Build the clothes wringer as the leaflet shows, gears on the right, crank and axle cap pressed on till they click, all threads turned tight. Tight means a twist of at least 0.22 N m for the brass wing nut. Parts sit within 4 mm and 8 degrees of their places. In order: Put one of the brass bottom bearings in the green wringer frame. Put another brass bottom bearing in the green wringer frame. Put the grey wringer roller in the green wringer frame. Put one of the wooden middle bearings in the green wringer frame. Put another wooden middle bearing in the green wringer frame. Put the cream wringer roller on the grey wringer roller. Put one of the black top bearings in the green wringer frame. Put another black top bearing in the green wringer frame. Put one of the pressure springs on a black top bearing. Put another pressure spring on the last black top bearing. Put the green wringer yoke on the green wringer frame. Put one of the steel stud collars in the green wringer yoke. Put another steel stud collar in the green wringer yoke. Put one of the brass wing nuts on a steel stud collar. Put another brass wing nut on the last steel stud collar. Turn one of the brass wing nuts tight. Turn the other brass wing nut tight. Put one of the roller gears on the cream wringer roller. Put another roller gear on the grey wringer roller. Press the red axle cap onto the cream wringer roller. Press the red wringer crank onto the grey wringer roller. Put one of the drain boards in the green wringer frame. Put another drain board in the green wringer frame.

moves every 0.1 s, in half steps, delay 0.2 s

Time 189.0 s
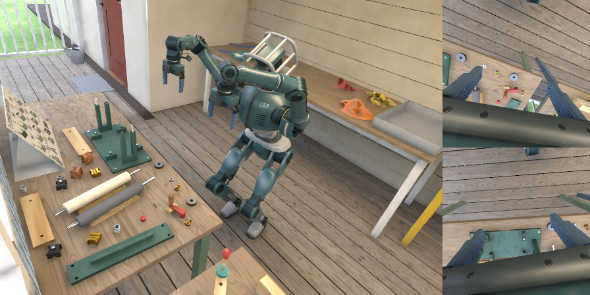C535 R453651588501600500574499433110e476613657 L514645503500600500575500433110e585608520

hold
R500496500 L500496500
R500488500e500488500 L500488500e500488500
R500476500e500474500 L500476500e500474500
R500464500e500462500 L500464500e500462500
R500454500e501458499 L500454500e499458501
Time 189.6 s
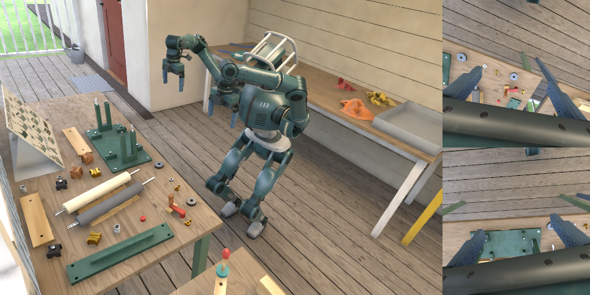C535 R453649588501600500574499433110e477612657 L514643503500600500575500433110e585607520

R500448500e501456499 L500448500e499458501
R500452500e501456499 L500452500e499458501
R500456500e500458500 L500458500e500458500
R500458500e500458500 L500460500e500458500
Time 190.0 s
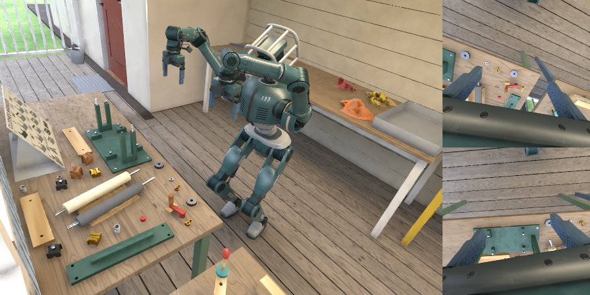C535 R453639588501600500574499433110e477603657 L514633503500600500575501433110e585598520

R500460500e500458500 L500458500e500460500
R500462500e500460500 L500460500e500460500
R500462500e500460500 L499462501e500460500
R500460500e500460500 L500460500e500460500
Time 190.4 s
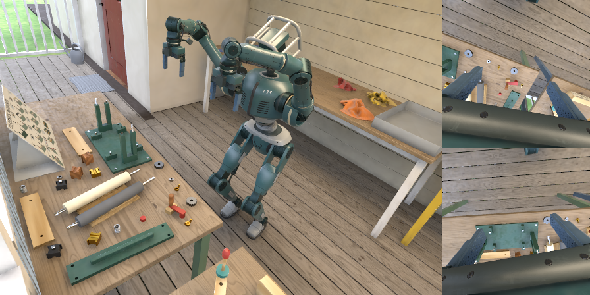C535 R453630588501600500574499433110e477594657 L514624503500600500575500433110e585589520

R500458500e500460500 L500458500e500460500
R500460500e500460500 L500460500e500460500
R500460500e500460500 L500460500e500460500
R500462500e500460500 L500462500e500460500
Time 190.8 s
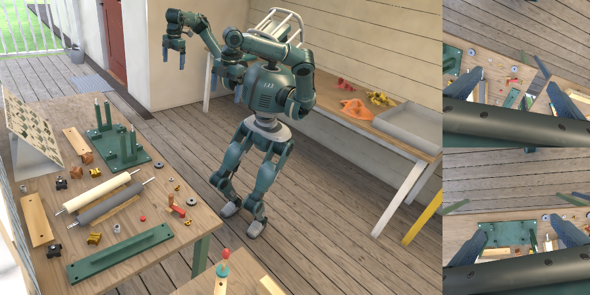C535 R453622588501600500574499433110e477585657 L514616503500600500575500433110e585581520

R500462500e500460500 L500462500e500460500
R500462500e499462501 L500464500e501460499
R500468500e497462503 L500468500e503460497
R500478500e497468503 L500478500e504464496
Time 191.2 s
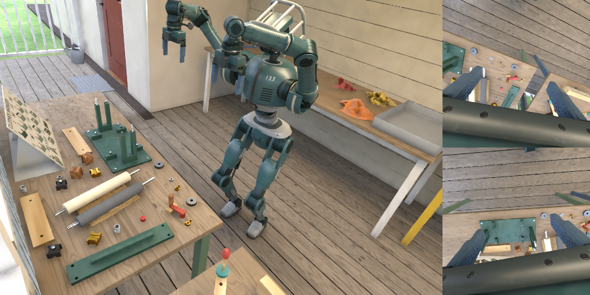C535 R453614588501600500574499433110e477576657 L514607503500600500575500433110e585572520

R500490500 L500490500
hold
hold
hold
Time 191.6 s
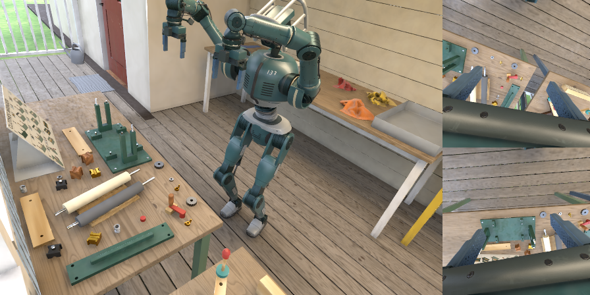C535 R453609588501600500574499433110e476570657 L514603503500600500574500433110e585565519

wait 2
L503502497500498500500
L506506491501492499500
L508512486503486500500e508508483
L514518480503480500500e517512474
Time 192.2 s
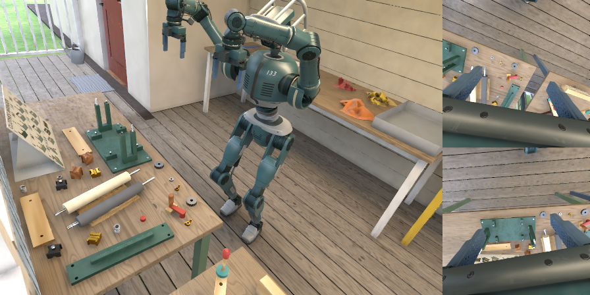C535 R453609588501600500574499433110e477570657 L514603503500600500575500433110e586565519

L518524476503476500500e521514470
L524530473504470499500e525518466
L528536468506464500500e530522460
L532540464506460500500e536526457
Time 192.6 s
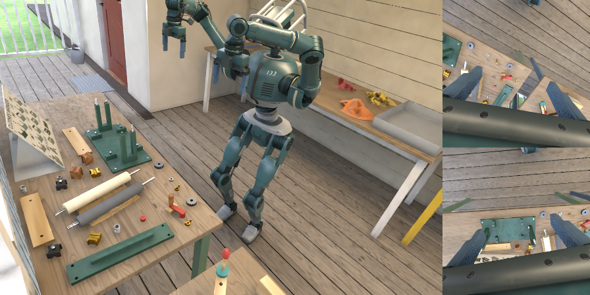C535 R453609588501600500574499433110e477570657 L517607499500600502583501445110e589567515

L536544463507456498500e539532454
L539548463507450498500e543538453
L542554462506444500500e549542452
L546556461504442499500e556546454
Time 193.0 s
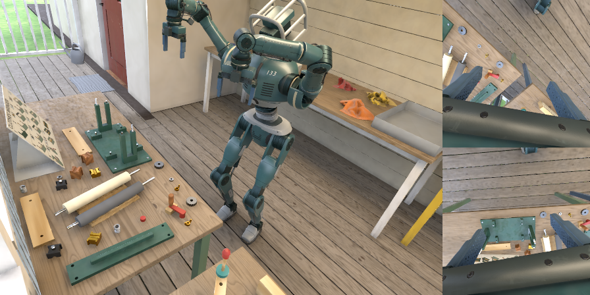C535 R453609588501600500574499433110e477570657 L524615491500600507596502472110e596573506

L550558462504438499500e560552455
L552558464506436500500e563556461
L555560466504432501500e569560466
L557560466504430501500e574562472
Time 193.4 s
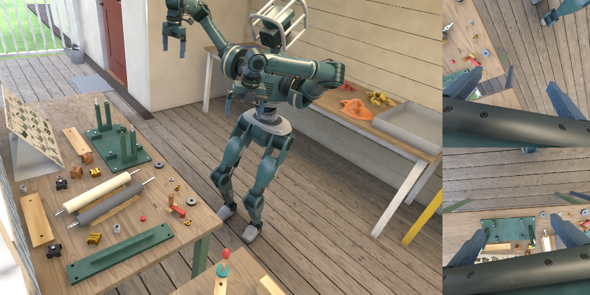C535 R453609588501600500574499433110e477570657 L534627483497599510599502515110e608583495

L560558469503428503500e576562479
L563556472503424503500e579564487
L566554475501422504500e581560497
L566550478501424504500e581558506
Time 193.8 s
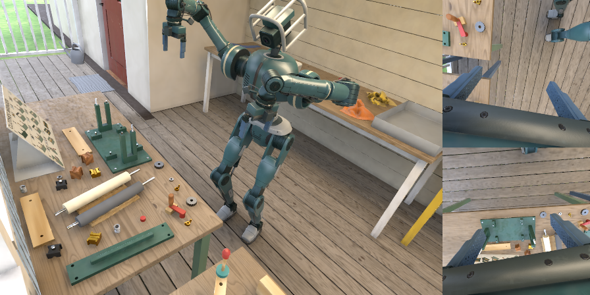C535 R453609588501600500574499433110e477570657 L546640476490599510579502562110e623596489

L566546480502424507500e579556513
L568542482502422507500e577556518
L566536483500424508500e573548526
L565532487500428508500e570542531
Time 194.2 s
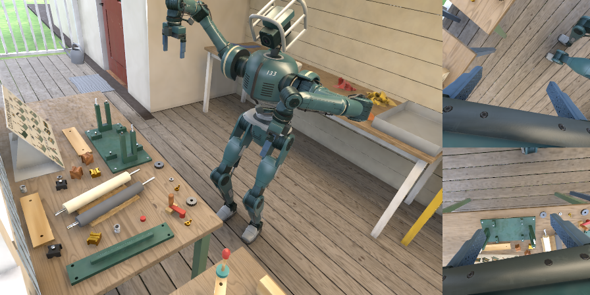C535 R453609588501600500574499433110e477570657 L559650472484599504539503592110e641609490

L563526489500430508500e566536536
L561522492499434510500
L559520493497438509500
L557514496497442509500
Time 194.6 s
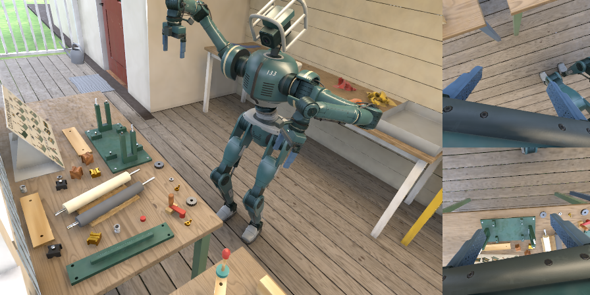C535 R453609588501600500574499433110e477570657 L575659468478597492478503597110e656619497

L552512498496446510500
L547508501496452510500
L541506501496460507500
L534504499497466506500e526504528
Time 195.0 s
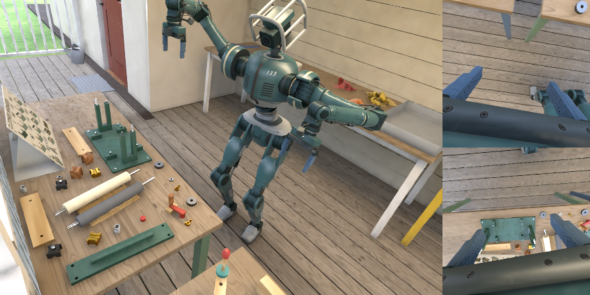C535 R453609588501600500574499433110e477570657 L587662467478595479438503579110e668624505

L530502501497472506500e523500525
L523500502497478506500e519500521
L516502501497484503500e513502512
L508500500499492501500
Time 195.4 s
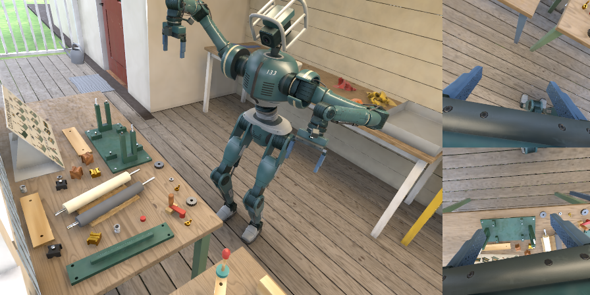C535 R453608588501600500574499433110e476570657 L595663467479593471419501559110e674626512

L503500500
hold
hold
hold
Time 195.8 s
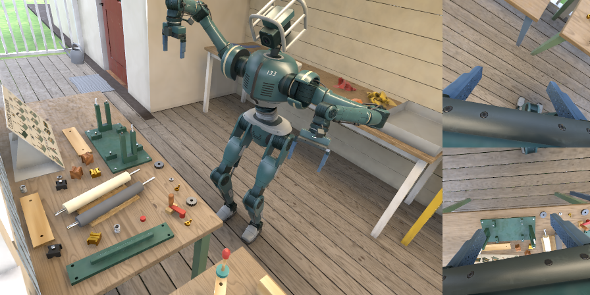C535 R453609588501600500574499433110e477570657 L597663467480593468415500553110e676626515

R499500501500502500500
R496500507500508503500
R489500514500514503500
R483500523499522504500
R478498532499530507500
R477500539499536507500e515500531
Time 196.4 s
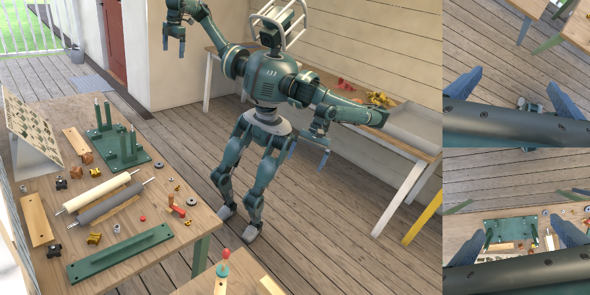C535 R452609589500600500570500429110e477570658 L597663467480593468415500553110e676626514

R473500546497544509500e518500536
R470502554496550510500e518504542
R466506561494556509500e519510546
R466510567493562510500e519514549
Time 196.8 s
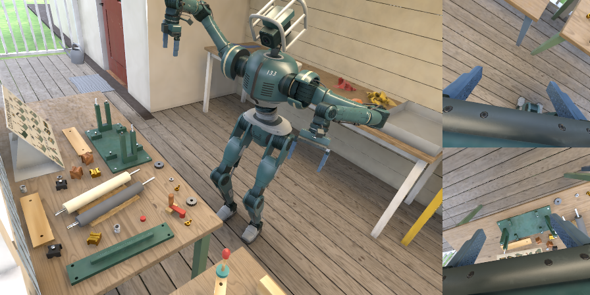C535 R447609597494600499549502413110e479571665 L597663467480593468415500553110e676626514

R467514571492564509500e519518552
R469518573490568507500
R470524577489574506500
R473532574489574506500
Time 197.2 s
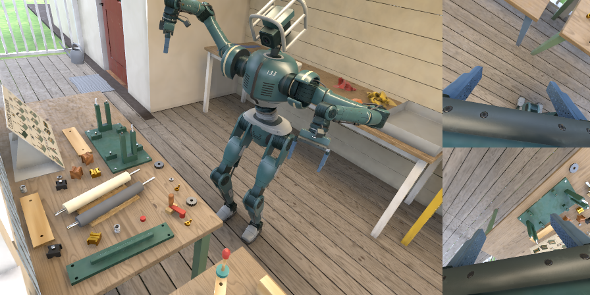C535 R440611611487599499506499400110e484574676 L597663467480593468415500553110e676626514

R476540571486574506500
R480546567483576503500
R486552558483576500500e514548546
R487558548482576499500e506556542
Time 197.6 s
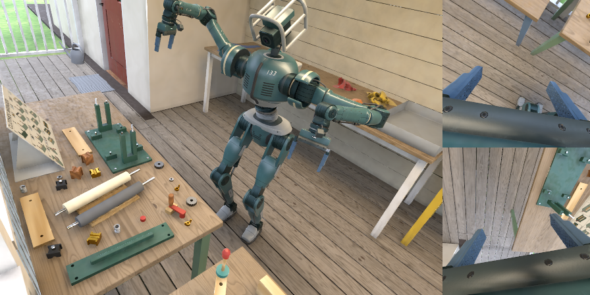C535 R434618627482598498453489413110e488581688 L597663467480593468415500553110e676626514

R489562537482572499500e504558537
R493566527482570499500e503556531
R497566514482566496500e498558526
R499566501482564496500e492560520
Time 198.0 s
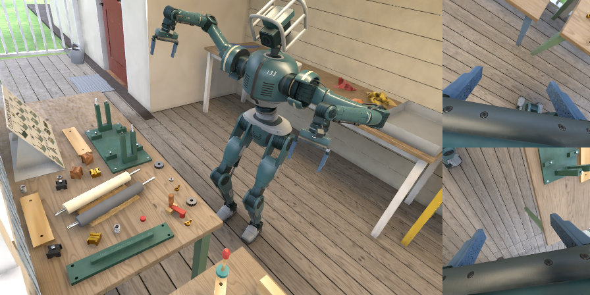C535 R431628637480598495417481447110e490593697 L597663467480593468415500553110e676626514

R500564492482562496500e489560514
R502562480482558496500e487554507
R505556472482552496500e486550503
R506550465482550496500e483546497
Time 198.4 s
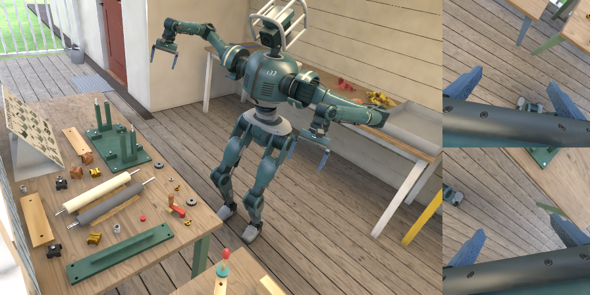C535 R431644639479597491402479501110e489606702 L597663467480593468415500553110e676626514

R508542460482546496500e482546496
R508536457483542497500e479540490
R509530456483538497500e480532489
R511526457486534497500e480530489
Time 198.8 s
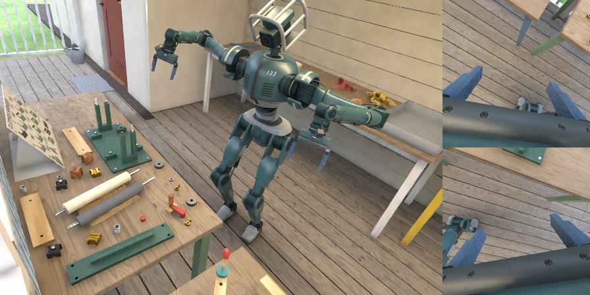C535 R432654633478597487408484535110e485616702 L597663467480593468415500553110e676626514

R511520457487530499500e479522485
R509516459487528499500e481516488
R508512463487524499500e486516489 Le499502501
R508508469489520500500e486512492
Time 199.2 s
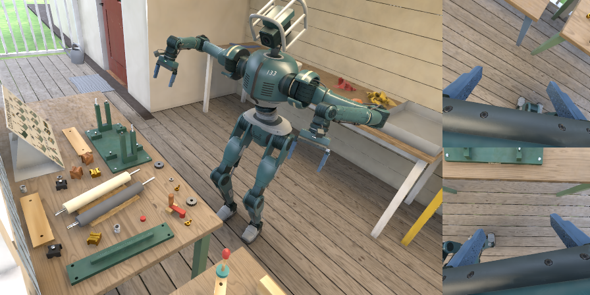C535 R434661622475595482422491562110e481622699 L597663467480593468415500553110e676626514

R508506472490518499500e486508492
R508504477492514500500e490508490 Le499502501
R507502481494510500500
R504502487496508499500
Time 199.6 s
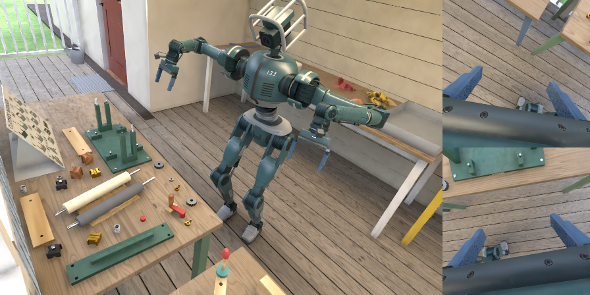C535 R436663615472594478434497575110e478625696 L597663467480593468415500553110e676626514

R501502493497506500500
R500500497
hold
hold
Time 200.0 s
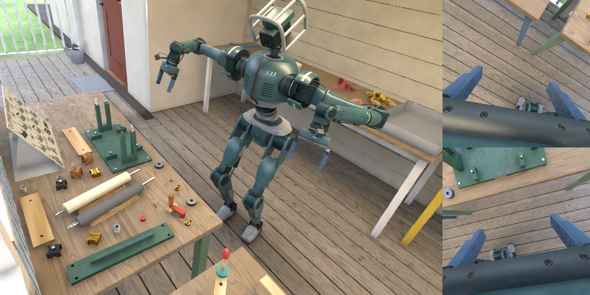C535 R437663612470593477439500579110e476625695 L597663467480593468415500553110e676626514

hold
B504500499
B512500497
B523500494
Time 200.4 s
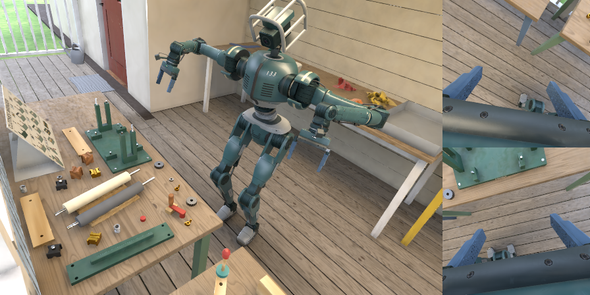C535 R437663612470593477439500579110e476625695 L597663467480593468415500553110e676626514

B535500490
B545500487
B553500486
R499502499 B558499484
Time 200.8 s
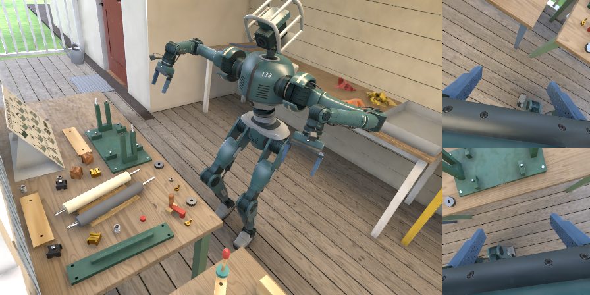C535 R429663607470593478441500580110e472625690 L586663459479593468417500555110e668626506

B563499482
B566499481
B568499482
B566499482
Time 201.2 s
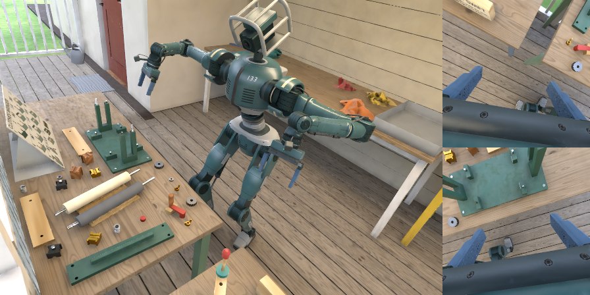C535 R412663596469593479445500583110e459625678 L561663440478593470419500559110e646626484

B563500483
B557500484
B549500486
B542499488
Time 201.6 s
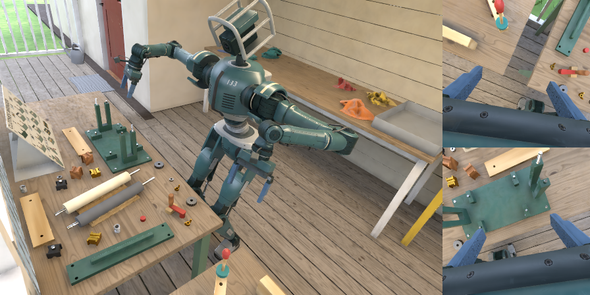C535 R394663585468593481449500586110e443625663 L536663422476593471422500563110e619626460

B532499491
B522500494
B510500497
hold
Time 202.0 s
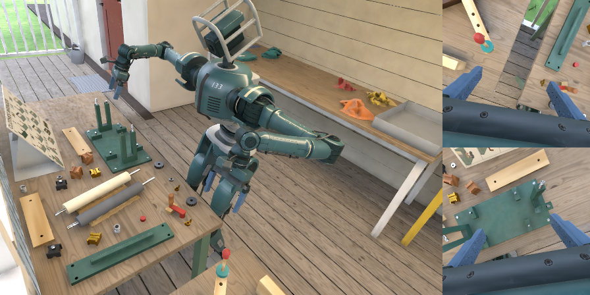C535 R380663578467593482452500588110e433625654 L516663410476593472425500566110e601626445

hold
hold
hold
hold
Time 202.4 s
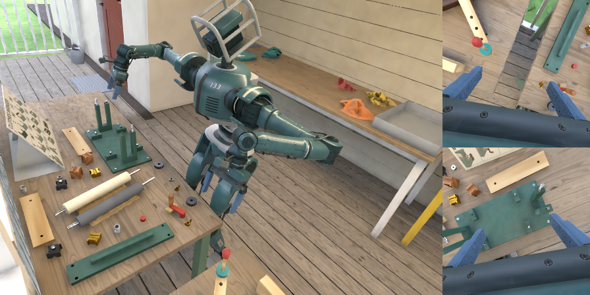C535 R379663578467593482452500588110e431625653 L514663409475593472425500566110e599626443

hold
E497504
E485523
E467550
E453571
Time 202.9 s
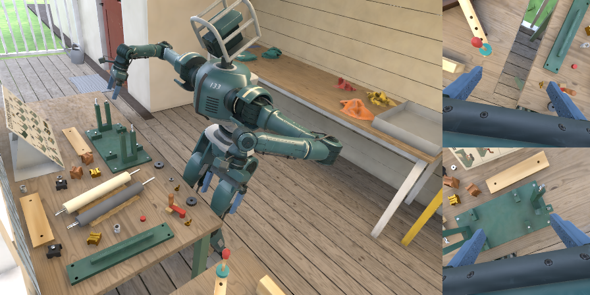C535 R379663577467593482452500588110e431625653 L514663409475593472425500566110e599626443

E452572
E466552
hold
hold
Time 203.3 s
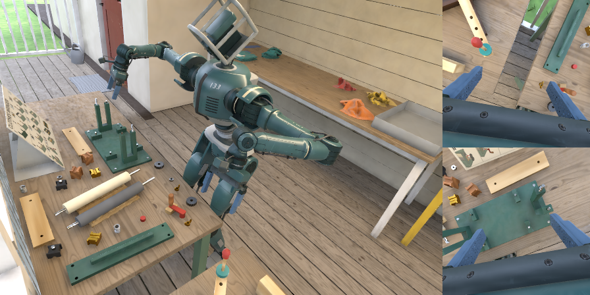C535 R379663577467593482452500588110e431625653 L514663409475593472425500566110e599626443

hold
hold
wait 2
R500516474501500496460
R501534444505498493460
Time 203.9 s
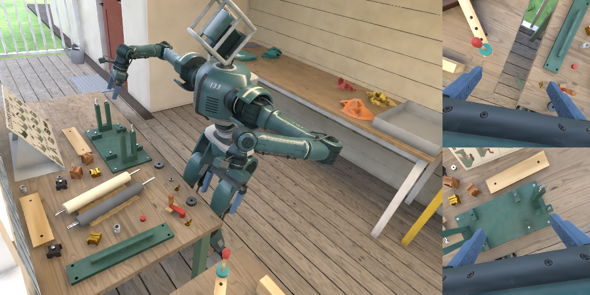C535 R379663577467593482452500588110e431625653 L514663409475593472425500566110e599626443

R501550416508496490460
R500560403506496490460
R500564397507496488467
R501564395507496488500
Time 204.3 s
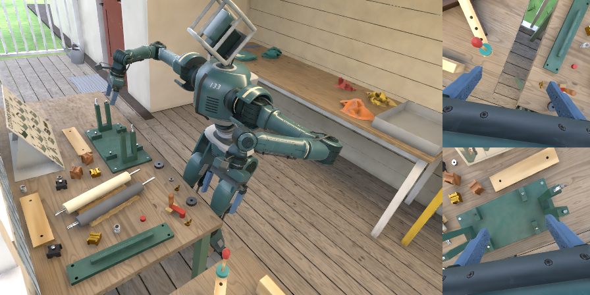C535 R379669567471595485451499587090e421625646 L514663409475593472425500566110e599626443

R502562393507496488500
R501562395507496488500e443512389
R501562395506496490500e454516383
R501562395506496490500
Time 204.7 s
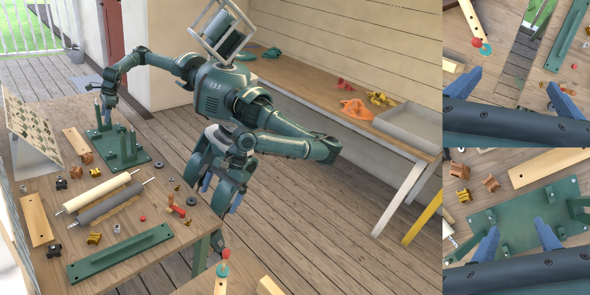C535 R379684544481598490448499586057e405628624 L514663409475593472425500566110e599626443

R503564396507496488500
R500562397507496488500
R501560399506496490500
R501556406504498489500
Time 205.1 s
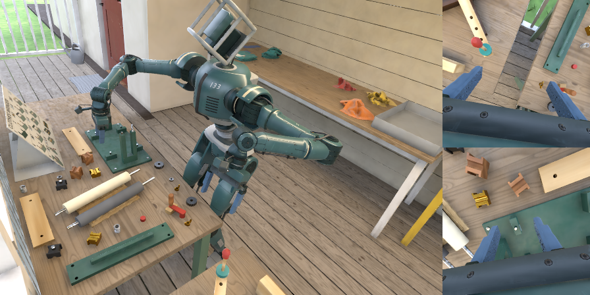C535 R380697522490599495446499584057e397632599 L514663409475593472425500566110e599626443

R499544426504498491500
R500532446502498494500
R500516472501498498500
hold
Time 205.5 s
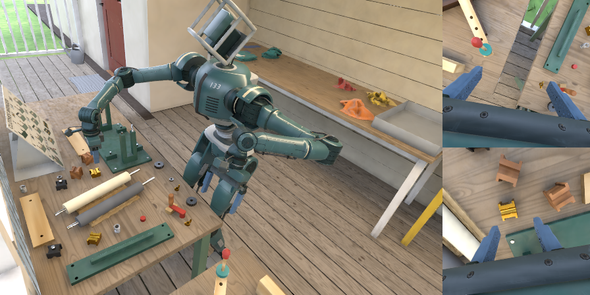C535 R380709502499600500444500583057e398639574 L514663409475593472425500566110e599626443

hold
hold
R498500499
hold
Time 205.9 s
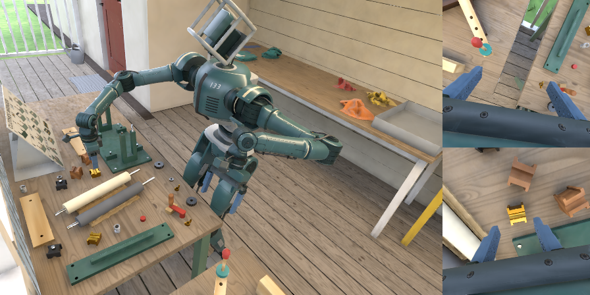C535 R381712499500600500444500583057e399640570 L514663409475593472425500566110e599626443

R500514500
R499540502
R497558501500502500500
R497558501
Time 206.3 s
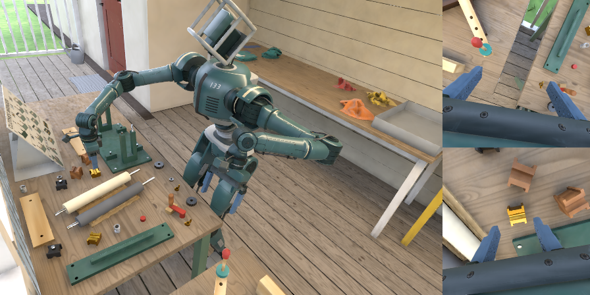C535 R380712498500600500444500583057e399641570 L514663409475593472425500566110e599626443

R500548500
R500536500
R498522499
hold
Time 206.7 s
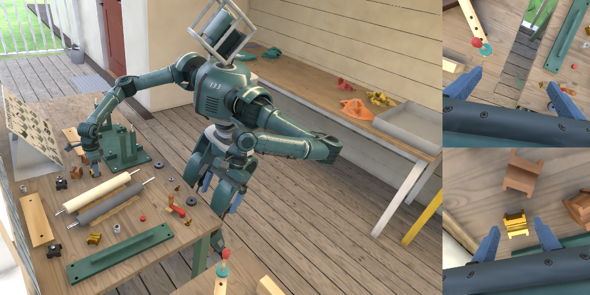C535 R380724499500600500444500583057e401647568 L514663409475593472425500566110e599626443

R500502500
R500500500500500500460
R500500500500500500460
R500500500500500500460
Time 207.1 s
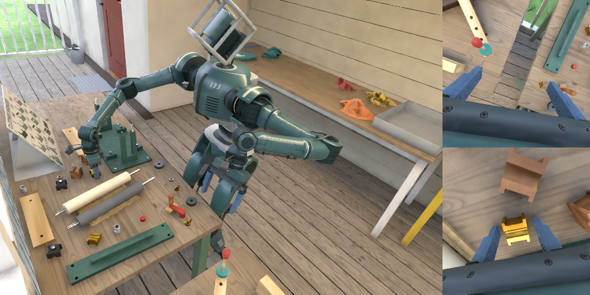C535 R380727499500600500444500583057e402648567 L514663409475593472425500566110e599626443

R500500500500500500460
R500500500500500500462
hold
hold
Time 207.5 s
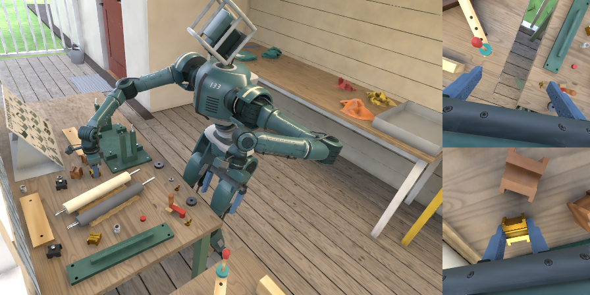C535 R380727499500600500444500583035e402648567 L514663409475593472425500566110e599626443

hold
R500472500
R500442500
R500412500
R500398500
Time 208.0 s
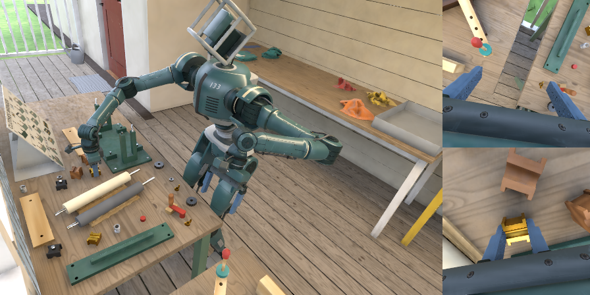C535 R380724499500600500444500583035e402647567 L514663409475593472425500566110e599626443

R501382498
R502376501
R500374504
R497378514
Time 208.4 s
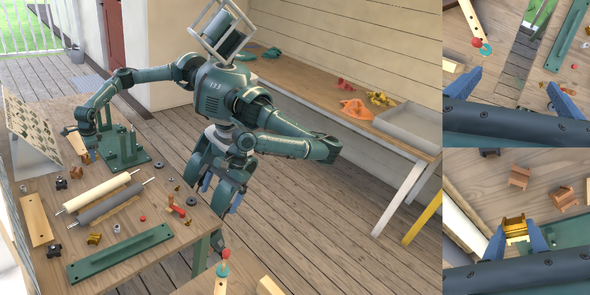C535 R380704499500600500444500583035e398637571 L514663409475593472425500566110e599626443

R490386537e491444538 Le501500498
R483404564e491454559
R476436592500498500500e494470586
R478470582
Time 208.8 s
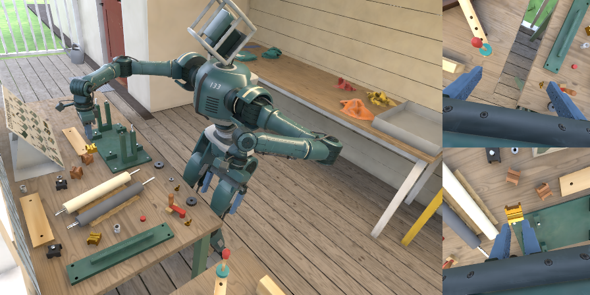C535 R378676504499600500444500583016e396625576 L514663409475593472425500566110e599626443

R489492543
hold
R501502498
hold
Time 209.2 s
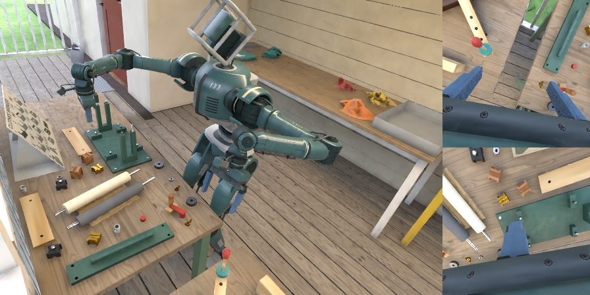C535 R375669517499600499444500583000e396621590 L514663409475593472425500566110e599627443

R500502500500500500540
R502522494500496500540
R505550487500490500540
R508582480500484500540
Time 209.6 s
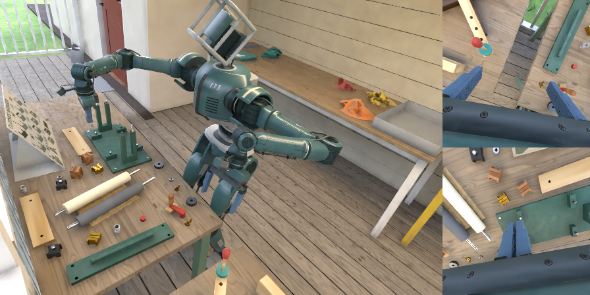C535 R375669517499600500444500583003e396621590 L514663409475593472425500566110e599626443

R510602476500480500536
R510612474500478500500
R513616473500478500500
R512610475500478500500
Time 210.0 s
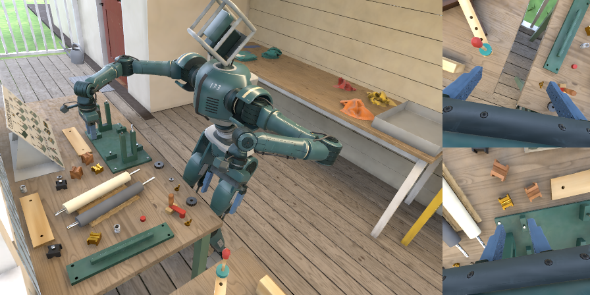C535 R377685513500600500435500576039e396628587 L514663409475593472425500566110e599626443

R510604476500480500500
R508584480500484500500
R506564485500488500500
R503536493499492502500
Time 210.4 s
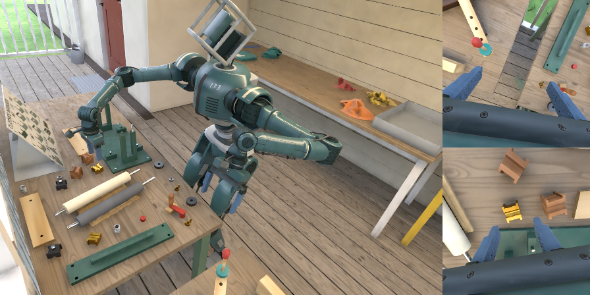C535 R380711507500600500423500563057e397639580 L514663409475593472425500566110e599626443

hold
hold
hold
hold
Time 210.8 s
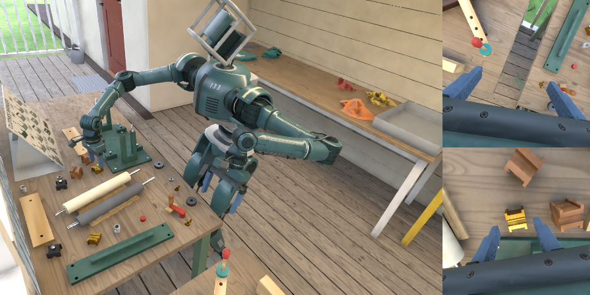C535 R380718506500600500420500559057e398643576 L514663409475593472425500566110e599626443

hold
R502500501500502500500
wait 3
R500524500499500497500
R498546499
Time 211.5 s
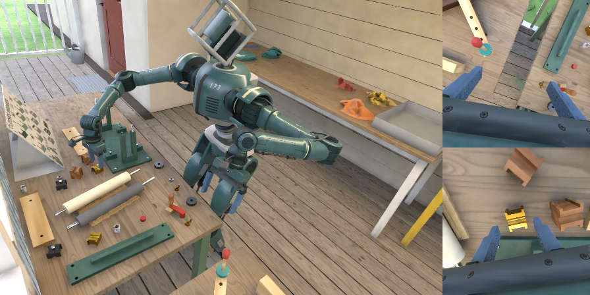C535 R380718506500600500420500560057e398643577 L514663409475593472425500566110e599626443

R498546499
R500532500
R499516502
hold
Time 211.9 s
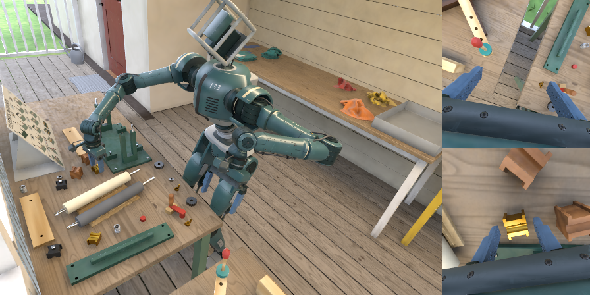C535 R380725506501600500420501560057e400647575 L514663409475593472425500566110e599626443

R500500500
R500500500500500500460
R500500500500500500460
R500500500500500500460
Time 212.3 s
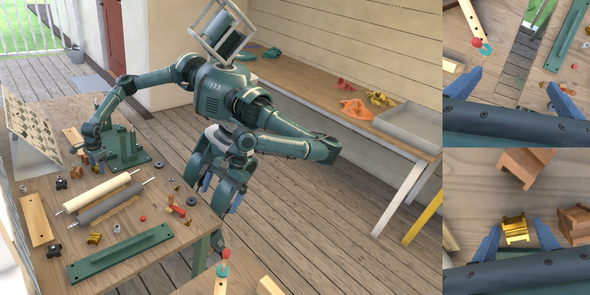C535 R380727506501600500420501560057e400648575 L514663409475593472425500566110e599626443

R500500500500500500460
R500500500500500500464
hold
hold
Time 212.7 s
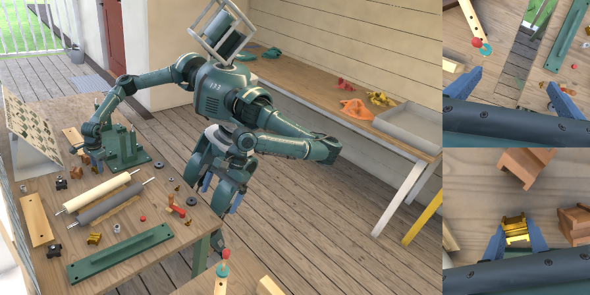C535 R380727506501600500420501560035e400648575 L514663409475593472425500566110e599626443

hold
R500472500
R500440500
R501408498
R503392499
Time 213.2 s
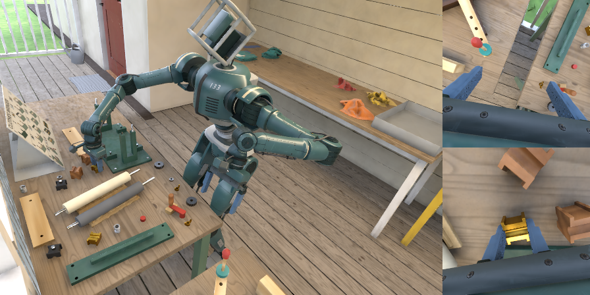C535 R380723506501600500420501560035e400647575 L514663409475593472425500566110e599626443

R500378500e488440514
R499374502e490438509
R498372506e493438512
R498374516500502500500e495446517
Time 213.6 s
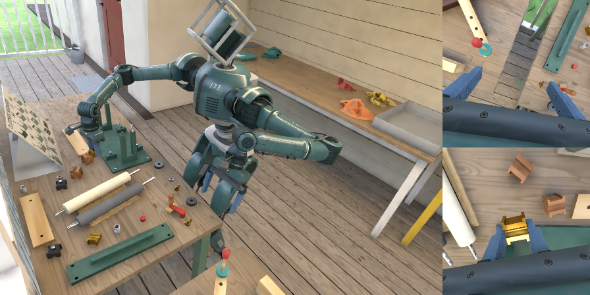C535 R380700506500600499420501560035e397636579 L514663409475593472425500566110e599626443

R489388545500504500500e496456542
R479408575500506500500e498462564
R471442600500506500500
R467470616500508500500
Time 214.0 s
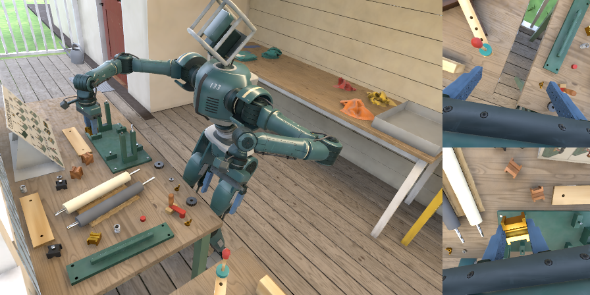C535 R378675513500600499421500562035e396625585 L514663409475593472425500566110e599626443

R466488622501508498500
R466498624500508500500
R464500621500508500500
R464500623500508500500
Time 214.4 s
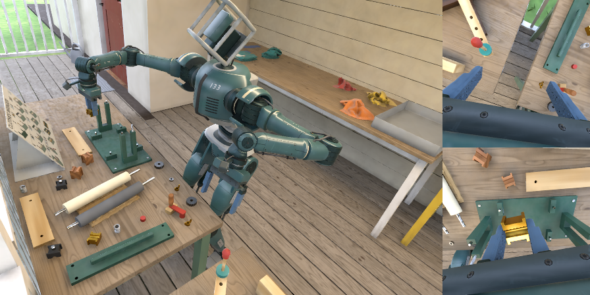C535 R372668534500600499425501566035e398622605 L514663409475593472425500566110e599627443

R464500623500508500500
R466500624502508501500
R466500622502508501500
R464498621500508500500
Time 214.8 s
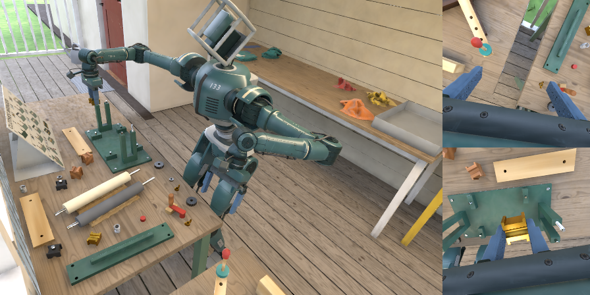C535 R364669561500600499429501570035e405624625 L514663409475593472425500566110e599627443

R464498623500508500500
R464502621500508500500
R465514620500508500500
R467532614499508502500
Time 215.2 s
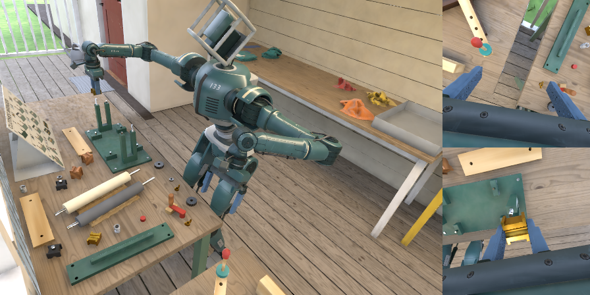C535 R356669588500600499433501574035e413625637 L514663409475593472425500566110e599627443

R473564595501506503500
R480592567502504501500
R487614538
R494622515500502500500
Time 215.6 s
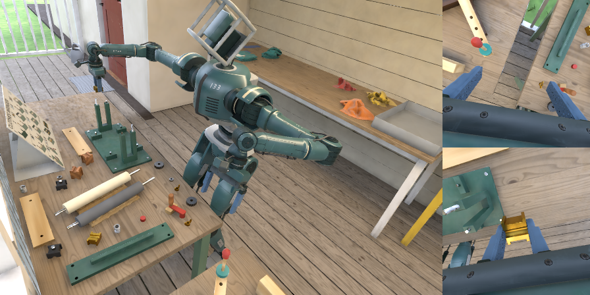C535 R349679614499600499437501578035e419626643 L514663409475593472425500566110e599627443

R499622502
R499614497
R499594497e480512479
R500566500e486510481
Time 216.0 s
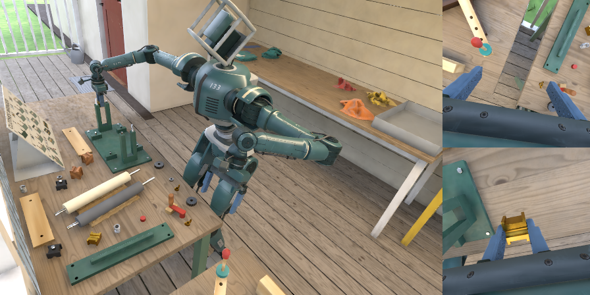C535 R348702617500600499438501579035e417628642 L514663409475593472425500566110e599627443

R500530500e492502493
R503510499
hold
hold
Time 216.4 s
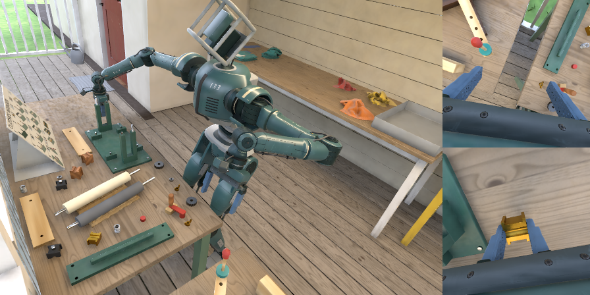C535 R348717617500600499438501579035e414631638 L514663409475593472425500566110e599626443

R500518500
R500536500
R498540499
R498532499501500503500
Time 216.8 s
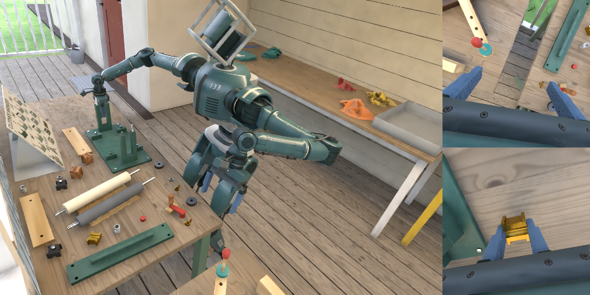C535 R348720617500600499438501579035e414631637 L514663409475593472425500566110e599627443

R500524500
R500516500
R500508500
R500504500500500500514
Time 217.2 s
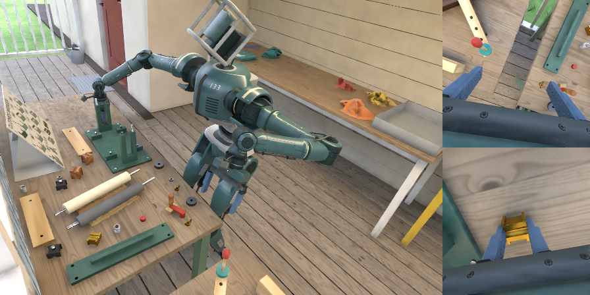C535 R348726617499600499438500579035e412634635 L514663409475593472425500566110e599627443

hold
hold
hold
hold
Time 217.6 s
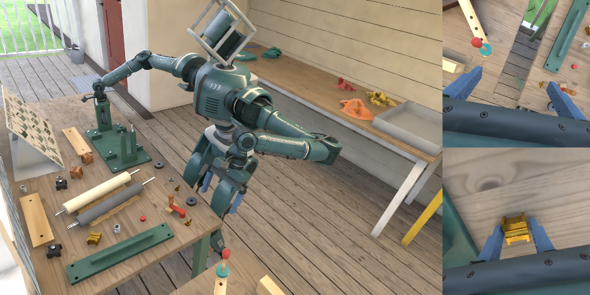C535 R348728617499600499438500579048e411634634 L514663409475593472425500566110e599627443

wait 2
Re505510504
hold
Re505512504
R498498499e507516505
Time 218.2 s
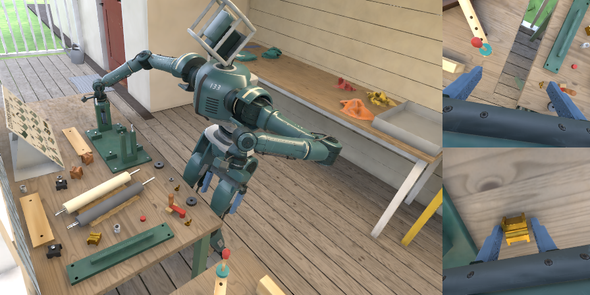C535 R348727617499600499438500579049e412635634 L514663409475593472425500566110e599627443

Re507516505
hold
Re509514506
hold
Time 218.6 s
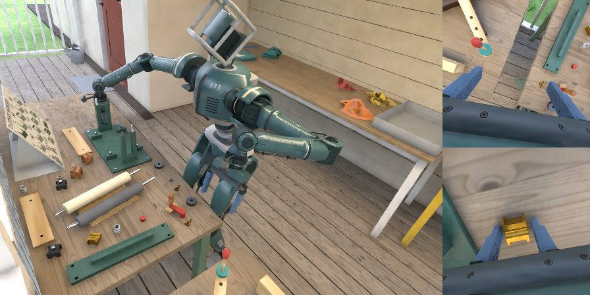C535 R348728617499600499438500579049e413638635 L514663409475593472425500566110e599626443

Re507518503
R496498499e508520501
Re508522501
Re507518503
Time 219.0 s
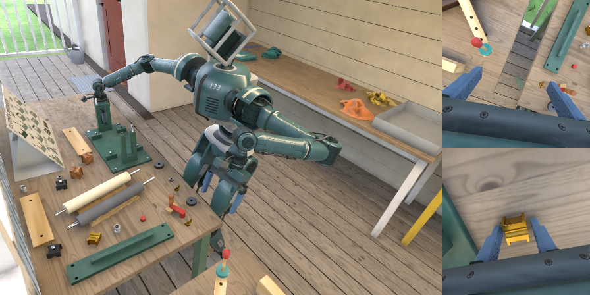C535 R348728617499600499438500579049e414641636 L514663409475593472425500566110e599627443

Re507518503
Re508522501
Re509524499
R500500500e510528497
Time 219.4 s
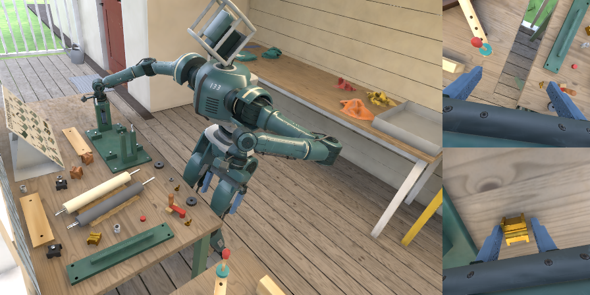C535 R348728617499600499438500579049e416645637 L514663409475593472425500566110e599627443

Re510528497
hold
Re503510499
hold
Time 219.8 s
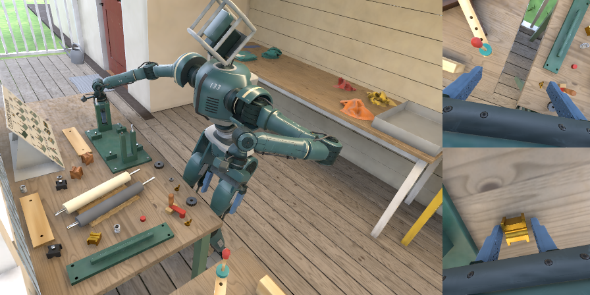C535 R348728617499600499439500579049e418651636 L514663409475593472425500566110e599626443

hold
hold
R501474498
R502448501
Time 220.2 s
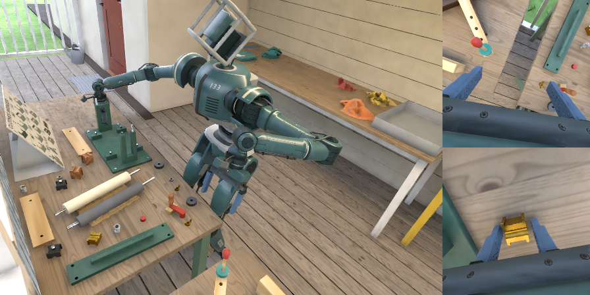C535 R348728617499600499438500579049e418652636 L514663409475593472425500566110e599627443

R513438512502508501500
R526444521501516503500
R540458533501526503500
R555474541501536503500e509342521 Le500502500
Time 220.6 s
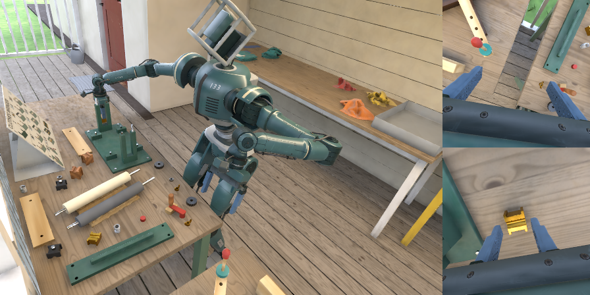C535 R349719618499600500440500580049e419645640 L514663409475593472425500566110e599627443

R564480549500542504500e504330495
R572474568500552506500e519346486
R558464577491550512508e536388495
R512444574477534519500e553436519
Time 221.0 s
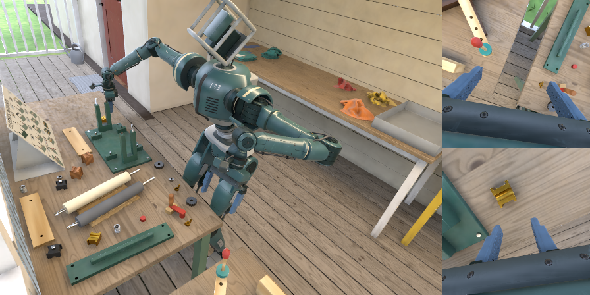C535 R360712627496600501462497592049e422615645 L514663409475593472425500566110e599627443

R463434561469512524500
R422436538465488527500
R398442519466474532500
R388442511467470534500
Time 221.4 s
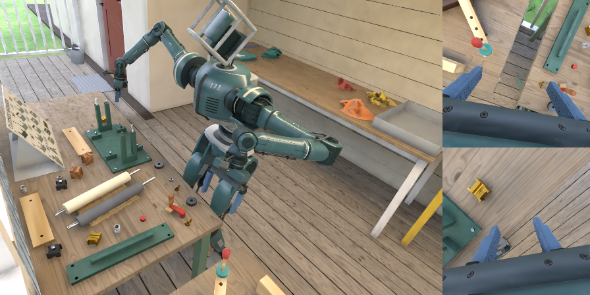C535 R363701641482598490486507599057e431599648 L514663409475593472425500566110e599627443

R400448507470474538500
R421460503471486545500
R446476500472498549500
R476492495472508549500
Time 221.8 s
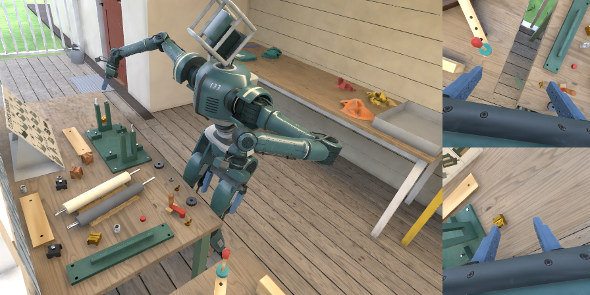C535 R343690645466587465466524591057e430614651 L514663409475593472425500566110e599627443

R508514486478506545500
R544538470494488541500
R563558450510478534500
R558576437517482522500
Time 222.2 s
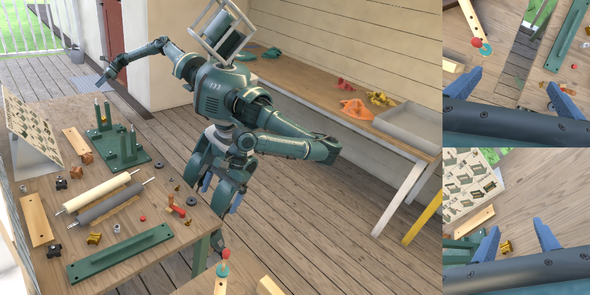C535 R334686643441562449456528585057e433618654 L514663409475593472425500566110e599627443

R543586431519488512500
R534586432519492506500
R530578441518494503500
R525562454516496504500
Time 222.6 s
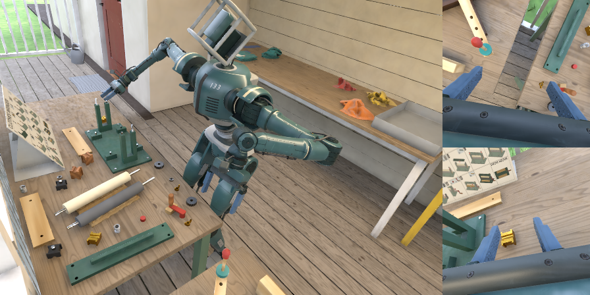C535 R346700632435552445442512581057e438622657 L514663409475593472425500566110e599627443

R514540469510498502500
R508520486504498500500
hold
R500500500
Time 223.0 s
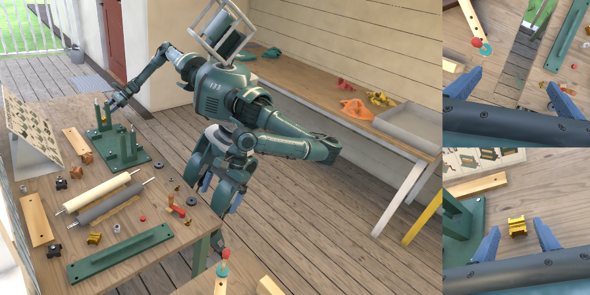C535 R352715620435557450439500579057e436627656 L514663409475593472425500566110e599627443

hold
R493494508
R477478525
R465466540
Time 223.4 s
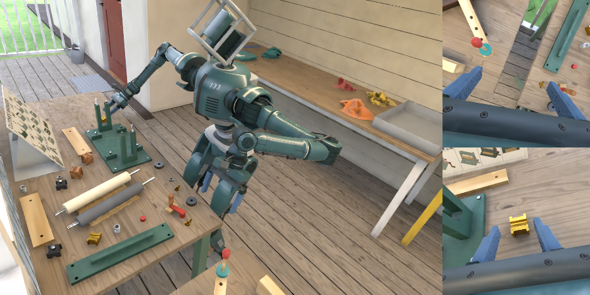C535 R352716620436557450438500579057e436627656 L514663409475593472425500566110e599627443

R463464543
R471470536
hold
R496496505
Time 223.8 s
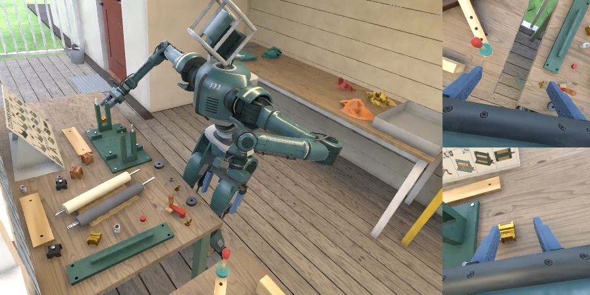C535 R346710627436558449438500579057e434625655 L514663409475593472425500566110e599627443

hold
hold
B500502500
B500507500
B500516499
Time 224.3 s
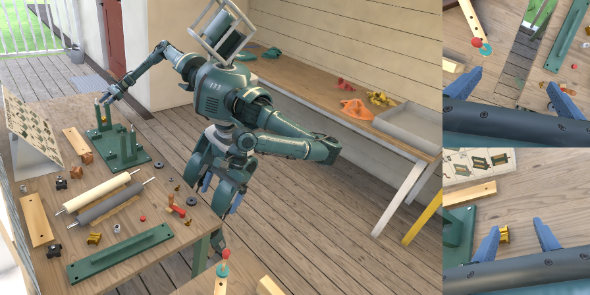C535 R344708629436557449438500579057e434624655 L514663409475593472425500566110e599627443

B500523499
B500525499
B501521499
B501514499
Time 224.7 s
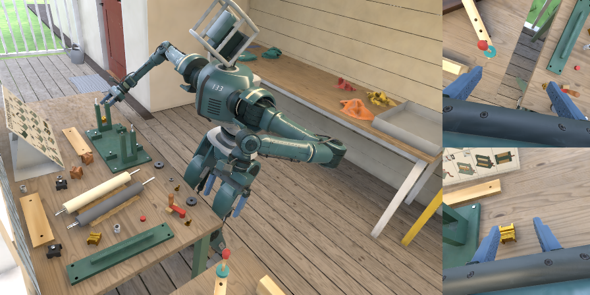C535 R348708625435557450438500579057e438624650 L517663404475593472425500566110e602627438

hold
hold
hold
hold
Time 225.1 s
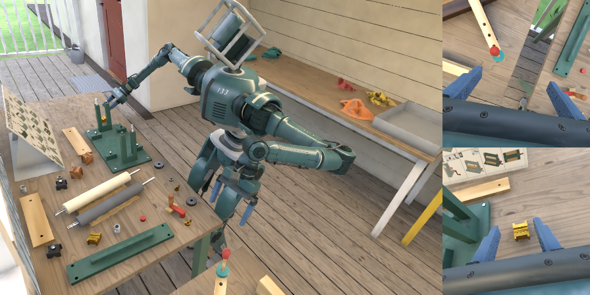C535 R352708620435557450439500579057e442624645 L521663399475593472425500566110e606627432

hold
hold
hold
R500518500
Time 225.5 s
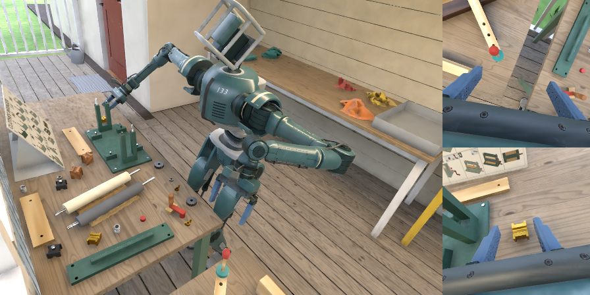C535 R352708620435557450439500579057e442624646 L521663399475593472425500566110e606627433

R501534498
R499536497
R500530500
R500518500
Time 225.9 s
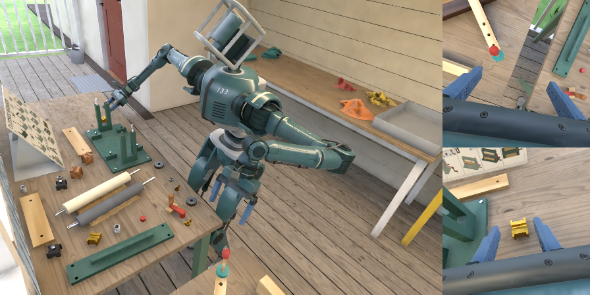C535 R352713620435557450439500579057e440626644 L521663399475593472425500566110e606627433

hold
R500502500
hold
R500500500
R498502499
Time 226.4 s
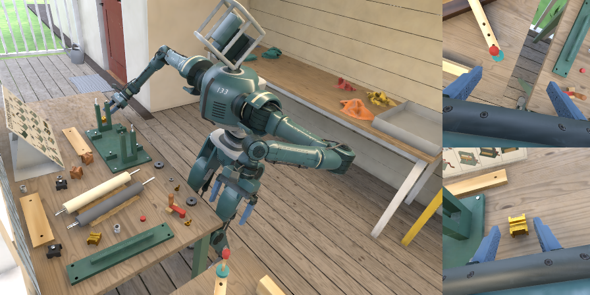C535 R352716620435557450439500579057e437627642 L521663399475593472425500566110e606627433

R493518495
R487534490
R485536490
R488532491
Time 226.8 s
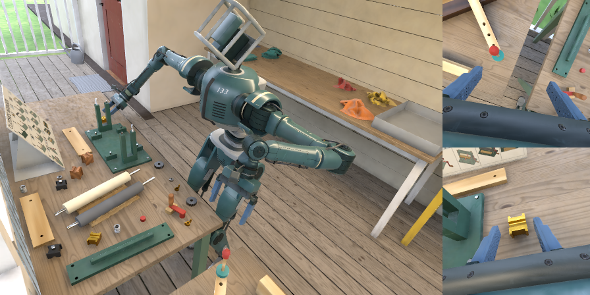C535 R351718619435557450439500579057e435628641 L521663399475593472425500566110e606627433

R490524492500500500500e479520477
R491520494e489520485
R496512499
hold
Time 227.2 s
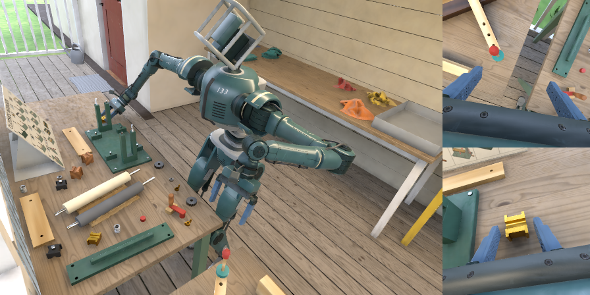C535 R348725617436557449438500579057e428632635 L521663399475593472425500566110e606627433

hold
R500500500500500500460
R500500500500500500460
R500500500500500500460
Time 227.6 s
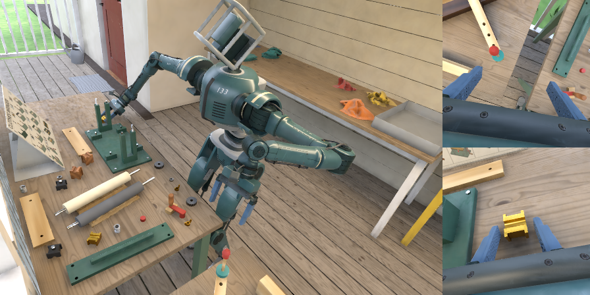C535 R348726617436557450438500579057e427634634 L521663399475593472425500566110e606627433

R500500500500500500460
R500500500500500500464
hold
hold
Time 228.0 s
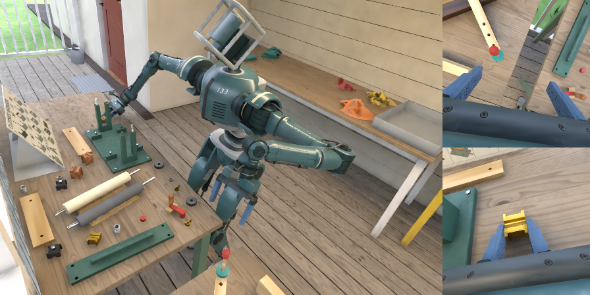C535 R348726617436557449438500579035e427634634 L521663399475593472425500566110e606627433

hold
R500474500
R497446503496502499500
R486420507489506496500
R478406513481512493500
R467394517474516490500
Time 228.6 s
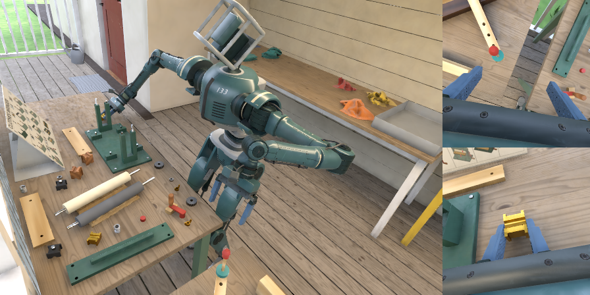C535 R348721617436557450439501579035e430630637 L520663399475593472425500566110e606627433

R462388519470518488500
R461386521469518486500
R461382523469520486500
R461384523469520486500
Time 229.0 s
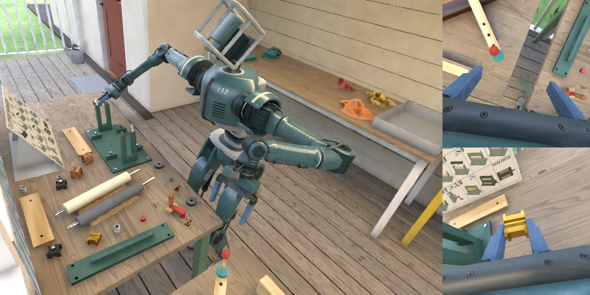C535 R342702620434554447447516583035e437624643 L521663399475593472425500566110e606627433

R460384521467518485500
R460382521467518485500
R463384518469516486500
R478386500476514484500
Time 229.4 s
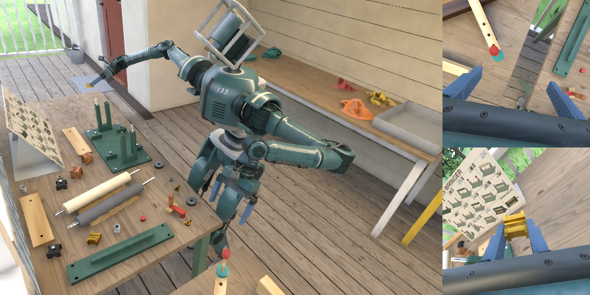C535 R334677625432549445462540583035e439620644 L521663399475593472425500566110e606627433

R499392480485512483500e517472507
R534420453505506487500e542450519
R565454429521498489500
R581482416532490489500
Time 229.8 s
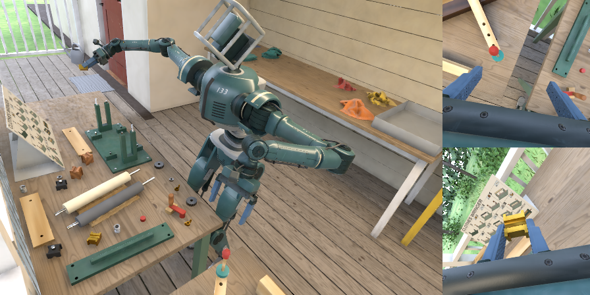C535 R327653627432547444477559578035e439616643 L520663399475593472425500566110e606627433

R586496413534486490500
R588504414536484491500
R588504414534482490500
R588502414532482489500
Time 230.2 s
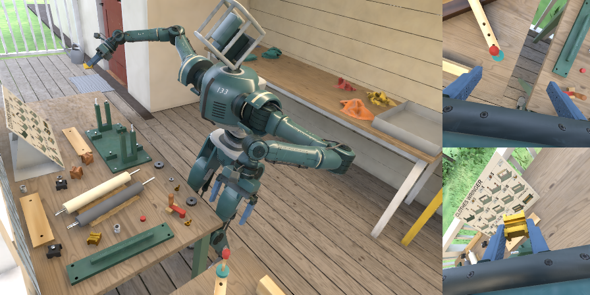C535 R343645609439564454479544588035e451598645 L521663399475593472425500566110e606627433

R588502414532480489500
R589502415533480487500e518426445
R589502417531480486500e510452459
R585502420531480486500e502476477
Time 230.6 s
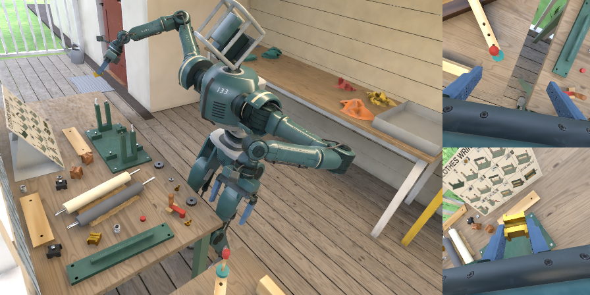C535 R362645591450579465470522593035e458579636 L521663399475593472425500566110e606627433

R578500428527480487500e491494490
R561498444521484489500e484504498
R544498459514488491500e481508499
R523500479e487508501
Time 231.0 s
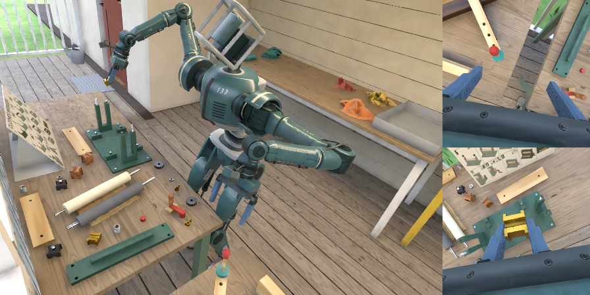C535 R381646574462590478457504590035e458571629 L521663399475593472425500566110e606627433

R507500492501498498500e495504502
Re499502502
hold
hold
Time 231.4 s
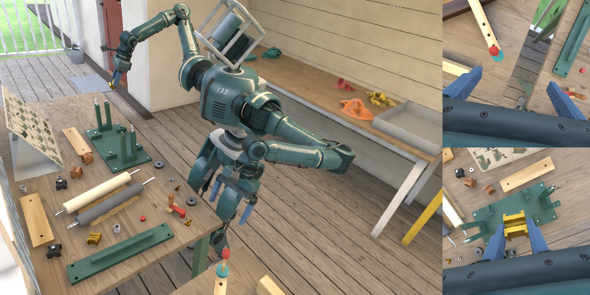C535 R387646568467593482453500588035e456572629 L521663399475593472425500566110e606627433

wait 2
R500498504
R500496511500504500500e505506509
R502496518500506500500e507512516
R500498526500506500500e509518521
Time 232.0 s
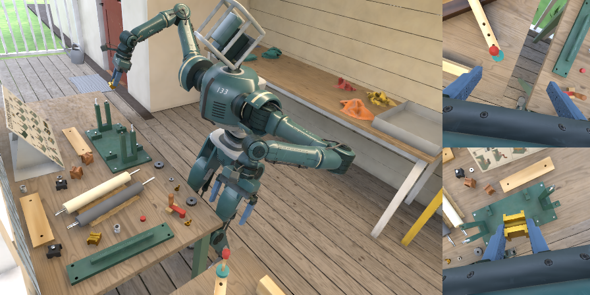C535 R386646569467593482453500588035e456572629 L521663399475593472425500566110e606627433

R501498530500508500500e511524526
R502500533500508500500e512530530
R504504534500508500500e510536534
R506508535500508500500e507546537
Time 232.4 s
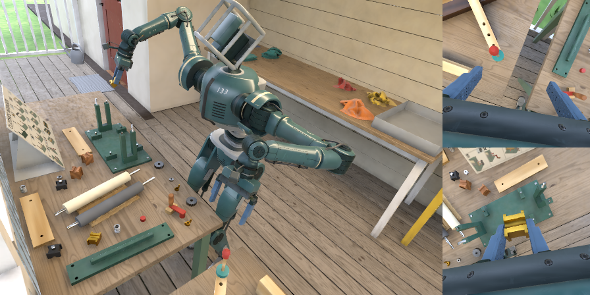C535 R387645574466593484458500591035e458576633 L521663399475593472425500566110e606627433

R505510530500508500500e502554537
R505512526500508500500e498560538
R505516519e493566534
R506516511502502501500e488570530
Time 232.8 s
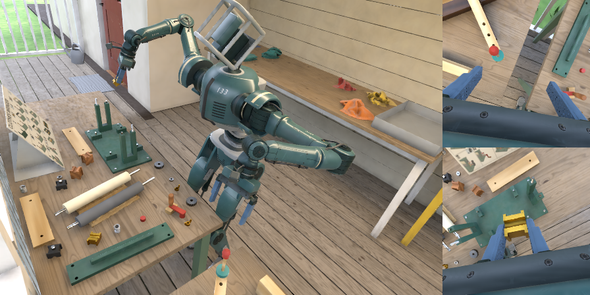C535 R388647581466593486463501593035e460586641 L521663399475593472425500566110e606627433

R505516504e483572526
R503516499500500500500e476570516
R503514493e476566512
R503512488500498500500e471564503
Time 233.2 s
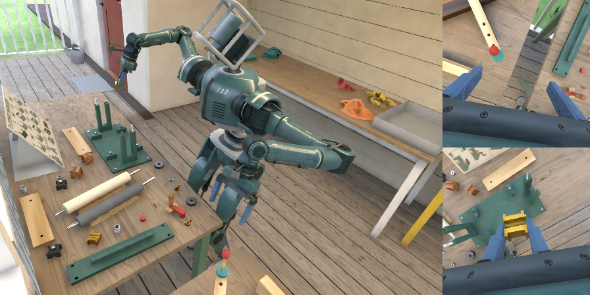C535 R389651583465593487464500593035e457601648 L521663399475593472425500566110e606627433

R500508483500496500500e471558502
R499506480500494500500e468550494
R500502478500494500500e469546492
R498498478500494500500e467538487
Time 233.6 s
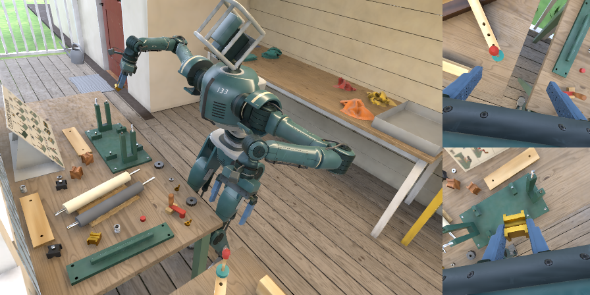C535 R389653581465593486463500593035e451614649 L521663399475593472425500566110e606627433

R497494475500492500500e465530484
R497490475500492500500e467524485
R496488477500494500500e471518486
R495486479500496500500e474516485 Le499502502
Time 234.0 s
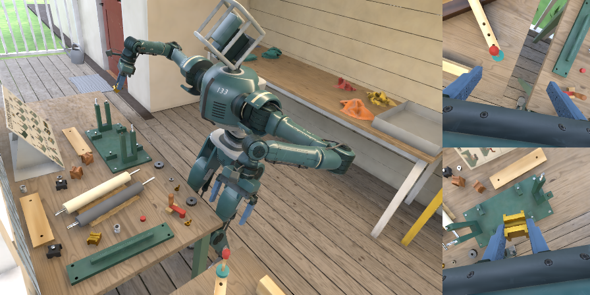C535 R388653575466593484457500590035e444623647 L521663399475593472425500566110e606627433

R495484481500496500500e476512484 Le500498500
R496482483500496500500e480506486 Le500496500
R497482486e483502489 Le500496500
R498484488500498500500
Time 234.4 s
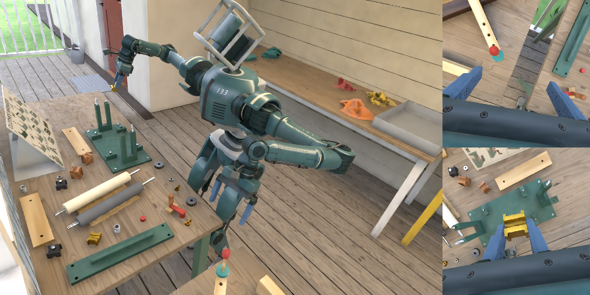C535 R387650571467593483454500589035e438626643 L521663399475593472425500566110e606627433

R497486490
R498486493
R500490496497498501500
R499494497
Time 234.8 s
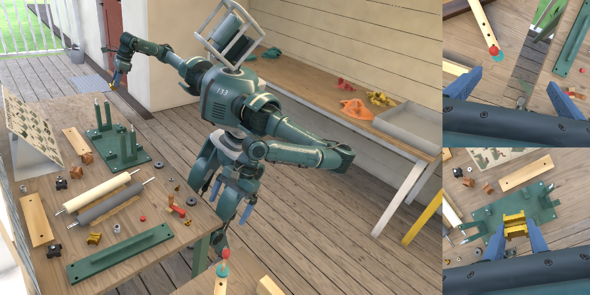C535 R387647569467593483453500588035e435626641 L521663399475593472425500566110e606626433

R498496499500500500500
hold
hold
hold
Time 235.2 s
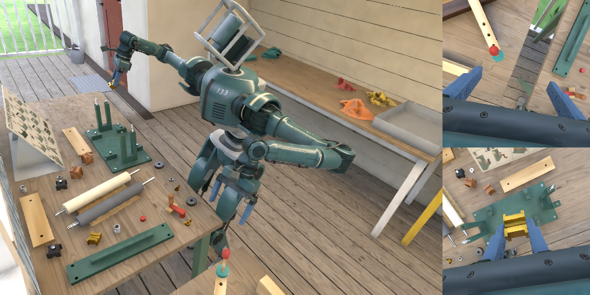C535 R386646568467593482452500588035e434625641 L521663399475593472425500566110e606626433

hold
B500498502
B499495505
B498491509
B498486513
B498482517
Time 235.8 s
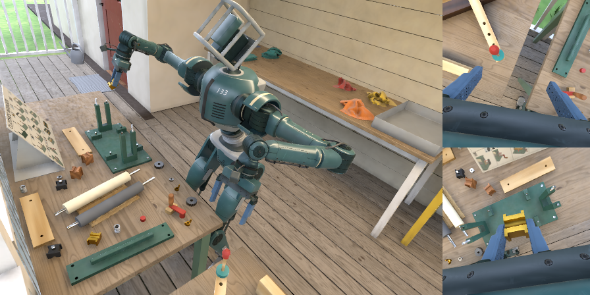C535 R386646568467593482452500588035e433625641 L521663400475593472425500566110e606626434

B497479521
B496476525
R502498501 B496472528
B496469530
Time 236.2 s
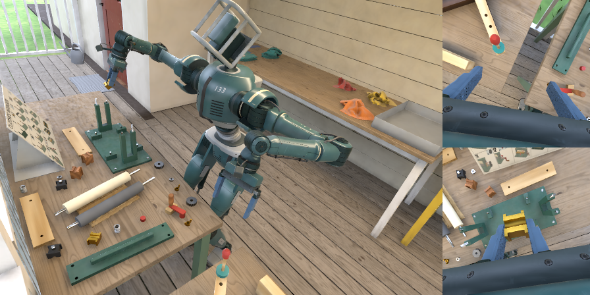C535 R381646567468593480448500585035e424625642 L524663406477593471422500562110e607626444

B495467532
B495465535
B495463537
B495462538
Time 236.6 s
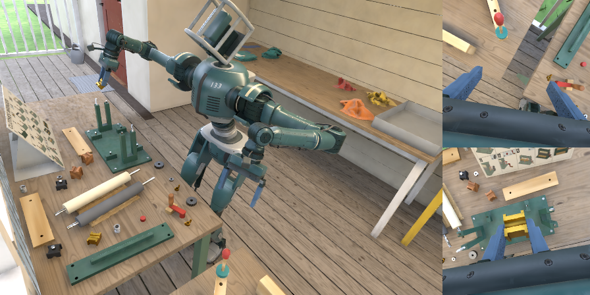C535 R372646565470593478440500580035e409625644 L530663418479593469416500555110e609626463

B495461538
B495461538
B495462538
B495463537
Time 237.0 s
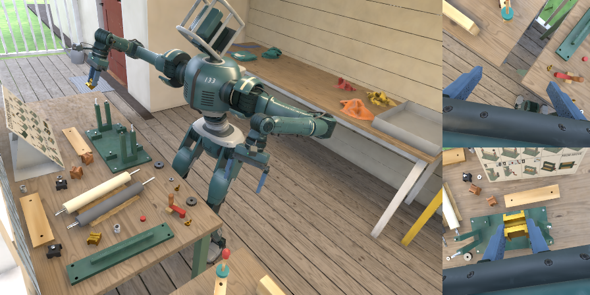C535 R363646562473593475433500574035e389625644 L534663431482593467411500546110e609626487

B495464536
B496466534
B496467533
B496470529
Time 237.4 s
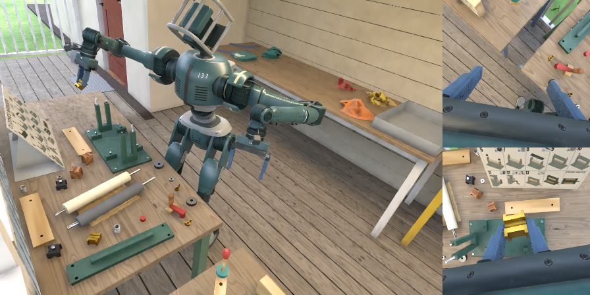C535 R352646557476593472424500565035e370625642 L538663448487593465406500535110e605626510

B496473526
B496477523
B497480521
B498484517
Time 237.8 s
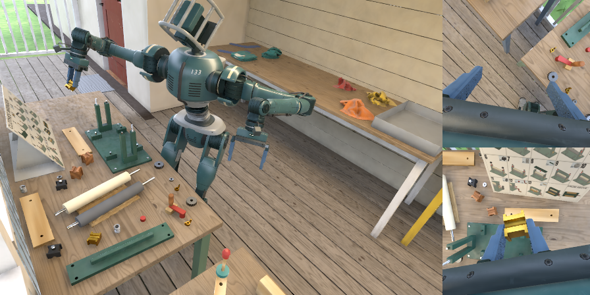C535 R344646553479593469418500558035e355625639 L539663461490593464404500526110e601626529

B498488512
B498492508
hold
hold
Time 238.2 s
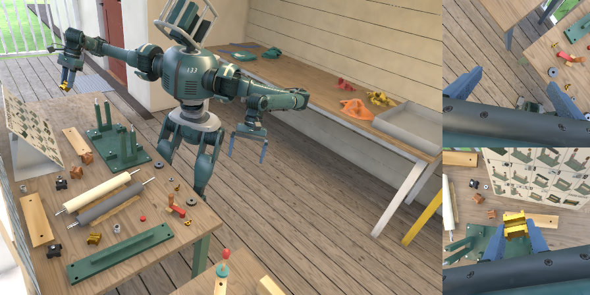C535 R340646550480593468415500553035e346625636 L540663468492593463402500521110e598626539

hold
hold
hold
hold
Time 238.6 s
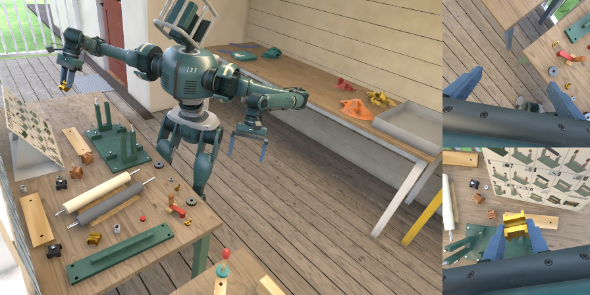C535 R340646549480593468415500553035e345625636 L540663469492593463402500521110e597626540

hold
R516504495507484499500
R532512489517466499500
R543516486523454497500
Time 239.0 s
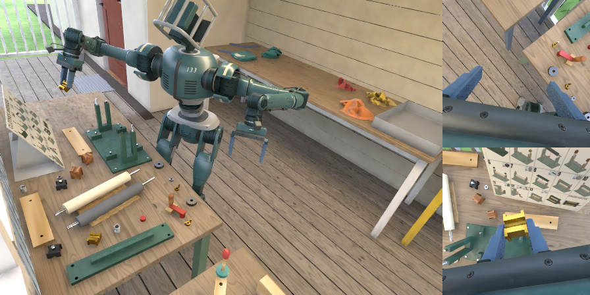C535 R340646549481593468415500552035e345625636 L540663469492593463402500521110e597626540

R546518484523448494500
R549518484522444492500
R552518484521444491500
R552518484520442489500
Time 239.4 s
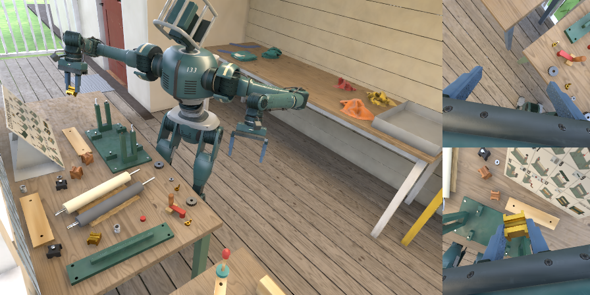C535 R348649547491597478403497524035e343624628 L540663469492593463402500521110e597626540

R550518483517444489500
R550516483514444486500
R550516483512442483500
R549516484511442481500
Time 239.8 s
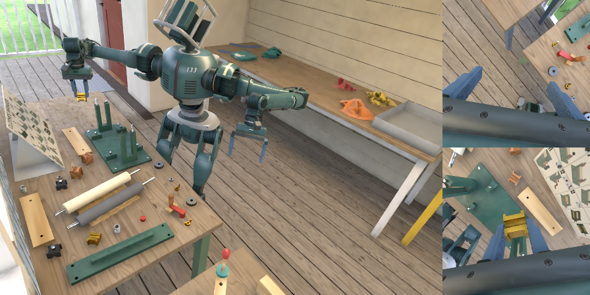C535 R360654543507600493403505476035e340623617 L540663469492593463402500521110e597626540

R549516484509444480500e498500453
R549516484507446477500e501496453
R550516483504446476500e501502453
R550516483502446473500
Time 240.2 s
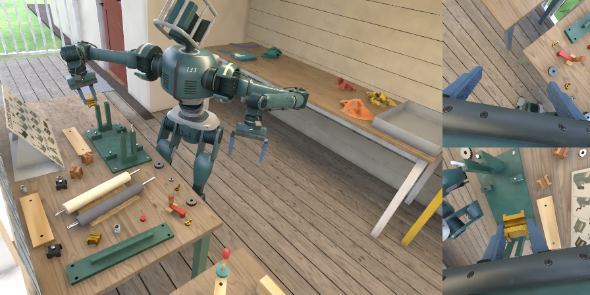C535 R371658539522597507424522439035e339624607 L540663469492593463402500521110e597626540

R549514484500446472500
R549514484499446470500
R550514483498448468500
R550514483495450465500
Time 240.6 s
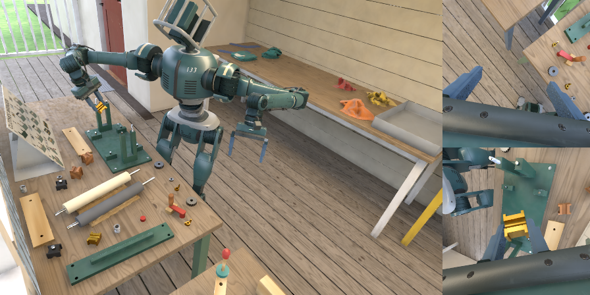C535 R382661536535591520459535415035e340625596 L540663469492593463402500521110e597626540

R549514484492452465500
R546514484491454463500
R547514482490454462500
R547512482489456460500
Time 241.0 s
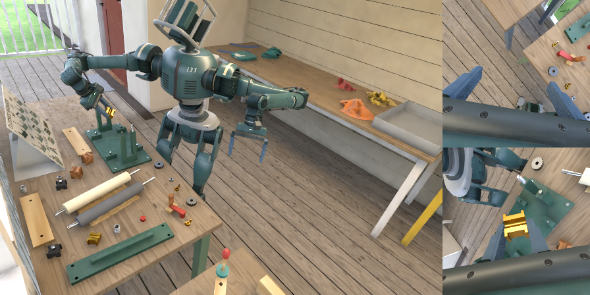C535 R393664532548581533503536407035e342630586 L540663469492593463402500521110e597626540

R550512483487456459500
R549514484486460457500
R546512484486464457500e523530461
R539510484486470463500e521524468
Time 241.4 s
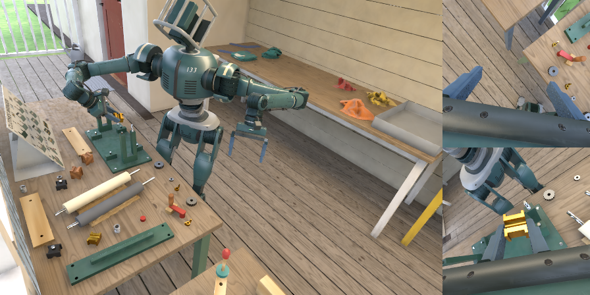C535 R403667528558569544542521412035e345637576 L540663469492593463402500521110e597626540

R530508489489478473500
R516504495495488484500
hold
hold
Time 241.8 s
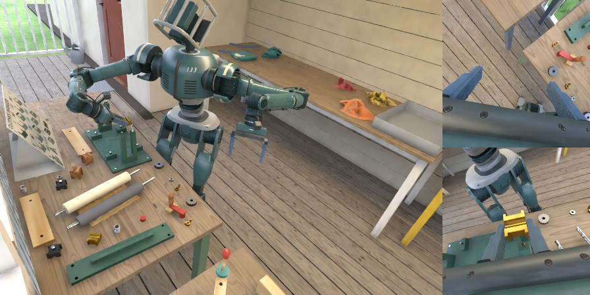C535 R410670526564558550560502420035e350643569 L540663469492593463402500521110e597626540

hold
R500522503e503502503 Le500486503
R501544504502498499500e504508505
R501548504e505516503
R501542502e504518502
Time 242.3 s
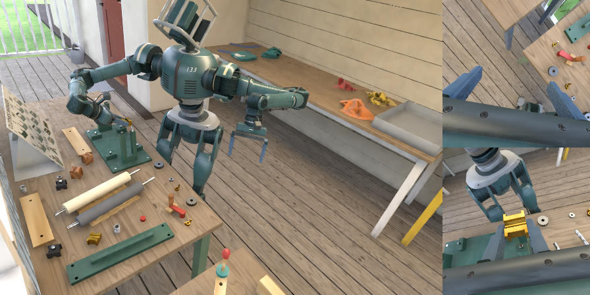C535 R411671526565557551562500421035e351644569 L540663469492593463402500521110e597625541

R500526500
R500514500
R500510500
R500512500
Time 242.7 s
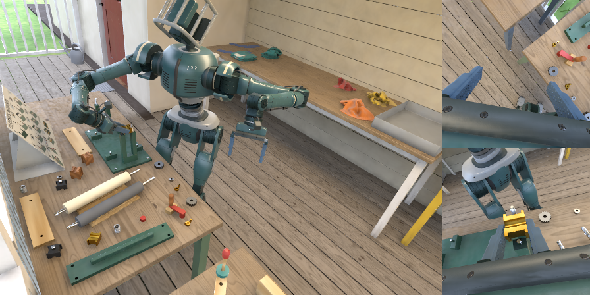C535 R411680526565556552563500422035e351647569 L540663469492593463402500521110e598625541

hold
hold
hold
R499524498
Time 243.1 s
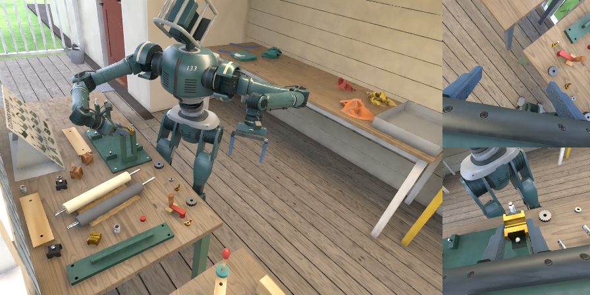C535 R411682526565556552563500422035e352648569 L540663469492593463402500521110e598625541

R499548498
R499562498
R499564498
R499564498
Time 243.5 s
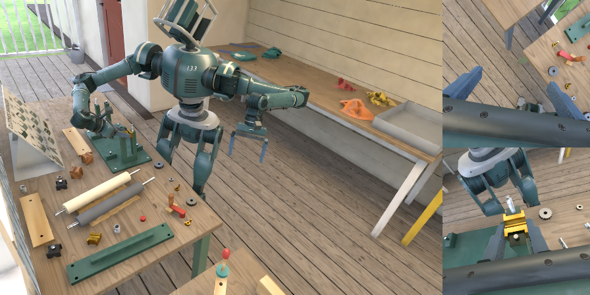C535 R411686526565556552563500422035e353650569 L540663469492593463402500521110e598625541

R497564500
R497564500
R499560498
R499548498
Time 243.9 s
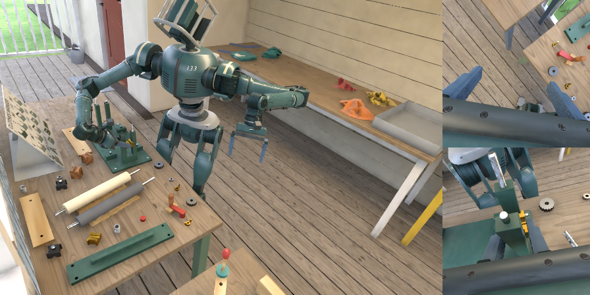C535 R412701526565556552563500422035e355655569 L540663469492593463402500521110e598625541

R499532498
R499516498
R499504498500500500510
hold
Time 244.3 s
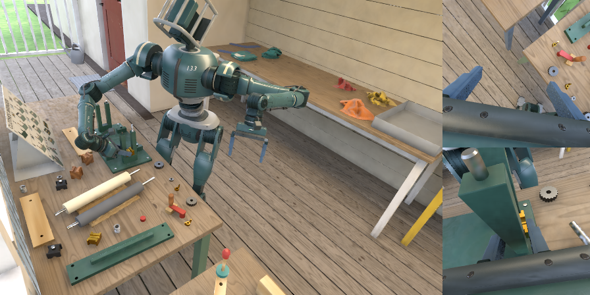C535 R412712526565556552562500422035e358660568 L540663469492593463402500521110e598625541

hold
hold
hold
hold
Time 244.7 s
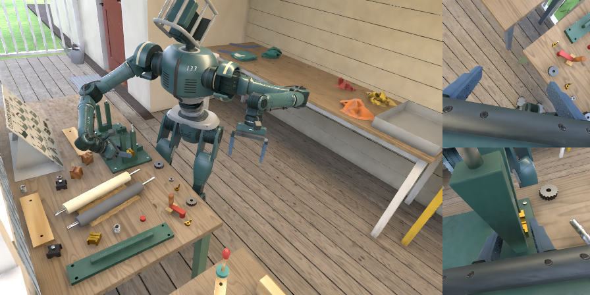C535 R411713526565556552562500422045e358660568 L540663469492593463402500521110e598625541

R480490485
R462480469
R456472458501502502500
R461466454502506506512
R477446446502514519500
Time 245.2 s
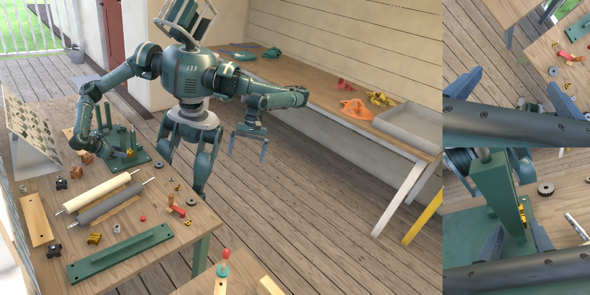C535 R406710522565556551562500422045e359658566 L540663469492593463402500521110e598625541

R496428437504524530500
R507426433506534536500e497442471
R512440432506540539500
R511460437504544537500
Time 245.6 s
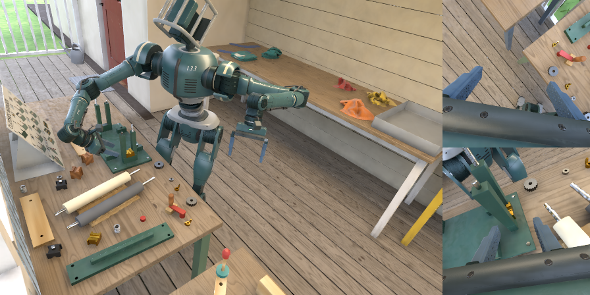C535 R402697509562565545550511414057e360651560 L540663469492593463402500521110e598625541

R511478443503546536500
R507494445502548534500
R507502445499550531500
R507504448497552528500
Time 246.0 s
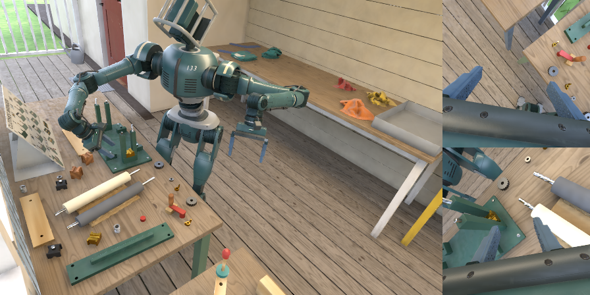C535 R405690496553580528515524404057e360642555 L540663469492593463402500521110e598624541

R506502449497552525500
R506502449496554524500
R507502448493554521500
R507502448493556516500
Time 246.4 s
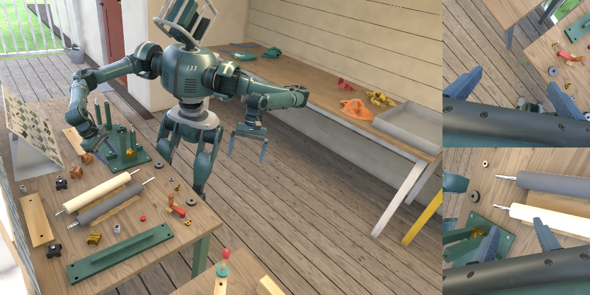C535 R406691485542590509473522406057e361638553 L540663469492593463402500521110e598624541

R506502447491558515500
R504500448489558512500
R506500449486556508500
R506502444485556507500
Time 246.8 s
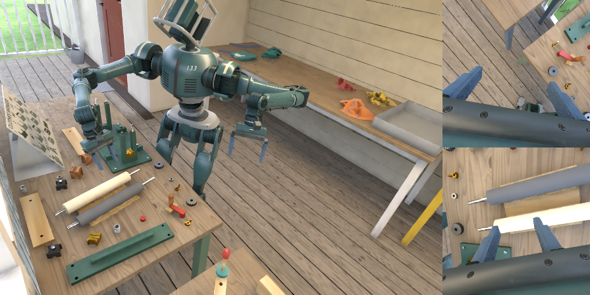C535 R407691474530595488435511425057e363635550 L540663469492593463402500521110e598624541

R508506440483556504500
R511516430482556499500
R513526423480554498500
R511530427483544498500
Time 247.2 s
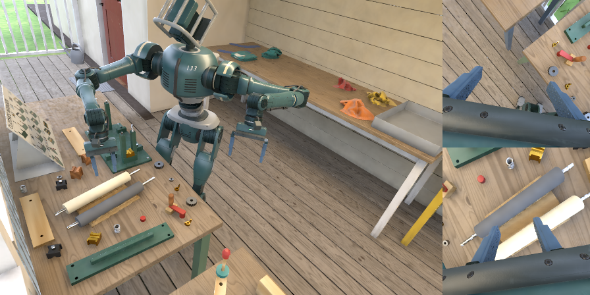C535 R409692461517593467410501457057e366634547 L540663469492593463402500521110e598624541

R509528441488530497500
R503516469493516498500
R500506490
hold
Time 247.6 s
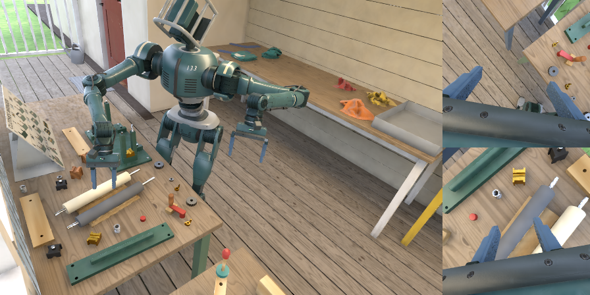C535 R411698447507589454401500484057e375637541 L540663469492593463402500521110e598624541

hold
hold
B501503498
B504508495
B507513492
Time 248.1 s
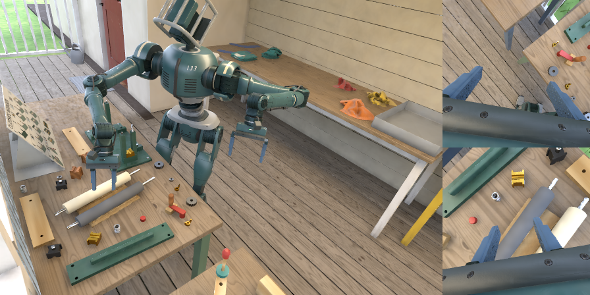C535 R411698447507588454401500485057e376638540 L540663469492593463402500521110e598624541

B510518489
B512522485
B514526483
B516530481
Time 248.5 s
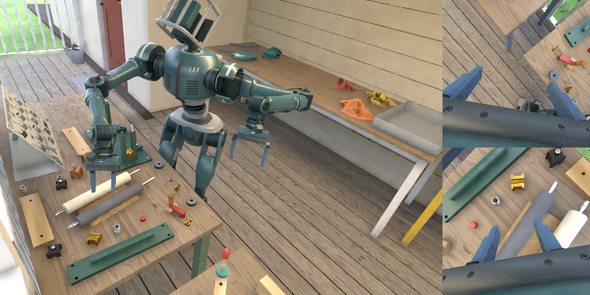C535 R412698443506588453401500487057e379638538 L541663462491593463403500523110e600624534

B518533479
B519535477
R500500500 B520536476
B520536476
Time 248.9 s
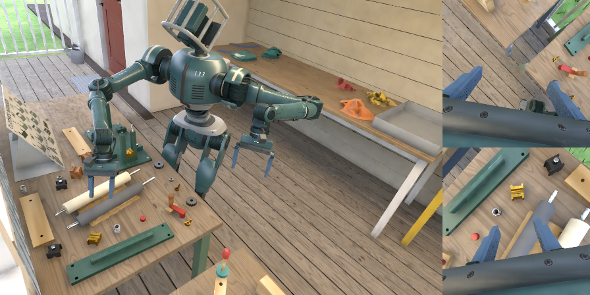C535 R412698436503588453400500493057e385638533 L543663447489593464404500529110e605624516

B520536476
B520536477
B519534478
B517531480
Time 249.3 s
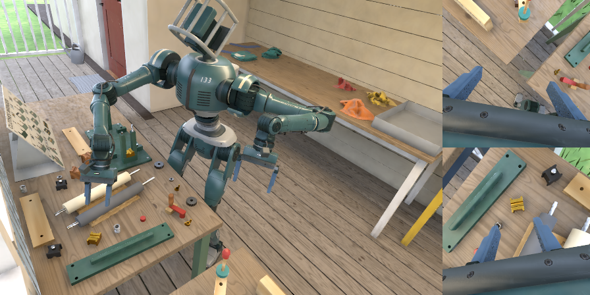C535 R412698428500588453400500500057e391638525 L543663430487593465406500535110e610624493

B515528481
B513524484
B511520486
B509516490
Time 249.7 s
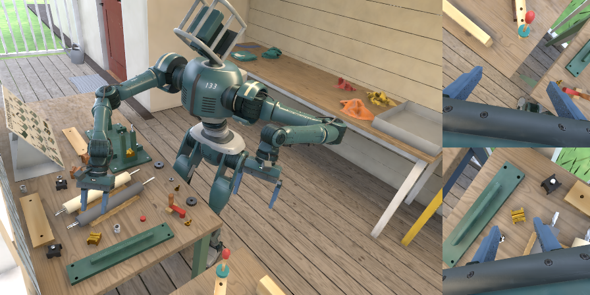C535 R411698419497588453400500507057e397638518 L542663413484593466409500541110e613624472

B506511493
B503505497
hold
hold
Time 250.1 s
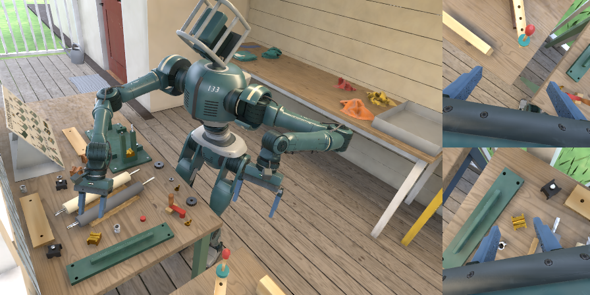C535 R411698415495588454400500509057e400638515 L541663405483593466410500544110e614624461

hold
hold
R502522501500498500500
R503548502500496500500
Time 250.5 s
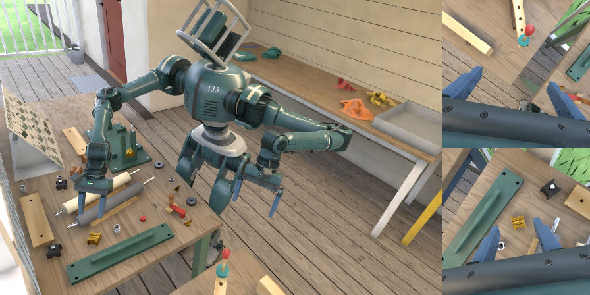C535 R411698415495588453400500509057e400638514 L541663405483593466410500544110e614624461

R503568502500494500500
R504572501500494500500
R506562502500494500500
R504546501
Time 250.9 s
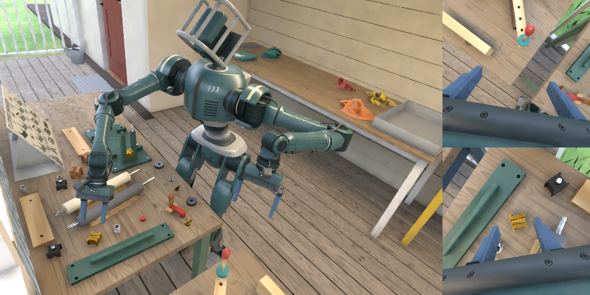C535 R411709416497588453400500506057e401642514 L541663405483593466410500544110e614624461

R502524501
R500508500
R500500500
hold
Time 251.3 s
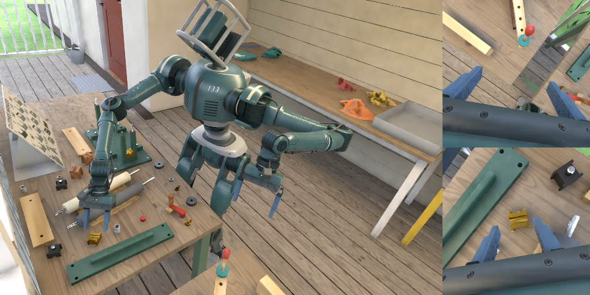C535 R412717416498588453400500504057e404648514 L541663405484593466410500544110e614624461

R500502500
R498516496500498500500
R497532490
R496534489
R494528491
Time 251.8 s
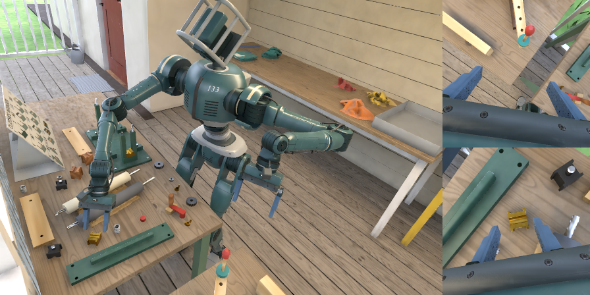C535 R412718416498588453400500504057e405648513 L541663405483593466410500544110e614624461

R498524493
R501520496
R500510497
hold
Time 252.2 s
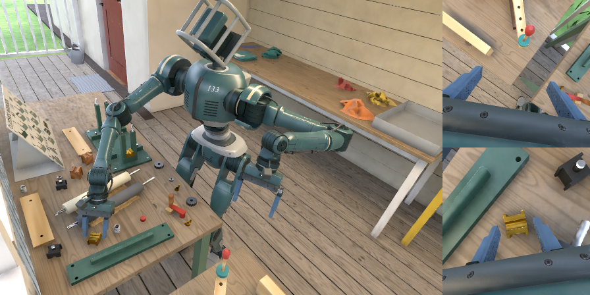C535 R411724414499588453400500503057e409652511 L541663405484593466410500544110e614624461

hold
R501500498500500500460
R500500500500500500460
R500500500500500500460
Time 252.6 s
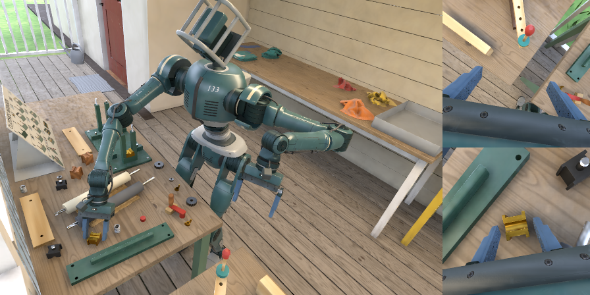C535 R411726413499588453400500503057e410653510 L541663405483593466410500544110e614624461

R500500500500500500460
R500500500500500500464
hold
hold
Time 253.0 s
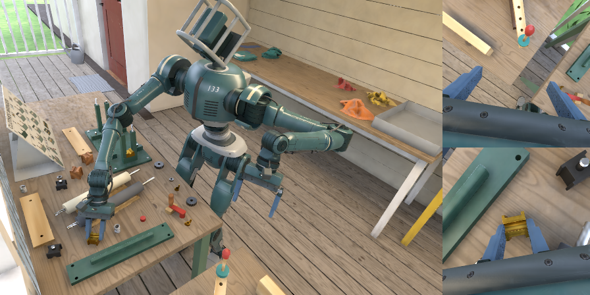C535 R411726413498588453400500503035e411653510 L541663405483593466410500544110e614624461

hold
R501472498
R501442498
R498412499
R500398503
R502384501
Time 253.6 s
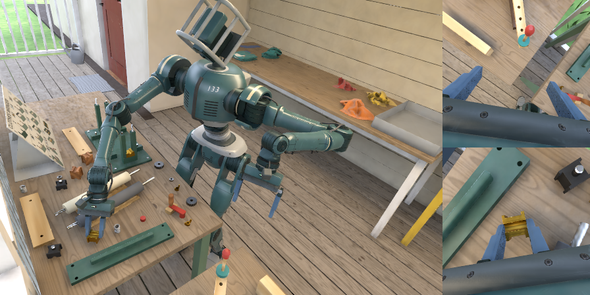C535 R411720413498588453400500503035e408650511 L541663405484593466410500544110e614624461

R500378500
R498372503
R495376514500502500500
R487388538501506498500
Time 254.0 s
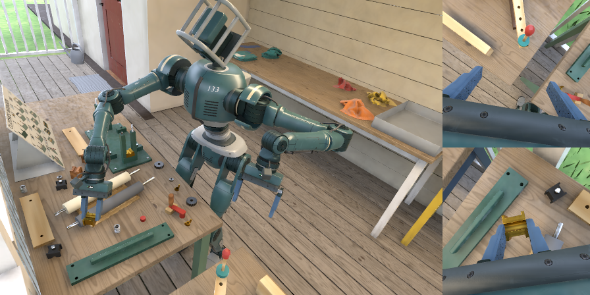C535 R411697413498588453400500503035e401638513 L541663405483593466410500544110e614624461

R475406564501508498500
R461434588501510498500
R455464606503514500500
R450486615503516500500
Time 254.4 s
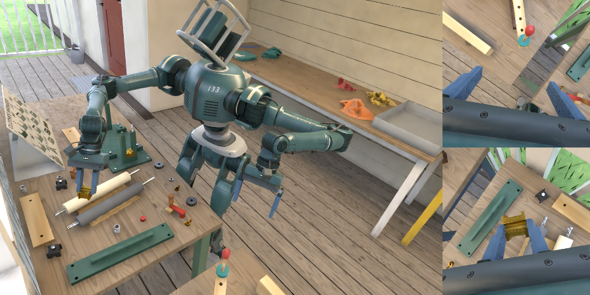C535 R409675419497589454400500506035e393626520 L541663405483593466410500544110e614624461

R450498615504516498500e454490608
R451502618504514498500
R451502618503514500500
R451502618503516500500
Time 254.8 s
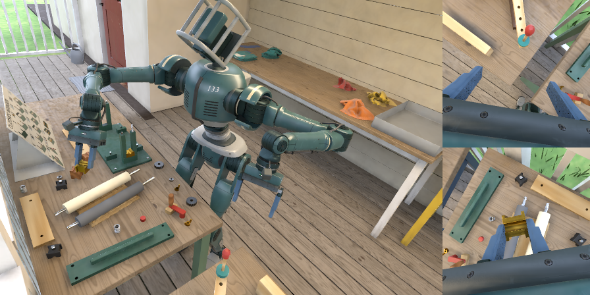C535 R398668444492589456402500518035e382623541 L541663405483593466410500544110e614625461

R451504618501516498500
R451504618501516498500
R449504617503516500500
R449502617503516500500
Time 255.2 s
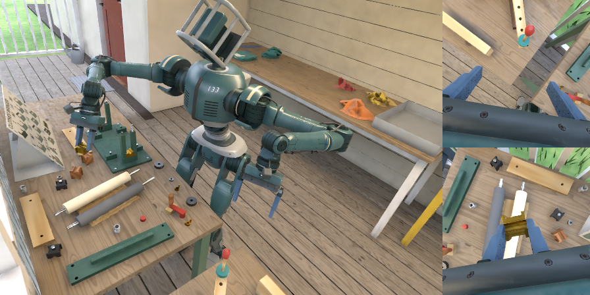C535 R387667470488590458404500528035e377623566 L541663405483593466410500544110e614625461

R451502618503514500500
R452502617500514500500
R452502617500516500500
R450500615502516501500
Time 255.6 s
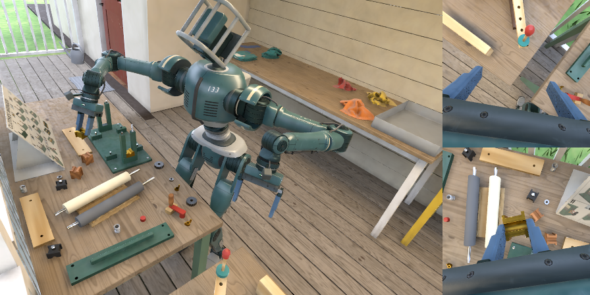C535 R377668495483590461408500539035e381624592 L541663405483593466410500544110e614625461

R450500615502516501500
R452500617500516500500
R452500617500514500500e569502577 Le500498500
R450498615500514500500e567504568
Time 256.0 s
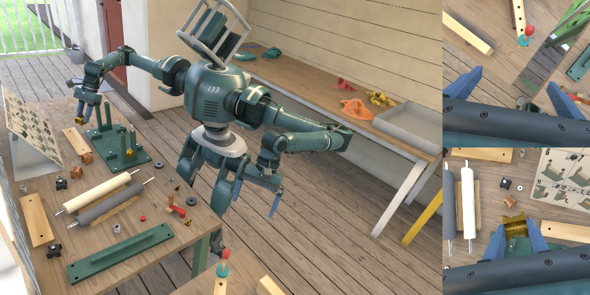C535 R367668517479590463412500548035e393624614 L541663405483593466410500544110e614625461

R450500615499516502500e565504559
R452500617500516503500e567504551
R452500617500516503500e558508539
R452498614499516502500e550506530
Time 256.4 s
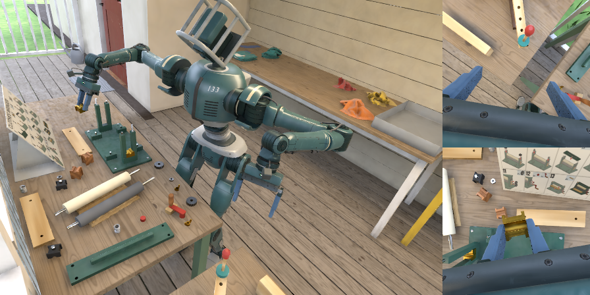C535 R355668545474590465419500559035e408625629 L541663405483593466410500544110e614624461

R450500615499516502500e544504525
R452500617499514502500e538506519
R452502617499514502500e528506513
R454518611499514502500e523508510
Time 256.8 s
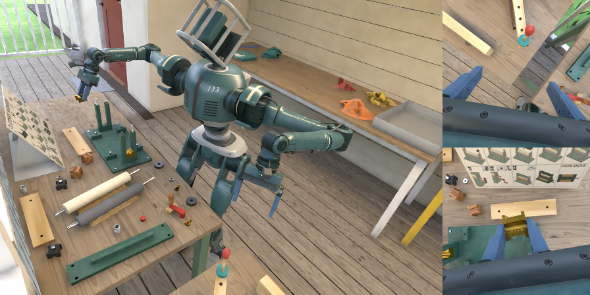C535 R345668570469589468427499568035e419626636 L541663405484593466410500544110e614624461

R456540605499514502500e514512505 Le500504500
R464568583499512502500e506514502
R475596559499510502500e503522500
R485612529e494524495
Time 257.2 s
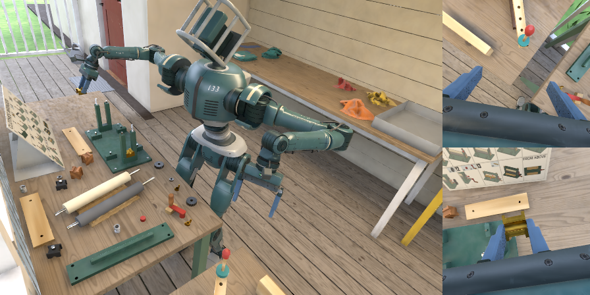C535 R335672594465589470434499575035e424628639 L541663405483593466410500544110e615624461

R494620511e486522492
R500618500e483524490
R502610497e480528487
R501588496e478524486
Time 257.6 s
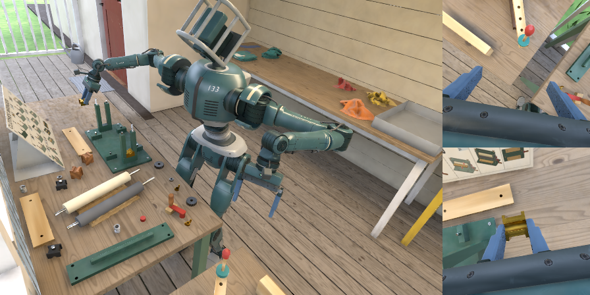C535 R331695603463588471437499578035e423633638 L541663405483593466410500544110e614624461

R500564497e486516489
R501530498e492510494
R503508500
hold
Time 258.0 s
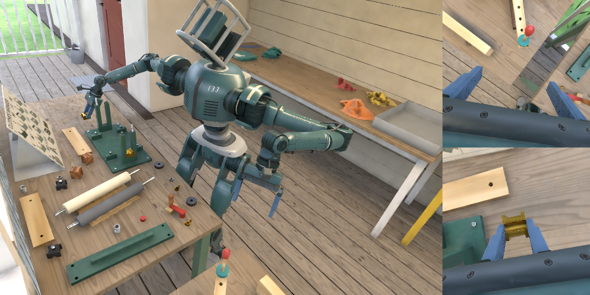C535 R331715603463588471437499578035e419638635 L541663405484593466410500544110e614624461

R500498500
R498500499
R498518499
R498534499
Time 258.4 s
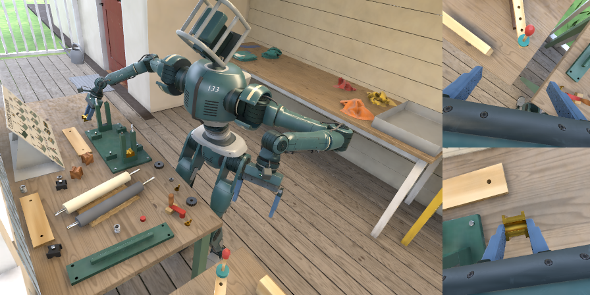C535 R331716603463588471437499578035e419638635 L541663405483593466410500544110e614624461

R498538499
R500532500
R500524500
R500518500
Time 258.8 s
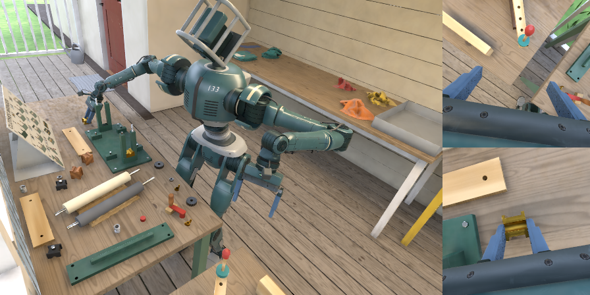C535 R331721603463588471437499578035e417640633 L541663405484593466410500544110e614624461

hold
R502512501501500498514
hold
hold
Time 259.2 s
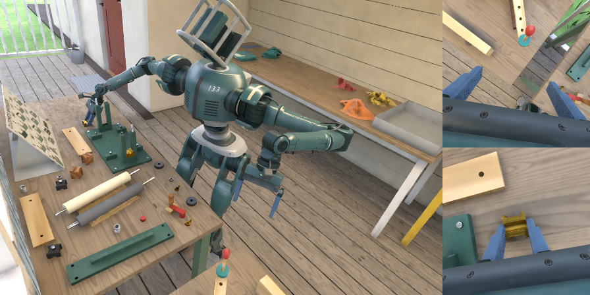C535 R330725603463588471437499578035e416641632 L542663405483593466410500544110e614624461

hold
hold
hold
R500474500
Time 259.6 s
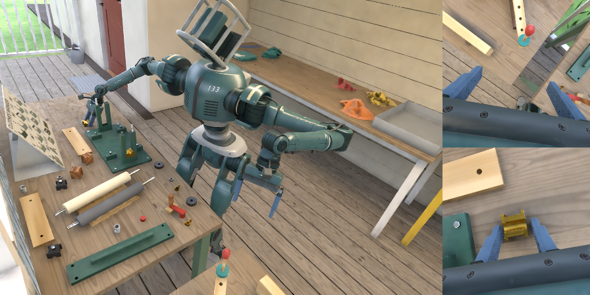C535 R331726603463589472437499578049e415642632 L541663405483593466410500544110e614624461

R500450500498500503508e521486516
R505446504489500512500e545504524
R508456506480502523500e568528526
R513476510472502534500e588564519
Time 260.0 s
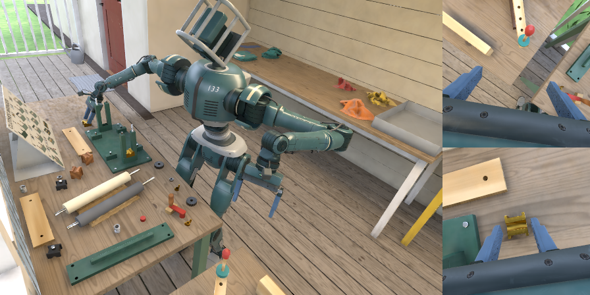C535 R331720603462587470437499578053e417640634 L541663405484593466410500544110e614624461

R514494508467500540500
R514506508469500537500
R511506506477500528500
R507502500488500516500e528540486
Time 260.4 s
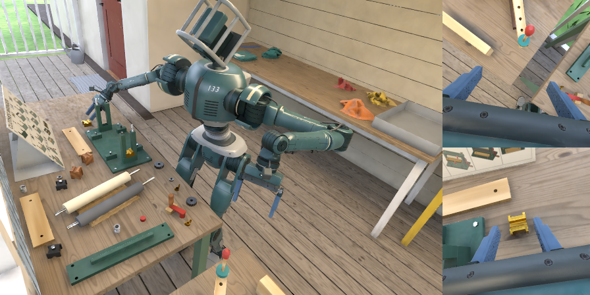C535 R333715605442567454438500578057e434652637 L541663405483593466410500544110e614624461

hold
R500500500
hold
hold
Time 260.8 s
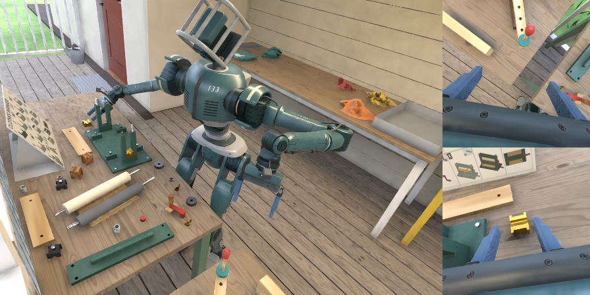C535 R335716605435557449438500579057e442663634 L541663405484593466410500544110e614624461

hold
R491518496
R483534490
R481536488498500499500
R486530492
R489524494
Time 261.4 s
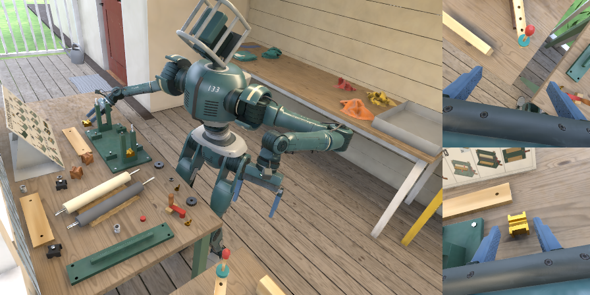C535 R333718605436557449438500578057e440665632 L541663405483593466410500544110e614624461

R492520494
hold
hold
R500500500500500500460
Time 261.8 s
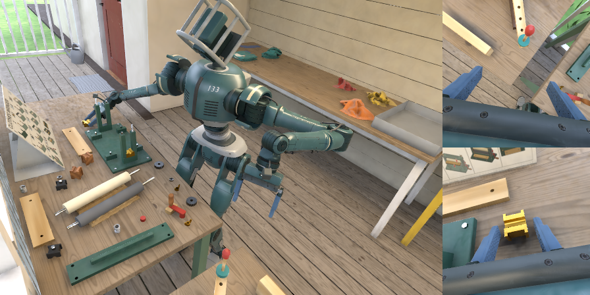C535 R330725603436557449438500579057e436668629 L541663405483593466410500544110e614624461

R500500500500500500460
R500500500500500500460
R500500500500500500460
R500500500500500500465
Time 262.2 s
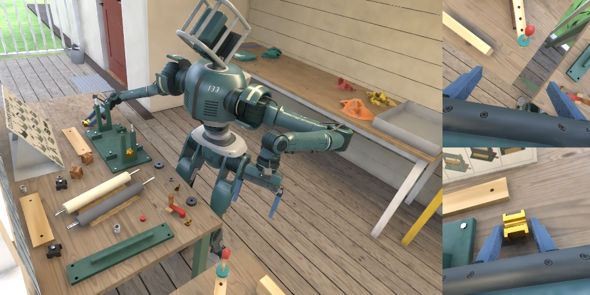C535 R330725603436557449438500579048e436668629 L541663405483593466410500544110e614624461

hold
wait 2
R500486500
R500470500
R500460500
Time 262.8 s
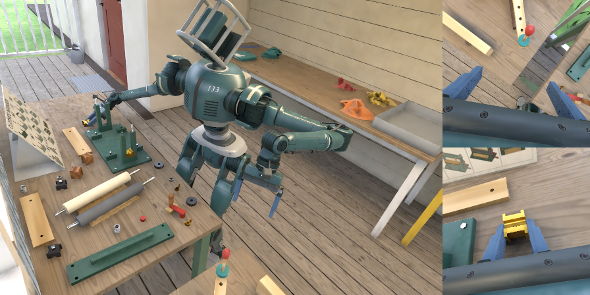C535 R330725603436557449438500579035e436668629 L541663405483593466410500544110e614624461

R502466501
R500478500
R498492499
hold
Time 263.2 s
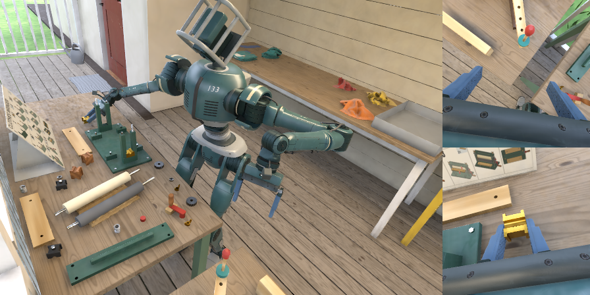C535 R330719603436558449438500579035e437664632 L541663405484593466410500544110e614624461

hold
B499500500
B491503499
B478507498
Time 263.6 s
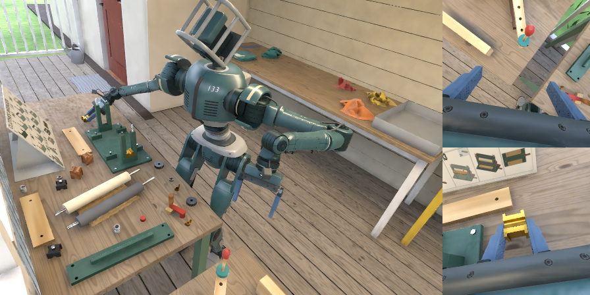C535 R330718603436557449438500579035e437663632 L541663405484593466410500544110e614624461

B468510498
B469509498
B481505499
hold
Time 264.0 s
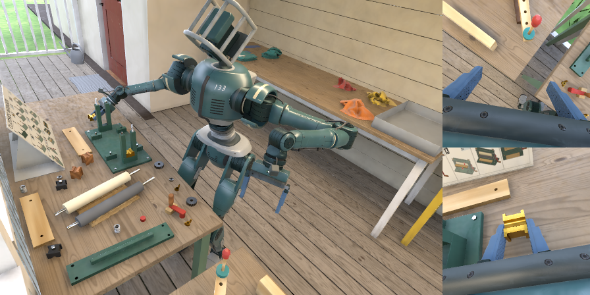C535 R339718610436557449438500579035e444663637 L549663412483593466410500544110e621624465

hold
hold
hold
hold
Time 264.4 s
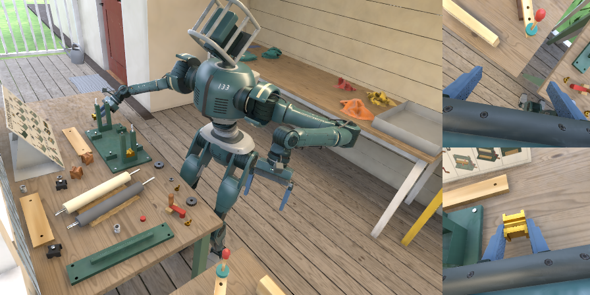C535 R341718612436558449439500579035e448663641 L551663413483593466410500545110e625624468

hold
R502468497
R505434496
R506404495
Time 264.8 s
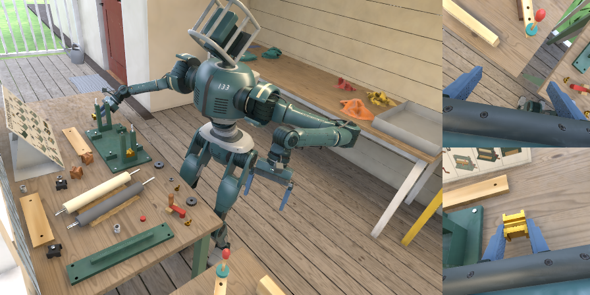C535 R341718612436557449439500579035e448663641 L551663413483593466410500544110e624624468

R508388493e513430532
R508378489e516428529
R508376489e515432524
R510378490e511434518
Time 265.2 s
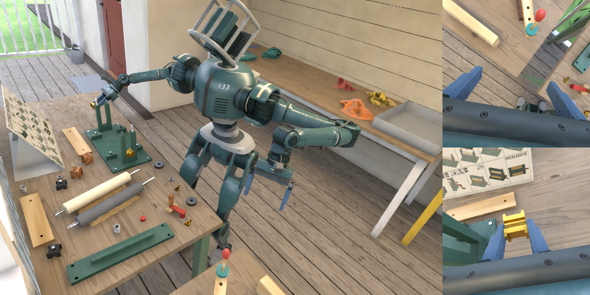C535 R342696610436558450439500579035e450651647 L551663413483593466410500545110e624624468

R511378488e512438514
R527398470e522446511
R544420448502500501500e530446510
R560464430
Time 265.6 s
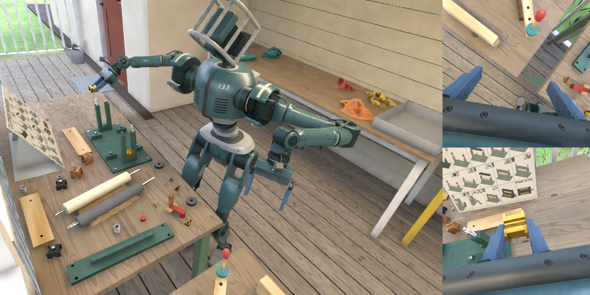C535 R344673608436558449438501579035e453636652 L551663413483593466410500544110e624624468

R565506423500498503500
R552532437499498502500
R534536458
R518524479
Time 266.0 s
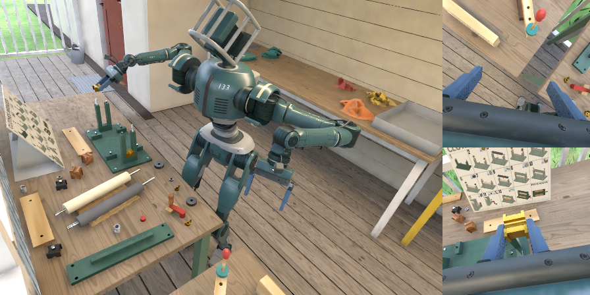C535 R356665594436558450438499579035e460624653 L551663413483593466410500544110e624624468

hold
hold
hold
hold
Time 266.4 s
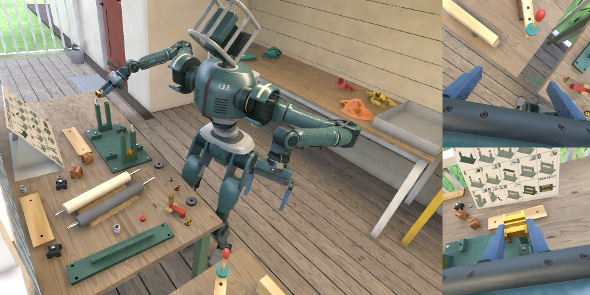C535 R361670588436558449438500578035e460621653 L551663413483593466410500544110e624624468

hold
R499522502498500503500
R499544502496498505500
R499550502
R499542502e484498498
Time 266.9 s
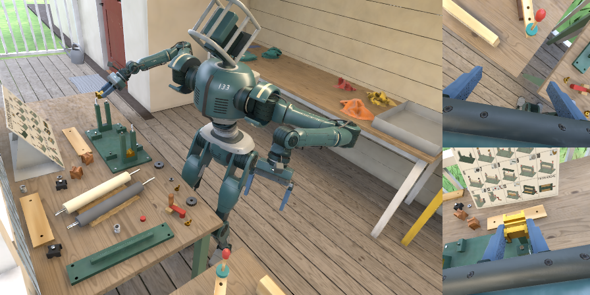C535 R361672588435557449438500578035e460622653 L551663413483593466410500545110e624624468

R500526500e484488498
R501514498
R502512501
R502512501
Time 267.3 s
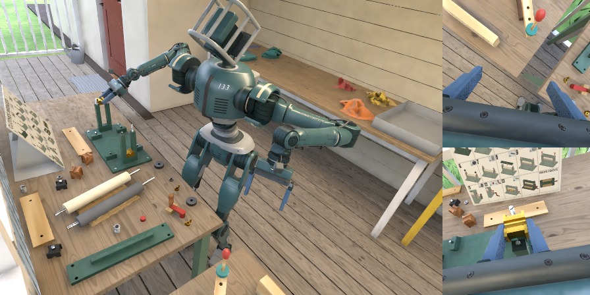C535 R360681589435555448437500578035e457624653 L551663413483593466410500545110e624624468

hold
hold
hold
R499524502
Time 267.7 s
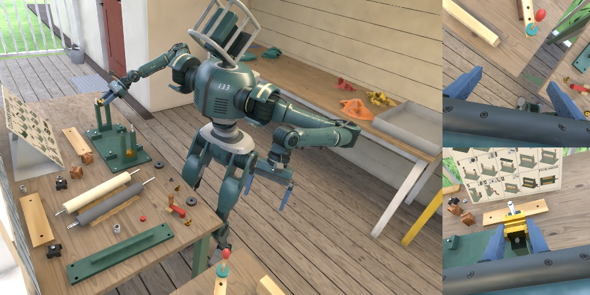C535 R361683589435556448437500578035e456624653 L551663413483593466410500544110e624624468

R500548500
R500562500
R500564500
R500564500
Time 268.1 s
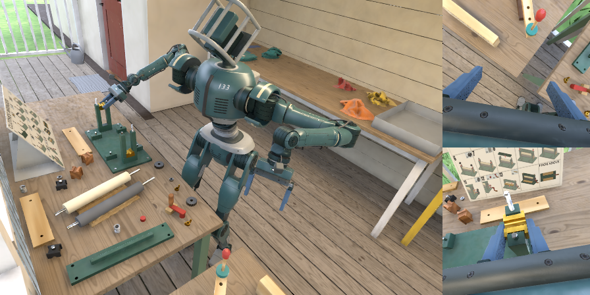C535 R361688589435555448437500578035e455626653 L551663413483593466410500544110e624624468

R500564500
R500564500
R500560500
R500548500498500499500
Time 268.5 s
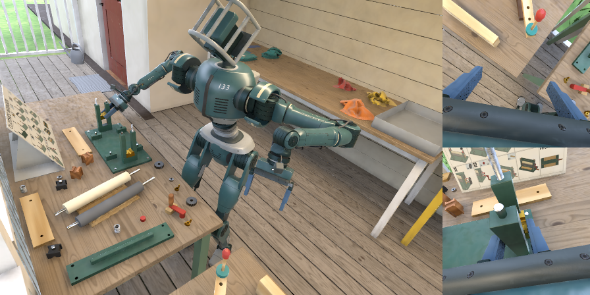C535 R361704589435555448437499578035e452635652 L551663413483593466410500545110e624624468

R500532500
R501516498
R501504498500500500510
R500502500501500498500
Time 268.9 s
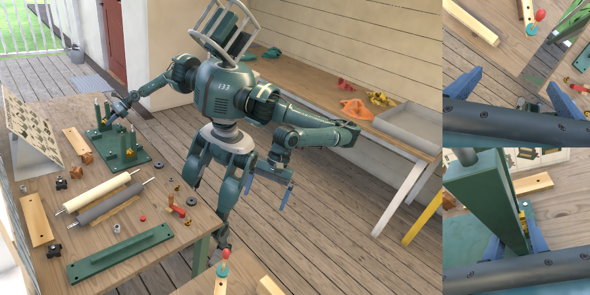C535 R360713589435555448437500578035e455648649 L551663413483593466410500544110e624624468

R500502500
hold
hold
hold
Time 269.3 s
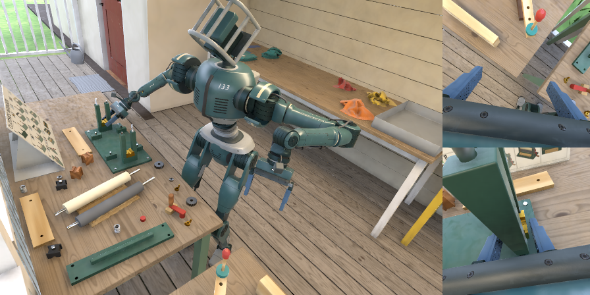C535 R360713589435555448437500578045e454647649 L551663413483593466410500544110e624624468

R518490516e532502504
R537482530e557494507
R546474539503498502500e559474511
R543466539509496504522e538440516
R534452538524490508500e511400518
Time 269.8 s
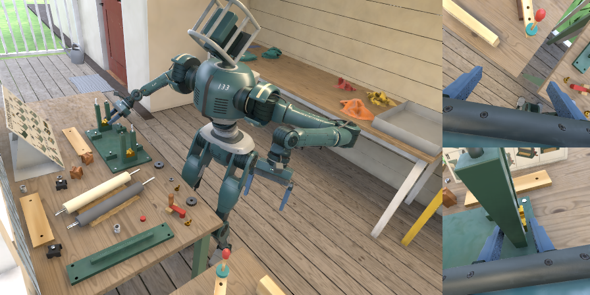C535 R364711592435556448437500578045e460646650 L551663413483593466410500545110e624624468

R528440529536484509500
R535442506528486503500
R543456482510494493500
R544486465485504484500
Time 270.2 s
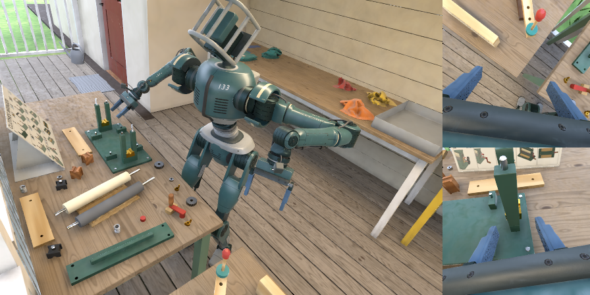C535 R373701600436561453432484572067e464626653 L551663413483593466410500544110e624624468

R542512454465514476500
R538524449456520472500
R531518441458520473500
R504490431471514486500
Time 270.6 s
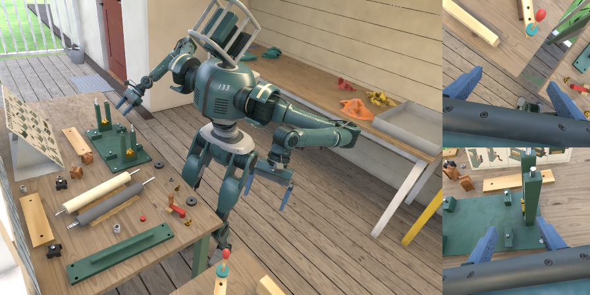C535 R381697595441564451431492572067e465617653 L551663413483593466410500544110e624624468

R476458422489506502500e410452490
R454440428506500515500
R446434442518496523500
R454444455519494522500
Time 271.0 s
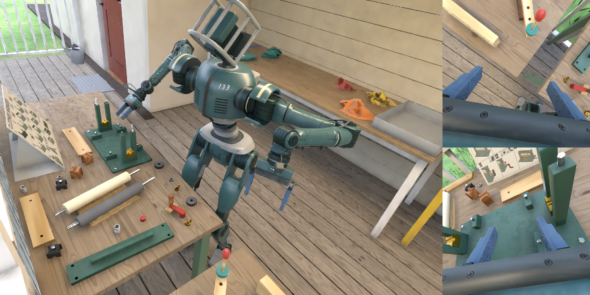C535 R383695579442558442441520579067e457617653 L551663413483593466410500545110e624624468

R467458468515496516500
R482478484507498510500
R494492495
hold
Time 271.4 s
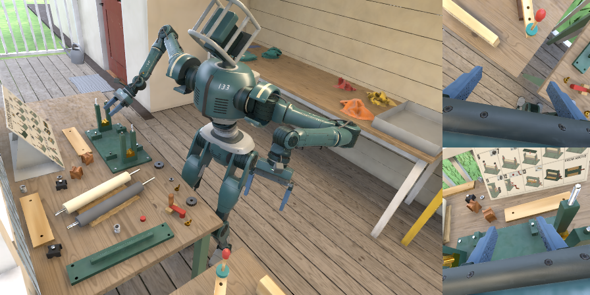C535 R373684569436556448438502578067e437601644 L551663413483593466410500544110e624624468

hold
B501500501
B503502510
B507506527
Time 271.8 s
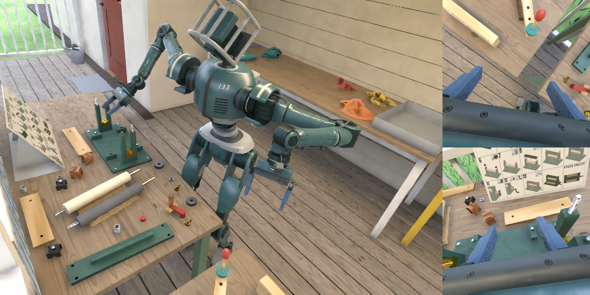C535 R373683568435555448437500578067e437600644 L551663413483593466410500544110e624624468

B512511544
B515514556
B517515561
B516514559
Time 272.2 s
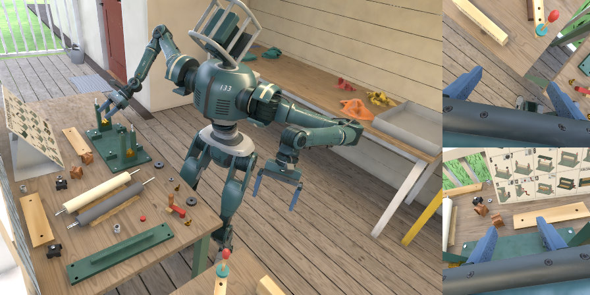C535 R372683554439555443432500573067e431601634 L561663412486593465407500538110e630624472

B513511549
B508507533
B503503514
hold
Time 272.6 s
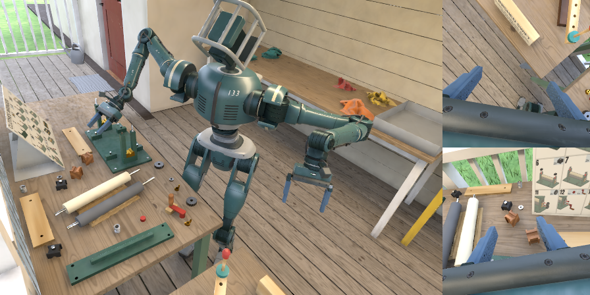C535 R375683520450555434420500561067e419600609 L585663412492593463402500522110e643624484

hold
hold
hold
hold
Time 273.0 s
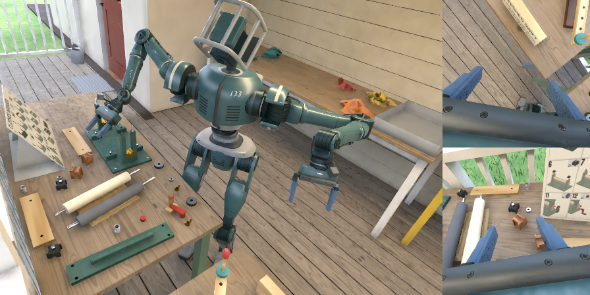C535 R376683516451555432419500559067e418600605 L589663413493593463402500519110e645624486

hold
Re505508506
Re512524519
Re518536526
Re518540524
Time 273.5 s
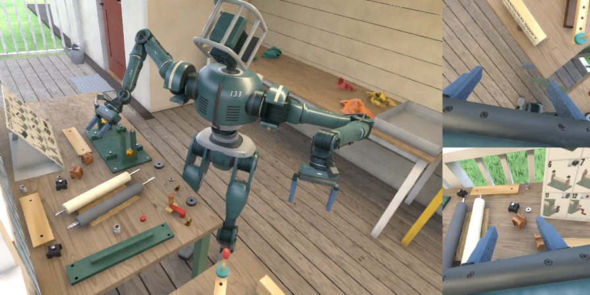C535 R376683516451555432419500559067e418601606 L589663413493593463402500519110e645624486

Re520536525
Re519536521
Re518532519
Re518536516
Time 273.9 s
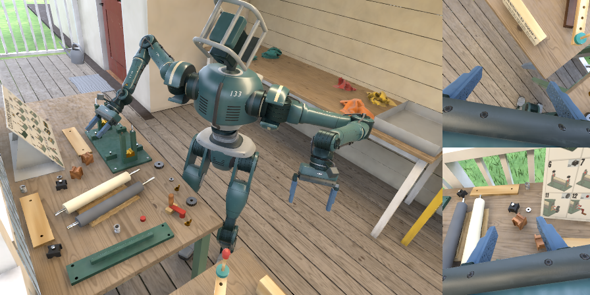C535 R376683516451555432419500559067e422609611 L589663413493593463402500519110e645624486

Re519534518
Re517538512
Re517536512
Re517534512
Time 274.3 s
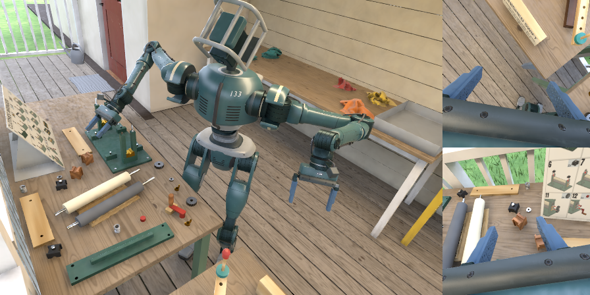C535 R376683516451555432419500559067e426617615 L589663413493593463402500519110e645624486

hold
R500502500500500500500
hold
hold
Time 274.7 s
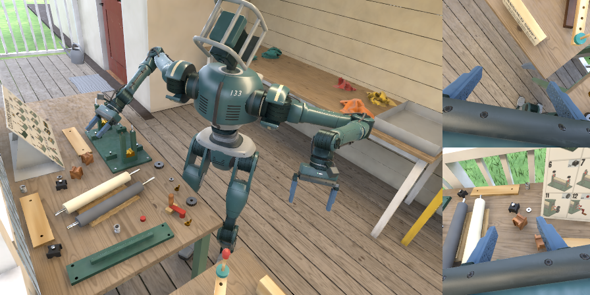C535 R376683516451555432419500558067e429623617 L589663413493593463402500519110e645623486

R507502489496510485500
R514506476492520471500
R519510465489526463500e471528485
R520510461488532456500e466540479
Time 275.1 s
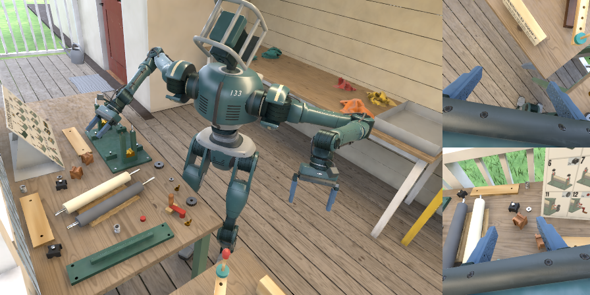C535 R376683515452557433421504561067e428624617 L589663413493593463402500519110e645623486

R522510460489536453500e459538474
R523512462488536456500
R523514462490538457500
R523512462492538458500
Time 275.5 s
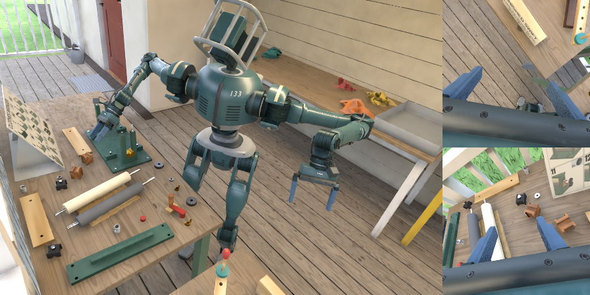C535 R381685507456566439442531575067e421630612 L589663413493593463402500519110e645624486

R523510462492540458500
R522510460491542459500e450516445
R523512462492542461500e447496442
R523512462493544462500e444480435
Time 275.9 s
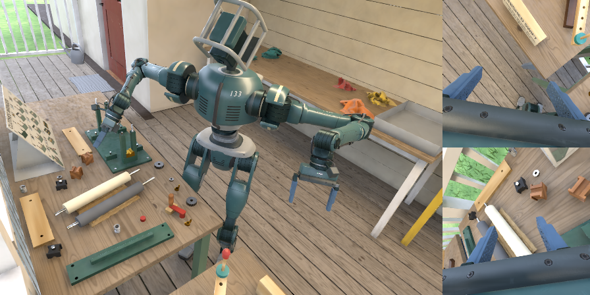C535 R385688499461575446479549584067e410635603 L589663413493593463402500519110e645624486

R523512462496546462500e445472429
R523510462496546462500e451468427
R522510463496546465500
R523510462497548467500
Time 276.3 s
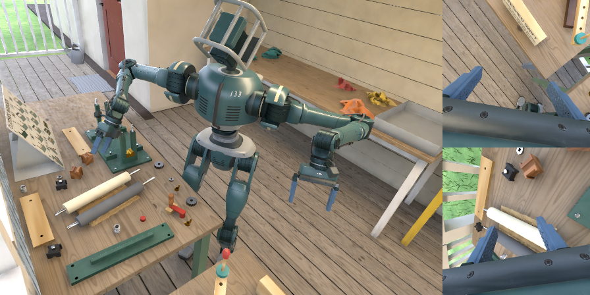C535 R390690490467583455522553582067e398633589 L589663413493593463402500519110e645624486

R523510462498550468500
R523510462499550470500
R523508464499550470500
R523508464501550472500
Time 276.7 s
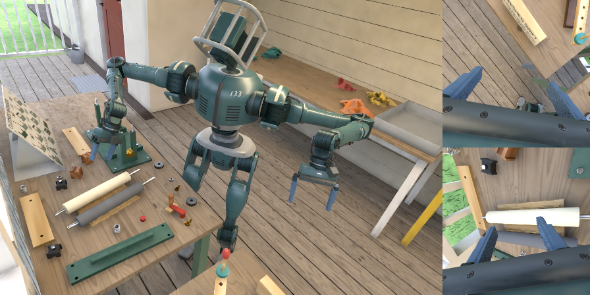C535 R395693482473589464561545565067e390627573 L589663413493593463402500519110e645624486

R523510462502552473500
R523510462503552475500
R523508462504554476500e496480430
R523508462504554476500e500482429
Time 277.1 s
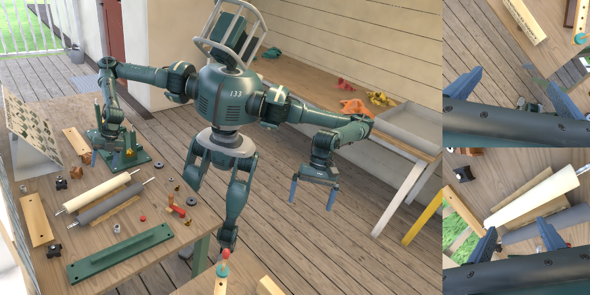C535 R400695474480594473588529537067e386622557 L589663413493593463402500519110e645624486

R522508463507554479500
R523508464507554479500
R525508463506554482500
R522508463508554484500
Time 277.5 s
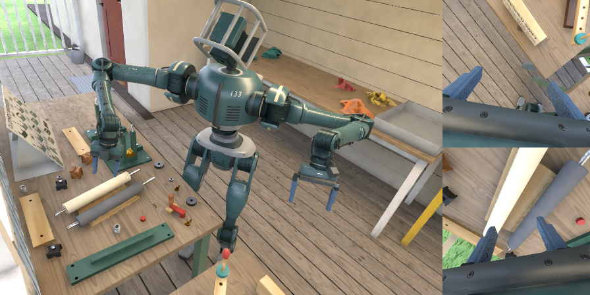C535 R405697466488598484599512499067e386619542 L589663413493593463402500519110e645624486

R522508463511554484500
R521508466510552487500e516494442
R519506470510544490500e515498451
R514504476508534494500e511502466
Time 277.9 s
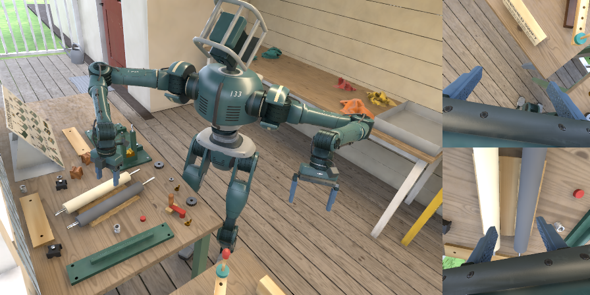C535 R410698459494600492593503464067e388619529 L589663413493593463402500519110e645624486

R507504487505518496500e507504479
R502500496502506499500e502498496
hold
hold
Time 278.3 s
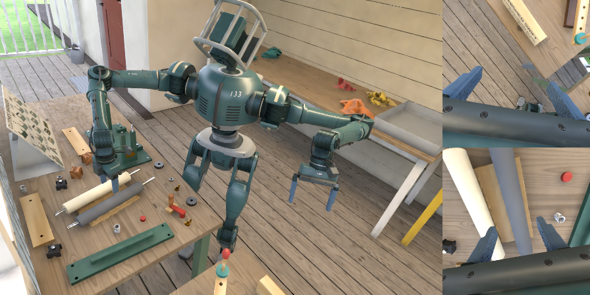C535 R414700453500600500578500438067e391619520 L589663413493593463402500519110e645624486

hold
hold
R498528501
R498556501
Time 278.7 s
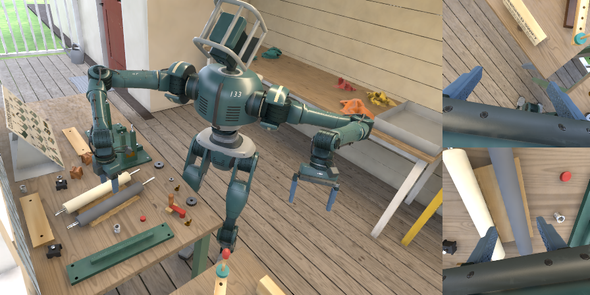C535 R414699453500600500578500437067e391619520 L589663413493593463402500519110e645625486

R498572501
R498572501498498501500
R498568501
R498556501
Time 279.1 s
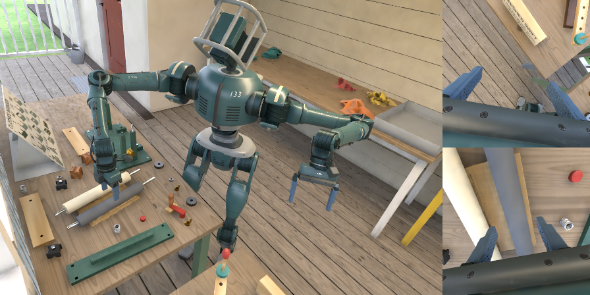C535 R413709453500600501578500437067e391623518 L589663413493593463402500519110e645625486

R498542501e506514488
R500528500
R500514500
hold
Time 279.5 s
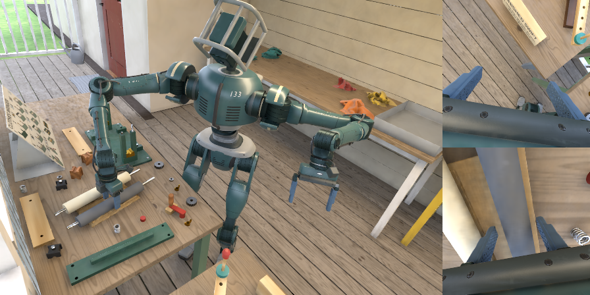C535 R413722454500600500579500438067e393629516 L589663413493593463402500519110e645625486

hold
R500500500500500500460
R500500500500500500460
R500500500500500500460
R500500500500500500460
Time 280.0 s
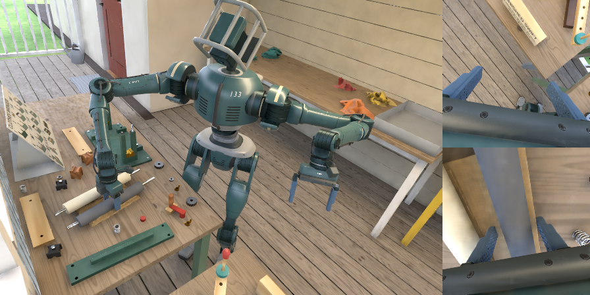C535 R413723454500600500578500438063e393629515 L589663413493593463402500519110e645625486

R500500500500500500460
R500500500500500500490
R500500500500500500490
R500500500500500500490
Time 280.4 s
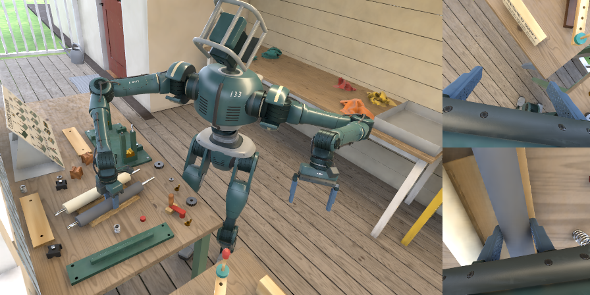C535 R413723453500600500578500438044e393629515 L589663413493593463402500519110e645625486

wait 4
Re498508507
Re497524510
Re496538518
Re496540524
Re497538522
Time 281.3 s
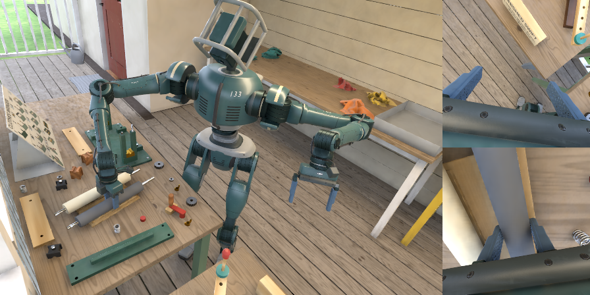C535 R413723453500600500579500438044e392631516 L589663413493593463402500519110e645624486

Re501538517
Re502538516
Re504538515
R499500498e505538516
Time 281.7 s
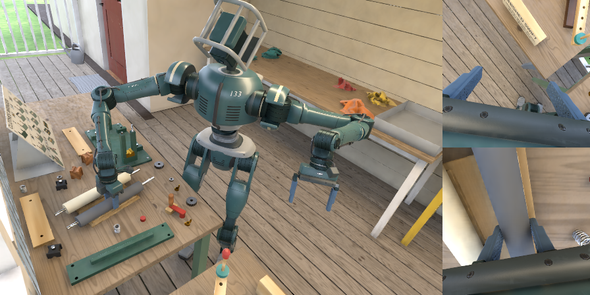C535 R413723454500600500579500438044e392640520 L589663413493593463402500519110e645624486

Re507538515
Re507534512
R500500500
hold
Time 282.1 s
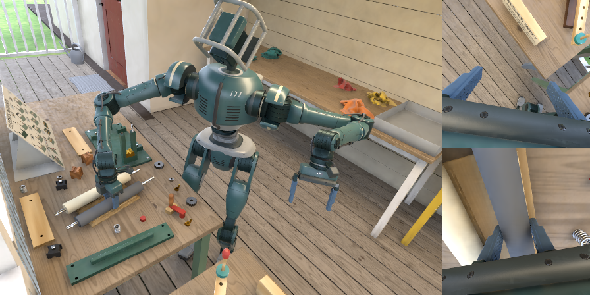C535 R413723453500600500578500438044e393648524 L589663413493593463402500519110e645624486

hold
R500472500
R500444503
R499420506498498501500
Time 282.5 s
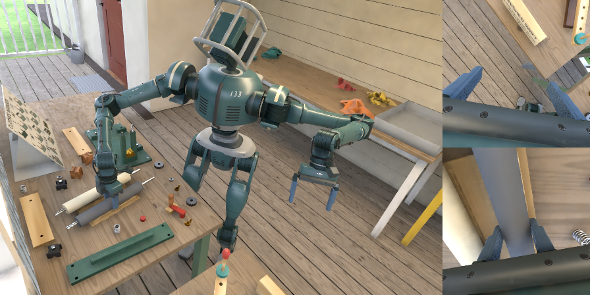C535 R413723454500600500578500438044e394650524 L589663413493593463402500519110e645624486

R496408518500496500500
R493394531500492500500
R488384543500488500500
R488380550500486500500
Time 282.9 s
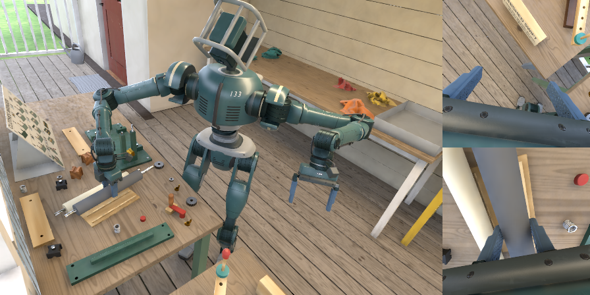C535 R413710456500600500579500439044e391645527 L589663413493593463402500519110e645624486

R486378554500486500500
R485386562500482500500
R482396575500476500500
R477414591500466500500
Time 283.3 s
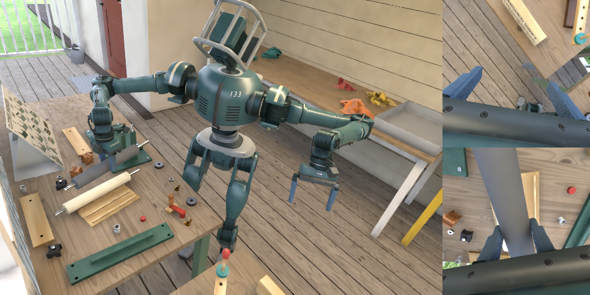C535 R410682467500600500586500449044e387636537 L589663413493593463402500519110e645624486

R473432605500458500500
R470458615500450500500
R468476621501446502500
R469490623501446502500
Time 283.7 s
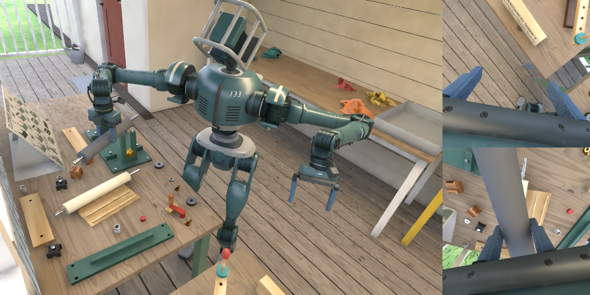C535 R404666487500600499597500474044e386628556 L589663413493593463402500519110e645624486

R468496624501444502500e562464634
R469498626503444500500e575472629
R469500623502448499500e585478612
R468504621501452502500e593480600
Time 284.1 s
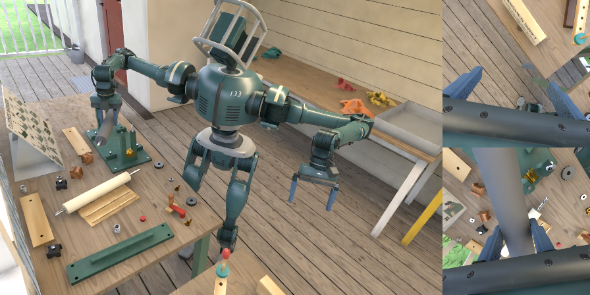C535 R397665514500600499599500517044e396619586 L589663413493593463402500519110e645624486

R468510621501458502500e597488589
R470516617501464502500e593496570
R472522611501470502500e586506558
R476520590501478502500
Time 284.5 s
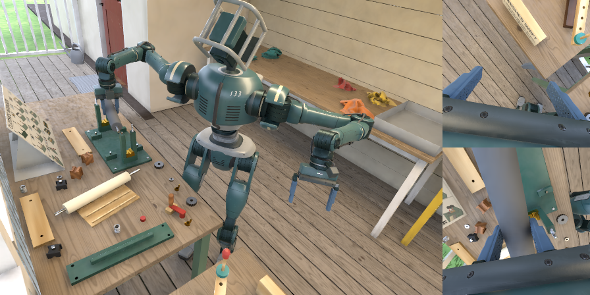C535 R391667537501600499588500547044e416616608 L589663413493593463402500519110e645624486

R483516566501486502500
R490506536
R496498511501498502500
hold
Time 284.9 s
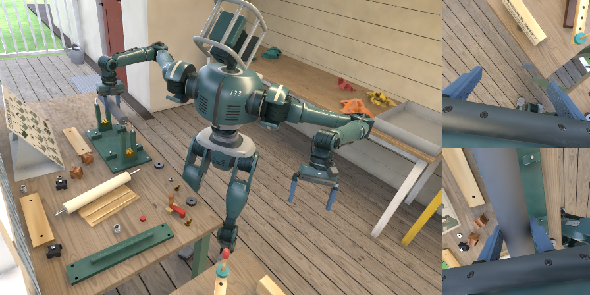C535 R386672557500600499579500562044e431617618 L588663413493593463402500519110e645624486

hold
R502516499500500497500
R503540498500498497500
R503562498
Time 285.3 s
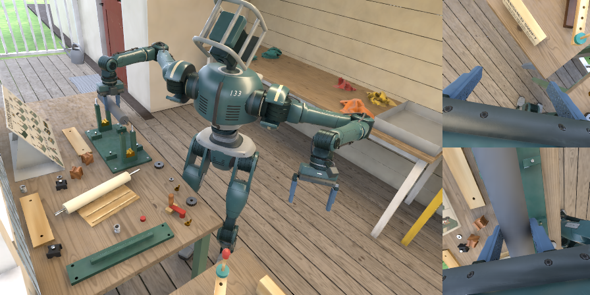C535 R386673558500600500578500562044e432617618 L589663413493593463402500519110e645624486

R502574499e492514496
R503578500e489518496 Le500506500
R503578500e484514492
R502566499500500500500e484510492
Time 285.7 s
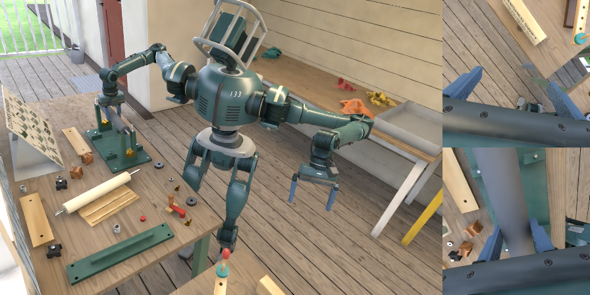C535 R386689558501600500578499563044e430618617 L589663413493593463402500519110e645624486

R502554499 Le500500500
R502526499
hold
R501494502
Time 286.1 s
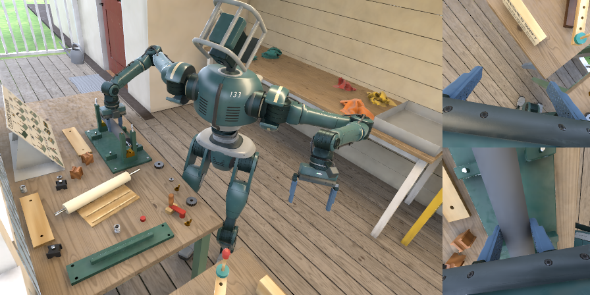C535 R386703557502600500578499563044e426621616 L588663413493593463402500519110e645625485

hold
R500496500
R502508499e500508500 Le500498500
R502520499498500501500
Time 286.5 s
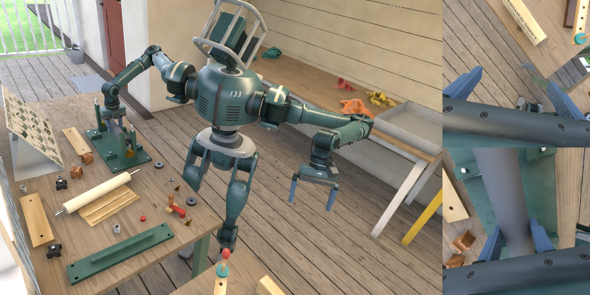C535 R386703558501600500578499563044e426621615 L589663413493593463402500519110e645624486

R500528500
R501528502
R500522500
R502514499
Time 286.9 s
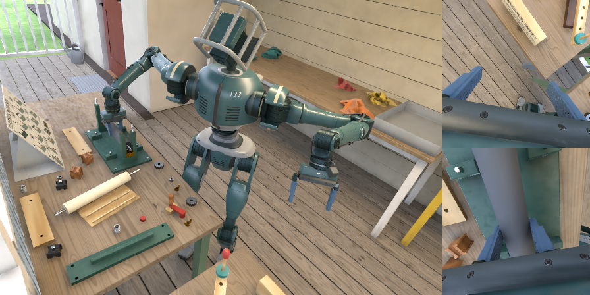C535 R386709558501600499578500563044e425622615 L589663413493593463402500519110e645624486

R503506500
R503504500500500500518
hold
hold
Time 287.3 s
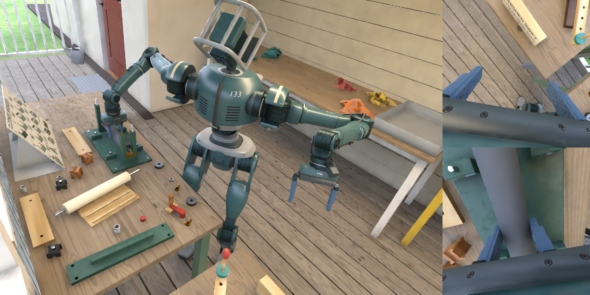C535 R386712558501600499578500563044e423623614 L589663413493593463402500519110e645624486

R500500500
hold
hold
R499474498500498500500e511498507
R498448497500494500495e517494509
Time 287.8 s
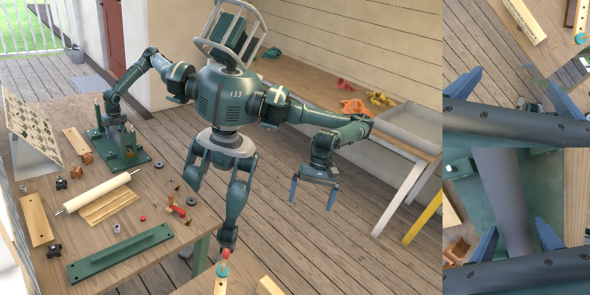C535 R387712558501600499578500563062e423623614 L589663413493593463402500519110e645624486

R491436485498482501500e509492505
R483436472498468501500
R478448462497456502500
R476468460496448505500
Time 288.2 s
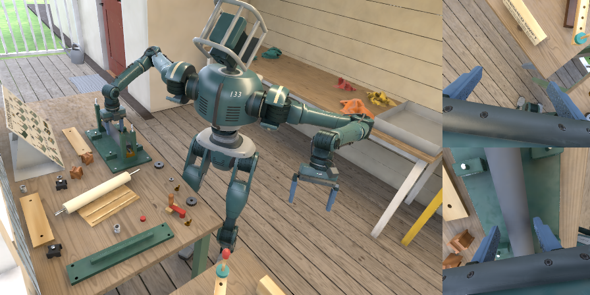C535 R386703556500600499573500568057e425622615 L589663413493593463402500519110e645624486

R478482462496446505500
R480494468496444505500e476508486
R481500469498444507500e480510488 Le502498499
R482500471496444508500e481504485
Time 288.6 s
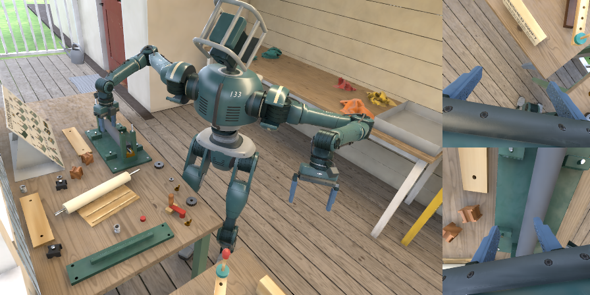C535 R381695548499600496544504590057e420621612 L589663413493593463402500519110e645624486

R484500470498444507500e481506485
R481498469499444508500
R482500471499444508500
R482500471499444508500
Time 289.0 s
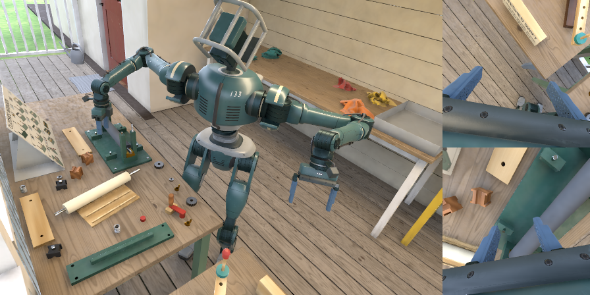C535 R377695541496600493504507600057e416622609 L589663413493593463402500519110e645624486

R482500471497446510500
R481502469497446510500e481508482
R481510466500444510500e478510482
R479524463500446510500
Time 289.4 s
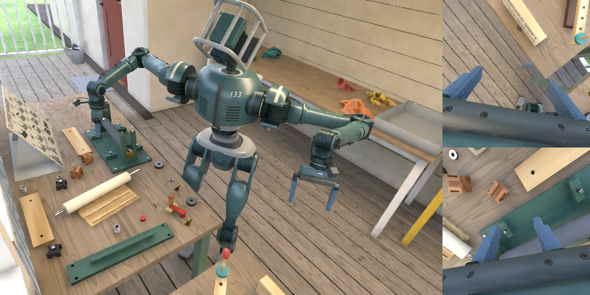C535 R374695536494599491467507594057e411622605 L589663413493593463402500519110e645625486

R476548460500448510500
R475566458500452510500
R479564463501464507500
R485550474499478506500
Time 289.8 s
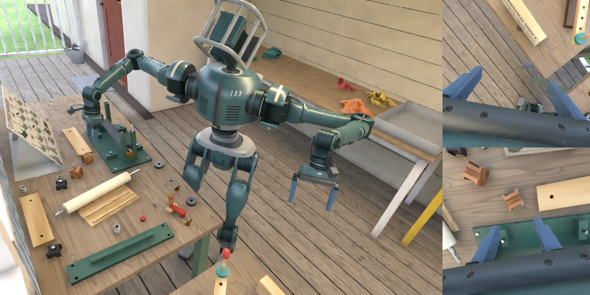C535 R369701527492599487428503570057e405623599 L589663413493593463402500519110e645624486

R493528488
hold
R498500501501500502500
hold
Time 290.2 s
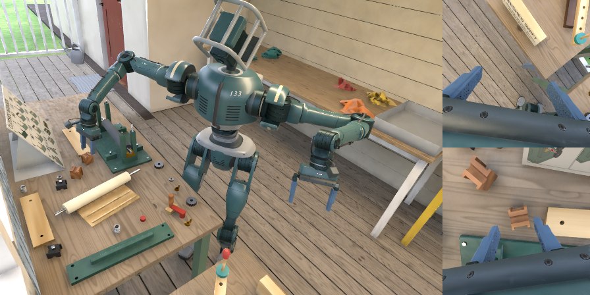C535 R365712521491598485416500555057e399624591 L589663413493593463402500519110e645624486

R500500500
R500504500
R494520499499502498500
R490538500500504497500
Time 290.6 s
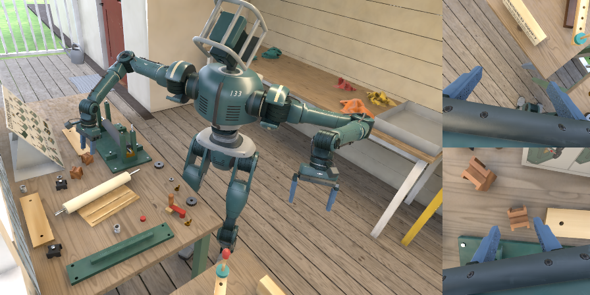C535 R365712521490598486416500555057e399624591 L589663413493593463402500519110e645624486

R492540499
R496530498
R499514498
hold
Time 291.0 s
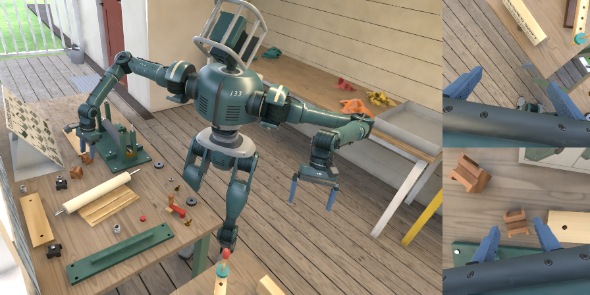C535 R364717521491599486417501556057e396624587 L589663413493593463402500519110e645624486

hold
R500500500498500501460
R500500500500500500460
R500500500500500500460
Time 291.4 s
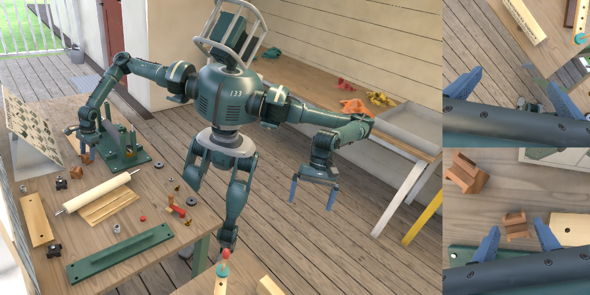C535 R364720521491599486417501556057e396625586 L589663413493593463402500519110e645624486

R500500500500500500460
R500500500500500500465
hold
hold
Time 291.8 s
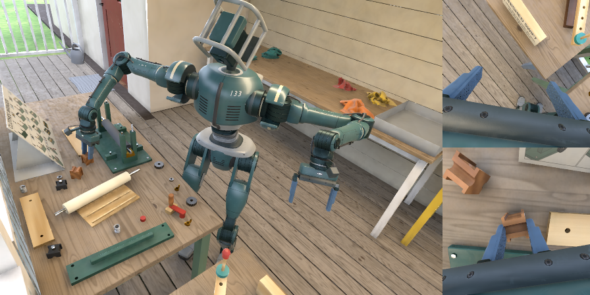C535 R364720521491599486417501556034e396624586 L589663413493593463402500519110e645624486

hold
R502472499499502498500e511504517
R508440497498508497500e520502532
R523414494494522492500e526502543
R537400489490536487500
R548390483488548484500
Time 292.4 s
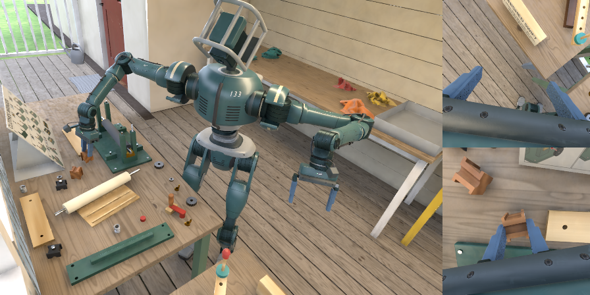C535 R364714521491598485419502558034e398625589 L589663413493593463402500519110e645624486

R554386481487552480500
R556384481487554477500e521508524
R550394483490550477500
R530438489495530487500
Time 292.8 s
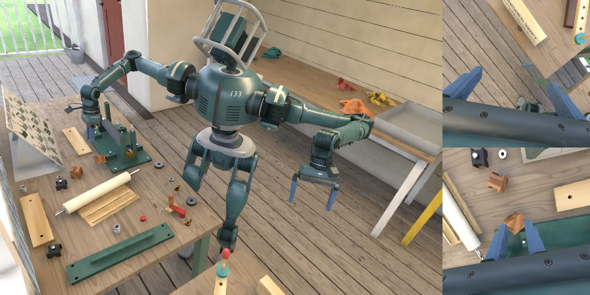C535 R374691517496598478443515580024e404624598 L589663413493593463402500519110e645624486

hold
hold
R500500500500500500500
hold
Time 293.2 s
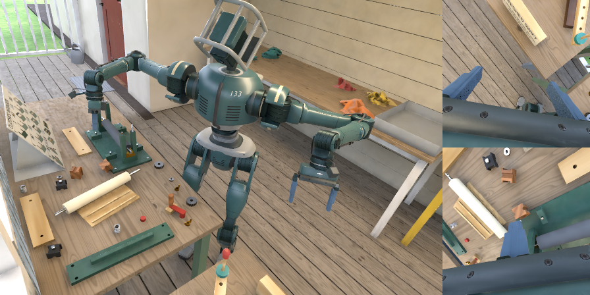C535 R380677515499597474465524591000e406626600 L589663413493593463402500519110e645624486

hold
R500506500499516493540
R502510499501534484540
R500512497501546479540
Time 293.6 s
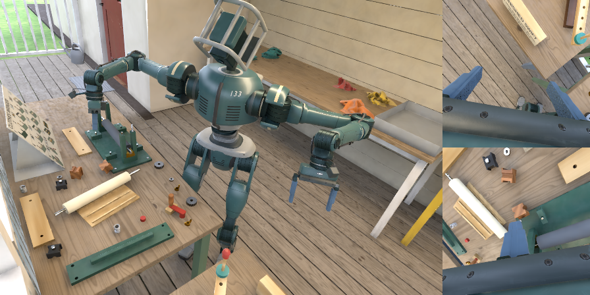C535 R380676515499597474465524591000e407625600 L589663413493593463402500519110e645624486

R502512496502552476540
R503514498503554475540
R502514499503554475532e494502492
R500514497506552475500e492502493
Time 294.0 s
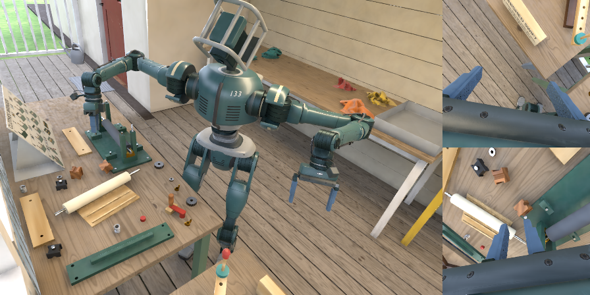C535 R381679515505597475498526597031e405625599 L589663413493593463402500519110e645624486

R502514496506554475500e491500492
R503514498509554475500e492498493
R503514498509554475500e494500492
R502514499509552475500
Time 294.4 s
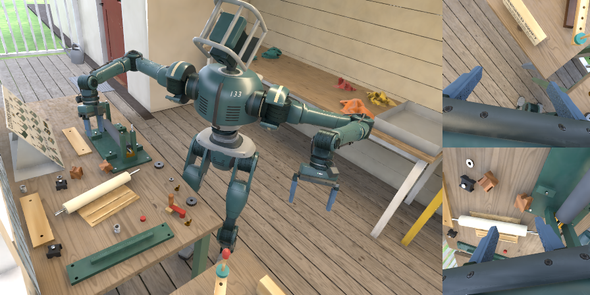C535 R381682514512596475535520592062e404625597 L589663413493593463402500519110e645624486

R502514499510554474500
R503514498512554476500
R502514496512552476500
R502512496513552475500
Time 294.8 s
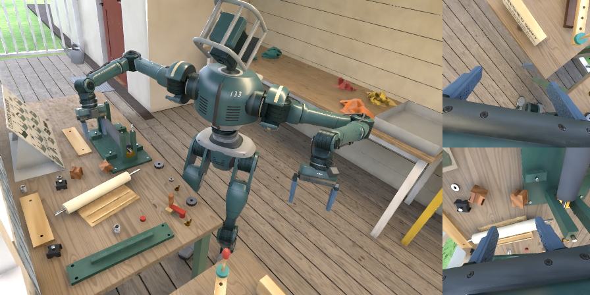C535 R382685514520595475575502567063e402624596 L589663413493593463402500519110e645624486

R502514499514552476500
R502514499517552476500
R502514499516552475500
R502512496517552476500e490508490
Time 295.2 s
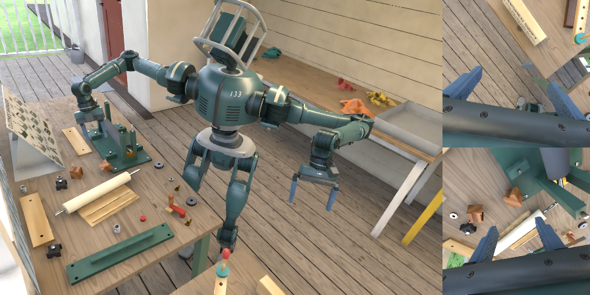C535 R382688513527593475593481532063e401623593 L589663413493593463402500519110e645624486

R502512496519550475500e493506488
R500512497519550475500
R502514499522550476500
R503514498522550476500
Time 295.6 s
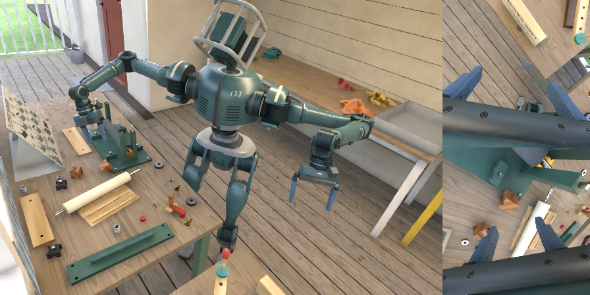C535 R382690513533591476594465497063e399624591 L589663413493593463402500519110e645624486

R503514498523550477500
R502514499524550476500
R500512497524548476500
R502512499526548475500
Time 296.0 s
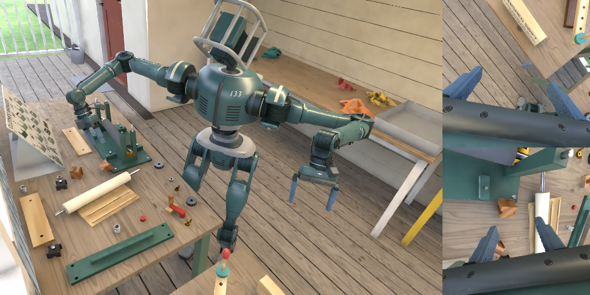C535 R383694512541588476574452453063e397623588 L589663413493593463402500519110e645624486

R503512498527548476500
R502514499527548476500
R500514497527546476500
R502514499530546477500
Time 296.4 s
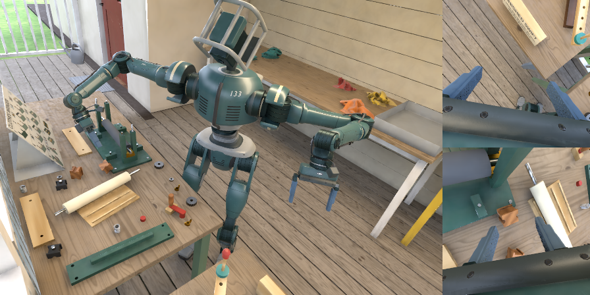C535 R383697512548585477542454422063e395623584 L589663413493593463402500519110e645624486

R503512498530546477500
R503512498530544477500
R500512497531544478500
R500514497533544477500
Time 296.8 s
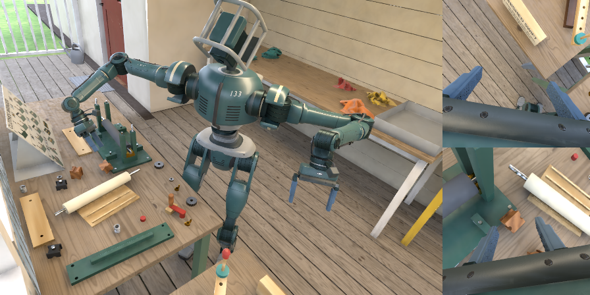C535 R384699511555581477505470405063e393624581 L589663413493593463402500519110e645624486

R502514499534544476500
R502512499534542476500
R502512496536542477500
R502512496536540477500
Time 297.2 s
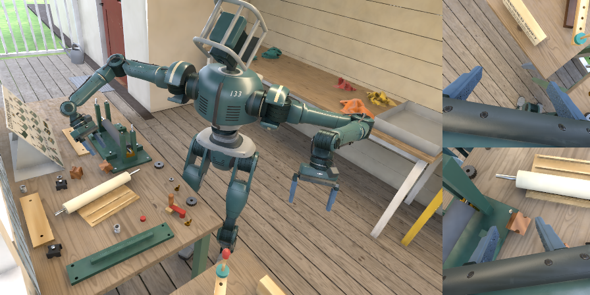C535 R384702511560577477474492404063e391625576 L589663413493593463402500519110e645624486

R502512499536540477500
R502512499538540478500
R502512499537538479500
R500512497532530483500
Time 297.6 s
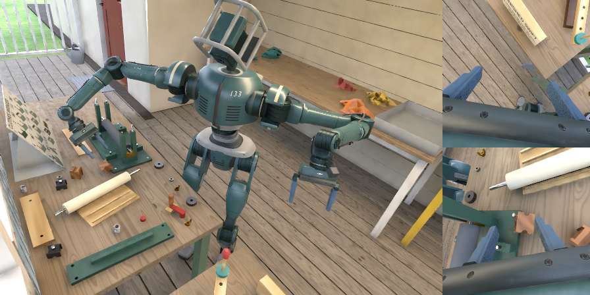C535 R385705510567571478444527422063e390627572 L589663413493593463402500519110e645624486

R500508497525522486500
R502504499514512492500
hold
hold
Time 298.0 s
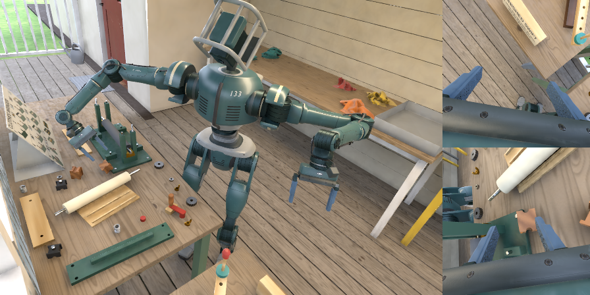C535 R385707510571567479434552445063e389629568 L589663413493593463402500519110e645624486

hold
R498500501500500500492
R498500501502498499500
hold
hold
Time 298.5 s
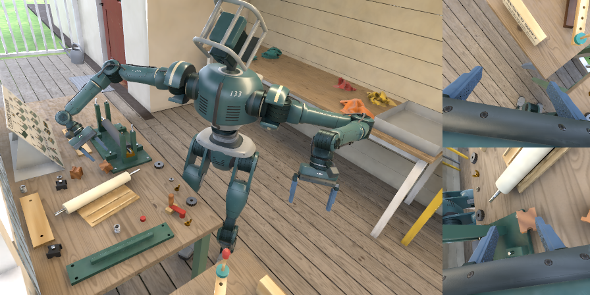C535 R385707510571567479434554448059e389629568 L589663413493593463402500519110e645624486

hold
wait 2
R509524498
R515548496
R515554496
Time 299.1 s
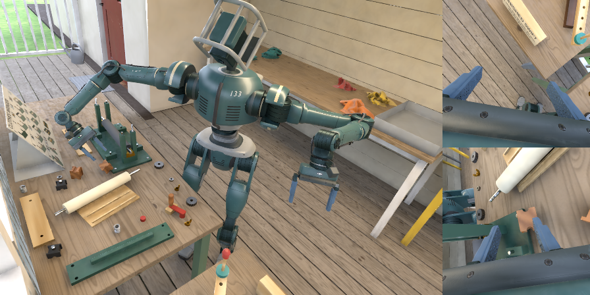C535 R385707510572567480435555448055e388629567 L589663413493593463402500519110e645624486

R512548496499500498500e494510469
R510538497e497512477
R506526495500500500500e499510486
R506514501
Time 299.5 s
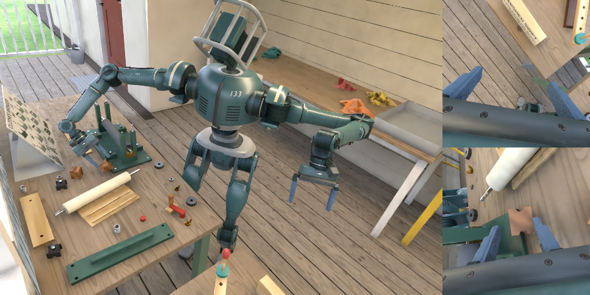C535 R387716509572566480435555447055e387632562 L589663413493593463402500519110e645624486

hold
hold
R498500501500500500460
R498500501500500500460
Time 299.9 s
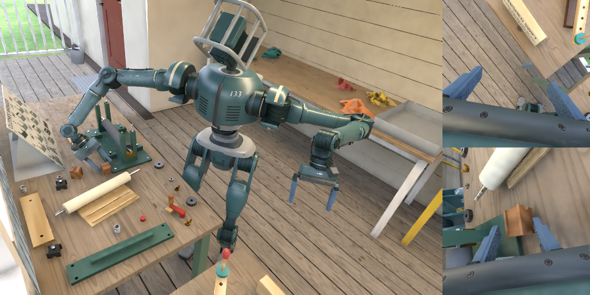C535 R389721509572566480435555447055e387634560 L589663413493593463402500519110e645624486

R501500502500500500460
R506500505502498499460
R506504505503498498490
R509508508503498498490
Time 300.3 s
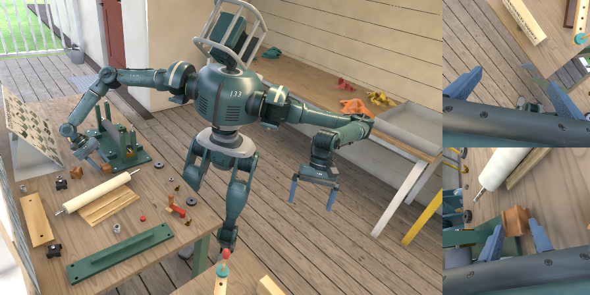C535 R388721508572566479435554447043e387633560 L589663413493593463402500519110e645624486

R511510507503498498490
R511510507503498498490
R512512506505496496490
hold
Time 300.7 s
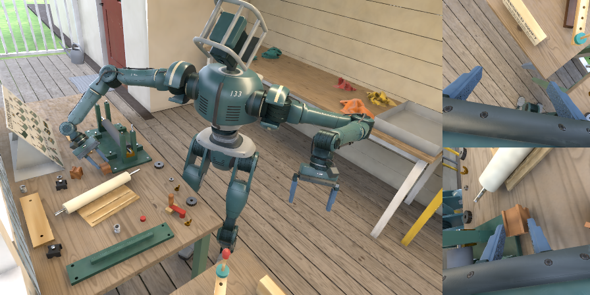C535 R387720508571567478433553447038e387633561 L589663413493593463402500519110e645624486

hold
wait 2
R512512506504496495527
hold
hold
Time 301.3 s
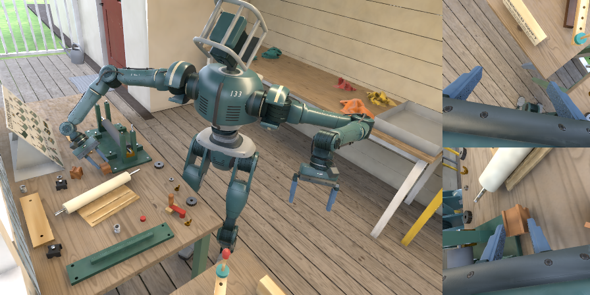C535 R387720508571567478433553448038e387633561 L589663413493593463402500519110e645624486

R505506504502498499500
hold
hold
R497486500
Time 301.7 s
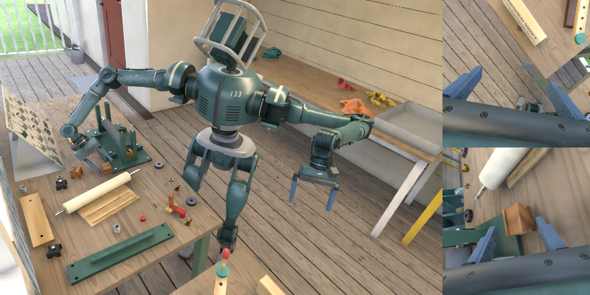C535 R389721509572566480435555447065e387634560 L589663413493593463402500519110e645624486

R491462502
R488444504
R488438504
R487440503
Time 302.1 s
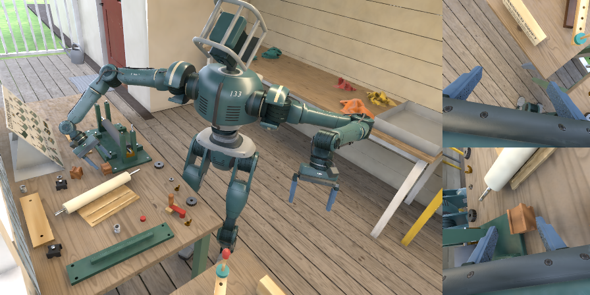C535 R388716509572566480435555447065e387632562 L589663413493593463402500519110e645624486

R488444504
R492458503
R496480501
hold
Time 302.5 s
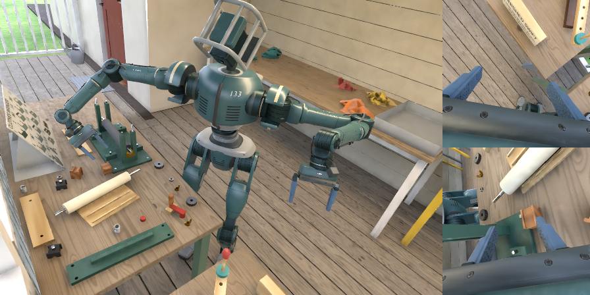C535 R385703510572566480435555447065e389628568 L589663413493593463402500519110e645624486

hold
hold
R500520500500500500490
R500536500
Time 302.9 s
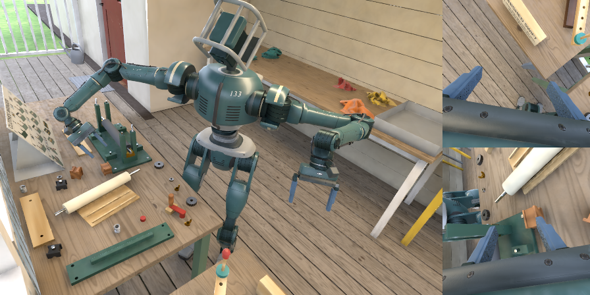C535 R385702510572566480435555447065e389628569 L589663413493593463402500519110e645624486

R500528500
hold
R500502500
hold
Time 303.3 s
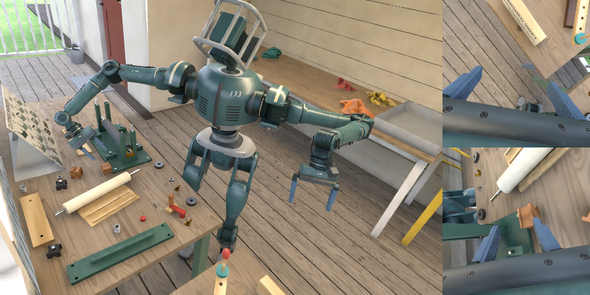C535 R385707510572566480435555447055e388629567 L589663413493593463402500519110e645624486

hold
hold
R500498497496506495508
R501498494493510491500
R501500494491510489500
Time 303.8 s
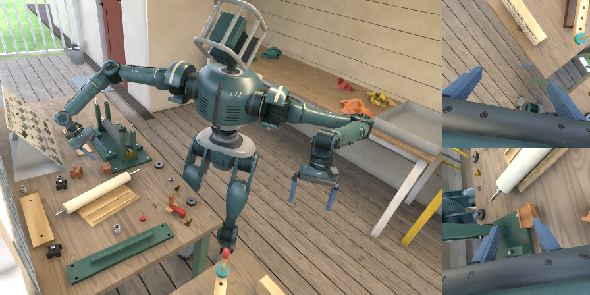C535 R385707510573566480435555447055e388629567 L589663413493593463402500519110e645624486

R502500493491508489500
hold
R500500500498502497500
hold
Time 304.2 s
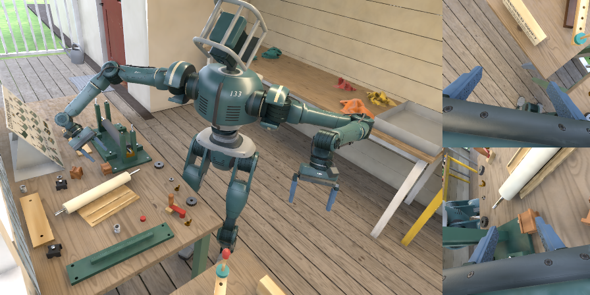C535 R385707509576558471436557449063e388630566 L589663413493593463402500519110e645624486

hold
hold
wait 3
Re502504503
R499498498501500502500
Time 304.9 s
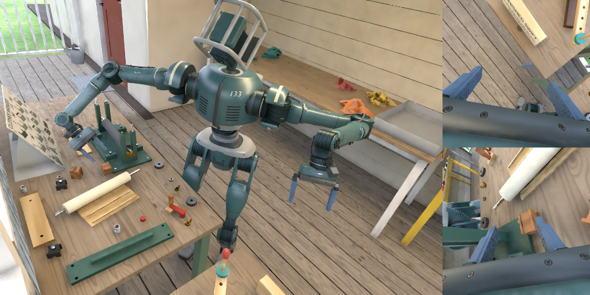C535 R385707509576558470436557449063e388630566 L589663413493593463402500519110e645624486

Re502504503
Re502504503
hold
hold
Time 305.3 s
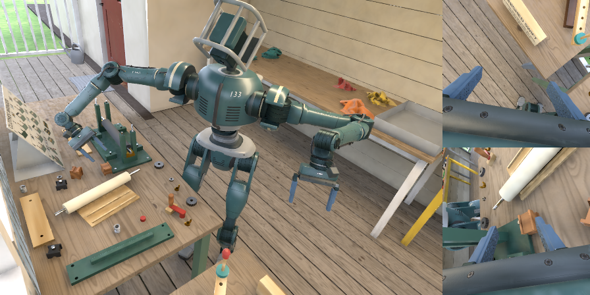C535 R385707509576558470436557449063e388631567 L589663413493593463402500519110e645625486

Re502502499
Re501508502
Re504512505
Re503516508
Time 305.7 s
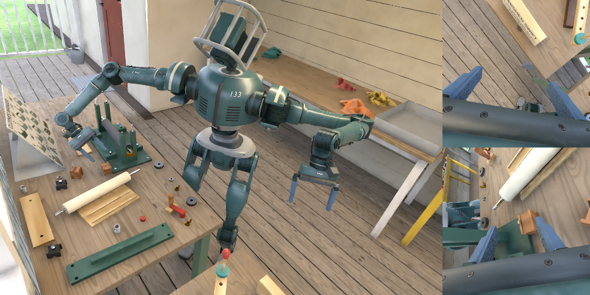C535 R385707509576558470436557449063e388631567 L589663413493593463402500519110e645624486

Re505516509
hold
Re503516508
R500498497
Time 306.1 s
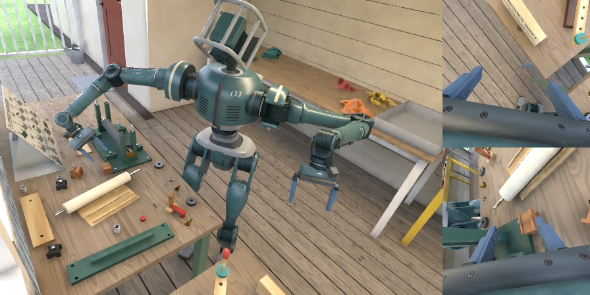C535 R385707509576558470436557449063e389634569 L589663413493593463402500519110e645624486

R502500499e505518509
Re506522508
R500502500500498500500e509526508
Re508524507
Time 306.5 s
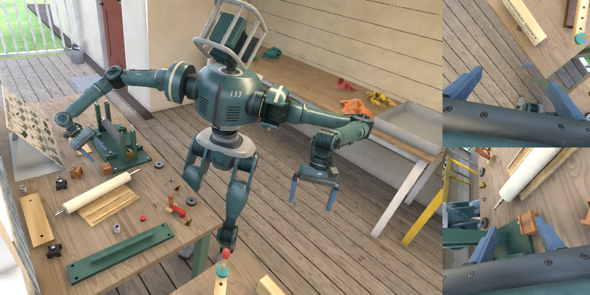C535 R385707509576558470436557449063e390637570 L589663413493593463402500519110e645624486

hold
hold
hold
hold
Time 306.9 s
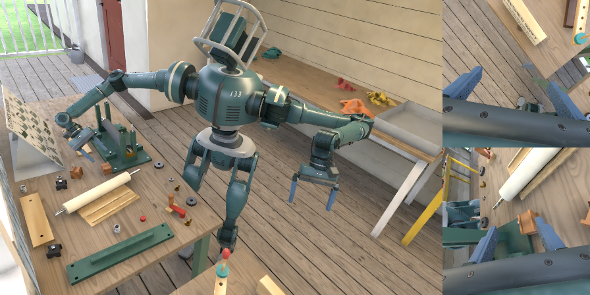C535 R385707509576558470436557449063e392642572 L589663413493593463402500519110e645624486

R499500498495506494500
R497500500493510488500
R497500500492510486500
R496498498493508488500
R499500498497506492500
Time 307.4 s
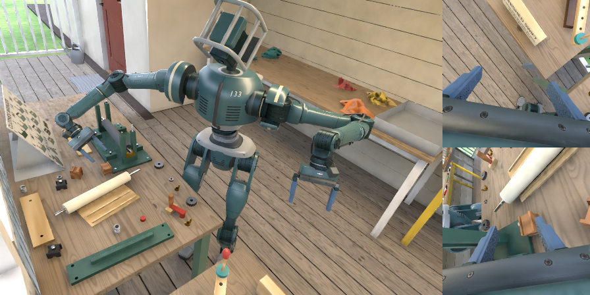C535 R385707509577554466437559449063e392643572 L589663413493593463402500519110e645624486

hold
hold
hold
R506524495499502496500
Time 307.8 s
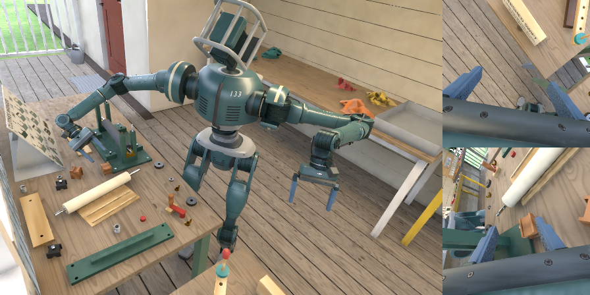C535 R384707508578548461438561450063e393646572 L589663413493593463402500519110e645624486

R513546490498504494500
R514554489498506494500
R513546490498506494500
R511536494
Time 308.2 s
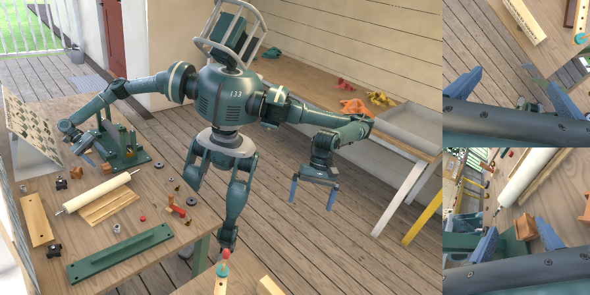C535 R386713507579546459439562451063e394651571 L589663413493593463402500519110e645624486

R509526495
R503514498
hold
hold
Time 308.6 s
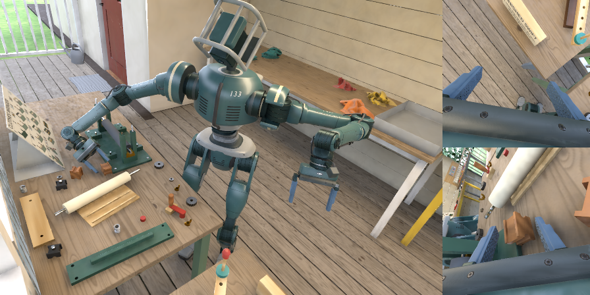C535 R388720506579543457439563452063e396658568 L589663413493593463402500519110e645624486

R500500500500500500460
R500500500500500500460
R500500500500500500460
R500500500500500500460
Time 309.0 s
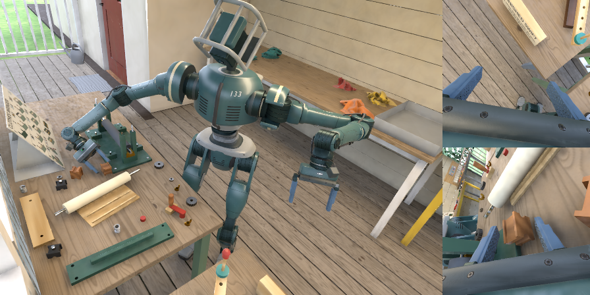C535 R388721506579543457439563452056e396658568 L589663413493593463402500519110e645624486

R500502500501500502460
R500504500501500502467
hold
R508510507502498499500
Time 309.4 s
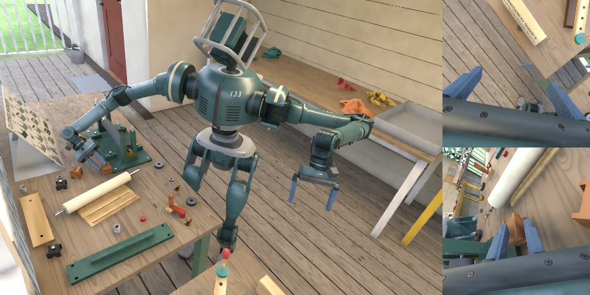C535 R387720505579544456439562452022e396658568 L589663413493593463402500519110e645624486

hold
R511514511
hold
hold
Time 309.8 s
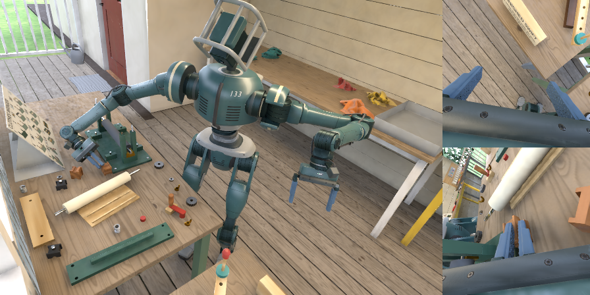C535 R387719504578543455438561451009e396658568 L589663413493593463402500519110e645624486

R511514511506496498540
R511514511506496498540
R512512509506498498540
R508506504504498499540
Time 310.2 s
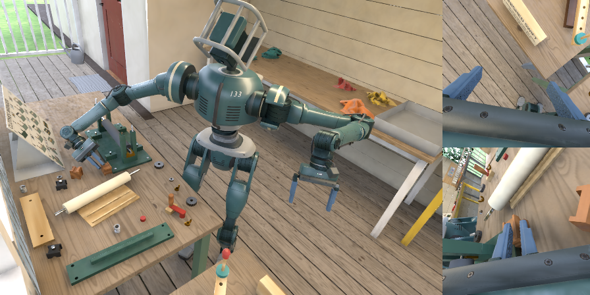C535 R387719505578543455438562451018e396658568 L589663413493593463402500519110e645624486

R503500500501498502540
R500500500500500500532
R498500501500500500500
hold
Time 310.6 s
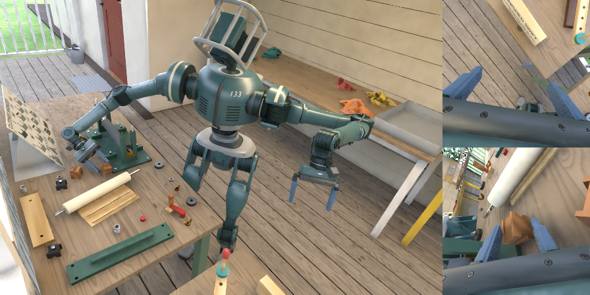C535 R388721506579544457439563452054e396658568 L589663413493593463402500519110e645624486

hold
hold
R493492498
R487470500
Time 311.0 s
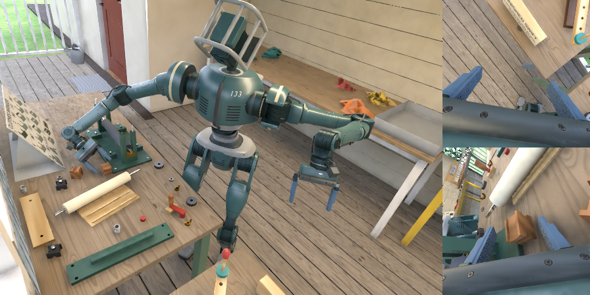C535 R389720506579543458440563451071e396658568 L589663413493593463402500519110e645624486

R484448505
R485438509
R487438510
R489444509
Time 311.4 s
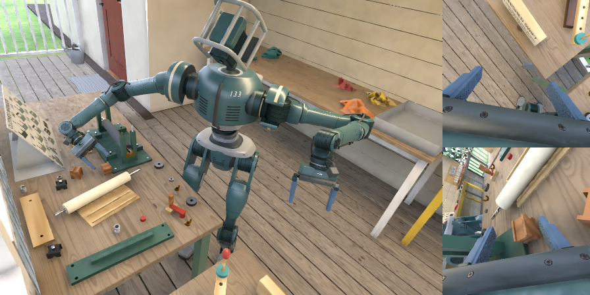C535 R386712507579544457439563452073e395653570 L589663413493593463402500519110e645624486

R491460505
R496480501
hold
hold
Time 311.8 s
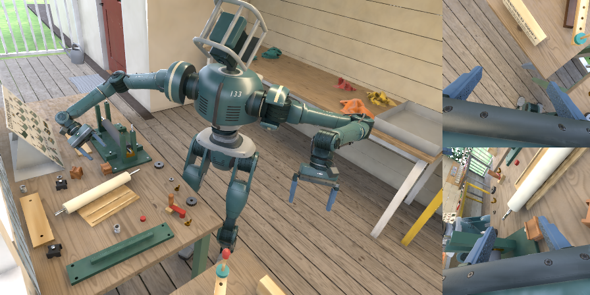C535 R384702508579544457439563452073e393643573 L589663413493593463402500519110e645624486

hold
R500522503504496502490
R497538502506494505500
R497528500505496504500
R498510501
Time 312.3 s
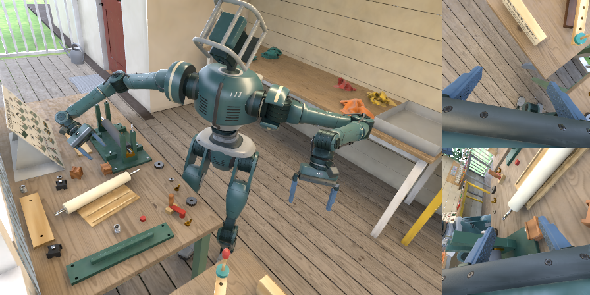C535 R384703508579545458439563452072e393645573 L589663413493593463402500519110e645624486

hold
R500500500
hold
hold
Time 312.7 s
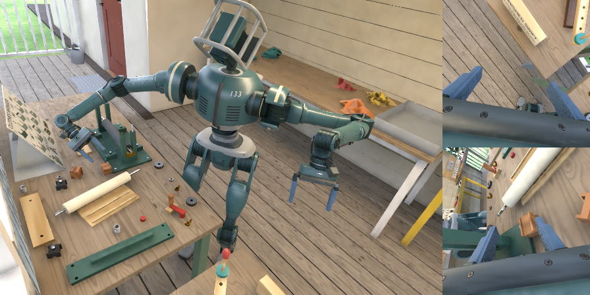C535 R383707509579547461439563452063e393648571 L589663413493593463402500519110e645624486

R506522495
R514546489500500497500
R516554488
R513548490500500497500
R511536494
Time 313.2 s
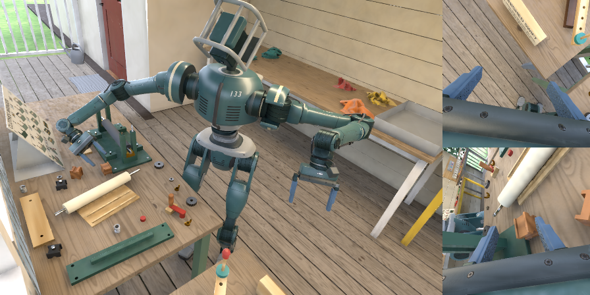C535 R385713507580546461440564452063e394652570 L589663413493593463402500519110e645624486

R509526495
R505514496
R502504499
hold
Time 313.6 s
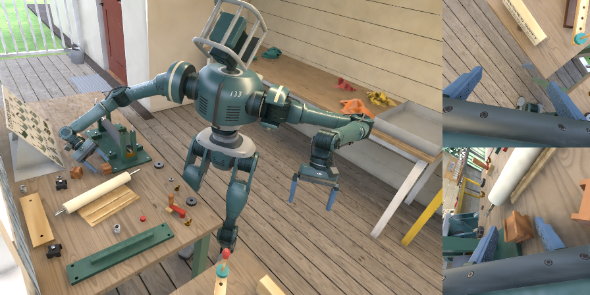C535 R387720506580545461440564452063e396659566 L589663413493593463402500519110e645624486

R500500500500500500460
R500500500500500500460
R500500500500500500460
R500500500500500500460
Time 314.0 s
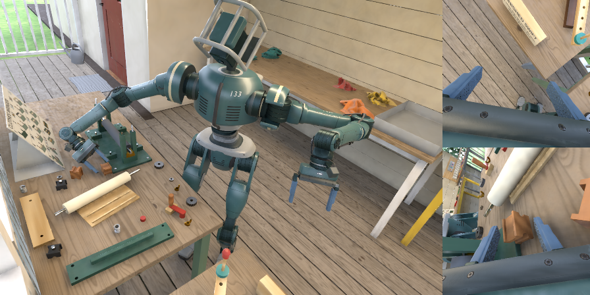C535 R387720506580545461440564452054e396659566 L589663413493593463402500519110e645624486

R500500500500500500460
hold
R502504503502500499500
hold
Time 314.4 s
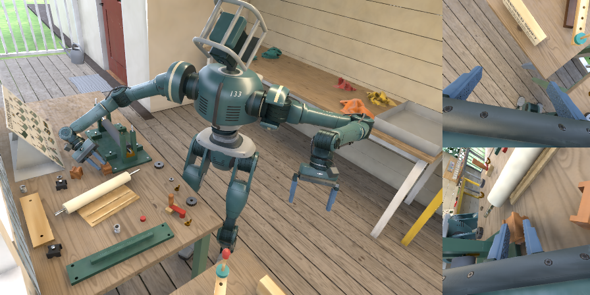C535 R387720505580545460440564452020e396659566 L589663413493593463402500519110e645624486

hold
hold
hold
hold
R509512508506498498540
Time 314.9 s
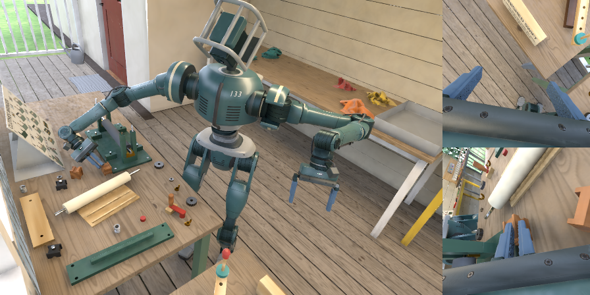C535 R386719505579545459439563452009e396659566 L589663413493593463402500519110e645624486

R509512508506498498540
R508508507503498498540
R504502502502498499540
R500500500500498500540
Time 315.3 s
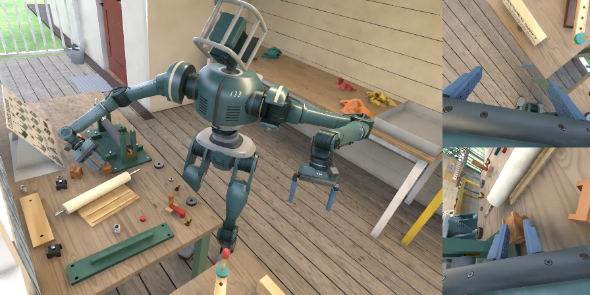C535 R387720506580545460440565453029e396659566 L589663413493593463402500519110e645624486

hold
hold
hold
hold
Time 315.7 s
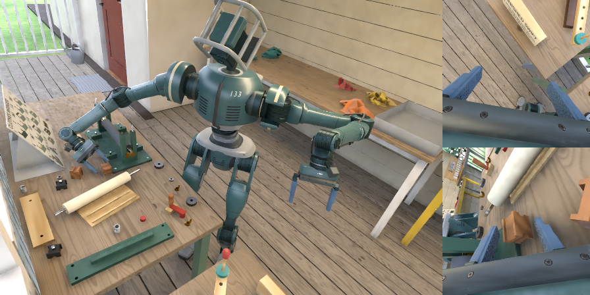C535 R387720506580545461441565452064e396659566 L589663413493593463402500519110e645624486

hold
R493494498
R488470501
R485448507
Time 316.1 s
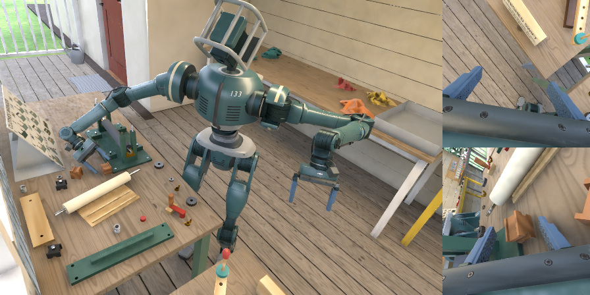C535 R388720506581544462441565452072e396659566 L589663413493593463402500519110e645624486

R485438509
R486438508
R487444505
R491460505
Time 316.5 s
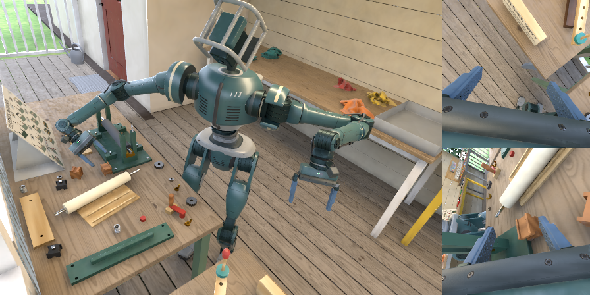C535 R385711507580545461440565452073e394652569 L589663413493593463402500519110e645624486

R497480502
hold
hold
R500520497501500502490
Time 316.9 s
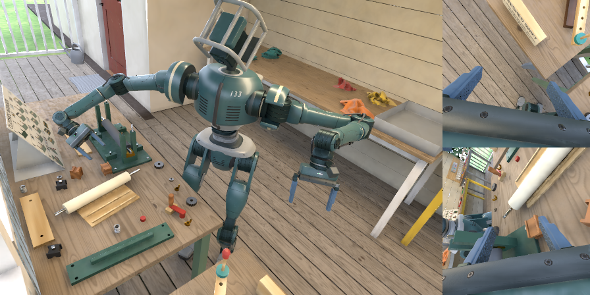C535 R383702508580545461440565452073e393646572 L589663413493593463402500519110e645624486

R502536496503498500500
R502530496
hold
hold
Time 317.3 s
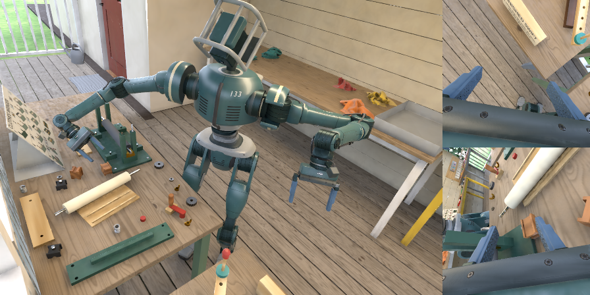C535 R383706508581546462441565452063e393649570 L589663413493593463402500519110e645624486

hold
hold
hold
R508522497498504501500
R517546492496506501500
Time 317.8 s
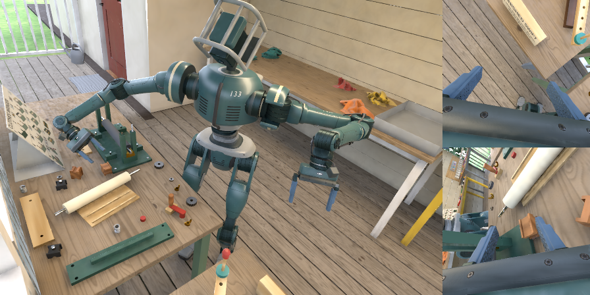C535 R383707507581546462441565452063e393651569 L589663413493593463402500519110e645624486

R519552492497508500500
R515544493497506500500
R512534493
R508524494
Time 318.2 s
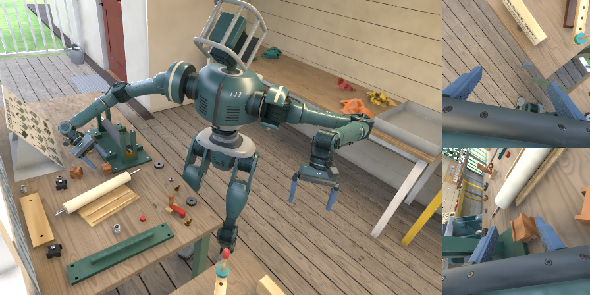C535 R386716506579545458439564454063e395655570 L589663413493593463402500519110e645624486

R506514498
hold
R500500500
R497500500500502500460
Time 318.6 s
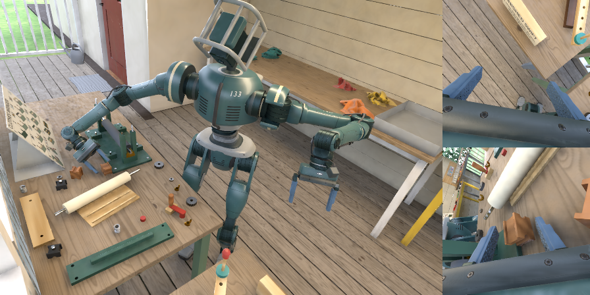C535 R388720505579545457438564454063e397658569 L589663413493593463402500519110e645624486

R500500500500502500460
R500500500500500500460
R500500500500500500460
R500500500500500500460
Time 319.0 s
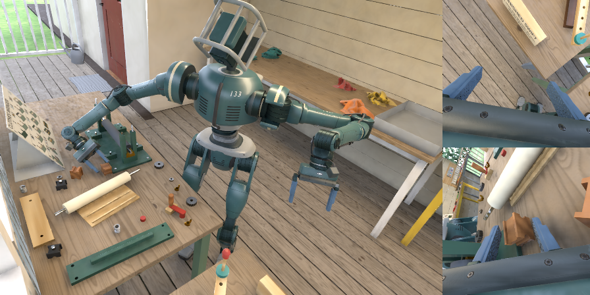C535 R388720505578545457438564454049e397658569 L589663413493593463402500519110e645624486

R500500500500500500464
R501500502
hold
hold
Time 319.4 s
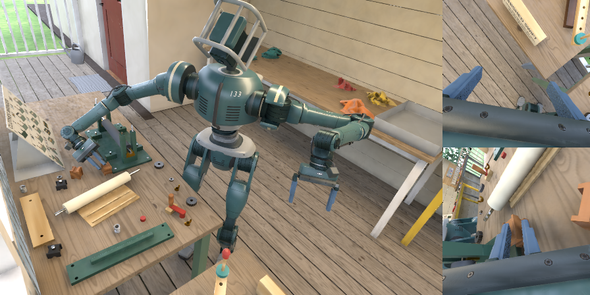C535 R387719504578545456437563454016e397658569 L589663413493593463402500519110e645624486

hold
hold
hold
R510510510506496498540
R510510510506496498540
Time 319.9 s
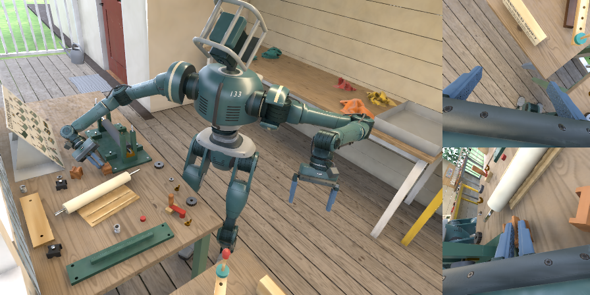C535 R387719504577545455437562453008e397658569 L589663413493593463402500519110e645624486

R510508510505498496540
R506502505503500498540
R502500499502500499540
R499500498500498500533
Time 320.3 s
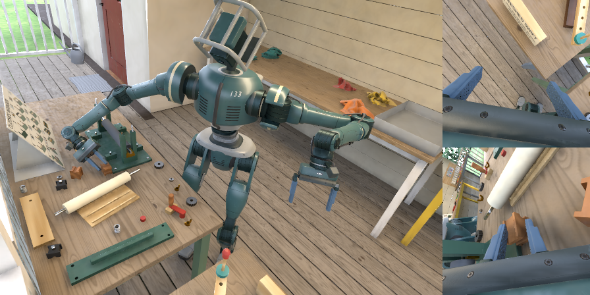C535 R388720505578545457438564454035e397658569 L589663413493593463402500519110e645624486

hold
R500500500500500500500
hold
hold
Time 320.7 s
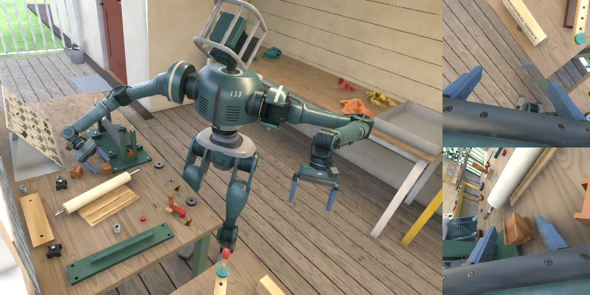C535 R388720505578545457438564454067e397658569 L589663413493593463402500519110e645624486

R496490501e494486502
R491468505e489466511
R488448507
R486440508
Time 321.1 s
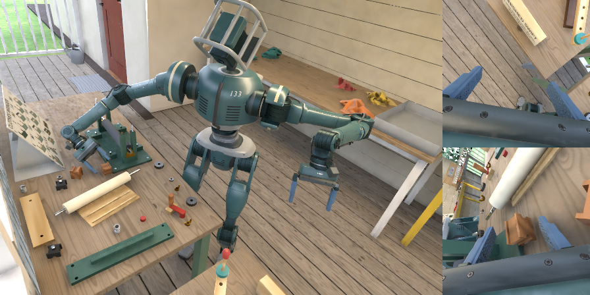C535 R388719505579545457439564454073e396657569 L589663413493593463402500519110e645624486

R486440508
R488446507
R491460505
hold
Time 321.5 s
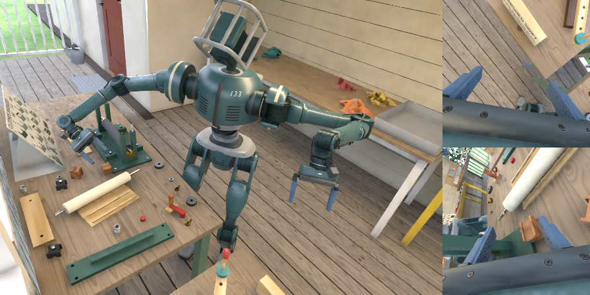C535 R385706507578545457438564454073e393647573 L589663413493593463402500519110e645624486

R498496501
hold
hold
R498520501503498500490
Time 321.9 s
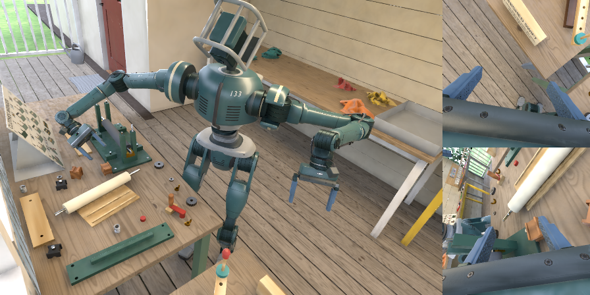C535 R384702508578545457438564454073e392643573 L589663413493593463402500519110e645624486

R497536502504496502500
R498528501504496502500
hold
hold
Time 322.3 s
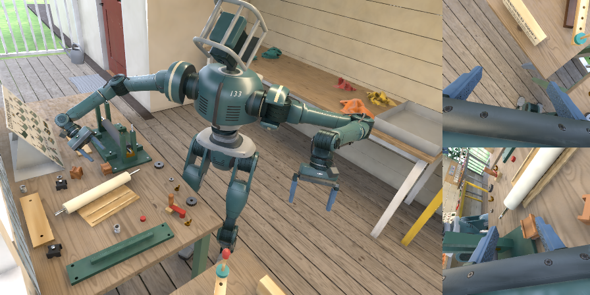C535 R383706508579546459439564454063e393647572 L589663413493593463402500519110e645624486

hold
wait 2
R508524497
R515548493
R517554489
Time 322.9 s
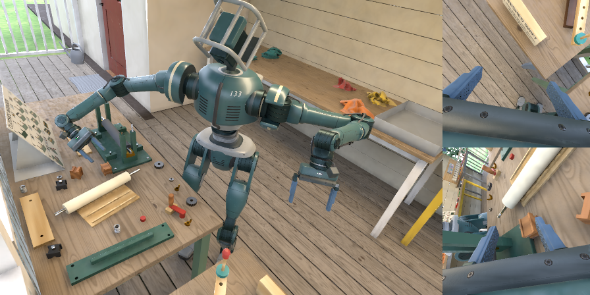C535 R383707508579547460439564454063e393648571 L589663413493593463402500519110e645624486

R514544489498500501500
R512534493
R509526495
R503512498
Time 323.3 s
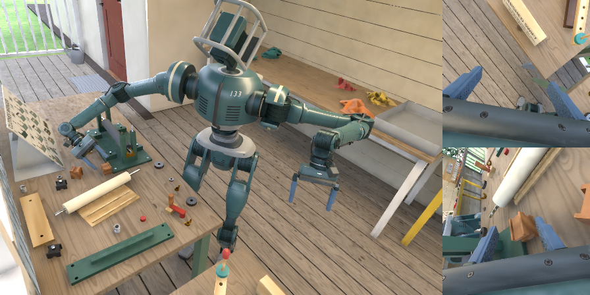C535 R386716507579547460439564454063e395655569 L589663413493593463402500519110e645624486

hold
hold
R501500502500500500460
R500500500500500500460
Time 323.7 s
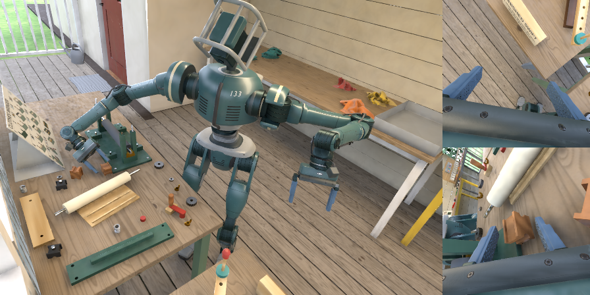C535 R388720506579547460438564454063e396657568 L589663413493593463402500519110e645624486

R500500500500500500460
R500500500500500500460
R500500500500500500460
hold
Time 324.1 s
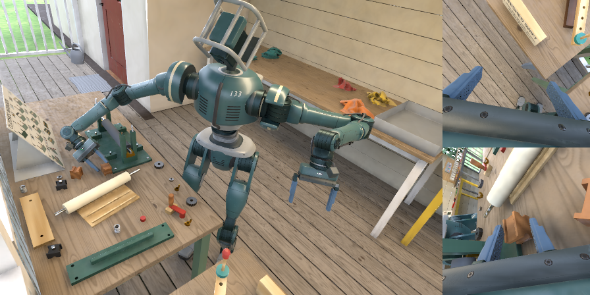C535 R388720506579547460438564454044e396657568 L589663413493593463402500519110e645624486

hold
R509508508
hold
hold
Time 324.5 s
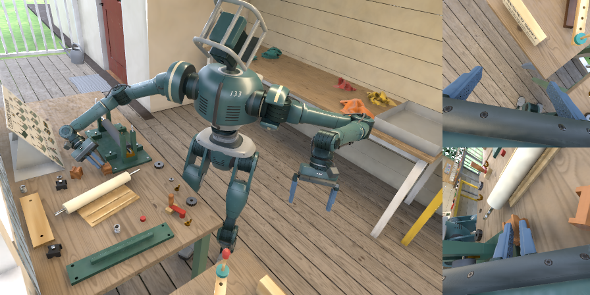C535 R386719504578547458437562453010e396657568 L589663413493593463402500519110e645624486

hold
hold
R511510511505496496540
R511510511505496496540
R512508509505498496540
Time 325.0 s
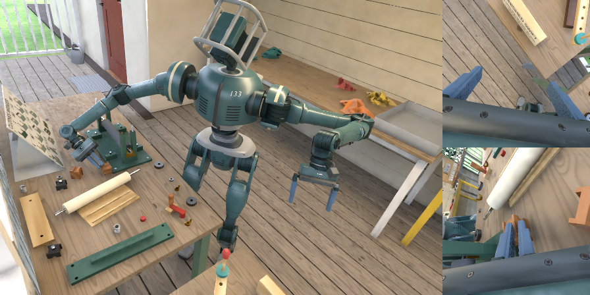C535 R386719504577547458437562453009e396657568 L589663413493593463402500519110e645624486

R507506502503498498540
R502502499502498499540
R500500500501500502532
hold
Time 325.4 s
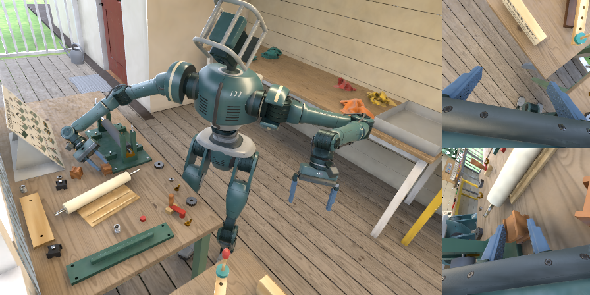C535 R388720506579546459439564453041e396658568 L589663413493593463402500519110e645624486

R498498501500500500500
hold
hold
R496490501
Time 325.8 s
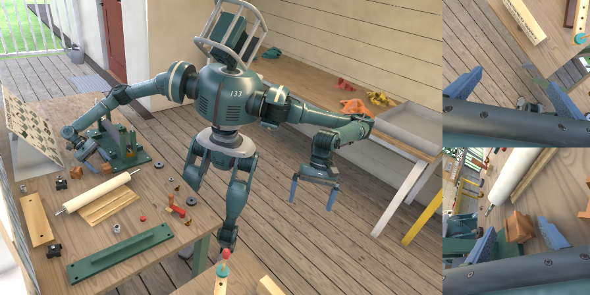C535 R388720506579547460439564453071e396657568 L589663413493593463402500519110e645624486

R490468503
R487448505
R488440507
R488440507
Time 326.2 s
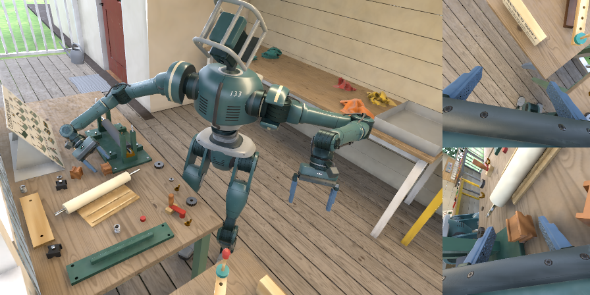C535 R387717506579547460439564453073e395655569 L589663413493593463402500519110e645624486

R488444507
R489460506
R494482502
R498496501
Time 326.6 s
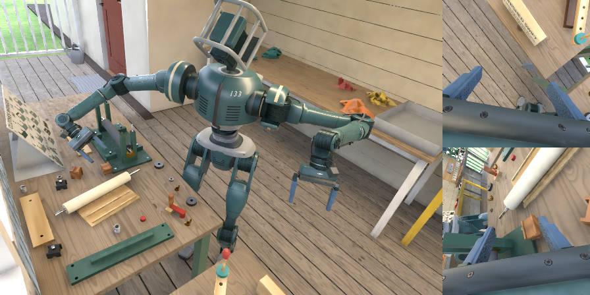C535 R384706508579547460438563454073e393645573 L589663413493593463402500519110e645624486

hold
hold
R500520500500500500490
R500536500
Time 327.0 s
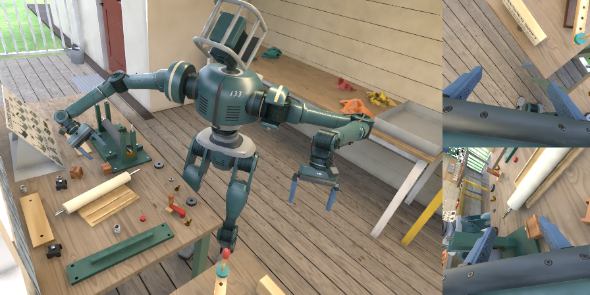C535 R383702508579547460438564454073e392643573 L589663413493593463402500519110e645624486

R500528500
R500510500
hold
hold
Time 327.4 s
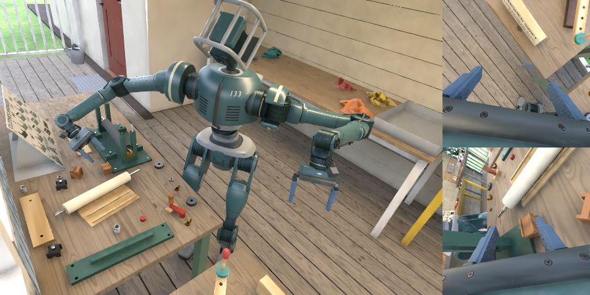C535 R383707508579547460439564453063e393648572 L589663413493593463402500519110e645624486

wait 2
R502522493499502496500
R506544488495502491500
R512552486
R514544489
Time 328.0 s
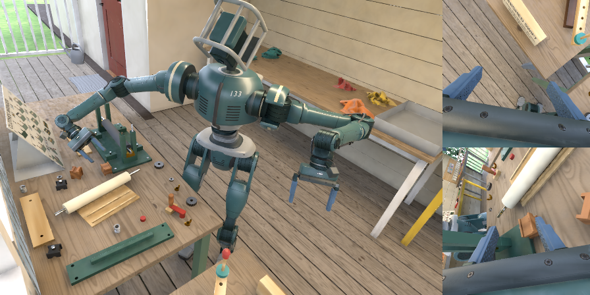C535 R384709508579546459439564454063e394650571 L589663413493593463402500519110e645624486

R513534495
R509526495
hold
R502504499
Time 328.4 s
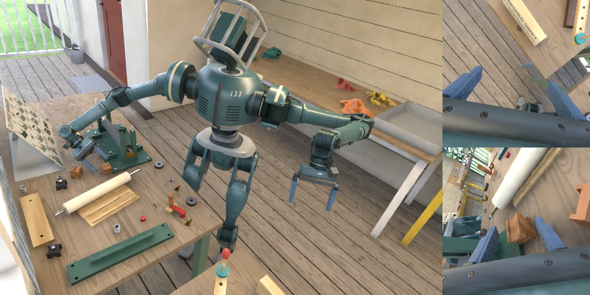C535 R386718506580543458441565453063e396659566 L589663413493593463402500519110e645624486

hold
R500500500500500500460
R500498500502500499460
R500500500502500499460
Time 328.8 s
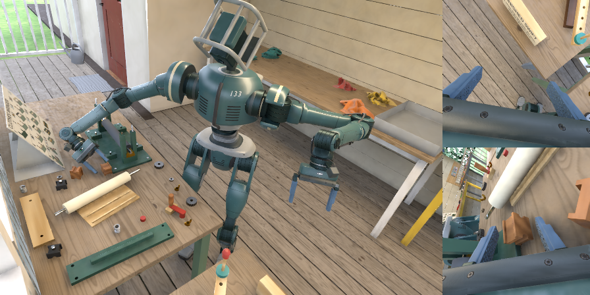C535 R387720505580543458441565453063e397660566 L589663413493593463402500519110e645624486

R500500500500500500460
R500500500500500500461
hold
R500500500500500500500
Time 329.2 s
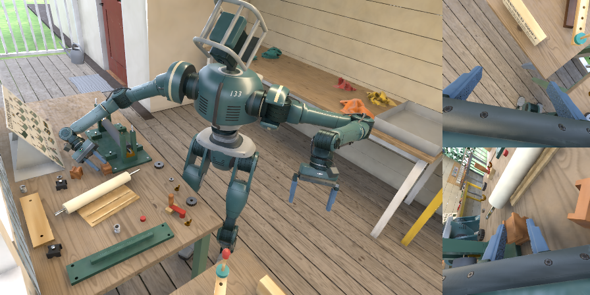C535 R387720505580543459441566453035e397660566 L589663413493593463402500519110e645624486

R504504505
hold
hold
hold
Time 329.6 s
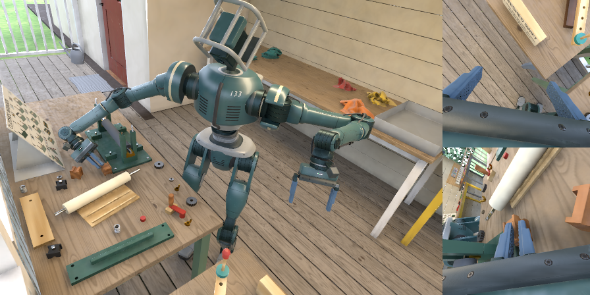C535 R386719504580543457440564453009e397660566 L589663413493593463402500519110e645624486

hold
R506508508503498498540
R506508508503498498540
R505506504503498498540
R503500500502500499540
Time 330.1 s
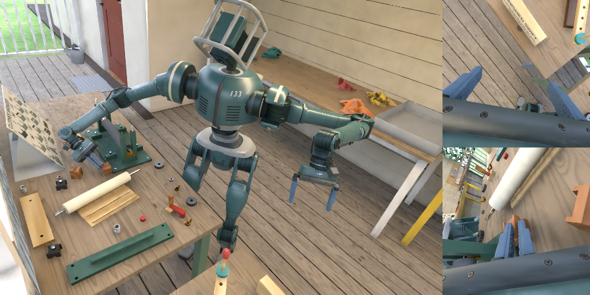C535 R386719505580543457440564453014e397660566 L589663413493593463402500519110e645624486

R500500500500500500540
R500500500500500500532
R500500500
hold
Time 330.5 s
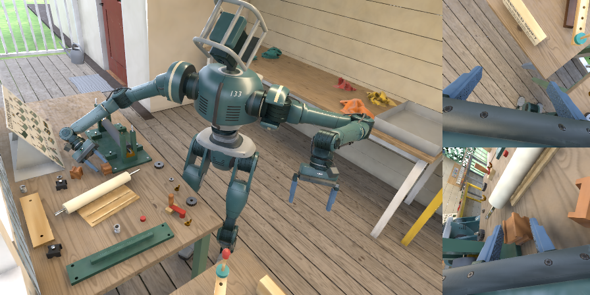C535 R387720505580542458441566453045e397660566 L589663413493593463402500519110e645624486

hold
hold
R494490499
R490468503
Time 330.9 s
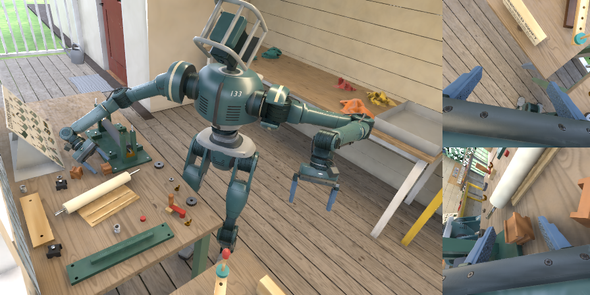C535 R387719505581542458441566453072e397660566 L589663413493593463402500519110e645624486

R486448508
R487440510e483450521
R486442508
R488446507
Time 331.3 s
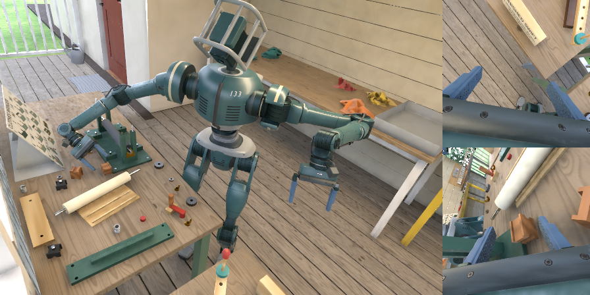C535 R385713506580542458441566453073e396656569 L589663413493593463402500519110e645624486

R491460505
hold
hold
R500500500
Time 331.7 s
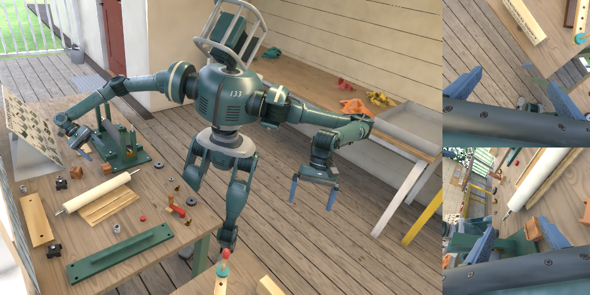C535 R383702508580543458441565453073e393647572 L589663413493593463402500519110e645624486

hold
R500500500494494505490
R500502500479488512500
R500504500466482519500
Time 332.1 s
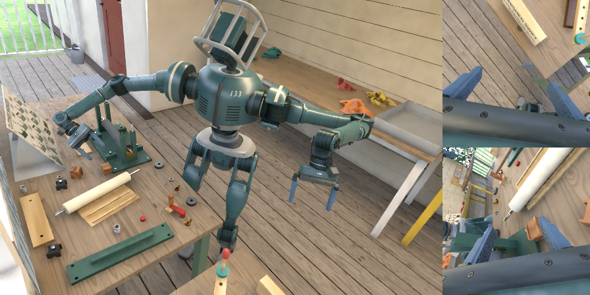C535 R383702508580542458441566453073e393647572 L589663413493593463402500519110e645624486

R500504500459476522500
R502502499456474524500
R502504499454474526500
R500504500453474524500
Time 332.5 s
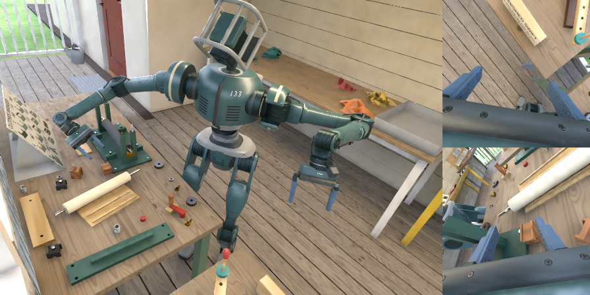C535 R383702508580543459441546433063e393648572 L589663413493593463402500519110e645624486

R500504500453472524500
R499504498453472524500
R500502497453474524500
R502502499453474524500
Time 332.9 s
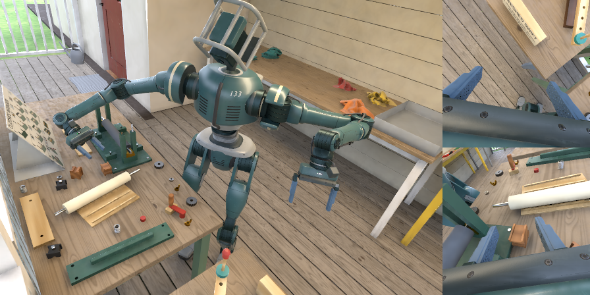C535 R383703508580543459452508413063e395651571 L589663413493593463402500519110e645624486

R500504500454474526500
R500504500456472524500
R500504500456472524500
R500502500453472524500
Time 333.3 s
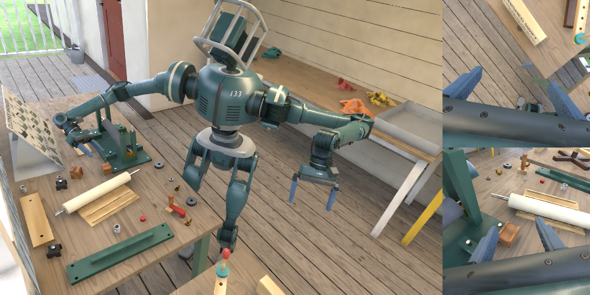C535 R383704507580544460474465410063e396654571 L589663413493593463402500519110e645624486

R502502499453472524500e503506498
R500504497454474523500
R499504498454474523500
R500504500454472523500
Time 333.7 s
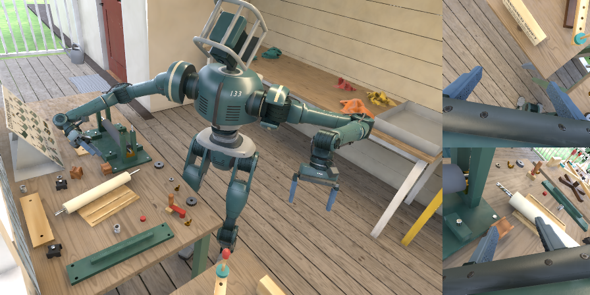C535 R383704507580545461501433425063e396657570 L589663413493593463402500519110e645624486

R502502499453472524500
R502502499453472524500
R500504500454472523500
R499504498454472523500
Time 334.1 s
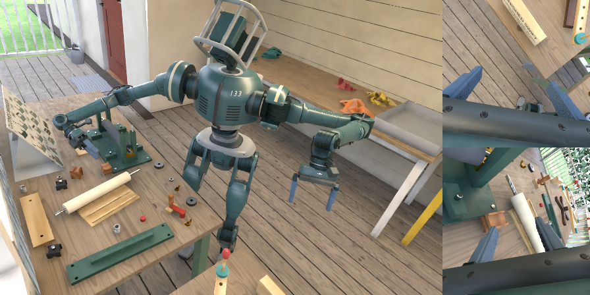C535 R383705507580545461527415455063e397659569 L589663413493593463402500519110e645624486

R499504498453472524500
R502502499453472524500
R502504499454472523500e500502500
R500504500454472523500e493490501
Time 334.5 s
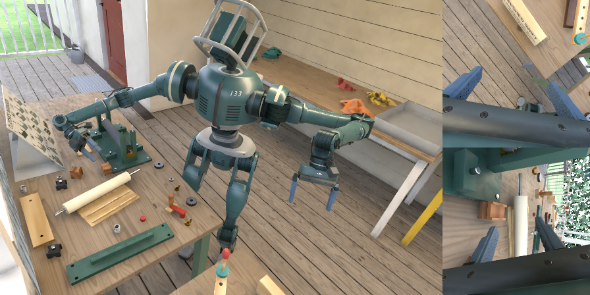C535 R383706507580546462547412494063e398661568 L589663413493593463402500519110e645624486

R499502498454472523500
R500502500459476519500
R500502500467480516500
R500502500477486510500
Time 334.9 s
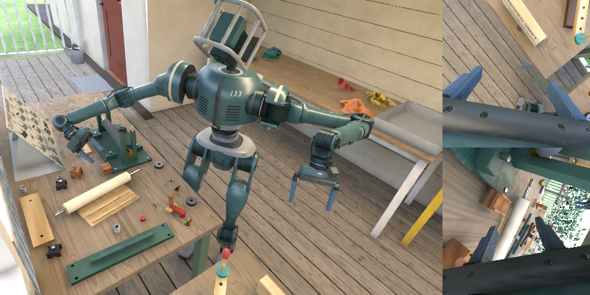C535 R383707506580547463558426533063e398661568 L589663413493593463402500519110e645624486

hold
hold
R500500500
hold
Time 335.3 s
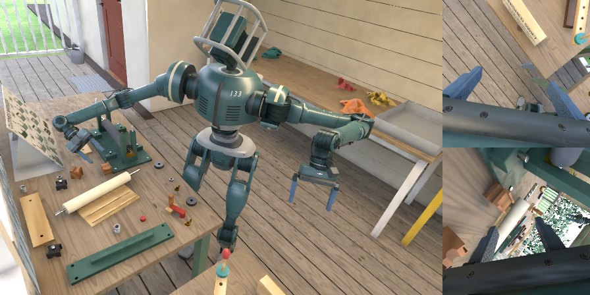C535 R383707506581546463559435548063e399662567 L589663413493593463402500519110e645624486

R509508495498500504500
R529526488495498509500
R536540485495498509500
R530548487e511518501
R518544491
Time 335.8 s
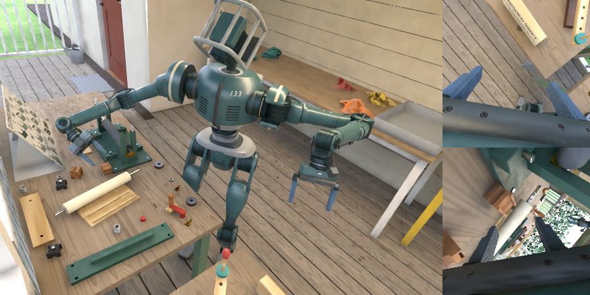C535 R387711505579549463561439550063e400663569 L589663413493593463402500519110e645624486

R512534493
R508520497
R503508498
hold
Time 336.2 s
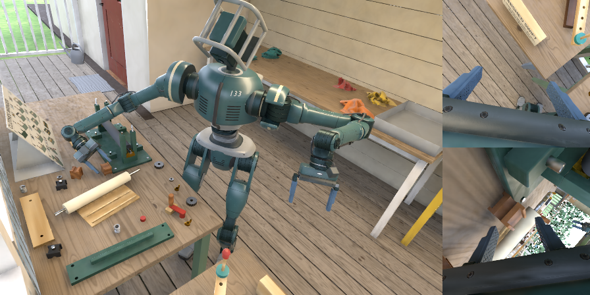C535 R391718503579549462562439550063e402667569 L589663413493593463402500519110e645624486

hold
R500500500500500500460
R500500500500500500460
R500500500500500500460
R500500500500500500460
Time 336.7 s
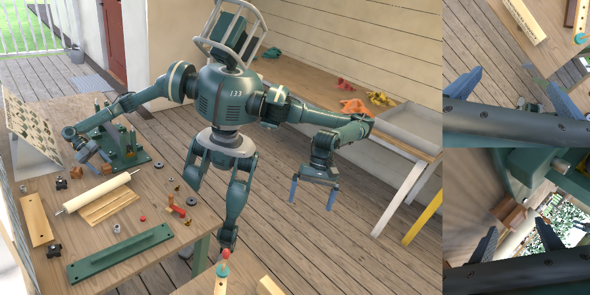C535 R391719503578549462562439550061e402668568 L589663413493593463402500519110e645624486

R500500500500500500460
R501500502500498500466
hold
hold
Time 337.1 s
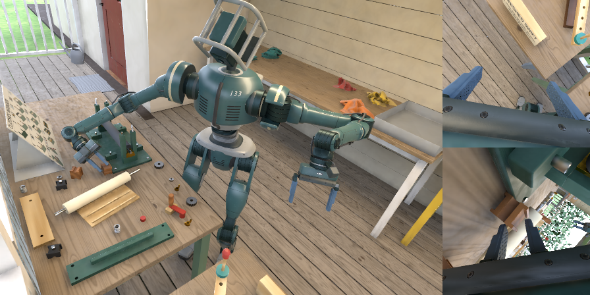C535 R391719503578549462562440550030e402668568 L589663413493593463402500519110e645624486

hold
hold
hold
hold
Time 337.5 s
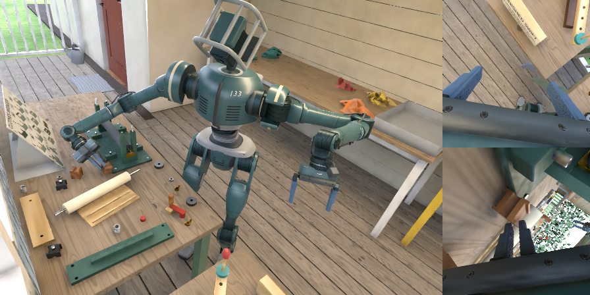C535 R390718502578549461563441551011e402667568 L589663413493593463402500519110e645624486

R509508508503498498540
R510508510503498498540
R509508508504498499540
R506506505504498499540
R503504500502498499540
R500500500
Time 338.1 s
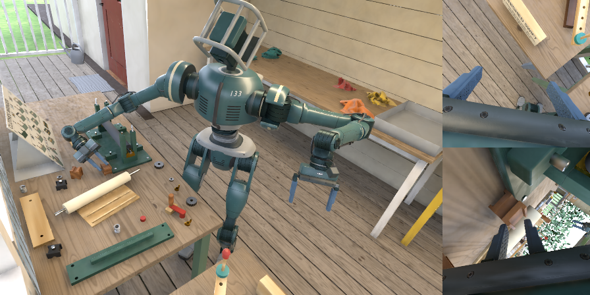C535 R391719503578550462563440550033e402668569 L589663413493593463402500519110e645624486

hold
hold
hold
hold
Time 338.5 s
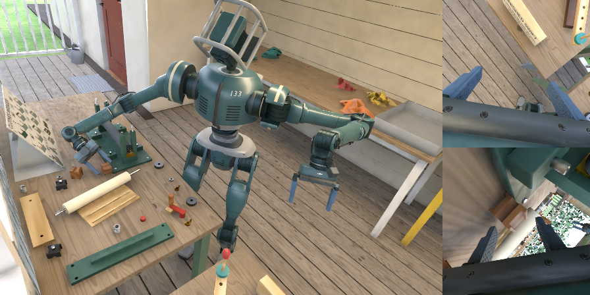C535 R391719503579549463562440550069e402668568 L589663413493593463402500519110e645624486

R497488502
R492466503
R487448505
R485442507
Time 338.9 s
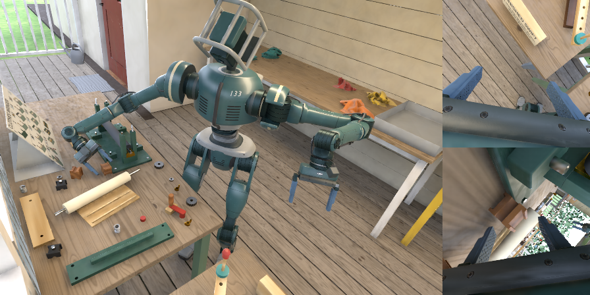C535 R391718503579549463562440550073e402667569 L589663413493593463402500519110e645624486

R487444505
R488446504
R491462505
hold
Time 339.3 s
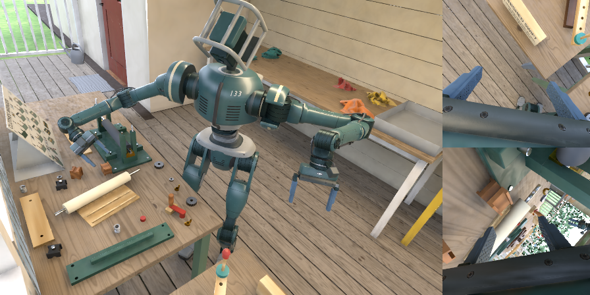C535 R388708504578550463562440550073e400662572 L589663413493593463402500519110e645624486

R498496501
R500500500
hold
R500502500508506497490
R500502500521514488500
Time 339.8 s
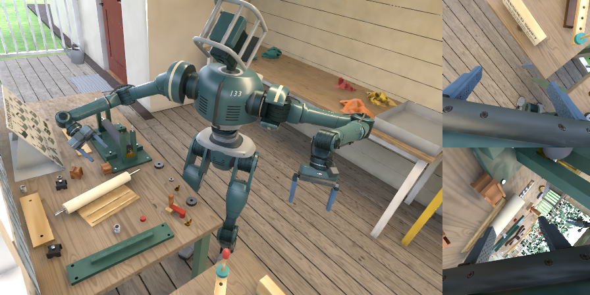C535 R386702505579549463562440550073e399660573 L589663413493593463402500519110e645624486

R498502501533520484500e490484500
R498502501541526481500
R501504502544528478500
R500504500546530477500
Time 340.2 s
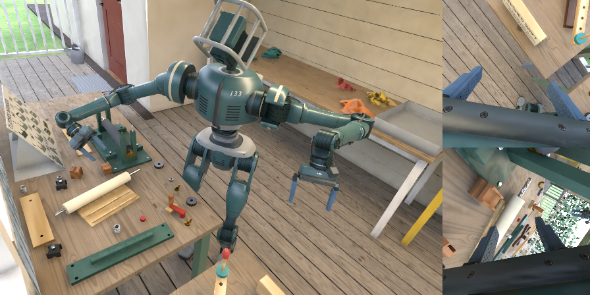C535 R386702505579549463561429536063e398659573 L589663413493593463402500519110e645624486

R498504501546530477500
R498502501546530477500
R500502500546528477500
R500504500547528479500
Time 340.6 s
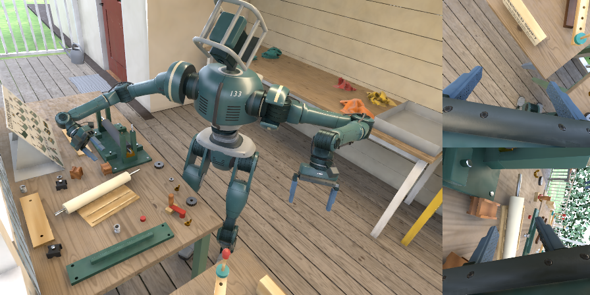C535 R386703505579549462551414496063e397656573 L589663413493593463402500519110e645624486

R500504500547528479500
R500502503546530477500
R498502501544530478500
R500504500546530477500e490482497
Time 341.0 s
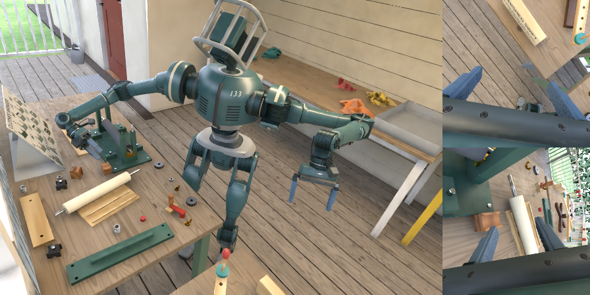C535 R386704505579549463532416457063e396654573 L589663413493593463402500519110e645624486

R500504500546528477500
R498502501546528477500
R498502501546530477500
R500504503547530479500
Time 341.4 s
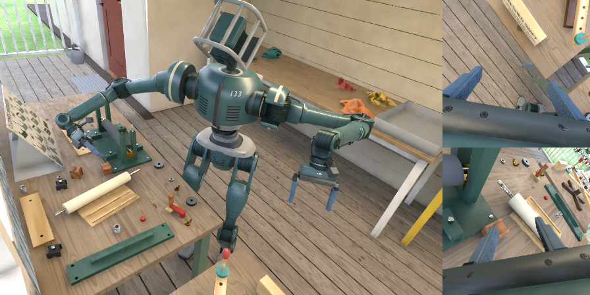C535 R386704505579549463506433426063e395651573 L589663413493593463402500519110e645624486

R501504502547528479500
R501504502546528477500
R498502501546530477500
R498504501546530477500
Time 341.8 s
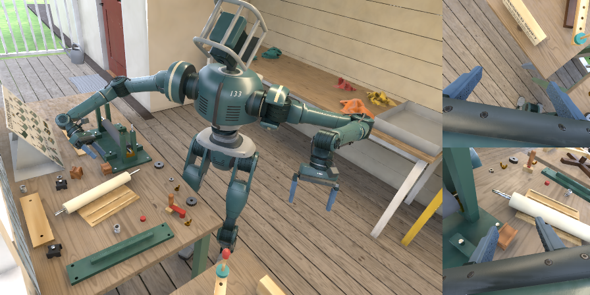C535 R386705506579549463480463409063e394649573 L589663413493593463402500519110e645624486

R500504500545528480500
R500502500546528477500
R500502500546528477500
R498504501546530477500
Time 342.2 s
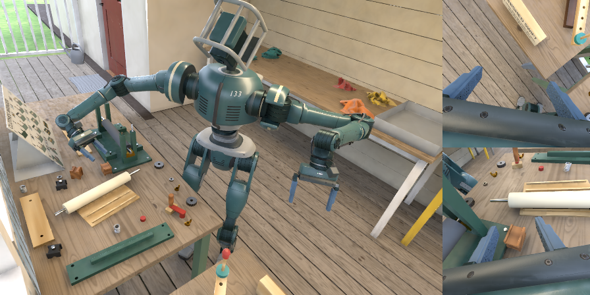C535 R386706506579549462457500410063e393647572 L589663413493593463402500519110e645624486

R498504501547528479500
R498502501547528479500
R500502500541526481500
R500504500532522485500
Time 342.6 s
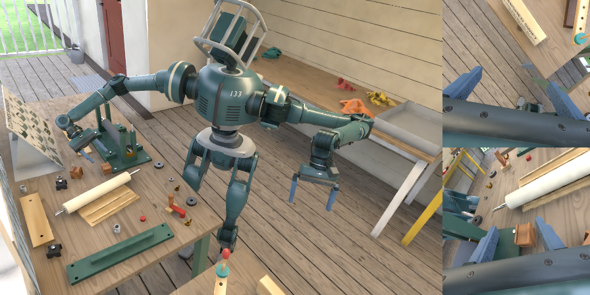C535 R386706506579548462443533425063e393646572 L589663413493593463402500519110e645624486

R500502500520514490500
R501500502509506495500
hold
R500500500
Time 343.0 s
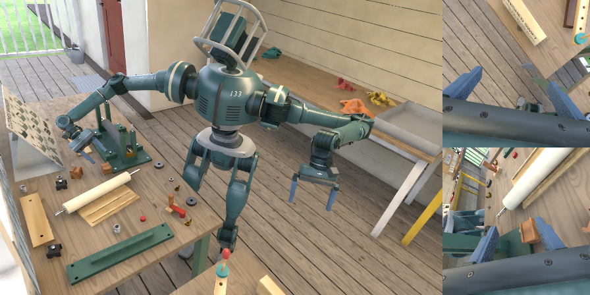C535 R386707506579548462438560449063e392645571 L589663413493593463402500519110e645624486

hold
R497512502502500496500
R489534506507500492500
R494548502507500492500
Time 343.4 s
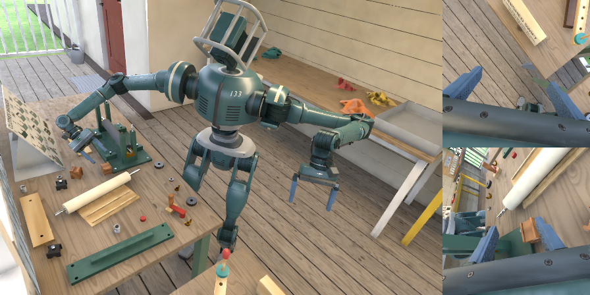C535 R386707506579549462438561450063e392645571 L589663413493593463402500519110e645624486

R509550495
R515544493
R512534496
R508520497
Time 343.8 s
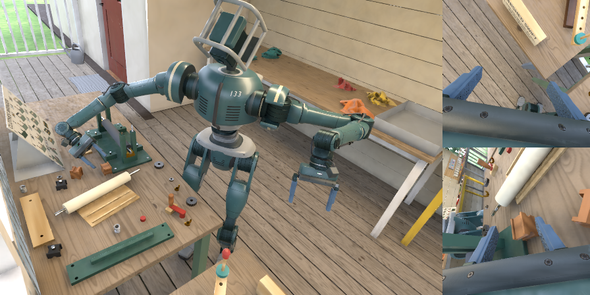C535 R386715506581546464441565452063e394655566 L589663413493593463402500519110e645624486

hold
R500502500
hold
R500500500500500500460
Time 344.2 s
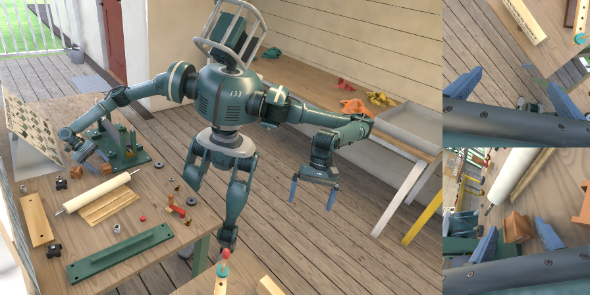C535 R388720506581546464441565452063e395658565 L589663413493593463402500519110e645624486

R500500500500500500460
R500500500500500500460
R500500500500500500460
R500500500500500500460
R500500500500500500467
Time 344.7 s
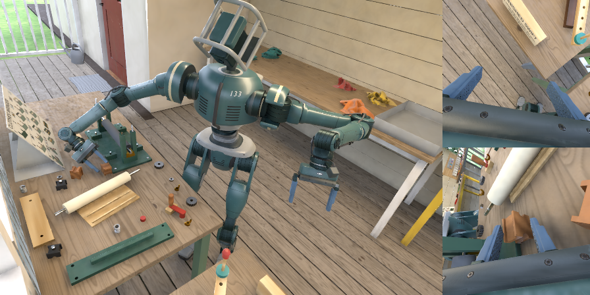C535 R388720506581546464441565452047e396658565 L589663413493593463402500519110e645624486

hold
hold
hold
hold
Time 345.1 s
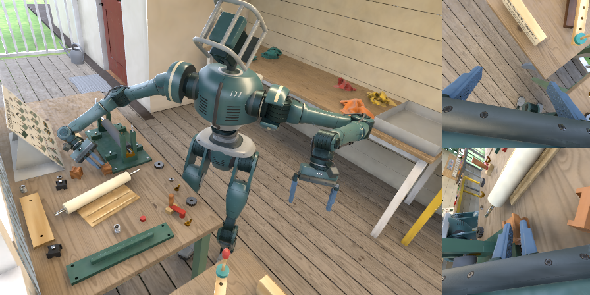C535 R386719504580546462440564452011e395658565 L589663413493593463402500519110e645624486

hold
hold
R509512508506498498540
R509512508506498498540
R509512508504498499540
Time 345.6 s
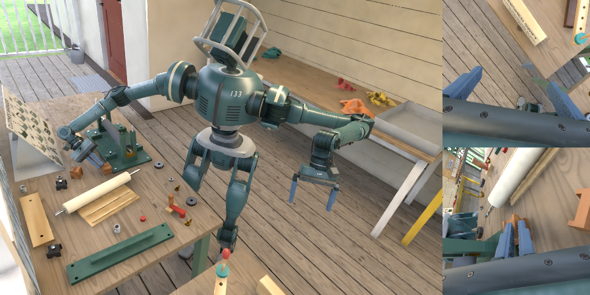C535 R386719505580546462440563451009e395657565 L589663413493593463402500519110e645624486

R505506504502498499540
R501500502502498499540
R500498500502498499535
hold
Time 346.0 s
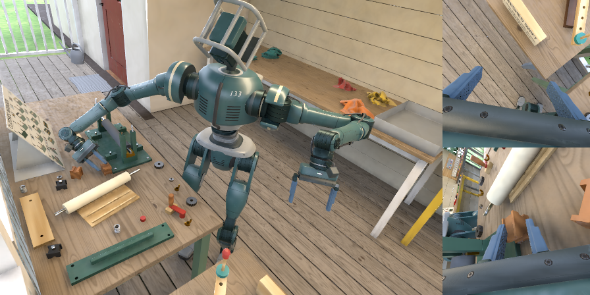C535 R387721506580547463440565452033e396658565 L589663413493593463402500519110e645624486

R500500500500500500500
hold
hold
R493494498
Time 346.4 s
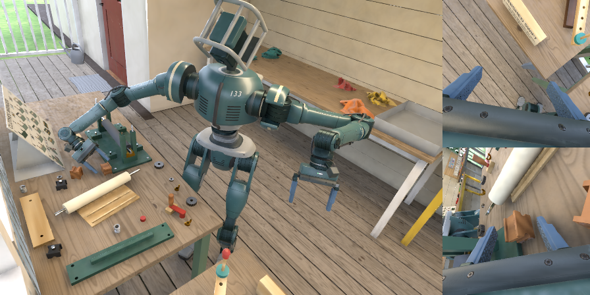C535 R388720506581546464442566452068e395658565 L589663413493593463402500519110e645624486

R488470501
R484448505
R485438507
R488440507
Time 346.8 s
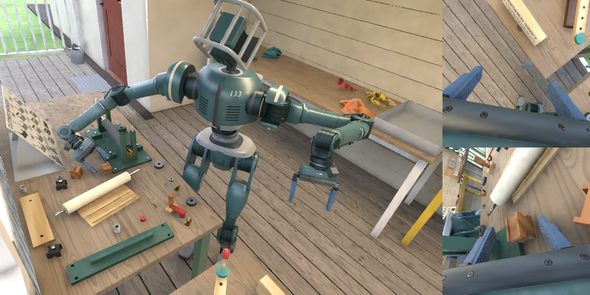C535 R387718506581546464442566452073e395656566 L589663413493593463402500519110e645624486

R488444507
R491458505
R497480502
hold
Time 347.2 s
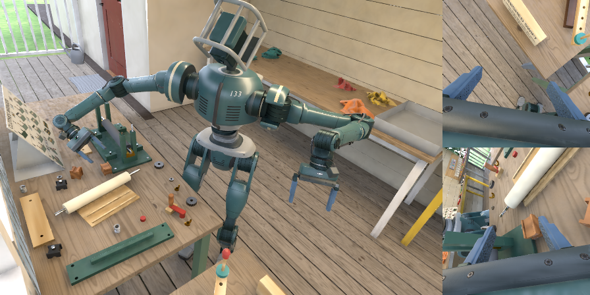C535 R383704508581547464441565452073e392647570 L589663413493593463402500519110e645624486

hold
R500502500486492508485e498488501
R500504500472484519500
R501502502461478525500
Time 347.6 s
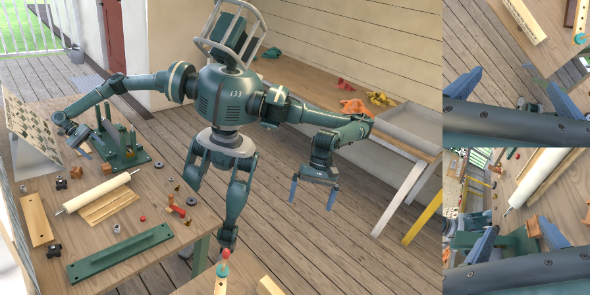C535 R383702508581546464441565452073e392645571 L589663413493593463402500519110e645624486

R502504503457476529500
R501504502455474530500
R501504502456472532500
R503502500456470532500
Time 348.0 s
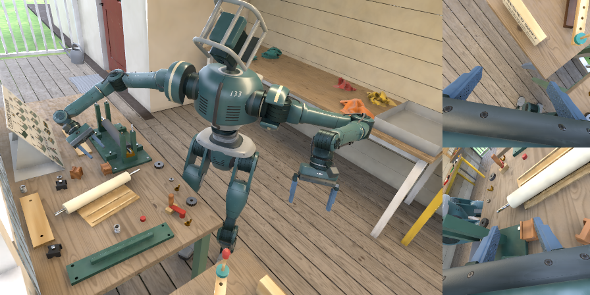C535 R383702508578550462441539430058e391640572 L589663413493593463402500519110e645624486

R504504502458470530500e503488513
R503504500458470530500e511518524
R501504502458470530500e522542531
R501502502459470532500
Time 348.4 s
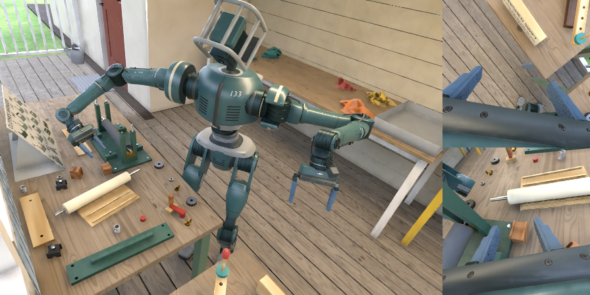C535 R384703508574555461453500412058e391636574 L589663413493593463402500519110e645624486

R501502502459468532500
R502504503462468532500
R501502502462468532500
R501502502462466532500
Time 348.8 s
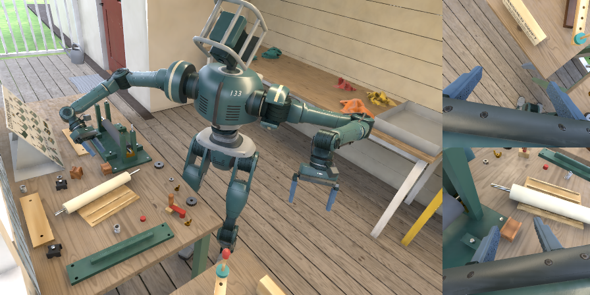C535 R384704509569560460479464409058e395642580 L589663413493593463402500519110e645624486

R501502502462466532500
R504504502465466533500
R504504502465464533500
R501502502465464533500
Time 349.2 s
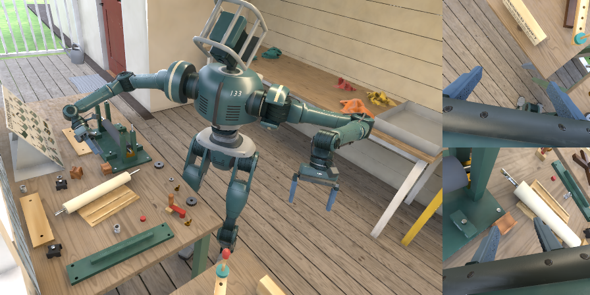C535 R384704509564565458512438423058e399647584 L589663413493593463402500519110e645624486

R501502502466464534500
R501502502466462534500e513512513
R501504502467462533500
R501504502469462535500
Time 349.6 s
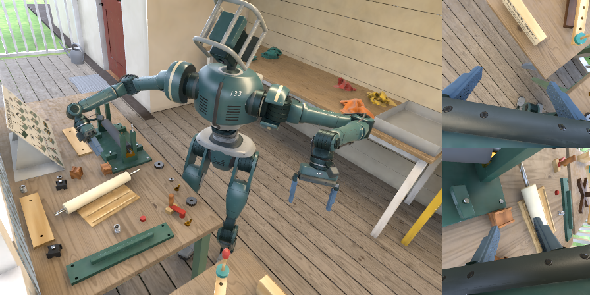C535 R385705510558569457547428449058e403652587 L589663413493593463402500519110e645624486

R501502502469462535500
R502502503469462535500
R502502503470460533500
R501502502471460535500
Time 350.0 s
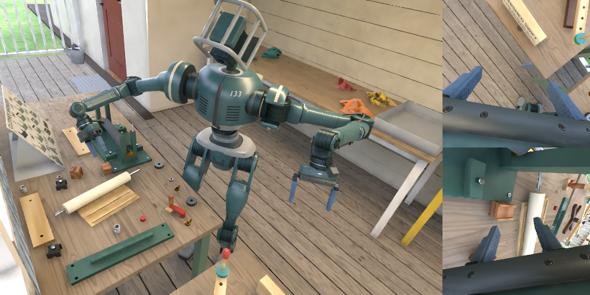C535 R385706510553572455574435483058e406655590 L589663413493593463402500519110e645624486

R501502502471460535500e512508509
R501504502473460537500
R501502502474458535500
R501502502474458535500
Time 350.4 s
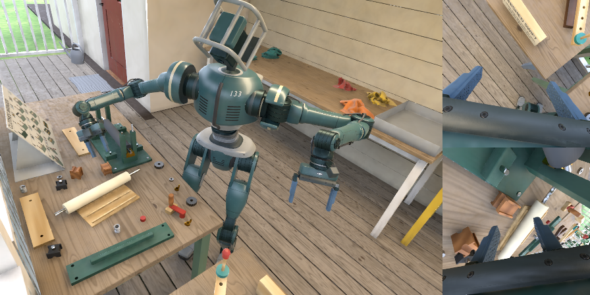C535 R385706511547575454588457520058e409658592 L589663413493593463402500519110e645624486

R501502502476460534500
R501502502481466530500
R501502502486474521500
R501502502491486512500
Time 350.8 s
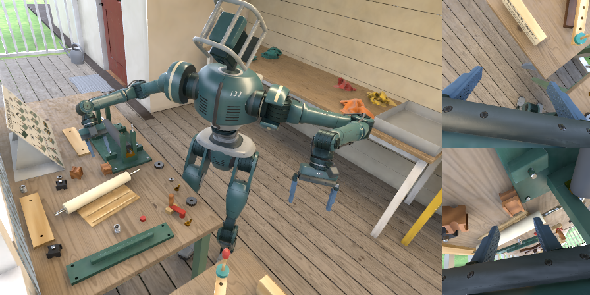C535 R386707511541578453584487552058e412661593 L589663413493593463402500519110e645624486

hold
R500500500
hold
R502504499
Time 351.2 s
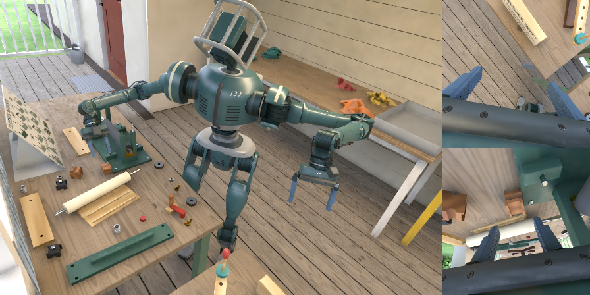C535 R386707511539579452578500563058e414662594 L589663413493593463402500519110e645624486

R505526496
R508548491
R510558490502502499500e502510493
R510552490
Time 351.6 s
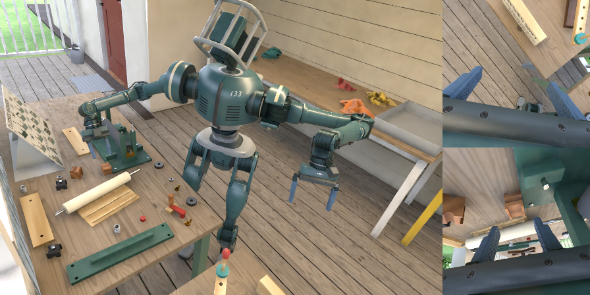C535 R386709511539579452578500563058e414662594 L589663413493593463402500519110e645624486

R507540492
R504528495
R503514498
hold
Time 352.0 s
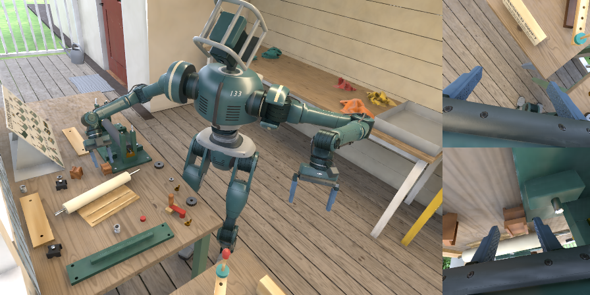C535 R388720509539579452578499562058e414665592 L589663413493593463402500519110e645624486

R500500500
R500500500500500500460
R500500500500500500460
R500500500500500500460
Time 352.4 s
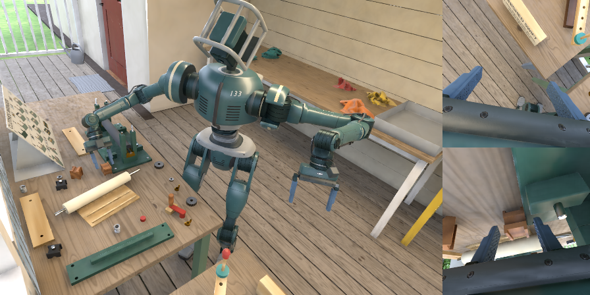C535 R389722509539579452578499562057e414666591 L589663413493593463402500519110e645624486

R500500500500500500460
R500500500500500500465
hold
hold
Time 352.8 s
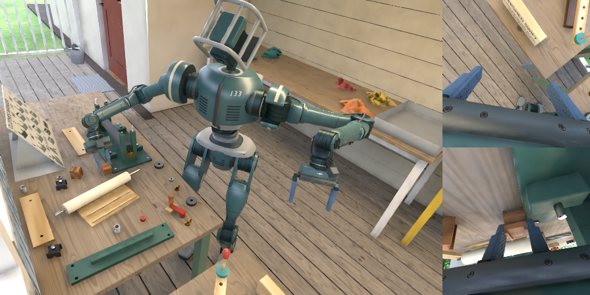C535 R389722509539579452578499562035e414666591 L589663413493593463402500519110e645624486

hold
R500472500502504499500
R498446501505512496500
R497444502510528490500
R496458501514544482500
R494466502514552479500
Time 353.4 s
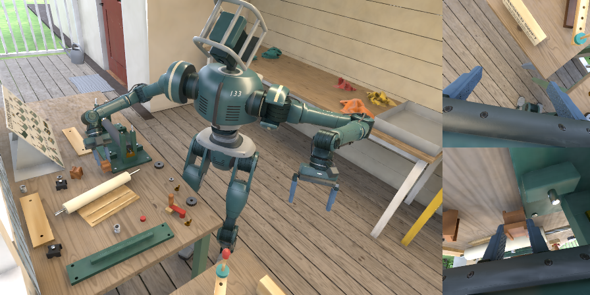C535 R389718509538579452580498560034e414664593 L589663413493593463402500519110e645624486

R494470502516552478500
R494472502514554476500
R491472502513554477500e507490515
R491470502512554476500
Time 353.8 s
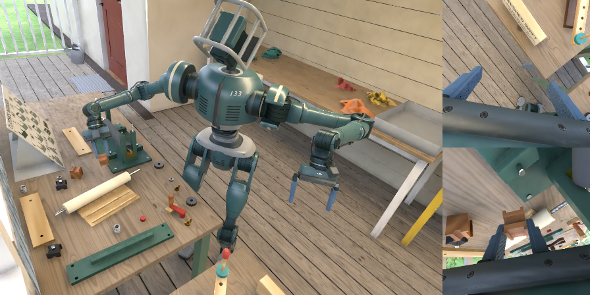C535 R387708509531580448595480526034e416662596 L589663413493593463402500519110e645624486

R494470502510554474500
R494472502510554474500
R494472502508554474500
R494470502506554472500
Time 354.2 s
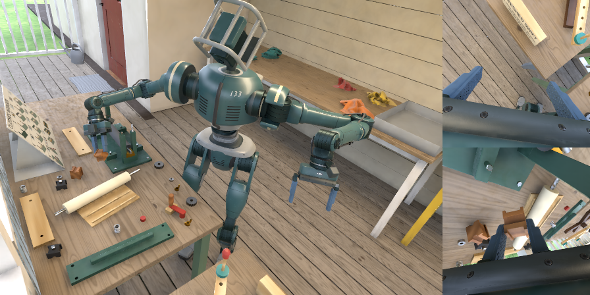C535 R386703510524580445593465490034e418661599 L589663413493593463402500519110e645624486

R492470503505554474500
R492472503505552474500
R494472502503554472500e510496510
R494470502502552470500e507496509
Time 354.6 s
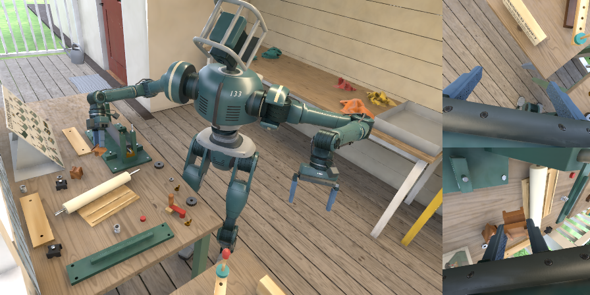C535 R384695510516579441570449449034e421661601 L589663413493593463402500519110e645624486

R494470502499552470500e509498508
R492472503499552470500
R492470503499552470500
R494470502497552470500
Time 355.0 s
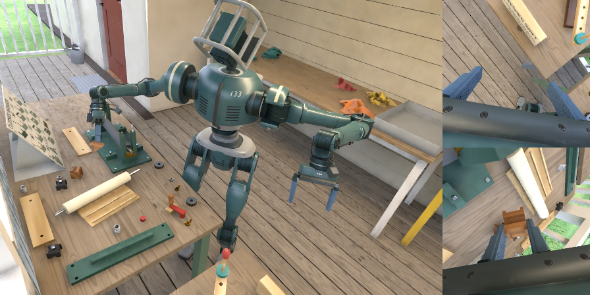C535 R383689511508578438533439428034e423661603 L589663413493593463402500519110e645624486

R494470502494552469500
R493470501494550469500
R491470502494550469500
R492472503493550468500
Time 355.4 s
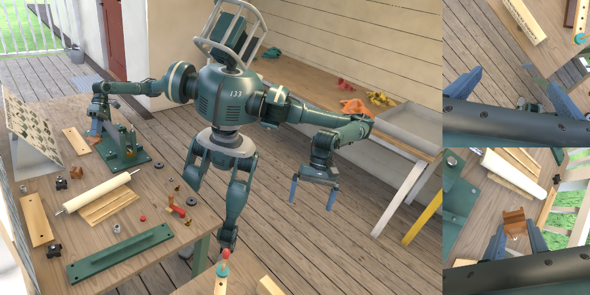C535 R381684511501576435494435424034e425661604 L589663413493593463402500519110e645624486

R494470502491550466500
R494470502489550466500
R492470503489548466500
R492470503489548466500e505500504
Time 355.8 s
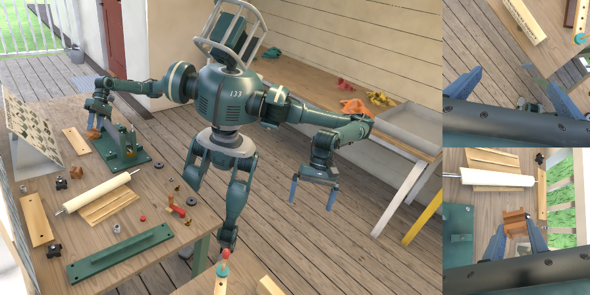C535 R379676512493573432448439440034e426663604 L589663413493593463402500519110e645624486

R494470502487548467500e505498504
R494470502484546467500
R494468502483546465500
R492470503482546464500
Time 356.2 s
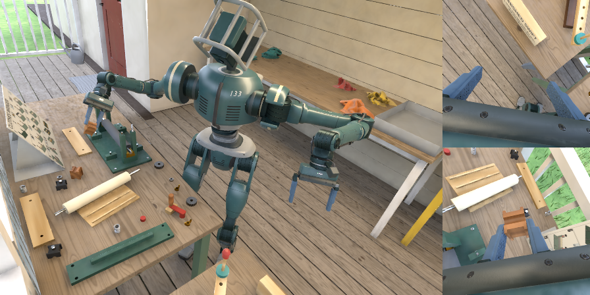C535 R378670513485570430417452470034e428663604 L589663413493593463402500519110e645624486

R492470503482544464500
R492470503482542464500
R494470502480542465500
R495476504482536471500
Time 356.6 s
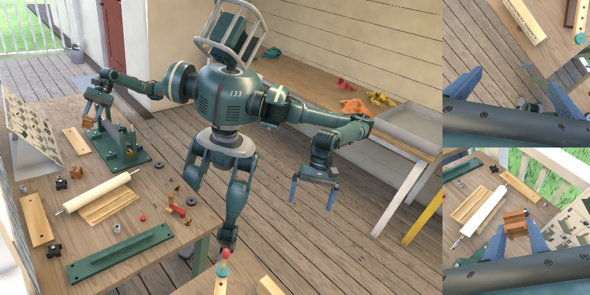C535 R377664513479565427404472502034e429665604 L589663413493593463402500519110e645624486

R497482502487526477500
R498490501492514486500
hold
hold
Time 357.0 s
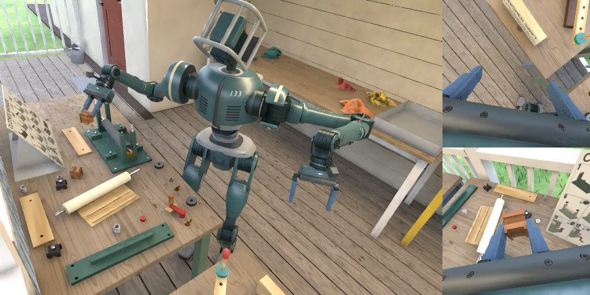C535 R375658514473561426405496531034e429667603 L589663413493593463402500519110e645624486

hold
B501499497
B502497487
R499500498 B504494472
B507491458
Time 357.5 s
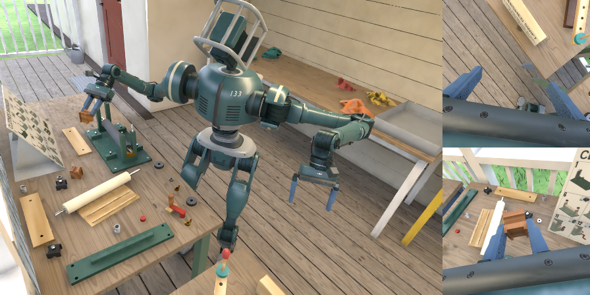C535 R375658514472561426407501535034e429667603 L588663413493593463402500520110e645624485

B509488446
B510486437
B511484430
B511483427
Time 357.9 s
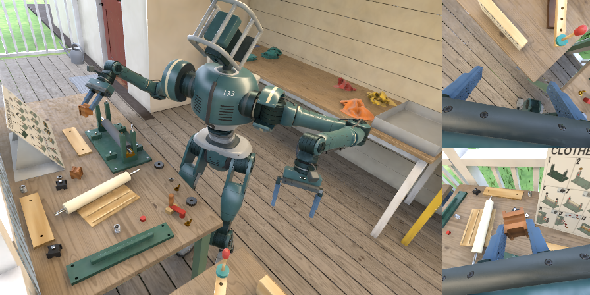C535 R369657530464561429411501546034e433667612 L569663405488593464405500531110e633624470

B511483427
B511484430
B510486437
B508488446
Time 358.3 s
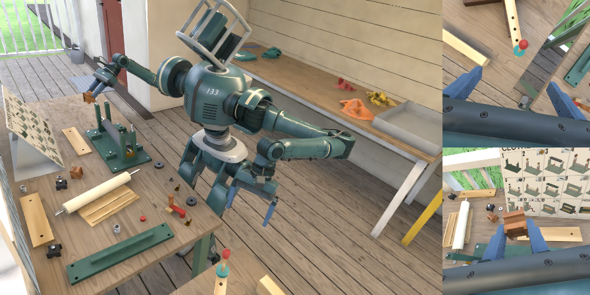C535 R363658557451561437421501562034e442667628 L536663397482593467412500548110e608624446

B506491458
B505494472
B503497486
hold
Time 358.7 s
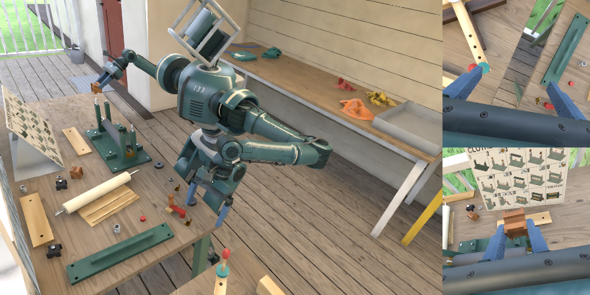C535 R361658584441561447434501575034e451667638 L503663395477593471422500563110e585624432

hold
hold
hold
R500514500
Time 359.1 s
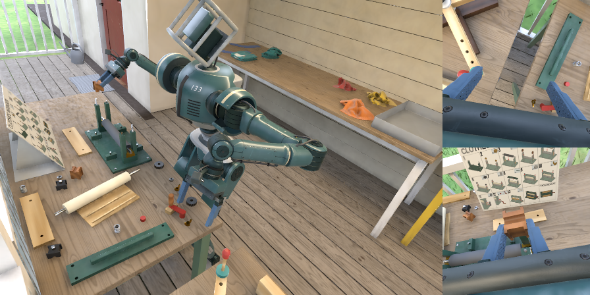C535 R362658589439561449437501577034e453667639 L497663395475593472425500566110e582624430

R502528501
R502532501
R502528501
R500516500
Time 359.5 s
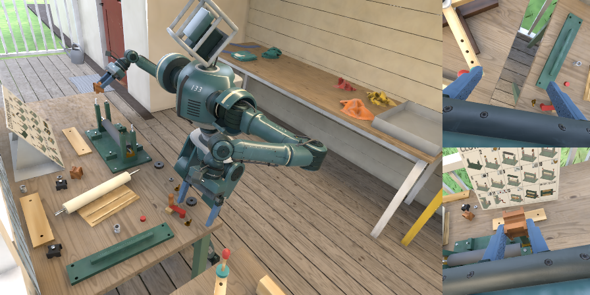C535 R362661589439561449437501577034e454668639 L497663395475593472425500566110e582624430

hold
R500500500503500499500
hold
hold
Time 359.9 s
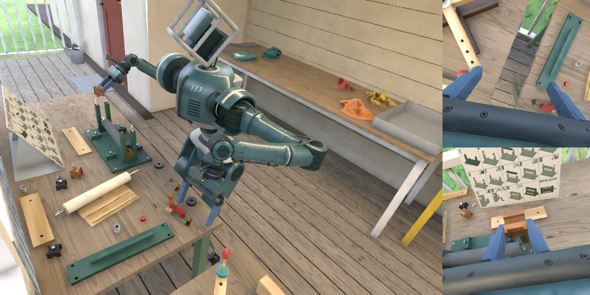C535 R362664589439561449437501577034e456669638 L496663395475593472425500566110e582624430

R502524505500502500500
R504546510503504499500
R503552508
R501544503
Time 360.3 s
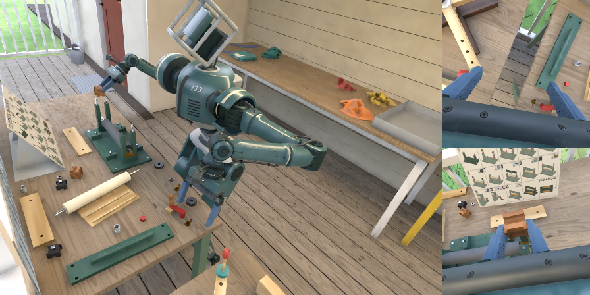C535 R362666590439562450437500578034e457670637 L496663395475593472425500566110e582624430

R500528500
R500516500
R500512500
R500512500
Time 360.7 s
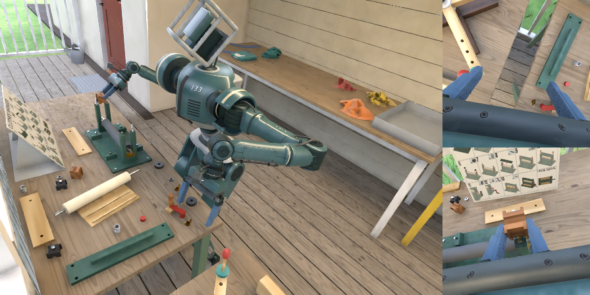C535 R363675591439562452438500578034e462673635 L496663395475593472425500566110e582624430

hold
hold
hold
R499506502
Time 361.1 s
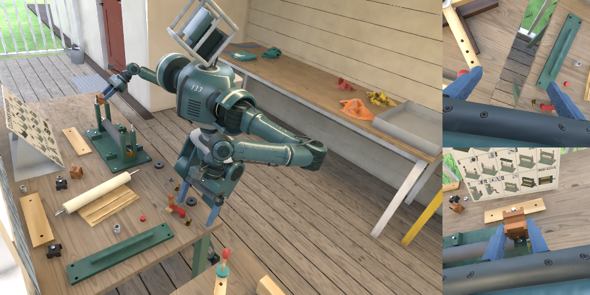C535 R363677591438562451438499578034e463673634 L497663395475593472425500566110e582624430

R499504502
R498502504
R497502503
hold
R496502498
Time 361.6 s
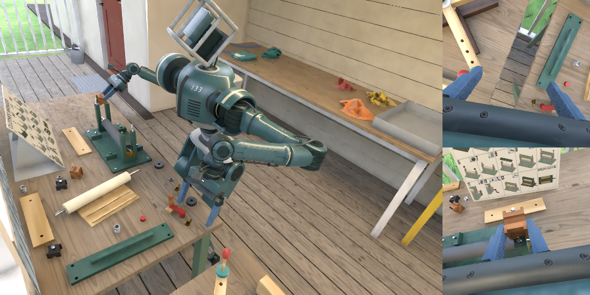C535 R363677591439562451438500578034e463673634 L497663395475593472425500566110e582624430

R499502497
R501502496
R503502497
R505502498
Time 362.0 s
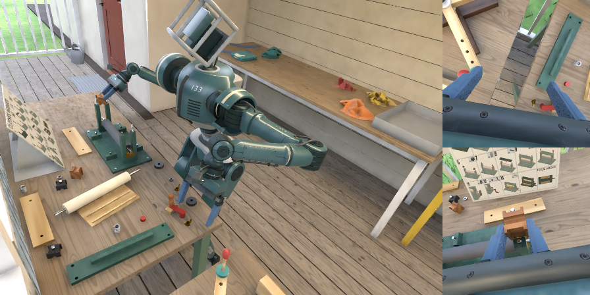C535 R362677591439562452438500578034e462673635 L497663395475593472425500566110e582624430

R504502501
R503500503
R500500504
R498500506
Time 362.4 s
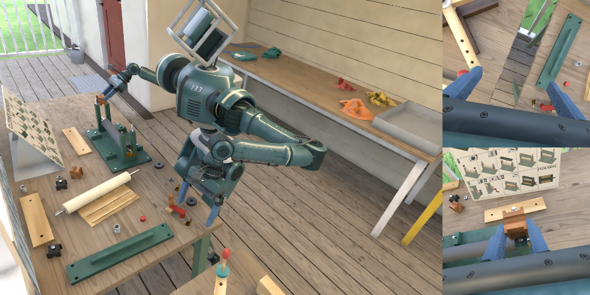C535 R363677591439562452438500578034e463673634 L496663395475593472425500566110e582624430

R496500505
hold
R497502501
R498504499
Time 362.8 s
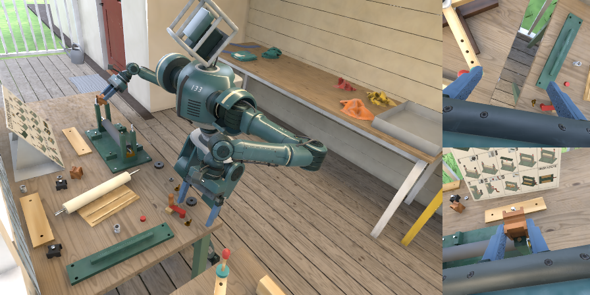C535 R363677591439562451437500578034e463673634 L497663395475593472425500566110e582624430

R498504499
hold
hold
R499526502e512502496
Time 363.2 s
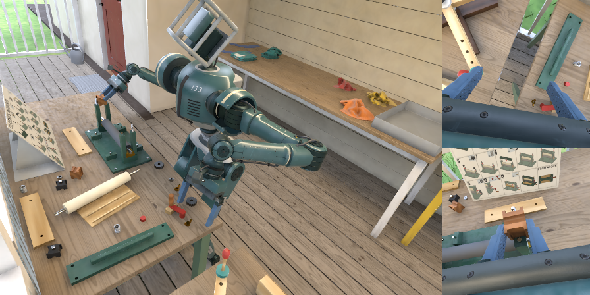C535 R363677591439562451438500578034e463673634 L496663395475593472425500566110e582624430

R499552502e522510489
R499566502e525516482
R499566502e520516482
R500566504
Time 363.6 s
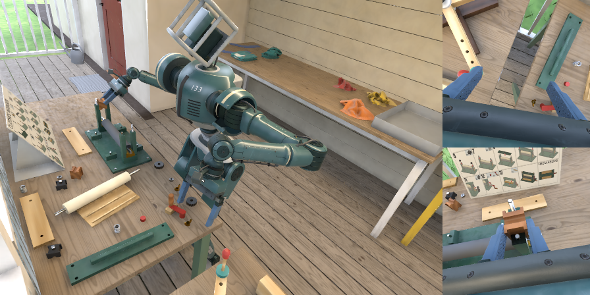C535 R363683591439562451438500578034e465674633 L496663395475593472425500566110e582624430

R500564504
R500552504
R500534504
R500518504
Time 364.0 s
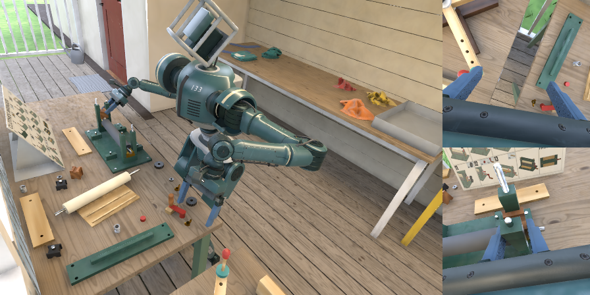C535 R363698591439562451437500578034e469678629 L496663395475593472425500566110e582624430

R500506504500502500510
R500502504500502500508
hold
hold
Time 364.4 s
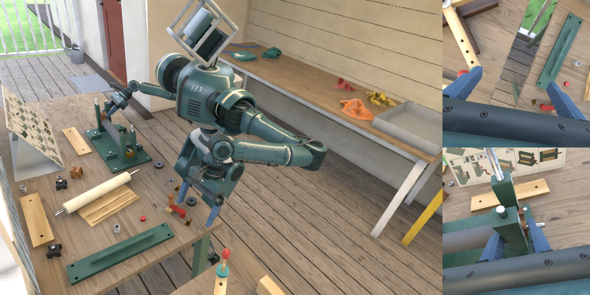C535 R363702591439562451438500578043e470679628 L496663395475593472425500566110e582624430

R499498497
hold
hold
hold
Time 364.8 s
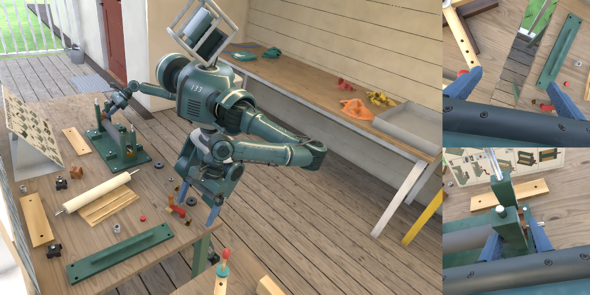C535 R363702591438562451438500579042e470679627 L496663395475593472425500566110e582624430

R521490517
R541480532502498501500
R548468537504496502500
R542454530507494505500
R524424514517484511500e510488508
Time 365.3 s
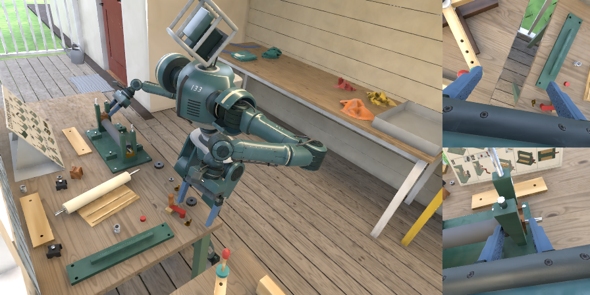C535 R366700593438562451438500579042e474677628 L496663395475593472425500566110e582624430

R510396497526476517500e477486521
R496380488531470519500e447488530
R495376485535468521500e429480536
R493376484534466522500
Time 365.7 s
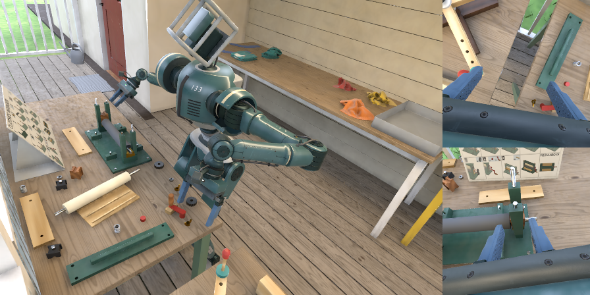C535 R373684598439563452430486570042e477673631 L496663395475593472425500566110e582624430

R494378483534466522500
R494380483534464522500e398460532
R496394483536464523500e399462522
R494416487538462524500
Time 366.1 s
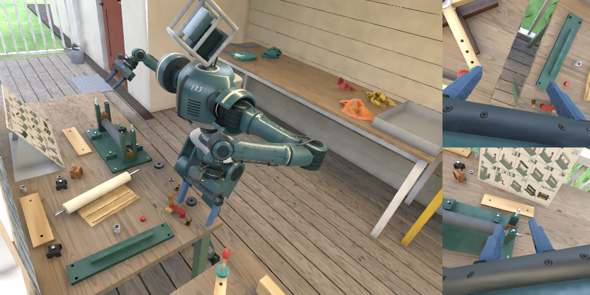C535 R372657595441566454420459544042e461666640 L496663396475593472425500566110e582624430

R494442487538460524500
R494468487536460523500
R496486490538460524500
R497496490539460522500
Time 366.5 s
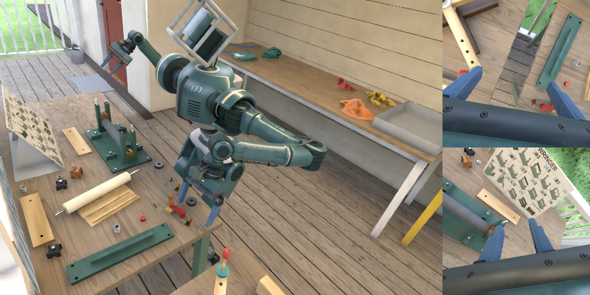C535 R371638591442569456422438506042e443657644 L496663395475593472425500566110e582624430

R497500490539458522500
R496502490537458521500
R496502490537456521500
R497502492537456521500
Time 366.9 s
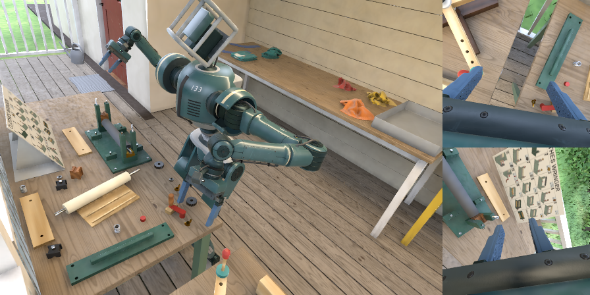C535 R370636589444571458437430465042e438653644 L496663395475593472425500566110e582624430

R497502492535458521500
R496502490535456521500e492484503
R496500490535456521500
R497500490535456521500
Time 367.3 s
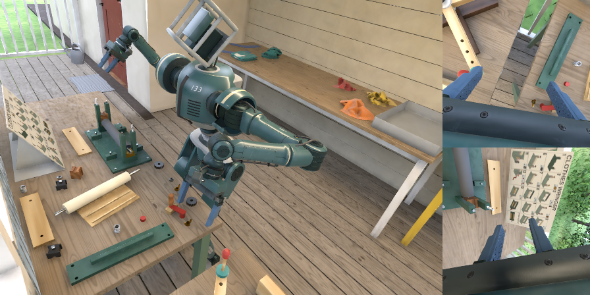C535 R369637587446574459462436434042e435651645 L496663395475593472425500566110e582624430

R497502490535456521500
R497500490535454521500
R497500490535454521500
R497500490536454519500
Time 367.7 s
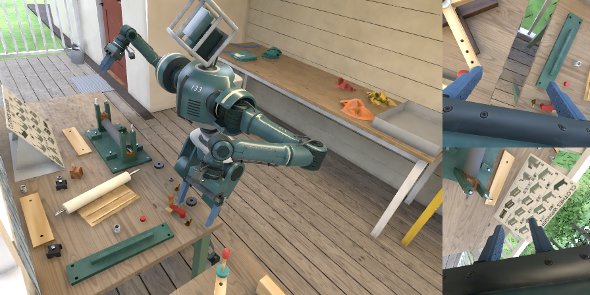C535 R368637585448577462501456410042e432648645 L496663396475593472425500566110e582624430

R496500490534454518500
R495502491534454518500
R497502490534454518500e490484503
R497500490532454517500
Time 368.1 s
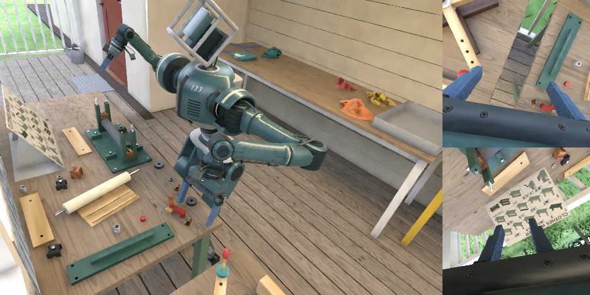C535 R368637583450579464533479408042e429646644 L496663396475593472425500566110e582624430

R497500490532452517500
R497500490532450517500
R497502490532452517500
R496500490532452517500
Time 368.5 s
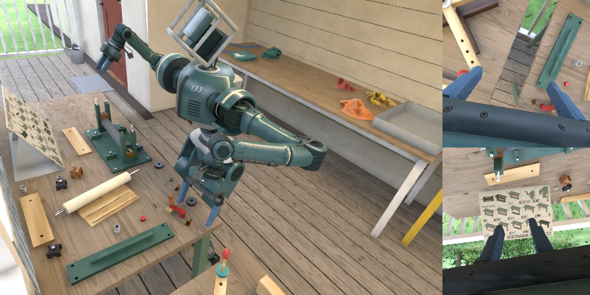C535 R367637581453581466568509427042e426642644 L497663395475593472425500566110e582624430

R496500490532450517500
R497500492532450517500
R497502492531450515500e490484498
R497502490531450515500
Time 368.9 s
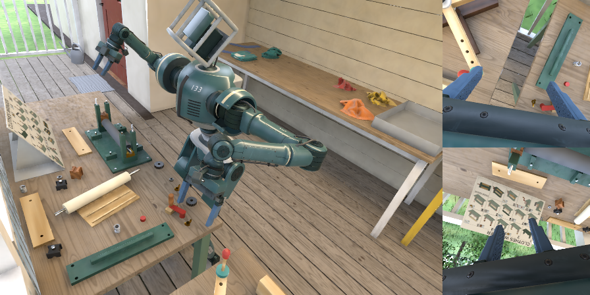C535 R366637579455583468586532461042e423640643 L496663395475593472425500566110e582624430

R497500490531450515500e481494493
R497500490529450514500
R496500490529450514500
R497502490529450514500
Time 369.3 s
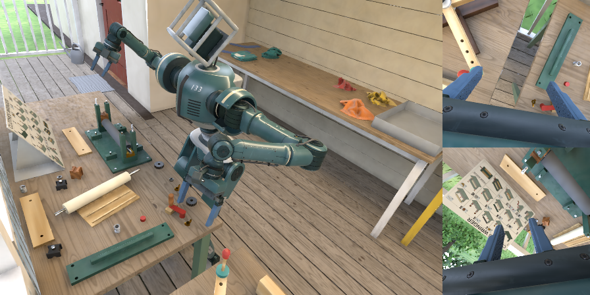C535 R366638577457586471589546504042e420638642 L496663396475593472425500566110e582624430

R497500490529448514500
R497500490527448513500
R497500490527448513500
R497500490528448511500
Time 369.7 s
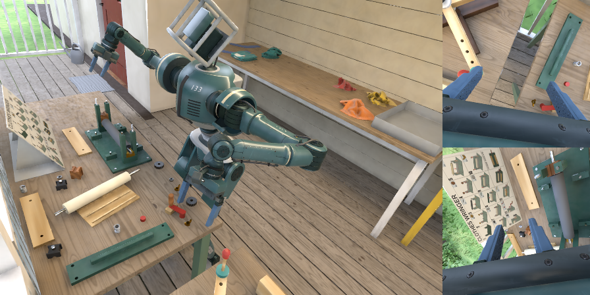C535 R365638575459587474574549546042e416635641 L496663395475593472425500566110e582624430

R496502490528448511500
R496502490528448511500
R496502490528446511500
R496506488526446511500
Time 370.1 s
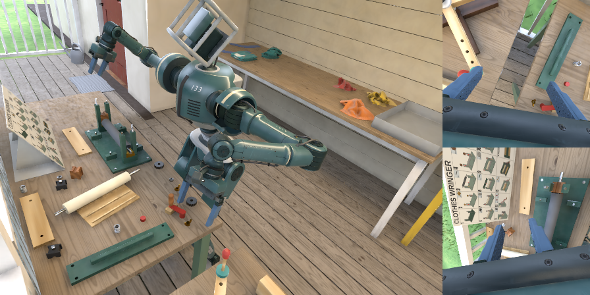C535 R364638573462589476545541579042e413633639 L496663395475593472425500566110e582624430

R495510485526446511500
R493514484526446511500
R493518480524446510500
R492520477522446509500
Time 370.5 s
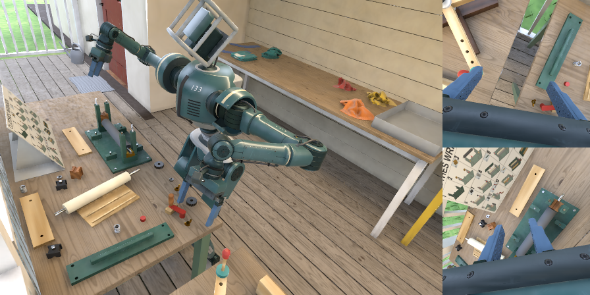C535 R363639570464591479507525596042e410630638 L496663395475593472425500566110e582624430

R490522477522448509500
R491520479520456508500
R495516485515466506500
R499510493508480501500
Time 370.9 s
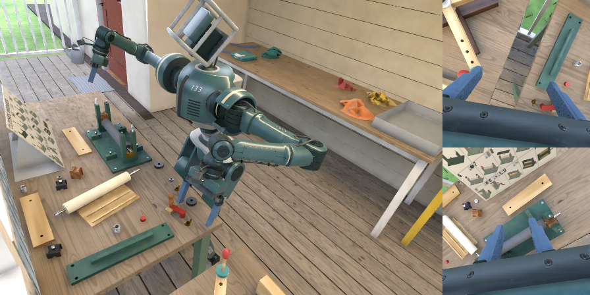C535 R361643565466592481467508594042e408628636 L496663395475593472425500566110e582624430

R499502497
hold
R500500500
hold
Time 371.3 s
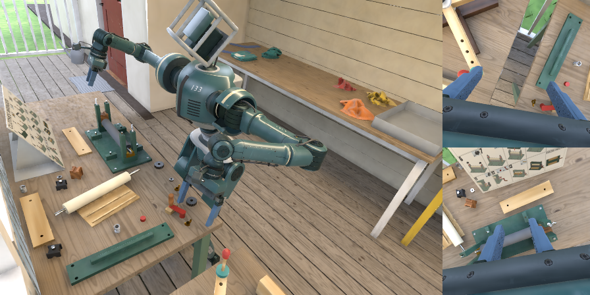C535 R361646563468593482451500587042e406626635 L496663396475593472425500566110e582624430

R500500500499502502500
R498498499499504502500
R495498496497506503500
R491498494494508504500
R490496494491512505500
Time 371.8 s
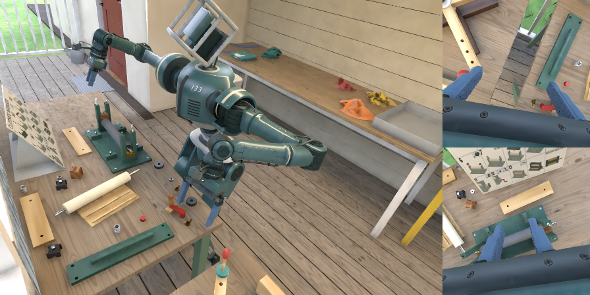C535 R360645563467593482453500588042e406626635 L496663395475593472425500566110e582624430

R488494493490516504500
R487494490487518506500
R484492487484520508500
R482488486481524510500
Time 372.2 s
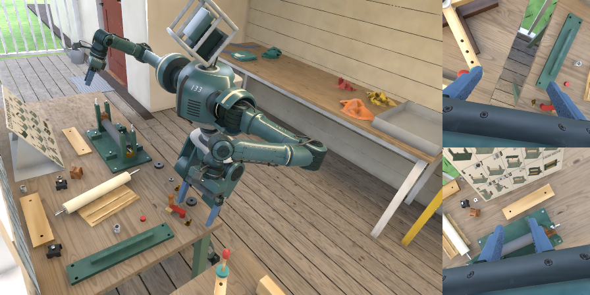C535 R359645562463591480459503591042e407626635 L496663396475593472425500566110e582624430

R478486485479526509500e497510497 Le501500498
R477484482475526509500
R476482479472526510500
R477480478470528511500
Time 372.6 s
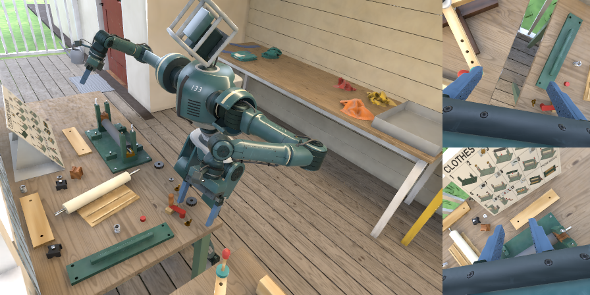C535 R354643559453585476476514596042e406627635 L496663395475593472425500566110e582624430

R478476474465528512500
R477472471461528512500
R476470469459526511500
R476468464456524512500
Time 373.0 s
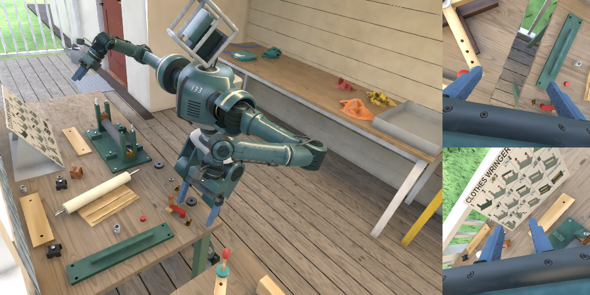C535 R350639555442575470492532594042e406628635 L496663395475593472425500566110e582624430

R477464461455520516500
R483464456456512519500
R488470454461504521500
R491476453471498523500
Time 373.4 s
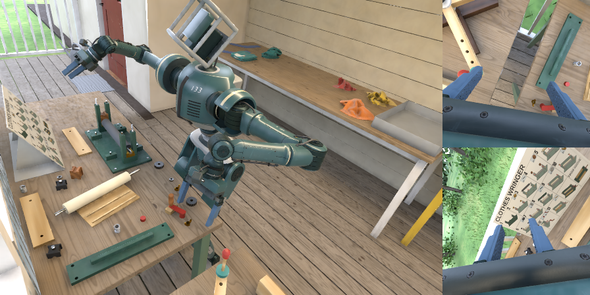C535 R344631546427555460505563578042e406628635 L496663395475593472425500566110e582624430

R496484451484490528500
R501492451495484533500
R502498451506480539500
R503500450514476545500e492490493
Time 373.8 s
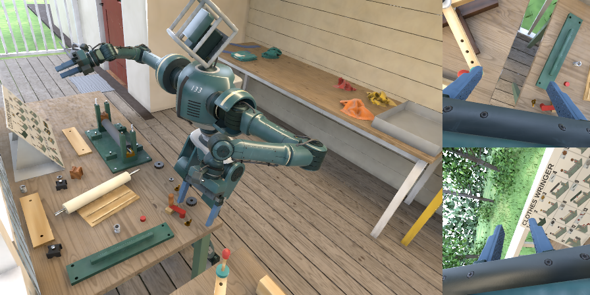C535 R342626538420535451495577563042e405627634 L496663396475593472425500566110e582624430

R505504444522470552500e490486492
R510510444530464560500e490486492
R520520445533460563500e490490492 Le500502500
R530532447535454562500e494494493
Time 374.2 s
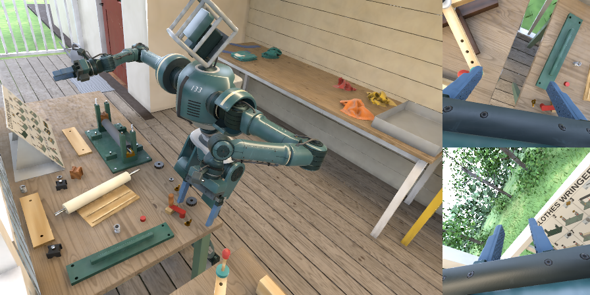C535 R342626525423511437456563564042e403625632 L496663395475593472425500566110e582623430

R543544453538450556500
R554554462537448547500e499500497
R563560474535446536500e503506503
R569554485532444522500
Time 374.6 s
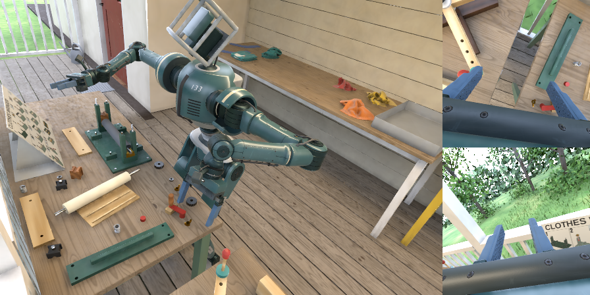C535 R347631515442501418421524556042e401623630 L496663395475593472425500566110e582624430

R577550492537442511500
R568528504527450498500e503500503 Le502490501
R564502507520460489500e502482501
R555502514524474484500e503486503
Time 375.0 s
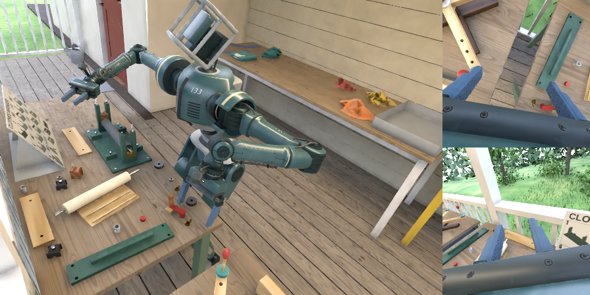C535 R361643509474515405403495525042e402627631 L497663396475593472425500566110e581627430

R539504520529484482500e503494503 Le500504500
R528506526531490482500e503502503
R521512532533496483500e505506504
R514514536534502486500e505506504
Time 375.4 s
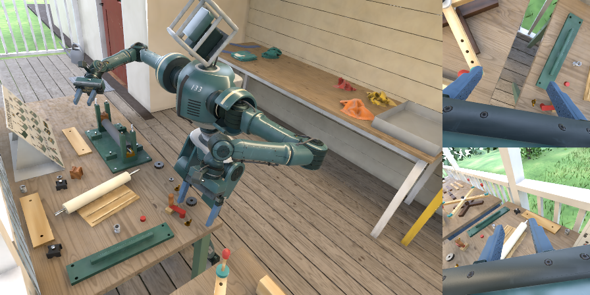C535 R373644512502535406400504499042e403624632 L497663395475593472425500566110e582623430

R505514541534508486500e505504504
R499514545536514486500e505504504
R493514549535518488500e503504503 Le502492501
R486512550533522492500
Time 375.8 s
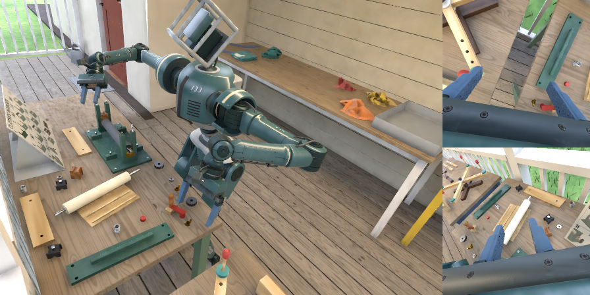C535 R376647520507556417401516502042e404626633 L496663395475593472425500566110e581625430

R481510553531526493500
R481506553529528492500
R479504552528530494500
R476502553525532497500
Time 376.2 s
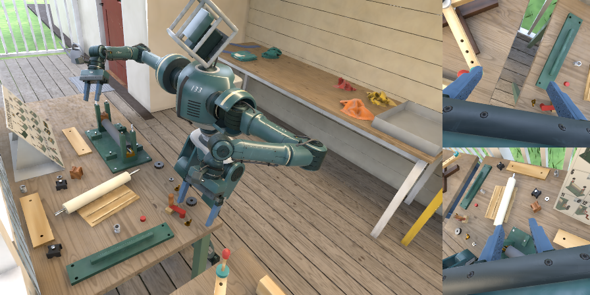C535 R374650531500574433405520522042e405627634 L496663395475593472425500566110e582624430

R476500553522534498500
R477496551520534497500
R479494547520532499500
R479494546517532500500
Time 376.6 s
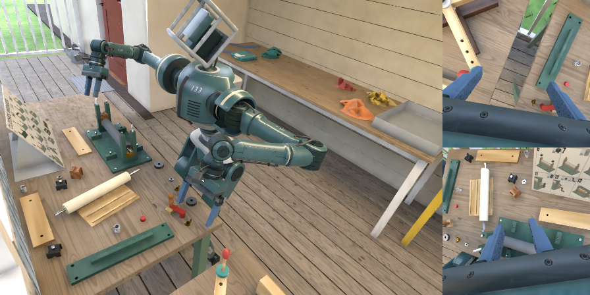C535 R369650542488585449414517548042e406628634 L496663395475593472425500566110e582624430

R483494543513532501500
R483492541512530503500
R485492537510526502500
R488492534508524501500
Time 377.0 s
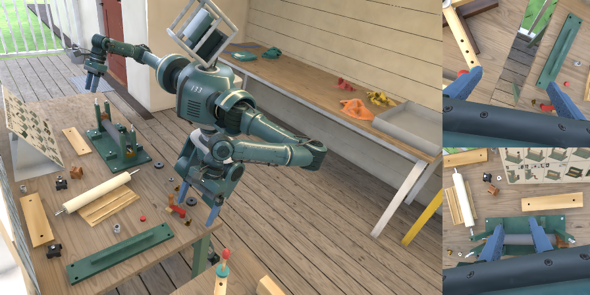C535 R365649552478591464428510569042e406628634 L496663395475593472425500566110e582624430

R490492530508524501500
R492494525506520502500
R494494521506516502500
R495494517504514502500
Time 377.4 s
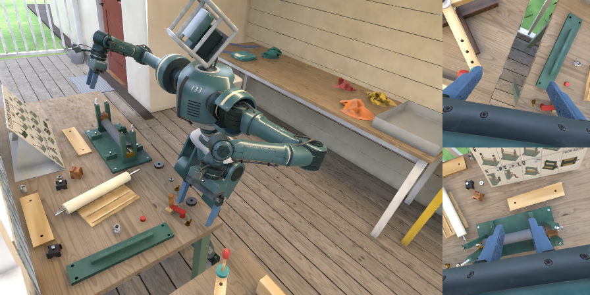C535 R362647560472593475442504582042e406629635 L496663395475593472425500566110e582624430

R495496513502510501500
R497498507502506501500e498514495
R498498504e488530487
Re477558471
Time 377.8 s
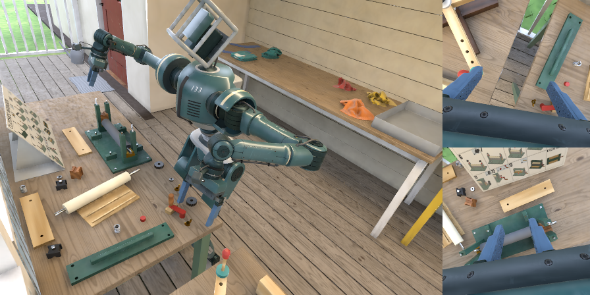C535 R361646563468593480451501587042e406629635 L496663395475593472425500566110e582624430

R501502498500500500500e465590447
hold
R500498494
hold
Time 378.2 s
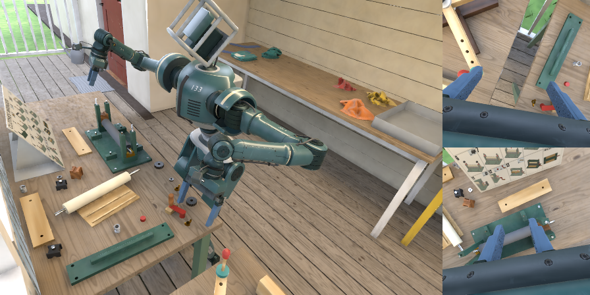C535 R361646565468593481453501588042e403639630 L497663396475593472425500566110e582623430

hold
hold
hold
hold
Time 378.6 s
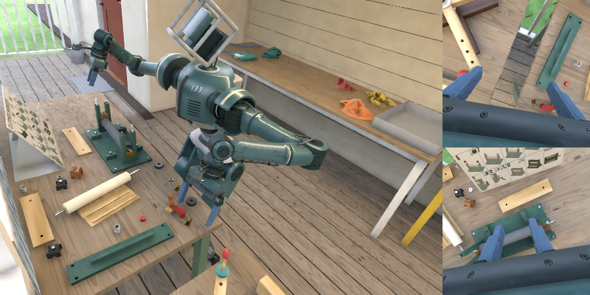C535 R361646564468593481452501588042e401643627 L496663396475593472425500566110e582623430

R499496497
hold
hold
hold
R501520477500504500515e503482510
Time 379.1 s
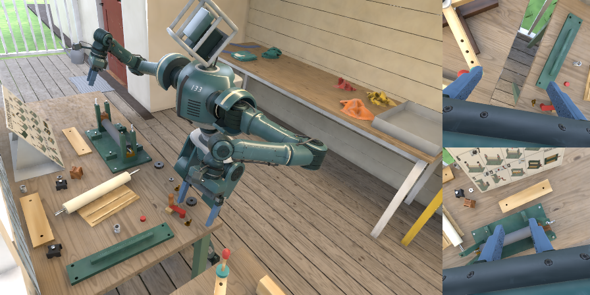C535 R361646564468593482452501588042e401642627 L496663395475593472425500566110e582623430

R500542452498508499500e500462511
R501554444499510497500e494464504
R501556444499510497500e480502479
R500556442496508498500e471544454
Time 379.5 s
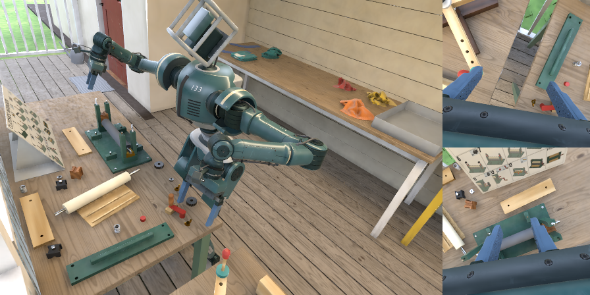C535 R361650559468593482455501589053e401638629 L496663396475593472425500566110e582623430

R499566428496510498500e466580430
R499576418496514498500e469586416
R501584408498514499500
R501586408499514497500
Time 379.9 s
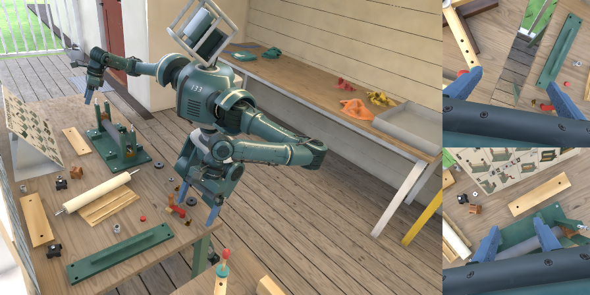C535 R361663546468593483461503592057e395645620 L496663396475593472425500566110e582623430

R501586408497514497500
R500586409497516497500
R503588408500516494500
R504588411502518490500e493520417
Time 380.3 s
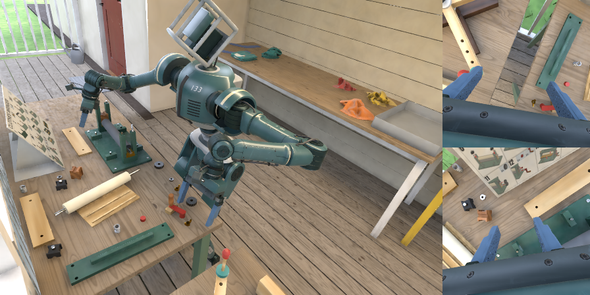C535 R361681526468594486471505596057e391660601 L496663395475593472425500566110e582623430

R505586413505518487500e487502419
R503582419507518483500e497508410
R504572431507518483500e507516414
R506554448507514488500
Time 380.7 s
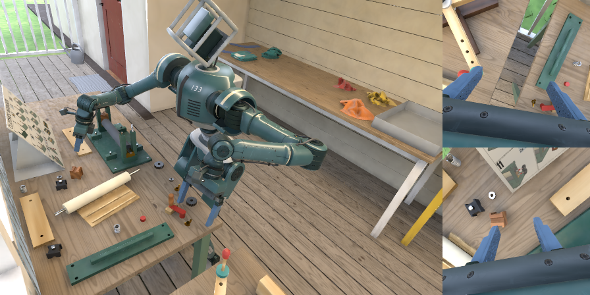C535 R362700506473596492484504599057e390666582 L496663395475593472425500566110e582623430

R502530473505508493500
R499510491
hold
hold
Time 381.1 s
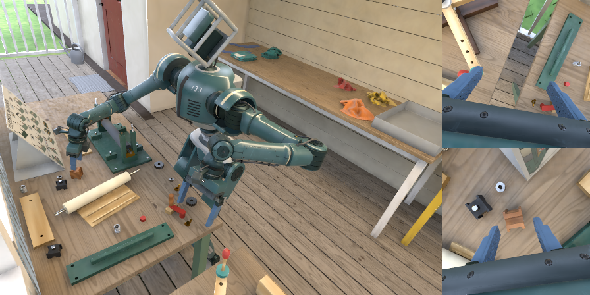C535 R363712494482598499494500600057e391669567 L496663395475593472425500566110e582623430

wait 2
R500502500
R501504503
R501504503
R499502502
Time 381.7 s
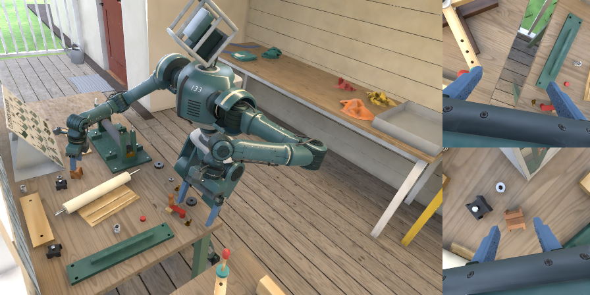C535 R363712494482598499494500600057e391669567 L496663395475593472425500566110e582623430

hold
hold
R497520497499500497500
R497538492
R497540492
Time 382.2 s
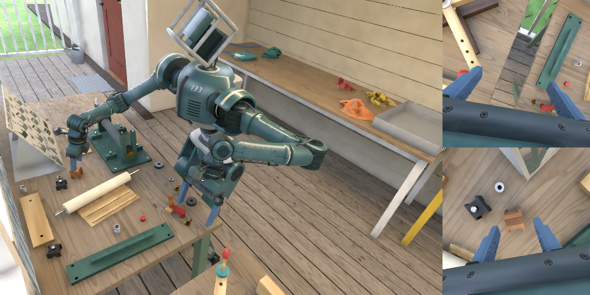C535 R363713495482598499494500600057e392669567 L496663395475593472425500566110e582623430

R497528497
R497514501
hold
R500500500
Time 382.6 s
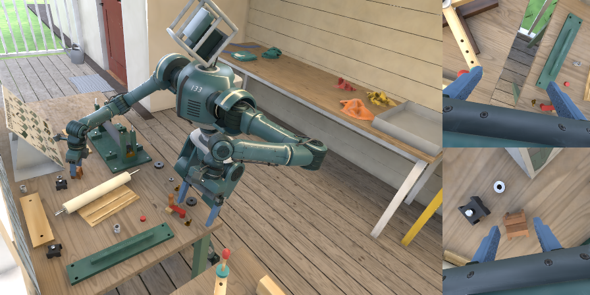C535 R362720494483599499494500600057e393671566 L496663395475593472425500566110e582623430

R500500500500500500460
R500500500500500500460
R500500500500500500460
R500500500500500500460
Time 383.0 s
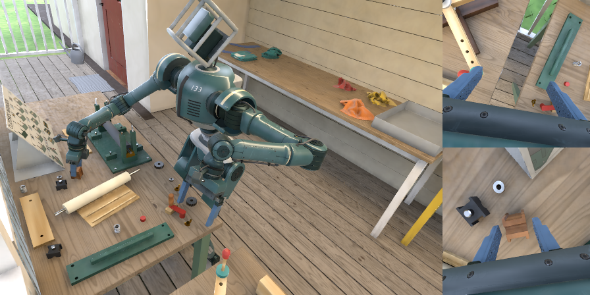C535 R362720494483599499494501600049e393671566 L496663395475593472425500566110e582623430

R500500500500500500464
hold
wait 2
Re496492500
Re481474503
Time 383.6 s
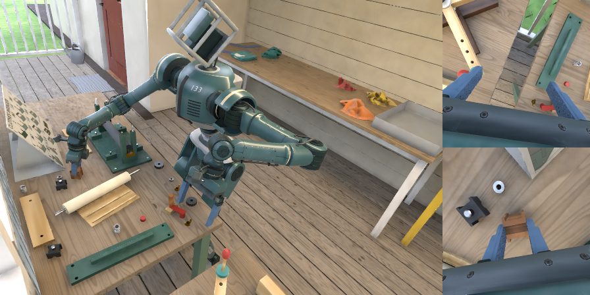C535 R362720494483599498494501600034e393671566 L496663395475593472425500566110e582623430

Re474462507
Re472458506
Re474458505
Re476456501
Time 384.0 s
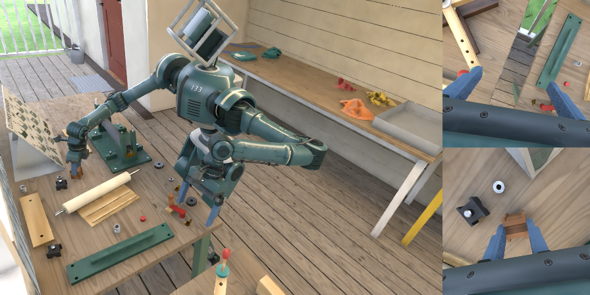C535 R362720494483598499494500600034e390666567 L496663395475593472425500566110e582623430

Re477454499
Re479454498
Re483456495
Re487466495
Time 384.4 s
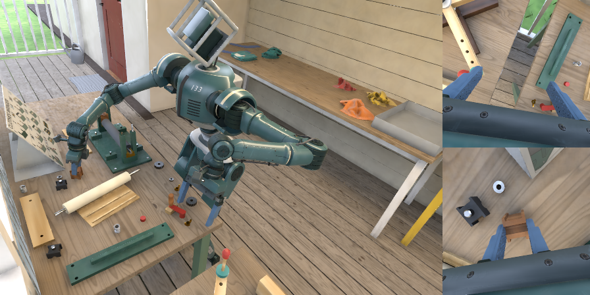C535 R362720494483599499494500600034e385656568 L496663396475593472425500566110e582623430

hold
hold
hold
R500496500
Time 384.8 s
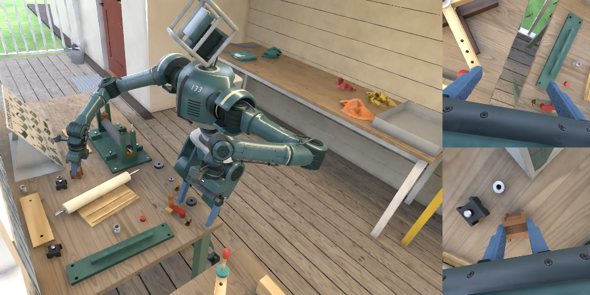C535 R362720494483599499494500600034e382650567 L497663395475593472425500566110e582623430

R503472499501498498500
R504444500503492499500
R514426503507474499500
R527424507512456498500
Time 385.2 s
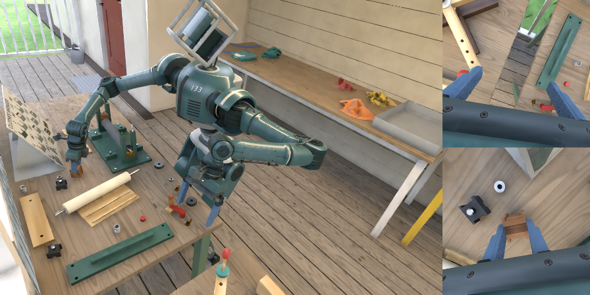C535 R363716494484599499493500600034e382649568 L496663395475593472425500566110e582623430

R533422509512446496500
R536424512513442494500
R536426512513442494500
R536428512513442494500
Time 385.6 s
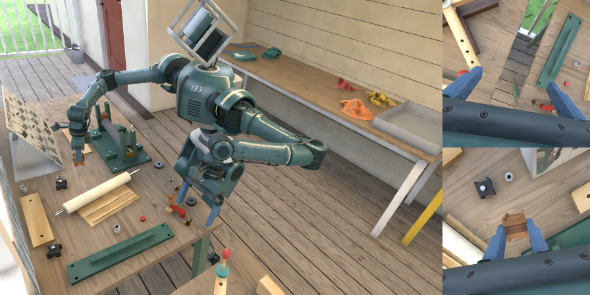C535 R368700495485599501461493592034e379641570 L496663395475593472425500566110e582623430

R536430512513440494500
R535432514514440493500
R533440514512442492500
R531448515510440491500
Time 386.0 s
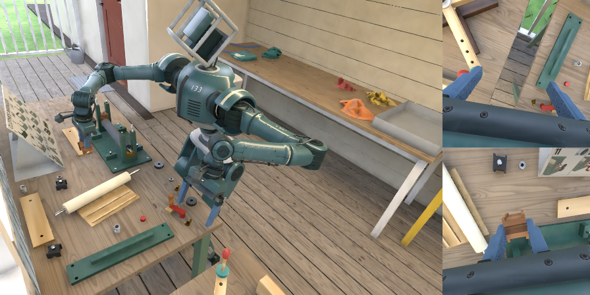C535 R376684498488599504425488565034e378634571 L496663395475593472425500566110e582623430

R530458516510440491500
R529466518510440491500
R527476518507440492500e499482508
R525484519506442491500
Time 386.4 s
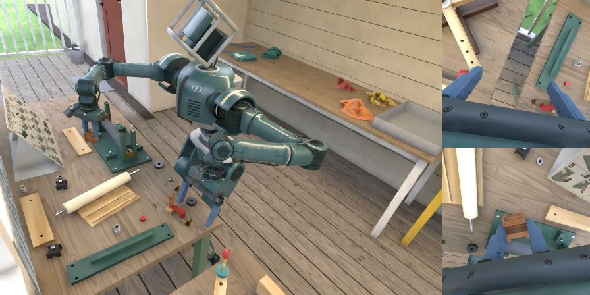C535 R383674501491599507404490525034e378628572 L496663395475593472425500566110e582623430

R524488521505442489500e499484519
R524492521504440489500e501476518
R524494521505440489500e500484515
R526496521505440489500e501494513
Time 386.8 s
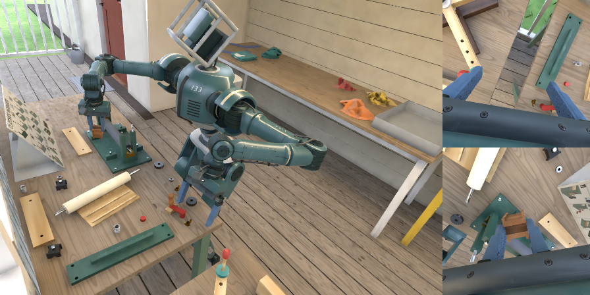C535 R388670506495600508402496481034e377625575 L496663395475593472425500566110e582623430

R523494522503440488500
R523494522502440490500
R524494521502440490500
R524496521502440490500
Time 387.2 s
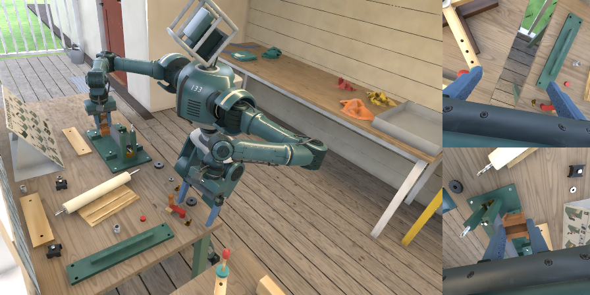C535 R393669510499600508420504440034e378623578 L496663395475593472425500566110e582623430

R524494521501440487500
R523494522501440487500
R523494522498440488500
R524494521498440488500
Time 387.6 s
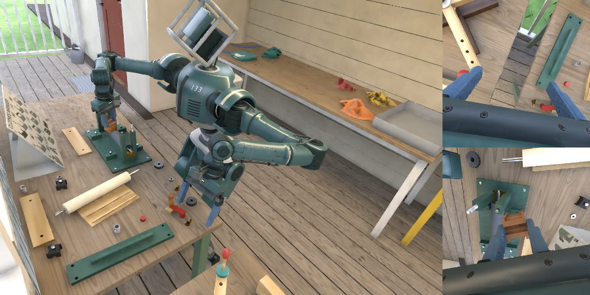C535 R398668514502600509450509414034e378624582 L496663395475593472425500566110e582623430

R524494521498440488500
R524494521498440488500
R524494521496440488500
R524494521496442488500e500496515
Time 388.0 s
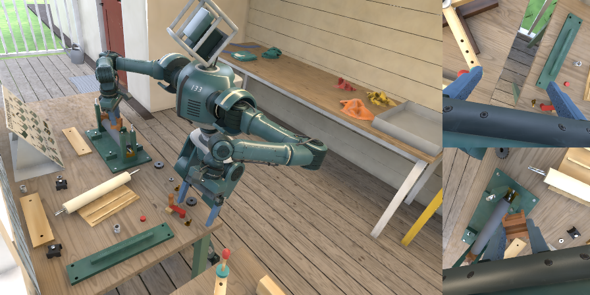C535 R404666519507599510500510400034e378625585 L496663395475593472425500566110e582623430

R523494522496442488500
R522494520496442490500
R519496516496450490500
R514496514497464492500
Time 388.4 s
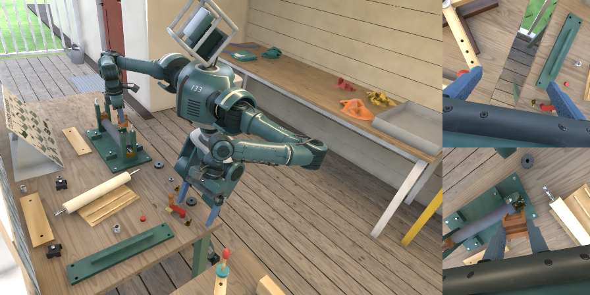C535 R409665524511599511543505410034e379625588 L496663395475593472425500566110e582623430

R508496507498480495500
hold
hold
hold
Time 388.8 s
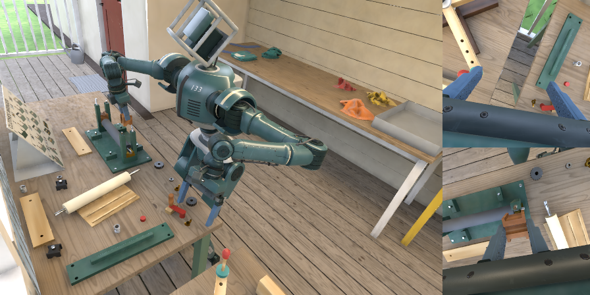C535 R411664526514598511562500421034e379626590 L496663396475593472425500566110e582623430

R501524498500498500500
R501548498
R501552498
R498542499501500498500
R498528499
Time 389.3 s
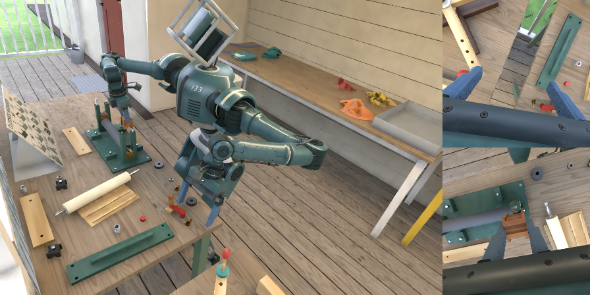C535 R412669526514598511563500422034e379628590 L496663395475593472425500566110e582623430

R500516500500500500500
R500512500
R500512500
R500508500
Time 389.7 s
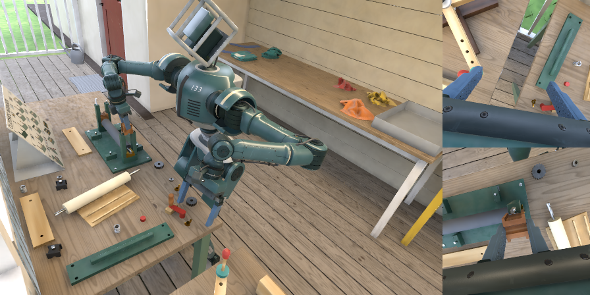C535 R411676526515598512563500422034e379631591 L496663395475593472425500566110e582623430

hold
hold
R500524500
R500550500
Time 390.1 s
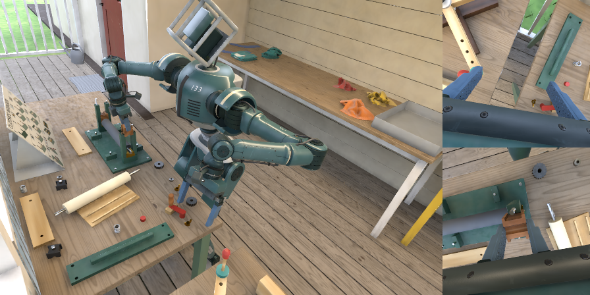C535 R411678526514598512563500422034e379632591 L496663395475593472425500566110e582623430

R500564500
R500566500
R500564500e504520502
R500562500
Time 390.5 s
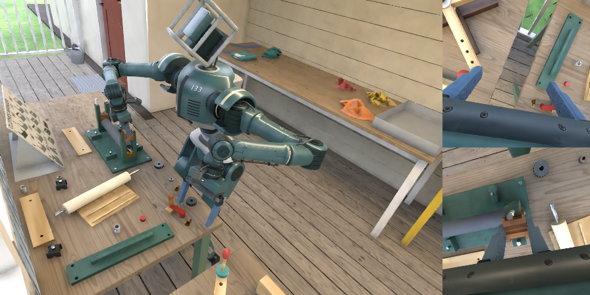C535 R411687526515598512563500422034e380636591 L496663395475593472425500566110e582623430

R500550500
R500534500
R500516500
R500504500500500500510
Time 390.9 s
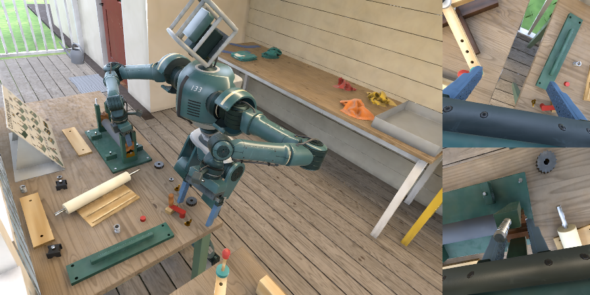C535 R412700526515598512563500422034e381640591 L496663395475593472425500566110e582623430

R500502500500500500508
hold
hold
hold
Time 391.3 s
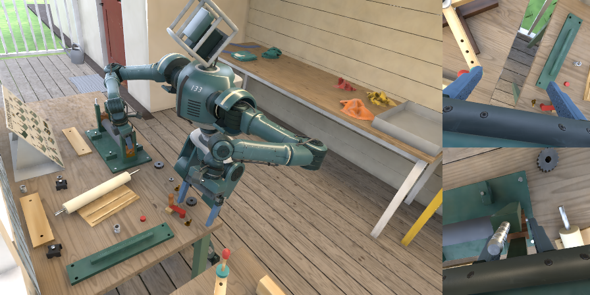C535 R412702526514598512563500423044e381641592 L496663395475593472425500566110e582623430

hold
R500474500
R500446500
R500432500
R501430498
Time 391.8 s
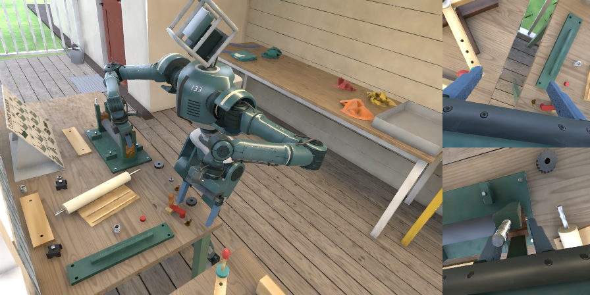C535 R412700526515598512563500423042e381640592 L496663395475593472425500566110e582623430

R499430493502506501500
R497432486501514503525
R493442469502532505500
R488456454505548509500
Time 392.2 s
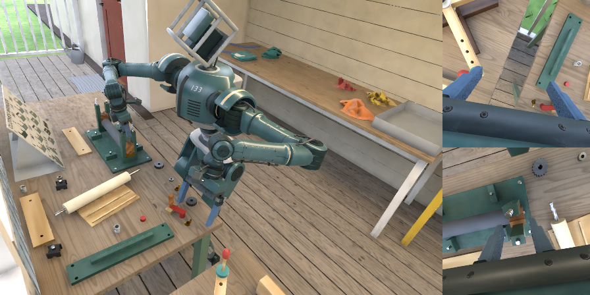C535 R411683525514598511561501421043e380635591 L496663395475593472425500566110e582623430

R487468447505558509500e492478451
R487476452505560509500
R489486459505558509500
R490492461503558508500
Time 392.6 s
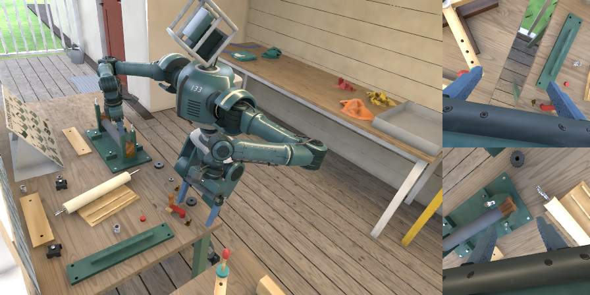C535 R409674515512599510529506404067e378630582 L496663395475593472425500566110e582623430

R491498464503558508500
R490500466503558510500
R490500466503558510500
R492500467501560507500
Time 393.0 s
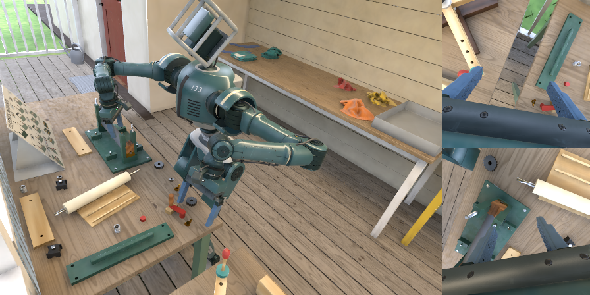C535 R407672507510599509485510402067e378628574 L496663396475593472425500566110e582623430

R491500468501560507500
R491500468501558507500
R491500468501558507500e502486473
R492500467501560507500e502486475
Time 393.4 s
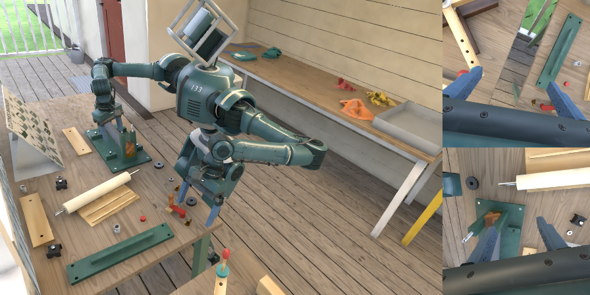C535 R405672500508599507444510418067e378627569 L496663395475593472425500566110e582623430

R492498467501560507500e505496476
R492500467500558504500e503498476
R491502468500558504500
R491502468500560506500
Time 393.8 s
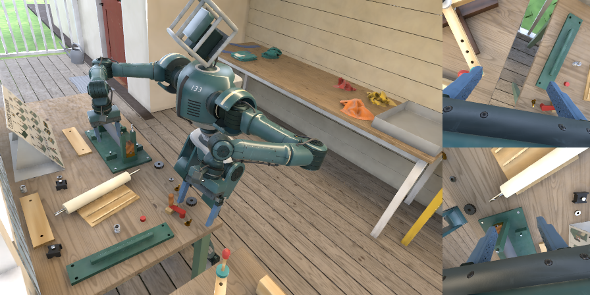C535 R403672494506600506417508445067e378626563 L496663395475593472425500566110e582623430

R492498467500558506500
R492502467500558506500
R491512464498560506500
R488524461498560504500
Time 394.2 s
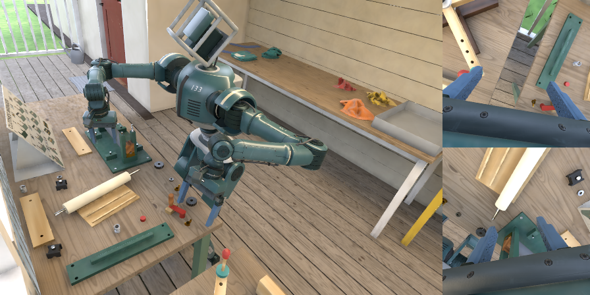C535 R401672486504600504400504491067e379625557 L496663395475593472425500566110e582623430

R488544456498558504500
R487562452498556504500
R488584450498552504500
R487592452497544503500
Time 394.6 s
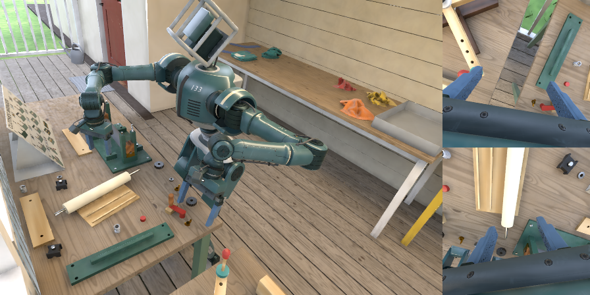C535 R399680477502600502406501535067e381627551 L496663396475593472425500566110e582623430

R489582463497532503500
R493560475499520502500
R497532486
R500510494497502501500
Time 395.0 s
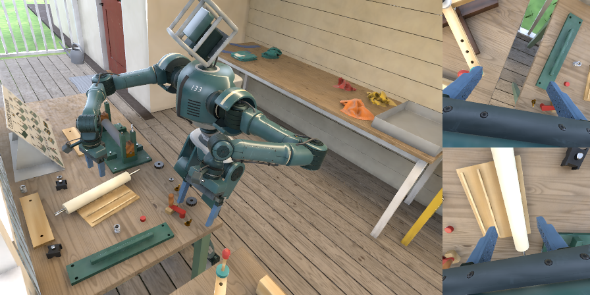C535 R396697468500600501420500561067e385635543 L496663395475593472425500566110e582623430

R500500500
R499500502500500500500
hold
hold
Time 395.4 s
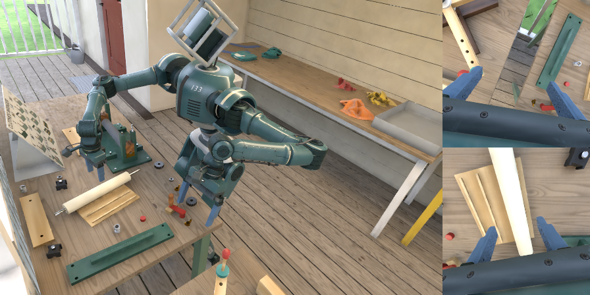C535 R396700467500600500422500562067e386637541 L496663396475593472425500566110e582623430

R502526501
R502552501
R502570501
R503570499
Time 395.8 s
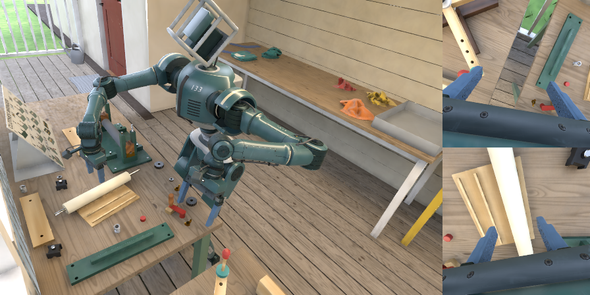C535 R396703467500600501422500562067e386638541 L497663396475593472425500566110e582623430

R503566499
R500556500
R500542500
R500528500
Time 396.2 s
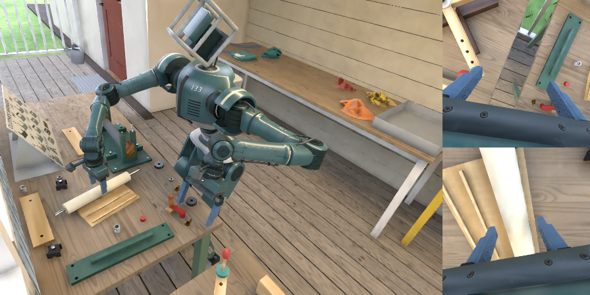C535 R397718467500600501422500562067e389645540 L496663395475593472425500566110e582623430

R500514500
hold
R500500500
R500500500498500499460
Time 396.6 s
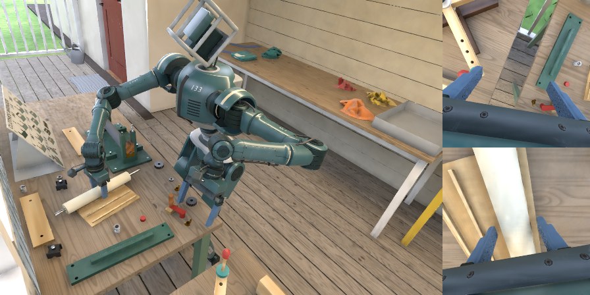C535 R397723467500600500422500562067e390649539 L496663395475593472425500566110e582623430

R500500500498500499460
R500500500500500500460
R500498500500500500460
R500498500500500500460
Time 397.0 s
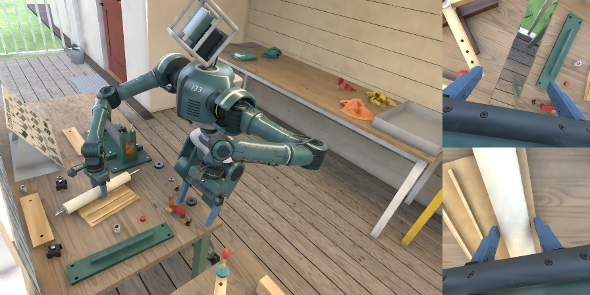C535 R397723467500600500422501562054e390649540 L496663395475593472425500566110e582623430

R500500500500500500490
R500500500500500500490
R500500500500500500490
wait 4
R500472500
R500446500
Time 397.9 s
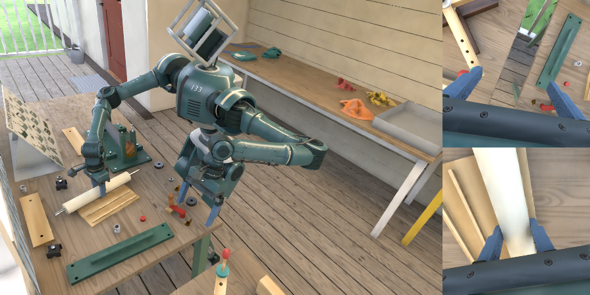C535 R397723467500600500422500562044e390649540 L496663395475593472425500566110e582623430

R502422496
R501408498
R501390498
R500378500
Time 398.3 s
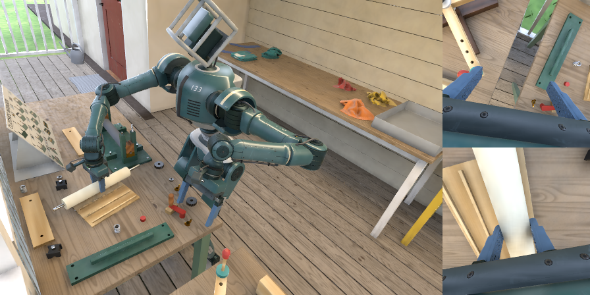C535 R397714467501600500422500562044e388645541 L496663395475593472425500566110e582623430

R501374503500498500500
R500374511500494500500
R497382533500486500500
R494396562499474502500
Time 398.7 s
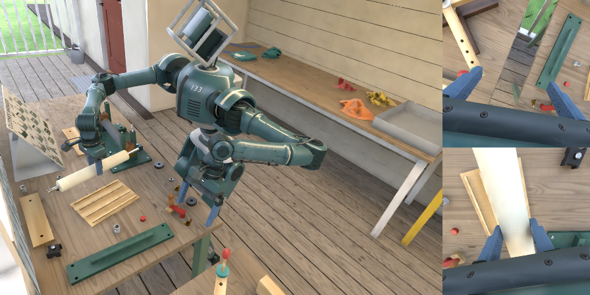C535 R397694467501600500422500562044e385633542 L496663395475593472425500566110e582623430

R489426591500462500500
R488454610500454500500
R485478621500450500500
R485490623502448501500
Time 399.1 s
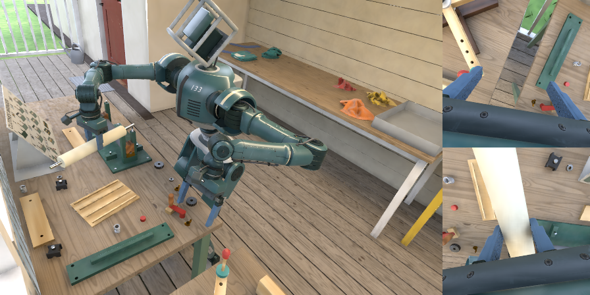C535 R395670479500600500411500546044e380624553 L496663395475593472425500566110e582623430

R487498624503450499500
R487498624503450499500e508502624
R486498626503448499500e519500629
R486498624502448501500e532498629
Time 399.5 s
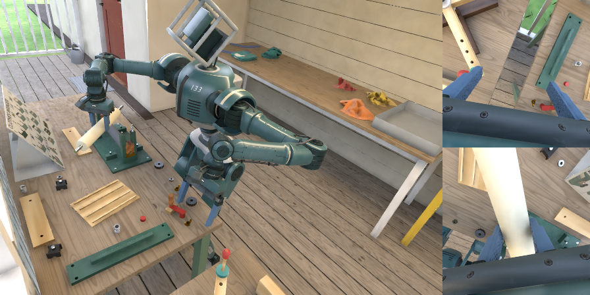C535 R392667505500600499400500510044e377624578 L496663395475593472425500566110e582623430

R486498624500448500500e546500633
R487498624501448498500e559500627
R487498622503448499500
R487502613502454501500
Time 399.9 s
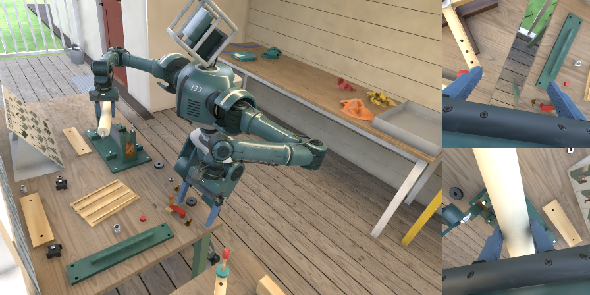C535 R389667531500600499404499471044e384624606 L496663395475593472425500566110e582623430

R490516584502466501500
R494530552502480501500
R497524523502490501500
hold
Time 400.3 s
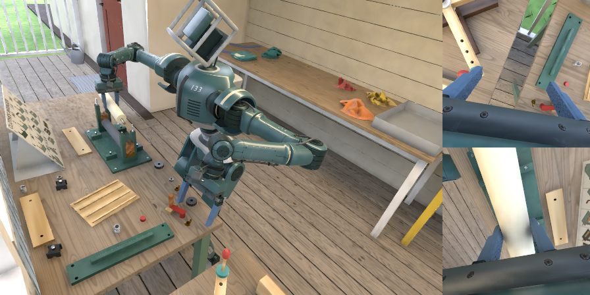C535 R386669554500600499419499441044e399624628 L496663396475593472425500566110e582623430

hold
hold
R500516500499500497500
R499538502
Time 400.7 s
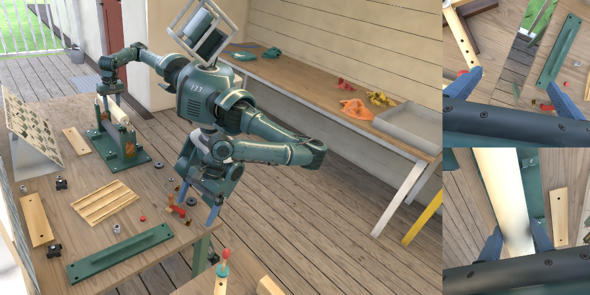C535 R386672557499600500422500437044e402624631 L496663395475593472425500566110e582623430

R499556502499500497500
R500564500
R501560498
R503546499
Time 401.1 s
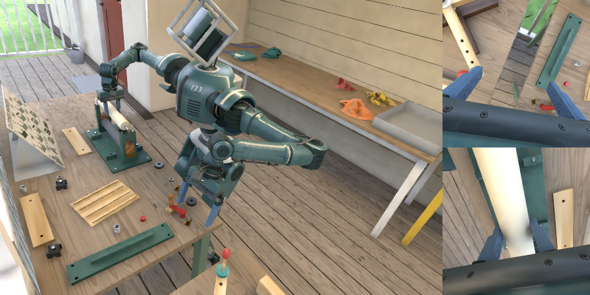C535 R386682558501600499422501437044e402624631 L496663396475593472425500566110e582623430

R502524501
hold
R500494500
hold
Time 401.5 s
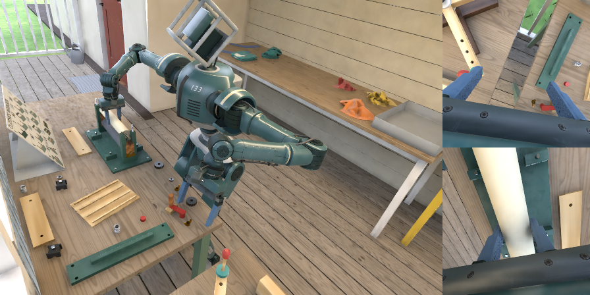C535 R386692558501600499422501437044e402626631 L496663396475593472425500566110e582623430

hold
hold
hold
R501494498
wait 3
R499504502
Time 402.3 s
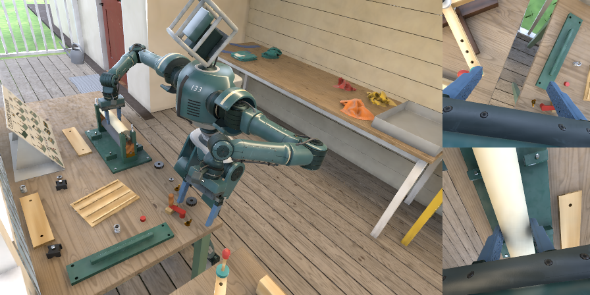C535 R386692557501600499422501437044e402626631 L496663395475593472425500566110e582623430

R499514502
R499520502502502501500
R500522500
R500520500500500500500
R503520499
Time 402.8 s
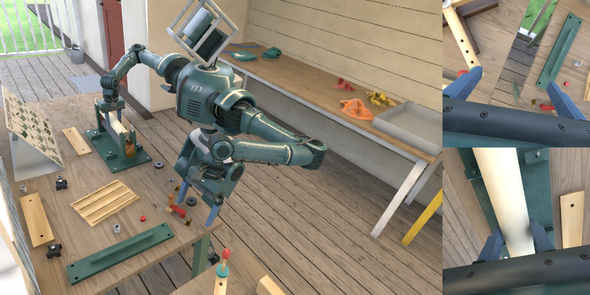C535 R386695558501600500422501437044e401626630 L496663396475593472425500566110e582623430

R500514500
R500510500
hold
R500506500500500500518
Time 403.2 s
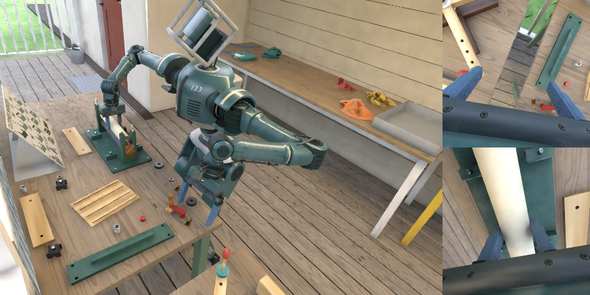C535 R386700558501600500422501437044e400627629 L496663396475593472425500566110e582623430

hold
hold
hold
hold
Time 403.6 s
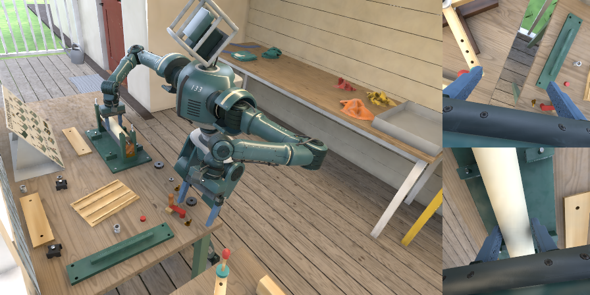C535 R386701558501600500422501437054e400627629 L497663395475593472425500566110e582623430

hold
R501472498500502500500
R497444490500506500472
R486436464499516502500
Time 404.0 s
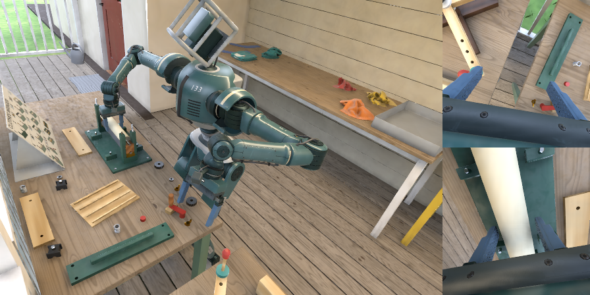C535 R386701558501600500422501437062e400627629 L496663395475593472425500566110e582623430

R476442436499528502500
R468454414499544502500e439508426
R464466403497554503500e439504411
R463480405496560505500e447504412
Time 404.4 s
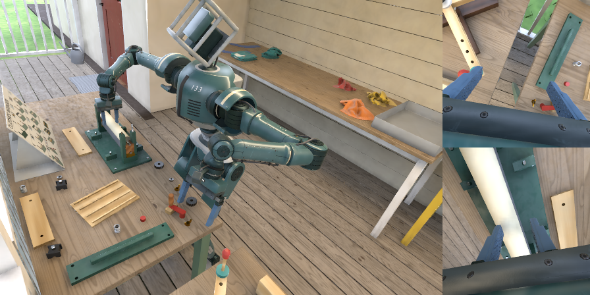C535 R383689550500600500415500447042e396628625 L497663396475593472425500566110e582623430

R467492416496562505500
R469498423496562505500
R470498425494560504500
R470498425494560504500
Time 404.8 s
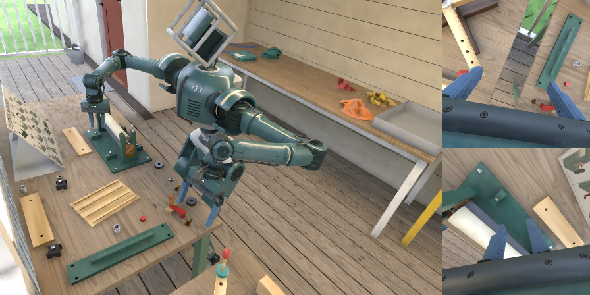C535 R375684531497600499401497487034e385629607 L496663395475593472425500566110e582623430

R471500423494560504500
R471502423492560503500
R471504423492562503500
R468516420493562501500
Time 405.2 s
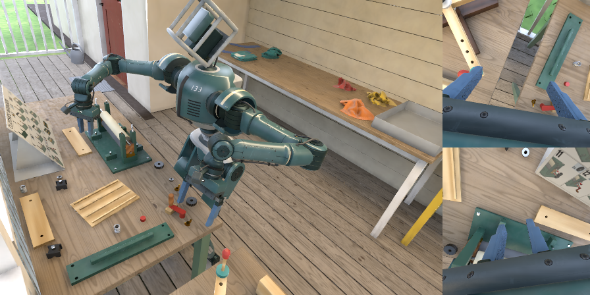C535 R370684516494600497404495527034e379630591 L496663395475593472425500566110e582623430

R465532415490560503500
R466556413490554503500
R467578416493546501500
R471594423495536502500
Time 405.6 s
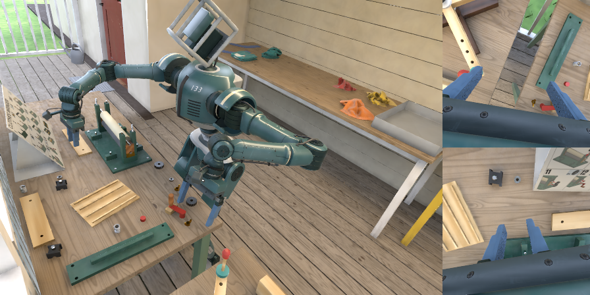C535 R362688497491599495430497571034e378633574 L496663395475593472425500566110e582623430

R476598436495524502500
R481582456497516503500
R487562469497510501500
R492532484497504501500
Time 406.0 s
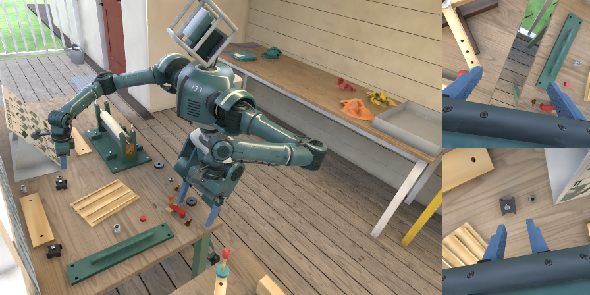C535 R357704482489599495450499587034e382642556 L496663395475593472425500566110e582623430

hold
hold
R500500500
R500504500
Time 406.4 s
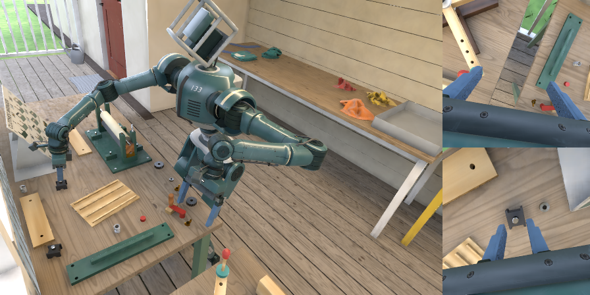C535 R354714476488599494456500590034e385646550 L496663395475593472425500566110e582623430

R497520497
R493534495500502500500
R496536494
R499528497
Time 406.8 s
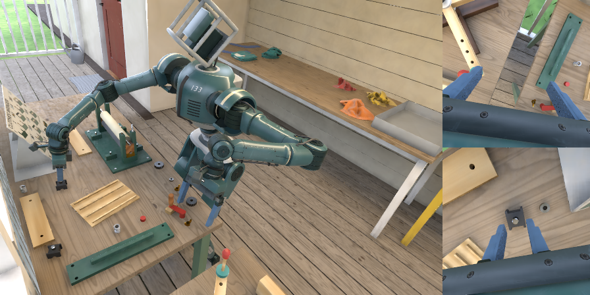C535 R354716476488599494456500590034e385646549 L496663396475593472425500566110e582623430

R498514499
hold
hold
R500500500500500500466
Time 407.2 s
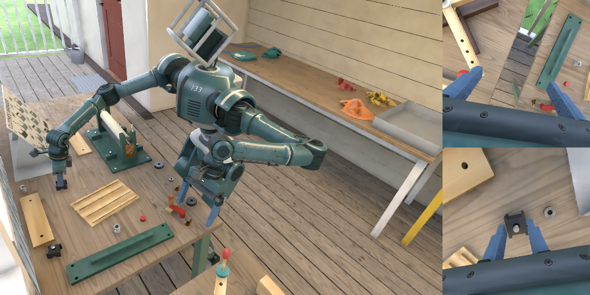C535 R353722475488599494457500590034e387649547 L496663395475593472425500566110e582623430

hold
hold
hold
hold
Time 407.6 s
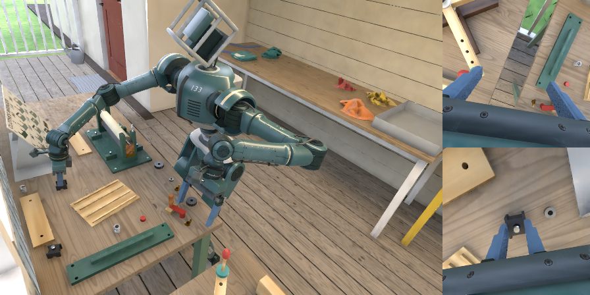C535 R353722475488599494457500590027e387649546 L496663395475593472425500566110e582623430

hold
hold
hold
R501474503
R502444505
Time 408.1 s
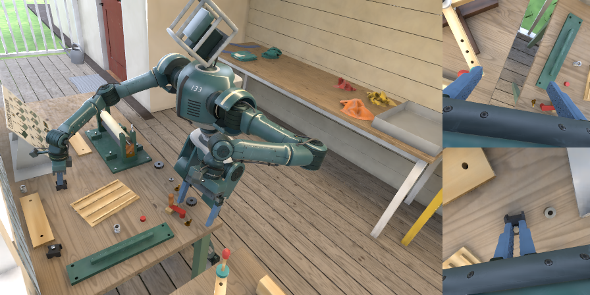C535 R353722475488599494457500590011e387649546 L496663395475593472425500566110e582623430

R500420515
R501408529e473450545
R502396538500498500500e473446552
R504390543
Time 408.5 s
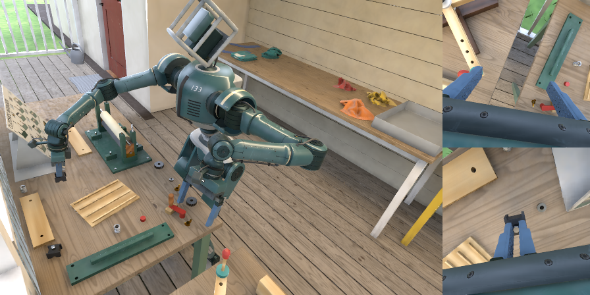C535 R353709477487599494457500590011e384645551 L496663395475593472425500566110e582623430

R505388545
R505386547501498498500
R505390552501496498500
R504392560
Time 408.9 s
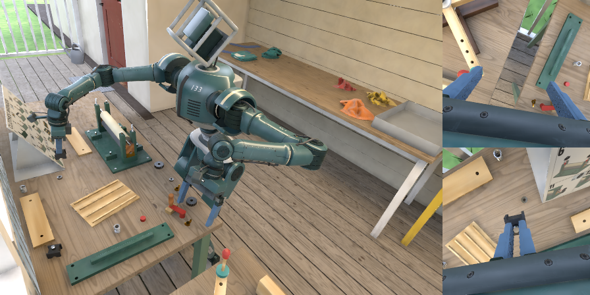C535 R354686487487599493456500590011e379633562 L496663395475593472425500566110e582623430

R504406575500496500500
R505424588500494500500
R507448604503492499500
R507466615503492499500
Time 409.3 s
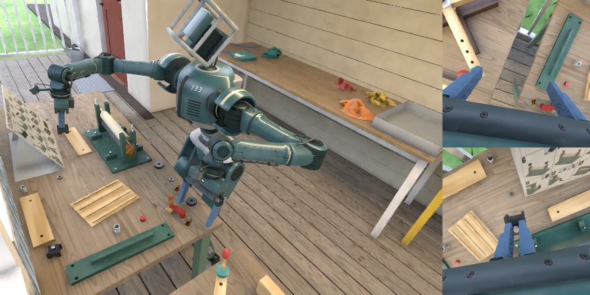C535 R355664501487599493453500588011e377624575 L496663395475593472425500566110e582623430

R508484620500492500500
R507496621500490500500
R509500622501490498500
R508502624501490498500
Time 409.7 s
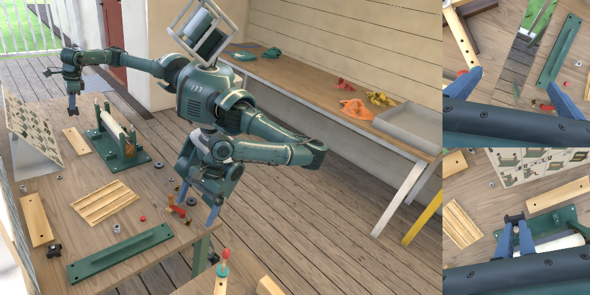C535 R357658525487599492448500585011e381623597 L496663395475593472425500566110e582623430

R507504621501490498500
R507508621502492501500
R510512620502494501500
R508516618500494500500
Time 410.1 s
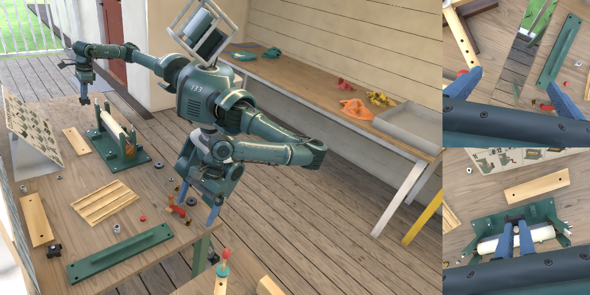C535 R358658552488599491441500581011e393623621 L496663395475593472425500566110e582623430

R507522615500494500500
R507526606500494500500e578502558
R506522587
R503518562
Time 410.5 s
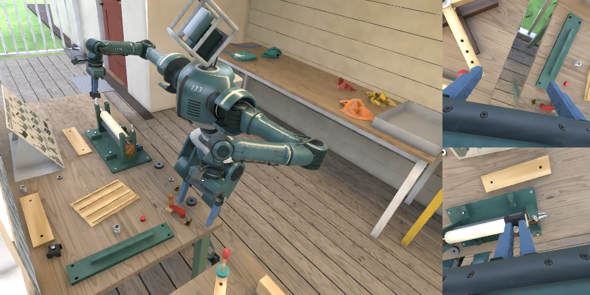C535 R360661574488599491438500579011e411622638 L496663396475593472425500566110e582623430

R502510533
hold
R500500500
hold
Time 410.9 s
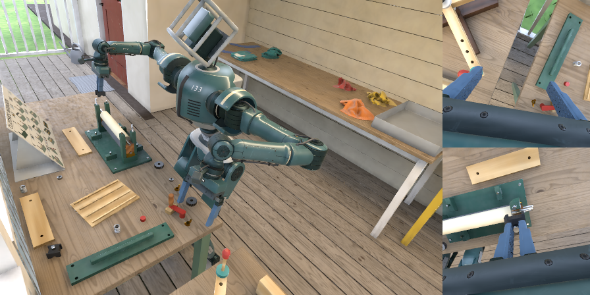C535 R361665588488599491437500578011e421623644 L496663395475593472425500566110e582623430

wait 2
R498524499501498498500
R496546499
R498548499500498500500
R500540500
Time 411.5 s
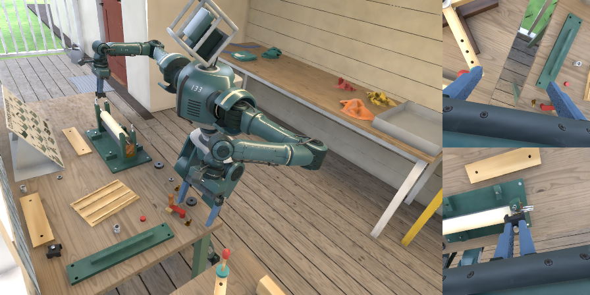C535 R361669588489599491436500577011e421623644 L496663395475593472425500566110e582623430

R500528500
R500516500
R500512500
R500512500
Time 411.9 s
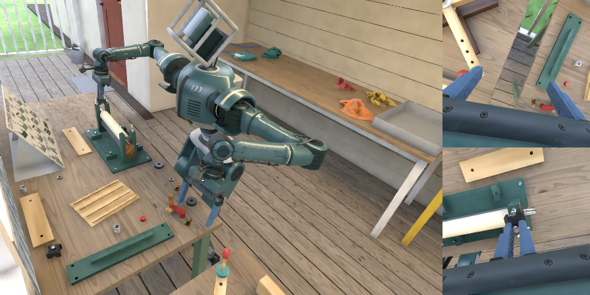C535 R360676588489599491436500577011e422622645 L496663395475593472425500566110e582623430

hold
hold
hold
R500520500
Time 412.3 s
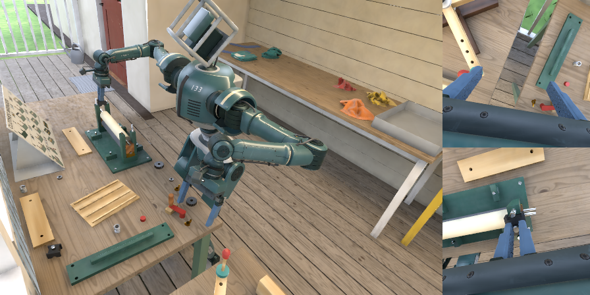C535 R360678588489599491436500577011e422622645 L496663395475593472425500566110e582623430

R500540500
R498548499
R498544499
R498534499
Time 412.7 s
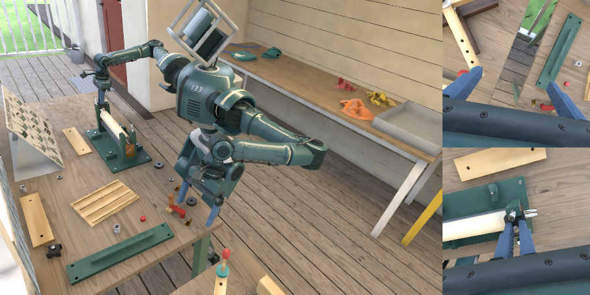C535 R360684588489599491436500577011e422622644 L496663395475593472425500566110e582623430

R498524499
R498512499
R500504500500500500510
hold
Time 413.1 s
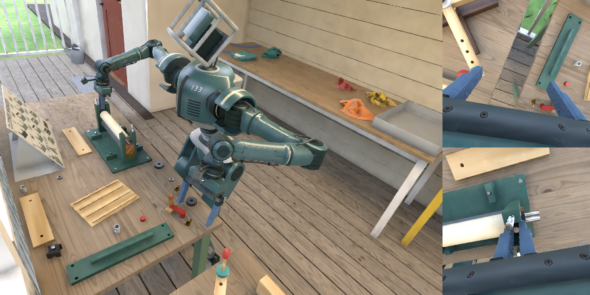C535 R360691588489599491436500577011e420621644 L497663395475593472425500566110e582623430

R500500500
R500500500
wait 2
R500476500
R500450500e509508506
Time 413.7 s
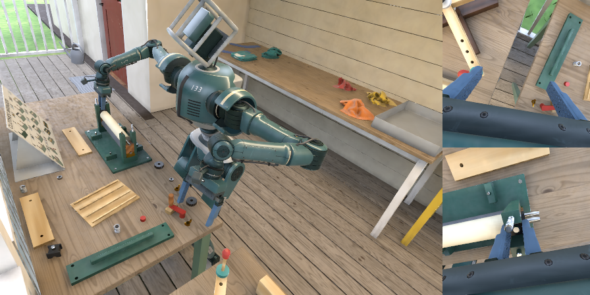C535 R360691588489599491436500577021e420621644 L496663395475593472425500566110e582623430

R502434501
R500430500500500500514
R500420500
R500412500
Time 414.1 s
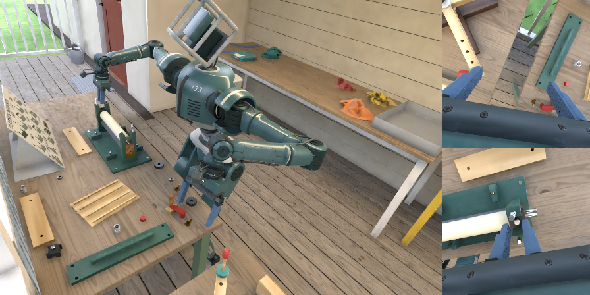C535 R360680588489599491436500577021e422622644 L496663395475593472425500566110e582623430

R500424500
R500444500
R500470500
hold
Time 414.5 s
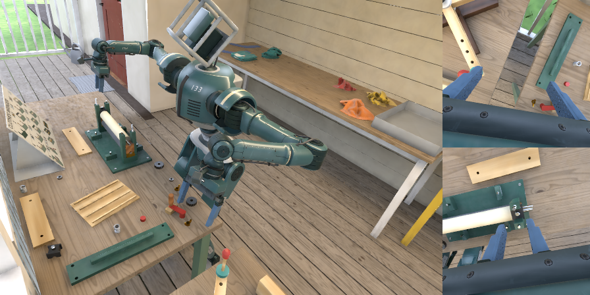C535 R360665588489599491436500577035e421622644 L496663395475593472425500566110e582623430

R500500500
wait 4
R500502500
hold
hold
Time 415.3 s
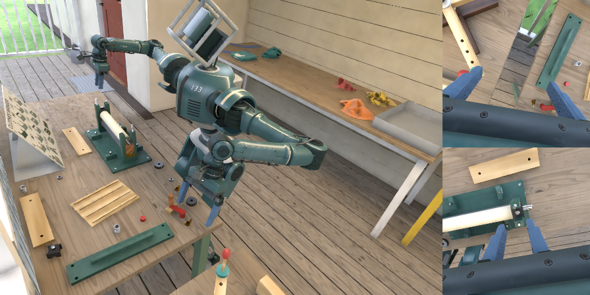C535 R360661588489599491436500577035e420622644 L496663395475593472425500566110e582623430

hold
B499501503
B498502513
R500500500 B496503527
B493505541
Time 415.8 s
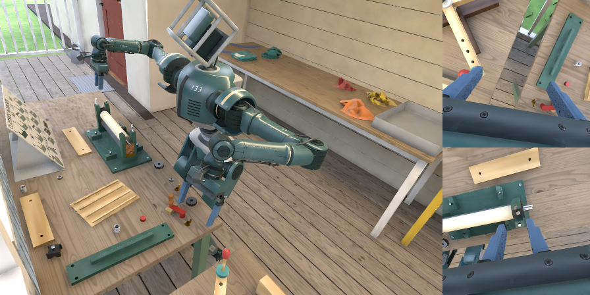C535 R360661587489599491436500577035e420622644 L498663395476593471424500565110e582623430

B491506552
B490507562
B488508569
B487509573
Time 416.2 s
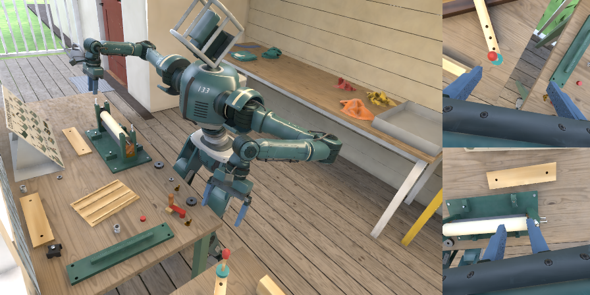C535 R359661569490599490426500567035e412622634 L520663397479593468416500555110e597623440

B487509575
B488509572
B489508569
B490507561
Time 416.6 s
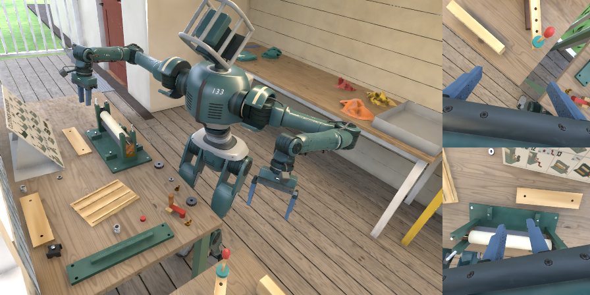C535 R362661538493599488413500550035e400622614 L557663405487593465406500535110e622623464

B491506552
B493505540
B496503528
B498502514
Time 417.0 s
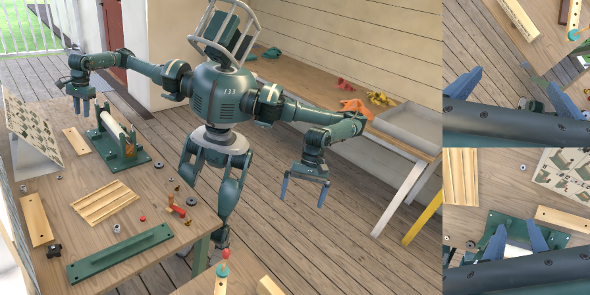C535 R368661516495599487406500535035e393622594 L582663416492593463402500520110e639623488

B500501508
B500501514
B501503529
B501505544
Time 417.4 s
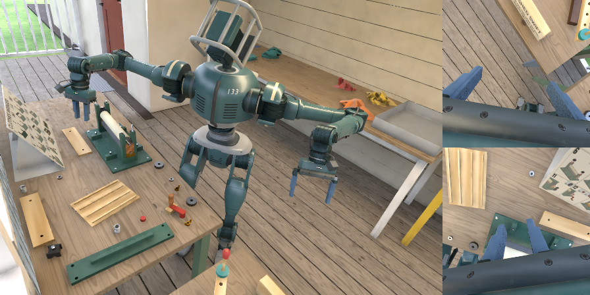C535 R371661508496599487405500530035e392622587 L591663421495593463401500514110e643623496

B501506555
B500507564
B500507570
B500507574
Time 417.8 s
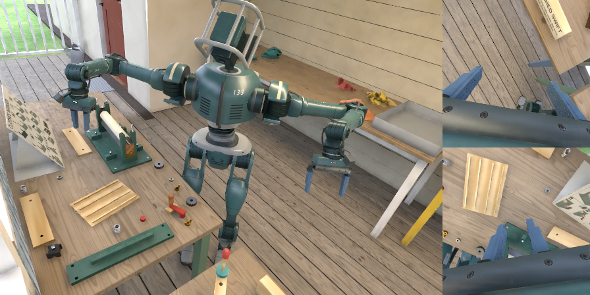C535 R380661487498599486401500516035e389622571 L609663431500593462400500500110e649623511

B501508575
B501508572
B501507566
B500506559
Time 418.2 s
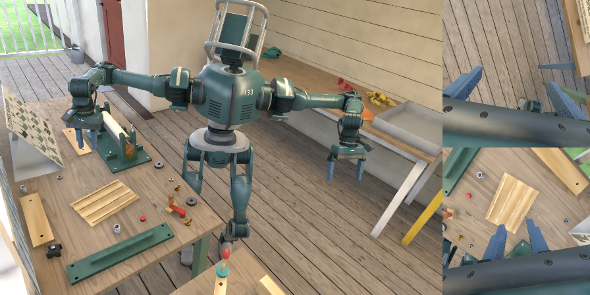C535 R398661457501599486400500494035e388622542 L634663454508593463402500478110e656623539

B500505548
B500504536
B501502523
hold
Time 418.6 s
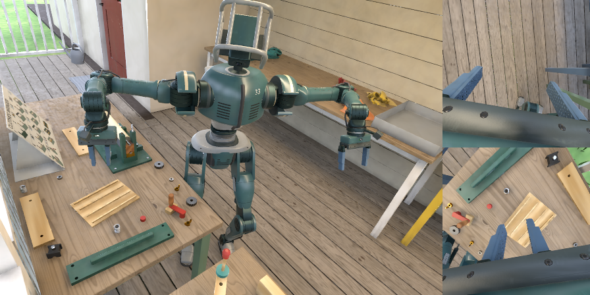C535 R417661438503599486403500477035e393622518 L650663473514593465407500462110e657623563

hold
hold
hold
hold
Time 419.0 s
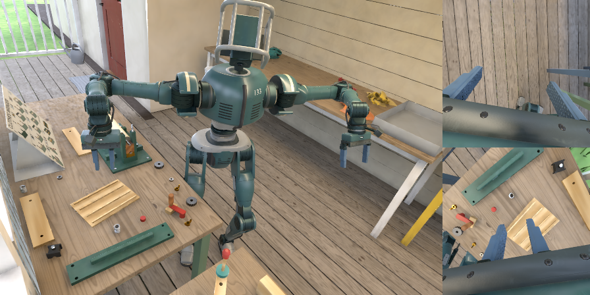C535 R419661435503599486403500475035e395622513 L652663476515593466408500460110e657623568

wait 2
E489500
E466500
E439500
E424500
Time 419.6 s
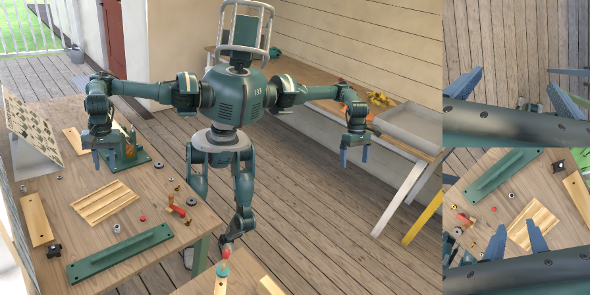C535 R420661435503599486403500475035e395622513 L652663476515593466408500460110e657623568

E433500
E457500
hold
hold
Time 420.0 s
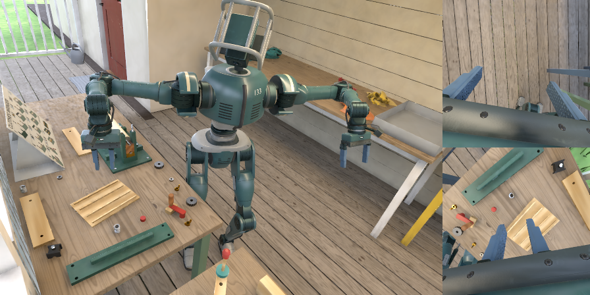C535 R420661435503599486403500475035e395622513 L652663476515593466408500460110e657623568

hold
hold
hold
hold
R487520486500482504500
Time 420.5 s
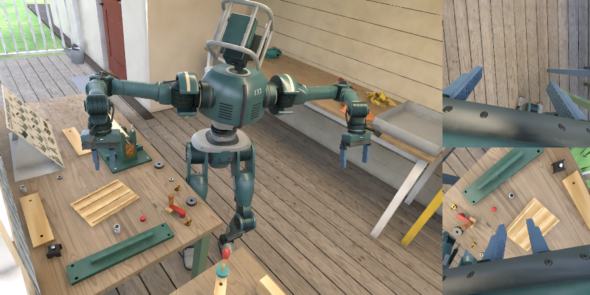C535 R420661435503599486403500475035e395622513 L652663476515593466408500460110e657623568

R474542470501462508500
R463558459503450512500
R459564455504444514500
R459566455504442514500
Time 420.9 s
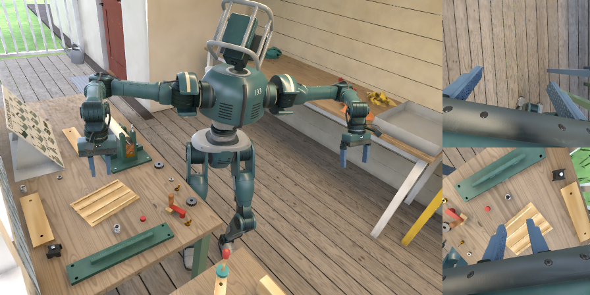C535 R416667431502599487410496458035e395622511 L652663477515593466408500460110e657623568

R456568453504442514500
R456568453503442512500
R458568453505440511500
R458566453506440513500
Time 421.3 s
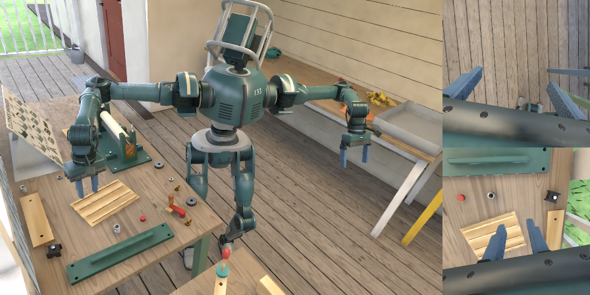C535 R407682421497599490436491424035e396623502 L652663476515593466408500460110e657623568

R458566453506440513500
R458566453507440510500
R458566453507440510500
R458566453508440509500
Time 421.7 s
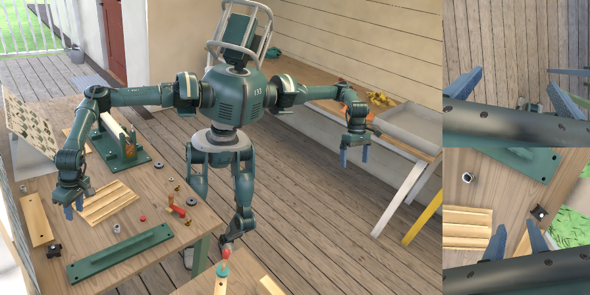C535 R398696411493599493476491403035e399626490 L652663476515593466408500460110e657623568

R459564455508442509500
R466554460506452508500
R474540470505464507500e534520453
R487522484504480505500
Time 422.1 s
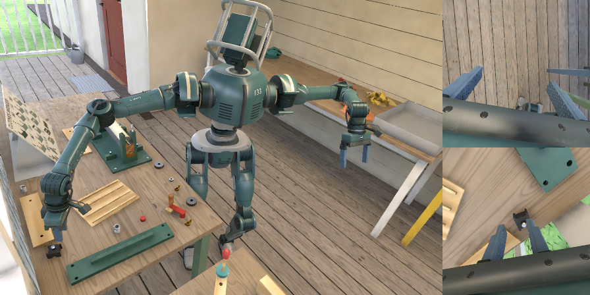C535 R389711401489599495519498402035e405632476 L652663476515593466408500460110e657623568

R497504493501492502500
hold
hold
R500500500
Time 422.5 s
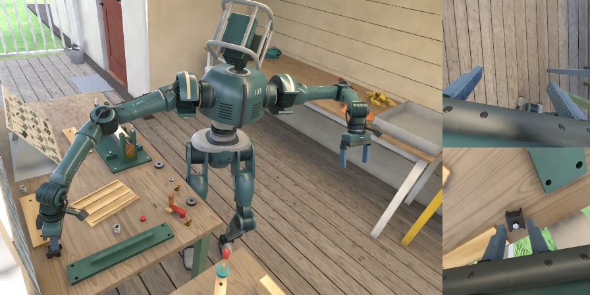C535 R386714398487599496532501405035e410635470 L652663476515593466408500460110e657623568

hold
R491504499
R477512497500502500500
R474522496
R484526498
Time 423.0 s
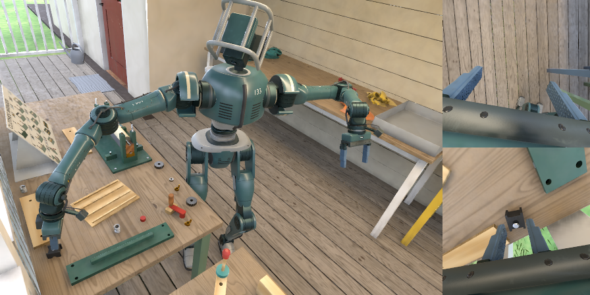C535 R385715398487599496532500405035e410635470 L652663477515593466408500460110e657623568

R495526498
R499522498498500501500
R499516498
hold
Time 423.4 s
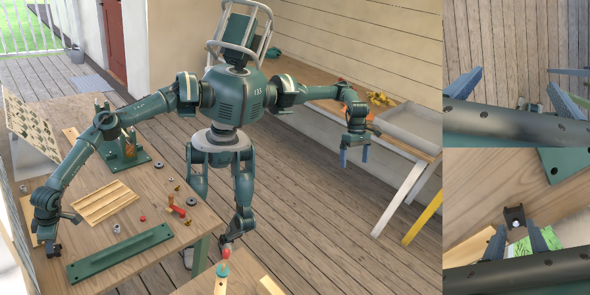C535 R382720398487599496531500405035e414639466 L652663477515593466408500460110e657623568

hold
hold
R498500501500500500465
hold
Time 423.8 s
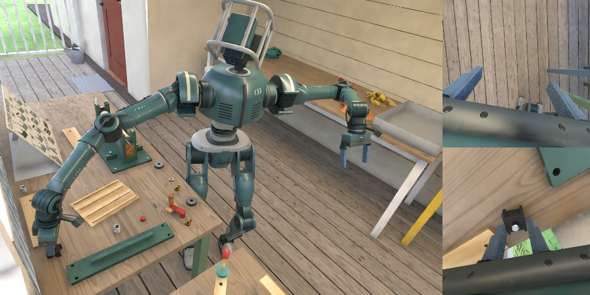C535 R382722397487599495531500405035e414640466 L652663476515593466408500460110e657623568

R500500500
hold
hold
hold
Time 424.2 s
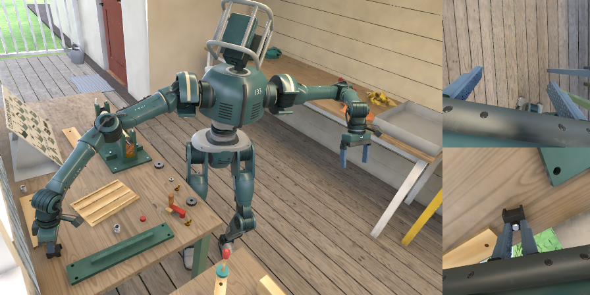C535 R381722398487599495531500405012e414640466 L652663476515593466408500460110e657623568

hold
hold
R506476504
R513450510500496500500
R526436526502488499500
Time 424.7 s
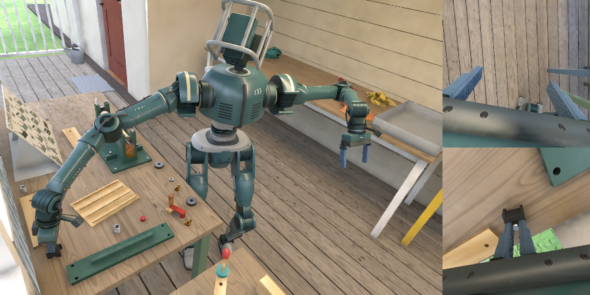C535 R382721398487599495531500405011e414640466 L652663476515593466408500460110e657623568

R542434543502478499500
R557432556501470497500
R566432563503466497500
R570430566503464497500
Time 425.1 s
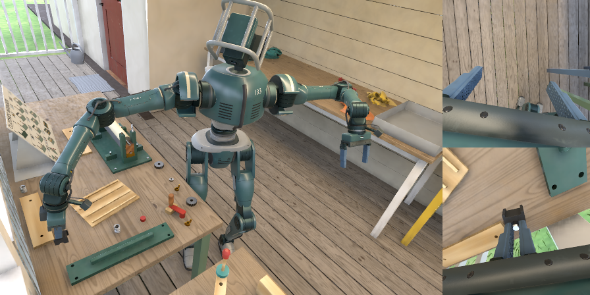C535 R389708404487599494542500409011e405632477 L652663476515593466408500460110e657623568

R570432566503464497500
R570432566501464497500
R570432566502464499500
R570432566502464499500e489492555
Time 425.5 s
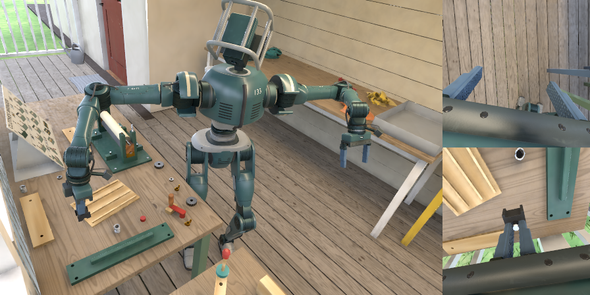C535 R404693418491599492564500424011e398625494 L652663476515593466408500460110e657623568

R570432566501462497500e492498553
R570432566501462497500
R570432566502462499500
R566436563502466499500
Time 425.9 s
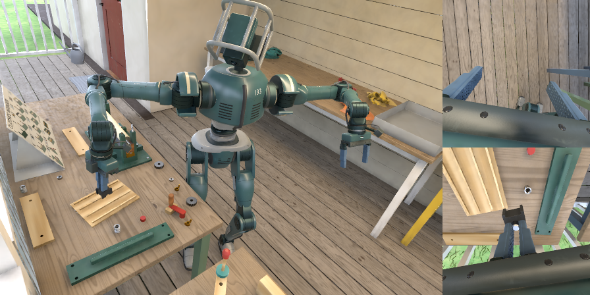C535 R417680430493599490581500441011e395622507 L652663476515593466408500460110e657623568

R562440558502468499500
R548452547500474500500
R536464533499480498500
R520480516501490497500
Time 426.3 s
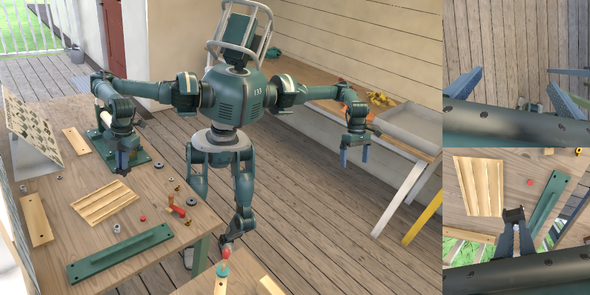C535 R431666444496599489593500463011e395622514 L652663476515593466408500460110e657623568

R506494504502496499500
hold
hold
B500500499
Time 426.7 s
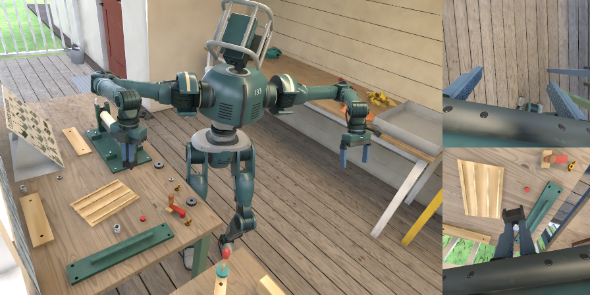C535 R435661448497599488596499472011e395622515 L652663476515593466408500460110e657623568

B499501493
B498503481
B496504467
B494506455
B493508444
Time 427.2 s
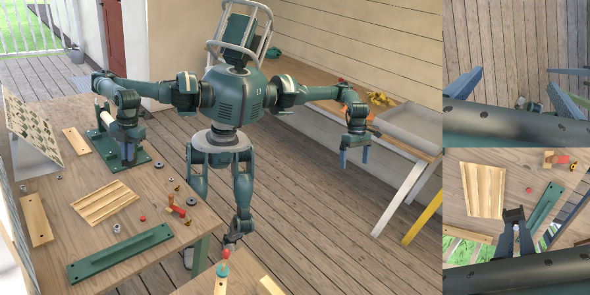C535 R434661450497599489596499470011e394622519 L651663475515593465408500461110e658623566

B492509436
B491510430
B491510426
B491511424
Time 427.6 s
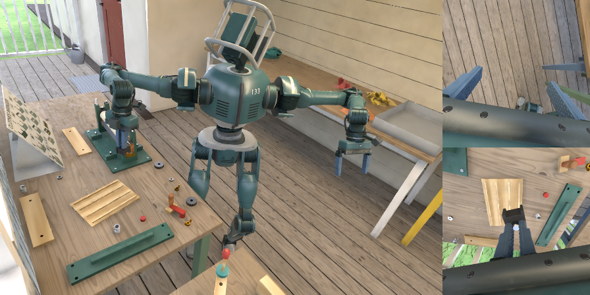C535 R423661470495599489589499455011e395622544 L641663458509593463403500477110e662623547

B491510426
B491510430
B492509437
B493507446
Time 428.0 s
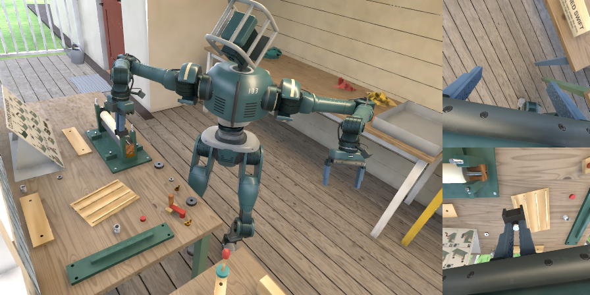C535 R413661499493599490577499436011e403622577 L623663439500593463400500500110e664623521

B495506457
B497504470
B498502483
hold
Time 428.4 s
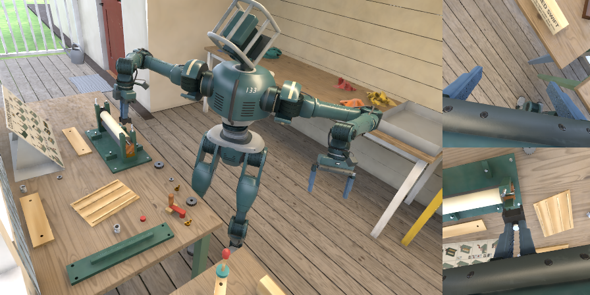C535 R410661522492599491565499424011e413622601 L607663428494593463401500516110e662623502

hold
hold
hold
hold
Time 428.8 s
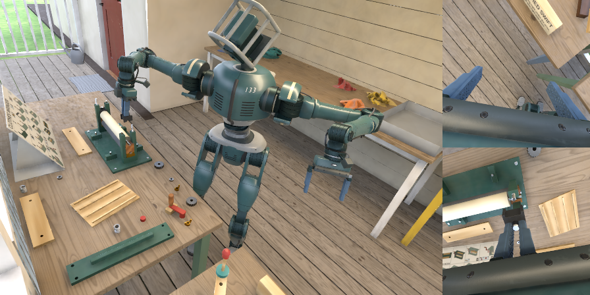C535 R410661526491599492563499422011e415622605 L604663426493593463402500519110e661623499

R500518500
R503532499
R503524499
R500508500
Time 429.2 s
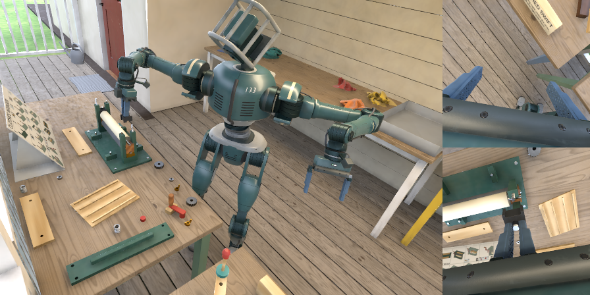C535 R410662526491599492563499422011e415622605 L604663426493593463402500519110e661623499

hold
hold
R499524497
R499546494
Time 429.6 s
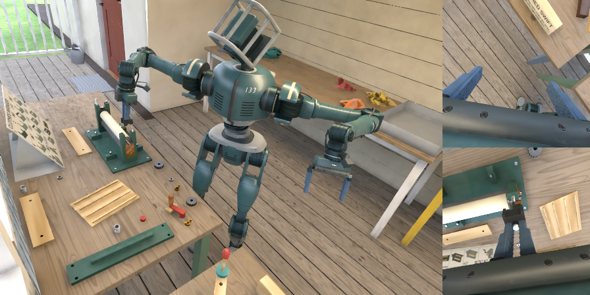C535 R411666526491599492563499422011e416621605 L604663426493593463402500519110e661623499

R499550494
R499542497
R500528500
R500516500
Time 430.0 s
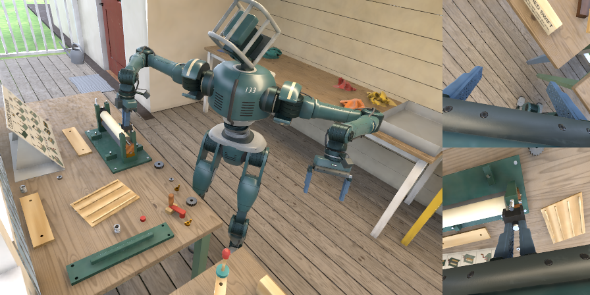C535 R410674525491599492563499422011e416621605 L604663426493593463402500519110e661623499

R500512500
R500512500
hold
hold
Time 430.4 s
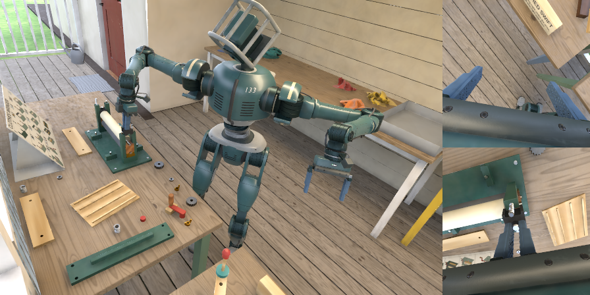C535 R410678525491599492563499422011e416620605 L604663426493593463402500519110e661623499

hold
R500520500
R500540500
R500548500
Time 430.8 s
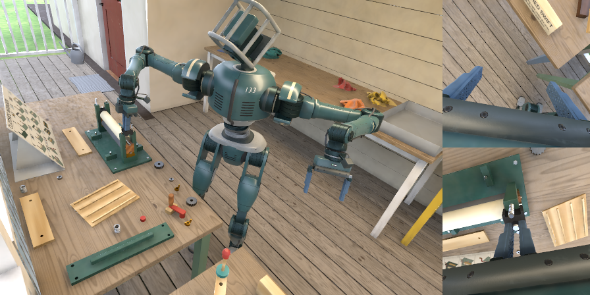C535 R410679525491599492563499422011e416620605 L604663426493593463402500519110e661623499

R500544500
R500534500
R500524500
R500512500
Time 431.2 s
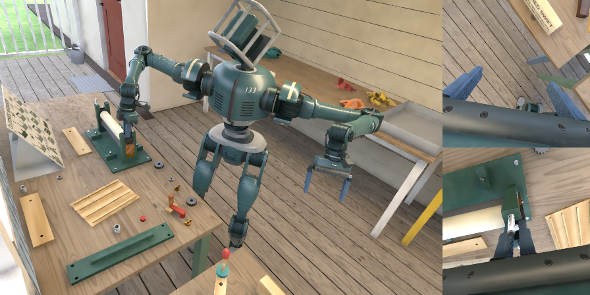C535 R410688525491599492563499422011e415620604 L604663426493593463402500519110e661623499

R500502500500500500510
hold
hold
hold
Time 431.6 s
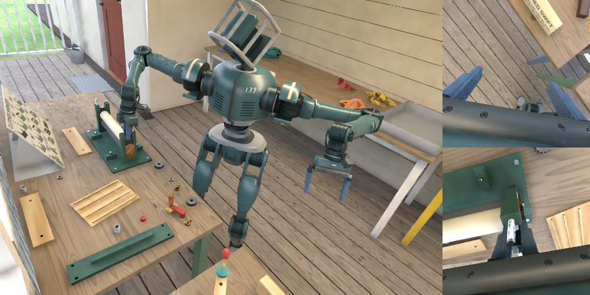C535 R410691525491599492563499422020e415619603 L604663426493593463402500519110e661623499

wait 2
R500474500e503508502
R500448500e506508509
R500434500e506506509
R502432501500500500522
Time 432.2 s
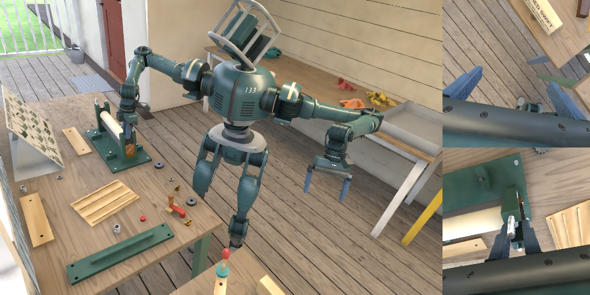C535 R410688525491599492563499422021e415620604 L604663426493593463402500519110e661623499

R500438500
R500446500
R500466500
hold
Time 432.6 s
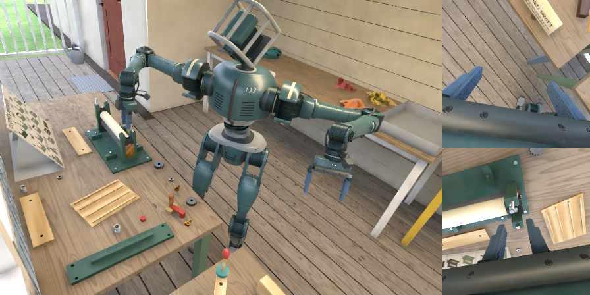C535 R410674525491599492563499422039e416621606 L604663426493593463402500519110e661623499

hold
hold
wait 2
B503495500
B507488500
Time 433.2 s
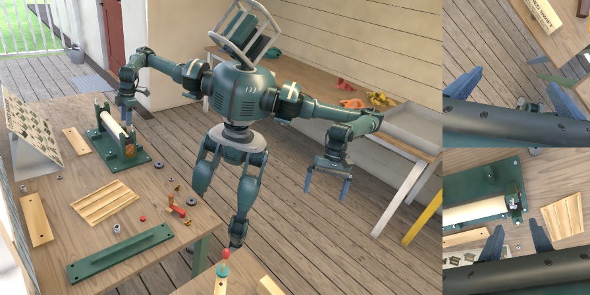C535 R410671525491599492563499422043e416621605 L604663426493593463402500519110e661623499

B512480501
B515474501
B517470500
B517470500
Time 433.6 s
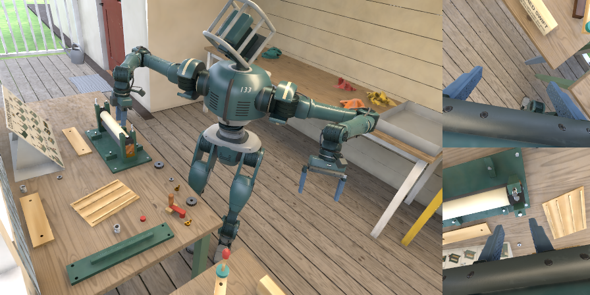C535 R404671524491599492563499422043e410621604 L598663425493593463402500519110e656623498

B515473500
B512478500
B508486500
B504494500
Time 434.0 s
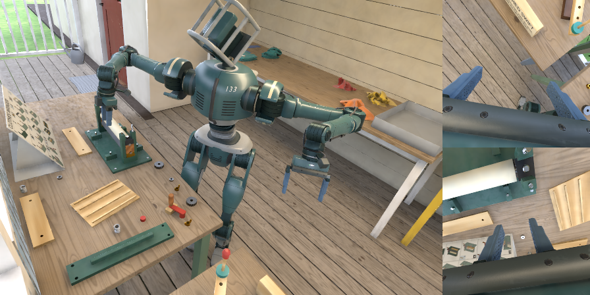C535 R389671522491599492563499422043e396621602 L583663423493593463402500519110e641623496

hold
hold
hold
hold
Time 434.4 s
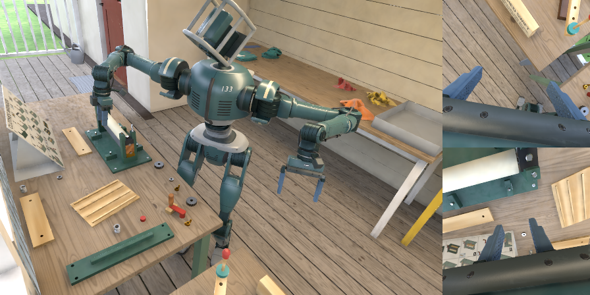C535 R386671521491599492563499422043e392621601 L581663422493593463402500519110e637623495

hold
hold
R490506482498518499500
R481514462496538500500
R474520448494550498500
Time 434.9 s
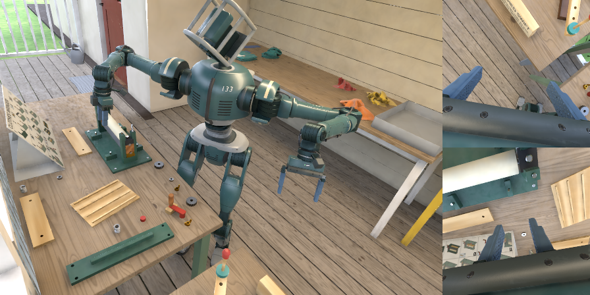C535 R387671521491599492563499422043e392621601 L581663422493593463402500519110e637623495

R470520443491558499500
R470520443491560499500
R469520440491562499500
R469520440491562499500
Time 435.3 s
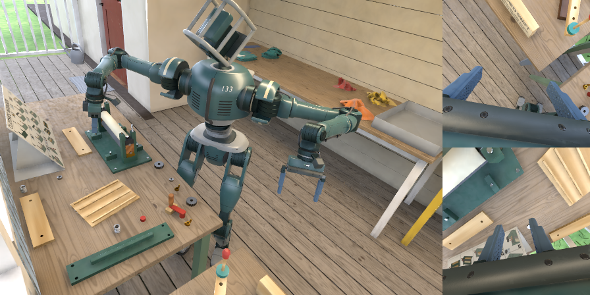C535 R381675510489599491527494404043e386622592 L581663422493593463402500519110e637623495

R468520442489560498500
R471520441489558498500
R469520440489560498500
R469520440488560497500
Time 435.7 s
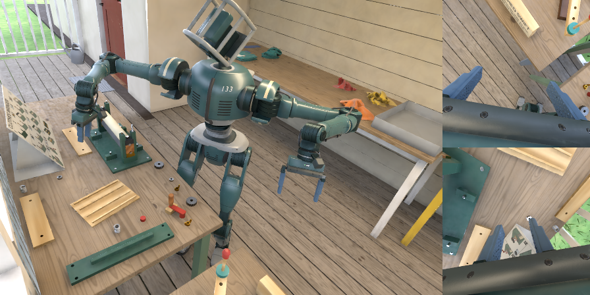C535 R375679499486599490487489401043e381624580 L581663422493593463402500519110e637623495

R468520442487560499500
R470520443487560499500
R468522442488560497500e495510445
R466522445487560499500e497506448
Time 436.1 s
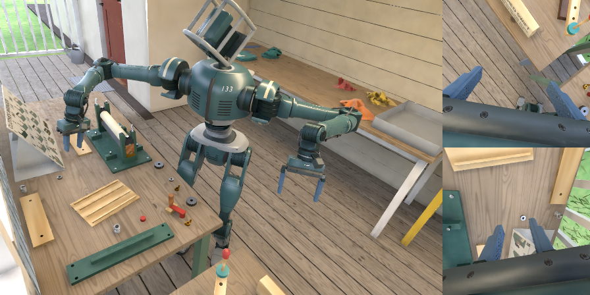C535 R367684485483598489441481421043e378627568 L581663422493593463402500519110e637623495

R465522450484560499500
R461526457484558499500
R457528463482558498500
R454532471479558499500
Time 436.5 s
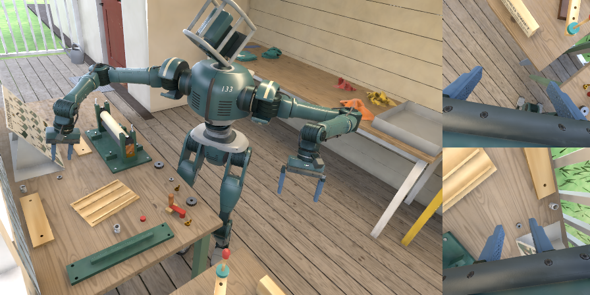C535 R361689474480597488415477452043e377630556 L581663422493593463402500519110e637623495

R452532479478556501500
R447534486478556501500
R444536491477556500500
R442538494475556498500
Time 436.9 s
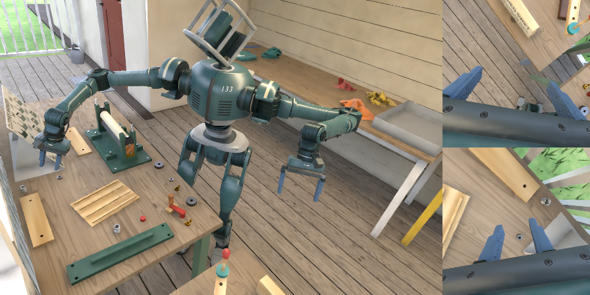C535 R351695468475595484404474495043e378633550 L581663422493593463402500519110e637623495

R442538494474556500500
R442538494474554500500
R441538496472554499500
R441538496472554496500
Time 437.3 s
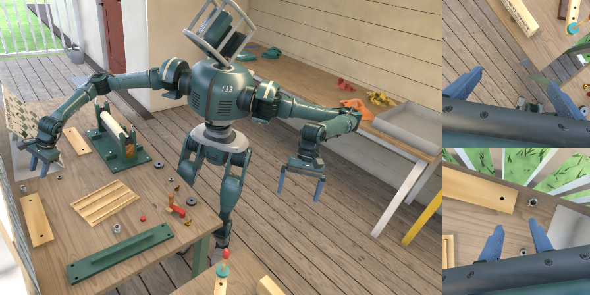C535 R337705466467592479413479544043e379637548 L581663422493593463402500519110e637623495

R444536495470552495500
R454530497473542497500
R466522498479532499500
R479512499489518498500
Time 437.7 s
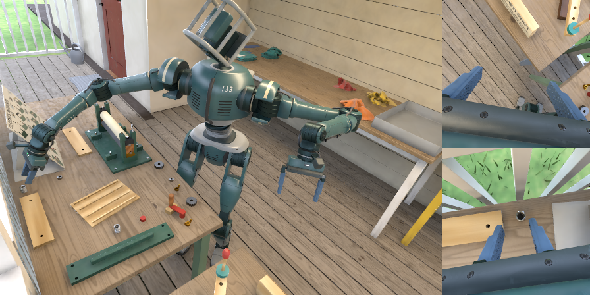C535 R325713465460588474437494577043e380642544 L581663422493593463402500519110e637623495

hold
hold
hold
hold
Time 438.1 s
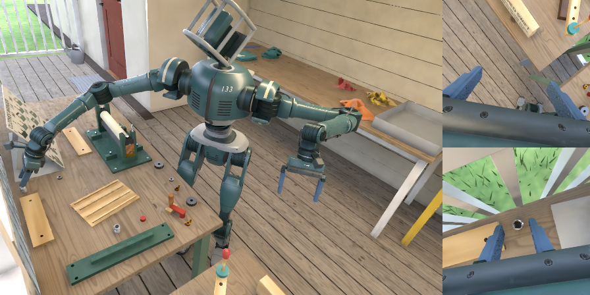C535 R322715465458587473446500584043e381644541 L581663422493593463402500519110e637623495

R495518497
R490534494
R490538494499500502500
R493526496
R497514498
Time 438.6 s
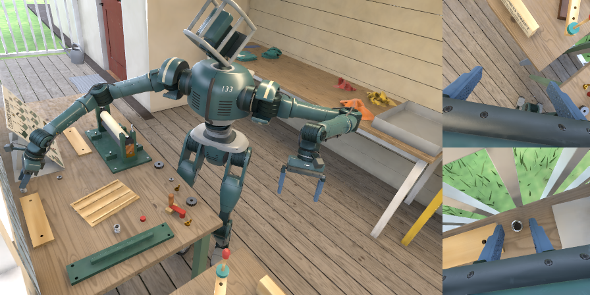C535 R320719464458587473446500584043e383646539 L581663422493593463402500519110e637623495

hold
hold
R500498500500500500460
R500498500500500500460
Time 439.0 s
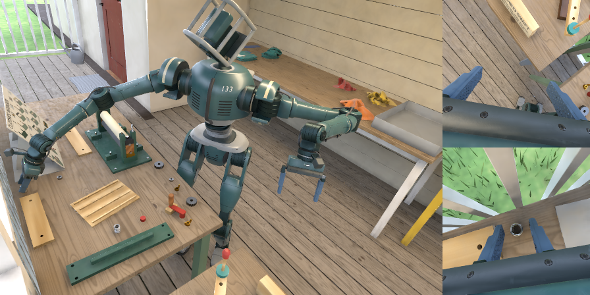C535 R319723464458586472446500584043e384648536 L581663422493593463402500519110e637623495

R500500500500500500460
hold
hold
hold
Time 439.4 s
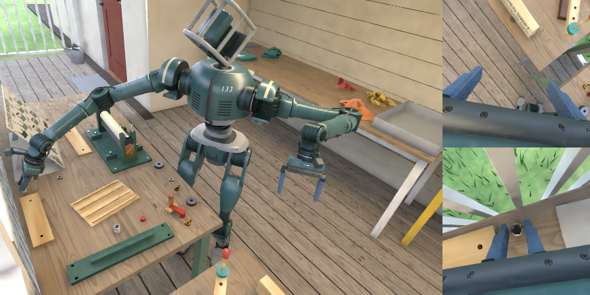C535 R319722464458586472446500584022e384648536 L581663422493593463402500519110e637623495

hold
hold
R508474505
R520448513
R538430526
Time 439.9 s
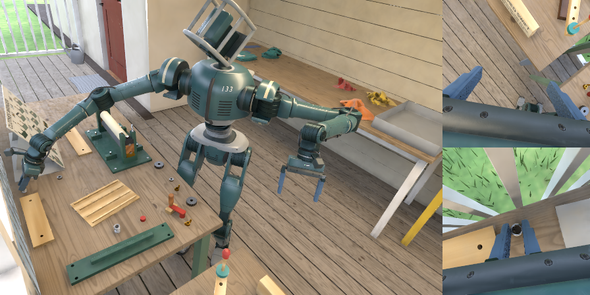C535 R320722464458586473446500584020e384648536 L581663422493593463402500519110e637623495

R556424535
R569418544
R578414549
R578416549
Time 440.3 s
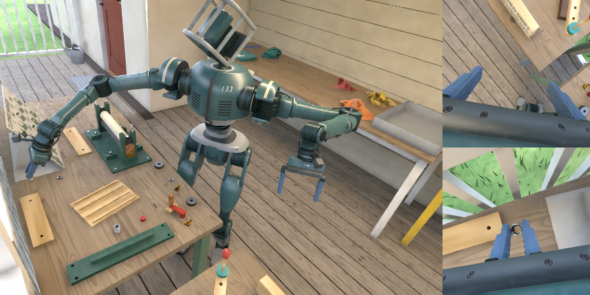C535 R327709469457586472446500584020e379640550 L581663422493593463402500519110e637623495

R573422546
R560438536
R543454525
R522476514
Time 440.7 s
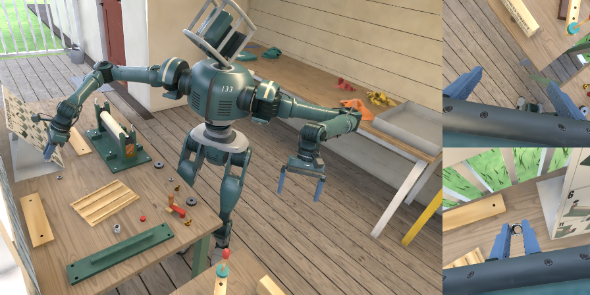C535 R345689480457586472445500584020e378631568 L581663422493593463402500519110e637623495

hold
R500500500
hold
B500500499
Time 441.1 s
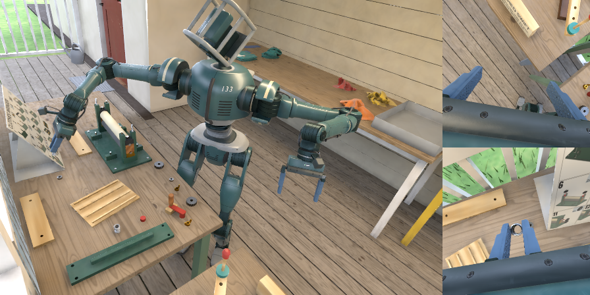C535 R349685482458586472446500584020e379628572 L581663422493593463402500519110e637623495

B498498492
B496494480
B493490465
B490486452
B488483441
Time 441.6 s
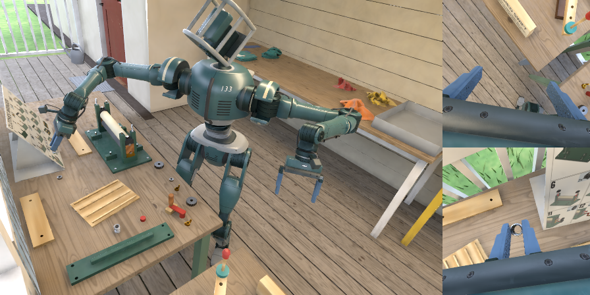C535 R348685485457586473447500585020e379628577 L579663422492593463402500521110e635623493

B486481434
B485479429
B485479427
B486480428
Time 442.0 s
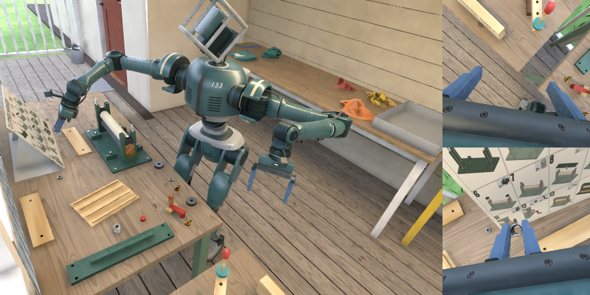C535 R336685518454586480460500592020e381628606 L554663420487593465406500535110e619623481

B486481432
B488483441
R500500500502500500500 B490486450
B493489463
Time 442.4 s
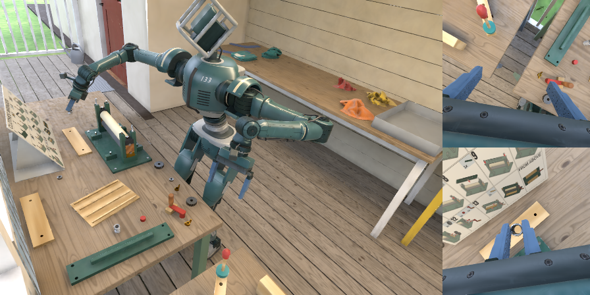C535 R328685572450586491483500599020e391628642 L516663424479593469418500557110e597623469

B495493477
hold
hold
hold
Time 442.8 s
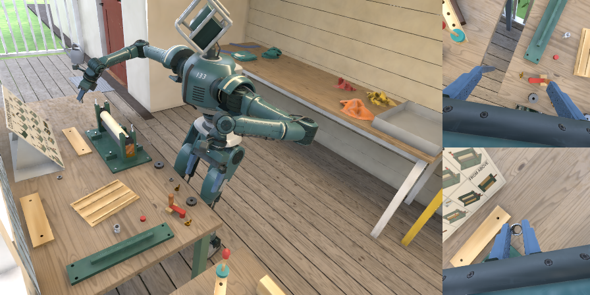C535 R329685599450586498495500600020e400628661 L498663430475593472425500566110e584623464

hold
hold
hold
hold
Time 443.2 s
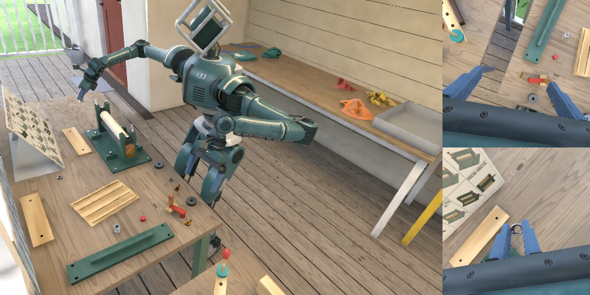C535 R329685598450586498495499600020e400628661 L499663430475593472425500566110e584623464

R510472498500496500500
R524440495500490498500
R544418489500480498500
R562416488500470496500
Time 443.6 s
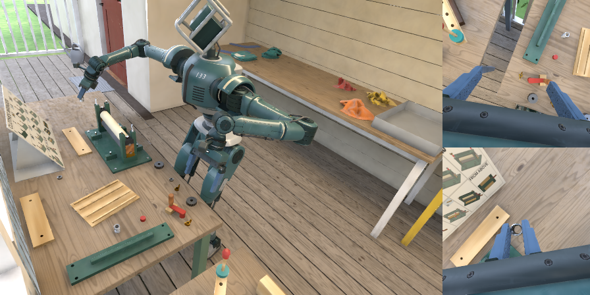C535 R330681598450586497493500600020e401628661 L498663430475593472425500566110e584623464

R579438484500456496500
R589470481500446498500
R593500477498444500500
R591522479498450502500
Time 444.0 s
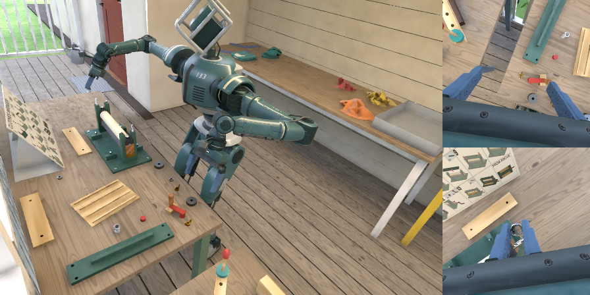C535 R345666595454587484467500595020e407623668 L499663430475593472425500566110e584623464

R577536484498462502500
R554536490498476502500
R528524495
hold
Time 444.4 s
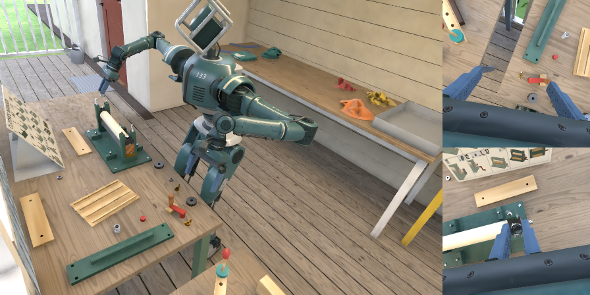C535 R362670592460586469439500579020e418618675 L499663430475593472425500566110e584623464

hold
hold
R484514485
R471528475
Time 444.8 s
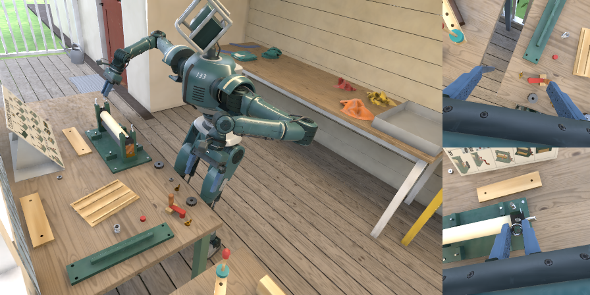C535 R364672591460586468437500578020e419617676 L499663430475593472425500566110e584623464

R475538479
R488538492
R498528498
R500516500
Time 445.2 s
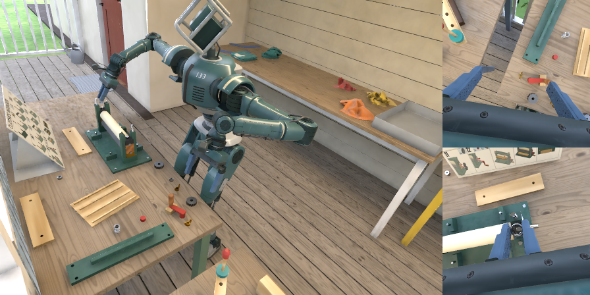C535 R360679587461586468437500578020e414620673 L498663430475593472425500566110e584623464

R500512500
R500512500
R498512502
R498512502
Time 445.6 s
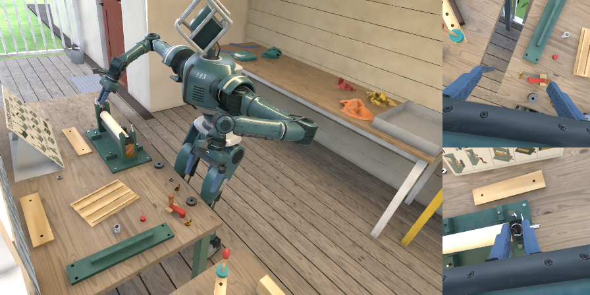C535 R360683587461586468437500578020e413620672 L499663430475593472425500566110e584623464

R500508500
hold
hold
R500500500500500500511
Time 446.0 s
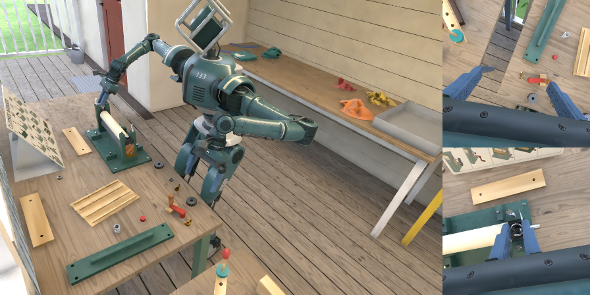C535 R360685587461586468437500578020e412621672 L499663430475593472425500566110e584623464

hold
hold
hold
hold
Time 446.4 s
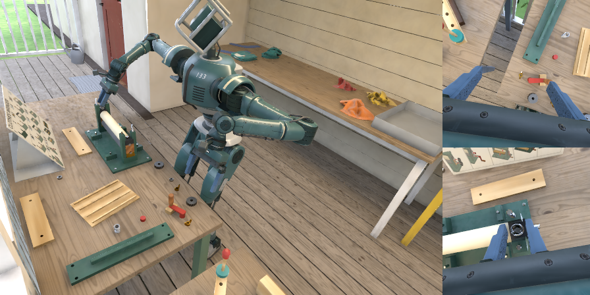C535 R360685587460586468437500578031e412621672 L499663430475593472425500566110e584623464

hold
R502474504 L476516499500502498460
R504444510502504496500 L450534498502506498460
R509426528506514490500 L426552496502508498460
R515420544511522484500e514500508 L412562493502508496460
R515430546511522484500 L404566495504510496460
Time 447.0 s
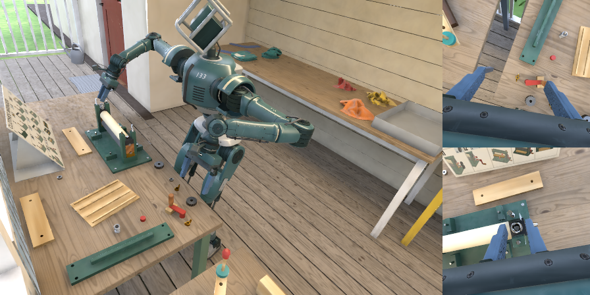C535 R360677589461587470439500580031e414620673 L492668430475593473427500568096e580623461

R513446536508518486500 L402566495504510496461
R507472520 L402566495502510498500
L402568495502510498500
L404566495502510496500
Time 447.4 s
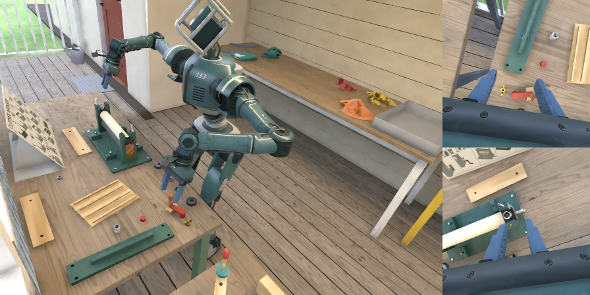C535 R363664597466592481451500587031e417619675 L474680428477595477431501572064e561627449

L402566495502510498500e400526483
L402566495502510498500e398526491
L402564493502512498500e396526499
L406562495504510498500e400534509
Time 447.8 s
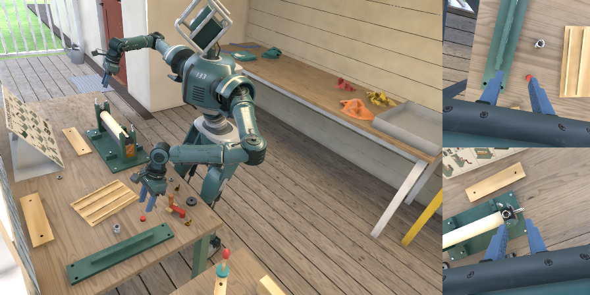C535 R363663598467593482452500587031e417619675 L450697427478596481437501578043e539633443

L414558495502508498500e405532515
L432548496502508498500
L450532496
L474516497500502500500
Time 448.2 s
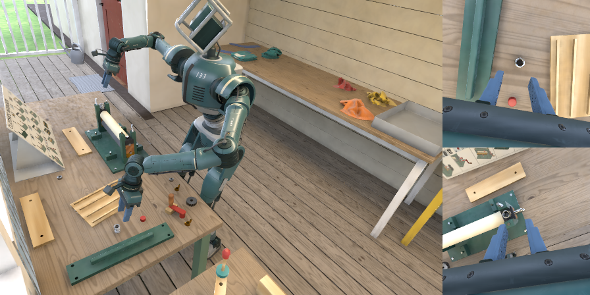C535 R363663598467593482451500587031e417619675 L433709427479597485442500582043e517640445

L492504498
hold
hold
hold
hold
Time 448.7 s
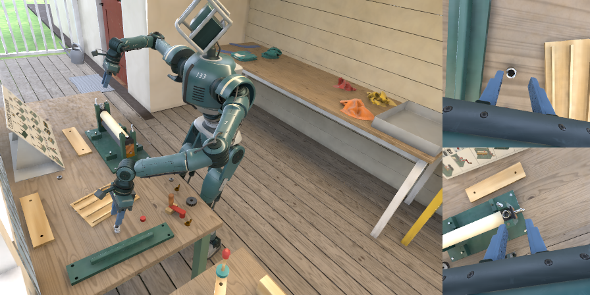C535 R363663598467593482451500587031e417619675 L426714426479597486445500583043e509642447

L500500498
hold
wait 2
L504518494
L508536490500502502500
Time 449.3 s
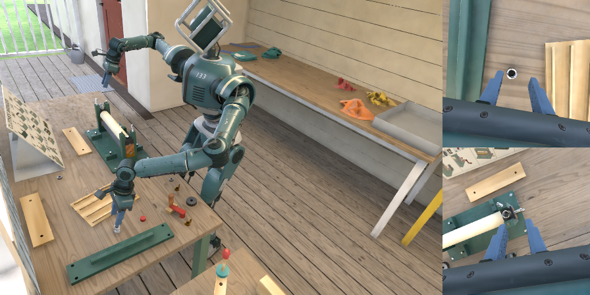C535 R363663598467593482451500587031e417619675 L426714426479597486445500583043e509642447

R500500500 L506542492
L500534496
L496526498
L496522498
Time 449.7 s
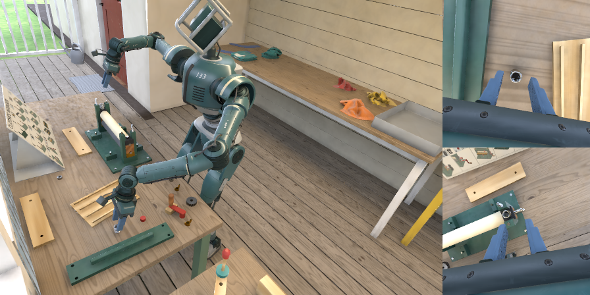C535 R363663598467593482451500587031e417619675 L427720424478597486445500584043e510645448

L500512498
hold
hold
L500500500500500500460
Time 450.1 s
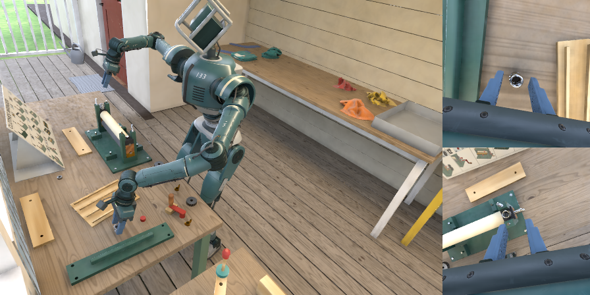C535 R363663598467593482451500587031e417619675 L427724424478597486445500584043e508647449

L498500500500500500460
L498500500500500500460
L500500500500500500467
hold
hold
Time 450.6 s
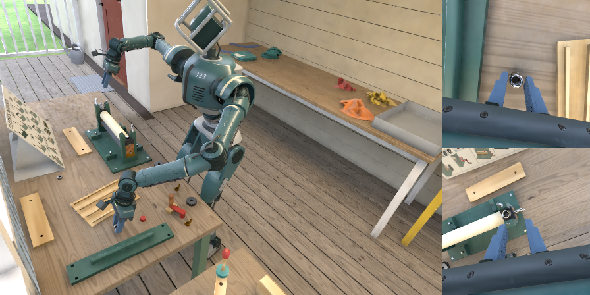C535 R363663598467593482451500587031e417619675 L427724424478597486445500584024e508647449

hold
hold
L500474506
L497448518
L494438550500498500500
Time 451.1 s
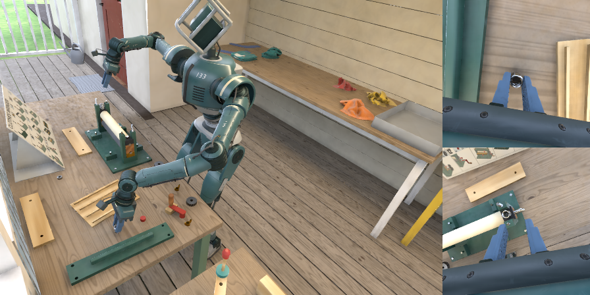C535 R363663598467593482451500587031e417619675 L427724424478597486445500584020e508647449

L491446582
L487450602500498500500
L486454612500496500500
L486454618
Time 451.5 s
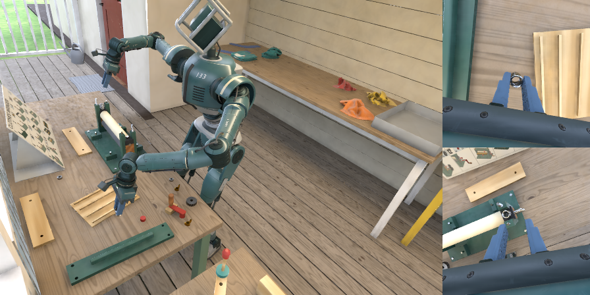C535 R363663598467593482451500587031e417619675 L425711437478596485444500583020e511642447

L486456616500498500500
L484454614500498500500e456482511
L486454616500496498500
L486454614
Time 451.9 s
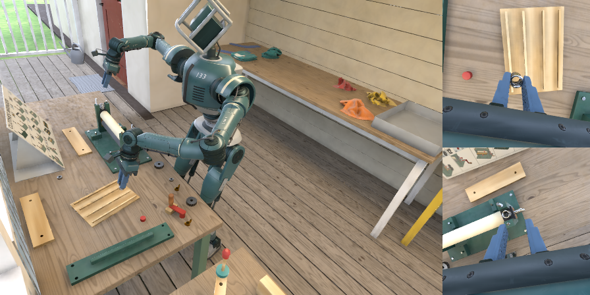C535 R363663598467593482451500587031e417619675 L422701462478596484443500582020e506640447

L486456616500498500500
L484456614500498502500
L484454614500496500500
L486454614
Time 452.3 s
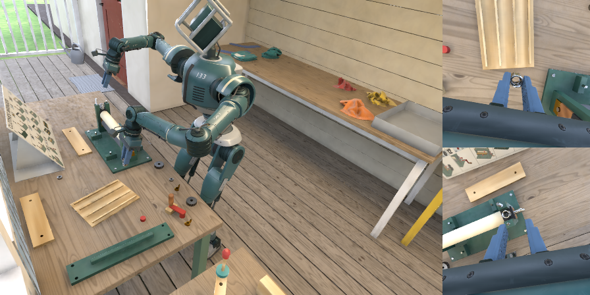C535 R363663598467593482451500587031e417619675 L419691487478596483441501581020e494637452

L486456614500498500500
L486456610500498502500
L487460602
L489468584500498500500
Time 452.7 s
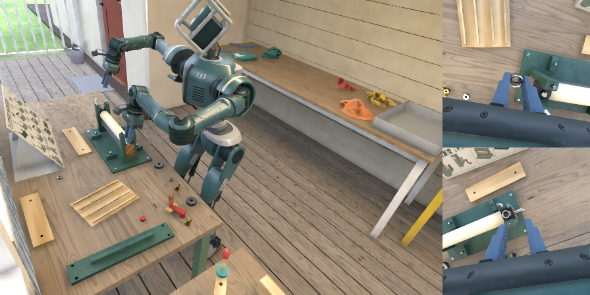C535 R363663598467593482451500587031e417619675 L416681511478596482439501579020e478634462

L492476560
L495488532502498500500
hold
hold
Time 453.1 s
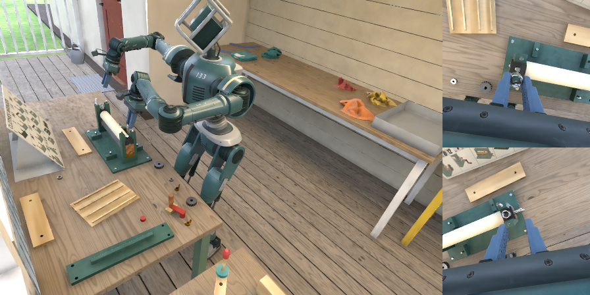C535 R363663598467593482451500587031e417619675 L413675527478596481438501578020e467630474

hold
L494516502502502500500
L486534498502504502500
L488540496
L496534496
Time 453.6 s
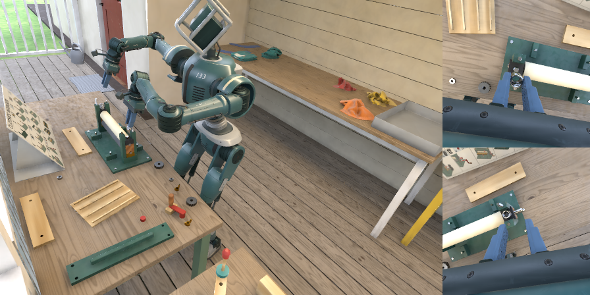C535 R363663598467593482451500587031e417619675 L413675527478596481437501578020e466630475

L500522498
L500514498
L500510500
L500512500
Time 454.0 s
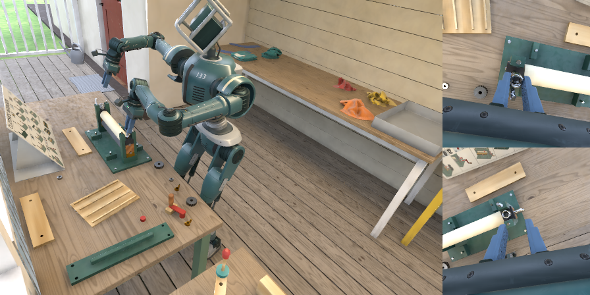C535 R363663598467593482451500587031e417619675 L411683526477596482439500579020e467634475

L500512500
L500516500
hold
hold
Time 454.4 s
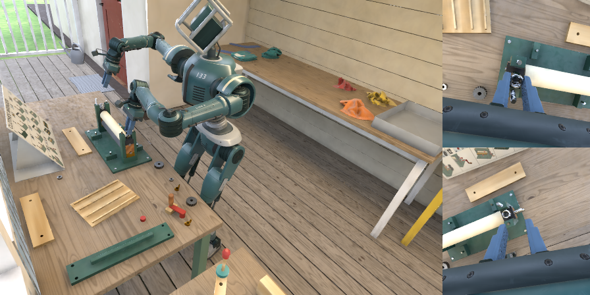C535 R363663598467593481451500587031e417619675 L411684526476595482438500579020e467635475

L500510500
L500504500
L498502502
L496502502
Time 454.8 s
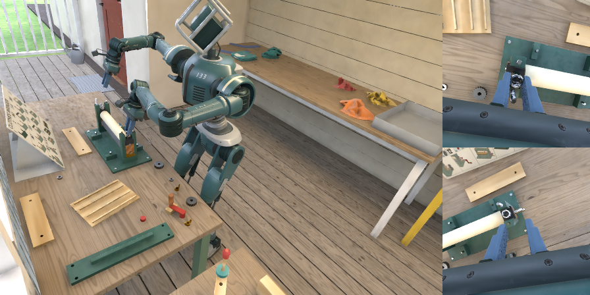C535 R363663598467593482451500587031e417619675 L411684526476595482438500579020e467635475

L496502500
L496502498
L498502494
L502502494
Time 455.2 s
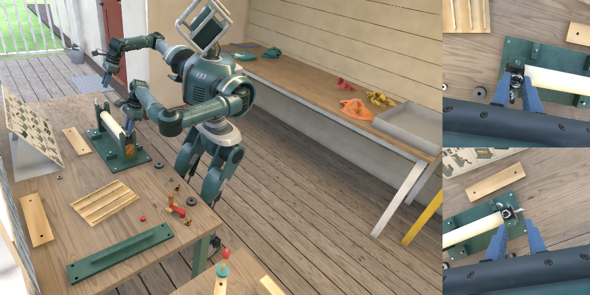C535 R363663598467593482451500587031e417619675 L411684527477596482439500579020e467635475

L506502496
L506500498
L506500502
L504500506
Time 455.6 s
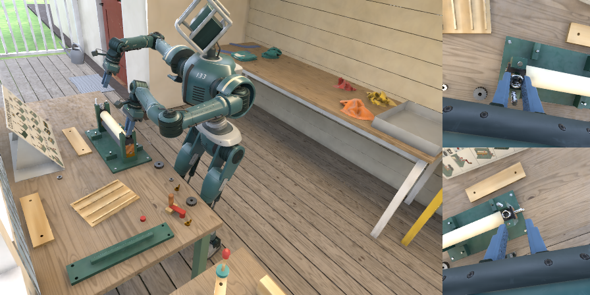C535 R363663598467593482451500587031e417619675 L411685526477596482439500579020e467635474

L502500508500500498500
L500502508
L496502508
L494502504
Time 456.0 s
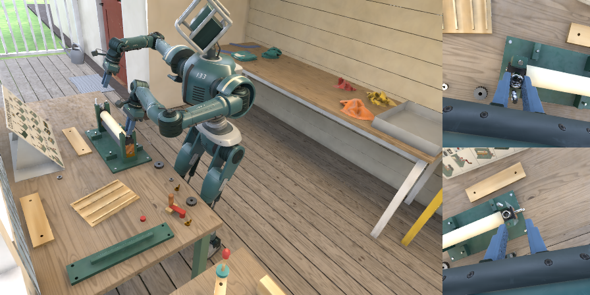C535 R363663598467593482451500587031e417619675 L411684526477596482438500579020e467635475

L498504500
L502508496
L502512496
L502516496
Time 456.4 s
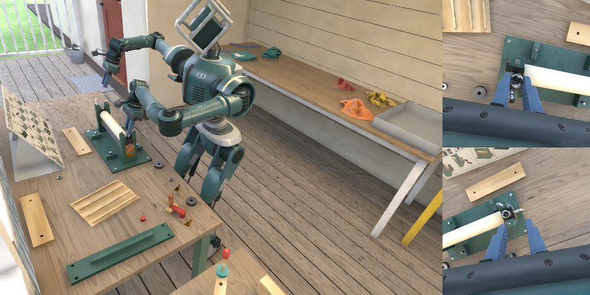C535 R363663598467593482451500587031e417619675 L411684527477596482438500579020e466635476

hold
hold
L502510496
L500502496
L498502500
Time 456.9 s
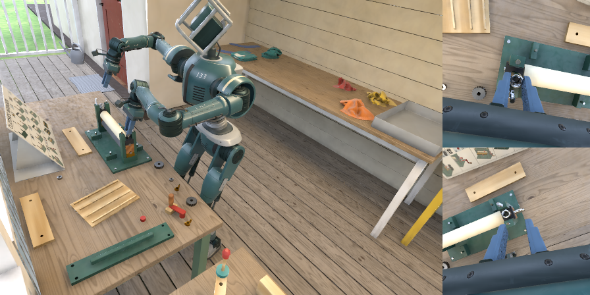C535 R363663598467593481451500587031e417619675 L411684527476595482439499579020e467635475

L496502504
L494502502
L494502494
L498502490
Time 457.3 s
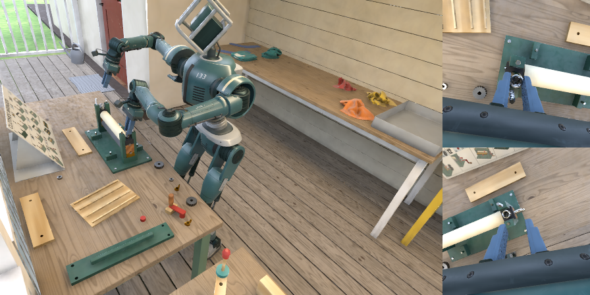C535 R363663598467593482451500587031e417619675 L411684527477596482438500579020e466635476

L504502490
L508502496
L508500500
L508498504
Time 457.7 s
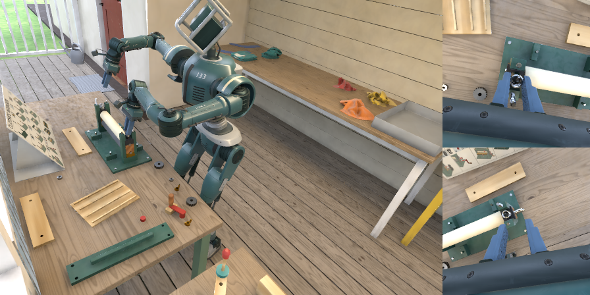C535 R363663598467593482451500587031e417619675 L410684526477596482438500579020e467635475

L506500508
L502502510
L498500512
L494500510
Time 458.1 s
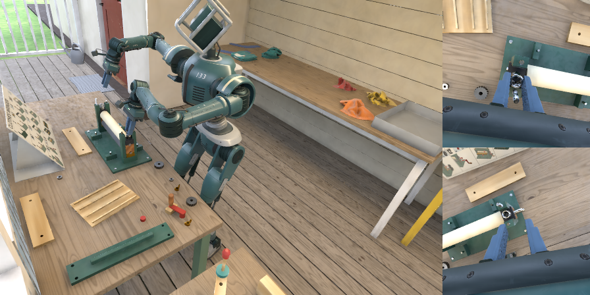C535 R363663598467593482451500587031e417619675 L412684526477596482438500579020e467635474

L494502506
L498504500
L502508494
L502512494
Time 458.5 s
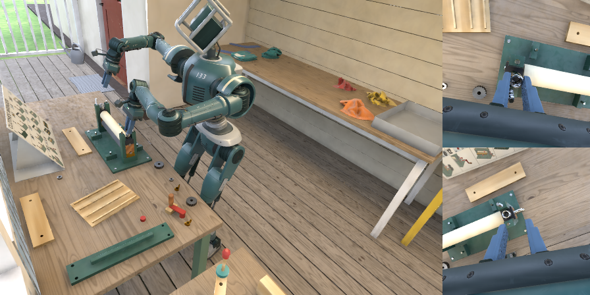C535 R363663598467593482451500587031e417619675 L411684527477596482438500579020e466635476

L502516494
hold
hold
L502508496
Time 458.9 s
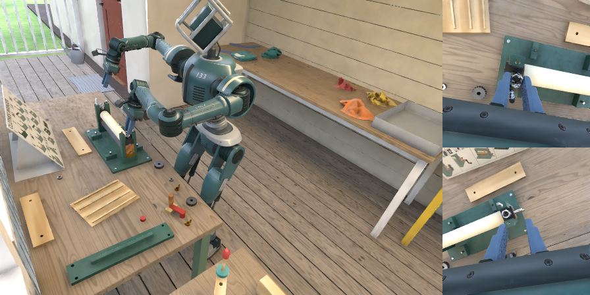C535 R363663598467593481451500587031e417619675 L411684527476596482439499579020e467635475

L502496496
L504482498
L506466502
L510456504
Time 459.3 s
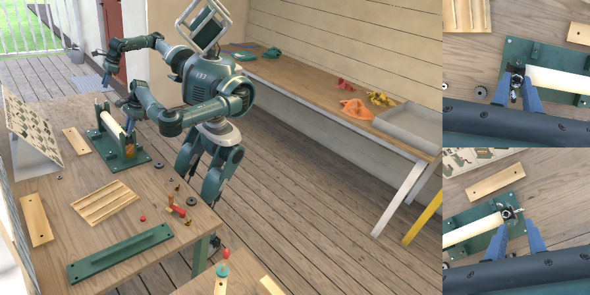C535 R363663598467593482451500587031e417619675 L411684526477596482438500579020e467635475

L514458508500498498500
L510472504
L506490504
L506498504
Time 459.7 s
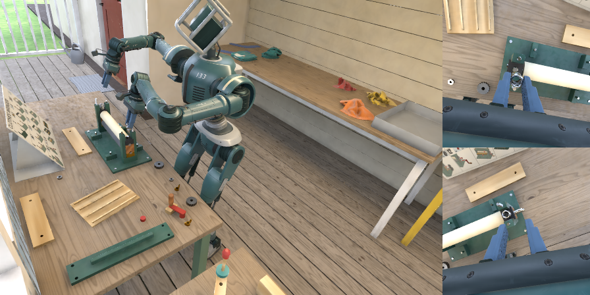C535 R363663598467593482451500587031e417619675 L413675527477596482437500578020e466631475

hold
L504502502
L498518498500502498500
L492534492
L492540492
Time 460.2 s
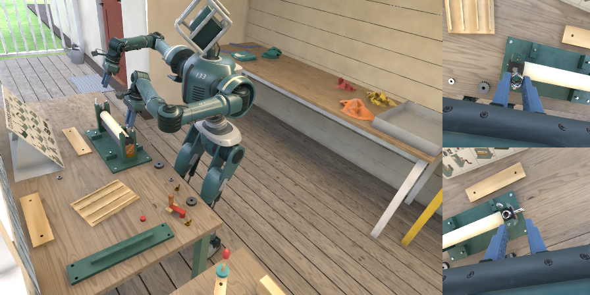C535 R363663598467593482451500587031e417619675 L413675527477596482438500578020e466630475

L496534496
L498522500
L500514500
L500510500
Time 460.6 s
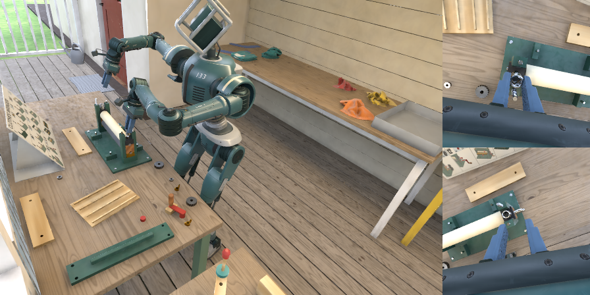C535 R363663598467593482451500587031e417619675 L412683526478596482438501578020e467633475

L500510500
L500512500
L500516500
hold
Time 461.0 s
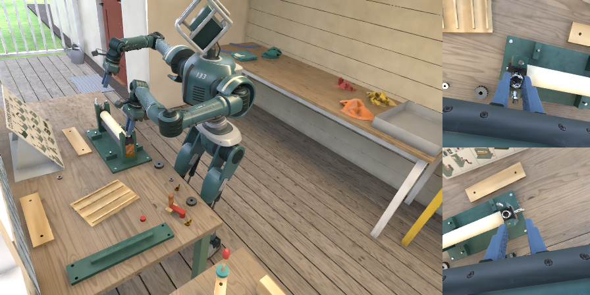C535 R363663598467593482451500587031e417619675 L412684526478596482438501578020e467635475

hold
L500508500
L500502500
L498500502
L496500504
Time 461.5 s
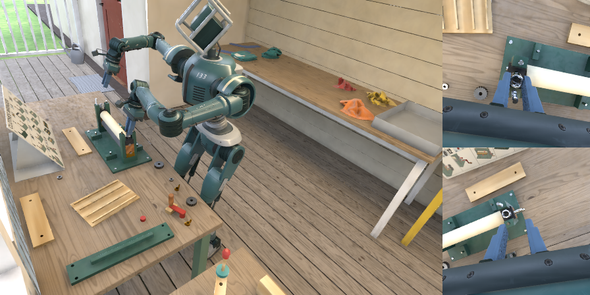C535 R363663598467593482451500587031e417619675 L412684526477595481438501578020e467635475

L496500502
L498502496
L500502494
L502500494
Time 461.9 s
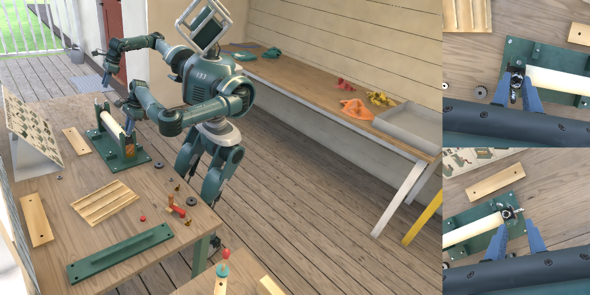C535 R363663598467593482451500587031e417619675 L411684526478596482438501578020e466635475

L504498496
L506500500
L506500502
L504502504
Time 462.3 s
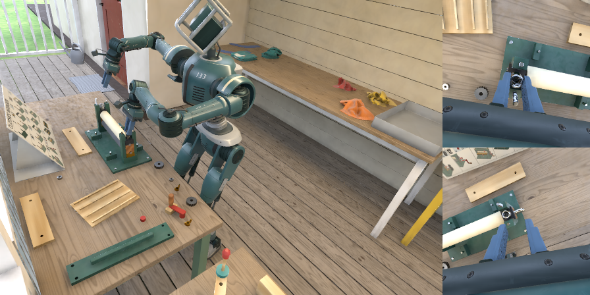C535 R363663598467593482451500587031e417619675 L411685525478596482438501579020e467635474

L500502506
L498502508
L496502506
L496502504
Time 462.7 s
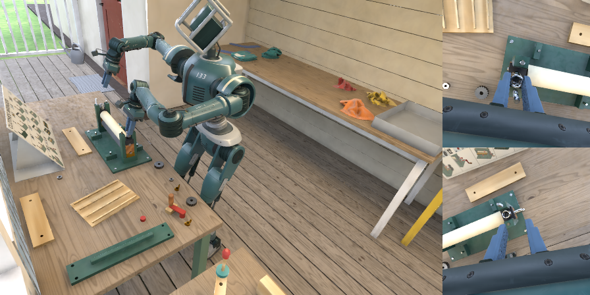C535 R363663598467593482451500587031e417619675 L412684526478596481438501578020e467635475

L498504500
L500508498
L502512496
L502516496
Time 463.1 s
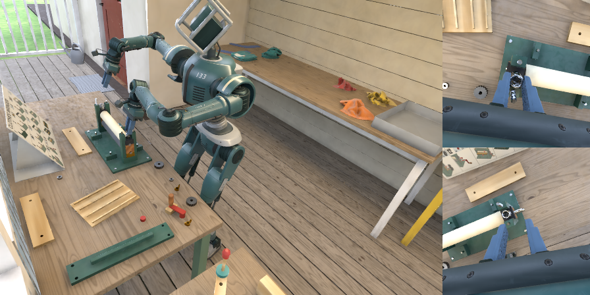C535 R363663598467593482451500587031e417619675 L411684526478596482438501578020e467635475

hold
hold
L500510498
L500502498
L498500500
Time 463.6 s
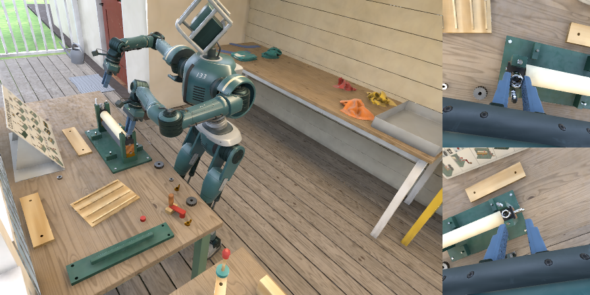C535 R363663598467593481451500587031e417619675 L411684526477595482438500579020e467635475

L496500502
L494500500
L496500496
L500502492
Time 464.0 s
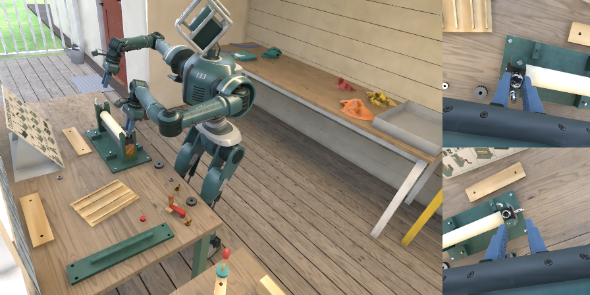C535 R363663598467593482451500587031e417619675 L411684526478596482438501578020e466635475

L504500492
L508500496
L508500500
L508500504
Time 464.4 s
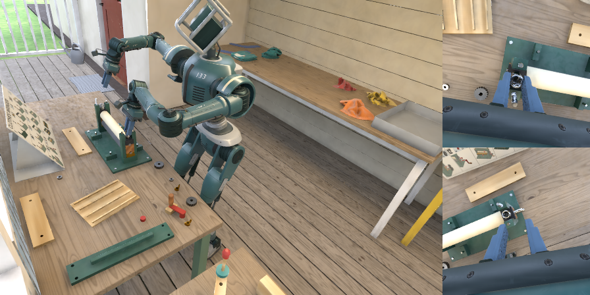C535 R363663598467593482451500587031e417619675 L411685525478596482438501579020e467635475

L506502506
L500502510
L498502512
L496500510502502498500
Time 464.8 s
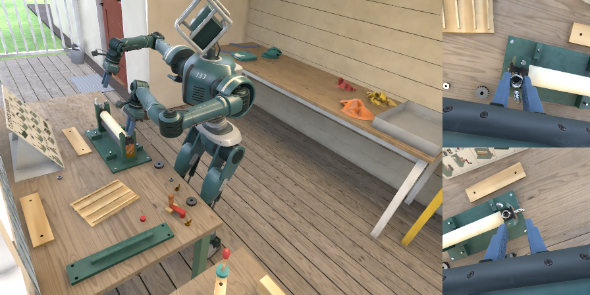C535 R363663598467593482451500587031e417619675 L412684525478596482438501578020e467635474

L494502506
L498504500
L502508496
L504512494
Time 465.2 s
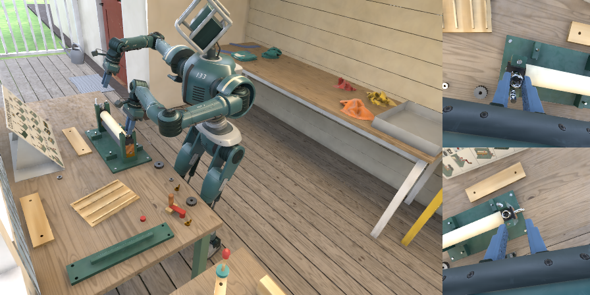C535 R363663598467593482451500587031e417619675 L411684526478596482438501579020e466635475

L502516496
L502518496
hold
hold
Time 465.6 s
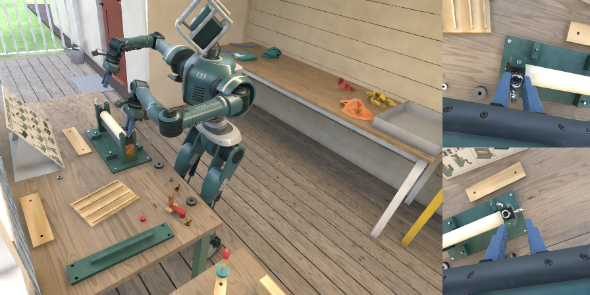C535 R363663598467593481451500587031e417619675 L411684527477596482439500579020e467635475

L502508496
L502496496
L504482498
L506466502
L510456506500498500500
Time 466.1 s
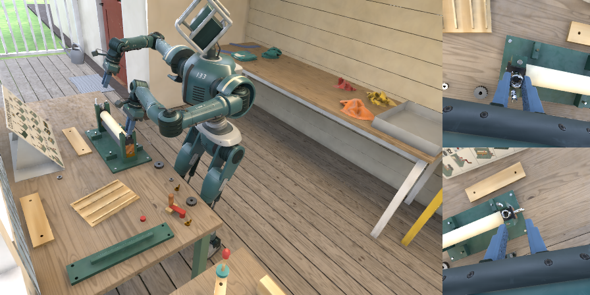C535 R363663598467593482451500587031e417619675 L411684526477596482439500579020e467635475

L512456510
L506472508
L504490506
hold
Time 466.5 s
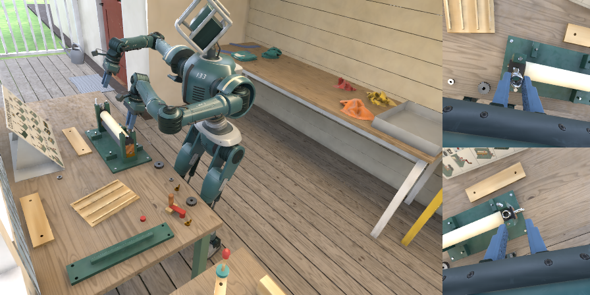C535 R363663598467593482451500587031e417619675 L413676527478596482438501578020e466631475

hold
L494518504498502504500
L486536502496502508500
L488540500
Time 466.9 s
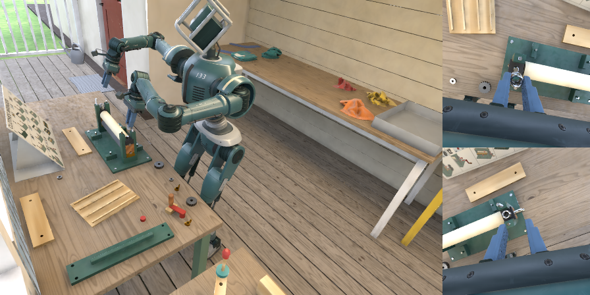C535 R363663598467593482451500587031e417619675 L413675527478596481438501578020e466630475

L494534498
L498522500
L500514500
L500512500
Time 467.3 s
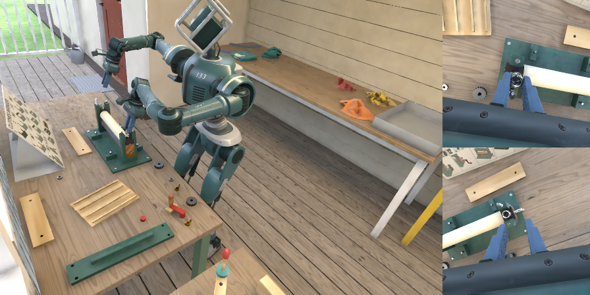C535 R363663598467593482451500587031e417619675 L411683527475595480438500579020e466633476

L500512500
L500512500
L500516500
L500518500
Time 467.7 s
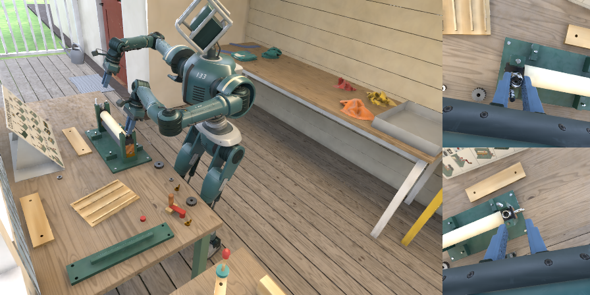C535 R363663598467593481451500587031e417619675 L411684527474594479438500579020e466634476

hold
hold
L500510500
L500502500
L498502502
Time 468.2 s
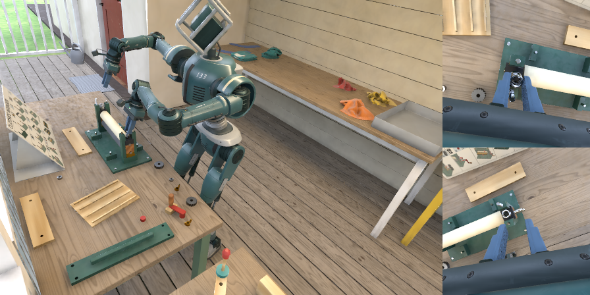C535 R363663598467593481451500587031e417619675 L411684527474594479438500578020e466634476

L496500502
hold
L498500496
L500502494
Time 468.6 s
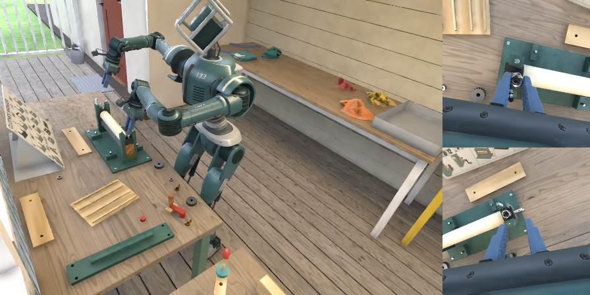C535 R363663598467593482451500587031e417619675 L411684527475595480438500579020e466634476

L502502494
L504502496
L506502500
L506500504
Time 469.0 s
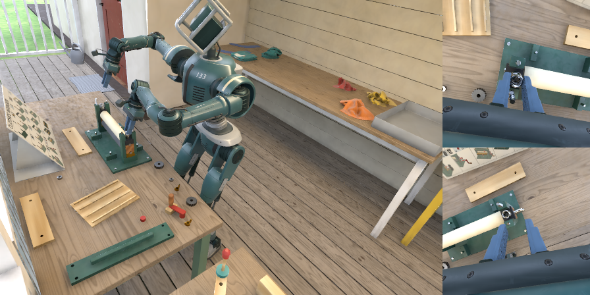C535 R363663598467593482451500587031e417619675 L411684526474595480438500579020e466634475

L504498506
L500500508
L498500508
L498500508
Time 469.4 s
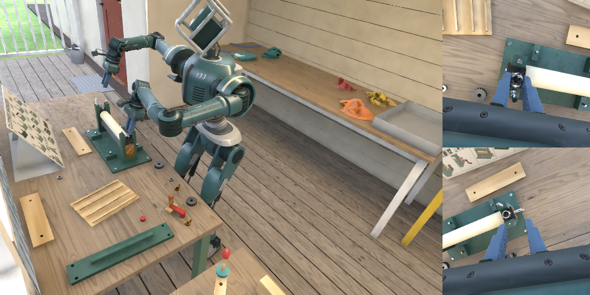C535 R363663598467593482451500587031e417619675 L411685526474594479438500578020e467634475

L496500504
L498504502
L500506500
L502512498
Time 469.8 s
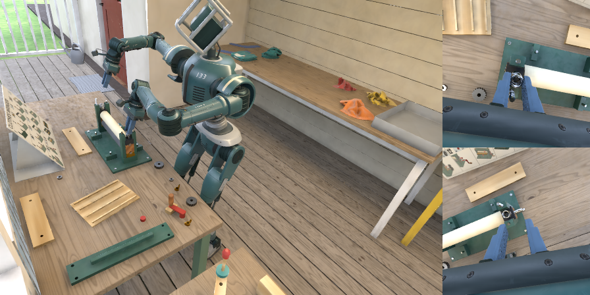C535 R363663598467593482451500587031e417619675 L411684527475595479438501578020e466634476

L500516498
L500518498
hold
hold
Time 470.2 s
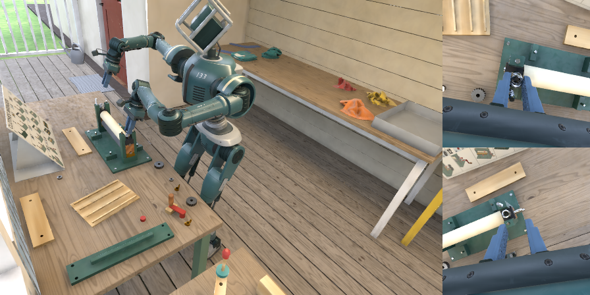C535 R364663598467593481451500587031e417619675 L411684527474594479438500579020e466634476

L500510498
L500502498
L498502502
L496502504
L494502502
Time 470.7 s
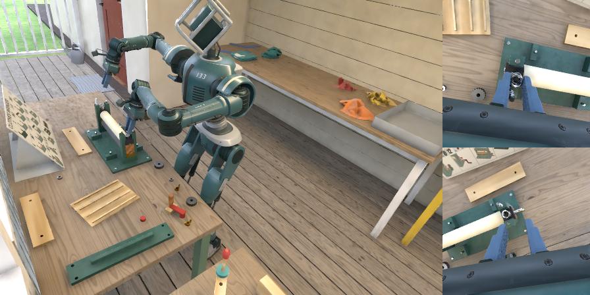C535 R363663598467593482451500587031e417619675 L411684527474594480438500579020e466634476

L496502494
L498502490
L502502490
L506502494
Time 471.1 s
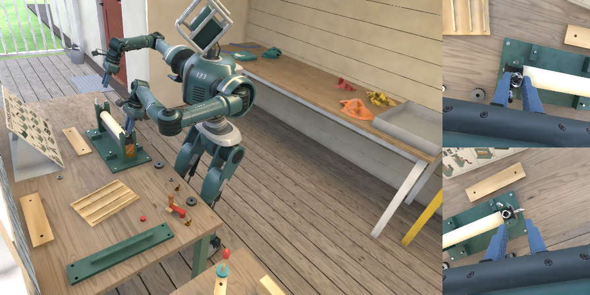C535 R363663598467593482451500587031e417619675 L410684527474595480438500579020e466634476

L510500500
L508500506
L504500508
L502500510
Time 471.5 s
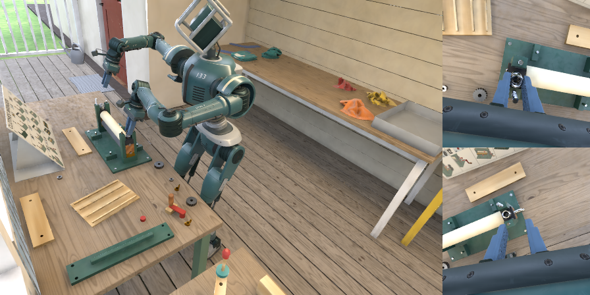C535 R363663598467593482451500587031e417619675 L412685526474595480438500579020e467634475

L498500512
L496500512
L494500508
L498504502
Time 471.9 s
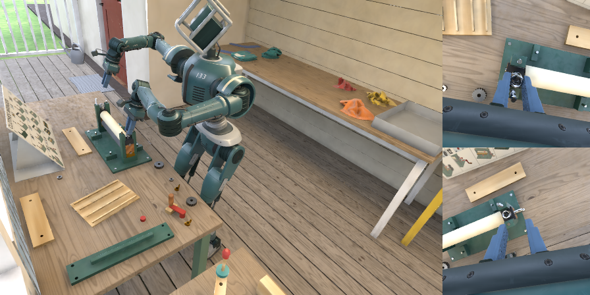C535 R363663598467593482451500587031e417619675 L411685527474594479438501578020e466634476

L502508496
L504512496
L504516496
L502518496
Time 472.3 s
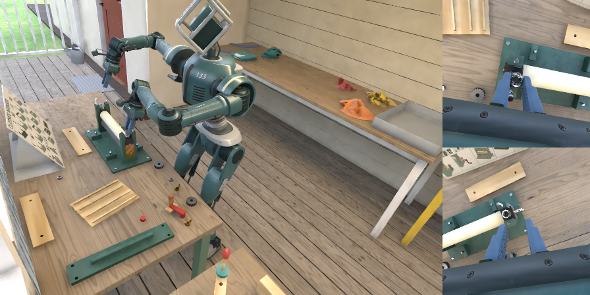C535 R363663598467593481451500587031e417619675 L411684527474594480438500579020e466634476

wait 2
L502508496
L504498496
L506482496
L508466500502500498500
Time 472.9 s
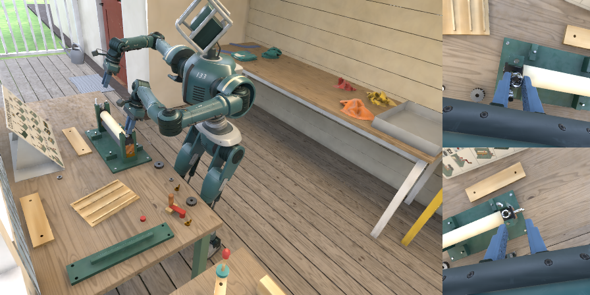C535 R363663598467593481451500587031e417619675 L411684527473594480438500579020e466635476

L510456502504500494500
L512456504504500492500
L508470502
hold
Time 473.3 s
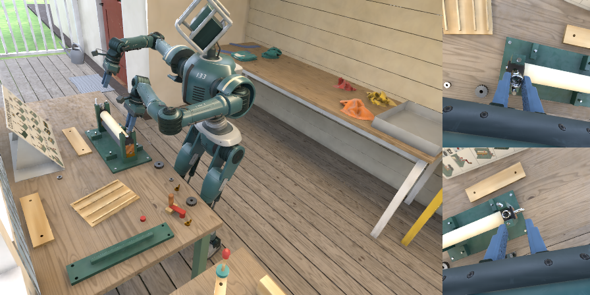C535 R363663598467593482451500587031e417619675 L412680527475595481438500579020e466632475

hold
hold
L494518498498500504500
L488534492496500506500
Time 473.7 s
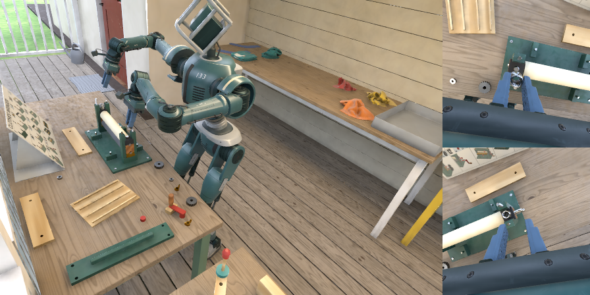C535 R363663598467593482451500587031e417619675 L413675527478596482438501578020e466630475

L488540490
L494534494
L500524498500500502500
L500514500
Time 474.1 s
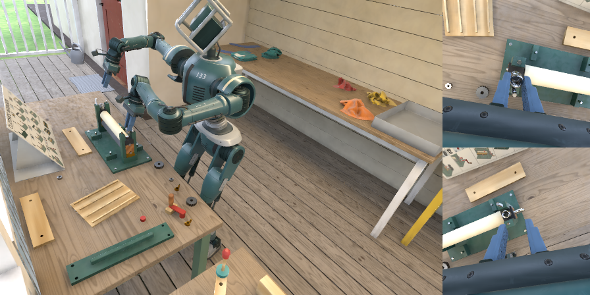C535 R363663598467593482451500587031e417619675 L411680526476595480438501578020e467632475

L500512500
L500512500
L500512500
L500514500
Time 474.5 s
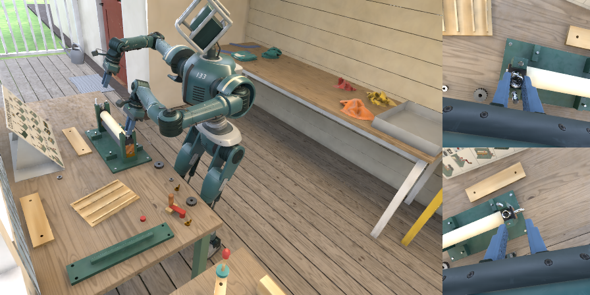C535 R363663598467593482451500587031e417619675 L411684526475595480438500578020e467634475

hold
hold
hold
hold
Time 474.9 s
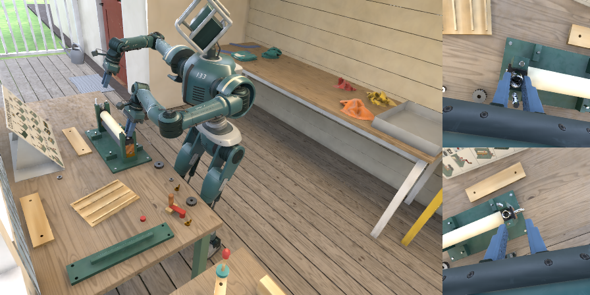C535 R363663598467593482451500587031e417619675 L411687526475595480438500578020e467636475

L500500500500500500511
hold
hold
hold
hold
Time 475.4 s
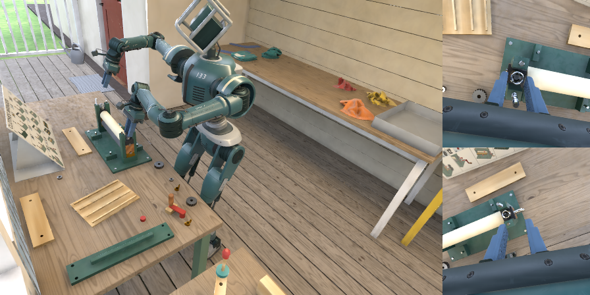C535 R363663598467593482451500587031e417619675 L411687526475595480438500578031e467636475

hold
L502474496
L504452488500500500505
L509456456498500502500
L518480423496500504500
L525500395496500506500
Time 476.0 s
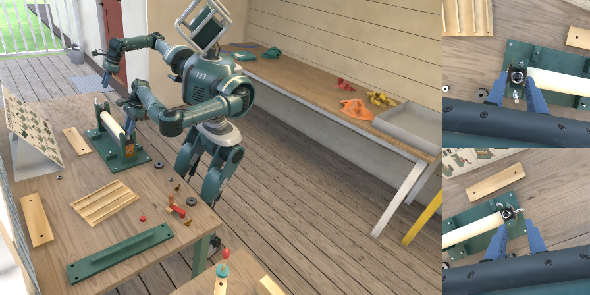C535 R363663598467593482451500587031e417619675 L412683525475595480438500578031e467633474

L528514383496500506500e582496425
L530518379496502506500
L530516379496502508500
L530518381494502508500
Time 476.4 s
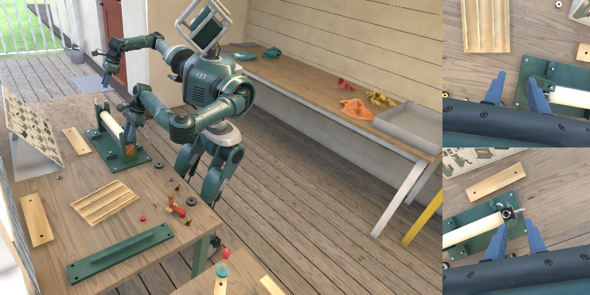C535 R363663598467593481451500587031e417619675 L416680507472593478438500578036e481631460

L530518377494500506500
L530518379496500506500
L528516379496500506500
L528516379494500506500e585496481
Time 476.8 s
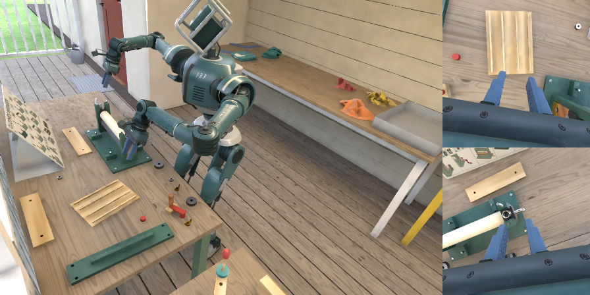C535 R363663598467593481451500587031e417619675 L423684478466590474439500579036e502632448

L528516379494502508500
L530516379494502508500
L530516379496500506500
L530516379496500506500
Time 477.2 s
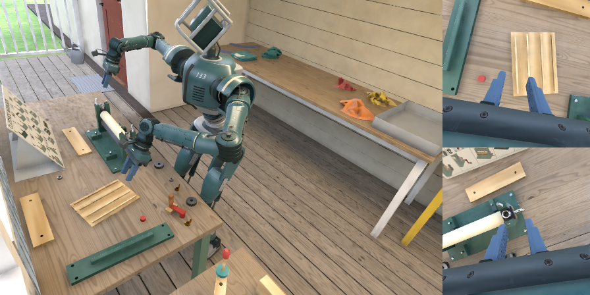C535 R363663598467593482451500587031e417619675 L429688452461588471440500580036e521632443

L528516377494500508500
L528516383494500508500e534496501
L525514393494502506500
L521510411496502504500
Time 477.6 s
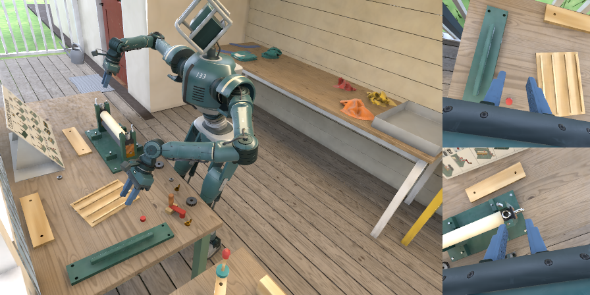C535 R363663598467593481451500587031e417619675 L435691428458585469440499580036e534633443

L518510437498500504500
L509504466
hold
hold
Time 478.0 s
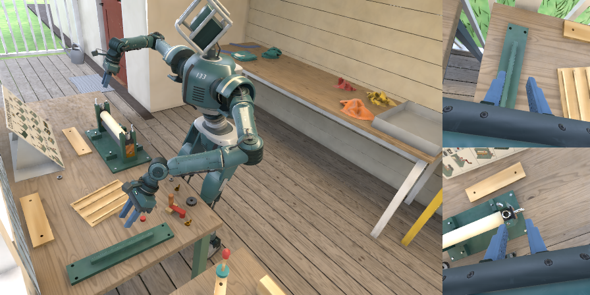C535 R363663598467593482451500587031e417620675 L441694406454582467441499581036e537633443

hold
hold
hold
hold
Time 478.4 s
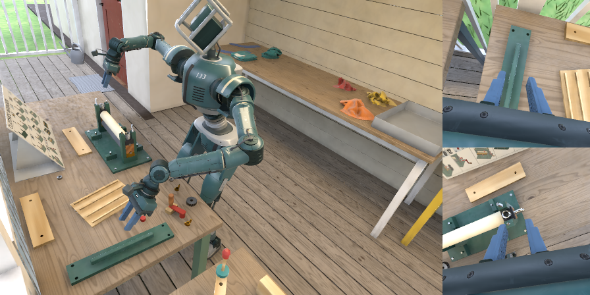C535 R363663598467593482451500587031e417620675 L441694405454582466441499581036e537633443

L498502502
hold
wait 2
L498524498
L496550496
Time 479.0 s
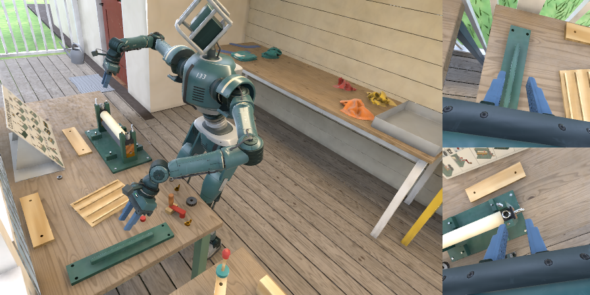C535 R363663598467593482451500587031e417620675 L441694405454582466441499581036e537634443

L494566496
L494568494
L494570494
L494570494498500498500
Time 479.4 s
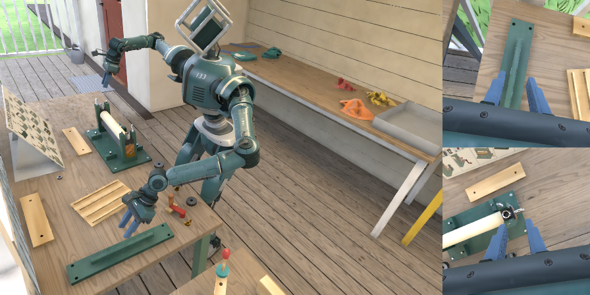C535 R363663598467593482451500587031e417620675 L440703404454582466441499581036e535637443

L494560496
L494548496
L496536496
L498526498
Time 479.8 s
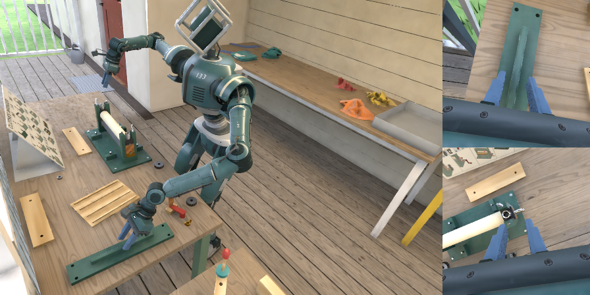C535 R363663598467593482451500587031e417620675 L439719403454582466441501581036e529643444

L500514500e496500502
L500504500e496496500
hold
L500500500500500500464
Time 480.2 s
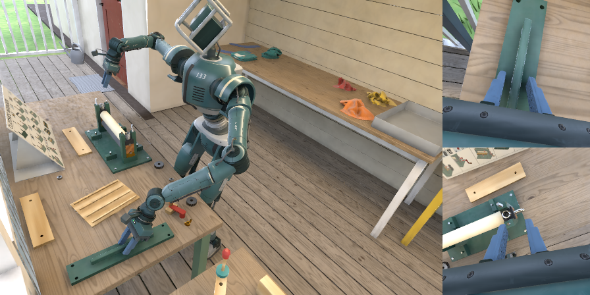C535 R363663598467593482451500587031e417619675 L438723403454582466441501581036e527646445

hold
hold
hold
hold
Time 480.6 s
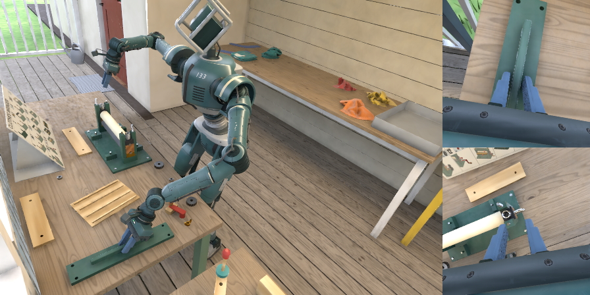C535 R363663598467593482451500587031e417619675 L438723402454582466441501581023e527645445

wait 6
L502500498
hold
hold
L502474498
L502448498
L496424498
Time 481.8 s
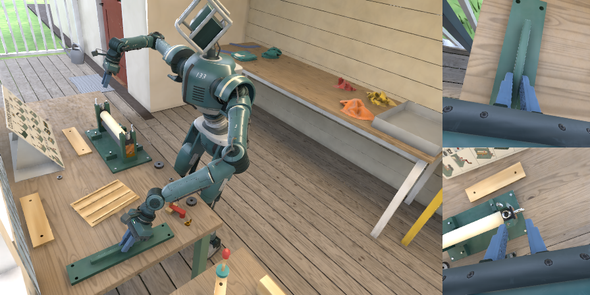C535 R363663598467593482451500587031e417619675 L438723402454582466441501581013e527645445

L496418502
L498446502
L498476500
hold
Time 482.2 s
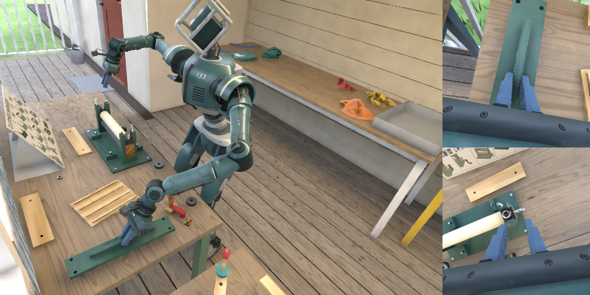C535 R363663598467593482451500587031e417619675 L439712402455583466441501581013e530641444

hold
hold
hold
L500492502
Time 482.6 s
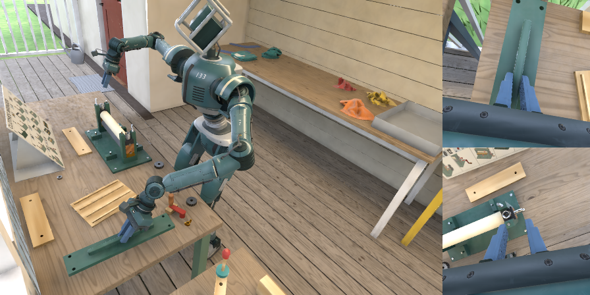C535 R363663598467593482451500587031e417619675 L439710402455582466441501581013e531640444

hold
hold
L500492502
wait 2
B502498497
B506492488
B511484476
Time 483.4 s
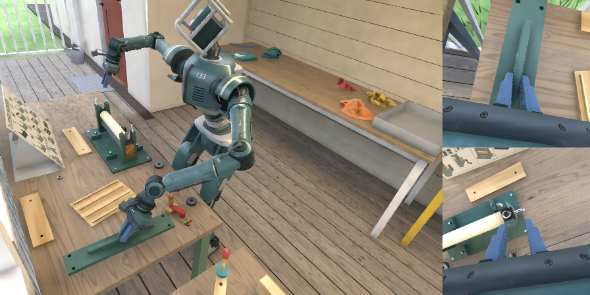C535 R363663598467593482451500587031e417619675 L438710403455582466441501581013e531640444

B516477464
B520471455
B522468451
B522468452
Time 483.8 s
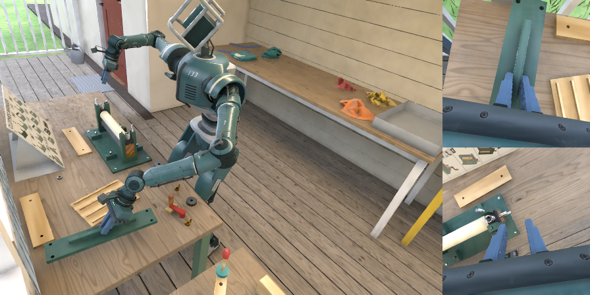C535 R357663612466593484459500591031e416619682 L416710411452582470448501585013e515640444

B520471456
B517476463
B511484475
B506492487
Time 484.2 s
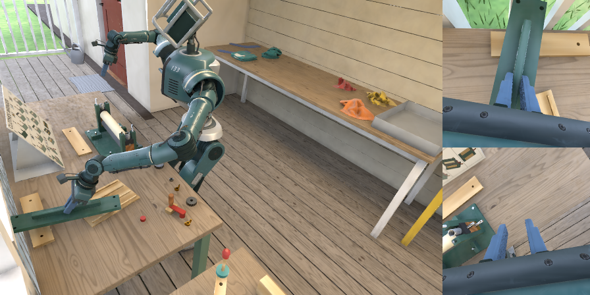C535 R349663635464593489471500596031e418619699 L382710428449582476459501591013e481640449

hold
hold
L502494500
hold
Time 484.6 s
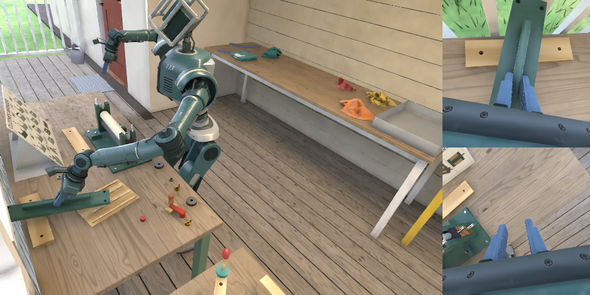C535 R347663643464593490475500597031e418619704 L370710435448582478463501593013e470640452

hold
hold
hold
L504466516500502500500
L505434530500506498500
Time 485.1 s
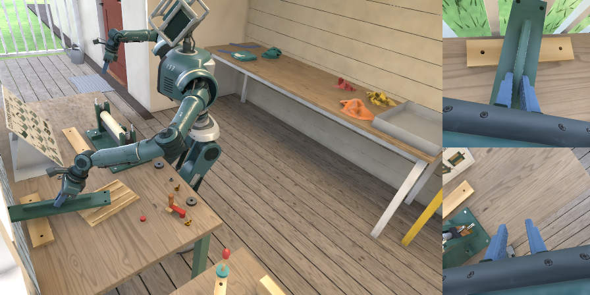C535 R347663643464593491475500597031e418619704 L370710435447582479463501593013e470640452

L506402544500508498500
L507390550498510498500
L508382554498512498500
L509382555500512498500
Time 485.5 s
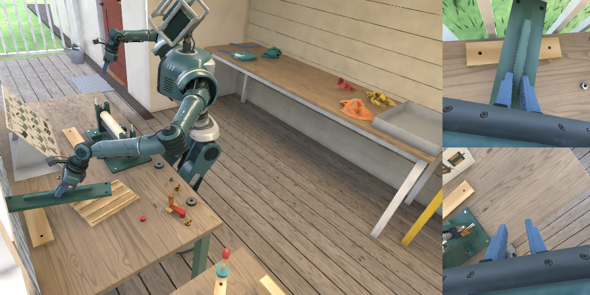C535 R347663643464593491475500597031e418619704 L371699440449584481466501594013e472636450

L507382566500516500500e505460497
L509390576500520498500e500460498
Re502498500 L513412591499528494500e490466500
L512430608501534494500e481472504
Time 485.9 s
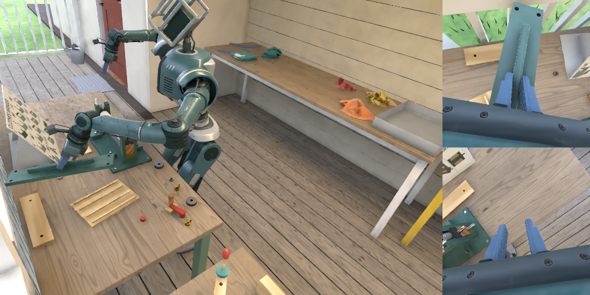C535 R347663643464593491475500597031e418619704 L372675453449585486475502597014e475628449

L515454620501540494500
L517468627501546496500
L520486631502548498500
L516492634504548499500
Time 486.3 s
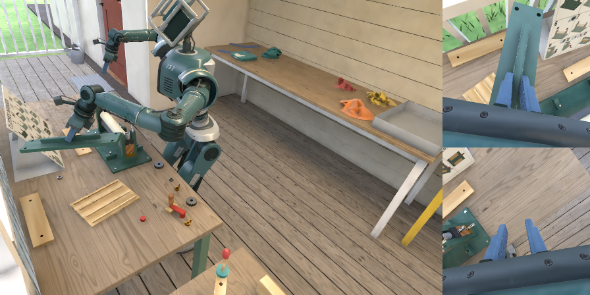C535 R347663643464593491475500597031e419618704 L375661474451587498499502600013e471622450

L518496633504548499500
L518496631505548503500e455498517
Re500506500 L517496627505546505500e452502515
L517500629506544507500e448502522
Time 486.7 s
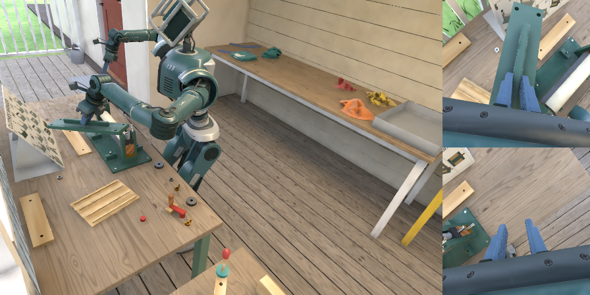C535 R347663643464593491475500597031e419618704 L378660503456588517535499594013e464622452

L517504627506538507500
L518510625504534507500
L517516621504528507500
L515518609506524507500
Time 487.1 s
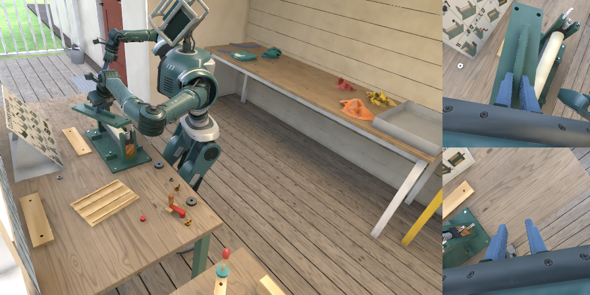C535 R347663643463593491475500597031e418619704 L381661530460585534563498578013e453623456

L511516586505516505500
L510512561503510503500
L505504532
L502500510500502500500
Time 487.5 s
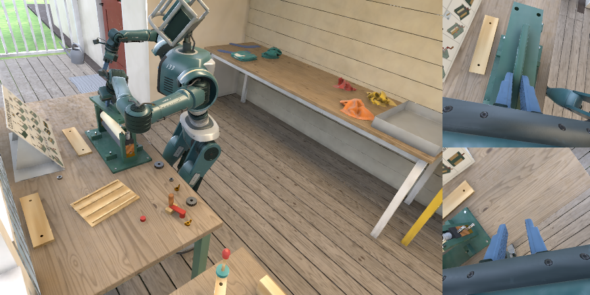C535 R347663643464593491475500597031e418619704 L384665552463583543575499566013e440627465

hold
hold
hold
hold
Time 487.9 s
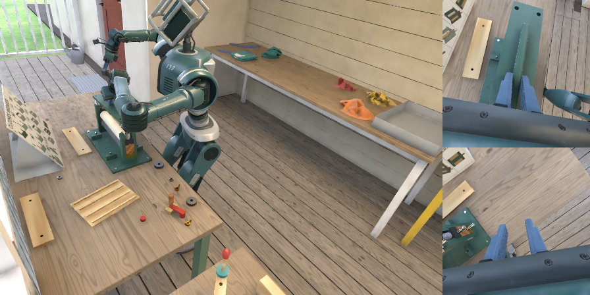C535 R347663643464593490475500597031e418619704 L385667558464582544577500563014e437628467

L502494498
L503494497
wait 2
L503494497510500508500
L503494497516500515500
L502494498513500511500e522514487
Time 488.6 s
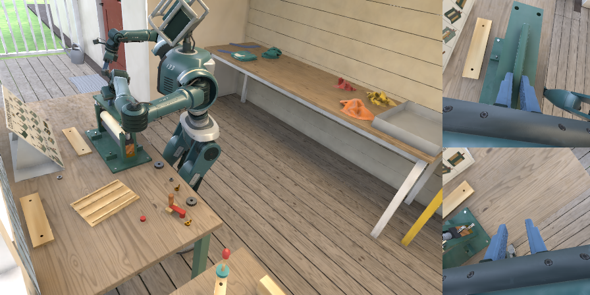C535 R347663643464593490475500597031e418619704 L385667558464582544577500563013e437628467

hold
hold
hold
L502500500500500498500
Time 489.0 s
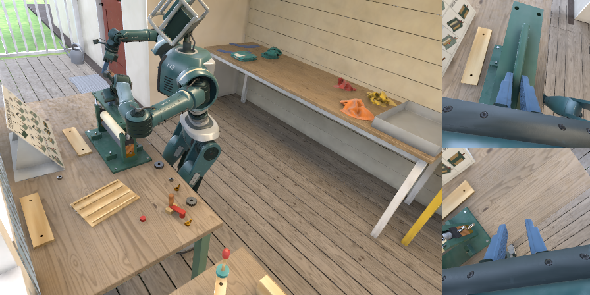C535 R347663643464593490475500597031e418618704 L385667558458575551577500563013e442631464

L502506498
L500508498500502498500
L500504498
L502502500
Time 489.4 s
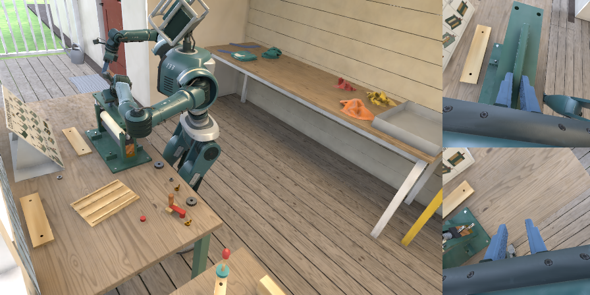C535 R347663643464593490475500597031e419618704 L385668558460577550578500563013e441631464

L504502499
L502506500
L502506500
L502502500
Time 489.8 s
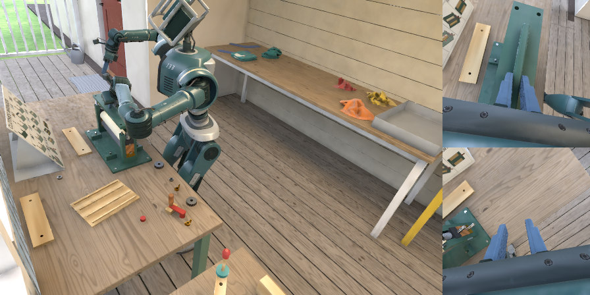C535 R347663643464593490475500597031e419618704 L385670558460577550578499563013e441632464

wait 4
L502494502
hold
hold
hold
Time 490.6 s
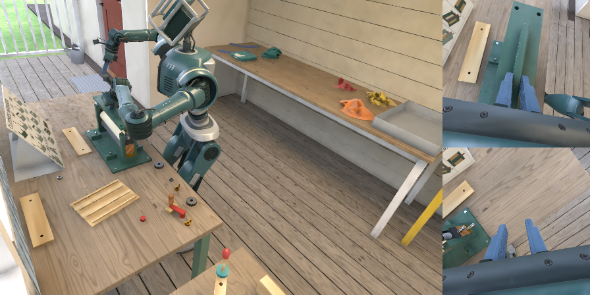C535 R347663643464593490475500597031e419618704 L385671558460577550578499563013e441633464

L502510500
L502524500
L502524500
L502512500e500500500
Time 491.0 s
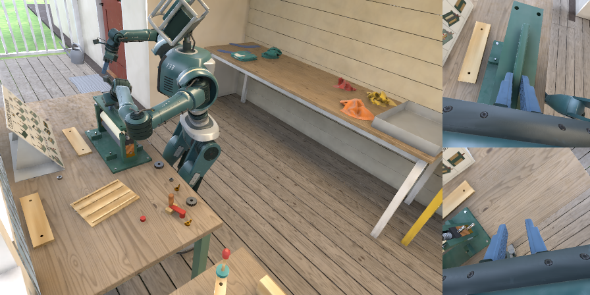C535 R347663643464593490475500597031e418618704 L385673558460577550578500563014e441634464

L502510500
L502510500
L502506500
hold
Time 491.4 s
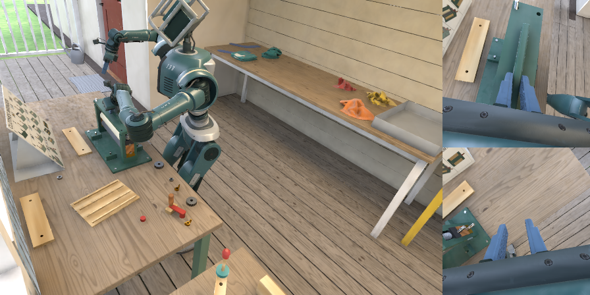C535 R347663643464593490475500597031e418619704 L385678558460577550578499563014e442636464

hold
hold
L500500502500500500510
hold
hold
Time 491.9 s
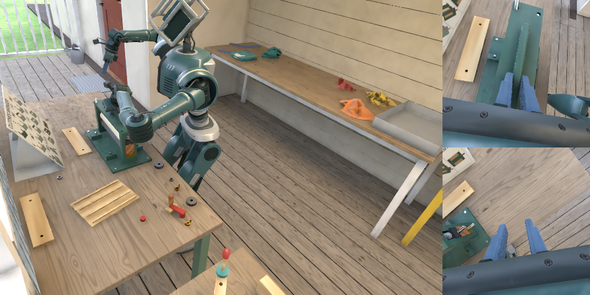C535 R347663643464593490475500597031e418619704 L385679558460577550578500563013e442637464

L502502498
hold
hold
hold
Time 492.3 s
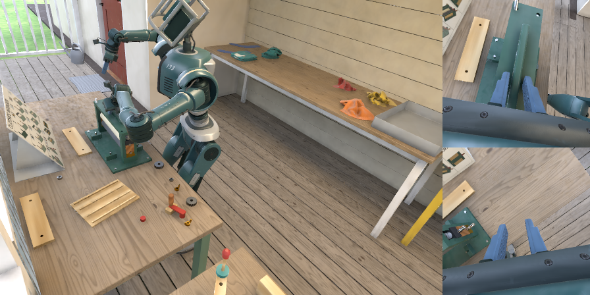C535 R347663643464593490475500597031e418619704 L385678558460577550578500563023e442637465

hold
hold
L500502498
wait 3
L500476498
L496450493500498500518
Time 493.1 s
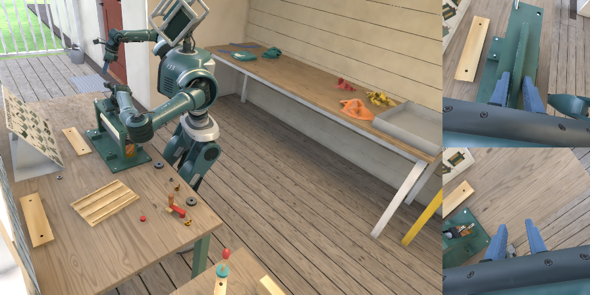C535 R347663643463593490475500597031e418619704 L385679558460577550578500563023e442637464

L486438474500496498500
L473442453497492495500
L456452426496484491500
L444466406493476489500
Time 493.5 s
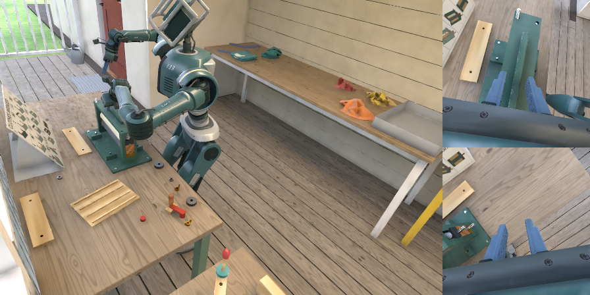C535 R347663643463593490475500597031e418619704 L384670556460577549577499564038e442632463

L439482395493468487500
L439494393493464485500e507476494
L438500391491462486500
L438508391491462488500
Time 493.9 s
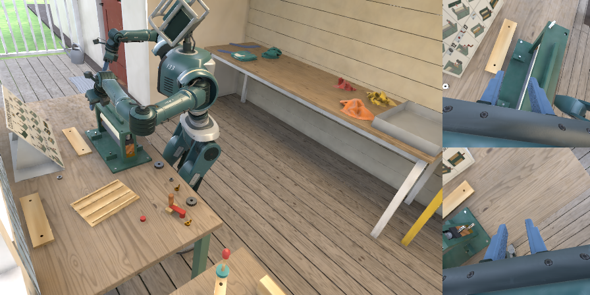C535 R347663643463593490475500597031e418619704 L373663537459582539565496576041e446626461

L439524395490462490500
L443542402490464492500
L452566417493470495500
L461588429495478497500
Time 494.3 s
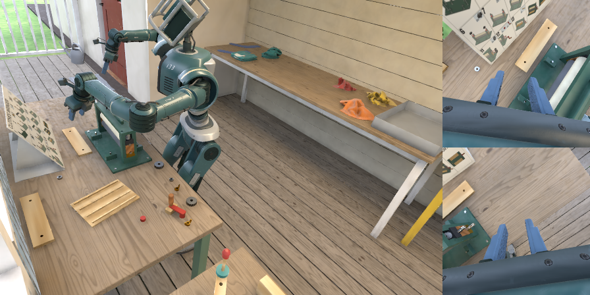C535 R347663643463593490475500597031e418619704 L360665513459588522541496591041e445623461

L470604447498486498500
L477612464498492500500
L482614473498496500500
L484614473498496500500e488548517
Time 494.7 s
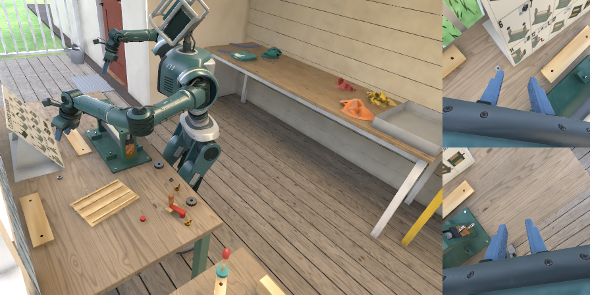C535 R347663643463593490475500597031e418619704 L351682498459590512525498597041e443630463

L484612475498496500500e490544519
L486602476498496502500
L490582482
L491558488500498500500
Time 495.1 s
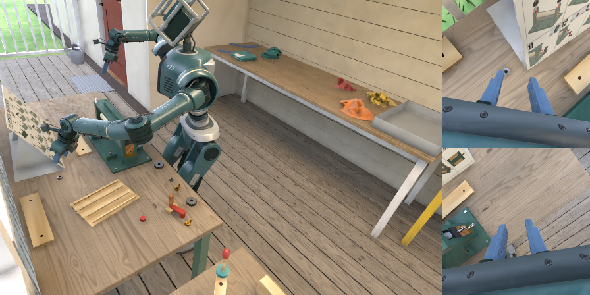C535 R347663643463593491475500597031e418619704 L347707492459591509521500598041e440641466

L494530493
hold
hold
hold
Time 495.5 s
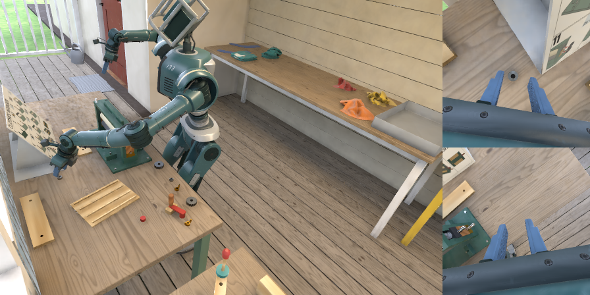C535 R347663643463593490475500597031e418619704 L346720489459591509520500598041e438647470

hold
L500500500
L496508499
L491526496500498500500
L489534496
L490532500
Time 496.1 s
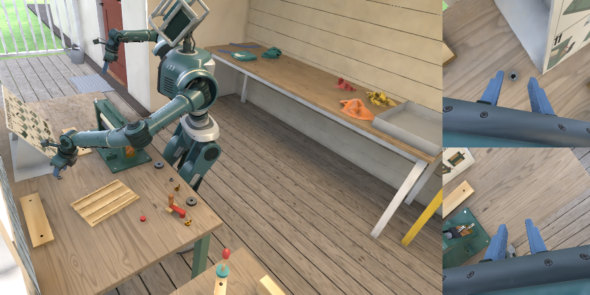C535 R347663643463593490475500597031e418619704 L346720489458591508520500598041e438648471

L494520499
L498508500
hold
L500500500500500500460
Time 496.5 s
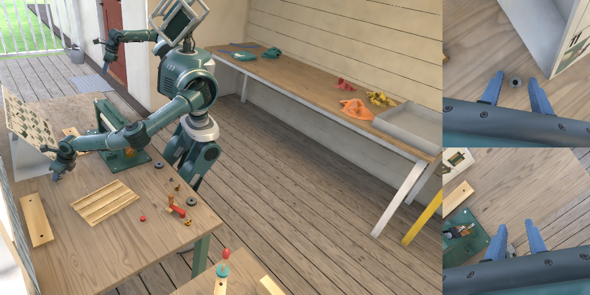C535 R347663643463593490475500597031e418619704 L344727488459591508519500598041e436651474

L500500500500500500460
L500500500500500500462
hold
hold
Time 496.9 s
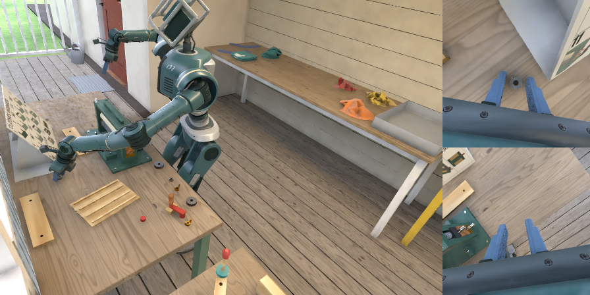C535 R347663643463593490475500597031e418619704 L343727488458591508519500598034e436651475

hold
hold
hold
L502474502
L504444501500502500500
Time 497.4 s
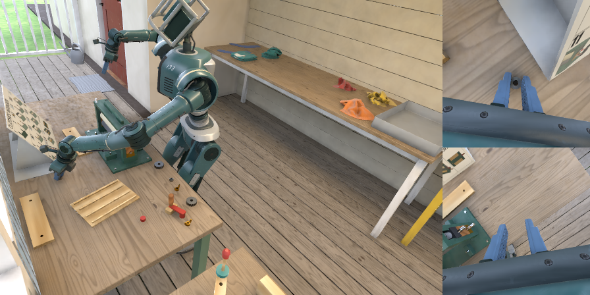C535 R347663643463593490475500597031e418619704 L343727488458591508519500598018e436651474

L509418504498504498500
L519404510500506498500
L526392515500508498500
L530386516500510498500
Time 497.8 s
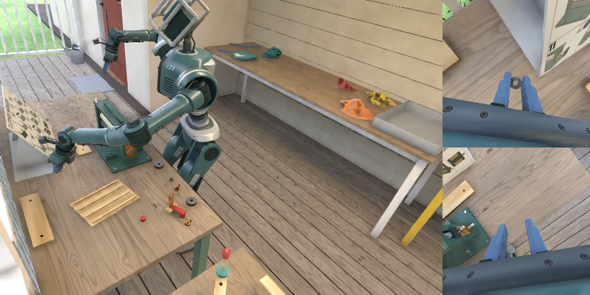C535 R347663643463593490475500597031e418619704 L345714489459591508521501598018e438646470

L530384516499510496500
L532382515499512496500
L539386520499516496500e524442478
Re500500500 L549390526497522497500
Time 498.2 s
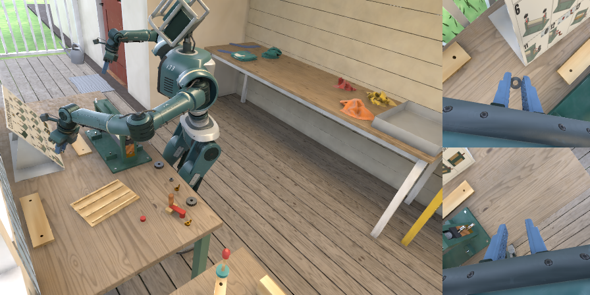C535 R347663643463593490475500597031e418619704 L350693492460591510527501596018e443634463

L568408536497534495500
L584428544498546492500
L595454548498554492500
L598476552501558494500
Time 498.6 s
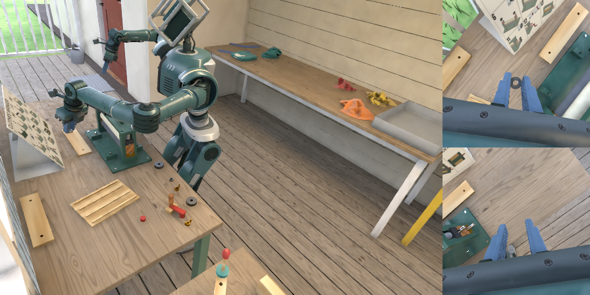C535 R347663643463593490475500597031e418619704 L363668498466593516546502589018e449623459

L598492552503560497500
L600500551504560499500
L603506555506558499500
L607514556506558501500
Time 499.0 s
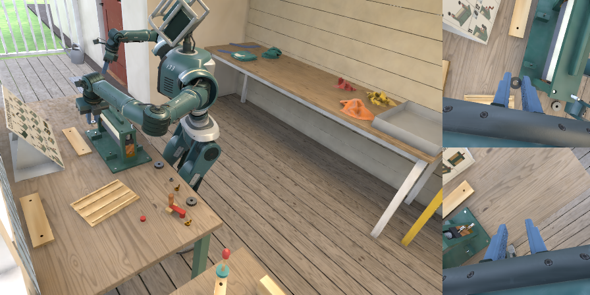C535 R347663643464593490475500597031e418619704 L384663509478593528579500562018e458621454

L605522554507550503500
L598528552509540502500e542514488
L579528541506528501500
L554524529504518501500
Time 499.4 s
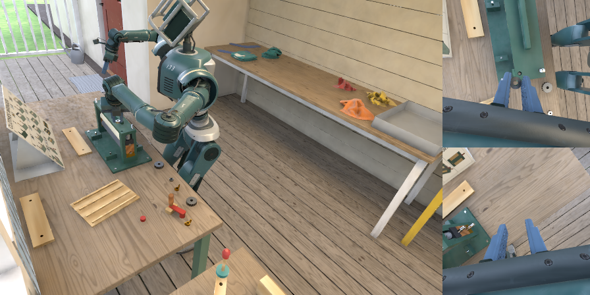C535 R347663643464593490475500597031e418619704 L407666520489592538596500528018e467625451

L530516516
L510506506
hold
hold
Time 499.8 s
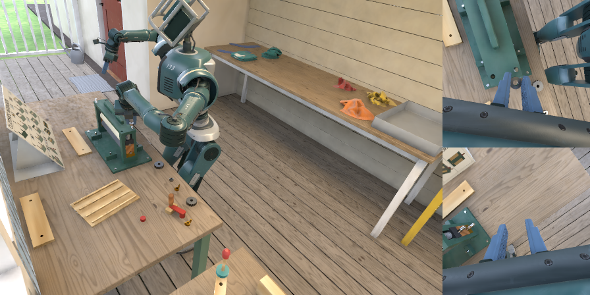C535 R347663643463593490475500597031e418619704 L417670526493591542599500517018e473627449

L496506517500502500500
L493512532
L492514528
L495510515502500500500
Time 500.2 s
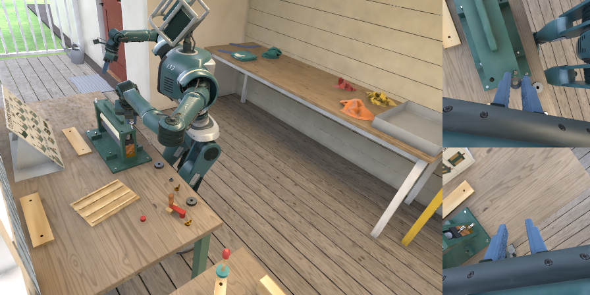C535 R347663643463593491475500597031e418619704 L416671528493591542599500516018e471627450

L497508507
L498508502
L500510500
L500512500
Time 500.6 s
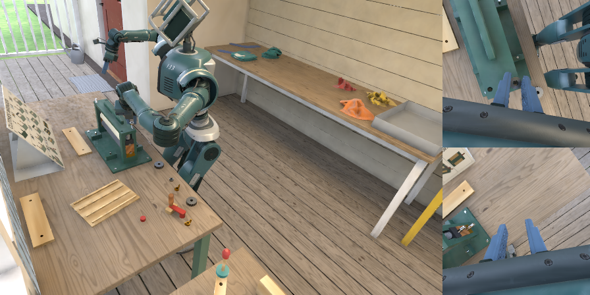C535 R347663643463593490475500597031e418619704 L415673531494590542599500516018e467629451

hold
hold
hold
hold
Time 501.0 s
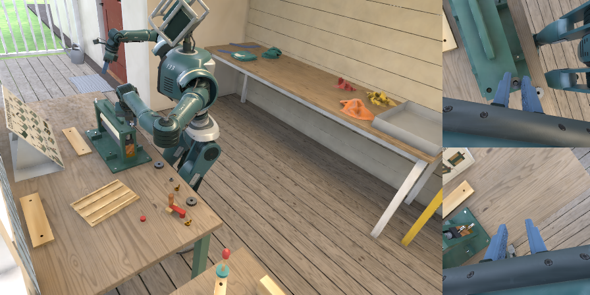C535 R347663643464593490475500597031e418619704 L415675531494590542599499516018e467630451

L500514500
L500528500
L500522500
L500508500500500500512
L500500500
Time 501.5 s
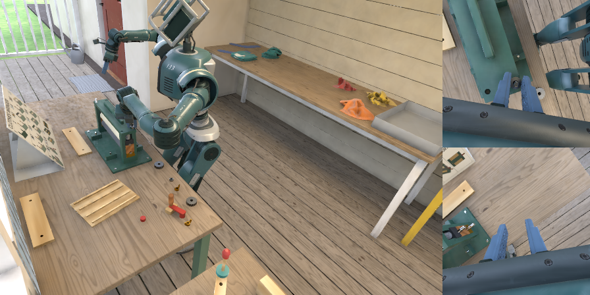C535 R347663643463593490475500597031e418619704 L415679531494590542599499516018e467631451

hold
hold
L500500500
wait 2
L500472498
L500444492500502500512
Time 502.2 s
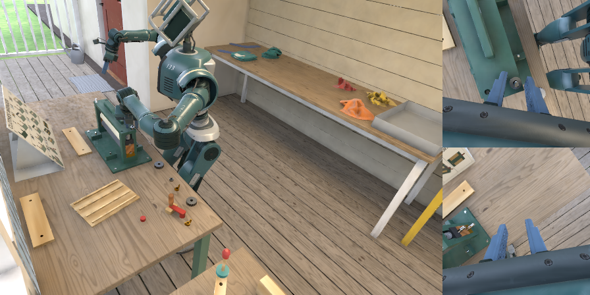C535 R347663643463593490475500597031e418619704 L415679531494590542599499516030e467632451

L499432467498504500500
L503434442498508500500
L522450415500516502500
L544472398501522504500e605488484
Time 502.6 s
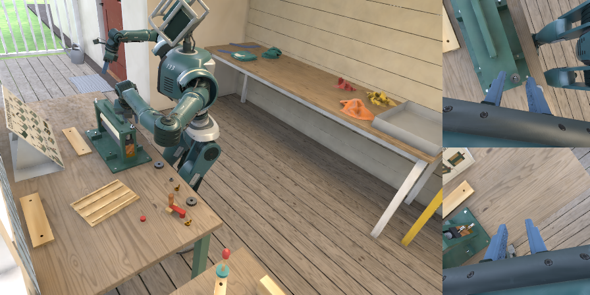C535 R347663643463593490475500597031e418619704 L415670528494591542599500514039e469628450

L561488390502520510500e632492493
L569500396504518516500e643496506
L575516407502516518500
L579536423502514518500
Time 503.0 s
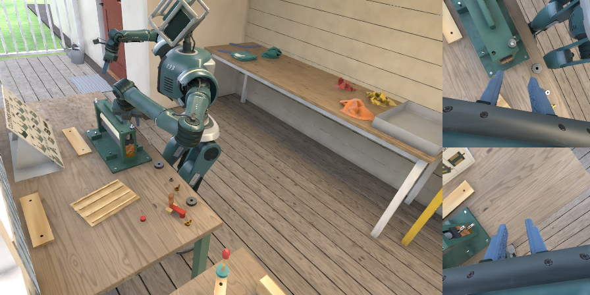C535 R347663643464593490475500597031e418619704 L423662508496590544600504501042e490625448

L573570459500512508500
L567600495498510498500
L559612515496508493500
L558614522496508491500
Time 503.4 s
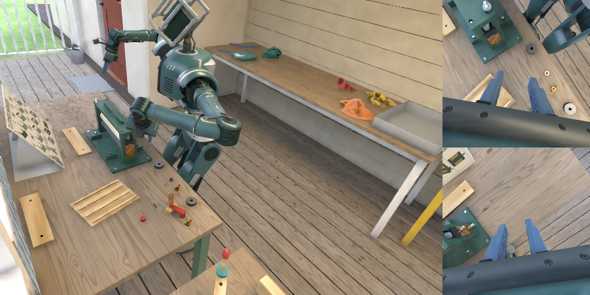C535 R347663643463593490475500597031e418619704 L438667492490588546599515493042e518624454

L558612522495508489500
L558612522495506489500
L556610522498506490500
L552602519498506492500
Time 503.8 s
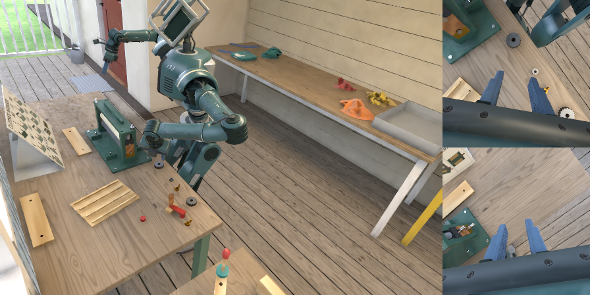C535 R347663643463593490475500597031e418619704 L451691495498590544599510486042e523623456

L542584515496506493500
L531560511497504495500
L516530507
hold
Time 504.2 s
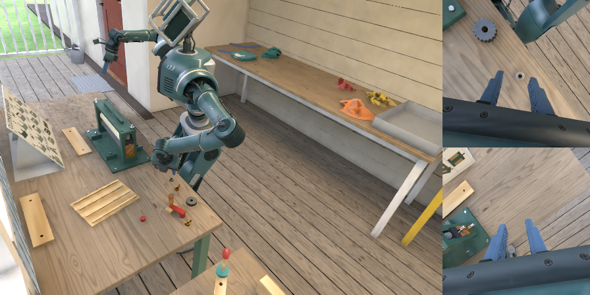C535 R347663643463593490475500597031e418619704 L464716500507590542598501480042e519626454

hold
hold
hold
hold
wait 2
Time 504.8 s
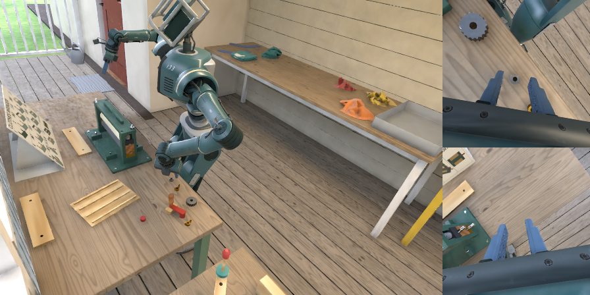C535 R347663643463593490475500597031e418619704 L466720501508591541598500480042e518627454

L500516500
L502530502
L503532503
L501526506
hold
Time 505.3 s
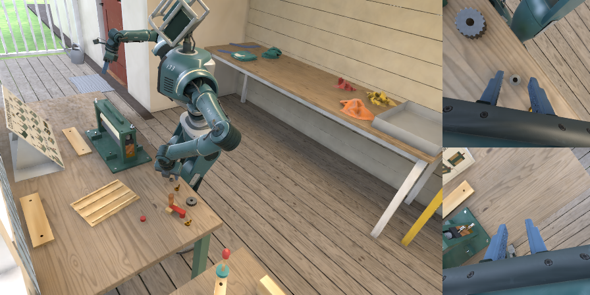C535 R347663643464593490475500597031e418619704 L466724501508591541598500480042e516629453

L500504502
hold
L500500500500500498460
L500500498500500498460
L500500498500500500461
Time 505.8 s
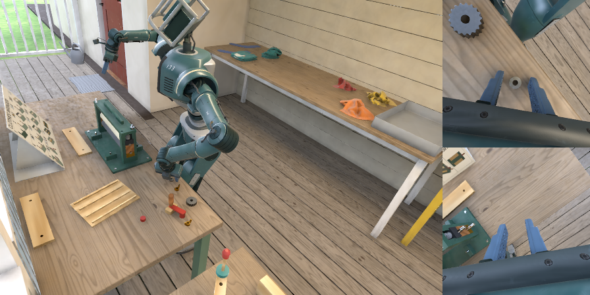C535 R347663643463593490475500597031e418619704 L466727502508591541598500480042e514631453

L500500500
hold
hold
hold
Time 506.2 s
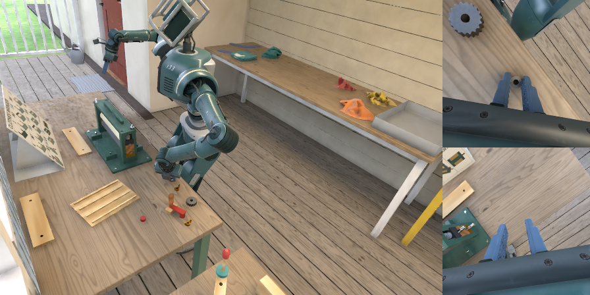C535 R347663643463593490475500597031e418619704 L466727502509591541598500480019e514631453

hold
L496472501
L490442500
L472422502500498502500
L454412504502496502500
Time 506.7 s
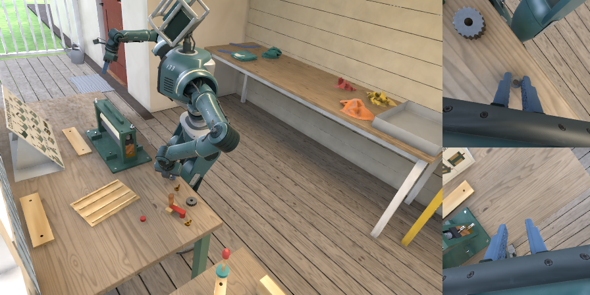C535 R347663643464593491475500597031e418619704 L466723502509591541598500480018e515630453

L438404506502496502500
L430398508500494502500
L426398509500494502500
L426398509502494502500
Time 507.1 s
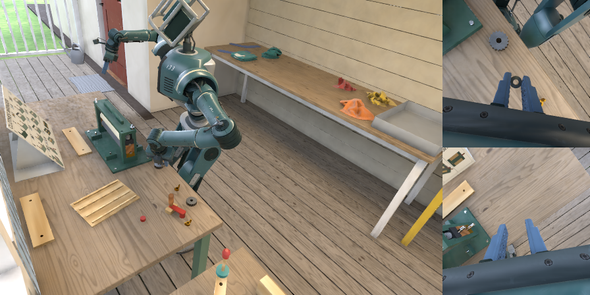C535 R347663643463593490475500597031e418619704 L455703503506591542598501483018e517627453

Re502500500 L424398509502494502500e441498483
L423398511502494502500e428492482
L421404522500492502500e414490483
L423416540500490502500e405488487
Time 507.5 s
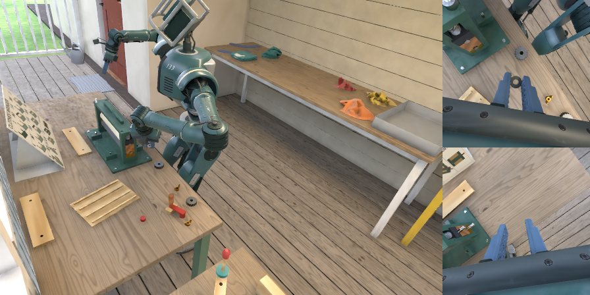C535 R347663643463593490475500597031e418619704 L439681505503590543599503487018e507628450

L424432564500486500500
L428454588500484498500
L433478603497482497500
L439492608499480496500
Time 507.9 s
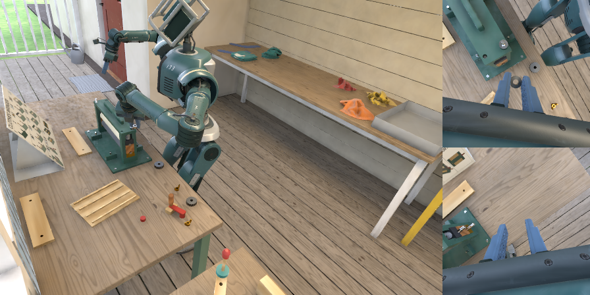C535 R347663643463593491475500597031e418620704 L422664515499590543600503496018e486625448

L434500607500478498500
L427502603500476498500e381484552
Re502494500 L415500595500476500500e387480563
L406500591500476502500e397484571
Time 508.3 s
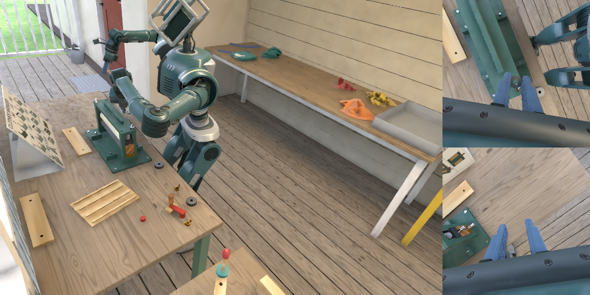C535 R347663643463593491475500597031e418620704 L408663538496591541599500510018e457623454

L400504584502476502500
L397508579502478502500
L397512577502480502500
L398518575502482502500
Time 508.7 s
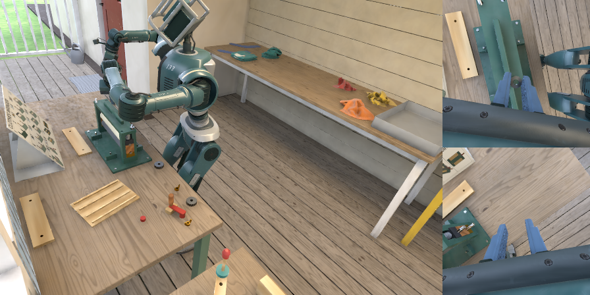C535 R347663643463593491475500597031e418620704 L388663557489591539596500527018e435619469

L399524570502486502500
L406528565503490503500
L424526552503492503500
L444520535500494502500
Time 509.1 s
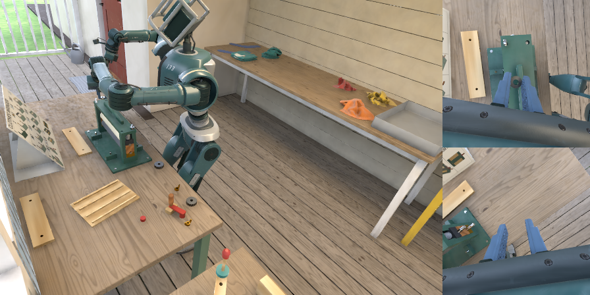C535 R347663643463593491475500597031e418620704 L367667573485591539593499538018e420621488

L469510517
hold
hold
L499502496
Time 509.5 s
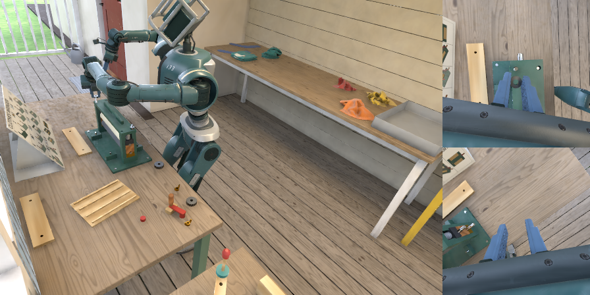C535 R347663643463593491475500597031e418620704 L358670580483591539591500541018e414623501

L496502501
L491508514
L486514528
L487514525
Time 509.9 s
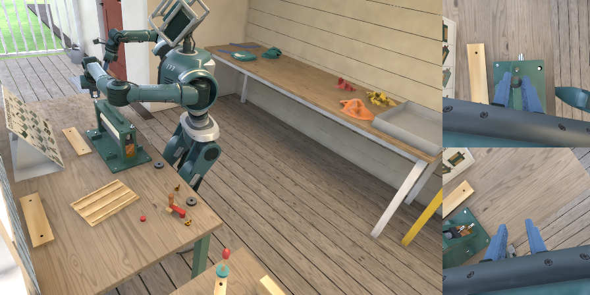C535 R347663643463593490475500597031e418620704 L357670580483591539591500541018e414623501

L493510514
L497508505
L498508500
L500510500
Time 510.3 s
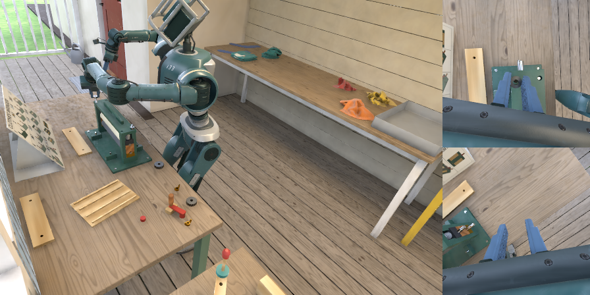C535 R347663643463593490475500597031e418620704 L355673585483591539591500541018e413624506

L500512500
hold
hold
hold
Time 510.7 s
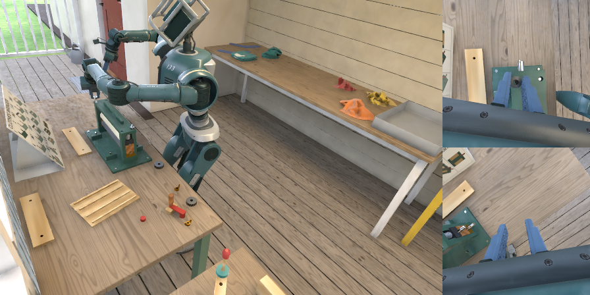C535 R347663643463593490475500597031e418620704 L355674585482590539591500541018e413625506

L500508500
L500506500
L498504502
L497504503
L496504501
L497504497
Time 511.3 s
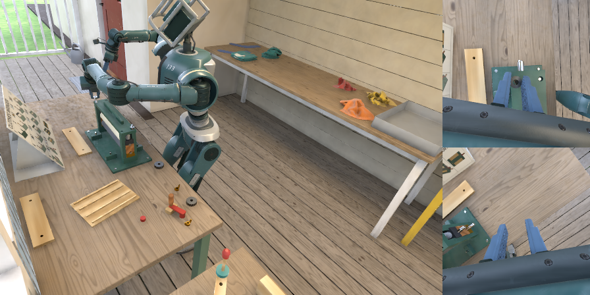C535 R347663643463593491475500597031e418620704 L355674585482590539591500541018e413625507

L499504494
L503504493
L505504495
L505504497
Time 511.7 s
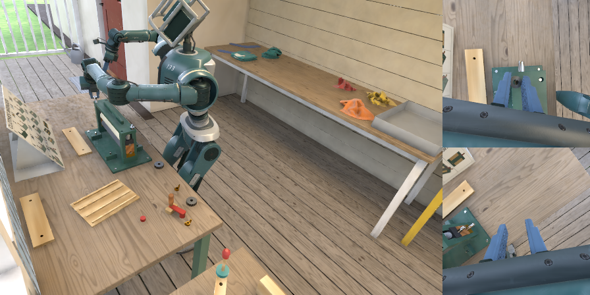C535 R347663643463593490475500597031e418620704 L354674585482590539591500541018e413625507

L506504501
L505504503
L501504506
L497504507
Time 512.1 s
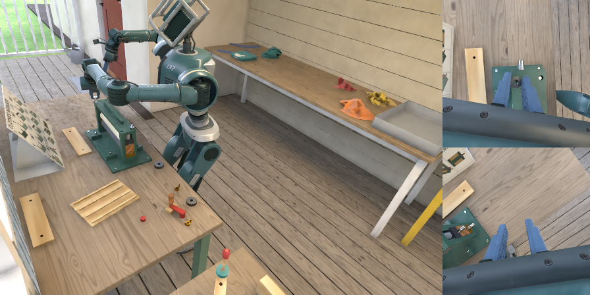C535 R347663643463593490475500597031e418620704 L355674584482590539591500541018e413625506

L495504505
L494500501
L496502499
L497504497
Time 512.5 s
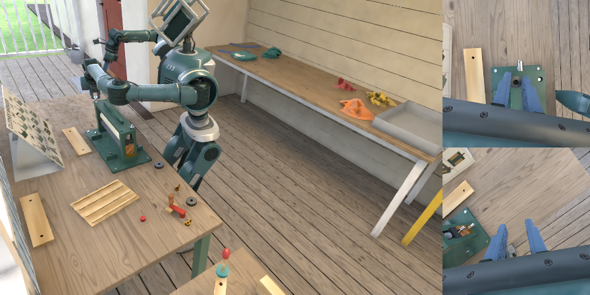C535 R347663643463593490475500597031e418620704 L355674585483591538591500541018e413625507

L499506496
L499504496500500500500
hold
hold
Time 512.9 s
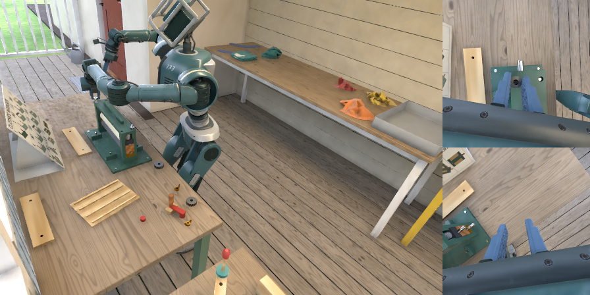C535 R347663643463593490475500597031e418620704 L355675585483591539591500541018e413626507

L498516498
L498528498
L498522498
L498508498500500500511
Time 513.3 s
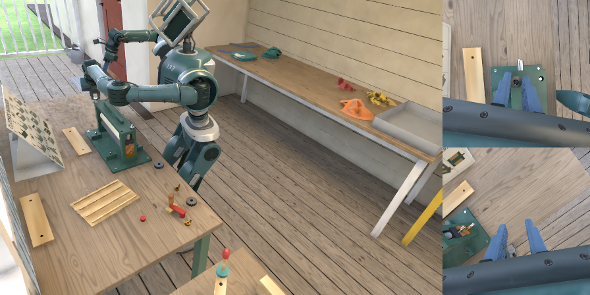C535 R347663643463593490475500597031e418620704 L355676585483591539591499541018e413626507

hold
hold
hold
hold
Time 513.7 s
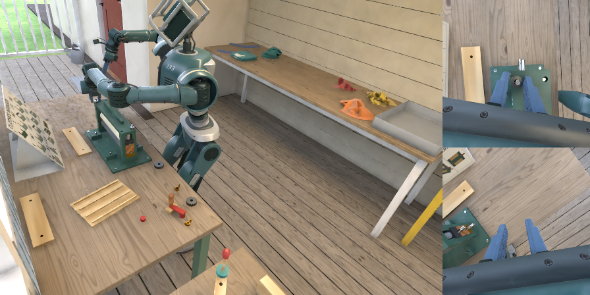C535 R347663643463593490475500597031e418620704 L355679585483591539591499541029e413628507

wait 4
L502500502
hold
hold
hold
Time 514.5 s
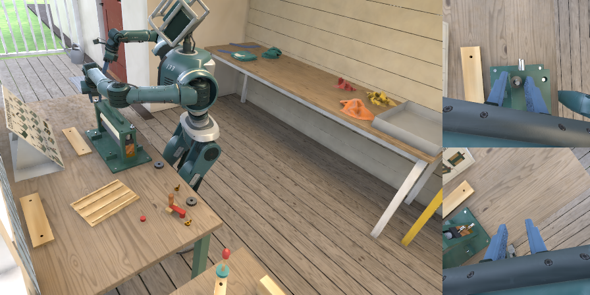C535 R347663643463593490475500597031e418620704 L355679585483591539591499541029e413628507

L507478484500498500500
L517458465500496498510
L535456439499492496500
L551466417498486492500
L561474400498482490500
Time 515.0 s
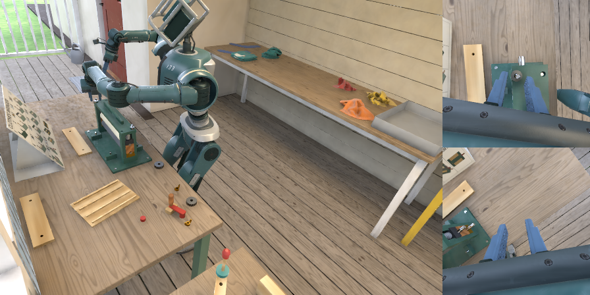C535 R347663643464593490475500597031e418620704 L356675581483591539591499542033e414625503

L566478393497478488500
L567482390497476486500e567476405
L567486390497474486500
L567490390496470484500
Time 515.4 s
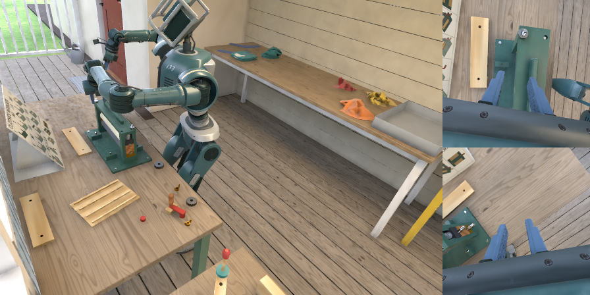C535 R347663643464593490475500597031e418620704 L367669564484592536586495551039e423621483

L567494390496468484500
L567498390496466482500
L569500390494462483500
L569502388494460483500
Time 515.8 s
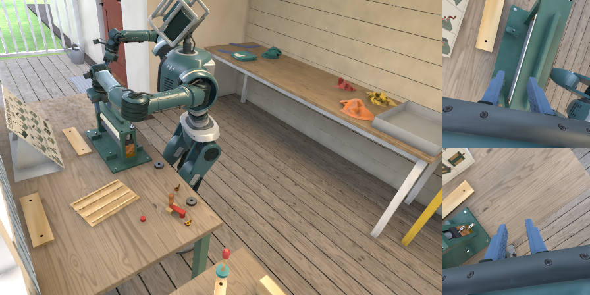C535 R347663643464593490475500597031e418620704 L383666538486594530570488570039e440618465

L567502388494462485500e600494455
L567502388494462485500e604494462
L567502390493460485500
L569504388493460487500
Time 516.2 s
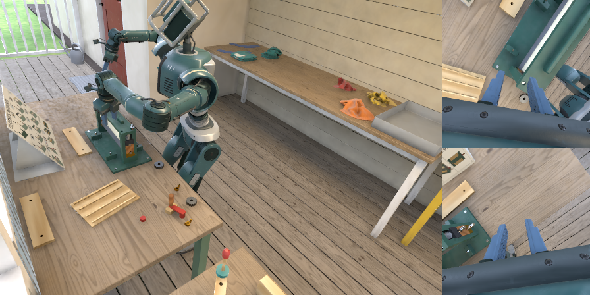C535 R347663643464593490475500597031e418620704 L398666514489597523546484588039e461617453

L568502386493460487500
L569500388491460488500
L565500391491460490500
L565504389492460492500
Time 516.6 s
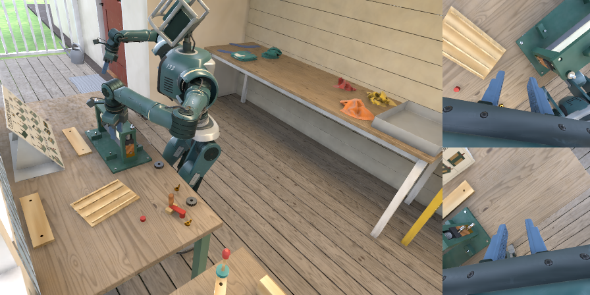C535 R347663643464593490475500597031e418619704 L413666490493598516517485598039e484618448

L566510386492462492500
L565520391492466492500
L562530396492468494500
L561544398493472495500
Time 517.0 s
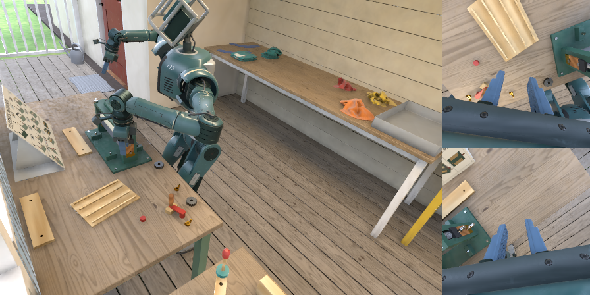C535 R347663643464593490475500597031e418619704 L427667466495600509487491599039e503622449

L560558402493476495500
L553570410495482497500
L550578415495486497500
L547580419496488499500
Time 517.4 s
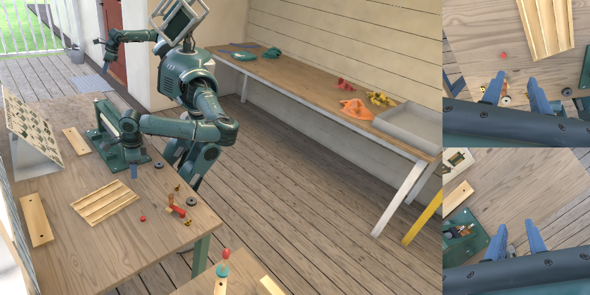C535 R347663643463593490475500597031e418619704 L441676444498600503466496594039e516624453

L545576426496490499500
L536560441498492498500
L525542457498494498500
L511522477
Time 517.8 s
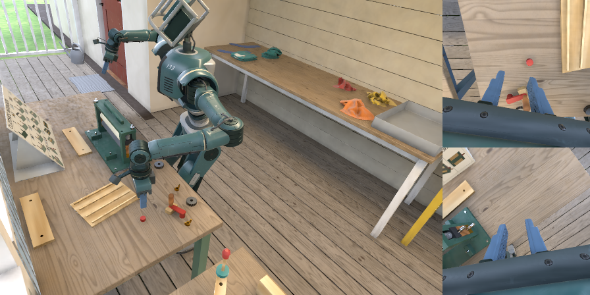C535 R347663643463593490475500597031e418619704 L451693427500600501457499590039e520625455

L505508493
L500500500
hold
hold
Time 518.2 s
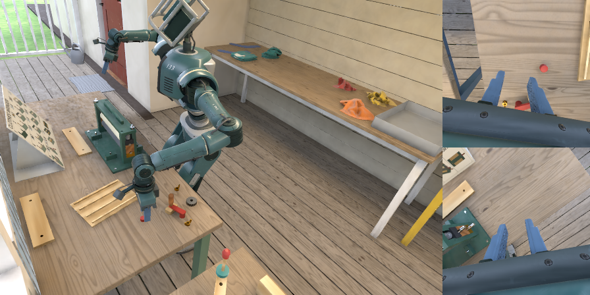C535 R347663643463593490475500597031e418619704 L455699421500600500455500589039e519625454

B500497502
B500492506
B501487511
B501481515
B502476518
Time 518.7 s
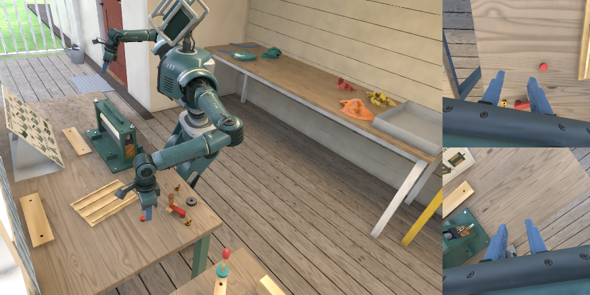C535 R346663644464593490474500597031e417619705 L456699423500600500454500589039e520625456

B502472521
B502469524
B502466526
B503465527
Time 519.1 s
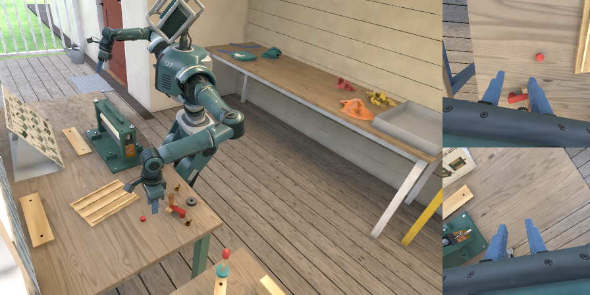C535 R339663645464593488469500595031e406619710 L459699430500600500449500586039e522625467

B503463528
B503463528
B502465527
B502467525
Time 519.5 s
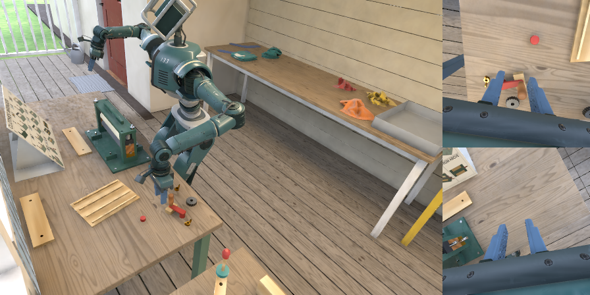C535 R327663647465593486462500592031e388619717 L464699442500600500443500582039e523625484

B502470523
B502474521
B502478518
B501482514
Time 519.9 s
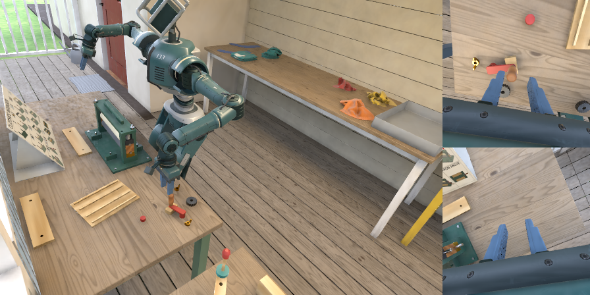C535 R315663648466593483455500589031e371619723 L468698455500600500436500577039e524625501

B501487509
B500493505
hold
hold
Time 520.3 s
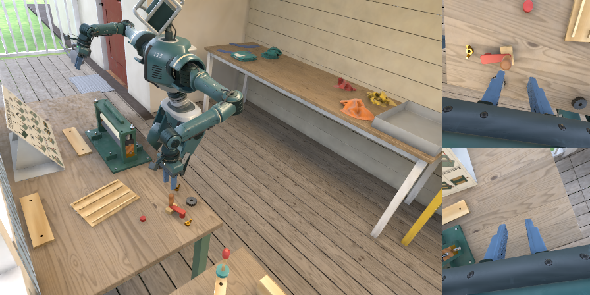C535 R308663649467593481451500587031e361619725 L470698462500600500433501574039e523625510

hold
hold
hold
hold
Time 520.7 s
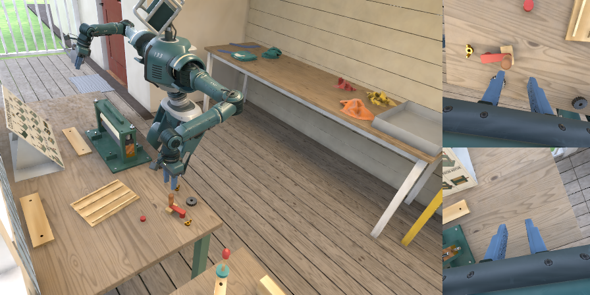C535 R308663648467593481451500587031e361619725 L470699462500600500433500574039e524625511

E501500
E516500
E545500
E579500
E605500
E613500
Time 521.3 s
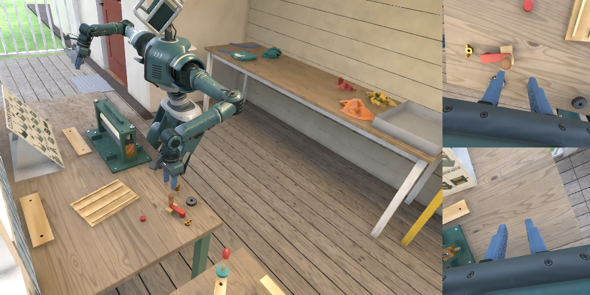C535 R308663648467593481451500587031e361619725 L470699462500600500433500574039e524625511

E602500
E573500
hold
hold
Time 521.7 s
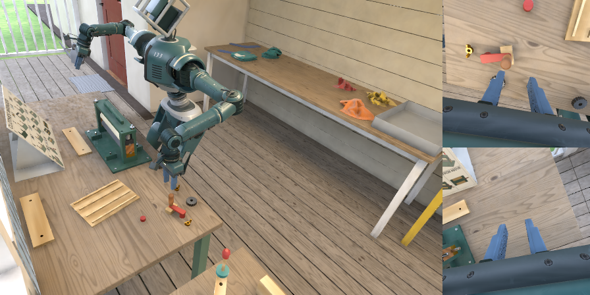C535 R308663648467593481451500587031e361619725 L470699462500600500433500574039e524625511

hold
hold
hold
hold
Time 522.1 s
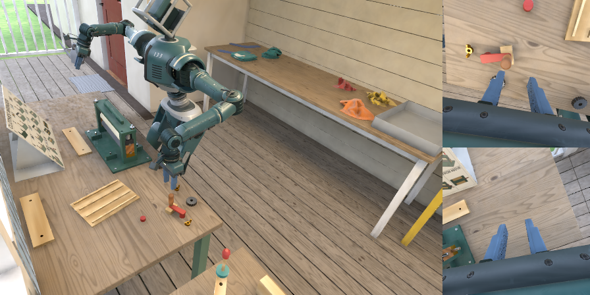C535 R308663648467593481451500587031e361619725 L470699462500600500433500574039e524625511

L503496497
L521478481
L542462462
L564466441
L578486427
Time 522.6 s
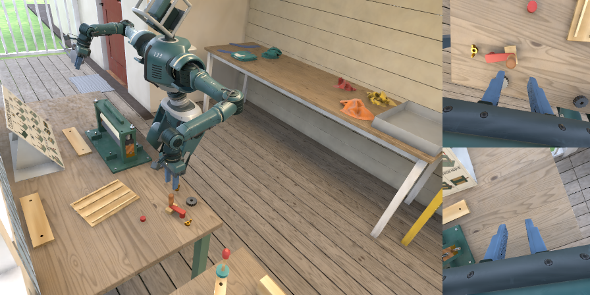C535 R308663648467593481451500587031e361619725 L473695459500600500433500574039e524625511

L572530432
L557570443
L540596461500500500500
L525604476
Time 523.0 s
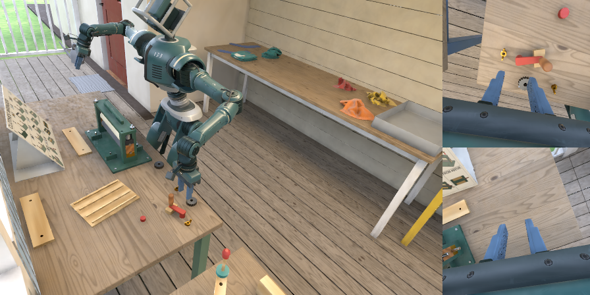C535 R308663648467593481451500587031e361619725 L488697445500600500433500574039e523625510

L516588487
L510564490
L507534495
hold
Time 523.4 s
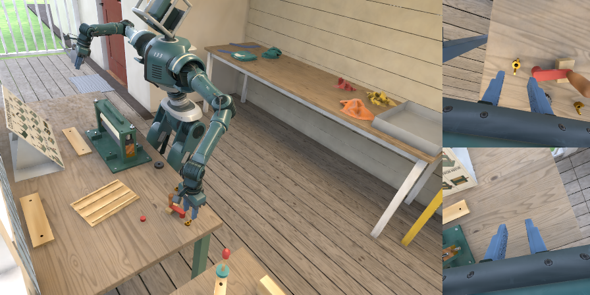C535 R308663648467593481451500587031e361619725 L494716440500600500433500574039e515629505

hold
hold
hold
hold
L497500500
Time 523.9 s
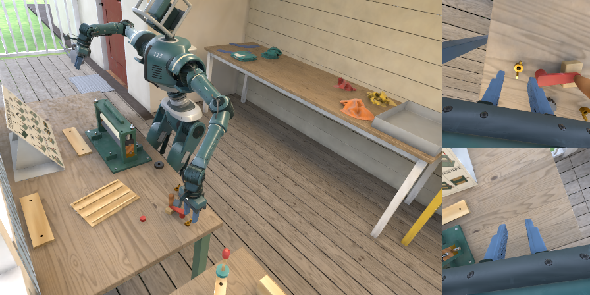C535 R308663648467593481451500587031e361619725 L494718440500600500433500574039e513630504

hold
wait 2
L494524498500502500490
L488544495500504500500
L491546495
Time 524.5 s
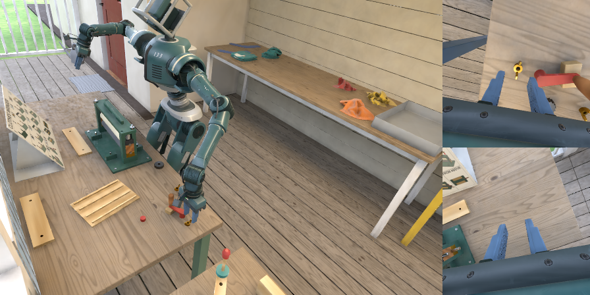C535 R308663648467593481451500587031e361619725 L494718440500600500433500574039e513630504

L498532499500502500500
L502518501
hold
hold
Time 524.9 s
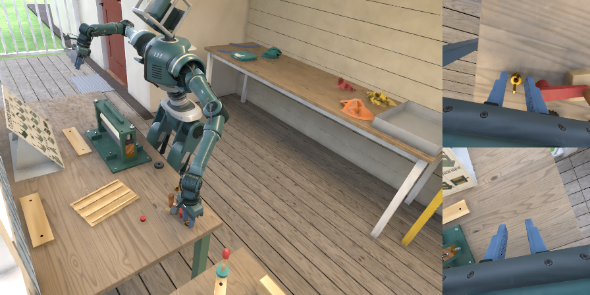C535 R308663648467593481451500587031e361619725 L492727439500600500435500576029e508634502

L500498500500500500470
hold
L500500500
hold
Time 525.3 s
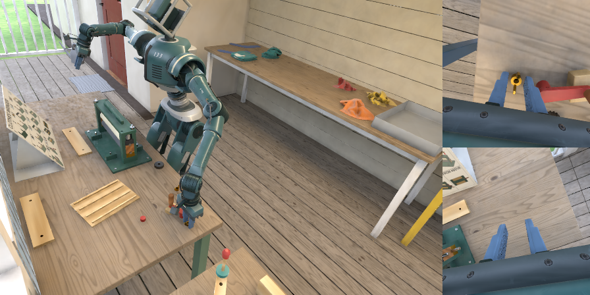C535 R308663648467593481451500587031e361619725 L492727439500600500435500576022e508634502

hold
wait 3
L497472503
L494442508
L482420522
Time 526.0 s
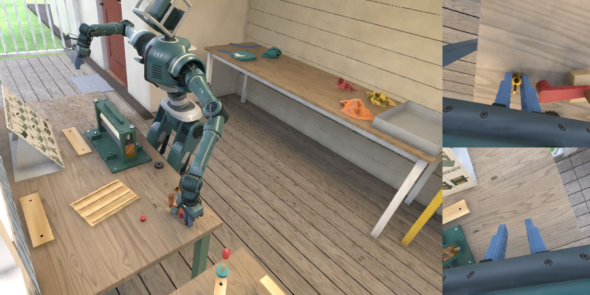C535 R308663648467593481451500587031e361619725 L492727439500600500435500576015e508634502

L468408536
L459402546
L454398553
L451394556
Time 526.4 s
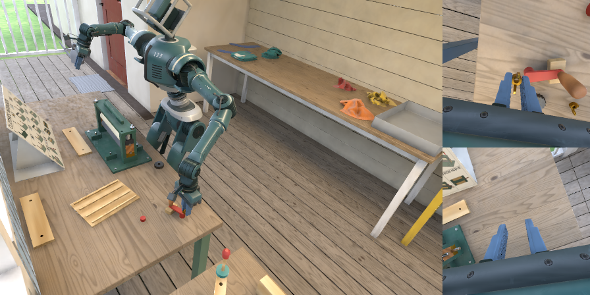C535 R308663648467593481451500587031e361619725 L488712444500600500435500576015e517628506

L453396557
L452398559e518498512
L449400559e509502505
L442408567e500502497
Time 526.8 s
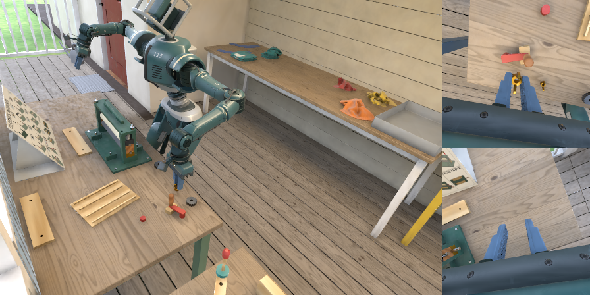C535 R308663648467593481451500587031e361619725 L478690455500600499435500576015e526624513

L435422576
L426440584501502498500
L420460590
L415478596
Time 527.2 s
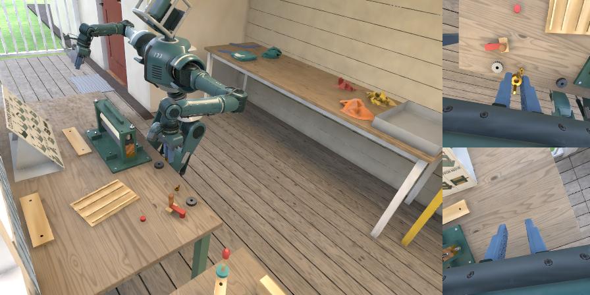C535 R308663648467593481451500587031e361620725 L466670470500600499435500576015e526624513

L414490598
L416498599502502501500e447494467
Re501494498 L417502597e438488462
L414502598e427486460
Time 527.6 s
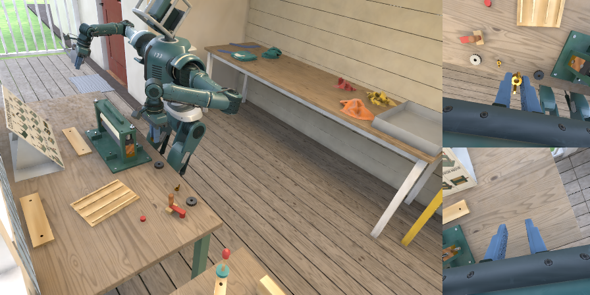C535 R308663648467593481451500587031e361620725 L448664489501600499435501576015e519624508

L414500598
L415500596
L415500596503502500500
L417502597
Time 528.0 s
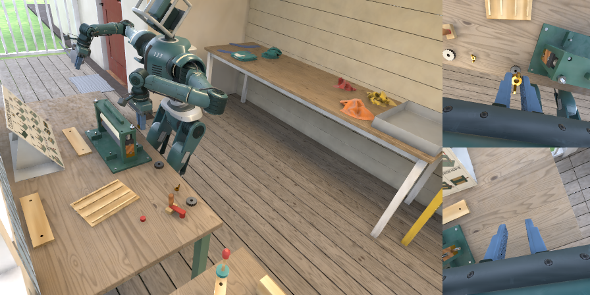C535 R308663648467593481451500587031e361619725 L433664507500600499436501577015e503621499

L418502596e372486488
L417500597e367478501
L415500596
L415502596
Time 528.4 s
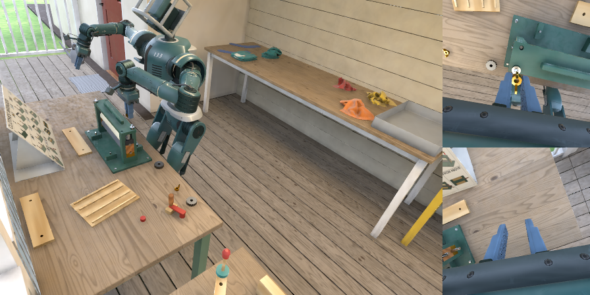C535 R308663648467593481451500587031e361619725 L412664531501600500436501577015e476619494

L417504595
L417508595502502501500
L415510596
L415514596
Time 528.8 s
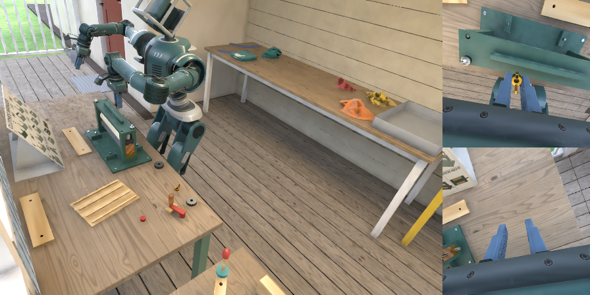C535 R308663648467593481451500587031e361619725 L394665552501600500436501577015e446615500

L418518593
L420520590
L426520584
L438518568
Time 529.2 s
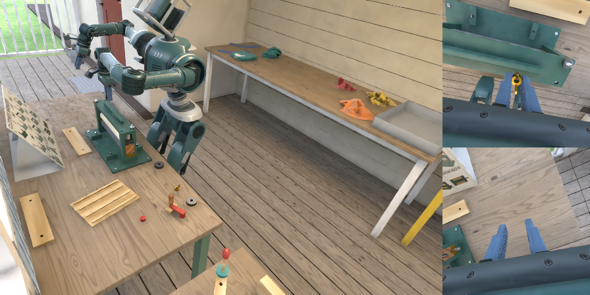C535 R308663648467593481451500587031e361619725 L376668573501600500437501578015e423616515

L455514548
L475506524
hold
L498500499
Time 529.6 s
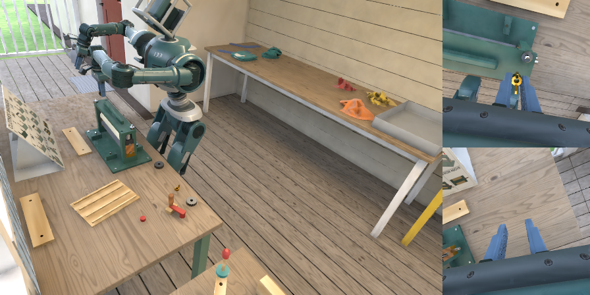C535 R308663648467593481451500587031e361619725 L363671588501600500437501578015e410618530

hold
L497502497
L485506487499500502500
L471510479
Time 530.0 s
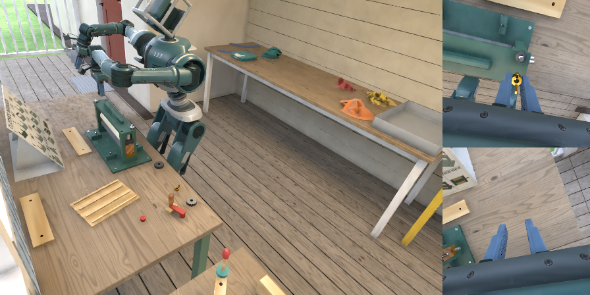C535 R308663648467593481451500587031e361619725 L362672589500600500437500578015e409618531

L471510479499502502500
L480508486
L489508494
L497508497
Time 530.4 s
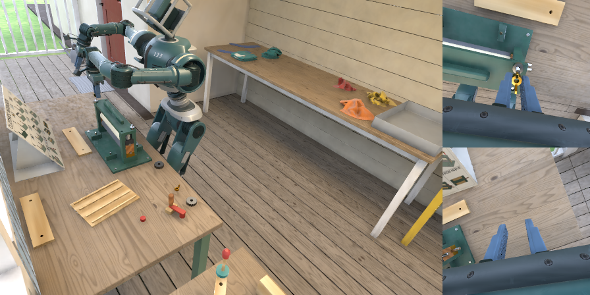C535 R308663648467593481451500587031e361619725 L358673586500600500437500578015e409619531

L500510500
L500510500
L500508500
hold
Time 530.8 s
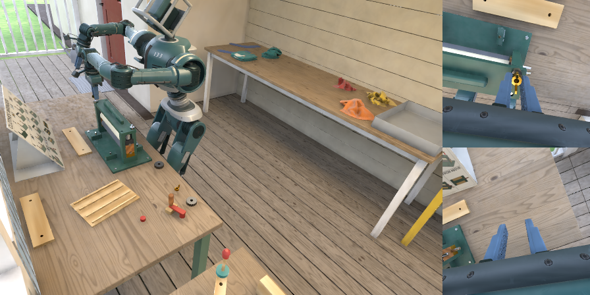C535 R308663648467593481451500587031e361619725 L356675584499600499438500578015e409619531

hold
hold
L500502500
L500506500
hold
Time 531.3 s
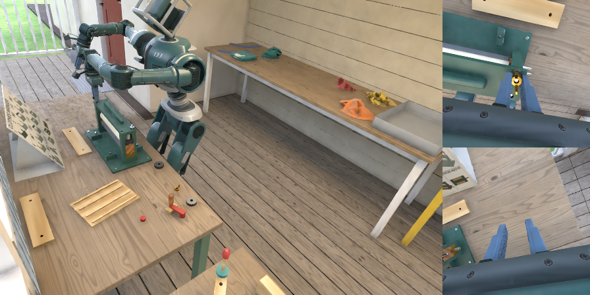C535 R308663648467593481451500587031e361619725 L356676584499600499438500578015e409620531

hold
L500502500500542500500
L500502500500586500500
L500502500498604499500
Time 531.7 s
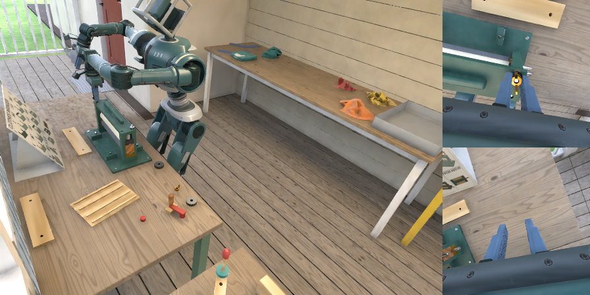C535 R308663648467593481451500587031e361619725 L356677584499600499438500578015e409620531

L500502500498604499500
L498500499498604499500
L498498499498604499500
L498498499498604499500
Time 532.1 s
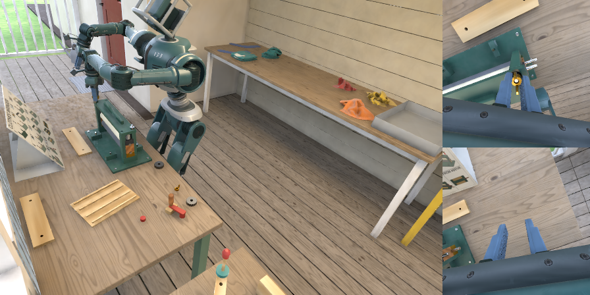C535 R308663648467593481451500587031e361619725 L356677584499600499502501600015e409621531

L500496500498598499500
L500496500499562502500
L500496500499524502500
hold
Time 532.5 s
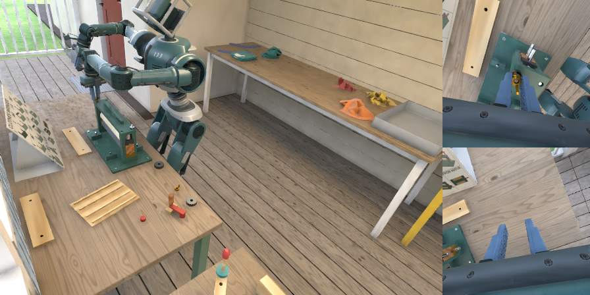C535 R308663648467593481451500587031e361619725 L356677584500600499570500572015e409621531

hold
L500496500500492500523
L500496500500486500500
hold
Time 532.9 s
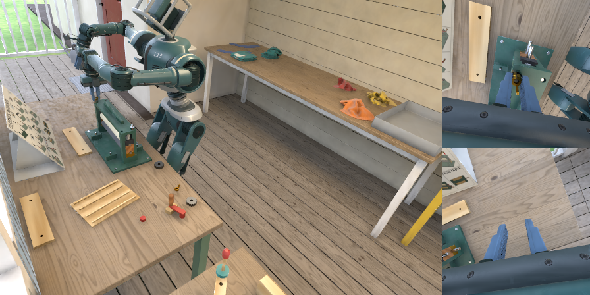C535 R308663648467593481451500587031e361619725 L356677584500600499577501564015e409621531

hold
hold
hold
hold
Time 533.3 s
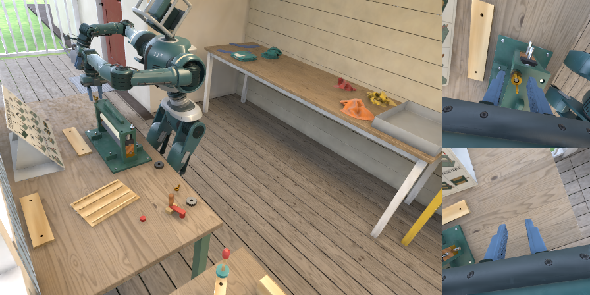C535 R308663648467593481451500587031e361619725 L356676584500600499573501568038e409621531

hold
L505474497500498500500
L516450487500494500500
L541448466500486500500
L567460444500480500500
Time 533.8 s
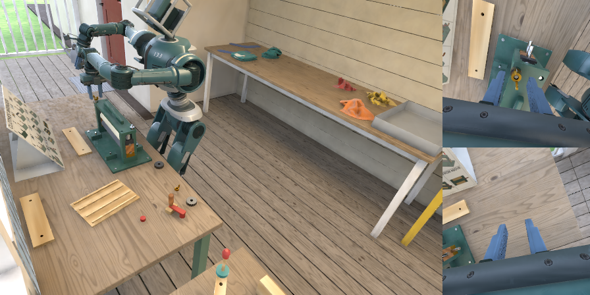C535 R308663648467593481451500587031e361619725 L356674584500600499573501569038e409620531

L583470428500472500500
L592476423500466500500
L596482421500462500500
L598486420501458498500
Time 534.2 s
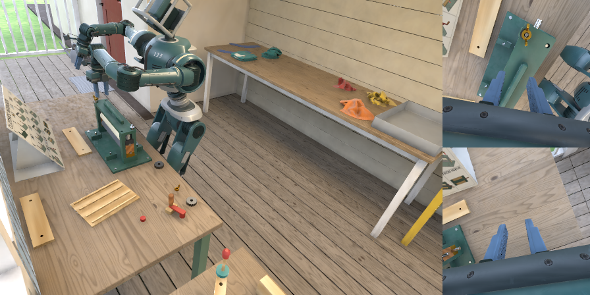C535 R308663648467593481451500587031e361619725 L369665573499600499562501578038e419615518

L598490420501454498500
L598494420501450498500
L599498418501448498500
L596500418501446498500e637502466
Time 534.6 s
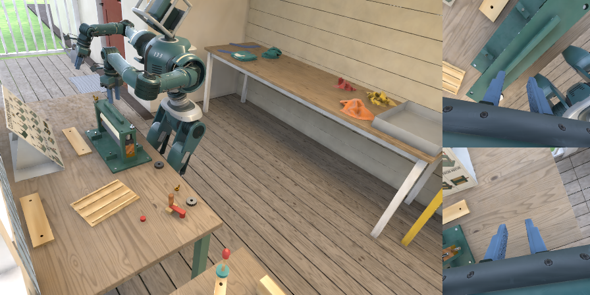C535 R308663648467593481451500587031e361619725 L389661556499600500536501593038e441614502

L598502420501444498500
L596502421498446499500
L596500421498446499500
L596500418501446498500
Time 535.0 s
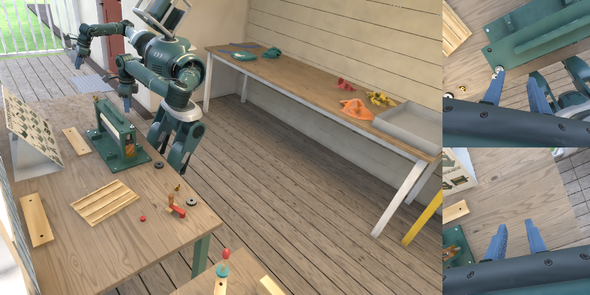C535 R308663648467593481451500587031e361619725 L413661537499600500492500600038e471615494

L596502418501446498500
L595506420501448498500
L593518422500450500500
L591532425498454499500
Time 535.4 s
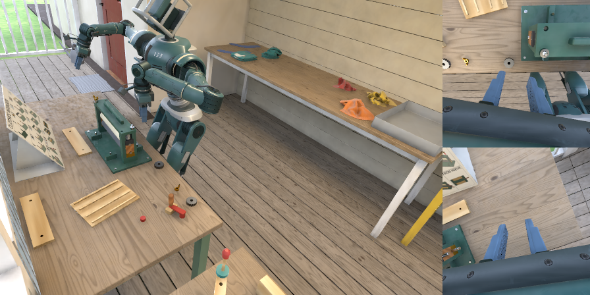C535 R308663648467593481451500587031e361619725 L434661520499600500453499588038e501620498

L584552430500460497500
L575570435501468498500
Re498500499 L564588444500478500500e552510551
L558598452497484500500e538506539
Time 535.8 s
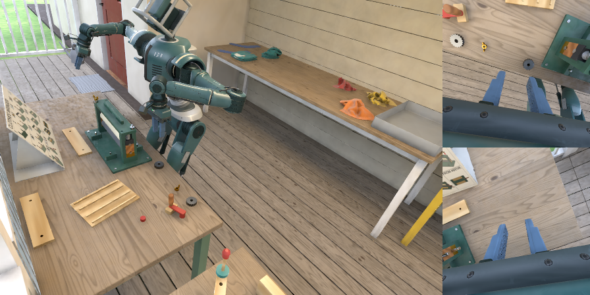C535 R308663648467593481451500587031e361619725 L451668506500600500429499571038e525624512

L551604457497488500500e525500526
Re499502502 L549606457500488500500e513498516
L546602460500490500500e503500505
L543594463500490500500
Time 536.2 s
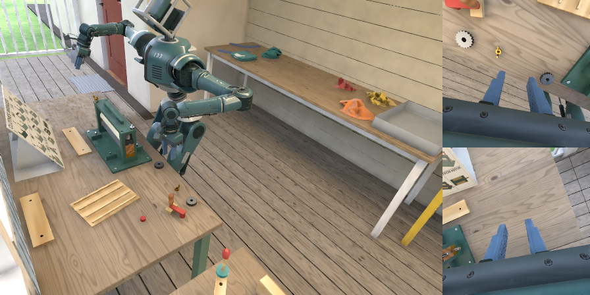C535 R308663648467593481451500587031e361619725 L465692494500600500420500560038e534625521

L534576471500492500500
L525554479499494502500
L515528489
L504508495
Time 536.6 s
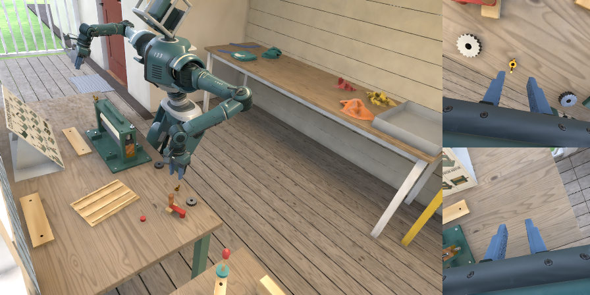C535 R308663648467593481451500587031e361620725 L473709487500600501416499554038e533624520

hold
hold
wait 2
L500526503498502499500
L499552504
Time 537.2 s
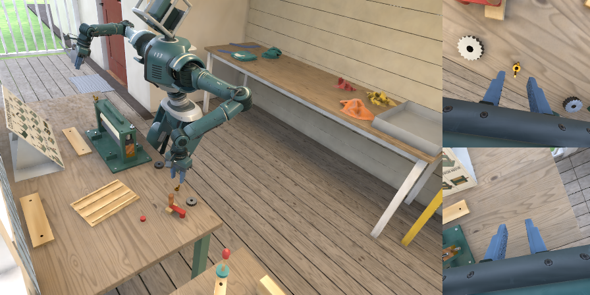C535 R308663648467593481451500587031e361620725 L475712486499600500415499553038e533624520

L501560506501502498500
L502552504501504498500
L500540503
L500528503
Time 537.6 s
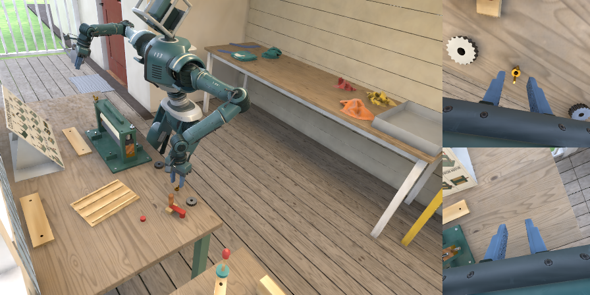C535 R308663648467593481451500587031e361620725 L475721486500600500416500555038e530625516

L500514500
hold
hold
L500500500500500500462
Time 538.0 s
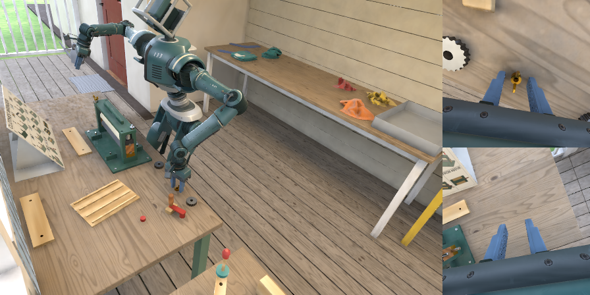C535 R308663648467593481451500587031e361620725 L475727487501600500417501556038e527626514

hold
hold
hold
hold
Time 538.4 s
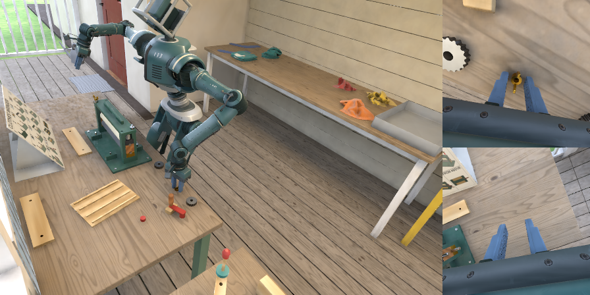C535 R308663648467593481451500587031e361620725 L475727487501600500417501556028e527626514

hold
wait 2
R515502479507484501511 L495474503
R533504454516468500500 L488446511500502500500
R545506439520456498500 L469430529499504502500
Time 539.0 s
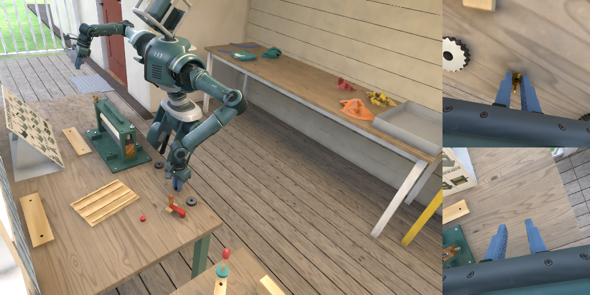C535 R308663648467593481451500587031e361620725 L475727487501600500417501556015e527626513

R549506431523450498500 L448430548499508502500
R551504428523446498500 L435430560500512500500
R554506425521444497500 L425428568500512500500
R553506427518446497500 L421428570502512501500
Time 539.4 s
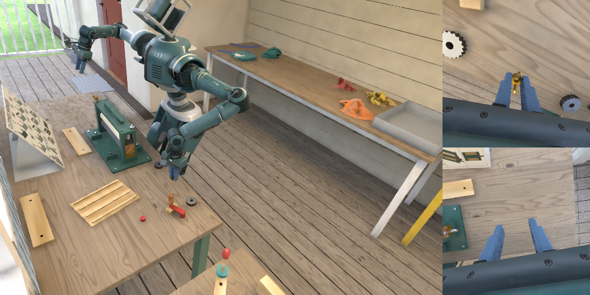C535 R315664638472595484431492572042e350623717 L470716491500600499418500558015e530624517

R553506427517446496500 L423430571502512501500
R553506427517444496500 L423430571500512500500
R553506427515444494500 L424430570500512500500
R553504427514446493500 L424430570502514501500
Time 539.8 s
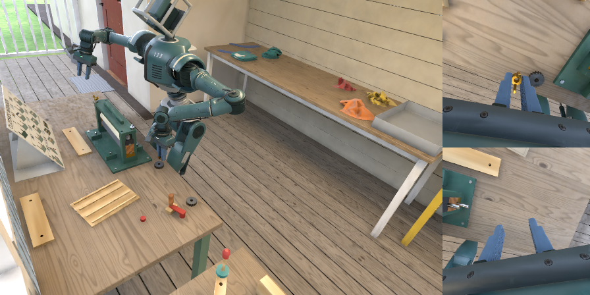C535 R328665621481598489406485531042e336629700 L452699507499600499425500566015e525625512

R553504427514444493500e469498399 L424430570502514501500e401482447
R553506427514444493500e475486404 L425432568500512500500e390468451
R551506428512444492500e483478408 L432438563500510500500e391464462
R553504427510444490500e489480410 L444450552500508500500
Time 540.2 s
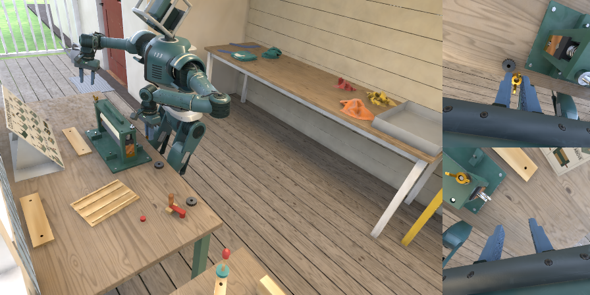C535 R340666605489599494401488488042e327631679 L435683523499600499431500573015e507624501

R550504430508448491500e496486414 L461464535502506501500
R543504442505456491500e502498429 L479480519502504501500
R534502456504466493500e503492446
R519502477501482496500e503490471
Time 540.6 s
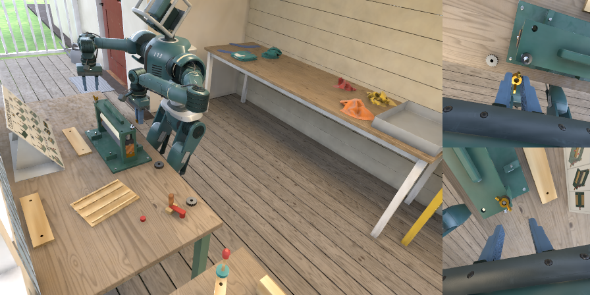C535 R351667589496600499414496449042e325627658 L423672534499600499436500577015e487618495

hold
hold
R499500502499500502500
hold
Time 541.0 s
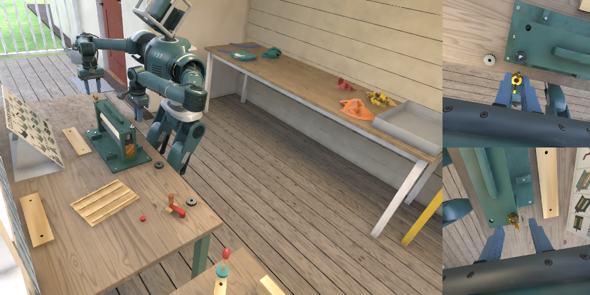C535 R356668583500600500424500435042e325626651 L422671534498600499437500577015e486618495

R500500500500500500500
R500500500500498500500 L498502499
R499504502500484500500 L485506487
R502508504501470498500 L472510477
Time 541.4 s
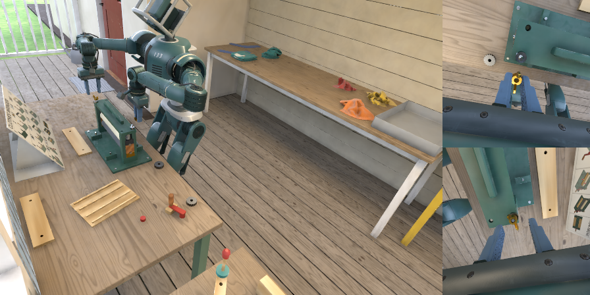C535 R356668583499600500424500435042e325626651 L422671534498600499437500577015e486618495

R502510507501460498500 L473510480497500500500
R503512505501458498500 L480508486
R502516504500466500500 L491506492
R500520503500480500500 L497508497
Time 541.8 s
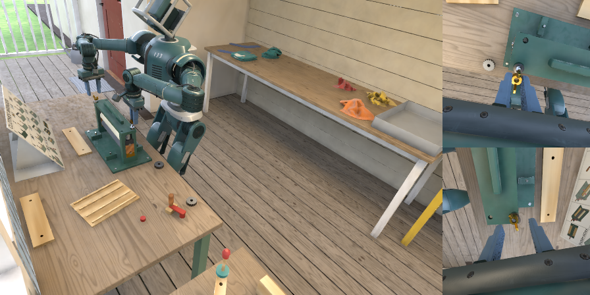C535 R356669584500600500438500422042e325627652 L418673531499600498437500577015e483618494

R502526501500490500500 L500510500
R500528500500498500460 L500510500
R500520500500500500460 L500508500
R500508500500500500460
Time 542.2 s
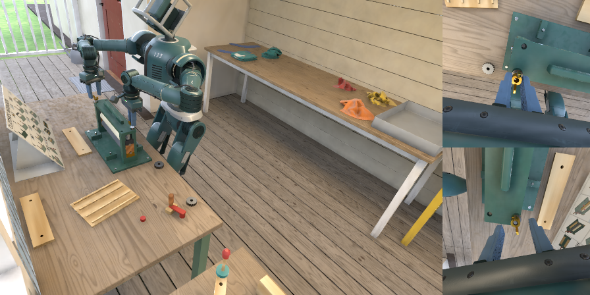C535 R356672585500600500452500412042e325629653 L416674530498600498437501577015e482619494

R500500500
hold
hold
hold
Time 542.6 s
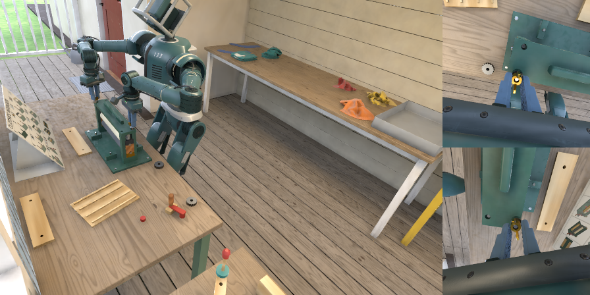C535 R356676585500600500453500412018e325631653 L416676530498600498436501577015e482620494

hold
L500502500
L500506500
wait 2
L501504498
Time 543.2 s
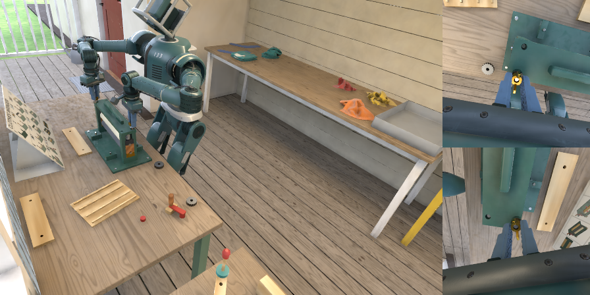C535 R356676585500600501453501412016e325631653 L416676530498600498437501577016e482620494

L501506498
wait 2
R498498499500548500500 L501506498500546497500
R498498499500596500500 L501506498500592497500
R498498499499614502500 L501506498497610497500e503498500
R500498497499616502500 L500506500497610497500
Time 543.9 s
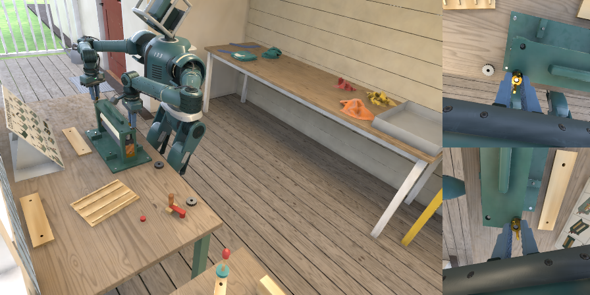C535 R356676585501600501441501419016e325631653 L416676530498600498447501585015e482620494

R497498497499616502500 L500506500497612497500
R497498497499616502500 L500506500498612496500
R497498497499618502500e499496502 L499506502495612496500e494498498
R495498496499618502500 L500506503495614496500
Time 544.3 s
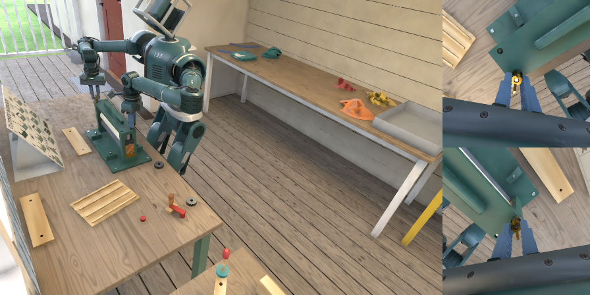C535 R357676585501600501400501490016e325631653 L416676530498600498525502597016e483620494

R495498496499616502500 L500506503497612497500
R494498498499618502500 L500506503498612496500
R494498498500618503500 L502506504498614496500e497502500
R494498498500616503500 L502504504498614496500
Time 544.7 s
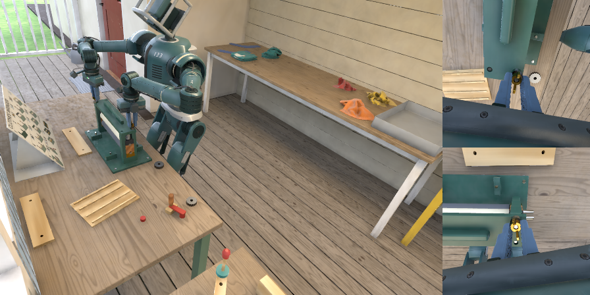C535 R357676585502600501427501568016e325632653 L416676529498600498588503548016e482620494

R493498499500618503500 L502504504498614496500
R493498499500620503500 L502504504498614496500e500498500
R492500501500618503500e500496500 L503504505499612494500
R493500502500608503500 L505502504498612493500
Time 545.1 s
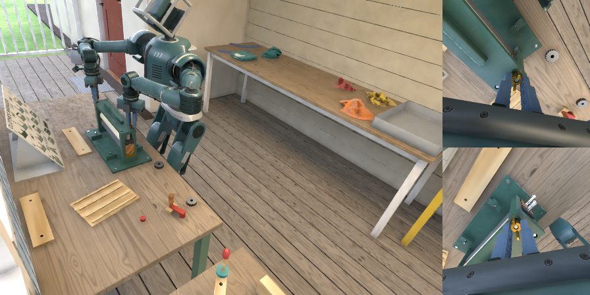C535 R357676585502600500504500600016e325632653 L416676529498600497595501468016e482621494

R493498502500572503500 L505502504497614495500
L505502504497614495500
L506502502497612495500
L506500502497604495500e497498500
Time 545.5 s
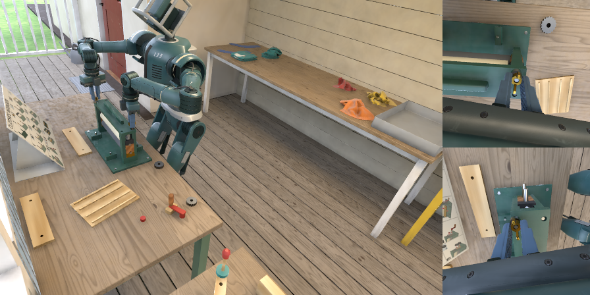C535 R357676584502600499569499572016e325632653 L415677530497600498541499409015e482620494

L506500502497568495500
hold
hold
L506500499498502499500
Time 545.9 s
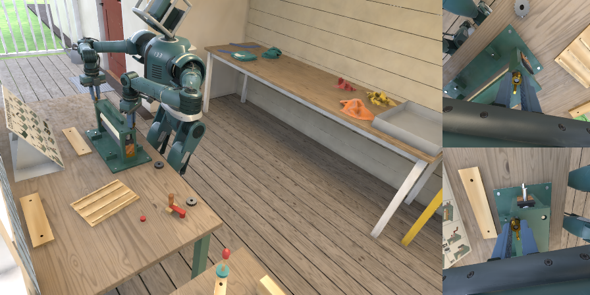C535 R357676584502600499570499571016e325632653 L415677530498600499474498404016e482621494

hold
hold
R495498503503504503526 L504500501497502497526
R496498502502498504500 L503500500498496499500
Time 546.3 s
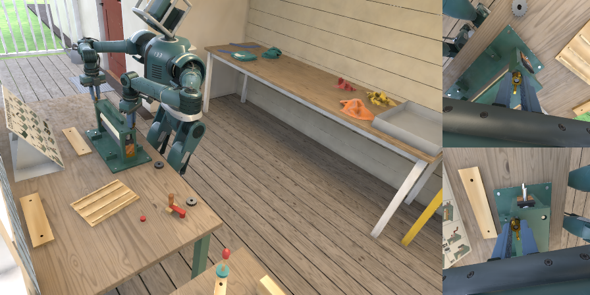C535 R357676584502600499570499571016e325632653 L415677530498600499471498404015e482621494

R500500500500454503500 L503500500500454500500
R501502498500406500500 L500500500502406501500
R500500500501384498500 L498500499502384501500e494494501
R499500502500378500500 L498500499502380501500
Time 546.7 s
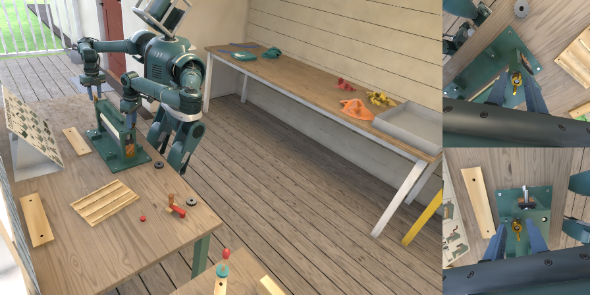C535 R357676585500600500561500579038e325632653 L416677530498600498484498401034e482621494

R500500500500378500500 L500500500502380504500
R500500500500380500500 L500500500503378503500
R500500500500380500500 L501500498503378503500e499496502
R500500500500378500500 L500500500503378503500
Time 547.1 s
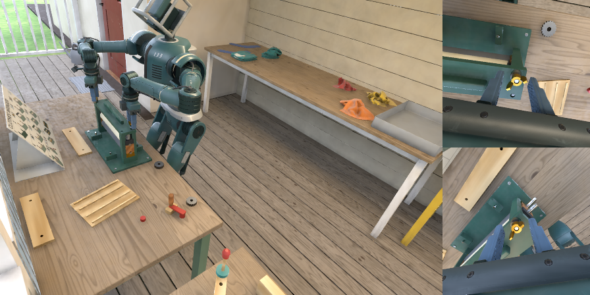C535 R356676585501600500478500598042e325632653 L416677530499600497565499424041e482620494

R502500501500378500500 L502500501502378504500
R500500500500378500500 L500500500502380504500
R500500500500380500500e500492500 L500500500503380503500e499496502
R500500500500380500500 L500500500503378503500
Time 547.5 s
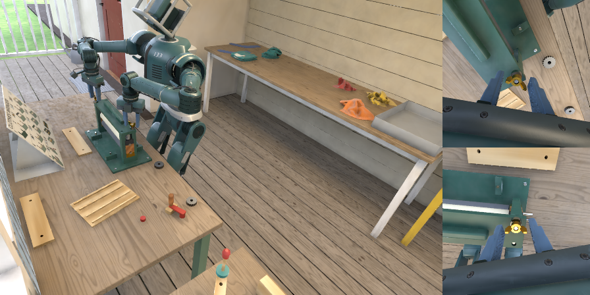C535 R357676585501600500410501544042e325632653 L416677530499600498600501505041e482620494

R500500500500378500500 L500500500503378503500
R500500500500386500460 L500500500503388503460
R500500500500426500460 L500500500502428501460e503494500
R500500500500478500462 L500500500500478500460
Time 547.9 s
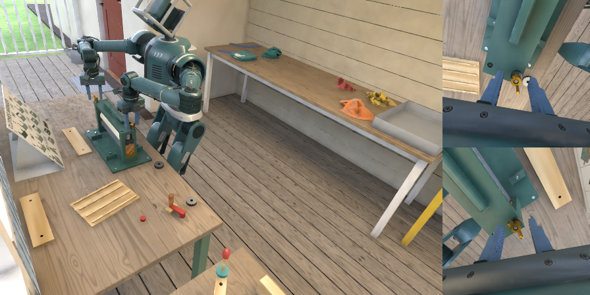C535 R357676585501600500410500457042e325631653 L416677530499600498559502581041e482620494

R500500500500544500500 L500500500498542499467
R500500500500594500500 L500500500497594497500
R500500497500616500500e500498500 L500500500497616497500
R498500499500622500500 L500500500497620497500
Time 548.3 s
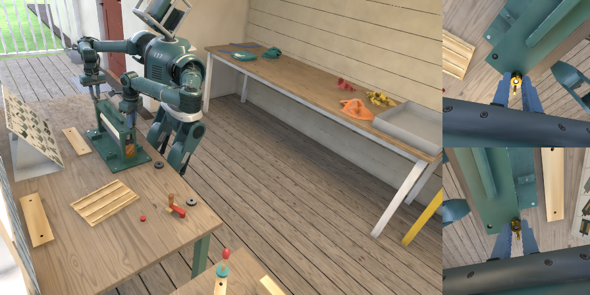C535 R357676585501600500419501441016e325631653 L416677530499600498543502590017e482620494

R498500499499624502500 L500500500497622497500
R498500499499622502500 L500500500497622497500
R497500497499622502500 L500500500498622496500e497498500
R497500497499624502500 L500500500498622496500
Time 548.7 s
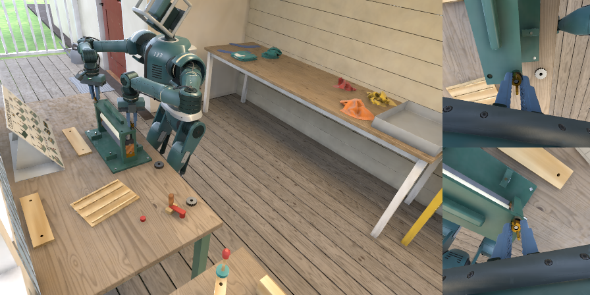C535 R357676585501600500401501513016e325631653 L416677530499600498593502536015e482620494

R497500497499624502500e499496502 L500500500497620497500
R497500497499622502500 L500500500497620497500
R497500497499622502500 L500500500498622496500e497498500
R496500499500622500500 L499500502498622496500
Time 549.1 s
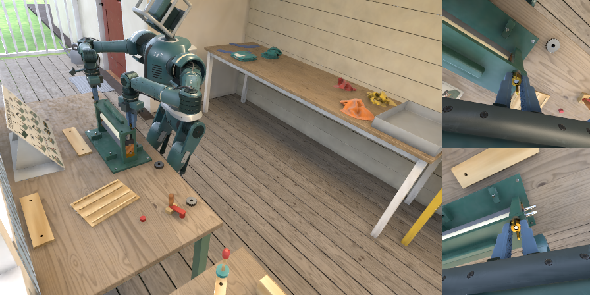C535 R357676585501600500458500591016e325632653 L416677530498600498580500440015e482620494

R496500499500622500500 L499500502495620496500
R497500500500614503500 L500500500495612496500e498496499
R497500500500572503500 L500500500497572497500
R497500500500528500500
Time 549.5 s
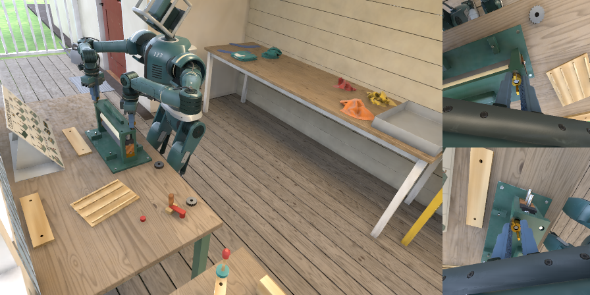C535 R357676585501600500534500594016e325632653 L416677530498600499514499401015e482621494

R497500500500506500500
hold
R497500500500500500526 L500500500497500500527
R497500500500502500500 L500500500497502500500
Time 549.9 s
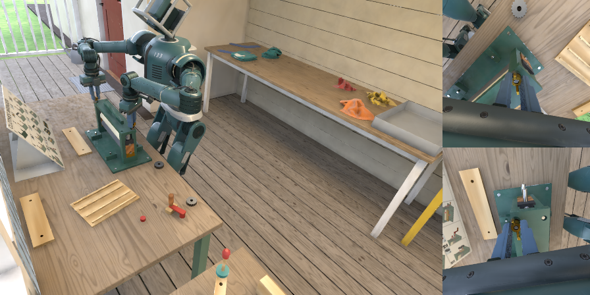C535 R357676585501600500571499571016e325633653 L416677530499600498471498404015e482620494

R497500500502496501500 L500500500500496500500
R500500500502454501500 L500500500502454501500
R501500498500406500500 L500500500502406501500
R500500500500384500500 L500500500502384501500
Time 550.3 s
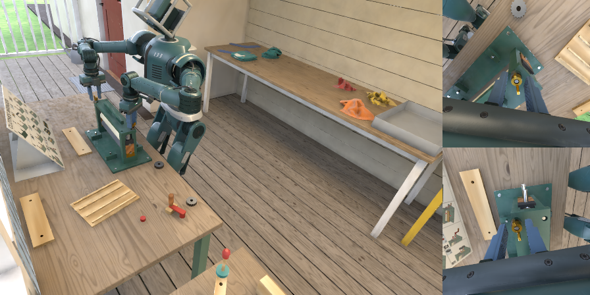C535 R356676585501600500570499571035e325633653 L416677530498600498472498404033e482620494

R500500500500380500500 L498500499503378503500e503496500
R500500500500380500500e500494500 L498500499502378504500
R500500500500378500500 L500500500502380504500
R500500500500378500500 L500500500503380503500
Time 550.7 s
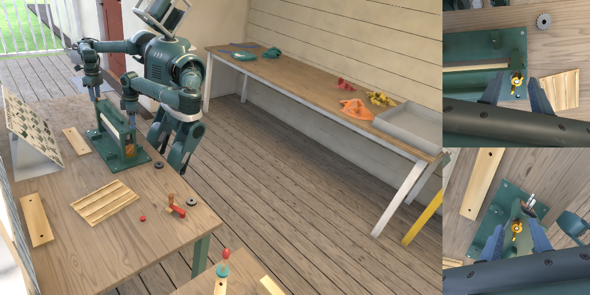C535 R357676585500600500501500600042e325632652 L416677530499600498547499412042e482620494

R500502500501380498500 L501500498503380503500
R500500500501380498500 L501500498503380503500
R500500500500380500500 L502500501503380503500e499496502
R500498500500378500500 L500500500503378503500
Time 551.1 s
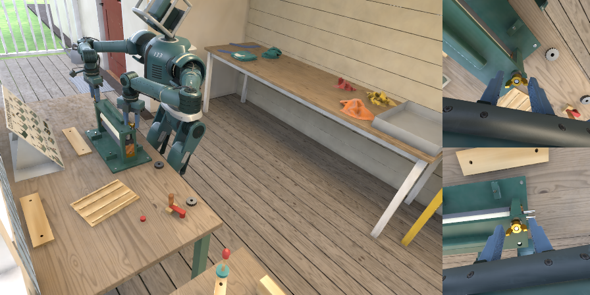C535 R357676584500600500429500571042e325632652 L416677530499600498596501471042e482620494

R500500500500380500500 L500500500503380503500
R500500500500380500500 L500500500503378503500
R500500500500386500460e499492502 L502500501502386501460e501496498
R500500500500426500460 L500500500502426501460
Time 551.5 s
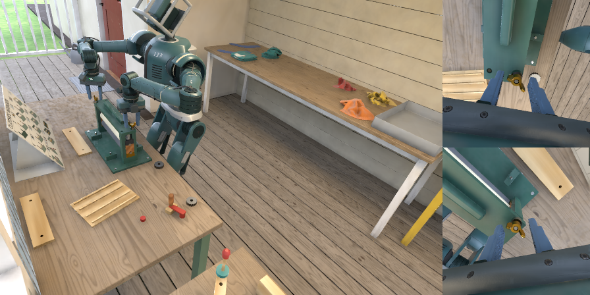C535 R357676584500600500402500478042e325631652 L416677530499600498576502565042e482620494

R502500501500478500463 L500500500500478500462
R500500500500542500500 L500500500498542499500
R500500500500594500500 L500500500498594499500
R498500499500618500500 L500500500497618497500e500496500
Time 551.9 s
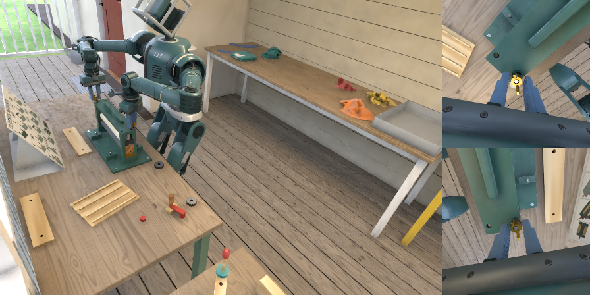C535 R357676585500600500427500431019e325630653 L416677530499600498531502595020e482620494

R498500499500622500500 L500500500497622497500
R498500499500622500500 L500500500497622497500
R498500499499620502500 L500500500497620497500
R498500499499622502500 L499500502497622497500e497496500
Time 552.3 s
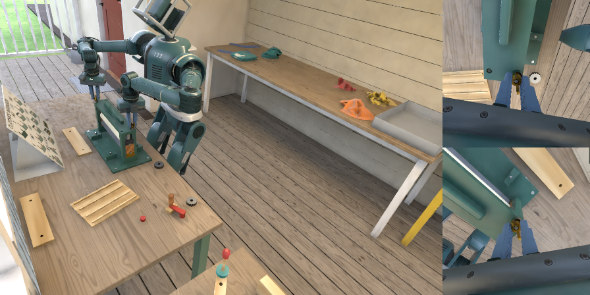C535 R357676585501600501400501502016e325631652 L416677530499600498589502546015e482620494

R498500499499622502500e500496500 L499500502498622496500
R498500499499622502500 L499500502498622496500
R498500499499620502500 L500500500497620497500
R498500499499622502500 L500500500497622497500
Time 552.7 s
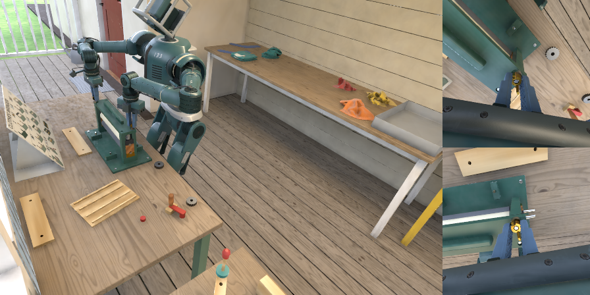C535 R357676585501600501440500580016e325632652 L416677530499600498591500459015e482620494

R498500499499622502500 L502500501497622497500
R498500499499622502500 L502500501495622496500e497496500
R498500499499614502500 L502500501495614496500
R498500499500572500500 L500500500497572497500
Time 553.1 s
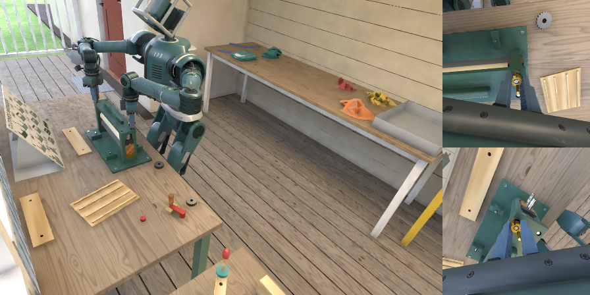C535 R357676585500600500524500597016e325632652 L416677530498600498525499403015e482621494

R498500499500526500500 L500500500498526499500
hold
hold
R498500499499502502526 L500500500498502499527
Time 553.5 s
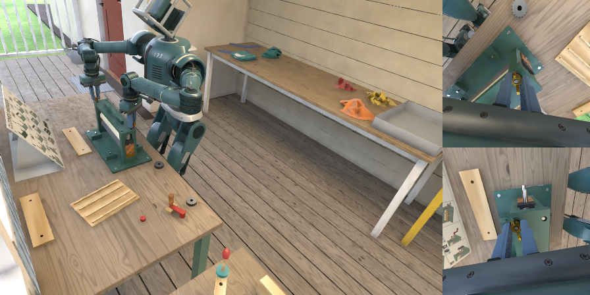C535 R357676585501600501570499571016e326633652 L416677530498600498472498404015e482621494

R498500499499496502500 L500500500498496499500
R500500500500452500500e500492500 L500500500500452500500
R500500500500406500500 L500500500500406503500
R500500500500384500500 L500500500502384504500
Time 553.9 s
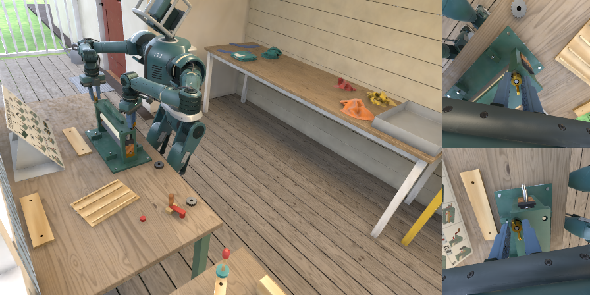C535 R357676585500600500571500571026e326633652 L416677530499600498472498404023e482620494

R500500500501380498500 L500500500503380503500
R500500500501378498500 L500500497503380503500e499494502
R500500500500380500500 L498500499503380503500
R500500500500380500500 L500500500503378503500
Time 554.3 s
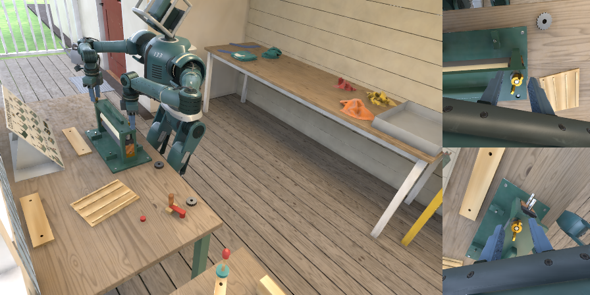C535 R357676585501600500501500600042e325632653 L416677530499600498547499412042e482621494

R500500500500378500500 L500500500503378503500
R500500500500378500500 L501500498502380501500
R500500500500380500500 L500500500502380501500e501496498
R500500500500380500500 L500500500502380504500
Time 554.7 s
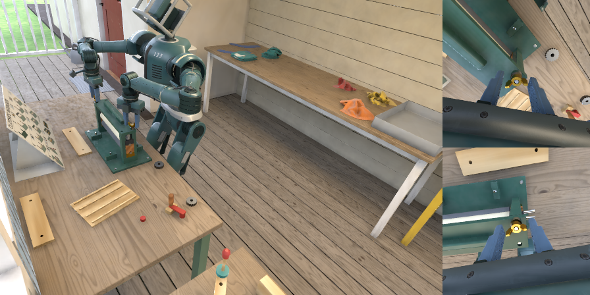C535 R357676585501600500422500563042e325632652 L416677530499600498598501482042e482620494

R500500500500378500500e499490502 L502500501502378504500
R500500500500380500500 L502500501503380503500
R500500500501386498460 L500500500503386503460e503496500
R500500500501426498460 L500500500502426501460
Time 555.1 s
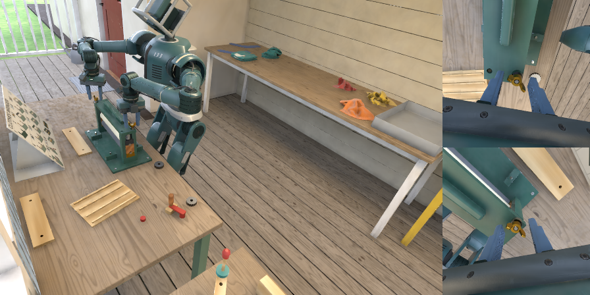C535 R357676584500600500402500478042e325631653 L416677530499600498576502565042e482620494

R500500500500478500463 L500500500500478500463
R500500500500542500500 L500500500498542499500
R500500500500594500500 L500500500498594499500
R498500499499618502500 L500500500497616497500
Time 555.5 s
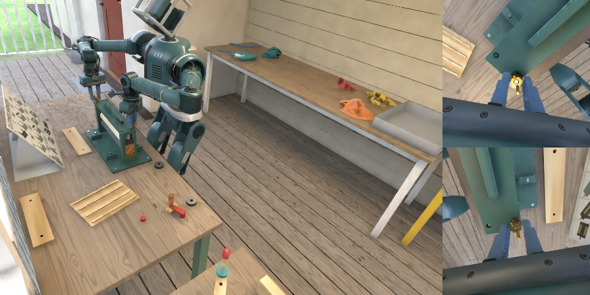C535 R357676585500600500427501431019e325630653 L416677530499600498531502595018e482620494

R498500499499622502500 L500500500497620497500e500496500
R498500499499622502500 L498500499497622497500
R498500499499622502500 L498500499497622497500
R498500499499622502500 L500500500497622497500
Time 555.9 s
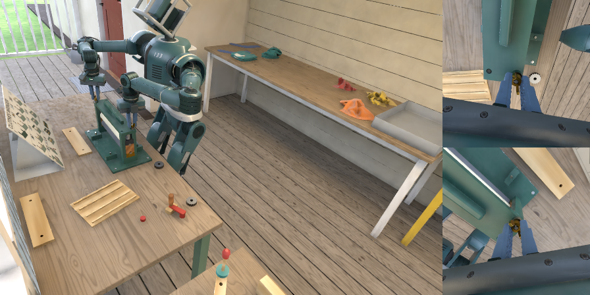C535 R357676585501600500400501502015e325631653 L416677530499600498589502546015e482620494

R498500499499624502500e500496500 L500500500497622497500e497496500
R498500499499624502500 L500500500497622497500
R498500499499622502500 L500500500497620497500
R498500499500622500500 L500500500495620496500
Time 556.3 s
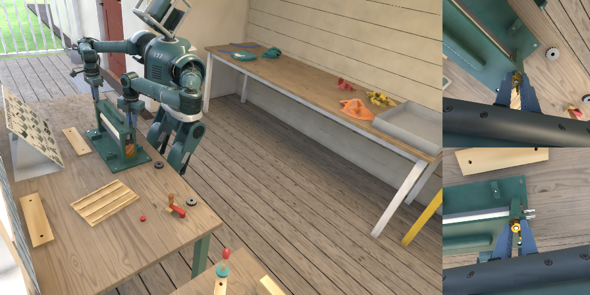C535 R357676585501600500430500572015e325632653 L416677530498600498595501469015e482620494

R498500499500622500500 L500500500495622496500e494498501
R498500499499620502500 L500500500495620496500
R497500500499614502500 L500500500495614496500
R497500500500572500500 L500500500497572497500
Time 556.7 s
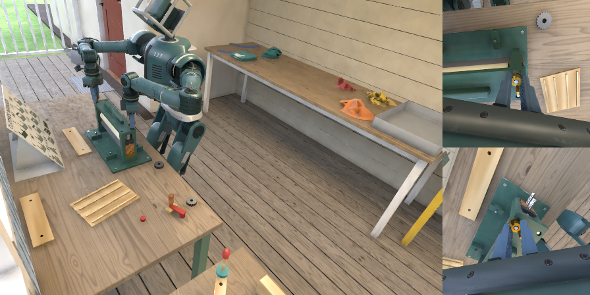C535 R357676585501600500513500599015e325632653 L416677530498600498536499407015e482621494

R497500500500526500500 L500500500498526499500
hold
hold
R497500500500502500527 L500500500498502499527
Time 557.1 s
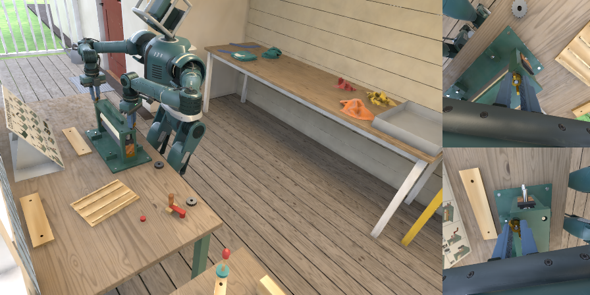C535 R357676585501600500571500571015e326633653 L416677530498600498471498404015e482621494

R497500500500496500500 L500500500498496499500
R500500500500452500500 L500500500499454502500e500490500
R503500500500406500500 L500500500500406503500
R502500501500382500500 L500500500503384503500
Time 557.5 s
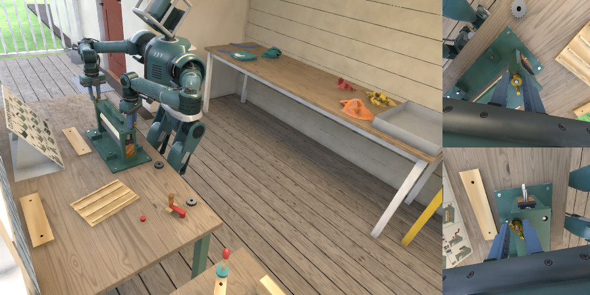C535 R356676585501600500571500571028e326633653 L416677530499600498472498404028e482621494

R500500500500378500500e499490502 L498500499503380503500
R500500500502380501500 L500500497503378503500
R500500500502380501500 L500500500503378503500
R500500500500380500500 L502500501503380503500e503496500
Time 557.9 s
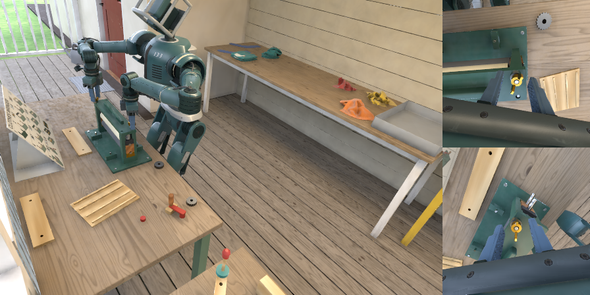C535 R357676585501600500511500599042e325632653 L416677530499600498537498407042e482620494

R500500500500380500500 L500500500502380504500
R500500500500378500500 L500500500502378504500
R500500500501378498500 L501500498503378503500
R500500500501378498500 L501500498503378503500e499498502
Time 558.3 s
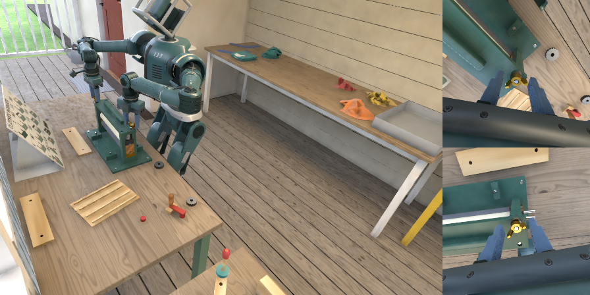C535 R357676585500600500430500571042e325631653 L416677530499600498596501471042e482620494

R500500500500378500500 L500500500503378503500
R500500500500378500500 L500500503503380503500
R500500500500386500460 L502500501503386503460e499498502
R500500500500426500460 L500500500502426501460
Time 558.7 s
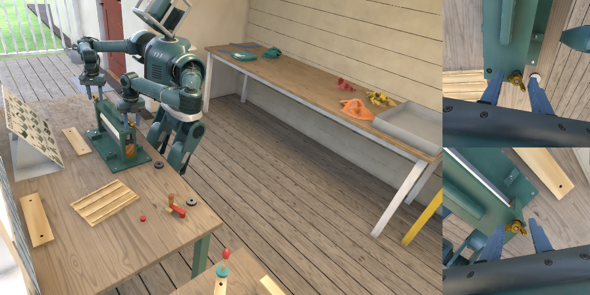C535 R357676585500600500402501479042e325631652 L416677530499600498576502565042e482620494

R500500500500478500463 L500500500500478500460
R500500500500542500500 L500500500498542499467
R500500500500594500500 L498500499498594499500
R498500499500618500500e499498502 L498500499497616497500e501496498
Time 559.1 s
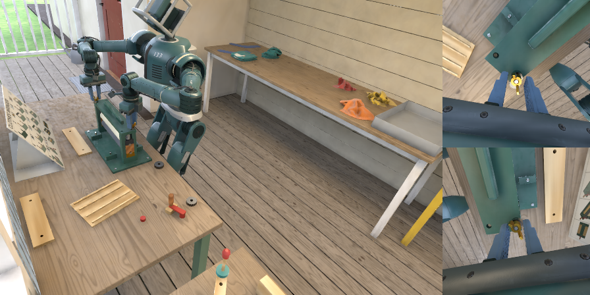C535 R357676585500600500427500431019e325631652 L416677530499600498531502595024e482620494

R498500499500622500500 L500500500497622497500
R498500499499620502500 L500500500497622497500
R498500499499620502500 L500500500497620497500
R498500499499622502500 L500500500497620497500e500494500
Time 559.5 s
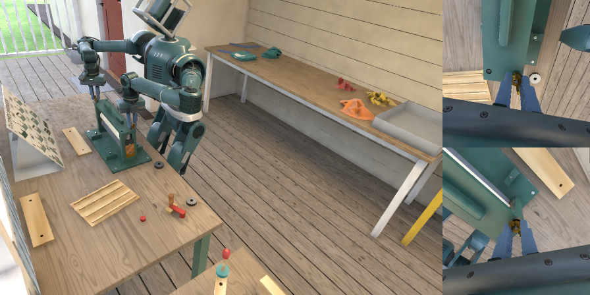C535 R357676585501600501400501502015e325631652 L416677530499600498589502545015e482620494

R498500499499622502500 L500500500497622497500
R498500499499622502500 L500500500497622497500
R498500499499622502500e500498500 L500500500497622497500
R498500499499622502500 L500500500495620496500
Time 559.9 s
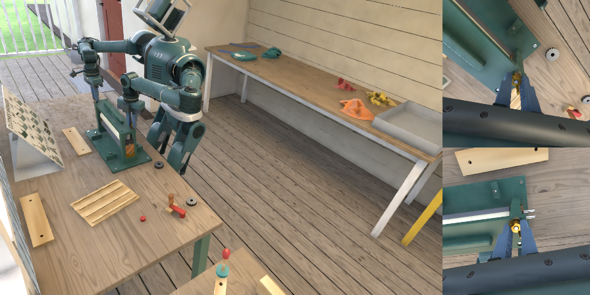C535 R357676585501600500430500572015e325632653 L416677530499600498595501470015e482620494

R498500499499622502500 L500500500495622496500
R498500499499622502500 L500500500495622496500e497494500
R498500499499614502500 L500500500497614497500
R498500499499572502500 L500500500497572497500
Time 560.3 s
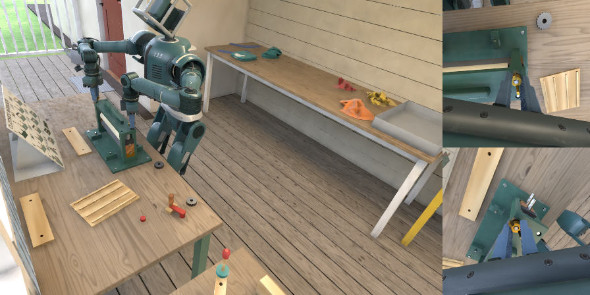C535 R357677585501600500524500597015e325632653 L416677530498600498526498403015e482621494

hold
L500500500498504499500
hold
hold
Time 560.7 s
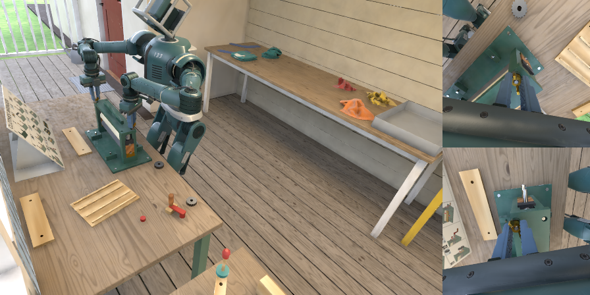C535 R357677585501600500571499571015e326633652 L416677530498600498472498404015e482620494

R498500499500502500527 L500500500498502499527
R498500499500496500500 L500500500500496500500
R500500500500454500500 L500500500500454503500
R502500501499406502500 L500500500500408503500
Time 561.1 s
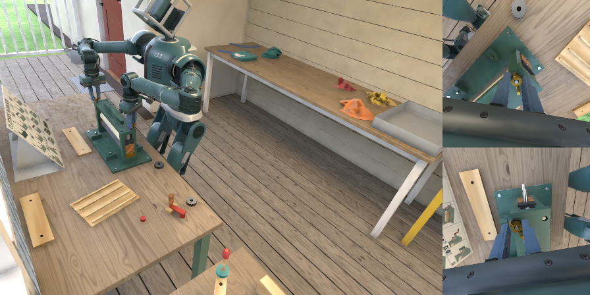C535 R357677584501600501571499570025e326633652 L416677530499600498471498404024e482620494

R500500500500384500500 L500500500502384501500
R500502500500380500500e499490502 L498500499503380503500e501496498
R500500500500378500500 L498500499503380503500
R500498500500378500500 L501500498503378503500
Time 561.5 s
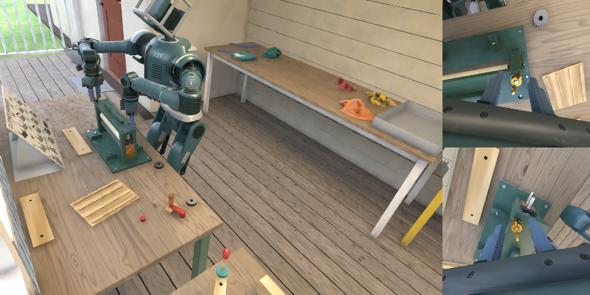C535 R357677585500600500512500599042e325633652 L416677530499600498537498407042e482621494

R500500500501380498500 L500500500503378503500
R500502500501380498500 L500500500502380504500e499496502
R500500500500378500500 L500500500502378504500
R500500500500380500500 L500500500503380503500
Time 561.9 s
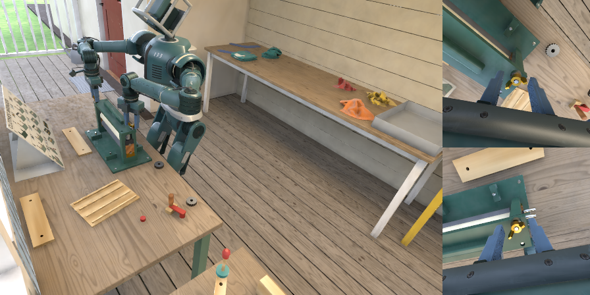C535 R357677584501600500438500579042e325632653 L416677530499600498592500460042e482621494

R500500500500378500500 L503500500503378503500e502496501
R500500500500380500500 L500500500503380503500
R502500501500378500500 L500500500503378503500
R500500500500386500460 L500500500503388503460
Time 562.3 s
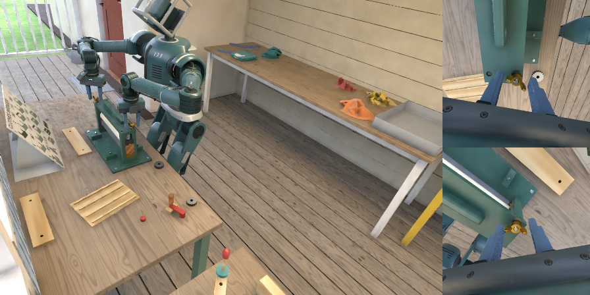C535 R357677584500600500401500489042e325631652 L416677530499600498582502557042e482620494

R500500500500426500460 L500500500502426501460
R500500500500478500460 L500500500500478500461
R500500500500544500500e500494500 L500500500498542499500e500494500
R500500500500594500500 L500500500497594497500
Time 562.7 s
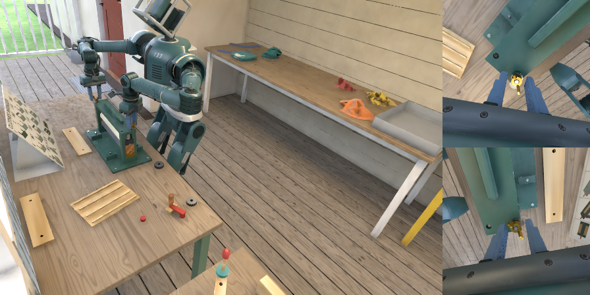C535 R357677585500600500428500431027e325631653 L416677530499600498530502595026e482621494

R498500499500616500500 L500500500497618497500
R498500499500620500500 L500500500497620497500
R498500499500624500500 L500500500497622497500e500496500
R498500499499622502500 L498500499497622497500
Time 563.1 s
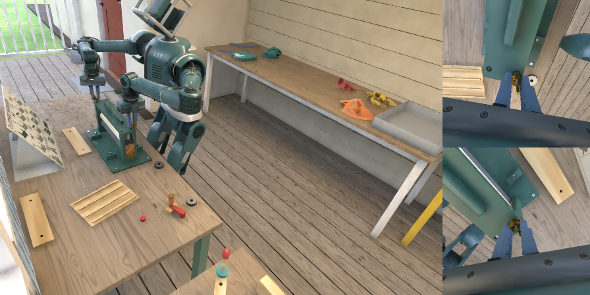C535 R357677585501600501400501490015e325631653 L416677530499600498583502555015e482620494

R498500499499622502500 L498500499497622497500
R498500499499622502500e499496504 L498500499497620497500
R498500499499622502500 L498500499497622497500
R498500499499620502500 L498500499497622497500
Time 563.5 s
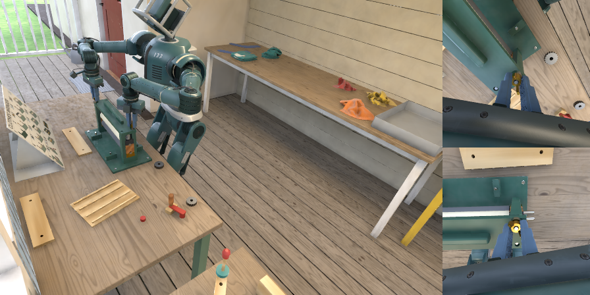C535 R357677585501600500423500564015e325632653 L416677530499600498598501481015e482621494

R498500499500622500500 L500500500497622497500
R498500499500622500500 L500500500497620497500e496496502
R498500499499622502500 L500500500495622496500
R498500499499612502500 L500500500495614496500
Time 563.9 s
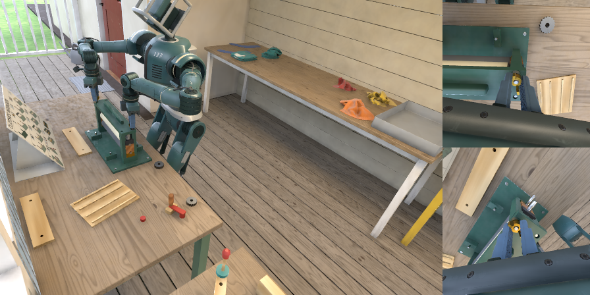C535 R357677585501600500513500599015e325632653 L416677530498600498536499407015e482621494

R498500499499572502500 L500500500496572499500
R498500499500526500500 L500500500497526500500
hold
hold
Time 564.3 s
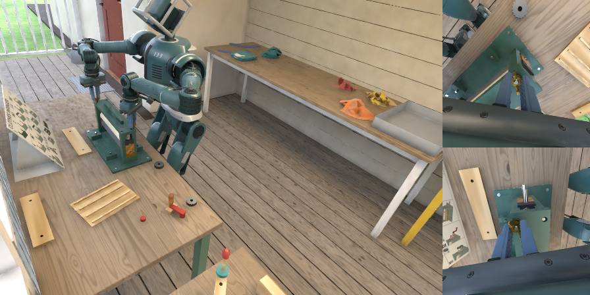C535 R357677585501600500571499571015e326633653 L416677530499600498472498404015e482621494

R498500499499502502527 L500500500500502500527
R498500499499496502500 L500500500500496500500
R500500500500452500500 L498500499499454502500
R502500501501406498500 L498500499500406503500e500494500
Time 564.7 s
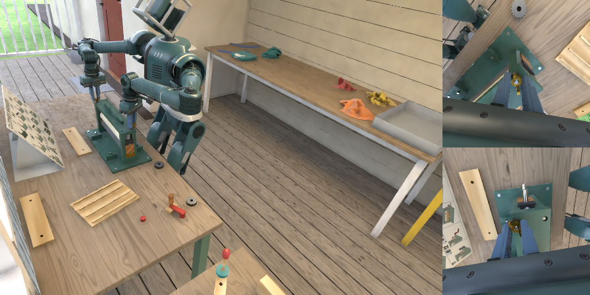C535 R357677584500600500572500570021e326633653 L416677530499600498471498404023e482621494

R500500500500384500500e499490502 L500500500503384503500
R500500500500380500500 L500500500503380503500
R500500500502378501500 L501500498502378501500
R500500500500378500500 L501500498502378501500
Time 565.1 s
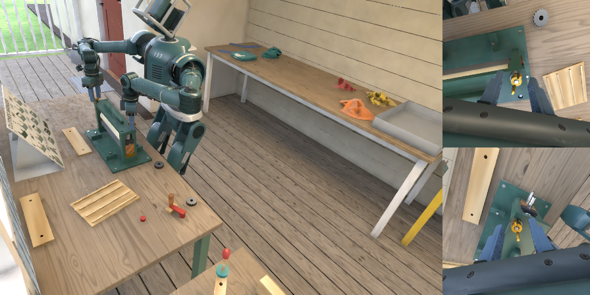C535 R357677585501600500512500599042e325633653 L416677530499600498537499407042e482620494

R500500500500380500500 L500500500503380503500e503496500
R499500502500380500500 L500500500502380504500
R500500500500378500500 L500500500502378504500
R500500500500380500500 L500500500503378503500
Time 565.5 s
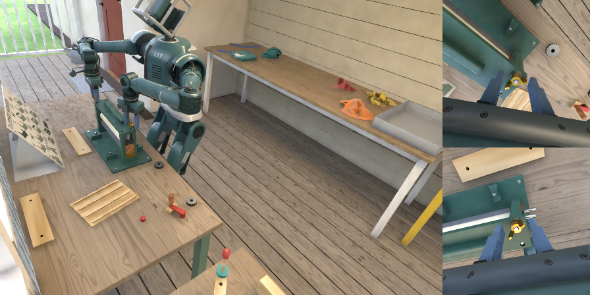C535 R357677585501600500430500571042e325632653 L416677530499600498596500471042e482620494

R500500500500378500500 L500500500503378503500e500496500
R500500500500378500500 L500500500503378503500
R500500500500378500500 L502500501502378504500
R500502500500388500460 L502502501503388503460
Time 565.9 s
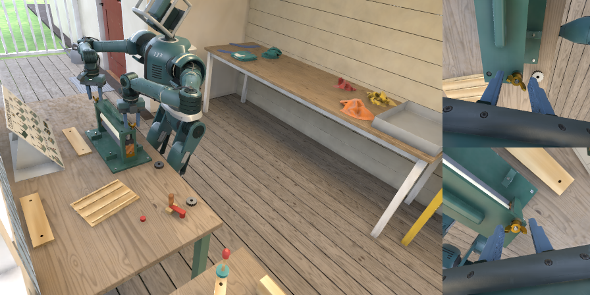C535 R357677585500600500400500501042e325631653 L416677529499600498588502547042e482620494

R500500500500426500460 L500500500502426501460
R500500500500478500461 L500500500500478500462
R500500500500542500500 L500500500498542499500e500492500
R500500500500594500500e501498496 L500500500498594499500
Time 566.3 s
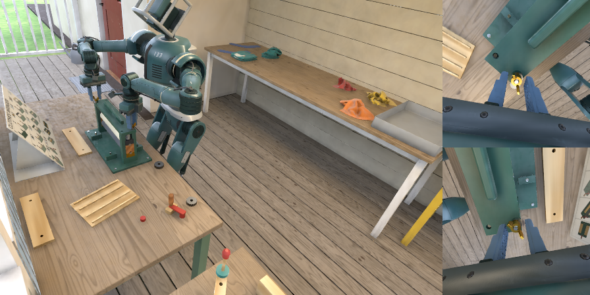C535 R357677585500600500428500431026e325631653 L416677530499600498530502595024e482621494

R498500499500618500500 L498500499497618497500
R498500499500620500500 L498500499497622497500
R498500499500620500500 L500500500497620497500
R498500499499622502500 L500500500497622497500
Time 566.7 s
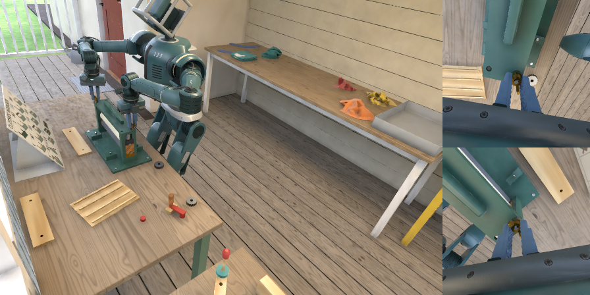C535 R357677585501600500400501491015e325631653 L416678530499600498583502555015e482620494

R498500499499622502500 L500500500497622497500e500496500
R498500499499622502500 L500500500497620497500
R498500499500622500500e500498500 L500500500497620497500
R498500499500622500500 L500500500495622496500
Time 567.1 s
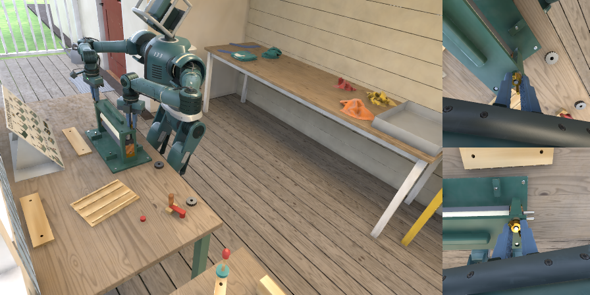C535 R357677585501600500430500572015e325632653 L416678530498600498595501470015e482621494

R498500499499620502500 L500500500495622496500
R498500499499622502500 L500500500495622496500e497494500
R497500500500622500500 L500500500495622496500
R497500500500614500500 L500500500495614496500
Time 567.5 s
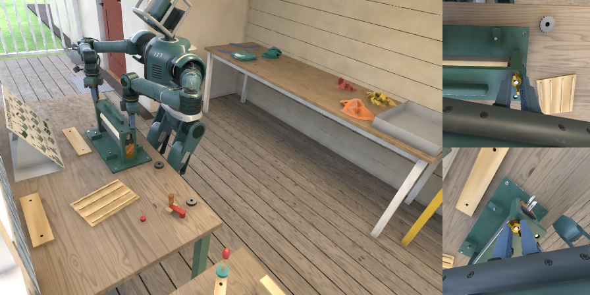C535 R357677585501600500501500600015e325632653 L416678530498600498546499411015e482621494

R497500500500572500500 L500500500497572497500
R497500500502526501500
hold
hold
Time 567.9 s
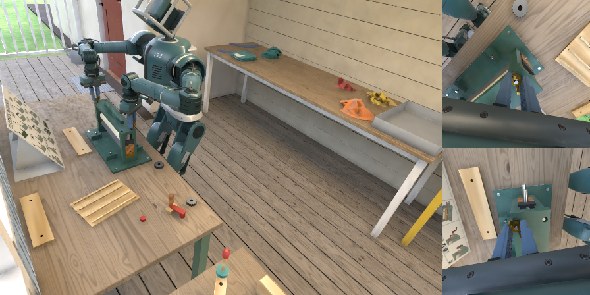C535 R357677585501600500570499571015e326634653 L416678530498600498472498404015e482621494

R497500500499502502527 L500500500498502499527
R497500500499496502500 L500500500498496499500
R500500500500452500500 L500500500499454502500
R503500500501406498500e500488497 L501500498500408503500
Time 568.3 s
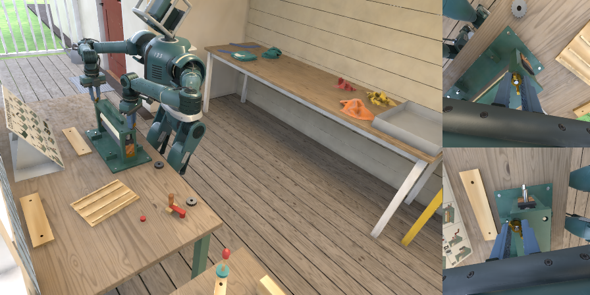C535 R356677585500600500572500570024e326634653 L416678530499600498471498404021e482621494

R503500500501384498500 L501500498503384503500
R500500500500378500500 L500500500503378503500e500492500
R499500502500380500500 L500500500503380503500
R499500502500380500500 L500500500503380503500
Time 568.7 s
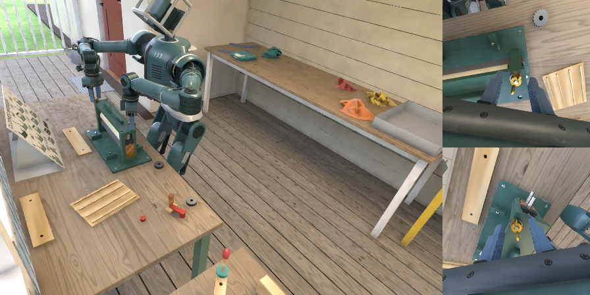C535 R357677584501600500511500599042e325632653 L416678530499600498537498407042e482621494

R500500500500378500500 L500500500503378503500
R500500500500378500500 L498500499503378503500
R500500500500380500500 L500500500503378503500e499494502
R500500500500380500500 L500500500502378501500
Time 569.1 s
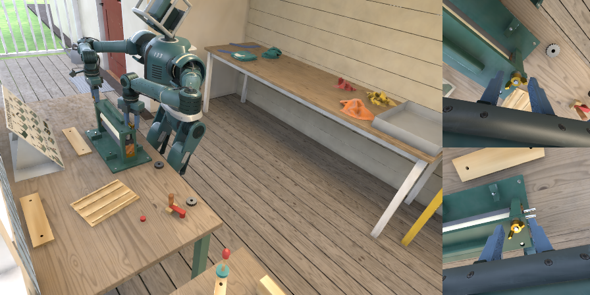C535 R357677585501600500430500571042e325632653 L416678530499600498596501471042e482621494

R500500500500378500500 L500500500500380503500
R500500500500378500500 L500500500502380504500
R500500500500380500500 L503500500503380503500
R500500500500388500460 L502500501503388503460e503498500
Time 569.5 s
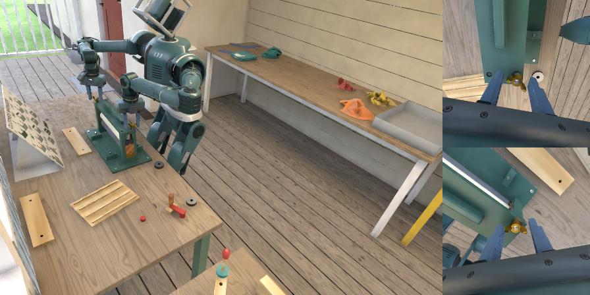C535 R357677585501600500401501489042e325632653 L416678530499600498582502557042e482620494

R500500500500426500460 L500500500502426501460
R500500500500476500462 L500500500500478500460
R500500500500534500500 L500500500498542499500
R500500500500576500500 L500500500498594499500
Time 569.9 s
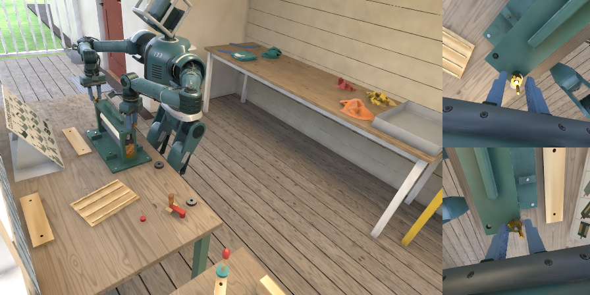C535 R357677585500600500428500431024e325631653 L416678530499600498530502595027e482620494

R498500499500596500500e500496500 L498500499498618499500e502498501
R500500497500598500500 L498500499497620497500
R500500497500598500500 L498500499497620497500
R500500497499598502500 L498500499497620497500
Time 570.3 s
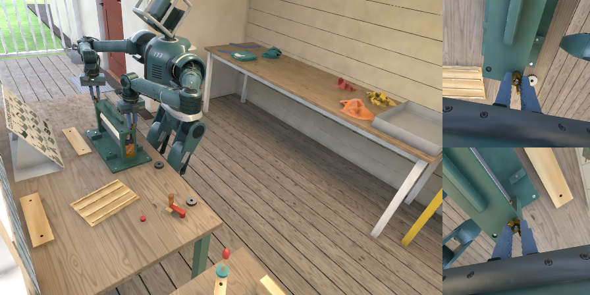C535 R357677585501600501402501478015e325631653 L416678530499600498583502555015e482621494

R500500497499600502500 L500500500497622497500e500496500
R498500499499598502500 L500500500497620497500
R498500499499598502500 L500500500497620497500
R498500499499592502500 L500500500498620496500
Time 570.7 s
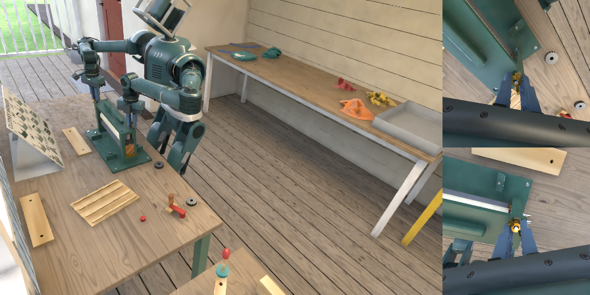C535 R357677585501600501413500549015e325632653 L416678530499600498595501470015e482621494

R498500499499558502500 L500500500498622496500e497496500
L500500500497612497500
R498500499500504500500 L500500500497572497500
hold
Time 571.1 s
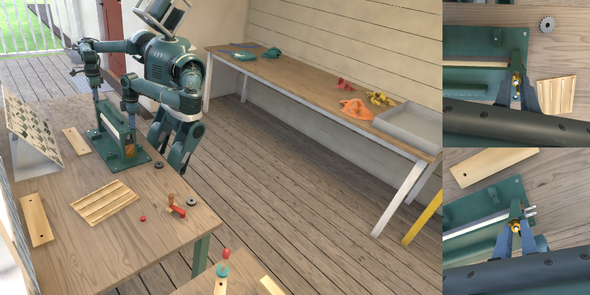C535 R357677585501600500449500586015e325632653 L416678530498600499537499407015e482621494

L500500500497506500500
hold
hold
R498500499499548502500 L500500500498520499500
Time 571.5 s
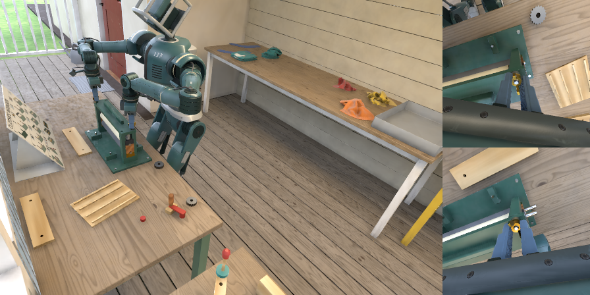C535 R357677585501600500450500586015e325632653 L416678530498600498517498401015e482621494

R498500499499590502500 L500500500498534499500
R498500499499568502500e499494502 L500500500498526499500
R498500499500528500500
hold
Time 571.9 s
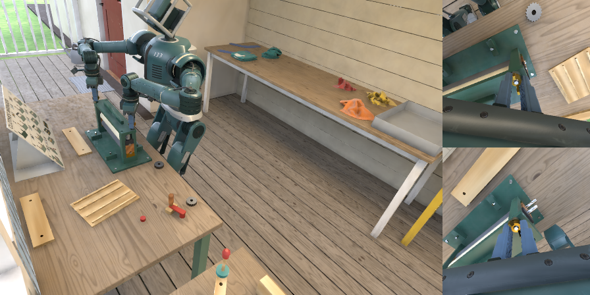C535 R357677585501600500485500599015e326633653 L416678530498600498503498400015e482621494

hold
R498500499500496500523 L500500500498496499523
R498500499500490500500 L500500500498490499500
hold
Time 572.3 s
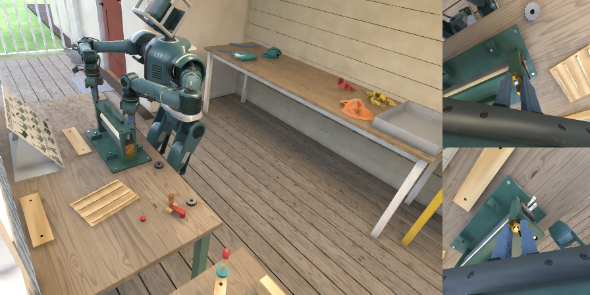C535 R357677585501600500490500599016e325632653 L416678530498600498502498400015e482621494

hold
hold
hold
hold
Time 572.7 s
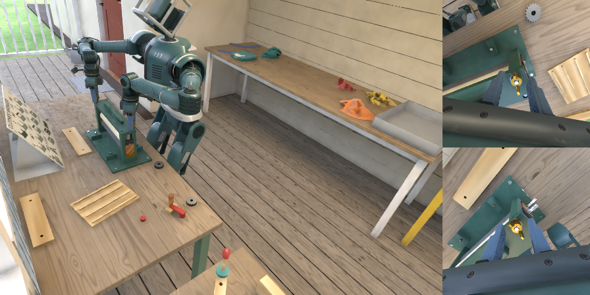C535 R357677585501600500486500599038e325632653 L416678530499600497506497400038e481621494

hold
R500480500 L503474497500494500500
R500460500 L504450493500484503500
R502446501 L507458485499466504500e520480504
R500442500500500500528e498460496 L512480479499450504500e527488505
R500448500e500450500 L515492476498442506500e533498504
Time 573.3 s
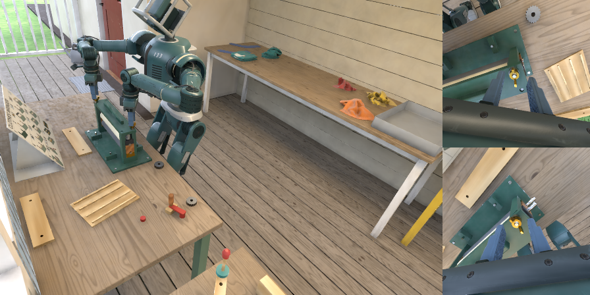C535 R357672585501600500486500599038e325630652 L416671529498600497514498401038e483619494

R500460500e502452501 L516496474498442506500e532500506
R500476500e500472503 L516496474498442506500
Re501490498 L515496476499442507500
L513496475499442507500
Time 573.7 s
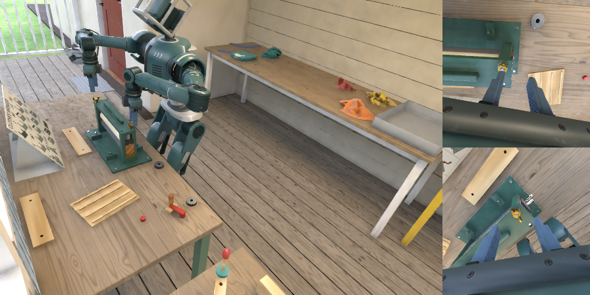C535 R357661585500600500486500599061e325621652 L420669523496600494554497416038e489618495

L513496475501442508500
L516496474501440508500
L516498474501442508500
L515498476501442508500
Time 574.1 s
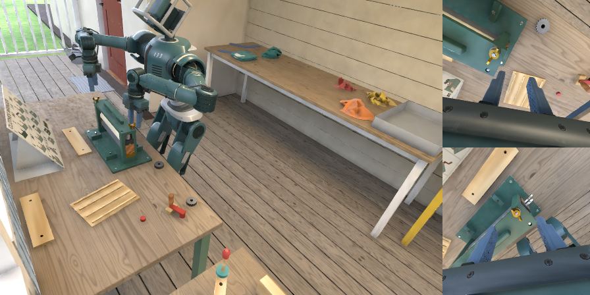C535 R357661584501600500486500599066e325619652 L423668518493599492585502447038e496619497

L513496475502442510500
L513496475501442511500
L516496474501442511500
L515496476502442510500
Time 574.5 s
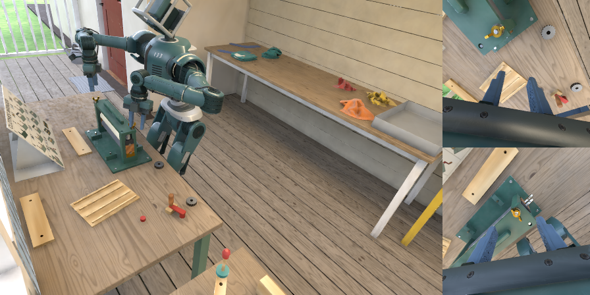C535 R357661585501600500486500599066e325619652 L426668513491599489598507482038e502620499

L513496475504442511500
L513496475503442513500
L516496474503442513500
L516496474504442514500
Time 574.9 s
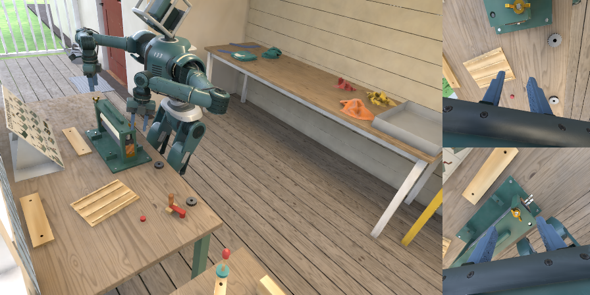C535 R357661585501600500486500599066e325619652 L429667508488598486595515526038e508621501

L515496476504444514500
L515496476504444514500
L513496475506442515500
L515496473506442515500
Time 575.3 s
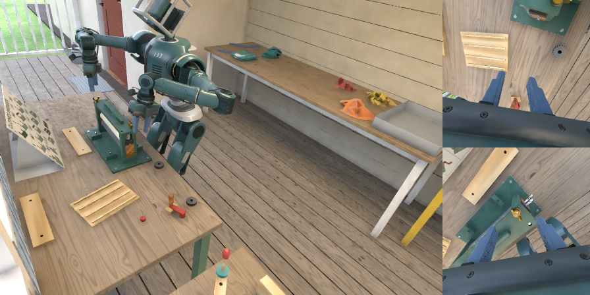C535 R357661585501600500486500599066e325619652 L432666502485597482570523567038e514622504

L515496473507444514500
L516496474507444516500
L515496476507444516500
L515496476507444516500
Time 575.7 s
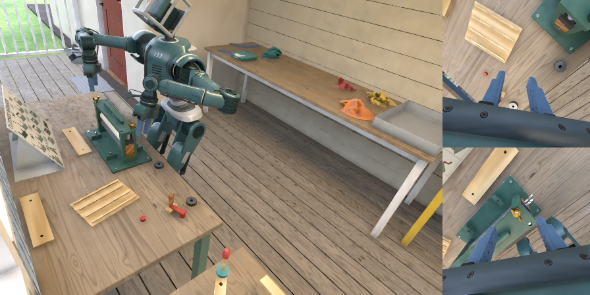C535 R357661585501600500486500599066e325619652 L436665496483596480533525591038e519623507

L513496475507442516500
L513496475507444516500
L516496474509444518500
L516496474509444518500
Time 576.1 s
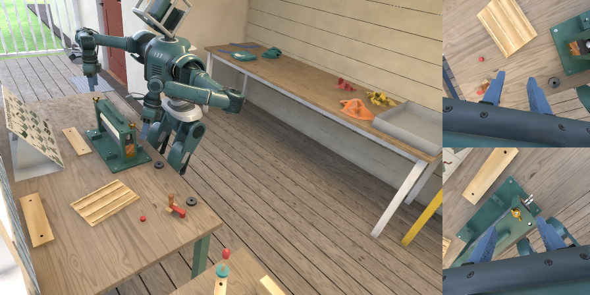C535 R357661585501600500486500599066e325619652 L438665491480595477494522597038e523624510

Re498500499 L516496474507444519500e515510513
L513496475509446520500
L512496476510448519500
L512498479509456515500
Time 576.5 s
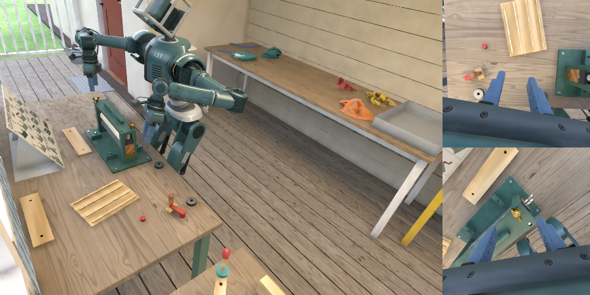C535 R357661585501600500486500599066e325619652 L442664485477594474448511585038e527625513

L510498485505466512500
L506498492502482507500
L501500498502494501500
hold
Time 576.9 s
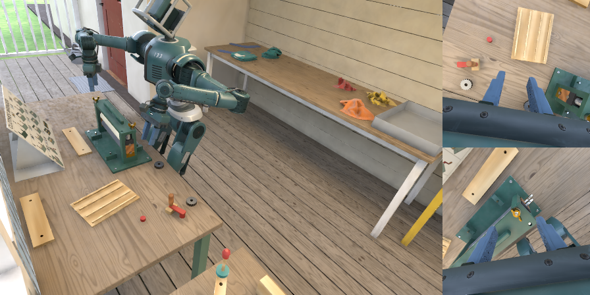C535 R357661584501600500486500599066e325619652 L445663481475593472425500566038e529626516

hold
L500500500
B499503501
B497507503
B495511506
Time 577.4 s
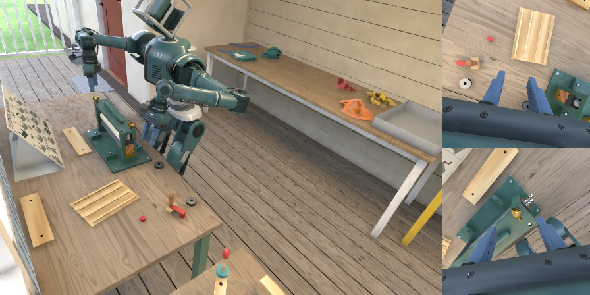C535 R357661585501600500486500599066e325619652 L444663481475593472424500565038e529626516

B493515509
B491520511
B489524513
B487527515
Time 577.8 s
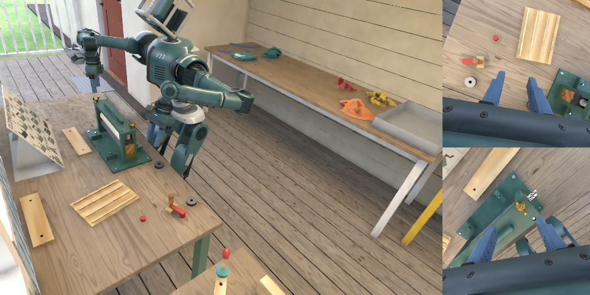C535 R361661581501600500484500599066e329619648 L451663479476593471423500564038e535626515

B486530516
B485532518
B484534519
B483536520
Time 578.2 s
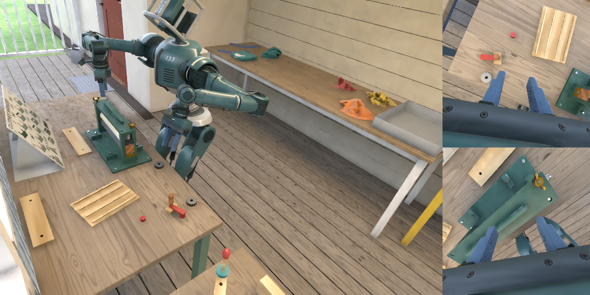C535 R375661572501600500480500598066e340619637 L469663474477593470421500561038e551626513

B483537520
B482538521
B482537521
B483537520
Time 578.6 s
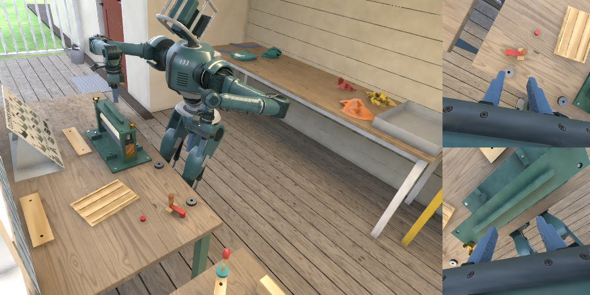C535 R393661560501600500474500597066e354619624 L493663468479593469417500556038e573626513

B484536520
B484533519
B485531518
B487528515
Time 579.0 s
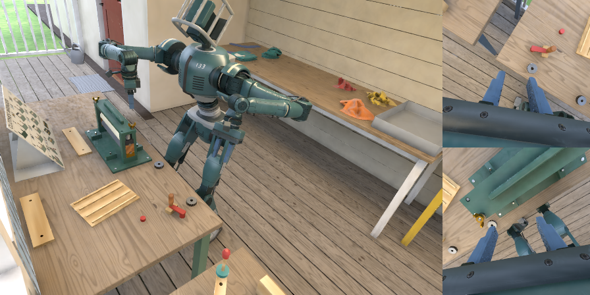C535 R411661551500600500469500595066e370619610 L515663464481593468414500551038e595626513

B488526514
B490522512
B492518510
B494514507
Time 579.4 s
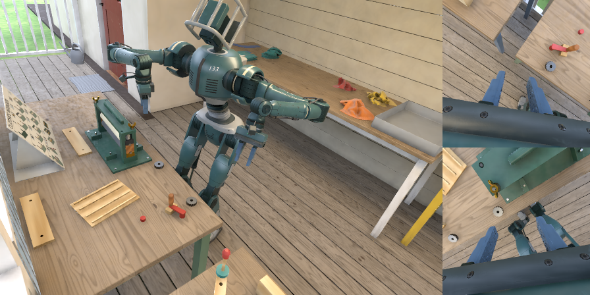C535 R428661543500600500464500593066e384619601 L537663462482593467412500547038e613626514

B496509505
B498504503
hold
hold
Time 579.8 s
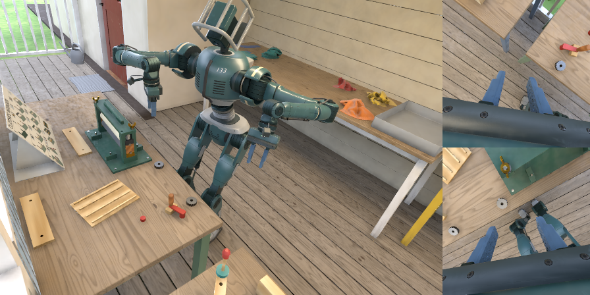C535 R438661539500600500461500592066e391619596 L549663460483593467410500544038e622626515

hold
hold
R502504499
R504528495496494505500
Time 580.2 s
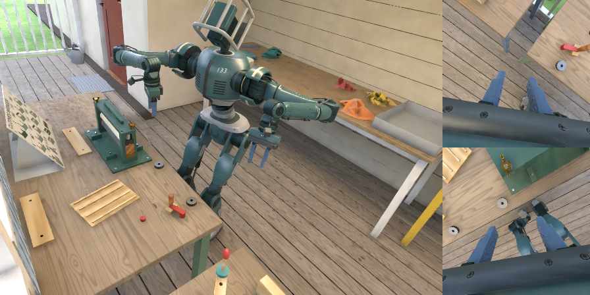C535 R438661538501600500461500592066e391619596 L549663461483593467410500544038e622626516

R509556489490488510500
R514582482484484516500
R518600477482480520500
R519608474482478523500
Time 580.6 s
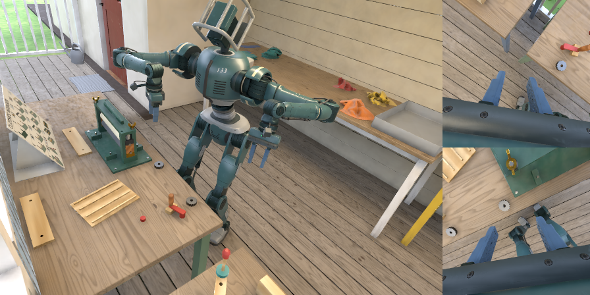C535 R440669537496600495456502590066e391622595 L549663461483593467410500544038e622626515

R519610474482478523500
R519608474482478523500
R520606476483478524500e528548463
R518602477484480526500e531544461
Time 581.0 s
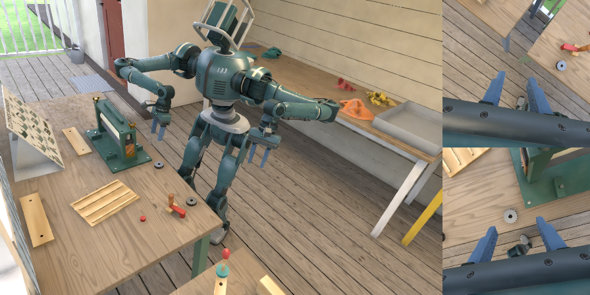C535 R444693532481596481441505581066e394632589 L549663461483593467410500544038e622626515

R516594478486482525500
R513576483488486518500
R509552489492490513500
R504526492
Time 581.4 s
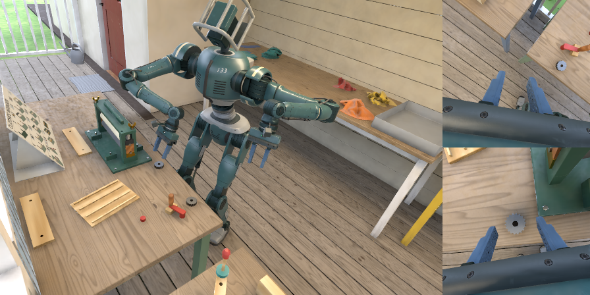C535 R447712527469590468431502572066e401643581 L549663461483593467410500544038e622626515

R500508497500498503500
hold
R500500500
R499502498
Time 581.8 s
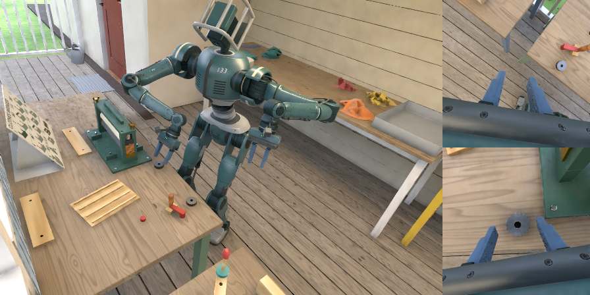C535 R449719526465587464427499568066e404647579 L549663461483593467410500544038e622626515

R495518496499502498500
R491534494
R491534494
R494526495
R498514497
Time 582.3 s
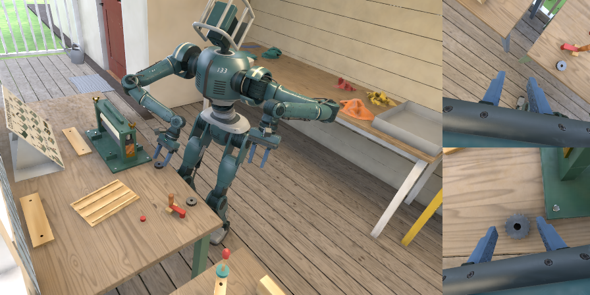C535 R448722525466587464428500569066e404649579 L549663461483593467410500544038e622626515

hold
hold
R500500500500500500460
R500500500500500500460
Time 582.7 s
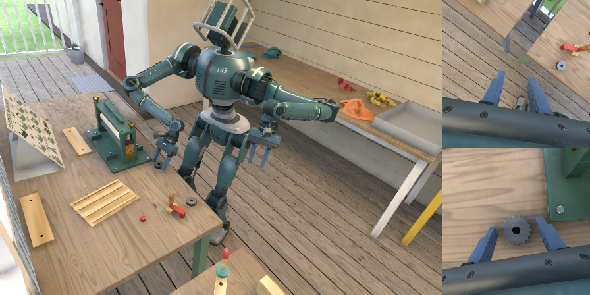C535 R447727524466587464428500569066e405651580 L549663461483593467410500544038e622626516

R500500500500500500460
R500498500500500500460
R500498500500500500460
R500500500500500500490
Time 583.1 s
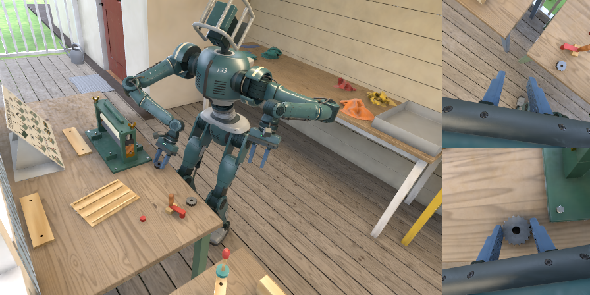C535 R447727524466587464428500569044e405651580 L549663461483593467410500544038e622626516

R500500500500500500490
R500500500500500500490
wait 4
R500472500
R502442499499498498500e486462498
R501414494496498495500
R500398493495496494500
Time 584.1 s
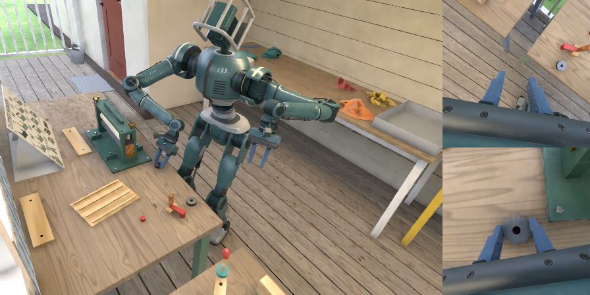C535 R447725524466587464428500569044e404650580 L549663461483593467410500544038e622626515

R503386490495494489500
R502378489493492487500e472430523
R499374491491492487500
R492378496491496487500
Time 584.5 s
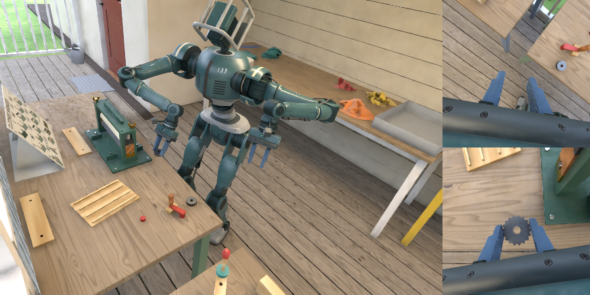C535 R447704523472587460426507567044e399639582 L549663461483593467410500544038e622626515

R474388511489502481500
R451402528485508476500
R426430548483518473500e457482642
R412460563485526469500e471494661
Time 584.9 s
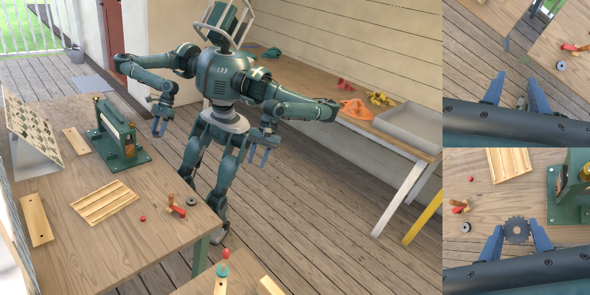C535 R446680522481587454424517563044e392626592 L549663461483593467410500544038e623626516

R404482569487528468500
R401494571488530469500
R401500574488530469500
R402500576488530469500
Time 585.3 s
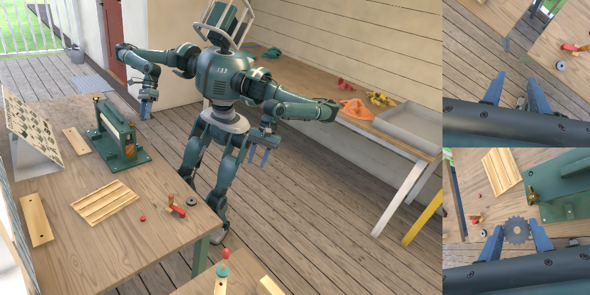C535 R430667533492584446440540570044e386624626 L549663461483593467410500544038e622626516

R403498575488528467500
R404498576490528465500
R405498581489528464500
R411498581486528461500
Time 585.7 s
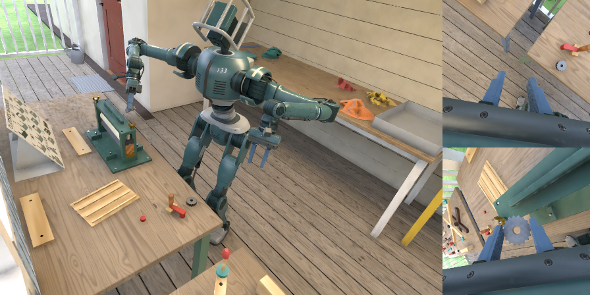C535 R409667549499580439468557576044e395625659 L549663461483593467410500544038e622626516

R414496582485526459500e553498563
R418496584486526456500e544506547
R420494584486524453500e533508533
R420496587485522452500
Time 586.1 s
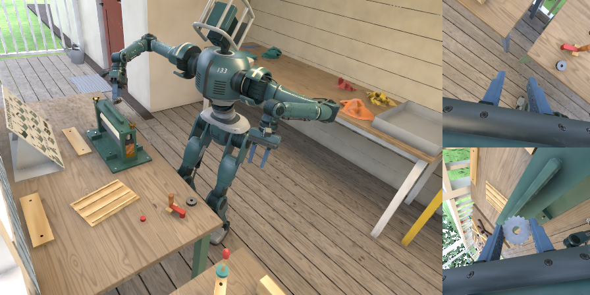C535 R386666568509571430507569572044e408623677 L549663461483593467410500544038e622626515

R423498588487520451500
R422506586488518449500
R427530580489514451500
R437556570493510456500
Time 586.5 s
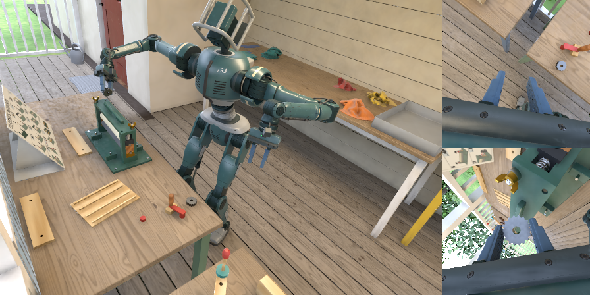C535 R368666587519559421543567560044e413624682 L549663461483593467410500544038e622626515

R455582550495502466500
R474594529499496478500
R489586513502496489500
R498566504501496494500
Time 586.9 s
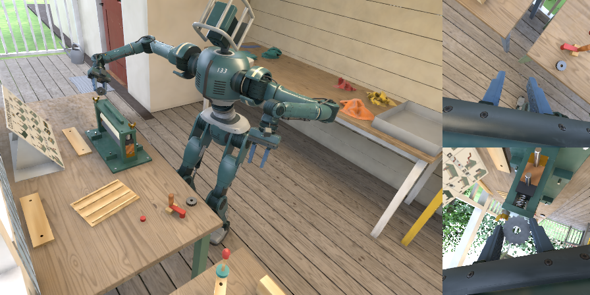C535 R356674601529547416565555553044e405626674 L549663461483593467410500544038e622626515

R502536499
hold
hold
hold
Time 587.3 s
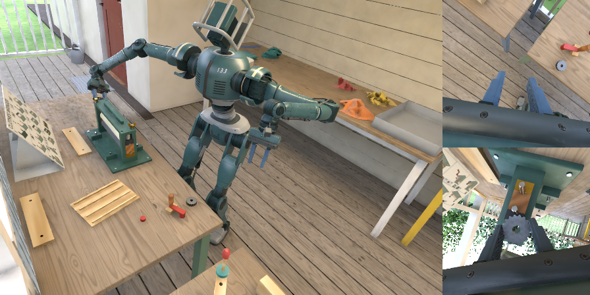C535 R354691604535544417568549555043e398628664 L549663461483593467410500544038e622626515

hold
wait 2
R498498501
hold
hold
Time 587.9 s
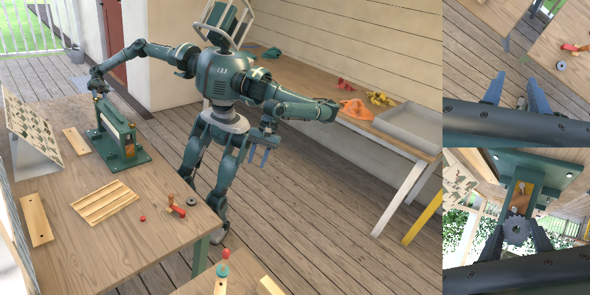C535 R354691604535544417567549555043e398628664 L549663461483593467410500544038e622626515

hold
R503502500493498510500
R503506500485498521500
R502510503480500527500
R502512503479500530500
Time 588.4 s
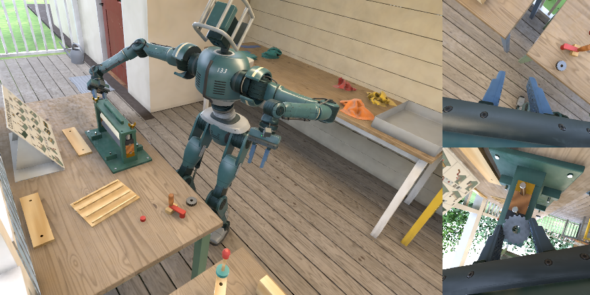C535 R354691604534543417566552554043e398628665 L549663461483593467410500544038e622626515

R504510502483500527500
R503506500488502521500
R501502502494502512500
R501500502498500504500
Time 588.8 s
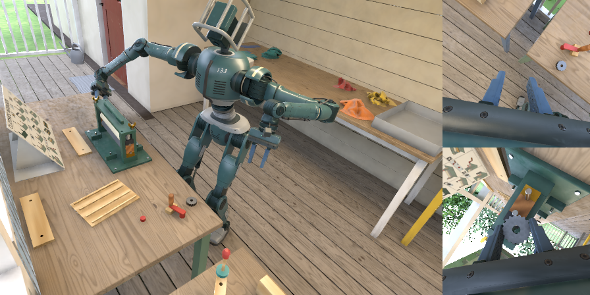C535 R354693604527538412554570547043e399628667 L549663461483593467410500544038e622626515

hold
hold
R493510487499500498500
R487520475
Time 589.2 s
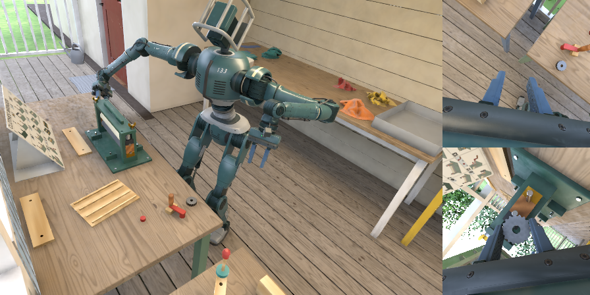C535 R355694605524536410549575544043e400628668 L549663461483593467410500544038e622626515

R486524471497502500500
R489520474497502500500
R494512485
hold
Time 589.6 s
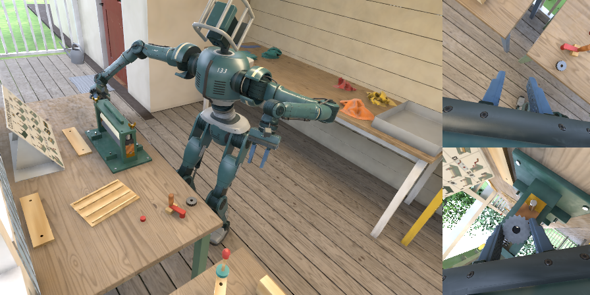C535 R352698600524535409550576542043e397630662 L549663461483593467410500544038e622626515

R500500500
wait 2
R503500500
R506500498500500497500
R506500495
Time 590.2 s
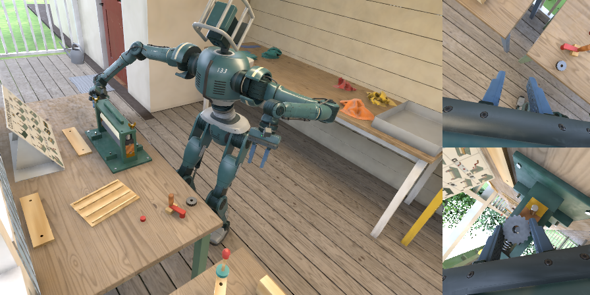C535 R352699598524535409550576542043e395631660 L549663461483593467410500544038e622626515

R506498491
R506498491
R507498493
hold
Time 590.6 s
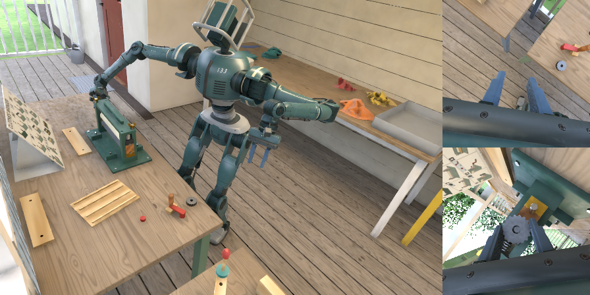C535 R353699597524535409551575542043e396631661 L549663461483593467410500544038e622626515

hold
hold
R511500487
R518500477
R514498482
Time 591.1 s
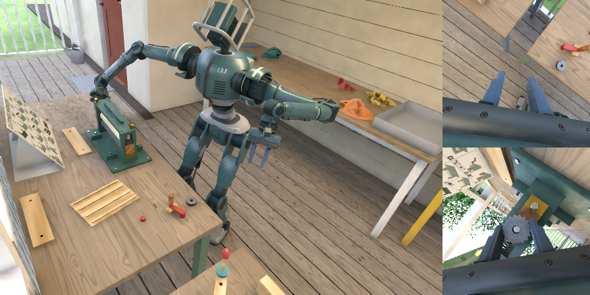C535 R354699596524535409551575542043e396631661 L549663461483593467410500544038e622626515

R504498495500502500511
R500500500
R501502502500500500500
R501502502
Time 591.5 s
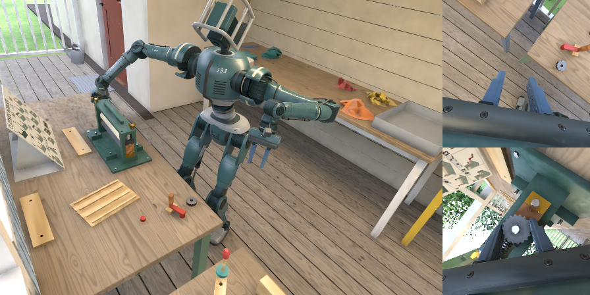C535 R357699593524535409551575542048e397630663 L549663461483593467410500544038e622626515

hold
hold
hold
R493488525
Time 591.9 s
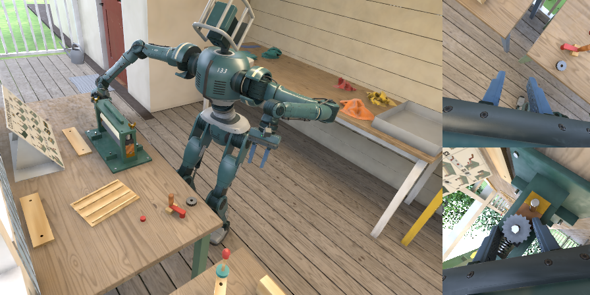C535 R357699593524535409551575542054e397630663 L549663461483593467410500544038e622626515

R488472545500500500512
R490444544
R494416529
R498392514
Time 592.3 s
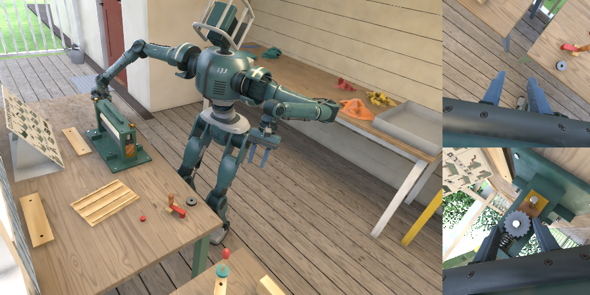C535 R355696598523535409551575542057e398629665 L549663461483593467410500544038e622626515

R503380500500498503500
R517378486500496507500e541488547
R532388472499492513500e537494538
R553410450498488524500e531496529
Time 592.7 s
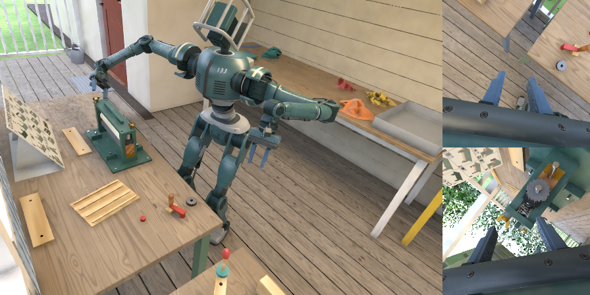C535 R354678602523535409551575542066e406624675 L549663461483593467410500544038e622626515

R573438430497482534500e525494521
R586468418496478540500e514500512
R593490413498476541500
R593500413496476542500
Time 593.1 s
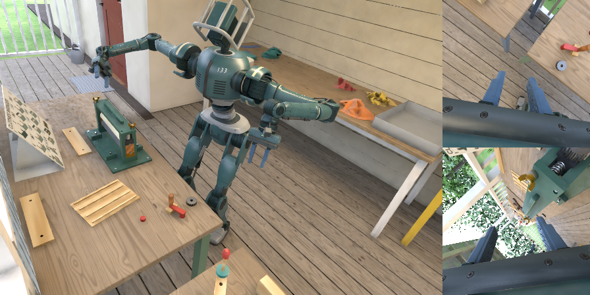C535 R363657594525538411537582545066e413623682 L549663461483593467410500544038e622626515

R593502413495474541500
R593502413496474540500
R595504412496474540500
R593504413496472540500
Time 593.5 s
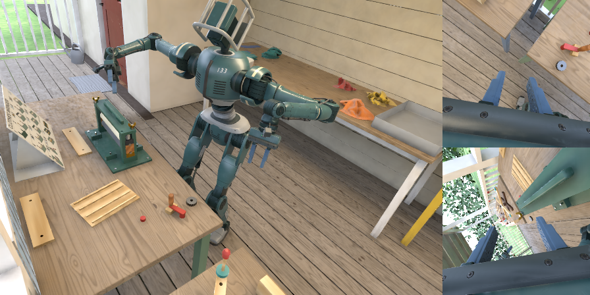C535 R385654573528545415497589546066e412622682 L549663461483593467410500544038e622626515

R591502415495470538500
R590502413494470539500
R592502412494470539500
R591502415494470536500e442514399
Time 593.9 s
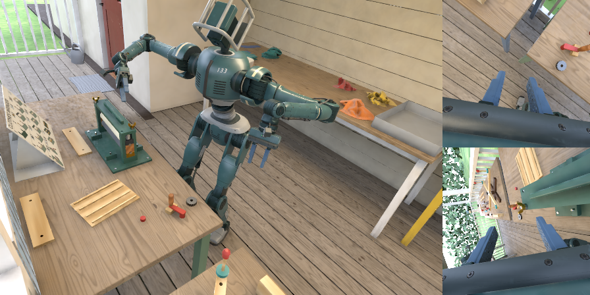C535 R405655554531551420462584539066e403623672 L549663461483593467410500544038e622626515

R593502413494470536500e445508382
R590502413491470536500e455500372
R590502413491468536500e468504360
R592502412493466535500e480500352
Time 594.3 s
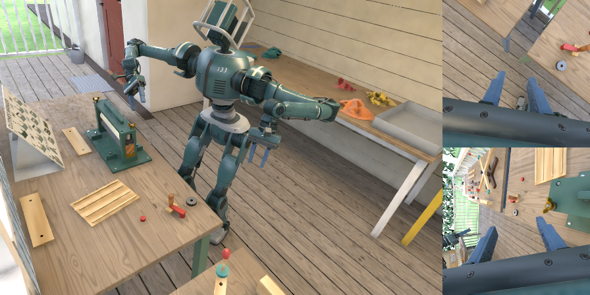C535 R426655535534556425433571523066e391626650 L549663461484593467410500544038e623625516

R590502413492466533500e495496353
R591500415492466533500e509488355
R593500413492466533500e525484356
R592502412491464531500e538480364
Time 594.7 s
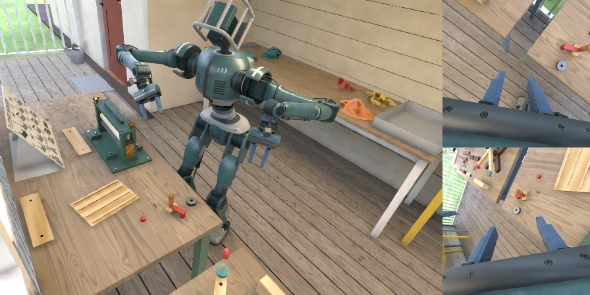C535 R446655516537561430414552499066e386626619 L549663461484593467410500544038e622626515

R590502413489464530500
R591502415489464530500
R593504413489462530500
R591516415488462528500
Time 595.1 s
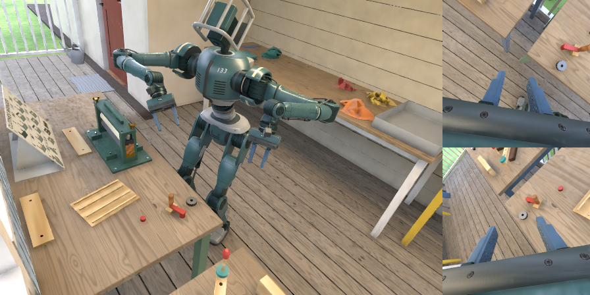C535 R466656497540566436408530473066e394622589 L549663461484593467410500544038e622626515

R585534419489464525500
R568568434491470519500
R548596451493478515500e556544455
R525618470496488508500e539552472
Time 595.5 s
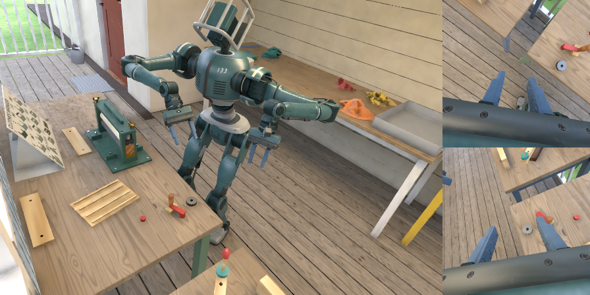C535 R486659479543570443416508446066e410622566 L549663461484593467410500544038e622626515

R508626487497496502500e522562489
R498634497
R496628501
R496626501
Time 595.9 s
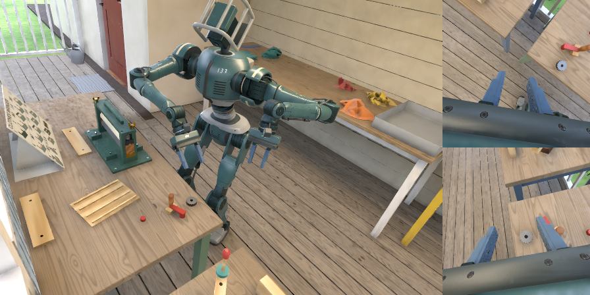C535 R493683472544571445422500437066e420633559 L550663461483593467410500544038e622626515

R497616500
R498594501
R498568501
R497536500
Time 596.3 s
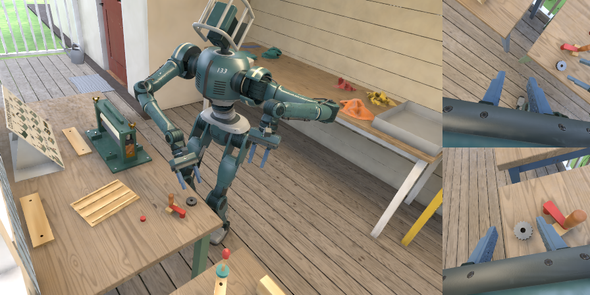C535 R493709472544571445422500437066e424649560 L549663461483593467410500544038e622626515

hold
R500500500
hold
R499502498
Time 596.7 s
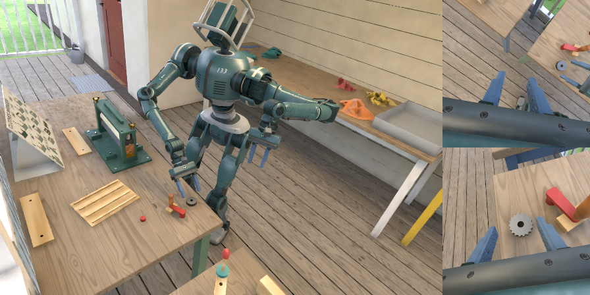C535 R493718472544570444422500438066e427654561 L549663461483593467410500544038e622626515

R501516487
R502532479503500500500
R504534482
R505526489
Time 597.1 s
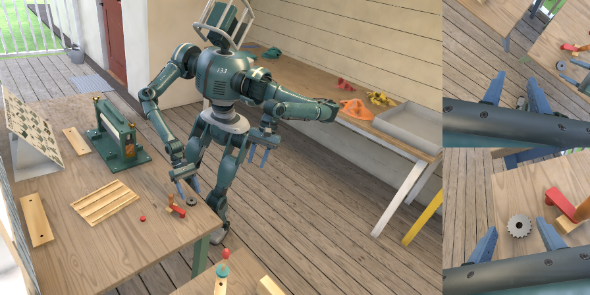C535 R493721471544571445422500438066e428655560 L549663461483593467410500544038e622626515

R504514495
R502504499
hold
R500500500500500500460
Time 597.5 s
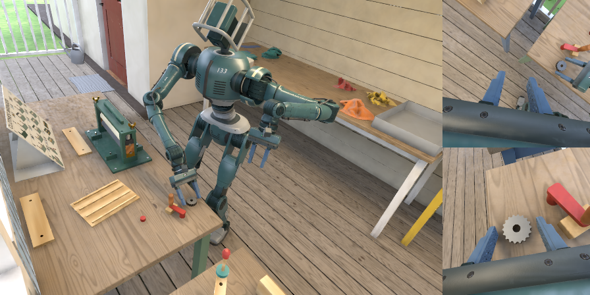C535 R494725468544571445422500438066e434658559 L549663461483593467410500544038e622626515

R500500500500500500460
R500500500500500500460
R500500500500500500460
R500500500500500500460
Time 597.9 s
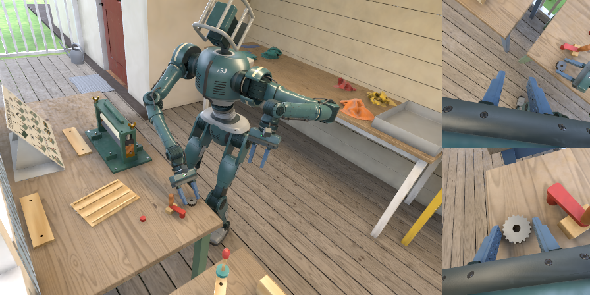C535 R494726468544571445422500438049e434658559 L549663461483593467410500544038e622626515

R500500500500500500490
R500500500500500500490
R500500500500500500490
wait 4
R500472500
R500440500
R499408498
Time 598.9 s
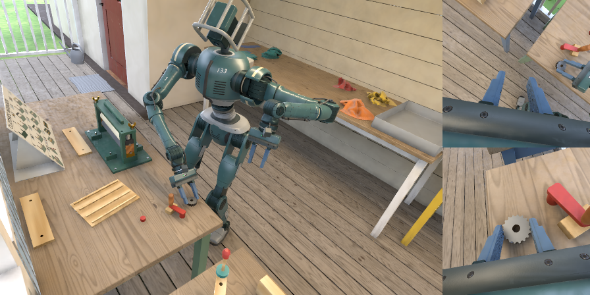C535 R494726468544571445422500438044e434658559 L549663461483593467410500544038e622626515

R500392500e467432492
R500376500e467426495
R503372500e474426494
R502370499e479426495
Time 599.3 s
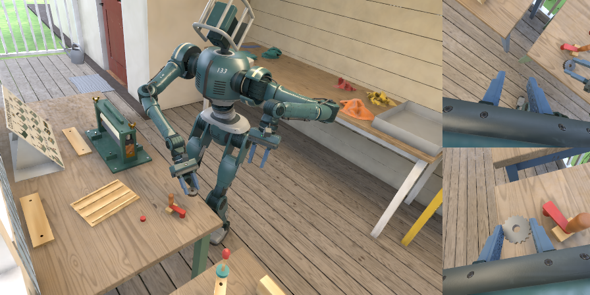C535 R493708468544571445422500438044e428647558 L549663461483593467410500544038e622626515

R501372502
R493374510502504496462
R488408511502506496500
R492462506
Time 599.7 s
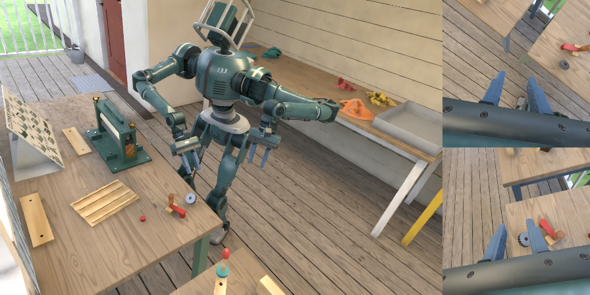C535 R494684468544571445422500438034e423631557 L549663461483593467410500544038e622626515

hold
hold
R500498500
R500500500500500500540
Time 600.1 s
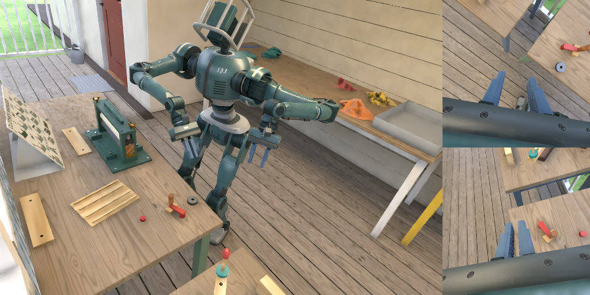C535 R492669470543571445420502440005e420625559 L549663461483593467410500544038e622626515

R500524500500500500540
R501554502500500500540
R501584502498502501540
R500606503498502501540
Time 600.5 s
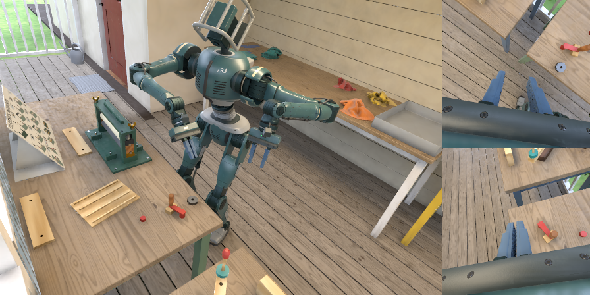C535 R492669470544571445420502440004e420626559 L549663461483593467410500544038e622626515

R501616504498502501540
R501620504
R502614503
R502608503498502501500
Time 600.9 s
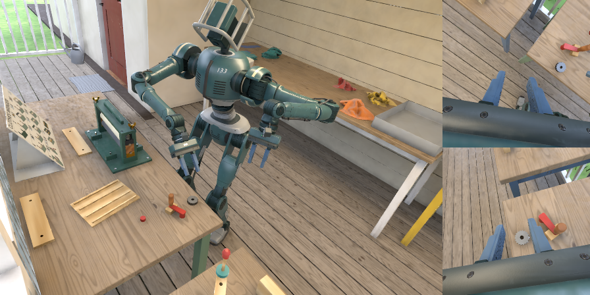C535 R492691471542571444419501441044e422637559 L549663461483593467410500544038e622626515

R501588504e523544501
R500566503
R500536500
hold
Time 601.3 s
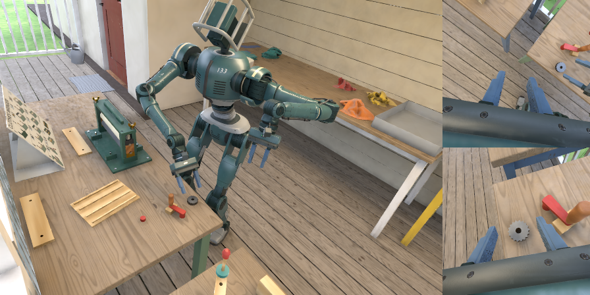C535 R493712471542571443419500441066e426650560 L549663461483593467410500544038e622626515

hold
hold
R503516498
R508534494
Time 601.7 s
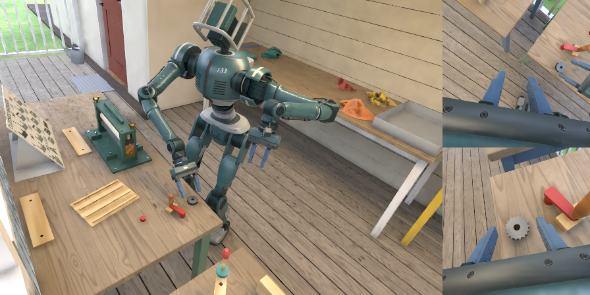C535 R493719472541571443419500441066e428652560 L549663461483593467410500544038e622626515

R510536493
R507524493
R501514494
R500504497
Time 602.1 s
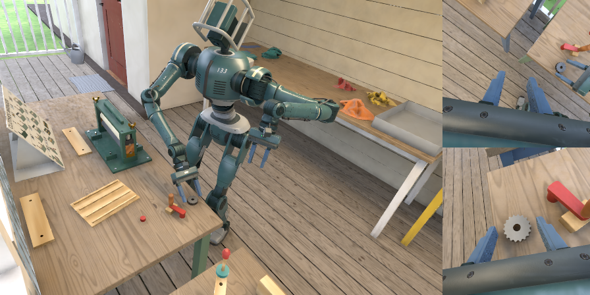C535 R494724470541571443419500442066e431655559 L549663461483593467410500544038e622626515

R500500500
R500500500500500500460
R500500500501500502460
R500500500500500500460
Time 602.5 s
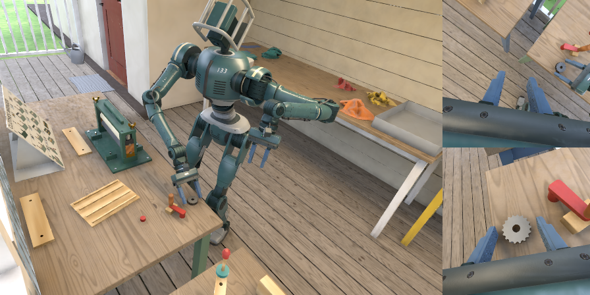C535 R495725470541571443419500442066e433656559 L549663461483593467410500544038e622626515

R500500500500500500460
R498500501500502500460
R498500501500502500490
R500500500502500499490
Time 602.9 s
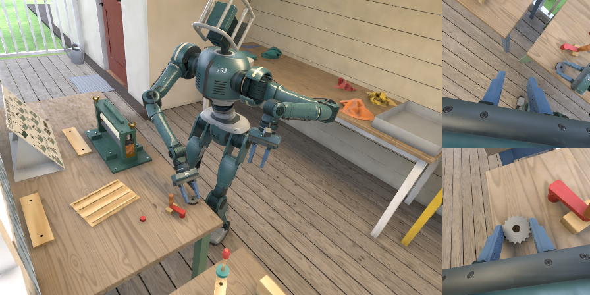C535 R495725470541571443419500442044e433656559 L549663461483593467410500544038e622626515

R500500500502500499490
R500500500500500500500
hold
hold
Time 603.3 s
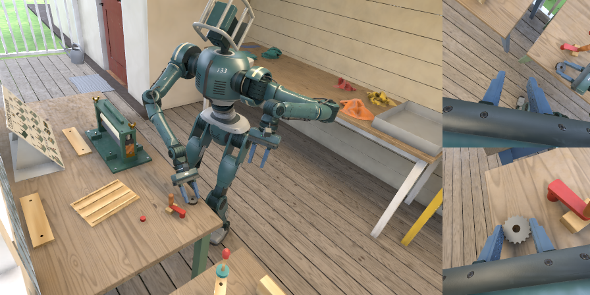C535 R494725470541571443418501442044e433656559 L549663461483593467410500544038e622626515

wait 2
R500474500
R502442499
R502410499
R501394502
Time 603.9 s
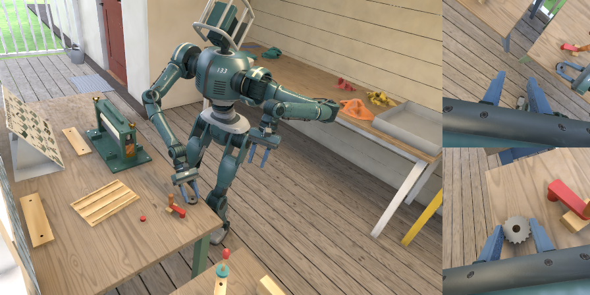C535 R494725470541571443418500442044e432655559 L549663461483593467410500544038e622626515

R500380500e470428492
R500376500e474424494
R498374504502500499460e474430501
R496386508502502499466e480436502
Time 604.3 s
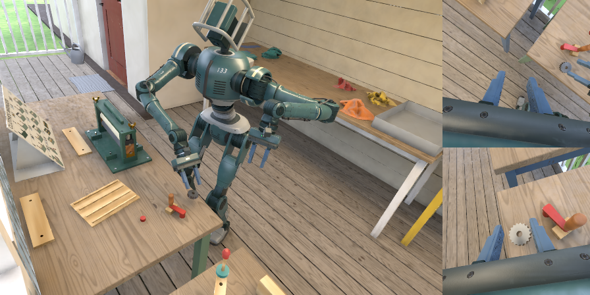C535 R494702470541571443418500442042e425643558 L549663461483593467410500544038e622626515

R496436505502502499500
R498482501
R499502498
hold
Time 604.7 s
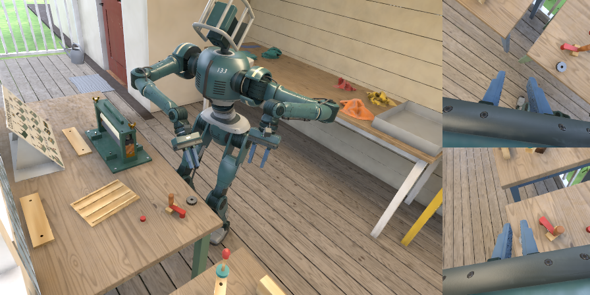C535 R494680471541571443418501443011e421630558 L549663461483593467410500544038e622626515

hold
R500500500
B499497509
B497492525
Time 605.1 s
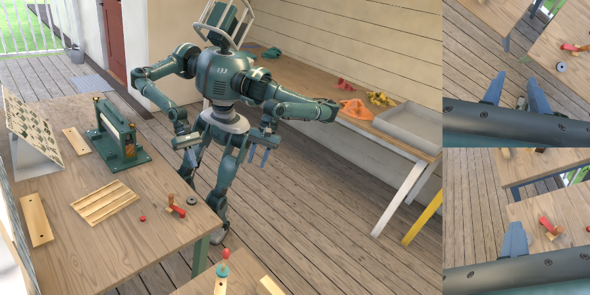C535 R493680471541571443418501443000e421630558 L549663461483593467410500544038e622626515

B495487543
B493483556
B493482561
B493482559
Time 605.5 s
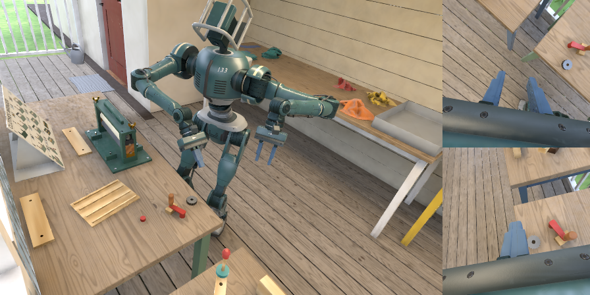C535 R503680473546571447423502436000e422630554 L559663467487593465407500536038e626626525

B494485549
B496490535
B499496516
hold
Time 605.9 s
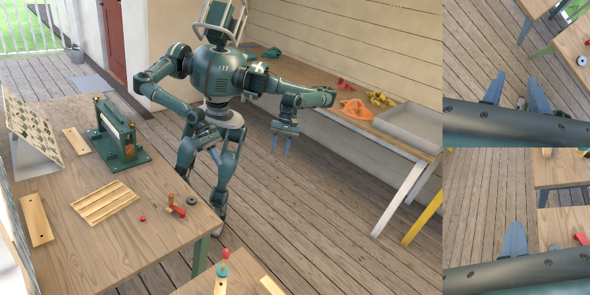C535 R519680479554571455435501424000e427630546 L576663483492593463402500520038e633626552

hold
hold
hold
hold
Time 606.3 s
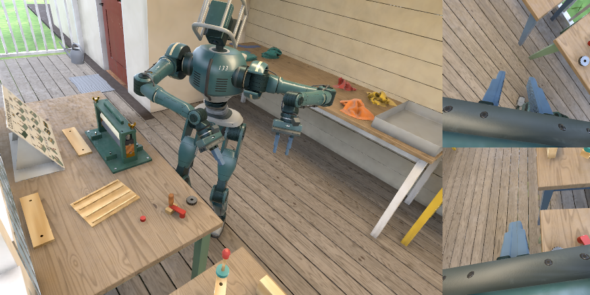C535 R521680479555571456436501423000e428630544 L577663484493593463402500519038e633626556

hold
R483522496505508502540
R467548491508516505540
R449572485512522508540
R438586482515528512540
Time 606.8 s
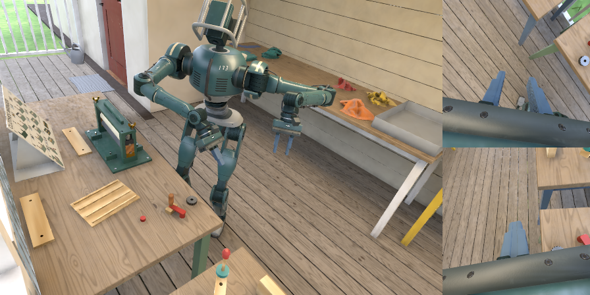C535 R520681478553572456434502425000e428631544 L577663484493593463402500519038e633626556

R434592482515530512540
R434592482513532512539
R435588481511532513500
R441580484511530511500
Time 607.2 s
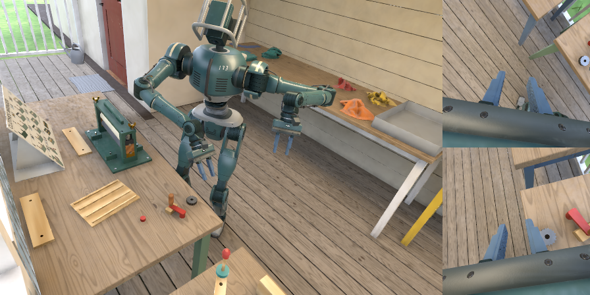C535 R507699475539580455421504439036e428637545 L577663484493593463402500519038e633626556

R453564488507524508500
R467546491504516505500
R483522496501508504500
R493506498
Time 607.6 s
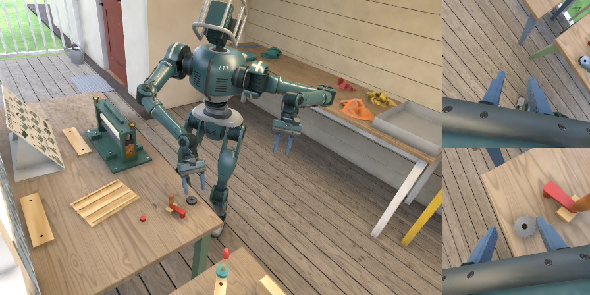C535 R495716472523586454410501457066e430644545 L577663484493593463402500519038e633626556

hold
R500500500
hold
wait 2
R502500499
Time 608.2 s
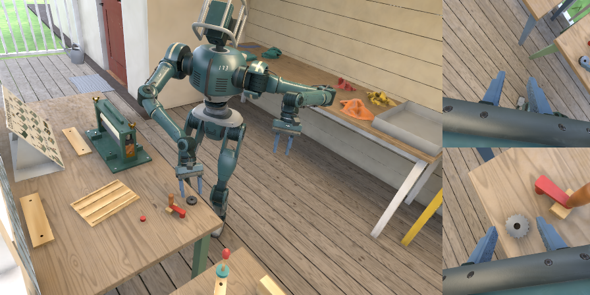C535 R493719471520587454408500460066e431645545 L577663484493593463402500519038e633626556

hold
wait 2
R501518497
R502536495
R502538495
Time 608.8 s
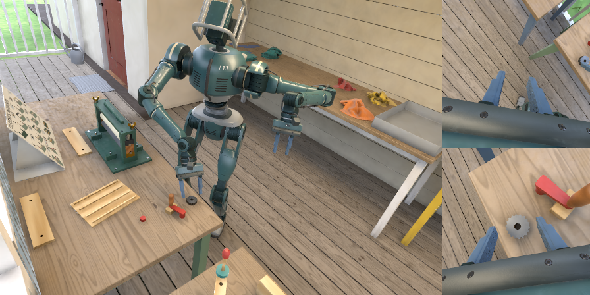C535 R493719471520587454408500460066e431645545 L577663484493593463402500519038e633626556

R502526495
R501514497
hold
hold
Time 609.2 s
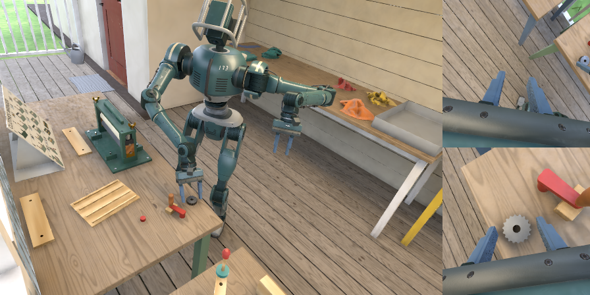C535 R493726470520587454408500460066e434649546 L577663484493593463402500519038e633626556

R500500500499500498460
R500500500499500498460
R500500500500500500460
R500500500500500500460
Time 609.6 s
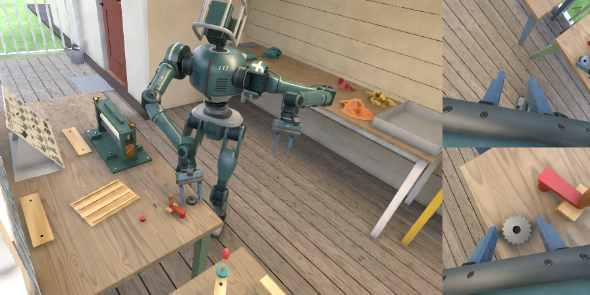C535 R494726470520586454408500460065e435650546 L577663484493593463402500519038e633626556

R500500500500500500460
R500500500500500500490
R500500500500500500490
R500500500500500500490
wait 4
R500472500e495476491
R500442500
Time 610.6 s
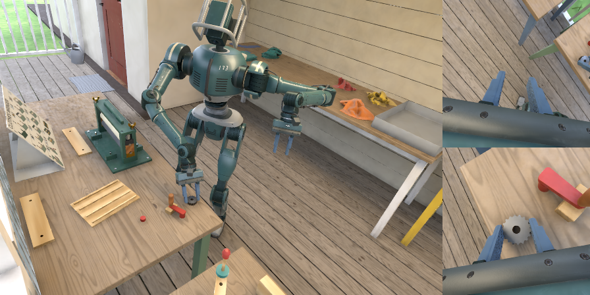C535 R494726470520586454408500460044e435650546 L577663484493593463402500519038e633626556

R500414500
R500398500
R502382499
R500376500
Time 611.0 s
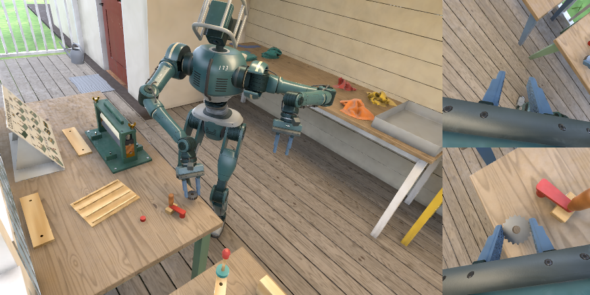C535 R493716470520586454408500461044e431643545 L577663484493593463402500519038e633626556

R499374503500502500500
R491378510501504497500
R476388526501512491500
R456398542499520485500
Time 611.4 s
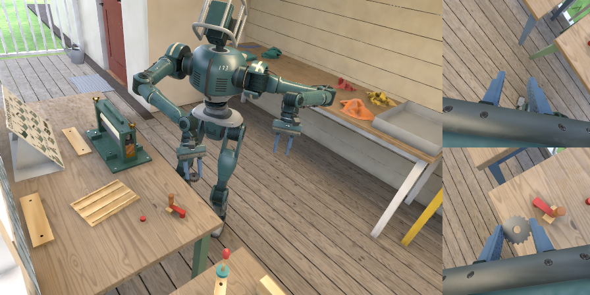C535 R493693470520586454408500461044e426629544 L577663484493593463402500519038e633626556

R436430562499528481500e411462548
R422460576500534477500e397478566
R414482583500538472500
R412496584501538470500
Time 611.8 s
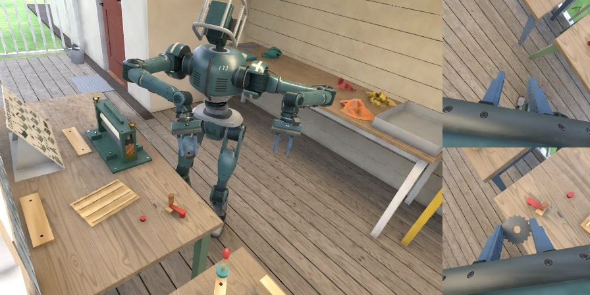C535 R484669479521584451404509474044e412618551 L577663484493593463402500519038e633626556

R411502587501538470500
R412502586501536470500
R412502584503536469500e426518622
R410502585503536469500
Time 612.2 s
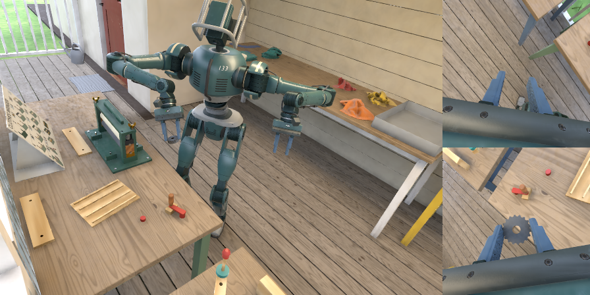C535 R466667497524580445404529501044e390620570 L577663484493593464402500519038e633626556

R411502587503536467500
R411502588503536467500
R411502587505534466500
R412502586504532464500
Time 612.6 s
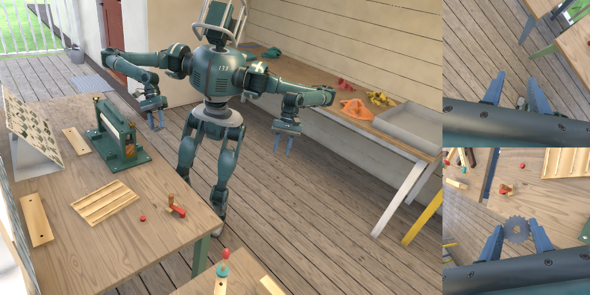C535 R447666515526575439417550526044e376624599 L577663484493593464402500519038e633626556

R411500587504532464500
R412500586504532464500
R412500586504532464500
R412498584504530464500e569496634
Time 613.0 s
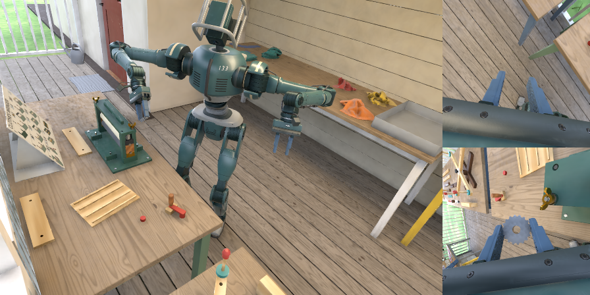C535 R427666533529569434441567545044e376626637 L577663484493593464402500519038e633626556

R410498585506530464500e575506615
R411498587505530462500e578518595
R414498585505528462500e570518574
R412498586505526462500e561518556
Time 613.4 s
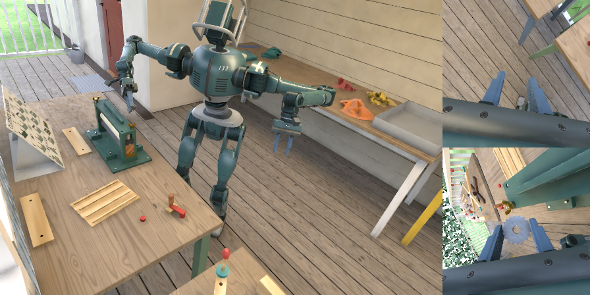C535 R411666550531564430469577556044e391625666 L577663484493593463402500519038e633626556

R412500586507526461500e549518539
R412498586506526459500
R412498586506524459500
R412500584506524459500e512502508
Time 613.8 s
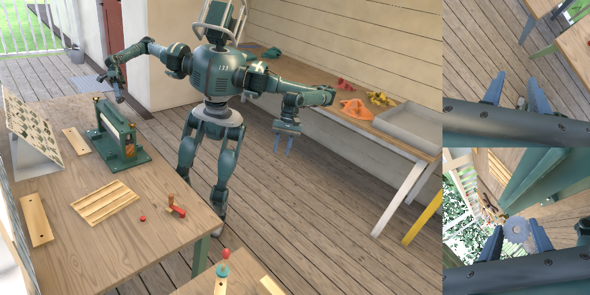C535 R389665570532557425508578562044e405629679 L577663484493593464402500519038e633626556

R410502585508524459500e500502500
R412506584508522459500e488502492
R417526580507520461500
R426552570506518464500
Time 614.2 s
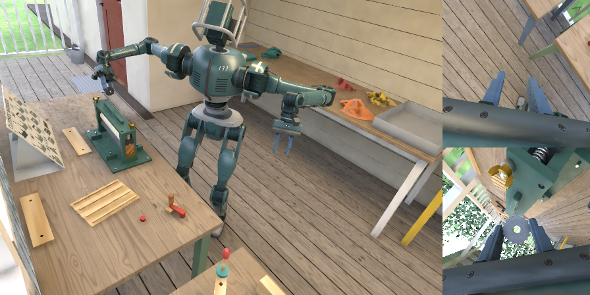C535 R370665589534550420542568561044e408630682 L577663484493593464402500519038e633626556

R442584551505512473500
R462606531504508482500e464530466
R483614513e468538467
R495612504e473538467
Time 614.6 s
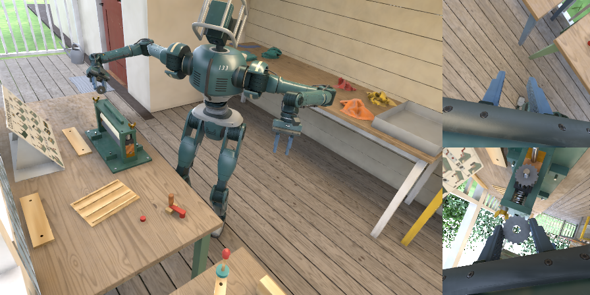C535 R354675604536544417565552556044e402631677 L577663484493593463402500519038e633626556

R500590500e479530472
R500566500e485524478
R500534500502500499500e491512486
Re496504495
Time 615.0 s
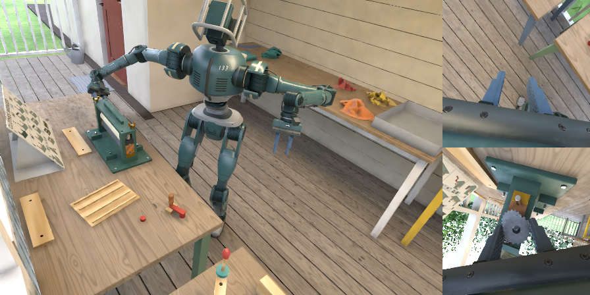C535 R352696606536543417567550555044e397639670 L577663484493593463402500519038e633626556

hold
hold
hold
Re510520505
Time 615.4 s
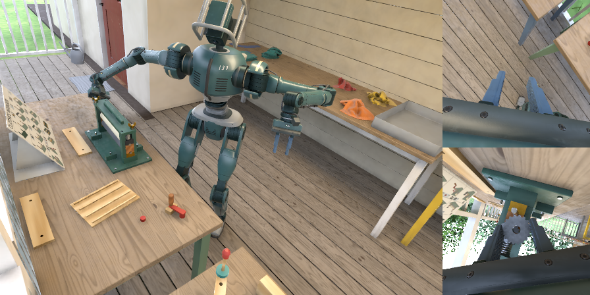C535 R352702606536544417567549555044e395641669 L577663484493593463402500519038e633626556

R502500499e520540508
Re524550506
Re524552502
Re522552496
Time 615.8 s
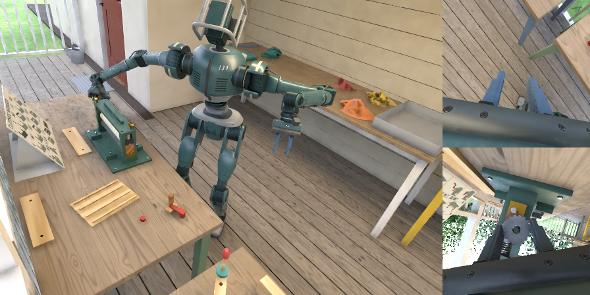C535 R352702606536544417567549555044e397645670 L577663484493593463402500519038e633626556

Re520552490
Re519552487
R501500497e517550483
Re510534486
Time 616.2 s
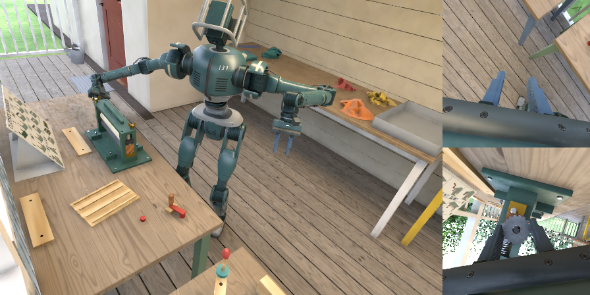C535 R352702606536544417567549555044e402656669 L577663484493593463402500519038e633626556

hold
hold
R495516491
R490532480502500499500
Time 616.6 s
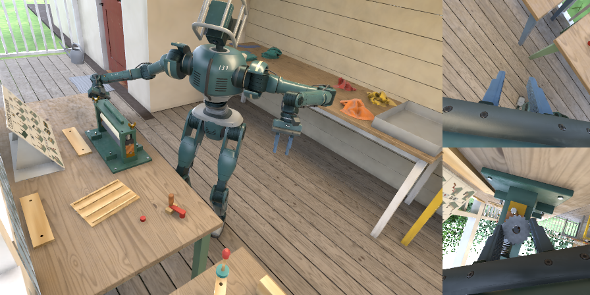C535 R352702606536544417568549555044e405663666 L577663484493593463402500519038e633626556

R489536476
R490530480501500502500
R495518487501500502500
hold
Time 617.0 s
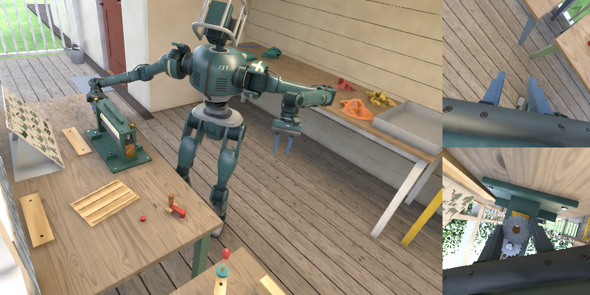C535 R350709602536544418568548555044e402664663 L577663484493593464402500519038e633626556

hold
hold
R502498499
R503498497498502501500
R504498494
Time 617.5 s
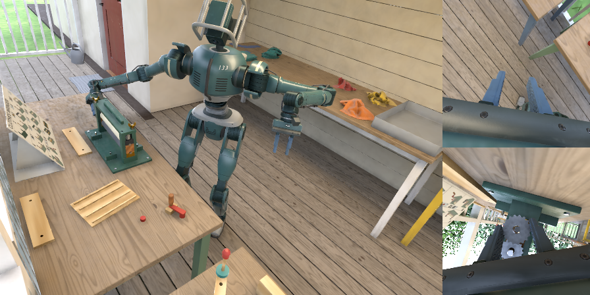C535 R350710601536545418567549556044e401665661 L577663484493593463402500519038e633626556

R505498492
R507500491
R507500491
hold
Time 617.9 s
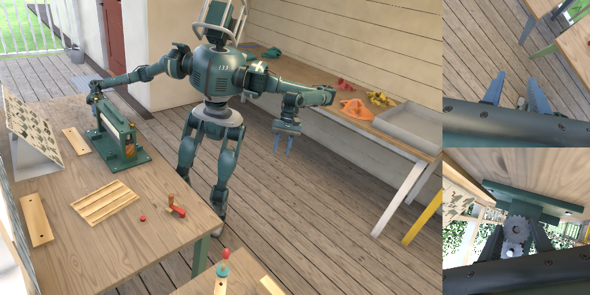C535 R351710600535544417568549555044e402666662 L577663484493593463402500519038e633626556

hold
hold
R512498487
R523498475e515512507
R523498475e515514505
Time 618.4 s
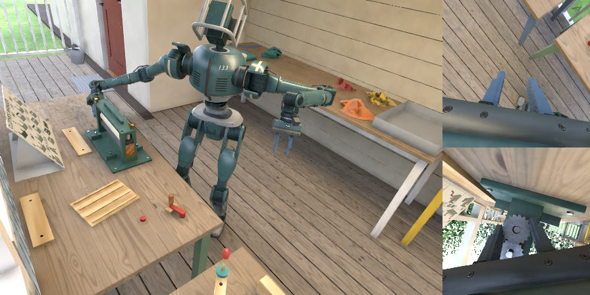C535 R352710599535544417568549555044e403666662 L577663484493593463402500519038e633626556

R515498482500500500500
R507500491
R503500497500500500510
hold
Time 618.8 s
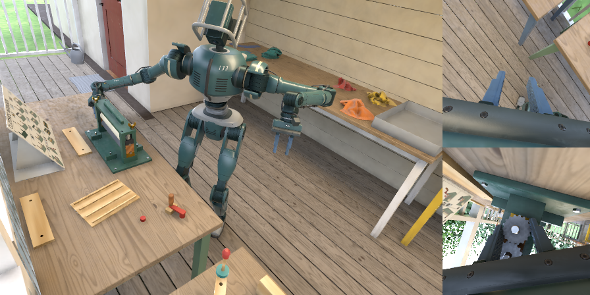C535 R356710594535545417568549555044e406668664 L577663484493593463402500519038e633626556

hold
hold
hold
hold
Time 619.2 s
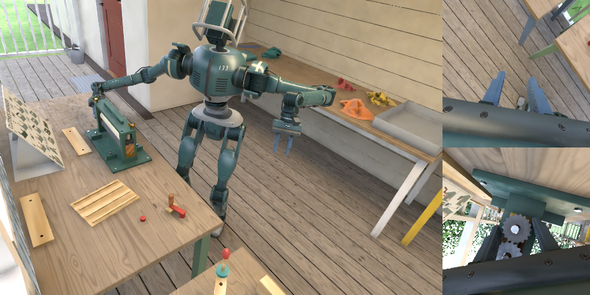C535 R356710594535545417568549555054e406668664 L577663484493593463402500519038e633626556

R491486521
R483470540500500500490
R483446540
R487424528e499472522
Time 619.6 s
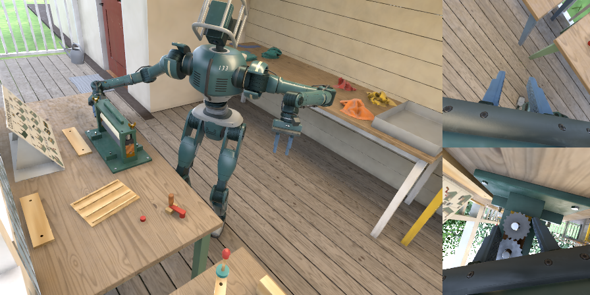C535 R355709595535545417568549555054e406667664 L577663484493593463402500519038e633626556

R494400513e500470523
R499386503e502468523
R504380494500498504500e499468520
R512386481498496511500e499474515
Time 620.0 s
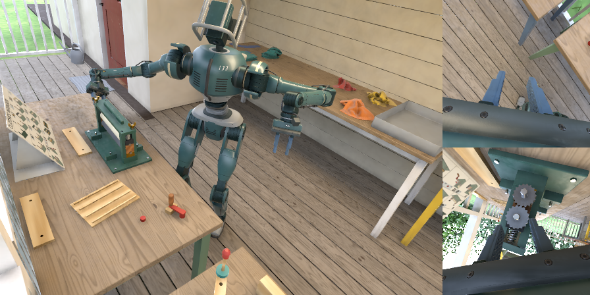C535 R353690602535545418568549555044e406661669 L577663484493593463402500519038e633626556

R525402459495490527500e501486508
R538420437494486541500e501498502
R545450421492484548500e501506497
R548476416493480550500e498508494
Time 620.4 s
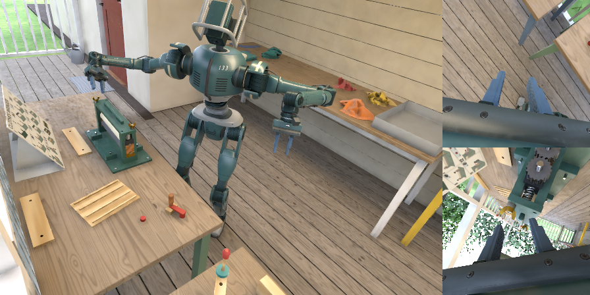C535 R357667595532548418557559557044e406656672 L577663484493593463402500519038e633626556

R550492415494478553500e494508489
R548500416494478553500e489504487
R549502414496478553500e482496485
R549502414498476552500e472488483
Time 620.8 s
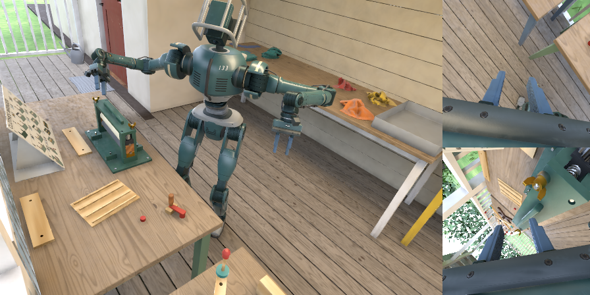C535 R366662579525555420526575560044e405657671 L577663484493593463402500519038e633626556

R550502415498476552500e464478477
R548502416500476551500e457470471
R550502415500474551500
R548500416502474551500
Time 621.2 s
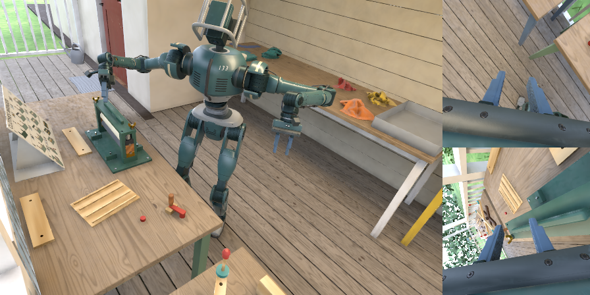C535 R378663559515562423479578559044e399654667 L577663484493593463402500519038e633626556

R548502416504474550500
R546502417505474549500e435400428
R545502415505472549500
R550502415507470548500
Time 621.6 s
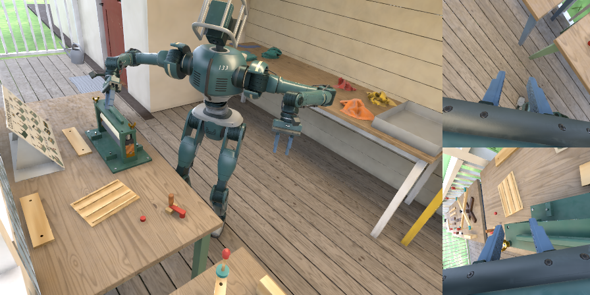C535 R389663540505568427441561552044e387641657 L577663484493593463402500519038e633626556

R547500414507472548500
R548502416509472548500
R548500416509470548500
R547502419510470545500
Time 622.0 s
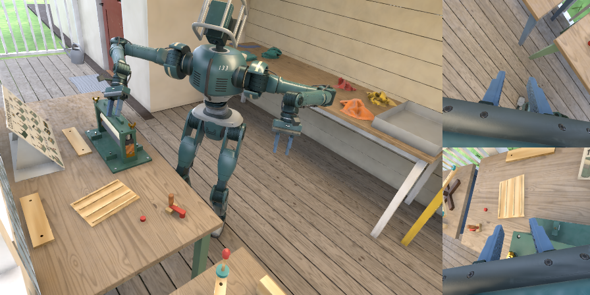C535 R398663524497572430416536540044e376621634 L577663484493593463402500519038e633626556

R535520438509478535500
R522532462506486521500e513480431
R509526484503494509500
hold
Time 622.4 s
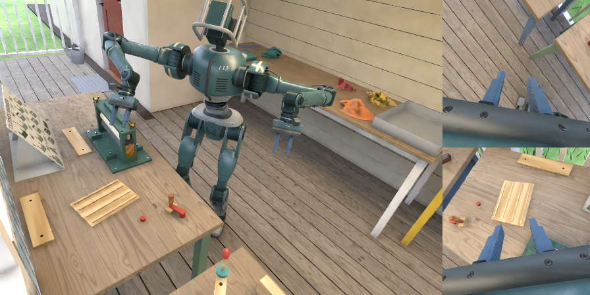C535 R408667507487574434402502522044e376609608 L578663484493593463402500519038e633626556

hold
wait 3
R498500501
hold
hold
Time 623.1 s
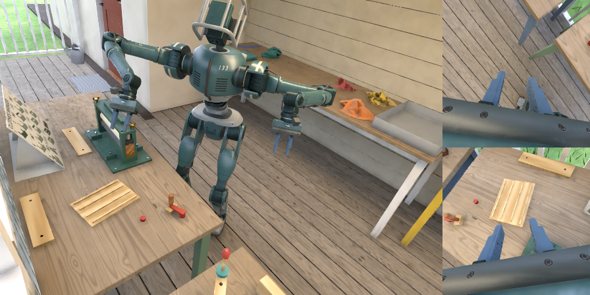C535 R409669506486575435402500520044e377608603 L577663484493593463402500519038e633626556

hold
B501503500
B505509500
B510517500
B513522499
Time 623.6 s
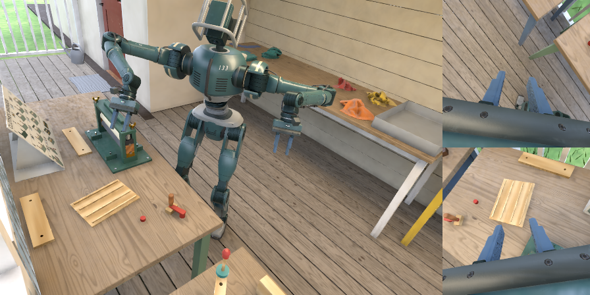C535 R409669506487575435402500520044e377608603 L578663484493593463402500519038e634626556

R501500497 B513522499
B509517500
hold
hold
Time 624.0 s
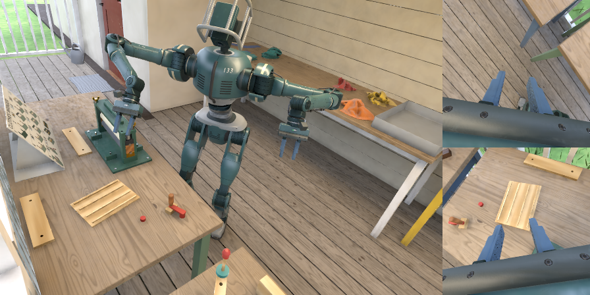C535 R414669499486575435402500520044e383608596 L583663477493593464402500519038e640626548

hold
hold
hold
hold
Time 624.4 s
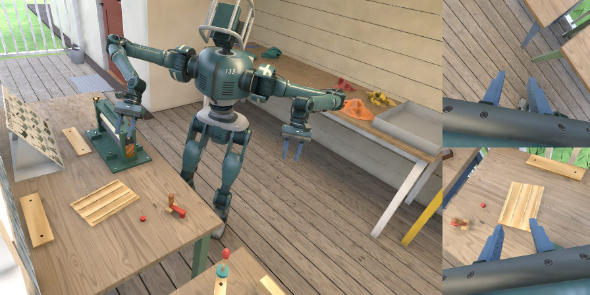C535 R416669497486575435402500520044e385608594 L585663475493593463402500519038e641626547

hold
R512520481
R526540456
R538560435
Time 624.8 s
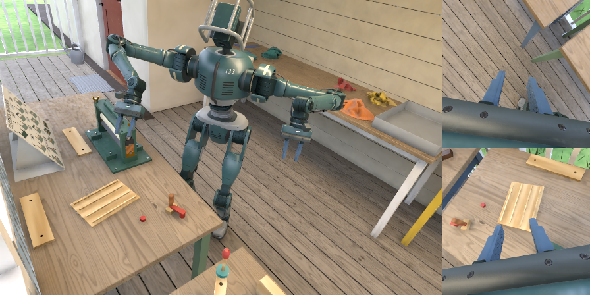C535 R416669497486575435402500520044e385608595 L585663475493593463402500519038e641626547

R546572423
R549576420e547532391
R550576417e553538397
R550578417498500501500e560548403
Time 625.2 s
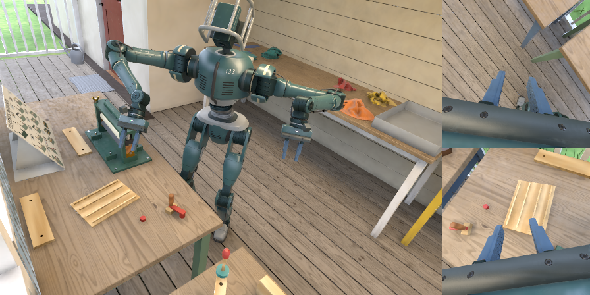C535 R423681484486575435402500520044e390611577 L585663475493593463402500519038e641626547

R550578417
R550578417
R551576419
R547572421
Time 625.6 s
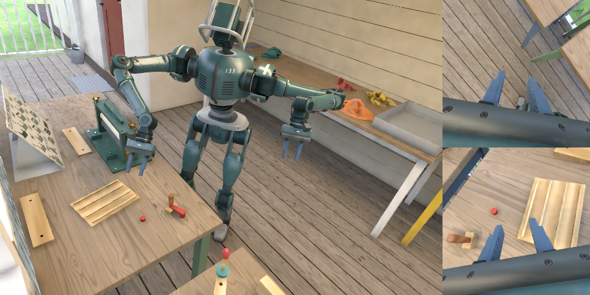C535 R434697466486575435402500520044e402621556 L585663475493593463402500519038e641625547

R545570426e589560446
R535556440e579548460
R524538457
R511520477
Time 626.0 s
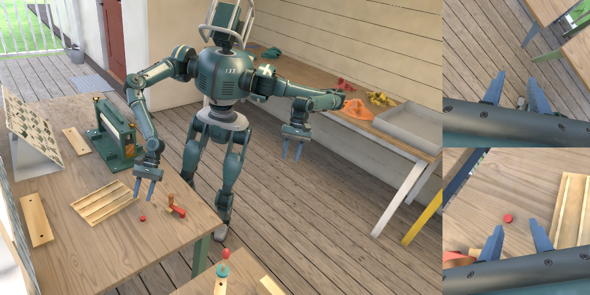C535 R445714450487575435402500520044e420635542 L585663475493593463402500519038e641626547

hold
hold
hold
R494516489500502500500
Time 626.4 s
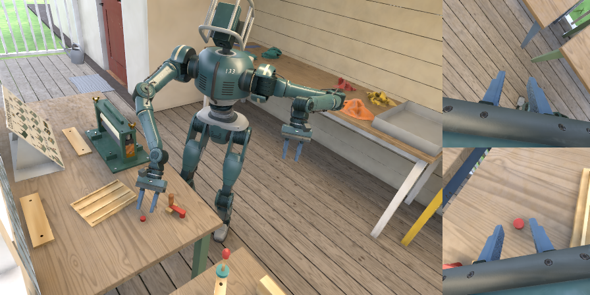C535 R449719444487574434402500520044e428640539 L585663475493593463402500519038e641626547

R490532480
R493534481
R495526487
R498514494
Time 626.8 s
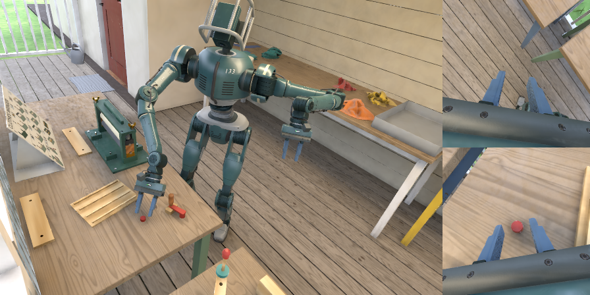C535 R447723441486574435402500521044e431643538 L585663475493593463402500519038e641626547

hold
hold
R502500499500500500460
R500500500500500500460
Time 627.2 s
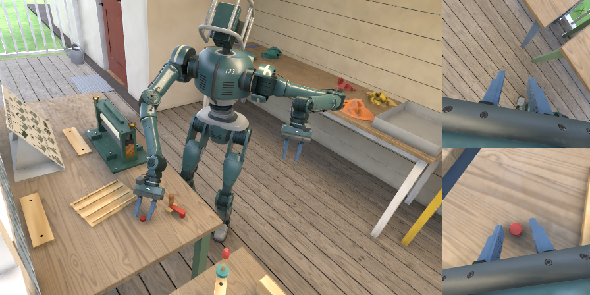C535 R447726440486574435402500521044e435647538 L585663475493593463402500519038e641626547

R500500500500500500463
hold
hold
hold
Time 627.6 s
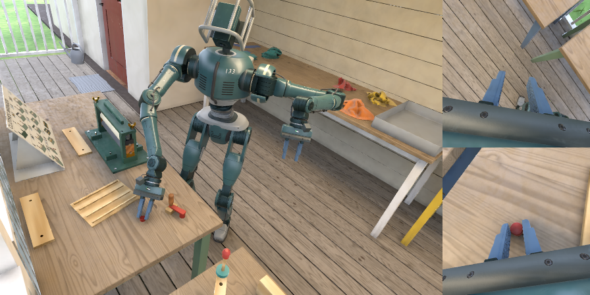C535 R447726440486574435402500521021e435647538 L585663475493593463402500519038e641626547

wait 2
R500472500
R500440500
R500412500
R503398501e466426500
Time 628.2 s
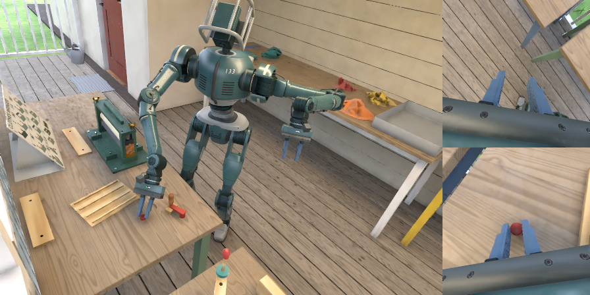C535 R447724440486574434402500521020e434645538 L585663475493593464402500519038e641626547

R500384500
R499376503
R498372505499502498500
R494374513499502496500
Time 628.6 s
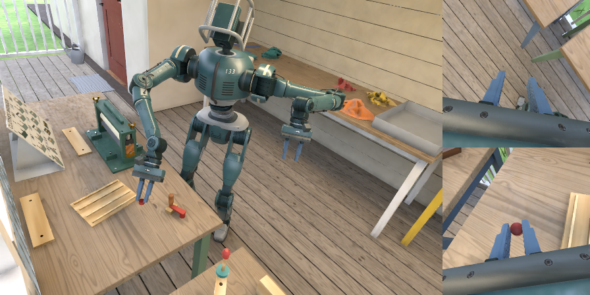C535 R447699440486574434402500521020e426630539 L585663475493593464402500519038e641626547

R480386533498508488500e450430538
R466404558497514480500e433438555
R450434583496520472500e415454576
R442468601496524467500e406480593
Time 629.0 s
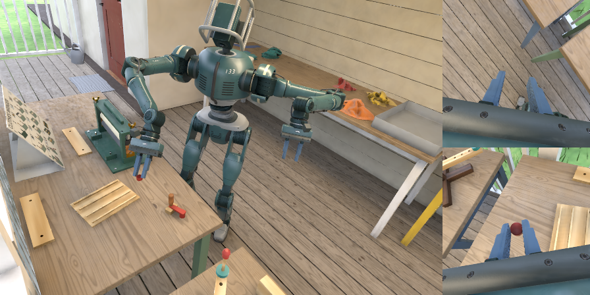C535 R444673445487574434403506525020e417615544 L585663474493593464402500519038e641626547

R435490607497526463500e405504606
R436500609497528463500e414516613
R436504609497528463500e427518619
R435504612499528462500e437524628
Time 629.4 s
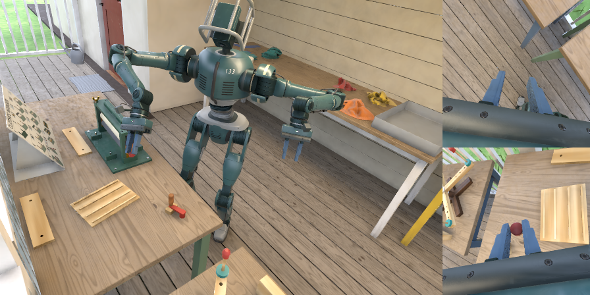C535 R433666464493574433412527539020e398609563 L585663475493593463402500519038e641626547

R434504610501526461500e450528634
R434506610501526461500e464532637
R436506609501528461500e478536641
R435506612501528461500e494534645
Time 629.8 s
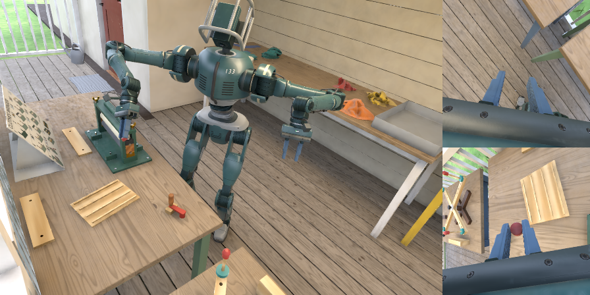C535 R418665490501574433435551556020e385614590 L585663475493593463402500519038e641626547

R437506611503526463500
R436504609502526461500
R434504610503526463500
R433504612503526463500
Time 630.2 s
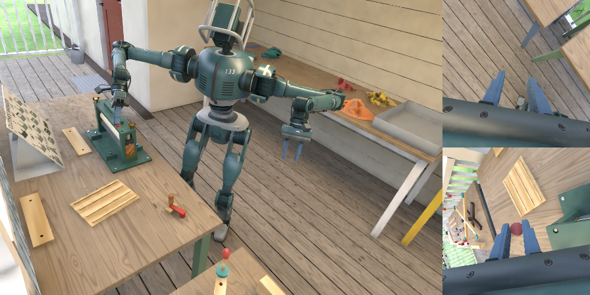C535 R406666511507573432460564565020e383622621 L585663475493593464402500519038e641626547

R435502612505526462500
R434502610507526461500
R434504610507526461500
R434504610507526461500e553532561
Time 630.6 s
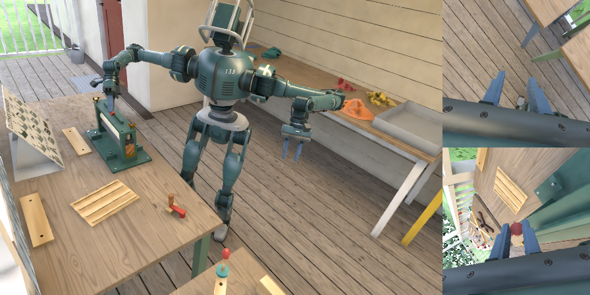C535 R390665538515571432497569572020e392631647 L585663475493593463402500519038e641626547

R434502610507526461500e545528545
R434502610508524463500e536518534
R434504610509524462500e529508527
R434504610511526462500e520502518
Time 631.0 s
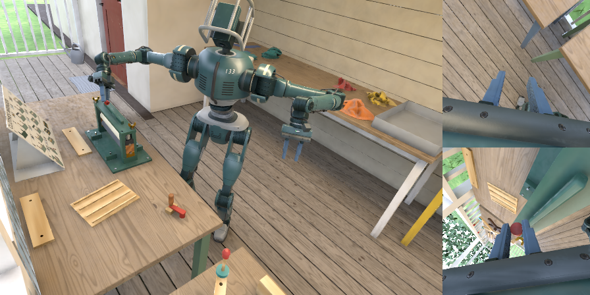C535 R377665561522569431530563572020e404638661 L585663475493593464402500519038e641626547

R433506612511526462500e511496511
R434510610511524462500e501494502
R437530605512522464500
R442556592512520468500
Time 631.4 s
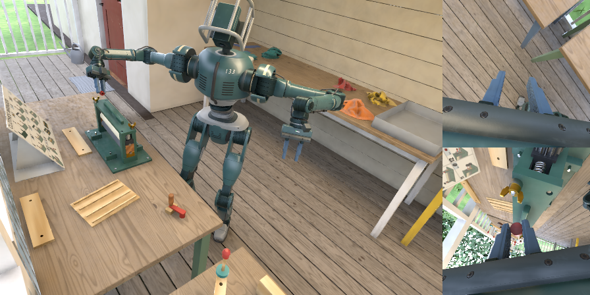C535 R363666585528567431558546568020e409639666 L585663475493593464402500519038e641626547

R459584567509514478500
R473602542506510487500e485516482
R486592520504504494500
R494570507
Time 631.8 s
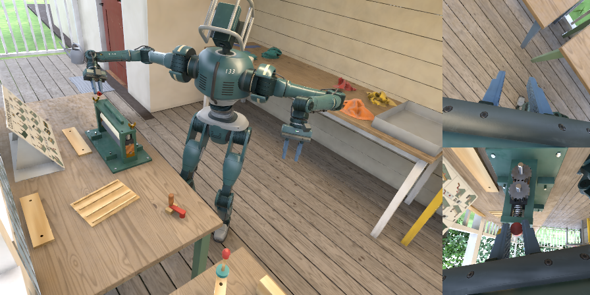C535 R353679602533564431573528562020e406638664 L585663475493593463402500519038e641626547

R498538501
R500512500
hold
hold
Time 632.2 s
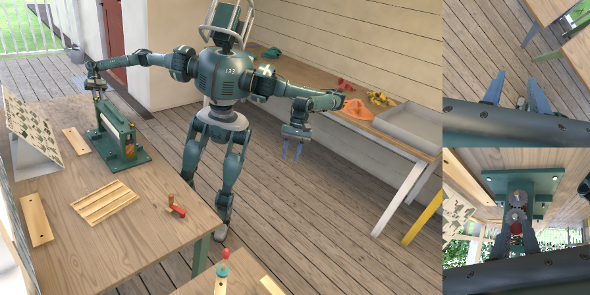C535 R351691604534565432575526561020e404641661 L585663475493593463402500519038e641626547

R499516492500502500500
R498532484
R497534482502502499500
R498530484
R501518491
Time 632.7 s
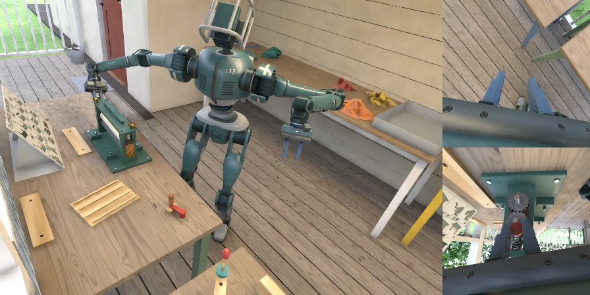C535 R351695602533565431575526561020e404642660 L585663475493593463402500519038e641626547

R501506497
hold
hold
R501500497
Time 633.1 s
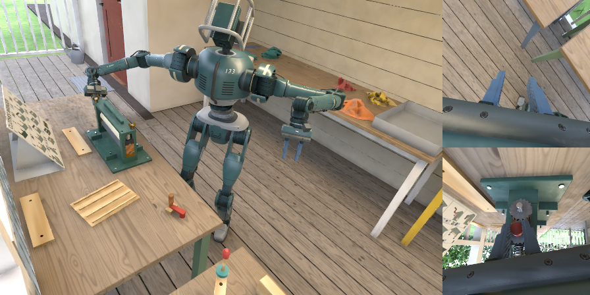C535 R351699600533565432575525561020e403642659 L585663475493593463402500519038e641626547

R504500494498500501500
R507500491
R508500488
R507500491
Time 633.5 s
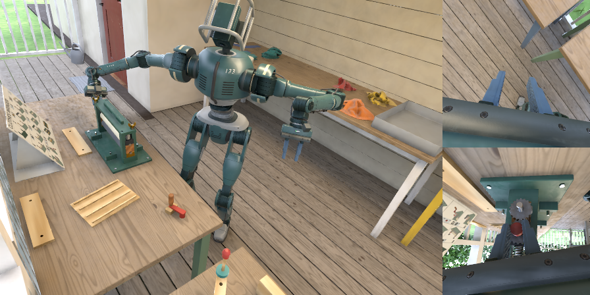C535 R352699599533565432575526560020e403642659 L585663475493593463402500519038e641626547

R506498493499498498500
hold
hold
R505498496
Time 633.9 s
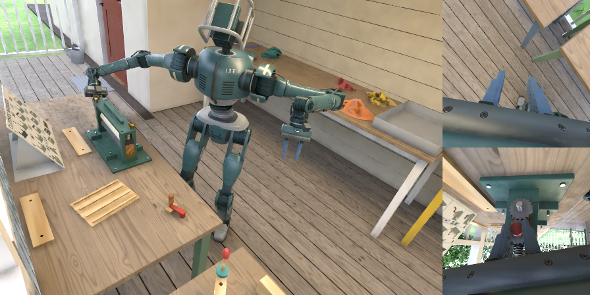C535 R352699599532565431576526560020e403642659 L585663475493593463402500519038e641626547

R501500497e501508497
R501502497
R501504497
R499504496
R498500494
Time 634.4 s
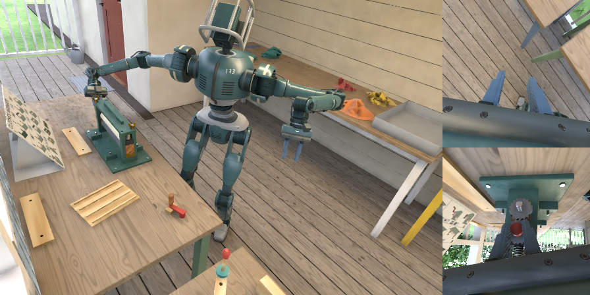C535 R352699599533565432575526561020e403643659 L585663475493593463402500519038e641626547

R499494496
R499492498
R502494499
R504496500
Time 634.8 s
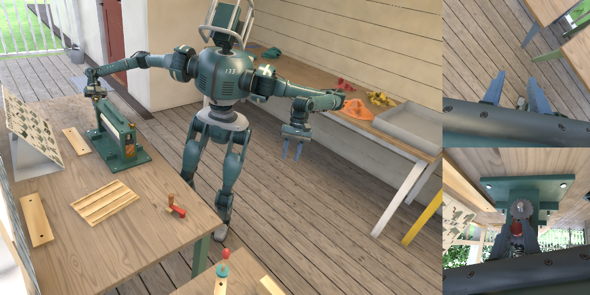C535 R352699599533565432575526561020e403643658 L585663475493593463402500519038e641626547

R507498502
R508502504
R505504502
R502506499
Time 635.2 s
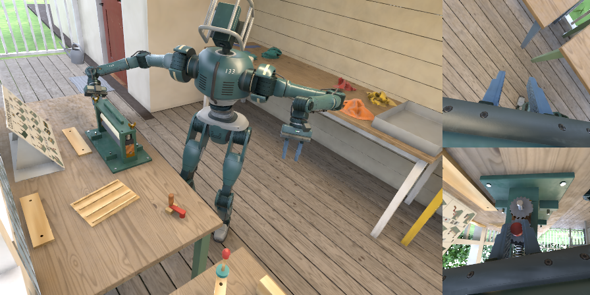C535 R352698599533565431575526561020e403643659 L585663475493593463402500519038e641626547

R499506498
R499506496
R500502496
R502500495
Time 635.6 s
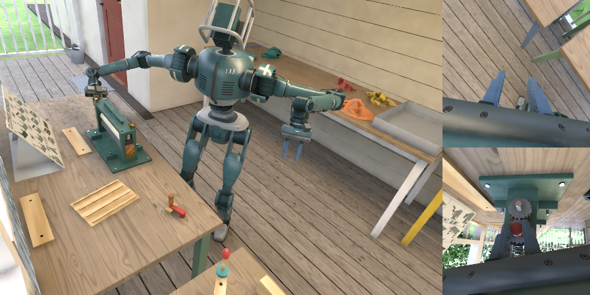C535 R352699599533564431575526561020e403643659 L585663475493593463402500519038e641626547

R504498492
hold
hold
hold
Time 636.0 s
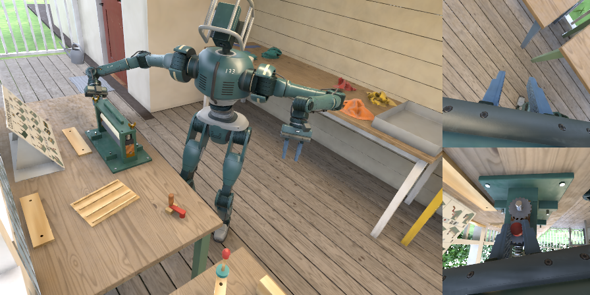C535 R353699598533565431575526561020e403643659 L585663475493593463402500519038e641626547

R500502500
R501502497
R505500492
R510500488
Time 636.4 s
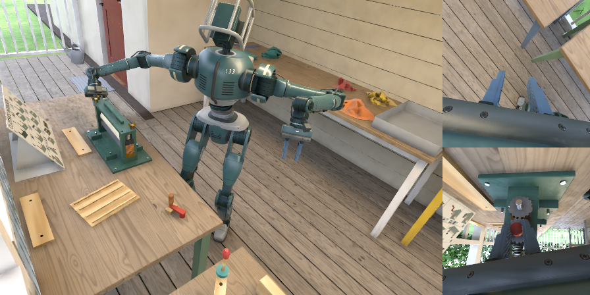C535 R353699598533565431575526561020e403643659 L585663475493593463402500519038e641626547

R512502485
R516500481
R521500475
R522500473
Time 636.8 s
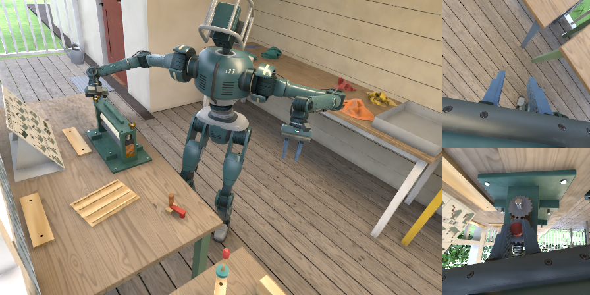C535 R353699597532565431576526560020e404643660 L585663475493593463402500519038e641626547

hold
hold
hold
hold
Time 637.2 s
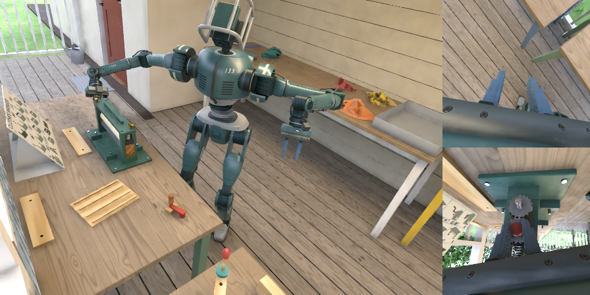C535 R354699597531566431576526559020e405642661 L585663475493593463402500519038e641626547

R510500488
R502500499
R495500504e494508489
R492502507
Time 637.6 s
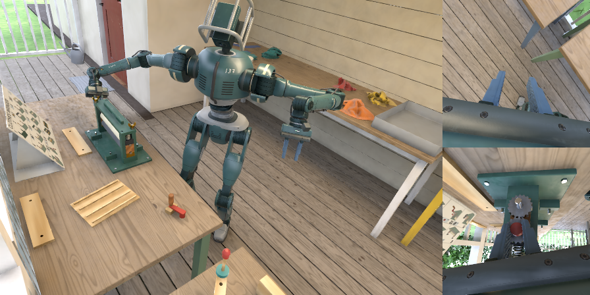C535 R354699597532565432576526560020e404642661 L585663475493593463402500519038e641626547

R493502509
hold
hold
hold
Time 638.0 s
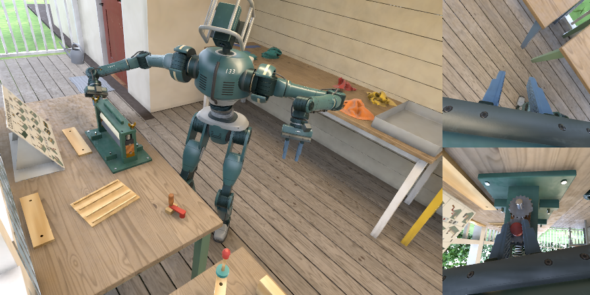C535 R353699598533564431575526561020e403643659 L585663475493593463402500519038e641626547

R502502499
R505500496
R507500495
R505502496500500500511
hold
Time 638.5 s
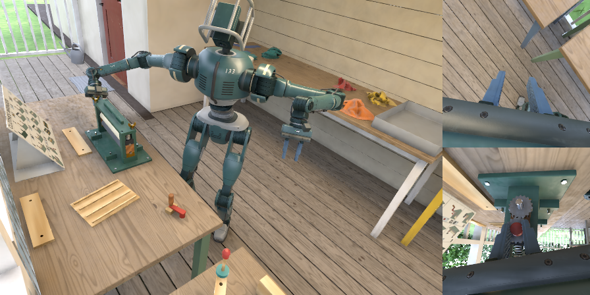C535 R353699597533565431576526560020e404643660 L585663475493593463402500519038e641626547

hold
hold
hold
hold
R493478515500498506500
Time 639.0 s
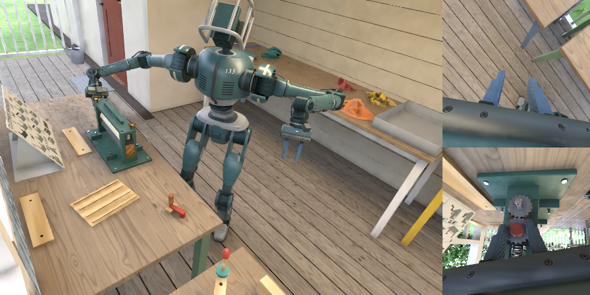C535 R354699597533564431576526560031e404643660 L585663475493593463402500519038e641626547

R485456529499496515515
R490442525499492532500
R500436511499490548500e546496545
R507434497499486556500e553502544
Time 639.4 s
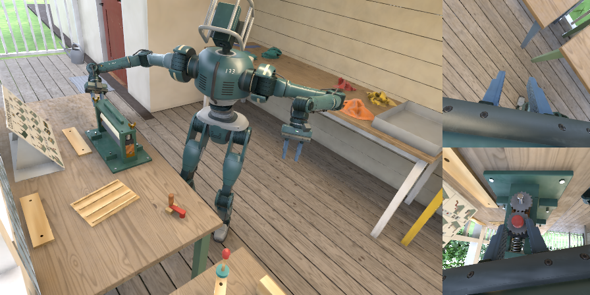C535 R352693601529567431572532562037e405642662 L585663475493593463402500519038e641626547

R513436489502482557500e548498538
R523440476504476556500e539492530
R535444463507472553500e532492524
R554450446510466545500e516488513
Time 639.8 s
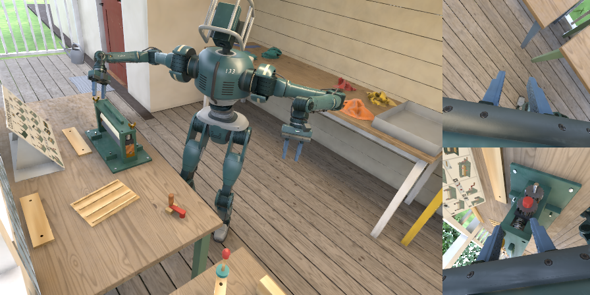C535 R354679600508575434545556569046e415641670 L585663475493593463402500519038e641626547

R569458427512462538500e499486503
R579472415515460529500e476484488
R586480410514458520500e459480475
R587484408514456514500e443478461
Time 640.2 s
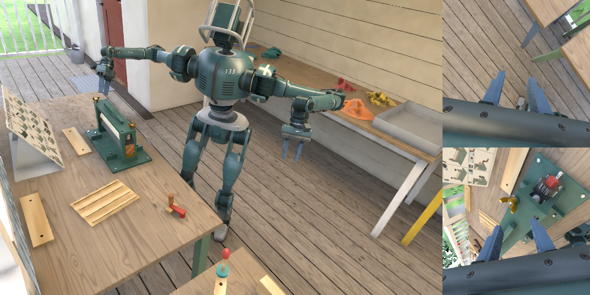C535 R364670589498580440511560580046e419638674 L585663475493593463402500519038e641626547

R585484408513458512500e434476450
R587486408511458511500e429476437
R588486410511456511500e425474419
R586484410510456509500e425476406
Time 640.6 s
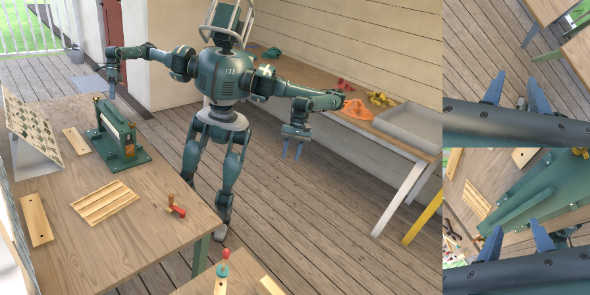C535 R385665567506587451473549583046e407633666 L585663475493593463402500519038e641626547

R587482408509456507500
R587484408507454506500
R587484408507454506500
R588484410506454504500
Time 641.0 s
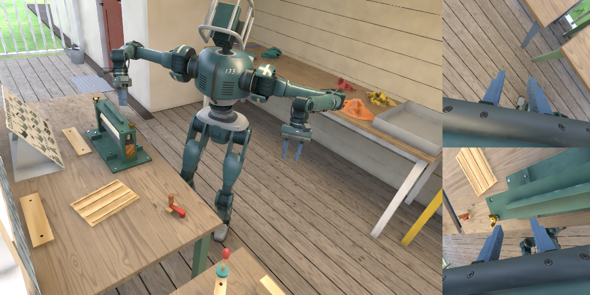C535 R404662547515591461444540572046e391627646 L585663475493593463402500519038e641626547

R587486408504454505500
R585494408502450506500
R584506409502446510500e506472357
R577524414501446515500e519480363
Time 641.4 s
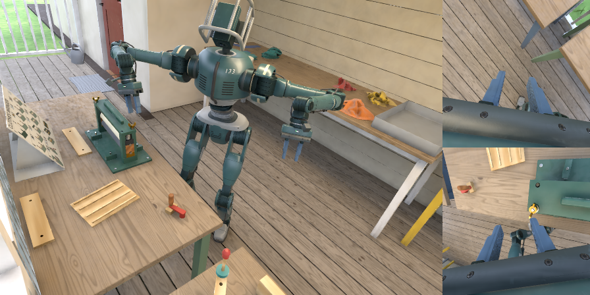C535 R423659527523593472421535550046e382621616 L585663475493593463402500519038e641626547

R568536419503444518500
R556550428501444521500
R550560434502444523500
R544566441504444522500
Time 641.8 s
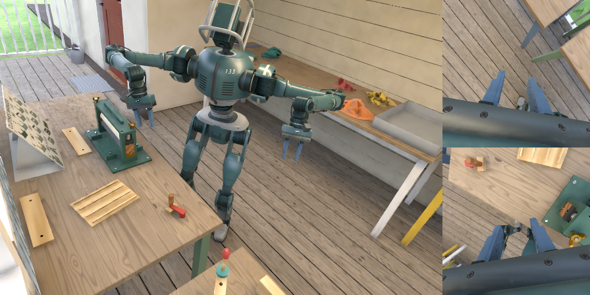C535 R437664511523596482405526519046e386617585 L585663475493593463402500519038e641626547

R539568445504444522500
R537570446506444521500
R539570445508444521500
R539570445510444520500
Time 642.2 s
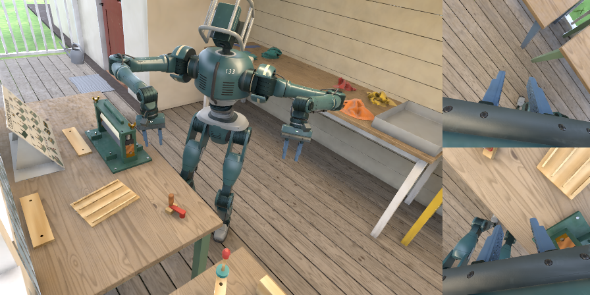C535 R449679497510599494404508473046e396619563 L585663475493593463402500519038e641626547

R536566448511446517500
R531556457511454513500
R523540466508466510500
R514522480504480505500
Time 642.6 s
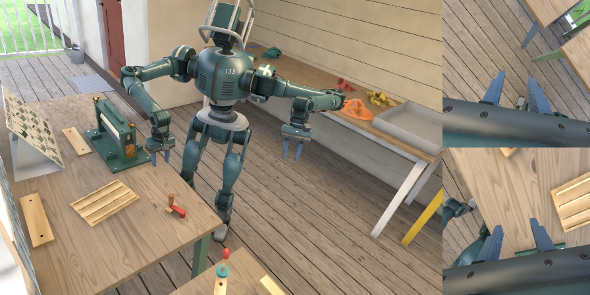C535 R457694485498600504423501437046e413625546 L585663475493593463402500519038e641626547

hold
R497500499
hold
B501500501
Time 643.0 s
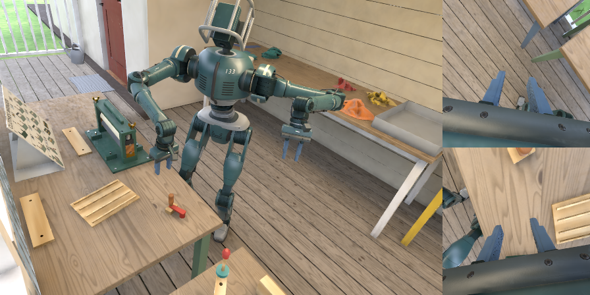C535 R460698482494600506431500428046e422628540 L585663475493593463402500519038e641626547

R500500500 B506500510
B515501527
B524502545
B531503557
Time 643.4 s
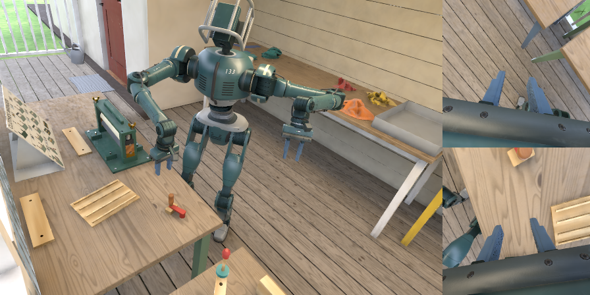C535 R461698479494600506432500426046e422628539 L587663475494593463401500517038e641626547

B533503561
B531503556
B525502546
B516501529
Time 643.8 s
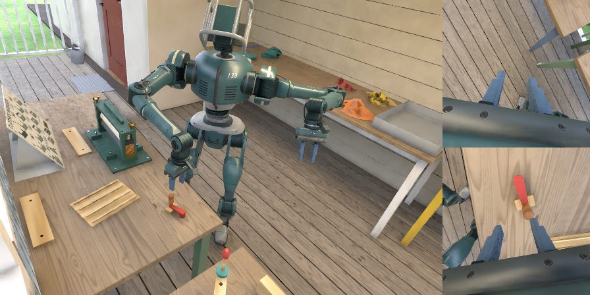C535 R479698459493600505445500416046e430628513 L604663475500593463400500500038e645626555

hold
hold
hold
hold
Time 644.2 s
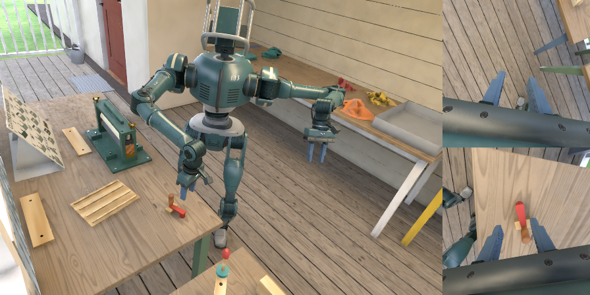C535 R488698450492600505452500412046e437628498 L611663476502593463400500493038e647626560

hold
hold
hold
E487500
E461500
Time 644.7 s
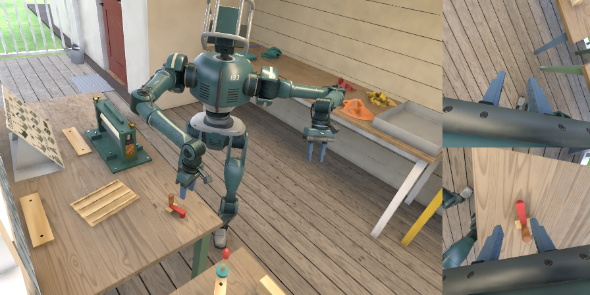C535 R488698451493600504451500413046e436628498 L611663476502593463400500493038e647626560

E427500
E399500
E387500
E394500
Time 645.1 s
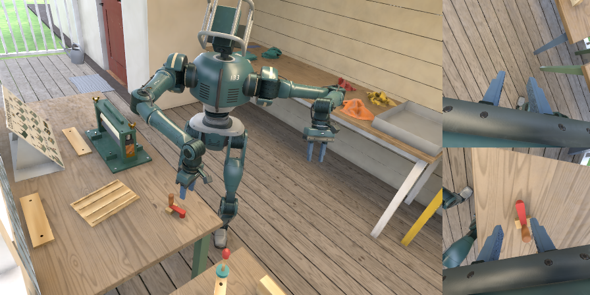C535 R488698451493600504451500413046e437628498 L611663476502593463400500493038e647626560

E420500
hold
hold
hold
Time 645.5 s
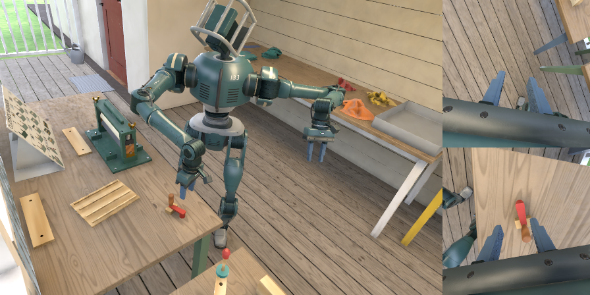C535 R488698451493600504451500413046e437628498 L611663476502593463400500493038e647626560

hold
hold
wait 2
R499530499
R497560497
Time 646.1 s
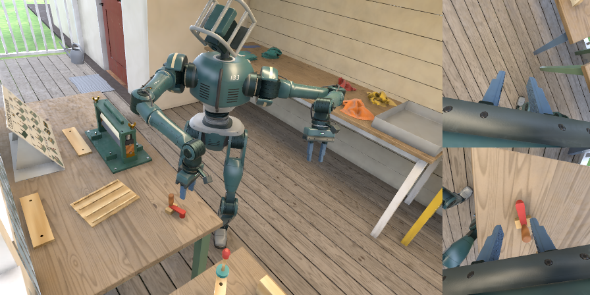C535 R488698451493600504451500413046e437628498 L611663476502593463400500493038e647626560

R497568497
R499556499499502501500
R499534499
R499512499500500500500
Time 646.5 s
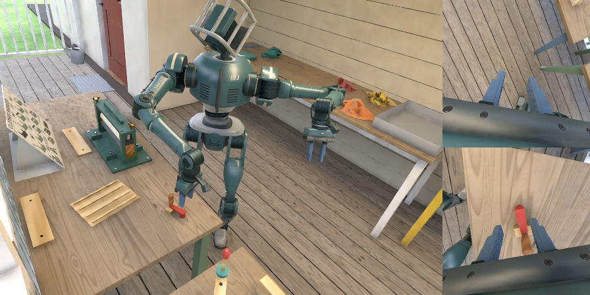C535 R487708451493600505451500413046e438634498 L611663476502593463400500493038e647626560

hold
hold
R490522498
R482544495500502500500
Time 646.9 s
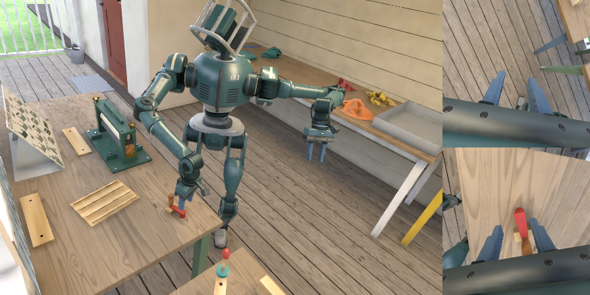C535 R487712451492600504451500413046e439636498 L611663476502593463400500493038e647626560

R485552495
R494546497
R500538500
R500528500
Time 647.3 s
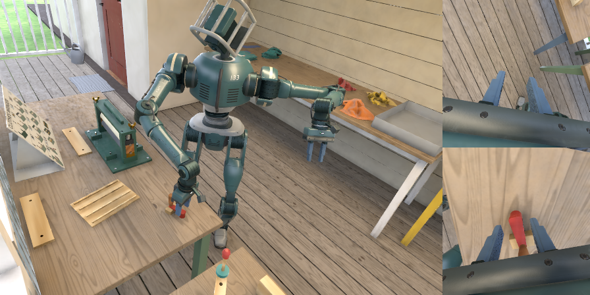C535 R484720450492600505450500413046e439640499 L611663476502593463400500493038e647626560

R499514501
hold
R500500500
R500500500499500499460
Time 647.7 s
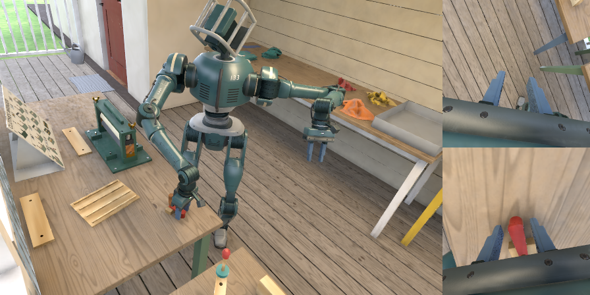C535 R484726450492600505450500413046e441643500 L611663476502593463400500493038e647626560

R500500500500500500460
R500500500500500500460
R501500499500500500462
hold
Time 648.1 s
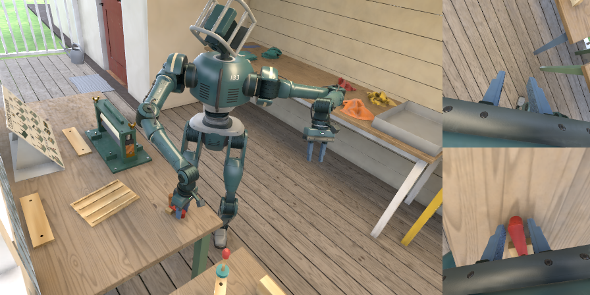C535 R484726450492600504450500413033e441643500 L611663476502593463400500493038e647626560

hold
hold
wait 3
R500480500
R500460500
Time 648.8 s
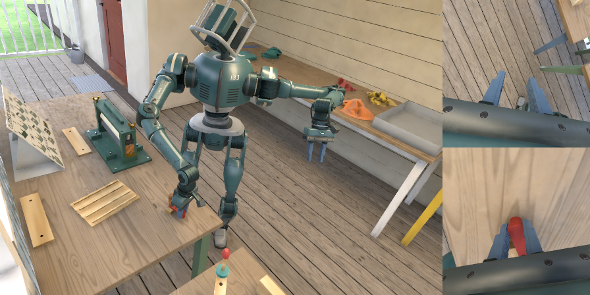C535 R484726450493600504450500413023e441643500 L611663476502593463400500493038e647626560

R500446500
R501444501
R500450500
R500460500
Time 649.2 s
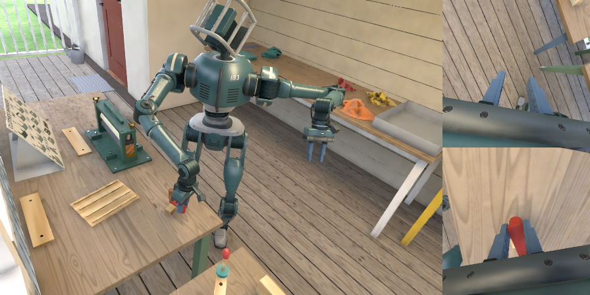C535 R484717450493600504450500413023e439640499 L611663476502593463400500493038e647626560

R500478500
R499492501
hold
R500500500
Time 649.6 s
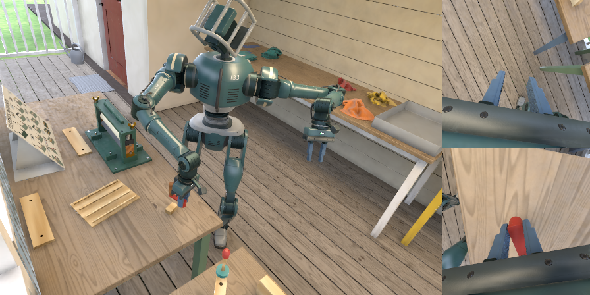C535 R484711450493600504450500413023e437635499 L611663476502593463400500493038e647626560

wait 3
R501500501
hold
hold
R500500500
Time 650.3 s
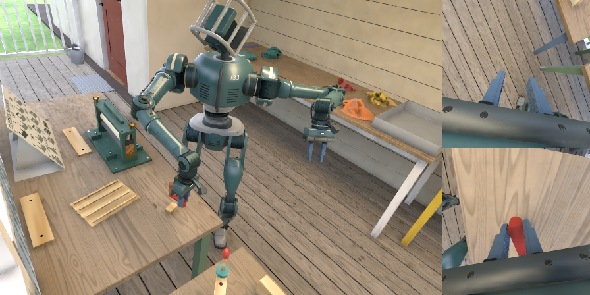C535 R484711450493600504450500413023e437635499 L611663476502593463400500493038e647626560

hold
B500499497
B500495491
B500490481
B500485470
B500480460
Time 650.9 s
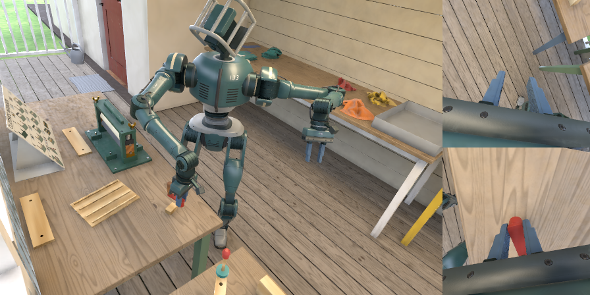C535 R481711451492600504449500414023e435635500 L608663475501593463400500495038e646626559

B499476452
B499472444
B499469438
B499466433
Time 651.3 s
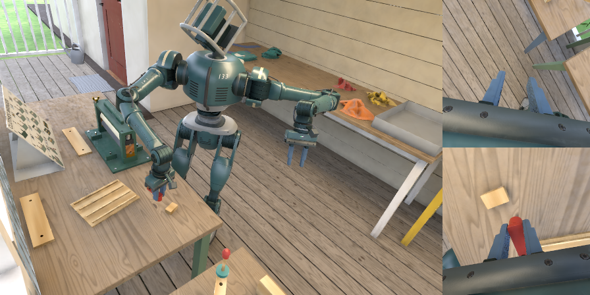C535 R456711457493600505438500421023e418635510 L585663465497593463400500508038e634626545

B499464429
B499463427
B498463426
B498464427
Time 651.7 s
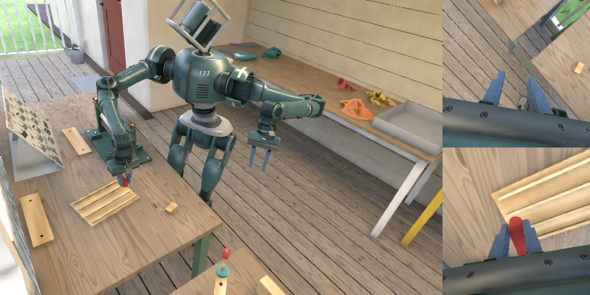C535 R417711474495600506423500436023e392635533 L545663455489593464404500528038e611626524

B498465430
B499467434
B499469437
B500472444
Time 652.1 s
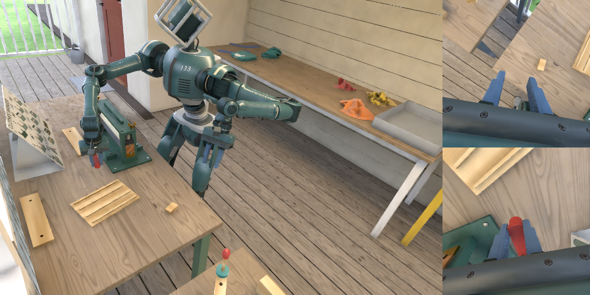C535 R381711500496600507411500454023e369635563 L502663454482593468412500548038e581626508

B500476452
B500480461
B500485470
B500490480
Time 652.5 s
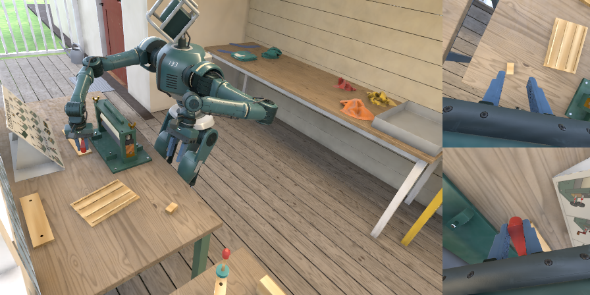C535 R361711522497600508406500467023e356635590 L473663459478593470420500560038e555626499

B500495490
hold
hold
hold
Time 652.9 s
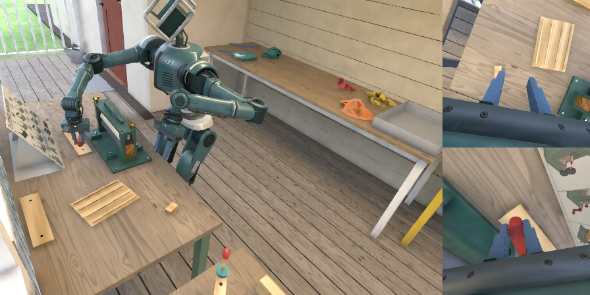C535 R352711533498600508404500473023e353635601 L460663463476593472424500565038e545626497

hold
R491492522489498488500
R484482543475496475500
R475474563465494467500
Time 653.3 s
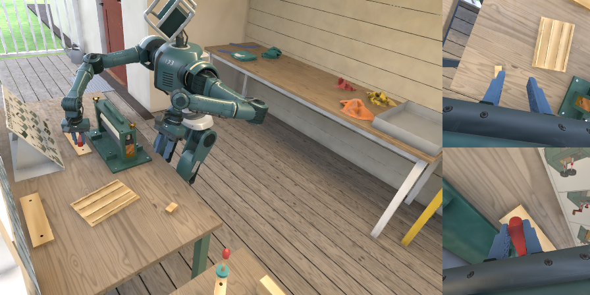C535 R353711533498600508404500473023e353635601 L461663462476593472424500565038e545626497

R475470571459492464500
R475466571457492462500
R473464573457492462500
R473464573457492462500
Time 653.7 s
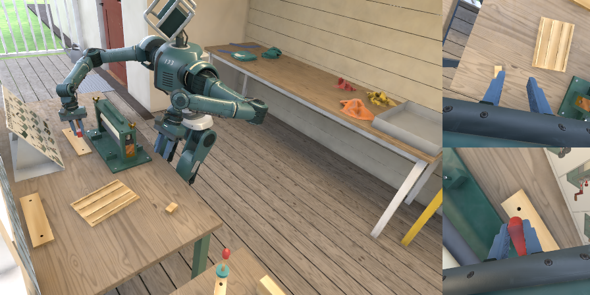C535 R347705546523596481407516466023e343637626 L461663462475593472424500565038e545626497

R473462573457492464500
R473462577457494464500
R477462583455494464500
R490466596457492466500
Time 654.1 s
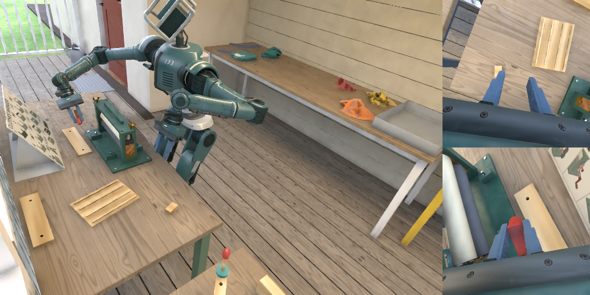C535 R342697562548575455415527455023e343642653 L461663462475593472424500565038e545626497

R502470608461492466500
R517480613471492471500
R534492611477490477500
R546508606475492485500
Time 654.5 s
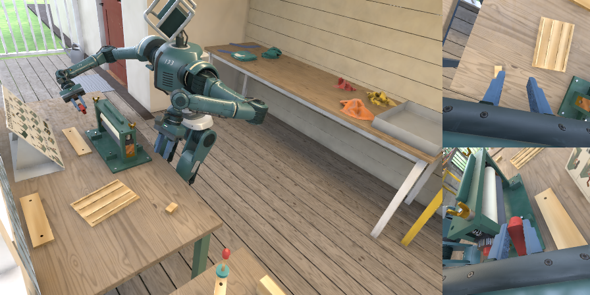C535 R339691580564549440423532444023e349645671 L461663462475593472424500565038e545626497

R548526596468498491500
R545544574460506498500
R536554548454510506500
R525552525458512508500
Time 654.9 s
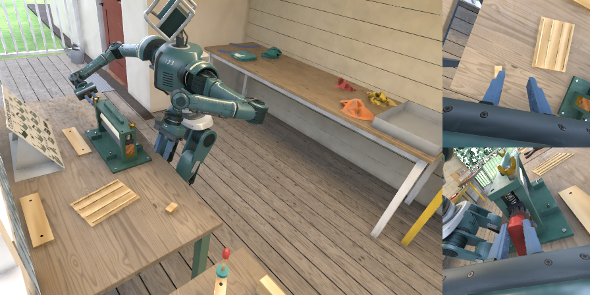C535 R349693605570525434429526435023e357643686 L461663462475593472424500565038e545626497

R514540511470510509500
R508522502484506505500e500510496
hold
hold
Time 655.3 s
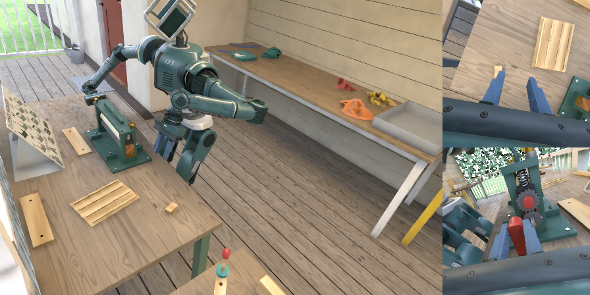C535 R354703611563509423423504437023e361647689 L461663462476593472424500565038e545626497

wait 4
R500498498
hold
hold
R500500500498500500500
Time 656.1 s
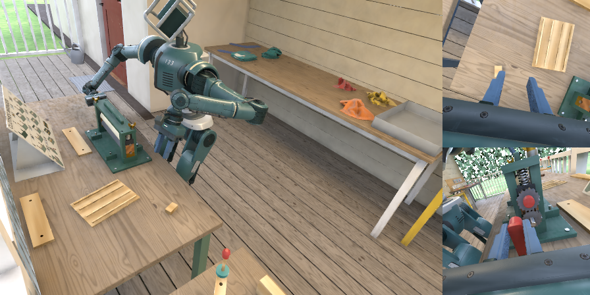C535 R354703610563509423423503437023e361647689 L461663462476593472424500565038e545626497

hold
R496506492500500500500
R489520478
R483530467502502500500
R483530463
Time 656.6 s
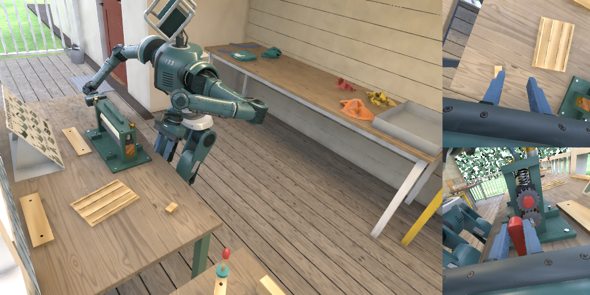C535 R354703610563508423422503437023e361647688 L461663462476593472424500565038e545626497

R489522472500502500500
hold
hold
hold
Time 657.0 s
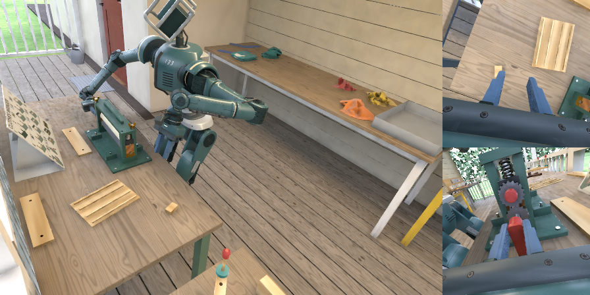C535 R351709603563509423422504437023e359654682 L461663462476593472424500565038e545626497

hold
R500500498502500500500
R502502496
R504500494
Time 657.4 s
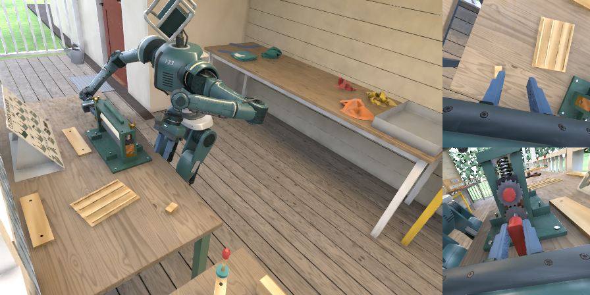C535 R351710603562509422422503438023e359654682 L461663462476593472424500565038e545626497

R506500492
R506500492
R506500492
R504500494
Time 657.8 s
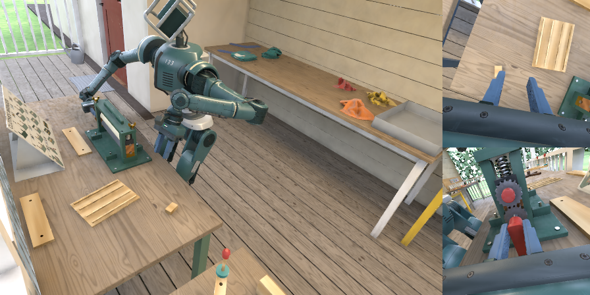C535 R351710601562509422422504438023e359654682 L461663462476593472424500565038e545626497

R502498496
hold
hold
R506498490
R515498483
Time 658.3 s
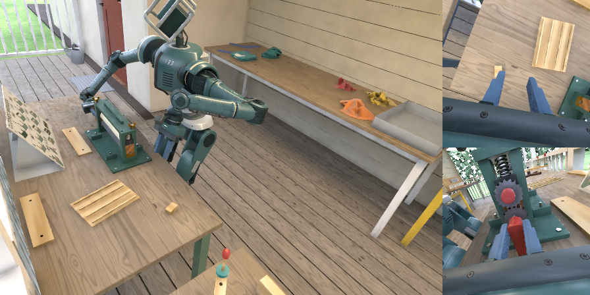C535 R352710600562509422422504438023e359655682 L461663462476593472424500565038e545626497

R517498479
R517498481
R515498481
R519498477
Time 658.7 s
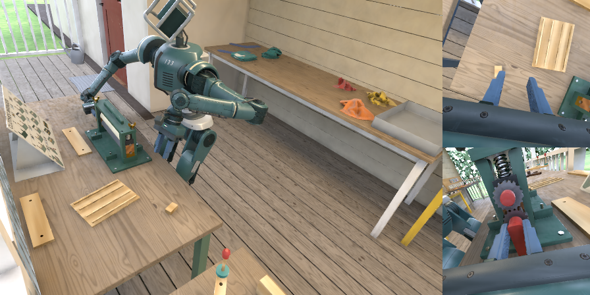C535 R354710597562509422422504438023e359655681 L461663462476593472424500565038e545626497

R519498477
hold
hold
R508496490
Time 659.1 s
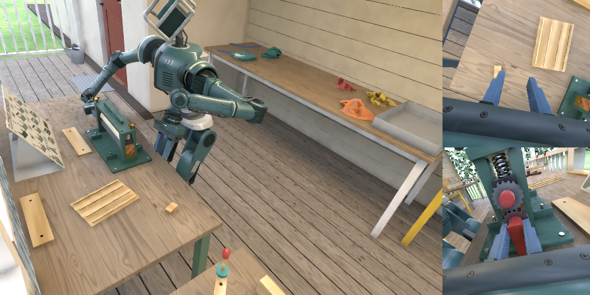C535 R355710597562510422421504438023e359655682 L460663463476593472424500565038e545626497

R500496500
R496496506
R492496510
R492496512
hold
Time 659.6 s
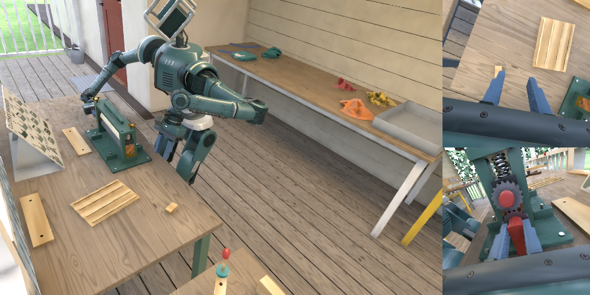C535 R355710597562510422422504438023e359655681 L461663462476593472424500565038e545626497

hold
R502496500
R504496496
R504498494
R504498496500500500511
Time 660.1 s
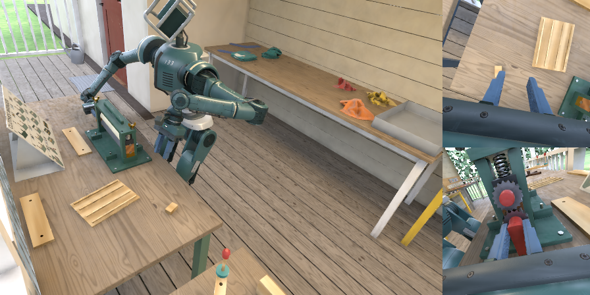C535 R354710598562510422422504438023e359655682 L461663462476593472424500565038e545626497

hold
hold
R500502500
hold
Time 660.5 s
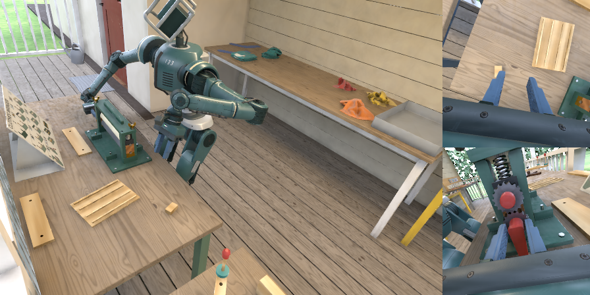C535 R355710597562510422422504438034e359655682 L461663462476593472424500565038e545626497

hold
hold
R487480516
R477458527500500498500
R475440527504500496500
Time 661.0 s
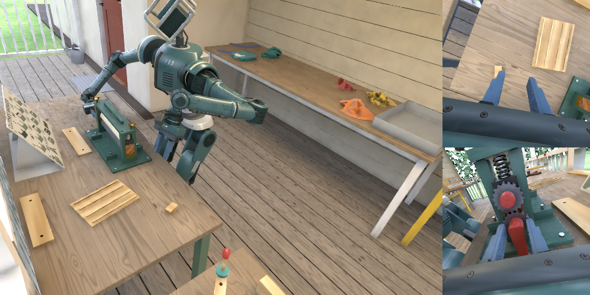C535 R355710597562510422422504438034e359655682 L461663462476593472424500565038e545626497

R479428517510500494540
R482408499520502489540
R485390483531506483540
R489384476539508480540
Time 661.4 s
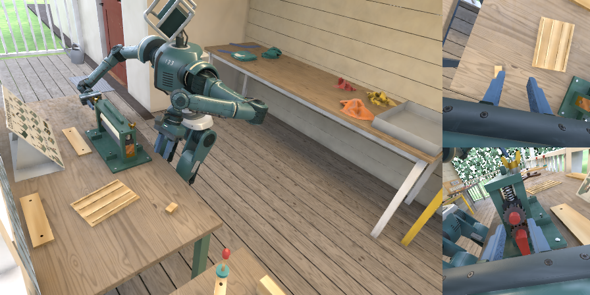C535 R349696602562512423422510439042e359647687 L461663462476593472424500565038e545626497

R489388474541508476500
R487408475545512474500
R487430475549516472500
R487458477551518472500
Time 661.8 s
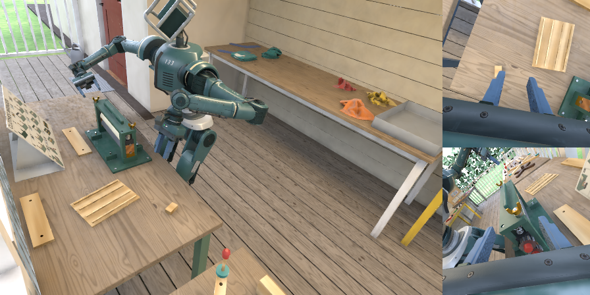C535 R347674597561523424422535448074e360635692 L461663462476593472424500565038e545626497

R487480477549520472500
R489496480549524472500e487494485
R489502482549526474500
R489506482549526474500
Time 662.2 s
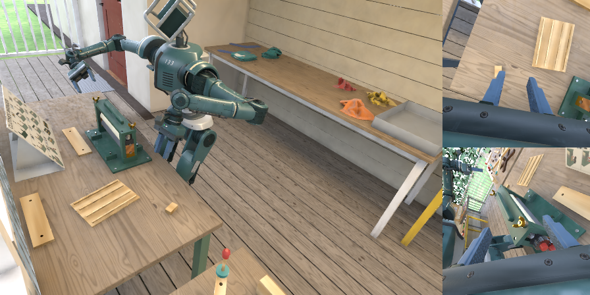C535 R344664592557540428428567481087e359633691 L461663462476593472424500565038e545626497

R489508482549528474500
R489506482547532476500
R489504484545534480500
R489504484545534480500
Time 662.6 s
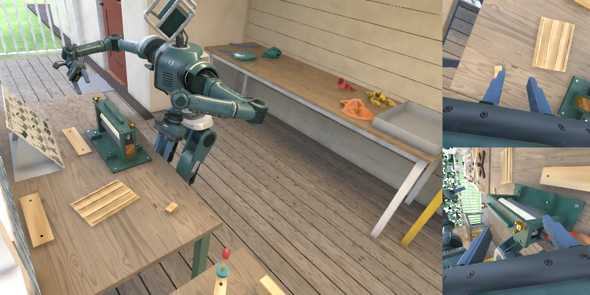C535 R342665588553553434440579516087e356632686 L461663462476593472424500565038e545626497

R489504484545536480500
R489504482543538482500
R489504484543540484500
R487504483543542484500
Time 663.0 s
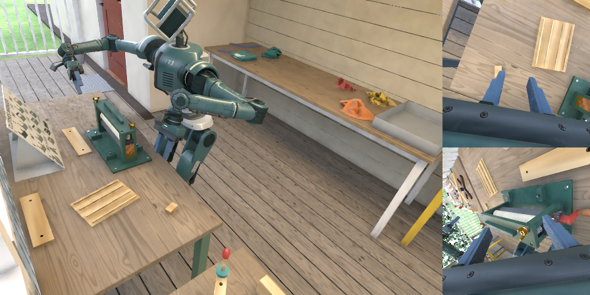C535 R339666584546568443465573559087e352632681 L461663462476593472424500565038e545626497

R487504483541544486500
R489504484539544488500e485484471
R489504484537546487500
R487502483536548489500
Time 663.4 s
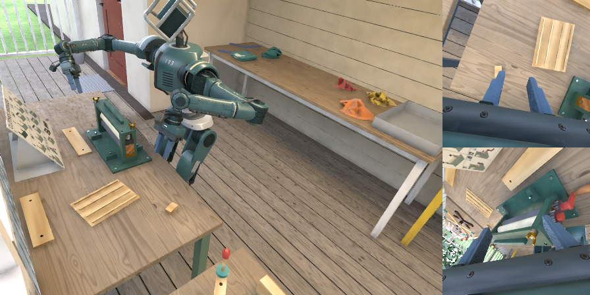C535 R336667581538580453494552585087e349630675 L461663462476593472424500565038e545626497

R487504483536548491500
R487512481534548493500
R487526481532550495500
R485554479530550497500
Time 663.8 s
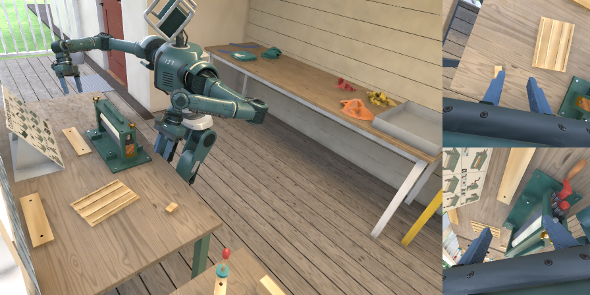C535 R333668577529589465529527592087e345627667 L461663462476593472424500565038e545626497

R483584477528548499500
R485608475522540499500
R487618477516530501500
R487620479512524502500
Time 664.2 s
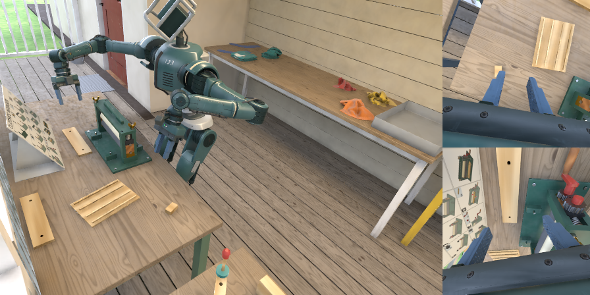C535 R330681572520595476560507579087e343628658 L461663462476593472424500565038e545626497

R489612482510522502500e500534462
R491590486508518502500e499526464
R492564490506514502500
R496534494
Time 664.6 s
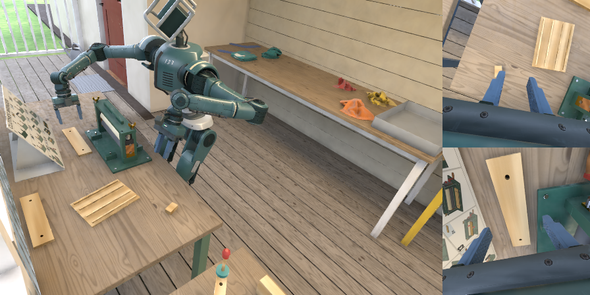C535 R328704568516597481572501569087e342636649 L461663462476593472424500565038e545626497

hold
hold
hold
hold
R502526498
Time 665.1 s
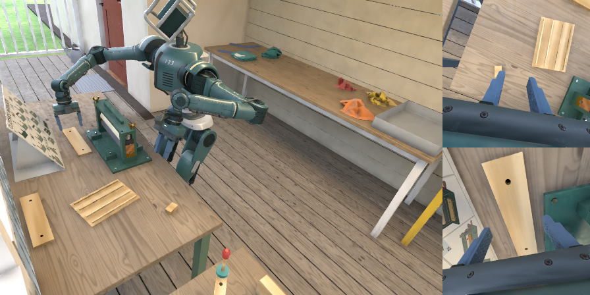C535 R327713567514597483576500564087e342639646 L461663462476593472424500565038e545626497

R504550496
R506560496
R504550496500498500500
R504540498
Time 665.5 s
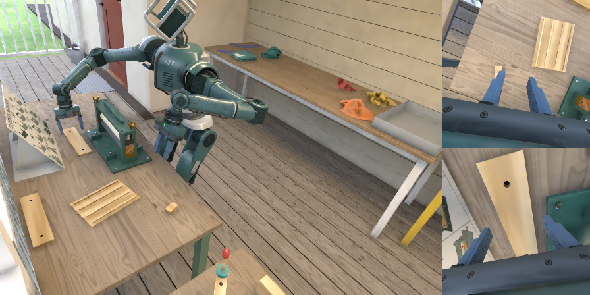C535 R328718567514597483577500564087e343642644 L461663462476593472424500565038e545626497

R504528498
R500514500
R500504500
hold
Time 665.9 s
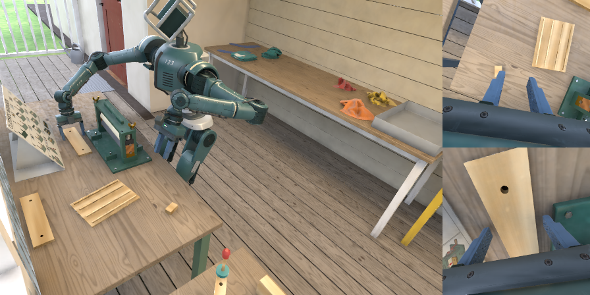C535 R329727566515597483576500565087e344646642 L461663462476593472424500565038e545626497

R500500500500500500460
R500500500500500500460
R500500500500500500460
R500500500500500500460
R500500500500500500460
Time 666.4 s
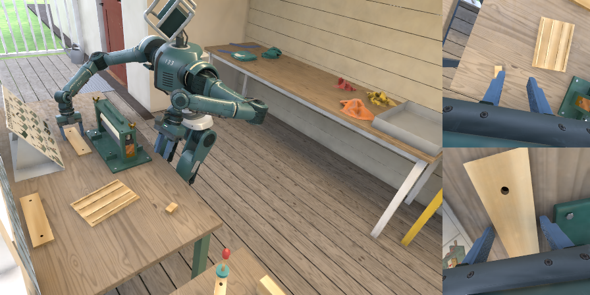C535 R329727566515597483576500565073e344646642 L461663462476593472424500565038e545626497

R500500500500500500490
R500500500500500500490
R500500500500500500490
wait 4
R504474494
R513450486502500498500
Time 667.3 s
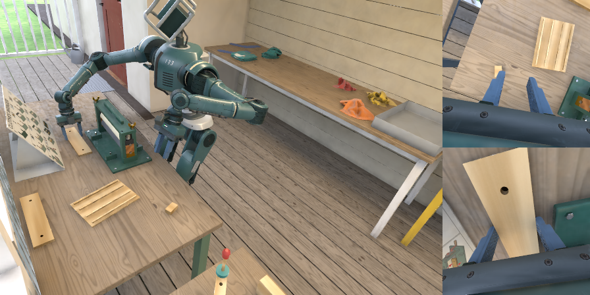C535 R329727566515597483576500565063e344646642 L461663462476593472424500565038e545626497

R530444461504502494500
R549452436506502490500
R559460420510502488500
R561466422510502488500
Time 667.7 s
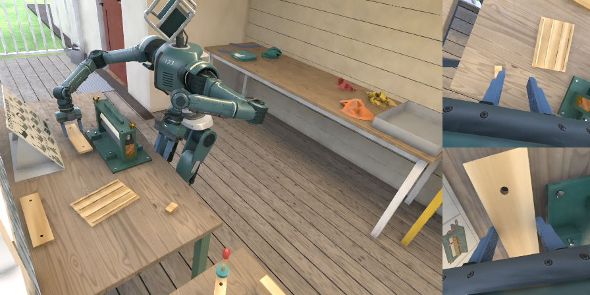C535 R333718560517597485576496564063e343643640 L461663462476593472424500565038e545626497

R551472436506502490500
R536480453504502494500
R519490475502502496500
R506496492
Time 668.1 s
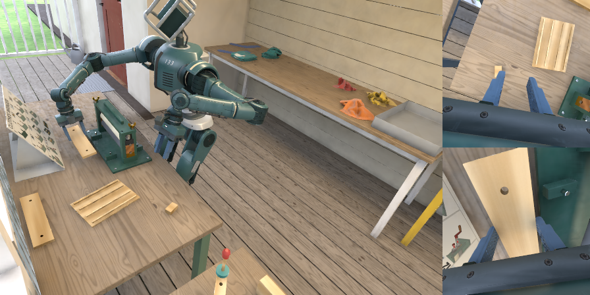C535 R345711545524597491577486563063e345642624 L461663462476593472424500565038e545626497

hold
hold
R522502511502500496500
R545502522504500494500
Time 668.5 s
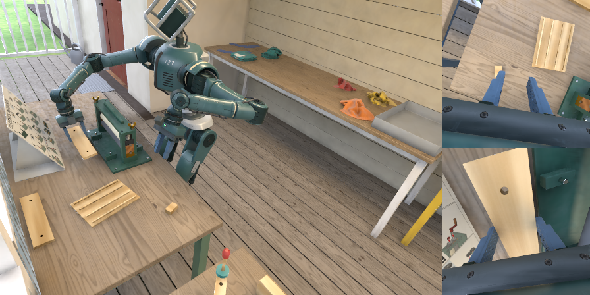C535 R346711543525596492577485562063e345642620 L461663462476593472424500565038e545626497

R557502528506500492500
R557502528506500492500
R559504528504498492500e495498518
R557504528504498492500
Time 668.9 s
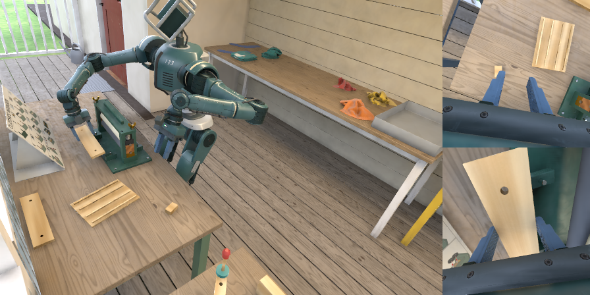C535 R356711548529596495576480561063e345642624 L461663462476593472424500565038e545626497

R545504522504500492500
R531508515504500494500
R516506507
hold
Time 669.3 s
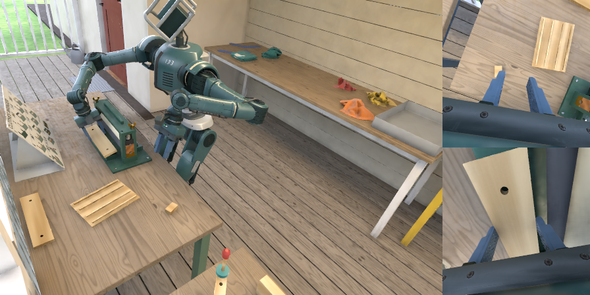C535 R366712553533594498575475561063e344642627 L461663462476593472424500565038e545626497

R500498500
hold
R500500500
R500504500498500502500
R500508500496500504500
R500512500496500506500
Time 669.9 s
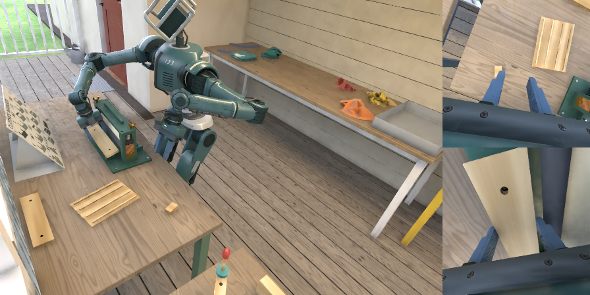C535 R368713554535594499574473561063e344643627 L461663462476593472424500565038e545626497

R502512500494500506500
R502508498
hold
hold
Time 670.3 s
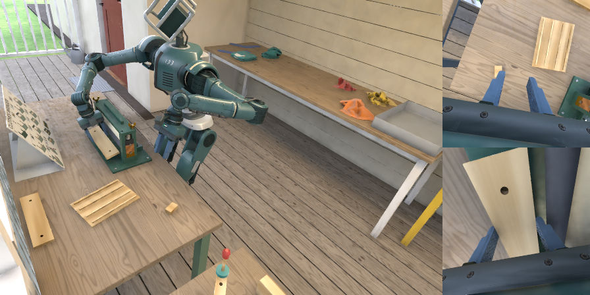C535 R368715554531595496576478562063e344643629 L461663462476593472424500565038e545626497

hold
R498500500500500500510
R498500500498500500506
hold
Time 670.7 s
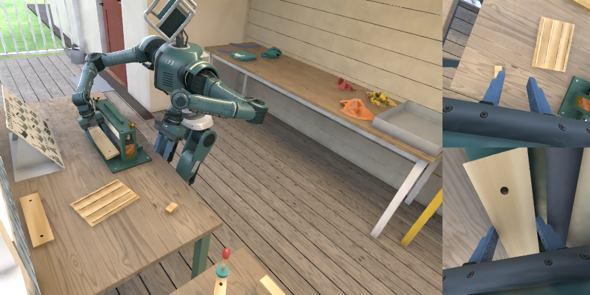C535 R368715553531595496576478562063e344644629 L461663462476593472424500565038e545626497

R502500500500500500500
R502500500
hold
hold
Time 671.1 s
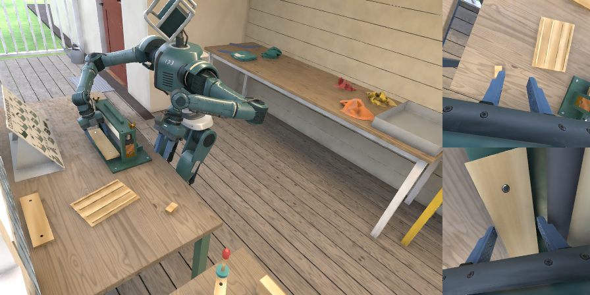C535 R368715553530595495576479562069e344644629 L461663462476593472424500565038e545626497

hold
R482482503
R464460503500500500535
R454438492500500498500
R457424480500500494500
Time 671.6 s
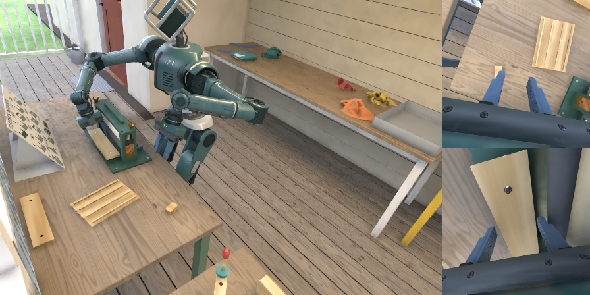C535 R365713554530595495576479562069e344643629 L461663462476593472424500565038e545626497

R463408470502498490500
R471394469502498490500
R491384486500500496500
R510382508500500502500
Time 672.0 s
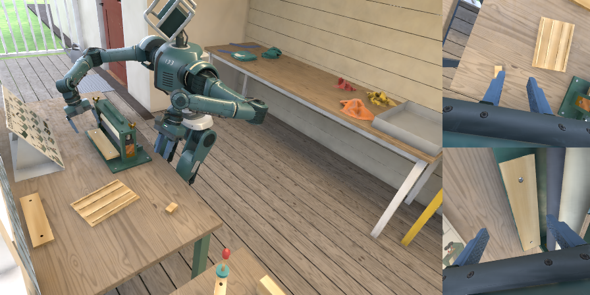C535 R357698550534594496575475562098e343636627 L461663462476593472424500565038e545626497

R521388525500500506500
R523396529500500508500
R521418527500502508500
R515440519
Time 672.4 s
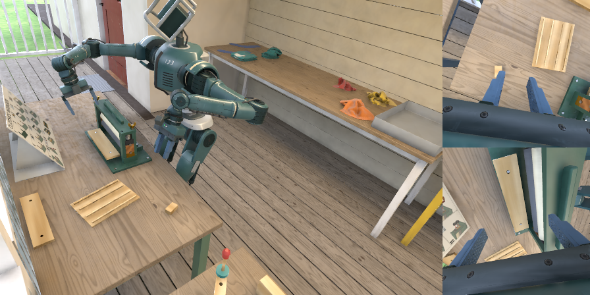C535 R358673550534594496575476562104e342625628 L461663462476593472424500565038e545626497

R508470510500500502500
hold
hold
hold
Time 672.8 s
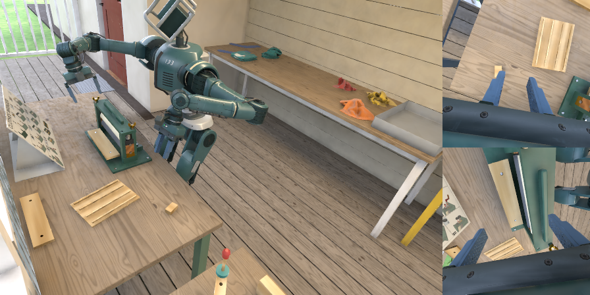C535 R361660555530595495576479562104e342619632 L461663462476593472424500565038e545626497

hold
B500500501
B500502506
B499504516
B498506528
B497508539
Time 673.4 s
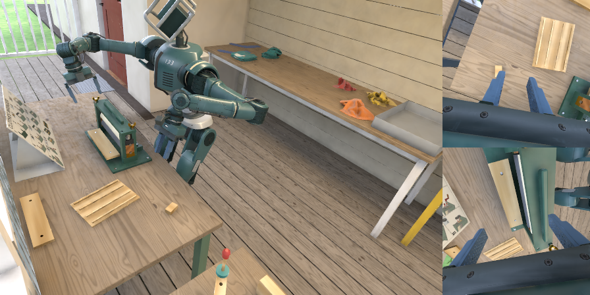C535 R361660554530595496575479562104e342619631 L462663462476593472424500565038e546626497

B496510549
B495512558
B494514565
B494516571
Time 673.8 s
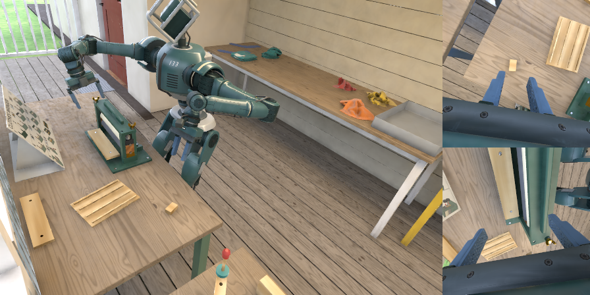C535 R371660541530595499568479570104e342619616 L480663461479593469417500556038e560626505

B494516576
B494516579
B493517580
B493517578
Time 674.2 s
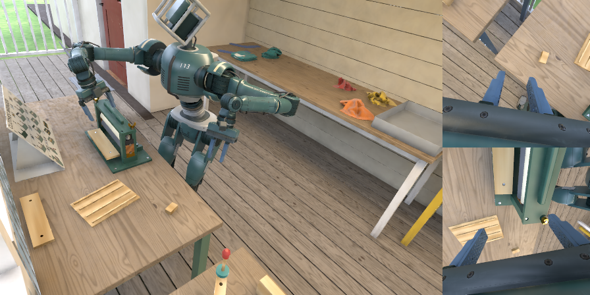C535 R389660523530595504555479581104e349619587 L511663463485593466408500540038e585626524

B494516574
B494514570
B495513563
B496512556
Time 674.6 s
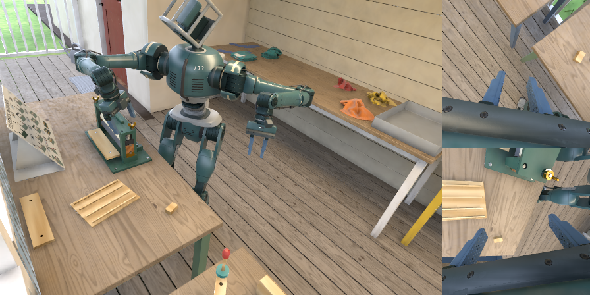C535 R421660502528595512531479593104e364619557 L555663477494593463401500515038e608626551

B496510547
B497508537
B498506526
B499503515
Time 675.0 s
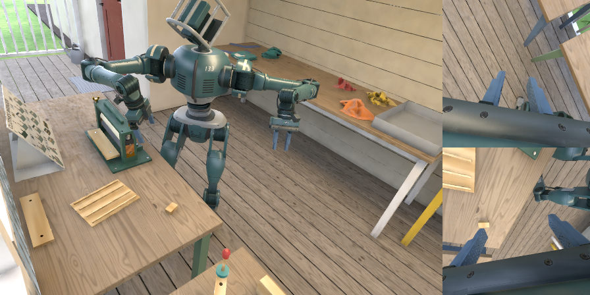C535 R445660493525595517515479597104e378619538 L580663492500593463400500498038e620626574

B500500507
B502499509
B505498520
B508497533
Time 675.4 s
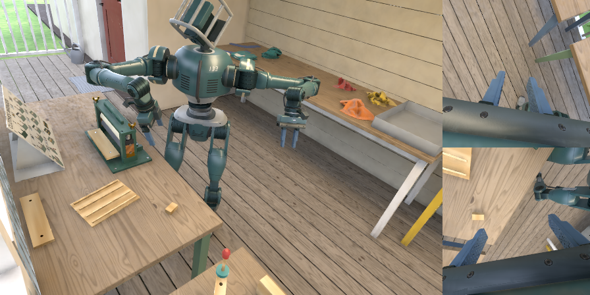C535 R452660492524595518510479597104e383619532 L588663497503593463400500492038e622626582

B510496544
B512496552
B514495561
B516495568
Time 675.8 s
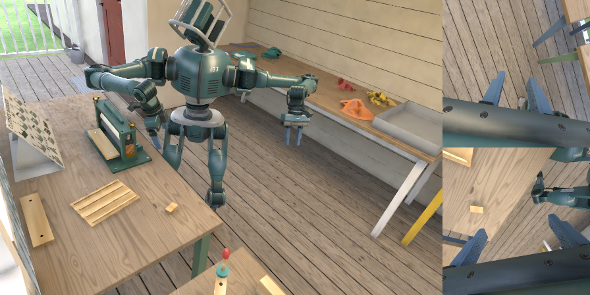C535 R460660486523595520501479598104e388619520 L595663503506593463401500483038e622626591

B517494573
B518494577
B518494578
B519494579
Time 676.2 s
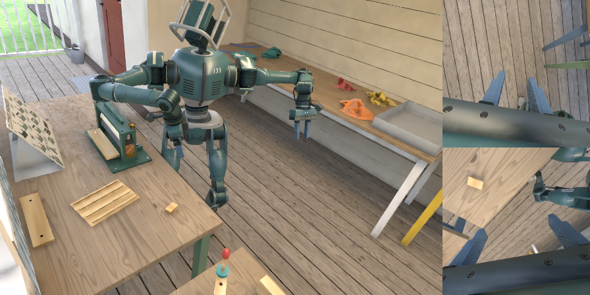C535 R481660476518595524482479596104e404619495 L609663520513593465407500464038e619626611

B518494576
B517494573
B515495568
B514495560
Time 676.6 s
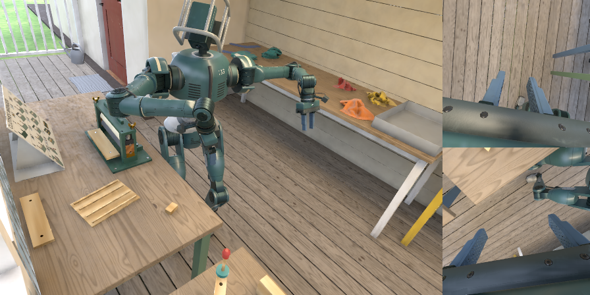C535 R507660470512595528460479589104e427619470 L622663542521593469418500443038e610626633

B512496552
B510497542
B507497532
B504498520
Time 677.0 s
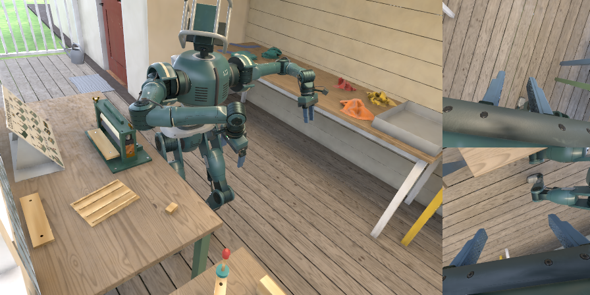C535 R526660469507595529445479581104e450619455 L627663560526593473428500430038e599626649

B502499509
hold
hold
hold
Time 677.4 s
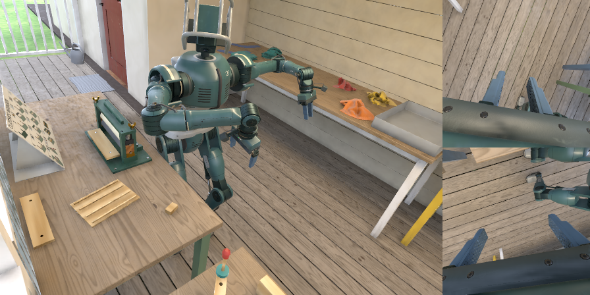C535 R536660470505595530439479576104e459619451 L629663569528593475434500424038e594626654

hold
hold
R468510495498508502500
R434520492496516504500
R404528487494522504500
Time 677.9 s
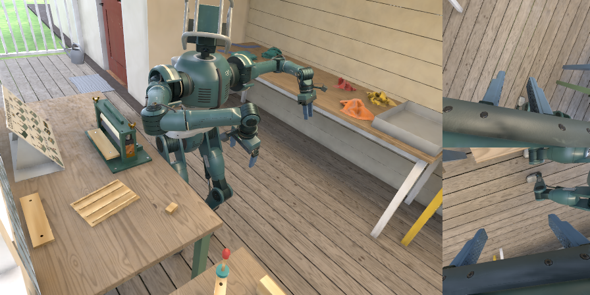C535 R536660470505595530439479576104e459619451 L629663569528593475434500425038e594626654

R387532484494526506500
R379534482494528506500
R379536484494530506500
R379536484494530506500
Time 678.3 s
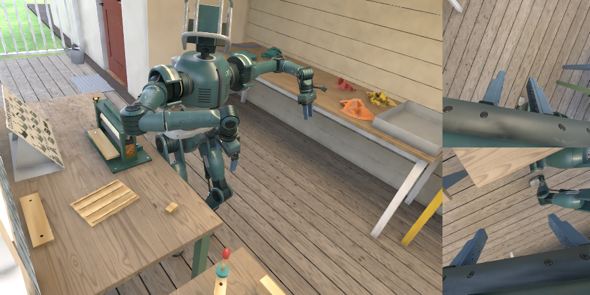C535 R521665468506596526449481584104e439621451 L629663569528593475434500425038e594626654

R379534484494528506500
R379536484494528506500
R379536484494530504500
R379536482494530504500
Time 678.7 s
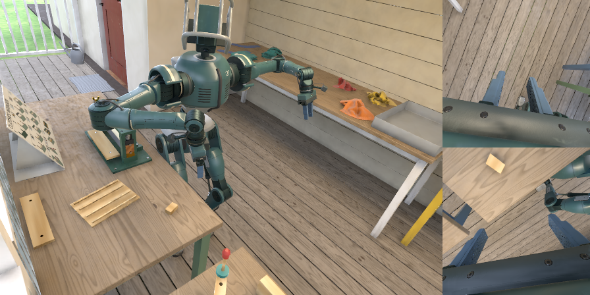C535 R494672464508598519470484594104e412624460 L629663569528593475434500425038e594626654

R377534482494530504500
R377534484494530504500
R377536484494530502500e428498609
R379534482494530502500e442500606
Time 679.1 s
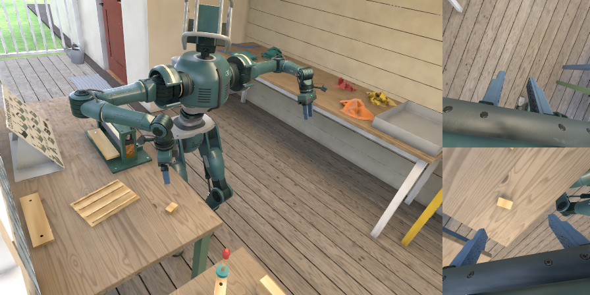C535 R465681460509599512494488599104e389625479 L629663569528593475434500425038e594626654

R379534482494530500500e456496602
R379534484494530500500e466492597
R377536483494530500500e477494585
R379536484494530500500e485496572
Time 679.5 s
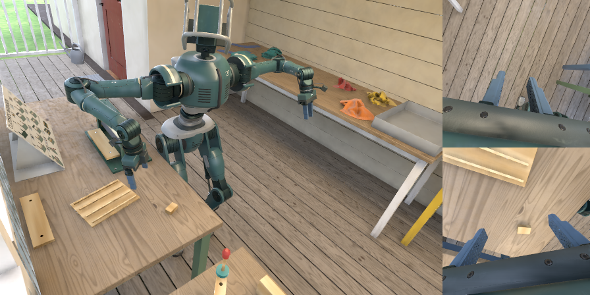C535 R438688456510599505517493598104e376624503 L629663569528593475434500425038e594626654

R381534484494530500500e490502564
R379534484494530500500
R381534482494530498500
R379534482494530498500e497510526
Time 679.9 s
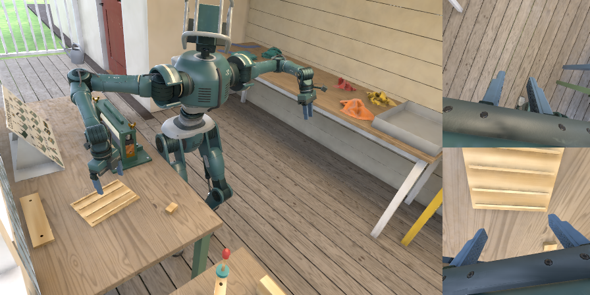C535 R412696453512599499539497592104e373623519 L629663569528593475434500424038e594626654

R379534484494528498500e499522518
R379536484494530496500e500526508 Le498504500
R383534484494530496500e502528498
R385532482494528496500e503528484 Le500492500
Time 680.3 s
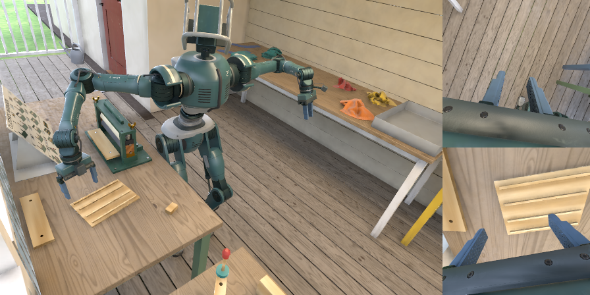C535 R388702449512599493556499583104e372626525 L629663569528593475434500425038e594626654

R393534482494526496500e503530472
R412526487496522496500e505530476
R440516490496516498500
R468508493498508500500
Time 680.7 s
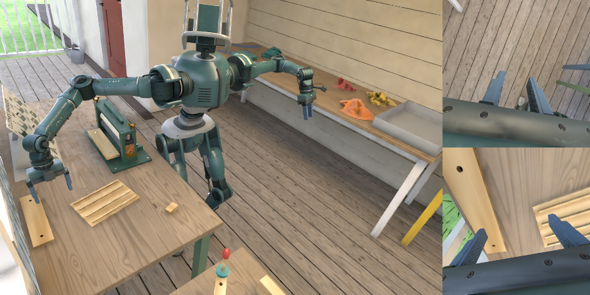C535 R363710446514598486572500569104e373632522 L629663569528593476434500424038e594626654

R490502496
hold
R500500500500500500500
hold
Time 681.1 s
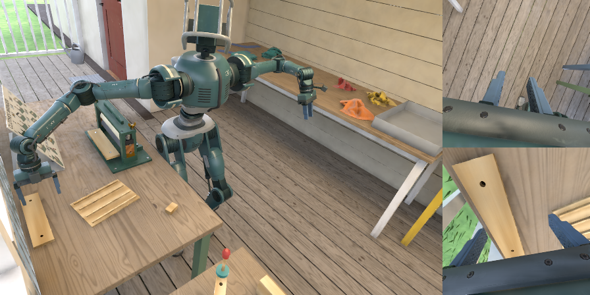C535 R351713444514597482579500562104e373635519 L629663569528593475434500425038e594626654

hold
R492518492
R483538485
R479544481
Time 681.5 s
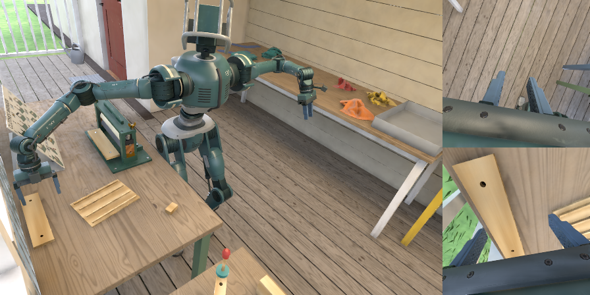C535 R351713444514597482579500562104e373635519 L629663569528593475434500425038e594626654

R481540485
R488532490
R496526496
R498522498
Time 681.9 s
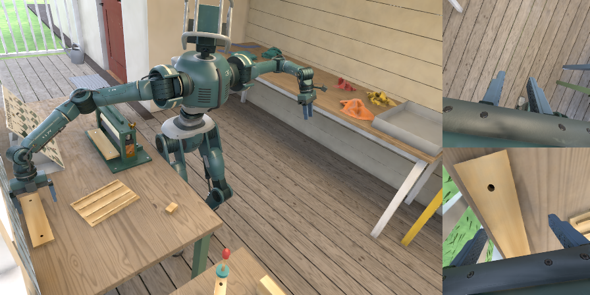C535 R347721441514597483579500562104e375640511 L629663569528593475434500425038e594626654

R500520498
R500512498
hold
hold
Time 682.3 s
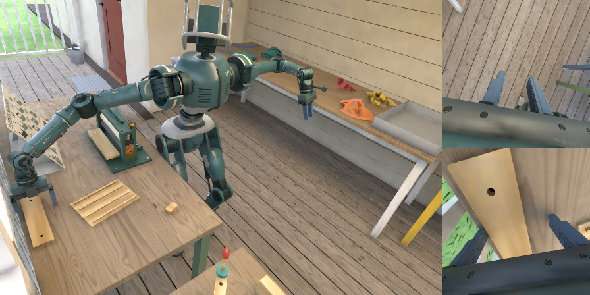C535 R347726440514597482579500562104e377644508 L629663569528593475434500425038e594626654

R500500502500500500460
R500502500500500500460
R500500500500500500460
R502500500500500500460
R502500500500500500460
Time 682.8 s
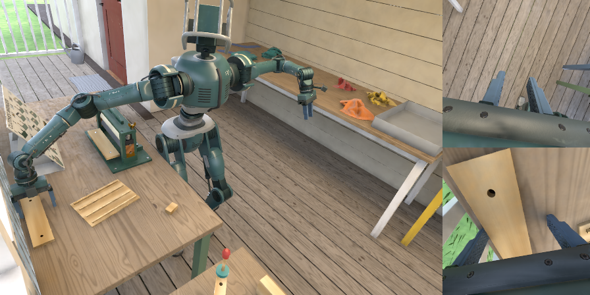C535 R346727440514597482579500562099e377644508 L629663569528593475434500425038e594626654

R500500502500500500460
R500500500500500500460
R500500500500500500490
R500500500500500500490
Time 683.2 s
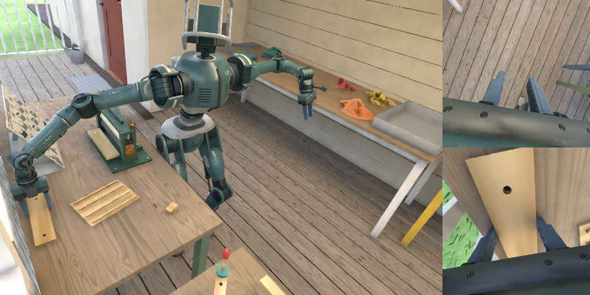C535 R347727440514597482579500562065e377644508 L629663569528593475434500425038e594626654

R500500500500500500490
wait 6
R498502500
hold
hold
hold
R508478508
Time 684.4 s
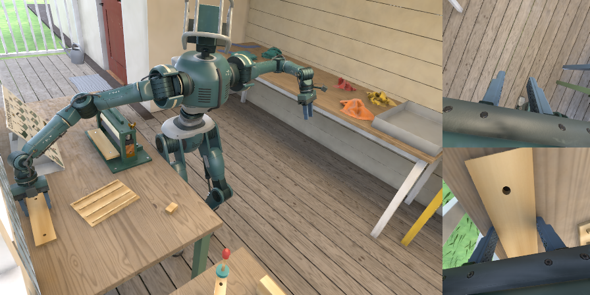C535 R346727440514597482579500562064e377644508 L629663569528593475434500425038e594626654

R519452517e480468545
R537430515e480458557
R552422508
R568416498
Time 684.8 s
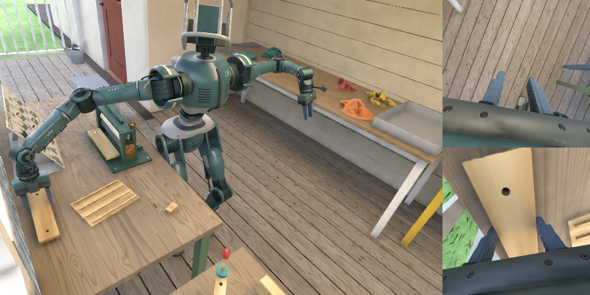C535 R349720442513598483579500562064e375640513 L629663569528593476434500424038e594626654

R580412495e493452536
R586410493e495460526
R586410493e497464522
R584412493e499468514 Le502498500
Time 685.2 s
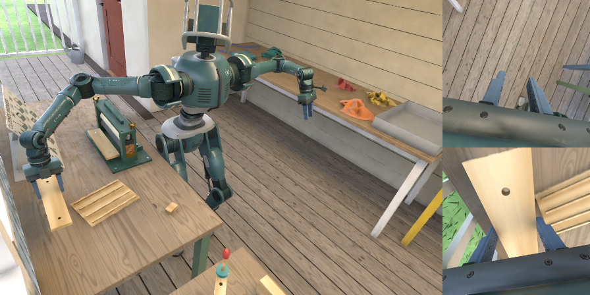C535 R365702442513598482579500562064e372629522 L629663569528593475434500425038e594626654

R584412493e500474506
R586412493e502476498 Le498504500
R584412493e502476490
R582414495e503484482
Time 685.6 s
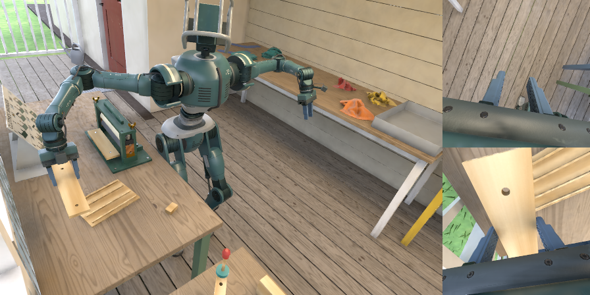C535 R383682441514597482579500562064e372622526 L629663569528593476434500424038e594625654

R576418495e503486476
R560438496e503488478
R544456496e503492480
R522476497e500500492
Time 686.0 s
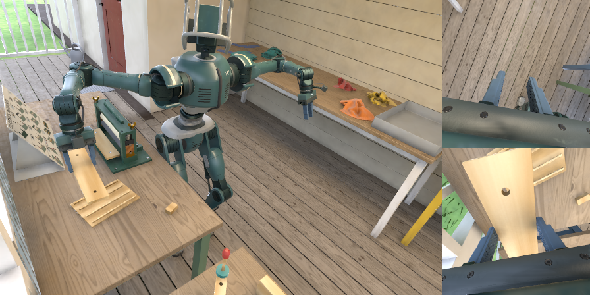C535 R400665440514598483579500562064e373618523 L629663569528593475434500425038e594626654

hold
hold
hold
hold
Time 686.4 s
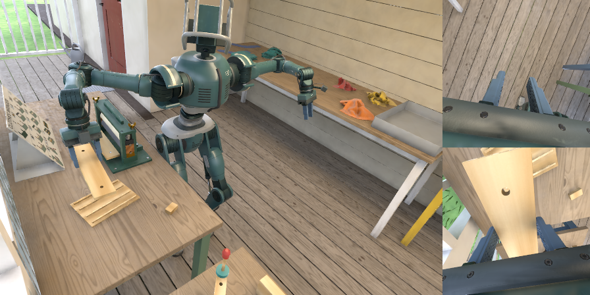C535 R405661439514597483579500562064e373617520 L629663569528593475434500425038e594626654

B499501495
B498503487
B497506477
B496508468
B494510459
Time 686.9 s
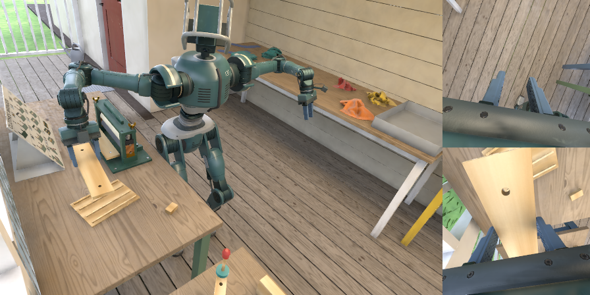C535 R403661440514597482579500561064e372617522 L629663568528593475434500425038e596626653

B493512451
B493514443
B492515437
R502498500 B491516432
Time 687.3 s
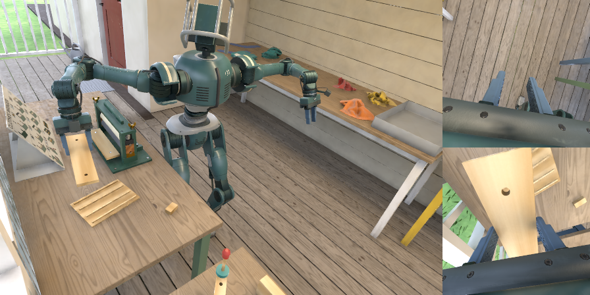C535 R389661456512597481586500551064e369617541 L629663555524593472425500434038e606626644

B491518427
B491519423
B490520420
B490520419
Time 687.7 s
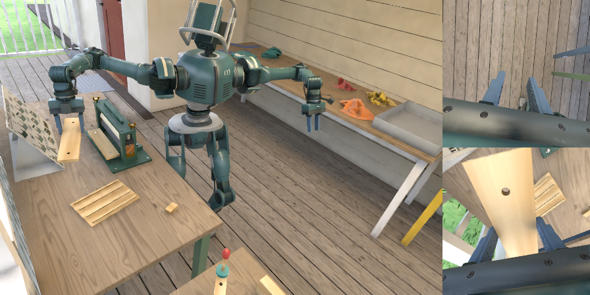C535 R373661481508597479594499535064e368617572 L626663537519593468415500448038e621626625

B490520418
B490519419
B490519421
B491518425
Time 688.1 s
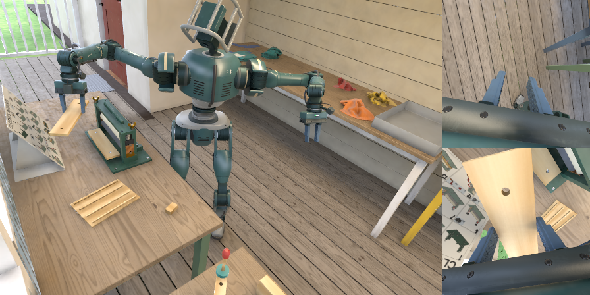C535 R359661520503597478599499511064e376617610 L618663513511593464405500470038e634626599

B491517428
R501500499501500501500 B492516433
R500500500 B492515439
B493513446
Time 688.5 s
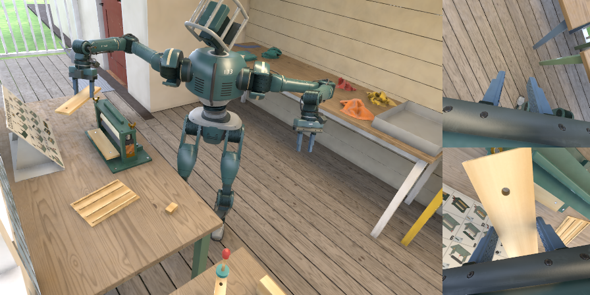C535 R354661564497597478599499485064e391617642 L602663490501593463400500496038e640626573

B494511453
B495509462
B496507471
B497505480
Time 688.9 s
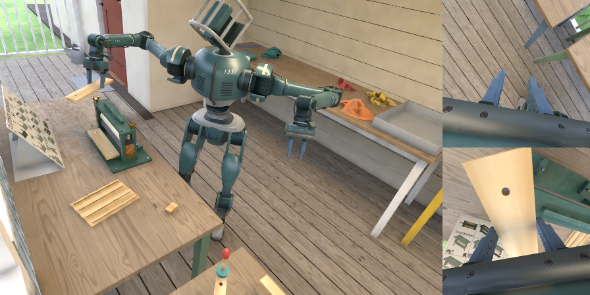C535 R356661589493598479596500470064e406617663 L590663479496593463401500511038e640626553

B498503489
hold
hold
hold
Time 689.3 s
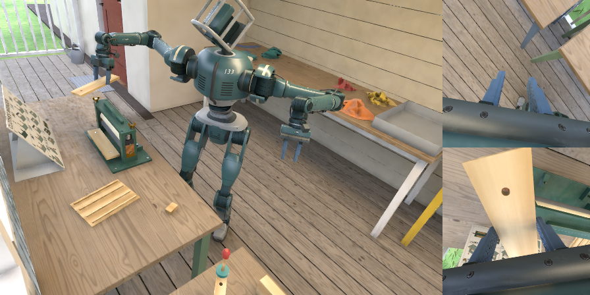C535 R359661603492598480593500463064e413617670 L584663473493593464402500519038e640626545

hold
hold
R523502498500482504500
R547508496500464507500
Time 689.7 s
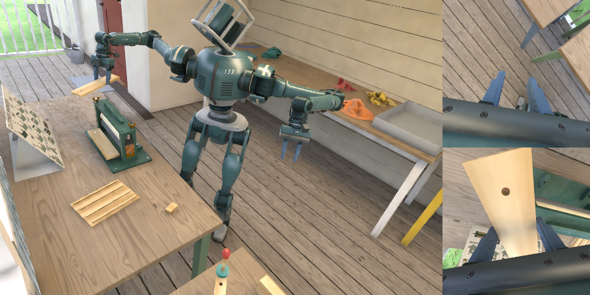C535 R359661603492598480593500463064e413617670 L584663473493593464402500519038e640626545

R564510495500452512500
R571510495500446512500e539514524
R576512496501442513500e542520526
R576518496500442512500e543522525
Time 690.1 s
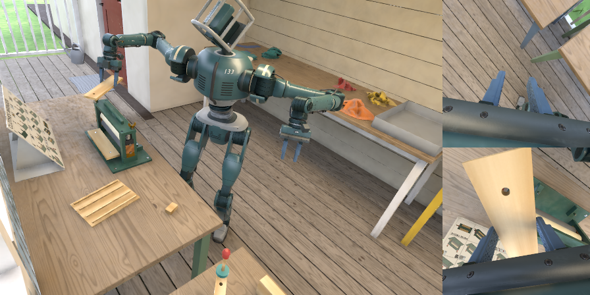C535 R367662602491597478599505484064e418617674 L584663473493593464402500519038e640626545

R574536494495442508500e546528524
R570556494491444504500e546532521
R557584496484452495500e540538515 Le500500500
R543606496481460488500e526544507
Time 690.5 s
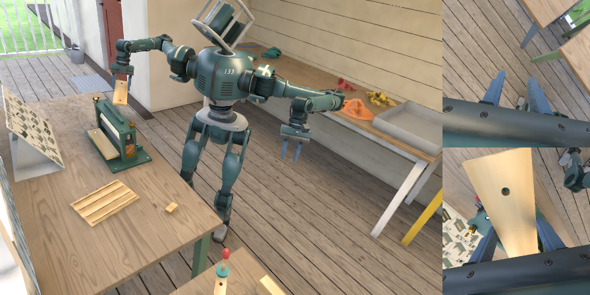C535 R386669601495596472594515532064e428622679 L584663473493593464402500519038e640626545

R537616490484468492500e512526503
R538616481490476501500e487484494
R541604472499484513500e457446485
R545590466506488525500e434442470
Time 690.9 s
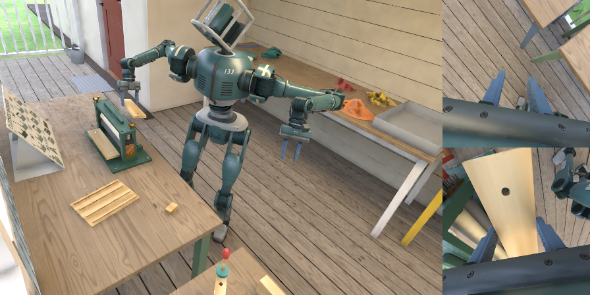C535 R395692599508592462582515555064e434630681 L584663473493593463402500519038e640626545

R542568467507490526500e431468464
R532542471506494520500
R517520485
hold
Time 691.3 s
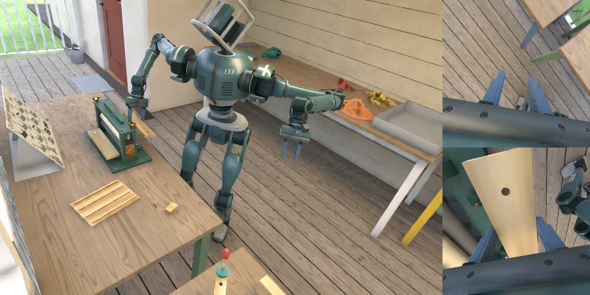C535 R404710592497594465573525563064e422621676 L584663473493593463402500519038e640625545

R500500500500498500500
hold
R497498501
R488496511496500500500
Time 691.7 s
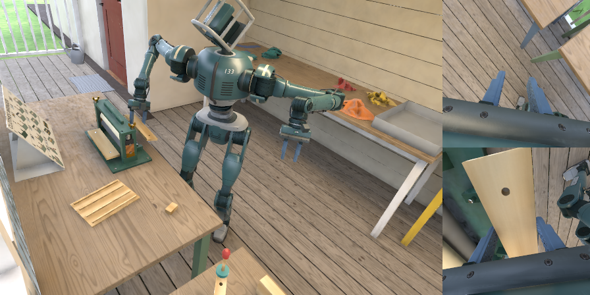C535 R406711591495594466572527564064e419623675 L584663473493593463402500519038e640625545

R476494523493500500500
R471492527493500500500
R475492522493500500500e509462501
R484496514e499470494
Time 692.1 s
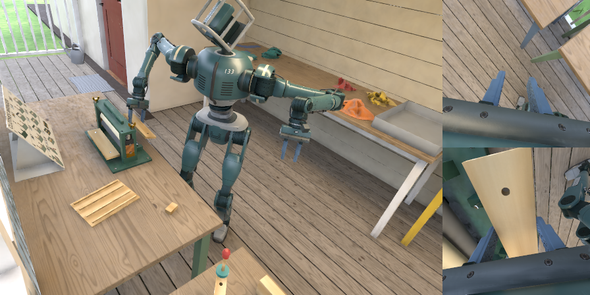C535 R402711594495593463572529563064e421620676 L584663473493593463402500519038e640625545

hold
hold
hold
hold
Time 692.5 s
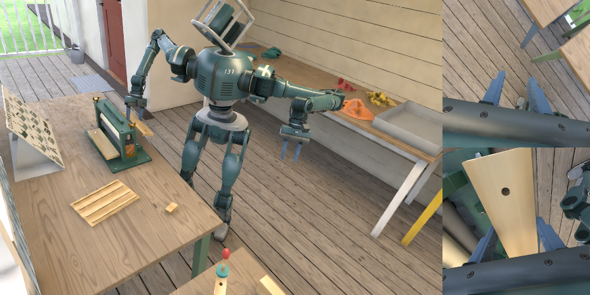C535 R399710596495592461572531562064e422615676 L584663473493593463402500519038e640626545

hold
B503505500
B507513500
R501498498 B510521501
B512525501
B511524500
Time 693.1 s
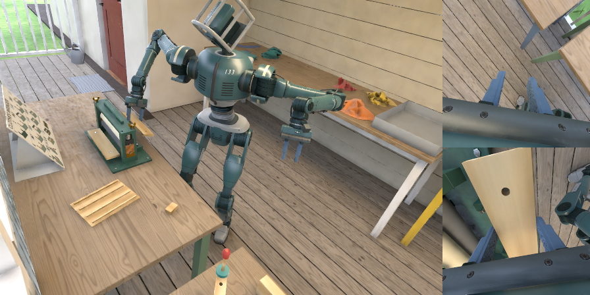C535 R401710595495592461572531562064e424615674 L585663472493593463402500519038e642626543

B508517500
B504508500
hold
hold
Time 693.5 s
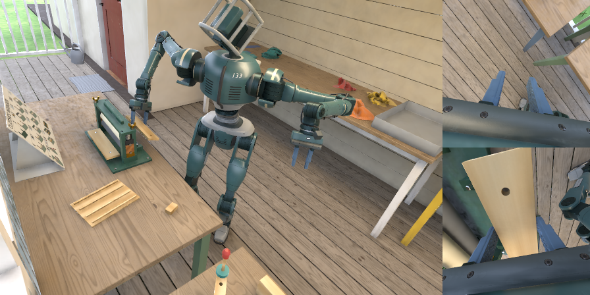C535 R409710586495592461572531563064e431615666 L593663464493593464402500519038e649626536

hold
hold
hold
hold
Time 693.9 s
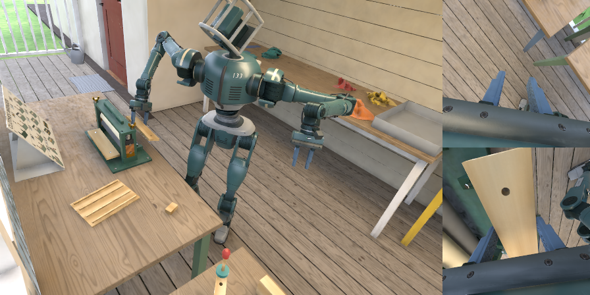C535 R409710586495592461572531562064e431615666 L593663464493593463402500519038e649626536

R500506500
R500512500
R500510500
hold
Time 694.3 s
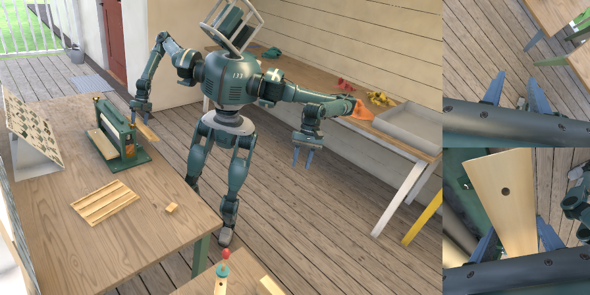C535 R409711586495592461572531562064e431615665 L593663464493593463402500519038e649626536

hold
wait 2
R485500486
R469500474
R461500468
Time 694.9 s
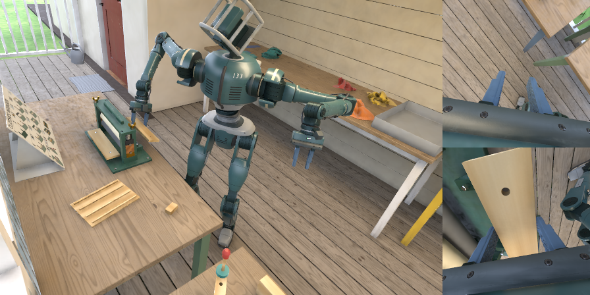C535 R408712586495592461572530562064e430616665 L593663464493593463402500519038e649626536

R461500468
R461500468
R461500468
R470504476
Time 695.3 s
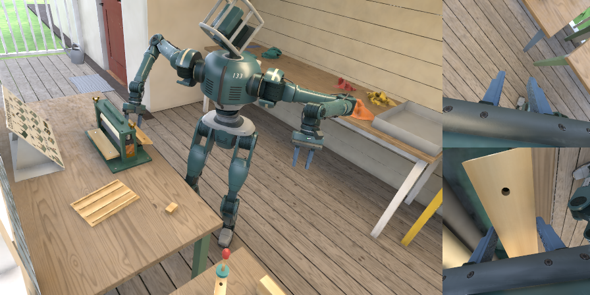C535 R401712580495592461572530563064e423619661 L593663464493593463402500519038e649626536

R482506484
R491504492
hold
hold
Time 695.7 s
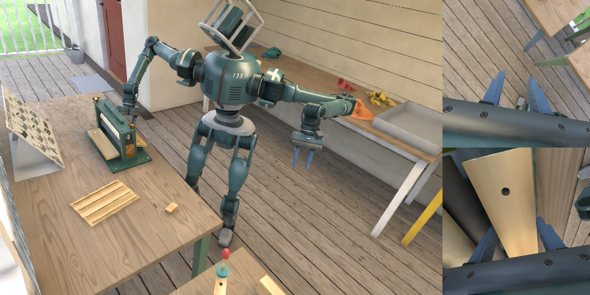C535 R394713575495592461572531563064e417621656 L593663464493593463402500519038e649626536

hold
R502504501500500496500
R501510503503498492500
R501514503505498492500
R500514500505500492500
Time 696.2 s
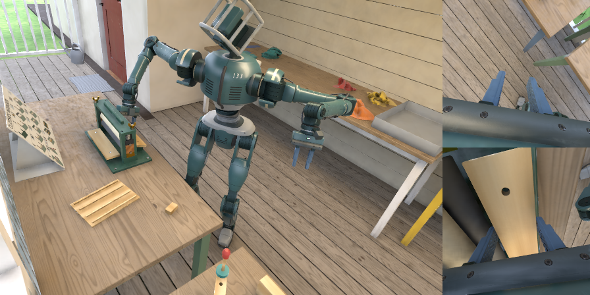C535 R394713575496592461572530563064e416621656 L593663464493593463402500519038e649626536

R500510500
R500508500
hold
hold
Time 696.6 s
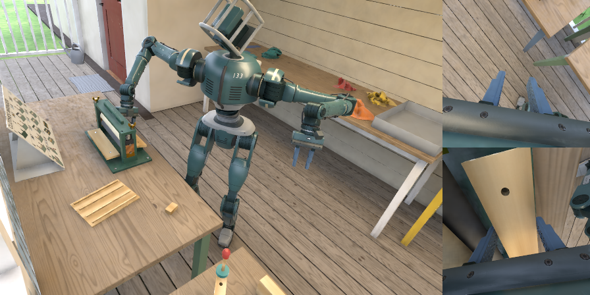C535 R394715575501593464574524563063e414621654 L593663464493593463402500519038e649626536

R500508500500500500500
R500508500498500499500
hold
R499508497498502499500
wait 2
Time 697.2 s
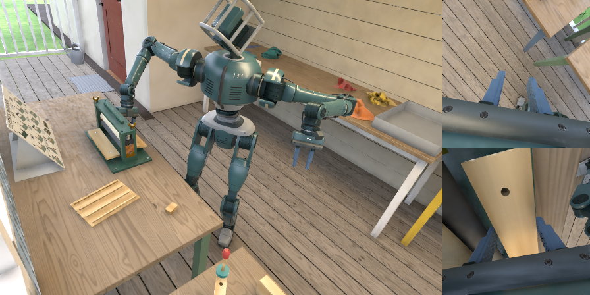C535 R394715575501593463574524563063e414621654 L593663464493593463402500519038e649626536

R498506499
R500506500498500499500
R500506500498498499500
hold
R502506501500496500500
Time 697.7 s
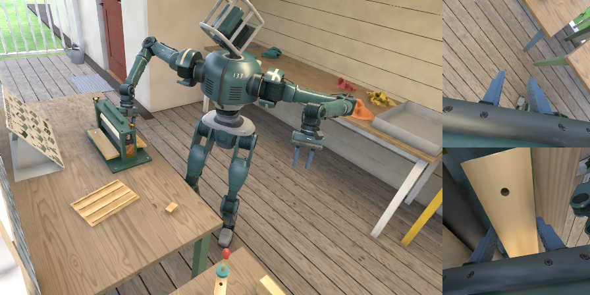C535 R394715575502593463574524563063e414621654 L593663464493593463402500519038e649626536

hold
R502506501500496500500
hold
R501506498
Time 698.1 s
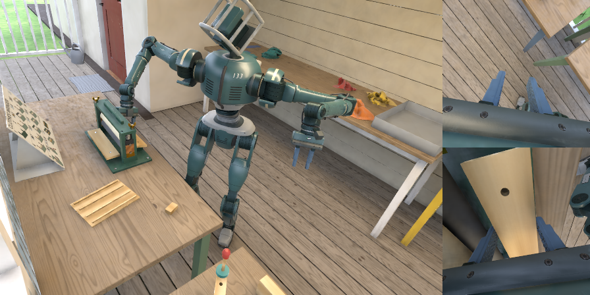C535 R394715575502593463574523563063e414621654 L593663464493593463402500519038e649626536

hold
R501508498502500501500
R499508497501502503500
hold
R498508499502500501500
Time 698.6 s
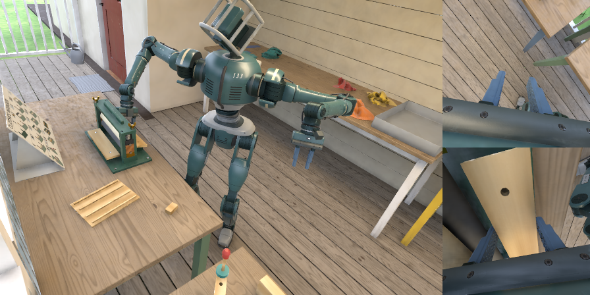C535 R394715575502593463574523564063e414621654 L593663464493593463402500519038e649626536

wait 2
R499508497500502500500
R499506497498502499500
hold
R499506497497504501500
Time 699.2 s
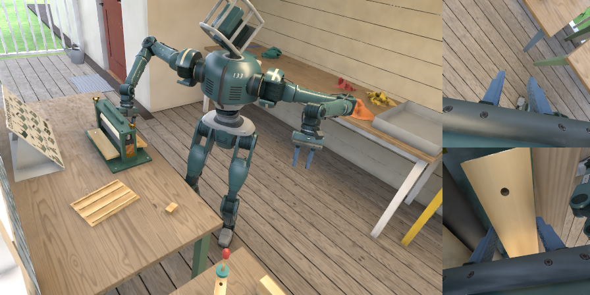C535 R394715575502593463574523563063e414621653 L593663464493593463402500519038e649626536

hold
R499506497498502499500
R500504500
R500504500498498499500
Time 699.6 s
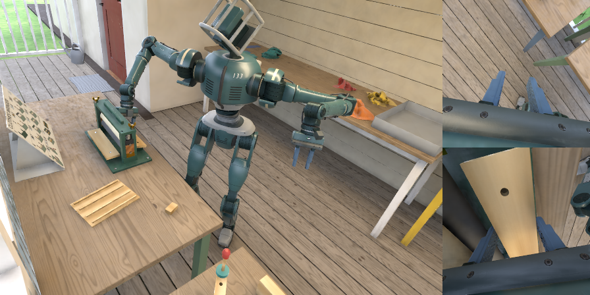C535 R394715575501593463575524562063e414621654 L593663464493593463402500519038e649626536

R502504501498496499500
hold
R503504502498494499500e504506505
hold
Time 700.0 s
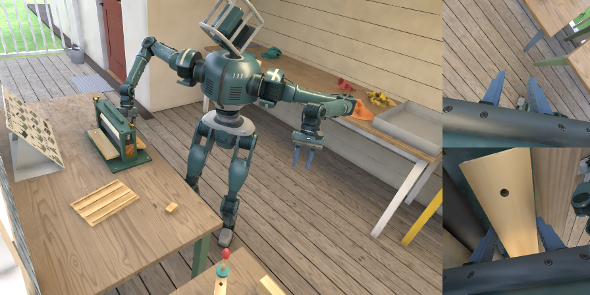C535 R394716575502593463575523562063e414621653 L593663464493593463402500519038e649626536

R503504502500492500500
hold
R504504500
R504504500499494502500
R503504499501496503500
R503504499502498501500
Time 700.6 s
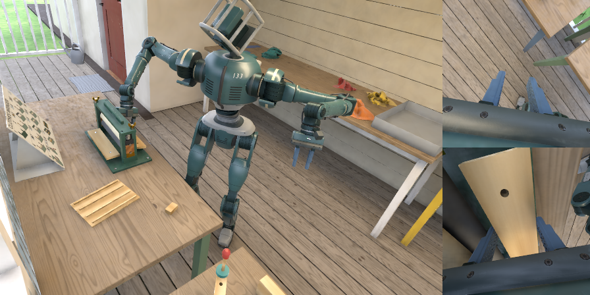C535 R394716575502593462575523562063e414622654 L593663464493593464402500519038e649626536

hold
R502504501502496501500
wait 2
R502506501502496501510
R502506501502496501506
hold
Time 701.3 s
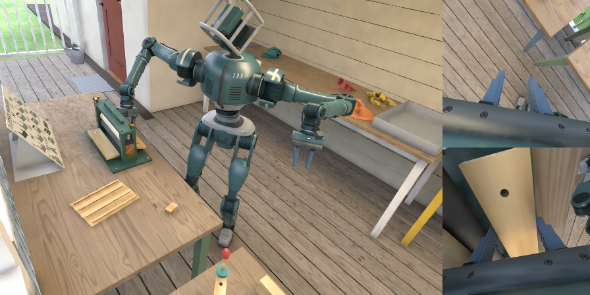C535 R394716575502593463575524562063e414621654 L593663464493593463402500519038e649626536

hold
hold
hold
R500482519
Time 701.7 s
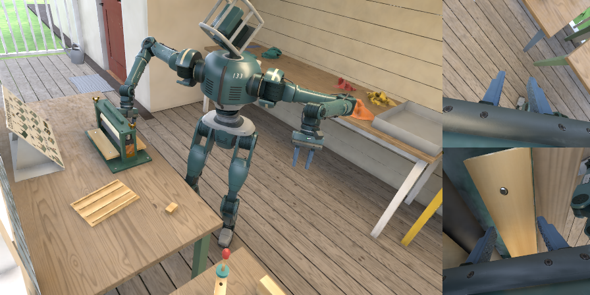C535 R394716575502593463574523563069e413622653 L593663464493593463402500519038e649626536

R503464537499496502500
R513448543496484507500
R522440537493472512500e571484549
R530432528490460515500e578488549
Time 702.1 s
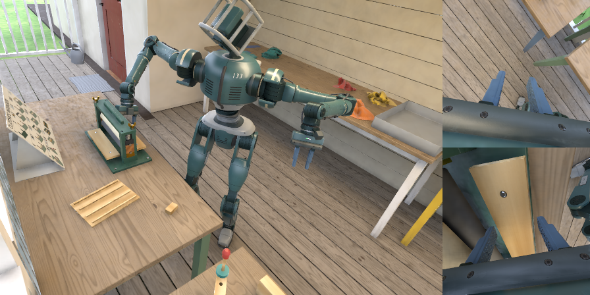C535 R394713579502593463573524564069e418620657 L593663463493593463402500519038e649626536

R536430522488452519500e579490543
R534430514489448521500e574492537
R527430505491448522500e560500526
R514432492492450524500
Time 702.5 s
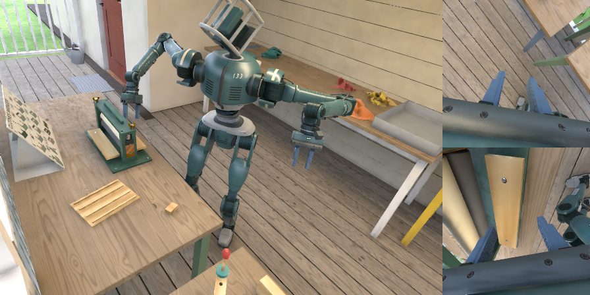C535 R400698586503591458550536579069e434616667 L593663464493593463402500519038e649626536

R498436480495450527500
R481438462498452529500
R467440447501452529500
R453442435505452529500e417508462
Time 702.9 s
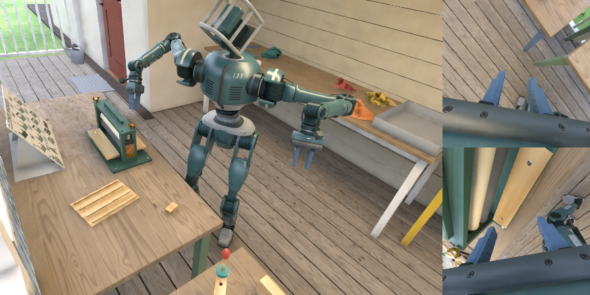C535 R403683584503589454510546588069e443616671 L593663464493593463402500519038e649626536

R448446429507454530500e409510453
R451450424509454531500
R461458423509454531500
R474466425510456532500
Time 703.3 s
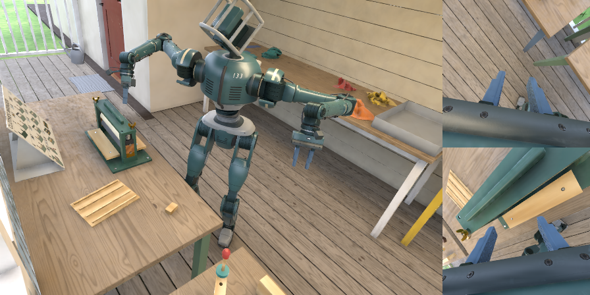C535 R395671571499590457469541586069e427617664 L593663464493593463402500519038e649626536

R487476426510458532500
R500484425512458534500
R510492428513460532500
R513498437514466527500
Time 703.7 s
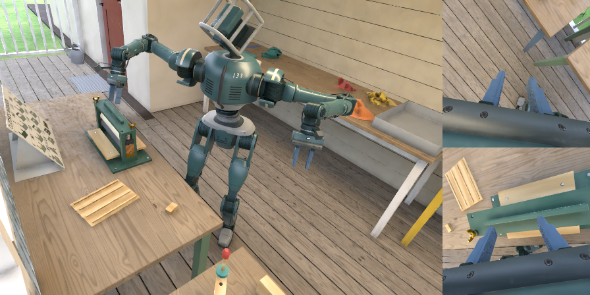C535 R389663555491592462434523571069e410617649 L593663464493593463402500519038e649626536

R513500454511476521500
R509500475504486512500
hold
hold
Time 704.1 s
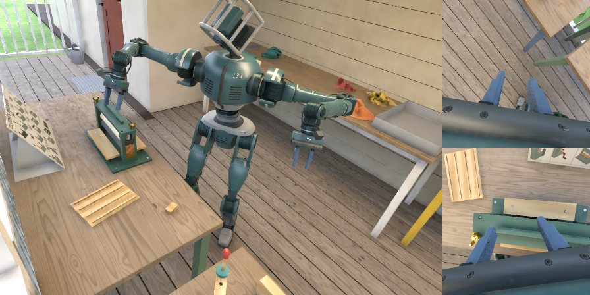C535 R391662542481593468415501553069e399620634 L593663464493593464402500519038e649626536

hold
hold
hold
hold
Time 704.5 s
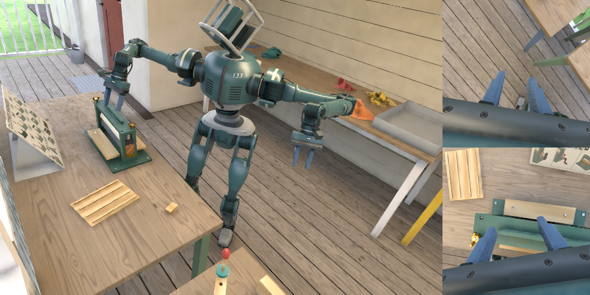C535 R392662541480593468414500551069e399620634 L593663464493593463402500519038e649626536

hold
hold
hold
hold
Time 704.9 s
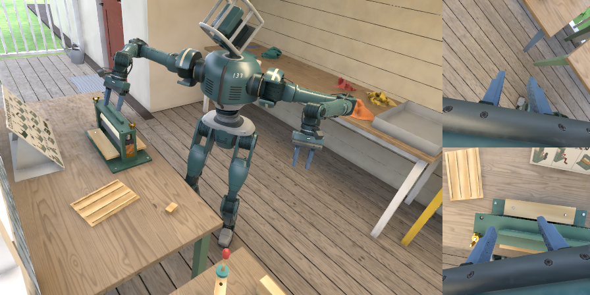C535 R392662541481593467414500551069e399620634 L593663464493593463402500519038e649626536

hold
hold
hold
hold
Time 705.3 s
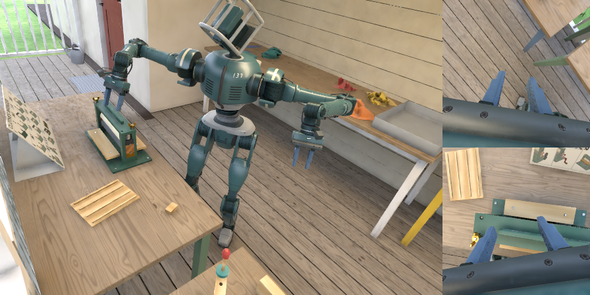C535 R392662541481593467414500551069e399620634 L593663464493593463402500519038e649626536

done
